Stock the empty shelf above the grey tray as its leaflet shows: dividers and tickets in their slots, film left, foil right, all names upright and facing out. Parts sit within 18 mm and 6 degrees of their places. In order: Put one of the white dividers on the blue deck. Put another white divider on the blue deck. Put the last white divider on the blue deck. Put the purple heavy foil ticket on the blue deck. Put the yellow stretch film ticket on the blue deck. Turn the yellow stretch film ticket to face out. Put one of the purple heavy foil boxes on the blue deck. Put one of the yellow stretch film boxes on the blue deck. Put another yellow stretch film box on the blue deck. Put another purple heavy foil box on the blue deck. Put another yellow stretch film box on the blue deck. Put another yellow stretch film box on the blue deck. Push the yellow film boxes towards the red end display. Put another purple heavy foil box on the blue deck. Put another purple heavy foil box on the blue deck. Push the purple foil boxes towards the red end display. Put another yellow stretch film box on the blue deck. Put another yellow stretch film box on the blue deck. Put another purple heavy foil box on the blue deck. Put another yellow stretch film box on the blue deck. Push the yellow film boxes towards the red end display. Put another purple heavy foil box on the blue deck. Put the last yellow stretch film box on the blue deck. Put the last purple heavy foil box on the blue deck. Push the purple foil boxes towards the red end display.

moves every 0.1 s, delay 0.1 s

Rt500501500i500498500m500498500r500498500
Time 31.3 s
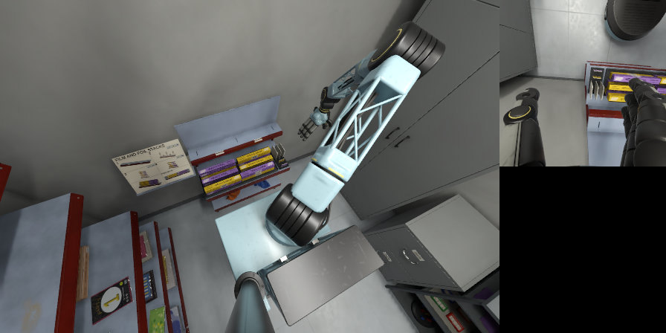C560 R612718446500600500410500457152t500408676i530590678m500590678r470590678e604563368

Rt500491494i500500499m500500499r500500499
Rt500506502i500487504m500487504r500487504
Rt500520507i500487504m500487504r500487504
Rt500520508i500487504m500487504r500487504
Rt500520507i500486503m500486503r500486503
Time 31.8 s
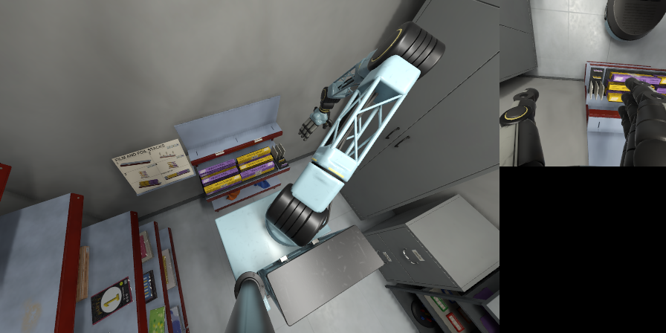C560 R612718446500600500410500457140t500415679i530579681m500579681r470579681e604563368

Rt500521505i500486503m500486503r500486503
Rt500521504i500486502m500486502r500486502
Rt500520504i500486502m500486502r500486502
Rt500517502i500486501m500486501r500486501
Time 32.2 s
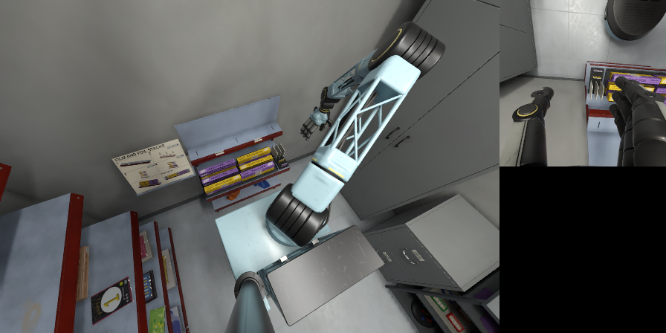C560 R612718446500600500410500457102t500438685i530563684m500563684r470563684e604563368

Rt500513501i500486501m500486501r500486501
Rt500508500i500486500m500486500r500486500
Rt500506499i500486500m500486500r500486500
Rt500509498i500493499m500493499r500493499
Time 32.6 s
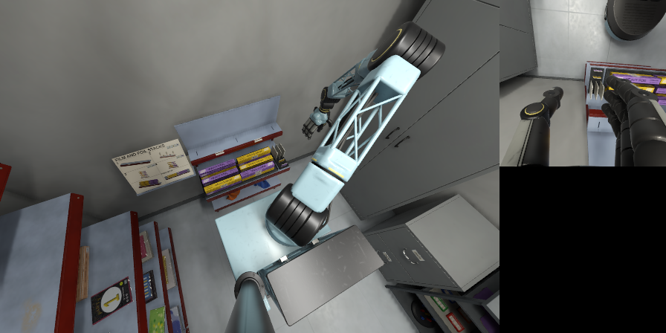C560 R612718446500600500410500457072t500451686i530547685m500547685r470547685e604563368

R497506503500500501500t500533488i500505494m500505494r500505494
R492515507500500502500t500530490i500473494m500473494r500473494
R487527512499500503500t500518493i500474494m500474494r500474494
R483536517499500504500t500504497i500478497m500478497r500478497
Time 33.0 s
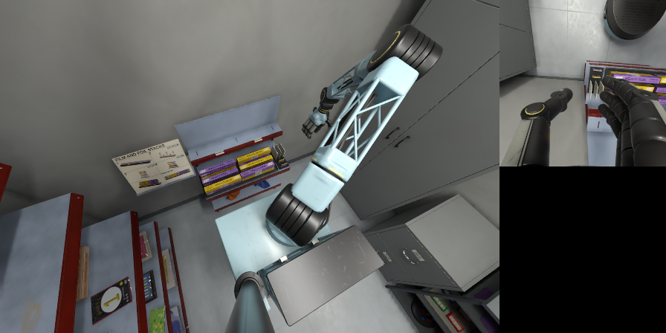C560 R610721448498600500410499457032t500478678i530533681m500533681r470533681e605568371

R480541520499501504500t500499499
R478543520499501505500t500499499i500499499m500499499r500499499
R477544520499500505500
R478545520499500505500
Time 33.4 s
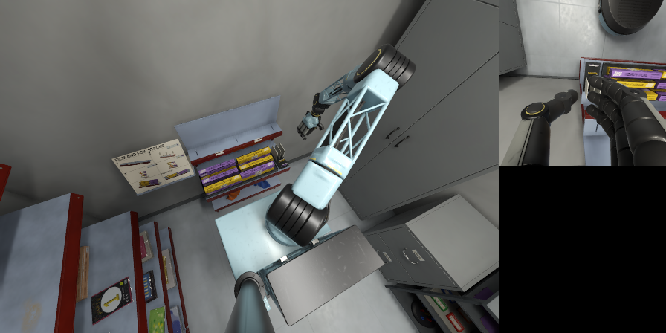C560 R602738455492600497410491458016t500479676i530518678m500518678r470518678e605586380

R479545521500500505500
R478545521500501505500
R478544521500501505500
R478544521500501505500
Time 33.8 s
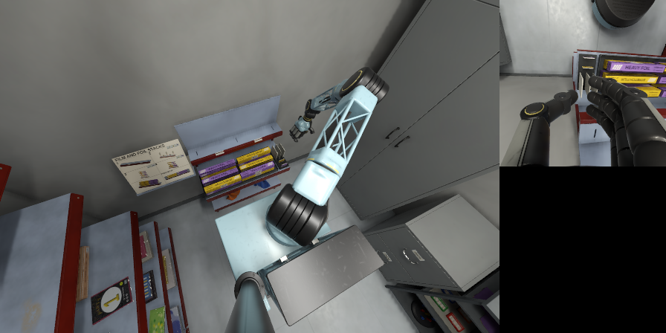C560 R592757464484599495410484459016t500479676i530518678m500518678r470518678e604608388

R479545520500500504500
R480546519500500504500
R482547516500500504500
R487547513500501504500
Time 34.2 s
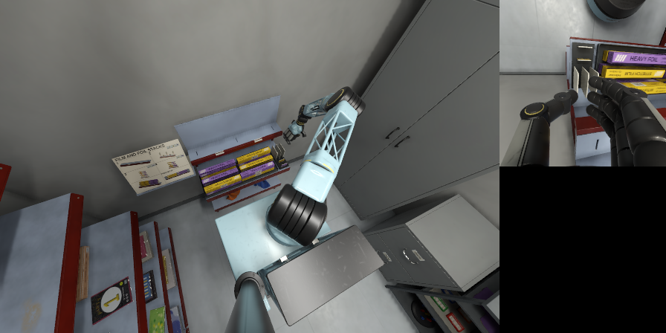C560 R584775472478597494411477459016t500479676i530518678m500518678r470518678e599631393

R492543508
R496536504501500502500
R498527502501500501500
R500518501
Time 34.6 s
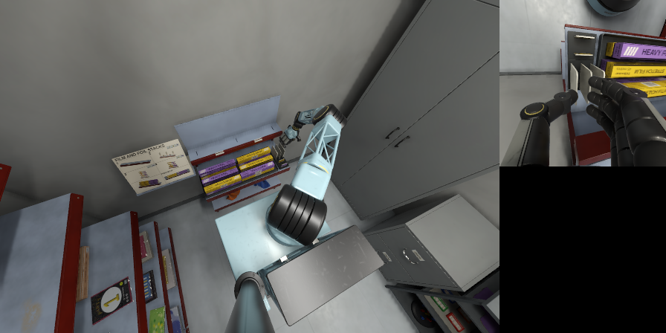C560 R581792475474596493412473460016t500479676i530518678m500518678r470518678e594650393

R499510501
R500504500
hold
hold
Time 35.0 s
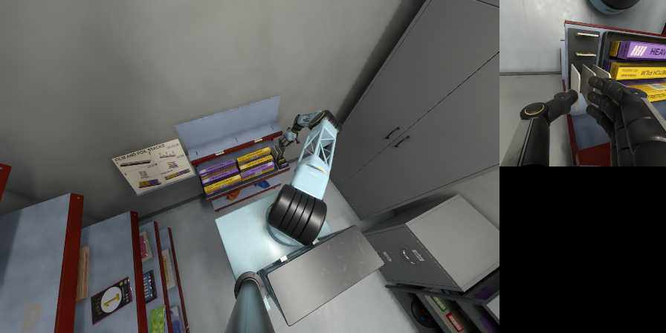C560 R581796475474596494412474460016t500479676i530518678m500518678r470518678e594652393

hold
R499501500
R499508502
R498516504
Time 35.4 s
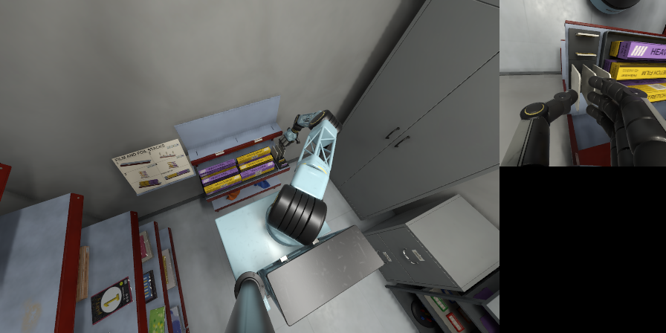C560 R580797475474596494412474460016t500479676i530518678m500518678r470518678e593654393

R498521504
R499520503
R500516501
R500511500
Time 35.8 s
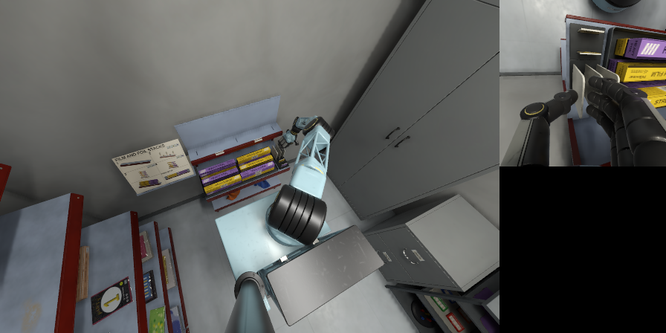C560 R580805476474596494412474460016t500479676i530518678m500518678r470518678e588664392

R500506500
hold
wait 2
Rt500504500i500497500m500497500r500497500
Rt500506500i500495500m500495500r500495500
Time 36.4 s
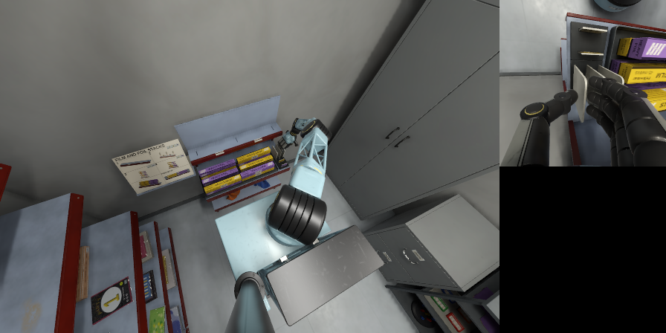C560 R580806477474596494412474460016t500479676i530518678m500518678r470518678e587666392

R500500500
Rt500506500i500495500m500495500r500495500
Rt500506500i500495500m500495500r500495500
Rt500506500i500495500m500495500r500495500
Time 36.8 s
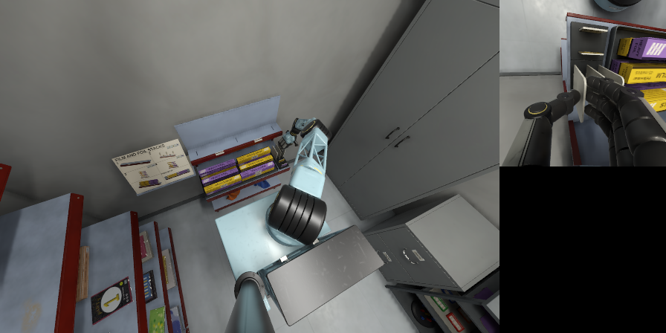C560 R580806477474596494412474460004t500485676i530513678m500513678r470513678e587666392

Rt500501500i500495500m500495500r500495500
Rt500505498i500498499m500498499r500498499
Rt500512494i500495497m500495497r500495497
Rt500519490i500492496m500492496r500493496
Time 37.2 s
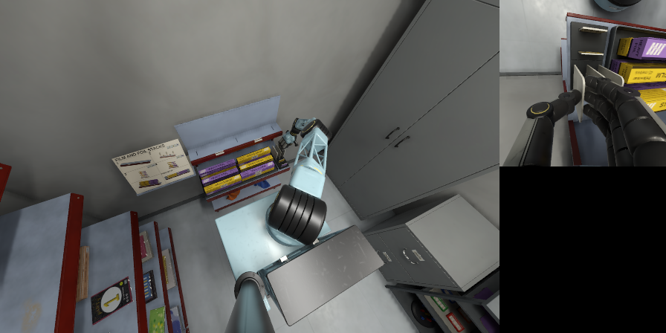C560 R580806477474596494412474460000t500487677i530511678m500511678r470511678e587666392

Rt500520490i500491496m500491496r500491496
hold
R500494499
R500485499m500491496
R503475496
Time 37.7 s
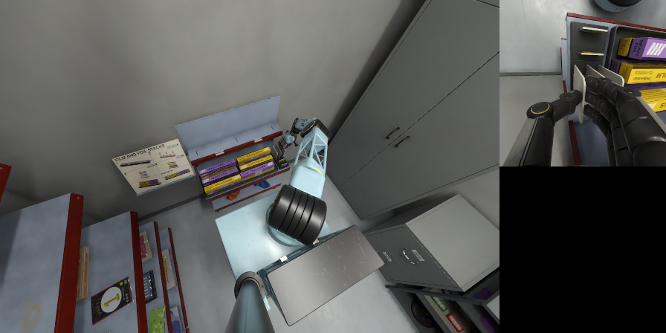C560 R580805476474596494412474460000t500488676i530511678m500510678r470510678e589663392

R505469488
R507462483501500500500
R506454483
R503447487501500500500
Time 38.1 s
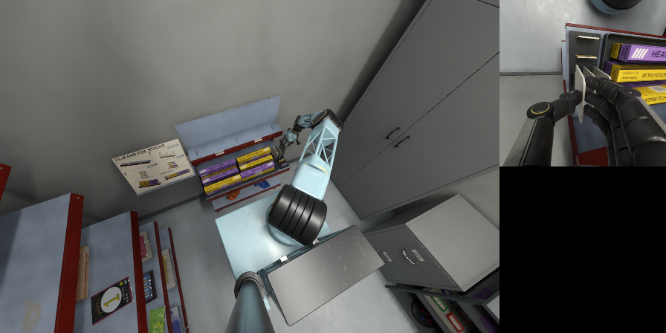C560 R582792472475597495412475460000t500488676i530510678m500510678r470510678e599641392

R498444492
R494443497501500499500
R489443500501499499500
R484444502501499499500
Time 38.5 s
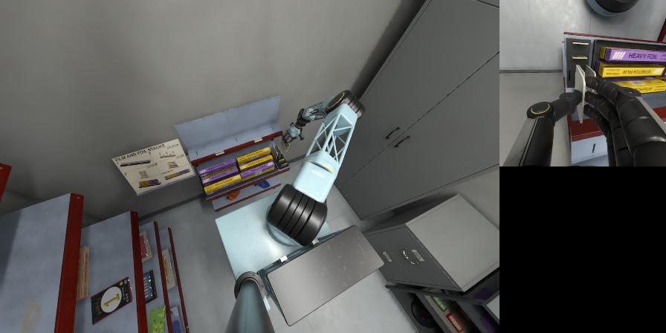C560 R581770469476597498411477459000t500488676i530510678m500510678r470510678e602616390

R480445504501500499500
R476449511502500499500
R472455520502500499500
R469465529
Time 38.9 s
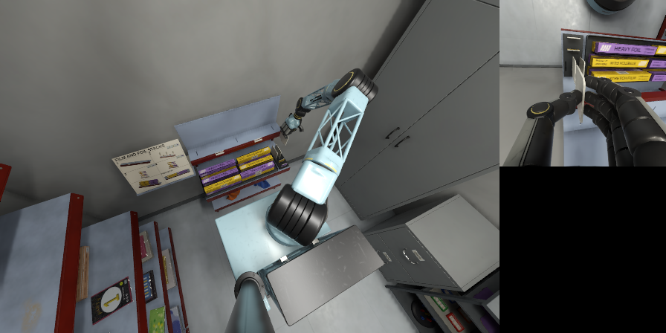C560 R573748472478598501411480458000t500488676i530510678m500510678r470510678e597598390

R469476539501499499500
R470487543
R473495543501500500500
R478500539
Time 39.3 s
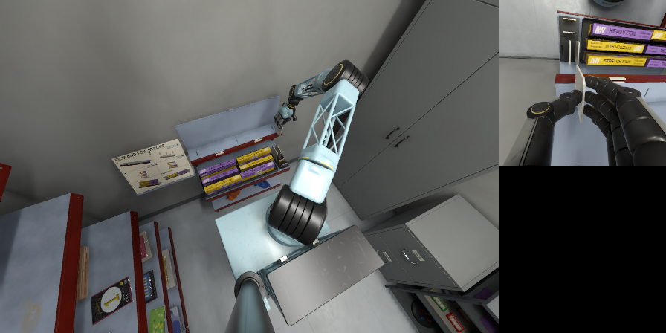C560 R560739487479598502411482458000t500488676i530510678m500510678r470510678e585602396

R483503531
R488505522
R494506512
R497505506
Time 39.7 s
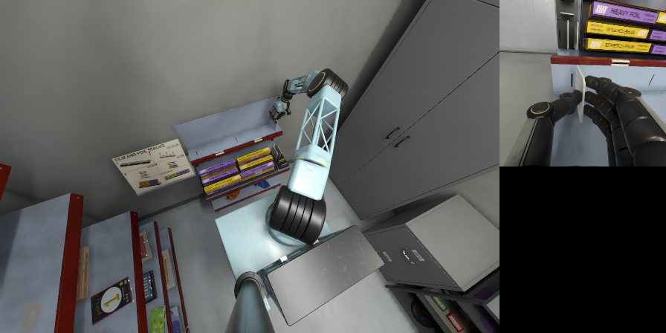C560 R554740499479598502411481458000t500488676i530510678m500510678r470510678e579611400

R500502502
hold
hold
hold
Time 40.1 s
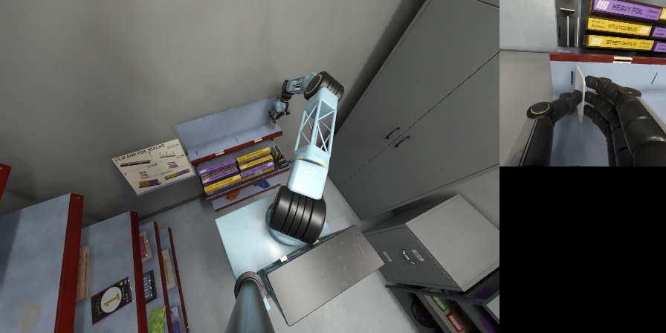C560 R554742500479598502411482458000t500488676i530510678m500510678r470510678e578612401

hold
R500500501
R502502502
R503503502
R503503503
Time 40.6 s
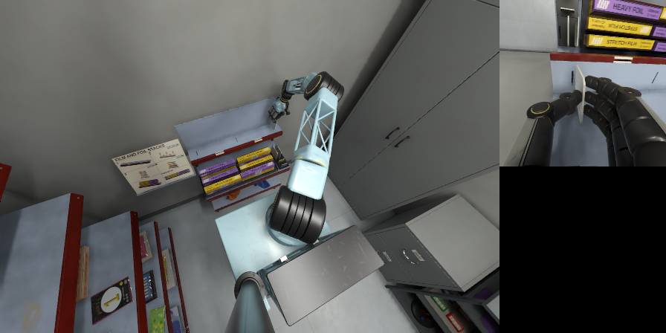C560 R554742500479598502411482458000t500488676i530510678m500510678r470510678e578614401

R503502503
R503502503
R503503502
R502503501
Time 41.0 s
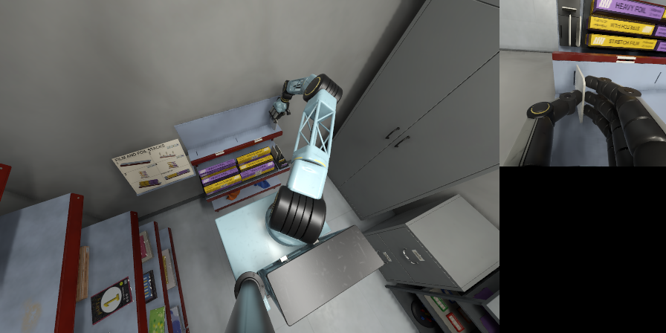C560 R555743501479598502411482458000t500488676i530510678m500510678r470510678e578616401

R500503500
R500503500
R500503499
R501502498
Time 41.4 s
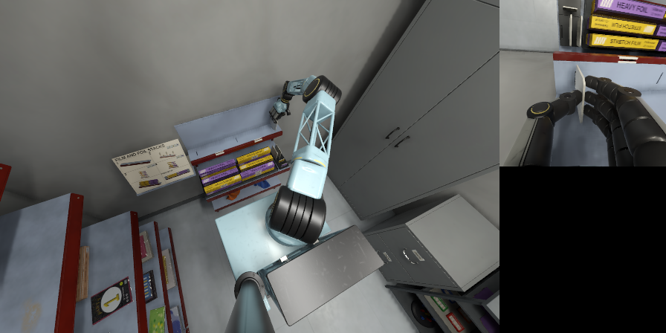C560 R556745502479598502411482458000t500488676i530510678m500510678r470510678e578617401

R500501498500501499500
R499502501499501498500
R497503503497500498500
R497504504496500498500
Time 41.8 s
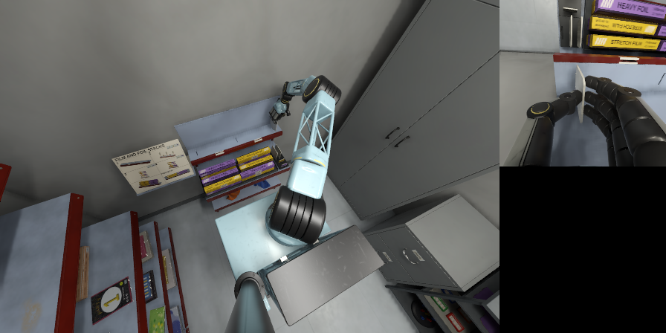C560 R556746502480598502410483459000t500488676i530510678m500510677r470510678e576619402

R498503504497500498500
R500504502
R500505500
R500505500
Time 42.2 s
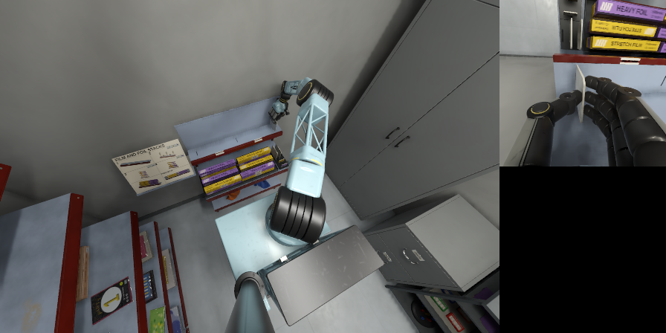C560 R555747503482598498410483460000t500488676i530510678m500510677r470510678e573623403

R499504500
R499502500
hold
hold
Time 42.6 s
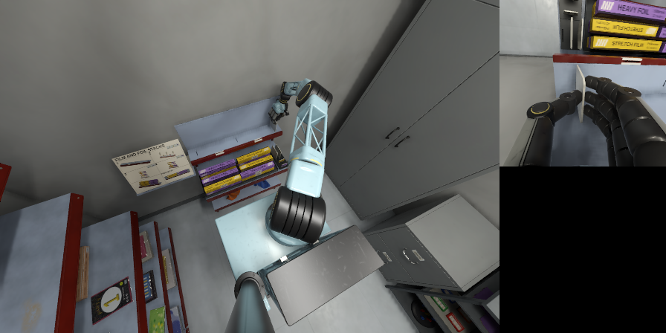C560 R555748503482598498410483459000t500488676i530510677m500510677r470510678e572623404

Rt500510496i500495498m500495498r500495498
Rt500501500i500499500m500499500r500499500
Rt500499500i500501500m500501500r500501500
hold
Rt500499500i500501500m500501500r500501500
Ri500501500m500501500r500501500
Rt500495500i500505500m500505500r500505500
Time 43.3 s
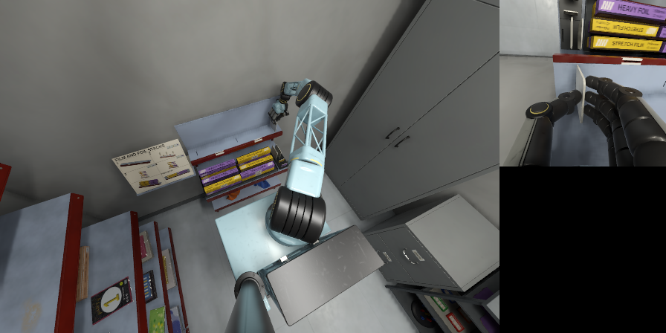C560 R555749503482598498410483459003t500486676i530512678m500512678r470512678e572623403

Rt500492500i500507500m500507500r500507500
Ri500506500m500506500r500506500
Rt500496500i500503500m500503500r500503500
hold
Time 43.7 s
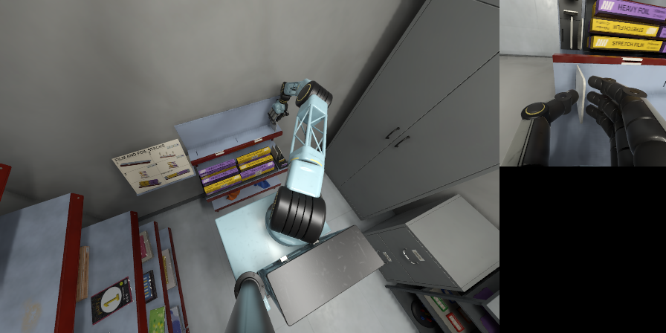C560 R555749503482598498410483459016t500479676i530518678m500518678r470518678e572624403

hold
R500496500
R500486500
R502480496
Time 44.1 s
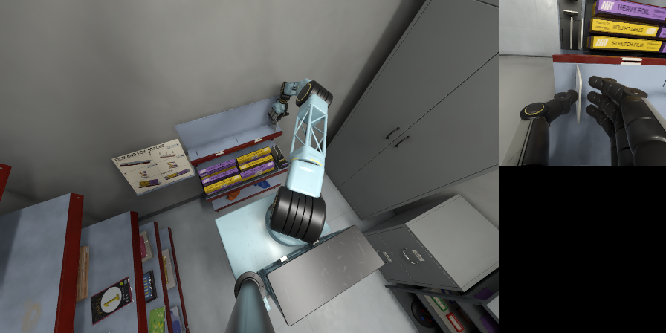C560 R555747502482598498410483459016t500479676i530518678m500518678r470518678e573622403

R504482489
R509490479
R514495468499500501500
R519497458e532467483
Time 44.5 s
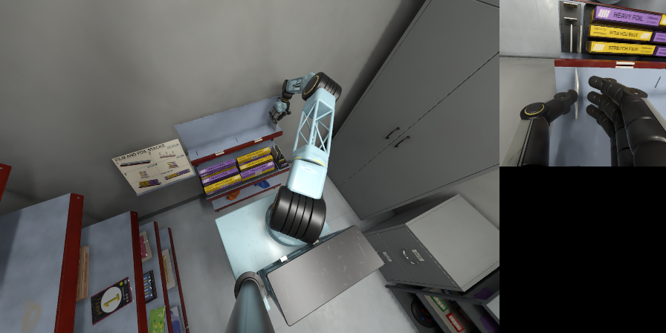C560 R558742495482598498410483460016t500479676i530518678m500518678r470518678e579610400

R521499452
R521503452
R520513455499499501500
R517526464499499502500
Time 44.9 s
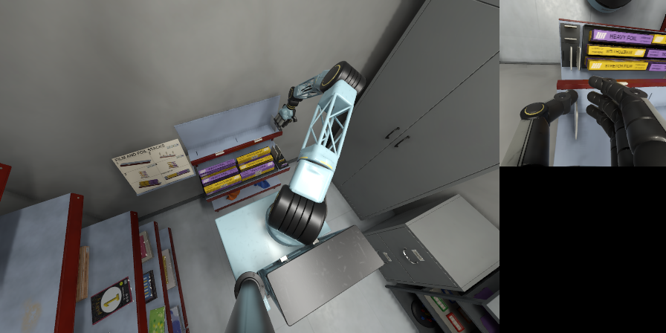C560 R567744476482598498410483459016t500479676i530518678m500518678r470518678e591598393

R513539476499500502500
R509548488
R505553497499500501500
R502554503499500501500
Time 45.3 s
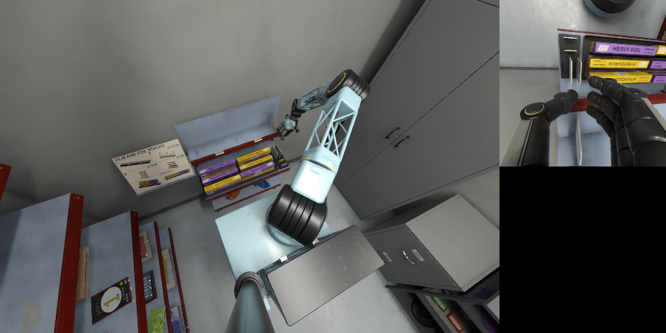C560 R571762470479598497411480459016t500479676i530518678m500518678r470518678e596610393

R502555504499500501500
R502554505
R500552504
R499546504501500500500
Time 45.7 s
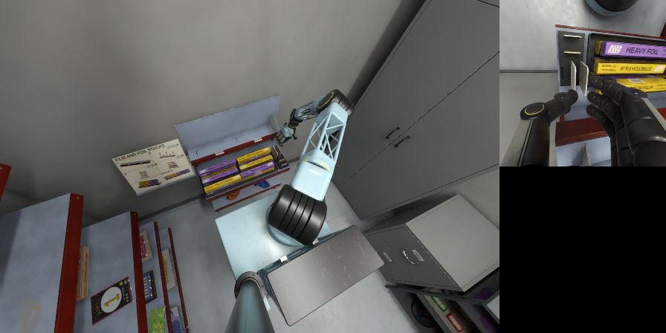C560 R572784471478597495411478459016t500479676i530518678m500518678r470518678e594633395

R499539504
R500530503
R499521502
R499512501
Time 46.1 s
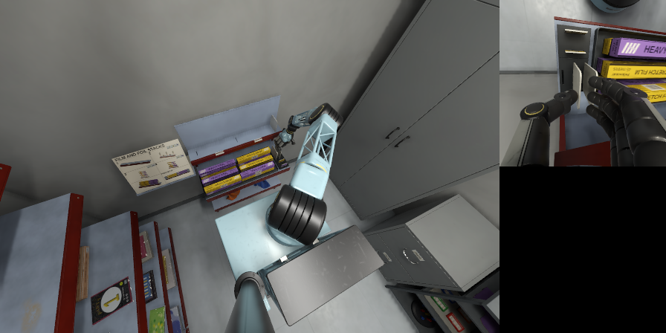C560 R571797472478597495411478459016t500479676i530518678m500518678r470518678e591647395

R500505501
hold
hold
hold
hold
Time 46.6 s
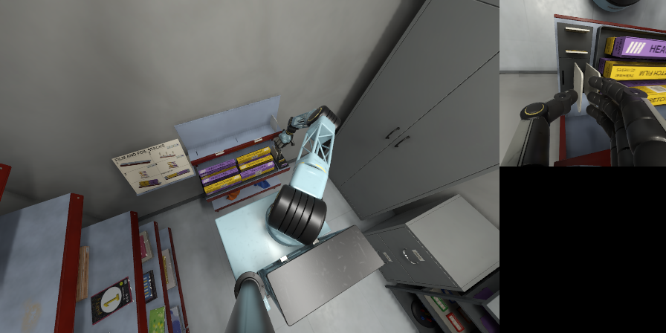C560 R572799473478597496411478459016t500479676i530518678m500518678r470518678e590648395

R500506500499500502500
R500513500498501504500
R500516499498501504500
R500514500
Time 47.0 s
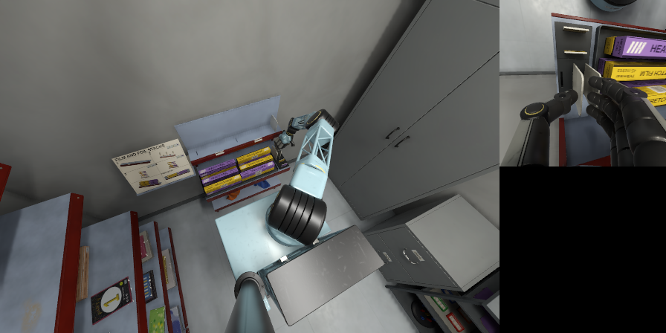C560 R571803473474596494412474461016t500479676i530518678m500518678r470518678e590655394

R500511500
R499509500
hold
R500502500
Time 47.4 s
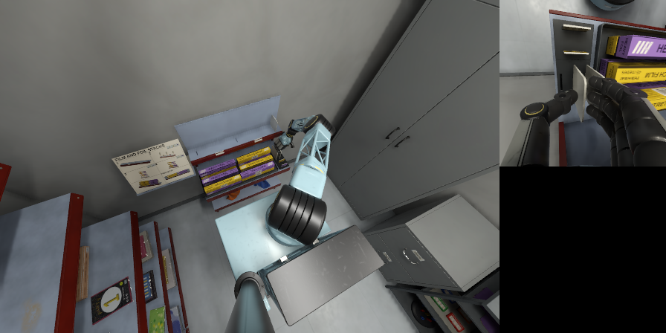C560 R571807473474596494412473461016t500479676i530518678m500518678r470518678e588660393

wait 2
Rt500502500i500499500m500499500r500499500
Rt500506500i500496500m500496500r500495500
hold
Rt500506500i500496500m500496500r500495500
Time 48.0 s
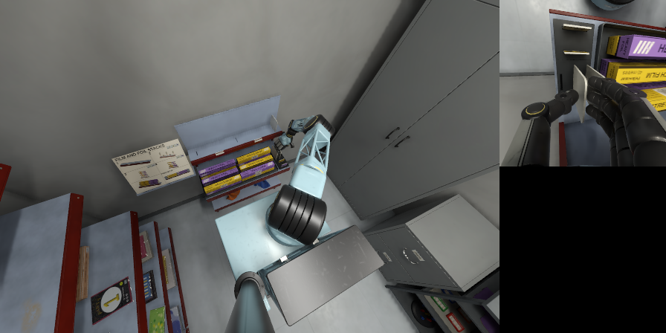C560 R571807473474596494412474461010t500483676i530516678m500516678r470515678e588660393

Rt500506500i500495500m500495500r500495500
Rt500506500r500495500
Rt500505500i500495500m500495500r500495500
Rt500502499i500499500m500499500r500499500
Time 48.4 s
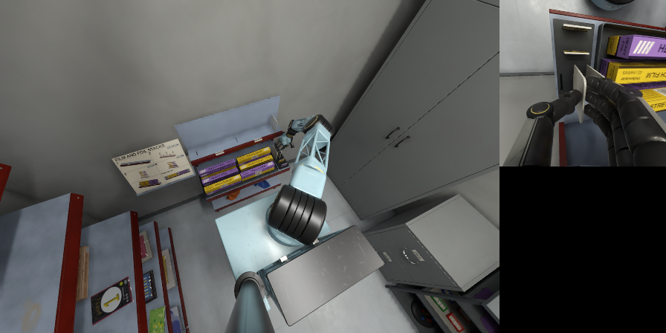C560 R571806473474596494412474461001t500487677i530512679m500512678r470511679e588660394

Rt500508496i500496498m500497498r500496498
Rt500515493i500493497m500494497r500493497
Rt500520490i500490496m500491496r500490496
hold
R500498500i500490496m500490496r500489495
R500490499
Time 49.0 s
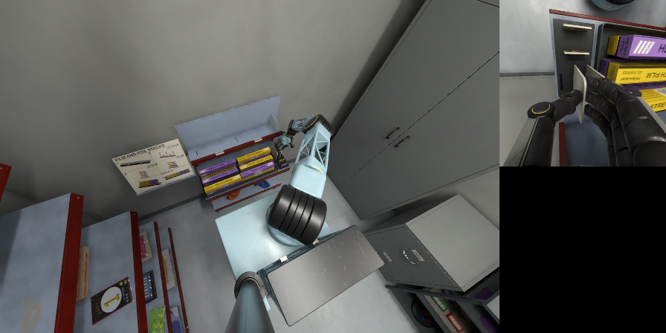C560 R571806473474596494412474461000t500489676i530511678m500511678r470511678e588660393

R501480498
R504471491
R506466484
R507458482501500500500
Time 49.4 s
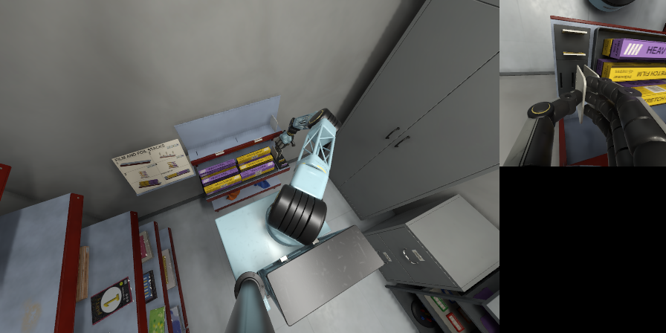C560 R573796469474596495412474461000t500489676i530511678m500511677r470510678e595646394

R504450484
R496445488501500499500
R486445490
R474450490500499499500
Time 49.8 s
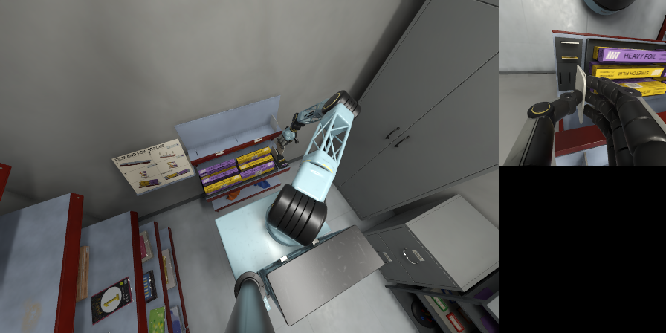C560 R571775464475597497411476460000t500489676i530511678m500511677r470510678e599620392

R466457488500499500500
R457466486501500500500
R453472484
R450476483500500500500
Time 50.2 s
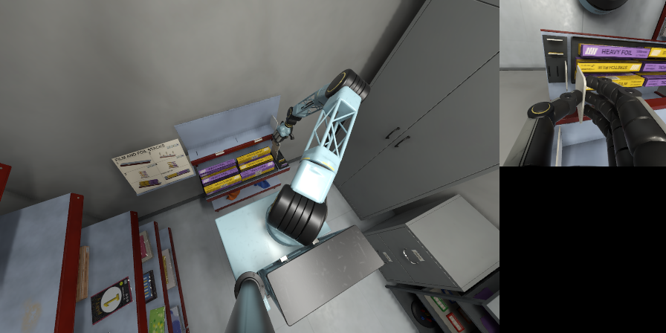C560 R555761458476597499411478460000t500489676i530511678m500511677r470510678e593601393

R449477484500499499500
R449477484501499499500
R449476484m500491497r500491497
R450477484
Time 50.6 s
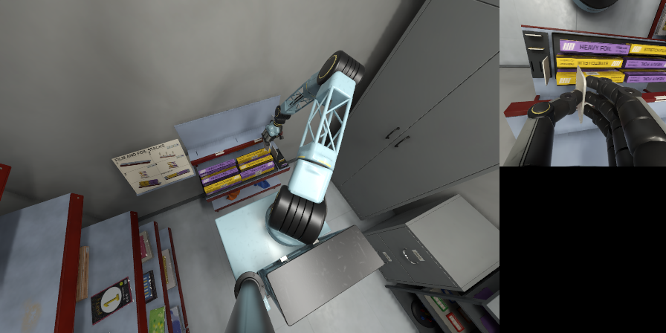C560 R535751452477597500411480459000t500489676i530511678m500511677r470510678e579588394

R449478486500500500500
R447480491501500500500
R446482497
R445485504
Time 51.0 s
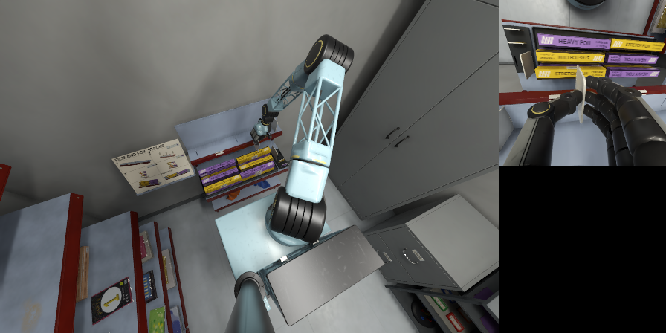C560 R514743448478597501411480459000t500489676i530511678m500511678r470510678e564578395

R446488511500500499500
R447492519501500499500
R449495523
R455498526
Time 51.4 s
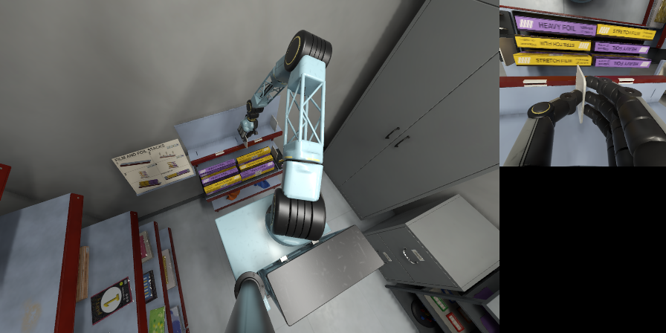C560 R492739454479598502411481459000t500489676i530511678m500511678r470510678e547578398

R462500527501500500500
R470502524
R477503518
R487505511
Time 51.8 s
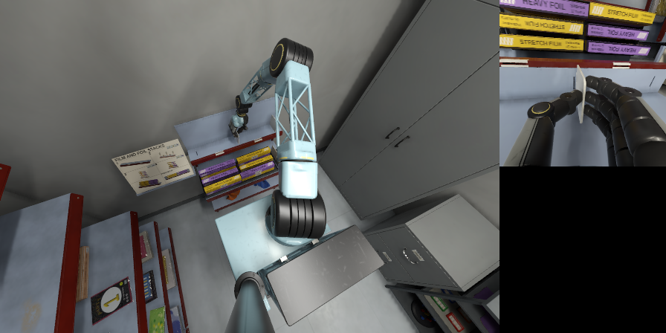C560 R479740464479598502411482459000t500489676i530511678m500511678r470510678e538585400

R494506506
R499504503
hold
hold
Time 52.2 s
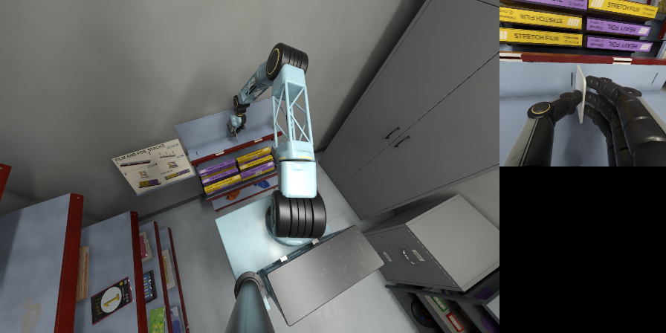C560 R477742465479598502411482459000t500489676i530511678m500511678r470510678e536588401

hold
hold
hold
R501501501
R502502503
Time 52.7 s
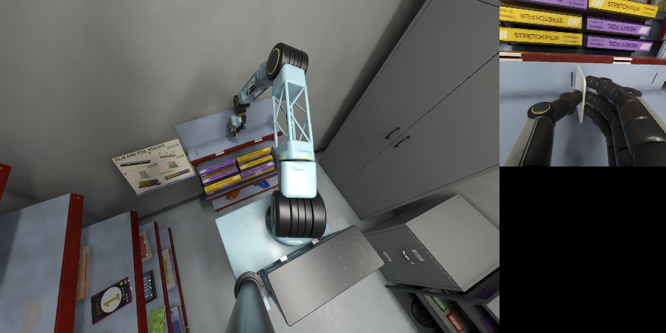C560 R477742466479598503411482459000t500489676i530511678m500511678r470510678e536588401

R503502504
R503501504
R503501503
R503502503500499500500
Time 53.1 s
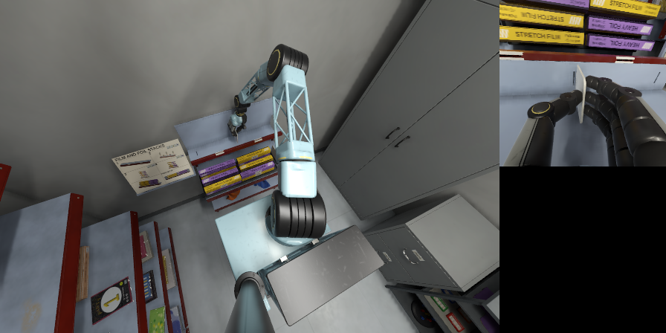C560 R478742467479598503411482459000t500489676i530511678m500511678r470510678e537589402

R503502503
R503502503
R502502502
R501503500
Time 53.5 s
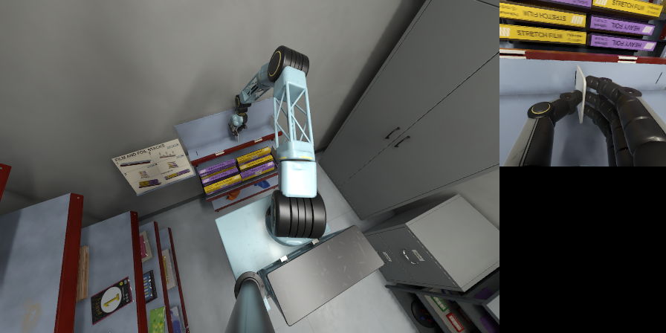C560 R479743468479598502411482458000t500489676i530511678m500511678r470510678e538591402

R500503500
R500503500
R500502499
R501502497
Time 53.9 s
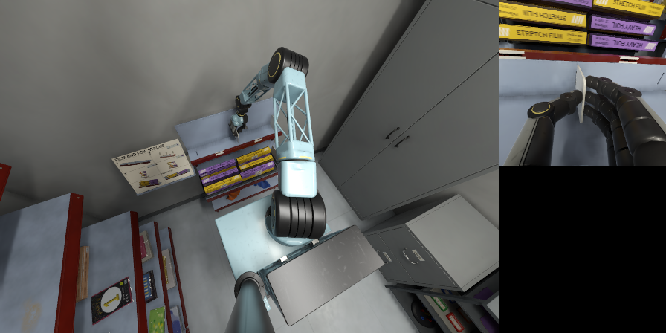C560 R479745468479598502411482458000t500489676i530511678m500511678r470510678e538591403

R500502499499500499500
R498502502498500498500
R496503503497500497500
R496504503498500497500
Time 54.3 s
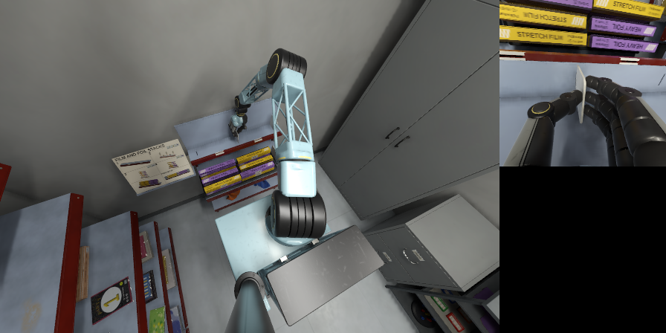C560 R479746468481598500411483458000t500489676i530511678m500511678r470510678e535593403

R498504502499500498500
R499505500r500490495
R501505500
R500505501
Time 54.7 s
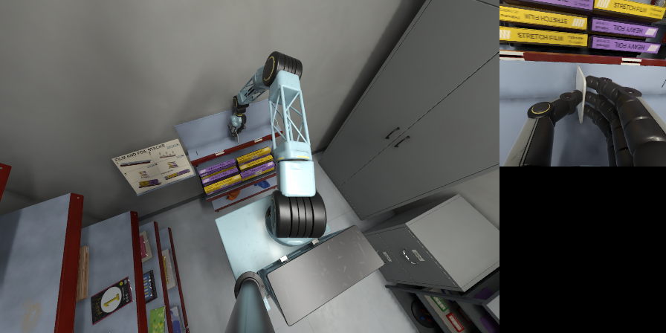C560 R478748469483598499411484458000t500489676i530511678m500511678r470510678e533595404

hold
R500501500
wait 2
R500501500500500500500t500509496i500495498m500495498r500495498
Rt500499500i500499500m500499500r500499500
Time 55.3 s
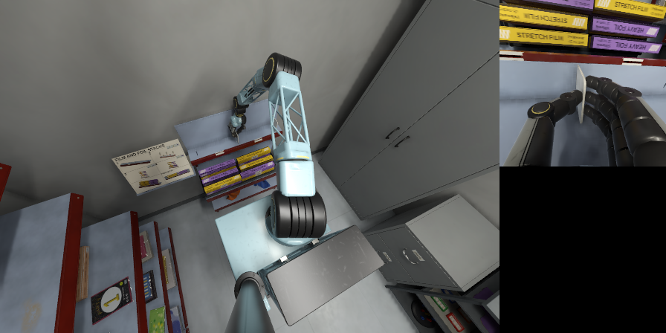C560 R478749469483598499411484458000t500489676i530511678m500511678r470510678e533596404

Ri500501500m500501500r500501500
hold
Rt500500499i500501500m500501500r500501500
Rt500499500i500501500m500501500r500501500
Rt500495500i500505500m500505500r500505500
Rt500491500i500508500m500508500r500508500
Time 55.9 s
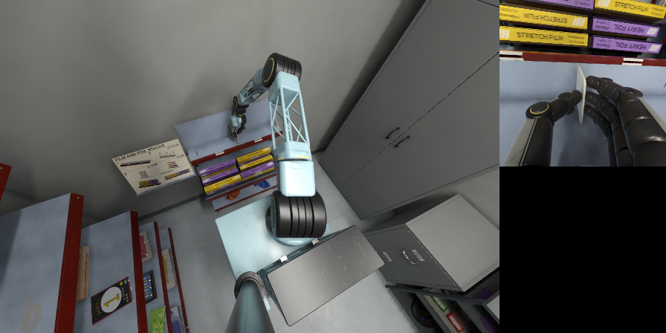C560 R478749469483599499411484458003t500486676i530513678m500513678r470512678e533596404

Ri500506500m500506500r500506500
Rt500496500i500503500m500503500r500503500
hold
Ri500499500
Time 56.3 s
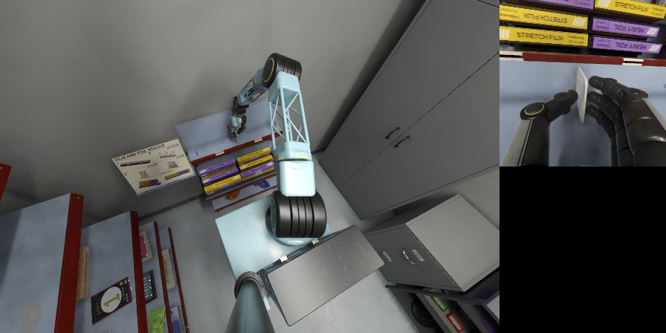C560 R478749469483598499411484458017t500479676i530519678m500519678r470519678e533596404

R500494499
R500484499
R505479496
R512484490
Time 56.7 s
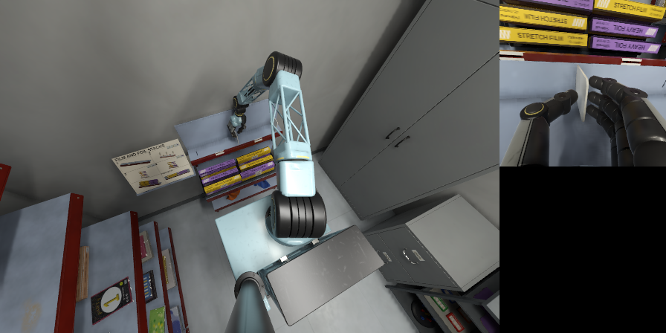C560 R478745469483598499411484458017t500479676i530519678m500519678r470519678e534592402

R522492480
R531496471499500501500
R539498464499500502500
R543499461
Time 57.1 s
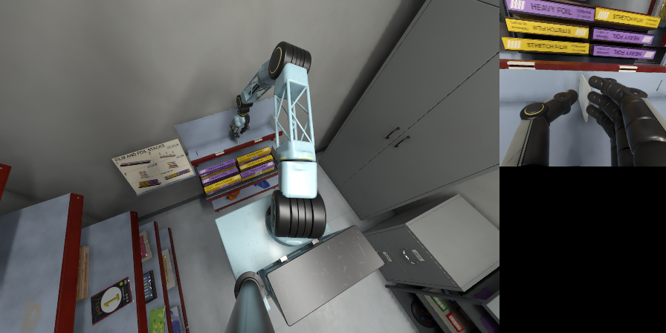C560 R488742460482598499411483459017t500479676i530518678m500519678r470519678e544583399

R546502465500500502500
R549507471
R552515482499500502500
R552523495
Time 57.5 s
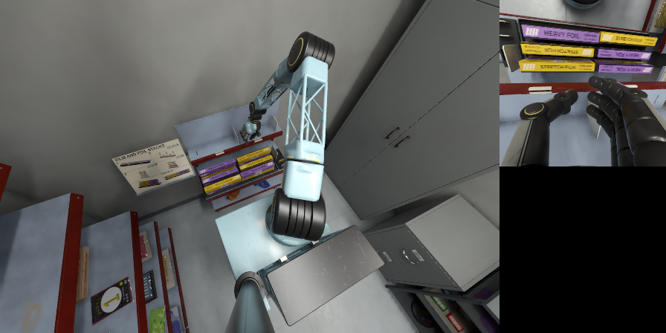C560 R507743447480598499411481458017t500479676i530518678m500519678r470519678e560579396

R550530506498500502500
R546533515499500502500
R544534520
R544534521500500501500
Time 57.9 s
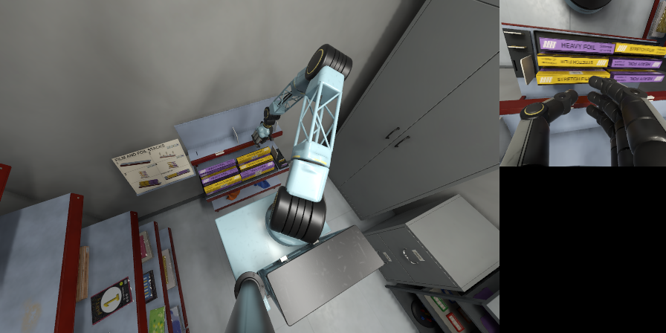C560 R527755450477597498412478459017t500479676i530518678m500519678r470519678e577594397

R543535521500501502500
R544535521
R544535521501500501500
R543535521501500501500
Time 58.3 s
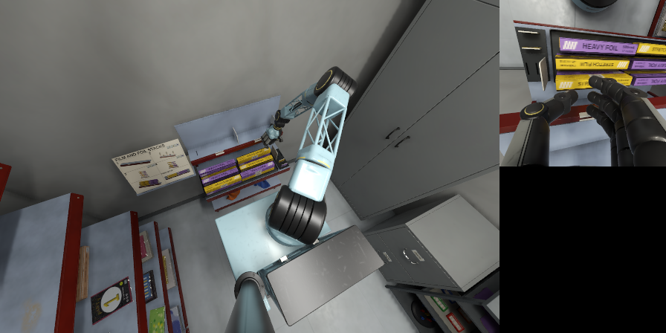C560 R545770459475597497412476459017t500479676i530518678m500519678r470519678e589613396

R538538520
R532542518501500501500
R523544514501500501500
R513541509
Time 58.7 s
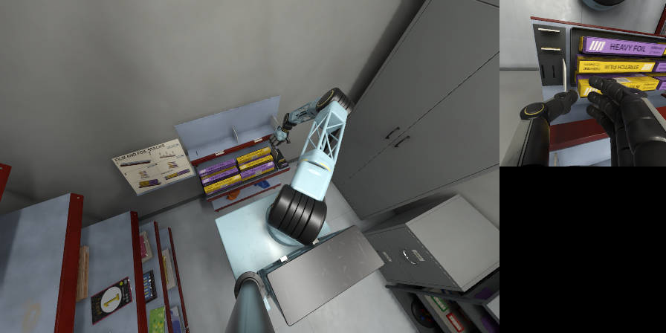C560 R560786467473596497413474459016t500479676i530518678m500519678r470519678e595635395

R505532505501501500500
R500523503
R499513501
hold
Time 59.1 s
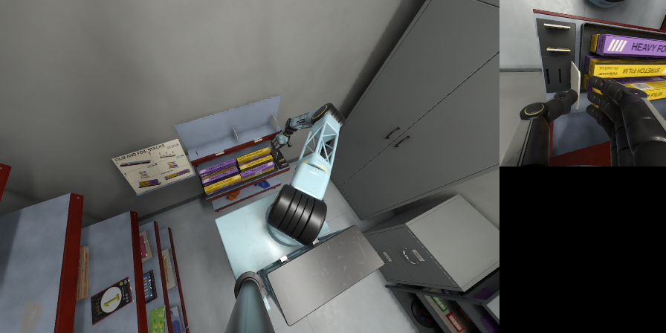C560 R562798469472596497413473459016t500479676i530518678m500519678r470519678e593646394

R500500500500500500500
hold
hold
hold
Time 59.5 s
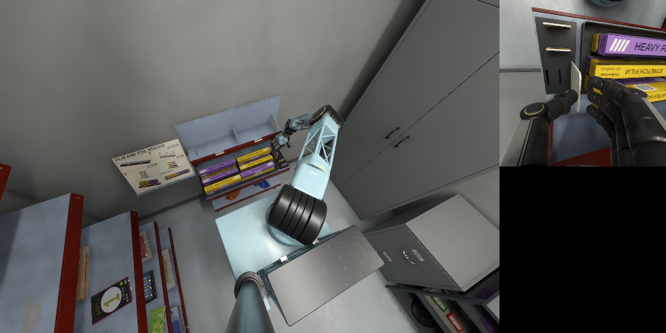C560 R562799469472596497413473459016t500479676i530518678m500519678r470519678e593646394

R500506500499500499500
R500512500497500499500
R499516500
R499514501499501499500
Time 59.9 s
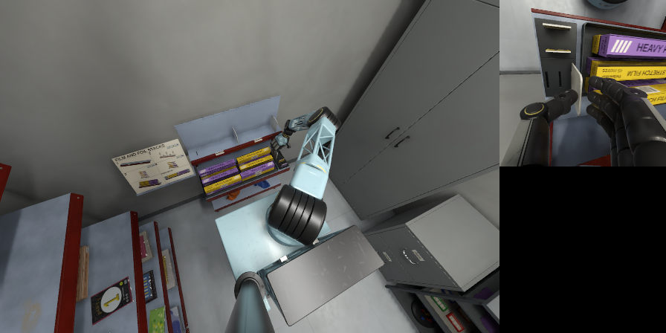C560 R563803469473596494412473460016t500479676i530518678m500519678r470519678e590651395

R499510500
R500507500
R500504500
R500502500
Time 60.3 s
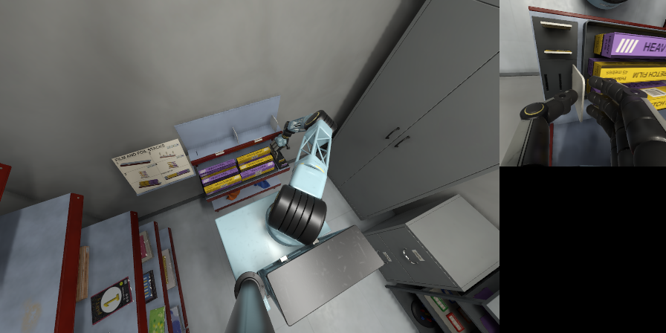C560 R562806469474596494412474461016t500479676i530518678m500519678r470519678e589655395

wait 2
Rt500502500i500499500m500499500r500499500
Rt500505500i500495500m500495500r500495500
Rt500505500
Rt500505500i500495500m500495500r500495500
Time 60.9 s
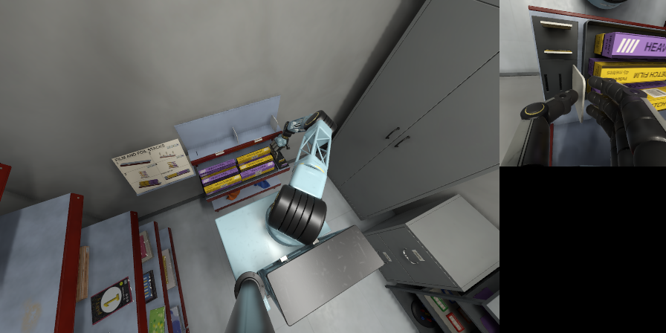C560 R562806469474596495412474461012t500482676i530516678m500517678r470516678e588655395

Rt500505500i500495500m500495500r500495500
Rt500505500i500495500m500495500r500495500
Rt500505500i500495500m500495500r500495500
Rt500500499i500495500m500495500r500499500
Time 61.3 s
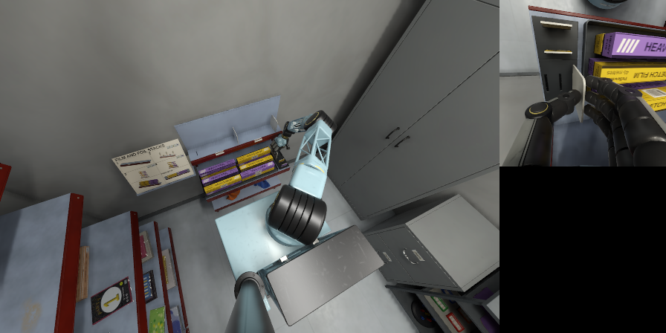C560 R562806469474596495412474461002t500486676i530511678m500511678r470511678e588655395

Rt500507496i500497498m500497498r500497498
Rt500514493i500494497m500494497r500493497
Rt500521490i500492496m500492496r500490496
Rr500491496
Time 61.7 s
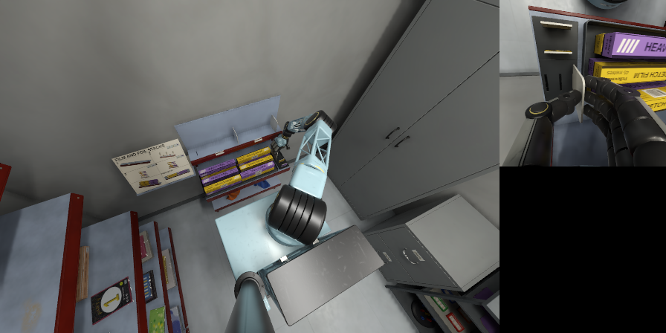C560 R562806469474596495412474461000t500488675i530509678m500510678r470510678e588655395

R500498500t500518491
R500490499i500491496r500491496
R501481498
R504472491
R506467484
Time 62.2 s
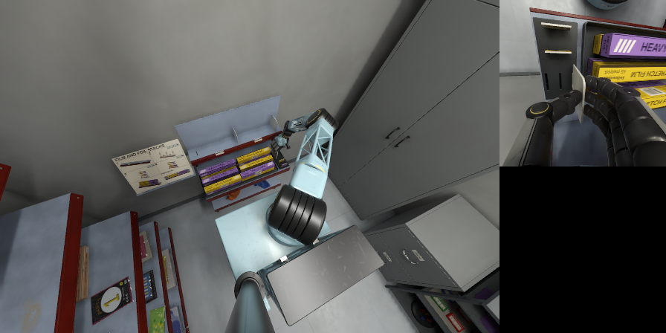C560 R563801468474596495412474461000t500488675i530509678m500510678r470510678e591647395

R507457482501500500500
R504450484
R495445487501499500500
R485447489
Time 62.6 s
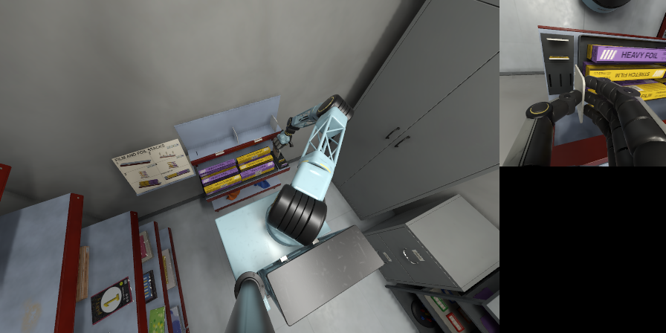C560 R565784462474597497411475461000t500488675i530509678m500510678r470510678e598624393

R472455488500500499500
R461464484
R452475482500500500500
R449482481
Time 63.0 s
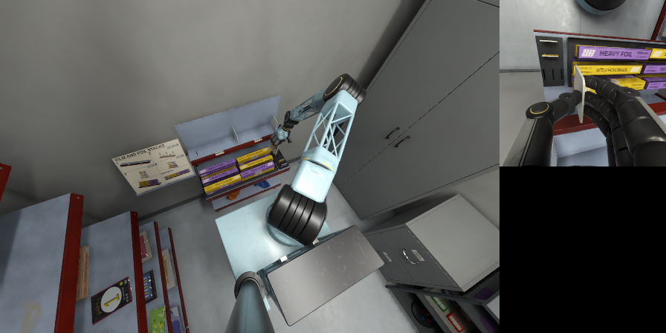C560 R553767456476597498411477460000t500488675i530509678m500510678r470510678e592604394

R448487480500500500500
R447488480
R446488480
R447488480500499500500
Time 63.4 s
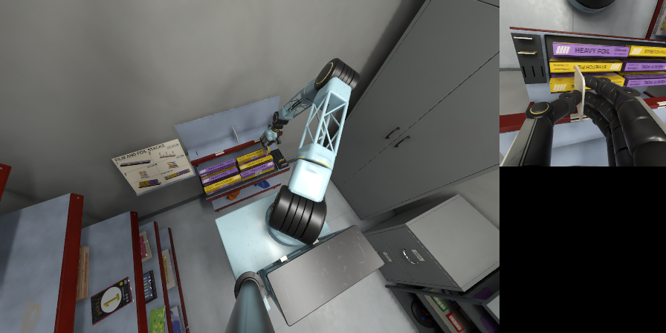C560 R531761448476597499411477460000t500488675i530509678m500510678r470510678e577595397

R448487480e455477506
R448488480500500500500e453478505
R447487481e454480503
R447488480500500500500e455482501
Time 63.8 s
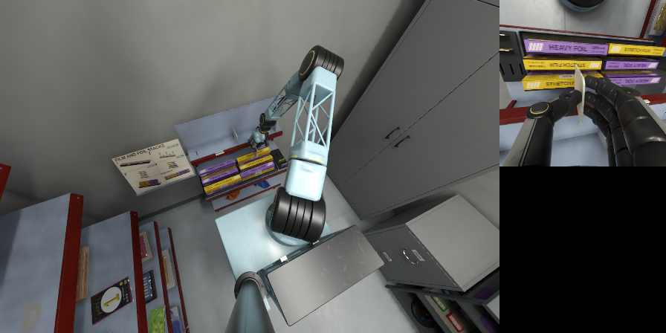C560 R510756439476597499411477460000t500488675i530509678m500510678r470510678e559586399

R448487480e453482499
R448488480501500499500e453483498
R447488480e452484496
R447488480
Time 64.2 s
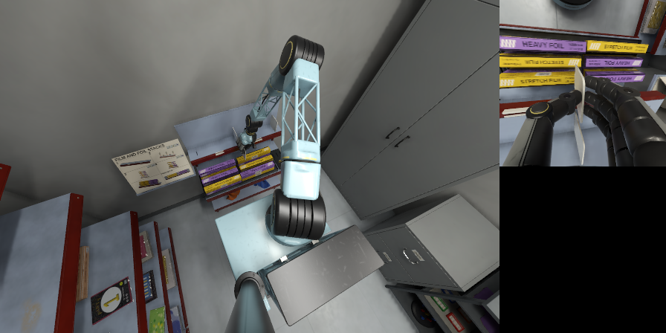C560 R488752431477597500411479460000t500488675i530509678m500510678r470510678e539579398

R448487480
R448487480
R448488480501500500500
R448489480
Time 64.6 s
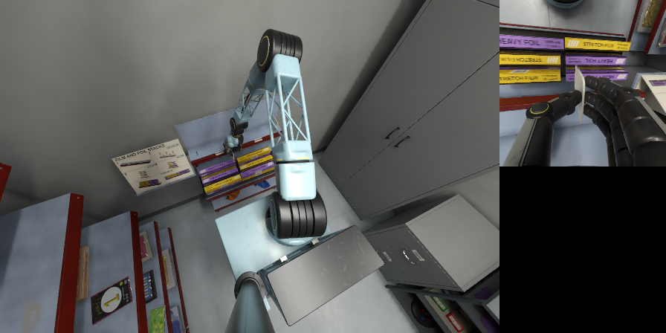C560 R467746423477597500411479460000t500488675i530509678m500510678r470510678e520574394

R447488481
R447488484501500499500
R446489489
R444490494
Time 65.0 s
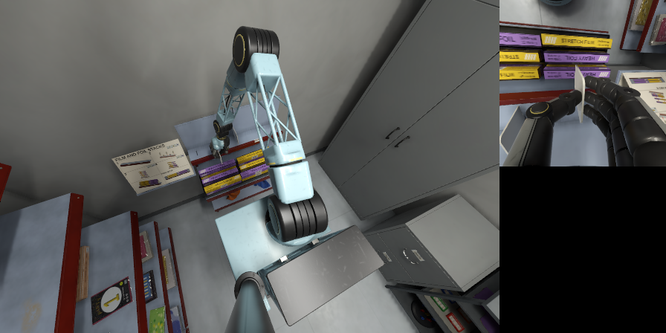C560 R445742415478597501411480460000t500488675i530509678m500510678r470510678e500570387

R444492502
R445495510501499500500
R446497518t500517492m500491496
R449499522501500500500e469519494
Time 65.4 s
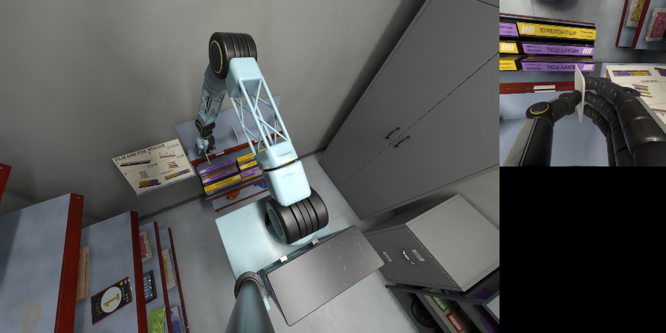C560 R422739417478598502411481459000t500488675i530509678m500510678r470510678e486574383

R455500526
R461501526
R470501523
R479503518
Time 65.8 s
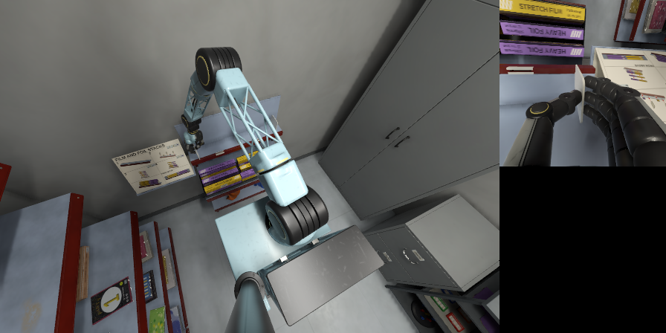C560 R404739427478598502411481459000t500488675i530509678m500510677r470510678e478583382

R488505512
R494505507
R498504503
R500501501501500500500
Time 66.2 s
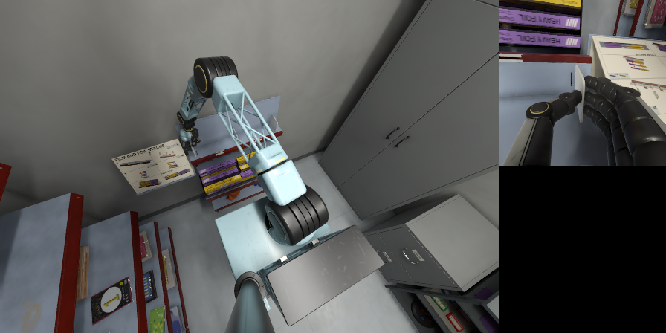C560 R399741431478598502411481459000t500488675i530509678m500510677r470510678e476588383

hold
hold
hold
hold
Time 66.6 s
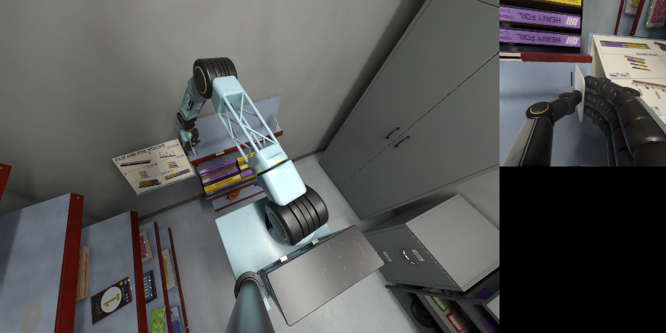C560 R399741432478598503411481459000t500488675i530509678m500510677r470510678e476587383

R501500501
R502501502
R502503504500501500500
R503503505
R503503504
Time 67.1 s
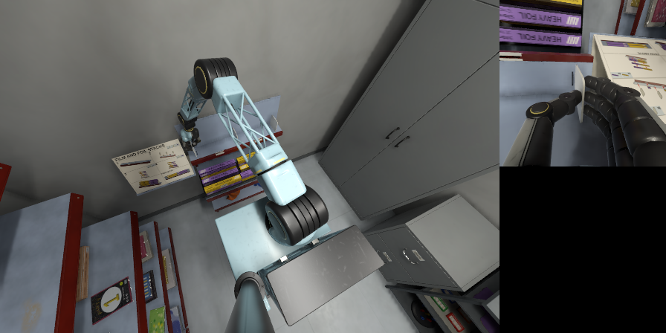C560 R400742433478598503410481460000t500488675i530509678m500510677r470510678e476589384

R503503504
R502503503
R501503502
R500503500
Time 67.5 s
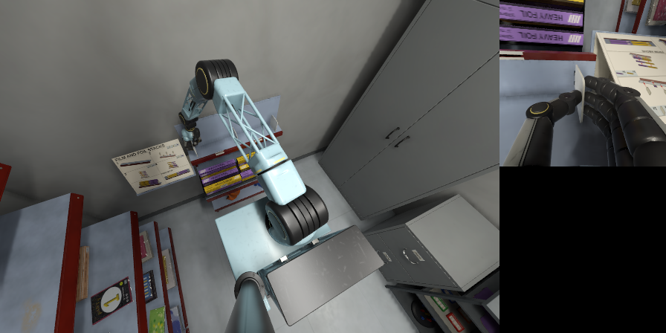C560 R401743434478598503410481460000t500488675i530509678m500510677r470510678e477590385

R500503499
R501503499
R502502498
R501502499
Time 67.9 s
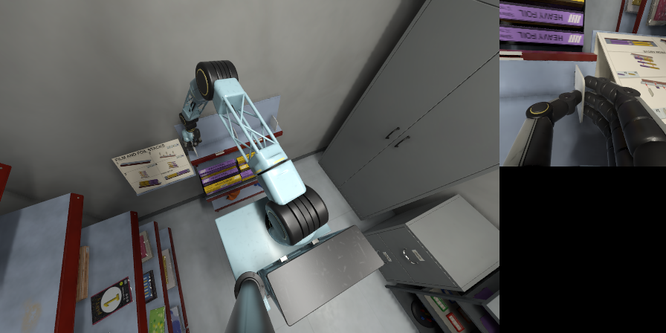C560 R401745434478598503410481460000t500488675i530509678m500510677r470510678e476591385

R499502501498501499500
R498503503497501498500
R498503504496500498500
R498503503
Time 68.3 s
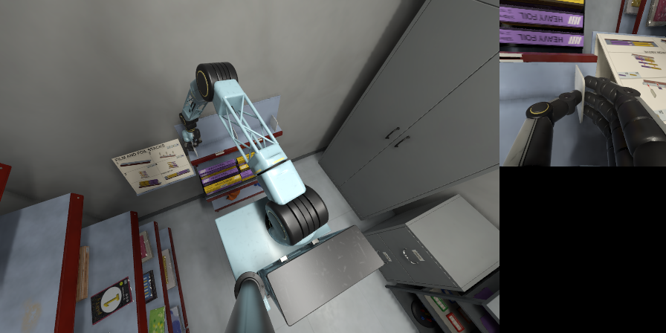C560 R401746435480598501410482461000t500488675i530509678m500510677r470510678e476594385

R499504502
R500505501
R500505500500500500500
R501504500
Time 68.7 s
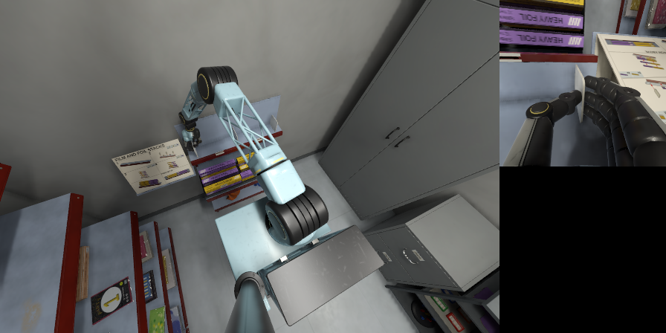C560 R400748435481598499410482461000t500488675i530509678m500510677r470510678e476596386

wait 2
R500501500
hold
Rt500509496i500496498m500496498r500496498
Rt500501500i500499500m500499500r500499500
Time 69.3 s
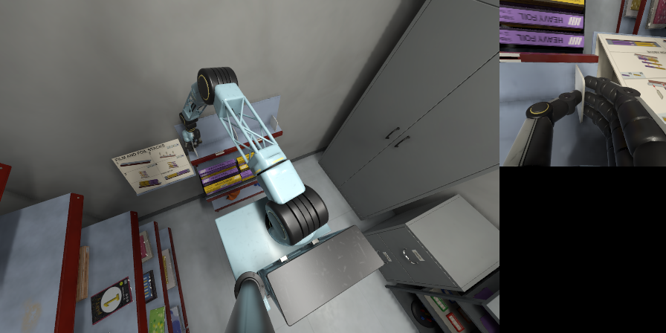C560 R400748435481598499410482461002t500486676i530510678m500511678r470511678e476597386

Rt500499500i500501500m500501500r500501500
Rt500499500
Rt500499500i500501500m500501500r500501500
Ri500501500m500501500r500501500
Rt500495500i500505500m500505500r500505500
Rt500492500i500507500m500507500r500506500
Rt500493500
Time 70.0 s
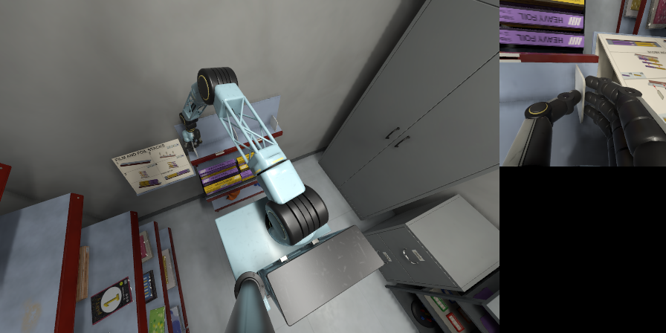C560 R400749435481598499410482461006t500484676i530513678m500513678r470514678e476597386

Rt500497500
Rr500502500
hold
R500494500
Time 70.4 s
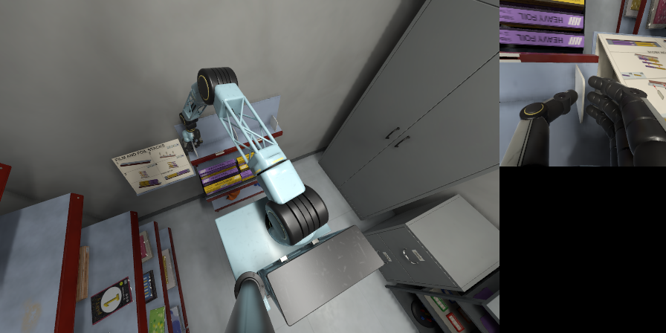C560 R400749435481598499410482461016t500479676i530518678m500518678r470518678e476597386

R500484500
R505480498500502500500
R514484494500504500500
R527492489499507499500
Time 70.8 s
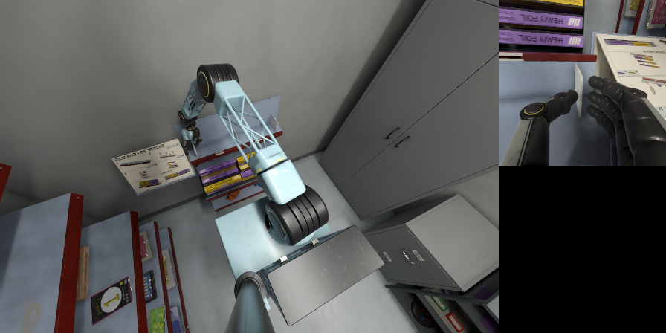C560 R402743435481598499409482462016t500479676i530518678m500518678r470519678e478590385

R540496484499510499500
R549498479499513499500
R553498477500514499500
R554498477499515499500
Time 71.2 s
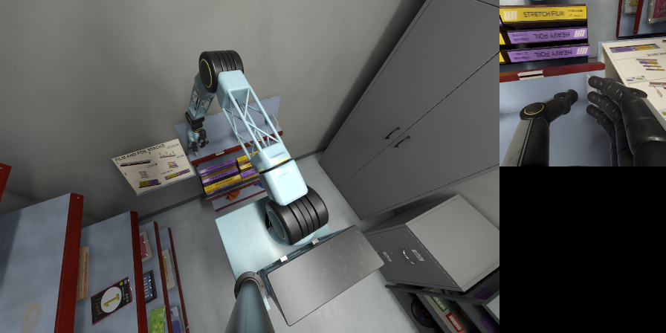C560 R418742428481598501404482477016t500479676i530518678m500518678r470519678e483578383

R555499478499515498500
R556501481499515498500
R556502484499514498500
R557507489499514499500
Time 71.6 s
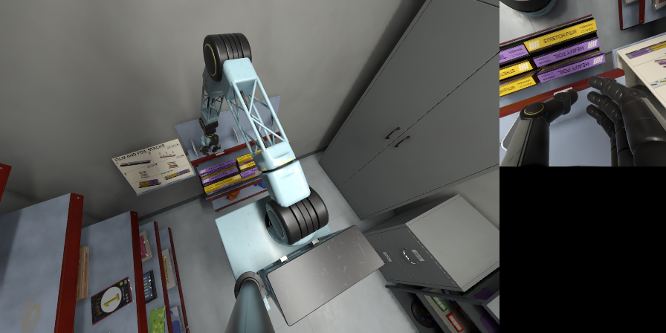C560 R441742420483599505401484498016t500479676i530518678m500518678r470519678e490569382

R557511495499514499500
R557515501498513499500
R555517506498512499500
R555520509499512499500
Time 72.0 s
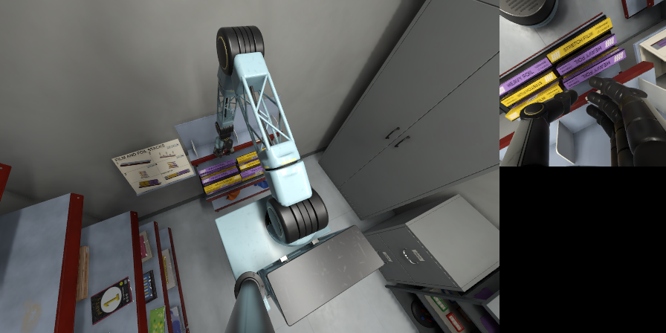C560 R464746419485599506403485517016t500479676i530518678m500518678r470519678e502569387

R554521511499511499500
R554520512499511499500
R554520512499511500500
R554520512500512500500
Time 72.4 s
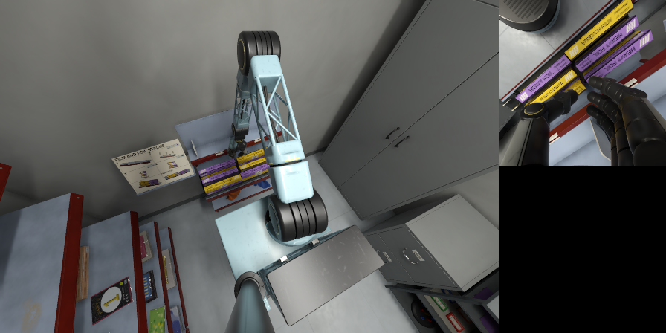C560 R487755423488599507407486533016t500479676i530518678m500518678r470519678e516576394

R555521512500512499500
R554520512499512499500
R554520512499511499500
R554520512499511500500
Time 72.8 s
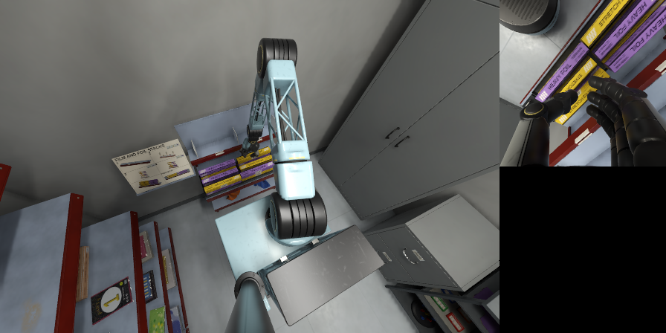C560 R509763429489599508413487548016t500479676i530518678m500518678r470519678e532583400

R554521512500511500500
R554521511500512499500
R554521511500512499500
R553520512499512500500
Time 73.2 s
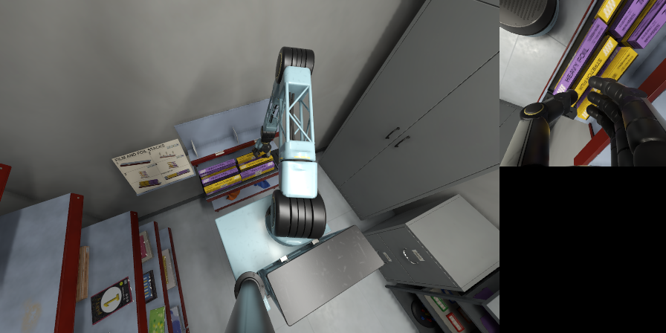C560 R531772434491599508422488562016t500479676i530518678m500518678r470519678e548592402

R554520512499511500500
R555520512500511499500
R554521512500512499500
R553521511499512499500
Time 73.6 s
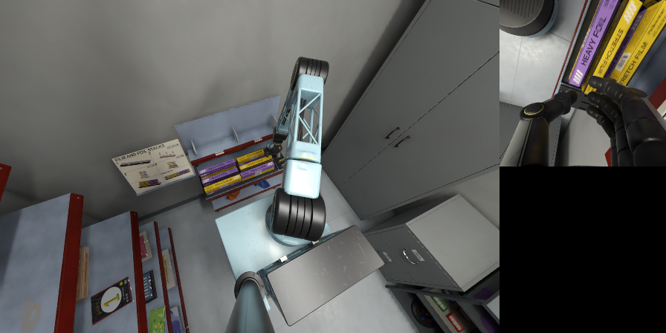C560 R553780439493599509433489574016t500479676i530518678m500518678r470519678e564601403

R554521512499512499500e529526498
R551525511500511499500e526529498
R545533510500511500500e522538499
R534542507500511500500e516546500
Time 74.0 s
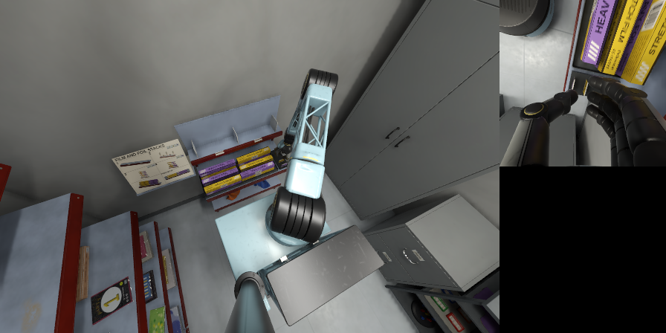C560 R575790444495600508446491584016t500479676i530518678m500518678r470519678e575614402

R521549505500510499500
R509549502500507499500
R501543500501505499500
R499533499501504499500
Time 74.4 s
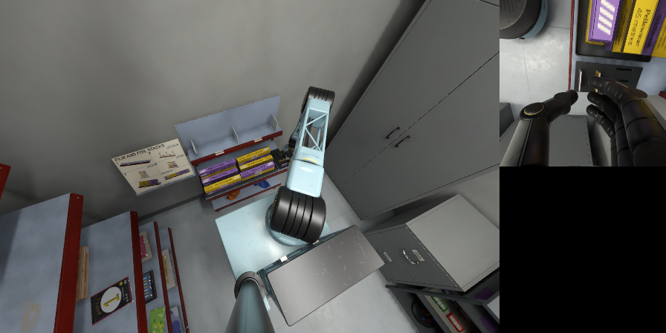C560 R583809445496600507457492590016t500479676i530518678m500518678r470519678e577633402

R499522500501503500500
R499513500
hold
hold
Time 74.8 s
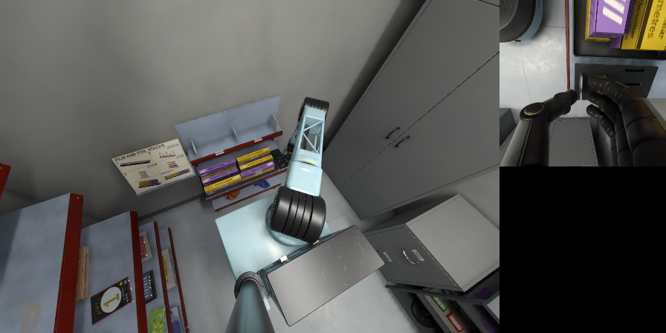C560 R583818445496600508461492592016t500479676i530518678m500518678r470519678e576640402

hold
hold
hold
R500507500500501500500
R499513500
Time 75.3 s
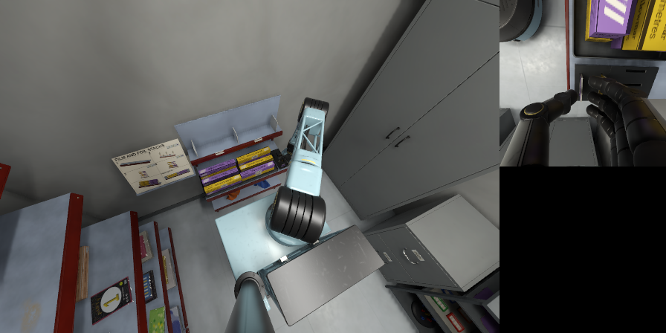C560 R582818445496600508461491592016t500479676i530518678m500518678r470519678e576641402

R499516499
R500513500
R500511500
R500509500
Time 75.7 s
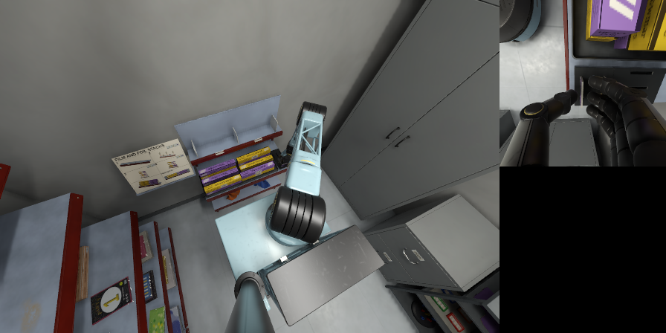C560 R582824445496600508461491592016t500479676i530518678m500518678r470519678e576647401

hold
hold
hold
hold
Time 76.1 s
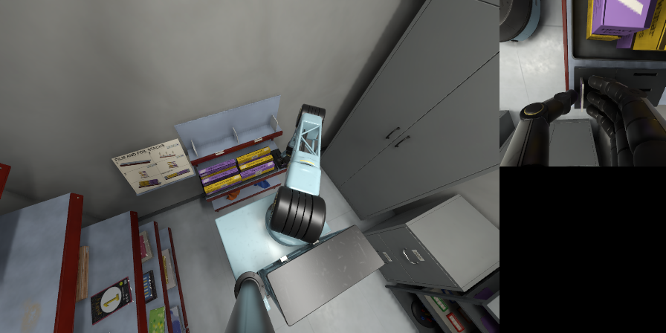C560 R582825445497600508461491592016t500479676i530518678m500518678r470519678e576648401

Rt500502500i500499500m500499500r500499500
Rt500505500i500495500m500495500r500495500
hold
Rt500505500i500495500m500495500r500495500
Rt500505500i500495500m500495500r500495500
Rt500505500i500495500m500495500r500495500
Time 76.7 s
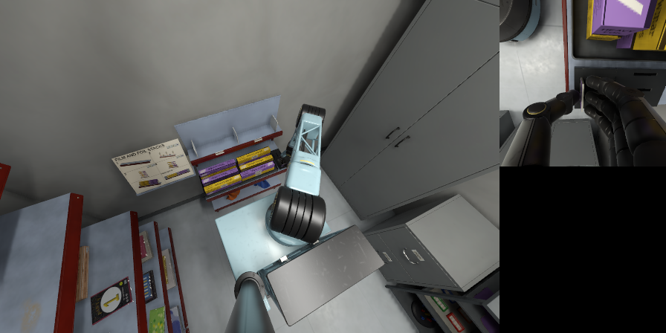C560 R582825445497600508461491592006t500484676i530513678m500514678r470514678e576648401

Rt500505500i500495500m500495500r500495500
Rt500502500i500496500m500495500r500495500
Rt500505498i500498499m500498499r500498499
Rt500510495i500496498m500496498r500496498
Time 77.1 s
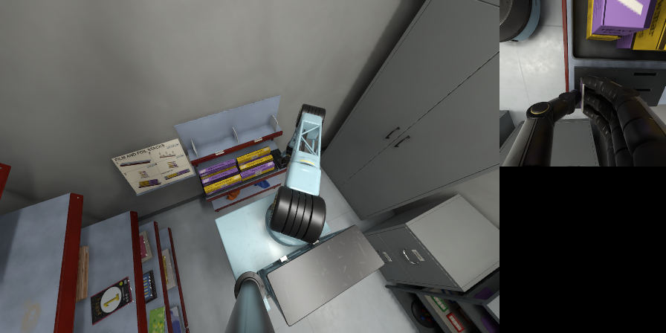C560 R582825445497600508461491592000t500487677i530509679m500510679r470510679e576648401

R500499500t500515493i500494497m500494497r500495497
R500491500t500514493i500494497m500494497r500494497
R500480500t500514494i500493497m500493497r500493497
R500468500
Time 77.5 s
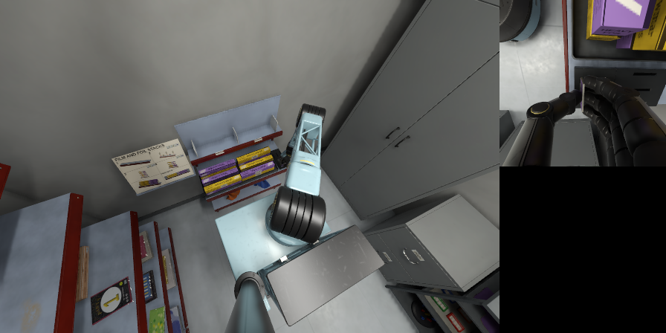C560 R582823445497600508461491592000t500488675i530509678m500510678r470510678e576644401

R499460500
R498452501500500499500
R495447501
R488445503
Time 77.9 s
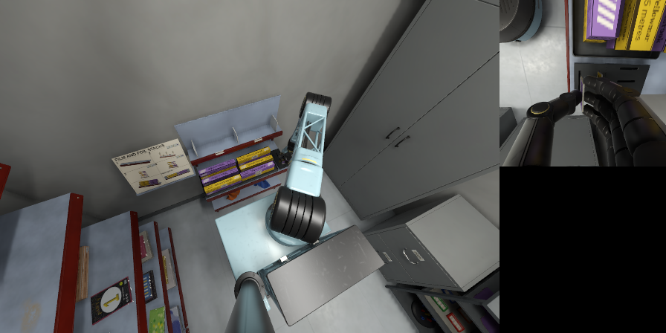C560 R582806446497600509461491592000t500488675i530509678m500510678r470510678e575625403

R482447504499500499500
R473451506
R466456509500500499500
R459462511500500499500
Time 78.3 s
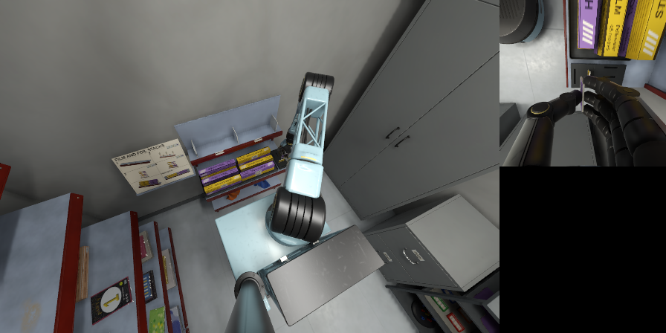C560 R573785447498600509461491592000t500488675i530509678m500510678r470510678e565605403

R455467511
R452470512500500499500
R452471512500499498500
R452473513
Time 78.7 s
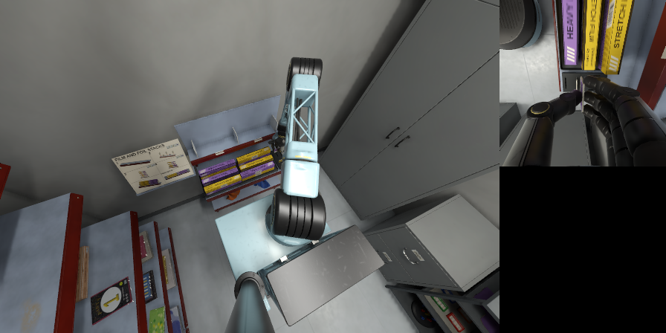C560 R555771452500599510461491592000t500488675i530509678m500510678r470510678e546593403

R452475516500500499500
R454479523
R455484528500500499500
R460490532e456507499
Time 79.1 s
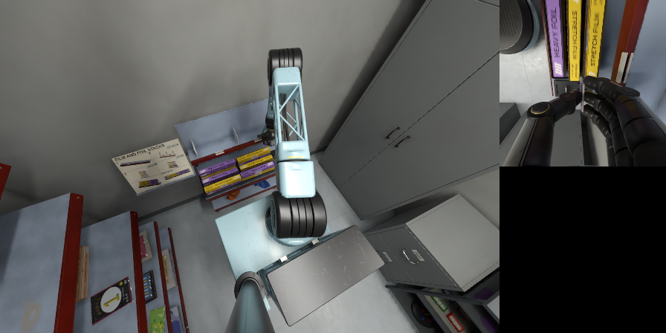C560 R536761460501599510461491592000t500488675i530509678m500510678r470510678e528589401

R465496532e464513500
R475501528e476516501
R484504522501500499500e485516502
R491505514e493513503
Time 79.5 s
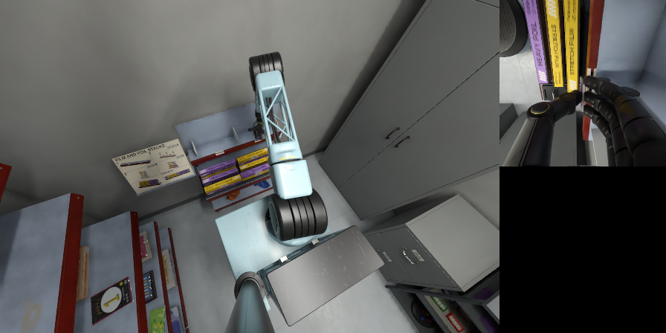C560 R523760471502599510461492592000t500488675i530509678m500510678r470510678e516595401

R495505507e497510503
R499504503e501504501
Re499503501
hold
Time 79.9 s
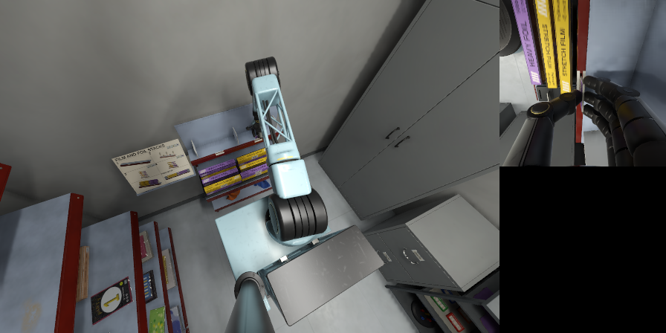C560 R521762475503599511460491591000t500488675i530509678m500510678r470510678e515598402

hold
hold
hold
hold
R499502500
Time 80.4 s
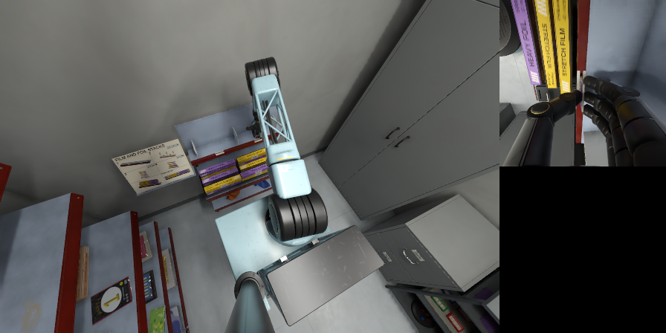C560 R521763475503599511460491591000t500488675i530509678m500510678r470510678e515598402

R498504500
R498504500
R499503501
R500503501
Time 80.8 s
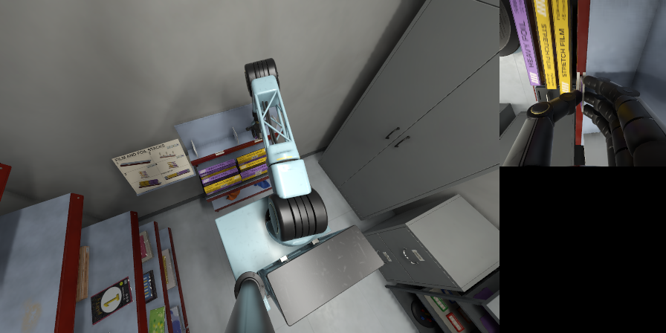C560 R520764475503599511460491591000t500488675i530509678m500510678r470510678e515600402

R500503500
R499502499
R498502499500500501500
R499503499500500502500
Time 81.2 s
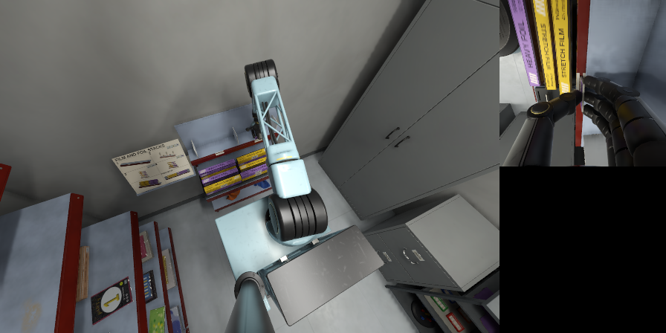C560 R520765474502599511460491591000t500488675i530509678m500510678r470510678e515600403

R502504500500500504500
R503504500500500506500
R503504500500500506500
R502504500
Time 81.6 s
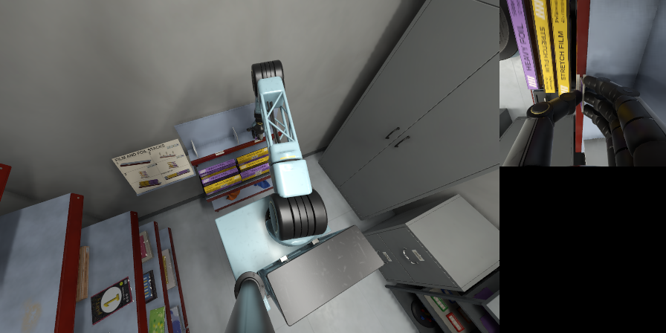C560 R521767474496599511461489591000t500488675i530509678m500510678r470509678e523601404

R500504500
R499504500
R500503500
hold
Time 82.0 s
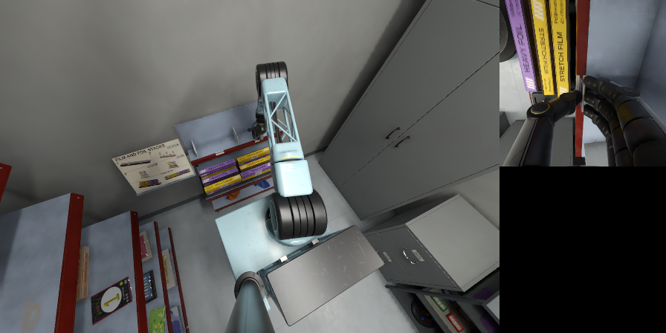C560 R521768475495599511461488591000t500488675i530509678m500510678r470509678e524602405

R500501500
hold
hold
Rt500510496i500495498m500494498r500495498
Rt500503498i500498499m500498499r500498499
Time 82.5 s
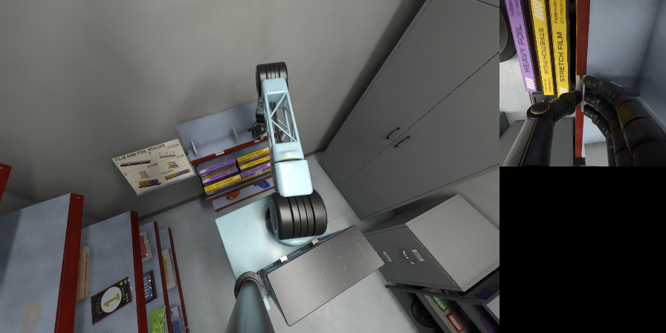C560 R521768475495599511461488591000t500488676i530509678m500510678r470510678e524603405

Rt500499500i500501500m500501500r500501500
hold
Rt500499500i500501500m500501500r500501500
Rt500499500i500501500m500501500r500501500
Rt500497500i500503500m500503500r500503500
Rt500493500i500507500m500507500r500507500
Rt500492500i500507500
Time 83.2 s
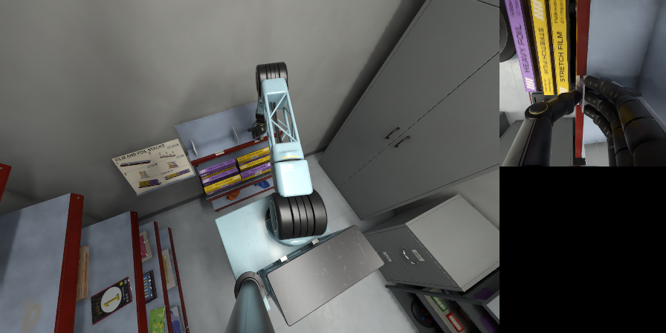C560 R521769475495599511461488591006t500484676i530513678m500514678r470513678e524603405

Rt500495500
hold
Rr500501500
R500499500
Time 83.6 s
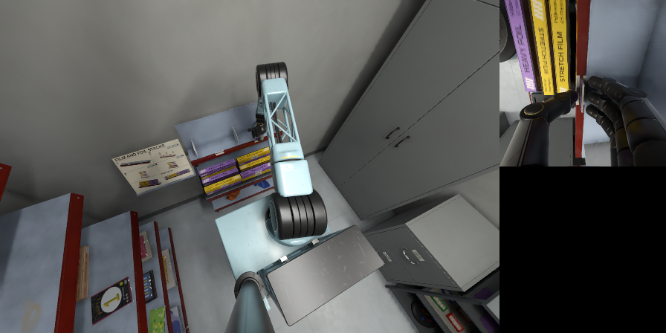C560 R521769475495599511461488591015t500479676i530518678m500518678r470518678e525603405

R500490499
R501482498
R503481493
R507487484499500500500
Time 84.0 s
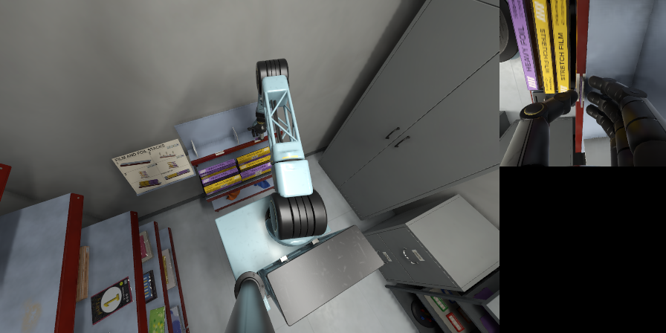C560 R521763474495599511461488591016t500479676i530518678m500518678r470518678e525597404

R513493472
R519497464
R528503460
R535509464
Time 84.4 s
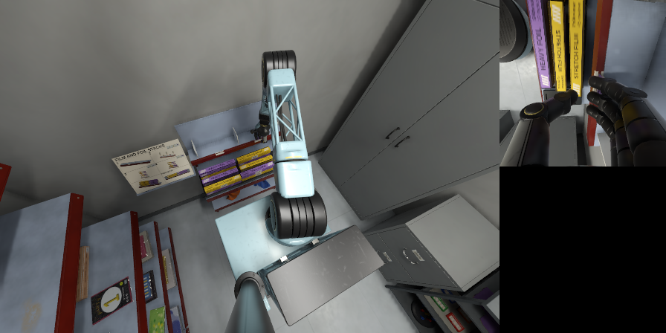C560 R529762461495599511461488591016t500479676i530518678m500518678r470518678e532590402

R542518474499500500500
R545523485
R546528495498499499500
R545529502
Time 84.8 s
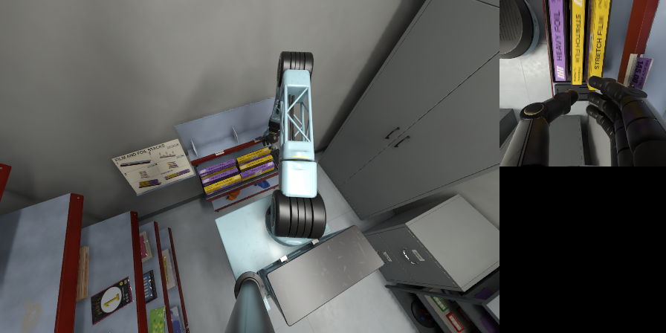C560 R547771453496599509461490591016t500479676i530518678m500518678r470518678e547595403

R544530505
R546531506
R545532506
R542534506
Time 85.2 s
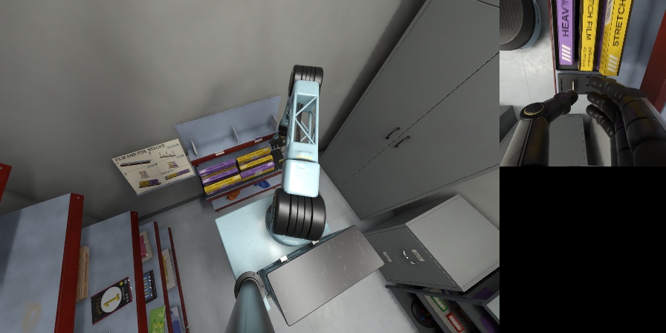C560 R565784456496600508460491591016t500479676i530518678m500518678r470518678e561609405

R534539504
R526545503
R516548502
R508548501
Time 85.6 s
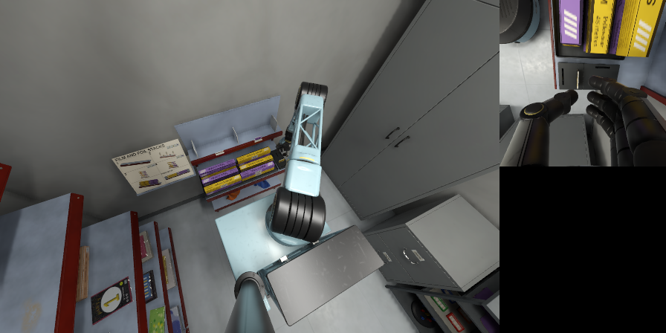C560 R577801457496600508460491591016t500479676i530518678m500518678r470518678e570627404

R502542500
R500534499
R499523500
R499516499500500499500
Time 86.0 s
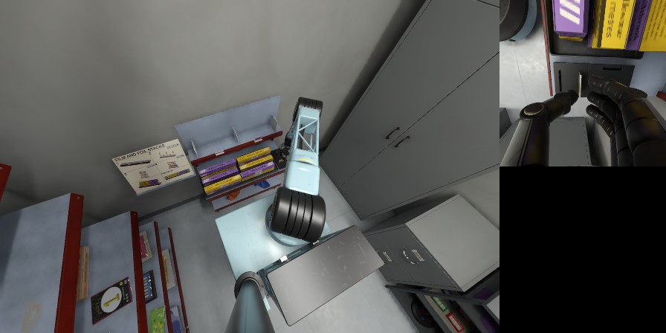C560 R577816457496600508460491591016t500479676i530518678m500518678r470518678e570642403

R499508500
hold
hold
hold
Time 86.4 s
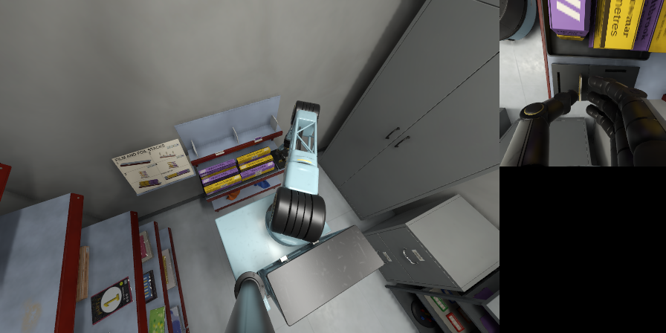C560 R577818457497600508460492591016t500479676i530518678m500518678r470518678e569645403

hold
R500506499500501500500
R500513498500502500500
R500516497
R500513499
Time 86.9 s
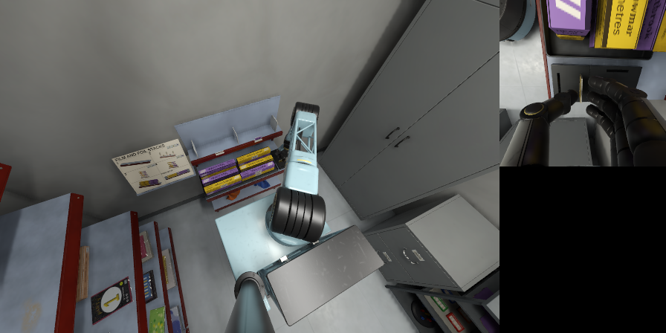C560 R577821457497600508462492592016t500479676i530518678m500518678r470518678e569649403

R500511500501500500500
R500509500
R500505501
hold
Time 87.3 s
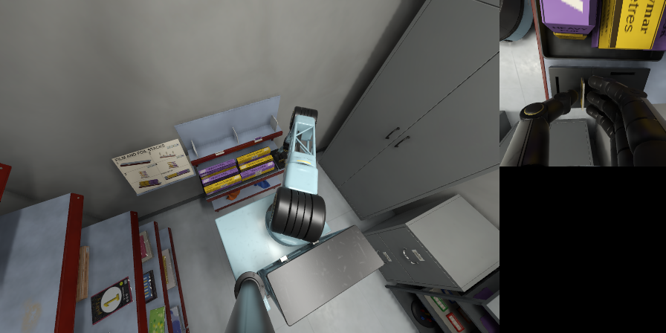C560 R577826457497600508462491592016t500479676i530518678m500518678r470518678e569653402

hold
hold
Rt500501500i500498500m500498500r500499500
Rt500505500i500495500m500495500r500495500
Rm500495500
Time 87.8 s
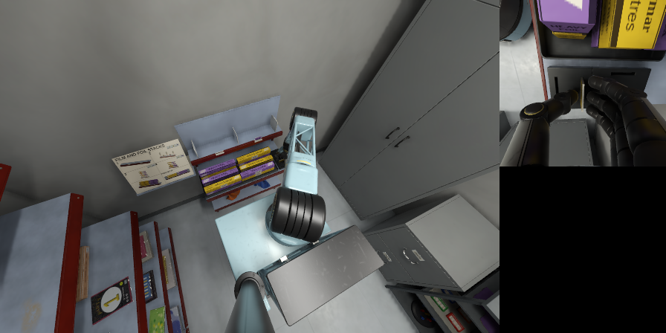C560 R577826457497600508462491592013t500480676i530517678m500517678r470517678e569653402

Ri500495500m500495500r500495500
Rt500505500i500495500m500495500r500495500
Rt500505500i500495500m500495500r500495500
Ri500495500m500495500r500495500
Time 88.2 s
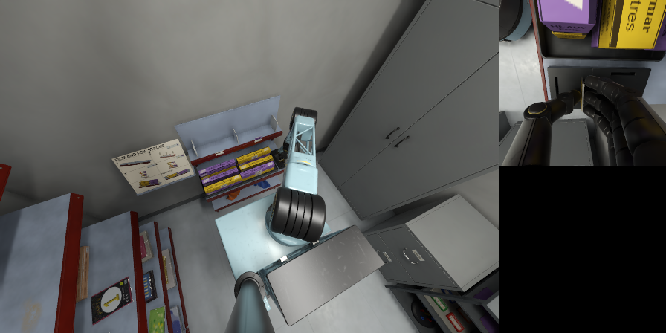C560 R577826457497600508462491592002t500486676i530511678m500511678r470511678e569653402

Rt500502500i500496500m500496500r500495500
Rt500505498i500498499m500497499r500498499
Rt500510495i500496497m500495497r500496497
R500498499t500515493i500494497m500493496r500495497
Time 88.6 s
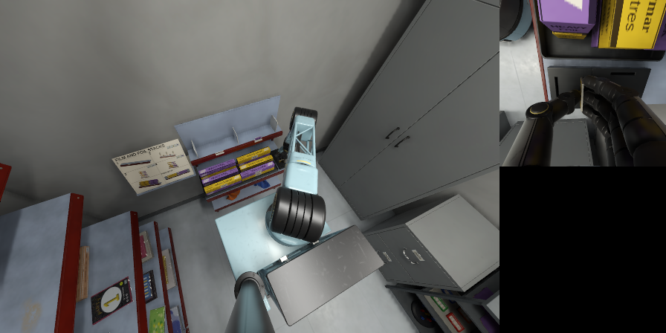C560 R577826457497600508462491592000t500487676i530509678m500509678r470509678e569653402

R500490499t500514493i500494497
R500479500i500493498r500493498
R500467501t500513494m500492497
R499458501r500493497e496456506
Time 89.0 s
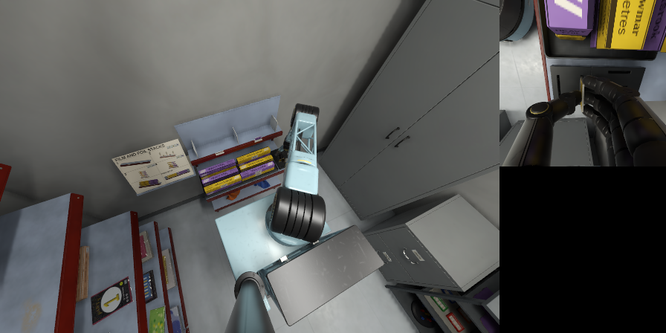C560 R577818456497600509462491592000t500488675i530508678m500509678r470509678e569644403

R497450500e494447505
R493445498
R484446496499500499500
R474450494
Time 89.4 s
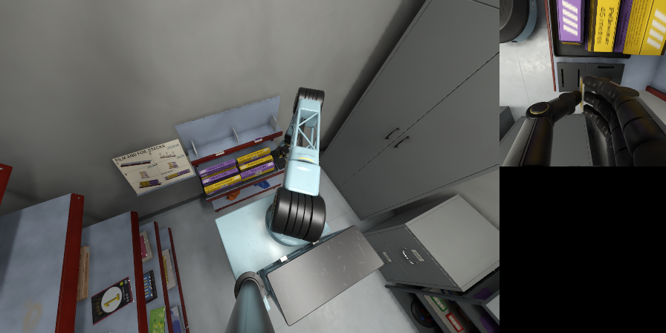C560 R574798456497600509462490592000t500488675i530508678m500509678r470509678e566623405

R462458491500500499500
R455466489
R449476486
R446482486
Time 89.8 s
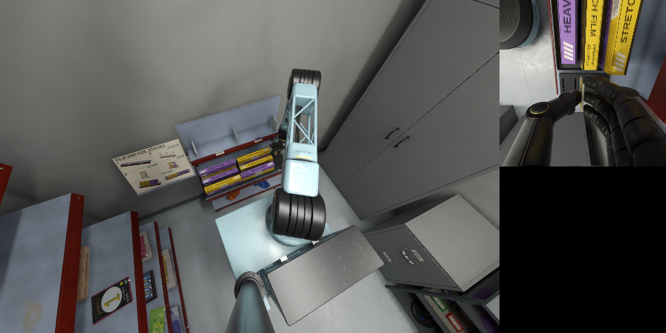C560 R557783452498599510462490592000t500488675i530508678m500509678r470509678e553606405

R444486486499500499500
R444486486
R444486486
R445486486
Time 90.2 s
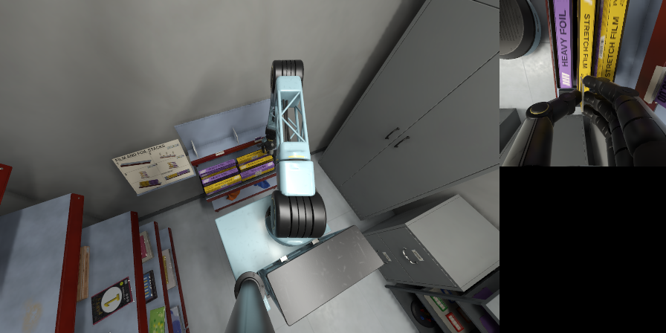C560 R535777445499600510462491592000t500492674i530505677m500509678r470505676e534598404

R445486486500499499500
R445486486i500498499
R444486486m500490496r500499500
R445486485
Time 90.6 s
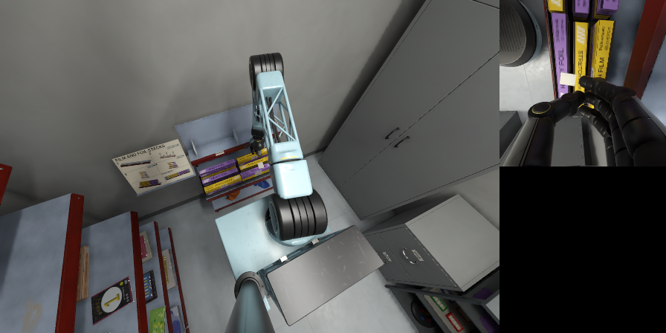C560 R512772440500599510461491592000t500493673i530501675m500511679r470503675e514592400

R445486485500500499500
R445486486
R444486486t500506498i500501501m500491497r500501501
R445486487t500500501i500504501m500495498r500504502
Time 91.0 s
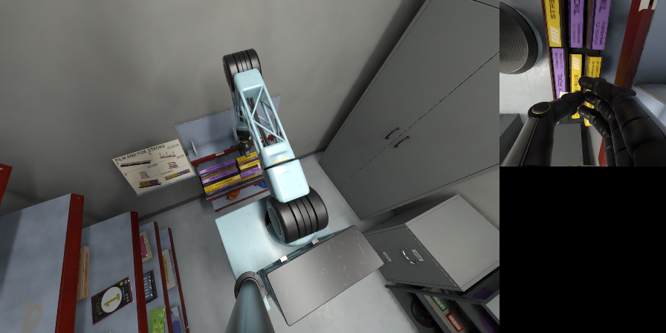C560 R490766434500599510461491592000t500493673i530501675m500511679r470502675e493587392

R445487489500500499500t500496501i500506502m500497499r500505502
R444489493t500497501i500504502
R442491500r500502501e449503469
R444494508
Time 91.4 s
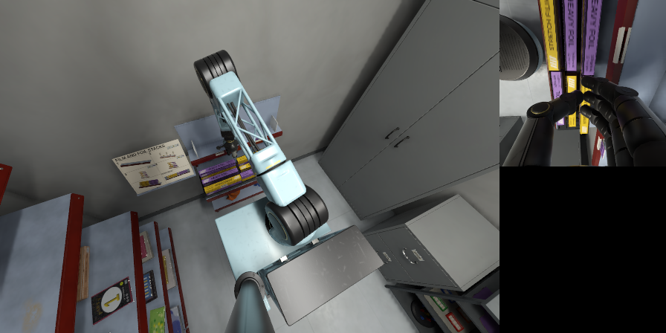C560 R466761430501599510461491592000t500490674i530506678m500510679r470507677e473585380

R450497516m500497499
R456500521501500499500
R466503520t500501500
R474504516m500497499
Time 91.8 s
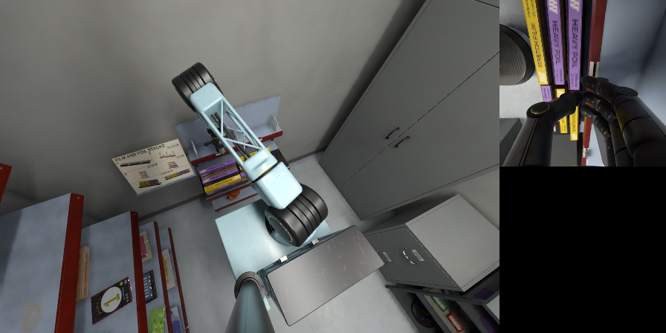C560 R447760437502599510461491592000t500490675i530506678m500510679r470507677e459592372

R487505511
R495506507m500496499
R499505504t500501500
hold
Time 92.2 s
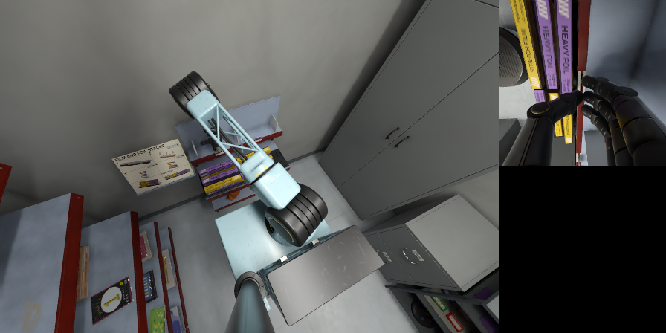C560 R444763441502599511461491592000t500490675i530506678m500510679r470507677e457597372

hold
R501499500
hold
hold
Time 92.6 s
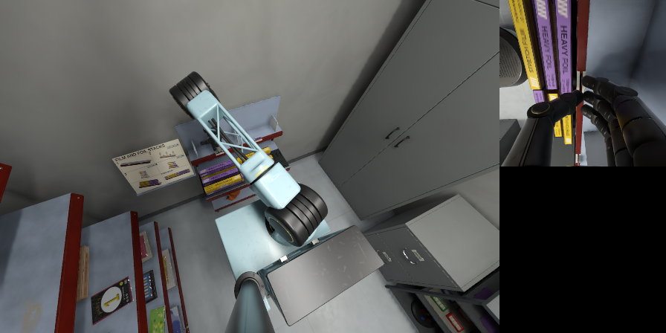C560 R444762441502599511461491592000t500490675i530506678m500510679r470507677e457596372

hold
R506496490t500498500i500503500m500500499r500503500
R514492481t500485502i500517501m500513500r500516502
R526492474499500501500t500472501i500528501m500521500r500524501
R537497472499500503500t500468500i500532500m500526499r500527500
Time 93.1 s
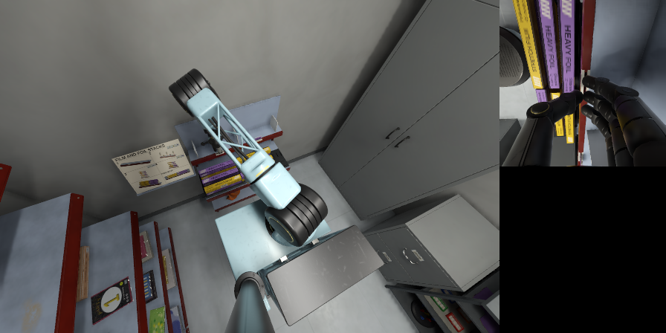C560 R447761436502599511461490591008t500484676i530514678m500515679r470515678e460590373

R546502475498500503500m500519499
R551505479498500503500t500486499i500513499m500515499r500515499
R553508486498500503500t500494500m500509500r500509500
R554509494
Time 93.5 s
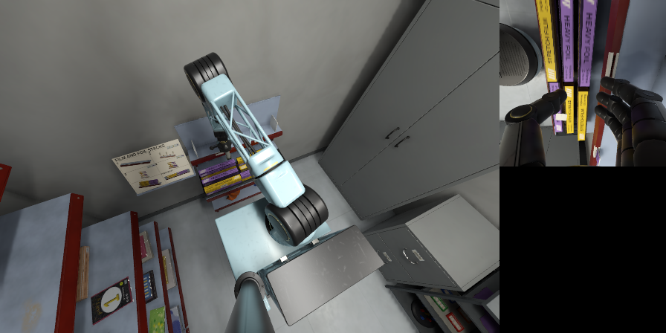C560 R466762426498600510461490592059t500457676i530541678m500539678r470539678e479584384

R555510504499500501500
R554511510
R553511513499500501500
R554511514
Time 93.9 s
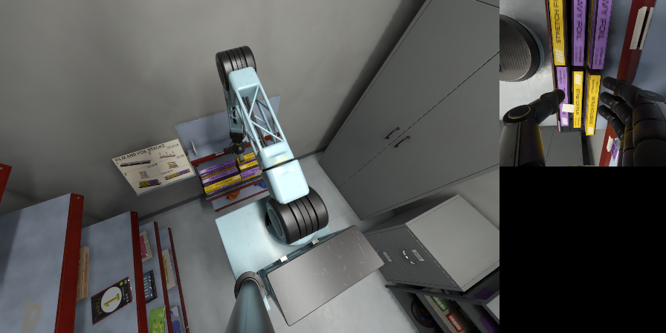C560 R488766428497600509461491592063t500455676i530542678m500542678r470542678e500586394

R554511515
R554512514
R553512514
R553511514
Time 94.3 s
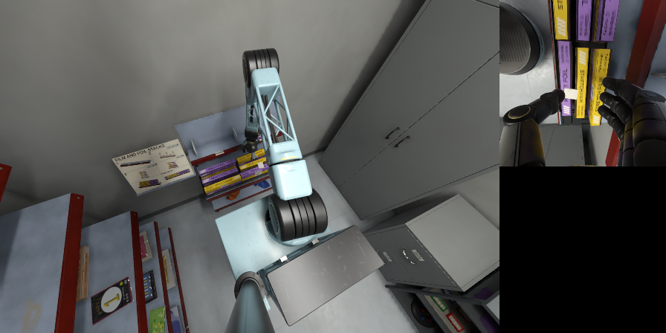C560 R510771434496600508461491592064t500455676i530543678m500542678r470542678e521590401

R553511514
R553512514
R552514515
R552517514
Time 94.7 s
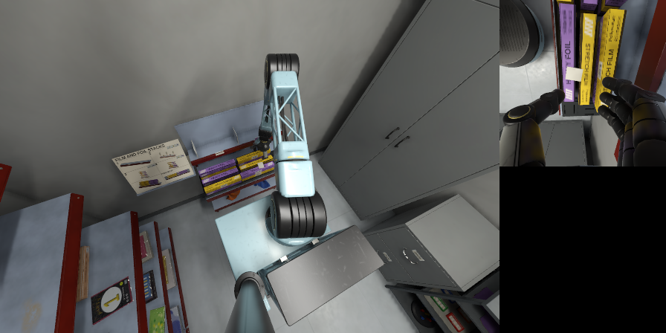C560 R532776440496600508461491592064t500455676i530543678m500542678r470542678e539596404

R551518515
R550520514
R548521515
R545523513e529529501
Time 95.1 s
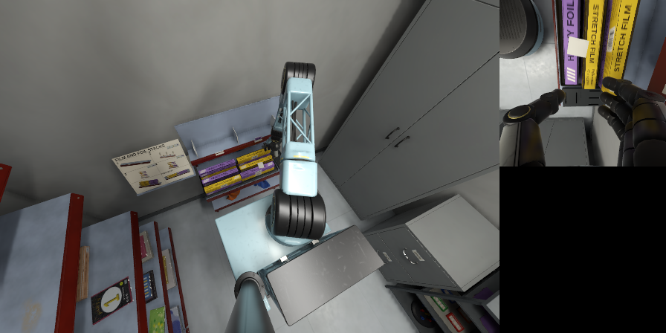C560 R552784447496600508461491592064t500455676i530543678m500542678r470542678e555606405

R538520512e523525500
R529517510e518520499
R520511507e515515499
R514508504
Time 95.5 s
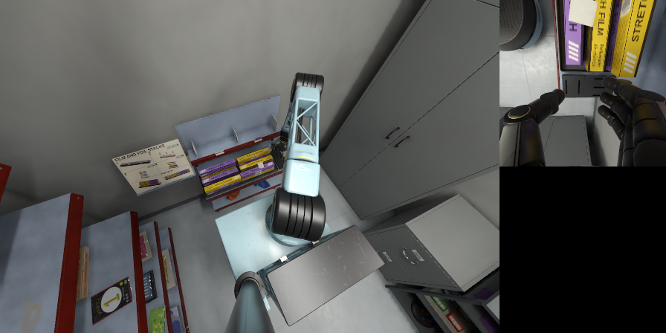C560 R567791452496600508461491592064t500455676i530543678m500542678r470542678e564615405

R507503502
hold
hold
hold
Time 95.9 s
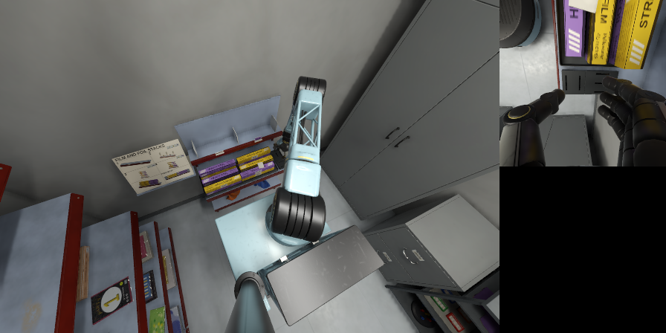C560 R570793452496600508461491592064t500455676i530543678m500542678r470542678e565616405

R500500500
hold
hold
R488500495499501500500t500502500i500498500m500498500r500498500
R475501490498502499500i500499500m500499500r500499500
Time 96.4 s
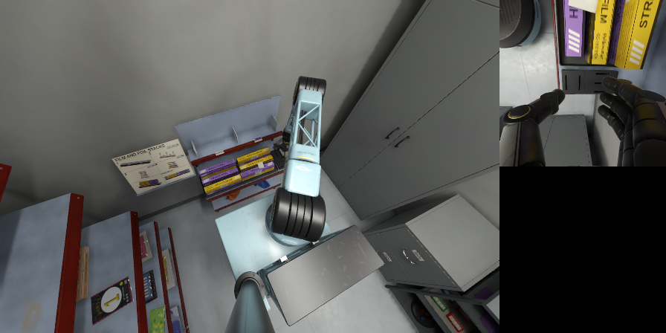C560 R568793452496600508462491592063t500455676i530542678m500542678r470542678e564616405

R460502485498504499500t500505500i500498500m500497500r500498500
R451502482498505499500t500501500i500500501m500499500r500499500
R447502480497506499500t500503500i500498500m500498500r500498500
R447502479496505498500t500499500i500499500m500500499r500499500
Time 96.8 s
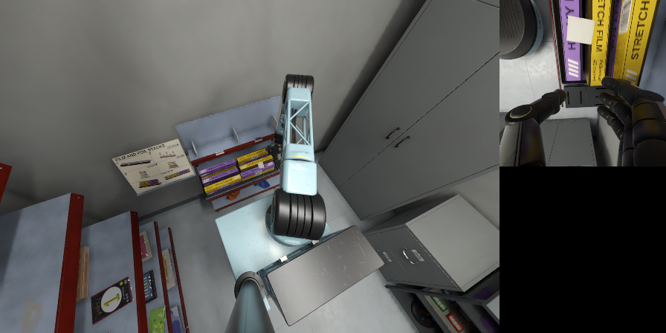C560 R550794444497600505468495594059t500458676i530541678m500540678r470541678e548614407

R448504480497505498500m500500499
R451507481497505499500t500499500m500501500
R463514485498504499500
R475520489498502500500m500500501
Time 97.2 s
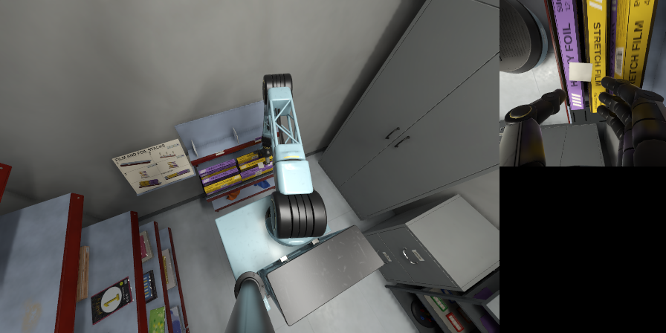C560 R531797437500600501474499597060t500458676i530541678m500541678r470540678e528616407

R486520494499501500500
R493515497
R498508499
R499503499
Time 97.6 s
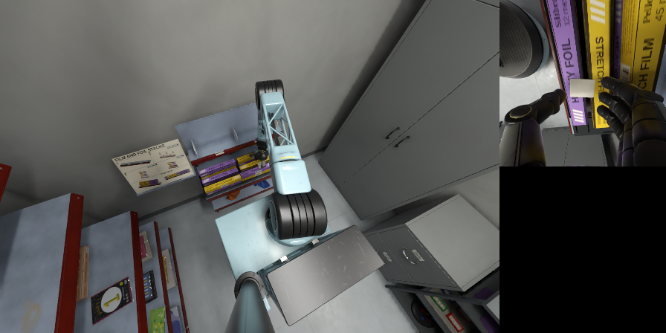C560 R527803435500600500475500597059t500458676i530541678m500540678r470540678e524622407

hold
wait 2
R500507500
R500515500
R499517500
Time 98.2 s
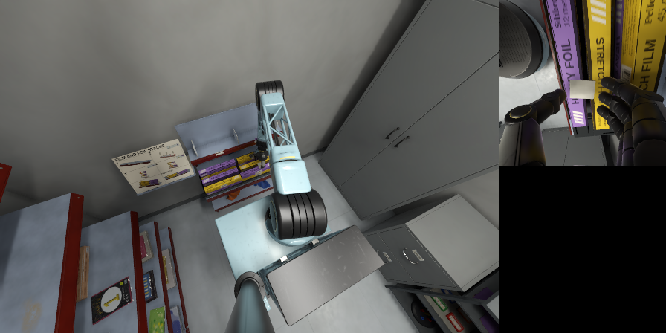C560 R527805435500600500475500597059t500458676i530541678m500540678r470540678e525625407

R499512500
R500506500
hold
hold
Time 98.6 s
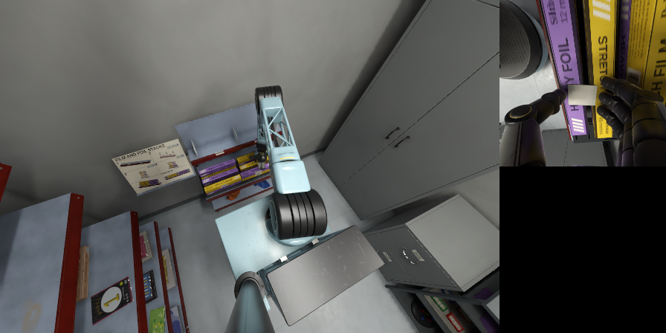C560 R527810435500600500475500597059t500458676i530541678m500540678r470540678e525628407

hold
hold
R500501499
hold
R500502500
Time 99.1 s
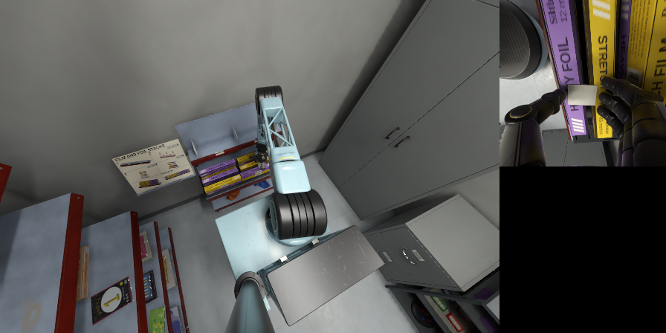C560 R527810435500600501475499597059t500458676i530541678m500540678r470540678e525628407

R500502500
hold
hold
Rm500501500
Rr500501500
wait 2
R500502499500500500500
R500503499501500500500i500499500
R500503499501500501500
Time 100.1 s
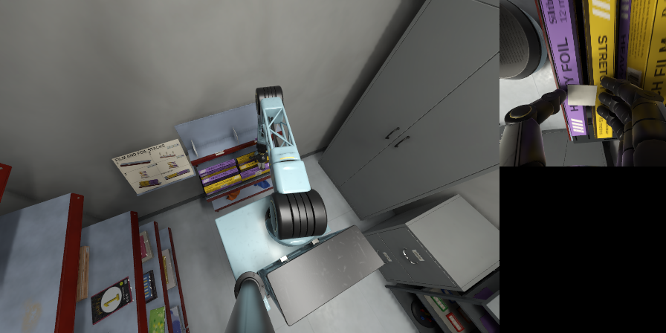C560 R527810435500600502475498597059t500458676i530541678m500540678r470540678e525628407

R500502499
R501501500500500500500
R500501500
hold
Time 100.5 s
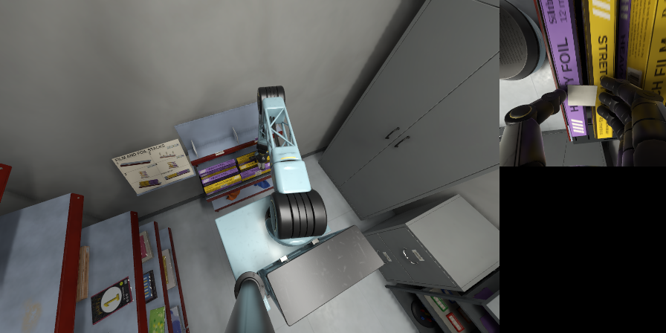C560 R527810435499600503475497597059t500458676i530540678m500540678r470540678e527628408

hold
Rt500505500m500497500
Rt500502501m500498501
hold
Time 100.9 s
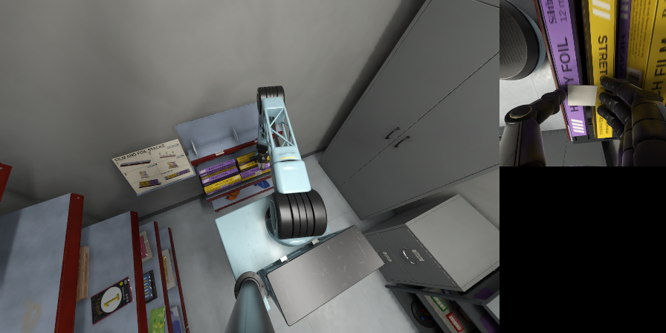C560 R527810435499600503475497597057t500459676i530540678m500540678r470540678e527628408

Rt500499501m500500501
Rr500500501
Rm500501500
hold
Rm500502500
Rt500498501m500502501
hold
Rm500498500
Rm500498500
hold
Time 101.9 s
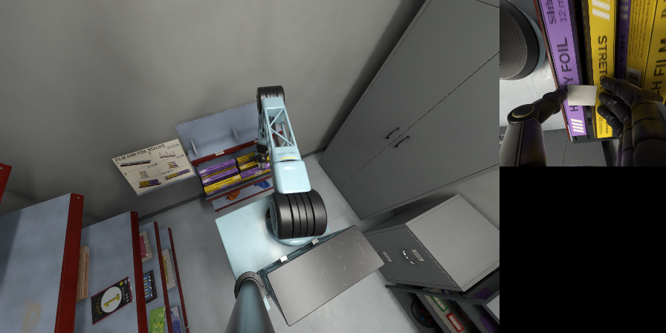C560 R527810435499600503475497597057t500459677i530540678m500539679r470540679e526628408

Rm500499500r500501500
R500501499
R500500499t500498500
hold
R501501500t500501500m500499500
R500500500
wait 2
Rt500501500
Rm500499501
Rt500502499m500498499
Rt500506499m500498501
Rt500504501m500497499
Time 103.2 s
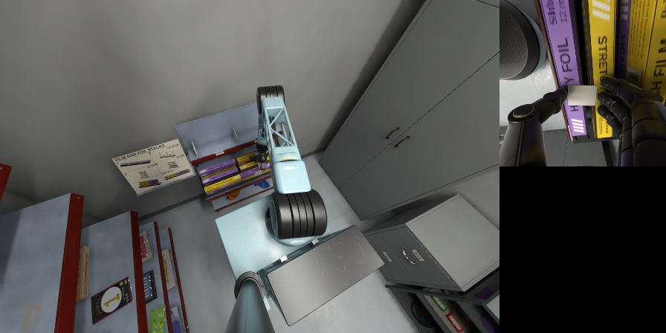C560 R527810435499600503475497597053t500461677i530540678m500537679r470541679e526628407

Rt500503500m500498501
Rt500503501m500498501
Rt500503501m500498501
Rt500503501m500498501
Rm500498501
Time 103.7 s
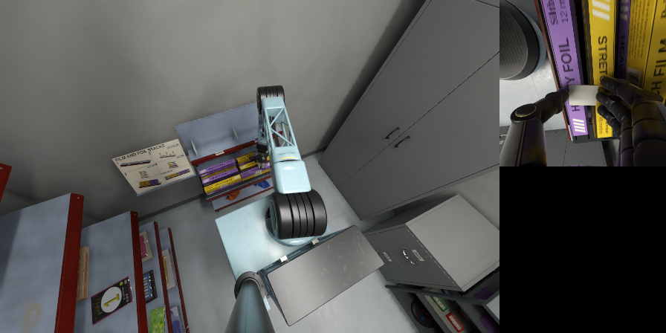C560 R527809435499600503475497597048t500463679i530540678m500535680r470541679e526628408

hold
Rm500498501
Rm500498501
hold
Rt500502500
hold
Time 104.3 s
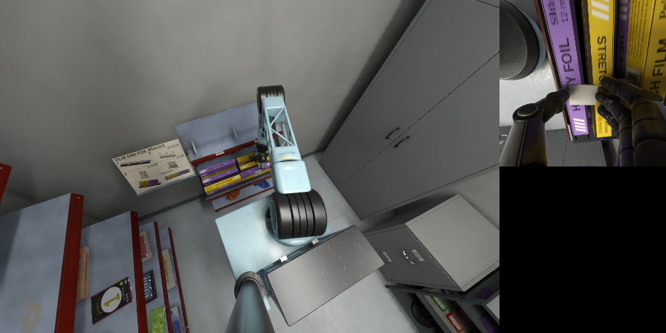C560 R527809435499600503475497597046t500464679i530540678m500533681r470541679e527627408

Rt500501500
R500501499t500499500m500500499
Ri500501500m500501500r500501500
Rt500498500
Ri500502500m500502500r500502500
Rt500497500i500503500m500503500r500503500
Rt500494499i500505500m500506500r500505500
Rt500493499i500503500m500507500r500503500
Ri500501500m500507500r500501500
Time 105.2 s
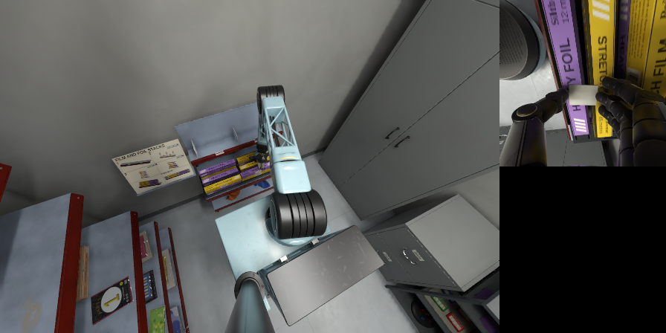C560 R527809435499600503475497597052t500460678i530543678m500536680r470545679e526627408

Rt500498500i500499500m500506500r500499500
Rt500501500i500498500r500498500
Ri500497500r500497500
Ri500497500r500497500
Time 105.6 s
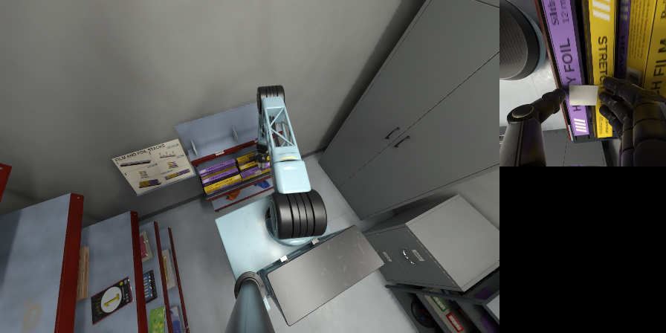C560 R527809435499600503475497597061t500458678i530542678m500542680r470543679e526628408

Ri500496500m500501501r500496500
Rm500500501
Ri500496500r500496500
hold
Ri500497500m500499500r500497500
hold
R500500500m500499500
R500498500
R500497500m500498500
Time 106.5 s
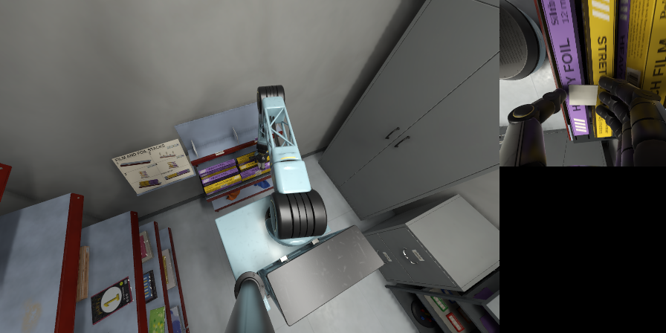C560 R527809435499600503475497597060t500458678i530536678m500541681r470538679e527627408

Rr500499500
Rt500501499m500499499
Rt500502498m500498498r500499499
Rt500503498m500498498
hold
Rm500497499
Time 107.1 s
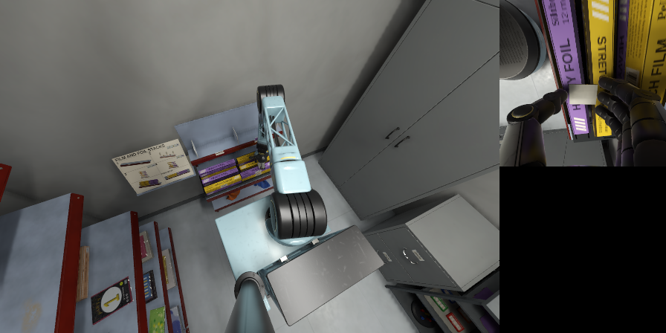C560 R527809435499600503475497597053t500461676i530536678m500537679r470536678e526627408

Rt500504500i500496500m500494499r500496500
Rt500505500i500495500r500495500
Rt500505500i500495500m500495500
Rt500501500i500499500m500499500r500500501
Rt500504499i500498500m500498500r500498500
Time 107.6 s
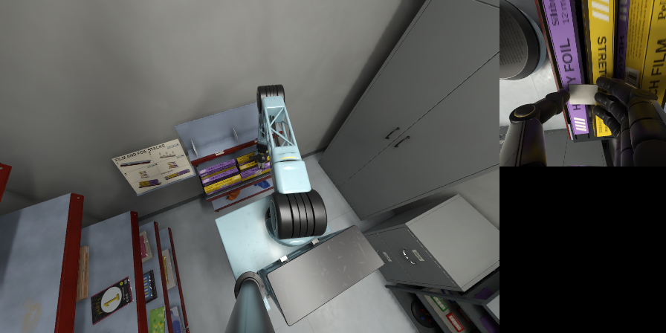C560 R527809435499600503475497597042t500466676i530531678m500531678r470532678e526627407

Rt500502500m500499500
Ri500499500r500498500
Rt500505499i500498499m500497499r500497499
Rt500501500i500499500m500499500r500499500
hold
Rm500501500
Rm500501500
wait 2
R500501501
R500502502
R500503501
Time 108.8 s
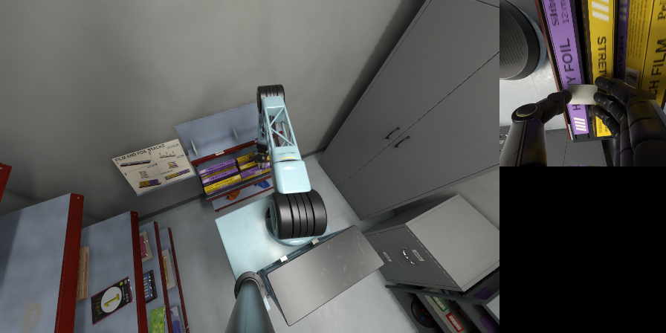C560 R527809435499600503475497597038t500468676i530530678m500530678r470530678e526627408

R500502500
hold
hold
Rt500499500
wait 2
Rm500498501
Rt500503501
hold
Rm500498501
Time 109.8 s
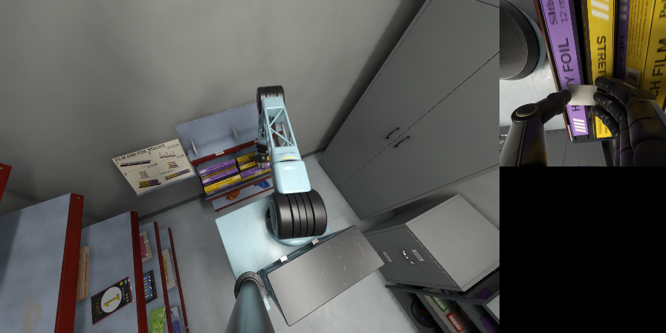C560 R527809435499600502475497597037t500469676i530530678m500529679r470530678e526628408

Rm500498501
hold
hold
Rm500498500
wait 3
R500500500
R500499500
R500498500
R500497500
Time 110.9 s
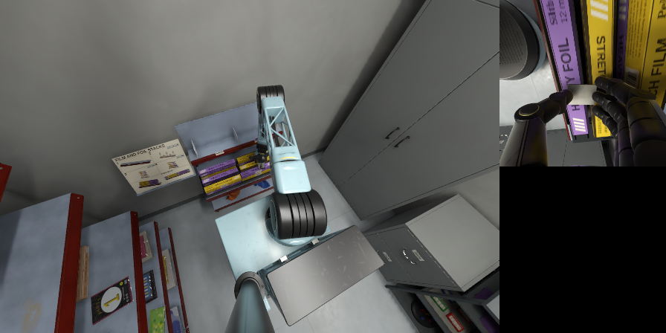C560 R527809435499600503475497597033t500471677i530530678m500527680r470530678e526627407

R500496500
R500494500
hold
hold
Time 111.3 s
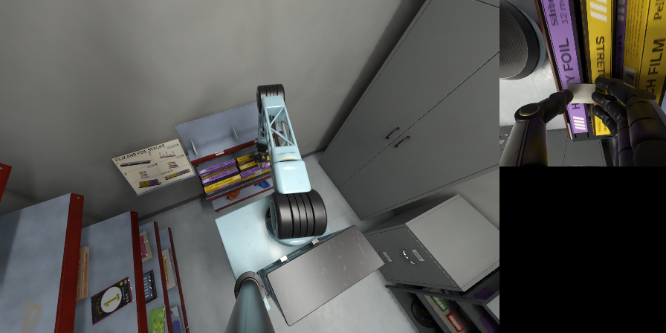C560 R527807435499600503475497597033t500471677i530530678m500527680r470530678e526625407

R500500499
hold
R500500500t500498500i500505500m500503499r500505500
Rt500491501
Rr500505500
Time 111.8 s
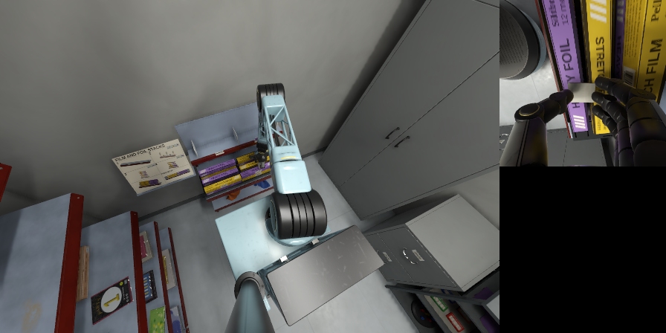C560 R527807435499600503475497597034t500470677i530531678m500527679r470532678e526625407

Rt500492500i500505500m500502499r500505500
Rt500493500i500505500r500505500
Rt500493500i500505500r500505500
Rt500493500i500505500m500501500r500505500
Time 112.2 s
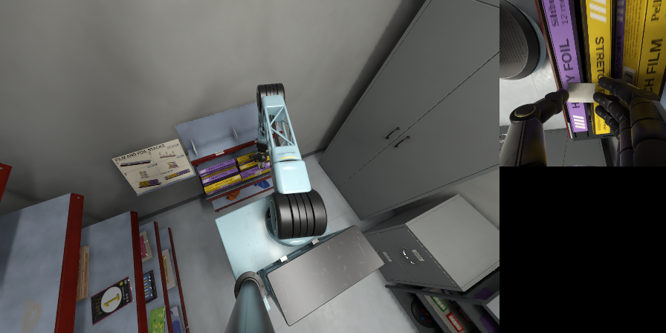C560 R527807435499600503475497597046t500461677i530537678m500530678r470538678e526625407

Rt500493500i500505500r500504500
Rt500493499
Rt500493499i500502500
Rt500493499
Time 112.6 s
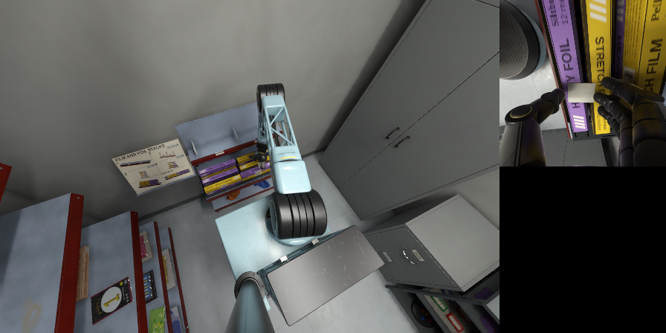C560 R527807435499600503475497597054t500453677i530542678m500530678r470542678e526625407

Rt500493499
hold
hold
R500501499503500501500
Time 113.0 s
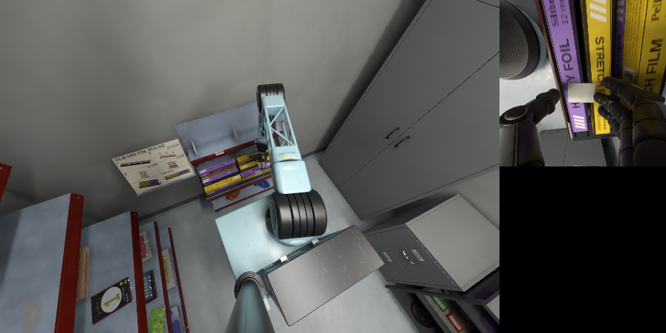C560 R527807435499600503475497597061t500446676i530542678m500530678r470542678e526625407

R501503497506500502500
R502505496508500502500
R501505496509499502500
R499504498508499502500
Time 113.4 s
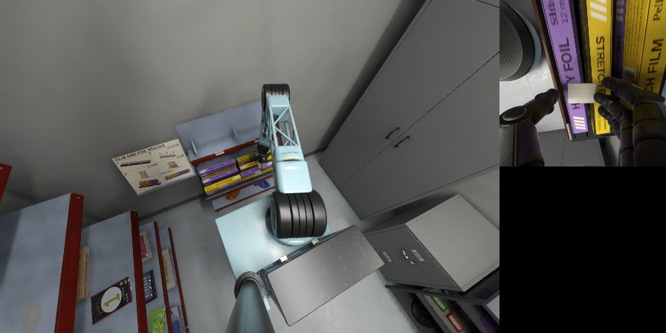C560 R527809435497599511475489596062t500445676i530542678m500530678r470542678e535626408

R499504498505500502500
R500504499503500501500
R500505499
hold
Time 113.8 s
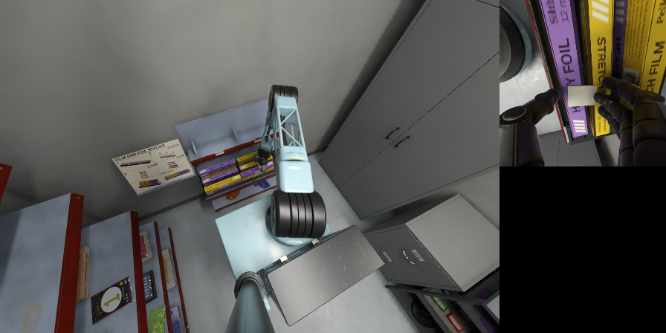C560 R527810434495598517475482595062t500445676i530542678m500530678r470542678e540628408

R501502500
hold
hold
hold
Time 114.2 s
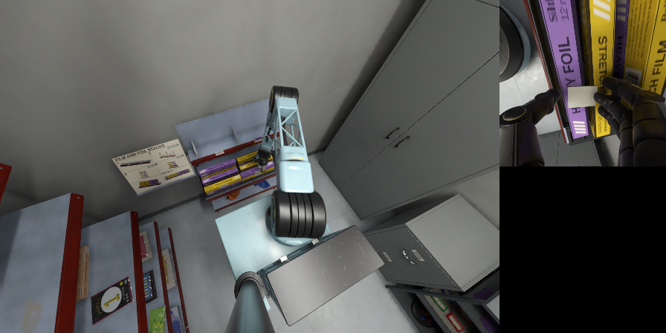C560 R527811434495598518475482595062t500445676i530542678m500530678r470542678e541629408

R500500499
R500499498
R500499496
R501500495
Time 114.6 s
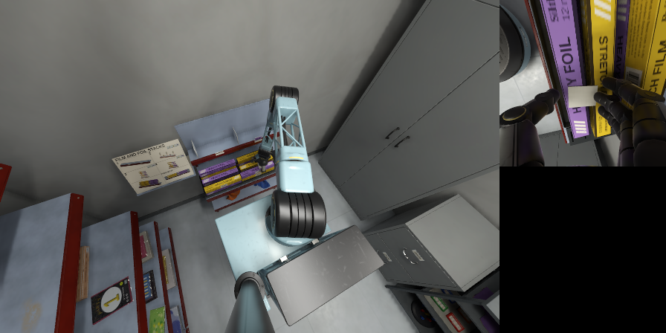C560 R527811433495598518475482595062t500445676i530542678m500531678r470542678e541628408

R501500495
R501500495
R501500495
R501500496
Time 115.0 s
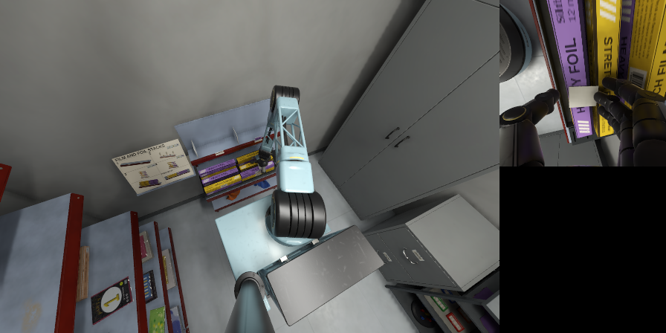C560 R528811431495598517475482595062t500445676i530542678m500531678r470542678e542628408

R501500497
R501500498
hold
R500500499
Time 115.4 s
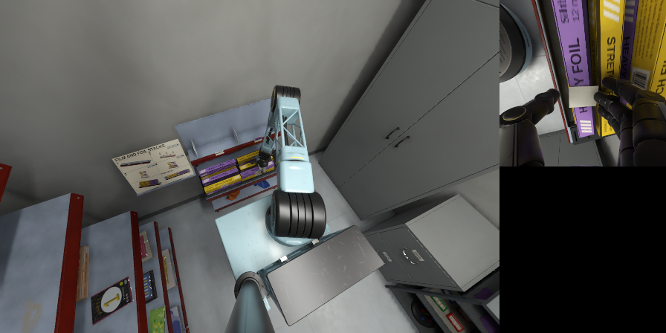C560 R528811430495598518475482595062t500445676i530542678m500531678r470542678e543628408

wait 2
R500500498
R501500497
R501500497m500499499
R501500497
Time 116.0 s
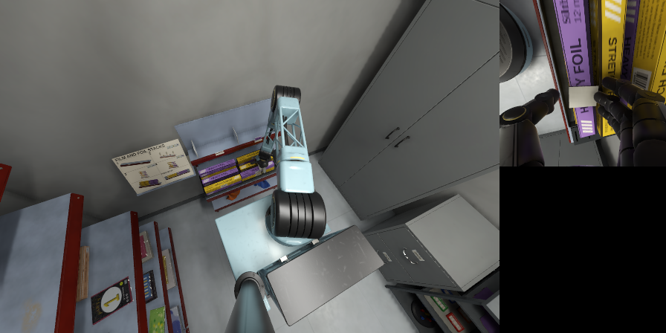C560 R528811430495598518475482595062t500445676i530542678m500531678r470542678e543628408

hold
Rm500501500
Rm500501501
hold
Rt500509500
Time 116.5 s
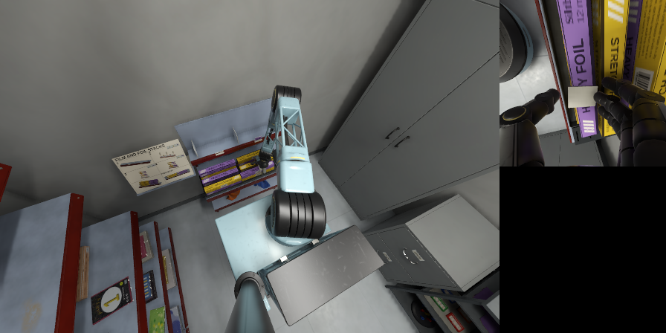C560 R528811429495598517475482595062t500445676i530542678m500531678r470542678e544628408

Rt500506501
Rt500504502
Rt500503502
Rt500504502
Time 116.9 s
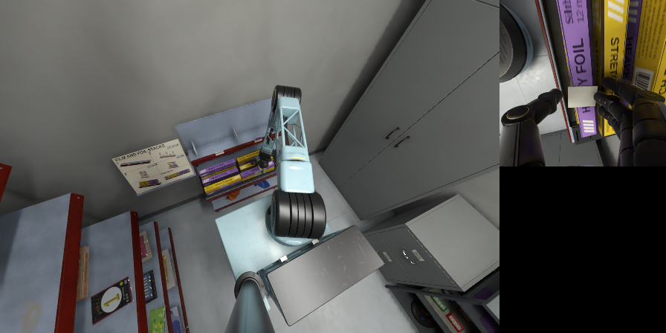C560 R528811429495598518475482595057t500451677i530542678m500531678r470542678e544628408

Rt500506501
Rt500506501
Rt500507500
Rt500507500m500500499
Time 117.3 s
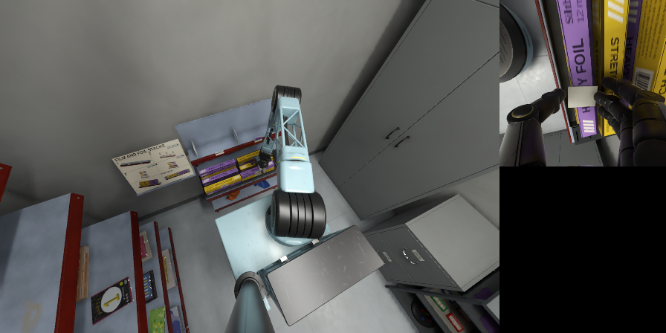C560 R528811429495598518475482595050t500457678i530542678m500531678r470542678e544628408

Rt500507500
Rt500507500
Rt500507500m500500501
Rt500507500
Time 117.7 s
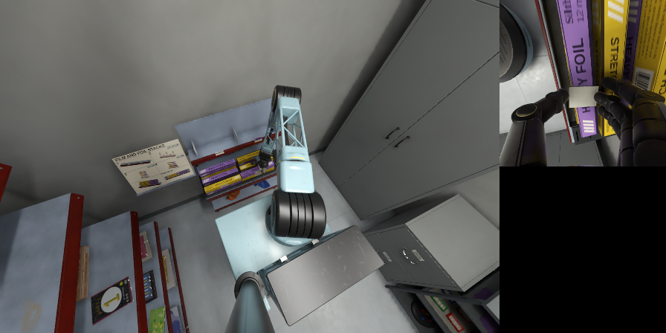C560 R528811429495598517475482595045t500464678i530542678m500532678r470542678e544628408

Rt500508500m500497501
Rt500508499
Rt500507499m500494499
R500499500
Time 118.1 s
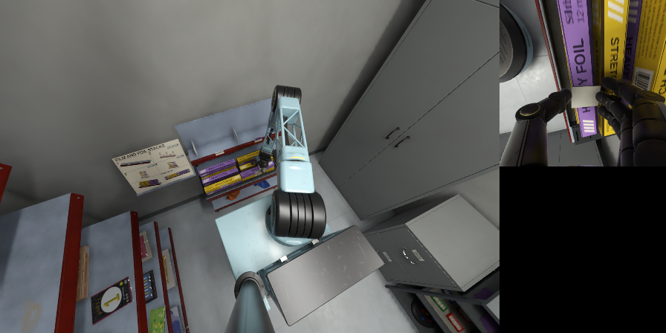C560 R528811429495598518475482595043t500469679i530542678m500535680r470542678e544628408

R500498500
R500496500
R500495500
R500493500
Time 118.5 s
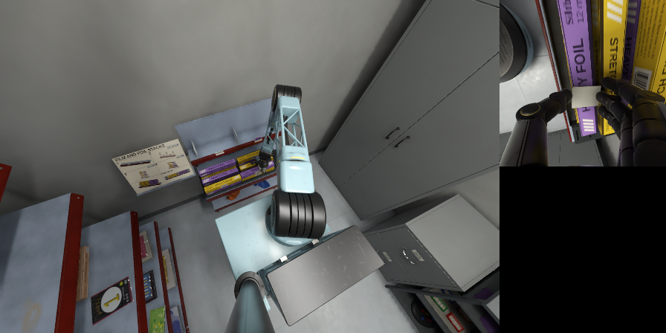C560 R528810429495598518475482595043t500469679i530542678m500535680r470542678e544627408

R500491500
R500489500
R500488500
R500487500
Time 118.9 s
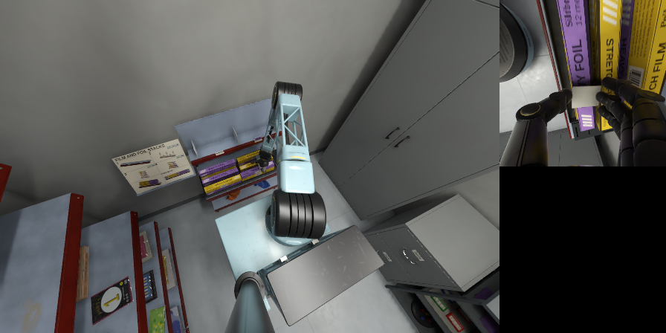C560 R528805429495598518475482595043t500469679i530542678m500535680r470542678e544623408

R500486500
R500487499
R500489500
R500493501
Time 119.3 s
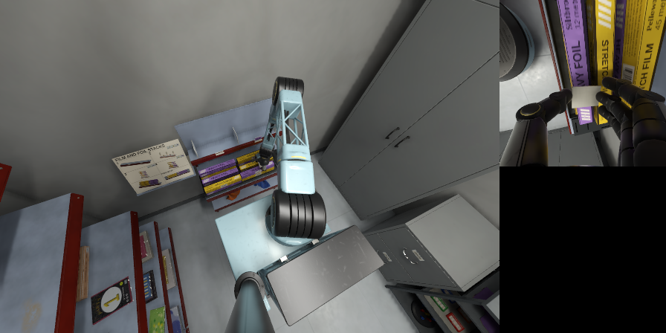C560 R528800429495598518475482595043t500469679i530542678m500535680r470542678e544617408

hold
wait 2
Ri500507501m500495499r500507501
Rm500494499
Ri500507500r500507500
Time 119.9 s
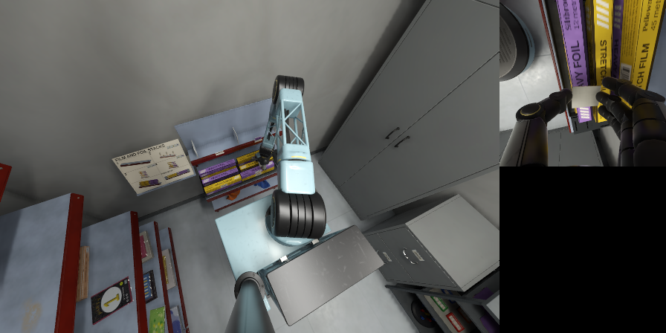C560 R528800429495598518475482595043t500469679i530545679m500535680r470545679e543617408

Ri500507500r500507500
Ri500507500r500507500
Ri500507500r500507500
Ri500507500r500507500
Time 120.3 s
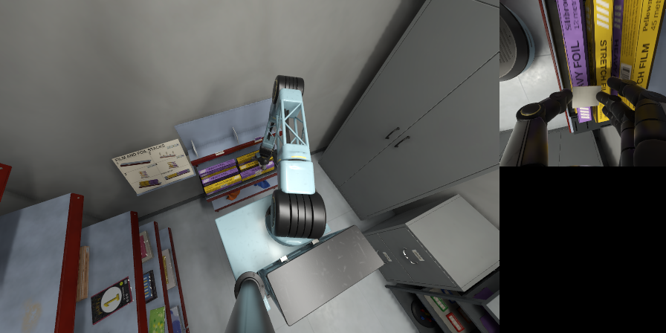C560 R528800429495598517475482595043t500470678i530554679m500535680r470553679e543617408

Ri500507500r500507500
Ri500507500r500507500
hold
hold
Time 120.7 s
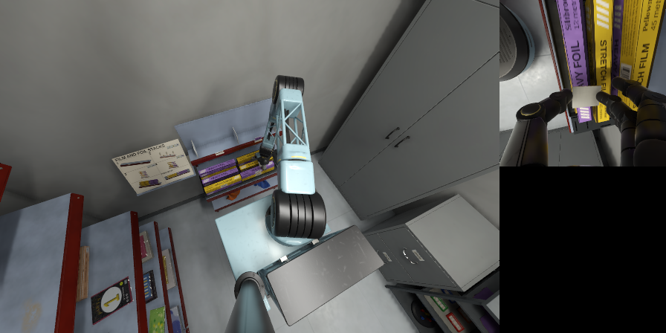C560 R528800429495598517475482595043t500470678i530561679m500535680r470561679e543617408

hold
R498494499498500505500
R497488499496499511500
R500484501496499515500
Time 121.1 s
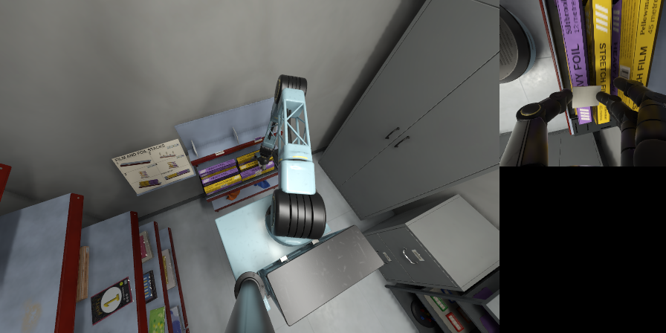C560 R528797429489598515476483595042t500470678i530563679m500535680r470563679e553616407

R500483501495499516500
R498483501495499517500
R496482501495499518500
R498481501494499519500
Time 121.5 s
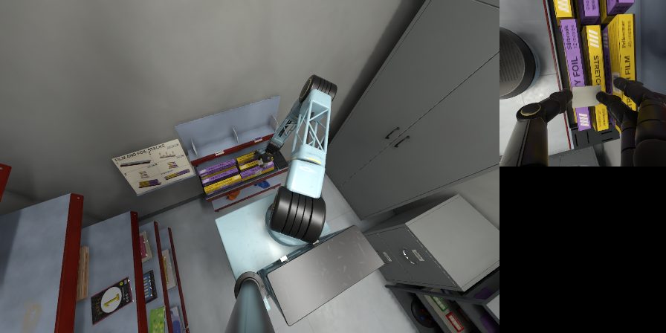C560 R526791428468594508478485596042t500470678i530563679m500535680r470563679e581617400

R498480502493499521500e565518472
R496478501493498524500e563527469
R495477502493498526500e559534468
R496476501492499527500e552539467
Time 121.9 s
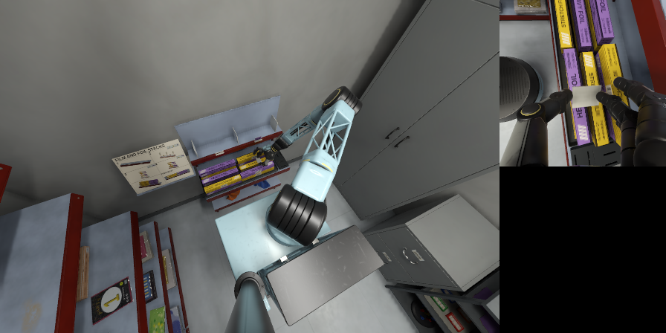C560 R524782429441581498479488597042t500470678i530563679m500535680r470563679e605625390

R496476501492499528500e540542471
R495477500492499528500e531547474
R495478501492498528500
R494480500491498527500
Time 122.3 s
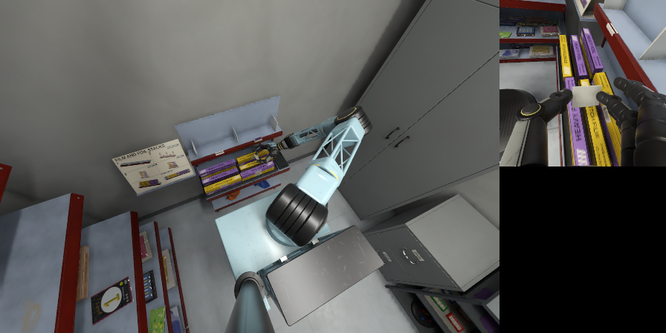C560 R521772428416554488481492598042t500470678i530563679m500535680r470563679e617642380

R494479500491498527500
R493480500492499526500
R493482499492499525500
R494485499493499521500
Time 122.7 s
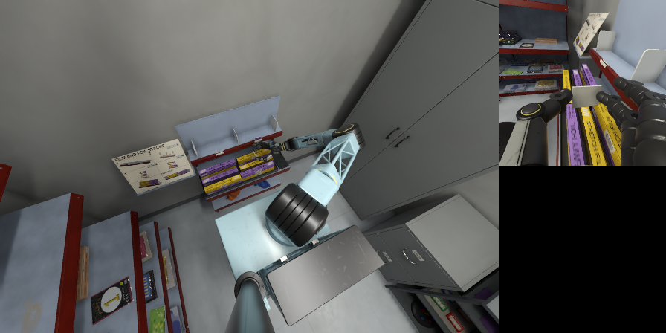C560 R518763428404520481480497598042t500470678i530563679m500535680r470563679e618660375

R495488500495499517500
R496492500497500512500
R497495499497500508500
R499497500498500505500
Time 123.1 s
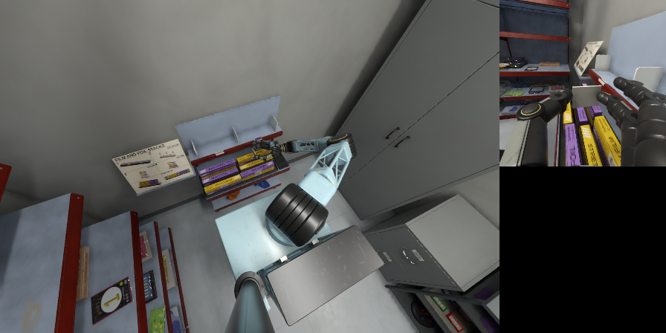C560 R517759428402502480480499598042t500470678i530563679m500535680r470563679e615669373

hold
hold
hold
Ri500506499m500496499r500506499
Ri500502500m500495499r500502500
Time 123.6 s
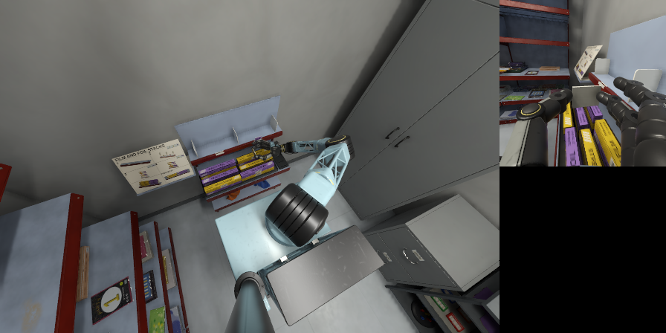C560 R517759428402500480480500598042t500470678i530564679m500535680r470564679e615671373

Ri500507499m500493499r500507499
Ri500507499m500493499r500507499
hold
Ri500507499r500507499
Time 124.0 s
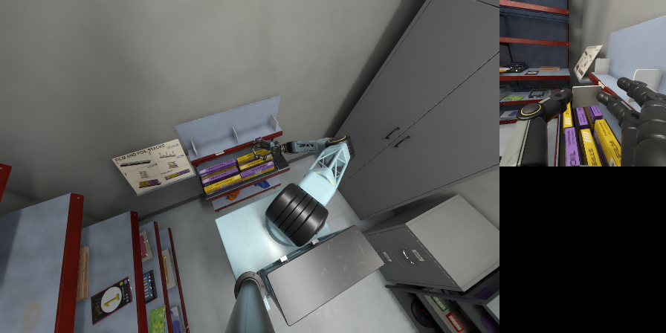C560 R517759428402500480480500598042t500470678i530572678m500536680r470571678e615671373

Ri500507499r500507499
Ri500507498r500507498
Ri500506499r500506499
hold
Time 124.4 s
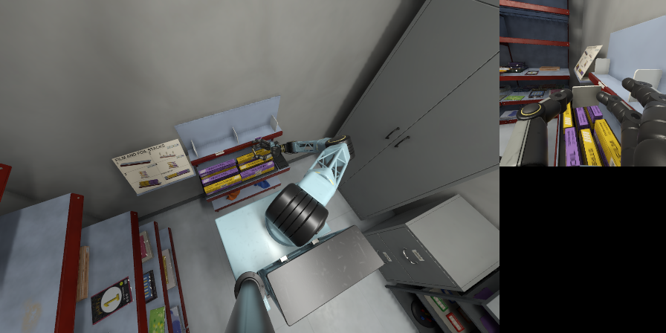C560 R517759428402500480480500598042t500470678i530579676m500536680r470579676e615671373

hold
Ri500498502m500495499r500498502
Ri500503500m500494499r500503500
hold
Ri500505499m500493499r500505499
Ri500504499r500505499
Ri500504499
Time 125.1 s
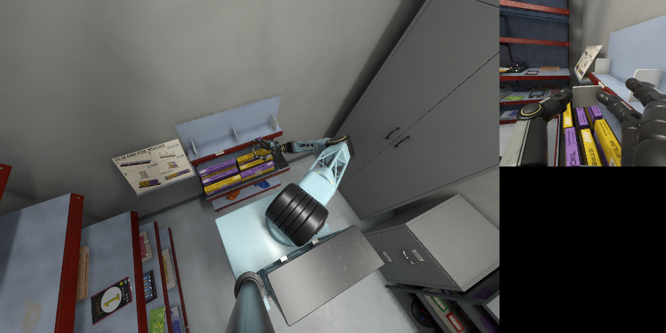C560 R517759428402500480480500598042t500470678i530585676m500536680r470586676e615671373

Ri500504499r500504499
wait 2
Re498496503
R499500499e493489511
Re488484517
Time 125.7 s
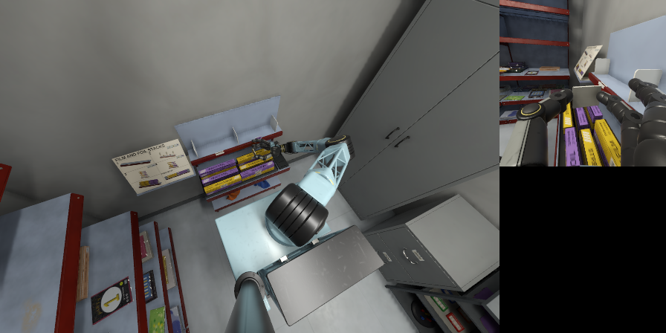C560 R517759428402500480480500598042t500470678i530589675m500536680r470589675e614669375

Re485483519
Re484483519
Re483484518
R500500500e481484518
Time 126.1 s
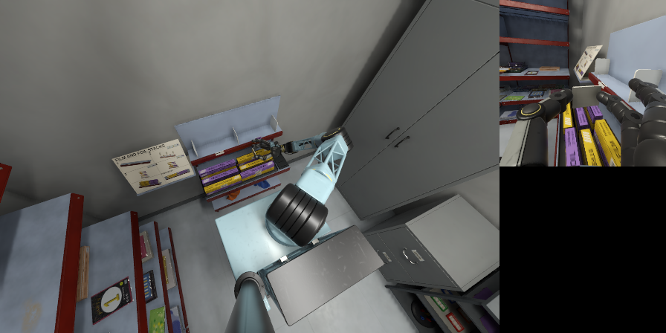C560 R516758428402500480480500598042t500470678i530589675m500536680r470589675e607662382

Re480487518
Re479487517
Re479488516
Re477488516
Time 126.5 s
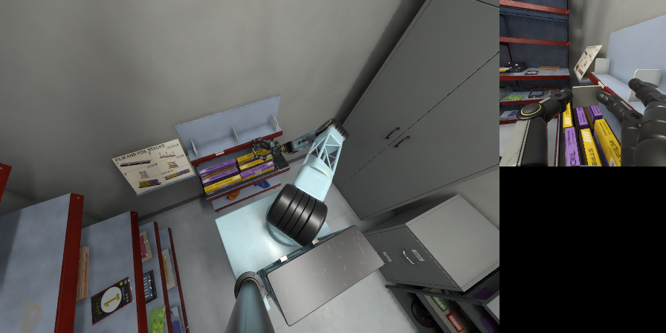C560 R516759428402500480480500598042t500470678i530589675m500536680r470589675e599657389

Re475489516
Re475491515
Re474492514
Re474494513
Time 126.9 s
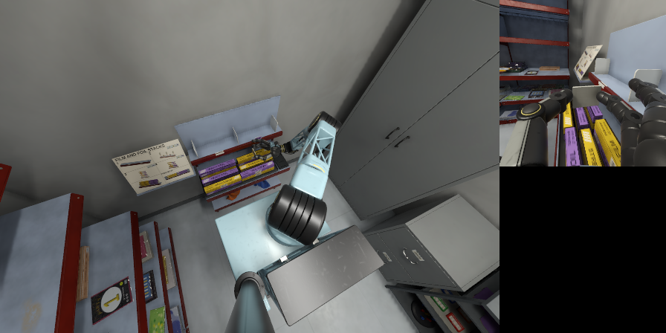C560 R517758428402500480480500598042t500470678i530589675m500536680r470589675e589653395

Re472496513
Re471496512
Re472497511
Re471498510
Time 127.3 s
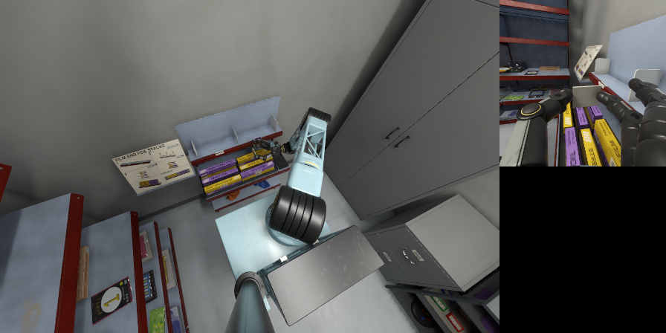C560 R517759428402500480480500598042t500470678i530589675m500536680r470589675e578651400

Re471500509
R500500500e470502508
Re470504507
R496500499500502500500e478499505
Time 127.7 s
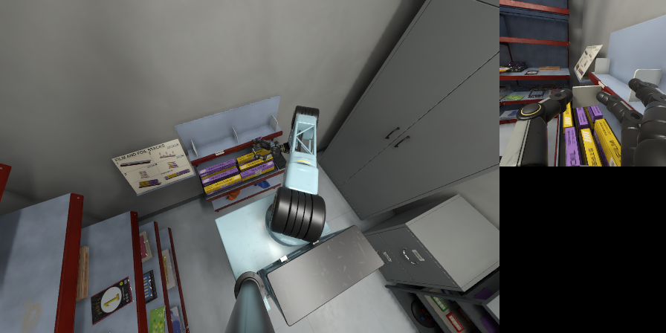C560 R517758428402500480480500598042t500470678i530589675m500536680r470589675e566651403

R487500496500508500500e498491502
R478500494500515500500e515483499
R469499491500521500500e518481499
R461498490500525500500e514481499
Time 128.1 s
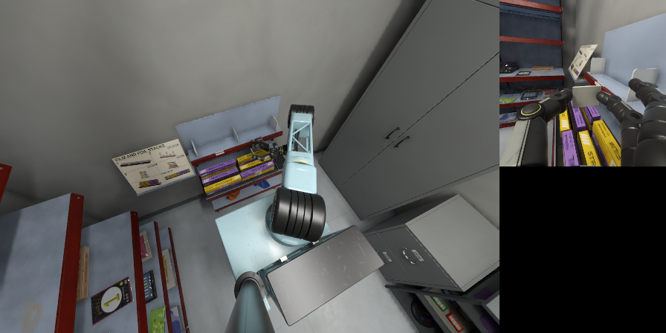C560 R510759427400500494494499600042t500470678i530589675m500536680r470589675e568646403

R456498490500528500500e510488499
R455499490500529500500e509497498
R455500489499528500500
R455499490499528500500
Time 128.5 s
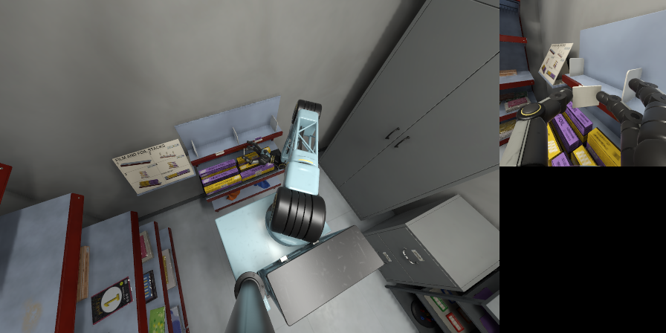C560 R493758424405499532532499595042t500470678i530589675m500535680r470589675e571644403

R454498490499529500500
R453499491499529500500e496534495
R452499493499528500500e485542495
R452501496499528500500e472545496
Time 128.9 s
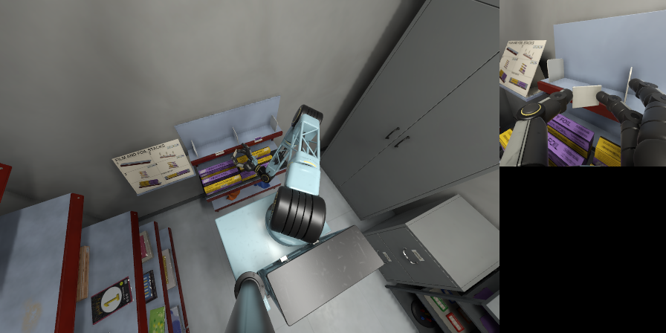C560 R475758421425500566566500575042t500470678i530589675m500535680r470589675e570657401

R454502501499527500500e462546495
R457504506499526501500e446539498
R458507514499525502500e432529500
R458510520498524503500e424521499
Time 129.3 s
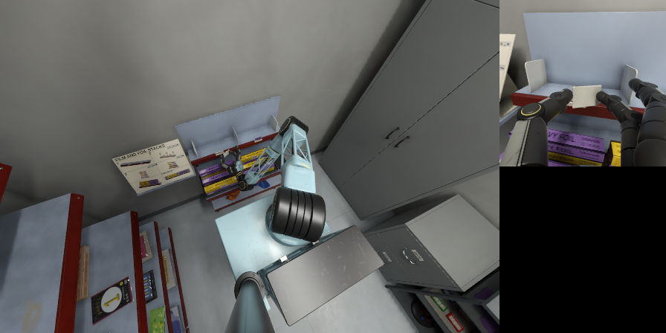C560 R458759423454500589589502546042t500470678i530589675m500535680r470589675e549672400

R464512524498520503500e430513497
R472513524498516502500e444509495
R482513521498510501500e464507495
R489511516499505501500e478504496
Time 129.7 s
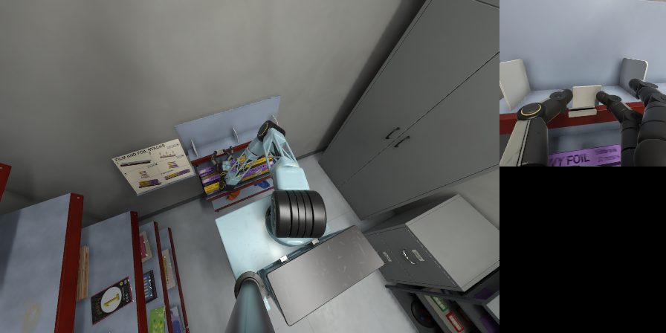C560 R445764432477501597597505523042t500470678i530589675m500535680r470589675e527676398

R495507509e488501498
hold
hold
R501499500499500500500
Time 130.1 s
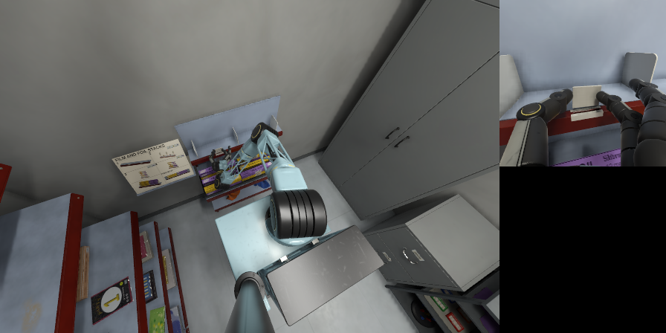C560 R443767435479501598598506520042t500470678i530589675m500535680r470589675e524677397

hold
hold
hold
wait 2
Re500501502
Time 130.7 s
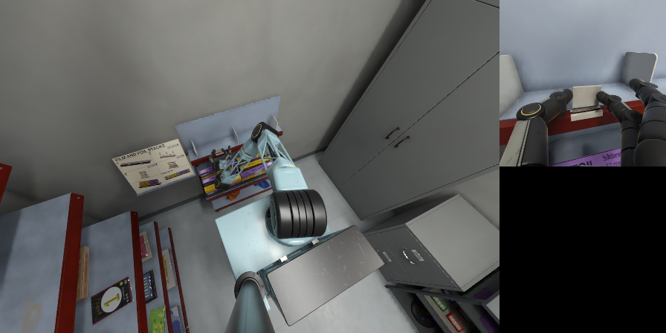C560 R443767435479502598598506520042t500470678i530589675m500535680r470589675e524676398

R500499500e501503504
Re503504505
Re503504505
Re504505505
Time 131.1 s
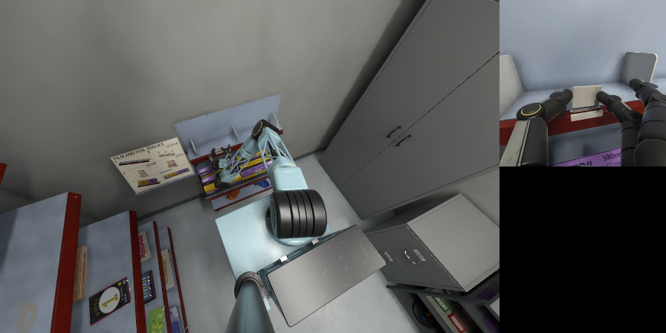C560 R443761435479502598598506520042t500470678i530589675m500535680r470589675e525672399

Re505507505
Re507508505
Re507509505
Re508510505
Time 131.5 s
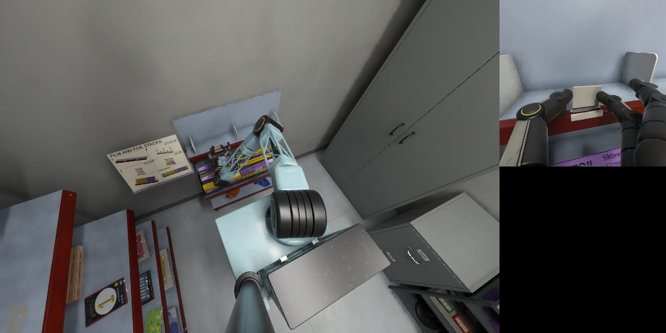C560 R443753435479502598598506520042t500470678i530589675m500535680r470589675e528667402

Re508510504
Re507509503
R500500501e505508503
Re504507502
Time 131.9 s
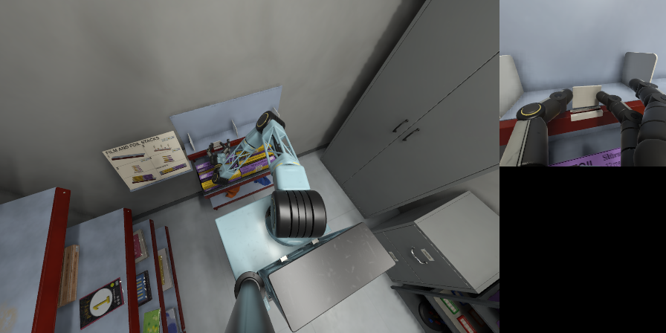C560 R443745435479502598598506520042t500470678i530589675m500535680r470589675e531662403

Re504506502
hold
R500501499
hold
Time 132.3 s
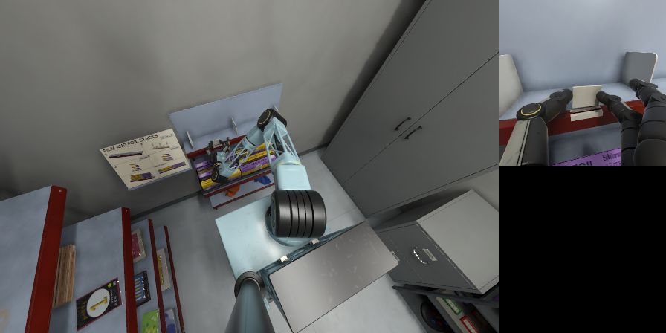C560 R443742436479502598598506520042t500470678i530589675m500535680r470589675e532660404

hold
hold
hold
R500502500500501500500e503508498
R499503500500502500500e506513497
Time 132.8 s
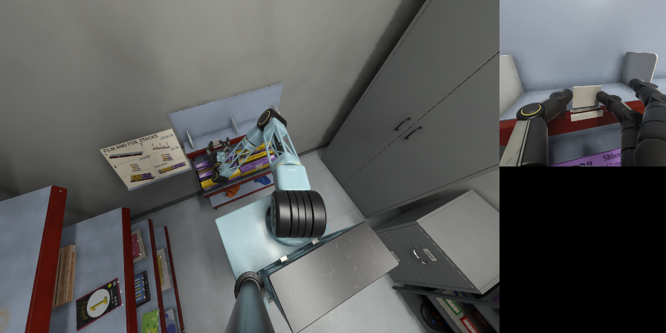C560 R443742435479502598598506520042t500470678i530589675m500535680r470589675e532661404

R499505500500502500500e507516496
R499504500500502500500e507516495
R500504500e508515495
R500504500e509513496
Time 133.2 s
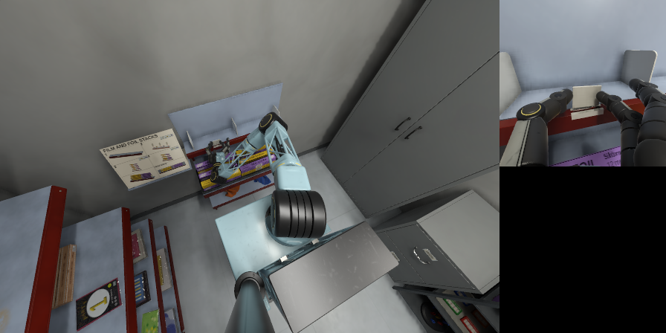C560 R443744436483502598598506517042t500470678i530589675m500535680r470589675e535667402

R500503500e509512496
R500503500e509512496
R502503500e507508497
R503502501
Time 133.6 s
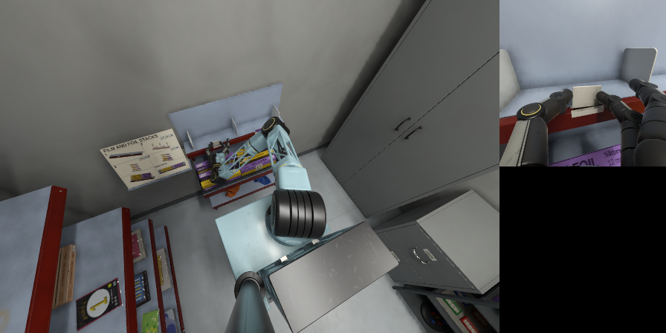C560 R443745436483502599598506517042t500470678i530589675m500535680r470589675e539672400

R501503500501499499500
R499504500501499497500
R499505499501500496500
R499505500501500495500
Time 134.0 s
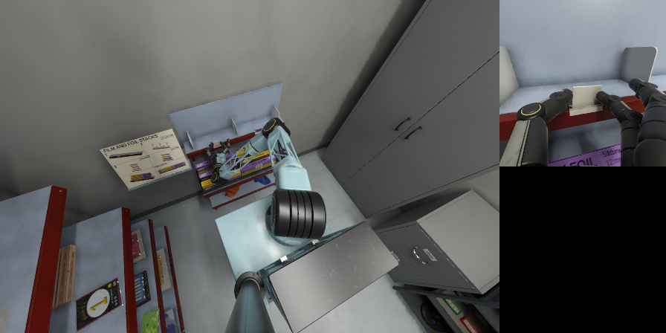C560 R443746436482501598598503518042t500470678i530589675m500535680r470589675e538672400

R499505499
R499504500
R500504500
R500504500
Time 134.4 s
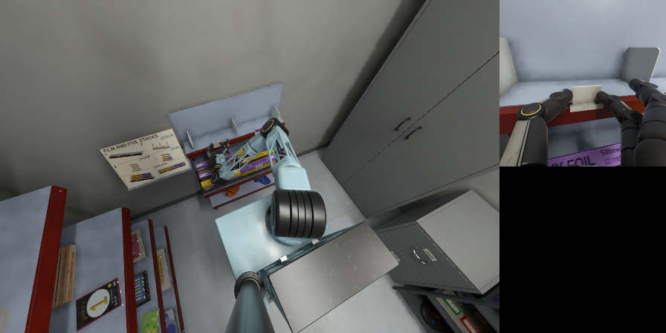C560 R443748436482501598598500518042t500470678i530589675m500535680r470589675e536672400

hold
hold
R500501500499500500500
hold
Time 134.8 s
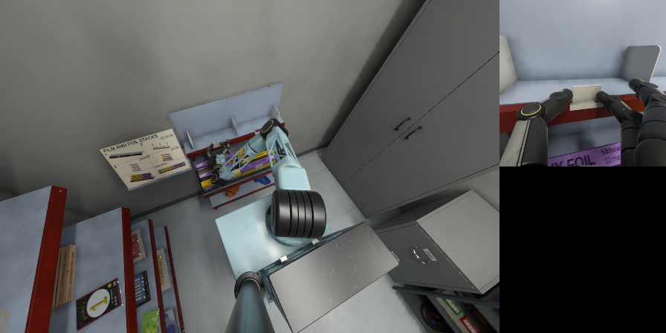C560 R443749436482501598598500518042t500470678i530589675m500535680r470589675e536673400

Rt500494500i500502500m500505500r500502500
Rt500495499
Ri500502500m500506501r500502500
Rt500495499i500503499m500505500r500503499
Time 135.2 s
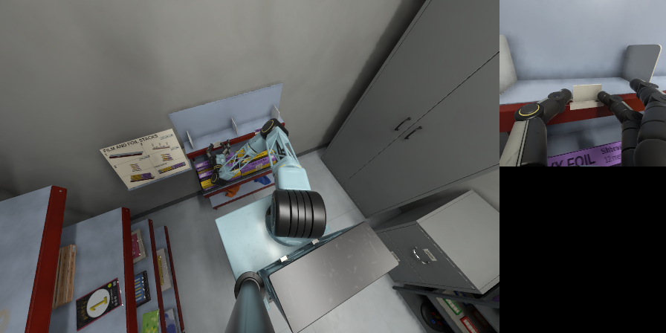C560 R443749436482502598598500518050t500466678i530591675m500539680r470591675e536673400

Rt500494499m500503500r500503499
Rt500493500i500503499m500501499r500503499
Rt500491500
Rt500489501r500502500
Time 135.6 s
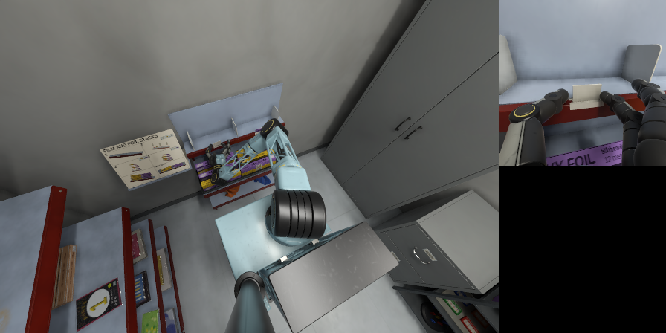C560 R443749436482502598598500518059t500460677i530594674m500542680r470594674e536673400

Rt500489501i500502500
Rt500489500r500502499
Rt500491500i500502500r500503499
Rt500495499i500503499
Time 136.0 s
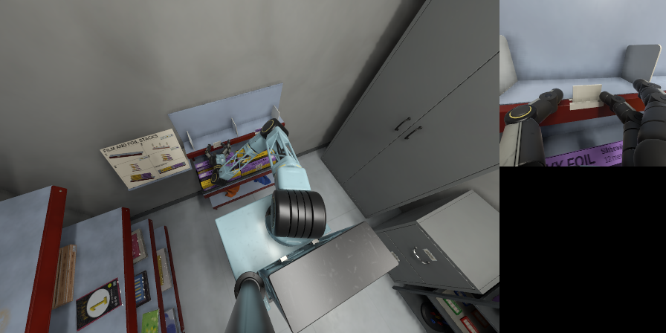C560 R443749436482502598598500518069t500449678i530596674m500542680r470596674e536673400

Rt500501500i500503499
R500500499t500507499i500503498r500502499
R501498496t500511499i500503499r500502499
R503495492t500511499
R504491488t500508500
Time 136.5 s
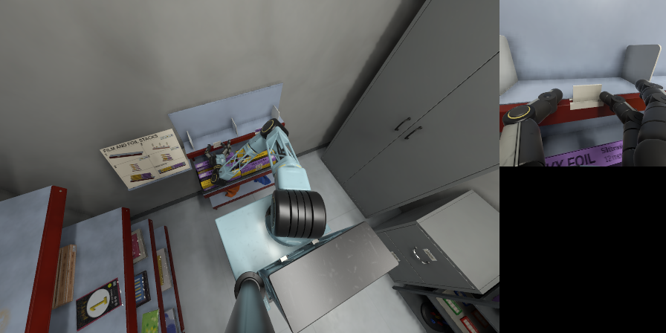C560 R443749435482502598598500518064t500454677i530600672m500542680r470600673e537672400

R504490485t500503500i500502499m500500499r500501500
R503493489i500503499m500501499r500501500
Rt500500499r500501500
Ri500502499m500501499r500502499
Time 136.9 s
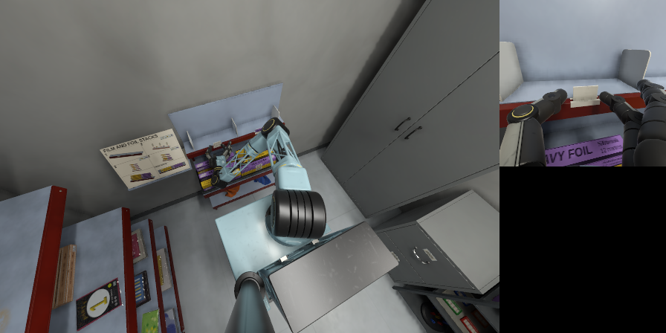C560 R444745430482502598598500518060t500459677i530603671m500542679r470601672e538671401

R500500500i500503499r500502499
Rt500502499i500485507m500497499r500486506
R503498498500494500500t500506499i500481507m500494499r500482506e515497501
R506495496500487500500t500509500i500479507m500491500r500480506
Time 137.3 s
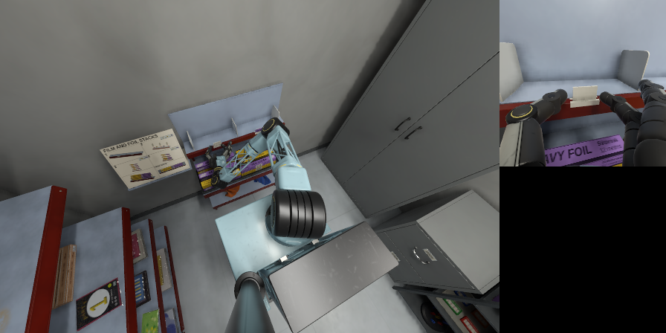C560 R445745429480502598598500520056t500461676i530594676m500540678r470592676e540671401

R512491493499478499500t500511500i500485502m500489500r500486502
R513489491499472499500t500511500i500488500m500488500r500488500e534446513
R515488490498469498500t500512500i500489500m500488500r500489500e534439511
R515489490498468497500t500506500i500489500m500488500r500489500
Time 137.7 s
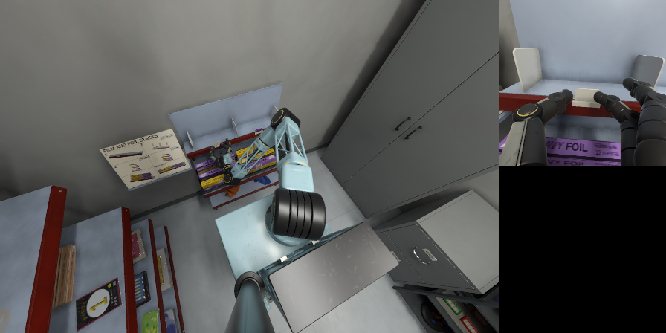C560 R448741426448503585585499552031t500473676i530576678m500527678r470574678e552653405

R514489492497468494500t500505500i500489500m500495500r500489500
R512490493496470492500t500504500i500489500m500495500r500489500
R511490495496472489500i500489500r500488500
R510491497496474487500i500489500r500488500
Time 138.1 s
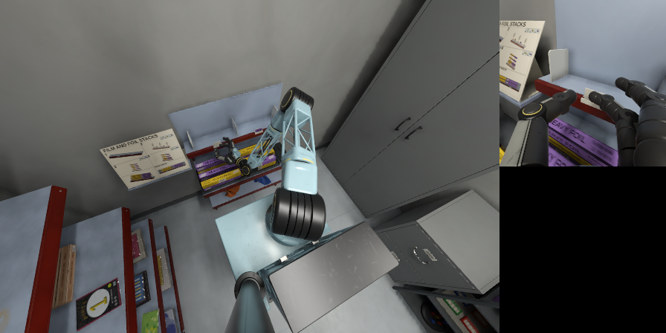C560 R453737422419513557557495582018t500478676i530563678m500520678r470561678e557626407

R509491499496475485500i500488500r500488500
R507492499496476482500i500488500r500488500
R506492500496476480500i500488500r500489500
R505492502496477477500i500488500r500488500
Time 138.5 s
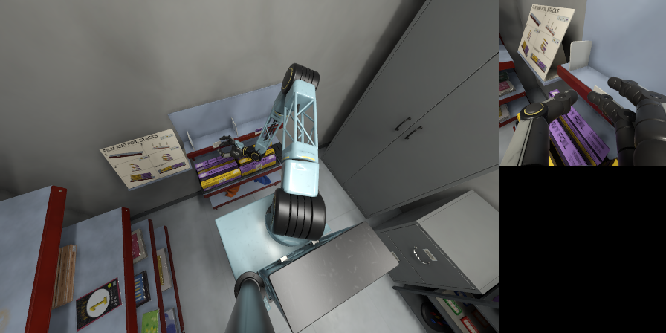C560 R455735421410535527525490596016t500479676i530549678m500519678r470547678e550599404

R503493504497478475500i500488500r500488500
R500492505498479473500i500488500r500488500
R498493507499482473500i500488500r500488500
R495493509501486475500i500488500r500488500
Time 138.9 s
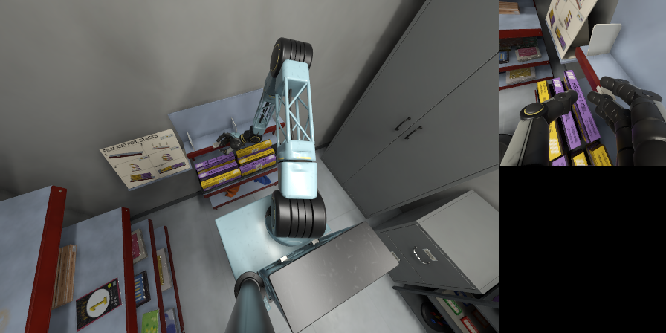C560 R456732422424565502494489599016t500479676i530535678m500519678r470533678e533577397

R494495510502488478500i500488500r500488500
R492495511502490479500i500488500r500489500
R490496512503492479500t500502500i500500499m500499500r500500499e445480478
R487495513505494479500t500499500i500499500m500499500r500499500e448483477
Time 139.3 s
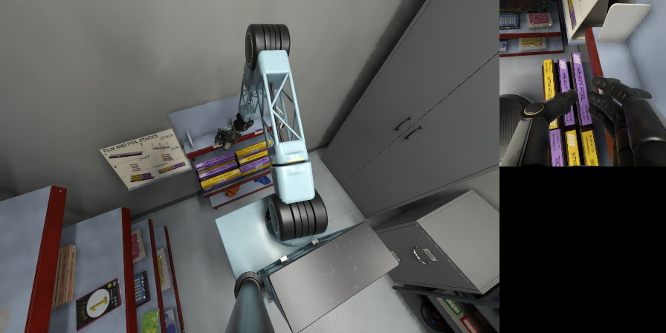C560 R454731426445583495476491597016t500480676i530523678m500519678r470522678e511567389

R487496515506495479500t500499500i500497500m500499500r500498500e446487475
R487496514506495480500t500499500i500496500m500501500e442492473
R486498513506495482500i500495500m500501500r500496500e441497472
R486498514507496482500t500504499i500499499m500499499r500499499e441502471
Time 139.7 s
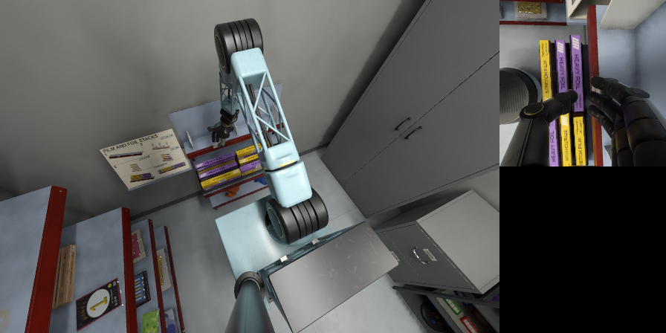C560 R450730432469595499467490594016t500479676i530521678m500519678r470520678e491564379

R487502516507497482500t500500501i500499500m500501500r500500501e439510471
R486507518507497482500t500499500i500499500r500499500e437520471
R488511517505498485500t500499500m500501500e447524477
R491511514504499489500e464520485
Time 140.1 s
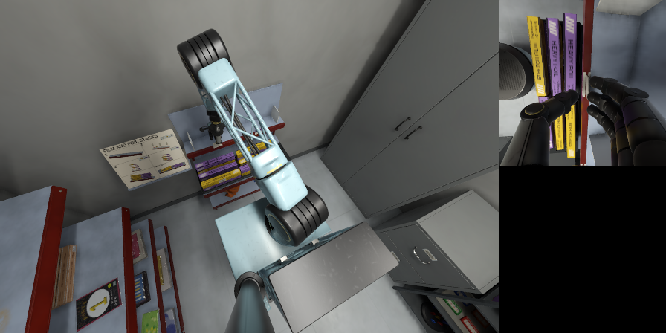C560 R445732439490599506461491592016t500479676i530519678m500519678r470519678e470570369

R496507508503500494500i500499500e480513493
R499503503e491505496
Re497501498
hold
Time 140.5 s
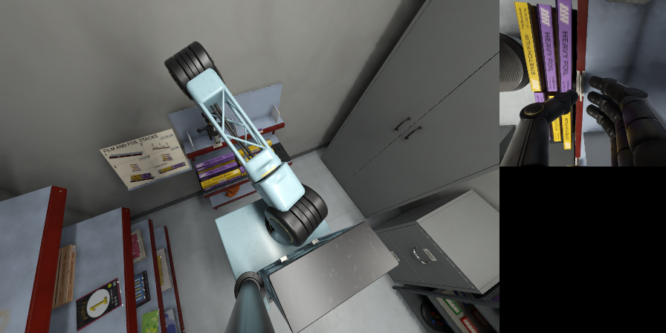C560 R444735441495600508461491592016t500480675i530519678m500519678r470519678e464574368

hold
R500508500
R500516500
R501519500500500499500
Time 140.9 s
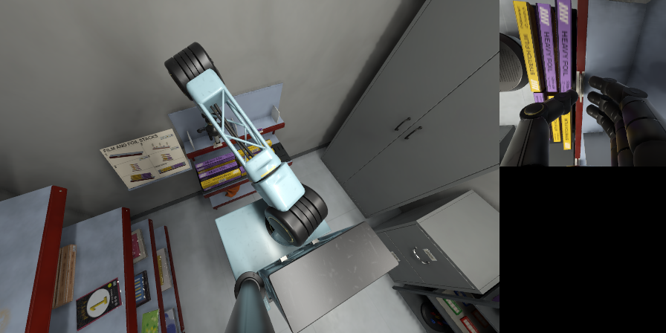C560 R444738441496600508461491591016t500480675i530519678m500519678r470519678e464576369

R501516500
R500513499
R500510499
R501506500
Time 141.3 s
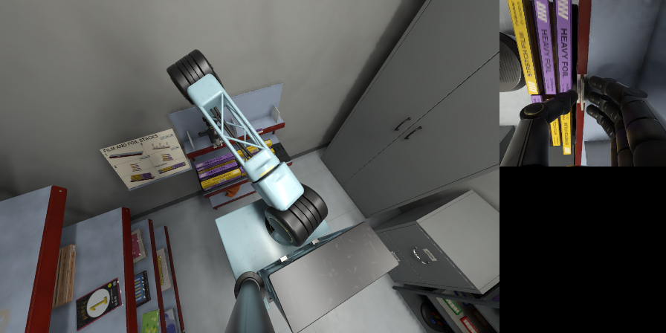C560 R444743441497600508461491591016t500480675i530519678m500519678r470519678e463580370

hold
R500500500
hold
Rt500501500i500499500m500499500r500499500
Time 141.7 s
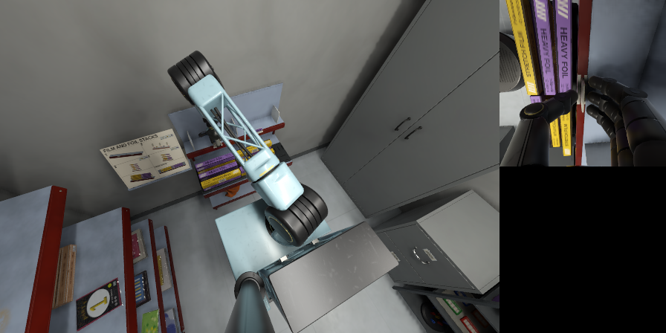C560 R444744441496600508461491591016t500480675i530519678m500519678r470519678e463581370

Rt500504500i500495500m500496500r500495500
hold
Rt500504500i500495500m500496500r500495500
Rt500504500i500495500m500496500r500495500
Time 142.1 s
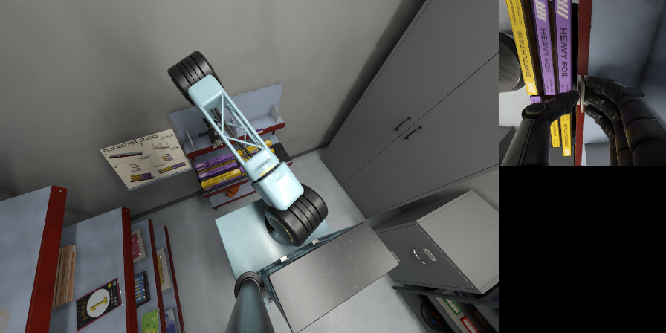C560 R444744441496600508461491591009t500483675i530514678m500515678r470514678e463581370

Rt500504500i500495500m500496500r500495500
Rt500504500i500495500m500496500r500495500
Rt500504500i500495500m500496500r500495500
Rt500499500i500499500m500496500r500499500
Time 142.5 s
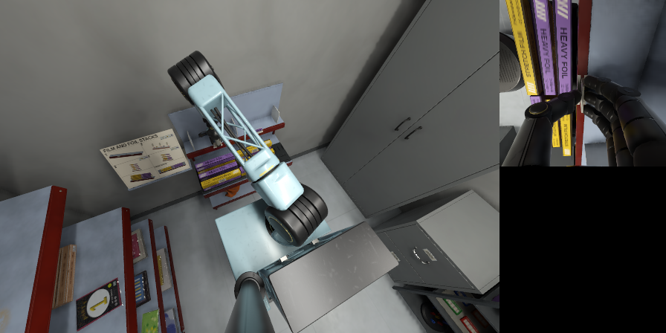C560 R444744441496600508461491591001t500486676i530510678m500511678r470510678e463581370

Rm500496500
Rt500505498i500497499m500499500r500497499
Rt500512495i500494497m500498498r500494497
R500498500t500516494i500492497m500496498r500492497
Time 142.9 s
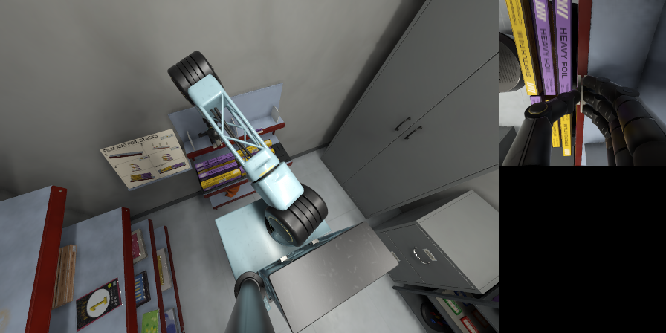C560 R444744441496600508461491591000t500487676i530509678m500509678r470509678e463581370

R500490500500499500500t500514494m500495497
R501482498500497500500
R503481494500489500500r500492497
R505485490500480500500i500492497
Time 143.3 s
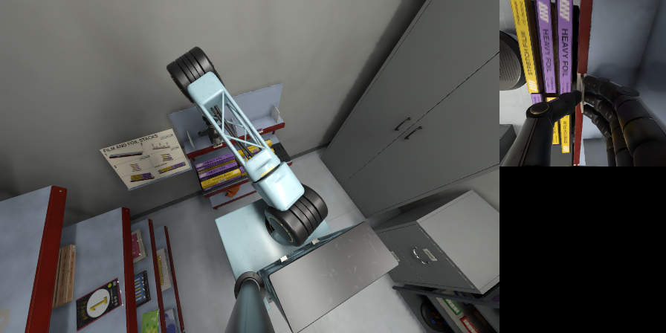C560 R444738440496600508455491589000t500488675i530509678m500509677r470509678e465575369

R506488488501471499500
R506488487500466499500
R505490488500464500500
R504493491500464500500
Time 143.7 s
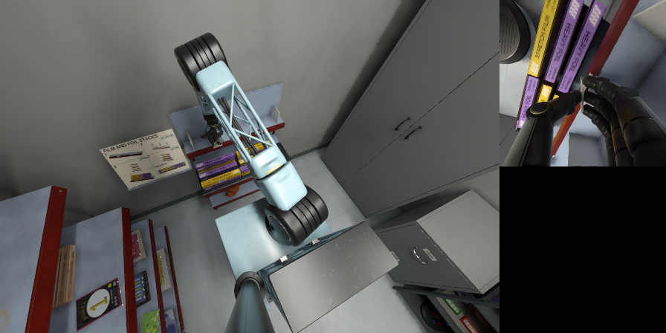C560 R447734435493600507420490560000t500488675i530508678m500509677r470509678e475568372

R504497494500464500500
R502499495500464500500
R502499496500464500500
R502499497500464500500
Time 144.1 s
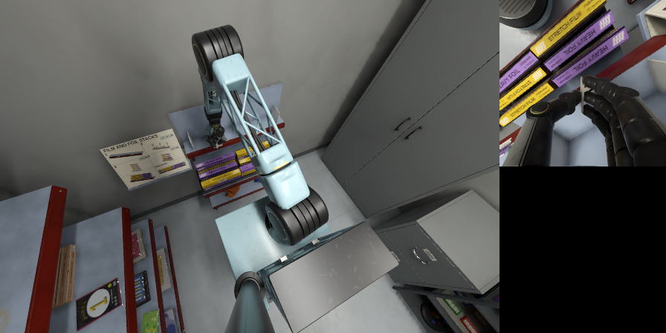C560 R448733432491600504401491512000t500488675i530508678m500509677r470509678e485566377

R502499498500464500500e519501511
R501500497500464500500
R501500498501464501500
R500500500501465501500
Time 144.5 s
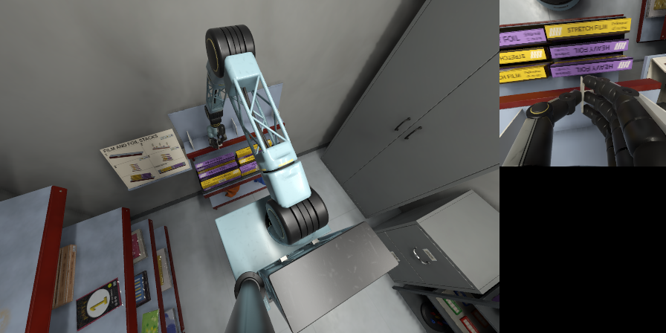C560 R448733431491600500408491461000t500488675i530508678m500509677r470509678e493567382

R500500502500465501500
R499500502500464501500
R499500503500464501500
R499500504500464501500
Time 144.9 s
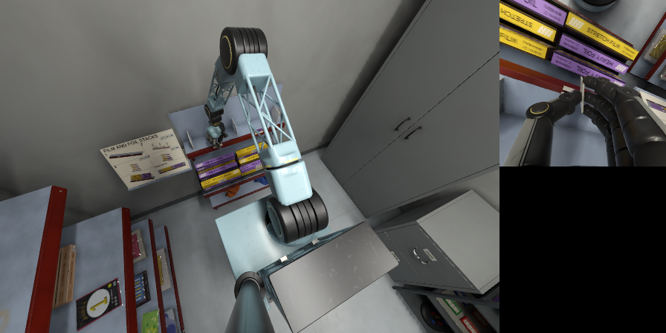C560 R448733432491599495439491421000t500488675i530508678m500509677r470509678e501570387

R499500504500464501500
R498501504500464501500
R498502505500464501500e512514510
R497502508500465502500
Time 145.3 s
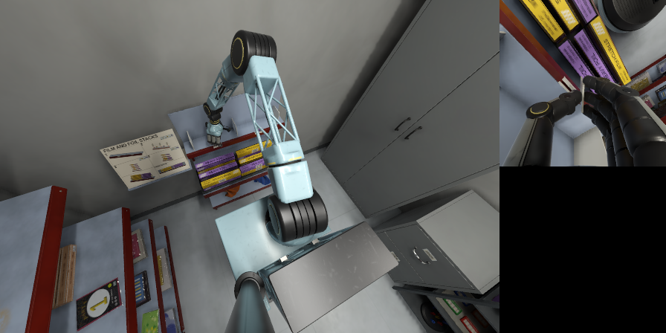C560 R447733434493599491486491401000t500488675i530508678m500509677r470509678e508575392

R495504509500466502500
R495505512501469501500
R494507512501475501500
R494507511500481501500
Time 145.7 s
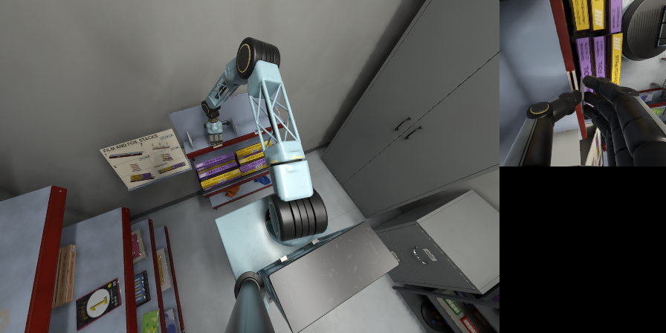C560 R445735438496599490530491405000t500488675i530508678m500509677r470509678e511583396

R497508508500489500500
R498507507501495500500
hold
hold
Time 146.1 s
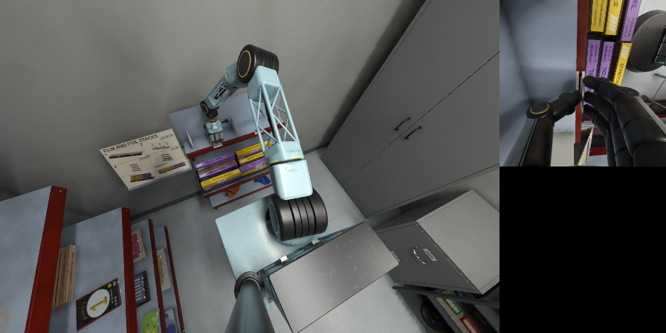C560 R444738441497599489540491409000t500488675i530508678m500509677r470509678e511587398

hold
R500500500
hold
hold
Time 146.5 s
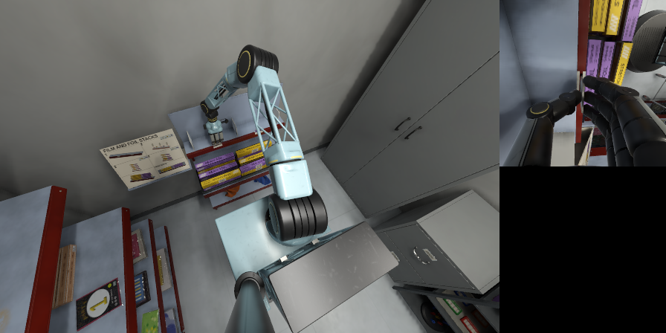C560 R444738441497599490540492409000t500488675i530508678m500509677r470509678e510587398

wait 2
R501502500
R501504500500499500500
R501504499
R500503499
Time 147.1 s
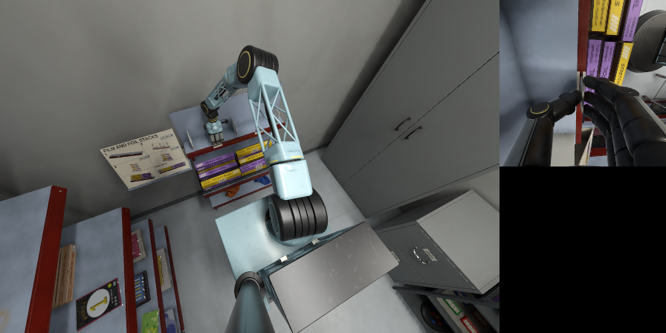C560 R444739441497599490541492409000t500488675i530508678m500509677r470509678e510588398

R500503500
R500504500
R502503501
R503502501
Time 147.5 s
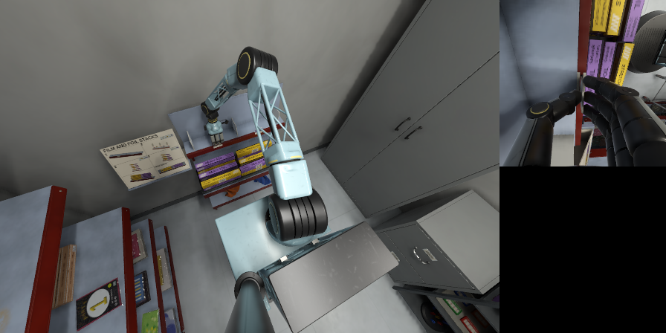C560 R444740441497599489541492409000t500488675i530508678m500509677r470509678e510589398

R501502500500500498500
R499504499500500496500
R497505499501500495500
R497506500501500495500t500512495r500491496
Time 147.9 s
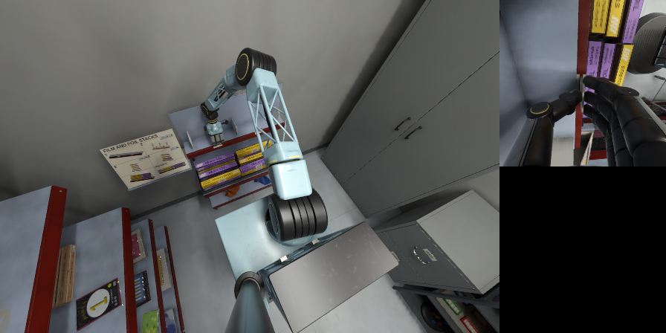C560 R444741441501599490540490409000t500488675i530508678m500509677r470509678e507590398

R499506500
R500504500
R500503500
R500503500
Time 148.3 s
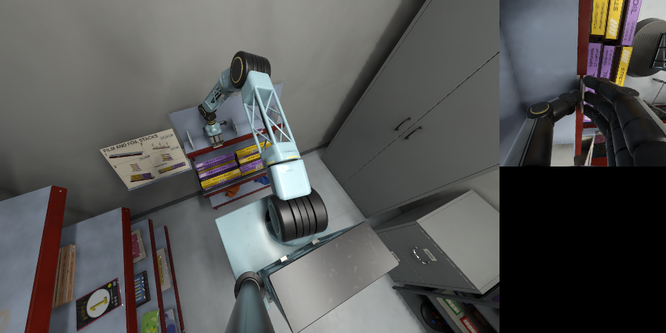C560 R444743441504599490540489409000t500488675i530509678m500509677r470508678e504592398

hold
hold
R500500500
Ri500491496
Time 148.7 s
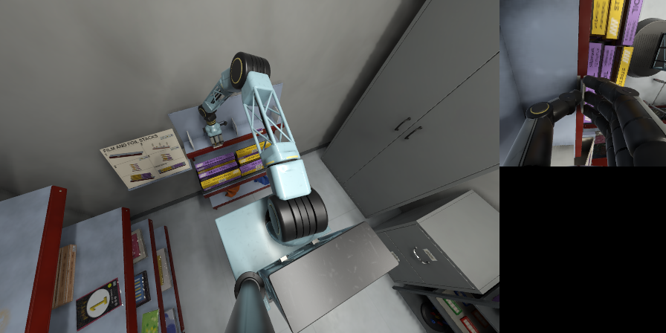C560 R444744441504599490540490409000t500488675i530509678m500509677r470508678e504592398

Rt500493500i500504500m500504500r500504500
Rt500495499
Rt500495498i500509503m500509503r500509503
Rt500494499i500509503m500509503r500509503
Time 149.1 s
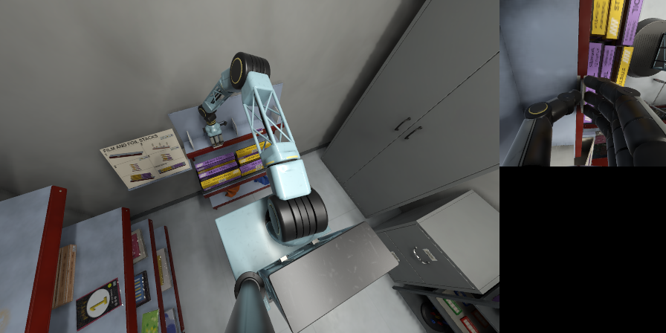C560 R444744441504599490540490409005t500484675i530511678m500512677r470511678e504592398

Rt500497501i500509503m500509503r500509503
Ri500508502m500509503r500508502
Ri500507501m500509502r500508501
Rt500501501i500507501m500509502r500507501
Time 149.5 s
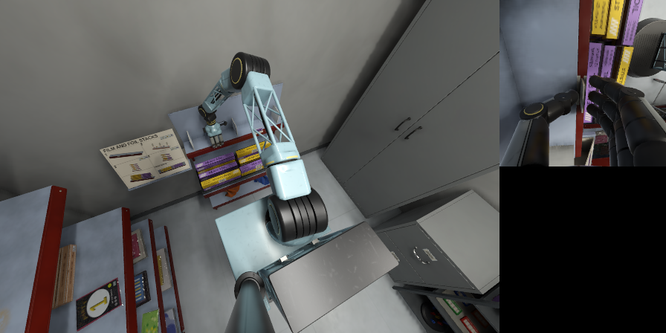C560 R444744441504599490540490409020t500480675i530522682m500523681r470522681e504592398

Ri500506501m500507501r500507501
Ri500506500m500507500r500507500
Ri500506500m500506500r500507500
Ri500506500m500506500r500506500
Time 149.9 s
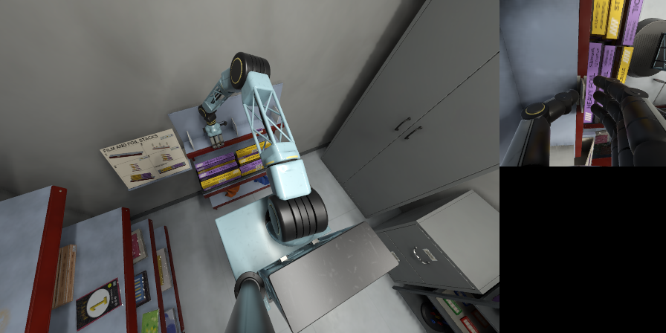C560 R444744441504599490540490409028t500481676i530529682m500532682r470530682e504592398

Ri500507500m500507500r500507500
R500498500i500509500m500509500r500509500
R500490500i500509500m500509500r500509500
R501481500500502500500i500509500m500509500r500509500
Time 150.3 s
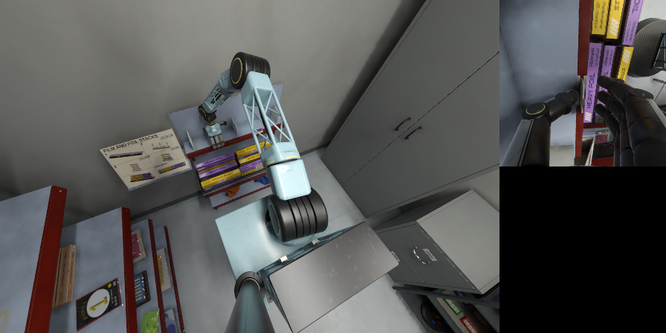C560 R444744441504599490540490409036t500481676i530537682m500540682r470539682e504591397

R504481498499509500500i500509500m500509500r500509500
R508487495498519500500i500508499m500508499r500509499
R513495490497532499500i500508499m500508499r500508499
R516498485496543500500i500508499m500507499r500508499
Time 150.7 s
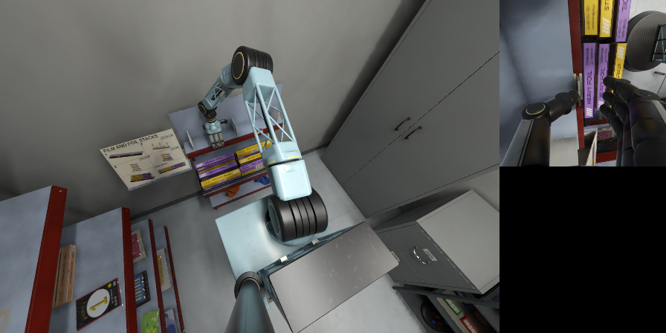C560 R446737440502599488523488403046t500481676i530547682m500550682r470549682e507585396

R518502476496550501500i500509499m500508499r500509499
R519505468495553501500t500504499i500509499m500508499r500509499e507477492
R518510456494554502500t500514496i500508498m500508498r500508498
R511512453495554503500t500511497i500508498m500507498r500508498
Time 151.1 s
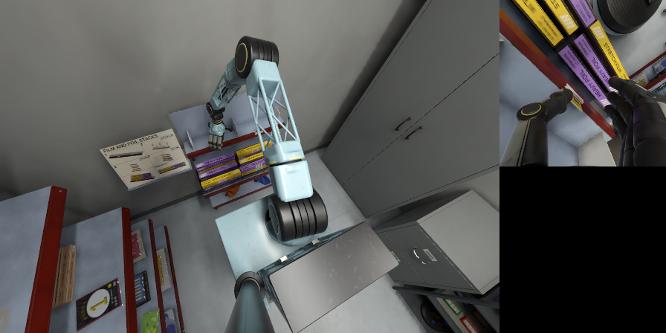C560 R452739429491599486454483413059t500477677i530557681m500559681r470559681e509576393

R506511457496554504500i500508498m500507498r500508498
R503511460497554504500i500508498m500506498r500507498
R496511464499554505500r500504499
R489512468500554505500
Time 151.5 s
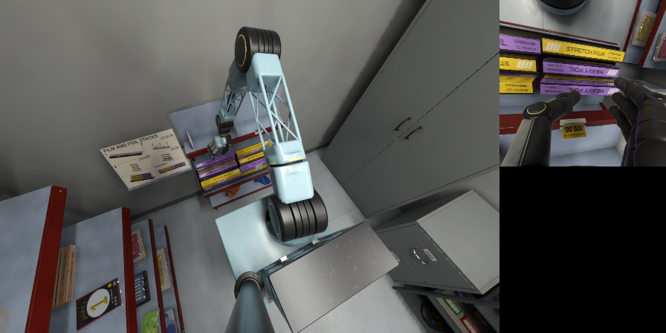C560 R454743413477597495408476470060t500484675i530566678m500567678r470567678e508570389

R483513474500553505500m500501500
R478514480501553505500e477511499
R473515485502553505500e471518499
R469517489502551504500e466523499
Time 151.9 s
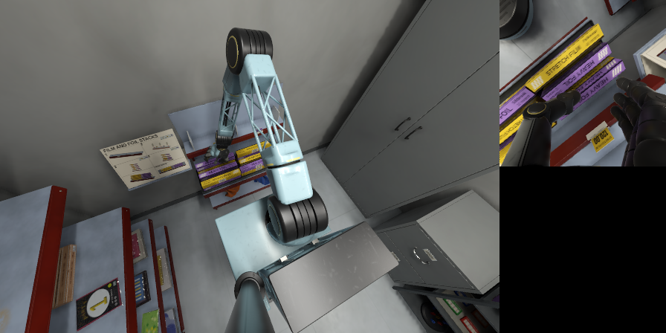C560 R447749403473595516415469543061t500484675i530568678m500569678r470568678e499574388

R468522495502546503500e464530500
R470529501502538503500e465537501
R477539508502526502500e472545505
R484544514502514501500e480550508
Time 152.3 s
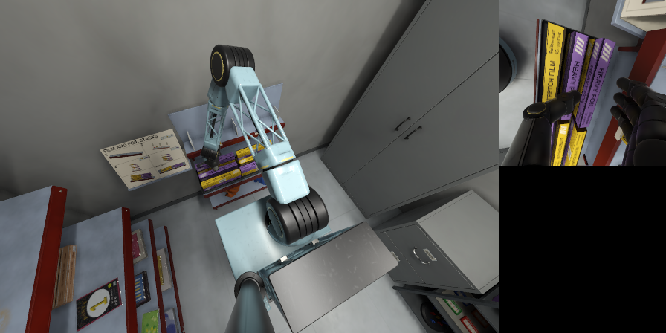C560 R436758402484594531457465583061t500484675i530568678m500569678r470568678e485588389

R489541517501506501500e489544509
R492534516e494536507
R494524512e497525505
R496515508e500517504
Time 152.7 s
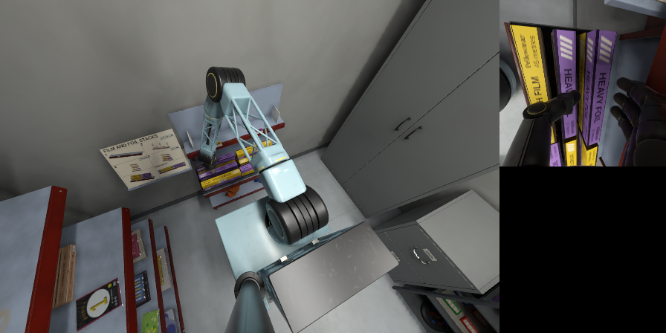C560 R432774409486593533465464587061t500484675i530568678m500569678r470568678e481602391

R497507504501499500500e500509502
hold
hold
hold
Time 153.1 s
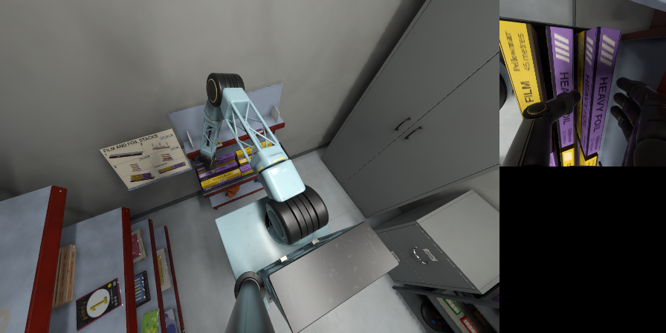C560 R431777410486593534464463586061t500484675i530568678m500569678r470568678e481605392

hold
R499508504500499500500
R497515508499498500500
R498517506498499499500
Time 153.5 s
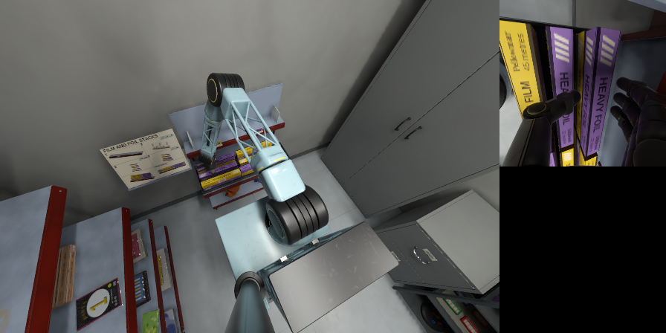C560 R430779411486593534463463586061t500484675i530568678m500569678r470568678e480607392

R499512502497499499500
R501505498494500497500
R502500498492500496500
R500498499493500497500
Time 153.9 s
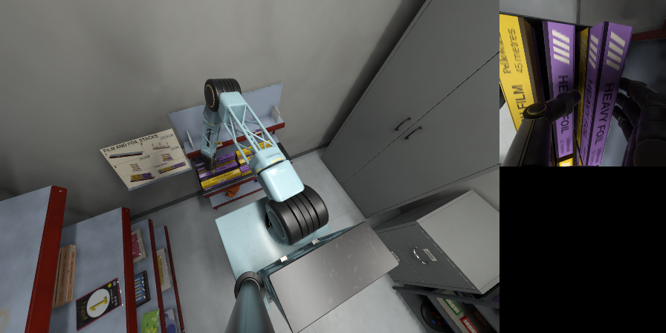C560 R430783412488595527462470587061t500485675i530568678m500568678r470568678e473607387

R500498499495500498500
R501498500496500498500e477495483
R501498499497500498500e479496484
R501499499497500498500e483498487
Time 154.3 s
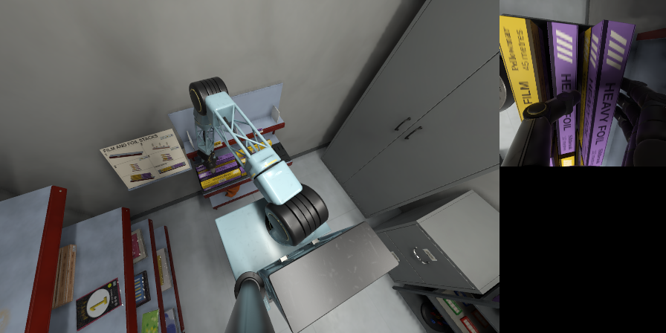C560 R430783411491597520461478589061t500485675i530569678m500569678r470568678e464604381

R500499499497500499500e485498488
R499500501497500499500e503500502
R499499500497500499500e529503522
R501498500497500499500
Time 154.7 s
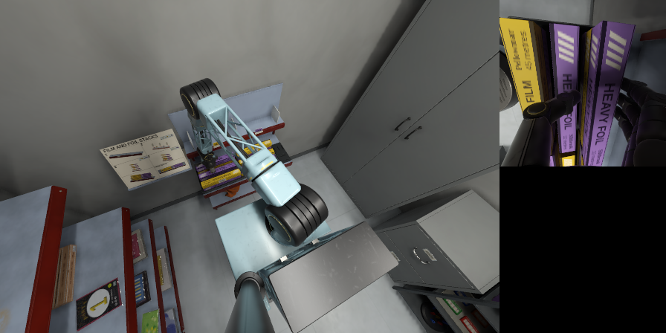C560 R430783411493598517460482590061t500485675i530569678m500569678r470568678e466605382

hold
hold
hold
Rt500506500i500496500m500496500r500496500
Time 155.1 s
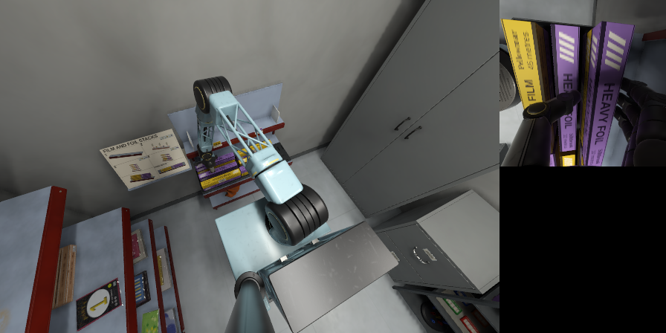C560 R430782411493599515460484590061t500485675i530569678m500569678r470568678e471605386

Rt500520489i500488501m500488501r500488501
Rt500520489i500488501m500488501r500488501
Rt500519489i500488501m500488501r500488501
Rt500517487i500489500m500489500r500488500
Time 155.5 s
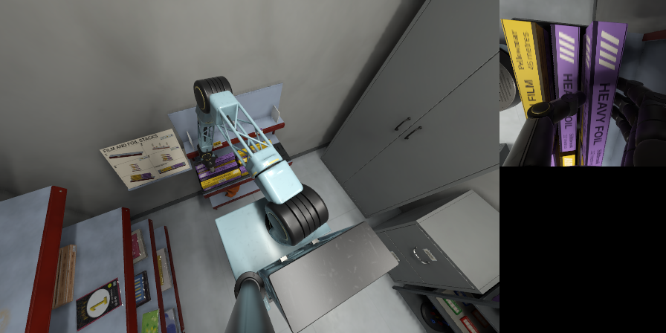C560 R430782411493599514460484590040t500497669i530560678m500561679r470562679e471605385

Rt500518486i500488500m500488500
R500500500t500517487
hold
hold
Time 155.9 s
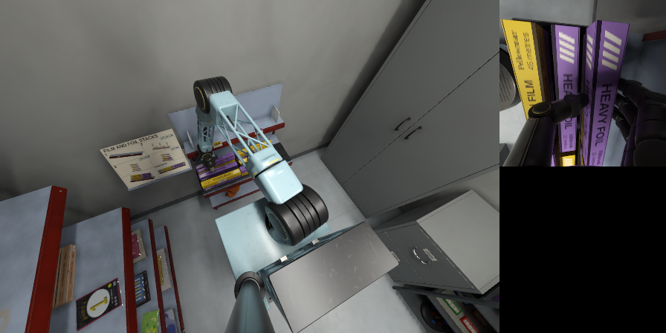C560 R430782411493599514460484590038t500500666i530560678m500561679r470562678e471605385

R502490497t500514490
R504480494
R507468492501501500500
R513463493
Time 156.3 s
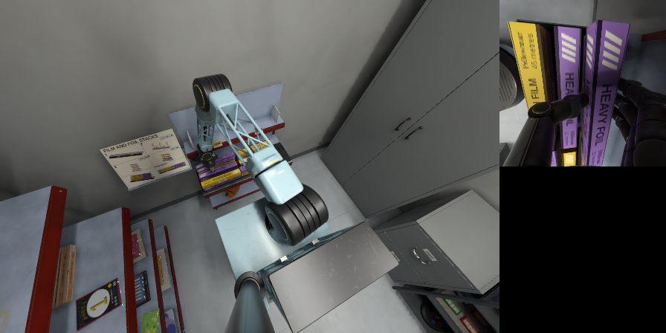C560 R431777410493599514460484590038t500500666i530560678m500561679r470562679e470598383

R524465501e502462488
R537472511501500500500e507468492
R546477517e515474499
R550479520501501500500e530477509
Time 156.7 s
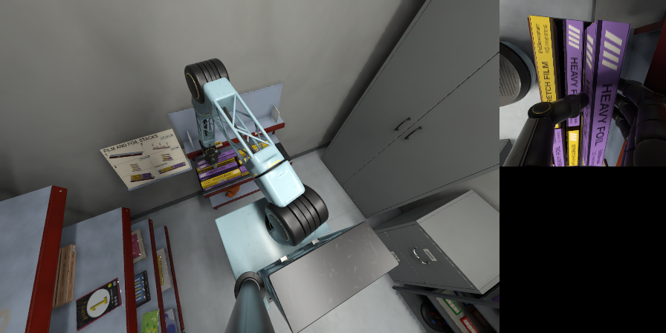C560 R442764412493598516461482590038t500500666i530560678m500561679r470562679e472584379

R552479521e544479517
R552480520501501500500e550481518
R552479521e546481513
R551479521
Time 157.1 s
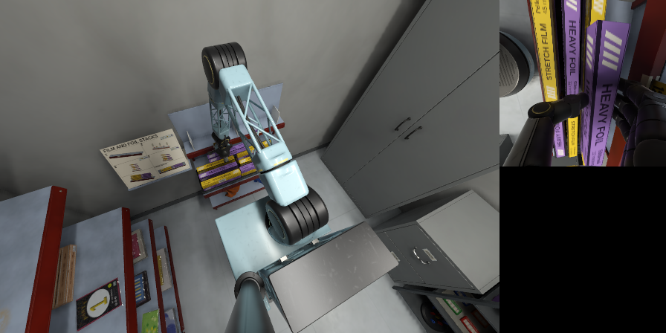C560 R463756420492598517462481590038t500500666i530560678m500561679r470562679e492576386

R550479521501501500500
R550479522
R552480521
R550479522501500500500
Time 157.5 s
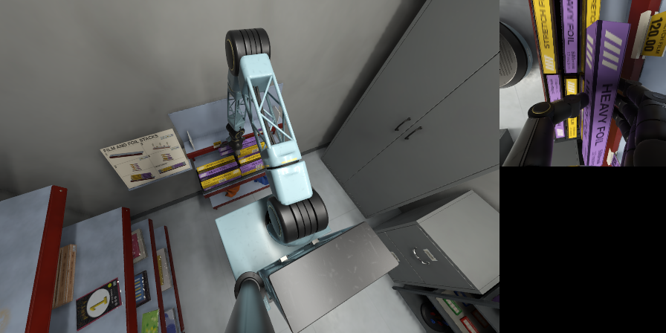C560 R483747429492598518463480591038t500500666i530560678m500561679r470562679e504568387

R549479521
R552478522501501500500
R551479522e512488495
R547480523501501500500e509491496
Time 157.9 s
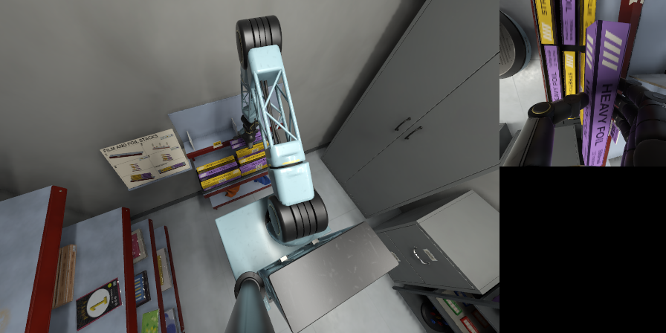C560 R504739438492598519463479591038t500500666i530560678m500561679r470562679e513562386

R537483528e497497497
R525486534e487504500
R507491541e473514502
R492496545e466522504
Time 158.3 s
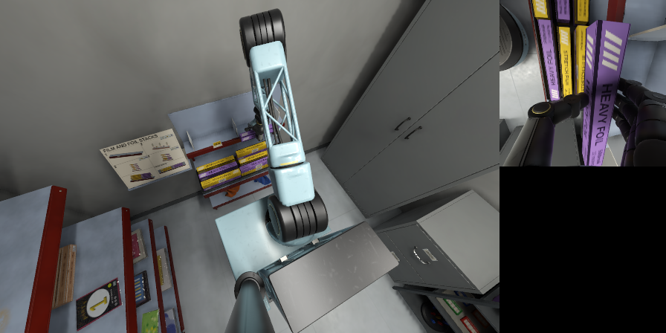C560 R518732451491598520464478591038t500500666i530560678m500561679r470562679e509563386

R485500542501500499500e468525504
R485502535e476523505
R491505523e487517505
R495507513e496512505
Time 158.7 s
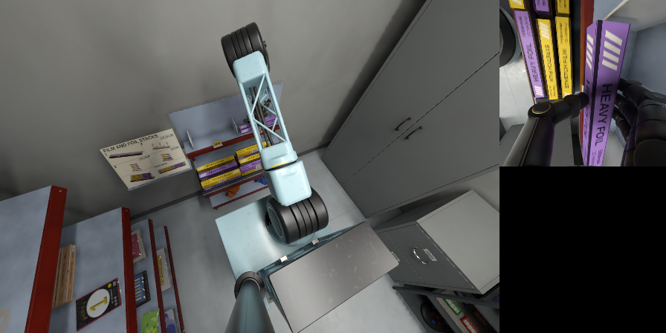C560 R512732467492598519464479591038t500500666i530560678m500561679r470562679e498573387

R498507505e501506503
Re501501501
hold
hold
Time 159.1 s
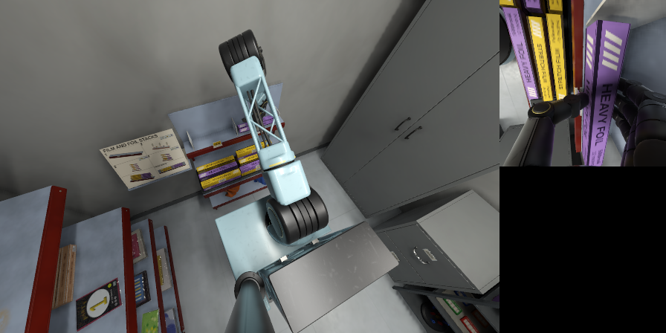C560 R512735469492598520464478591038t500500666i530560678m500561679r470562679e498575388

hold
hold
R499505499503500500500
R499512499505500501500
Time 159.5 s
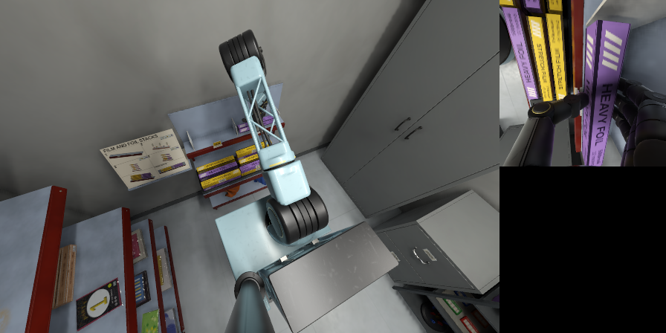C560 R511735469492597521464477590038t500500666i530560678m500561679r470562679e499575389

R500518499
R501520500
R499517499
R499512499
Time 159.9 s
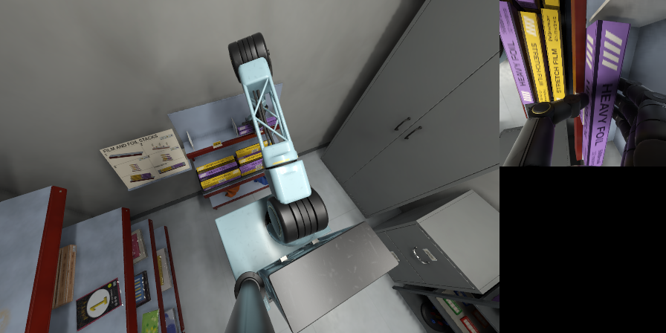C560 R511743469491597524464474590038t500500666i530560678m500561679r470562679e505578392

hold
hold
R500500500
hold
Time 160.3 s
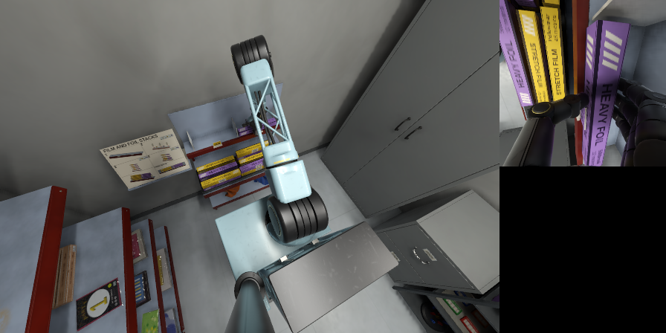C560 R511745469491597524464474590038t500500666i530560678m500561679r470562679e506579393

R500500500t500496503i500508500m500507500r500507500
Rt500492504i500511499m500509499r500509499
Rt500490506i500512499m500511499r500511499
Rt500490505i500509499m500508499
Rt500496503i500501500m500501500r500501500
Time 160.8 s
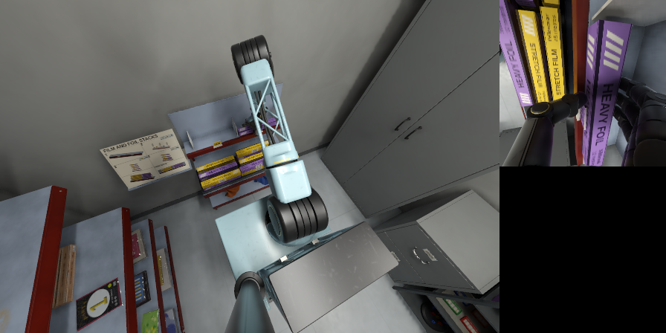C560 R511745469491597524464474590054t500493670i530570678m500570678r470571678e506579393

Rt500499502i500497500m500498500r500497500
Rt500500502m500497500
Rt500500502m500498500
hold
hold
Rt500500501
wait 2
R500490500
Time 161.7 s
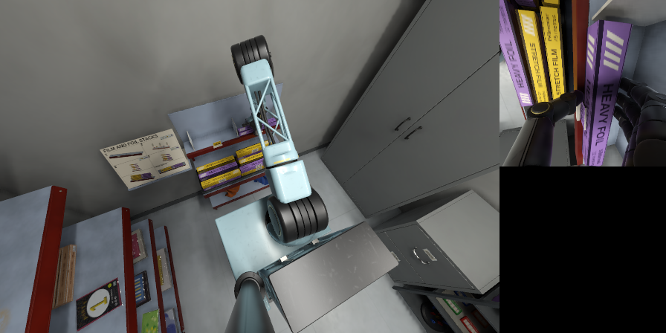C560 R511745469491597524464474590056t500490675i530569678m500569678r470569678e505579393

R500481499e494487492
R503480493e499482491
R506486485500499500500e510482494
R512493475501499501500e529478496
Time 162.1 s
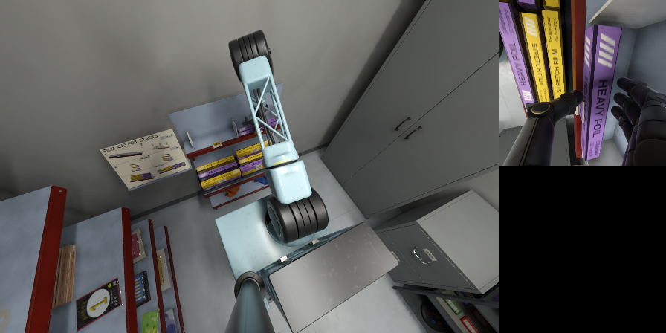C560 R512738467491596525464474589056t500490675i530569678m500569678r470569678e507572390

R515495467502499501500e539477497
R514499469501499501500e537483498
R509501478e530490500
R506504485500499501500e528496502
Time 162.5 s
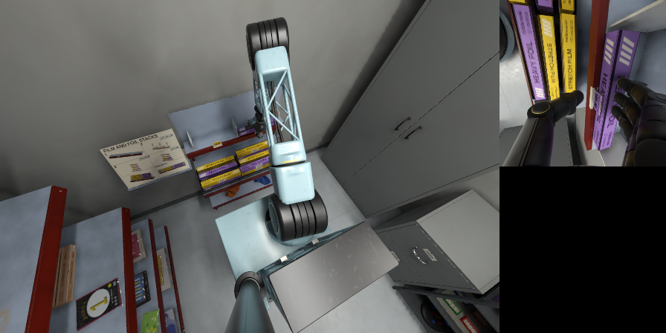C560 R517737456490596527463471588056t500490675i530569678m500569678r470569678e521565390

R505504486e528496501
R506503484e507498499
R505504484e479500498
R502514485501499500500e457511501
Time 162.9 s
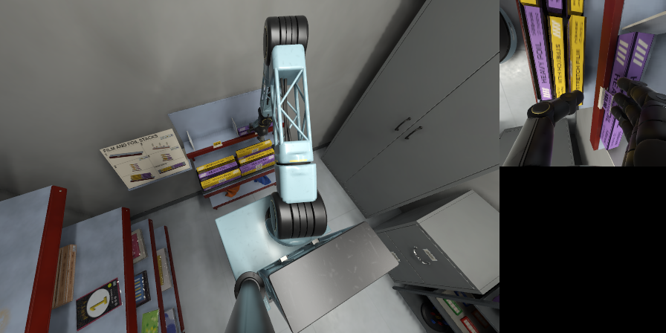C560 R519738450489596527463471588056t500490675i530569678m500569678r470569678e524564390

R502525486502499500500
R503537488502499501500
R500545492502499501500
R497551495502499500500
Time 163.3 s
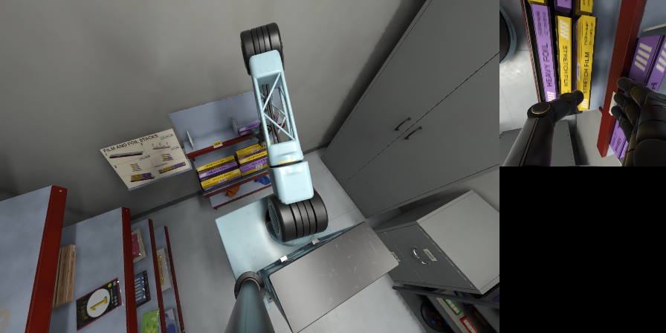C560 R520750444487595528462469587056t500490675i530569678m500569678r470569678e507577393

R494552499
R494546504
R495538507501500500500
R496527509
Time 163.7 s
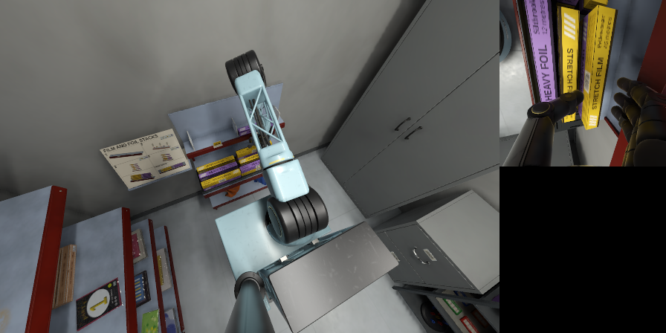C560 R519769445487595529461468586056t500490675i530569678m500569678r470569678e498597397

R496518507
R497510505
hold
hold
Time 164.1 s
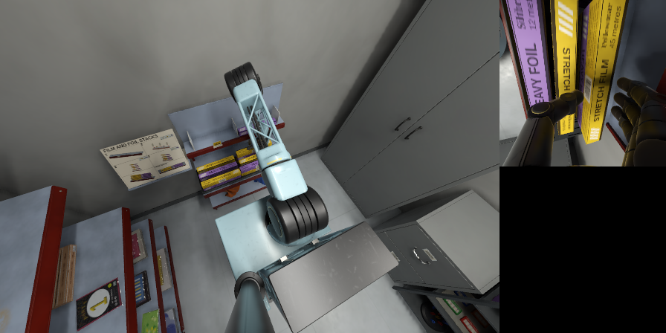C560 R517776447487595530461468586056t500490675i530569678m500569678r470569678e497603398

hold
hold
R500500500
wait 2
R498509504502500501500
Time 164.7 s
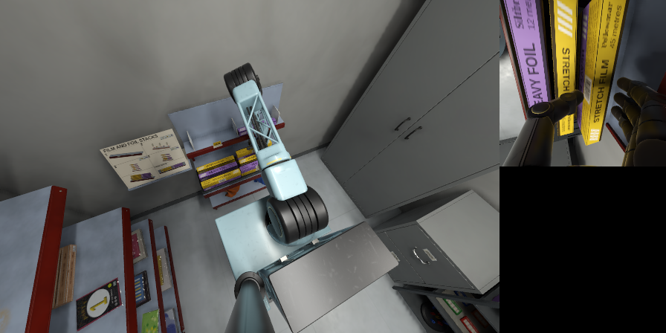C560 R517776447487595530461467586056t500490675i530569678m500569678r470569678e497603398

R497517507503500502500e494521502
R497519505e498521503
R500513502499500500500e506511504
R501506497495500498500e517496505
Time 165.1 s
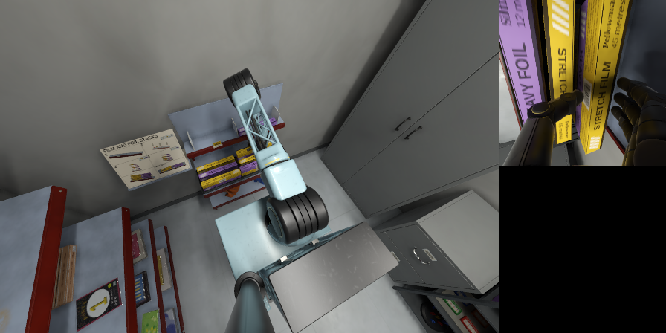C560 R516782449485594532461465585056t500490675i530569678m500569678r470569678e497609399

R501500497492500496500e532488508
R501498497491500496500i500499501
R501497497493500497500m500499500
R501497500495500498500i500498502m500498501e533492506
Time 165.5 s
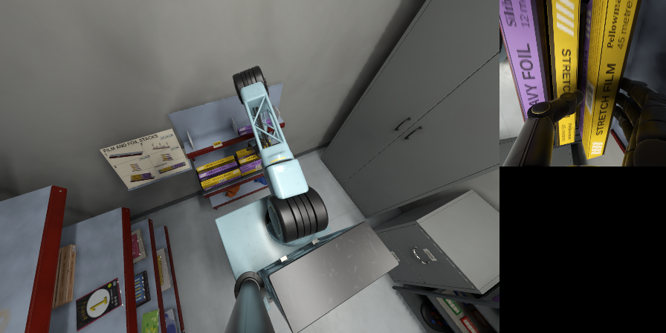C560 R517783448490597522460476588056t500490675i530569678m500569678r470569678e510605402

R500499501496500499500i500498501e499501500
R501499501496500499500i500499500e462508492
R499497498495500498500i500500499m500500499e439512485
R499494498493500496500m500501499
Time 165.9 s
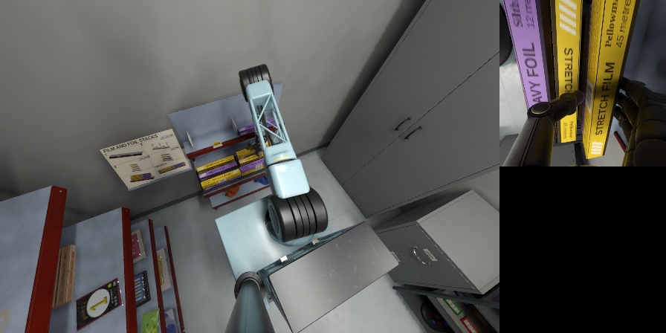C560 R517782448492598517459481589055t500490675i530568679m500568679r470569678e500607400

R501495498492500496500i500501499
R502496500493500496500
R501498499495500497500
R499499499497500498500r500499501
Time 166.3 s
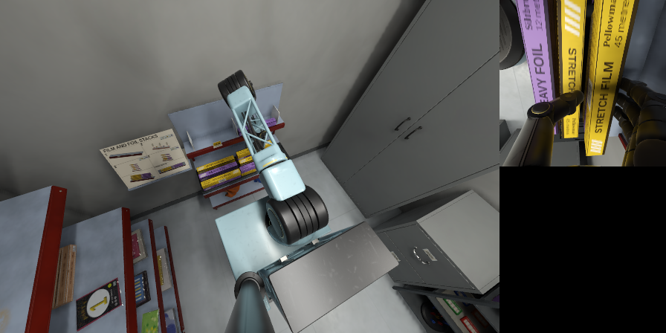C560 R517780447497600507458492591056t500490675i530569678m500569678r470569678e487610396

Rm500499501r500498501
Rm500498501r500497501
Rr500496501
Rt500512493i500491501m500491501r500499500
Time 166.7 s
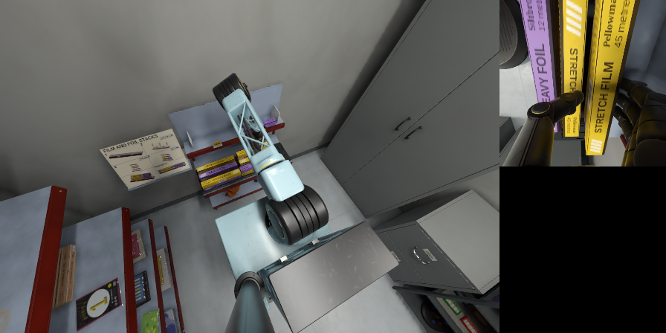C560 R517780447498600505458494591056t500490675i530569678m500569678r470569678e486611395

Ri500488501m500488501r500488501
Ri500488501m500488501
Ri500488501m500488501
Rt500506496i500488500m500488500
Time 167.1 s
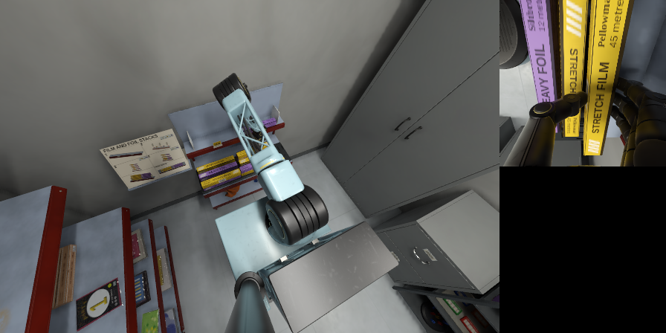C560 R517780447498600505458494591041t500497670i530561679m500561679r470562679e486611395

Rt500509495
Rt500512494r500495500
Rt500514493
hold
hold
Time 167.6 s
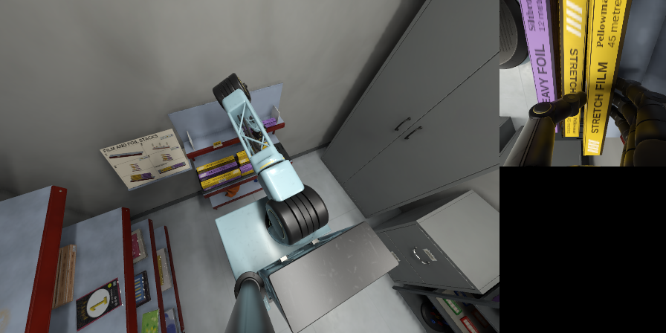C560 R517780447498600505459494591039t500497671i530559679m500560679r470561679e486611395

R502493495
R505486490500499500500
R507485489500494500500
R509489489500486500500e512484502
R509494493500476500500e517489505
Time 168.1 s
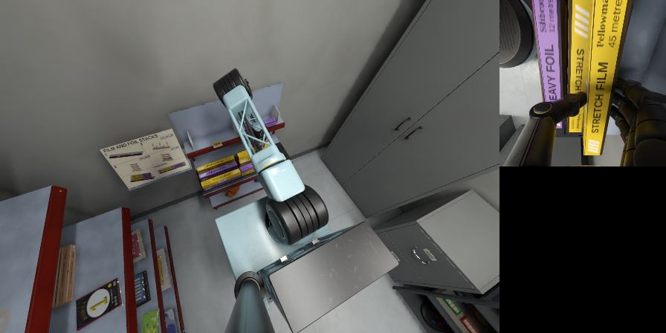C560 R519776444498600505453494588039t500497671i530560679m500560679r470561679e489605396

R510498496500468500500e521493507
R510499499500463500500e523496508
R510499500500461500500
R508498501500461500500
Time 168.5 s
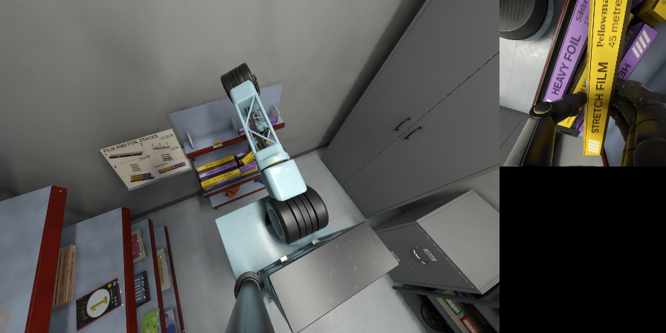C560 R523775442496600504419495558039t500497671i530560679m500560679r470561679e498602398

R507499500500461500500
R505499501500462500500e515498504
R504499502500462500500
R501499503500462500500
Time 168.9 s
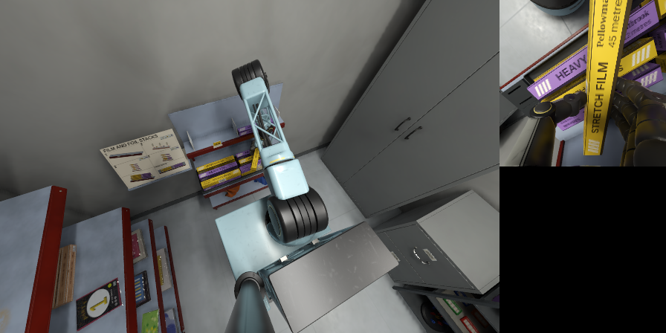C560 R525775443495600501400495506039t500497671i530560679m500560679r470561679e505601400

R500499504500462500500
R499499506500461500500
R496499507500461500500e515499503
R495500506500462500500e522498504
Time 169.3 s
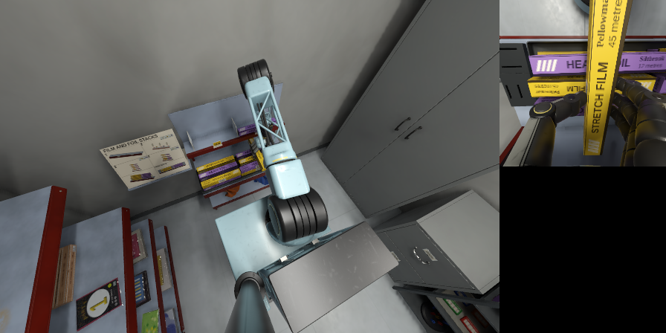C560 R525775444496600498412496452039t500497671i530560679m500560679r470561679e511600402

R494499507500462500500e527498505
R493499506500462500500e528499505
R491499505501462500500e527499504
R490499504501462501500e525499503
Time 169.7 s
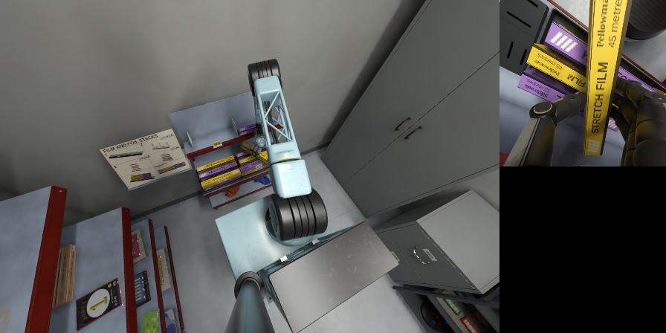C560 R523775447499600496451496413039t500497671i530560679m500560679r470561679e521600404

R491498503500462501500e525500503
R492499501500463500500e526502503
R491500499500464500500e526504503
R492500499500469501500e524503502
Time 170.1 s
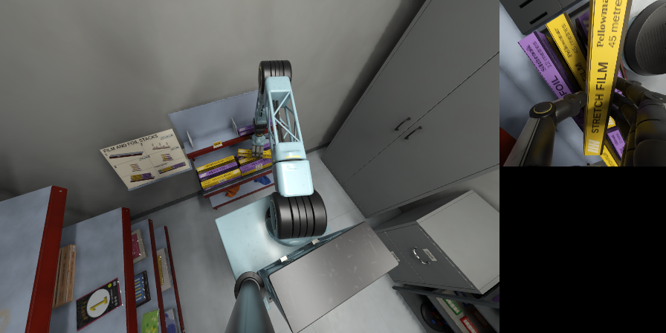C560 R519775448501600497503497400039t500497671i530560679m500560679r470561679e531600405

R494499499500475501500e521504502
R496502498500483500500e517504501
R497504498500489500500e511505501
R498503499500495500500e506505501
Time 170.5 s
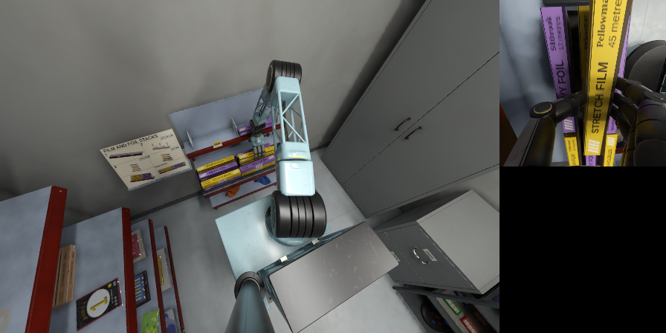C560 R517776447501600497535497406039t500497671i530560679m500560679r470561679e537602405

R499500500500498500500
hold
hold
hold
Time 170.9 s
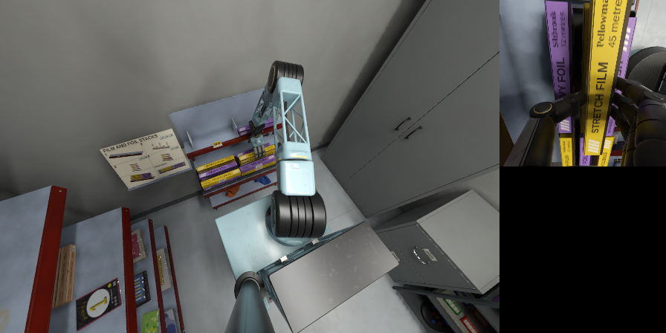C560 R517776447502600497538497408039t500497671i530560679m500560679r470561679e538602405

R500504501
R499509501500499500500e505510502
R499510501e508511502
R500507501
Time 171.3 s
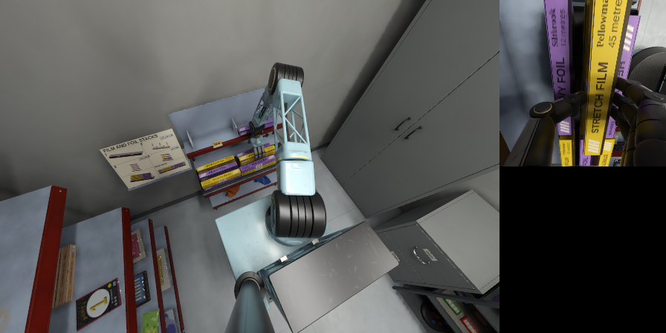C560 R516779448502600497539497408039t500497671i530560679m500560679r470561679e540606406

hold
hold
hold
hold
Rt500491505i500508500m500508500r500507500
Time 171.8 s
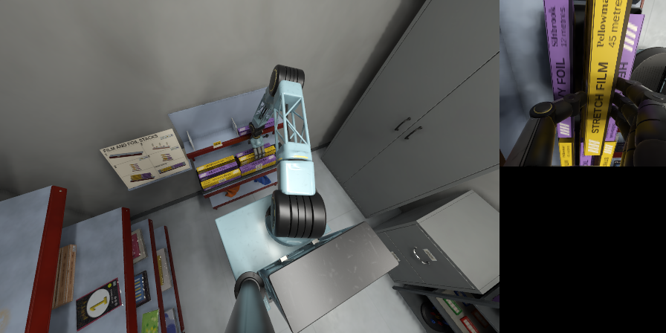C560 R516780448501600497539497408039t500498671i530560679m500560679r470561679e540607406

Rt500484507i500511499m500511499r500509499
Rt500481507i500512498m500512498r500511498
R500501500t500487505i500508499m500508499r500506499
Rt500499500i500501500m500501500r500501500
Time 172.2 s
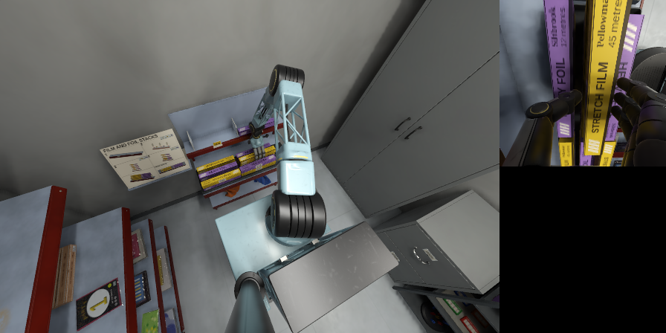C560 R516780448502600497539497408066t500482677i530571677m500572678r470571678e540607406

Rt500506498m500498500r500498500
Rt500508497i500497500m500496500r500497500
Ri500498500
hold
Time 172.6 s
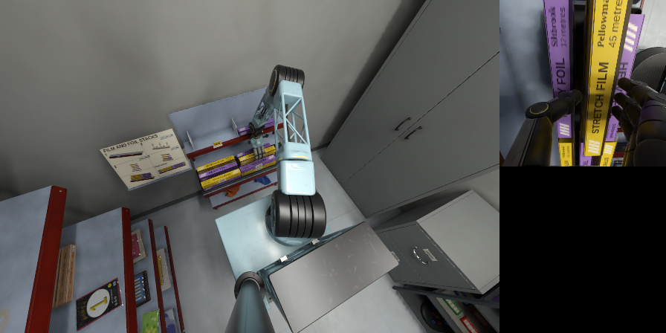C560 R516780448502600497539497408058t500488675i530569678m500569678r470569678e540607406

hold
R500489500e508491498
R500479500500501500500e515483496
R503476500500507500500e518483496
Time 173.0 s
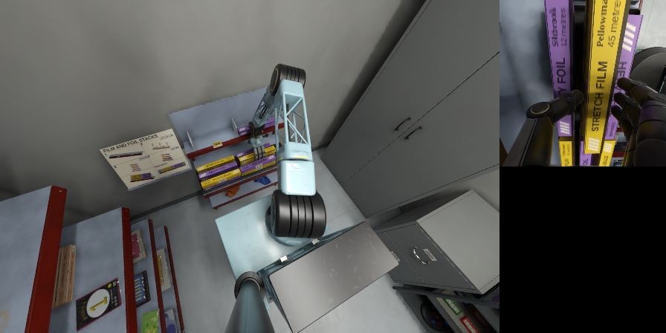C560 R516776448502600497538497408057t500489675i530569678m500569678r470569678e542604405

R505482500499516500500e517487496
R508488501498530500500
R511492500498542501500
R511494497498549501500
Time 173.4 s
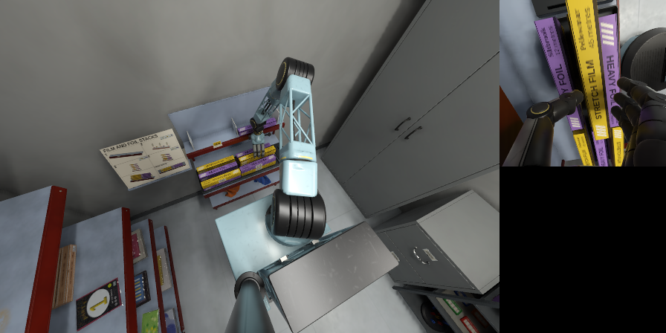C560 R519771448500600495500495400057t500489675i530569678m500569678r470569678e547599404

R511496493498553501500
R507498490498554501500
R505499487498554501500
R502498484498554502500
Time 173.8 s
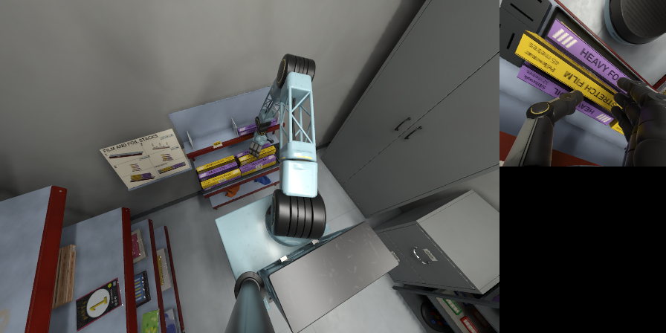C560 R522769444494600495431493428057t500489675i530569678m500569678r470569678e545595403

R500499482499554502500
R497501482499554502500
R493502482499553502500
R491502482500553503500
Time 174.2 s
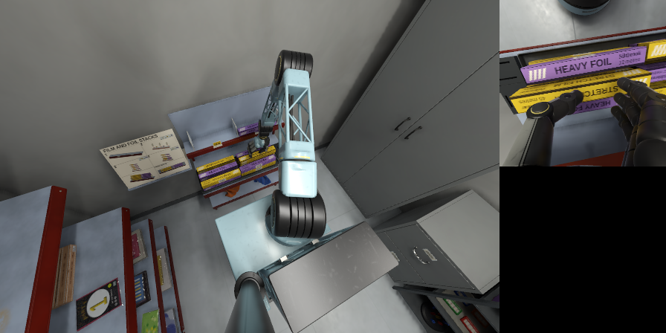C560 R521770437489599501401489497057t500489675i530569678m500569678r470569678e542591402

R489502482500553503500
R488503483500553502500
R486504486500550502500
R487506489501543501500
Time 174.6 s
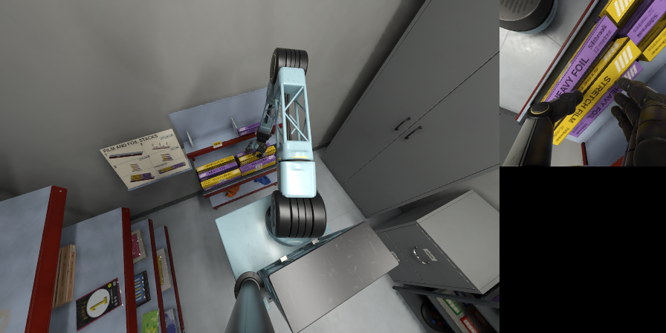C560 R516771431490599510426486566057t500489675i530569678m500569678r470569678e536589402

R490506493501535501500
R493505495501524501500e496504501
R495503497500516501500e500503501
R498502498500508500500e500502501
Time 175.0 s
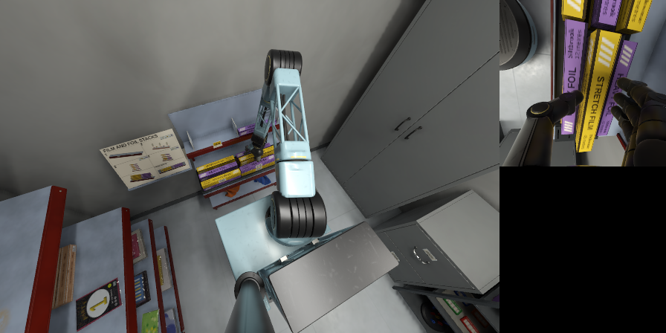C560 R513773428493599514457484589057t500489675i530569678m500569678r470569678e533591402

hold
R499500500
hold
hold
hold
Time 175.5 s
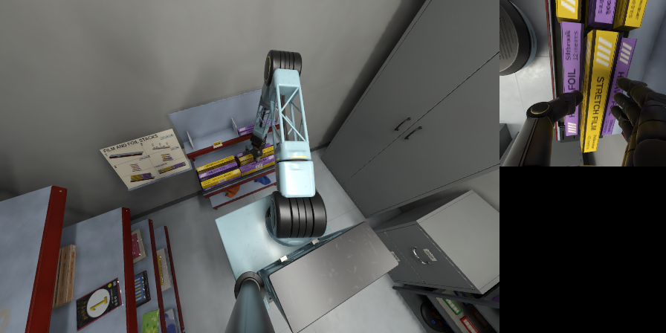C560 R513773428493599515459484590057t500489675i530569678m500569678r470569678e533591402

R501508500
R502515500
R501519500
R500516500
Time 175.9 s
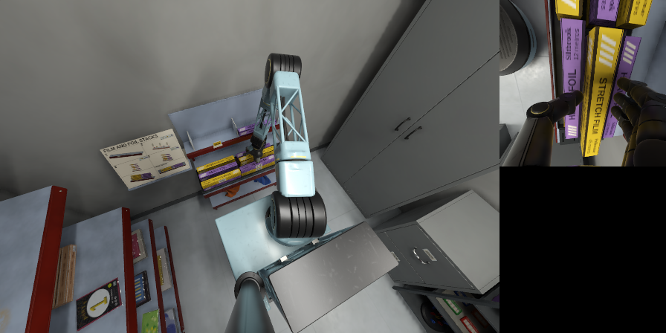C560 R513778428494599514459484590057t500489675i530569678m500569678r470569678e534596404

R499512499
R500509500
hold
hold
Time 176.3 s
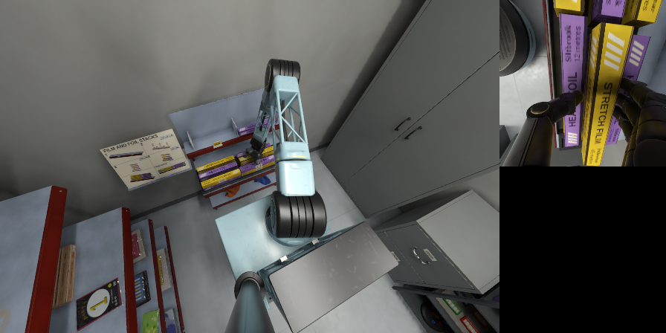C560 R513782428493599514459484590057t500489675i530569678m500569678r470569678e534600405

R500500500
hold
Rt500511494i500491500m500491500r500491500
Rt500520488i500488501m500488501r500488501
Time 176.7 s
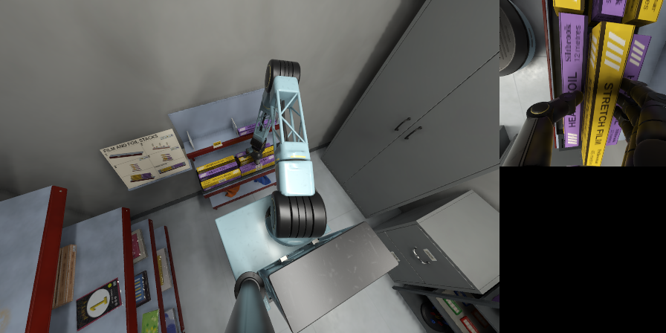C560 R513782428493599515459484590054t500490674i530568678m500567678r470567678e534600405

Rt500519488i500488501m500488501r500488501
Rt500517488i500488500m500488500r500488500
Rt500518486i500488500m500488500r500488500
hold
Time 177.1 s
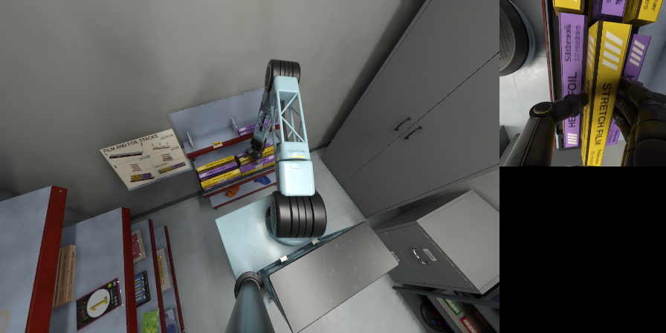C560 R513782428493599515459484590039t500500668i530562678m500562678r470562678e535600405

hold
hold
hold
Rt500514491
hold
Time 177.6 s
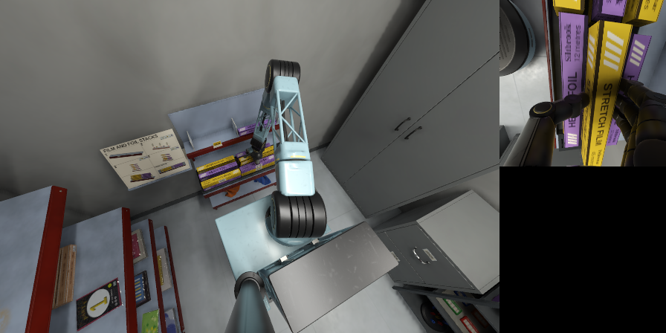C560 R513782428493599514459484590038t500501667i530562678m500562678r470563678e534600405

hold
R500490499
R498481498501501500500
R490474498
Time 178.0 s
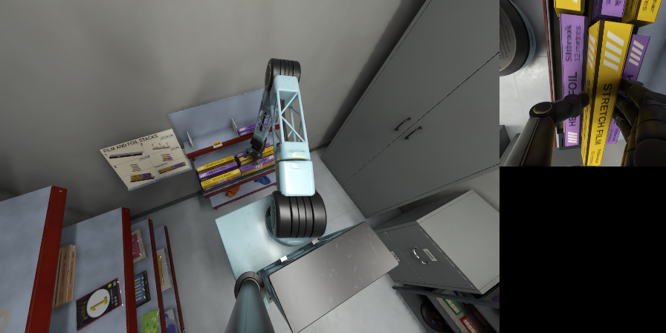C560 R513779428493599515459484590039t500501667i530562678m500562678r470563678e535597404

R480473496502501501500
R467471494
R459471490
R453470489501500500500
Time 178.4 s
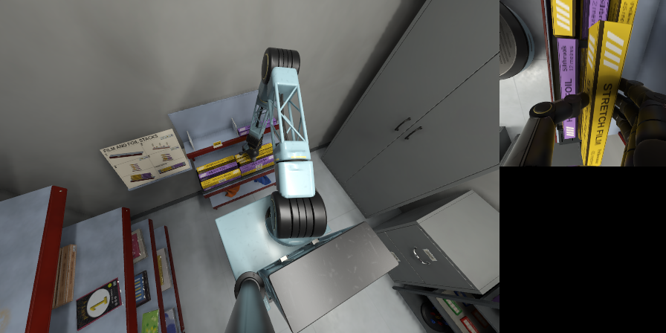C560 R501768426492598517461482590039t500501667i530562678m500562678r470563678e525586400

R452470488502500500500
R453470489
R453470489501500501500
R452470490e457474475
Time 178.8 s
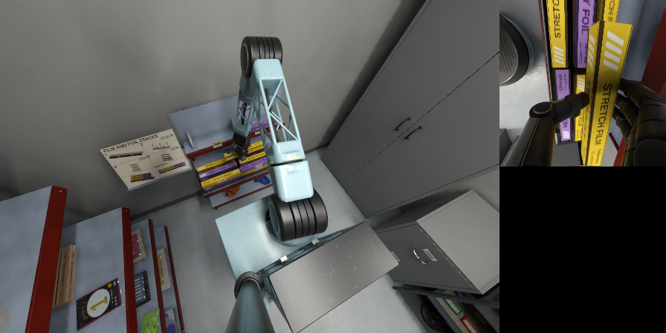C560 R482755421491598519461479590039t500501667i530562678m500562678r470563678e508575392

R453471489502500500500e454475471
R454471489e450475466
R454471489502501500500e449476462
R458473491
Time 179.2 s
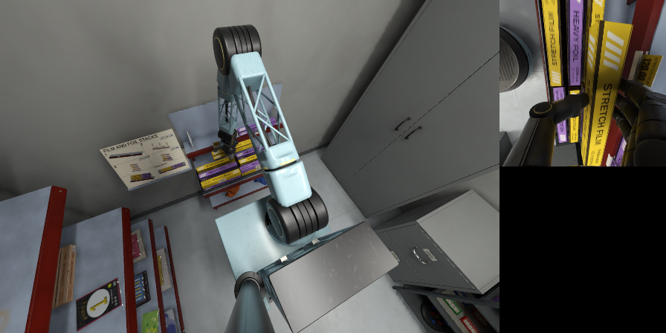C560 R463743417491597521462477590039t500501667i530562678m500562678r470563678e490565379

R463477492501500500500
R467480496501500500500
R470483504501500500500
R472485511e461500467
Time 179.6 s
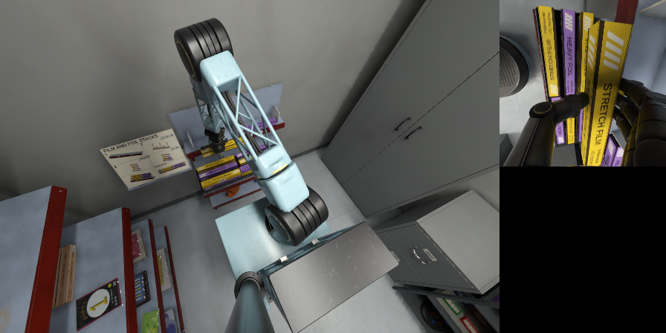C560 R449735415490597522462476590039t500501667i530562678m500562678r470562678e471560363

R473489520501500500500e468506476
R476494532e471515485
R479498540
R483501537
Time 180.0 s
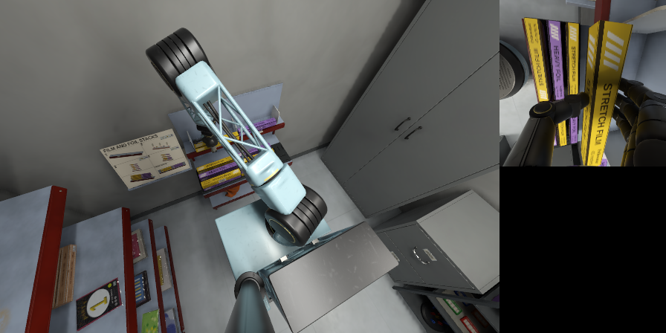C560 R438732426490597522463476590039t500501667i530562678m500562678r470562678e459565356

R488503528
R494506517502500500500
R497508508
hold
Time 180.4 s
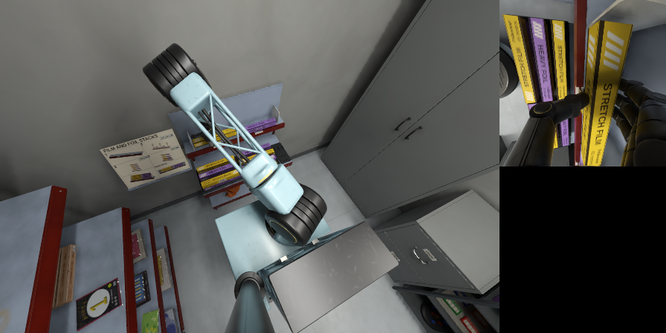C560 R435735435490597522462476589039t500501667i530562678m500562678r470563678e455571357

hold
hold
hold
hold
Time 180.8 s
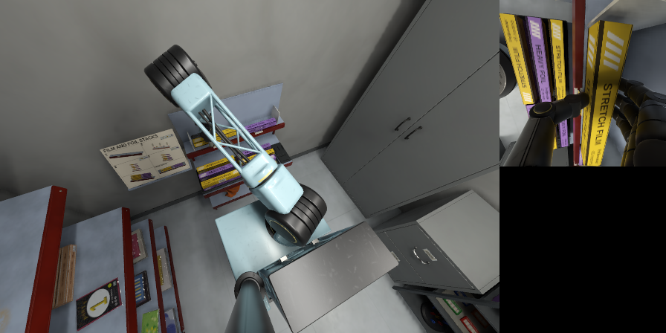C560 R434735435490597523462475589039t500501667i530562678m500562678r470563678e456571357

R500507501500499499500
R500513501499499498500
R500519501
R500520500
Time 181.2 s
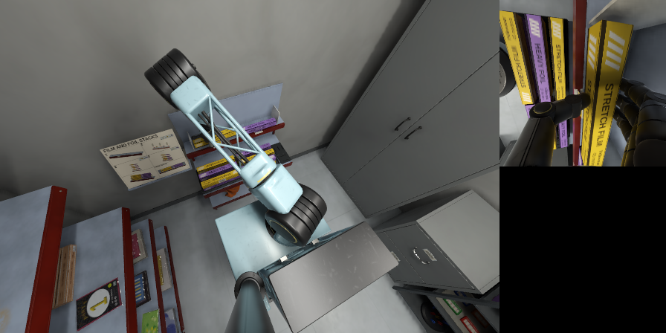C560 R434738436491597522461476589038t500504664i530564678m500565678r470565678e454575358

R501521499
R501513501
hold
hold
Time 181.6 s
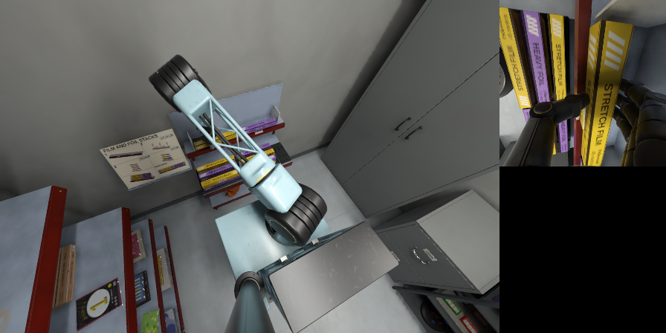C560 R434744435491597522461477589039t500501667i530563678m500563678r470563678e454579361

hold
Rt500492505i500505500m500505500r500505500
R500500500t500486508i500507500m500507500r500507500
Rt500481508i500508499m500508499r500508499
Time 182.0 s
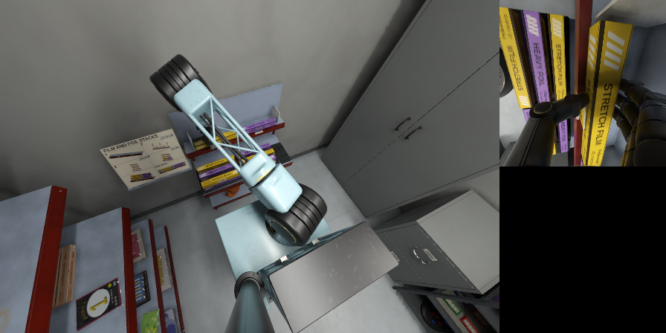C560 R434744435491597522461477589046t500497670i530566678m500566678r470566678e454579361

R500501500t500485506i500506499m500506499
Rt500496502i500501500m500501500r500501500
Rt500503500i500499500m500498500r500498500
Ri500498501
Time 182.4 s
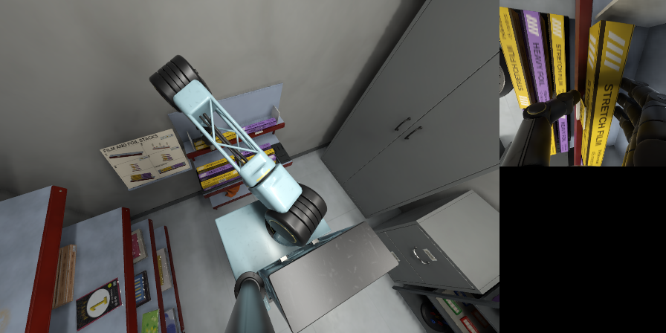C560 R434744435492597522461477589061t500486675i530570677m500570678r470570678e454579361

Rt500504500
hold
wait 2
R500490501
R500480500
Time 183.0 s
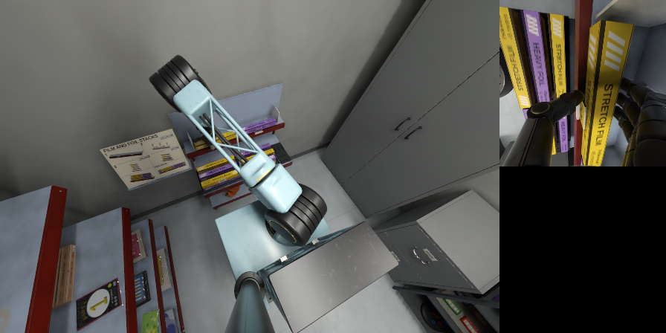C560 R435744435492597522461477589056t500489675i530569678m500569678r470569678e454578360

R503478494499500500500
R506485485
R512492473e505481491
R516495462498500499500e509478493
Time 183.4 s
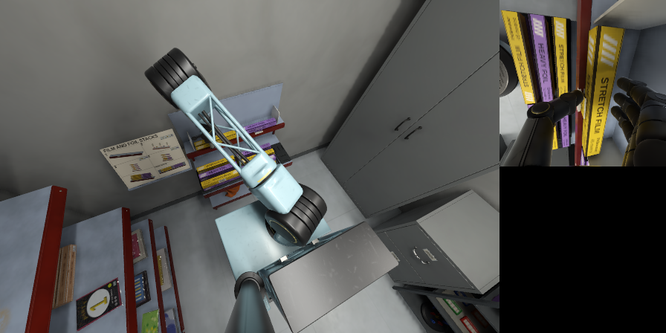C560 R436737432491597521461477589056t500490675i530569678m500569678r470569678e456570357

R520501453e514479498
R520507451497499499500
R519522454
R514533460
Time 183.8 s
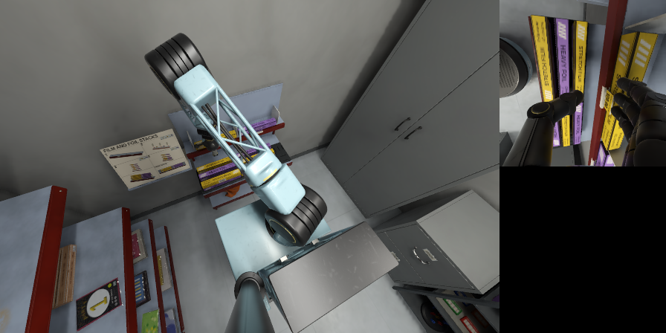C560 R444738413492598519460480590056t500490675i530569678m500569678r470569678e463564360

R512542464498500499500
R510545467
R508546467498500500500
R509546468498500500500
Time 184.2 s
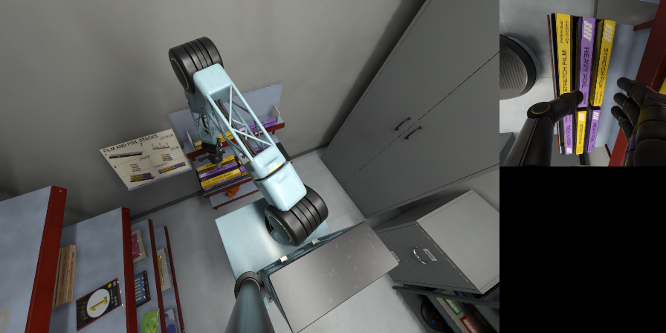C560 R449755398494598517460482590056t500490675i530569678m500569678r470569678e471576374

R509546471
R507545474498500501500
R505541482499500501500e514544525
R503535491e511538519
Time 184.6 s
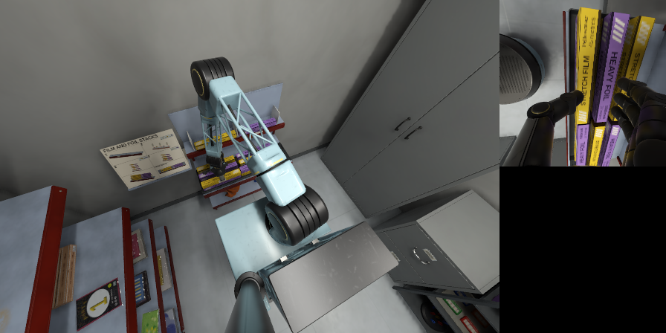C560 R452774387494599515460484590056t500490675i530569678m500569678r470569678e476594386

R501526497
R500517499
R501508500
hold
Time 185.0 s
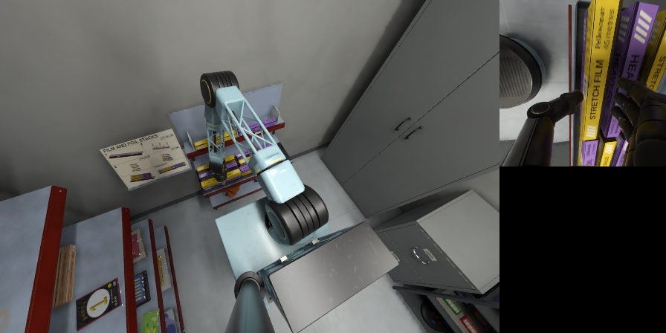C560 R453784385494599515460484590056t500490675i530569678m500569678r470569678e477603389

hold
hold
hold
R499508500
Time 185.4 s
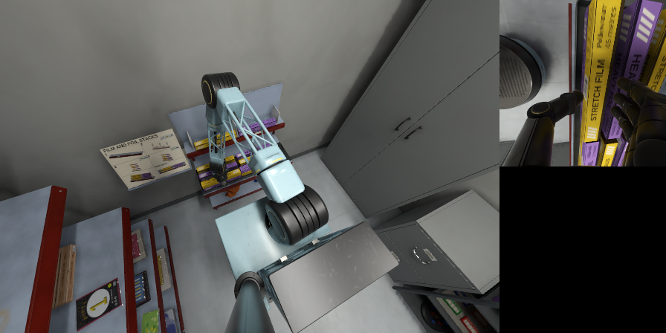C560 R453784386494599515460484590056t500490675i530569678m500569678r470569678e477603389

R499516500499500500500
R500518499
R501513499498500499500
R502507499496500498500
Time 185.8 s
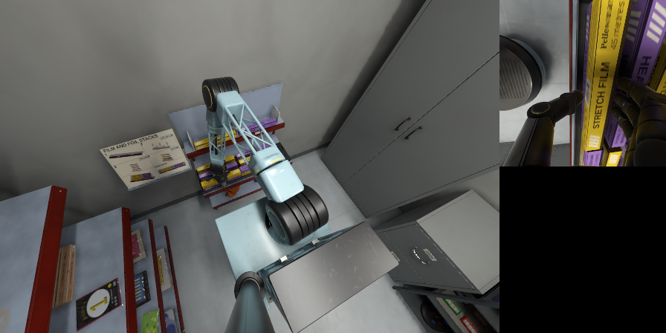C560 R453790385494599513460486591056t500490675i530569678m500569678r470569678e476609389

R501503499494500497500m500500501
R499501499494500497500r500500501
R499500499495500498500i500499500
Rm500499501r500499501
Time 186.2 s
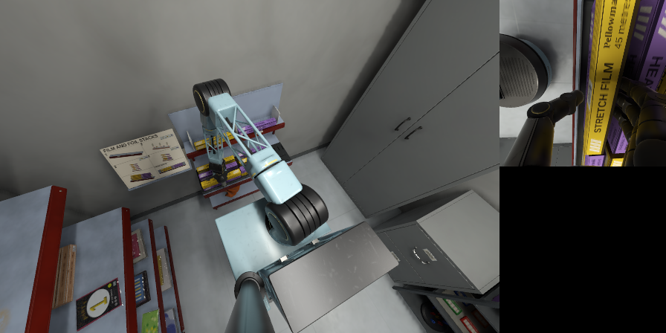C560 R453791385498600506460494591057t500490675i530569678m500569678r470569678e468607384

Ri500498500m500498501
Ri500497499m500497500r500498500
Rr500498500
Rt500512493i500501500m500493500r500493500
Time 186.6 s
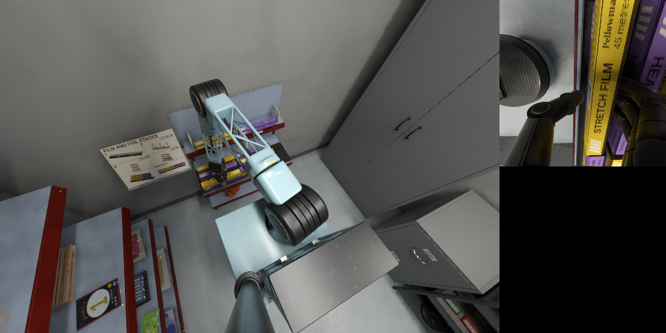C560 R453791385498600505460495591054t500490675i530567677m500567679r470568678e467607383

Ri500488501m500488501r500488501
Rm500488501r500488501
Ri500488501m500488501r500488501
Rt500507496i500488500m500488500r500488500
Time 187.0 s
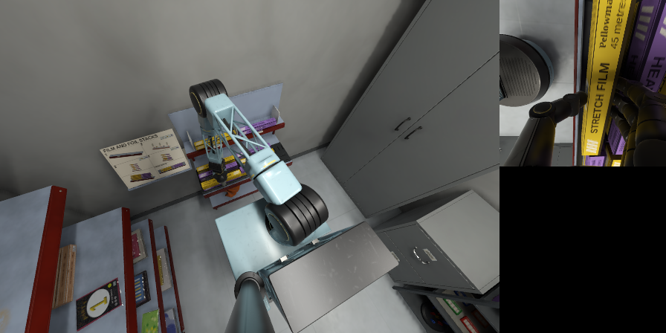C560 R453791385498600505460495591040t500497671i530561678m500560679r470560679e467607383

Rt500510495i500488500m500488500
Rt500514493
Rr500490500
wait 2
R501491499
R501479498
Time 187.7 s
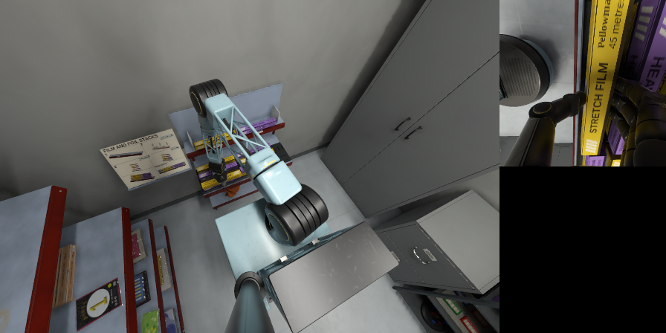C560 R453791385498600505460495591039t500496671i530559678m500559679r470558679e467606383

R501466499
R503458498500497500500
R507459499500488500500
R511465500500478500500
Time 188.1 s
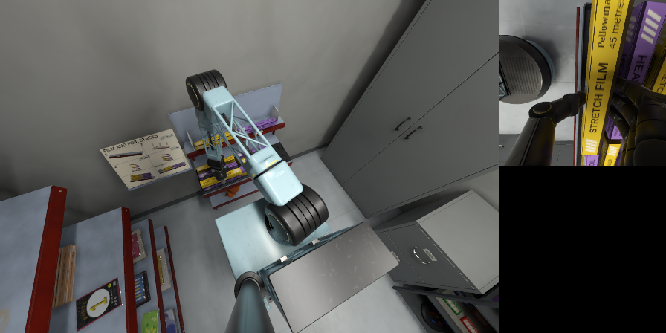C560 R454777384497600505457494590039t500496671i530559678m500559679r470558679e468591379

R514471502500470499500
R515472503500466499500
R515472503499464499500
R516471504500464500500
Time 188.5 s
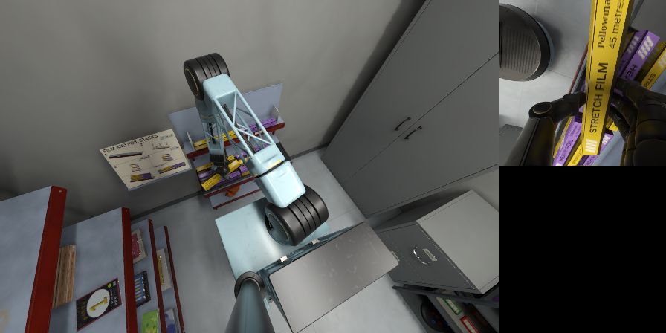C560 R459765385496600504423495563039t500496671i530559678m500559679r470558679e473579378

R515471505500464500500
R514471506500465500500
R510471512500465499500
R506471517500465499500
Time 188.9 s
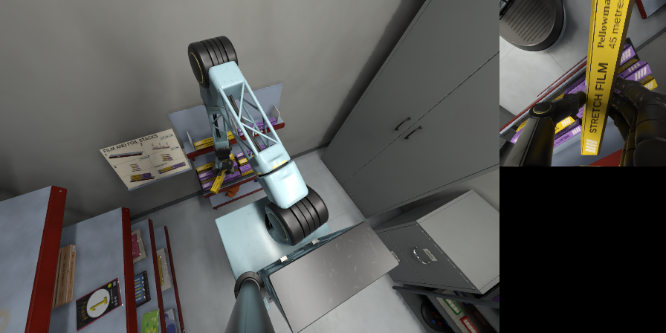C560 R465753387495600501402495517039t500496671i530559678m500559679r470558679e481568376

R502471523500464499500
R500472526500464500500e517480496
R498472526500465500500e519482498
R497472524499465500500e521483499
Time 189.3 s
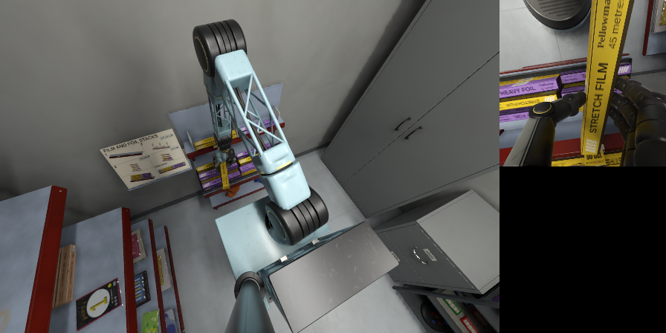C560 R466742396496600499406496466039t500496671i530559678m500559679r470558679e487560374

R497471523500465500500
R496473524500464500500
R492475526500464500500
R489479529500465500500
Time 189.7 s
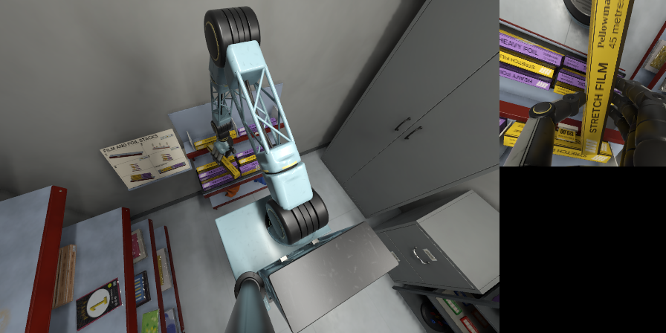C560 R464730406497600497435496424039t500496671i530559678m500559679r470558679e496554375

R485483532500465500500
R482487534500465500500
R479490536500465500500
R477493538500465500500
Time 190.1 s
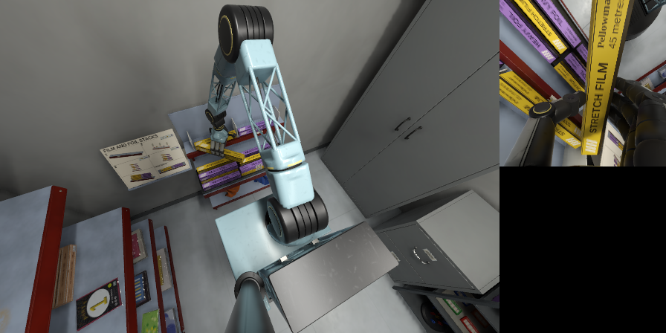C560 R458724419500600496481496402039t500496671i530559678m500559679r470558679e503558380

R475496540500465501500e506525519
R473499541500466501500
R474500544500473501500
R475500544501481501500
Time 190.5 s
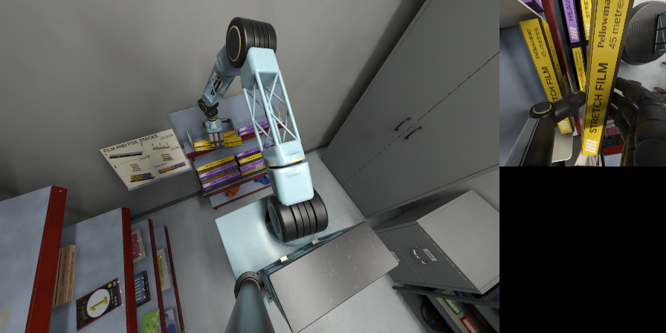C560 R447723435502600496530495405039t500496671i530559678m500559679r470558679e505570388

R480501540501491501500
R485502532501497500500
R490505521
R495508511
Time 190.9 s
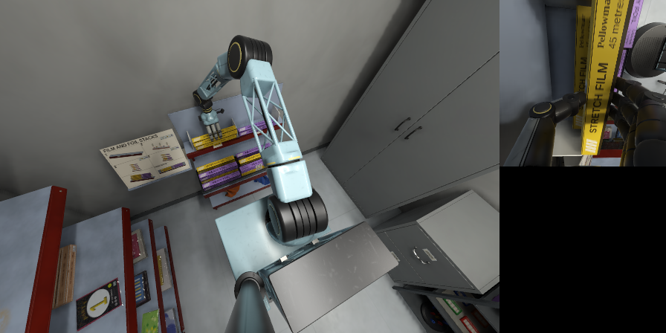C560 R440723451502600496542496409039t500496671i530559678m500559679r470558679e503581393

R498506504
hold
hold
hold
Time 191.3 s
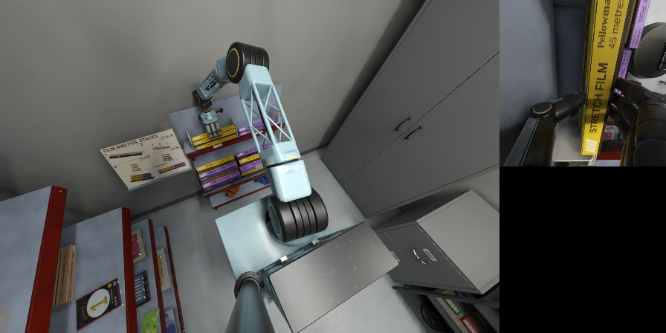C560 R439726452502600497541496409039t500496671i530559678m500559679r470558679e502583393

hold
R500506500500500501500
R500511500
R501513500
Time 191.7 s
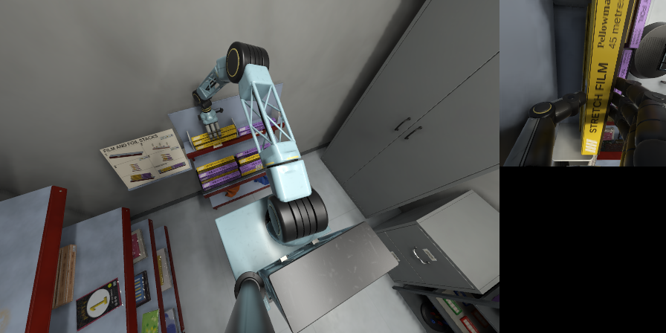C560 R439727453502600497541497409039t500496671i530559678m500559679r470558679e502584394

R500508501
hold
R500502499
hold
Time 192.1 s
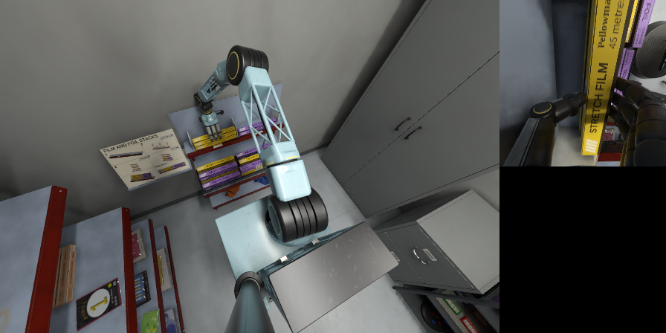C560 R438730453501600497541497409039t500496671i530559678m500559679r470558679e502586395

hold
Rt500485505i500509499m500509499r500509499
Rt500482507i500512499m500512499r500512499
Rt500481507m500512498r500512498
Rt500489504m500508500r500508500
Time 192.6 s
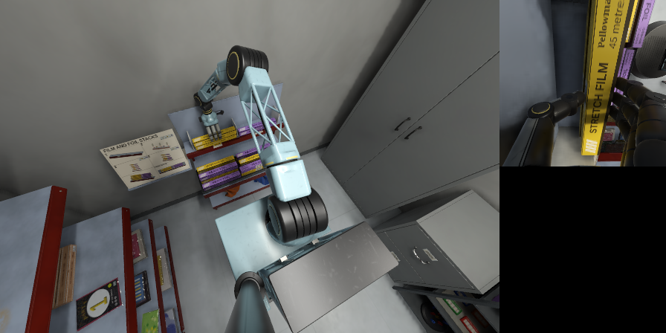C560 R439730453501600497541497409058t500485676i530567678m500567679r470566679e502586395

Rt500499500i500501500m500501500r500501500
Rt500507497i500498501m500498501r500498501
R500500501t500513495
Rt500515493m500497500
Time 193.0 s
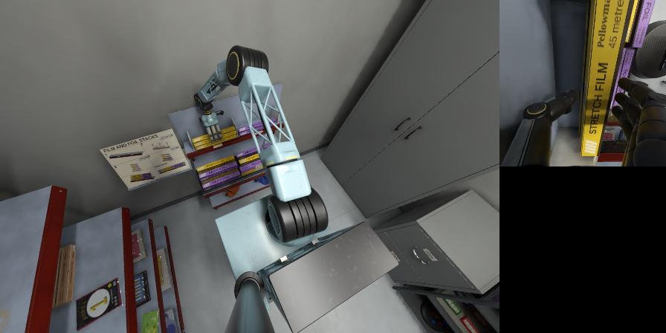C560 R439730452501600497541497409063t500483676i530570678m500570679r470569678e502586395

Rt500507497
Rt500498501m500499500
Rt500493504m500501500
hold
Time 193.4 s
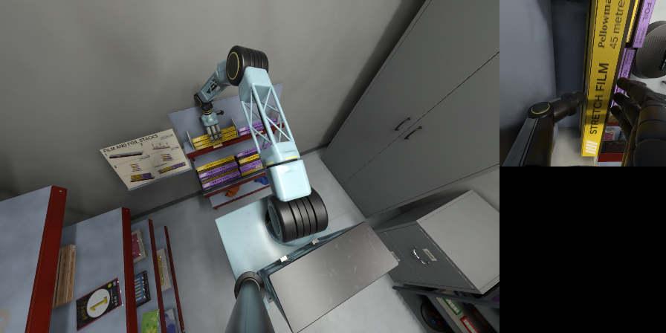C560 R439730453501600497541497409053t500491673i530568678m500568679r470568679e502586395

R500498500t500495502
R500490500
R500481500500501500500r500500499
R503479497500505500500
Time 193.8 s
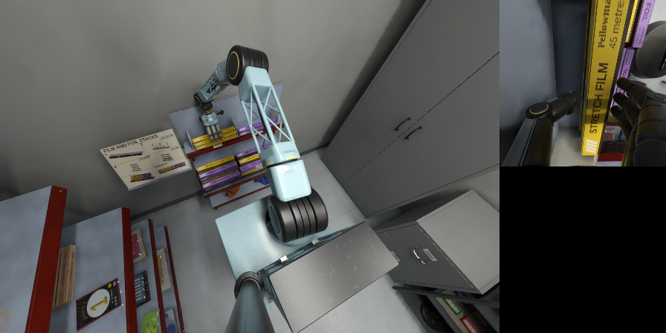C560 R439728453501600497541497409059t500486676i530568678m500568679r470568679e502583394

R508483490500511500500
R517491478499522500500
R525495468498533500500
R538501463498543500500
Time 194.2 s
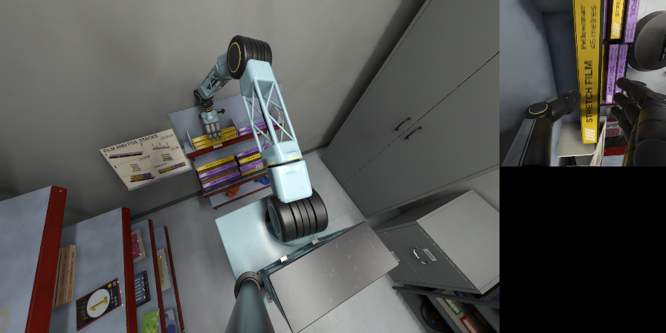C560 R443722447500600496520496402060t500485676i530568678m500568679r470568678e505573390

R547506464498549500500
R556514470498551501500e511476489
R560519476497551501500e514484494
R562522479497551501500
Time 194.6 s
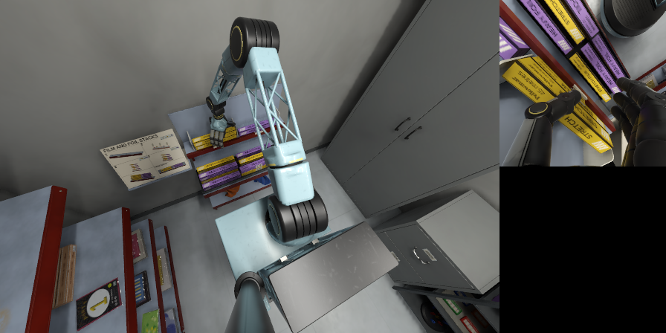C560 R463726433496600496453494412060t500485676i530568678m500568679r470568678e509562385

R560523480498551502500
R558524480499550502500
R556524481499549502500
R553526483499547501500
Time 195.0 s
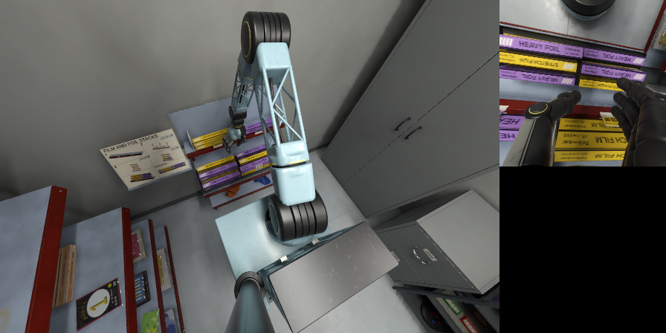C560 R487736426490600499406490466060t500485676i530568678m500568679r470568678e518561387

R550527485499547501500
R547528487500546502500
R544528490501545502500
R543529492501544502500
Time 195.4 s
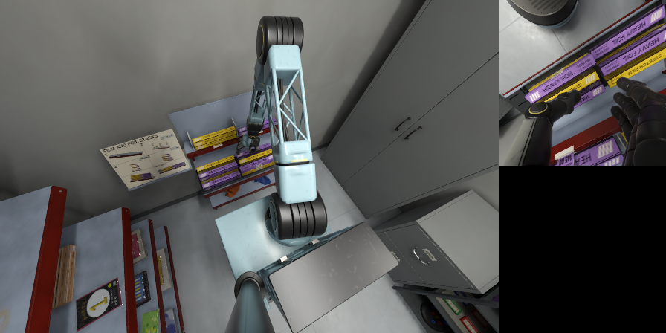C560 R507747420489599505406487532060t500485676i530568678m500568679r470568678e531567392

R540530494500543502500
R533534496500540501500
R525538498501535501500e535538515
R512544501501525501500e528546516
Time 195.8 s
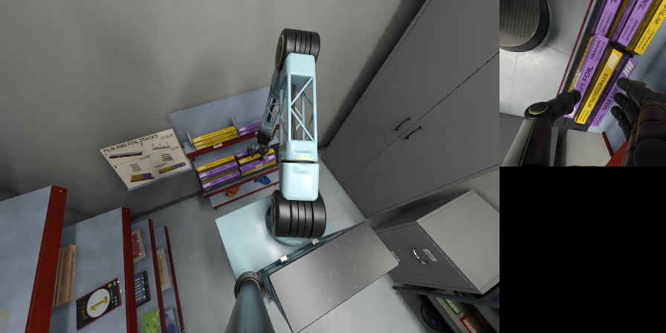C560 R522760418492599512441486579060t500485676i530568678m500568679r470568678e545580398

R504547503501516500500e519549516
R499544503501507500500e509545514
R498536501501502500500e507537510
R499525500e506526506
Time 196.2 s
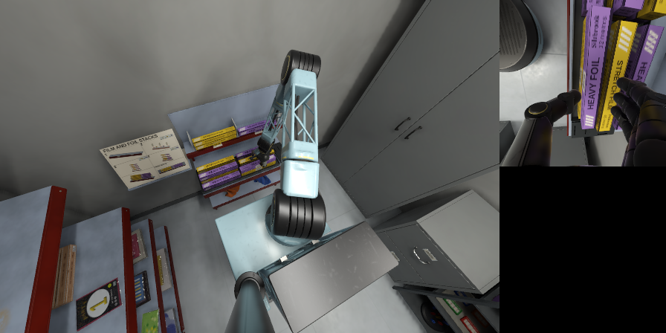C560 R525778419494599514459485590060t500485676i530568678m500568679r470568678e550598404

R499516500e507517503
R499507500e505508501
Re503503500
R500500500
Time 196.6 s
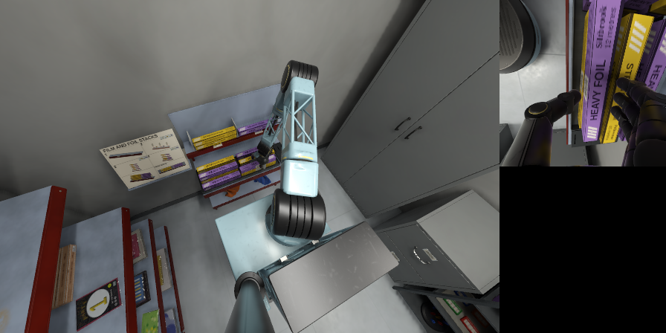C560 R524784419494599514459484590060t500485676i530568678m500568679r470568678e551602405

hold
hold
hold
R502501497497500499500
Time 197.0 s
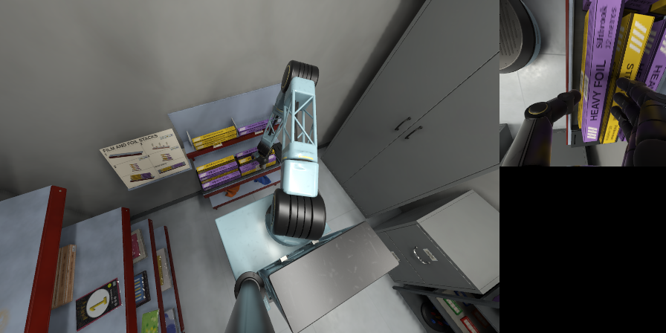C560 R524784419494599515459484590060t500485676i530568678m500568679r470568678e552602405

R503501496494500498500
R501502496493500497500
R501503496494500497500
R501505497496500498500
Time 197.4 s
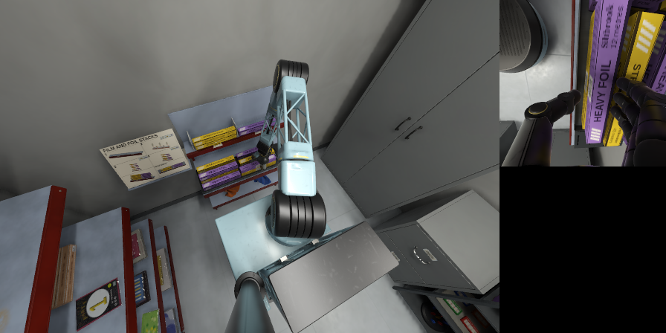C560 R525785417497600506458493591060t500485676i530568678m500568679r470568678e539601405

R501505500
R500504500
R500502499m500500499
R502501497
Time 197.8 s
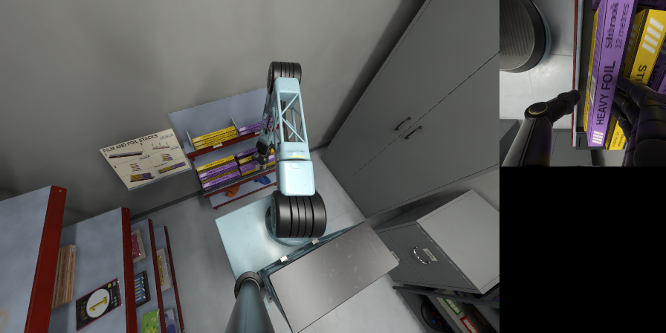C560 R525786417497600505458494591060t500485676i530568678m500568678r470568678e537602405

R503501495i500501499m500500499r500501501
R503501493m500500499
R503501492i500499499
R502501493m500499500r500496501
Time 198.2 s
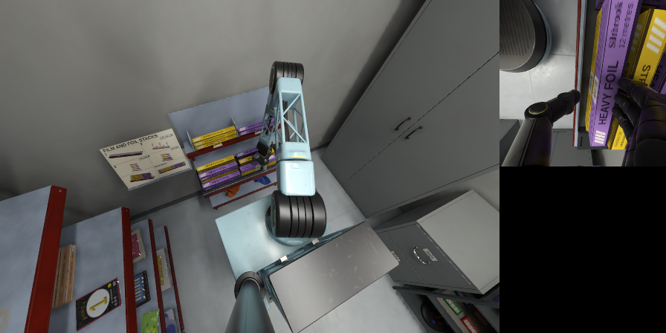C560 R526786415497600505458494591062t500485676i530570677m500570677r470572678e539602405

R502501494i500497501m500497502r500493501
R502500496
hold
R500499500500500500500
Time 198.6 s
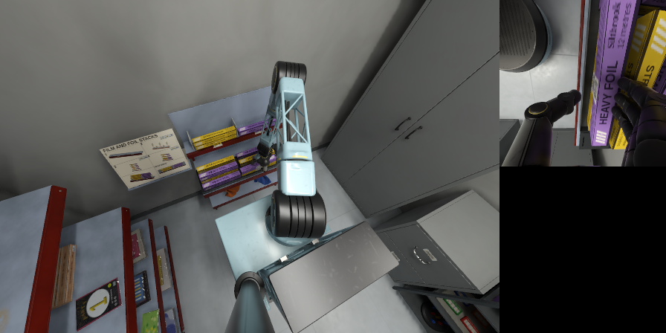C560 R527786414497600506458493591061t500485676i530569678m500569678r470569678e541602405

R498497503502500501500
R497496505505500503500i500501500m500500499r500499499
R497495507507501504500i500501500r500502499
R499496505506501502500
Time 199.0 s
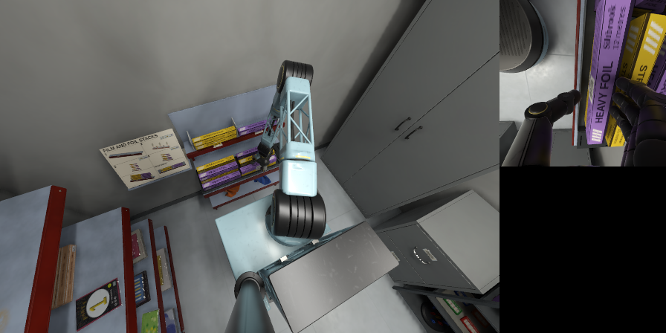C560 R526784416494599512459487590059t500485676i530568678m500568678r470567678e551602405

R499498503503500501500m500501500
hold
hold
hold
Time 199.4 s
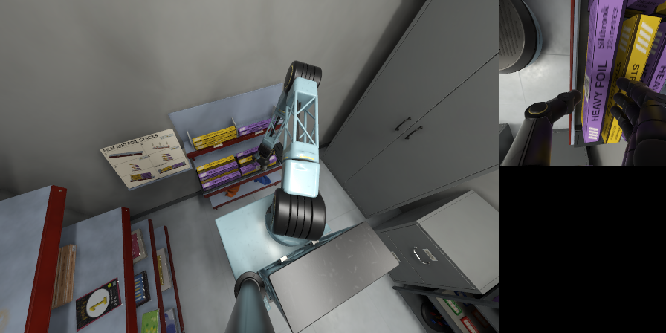C560 R526784417494599514459484590060t500485676i530568678m500569678r470568678e554603404

hold
hold
hold
R500508501
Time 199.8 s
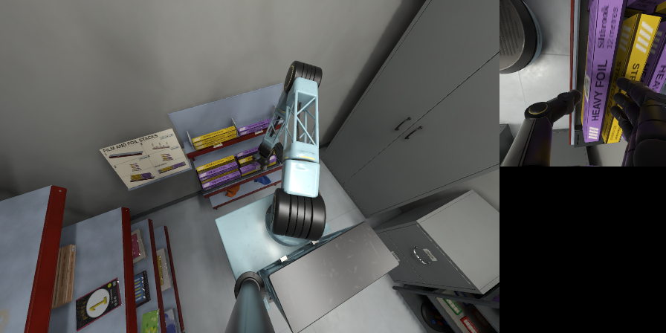C560 R526784417494599514459484590060t500485676i530568678m500569678r470568678e555603404

R499516501
R499518501499500500500
R500513500497500499500
R501507498495500498500
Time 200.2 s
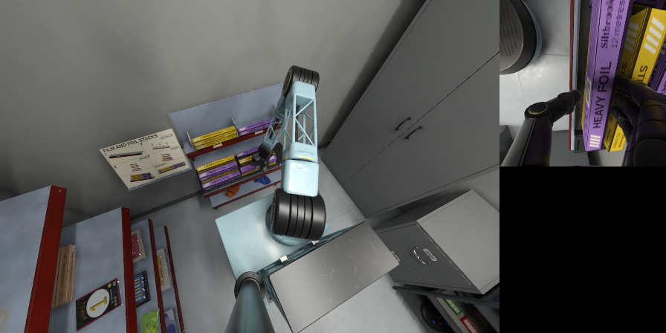C560 R526790417494599513459486590061t500485676i530569678m500569678r470569678e552608406

R500503498494500497500
R500501499495500497500r500500501
R500500500496500498500
Rr500499501
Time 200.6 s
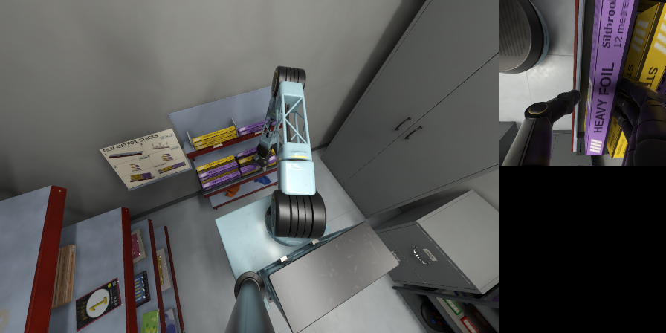C560 R526791416497600506459493591061t500485676i530569678m500569678r470569678e540607406

R500500500499500499500m500499500r500498500
hold
Rr500498499
Rt500513494i500492500m500491500r500501499
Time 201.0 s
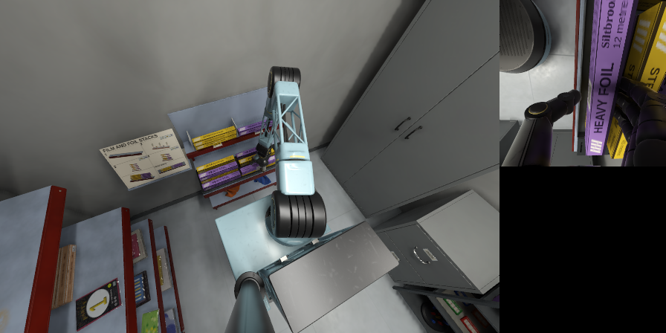C560 R526791416498600505458494591060t500485676i530569678m500569678r470568678e537607406

Rt500516492i500488501m500488501r500488501
Rt500515493i500488501m500488501r500488501
Ri500488501m500488501r500488501
Rt500508496i500488500m500488500r500488500
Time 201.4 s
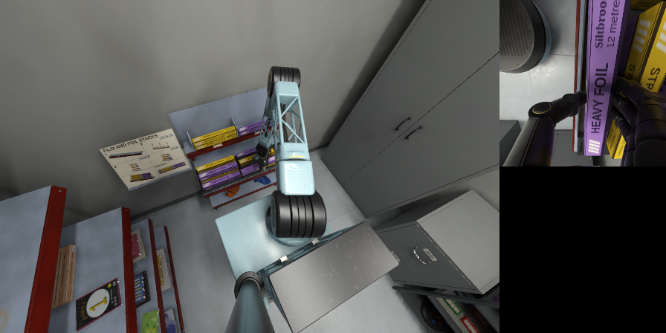C560 R526791416498600505458495591041t500496671i530559679m500560679r470561679e537607406

Rt500511495i500488500r500488500
Rt500514493m500489500
hold
hold
Rt500515493
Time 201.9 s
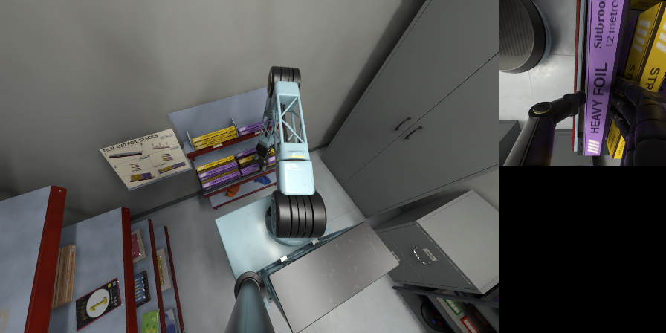C560 R526791416498600505458494591039t500496671i530558679m500559679r470560679e537607406

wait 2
R501490499
R501479498
R501466499500499500500
R502459498500497500500
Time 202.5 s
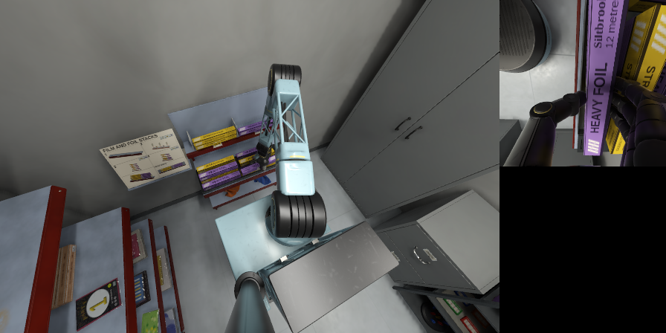C560 R526786416498600505458494591039t500496672i530558679m500559679r470560679e537600405

R506460500500489500500
R511466501499480500500
R515470502499471500500
R517471503499467499500
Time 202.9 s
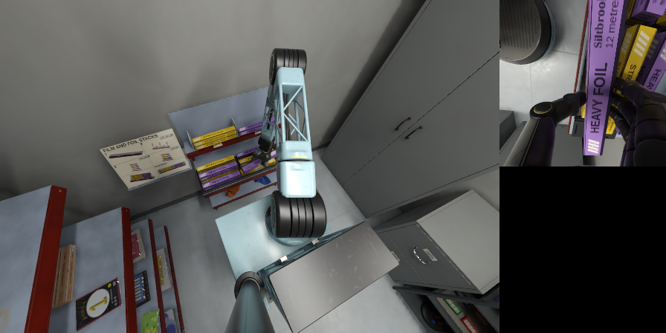C560 R529770416497600504441495581039t500496672i530558679m500559679r470560679e538585400

R518471503500465499500
R517471505500464499500
R517472506499464500500
R515472507499465499500
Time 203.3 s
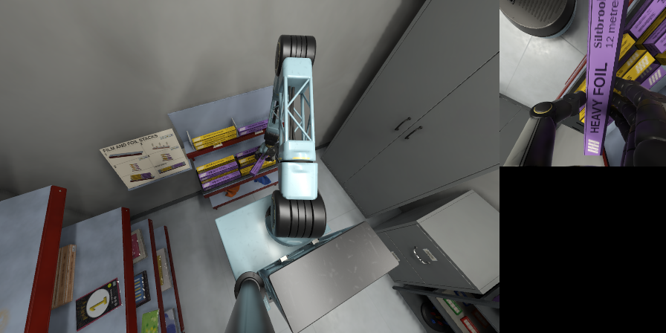C560 R536759417496600502409496541039t500496672i530558679m500559679r470560679e542574396

R512471512500465499500e506477489
R508471517500465499500e505479489
R505471524500465500500e507482490
R503472527500465500500e508485490
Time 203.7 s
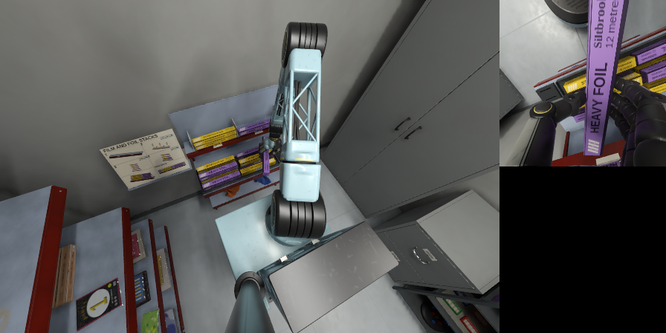C560 R541747423497600500400497492039t500496672i530558679m500559679r470560679e545566392

R501470528500465500500e510485490
R500471526500465499500e512487491
R500471525500465499500e514488491
R498473524500465500500e515490492
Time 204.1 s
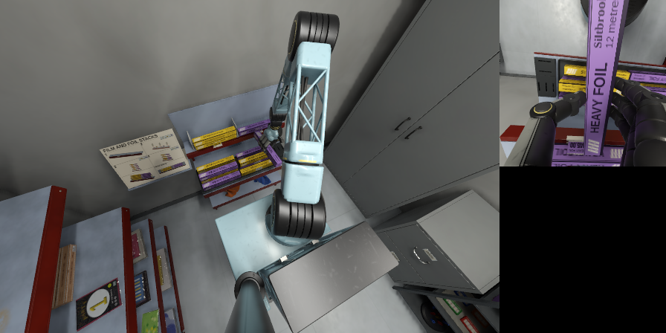C560 R541736434498600499417498444039t500496672i530558679m500559679r470560679e550560388

R495475527501465500500e515494494
R490478530501465500500e513499498
R486483533500465500500e511506502
R483487535500465500500
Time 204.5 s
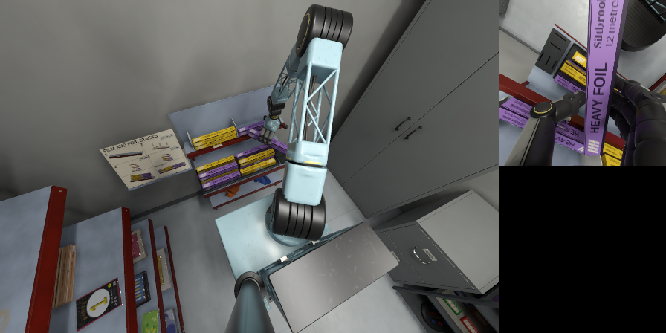C560 R538726445500600498455499411039t500496672i530558679m500559679r470560679e555560387

R481490537501465500500
R478492539501465501500
R475496540500465501500e510527514
R473499542501467500500e517537517
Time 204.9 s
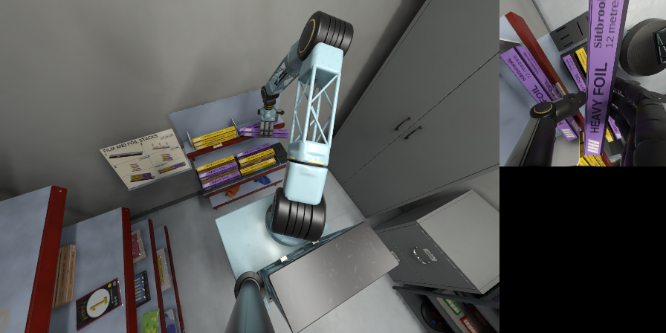C560 R530722461500600499504499400039t500496672i530558679m500559679r470560679e559568391

R474500544501474500500e516542518
R476500545501483501500e512544517
R480501540501492501500e502538515
R485503532
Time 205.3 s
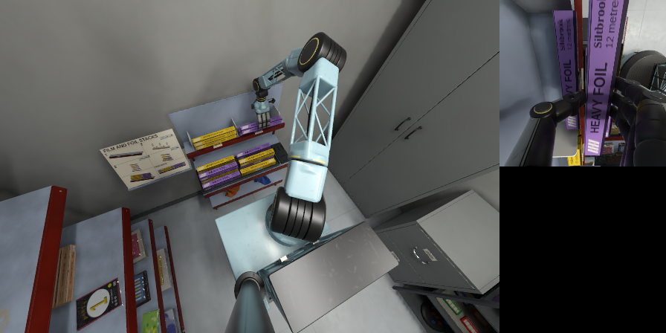C560 R520722478501600499537498407039t500496672i530558679m500559679r470560679e563586398

R490505521
R494507511
R498506503
hold
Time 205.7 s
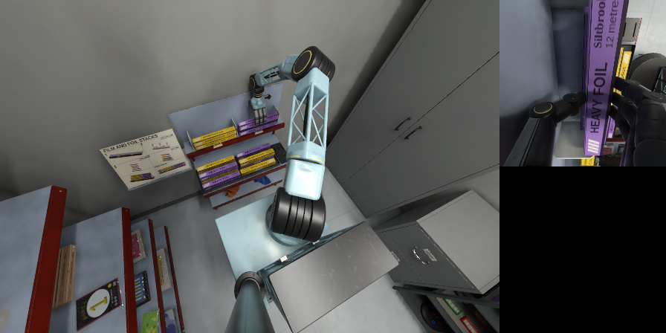C560 R516725486501600499538499407039t500496672i530558679m500559679r470560679e560592401

hold
hold
hold
hold
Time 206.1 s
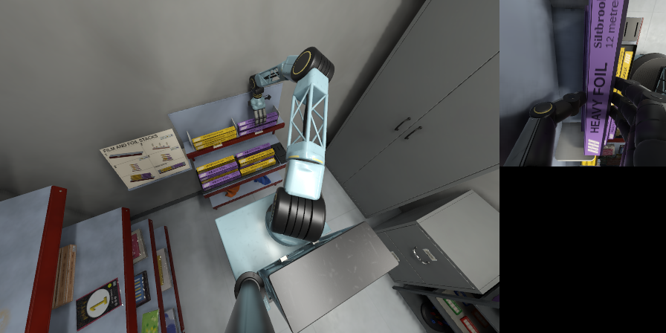C560 R516725486501600500537499407039t500496672i530558679m500559679r470560679e560591401

R499506501501500500500
R498512501
R498513500501500500500
R499509500
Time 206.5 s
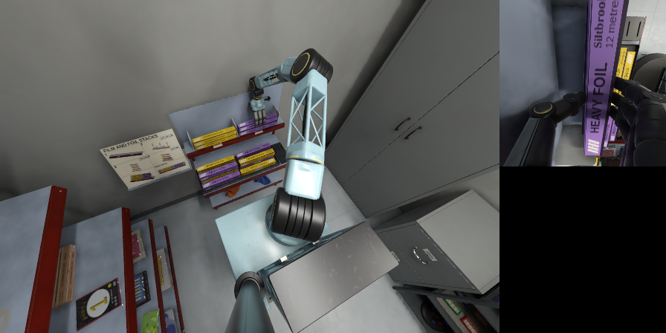C560 R516729486500600501537500407039t500496672i530558679m500559679r470560679e559594401

hold
hold
R500502500
hold
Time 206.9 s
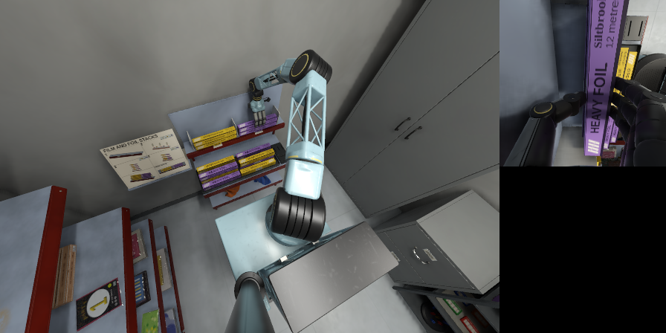C560 R516729486500600501537501407039t500497672i530558679m500559679r470560679e559594402

Rt500489504i500509500m500508500r500508500
Rt500483506i500512499m500511499r500511499
Rt500481507i500512499m500512499r500512499
Ri500510499
Rt500498501i500502500m500502500r500501500
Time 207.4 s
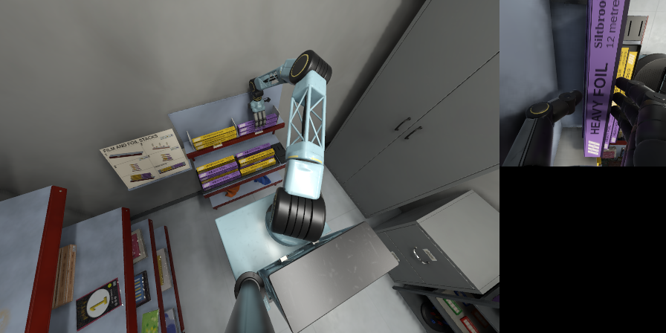C560 R516730486500600501537501407064t500482677i530569679m500569678r470570678e559594402

Rt500504498i500499500m500499500r500498500
Rm500498500r500497500
Rt500504498
Ri500499500
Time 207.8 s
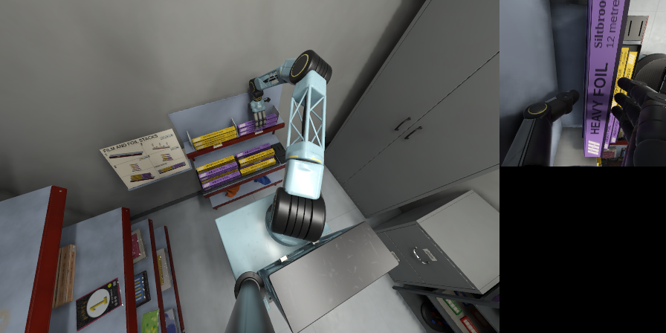C560 R516730486500600501537501407062t500484676i530569678m500569678r470569678e559594402

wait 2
R500489500t500501500
R501480499500501500500
R504477495500505500500
R508484488499511500500
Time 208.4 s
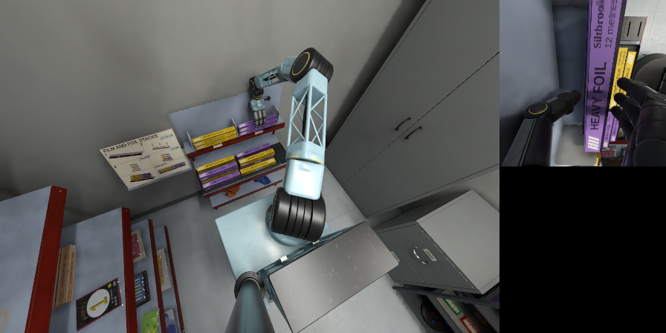C560 R516725486500600501536501407061t500485676i530569678m500569678r470569678e560589400

R516490478499523500500
R524496467498534500500
R528502459497542500500
R526507458497546501500
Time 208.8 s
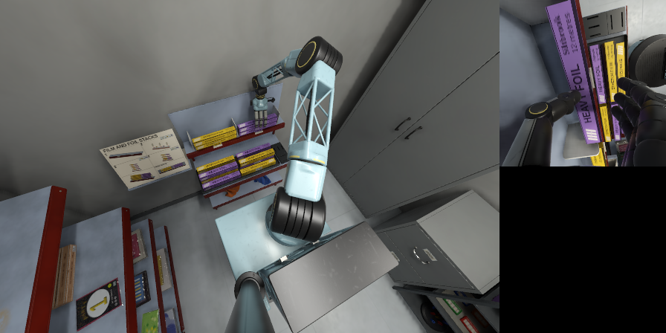C560 R523721476500600500500500400061t500485676i530569678m500569678r470569678e563578395

R522514458497550502500
R519519458497552502500
R515523458497553502500
R511526460498552502500
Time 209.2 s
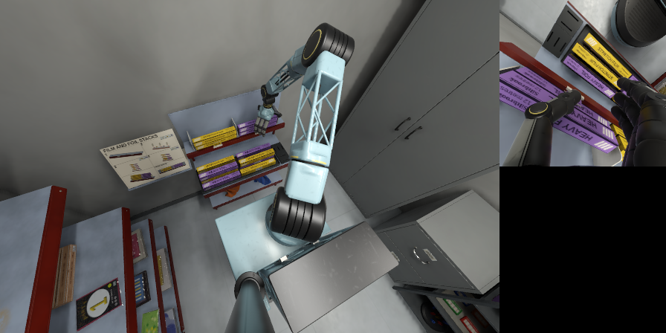C560 R532728459496600498434496425061t500485676i530569678m500569678r470569678e562570391

R506527463498553503500
R502528465498553503500
R497530468499553503500
R492532472500552503500
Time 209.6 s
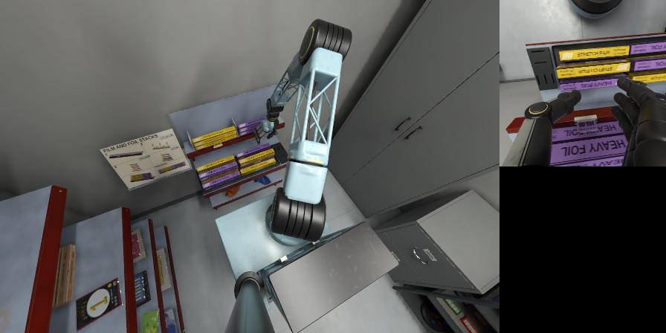C560 R534739444491600501401491491061t500485676i530569678m500569678r470569678e556569392

R486533477500552503500
R483534481501552503500
R480539486501551502500
R478546489501549502500
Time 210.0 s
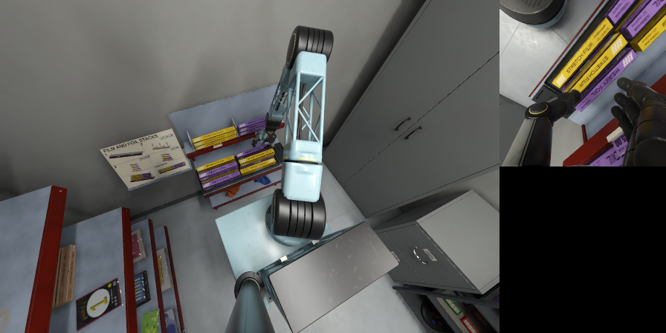C560 R529753435490599509422486561061t500485676i530569678m500569678r470569678e544576397

R482550495501537501500
R488552499501523501500
R494546502501511500500
R497539501501504500500
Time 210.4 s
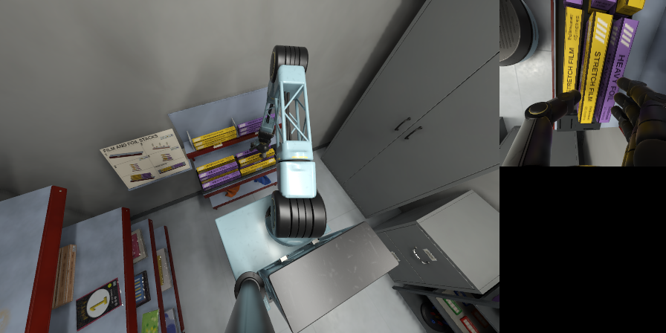C560 R523774433493599514459485590061t500485676i530569678m500569678r470569678e536594403

R499528500
R500519499
R500509500
hold
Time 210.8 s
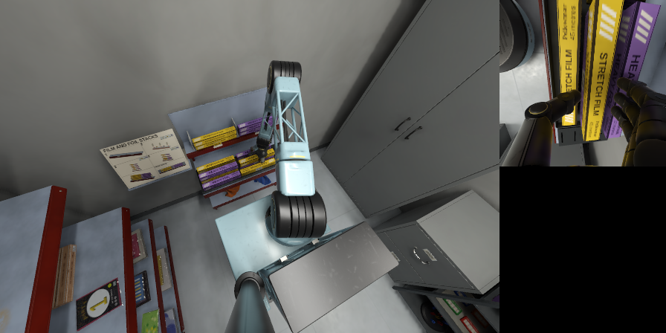C560 R522784434494599514460484590061t500485676i530569678m500569678r470569678e536602405

hold
hold
R501500500
hold
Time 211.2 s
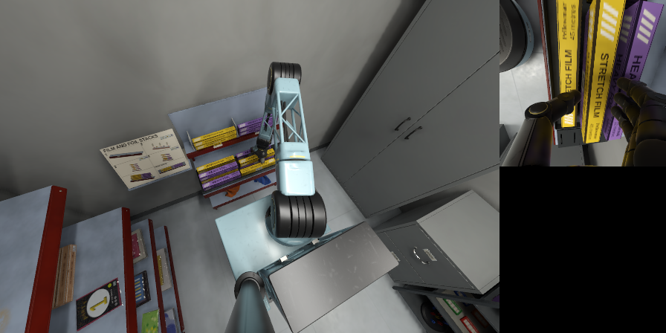C560 R522785434494599514460484590061t500485676i530569678m500569678r470569678e536603405

hold
R500508500
R501516500
R501519500
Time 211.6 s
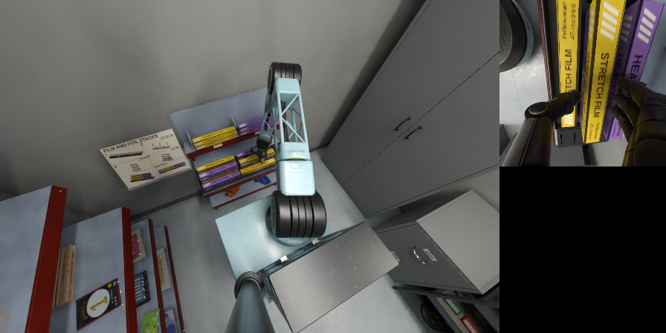C560 R522787434494599514460484590061t500485676i530569678m500569678r470569678e537606406

R501515500
R500512499
R500509498m500499500
hold
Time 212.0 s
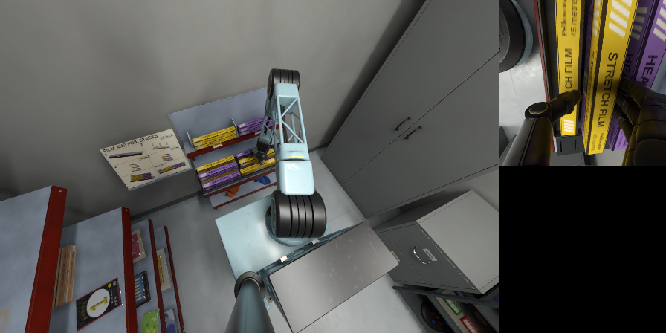C560 R523793434494599514460484590061t500485676i530569678m500569678r470569678e537611407

R501502499i500498500r500499501
Ri500498499m500498501r500498501
hold
Rt500512495i500501500m500490501r500491501
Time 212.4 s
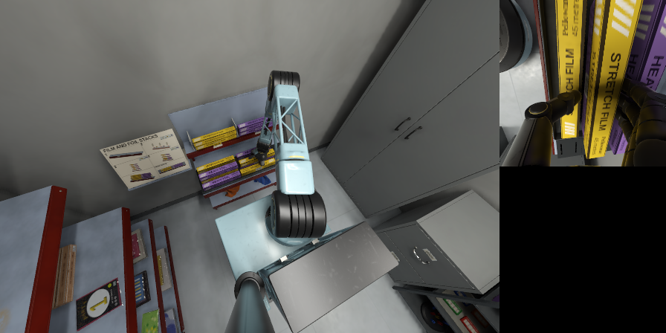C560 R523794433494599515460484590060t500485676i530568678m500568678r470568679e538611407

Rt500520489i500496500m500488501r500488501
Rt500520489i500488501m500488501r500488501
Rt500519488m500488501r500488501
Rt500518486i500488500m500488500r500488500
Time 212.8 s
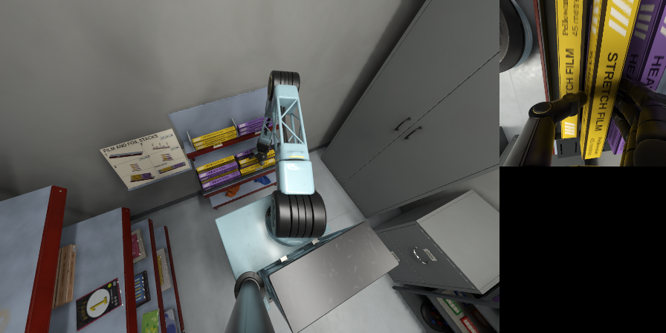C560 R523794433494599515460484590040t500498670i530563678m500561679r470561679e538611407

Ri500488500
hold
Rt500516489
Rr500487500
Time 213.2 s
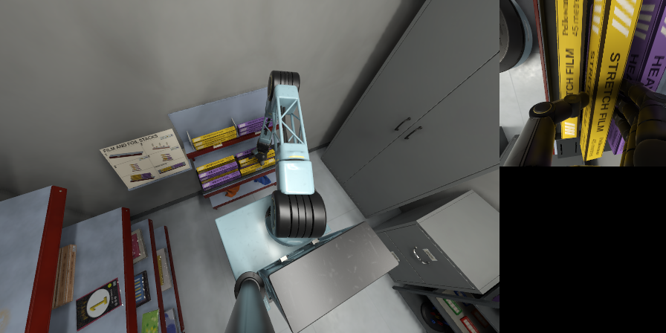C560 R523794433494599515460484590038t500500667i530563678m500562679r470561679e538611407

Rt500515490
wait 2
R500489500
R500478499
R496464499501500501500
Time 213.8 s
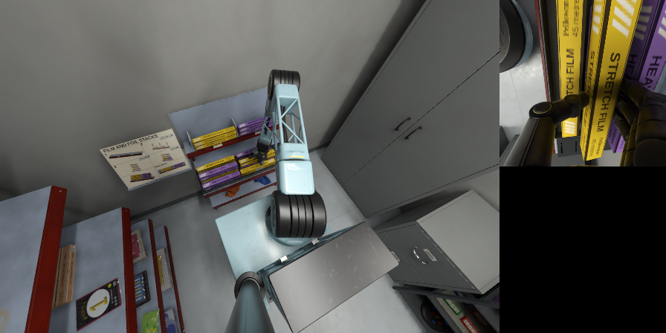C560 R523790433494599515460484590038t500500667i530563678m500562679r470561679e537607406

R490457497501500501500
R478453496502500501500
R466455492
R459458490501499500500
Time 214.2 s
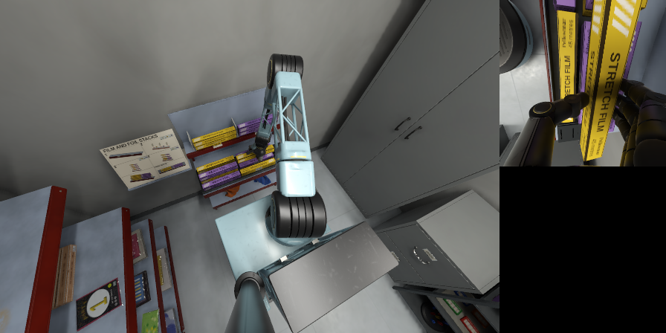C560 R515772431492598517460481590038t500500667i530563678m500562679r470561679e532590402

R458459490501499500500
R458460490
R459460491501500501500
R458460491
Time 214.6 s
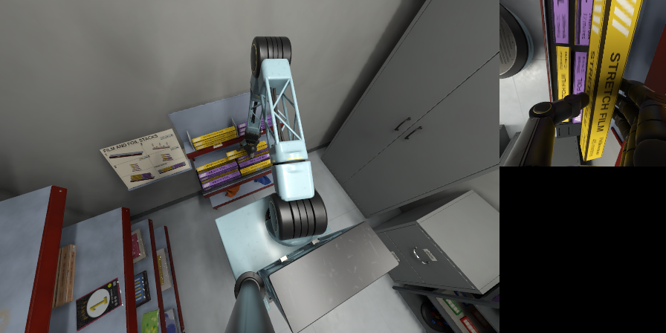C560 R498756427492598518460480589038t500500667i530563678m500562679r470561679e517575394

R459461490501499501500
R459460490
R459460490501500500500
R458460491502500500500
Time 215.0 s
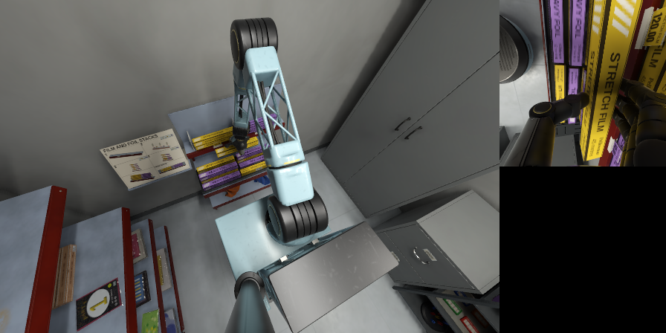C560 R481739423491598520460478589038t500500667i530563678m500562679r470561679e502560382

R458461490
R459460491501499500500
R459460492501499501500
R460465500e465481460
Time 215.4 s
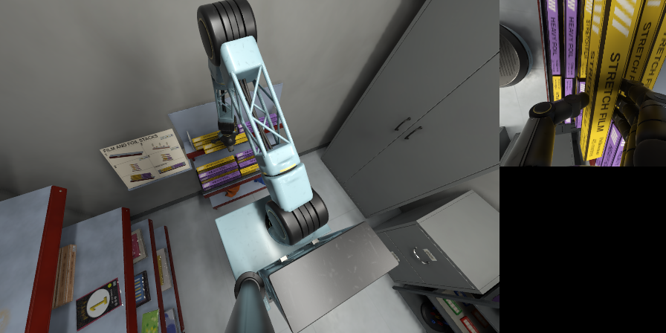C560 R464723419490597522459476588038t500500667i530563678m500562679r470561679e488548365

R463472511501500500500
R467482527
R473491538
R481498541
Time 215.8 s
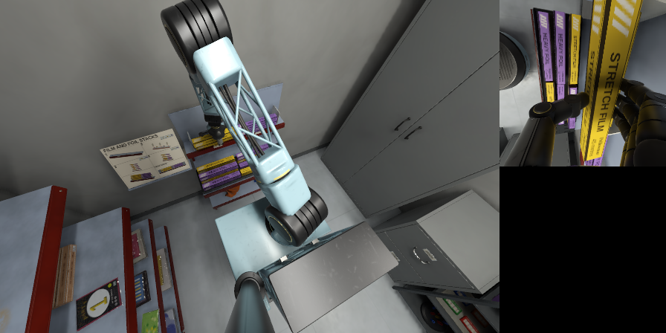C560 R450715428490597522459476588038t500500667i530563678m500562679r470561679e475549356

R486501535
R490505522
R495507512
R499506505
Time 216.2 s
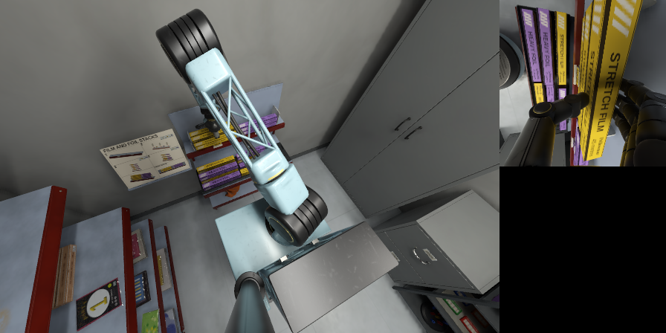C560 R445717438490597522459476588038t500500667i530563678m500562679r470561679e471556359

hold
R500499499501500501500
hold
hold
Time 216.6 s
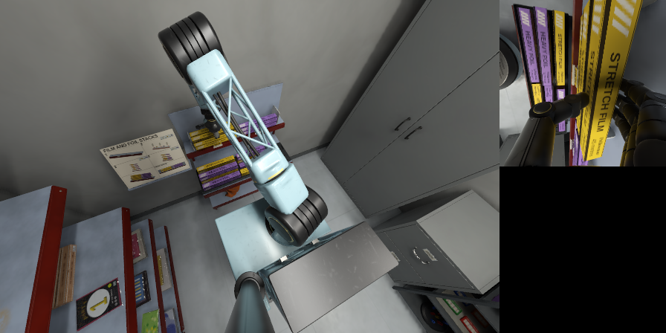C560 R445718439489597522459475588038t500500667i530563678m500562679r470561679e471556360

hold
hold
R500506501501500500500
R500512501
R500513501
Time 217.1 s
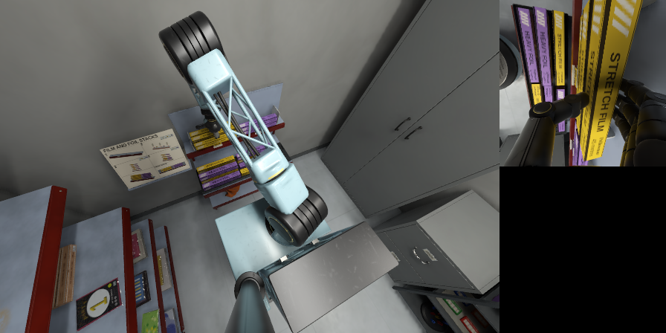C560 R445719439489597523459475588038t500500667i530563678m500562679r470561679e471558361

R500508501
hold
hold
hold
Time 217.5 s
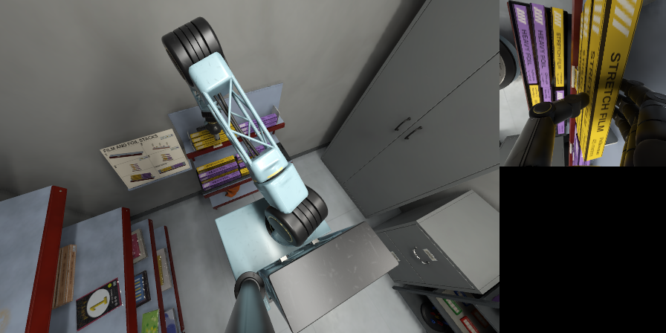C560 R445722439489597523459474588038t500500667i530563678m500562679r470561679e471559362

hold
Rt500491505i500506500m500508500r500508500
Rt500487507i500508500m500510499r500510499
Rt500483508i500509499m500512498r500512498
R500501500t500488506m500507499r500507499
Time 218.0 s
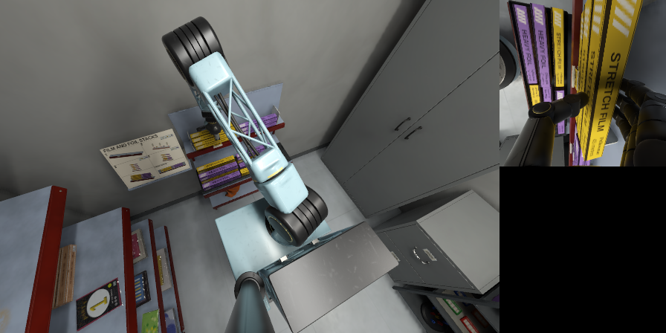C560 R445722439489597523459474588052t500493671i530568678m500569679r470568679e471559362

Rt500498502i500500499m500500499r500501500
Ri500497500m500496500r500497500
Rt500504500i500497501
hold
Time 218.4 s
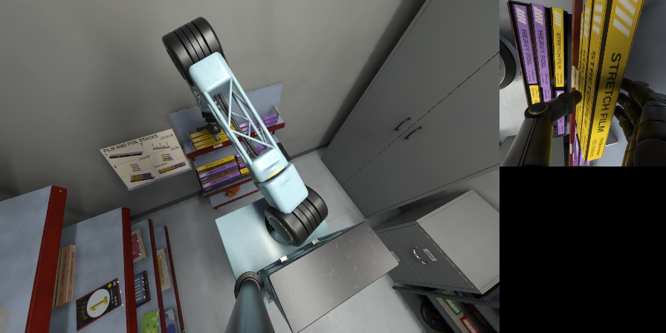C560 R445722439489597523459474588059t500488675i530570677m500570678r470570678e471559362

hold
hold
R500489500
R500479500
R502477494499500499500
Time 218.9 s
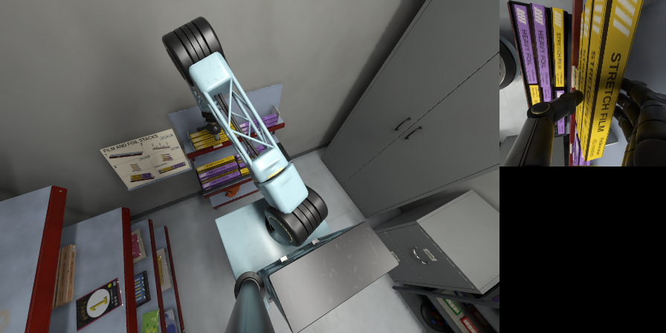C560 R445720439489597523459474588056t500490675i530569678m500569678r470569678e472556360

R506484485498500499500
R512491472497501498500
R518495462496501498500
R524500457495501498500
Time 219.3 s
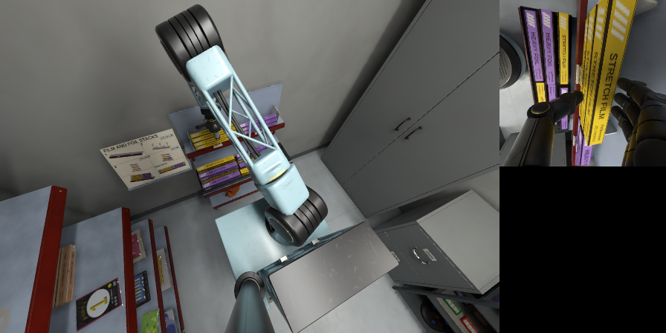C560 R449714431491597521459478589056t500490675i530569678m500569678r470569678e473549354

R528507461495501498500
R534521474495501498500
R538532487
R541539496497500499500
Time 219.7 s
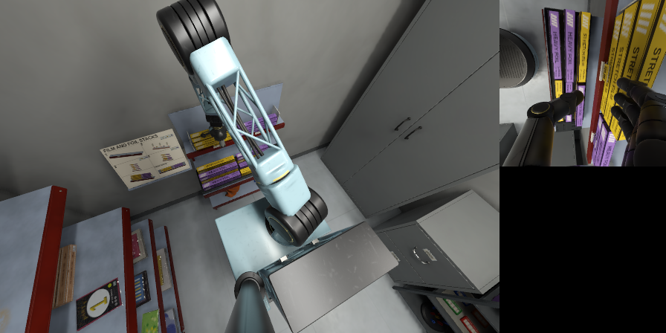C560 R461719418494599515460484590056t500490675i530569678m500569678r470569678e480548359

R542541500
R542542500498500500500
R542542500498501500500
R542541501498501500500
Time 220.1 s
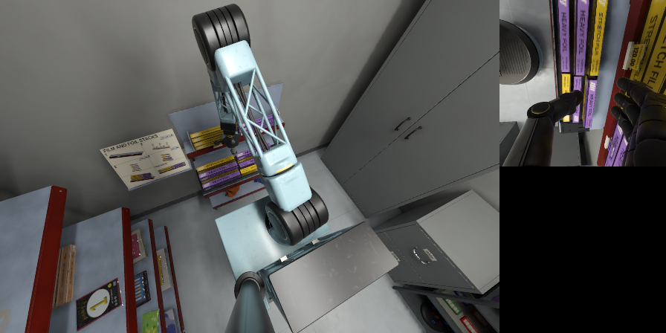C560 R478736417495599512460487591056t500490675i530569678m500569678r470569678e493559377

R542541500
R542541500499500499500
R542542500499500499500
R541542501499500500500
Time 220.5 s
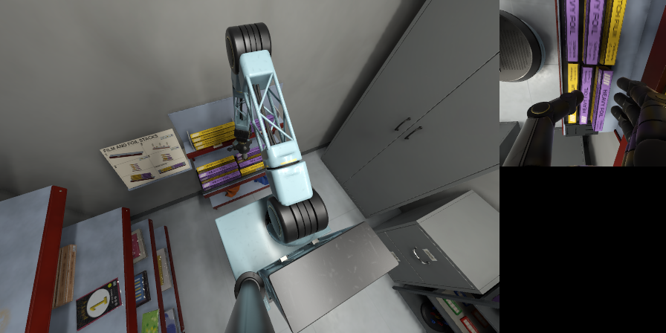C560 R495753418496599510460489591056t500490675i530569678m500569678r470569678e507573391

R541542501499500500500
R542541500498501500500
R540541500
R539542500499500499500
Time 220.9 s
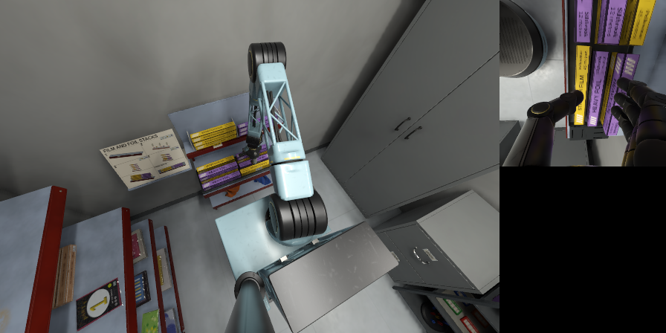C560 R512771418496600508461492592056t500490675i530569678m500569678r470569678e524589401

R535542501
R524540500
R513536500500501500500
R504527500
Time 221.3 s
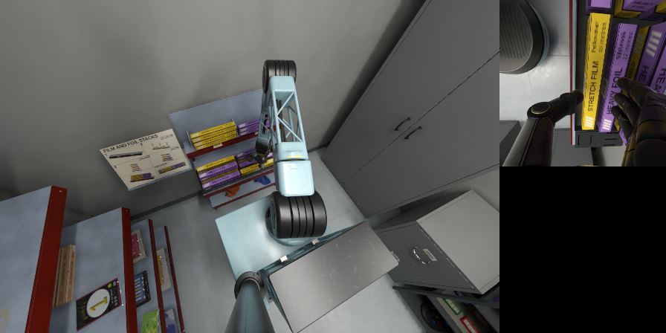C560 R524788418497600507460493591056t500490675i530569678m500569678r470569678e533605406

R501518500
R500508500
hold
hold
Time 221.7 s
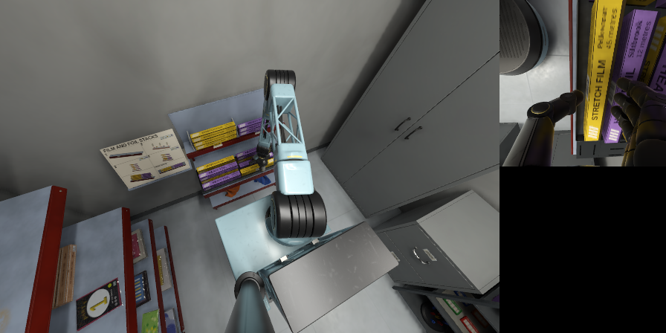C560 R525794419497600507461493592056t500490675i530569678m500569678r470569678e533610407

hold
hold
R502504496499500500500
R503508492498500499500
R503510493
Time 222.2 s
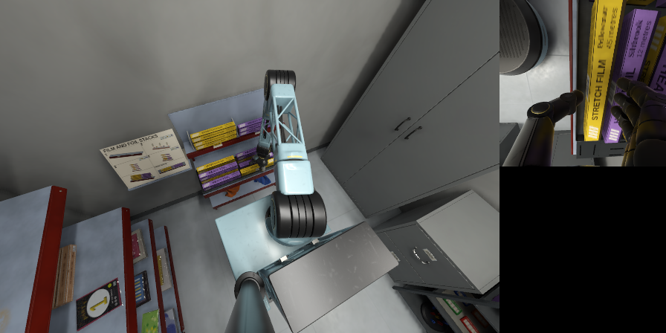C560 R525795418497600506461494592056t500490675i530569678m500569678r470569678e533612407

R501508498
hold
R500502499
R501502497m500499501e506501500
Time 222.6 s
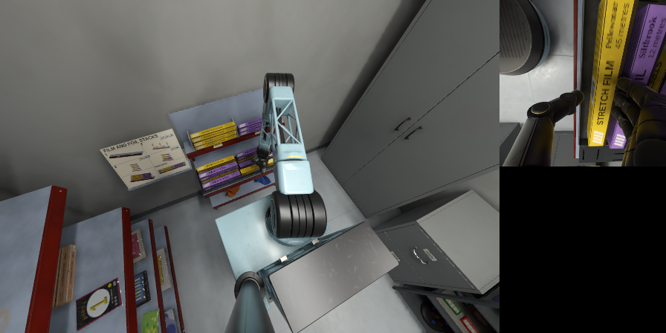C560 R526798417498600505461494592056t500490675i530569678m500569678r470569678e533613407

R502501494r500499500e507500500
R503501492e506501500
R503501493i500498500m500496501r500497500e502500500
R501501495i500497501m500496501r500496501e500500500
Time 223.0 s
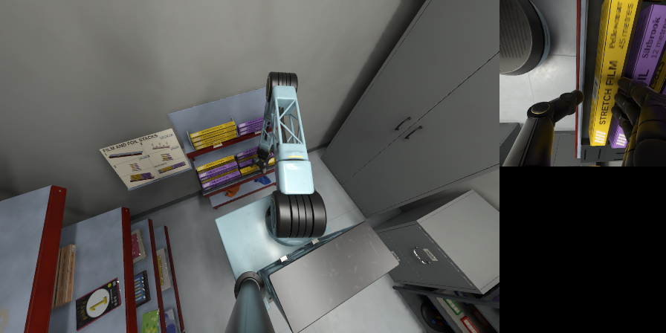C560 R527797415498600506461494592057t500490675i530570678m500570678r470570678e537613407

R501500498e499499500
R499498501501499501500e503498500
R498496504502500501500e507497500
R497492506i500501499m500501499r500502499e499492499
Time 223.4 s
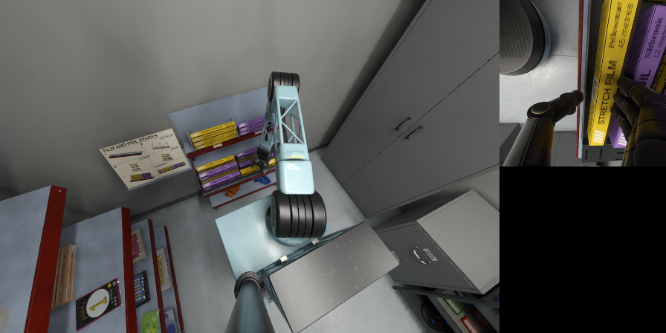C560 R527797414497600507460492591054t500490675i530567679m500567679r470566679e539612407

R497490508499500500500m500502499
R497493505
Ri500501500r500501500
hold
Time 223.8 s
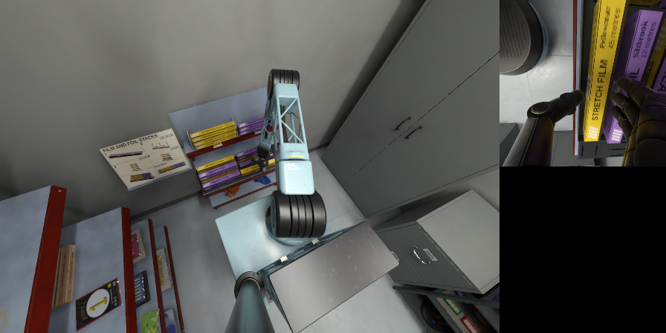C560 R526794417497600507461493592055t500490675i530568678m500568678r470569678e537609407

hold
hold
R499507501500501500500
R499513502500502500500
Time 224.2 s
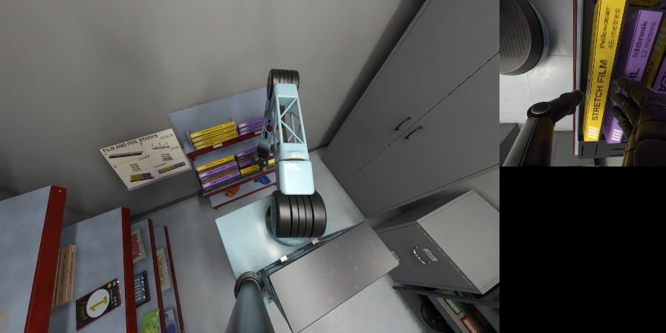C560 R526794417497600507461493592055t500490675i530569678m500568678r470569678e537610407

R499516501
R500513501
R501510497499500499500
R501506498
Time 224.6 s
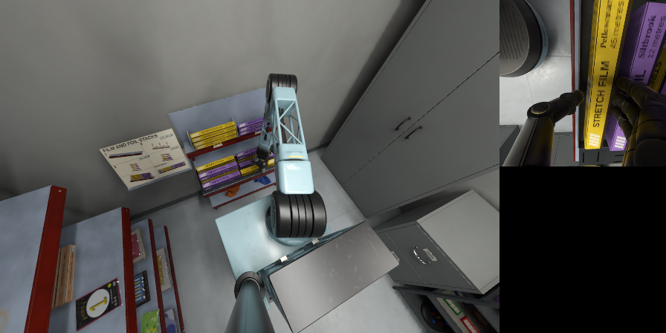C560 R526800417497600506462493592056t500490675i530569678m500569678r470569678e535616407

R500503498
hold
hold
Ri500499500
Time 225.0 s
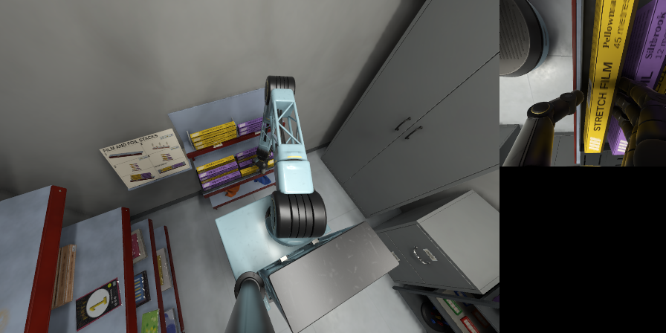C560 R526801416498600506462494592056t500490675i530569678m500569678r470569678e534617408

Rt500512493i500491500m500492500r500491500
R500500500i500488501m500488501r500488501
Ri500488501m500488501r500488501
Rt500506496i500488500m500488500r500488500
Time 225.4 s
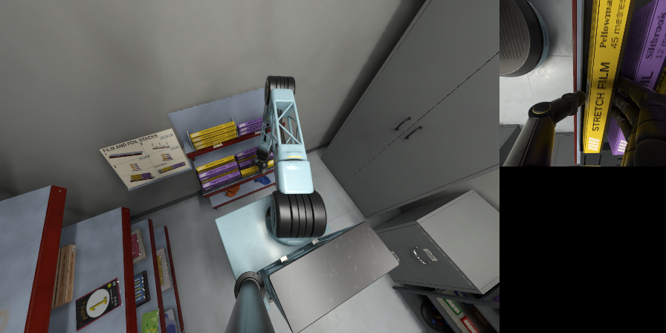C560 R526801416498600506462494592041t500497671i530562678m500562678r470562678e534617408

Rt500508495i500488500m500488500r500488500
Rt500511494
Rt500514493
hold
hold
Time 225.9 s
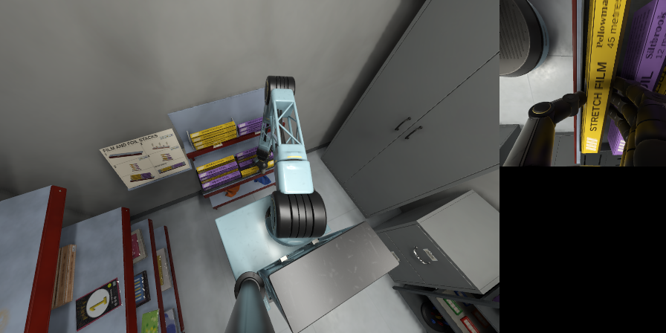C560 R526801416498600506462494592039t500496671i530559678m500559679r470559678e535617408

Rt500514493
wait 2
R500491499
R500480499
R501465499
R501454498
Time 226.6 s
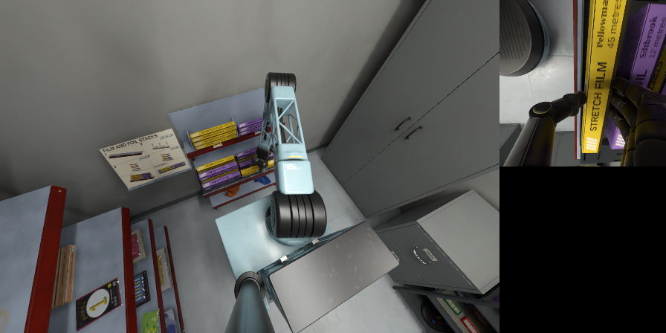C560 R526794416498600506462494592039t500496671i530559679m500559679r470559678e534609407

R500447498500498500500
R498445497499495500500
R494449494499485500500
R489454491499474500500
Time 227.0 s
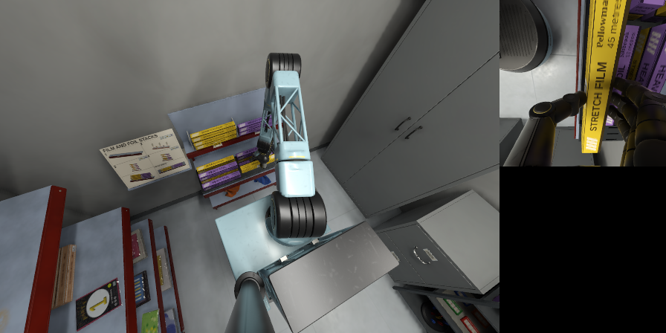C560 R525772414497600505454494588039t500496671i530559678m500559679r470559678e533588401

R484459488499467499500
R481460488500465499500
R478461487500464500500
R477461487500464500500
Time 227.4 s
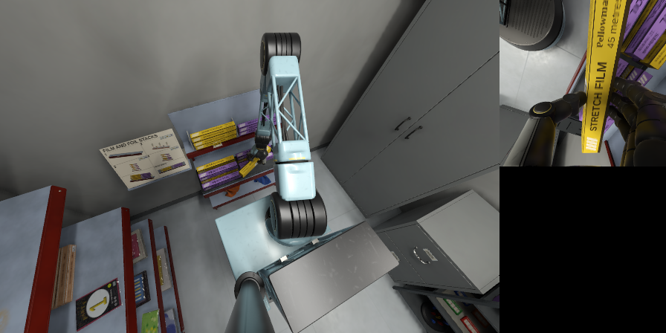C560 R518756409496600504418495556039t500496671i530559678m500559679r470559678e527572394

R476460489500465500500
R472459492499465500500
R468459497499465500500
R465460502500464500500
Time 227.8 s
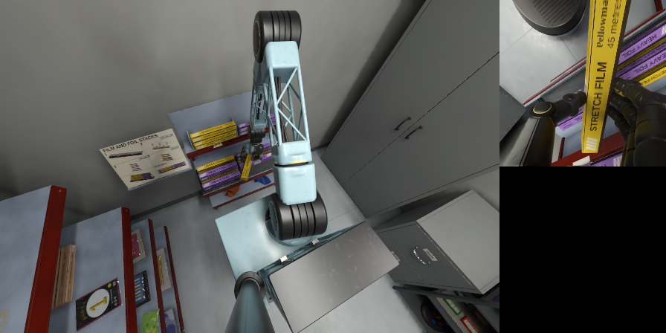C560 R506739406495600501401495509039t500496671i530559678m500559679r470559678e521557384

R462460506500464500500e487471477
R459460509500465500500
R458459510499465500500
R458460508499465500500
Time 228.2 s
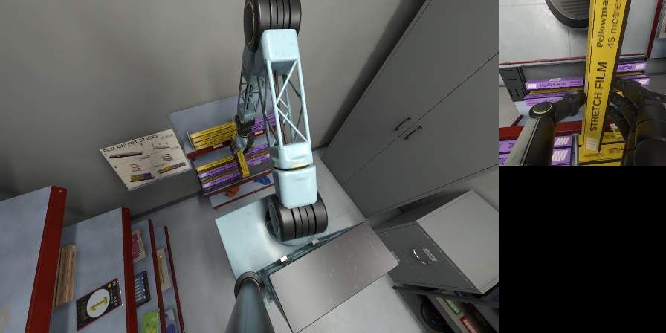C560 R490724408496600499409495459039t500496671i530559678m500559679r470559678e517546375

R458460508500465500500
R457462507500465500500
R458466511500465500500
R460471517499465501500
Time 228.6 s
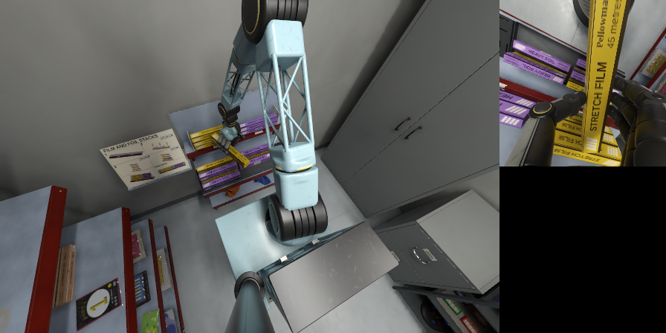C560 R473708411498600497441496420039t500496671i530559678m500559679r470559678e518541370

R462477524499465501500
R464482528500465501500
R465487530500465500500
R467491533500465500500
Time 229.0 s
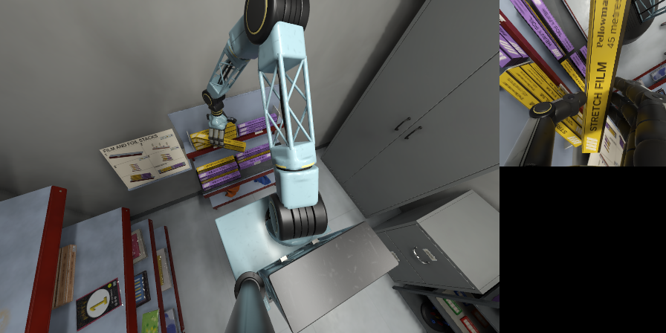C560 R458700422500600496487496401039t500496671i530559678m500559679r470559678e519546375

R470495537500465501500
R472499541500466501500
R474500544500473501500
R475500544500483500500
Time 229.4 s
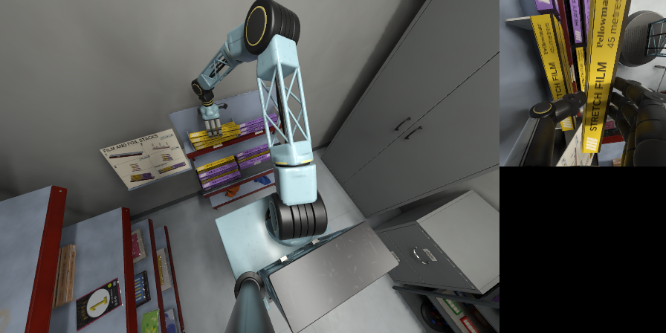C560 R446699438502600495534495406039t500496671i530559678m500559679r470559678e517560386

R480501539501492500500
R485503532
R491505521501500501500
R495507511
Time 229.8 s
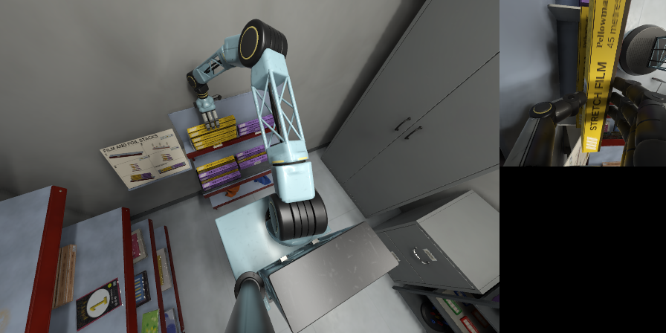C560 R439700451503600495540495409039t500496672i530559678m500559679r470559678e513571391

R498506504
hold
hold
hold
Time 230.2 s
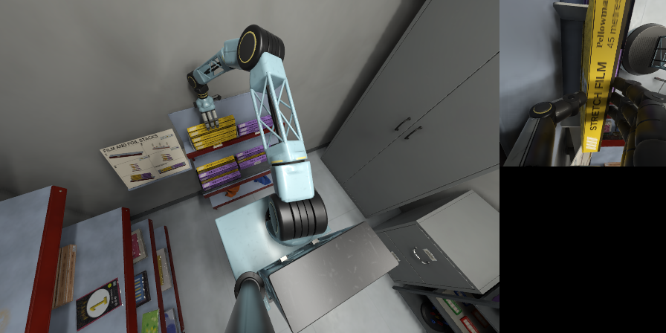C560 R439702453502600496540495409039t500496672i530559678m500559679r470559678e512572392

hold
R498505500499500499500
R497511500497500499500
R497513500497500499500
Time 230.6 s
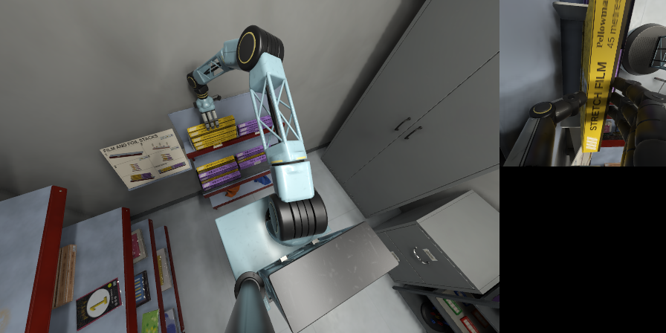C560 R438704453503600494540494409039t500496672i530559678m500559679r470559678e511575393

R500510501
R501504500
hold
hold
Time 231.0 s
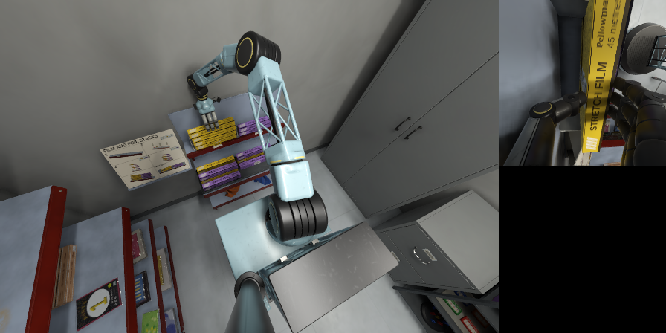C560 R438706453503600493540492409039t500496671i530559678m500559679r470559678e510577394

Rt500488505i500508500m500508500r500508500
R501502499t500482507i500512499m500512499r500512499
Rt500481507
R500502500t500480506i500510499m500510499r500510499
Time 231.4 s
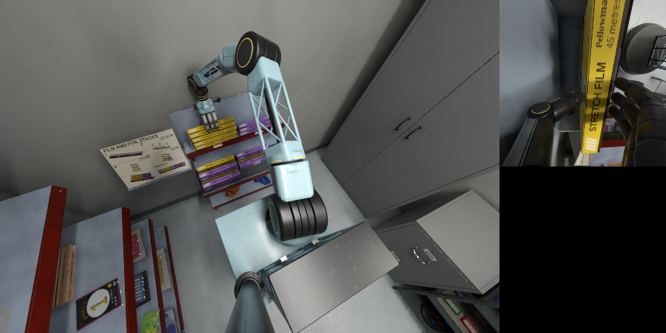C560 R438707452503600493540492409060t500485677i530568678m500568678r470568678e510577394

Rt500483503i500504500m500504500r500504500
Rt500489501i500502501m500502501r500502501
Rt500498498i500502501m500502501r500502501
Rt500506496
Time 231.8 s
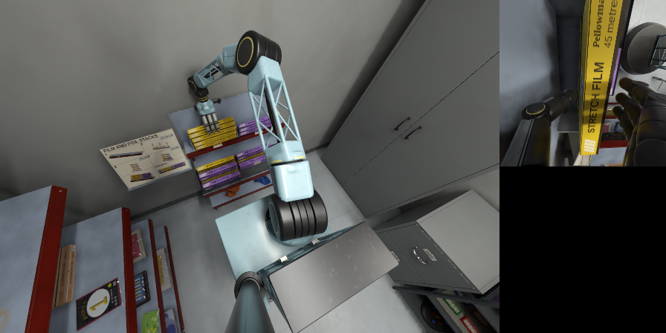C560 R438707452503600494540493409073t500477678i530573678m500573678r470573678e511576394

Rt500511495i500503500m500503500r500503500
Rt500514494i500503500m500503500r500503500
Rt500515493
Rt500512495
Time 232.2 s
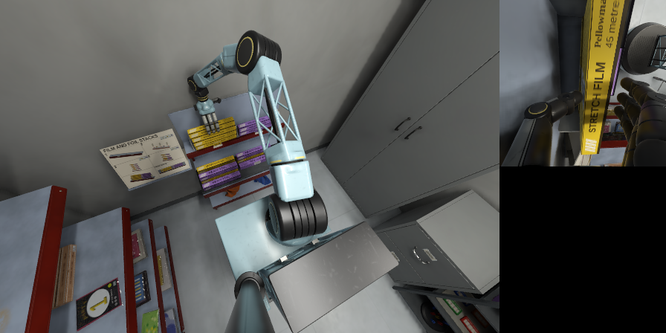C560 R438707452503600494540493409061t500492672i530576679m500576679r470576679e511577394

R500498501t500505499
R501490500t500496504
R502481499500502500500t500486507
R506481493499509500500t500479508
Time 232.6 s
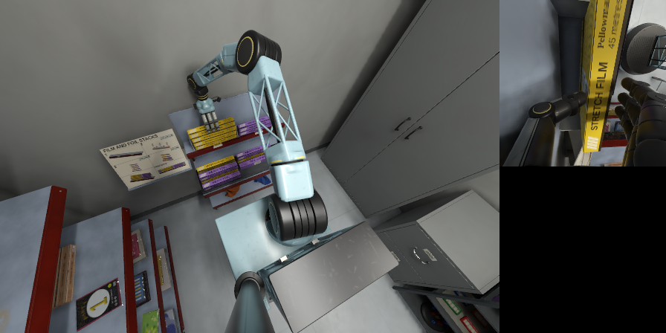C560 R438703452503600493539493408061t500492673i530577679m500577679r470577679e511575393

R512488484499518500500
R522495472498531500500t500495501i500501500m500501500r500501500
R529498463497542500500t500504499
R533503459496549500500t500511497
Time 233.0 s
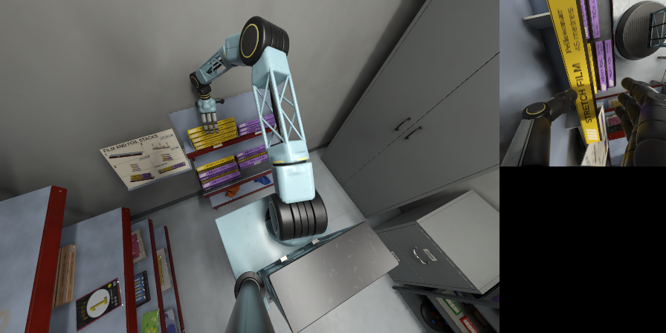C560 R446700443499600491500491400075t500480678i530578679m500578679r470578679e516563387

R532510461496553501500t500513495e510467480
R528516464496554502500e506472481
R524519466497554503500t500501499r500501500
R520521468497553503500t500496502i500501500
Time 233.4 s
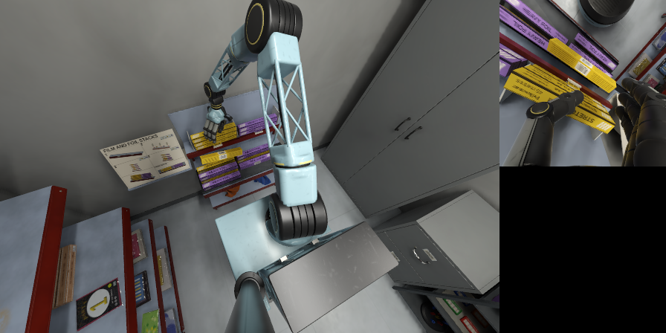C560 R457706428489599491432486428064t500491674i530578679m500578679r470578679e519551379

R517523470498553503500m500501499
R512525474498553503500
R507527476499553503500
R502528480500553503500t500499500
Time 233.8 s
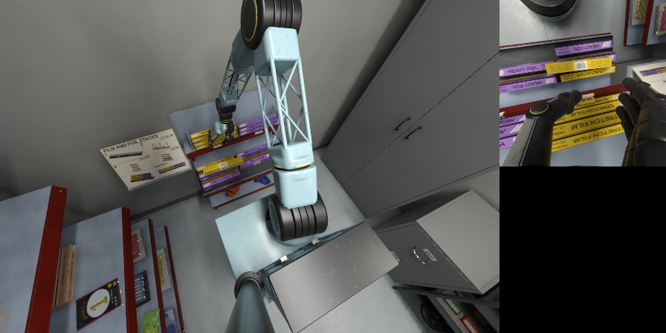C560 R462716417480598501402480496069t500486676i530579679m500578678r470579679e514547375

R498530484501553503500t500499500
R493532489501552503500
R489534494501551503500
R485536500502548502500
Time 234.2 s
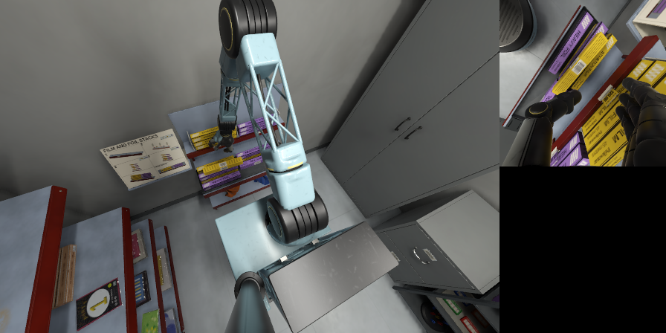C560 R460729413482597516427476564070t500486676i530579679m500579678r470579679e498552374

R484536505502541502500
R484529510502527501500
R488520515502514500500
R490510516
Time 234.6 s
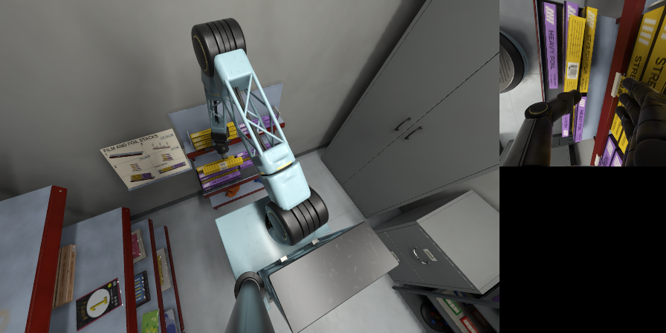C560 R455741417489596524461473588070t500486676i530579679m500579678r470579679e481563373

R492504515
R492501515
R494501514
R493501515500500500500i500500499r500500499
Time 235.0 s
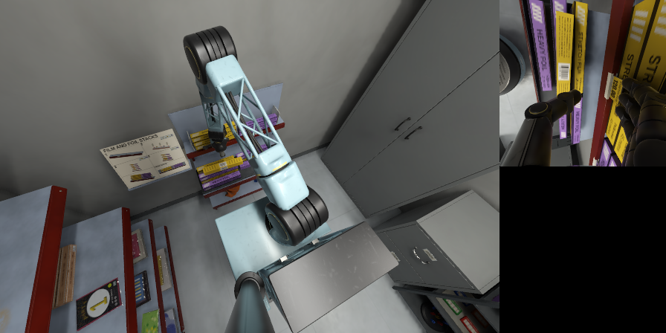C560 R452742423489596525461473588070t500486676i530578679m500578678r470578679e477566373

R493501515i500501499m500500501r500501499
R493503517i500502498r500502498
R492504519i500503498r500503498
R492505519m500502500r500504498
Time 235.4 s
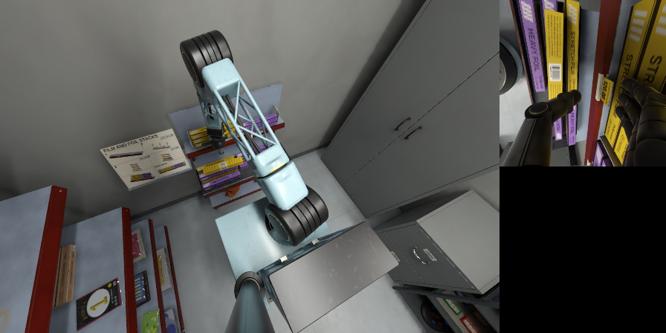C560 R449743429489596525461473588069t500485676i530578677m500578679r470578677e474569373

R492504518i500504500m500503500r500504500
R493502516i500501501m500502499r500501501
R495501514
R495501512i500497501m500499499r500497501
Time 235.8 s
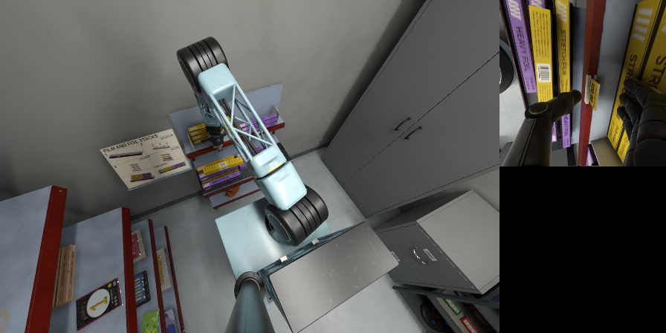C560 R446744436489596525461473588070t500486676i530579678m500579678r470580678e471573373

R496501510i500497501m500499499r500497501e494505499
R498499504i500497501r500497501e497501498
R502497496i500499501e501496498
Ri500501500m500502500r500501500e502496499
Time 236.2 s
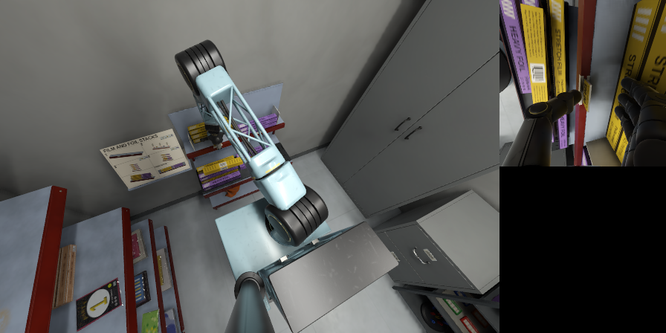C560 R445744437489596525461473588069t500486676i530576679m500578678r470576679e470573372

hold
Ri500502499r500502499
hold
hold
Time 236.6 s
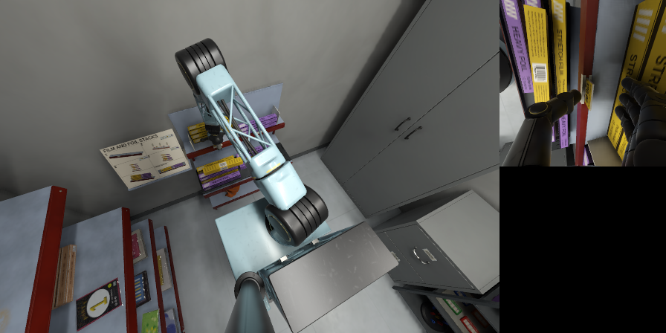C560 R446743437489596525461473588071t500485676i530578678m500579678r470578678e470573372

Rr500501500
Rm500499500
hold
R501499498
R505497488499500500500
R510494477498500500500
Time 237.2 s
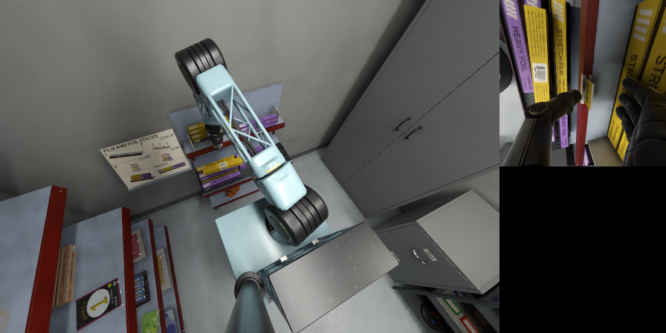C560 R446743436489596525461473588069t500486676i530579678m500578678r470579678e471572372

R517491465497500499500
R521490461497500499500
R527496468497500498500
R533505482497500499500
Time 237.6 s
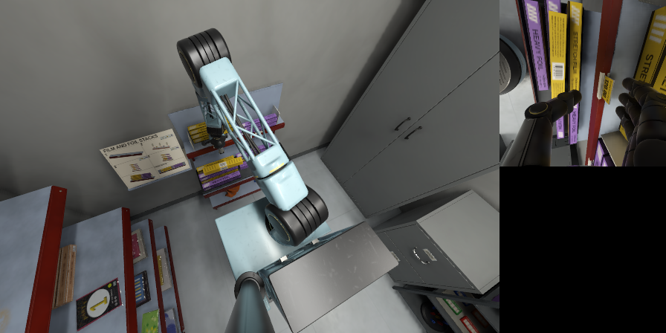C560 R453740423490597522461476589069t500486676i530579678m500578678r470579678e477564371

R541516499497500499500
R546523512
R549526518498500499500
R549527519
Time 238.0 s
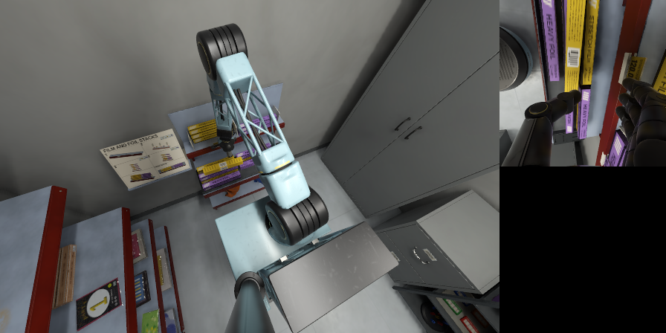C560 R470747423492598519461479590069t500486676i530579678m500578678r470579678e491569382

R548527519499500500500
R549527519499500500500
R549526519498500500500
R548526519
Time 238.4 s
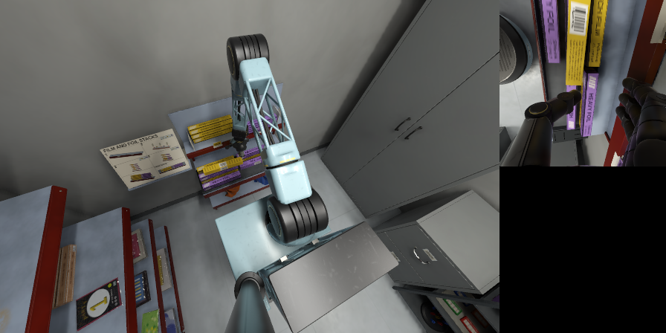C560 R490758431493598517460482590069t500486676i530579678m500578678r470579678e508579394

R548527519499500500500
R548527519
R544528519
R537530519500500500500
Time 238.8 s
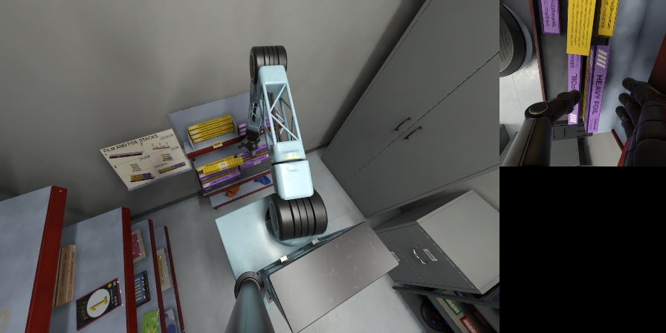C560 R509769439493599515460483590069t500486676i530579678m500578678r470579678e525590401

R522531517
R508530516500500499500
R499524511
R497516507
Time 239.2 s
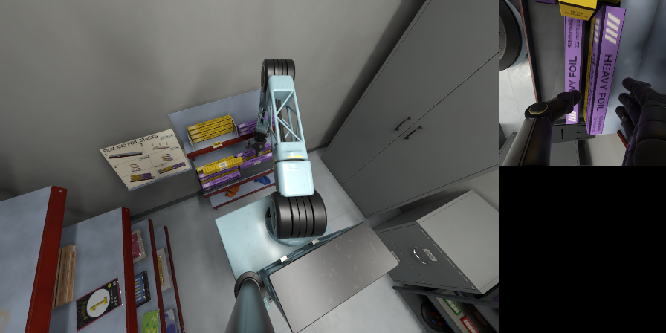C560 R517782446494599514460485590069t500486676i530579678m500578678r470579678e528603405

R499508504
hold
R499500500
hold
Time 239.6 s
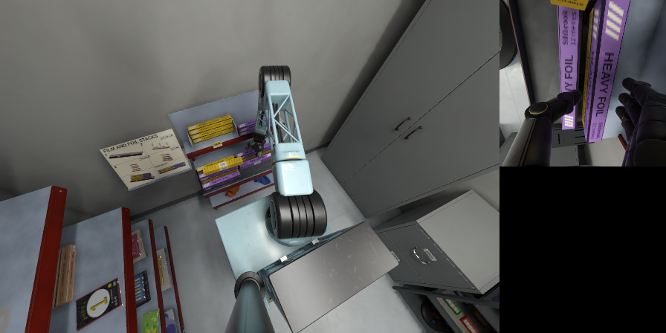C560 R516785447494599514460484590069t500486676i530579678m500578678r470579678e528605405

hold
hold
Rt500506498i500495500m500494500r500495500
hold
Ri500495500m500494500r500495500
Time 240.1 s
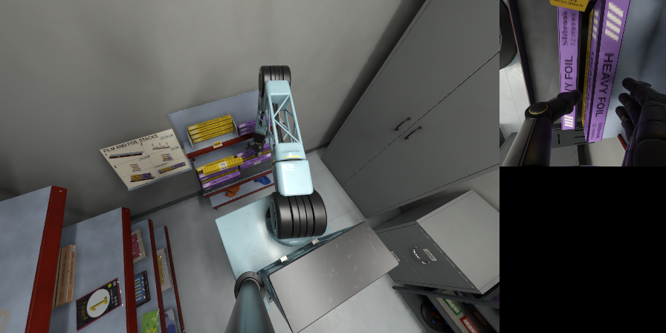C560 R516785447494599515460484590065t500488675i530576678m500576678r470576678e528605405

Ri500495500m500494500r500495500
Ri500495500r500495500
Rr500495500
hold
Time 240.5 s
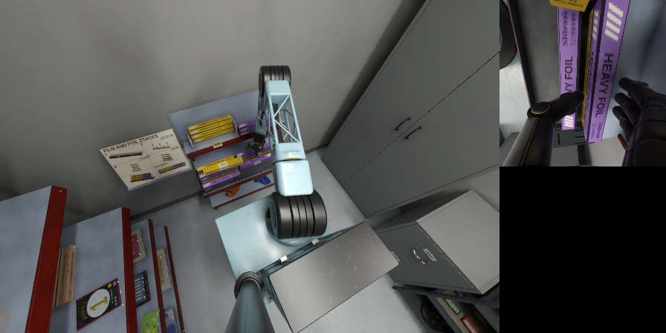C560 R516785447494599515460484590054t500491674i530570678m500569678r470570678e528605405

hold
Ri500499500
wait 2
R498507504
R497514507500501500500
R497518506
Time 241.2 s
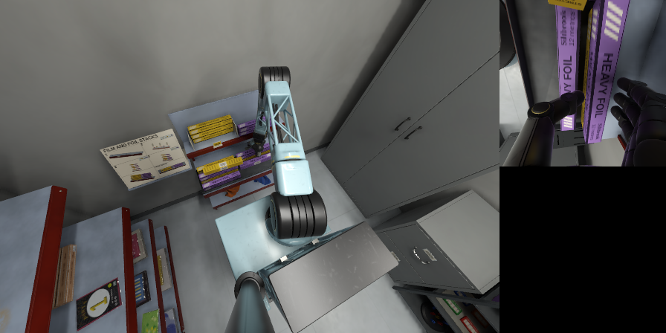C560 R516787449494599514460484590054t500491674i530569678m500569678r470569678e526608406

R499516503
R501513499
R501509500
R500505500
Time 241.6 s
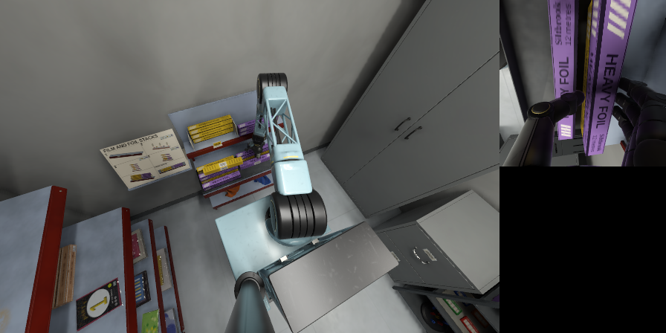C560 R515793449494599515461484591054t500491674i530569678m500569678r470568678e526614407

hold
hold
hold
Rt500512493i500491501m500489501r500490501
Rt500519488i500488501m500488501r500488501
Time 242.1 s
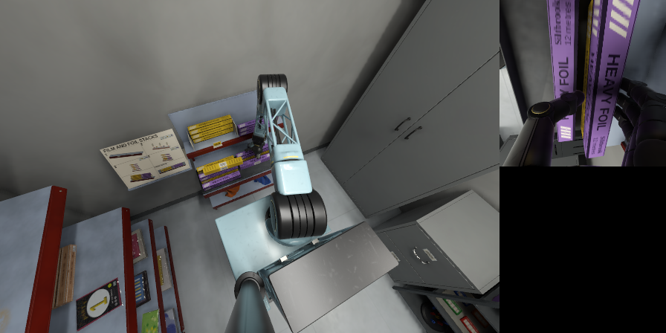C560 R515793449494599515461484591051t500493673i530568678m500567678r470567678e526614407

Rt500519488i500488501m500488501r500488501
R500500500t500518486i500489500m500488500r500488500
Rt500518486i500488500
hold
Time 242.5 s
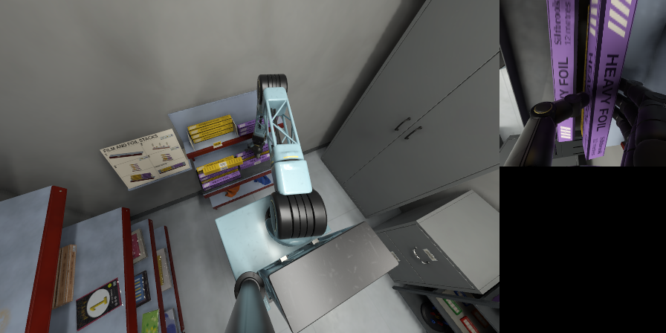C560 R515794449494599515461484591038t500501667i530562679m500563678r470563679e526614407

Rt500516488
hold
Rt500515489
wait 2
R504493499
R510486499
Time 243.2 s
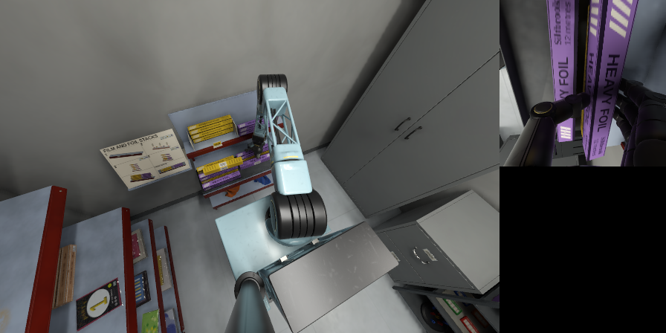C560 R515794449494599515461484591038t500502667i530562679m500563678r470563678e527614407

R519484501
R524486502
R521481501500500501500
R512471499
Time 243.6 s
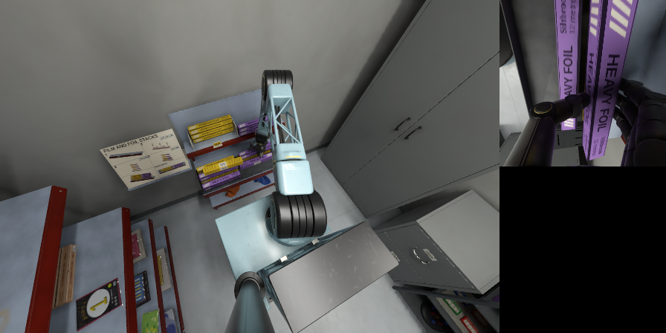C560 R523788449494599515461484591038t500502667i530562679m500563678r470563678e534607406

R507457496501500501500
R504448494
R505443496502500500500
R505442499502500501500
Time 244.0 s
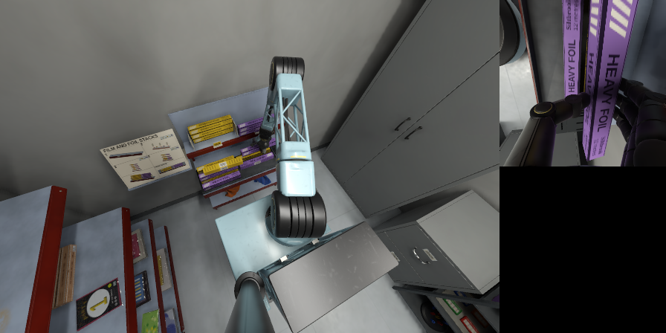C560 R526770448493598516461482590038t500502667i530562679m500563678r470563678e538589402

R505443501502500501500
R506443502502500501500e503451478
R505443503502500501500
R505442503502501501500
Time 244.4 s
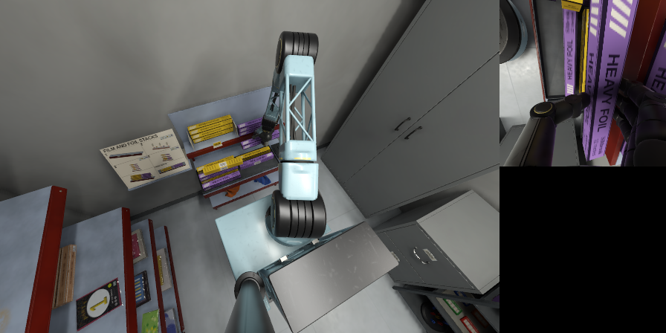C560 R528746448492598520461478589038t500502667i530562679m500563678r470563678e541568393

R505443503502501501500
R505445504501500502500
R501452511501500501500
R496461521501500501500
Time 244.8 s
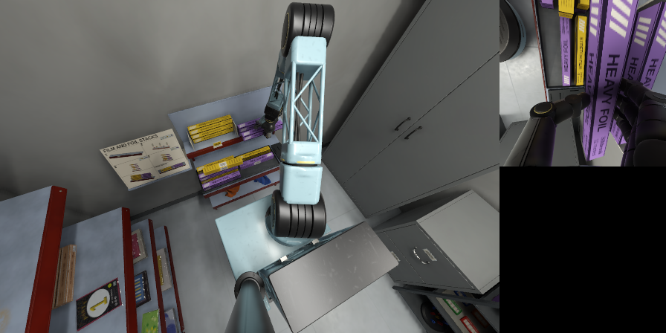C560 R530723450490597523462475589038t500502667i530562679m500563678r470563678e541552382

R488476533
R484488541
R483498540
R485501534501500500500
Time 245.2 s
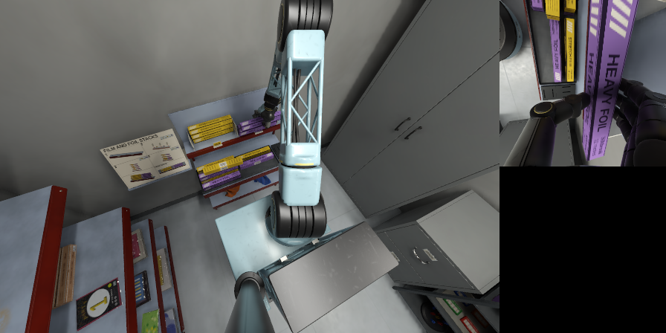C560 R525715463489597523462475589038t500502666i530562679m500563678r470563678e533553383

R490505522
R495507512
R499506505
R500502502
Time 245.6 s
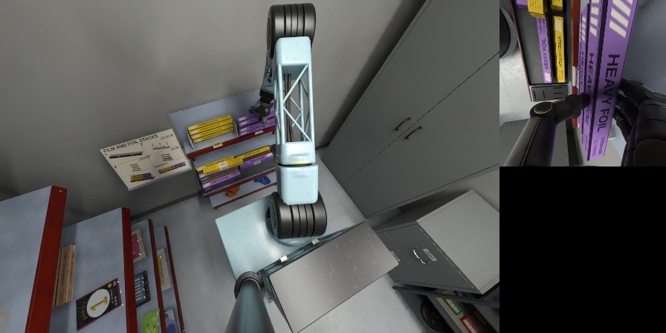C560 R522717472489597523462474589038t500502666i530562679m500563678r470563678e530558386

hold
hold
hold
R500506500501500500500
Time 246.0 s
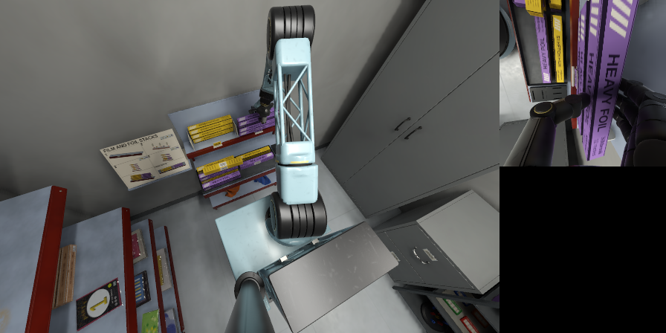C560 R522717472489597524462474589038t500502666i530562679m500563678r470563678e531558386

R499512500
R499513499501501500500
R500509500
R500504500501500500500
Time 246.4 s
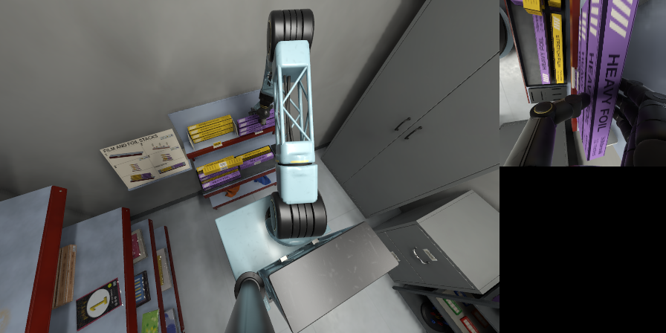C560 R521722472490596525463473589038t500502666i530562679m500563678r470563678e531561388

hold
hold
R500500499t500487507i500506500m500506500r500506500
Rt500482509i500507500m500508500r500508500
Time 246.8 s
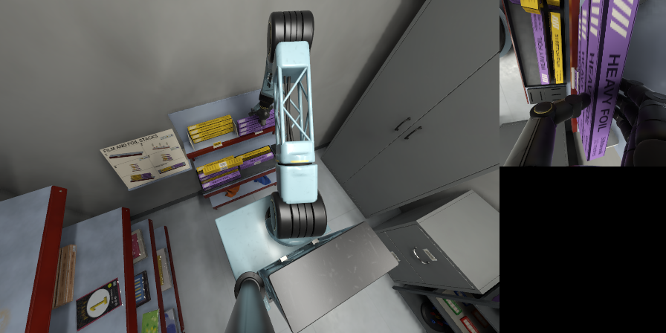C560 R521722472490596525463473589038t500502666i530563678m500563678r470564678e531561388

Rt500482508i500508499m500509499r500509499
R500501501t500488505i500505499m500505499r500505499
Rt500498502i500501500m500499500r500499500
R500500500t500503500i500498500
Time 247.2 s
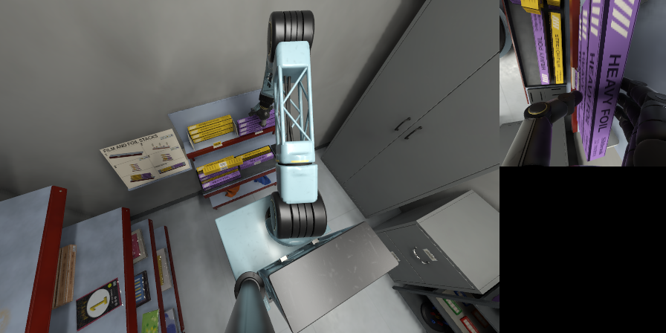C560 R521723472490596525463473589063t500486674i530571678m500572678r470572678e531561388

Rt500504500r500497500
hold
hold
hold
hold
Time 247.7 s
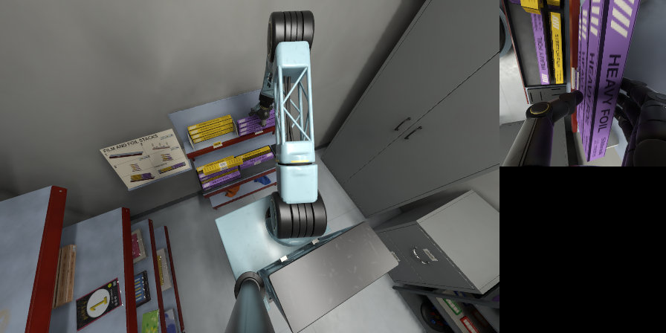C560 R521723472490596525463473589057t500489674i530569678m500569678r470569678e531561388

R500489500
R500478500
R500473499
R502477495499500499500
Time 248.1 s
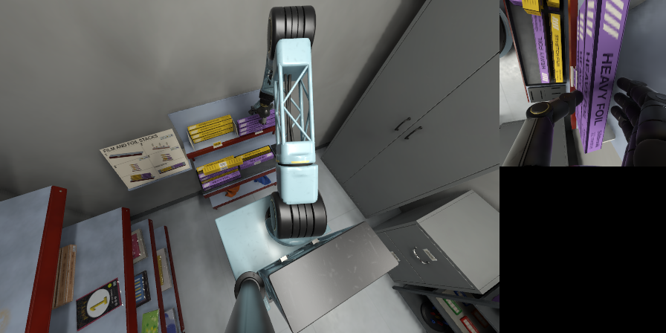C560 R521716472489596526463472589057t500489674i530569678m500569678r470569678e531557385

R507485485498500499500
R512492473497500499500
R517496461497500499500
R518500456497500499500
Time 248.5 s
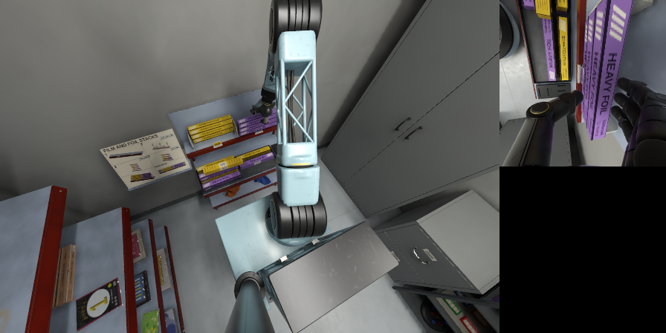C560 R526711462491597523462476589057t500489674i530569678m500569678r470569678e532549380

R514512459497500499500
R508526467497500499500
R501541477
R496550484498500499500
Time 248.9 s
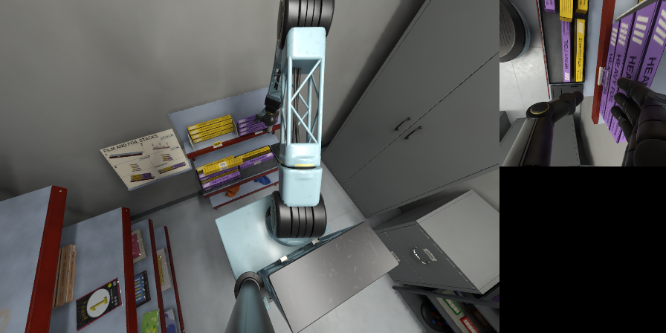C560 R530721448492598520462479590057t500489674i530569678m500569678r470569678e537550381

R493555487
R492555488499500500500
R493555488499500500500
R494555488499500500500
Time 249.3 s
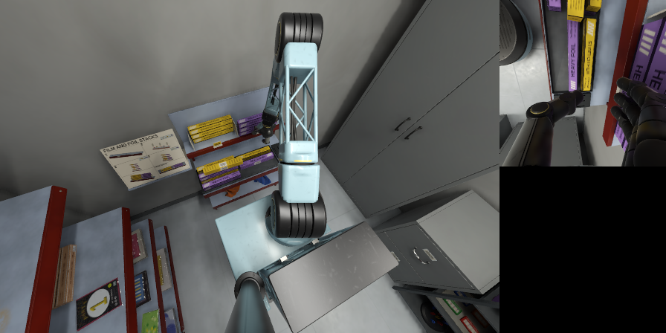C560 R527743443493598518462481591057t500489674i530569678m500569678r470569678e538567392

R493555487
R493555487499500499500
R493555488
R492556488
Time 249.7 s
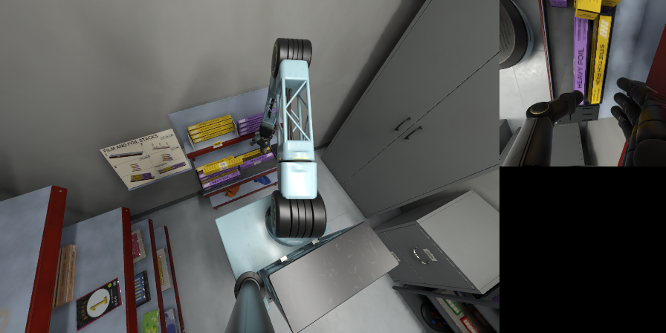C560 R524766438494599516462483591057t500489674i530569678m500569678r470569678e537586401

R493555489500500500500
R495552490499500500500
R496545493
R498537497
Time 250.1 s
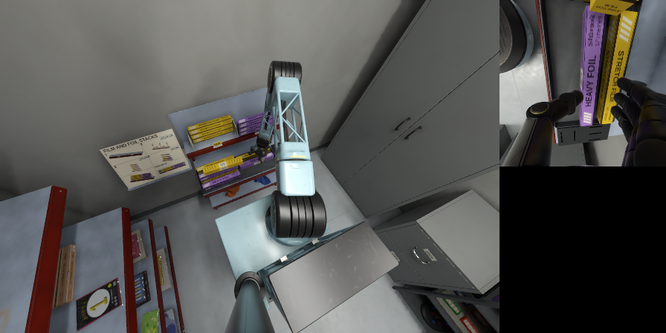C560 R522788434494599514462485591057t500489674i530569678m500569678r470569678e536606406

R499526499
R501517499
R500508500
hold
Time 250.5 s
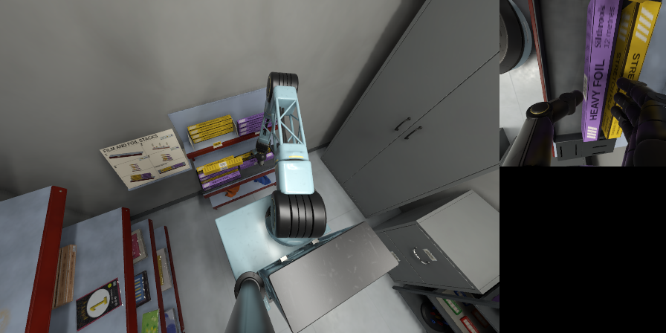C560 R522796434494599514462484591057t500489674i530569678m500569678r470569678e537614407

hold
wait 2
R500508500e504509501
R499515500500499500500
R500517499499499499500
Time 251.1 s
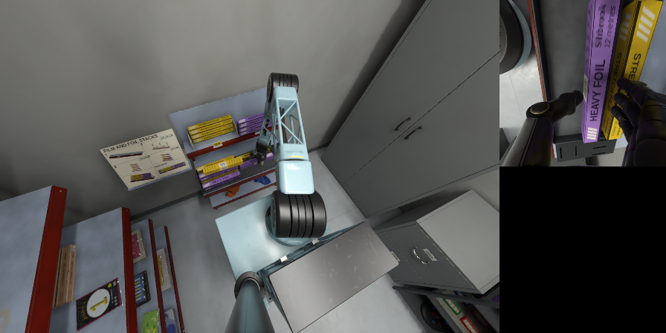C560 R522798434494599514462484591057t500489674i530569678m500569678r470569678e538617408

R499512499498500499500
R500508498496500498500
R501503499494500497500
R500500499494500498500
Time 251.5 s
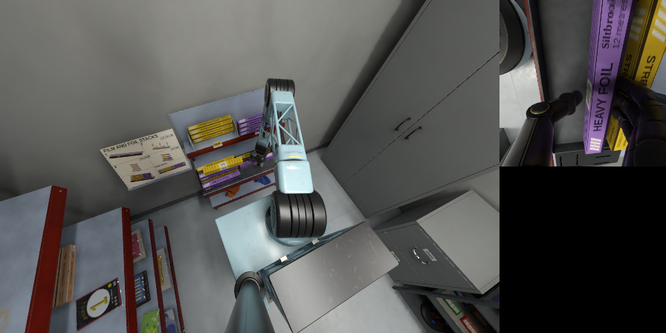C560 R522803433496599510461489591056t500489674i530569678m500569678r470569678e530620408

R500499500496500498500
hold
hold
R500500500
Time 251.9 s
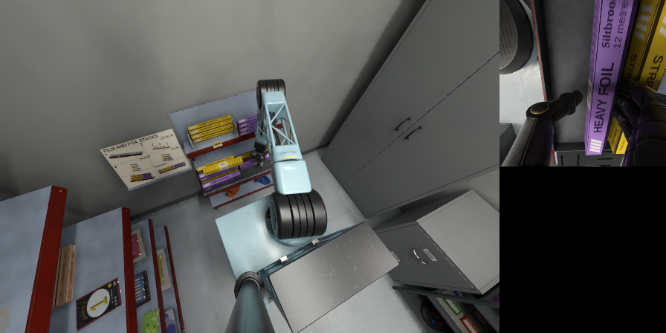C560 R522803433498600506460494592056t500489674i530569678m500569678r470569678e525620407

hold
Rt500510495i500490501m500492501r500491501
Rt500512493i500488501m500488501r500488501
R500500500t500511494i500488501m500488501r500488501
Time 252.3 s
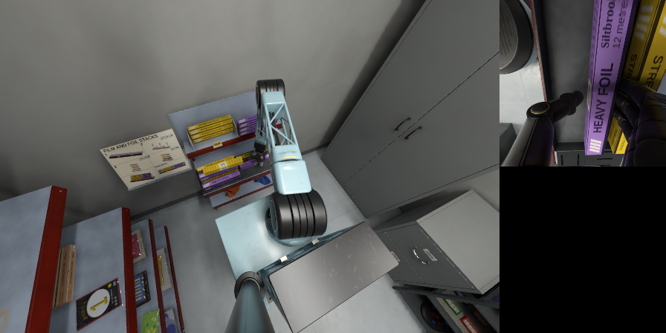C560 R522803433498600506460494592045t500495671i530562679m500563679r470563679e525620407

Ri500488500m500488500r500488500
Rt500508496i500488500m500488500r500488500
Rt500512495
Rt500513494
hold
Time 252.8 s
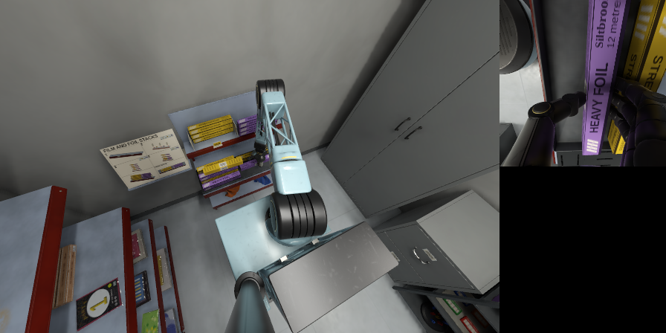C560 R522803433498600506460494592039t500496672i530558679m500558679r470559679e525620407

Rt500514494
Rt500514493
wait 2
R501491500
R503482500
R509479502500500500500
R515483503
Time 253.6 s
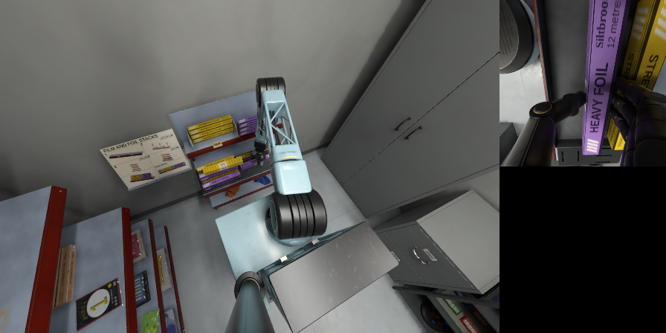C560 R523798433498600506460494592039t500496672i530558679m500558679r470559679e526615407

R519485507
R519482507
R514471504
R506459502
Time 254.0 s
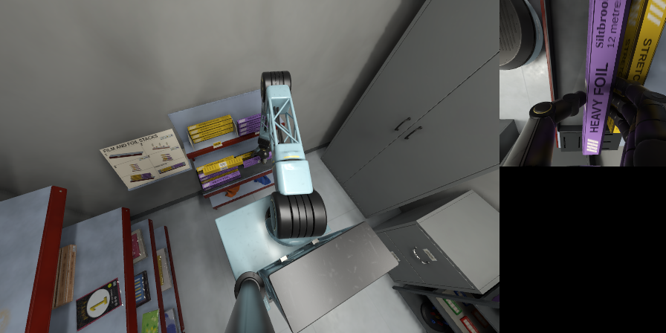C560 R530791435498600505460494592039t500496672i530558679m500558679r470559679e532607406

R501449500
R500445499500499500500
R502447499499494500500
R505453500499486500500
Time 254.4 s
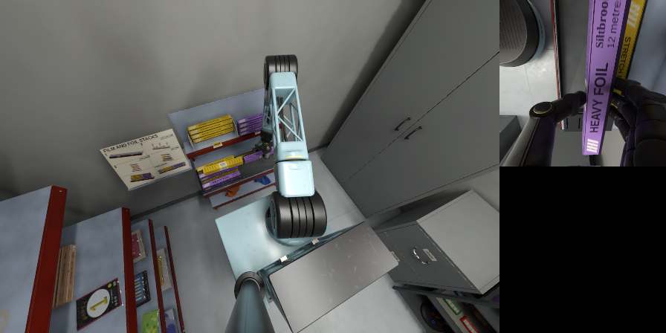C560 R531771435498600506459494591039t500496672i530558679m500558679r470559679e532587401

R508460500499476500500
R511465500500469500500
R513466499500465500500e520472487
R514465498500464500500e522472486
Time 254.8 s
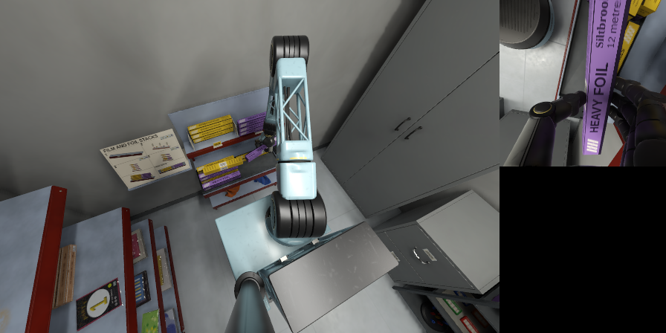C560 R535755435496600505430494571039t500496672i530558679m500558679r470559679e539574396

R514465495499463500500
R515465493499463500500
R514464494500463500500
R512464496500464500500
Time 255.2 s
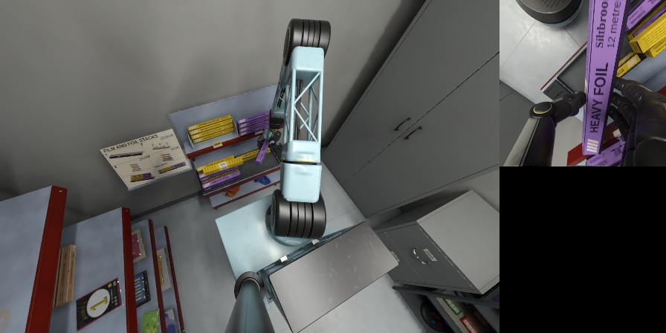C560 R540740433495600502403495526039t500496672i530558679m500558679r470559679e549562389

R509464497500464500500
R508464500500464500500
R505464504499463500500
R501465508499463500500
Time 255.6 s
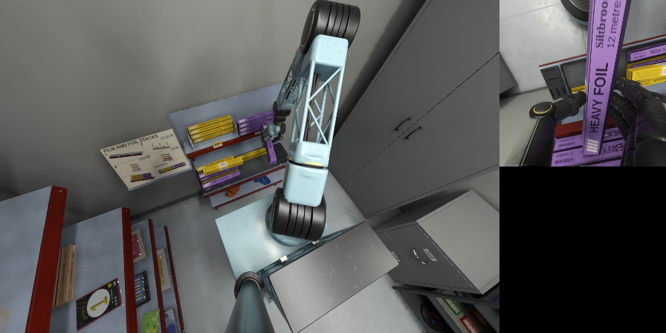C560 R544726432495600500404496474039t500496672i530558679m500558679r470559679e559552380

R496465514500464500500
R494466519500464500500
R490468524499464500500e511496493
R487472527499464501500e509502499
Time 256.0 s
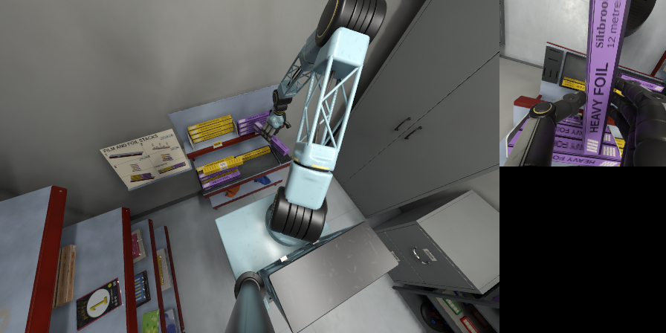C560 R543711438497600497430496429039t500496672i530558679m500558679r470559679e565548376

R482478531500464501500e507508504
R480482534500463500500
R478487537500463500500
R476490539500464500500
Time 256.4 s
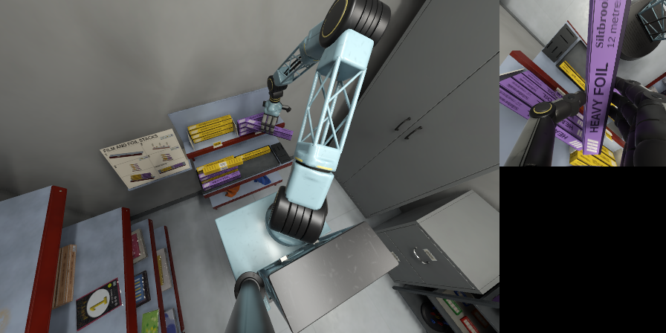C560 R536702451499600495476495403039t500496672i530558679m500558679r470559679e567553379

R473495540500464501500
R472497542500465501500
R472499545501471500500
R474501547501480500500e493540525
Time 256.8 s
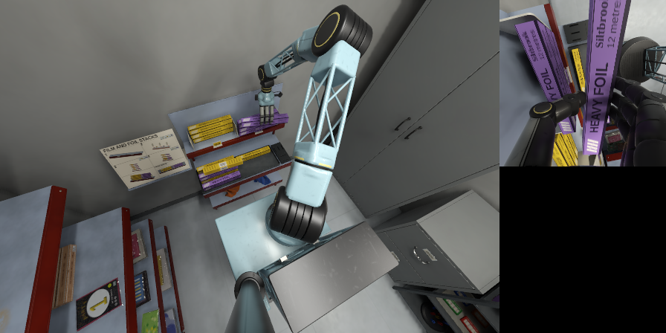C560 R525700468501600494526494404039t500496672i530558679m500558679r470559679e565566388

R478502542501490500500e493538522
R485503534501497500500e490531518
R490505522
R494507512
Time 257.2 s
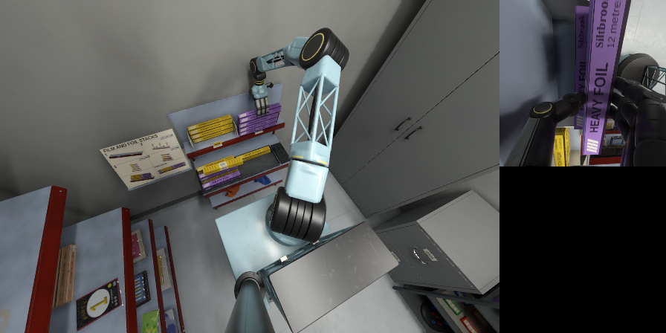C560 R517701484502600495539494408039t500496672i530558679m500558679r470559679e561580396

R497506505
hold
hold
hold
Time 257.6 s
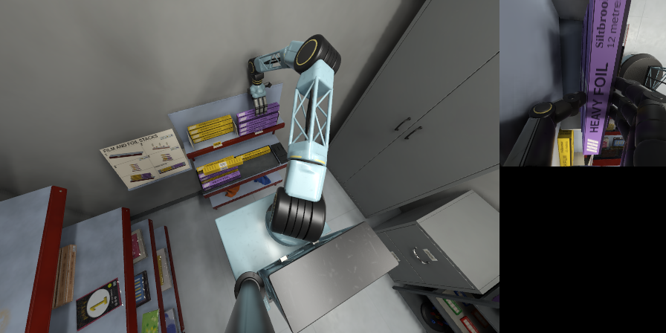C560 R516703486502600496539495408039t500496672i530558679m500558679r470559679e560581397

hold
hold
R499505500
R498510500500499501500
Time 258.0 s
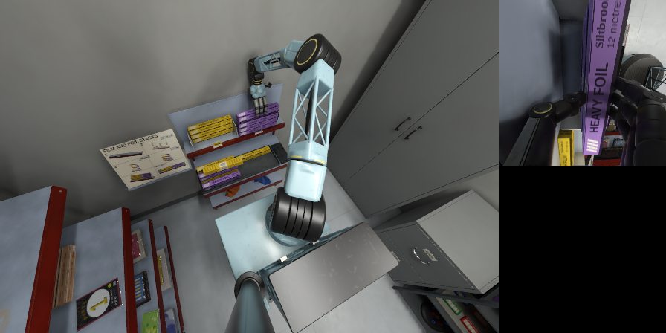C560 R516704486502600496539495408039t500496672i530558679m500558679r470559679e560581397

R498512500
R500508501
R500503500
hold
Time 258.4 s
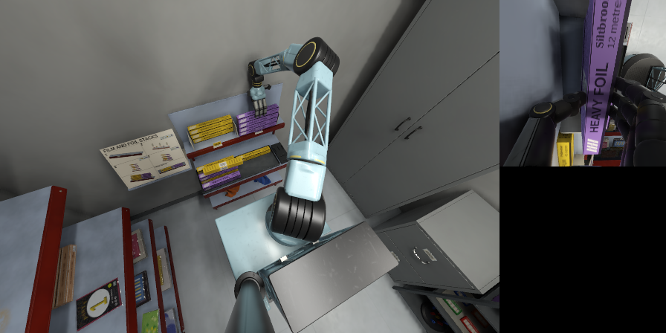C560 R515707486501600496540496408039t500496672i530558679m500558679r470559679e560584398

R500502500
hold
Rt500488505i500509500m500508500r500508500
Rt500482507i500512499m500512499r500512499
Rt500481507i500512498m500512498r500512498
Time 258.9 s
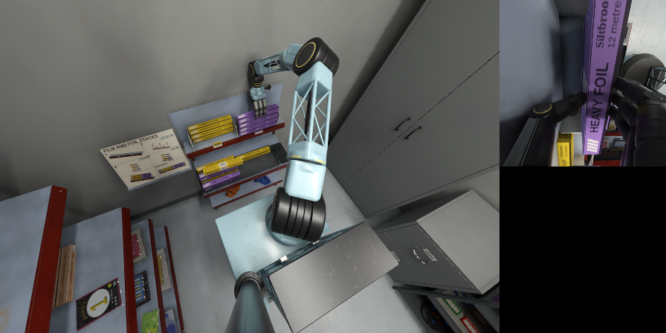C560 R515708486502600496540496408050t500490674i530564679m500564679r470564679e560584398

Rt500485505i500511499m500510499r500510499
R500500500t500497500i500506500r500505500
Rt500503498m500503501
Rt500508496i500503501m500502501r500502501
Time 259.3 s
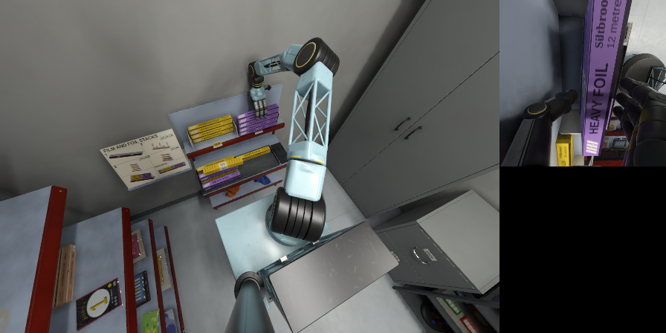C560 R515708486501600496540496408069t500481677i530574678m500574678r470573678e560584398

Rt500510495m500502501r500502501
Rt500511494i500503500m500503500r500503500
Rt500509495i500502500m500503500r500503500
Rt500501500i500502500
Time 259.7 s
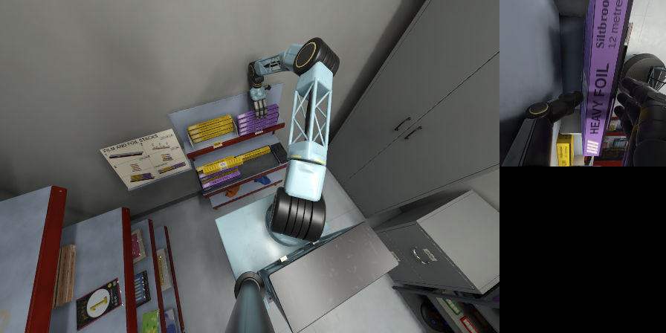C560 R515708486501600496540496408061t500492672i530577678m500576679r470576678e560584398

Rt500495504
Rt500493505r500501500
R500499500501500500500t500494504
R500498501506500502500t500496502
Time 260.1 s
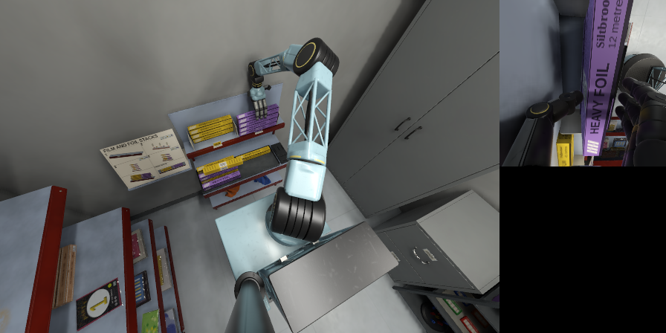C560 R515708486501600496540496408067t500487676i530579679m500578679r470578678e560584398

R499495501511500504500
R500486500509500504500t500498500
R500479499504501502500
R502477497500504501500
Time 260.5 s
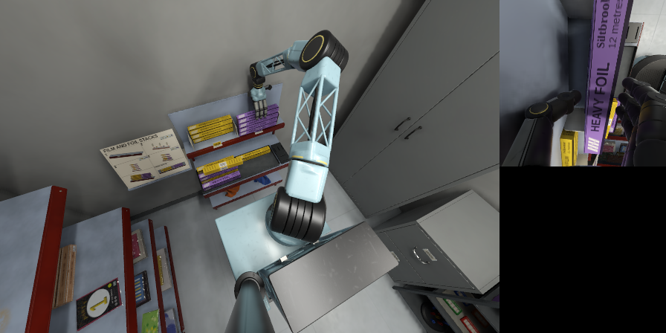C560 R515703487497600507539508408069t500485676i530579679m500578679r470578678e564576394

R505482491499509500500
R515487480497521500500
R524494468496533500500
R529501461495543501500e506473482
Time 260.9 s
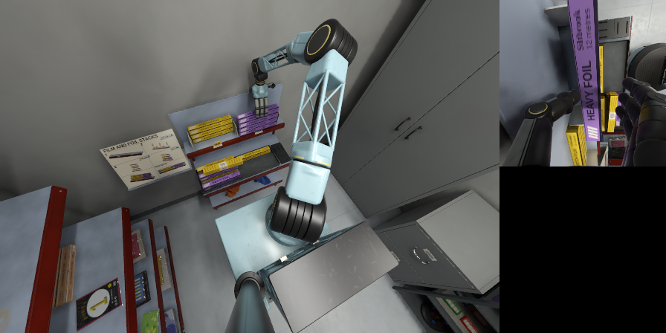C560 R520698479498600505512505401070t500485676i530578679m500578679r470578678e565567389

R531506459494549501500e506476483
R530513462494553503500
R527517465494554504500
R523522466494554504500
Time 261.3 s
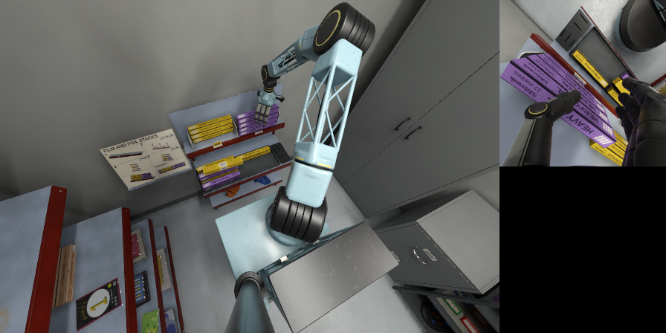C560 R532702464496600500443497418070t500485676i530578679m500578679r470578678e567558382

R520524468495554505500
R515527471496555506500
R511528474498555506500
R505529478499554506500
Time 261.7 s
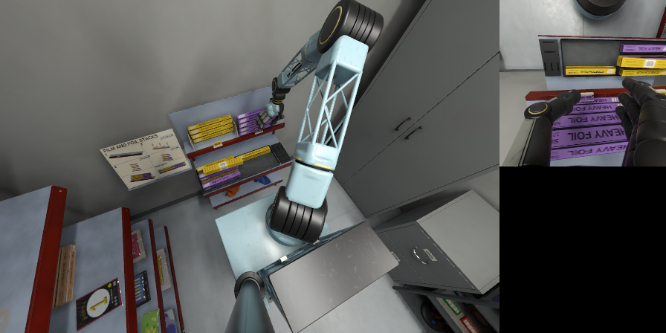C560 R539713452487599501402488483070t500485676i530578679m500578679r470578678e567555380

R500531481500554506500
R495534486501554506500
R491536491502554506500
R487537497502551506500
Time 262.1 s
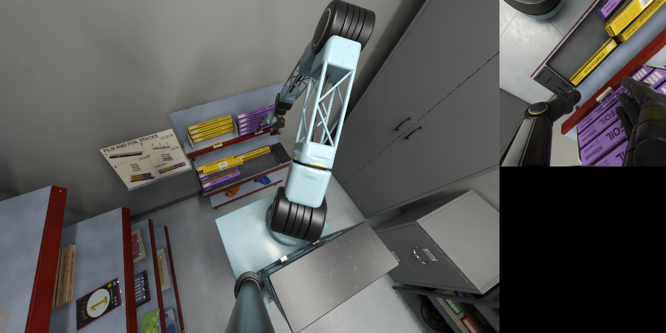C560 R538727446484598514420479556070t500485676i530579679m500578679r470578678e561557384

R485537502503547505500
R485534507503535503500
R486527513502520501500
R488515517501508500500
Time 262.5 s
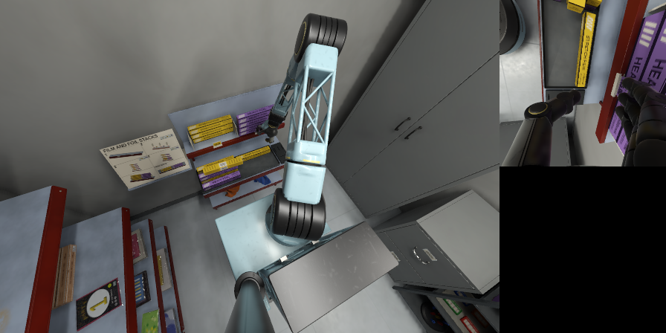C560 R532740449489596524459473587070t500485676i530578679m500578679r470578678e551566391

R491506517
R492500516
R493500514
R493501514
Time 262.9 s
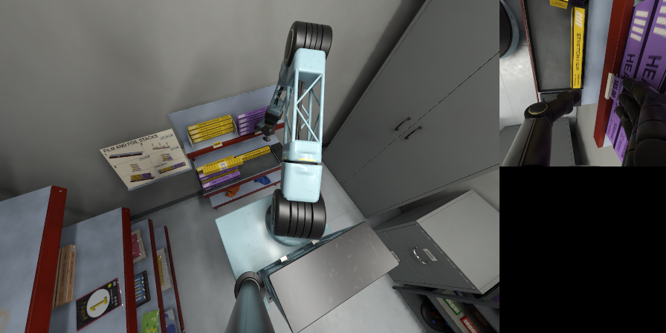C560 R529742456489596524461473588070t500485676i530578679m500577679r470577679e546569393

R493501516i500501499m500502499r500502499
R492503517i500502498m500503498r500503499
R492504518500500500500r500504499
R492504518i500501500m500501500r500505499
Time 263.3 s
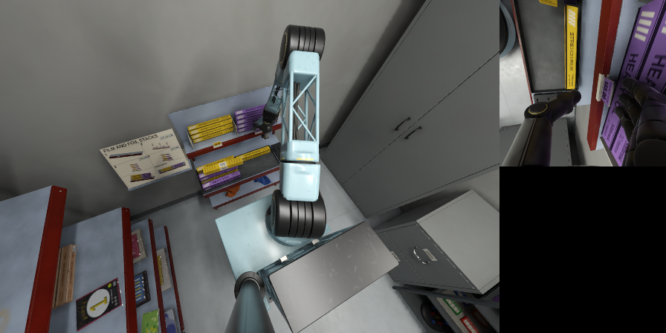C560 R526743462489596525461473588072t500485676i530579677m500580677r470577678e542572395

R492504519i500500501m500499501r500506498
R492503517
R493501516m500499501
R493501516m500502500
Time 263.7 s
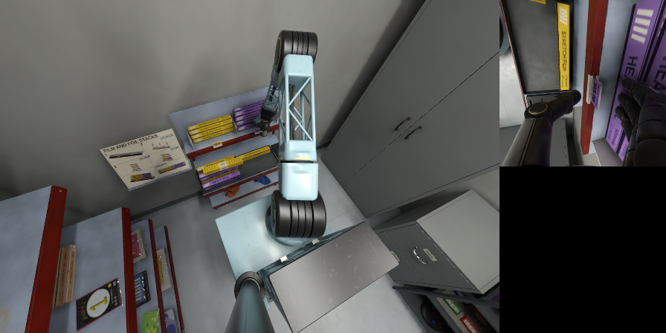C560 R523744469489596525461473588070t500485676i530577679m500578679r470579677e539576397

R494501512i500504499
R498498504i500506498m500501499r500505498
R501497498i500507498m500502499
R502497496
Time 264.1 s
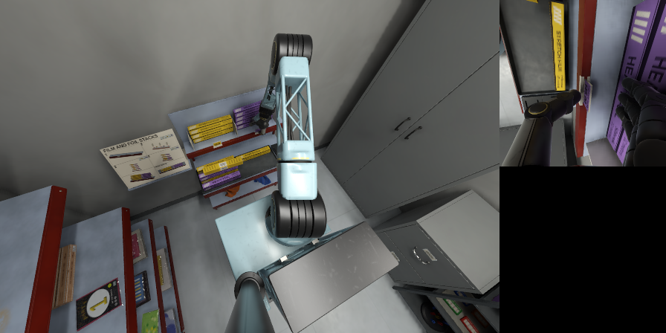C560 R522744471489596525461473588070t500485676i530580678m500578678r470580677e537577397

hold
R501500499i500496501r500503499
Ri500492502m500499500
Ri500491502r500503499
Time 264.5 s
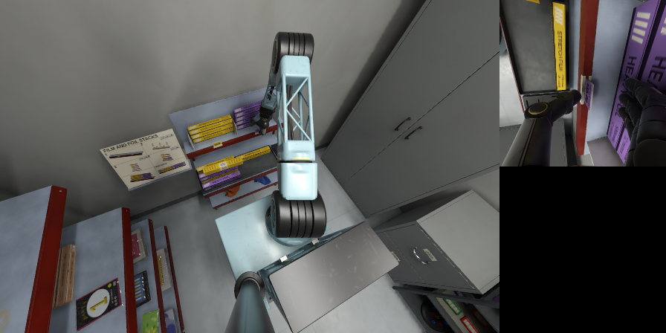C560 R522743470489596525461473588071t500485676i530579678m500579678r470583676e538576397

Ri500498501
Rt500501500i500502500r500504499
Rr500504498
R500499499t500501500i500502499m500501500
R504497490499500500500r500504498
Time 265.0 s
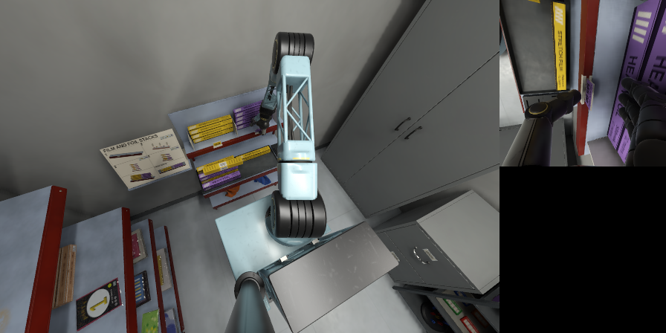C560 R522743470489596525461473588069t500485676i530577679m500578678r470585675e538576397

R509494478498500499500r500504499
R515491465498500499500
R516491458497500498500
R510502460496501499500t500499500
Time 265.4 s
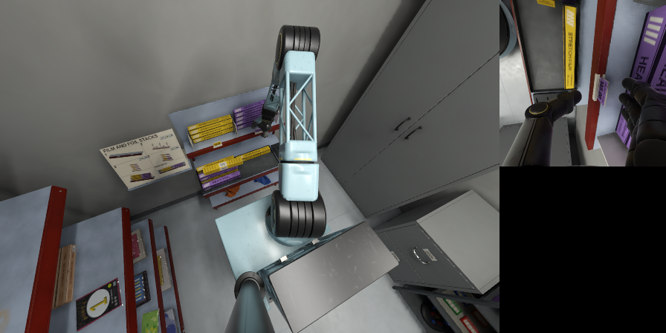C560 R528740458491597522461476589070t500486676i530578678m500579678r470589674e541569393

R500515467496501499500
R489532476497500499500
R480543482498500499500
R476549485498500499500t500501500
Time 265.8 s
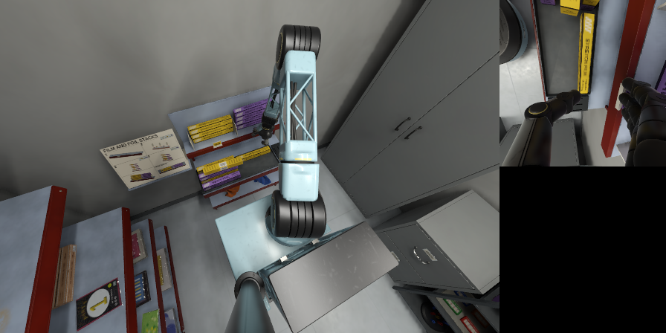C560 R525751447492598519461480590071t500485676i530578678m500579678r470589674e538575396

R474551486498500499500
R474551487498500499500
R474552487
R476551490499500499500
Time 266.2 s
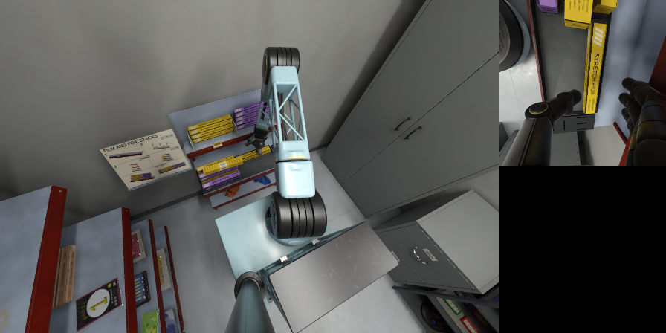C560 R514772441493599516461483590070t500486676i530578678m500579678r470589674e528593402

R478550493
R482544501
R488537507500500500500
R494526510
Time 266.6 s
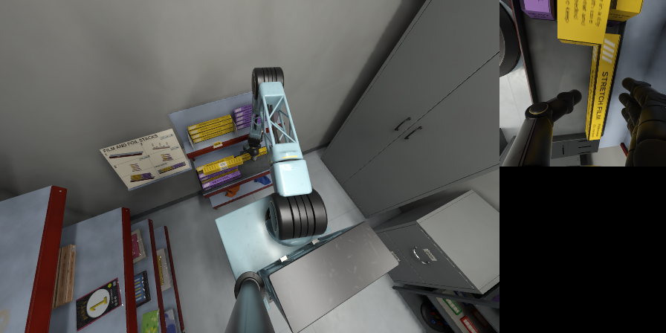C560 R507791441494599514461484591070t500486676i530578678m500579678r470589674e520610405

R496517507
R498508504
hold
hold
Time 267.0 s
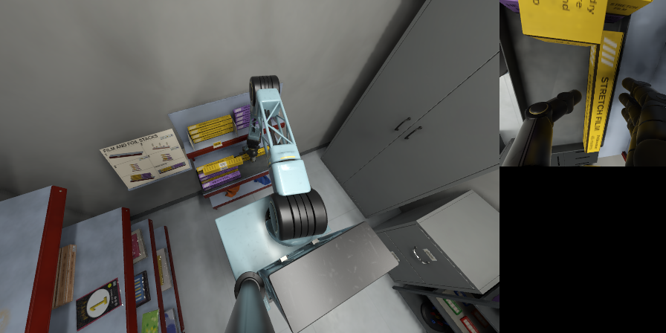C560 R506796443494599514461484591070t500486676i530578678m500579678r470589674e519616406

hold
hold
Rt500506498i500495501m500495501r500488504
hold
Rt500505498i500495500m500495500r500488503
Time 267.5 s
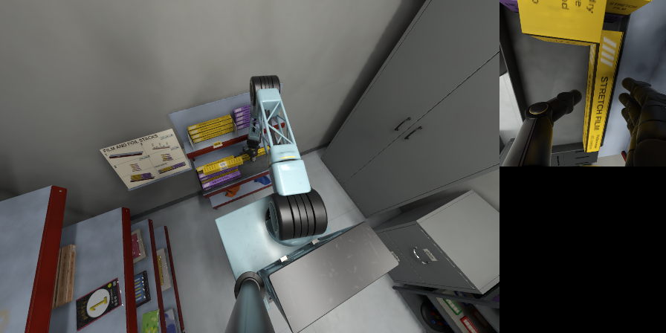C560 R506796443494599515461484591066t500488675i530576678m500577678r470584675e519615406

Ri500496500m500496500r500490502
Rm500497499r500492501
Ri500496500m500496500r500493501
Rm500496500
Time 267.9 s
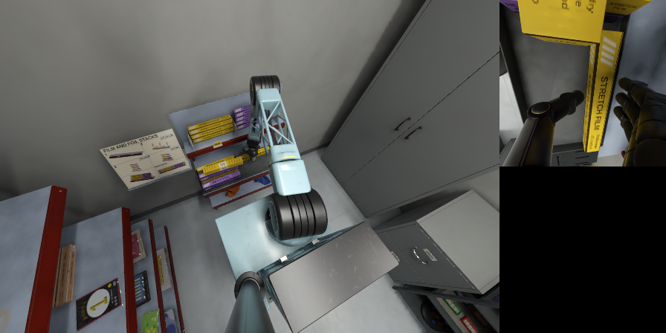C560 R506796443494599515461484591057t500491674i530572679m500572678r470572678e519615406

hold
hold
hold
R499507503
R497514506
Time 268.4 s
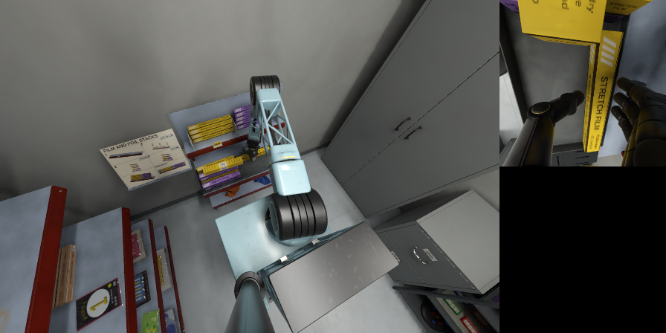C560 R506796444494599515461484591054t500491674i530569679m500569678r470569678e519616406

R498517505
R499515502
R500512501
R500509500
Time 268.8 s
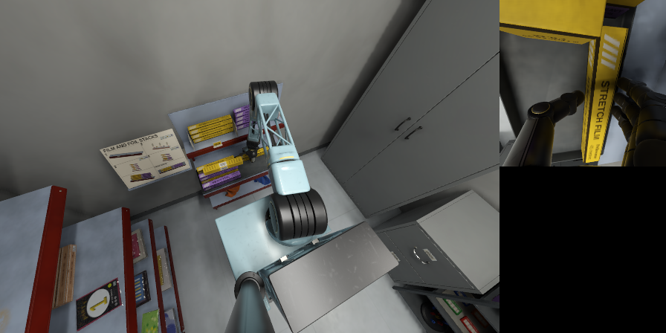C560 R505803445494599514461484591054t500491674i530569679m500569678r470569678e518623406

R500505501
hold
hold
Rt500512493i500493500m500491500r500492500
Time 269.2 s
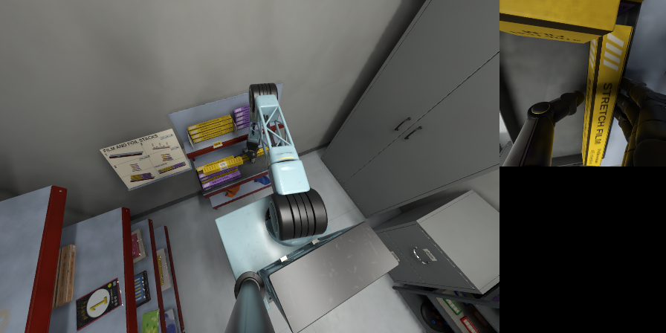C560 R505804445494599515461484591054t500491674i530569679m500568678r470569678e518624406

Rt500519488i500488501m500488501r500488501
Rt500519488i500488501m500488501r500488501
Rt500518487i500488501m500488501r500488501
Rt500518486
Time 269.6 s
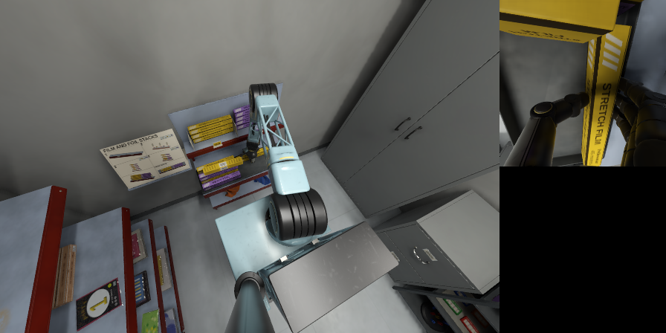C560 R505804445494599515461484591039t500501668i530563679m500563679r470563679e518624406

R500500499500501500500i500488500
hold
Rt500515488r500487500
Rt500515489m500487500
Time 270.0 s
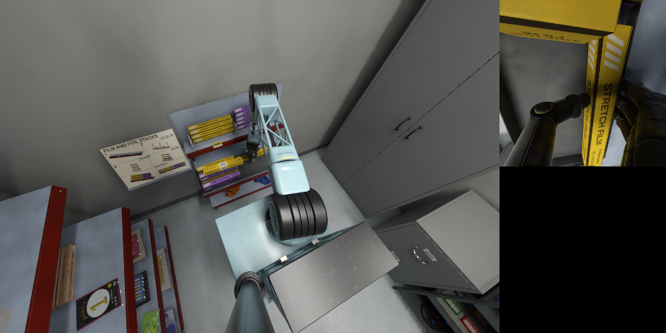C560 R505804445494599515461484591038t500503666i530564679m500564679r470564679e518624406

hold
hold
R501490499
R503481498
R509478500
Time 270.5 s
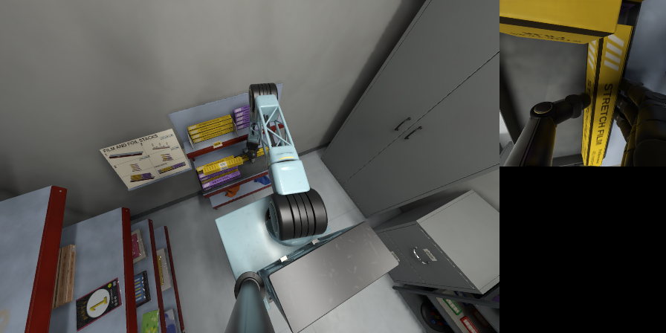C560 R505802444494599515461484591038t500503666i530564679m500564679r470564679e519620406

R516483500
R521485503
R522484503
R516473500
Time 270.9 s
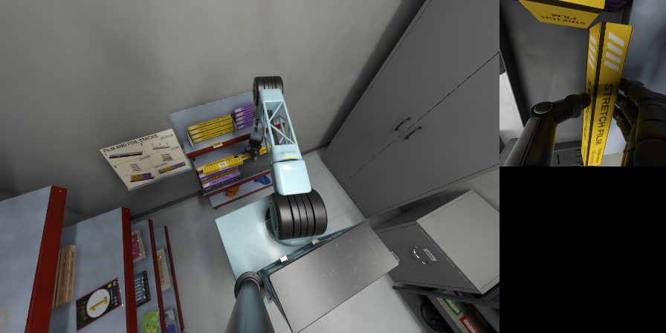C560 R512795445494599515461484591038t500503666i530564679m500564679r470564679e525614406

R508462497501500500500
R503451495
R501447493
R492450491501500500500
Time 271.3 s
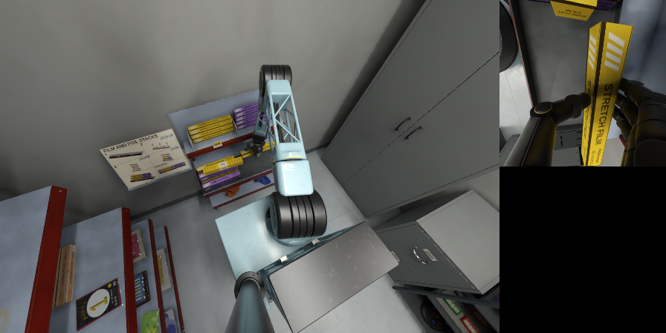C560 R515779444493599516461483591038t500503666i530564679m500564679r470564679e529596403

R480459487
R466467483501500500500
R456472481
R452475480501499500500
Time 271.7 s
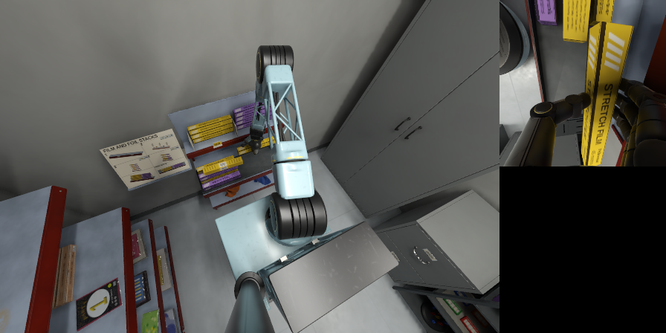C560 R506763438493598517462481590038t500503666i530564679m500564679r470564679e519582397

R452476479501499500500
R452475479502500500500
R452475479
R451475479501500500500
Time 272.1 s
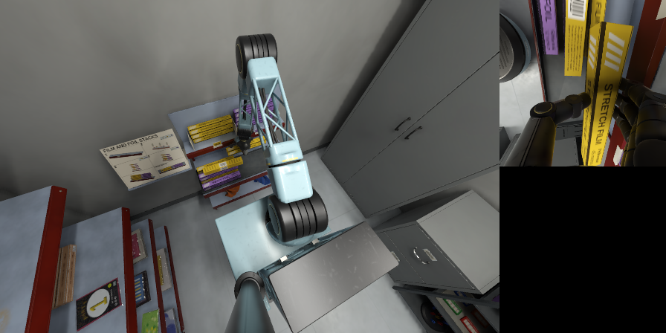C560 R486753430492598519462479590038t500503666i530564679m500564679r470564679e502572388

R451475479501499501500
R452474480502500501500
R453475479502500500500
R452475480
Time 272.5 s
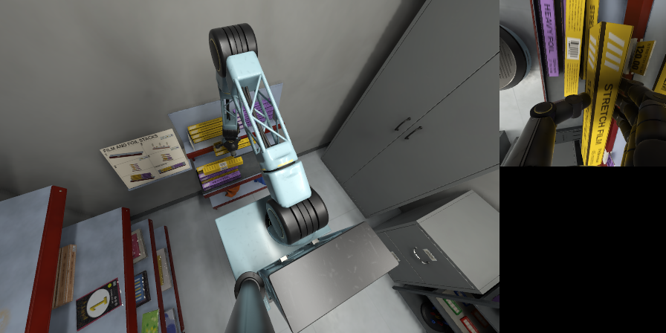C560 R466743421491597521462477590038t500503666i530564679m500564679r470564679e485563376

R452476482501499500500
R456479493501500500500
R461483507502500500500e464497469
R466490524e468507479
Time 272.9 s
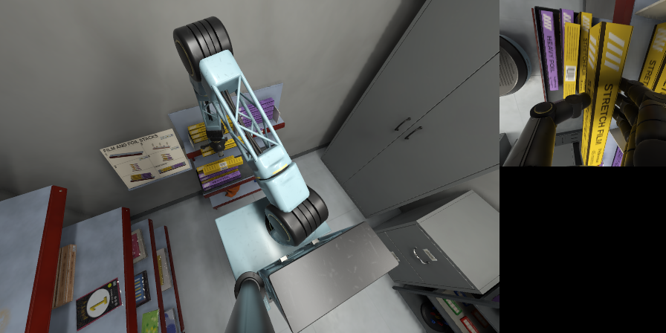C560 R447734416490597523462475589038t500503666i530564679m500564679r470564679e470559362

R472496537e474516490
R480499540e481519498
R486501534e487518502
R491504522e492515504
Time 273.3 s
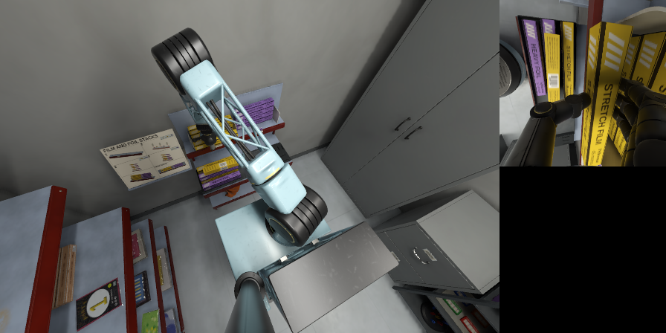C560 R437732429491597523461476589038t500503666i530564679m500564679r470564679e462566359

R496508512e495512505
R498506505e498507504
Re500502502
hold
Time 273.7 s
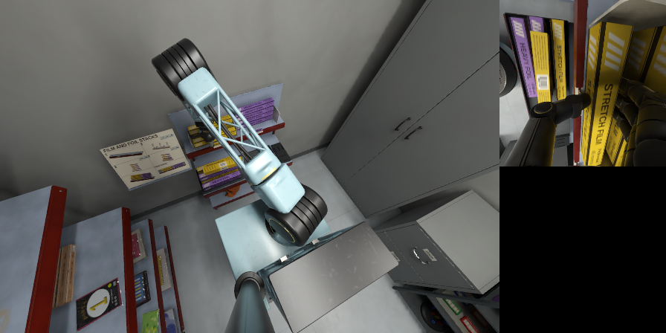C560 R435735434490597523461475589038t500503666i530564679m500564679r470564679e461569361

hold
hold
hold
R501508500501500500500
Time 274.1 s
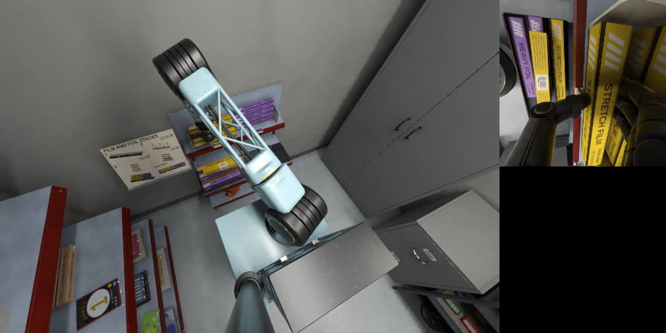C560 R435735434490597523462475589038t500503666i530564679m500564679r470564679e461569361

R500516500502500500500
R500520500
R500517501
R501513500
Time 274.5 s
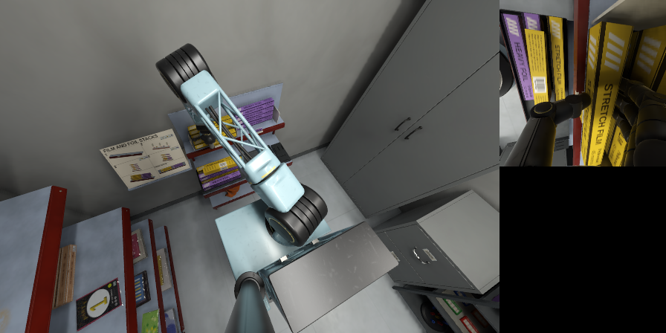C560 R435742434490596524462474589038t500503666i530564679m500564679r470564679e460574364

R501508500
hold
R500501499
hold
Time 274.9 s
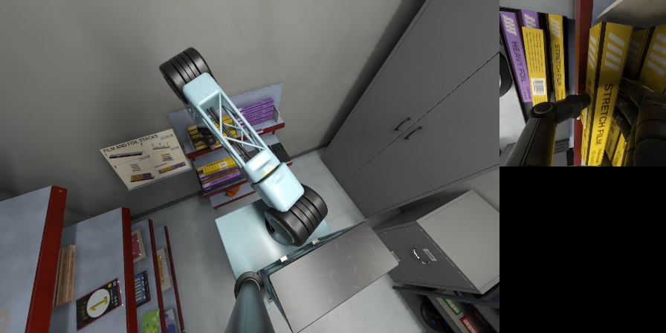C560 R435744435490596525462473588038t500503666i530564679m500564679r470564679e460576365

hold
Rt500490506i500507500m500507500r500507500
Rt500483508i500508499m500509499r500509499
Rt500482509i500510499m500510499r500510499
Rt500484507i500507499m500507499r500507499
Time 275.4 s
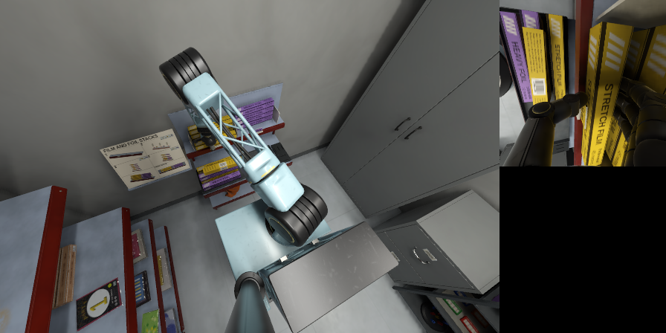C560 R434744434490596525462473588057t500491672i530571678m500571678r470571678e460576365

Rt500496503i500501500m500501500r500501500
Rt500502500i500498500m500497500r500497500
R500500501t500506499i500496500m500495500r500496500
Ri500498500m500497500r500497500
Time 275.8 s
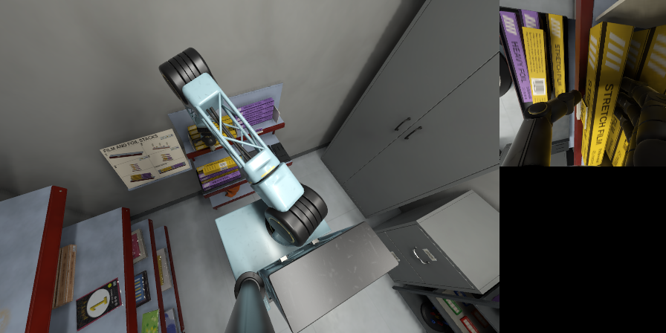C560 R434744435490596525461473588060t500488674i530571678m500571678r470571678e460576365

Rt500502500m500499500r500499500
Rm500501500
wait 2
R500489500
R500479499
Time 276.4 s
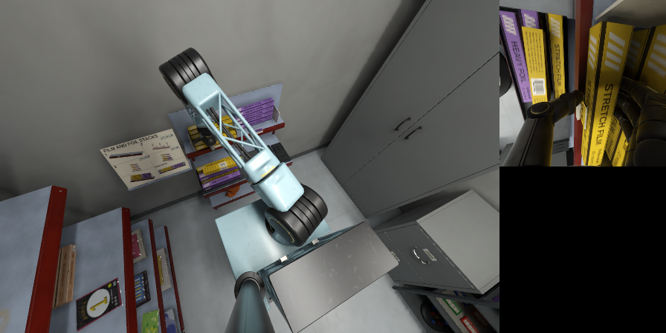C560 R435744435490596525461473588057t500490674i530570678m500570678r470570678e460575365

R501474496499500500500
R504478491498500499500i500501500e499482486
R509485482496501499500e497484485
R513491471494501498500e498485486
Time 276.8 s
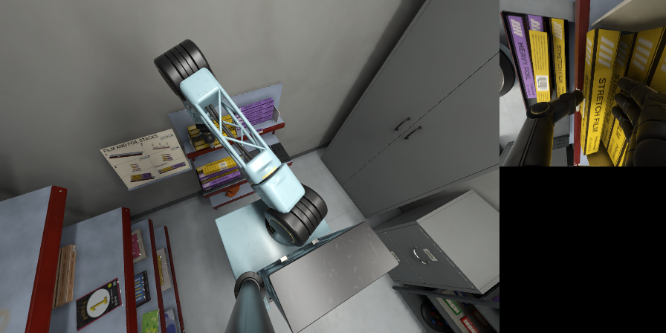C560 R435735432491597523461475589057t500490674i530570678m500570678r470570678e461567359

R517496461492501497500
R520500459491501496500
R520513467490502496500
R519526478490502496500
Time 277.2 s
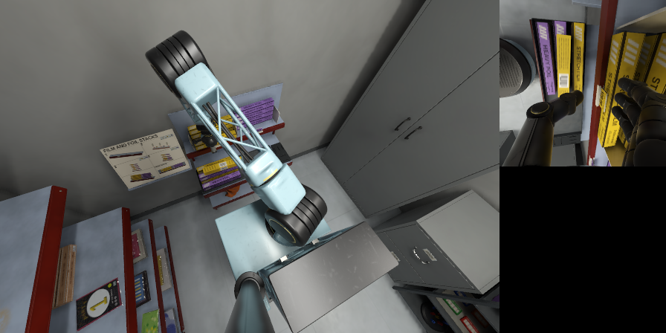C560 R443734417495599513462486591057t500490674i530570678m500570678r470570678e461564357

R518540492491501496500
R516548501492501497500
R515551504492501498500
R512549504494501498500
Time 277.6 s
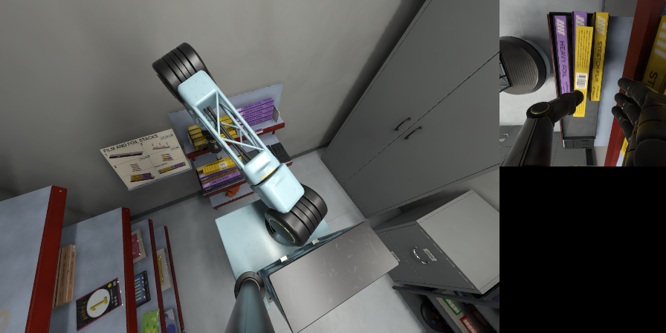C560 R450750414500600501464499593057t500490674i530570678m500570678r470570678e459579366

R508543503496501499500
R503536502
R501525502500500500500
R501517502e496517503
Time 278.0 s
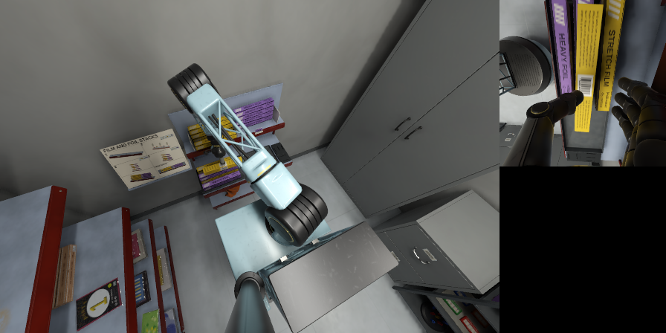C560 R453767415502600496465505593057t500490674i530570678m500570678r470570678e459593372

R499508501
hold
R500499500
hold
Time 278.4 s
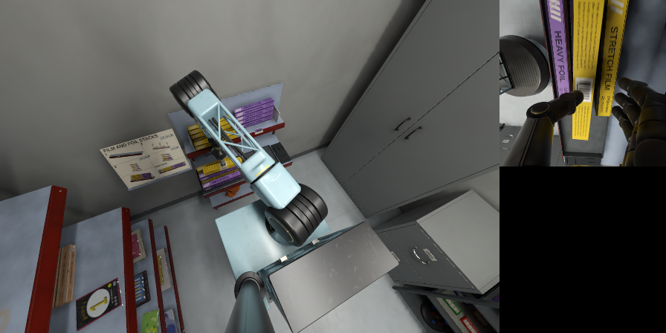C560 R452771415502600496464504593057t500490674i530570678m500570678r470570678e458595372

hold
hold
Rt500490500i500488501m500488501r500488501
Rt500485503
Rt500484504i500488501m500488501r500488501
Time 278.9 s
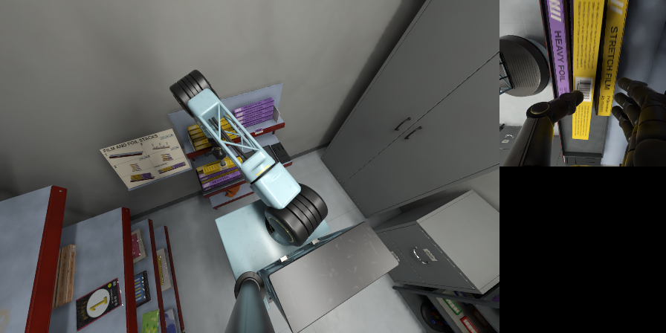C560 R452770415502600496464504593056t500486674i530566679m500565678r470565678e458595372

Rt500482504i500488500m500488500r500488500
Rt500484502i500488500m500488500r500488500
Rt500485501i500488500m500488500r500488500
Rt500486500i500490500m500490500r500490500
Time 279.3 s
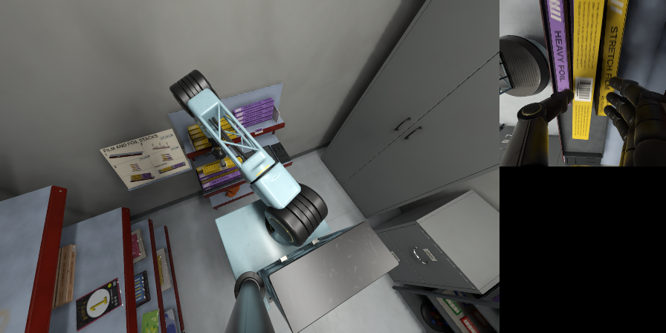C560 R452770415502600496464504593060t500467678i530551679m500551679r470551679e458595372

Rt500486500i500491500m500491500r500491500
Rt500486499i500491500m500491500r500492500
Rt500487499i500492500m500492500r500492500
Rt500487498i500492500m500492500r500492500
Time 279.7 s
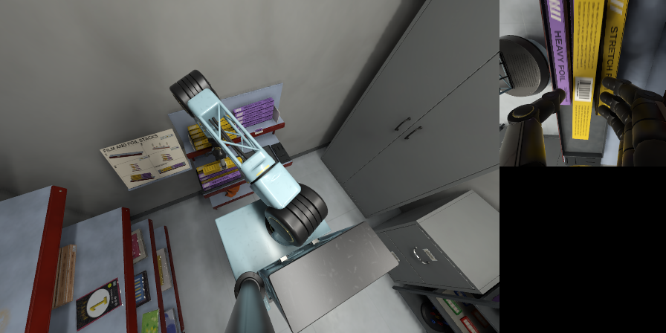C560 R452770415502600496464504593065t500452678i530540679m500540679r470540679e458595372

Rt500487498i500492500m500492500r500492500
Rt500494498i500491499m500491499r500491499
Rt500494499i500492500m500492500r500492500
Ri500492500m500492500r500492500
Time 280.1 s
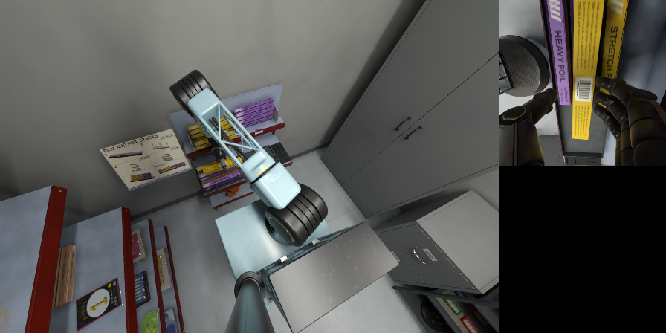C560 R452770415502600496464504593067t500440676i530531679m500530679r470531679e458595372

Ri500492500m500493500r500493500
Ri500493499m500493499r500493499
hold
hold
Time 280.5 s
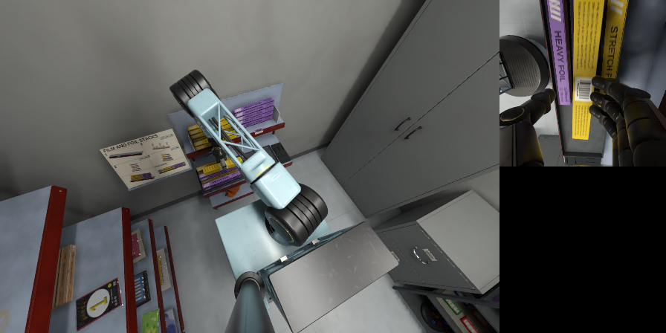C560 R452770415502600496464504593061t500438676i530522678m500522678r470522678e458595372

Rm500499500
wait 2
R497505506
R495510512
R495514511
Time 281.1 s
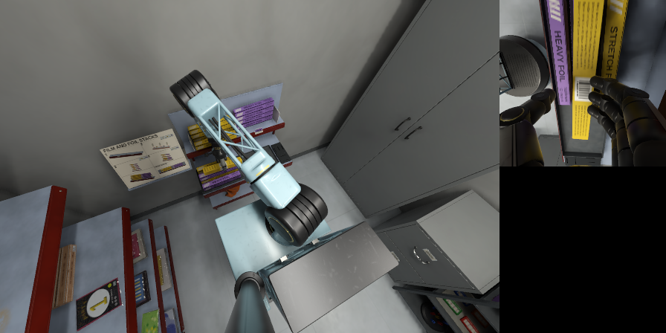C560 R451772417502600496464504593060t500438676i530521678m500521678r470521678e457598373

R497515506
R499513502
R500510501
R500506501
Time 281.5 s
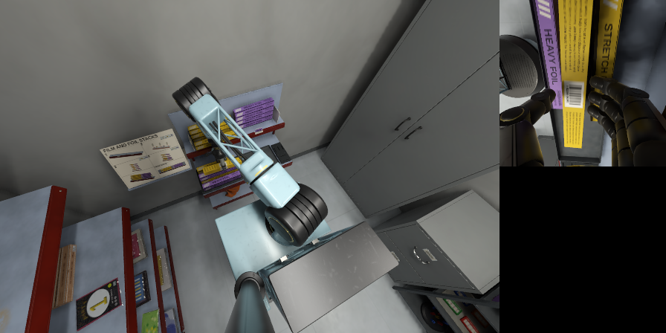C560 R451777419502600496464505593060t500438676i530521678m500521678r470521678e457604374

hold
hold
hold
Rt500514500i500489496m500489496r500489496
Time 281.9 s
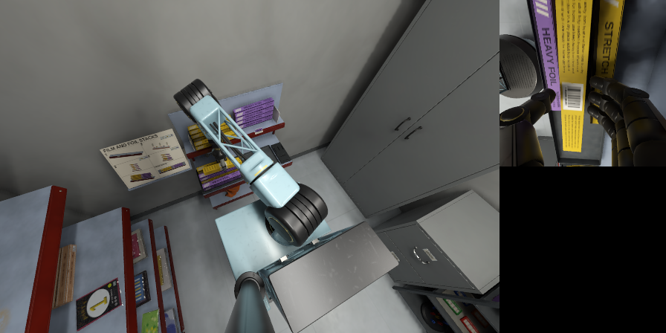C560 R451778419502600496464504593060t500438676i530521678m500521678r470521678e457604374

hold
Rt500512500i500489496m500489496r500489496
Ri500489495m500489495r500489495
Rt500508499i500489495m500489495r500489495
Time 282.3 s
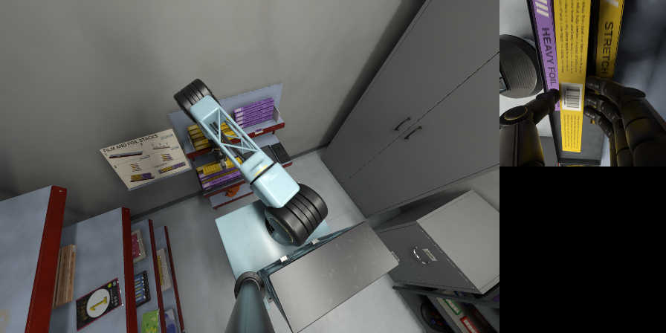C560 R451778419502600496464504593041t500447676i530511675m500511675r470511674e457604374

Rt500512499
Rt500518498i500493497m500493497r500493497
Rt500521498
hold
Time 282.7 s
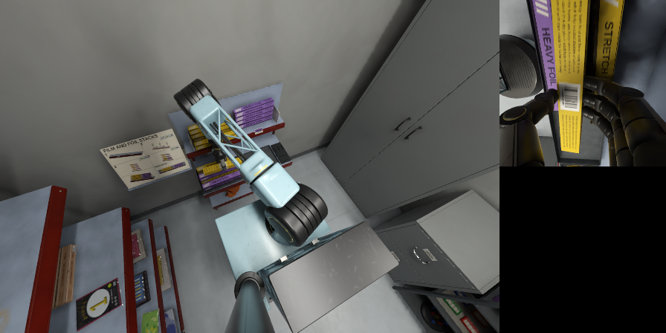C560 R451778419502600496464504593040t500446676i530509673m500509674r470508673e457604374

hold
R500493500
R501487500
R507487502
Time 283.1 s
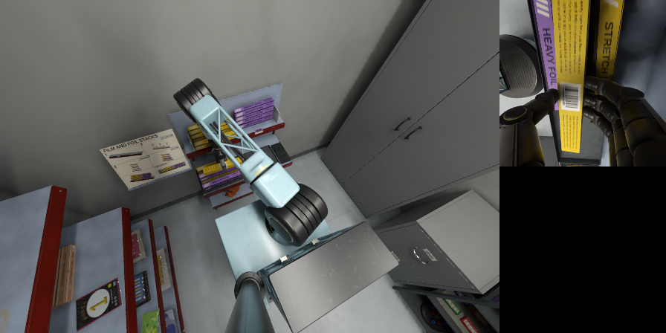C560 R451776419501600496464504593040t500446676i530509674m500509674r470509673e457602374

R516493504501500501500
R529498509503500501500
R539498513504500502500
R548497514505499502500
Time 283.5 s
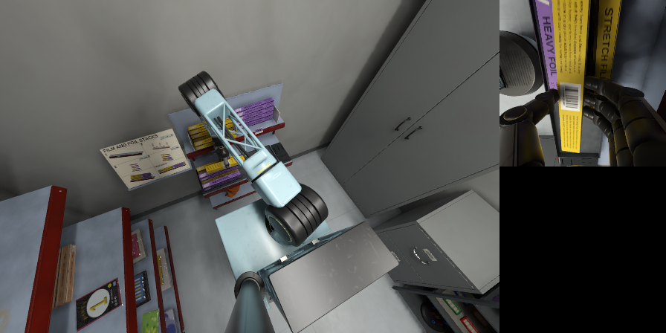C560 R461774423500600500464500593040t500446676i530509674m500509674r470509674e466598380

R552497515506499503500
R551498515506499503500
R549498515505499503500
R547498513505499502500
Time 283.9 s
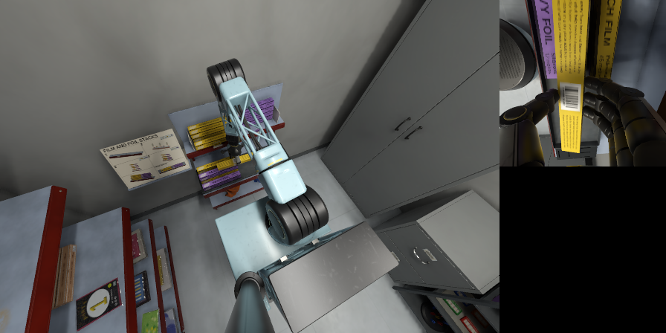C560 R481774429496600508463491592040t500446676i530509674m500509674r470509674e490594393

R547498513505499502500
R547498514505499502500
R548498514505499502500
R548498514506499503500
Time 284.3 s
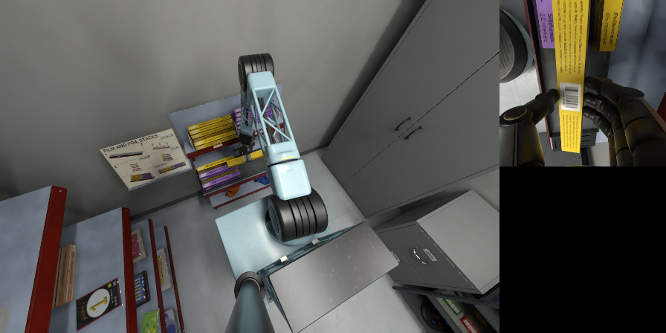C560 R500773435494599516462483591040t500446676i530509674m500509674r470509674e515592400

R546498514506499503500
R544500512506499503500e565505505
R534505510509500504500e564512503
R523511506513500506500e569523502
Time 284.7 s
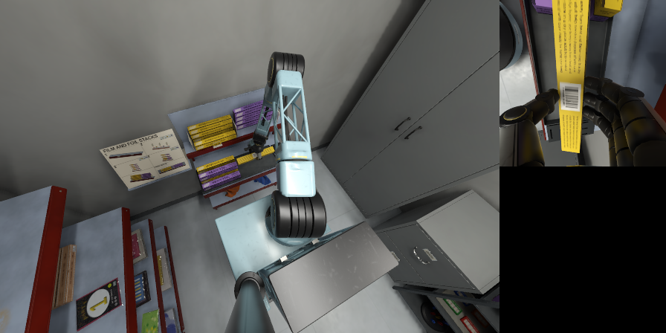C560 R518774441489596525461473588040t500446676i530509674m500509674r470509674e543595403

R513518503518500508500e569537501
R505523501523500510500e558550501
R499527500525500511500e540560502
R497529499526500512500e521567503
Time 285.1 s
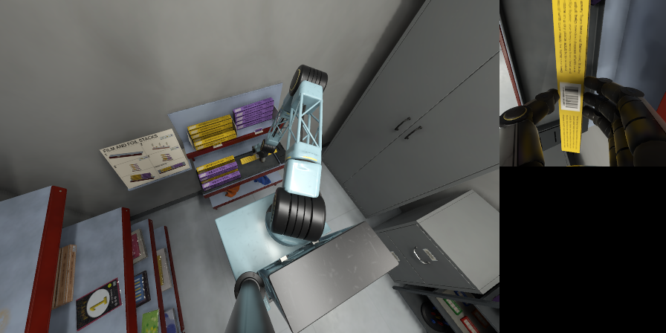C560 R521782443478583551466445576040t500446676i530509674m500509674r470509674e564613404

R498527499525500512500
R499525498522500510500e517568496
R500520499517500508500e513557494
R498514499512500505500e509542494
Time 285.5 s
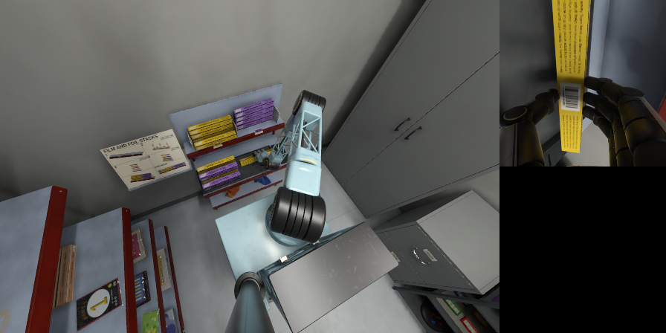C560 R520791443468561572476421556040t500446676i530509674m500509674r470509674e570638404

R499507499507500503500
hold
hold
hold
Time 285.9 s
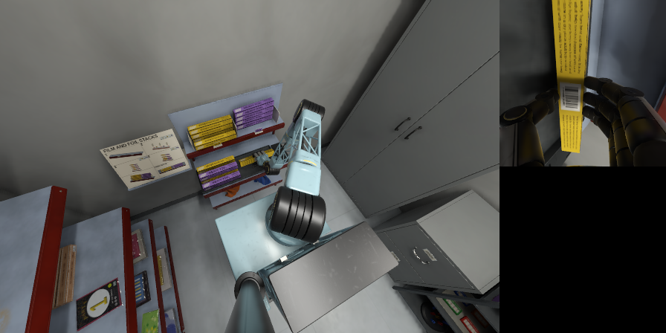C560 R520794443466556576478417551040t500446676i530509674m500509674r470509674e573644402

hold
R500500500501500500500
R500500500
hold
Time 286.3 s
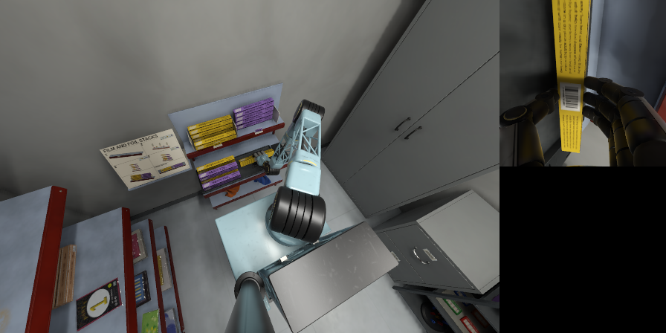C560 R520794443466555576478417551040t500446676i530509674m500509674r470509674e573644402

hold
R500502499
R499506499501501499500
R498509499502501499500
R498509499503501499500
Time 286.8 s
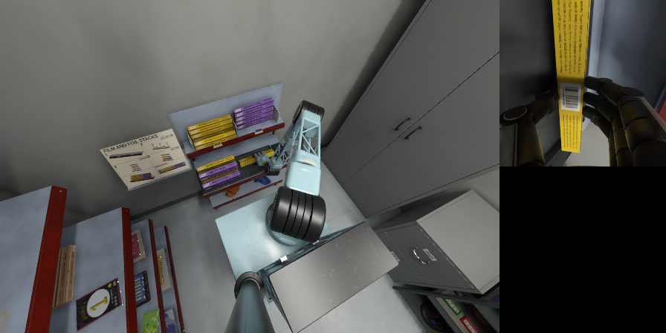C560 R520796443467555577478416550040t500446676i530509674m500509674r470509674e572647402

R500506499502501499500
hold
hold
hold
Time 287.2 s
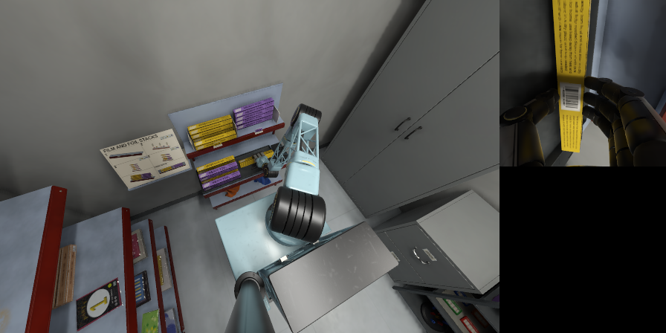C560 R520798443468553578478415549040t500447676i530510674m500509674r470509674e571650402

Rt500498500i500505500m500505500r500505500
Rt500496500i500505499m500505499r500505499
Rt500495499i500505499m500505499r500505499
Rt500494499i500505499m500505499r500505499
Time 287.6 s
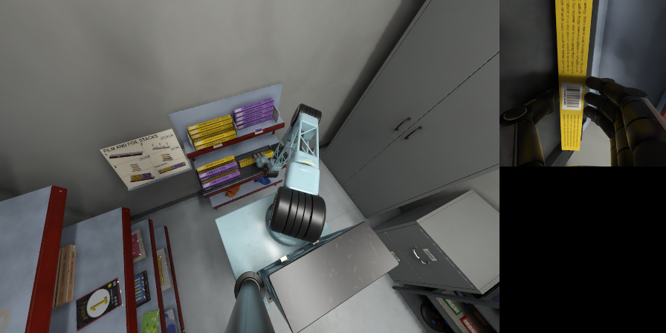C560 R520797443469553578478415549045t500446676i530514673m500514673r470514673e571650402

Rt500493499i500506500m500506500r500506500
Rt500493500i500507501m500507501r500508501
R500501500t500494501i500508502m500508502r500508502
Ri500508501m500509501r500509501
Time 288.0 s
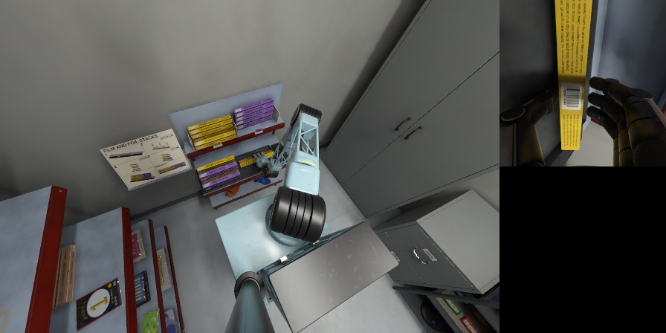C560 R519797443469553579478415548053t500445675i530521674m500521674r470521674e571650402

Rt500495502i500508501m500508501r500508501
Rt500496502i500507501m500507501r500507501
hold
Rt500496500i500503500m500503500
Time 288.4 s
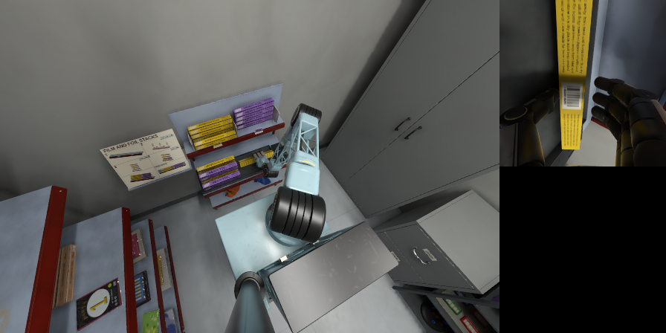C560 R520797443469554578477416549061t500446677i530530675m500530675r470530675e571649402

Rt500496499r500501500
R500502499499500499500t500496498
R501501497497500499500t500495497
R501501495495500498500t500495496
R502500495494500498500t500495497
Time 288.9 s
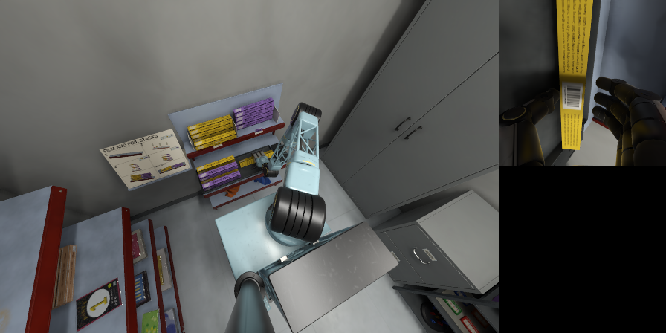C560 R520798442469557576476418552063t500445674i530531675m500531675r470531675e570647403

R502500495494500497500t500495499
R503499495494500497500t500497502
R502495494492500496500t500502504
R503490495489500495500t500505504e492468505
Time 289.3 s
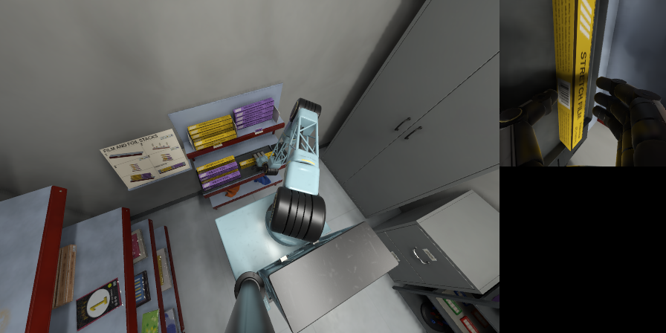C560 R521797439472565570473424559065t500442675i530531675m500531675r470531675e568641404

R501481498485500494500i500500501m500500501e491453505
R500475501482500492500t500502501i500500502m500500502r500500502e481440505
R499473504479500491500t500500499i500499502m500499502r500499502
R497479505477500490500t500498499i500499502m500499502
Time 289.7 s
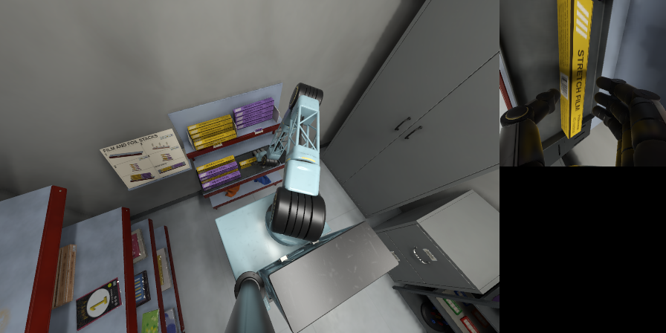C560 R521790439480582553466443575062t500447677i530531676m500531677r470531676e560620406

R496483507475500489500t500499499r500500501
R496485508476500490500r500500501
R496486508477500490500
R497488506478500490500
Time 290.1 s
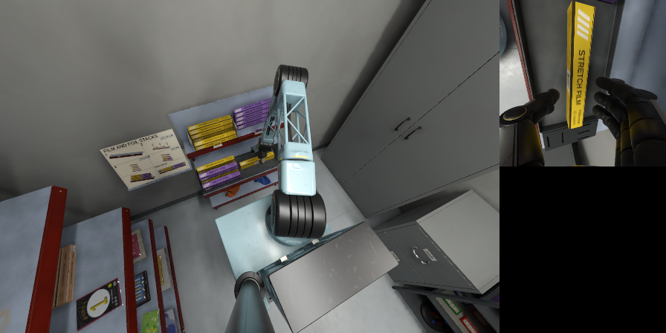C560 R521784440492597525460474588062t500446676i530531678m500531678r470531678e538604406

R496488506479500490500
R497490504481501491500
R498493503486501493500
R500496502491500496500
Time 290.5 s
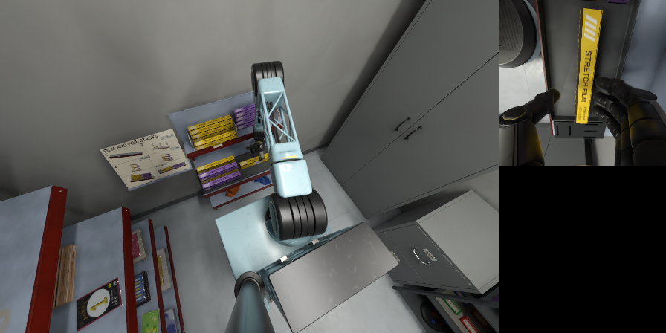C560 R520780441503600500459501591062t500446676i530530678m500531678r470530678e517602403

hold
hold
hold
hold
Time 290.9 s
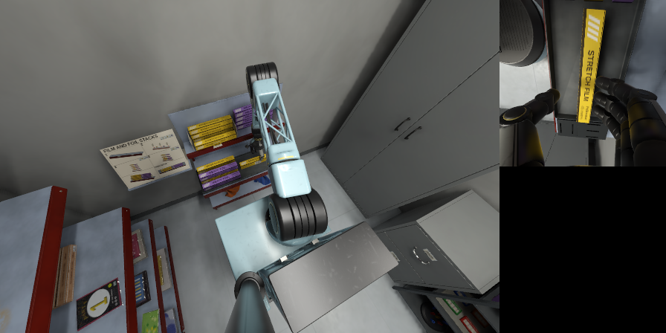C560 R520780442504600496459505591062t500446676i530530678m500531678r470530678e515603403

hold
R498510505
R496521509500501501500
R495528512499502501500
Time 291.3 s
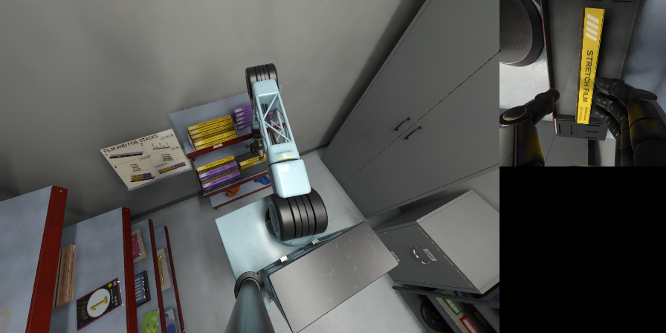C560 R519784443504600496459505591062t500446676i530530678m500531678r470530678e515607404

R496527512499502501500
R496521509500501501500
R497515506
R499507504501500501500
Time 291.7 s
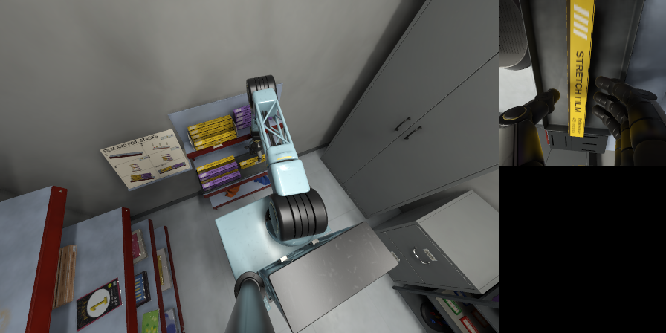C560 R518793447503600495461506592062t500446676i530530678m500531678r470530678e516617405

hold
hold
hold
hold
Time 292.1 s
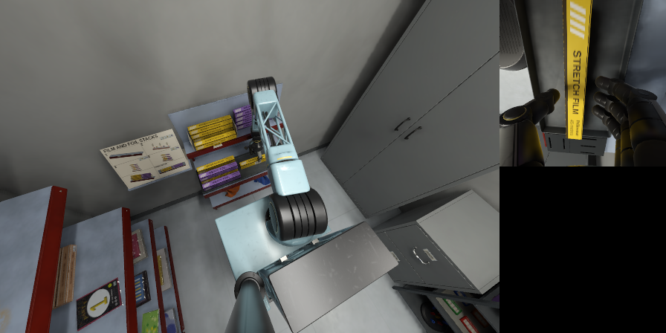C560 R518793448502600495461505592062t500446676i530530678m500531678r470530678e517618406

Rt500492500i500494501m500494501r500494501
hold
Ri500494501m500494501r500494501
Ri500494500m500494500r500494500
hold
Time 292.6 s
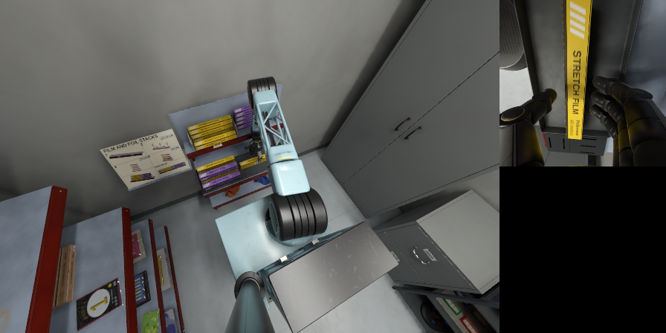C560 R518793448502600495461505592063t500439676i530525679m500525679r470525679e517618406

hold
hold
Rt500499500
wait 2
R500509499500501500500
R500517499
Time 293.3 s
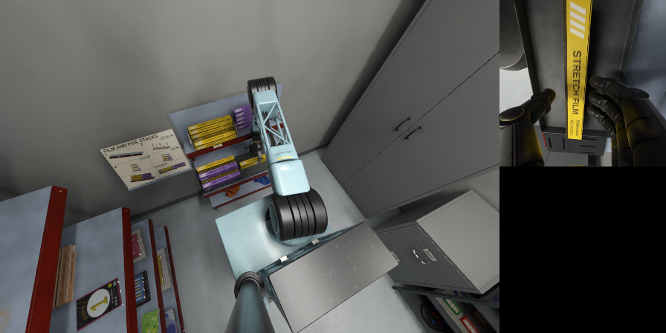C560 R518794448502600495461505592060t500438676i530521678m500521678r470521678e517619406

R500520499
R500514500
R500507499
R500502500
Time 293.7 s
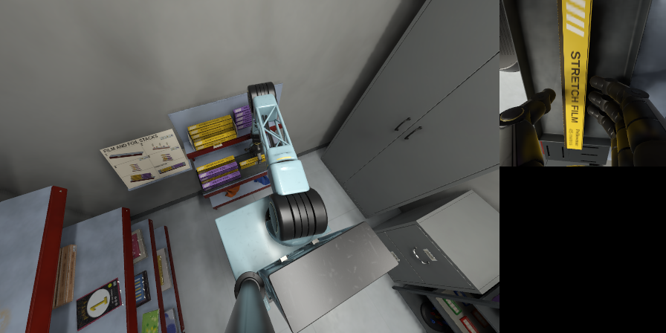C560 R518801447502600495462505592060t500438676i530521678m500521678r470521678e517625406

hold
hold
Rt500514500i500495501m500495501r500495501
Ri500489496m500489496r500489496
Ri500489496m500489496r500489496
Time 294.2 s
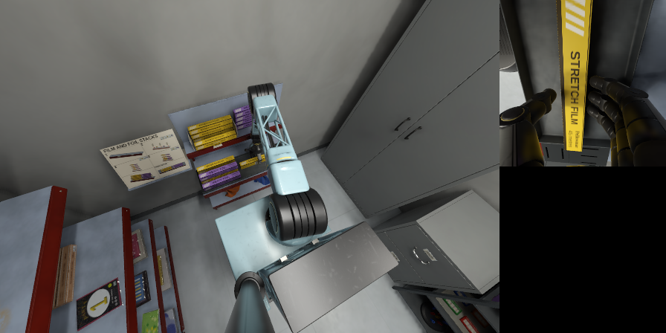C560 R518801447502600495462505592048t500446676i530517678m500517679r470517679e517625406

Ri500489496m500489496r500489496
Rt500505499i500489495m500489495r500489495
Rt500508499i500489495m500489495r500489495
Rt500513499
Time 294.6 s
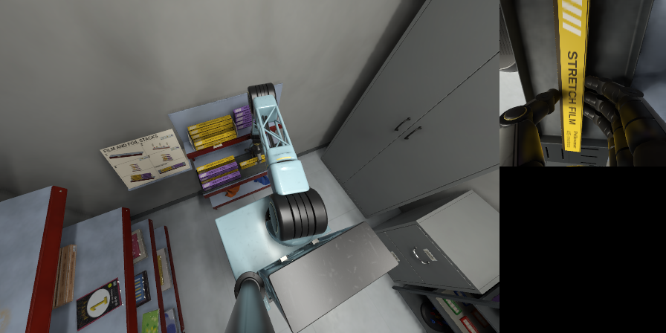C560 R518801447502600495462505592041t500445676i530509675m500509675r470509675e517625406

Rt500520498i500493497m500493497r500493497
hold
Rt500521497
hold
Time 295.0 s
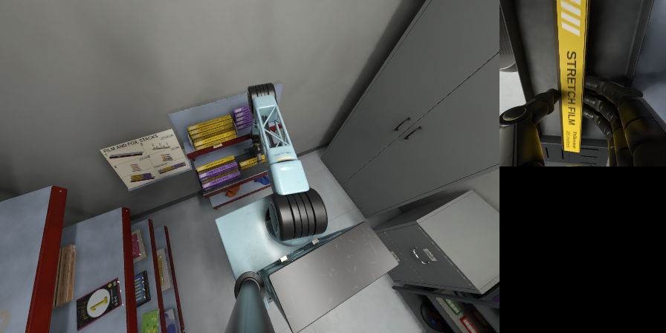C560 R518801447502600495462505592040t500446676i530509675m500509675r470509675e517625406

hold
hold
R500499500
R500498500
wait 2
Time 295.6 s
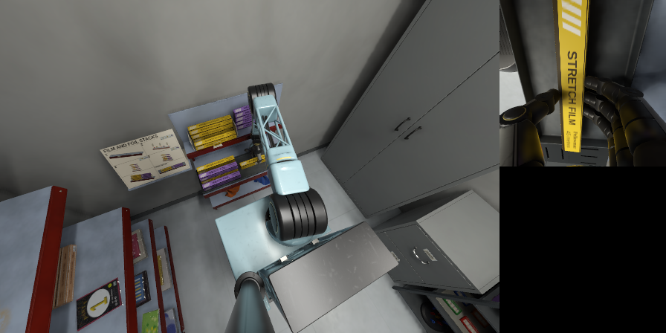C560 R518801447502600495462505592040t500447675i530510675m500510675r470510675e517625406

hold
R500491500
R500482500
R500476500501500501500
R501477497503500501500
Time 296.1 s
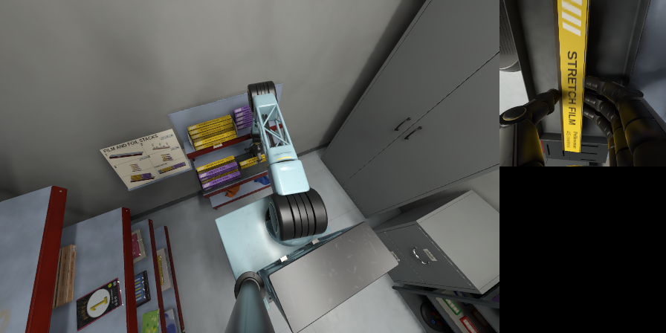C560 R518796447502600496462505592040t500447675i530510675m500510675r470510675e517619406

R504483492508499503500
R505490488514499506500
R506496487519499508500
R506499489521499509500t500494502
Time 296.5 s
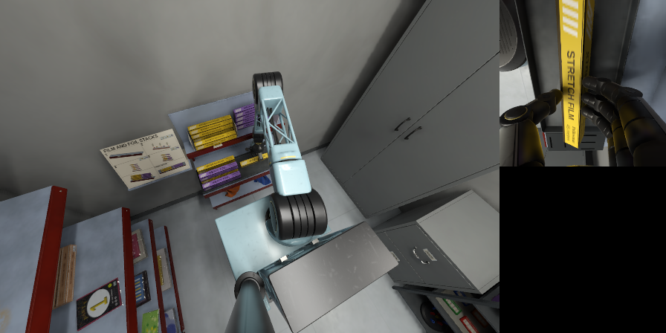C560 R519790444496599510461489591020t500461674i530504672m500504672r470504672e530610407

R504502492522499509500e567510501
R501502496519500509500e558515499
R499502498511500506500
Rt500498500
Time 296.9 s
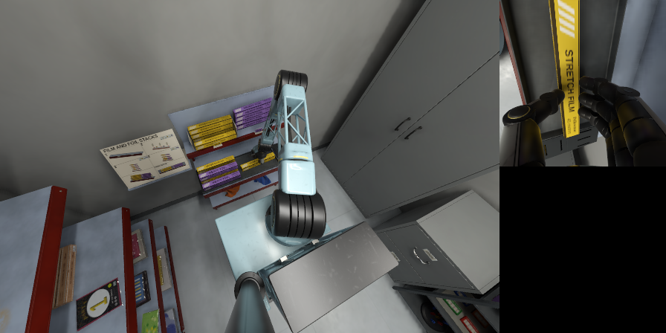C560 R520790442485592536463461584026t500453676i530502672m500502672r470502672e549613407

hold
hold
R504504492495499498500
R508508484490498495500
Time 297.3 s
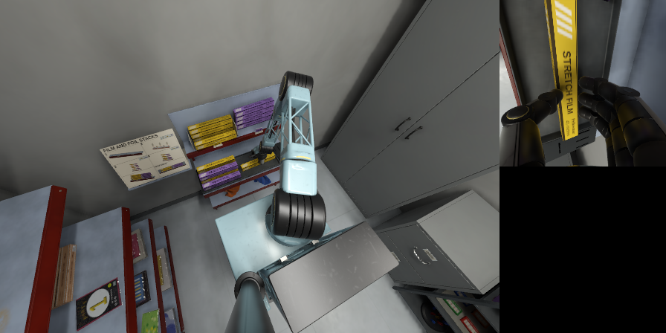C560 R520790442484592537463460584027t500452676i530502672m500502672r470502672e549613407

R509510479486497494500
R510510479486498494500
R509508484489498495500
R506505490492499496500
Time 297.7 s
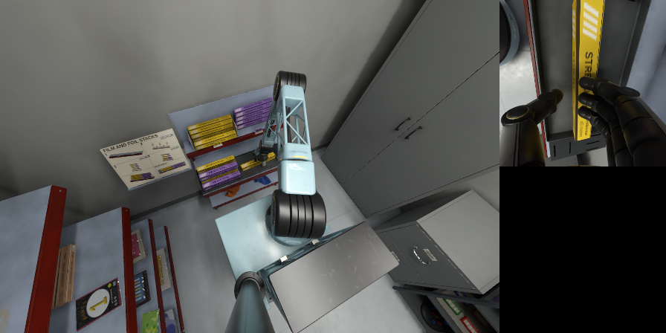C560 R524794434491598520458478588027t500452676i530502672m500502672r470502672e541613407

R502502494
R501501498498500499500
hold
hold
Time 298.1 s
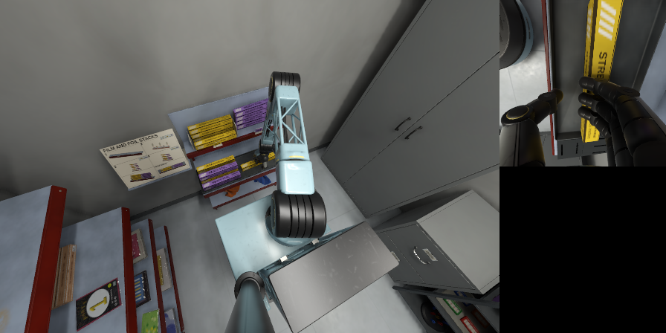C560 R525795432493599514457484589027t500452676i530502672m500502672r470502672e538613407

hold
hold
hold
R499501500
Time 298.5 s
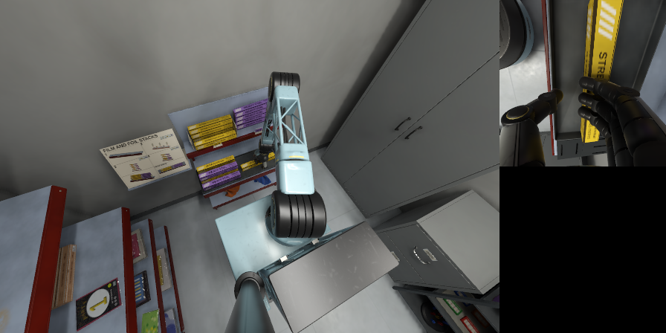C560 R525795432493599514457484589027t500452676i530502672m500502672r470502672e538613407

hold
hold
hold
Rt500512500i500510505m500510505r500511505
Rt500509503i500510504m500509504r500509504
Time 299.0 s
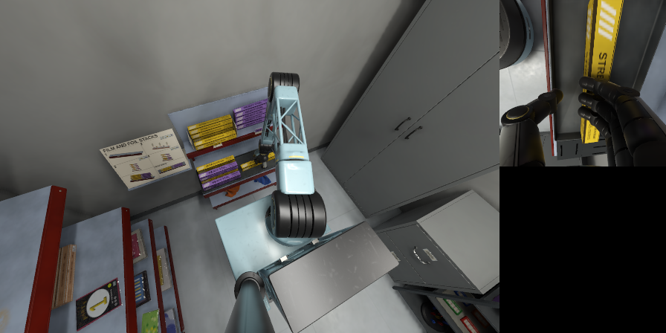C560 R525796432493599514457484589027t500453676i530503672m500503673r470504673e538613407

Rt500512501i500511504m500511504r500511504
Rt500512501i500511504m500511504r500511504
Rt500514499i500511504m500511504r500511504
Rt500514499i500511504m500511504r500511504
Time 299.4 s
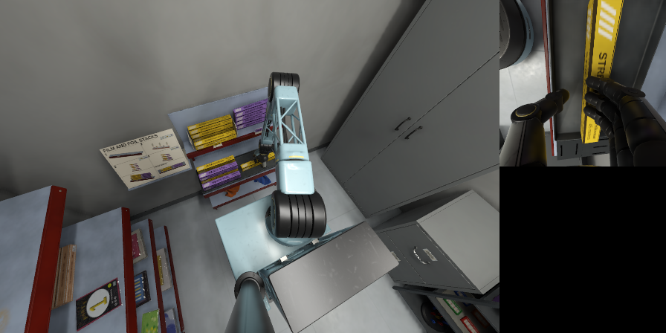C560 R525796432493599514457484589027t500467678i530518678m500517678r470518678e538613407

Rt500514498i500512503m500512503r500512503
Rt500514498i500512503m500512503r500512503
Rt500513498i500512502m500512502r500511502
Rt500513497i500511501m500511501r500510501
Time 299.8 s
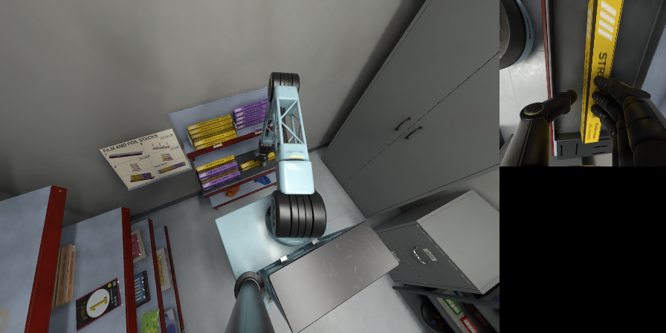C560 R525796432493599514457484589025t500482676i530531682m500531682r470531682e538613407

Rt500509498i500509500m500509500r500509500
Ri500509500m500509500r500509500
Ri500505498m500505498r500505498
Ri500509500m500509500r500509500
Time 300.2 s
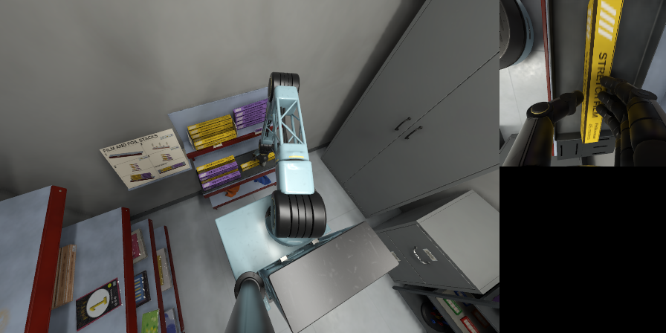C560 R525796432493599514457484589027t500491674i530542682m500541682r470541682e538613407

Ri500510500m500510500r500509500
Ri500511500m500511500r500511500
Ri500509499m500509499r500509499
Ri500508499m500508499r500508499
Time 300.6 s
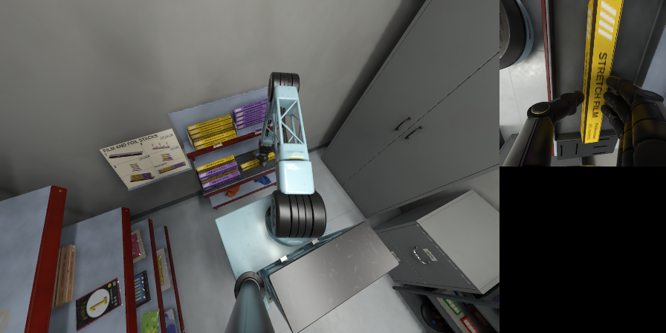C560 R525796432493599514457484589038t500491674i530553681m500552681r470552682e538613407

Ri500508499m500508499r500508499
Ri500508498m500508498r500508498
Ri500508498m500508498r500508498
Ri500508498m500508498r500508498
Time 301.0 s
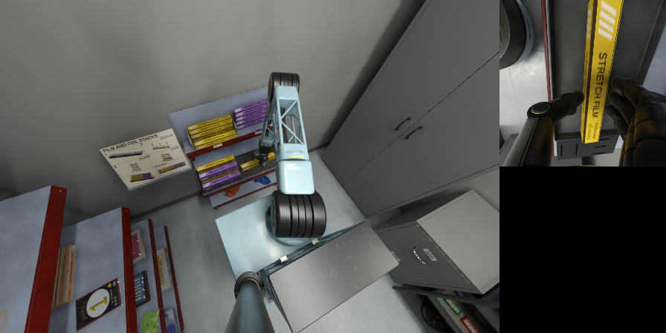C560 R525796432493599514457484589047t500491674i530562680m500561680r470561680e538613407

Ri500507498m500507498r500508498
Rm500505499
hold
R500501500i500501500r500501500
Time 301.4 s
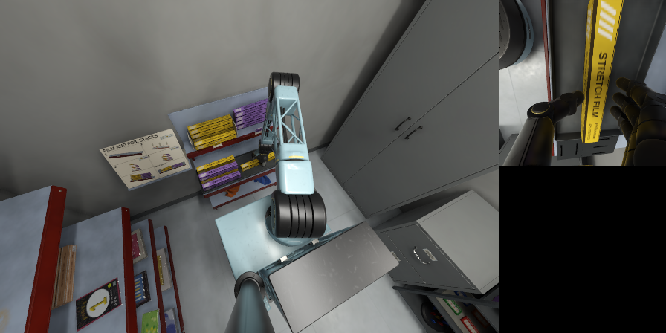C560 R525796432493599514457484589054t500491674i530568678m500568678r470568678e538613407

R500507500
R500514500
R500517499
R500515500
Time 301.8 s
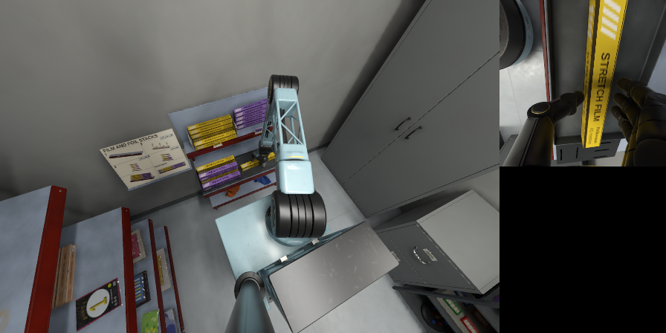C560 R525800431493599514457484589054t500491674i530569678m500568678r470569678e538617408

R500512500
R500509500
hold
hold
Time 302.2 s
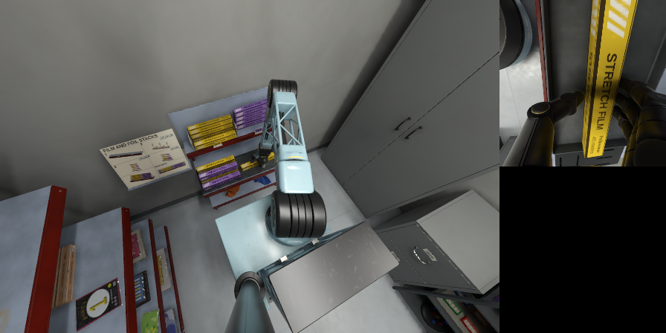C560 R525804431493599514457484589054t500491674i530569678m500568678r470569678e538621408

hold
R500500500
Rt500510494i500491500m500491500r500492500
Rt500519488i500488501m500488501r500488501
Rt500519488i500488501m500488501r500488501
Rt500518487i500488500m500488500r500488500
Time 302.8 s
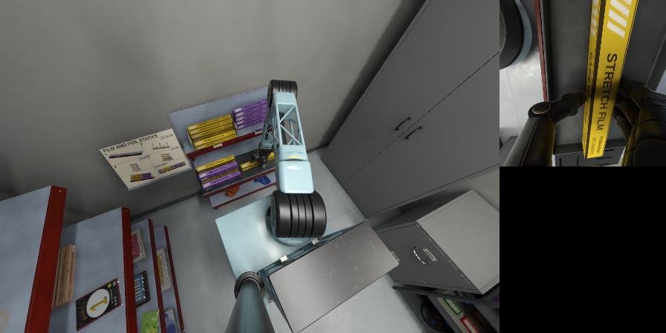C560 R525804432493599514457484589040t500499669i530562678m500562678r470563678e538621408

Rt500518486
Ri500488500m500488500r500488500
hold
Rt500516488
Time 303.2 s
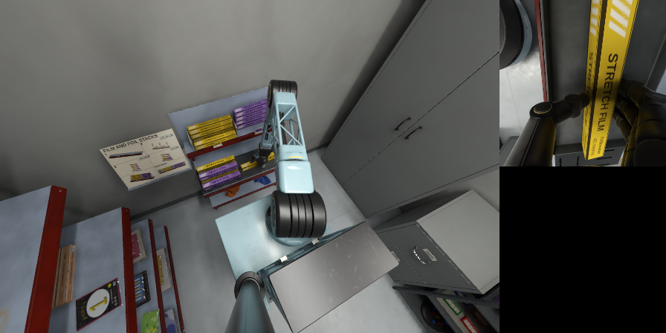C560 R525804432493599514457484589038t500502667i530563678m500563678r470563678e538621408

hold
Rt500513491
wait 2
R500490499
R501479499
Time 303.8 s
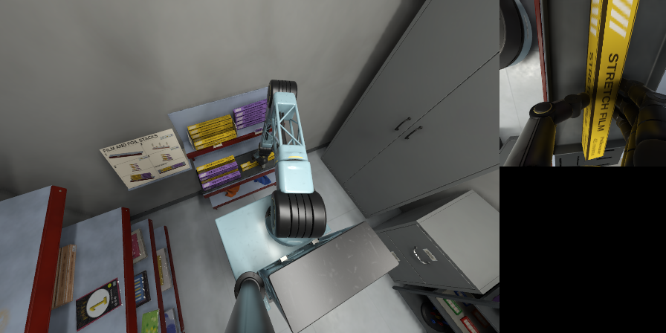C560 R525803431493599514457484589038t500501667i530563678m500563678r470563678e538620408

R501465500
R500456500501500500500
R496450500
R490449498501501501500
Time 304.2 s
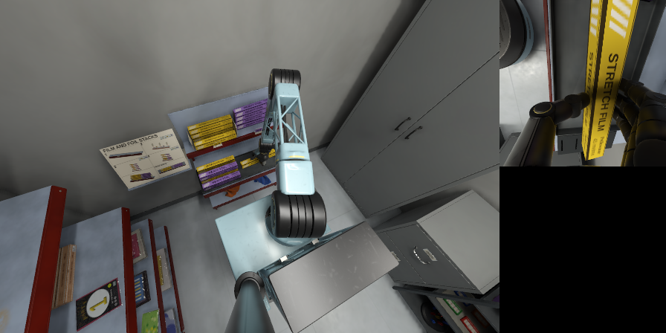C560 R525787431493599515457483589038t500501667i530563678m500563678r470563678e537604406

R478453495
R466459493
R458464492501500500500
R455466492
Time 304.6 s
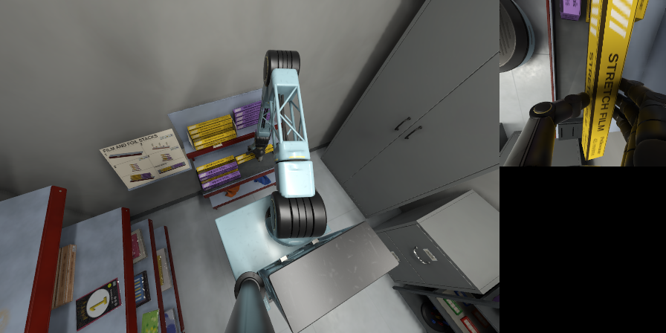C560 R513769429492598517458481589038t500501667i530563678m500563678r470563678e528587401

R456466490501501501500
R456466491501501501500
R456466491
R455467491501500500500
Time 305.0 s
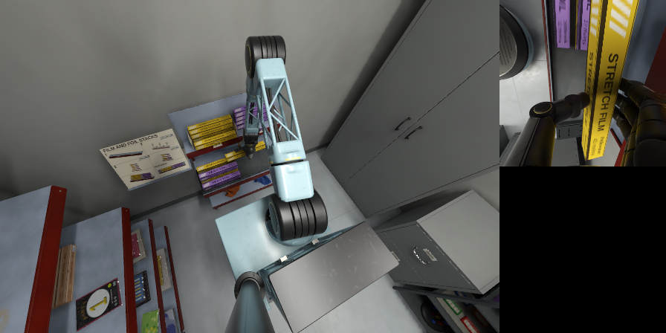C560 R494756425492598519459480589038t500501667i530563678m500563678r470563678e511574393

R456466491501501500500
R457466490501501501500
R456466491
R456466491502500500500
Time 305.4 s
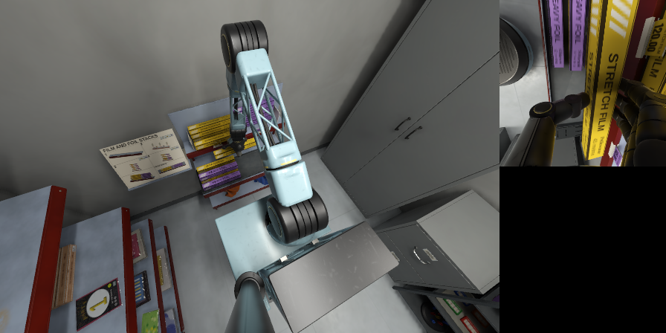C560 R477742421491598520460478589038t500501667i530563678m500563678r470563678e497563381

R456466492502500500500
R455467493
R459471503501501501500
R462477514
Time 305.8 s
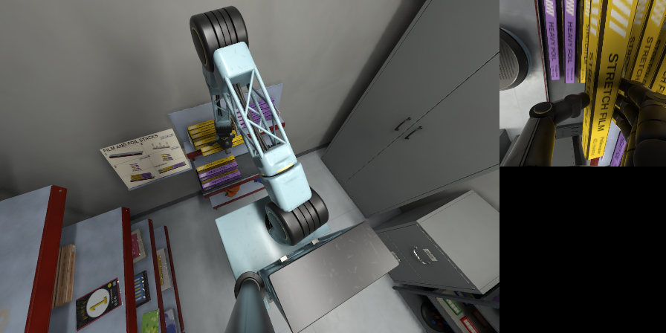C560 R459729419490597522461476589038t500501667i530563678m500563678r470563678e483554367

R469486529
R475494538
R482499539
R486502532
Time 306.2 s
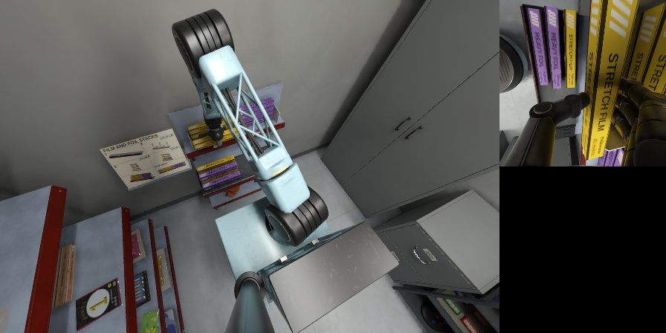C560 R448725432490597522461476589038t500501667i530563678m500563678r470563678e476557365

R491505521
R495507511
R499505504
hold
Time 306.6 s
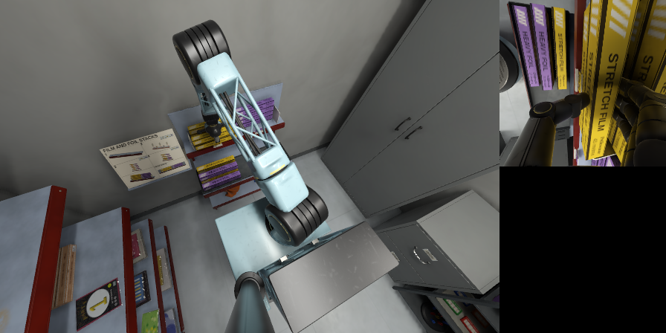C560 R445728438490597522461476589038t500501667i530563678m500563678r470563678e475562367

hold
R500499500501500500500
hold
hold
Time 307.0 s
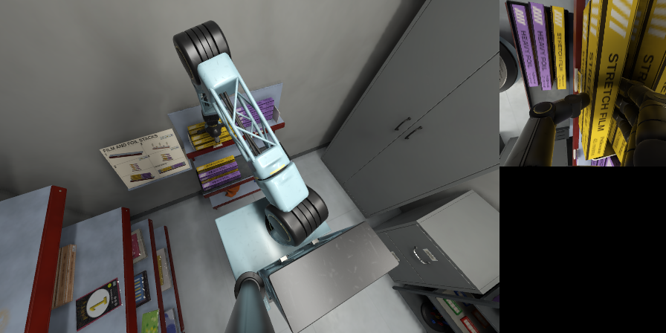C560 R445728438490597523461476589038t500501667i530563678m500563678r470563678e474562367

hold
R500506500
R500512501
R500513501
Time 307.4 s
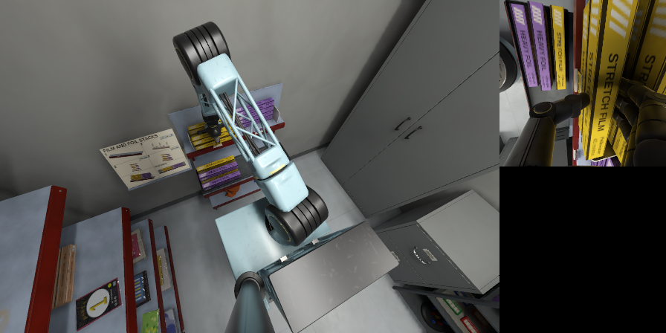C560 R445731438491597522461476589038t500501667i530563678m500563678r470563678e474564368

R500508501501500501500
R500504499
hold
hold
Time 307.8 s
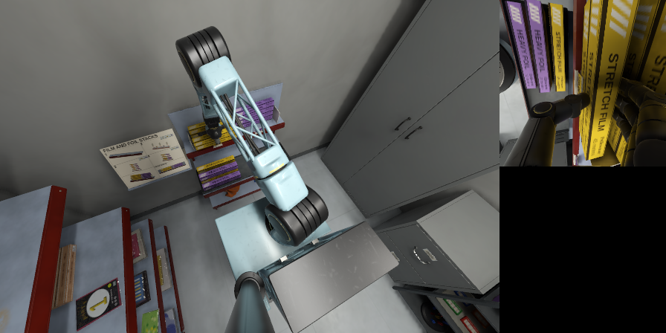C560 R444733439490597523461475589038t500501666i530563678m500563678r470563678e474565370

Rt500492505i500505500m500505500r500505500
Rt500486508i500507500m500507500r500507500
Rt500482508i500508499m500508499r500508499
Rt500487506
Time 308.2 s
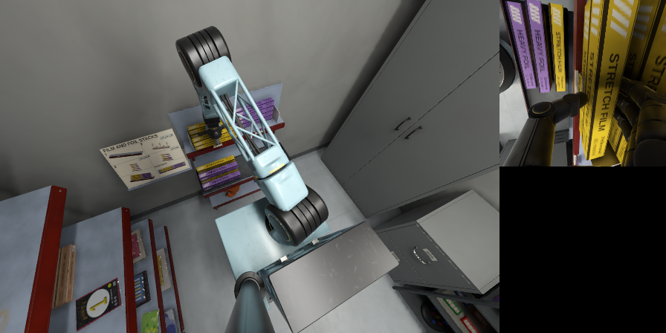C560 R445733438490597523461475589054t500492672i530569678m500569678r470569678e474565370

Rt500497502i500501500m500501500r500501500
Rt500502500i500498500m500498500r500498500
Rt500504500
hold
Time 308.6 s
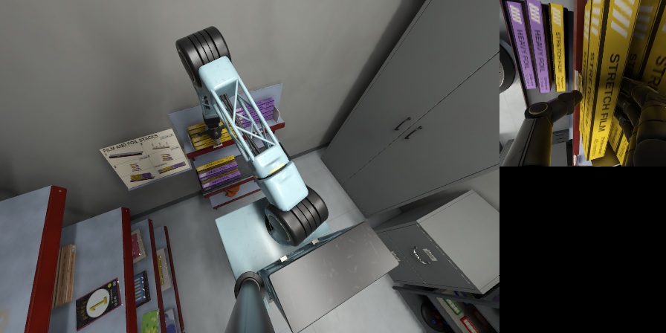C560 R445733438490597523461475589058t500488674i530569678m500569678r470569678e474565370

hold
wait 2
R500490501
R500480501e499487489
R501474500
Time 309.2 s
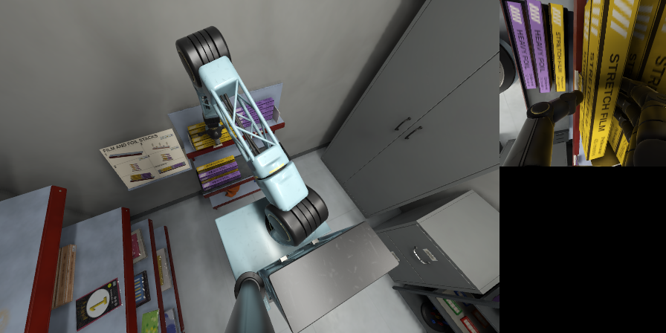C560 R445730439490597523461474589056t500490675i530569678m500569678r470569678e475563368

R502477496499500500500
R506484487498500499500
R511492476
R515496464498500499500
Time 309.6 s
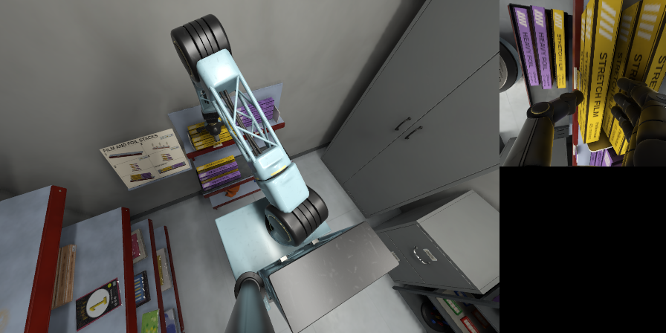C560 R446722435490597522461476589056t500490675i530569678m500569678r470569678e476556363

R517498457498500499500
R513506457497500499500
R506517462497500498500
R496531470
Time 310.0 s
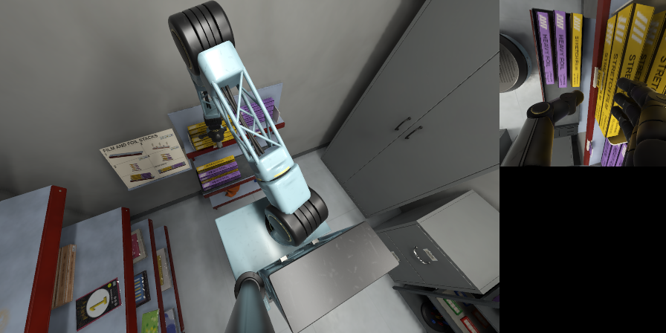C560 R452723419491598519461479590056t500490675i530569678m500569678r470569678e477552360

R488542476498500499500
R485548479
R484548482
R483548481499500500500
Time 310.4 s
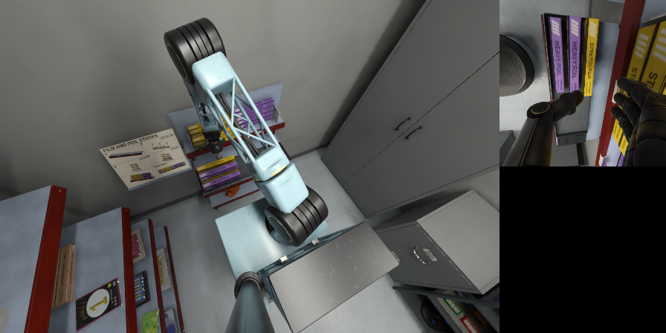C560 R448740409493598517461481590056t500490675i530569678m500569678r470569678e468565364

R483548481
R483548482499500499500
R484548482
R485547483499500500500
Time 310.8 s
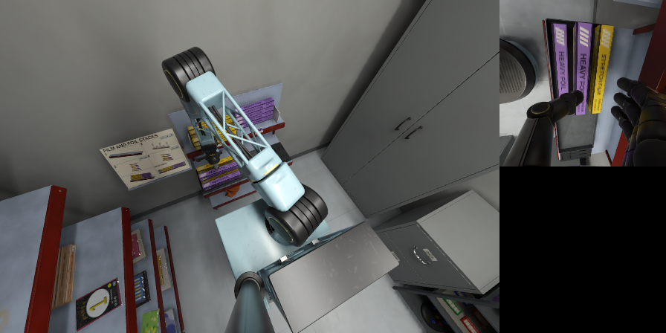C560 R440760401494599516461483590056t500490675i530569678m500569678r470569678e457582366

R488545486
R493540491
R496533495
R499524499
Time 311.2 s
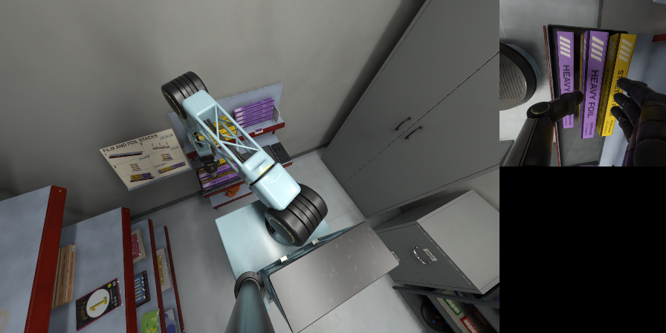C560 R436778396494599515461484591056t500490675i530569678m500569678r470569678e452598368

R501516500
R501507500
hold
hold
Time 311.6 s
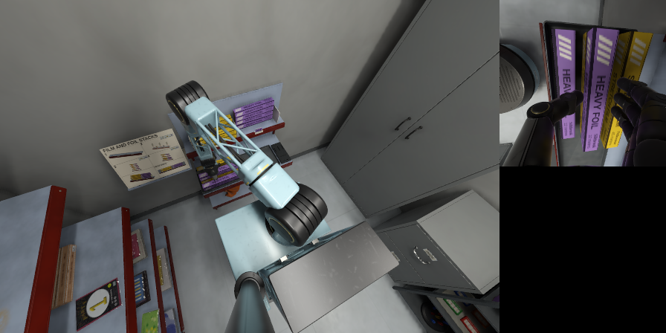C560 R436784396494599515461484591056t500490675i530569678m500569678r470569678e452602369

R500500500
hold
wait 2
R500508500
R500516500
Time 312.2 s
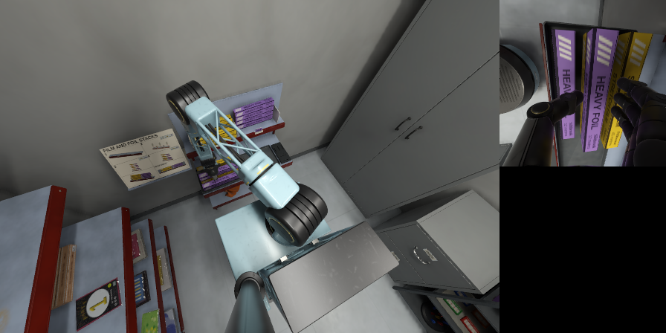C560 R436784396494599515461484591056t500490675i530569678m500569678r470569678e452603370

R501519499499499500500
R500515500
R501512499500500500500
R500509498i500500501
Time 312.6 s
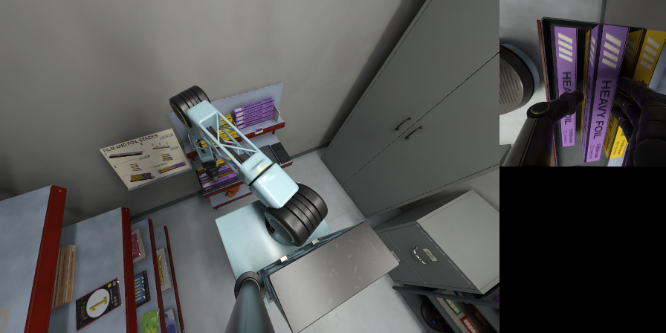C560 R436791396494599514460485590056t500490675i530569678m500569678r470569678e452609371

R500506498m500499501r500500501
Ri500499502r500499501
R501500500i500499501r500498502
Ri500499500m500498501
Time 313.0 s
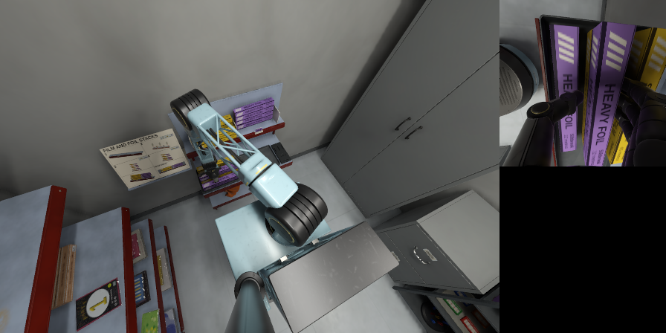C560 R436793396494599515460484590056t500490675i530569679m500569678r470569678e452611371

hold
Rm500498500r500498499
Rt500520488i500488501m500488501r500499499
Rr500488501
Rt500519488i500489501m500488501r500488501
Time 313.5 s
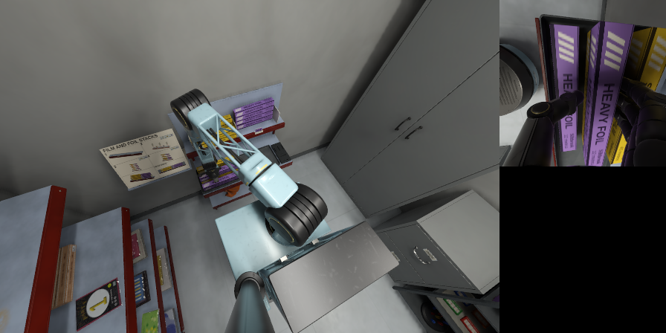C560 R436793396494599514460484590043t500497671i530563679m500564679r470567679e452611371

Rt500518486i500489500m500488500r500488500
Ri500488500r500488500
Rr500488501
hold
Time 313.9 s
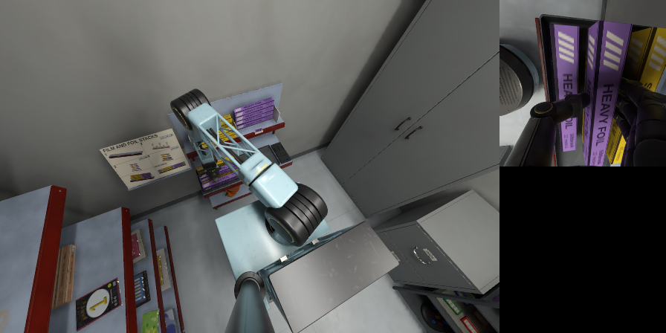C560 R436793396494599514460484590038t500502667i530562679m500563679r470564679e452611371

Rt500515489
Rr500487501
hold
hold
R500489500
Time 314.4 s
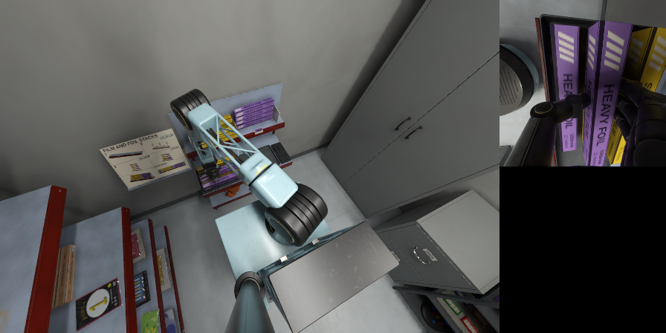C560 R436793396494599514460484590037t500503666i530562679m500563679r470564679e452611371

R501478500
R505466503501500501500
R512462507502501501500
R525463515
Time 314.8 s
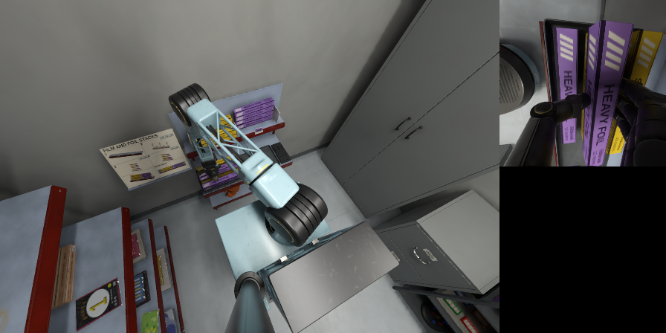C560 R438783396493599515461483590037t500503666i530562679m500563679r470564679e456599372

R537468521501500500500
R545472526501500500500
R546473527
R546474526501501500500
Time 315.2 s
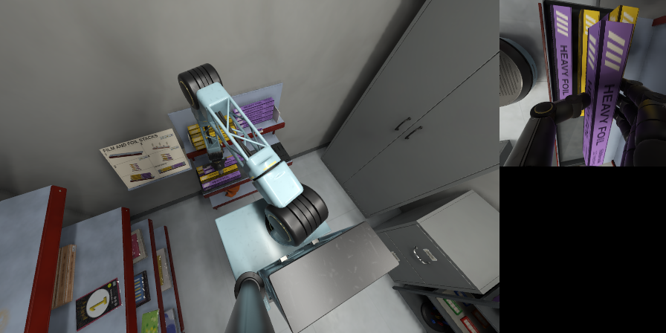C560 R452771405492598517461481590037t500503666i530562679m500563679r470564679e471587380

R546474526502501500500
R547474526
R547474527501500500500
R547474527501500501500
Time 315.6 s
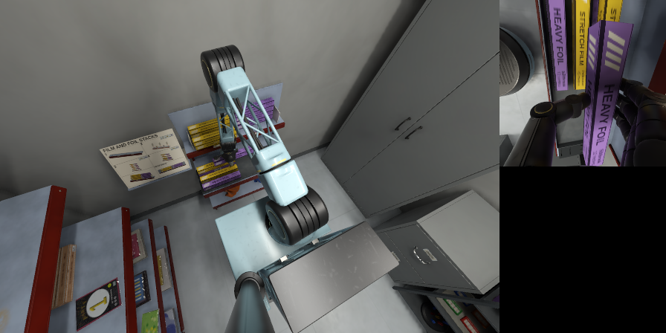C560 R471760416492598519462479590037t500503666i530562679m500563679r470564679e490577386

R547474527
R547473527502501500500
R546473527502501500500
R546474525
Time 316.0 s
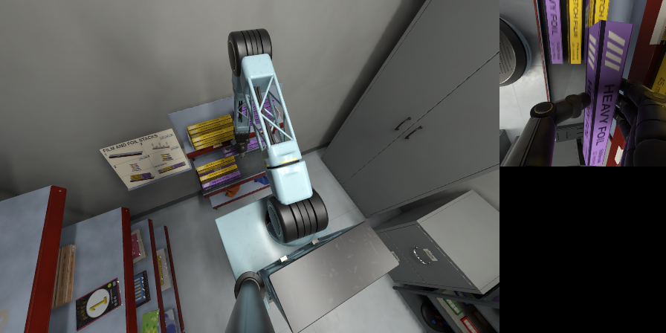C560 R490749427491597521462477590037t500503666i530562679m500563679r470564679e510568389

R547474526501500501500
R547474527
R545474528502501501500
R536477532
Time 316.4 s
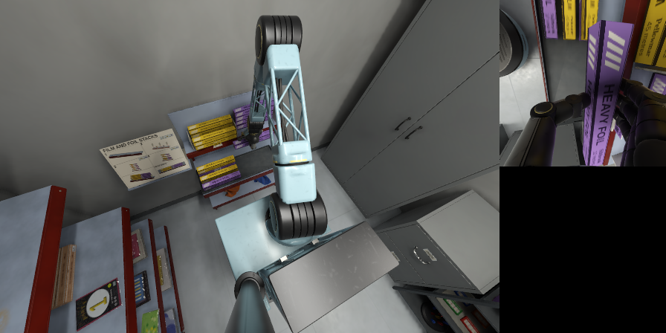C560 R509739438490597522463476590037t500503666i530562679m500563679r470564679e530561388

R525481537
R507488544
R493494547501500500500
R485499543
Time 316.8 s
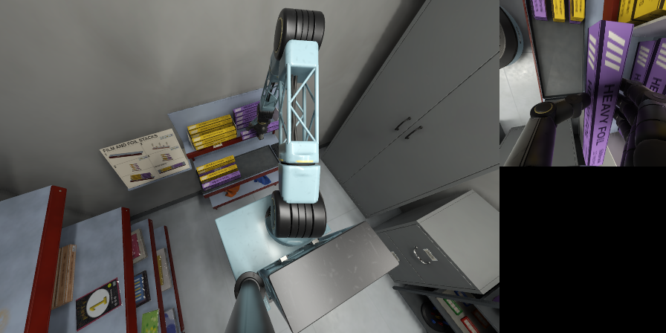C560 R517732454490597523464475590037t500503666i530563679m500563679r470564679e536562389

R485501536
R490504524e484513507
R494508512e488511506
R498506504e494507504
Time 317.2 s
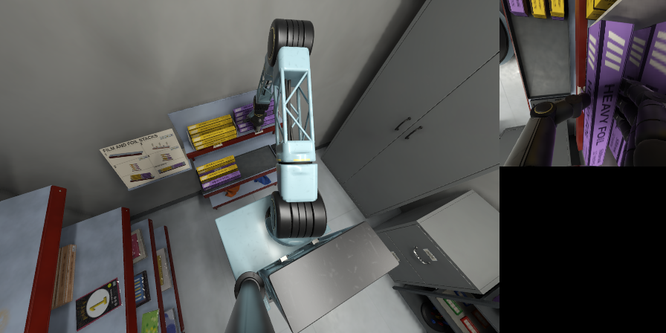C560 R512734467490597523464475590037t500503666i530563679m500563679r470564679e531568393

R499502501e498502501
Re499500500
hold
hold
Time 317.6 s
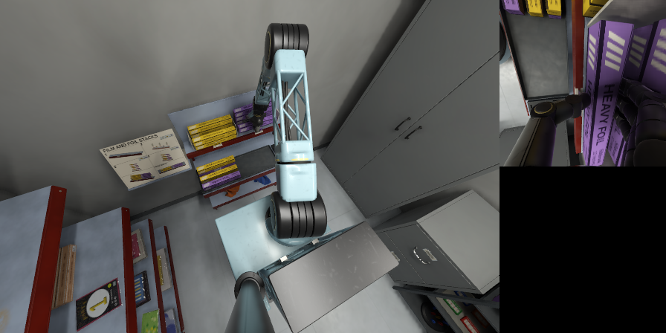C560 R512735468490597524464474590037t500503666i530562679m500563679r470564679e531569393

R499507500502500498500
R499515500
R498520500
R501518501501500499500
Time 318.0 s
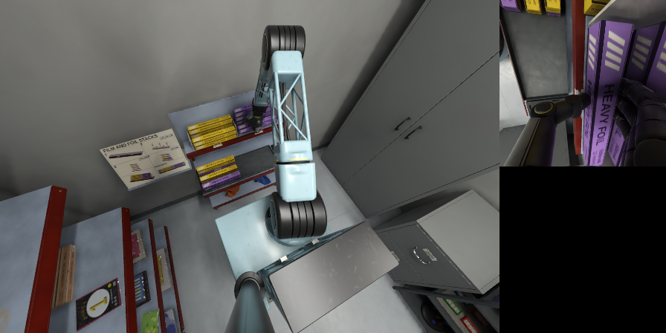C560 R511739468491596525463474589037t500503666i530562679m500563679r470564679e529573395

R501514500
R500509499
R499505499
hold
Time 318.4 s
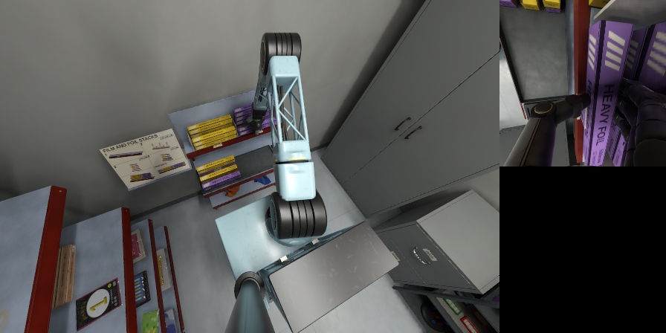C560 R512745468492596525463473589037t500503666i530563679m500563679r470564679e528576396

hold
R500500500t500486508i500506500m500506500r500507500
Rt500482509i500508500m500508500r500508500
Rt500482509i500508499m500509499r500509499
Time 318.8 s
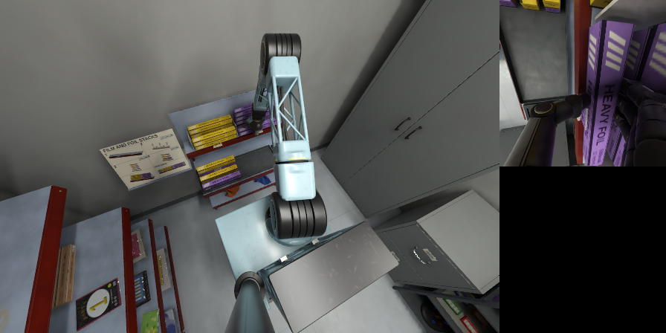C560 R511744468492596526463473589042t500500668i530565679m500565679r470566680e528576396

R500501500t500487506i500505499m500505499r500504499
Rt500498502i500500499m500499499r500499499
R500499500t500503500i500498500m500496500r500497500
R500500500t500505499i500497500r500497500
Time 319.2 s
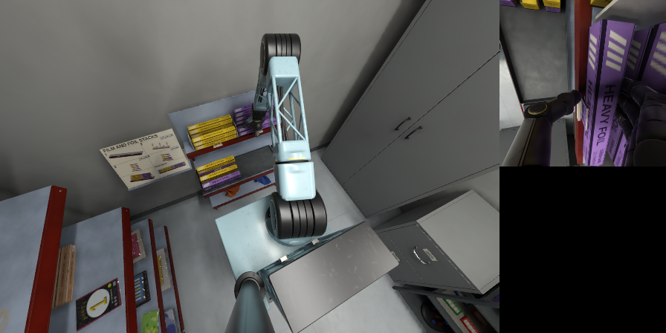C560 R511745468492596526463473589061t500486675i530570678m500570678r470571679e528576396

R500500500i500498500m500498500
Rt500501500i500499500
Rm500501500
Ri500501500m500501500
hold
R500498500
R500489500
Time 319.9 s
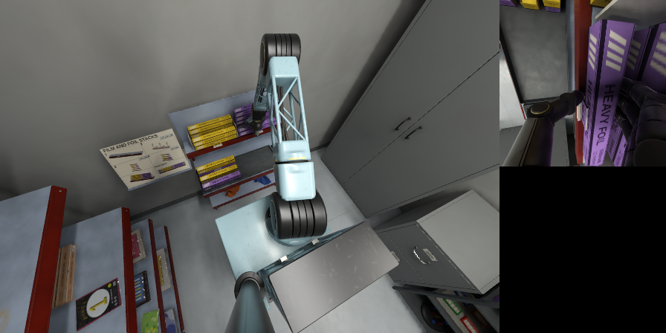C560 R511745468492596526463473589056t500489675i530568678m500568678r470569679e528576396

R500479500
R500474498
R502476495499500500500
R506483486498500500500r500499499
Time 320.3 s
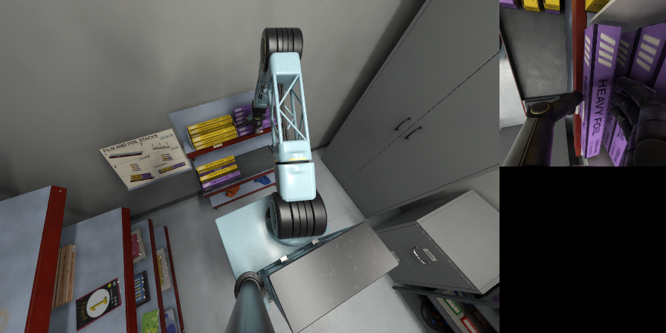C560 R511737468492596526463473589056t500489675i530568678m500568678r470569679e528569393

R511490476498500500500
R516495463497500499500
R517497456497499499500
R507502457497499499500
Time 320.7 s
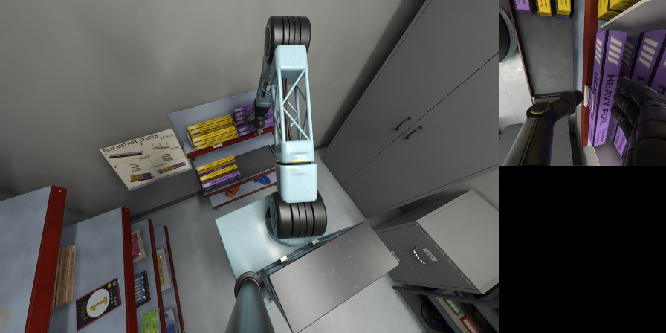C560 R516733457493597523463476590056t500489675i530568678m500568678r470568678e532561389

R494508461497499499500
R476515469
R463520474498500500500
R455523478498500500500
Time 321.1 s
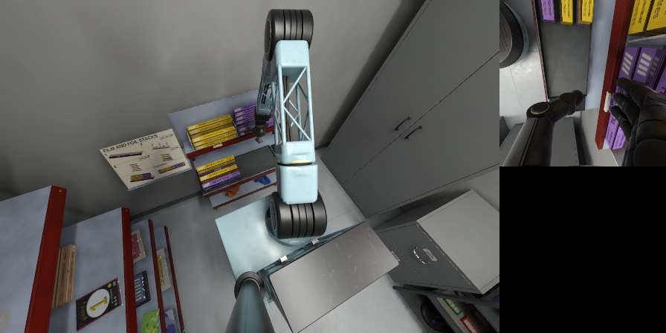C560 R512737442493598521461478590056t500489675i530568678m500568678r470568678e525562388

R454524479
R453525479499499499500
R453525478
R453524479499500500500
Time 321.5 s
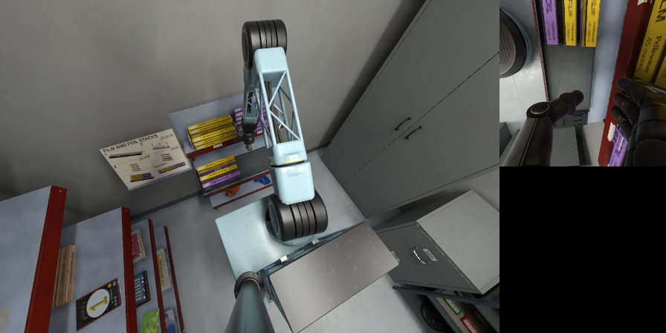C560 R493747433493598518461480590056t500489675i530568678m500568678r470568678e506569388

R453524478499500500500
R453524479
R453525478499500499500
R453524479
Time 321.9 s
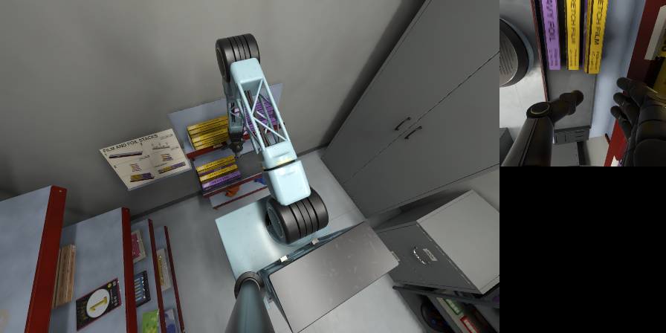C560 R474757424493598517461482590056t500489675i530568678m500568678r470568678e487578385

R453524479499499500500
R453524479
R454525479
R457526483500500500500
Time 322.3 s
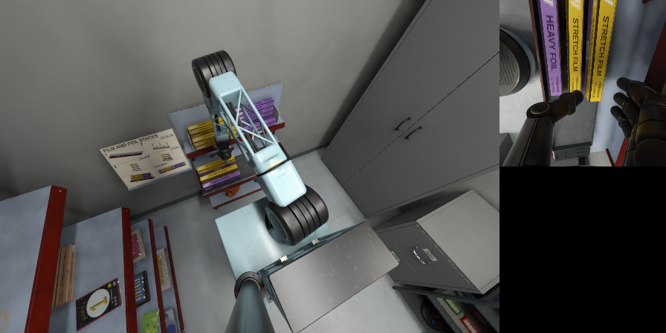C560 R455767415494599515461483590056t500489675i530568678m500568678r470568678e469588379

R464528488499500500500
R475529498
R485529506
R493523508
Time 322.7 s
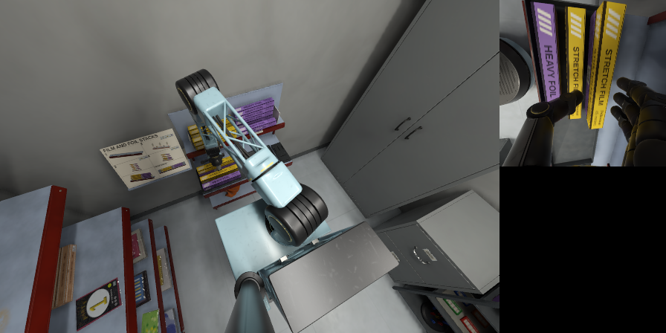C560 R441779412494599514460485591056t500489675i530568678m500568678r470568678e459600376

R496515506
R499507503
hold
hold
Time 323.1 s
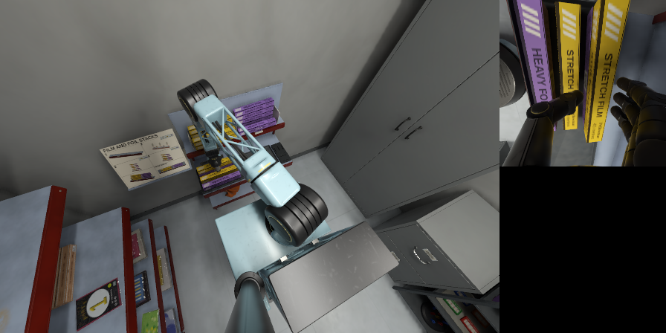C560 R440784414494599515460484590056t500489675i530568678m500568678r470568678e459605377

hold
hold
R498506504
R497513508
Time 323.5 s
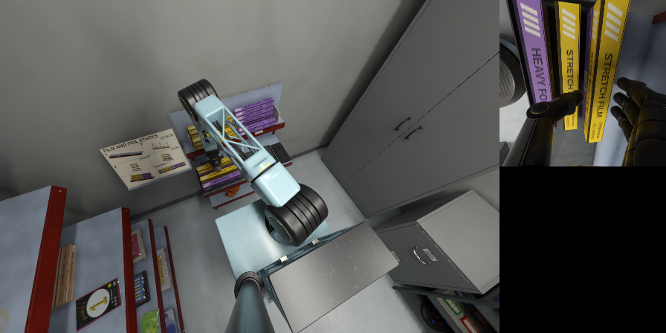C560 R439785415494599515460484590056t500489675i530568678m500568678r470568678e459605377

R498518506
R499516503
R500513500
R500509500
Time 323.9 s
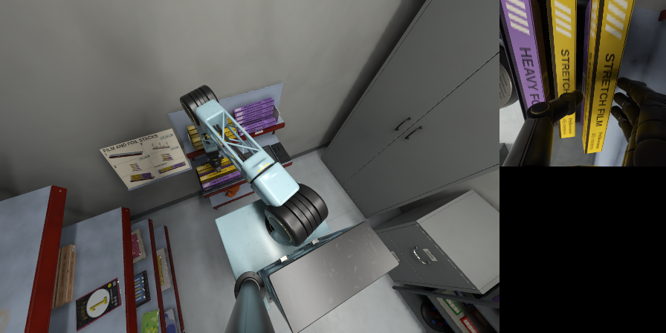C560 R439792416494599514460484590056t500489675i530568678m500568678r470568678e458612378

R500505500
hold
hold
Rt500510495i500492501m500491501r500490501
Rt500520488i500488501m500488501r500488501
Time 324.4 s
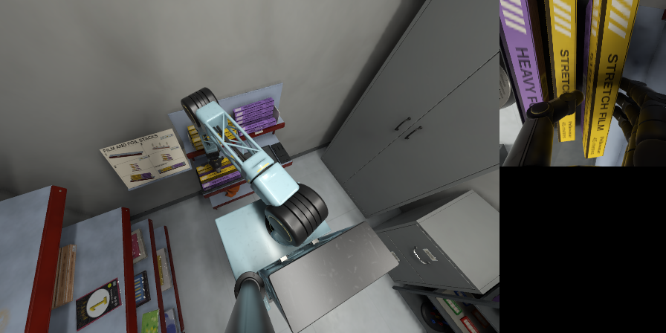C560 R439793416494599515460484590056t500489675i530568678m500568678r470568678e459614378

Rt500519488i500488501m500488501r500488501
Rt500518487i500491500m500490500r500488500
Rt500518486i500488500m500488500
hold
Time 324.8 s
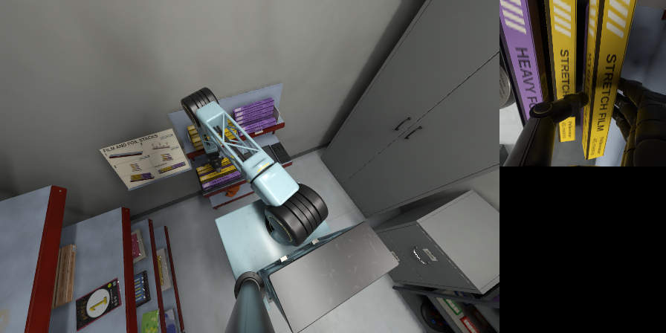C560 R439793416494599515460484590039t500500668i530562679m500562679r470562678e459614378

hold
hold
hold
Rt500515489
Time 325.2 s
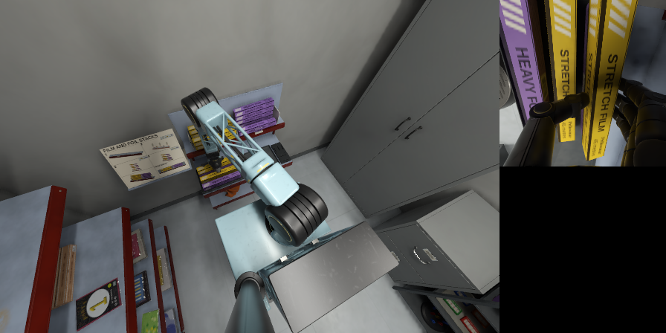C560 R439793416494599515460484590038t500501667i530562679m500562679r470563678e459614378

hold
R501499500
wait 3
R502491496
R504482491501500500500
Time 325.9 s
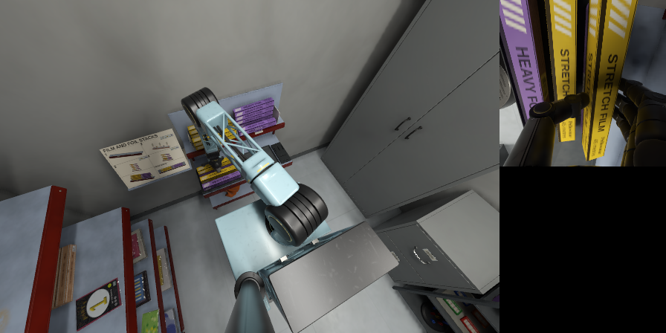C560 R439793416494599514460484590038t500501667i530562679m500562679r470563678e459613378

R507470487502500500500
R509462487502500501500
R510452494502500501500
R512446501502501501500
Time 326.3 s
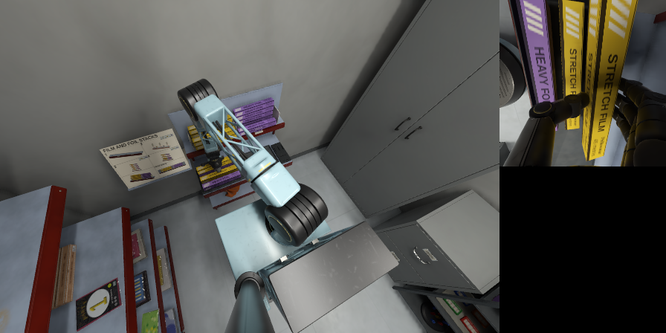C560 R442780411493598517461482590038t500501667i530562679m500562679r470563678e462597376

R511443505
R510443504502500500500
R510443505502500500500
R510443504502500501500
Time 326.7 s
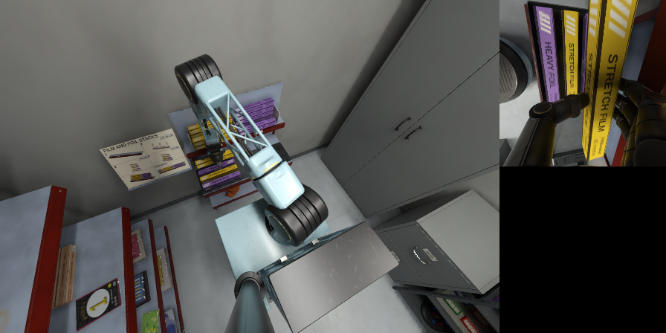C560 R446757413492598520461478590038t500501667i530562679m500562679r470563678e467575371

R510443505
R510443505501500500500
R510443505502501500500
R509445506
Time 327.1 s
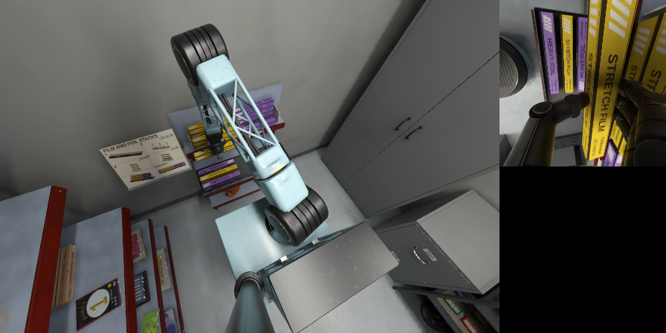C560 R450734414491597522462476589038t500501667i530562679m500562679r470563678e475556363

R505451513501500501500
R499461523501500500500
R491476534
R483488541
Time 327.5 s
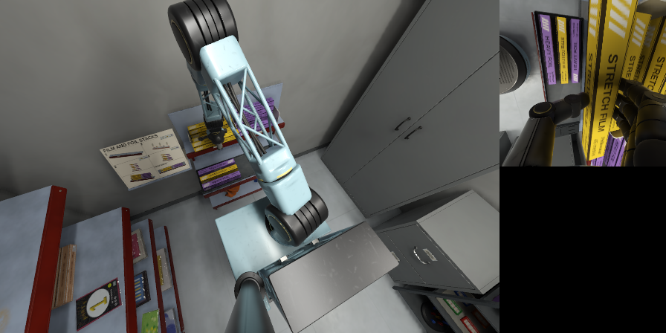C560 R451716421490596524462474589038t500501667i530562679m500562679r470563678e479546357

R483497541500500500500
R486501535
R491505523
R494507512
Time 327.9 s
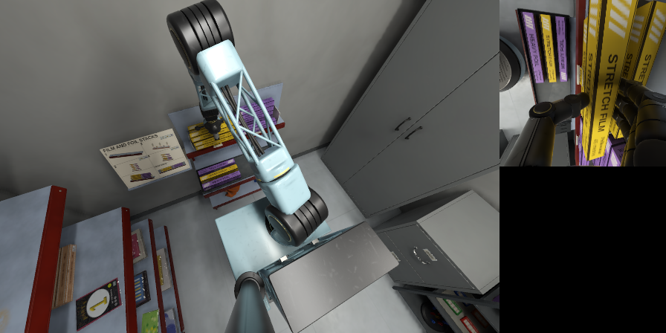C560 R445715436490597524462475589038t500501667i530562679m500562679r470563678e477552361

R498506504
hold
hold
hold
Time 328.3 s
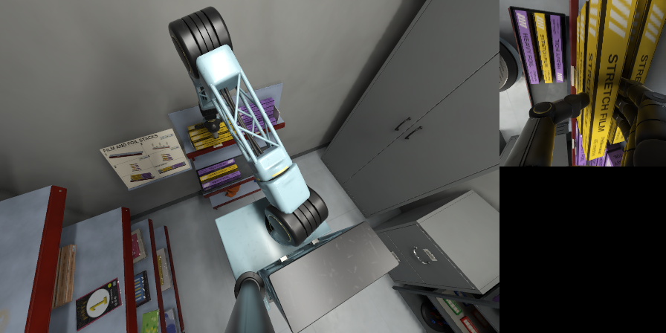C560 R444717438490597524462474589038t500501667i530562679m500562679r470563678e476554362

hold
R500499500501500500500
hold
hold
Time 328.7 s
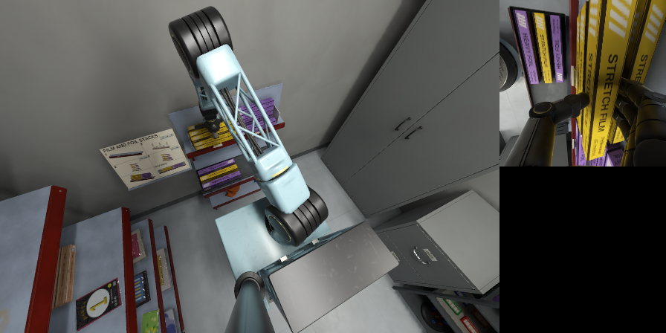C560 R444717438490596525462474589038t500501667i530562679m500562679r470563678e476554362

R500507501501500501500
R500513502
R500514501
R500509500
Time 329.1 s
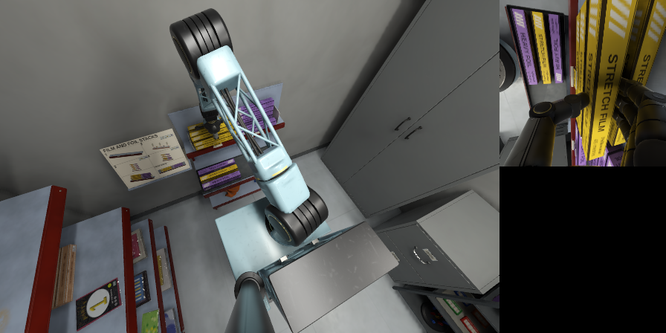C560 R444720439489596525463473589038t500501667i530562679m500562679r470563678e476557364

R500504499
hold
hold
Rt500492505i500507500m500507500r500505500
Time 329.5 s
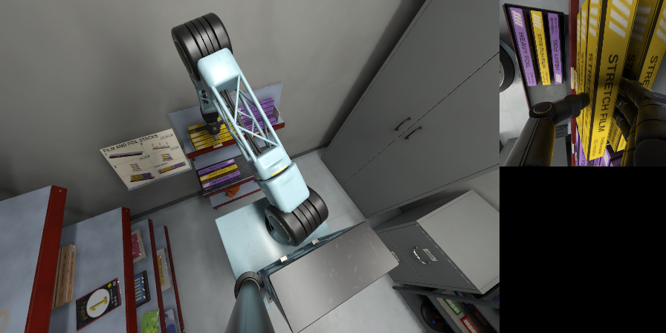C560 R444722439489596525463472589038t500501666i530562679m500562679r470563678e476557365

Rt500486508i500509499m500509499r500507500
Rt500482509i500511499m500511499r500508500
Ri500507499m500507499
Rt500496502i500501500m500501500r500501500
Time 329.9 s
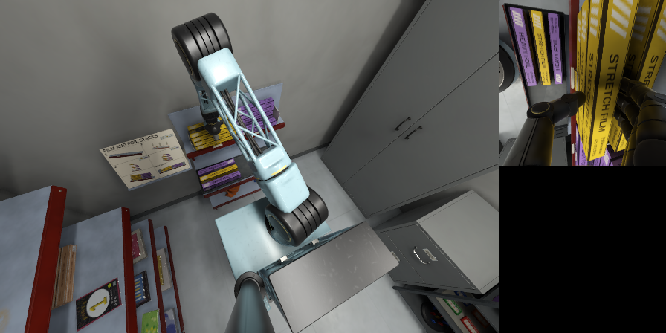C560 R444722439489596525463472589060t500489674i530571678m500571678r470570678e476557365

R500500500t500502500i500497500m500497500r500498500
Rt500504500m500496500
Ri500497500
Rt500502500
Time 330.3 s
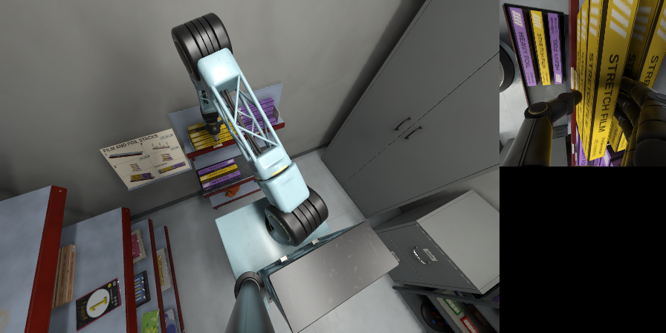C560 R444722439489596525463472589059t500488675i530570678m500570678r470569678e476558365

hold
hold
R500490501
R500479501
R501473499
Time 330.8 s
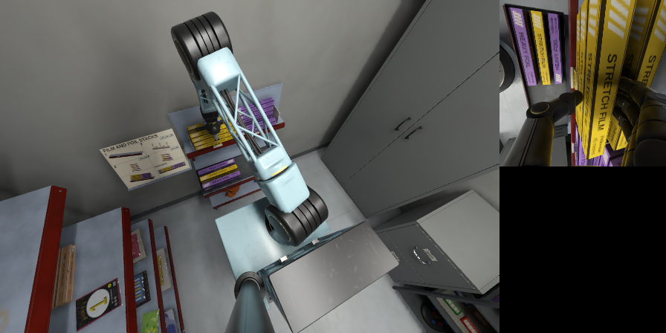C560 R444718439489596526463472589057t500489675i530569678m500569678r470569678e477555363

R502477495
R505486487501500501500
R510494477503499501500
R516499467505499502500
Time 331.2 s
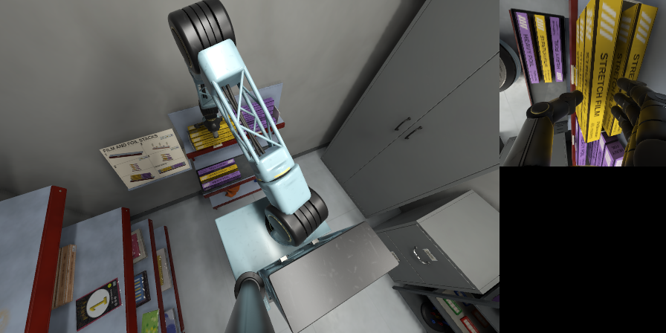C560 R446712434488595527463470588057t500489675i530569678m500569678r470569678e480548358

R518501461505499502500
R517506464505500502500
R512513472504500501500
R507527484
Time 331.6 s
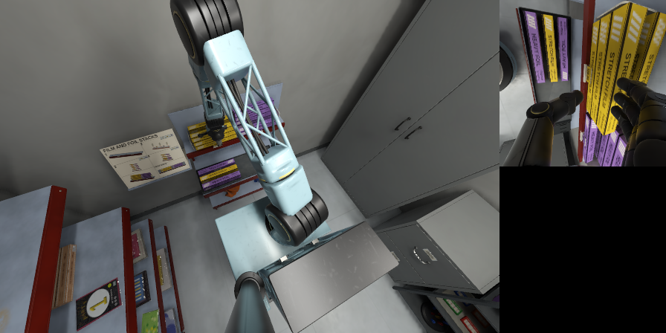C560 R453714421485593534463462585057t500489675i530569678m500569678r470569678e483543357

R502539493
R501547499
R501549500
R500544501e498537530
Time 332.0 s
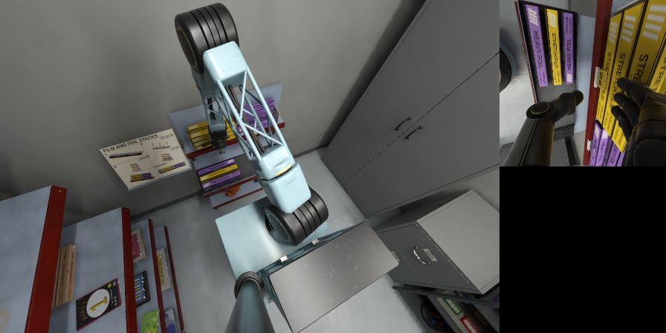C560 R453732419486593534463463585057t500489675i530569678m500569678r470569678e479556366

R499535503e500531524
R496522509e499522515
R494512513e498514508
R494504514e499508505
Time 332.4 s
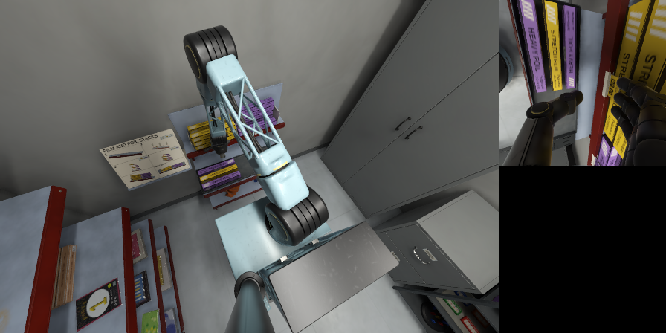C560 R452742422486593534463463585057t500489675i530569678m500569678r470569678e478566373

R496502512e499505503
R496500511e499503502
R495501510i500501500r500500499e499504501
R495501511e499504501
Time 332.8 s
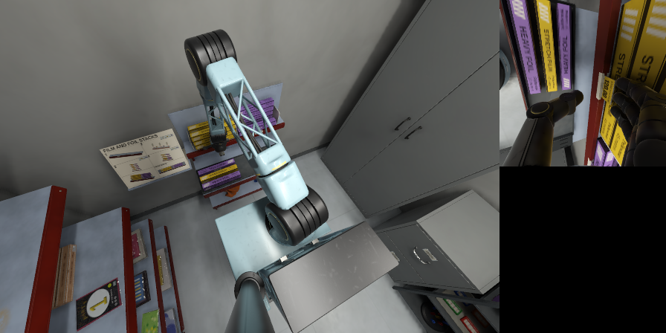C560 R450743426485593535463463585056t500489675i530568678m500568678r470568678e477568374

R496501509i500502499m500502499r500502499e499503501
R499500503i500503499e500500501
R501499496m500503499r500504500e501498500
R502499495e500498499
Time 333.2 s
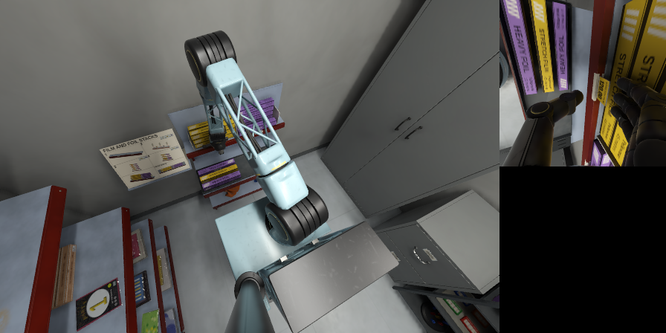C560 R449743428485593535463463585057t500489675i530570678m500569678r470569678e477568374

Ri500500501m500500501r500500501e500499499
Ri500499500r500498500
Rm500498500
Ri500498500m500498500
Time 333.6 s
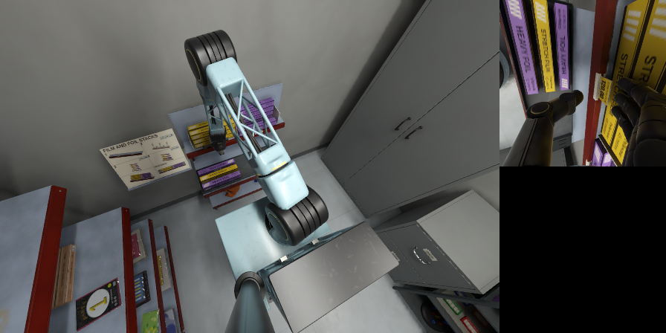C560 R450743427485593534463463585056t500489675i530569678m500568678r470569678e478568374

Rm500499500
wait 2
R504496491497499499500
R508492480493499498500
R510495470491500497500
R509504465491500496500
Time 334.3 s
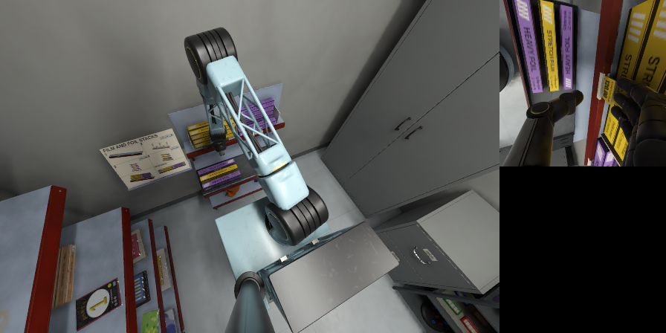C560 R452741422487595529462468587056t500489675i530568678m500569678r470569678e478564372

R505521465492500496500
R501533468494500497500
R499542469495500498500
R498543470496499498500
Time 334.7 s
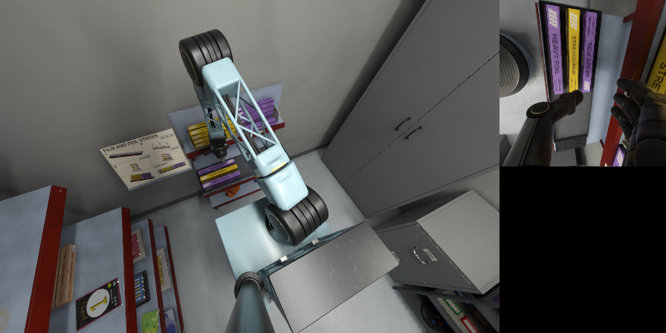C560 R454750408491598519460479589056t500489675i530568678m500569678r470569678e472572373

R498543471496499498500
R498542471496500499500
R498543471497500499500
R498543472497500499500
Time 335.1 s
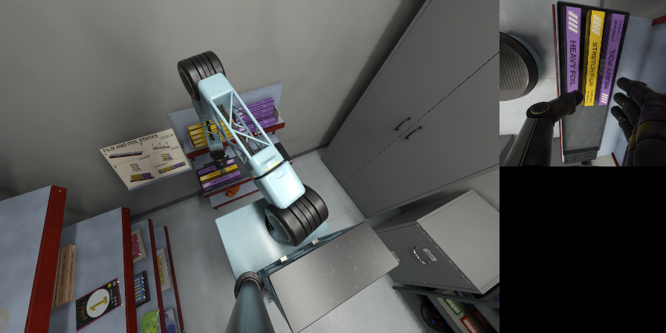C560 R453768396494599514460485590056t500489675i530568678m500569678r470569678e466587376

R497542474497500499500
R498540480498500499500
R500537487
R500531493499500500500
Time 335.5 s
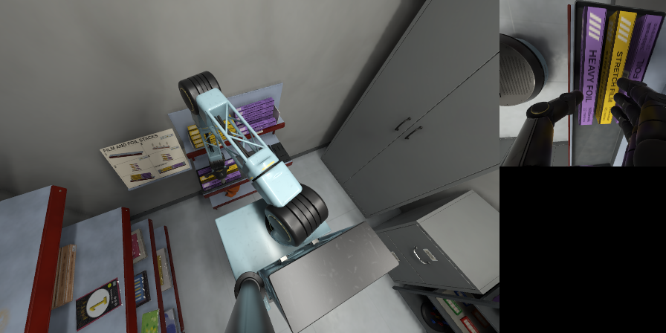C560 R452786386496599510459489591056t500489675i530568678m500569678r470569678e460603377

R500522498
R500514500
R500507500
hold
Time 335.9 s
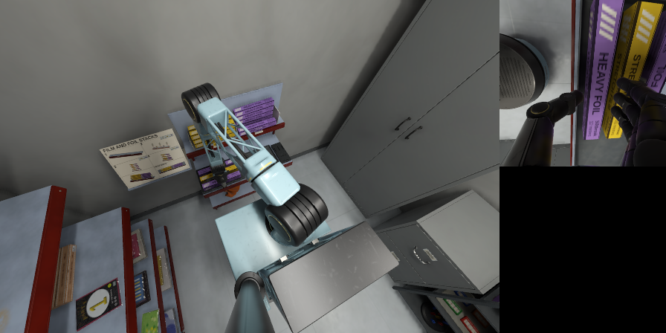C560 R452794385496599510459490591056t500489675i530568678m500569678r470569678e460610379

hold
hold
hold
Rt500511494
hold
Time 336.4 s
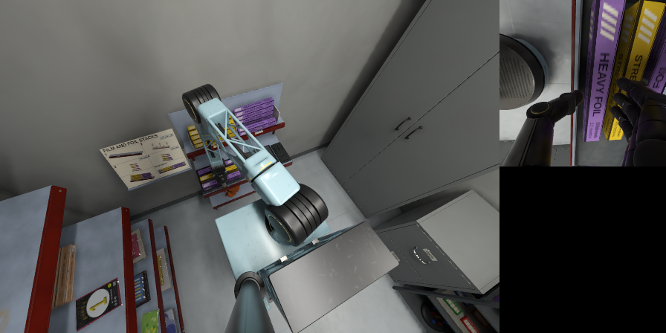C560 R452794385496599510459489591055t500491674i530568678m500569678r470569678e460610379

Rt500509495
hold
hold
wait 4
R501507500
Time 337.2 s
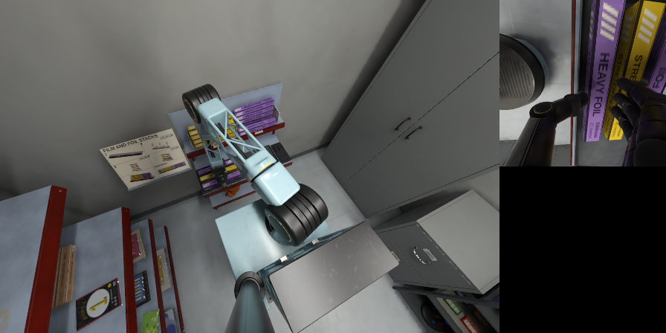C560 R452794385496599510459489591046t500499669i530568678m500569678r470569678e460610379

R501513500
R501516500
R500514500
R501511499
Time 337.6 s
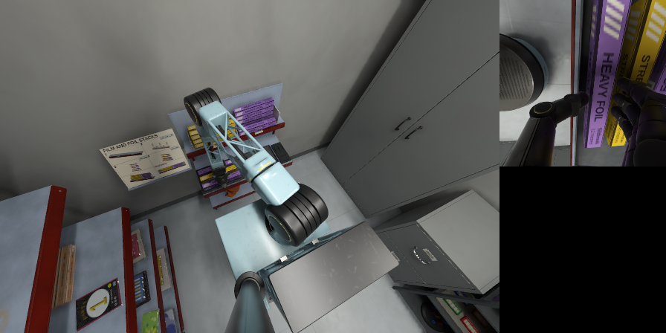C560 R452800385496599510459490591046t500499669i530568678m500569678r470569678e460616380

R501508498
hold
hold
hold
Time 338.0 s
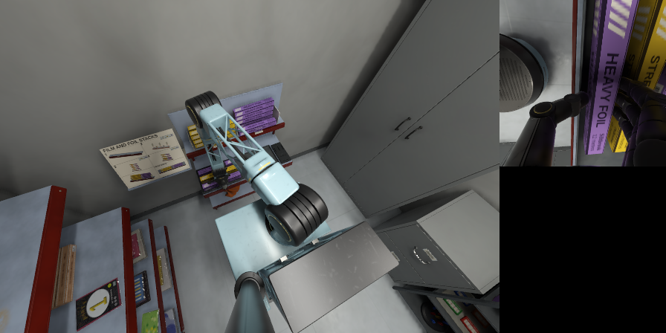C560 R453802385496599510459489591046t500499669i530569678m500569678r470569678e460618380

Rt500509494i500490501m500492501r500491501
Rt500513490i500488501m500488501r500488501
Rt500512491i500488501m500488501r500488501
Rt500516488i500488501m500488501r500488501
Rt500516487
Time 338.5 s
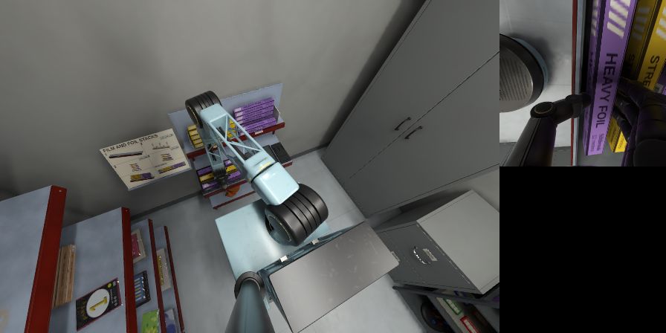C560 R453802385495599510459489591038t500503666i530565678m500565679r470565678e460618380

hold
hold
Rm500487500
Rt500513490i500487500r500487500
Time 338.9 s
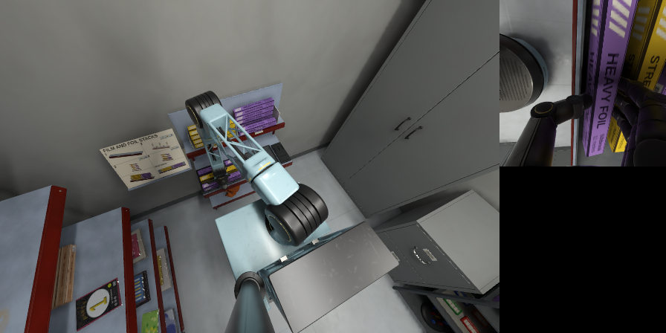C560 R453802385496599510459489591037t500505663i530565678m500565679r470565678e460618380

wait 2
R500490499
R501478500501500500500
R504465503502500501500
R510459508502500501500
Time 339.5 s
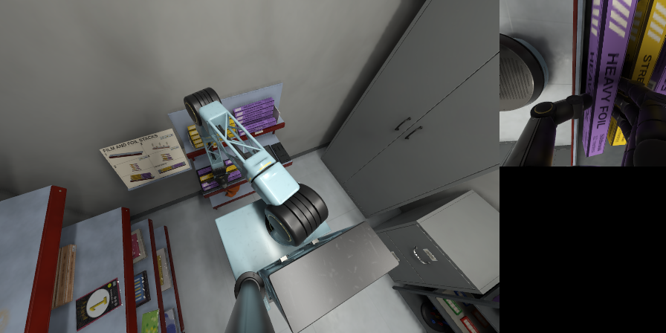C560 R453795385495599511459488590037t500505663i530565678m500565679r470565678e461610380

R521460518502500501500
R531464526
R537467530501500501500
R538467531
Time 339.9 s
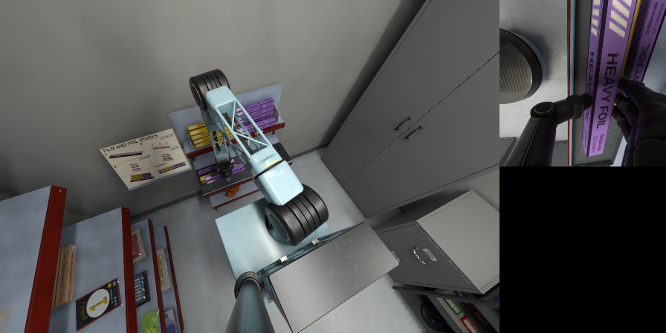C560 R464779394494599513459485590037t500505663i530565678m500565679r470565678e474595385

R539468530501500500500
R539468531502501500500
R539468531
R539468531501500501500
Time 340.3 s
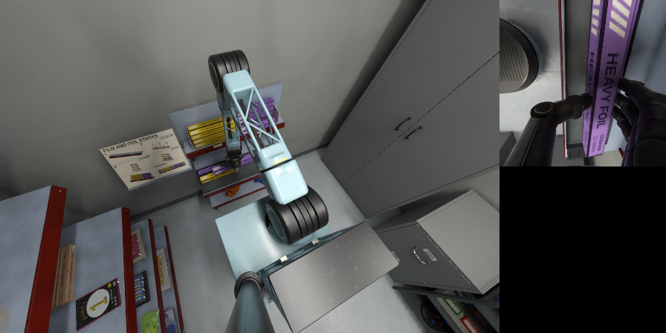C560 R480766407493599515460483590037t500505663i530565678m500565679r470565678e492583390

R539468531501500501500
R539468531502500501500
R538468531
R538468531
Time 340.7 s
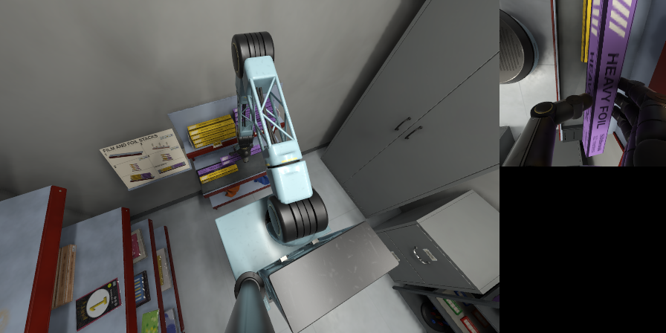C560 R496753420492598517460481590037t500505663i530565678m500565679r470565678e511571391

R539468531501501501500
R539468531502501501500
R539469530
R538469531502500500500
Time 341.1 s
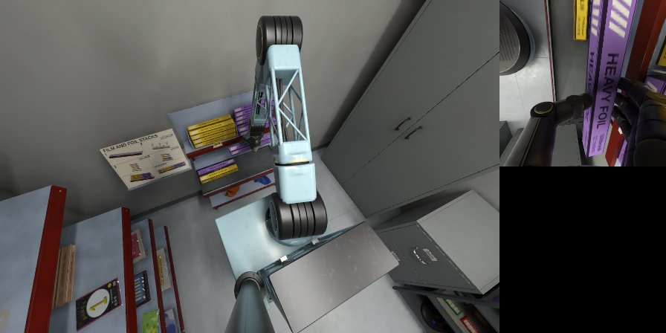C560 R511740432492598519460480589037t500505663i530565678m500565679r470565678e528562389

R538468532502500501500
R538468532
R532472535501501501500
R522476540
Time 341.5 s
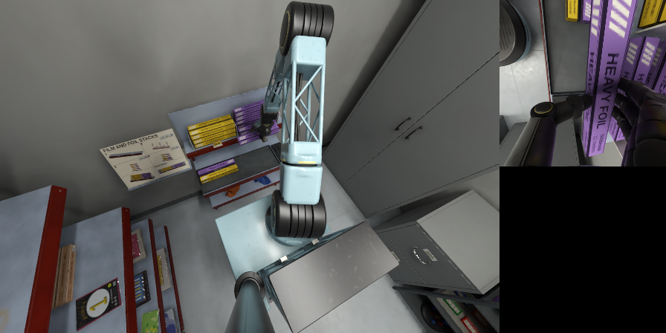C560 R526728446491597520461478589037t500505663i530565678m500565679r470565678e543556385

R505485546501500500500
R492492548
R485499543501500500500
R485501535
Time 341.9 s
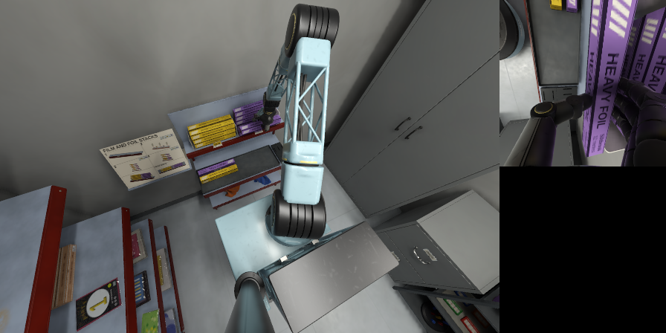C560 R525724464491597521461477589037t500505663i530565678m500565679r470565678e544560387

R489505523
R494507513
R498506504
hold
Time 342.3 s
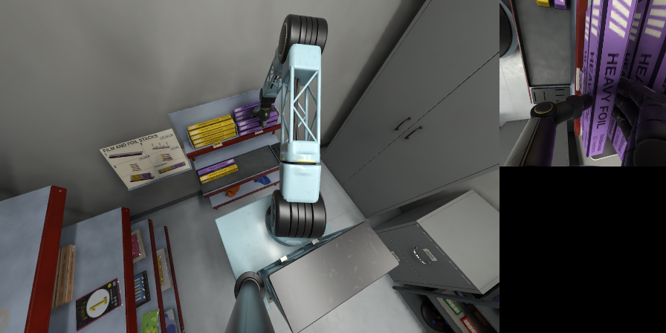C560 R522726471491597521461477589037t500505663i530565678m500565679r470565678e541565391

hold
hold
R500500500
hold
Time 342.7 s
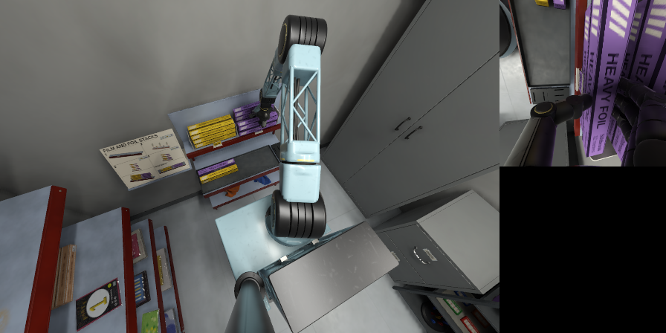C560 R522727471491597521461477589037t500505663i530565678m500565679r470565678e541565391

hold
R500499500
R500500500
R500506501501500501500
R500511502
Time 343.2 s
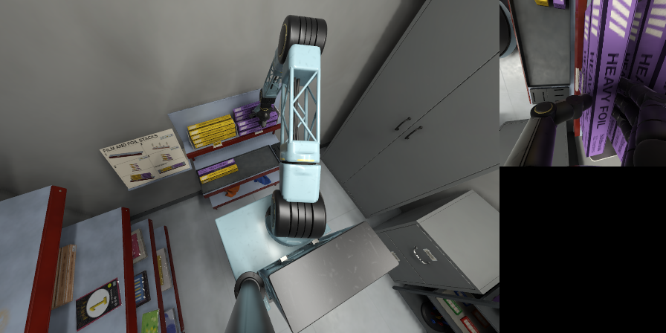C560 R522727471490597522461476589037t500505663i530565678m500565679r470565678e542565391

R500512501
R499508501
hold
R500501499
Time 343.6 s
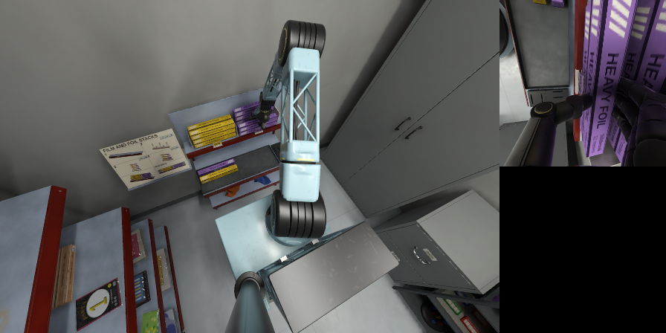C560 R522731472490597522461476589037t500505663i530565678m500565679r470565678e542568393

hold
hold
Rt500490506i500505500m500505500r500505500
Rt500484510i500507500m500507500r500507500
Rt500482509i500508499m500508499r500508499
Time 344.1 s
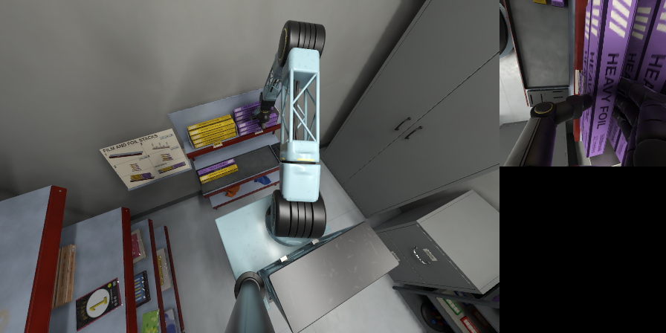C560 R522731472490597522461476589041t500503664i530567678m500567679r470567678e542568393

Rt500484508
Rt500496503i500501500m500501500r500501500
Rt500501501i500498500m500498500r500498500
R500500500t500504500
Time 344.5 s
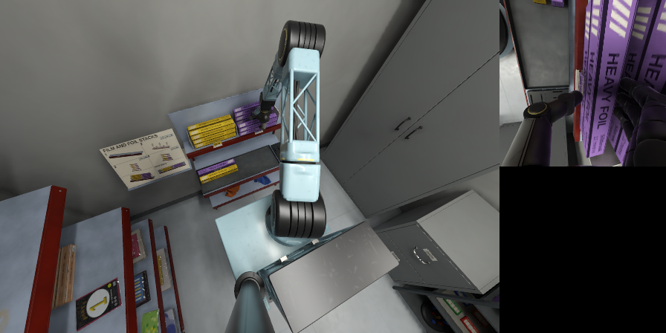C560 R522731472490597522461476589062t500488673i530573678m500573678r470573678e542568393

hold
hold
hold
R500489500
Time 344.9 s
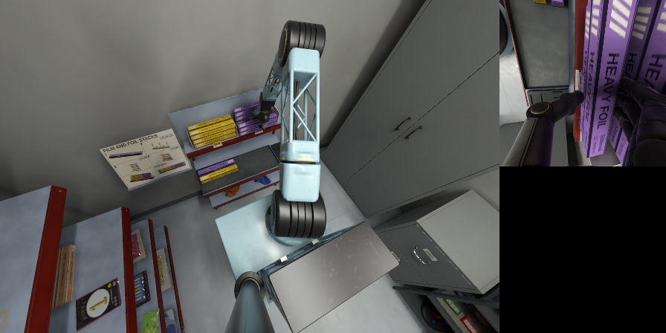C560 R522731472490597522461476589057t500491673i530571678m500571678r470571678e542568393

R500479499
R502475495
R505481489499500499500
R510488478
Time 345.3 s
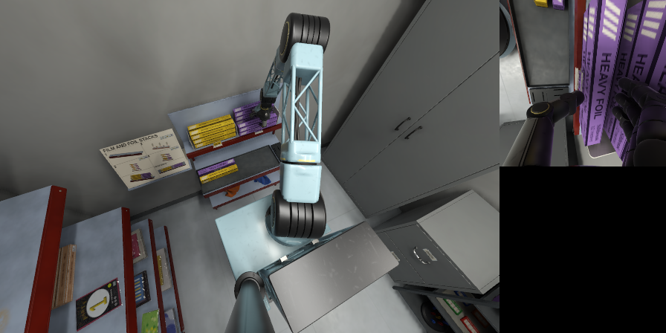C560 R523723470490597522461476589056t500491673i530571678m500571678r470571678e542562389

R514494466498500499500
R514498457498500499500
R509502456497499499500
R494511461
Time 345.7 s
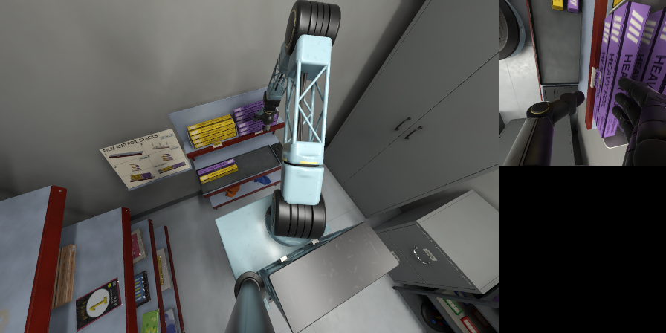C560 R528722454491598520460478589056t500491673i530571678m500571678r470571678e544554384

R479520467
R466526472
R460529474499500499500
R458531475498500499500
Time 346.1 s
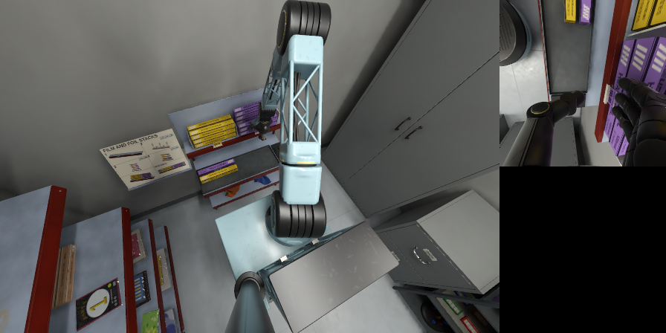C560 R517732442492598518460480589056t500491673i530571678m500571678r470571678e534557386

R458531476
R458531476
R458531475
R458531475
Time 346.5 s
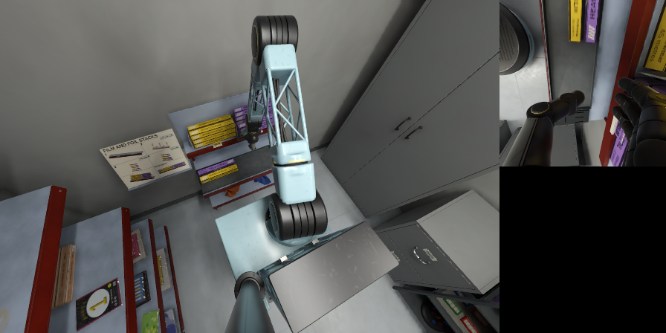C560 R499745432492598517460481590056t500491673i530571678m500571678r470571678e516566389

R458531475
R457530476499500500500
R458531476
R458531476
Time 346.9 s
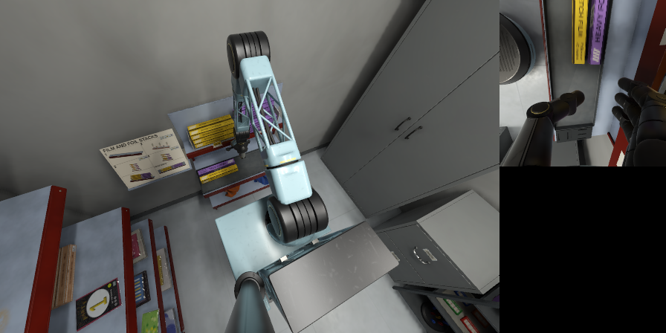C560 R482757422492598516460482590056t500491673i530571678m500571678r470571678e498576389

R458531475500500499500
R458530476
R457531476
R458531475
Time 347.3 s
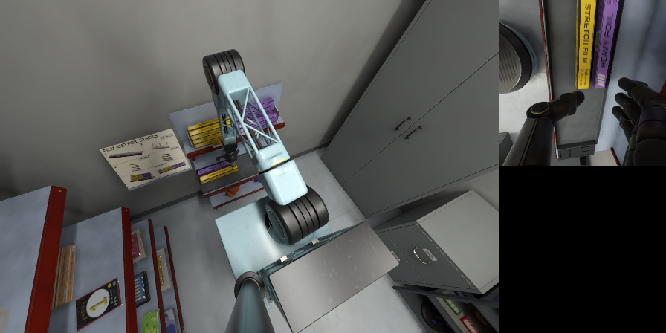C560 R465770412493599516460483590056t500491673i530571678m500571678r470571678e479588385

R459531476499499500500
R461532477
R466534480
R477534486
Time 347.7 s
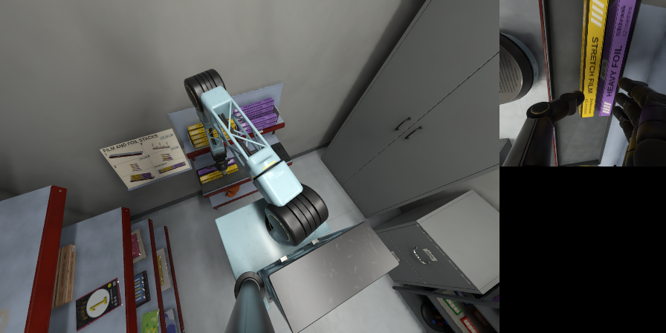C560 R449784402493599514459484590056t500491673i530571678m500571678r470571678e463601378

R487532493
R496525498
R500517499
R501508500
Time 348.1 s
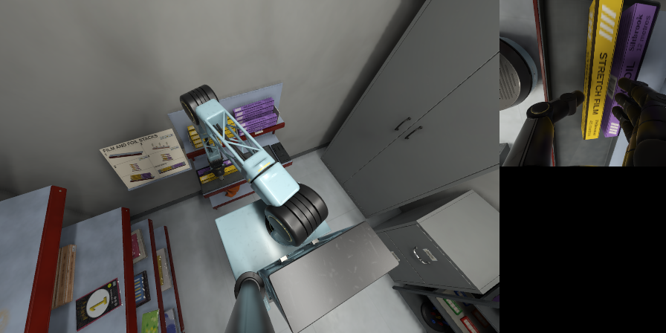C560 R446795400493599515459484590056t500491673i530571678m500571678r470571678e459612378

R500502500
hold
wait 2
R500508500
R500516499500501500500
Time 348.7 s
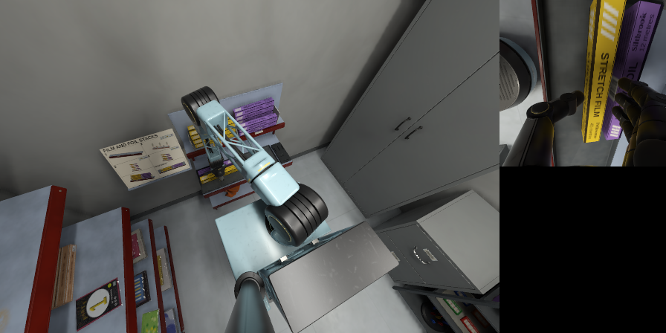C560 R446795400493599515459484590056t500491673i530571678m500571678r470571678e459613378

R501519498
R501515499
R501512499
R501509499
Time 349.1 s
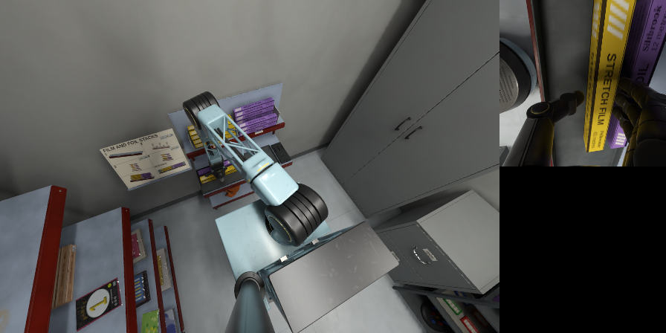C560 R446802400493599515460484590056t500491673i530571678m500571678r470571678e459620379

R500505499t500500501i500500501r500499501
Ri500499501
Rm500499501r500498502
hold
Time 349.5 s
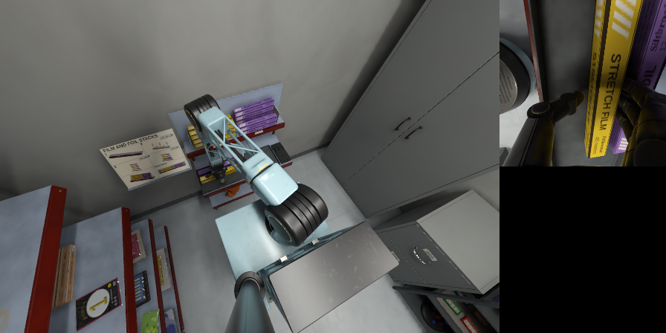C560 R446804399493599515460484590057t500491674i530571678m500571678r470571679e458621379

Rt500512493i500492501r500491501
Rt500519488i500488501m500488501r500488501
Rt500519488i500488501m500488501r500488501
Rt500515489i500488501m500488501r500488501
Rt500517486i500488501m500488501r500488501
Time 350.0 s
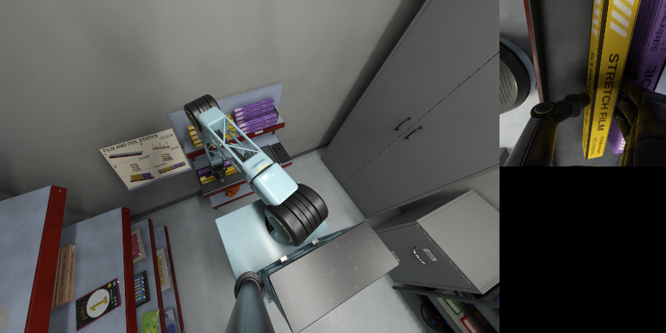C560 R446804399493599515460484590039t500502667i530565679m500565679r470564680e458621379

Rt500517486
Rt500516487
Rt500515489
Rt500514490
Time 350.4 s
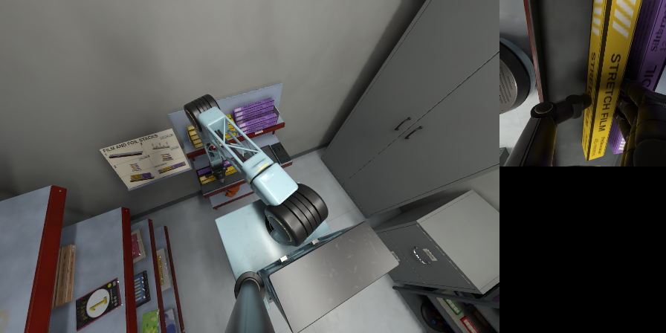C560 R446804399493599515460484590038t500504665i530565679m500565679r470565680e458621379

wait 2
R501489499
R501477499
R500462502501500500500
R501453504502500501500
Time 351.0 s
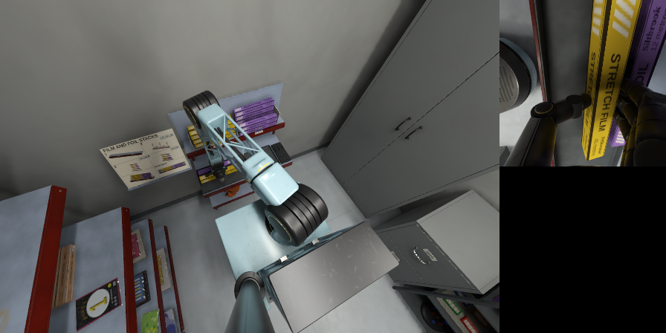C560 R446796399493599515460483590038t500504665i530565679m500565679r470565680e459613378

R502445507
R505442509502500501500
R506441510
R506441510501500500500
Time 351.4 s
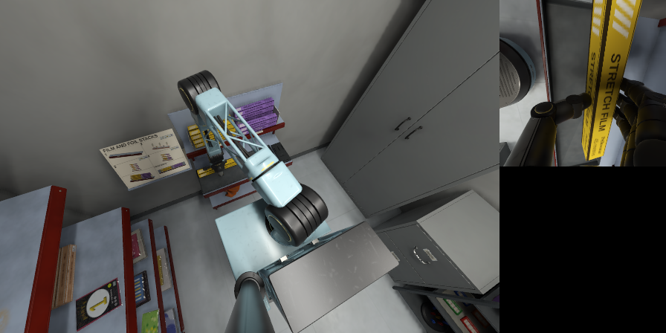C560 R448773402491598518460480589038t500504665i530565679m500565679r470565680e463591376

R506441511501500500500
R506442511502500500500
R506442511
R506442510501500500500
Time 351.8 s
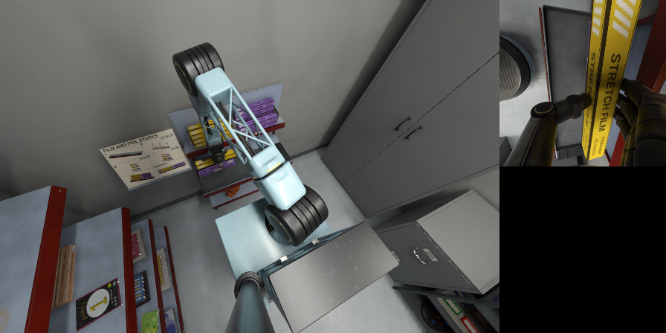C560 R450749407491598520460478589038t500504665i530565679m500565679r470565680e470569369

R506441511502500501500
R506442511
R506442511501500500500
R505442512502500500500
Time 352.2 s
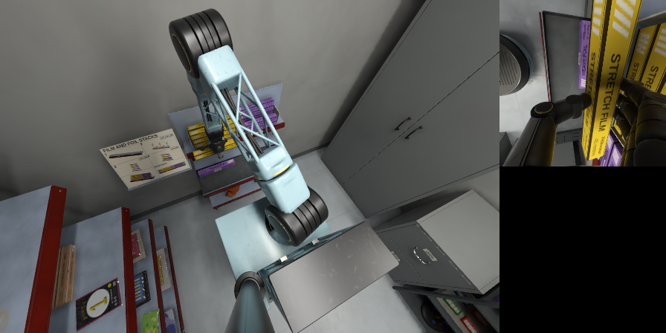C560 R452726411490597522460476588038t500504665i530565679m500565679r470565680e478550360

R504445515
R501450520501500501500
R494463531501500500500
R487477542501500500500
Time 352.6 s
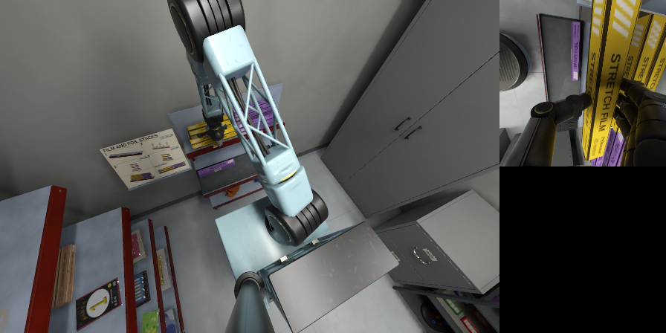C560 R453705420489596524461473588038t500504665i530565679m500565679r470565680e485538352

R480490549
R479497551
R482501545
R485502536
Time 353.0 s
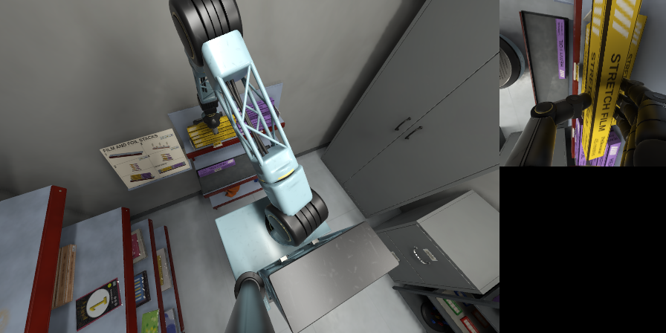C560 R445703439490597524460474588038t500504665i530565679m500565679r470565680e482545357

R489505523
R494507512
R498506504
hold
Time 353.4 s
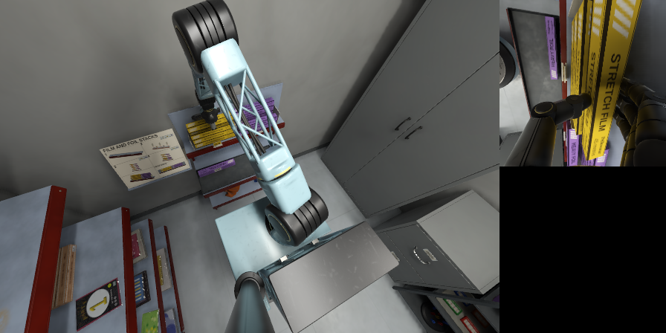C560 R442706446489596524460474588038t500504665i530565679m500565679r470565680e480550361

hold
hold
hold
R499505503501500501500
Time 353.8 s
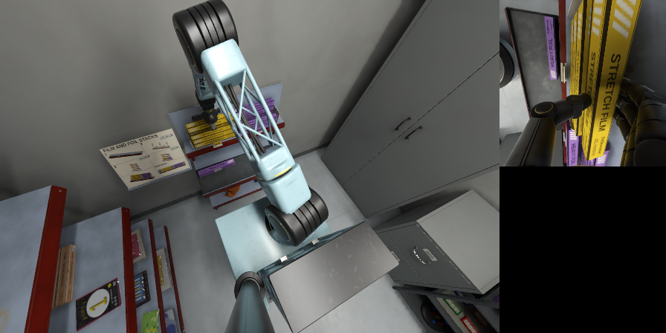C560 R442706446489596525460473588038t500504665i530565679m500565679r470565680e480550361

R498510504
R498512504
R499509501
hold
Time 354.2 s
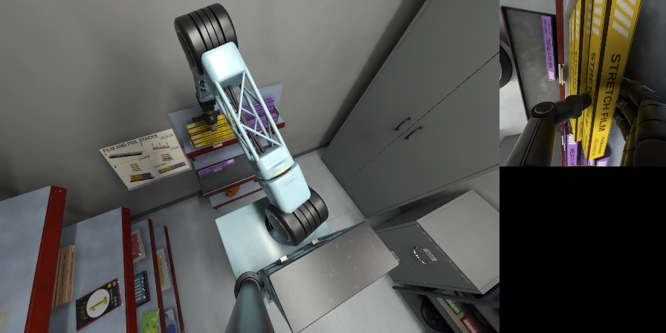C560 R441710447489596525461473588038t500504665i530565679m500565679r470565680e479554364

R501500500
hold
hold
Rt500490506i500505500m500505500r500505500
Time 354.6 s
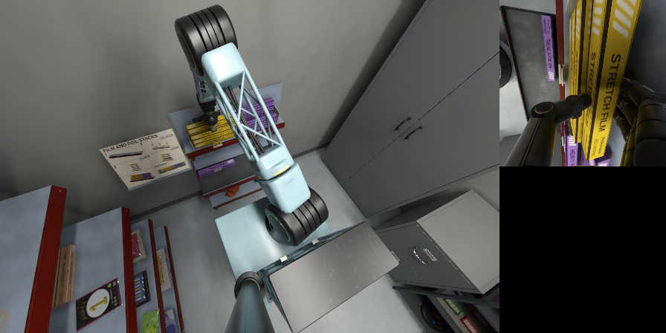C560 R441710447488596525461472588038t500504665i530565679m500565679r470565680e479554364

Rt500483509i500507500m500507500r500507500
Rt500482509i500508499m500508499r500508499
R500501500t500484508i500505499m500505499
Rt500496503i500500499m500501499r500501499
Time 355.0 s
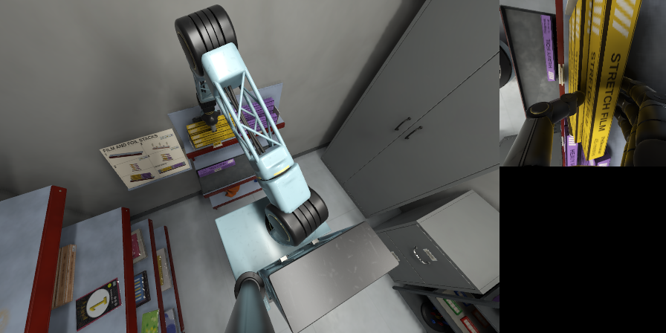C560 R441711447488596525461472588061t500488674i530572679m500572679r470572679e479554364

Rt500502500m500498499r500499499
Rt500505499
Rt500504499
hold
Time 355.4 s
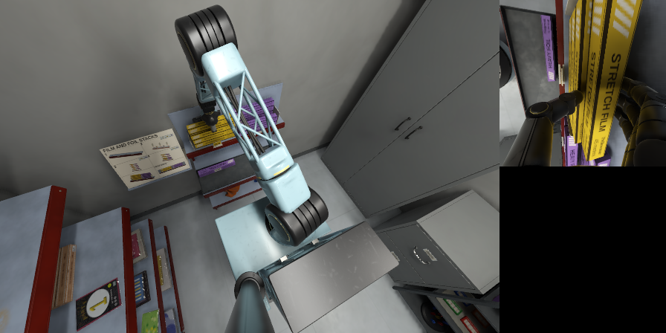C560 R441711447488596525461472588057t500490674i530571678m500570678r470571678e479554364

hold
R500488500t500501500
R500478501e500487488
R501473498e501484485
R503479492501500500500e503484486
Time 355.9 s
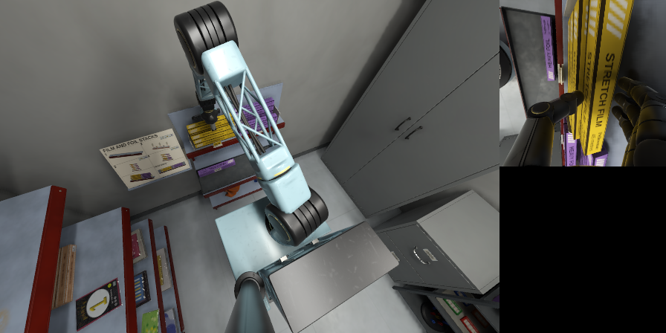C560 R441705447488596526461472588056t500491674i530571678m500570678r470571678e480550361

R508488482
R514496470502501501500
R517500462503501501500
R516503461503500501500
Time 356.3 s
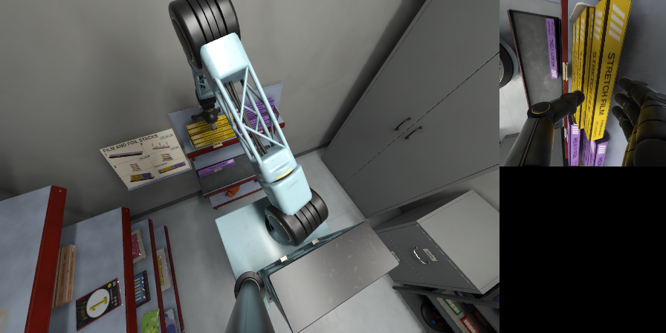C560 R445701438487595528462469587056t500491674i530571678m500570678r470571678e483542354

R512513470502500501500
R507524482
R503533494
R500534500500500500500
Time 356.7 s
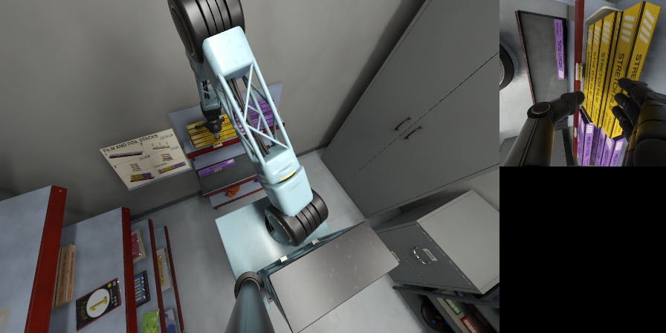C560 R449707428486594531462466586056t500491674i530571678m500570678r470571678e483543356

R497524507
R495512512
R495504513
R496501511
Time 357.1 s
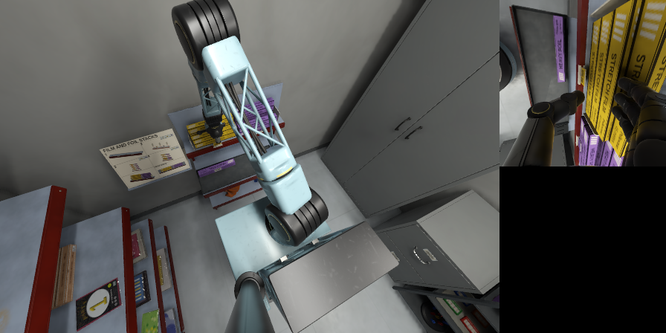C560 R448716431486594531462466586056t500491674i530571678m500570678r470571678e481549361

R496500510
R496500511i500500499
R496500511r500500499
R496500510
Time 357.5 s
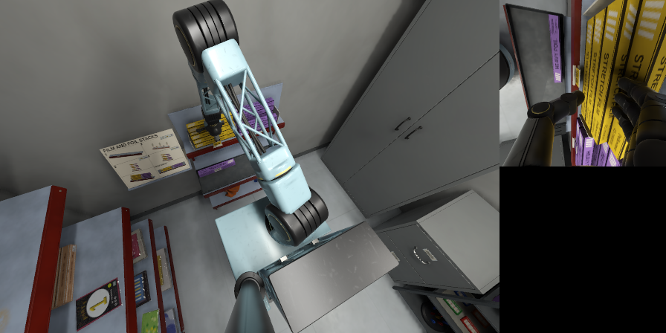C560 R446716435486594531462466586056t500491674i530570678m500570678r470571678e480551362

R496499509
R497499507i500501500
R499498502i500501501r500501501
R502497496
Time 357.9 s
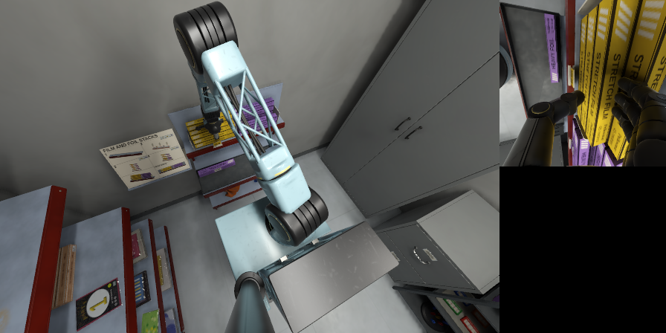C560 R445716439486594531462466586056t500491674i530570678m500570678r470570677e480552363

R502497494i500501501
R501498497
Ri500499500
hold
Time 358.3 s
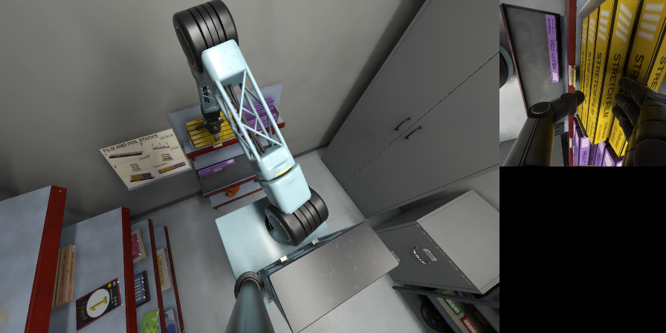C560 R445715437486594531462466586056t500491674i530572679m500570678r470571678e480551362

hold
hold
R505497489
R510494477499500499500
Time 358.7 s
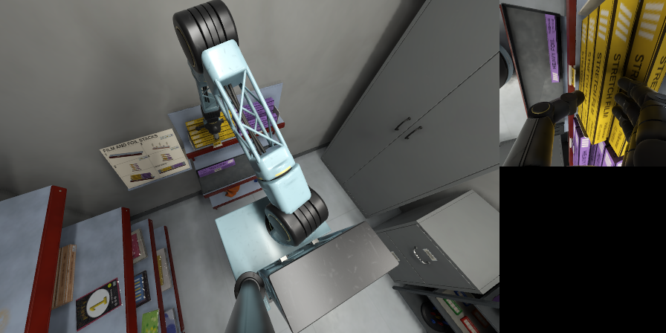C560 R445715437486594531462466586056t500491674i530570678m500570678r470571678e480550361

R515492464497500498500
R517496458494500498500
R514507461494500498500
R509520470494500497500
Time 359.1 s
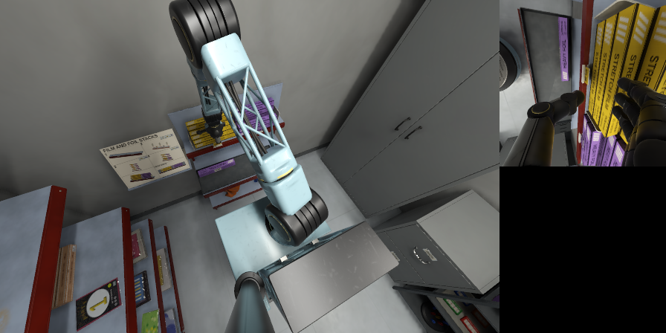C560 R451713423488596526462471588056t500491674i530570678m500570678r470571678e483544357

R500537480
R494548488497500498500
R492555493497500499500
R491555494
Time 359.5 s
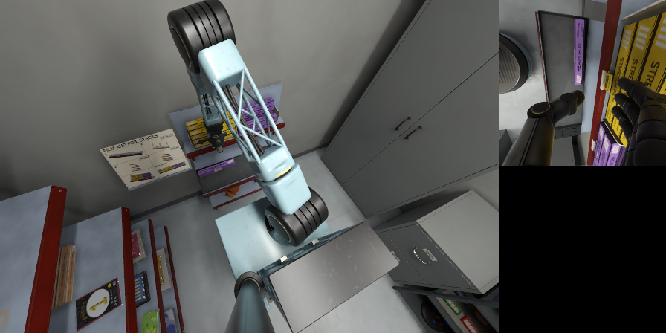C560 R451729415491597521461477589056t500491674i530570678m500570678r470571678e475556363

R491556494498500500500
R490556494498500499500
R490556495
R490556494499500500500
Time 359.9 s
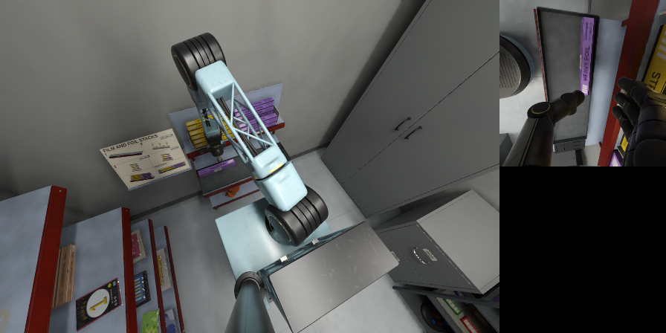C560 R447752412493598518460481590056t500491674i530570678m500570678r470571678e467576371

R490556493498500500500
R490556494
R490554497499499500500
R491551500499499500500
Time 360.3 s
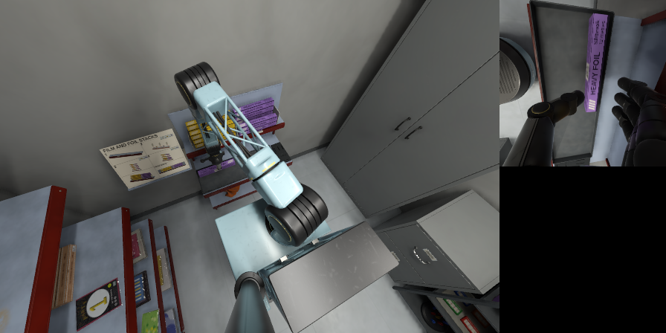C560 R443775410493599515460483590056t500491674i530570678m500570678r470571678e461597376

R493544506
R494535509
R496524509
R498515507
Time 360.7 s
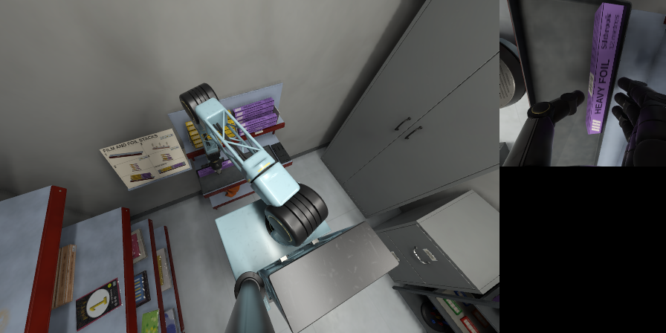C560 R440792412494599514459485590056t500491674i530570678m500570678r470571678e459613378

R499507504
hold
hold
hold
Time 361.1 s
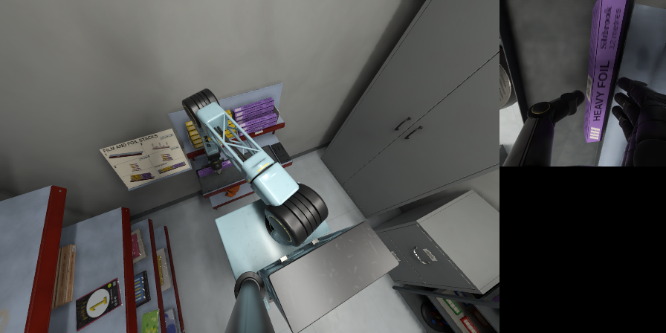C560 R439795414493599514460484590056t500491674i530570678m500570678r470571678e459615378

hold
R499508503
R498515505
R499517504499500499500
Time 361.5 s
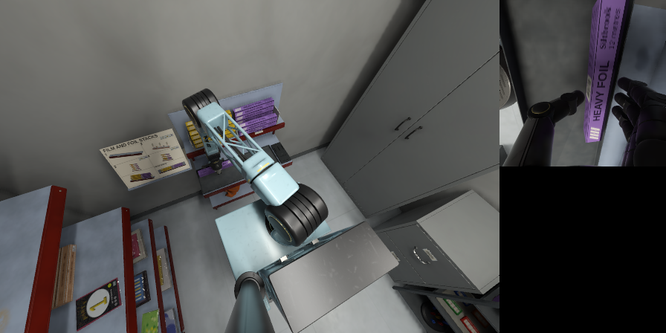C560 R439797414493599514460484590056t500491674i530570678m500570678r470571678e459618379

R500513502498500499500
R500507501496500498500
R500503501494500497500
R499500501494500498500
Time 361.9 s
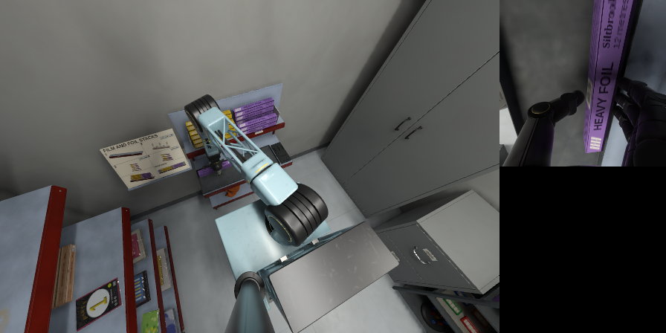C560 R439802415496599510459489591056t500491674i530570678m500570678r470571678e458623379

R499500500496500498500
R500500501498500499500
hold
hold
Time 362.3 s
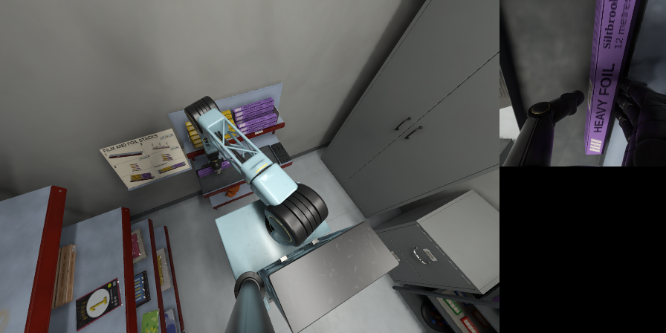C560 R439802415498600505459494591056t500491674i530570678m500570678r470571678e459624379

hold
Rt500510494i500492500m500491500r500493500
Ri500488501m500488501r500488501
Ri500488501m500488501r500488501
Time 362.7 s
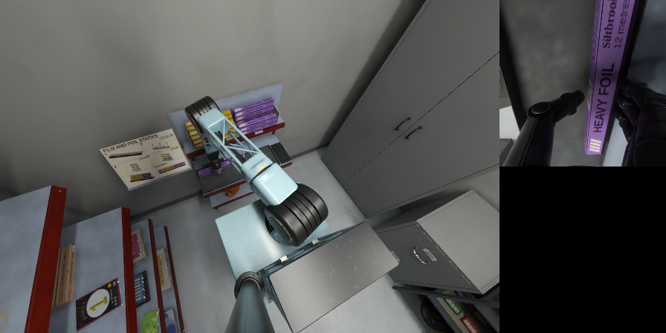C560 R439802415498600505459494591048t500495672i530567678m500567678r470568678e459623379

Ri500488501m500488501r500488501
Rt500506497i500488500m500488500r500488500
Rt500508496r500488500
Rt500511495i500490500m500490500r500488500
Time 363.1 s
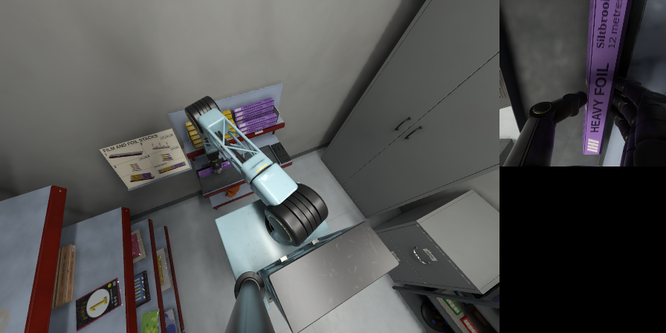C560 R439802415498600505459494591040t500497670i530559679m500559679r470560679e459623379

Rt500512495r500488500
hold
Rt500512495
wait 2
R502493495
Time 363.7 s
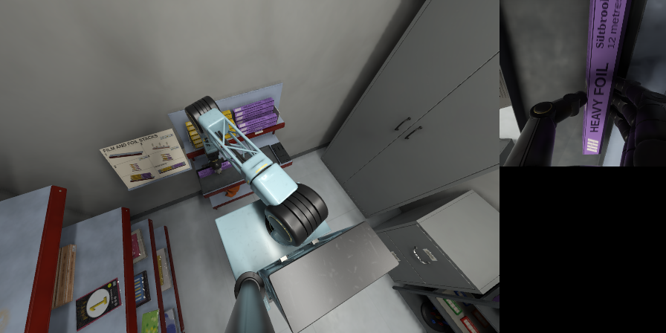C560 R439802415498600505459494591039t500497671i530559679m500559679r470559679e458623379

R504485490
R506479485500499500500
R508479484500496500500
R509486488500487500500
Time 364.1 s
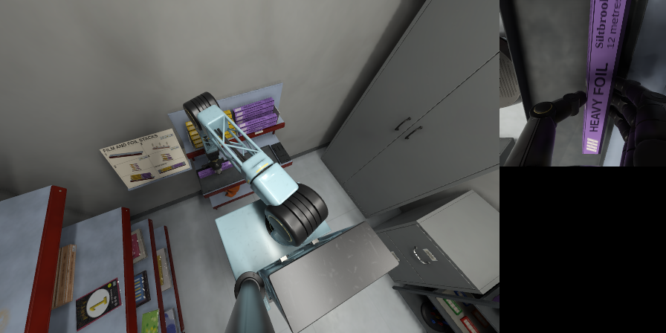C560 R441796411498600505458494591039t500496672i530559679m500559679r470559679e459615378

R510493493500478500500
R511498496499469500500
R511499498499464500500
R511499500500461500500
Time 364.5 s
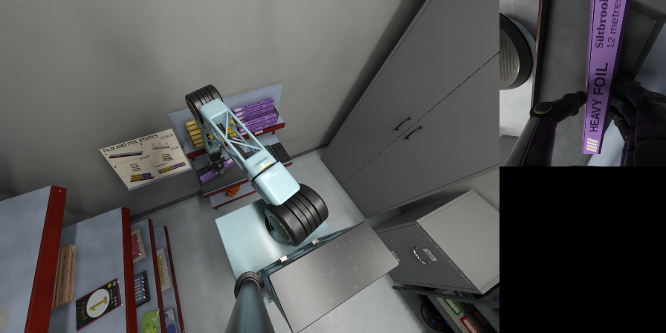C560 R445793408496600504430494571039t500496672i530559679m500559679r470559679e466612383

R510499500500461500500
R508499501500461500500
R506499502500461500500
R505499503500462500500
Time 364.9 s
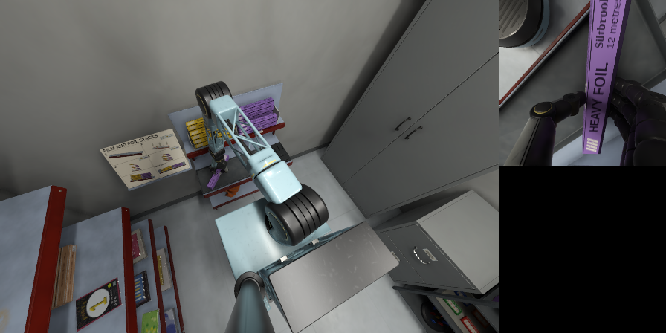C560 R448793408495600502403495522039t500496672i530559679m500559679r470559679e473612388

R503499503500462500500
R502499504500461500500
R499499506500461500500
R497499507500461500500
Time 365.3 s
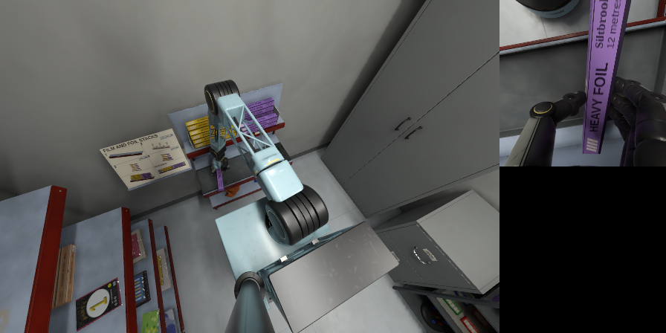C560 R450793410496600499406496467039t500496672i530559679m500559679r470559679e480613393

R495500508500462500500e518508510
R494500507500462500500e517508509
R493499507500462501500e519510510
R492499506500462501500e518510509
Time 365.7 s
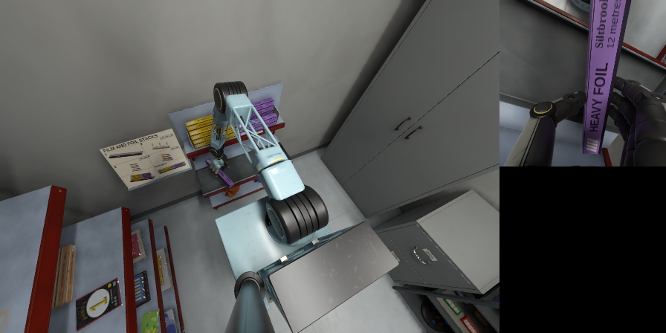C560 R447793412497600497438496422039t500496672i530559679m500559679r470559679e488617396

R491500505500462501500
R490500503500461500500
R489499502500461500500
R490499500500464500500
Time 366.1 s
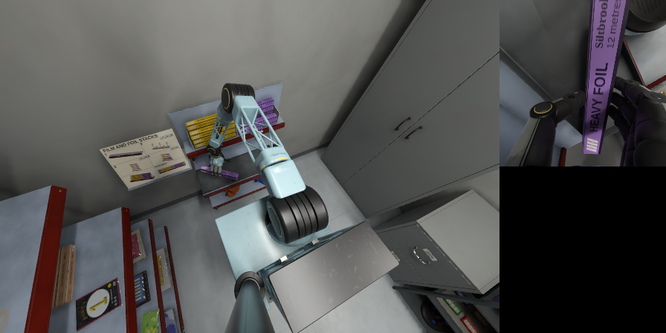C560 R444793414500600496489496401039t500496672i530559679m500559679r470559679e493621399

R491501499500467501500
R493504499500473501500
R496508498500479500500
R497511498500489500500
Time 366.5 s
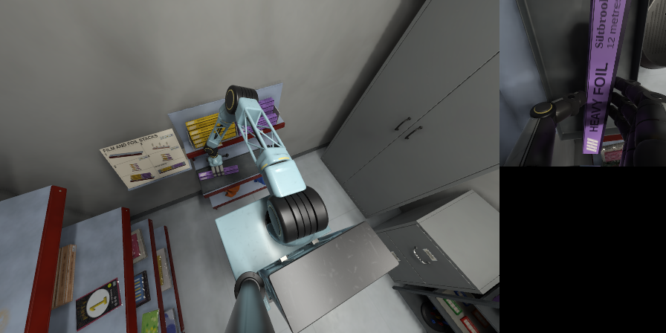C560 R440794414501600496532496405039t500496672i530559679m500559679r470559679e495626400

R498512499
R500508500
R501503500500500500500
hold
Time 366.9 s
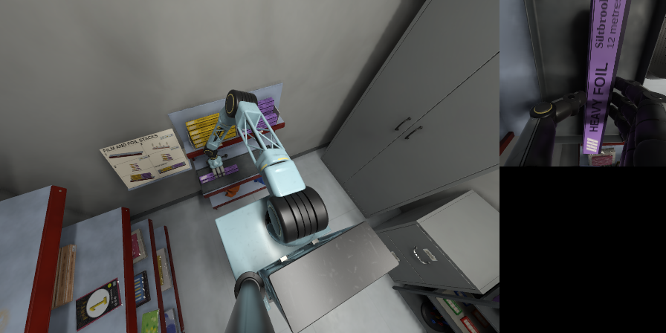C560 R440798414502600496538496408039t500496672i530559679m500559679r470559679e495629400

hold
hold
R501502499501499501500
R501506498503499501500
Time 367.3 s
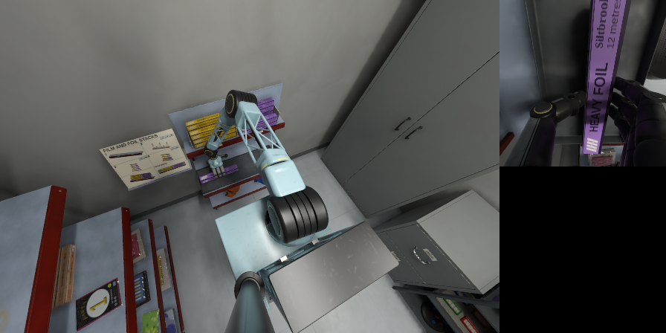C560 R440799414501600497539497408039t500496672i530559679m500559679r470559679e494629400

R501508497
R500507498
R501504500
hold
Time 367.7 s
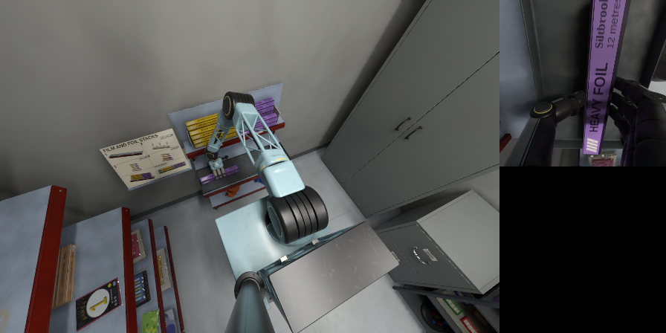C560 R440801413501600499539499408039t500496672i530559679m500559679r470559679e492630399

hold
hold
Rt500491504i500509499m500509499r500509499
Rt500486506i500512499m500512499r500512499
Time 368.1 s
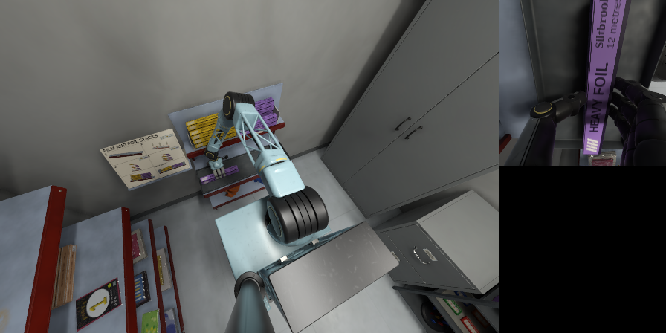C560 R440801413501600499539499408041t500496672i530559679m500560679r470560679e492630399

Rt500482507i500512499m500512499r500512499
R500501500t500490504
Rt500501500i500501500m500501500r500501500
Rt500506497i500498500m500498500r500498500
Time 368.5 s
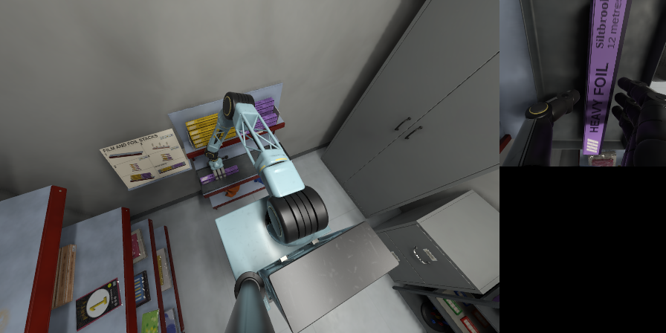C560 R440802413501600499540499408065t500482678i530571678m500571678r470571678e492630399

Rt500507497
hold
hold
R500489500
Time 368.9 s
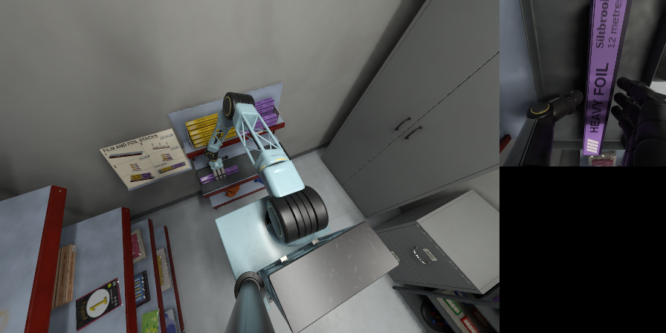C560 R440802413501600499539499408057t500489675i530569678m500569678r470569678e492630399

R500479501500501501500
R502477502500508501500
R505484501499519500500
R509490500498533499500
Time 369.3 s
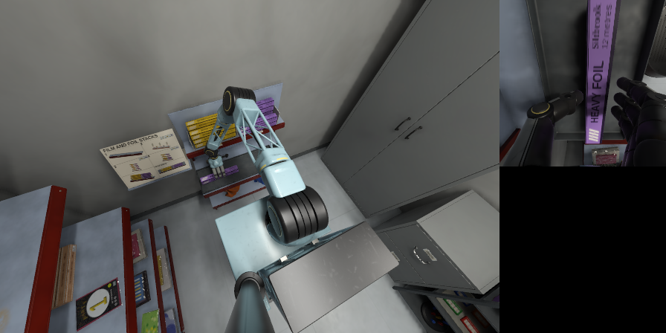C560 R441794414500600499528499404057t500489675i530569678m500569678r470569678e492622399

R511493500497544500500
R514495498497550500500
R515496496497553501500
R514497493498554501500
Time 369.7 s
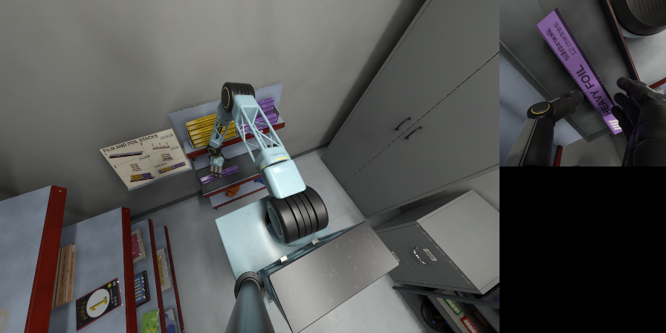C560 R446792413497600496461495408057t500489675i530569678m500569678r470569678e491617398

R513498489498554501500
R510499487498553501500
R508500487499553502500
R506501486499554502500
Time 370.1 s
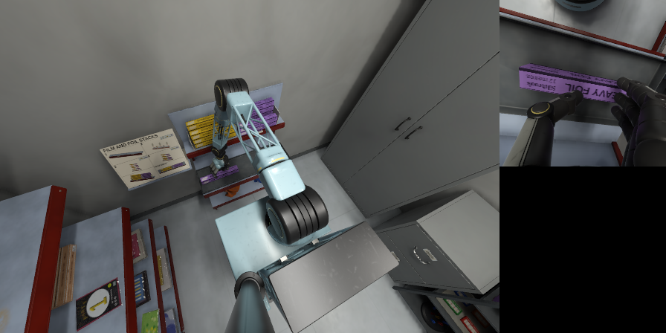C560 R450791408492600498408492461057t500489675i530569678m500569678r470569678e483611394

R502501485500554502500
R499502485500553502500
R497504486500553503500
R495505487501552503500
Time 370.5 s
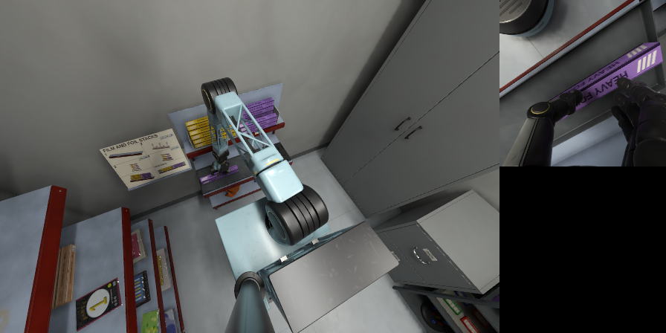C560 R450792403489599505408488537057t500489675i530569678m500569678r470569678e474609388

R493505488501549502500
R491505490501542501500
R491505493501534501500
R494505496501525500500
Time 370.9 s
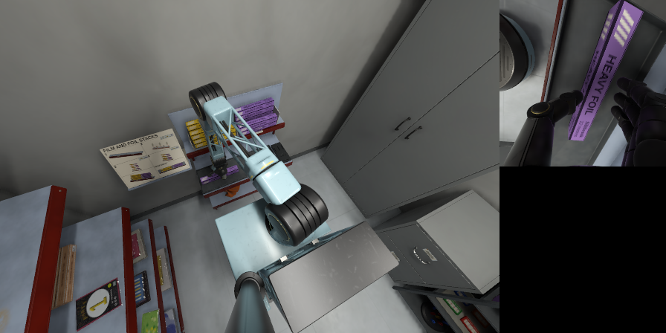C560 R447794399492599513447485583057t500489675i530569678m500569678r470569678e463611381

R496503498501516500500
R497501498501508500500
hold
R500500500500500500500
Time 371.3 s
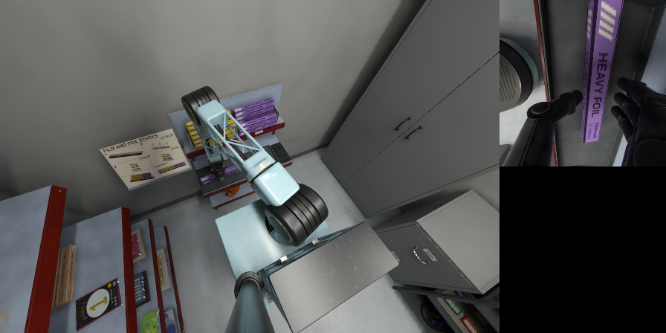C560 R446795399494599515461484591057t500489675i530569678m500569678r470569678e459612378

hold
hold
hold
R501508499
R501515499
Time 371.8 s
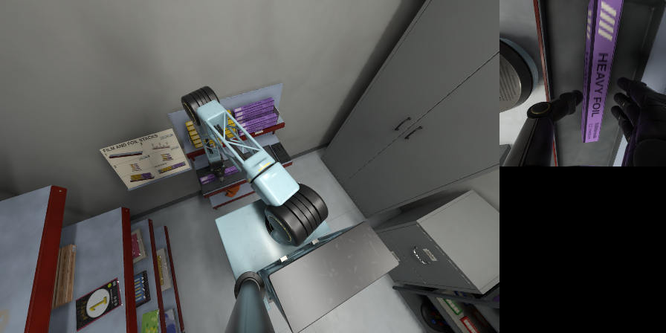C560 R446795399494599515460484590057t500489675i530569678m500569678r470569678e459613378

R501519499
R500515501
R501512500
R500509500
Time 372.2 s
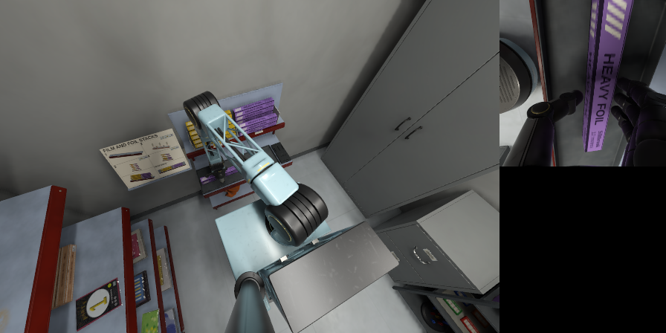C560 R446802399494599515460484590057t500489675i530569678m500569678r470569678e459620379

hold
R500502500
hold
hold
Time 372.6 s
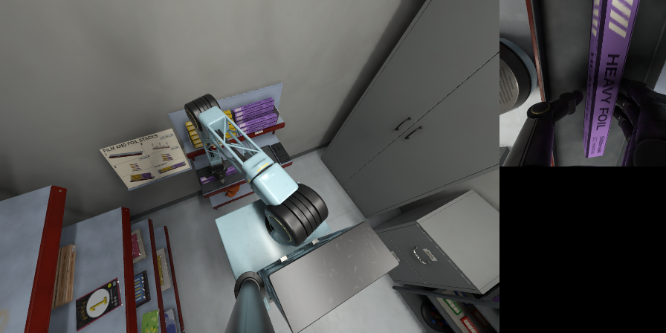C560 R446804399494599515460484590057t500489675i530569678m500569678r470569678e459621379

Rt500511494i500492501m500491501r500492501
Rt500520489i500488501m500488501r500488501
Rt500520488i500488501m500488501r500488501
Rt500517488i500490500m500488500r500490500
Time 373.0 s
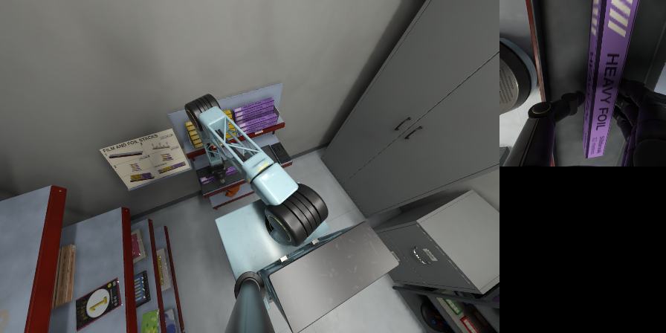C560 R446804399494599515460484590041t500499670i530562679m500562678r470562679e459621379

Rt500518486i500488500m500488500r500488500
hold
Rt500518486
R500499500
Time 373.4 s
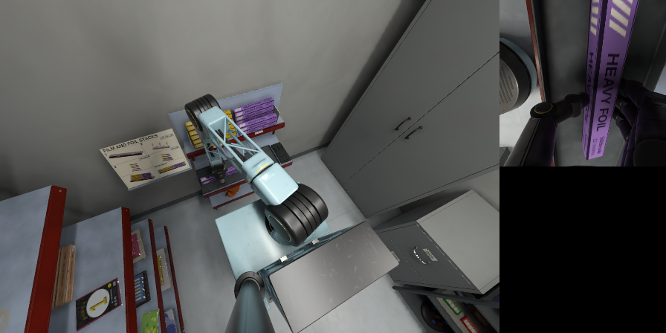C560 R446804399494599515460484590038t500501668i530562679m500563678r470563679e459621379

hold
Rt500514490
hold
hold
R500491500
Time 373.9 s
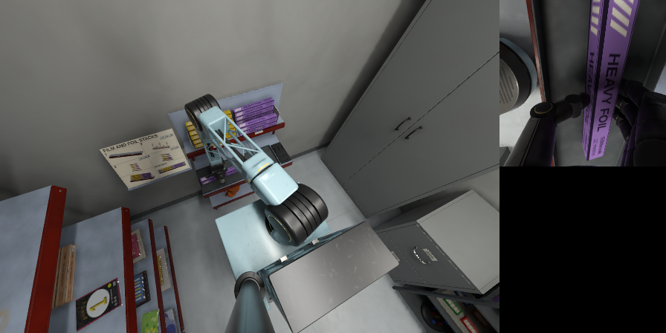C560 R446804399494599515460484590038t500502667i530563679m500563678r470563679e459621379

R502481500
R507471504501500501500
R515467510502500501500
R526464516502500501500
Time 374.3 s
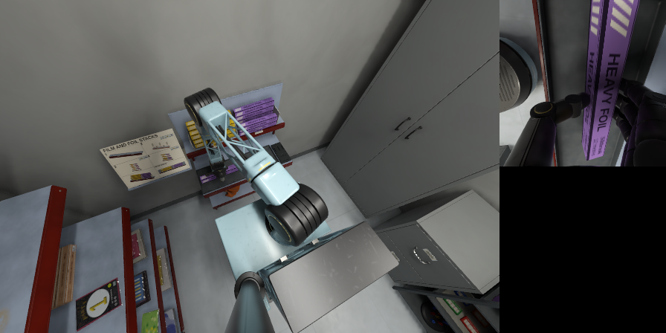C560 R449794400493598516460482590038t500502667i530563679m500563678r470563679e463611381

R534464520
R537464522501500501500
R538464523
R538464522501500500500
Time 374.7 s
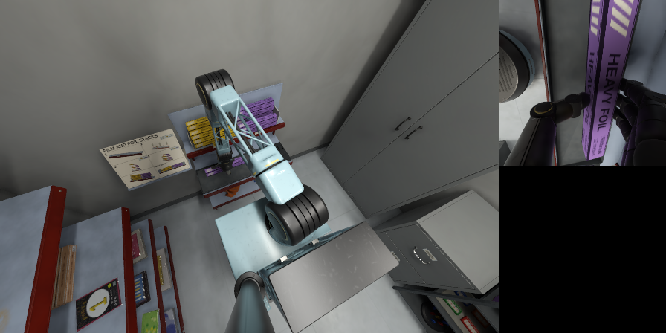C560 R463780409492598518461480590038t500502667i530563679m500563678r470563679e478597387

R538464522
R538464522501500500500
R538464523
R538464522501500501500
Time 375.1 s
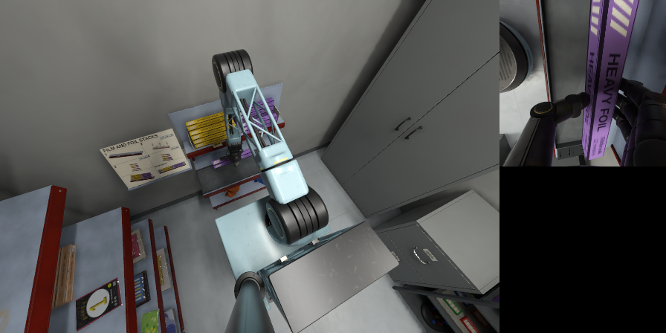C560 R479765418492598519460479589038t500502667i530563679m500563678r470563679e494583391

R537464522
R537464522
R537464523501500500500
R537464522
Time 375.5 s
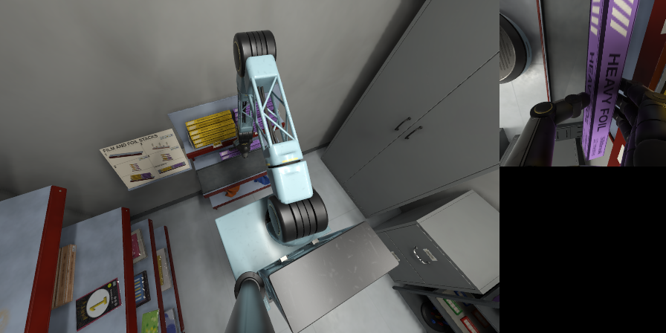C560 R494750427491597520460478589038t500502667i530563679m500563678r470563679e511570390

R538464521501500501500
R538463522501500501500
R538464523
R537464523501500500500
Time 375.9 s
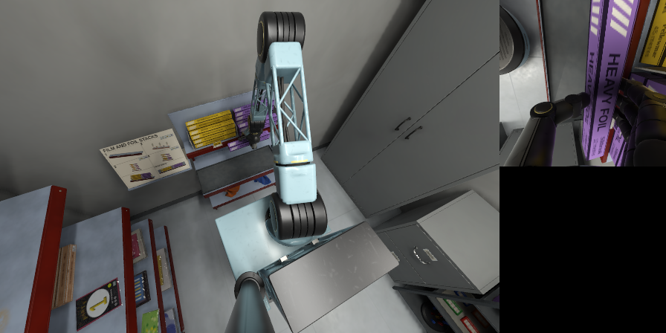C560 R509735437490597522460476589038t500502667i530563679m500563678r470563679e528559387

R537464522502501500500
R537464522
R535466523501500501500
R527471529
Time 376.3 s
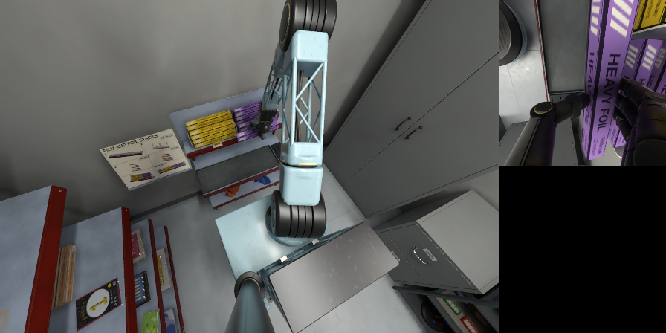C560 R524721446490597523461475588038t500502667i530563679m500563678r470563679e543550381

R516476535501500501500
R500486541
R489494544
R485499540
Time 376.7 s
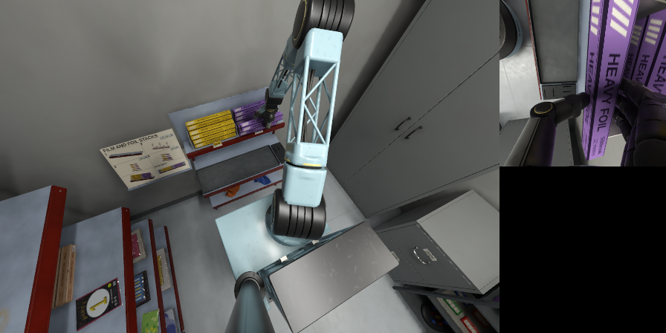C560 R526715462489597524461474588038t500502667i530563679m500563678r470563679e547552382

R487501533
R491505520e488513510
R495508511
R497506504
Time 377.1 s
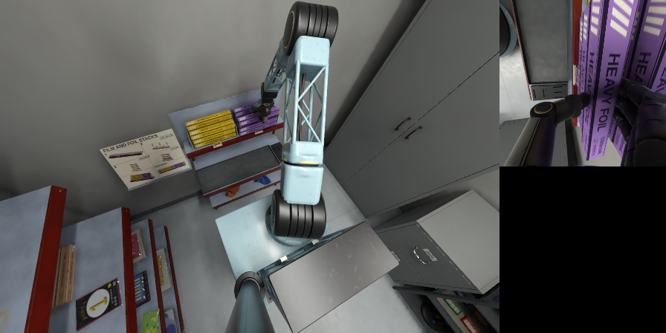C560 R522717472489597523461474588038t500502667i530563679m500563678r470563679e543558386

hold
hold
hold
hold
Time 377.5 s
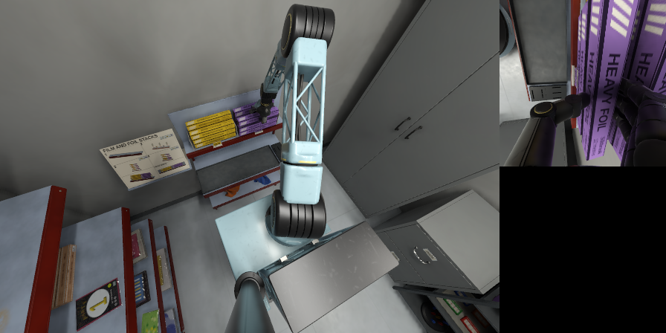C560 R522717472489596524461474588038t500502667i530563679m500563678r470563679e542558387

hold
hold
R500505501501500500500
R499512502501501500500
R499513501
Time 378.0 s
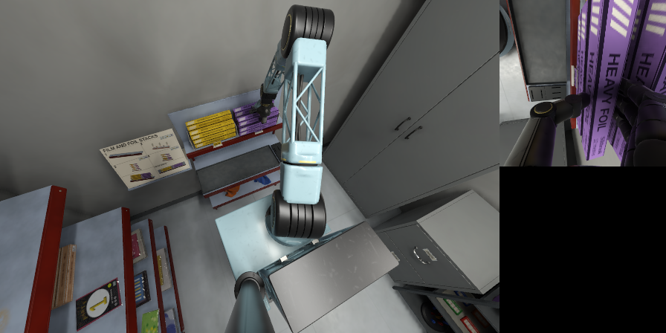C560 R522720472490596525461473588038t500502667i530563679m500563678r470563679e542560388

R499509500
hold
hold
hold
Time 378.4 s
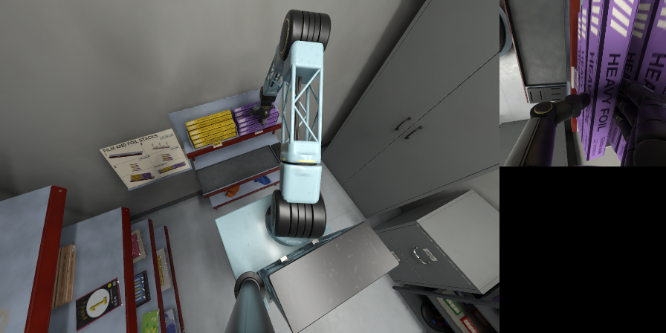C560 R522722472490596525462473588038t500502667i530563679m500563678r470563679e542561389

hold
Rt500489506i500503500m500503500r500503500
Rt500482509i500505500m500504500r500505500
Rt500482509i500506500m500506500r500506500
Rt500483507i500504500m500504500r500504500
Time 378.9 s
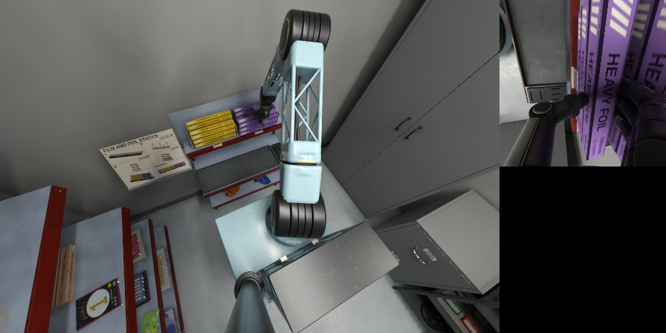C560 R522722472490596525462473588050t500492672i530566679m500566678r470566679e542561389

R500500500t500498501i500501500m500499500r500499500
Rt500505498i500498500r500497500
Rt500508497i500496500m500497500
Rt500506497i500496499
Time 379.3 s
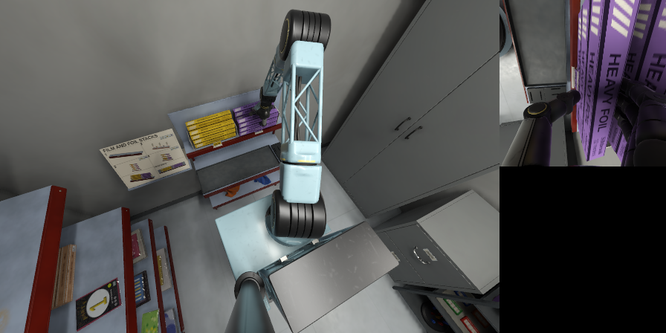C560 R522722472490596525462473588056t500487675i530566679m500566678r470566679e542561389

R500500500t500502500i500498500
Ri500501500
Ri500502500
Ri500502500
R500499500t500499501m500501500
R500494500504500501500t500498501r500500499
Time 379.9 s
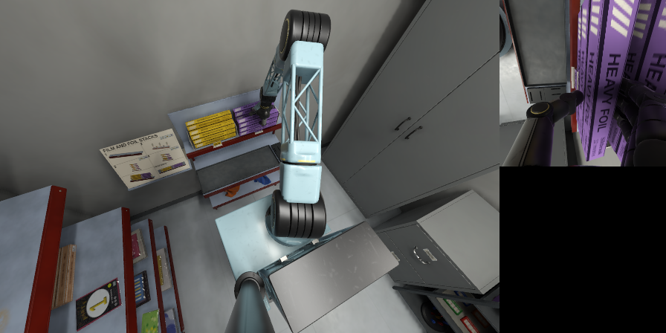C560 R522722472490596525462473588052t500490674i530566679m500565678r470566679e542561389

R500487499507500503500
R502480497506500503500
R504478494504500502500r500501500
R506485484t500499501i500500499
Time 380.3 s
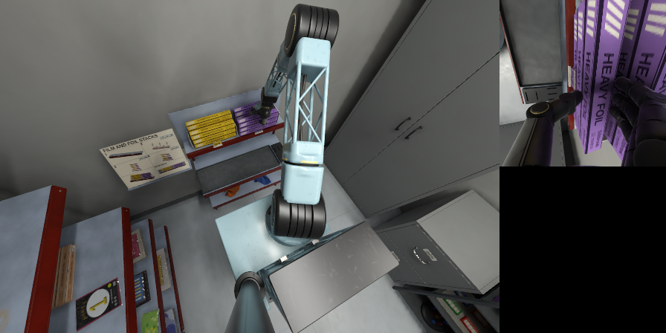C560 R522716472487594532463466586054t500488675i530566679m500566678r470565678e546556385

R511493472502499501500
R516498462502499501500
R518501460503500502500
R514510468
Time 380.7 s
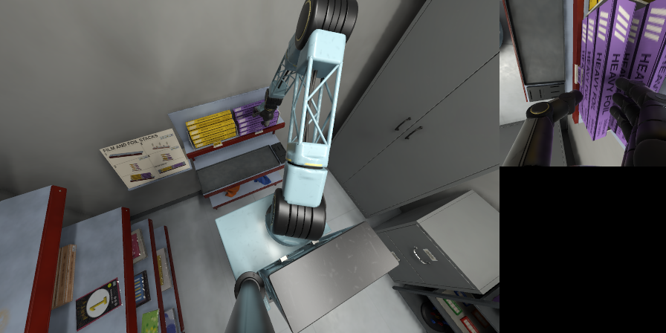C560 R527713460485593535463462585055t500487676i530566678m500566678r470566678e554549379

R509521478501500501500
R504537490
R502548497
R500551500
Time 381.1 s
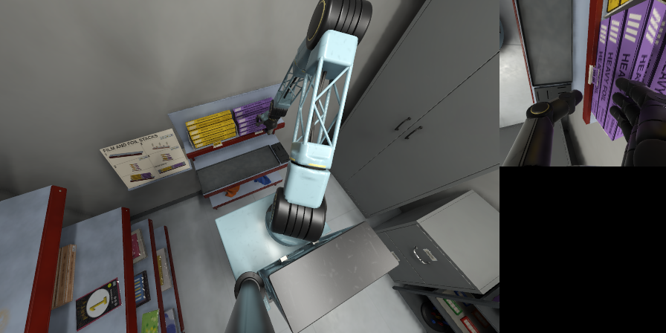C560 R530724453484592537463460584055t500487676i530566678m500566678r470566678e559557384

R500546501
R497535505
R495523511
R494511514
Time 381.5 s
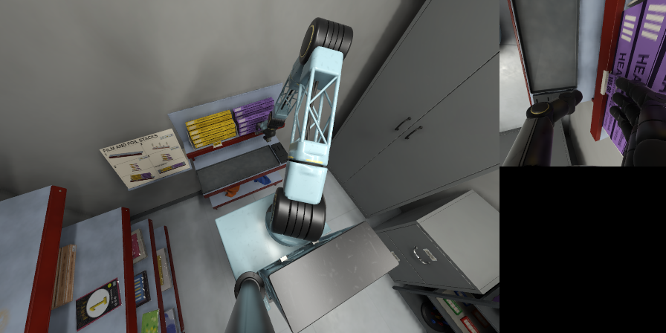C560 R530741454484592536463460584055t500487676i530566678m500566678r470566678e558570392

R494504513
R495500512
R495500511i500501500
R495501512r500501500
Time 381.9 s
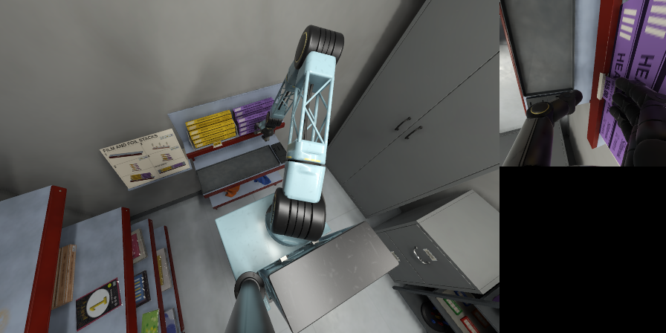C560 R528743459484592536463460584055t500487676i530566678m500566678r470566678e556573394

R496501510i500502501m500502499
R499500503i500503501r500502500
R501499497i500502501m500503499r500502499
R502499496m500501500
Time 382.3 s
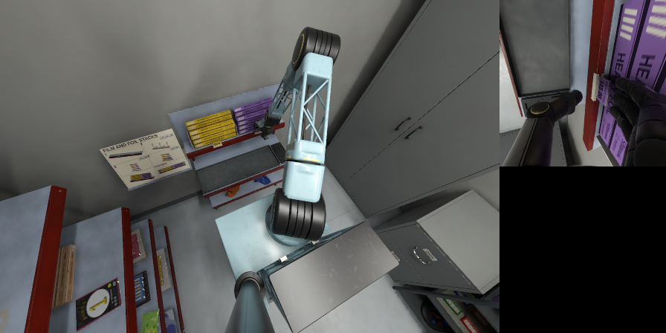C560 R527743462484592537463460584057t500487676i530568679m500567678r470567678e555573394

Ri500499500m500499501r500499500
Ri500498499
hold
Rm500499500
hold
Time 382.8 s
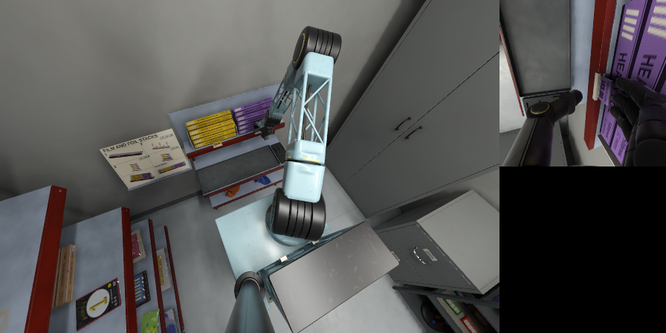C560 R527743461484592536463460584056t500487676i530566678m500566678r470566678e555573394

hold
R504496489t500473500i500476500m500476500r500476500
R509490478499500499500t500465500i500479500m500479500r500479500
R514480468496500498500t500467500i500486500m500487500r500486500
R516471464493500497500t500474499i500502500m500502500r500502500
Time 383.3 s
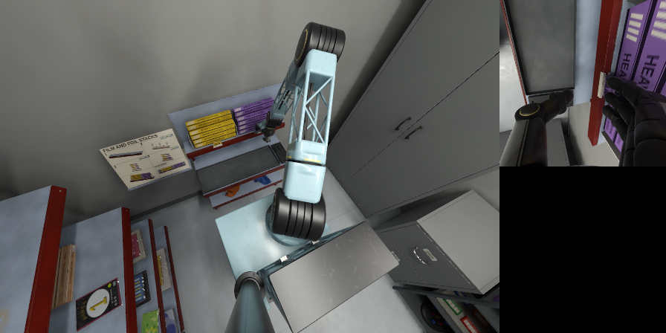C560 R530739453485593535463462585064t500460677i530547678m500548678r470547678e556567391

R515464465490500496500t500481499i500509500m500509500r500509500
R513460469488500495500t500484500i500511500m500511500r500511500
R510462475488500495500t500486500i500512500m500512500r500512500
R507468480489500496500t500487500i500512500m500511500r500512500
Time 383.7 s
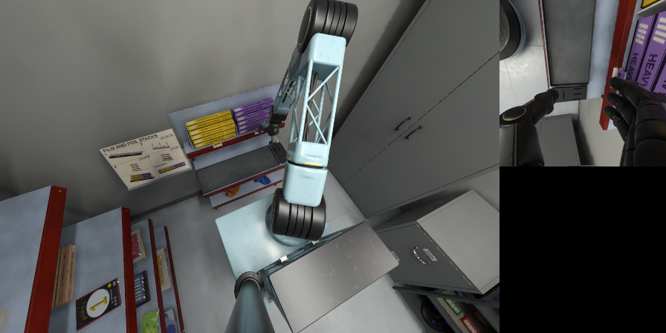C560 R536724440491597522461477589095t500441676i530558678m500559679r470558678e551551381

R506477486491500497500
R504485491494500498500
R502493496
hold
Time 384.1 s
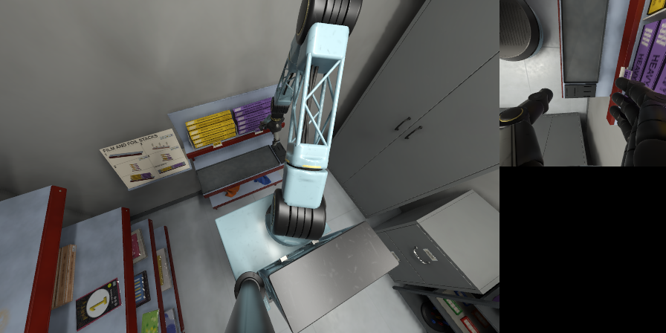C560 R538717436494599514460485591110t500432676i530566678m500566679r470566678e548545376

hold
hold
R500499500
hold
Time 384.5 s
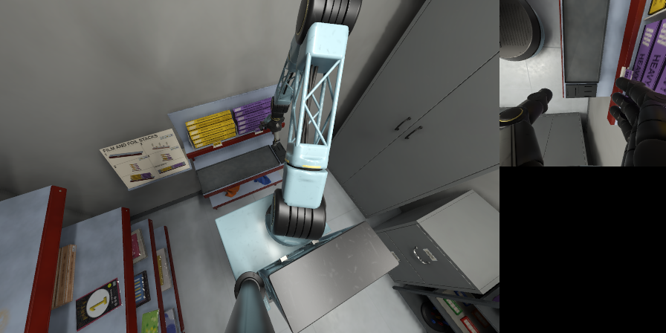C560 R538717436494599513460485591111t500432676i530566678m500566679r470566678e548545376

hold
hold
hold
hold
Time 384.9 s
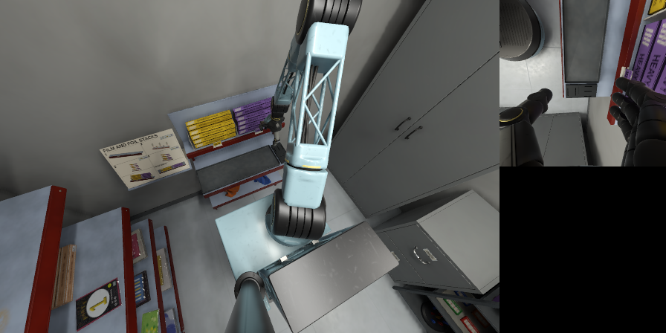C560 R538717436494599513460485591111t500432676i530566678m500566679r470566678e548545376

hold
hold
hold
hold
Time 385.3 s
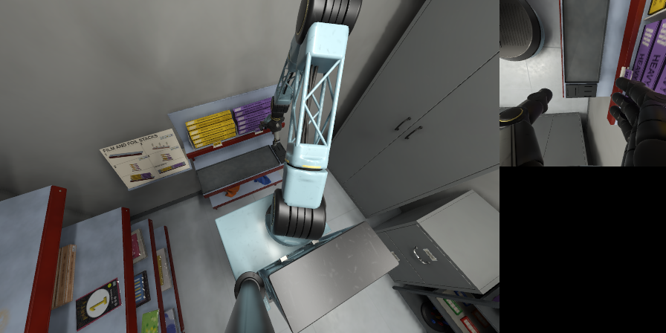C560 R538717436494599513460485591111t500432676i530566678m500566679r470566678e548545376

done
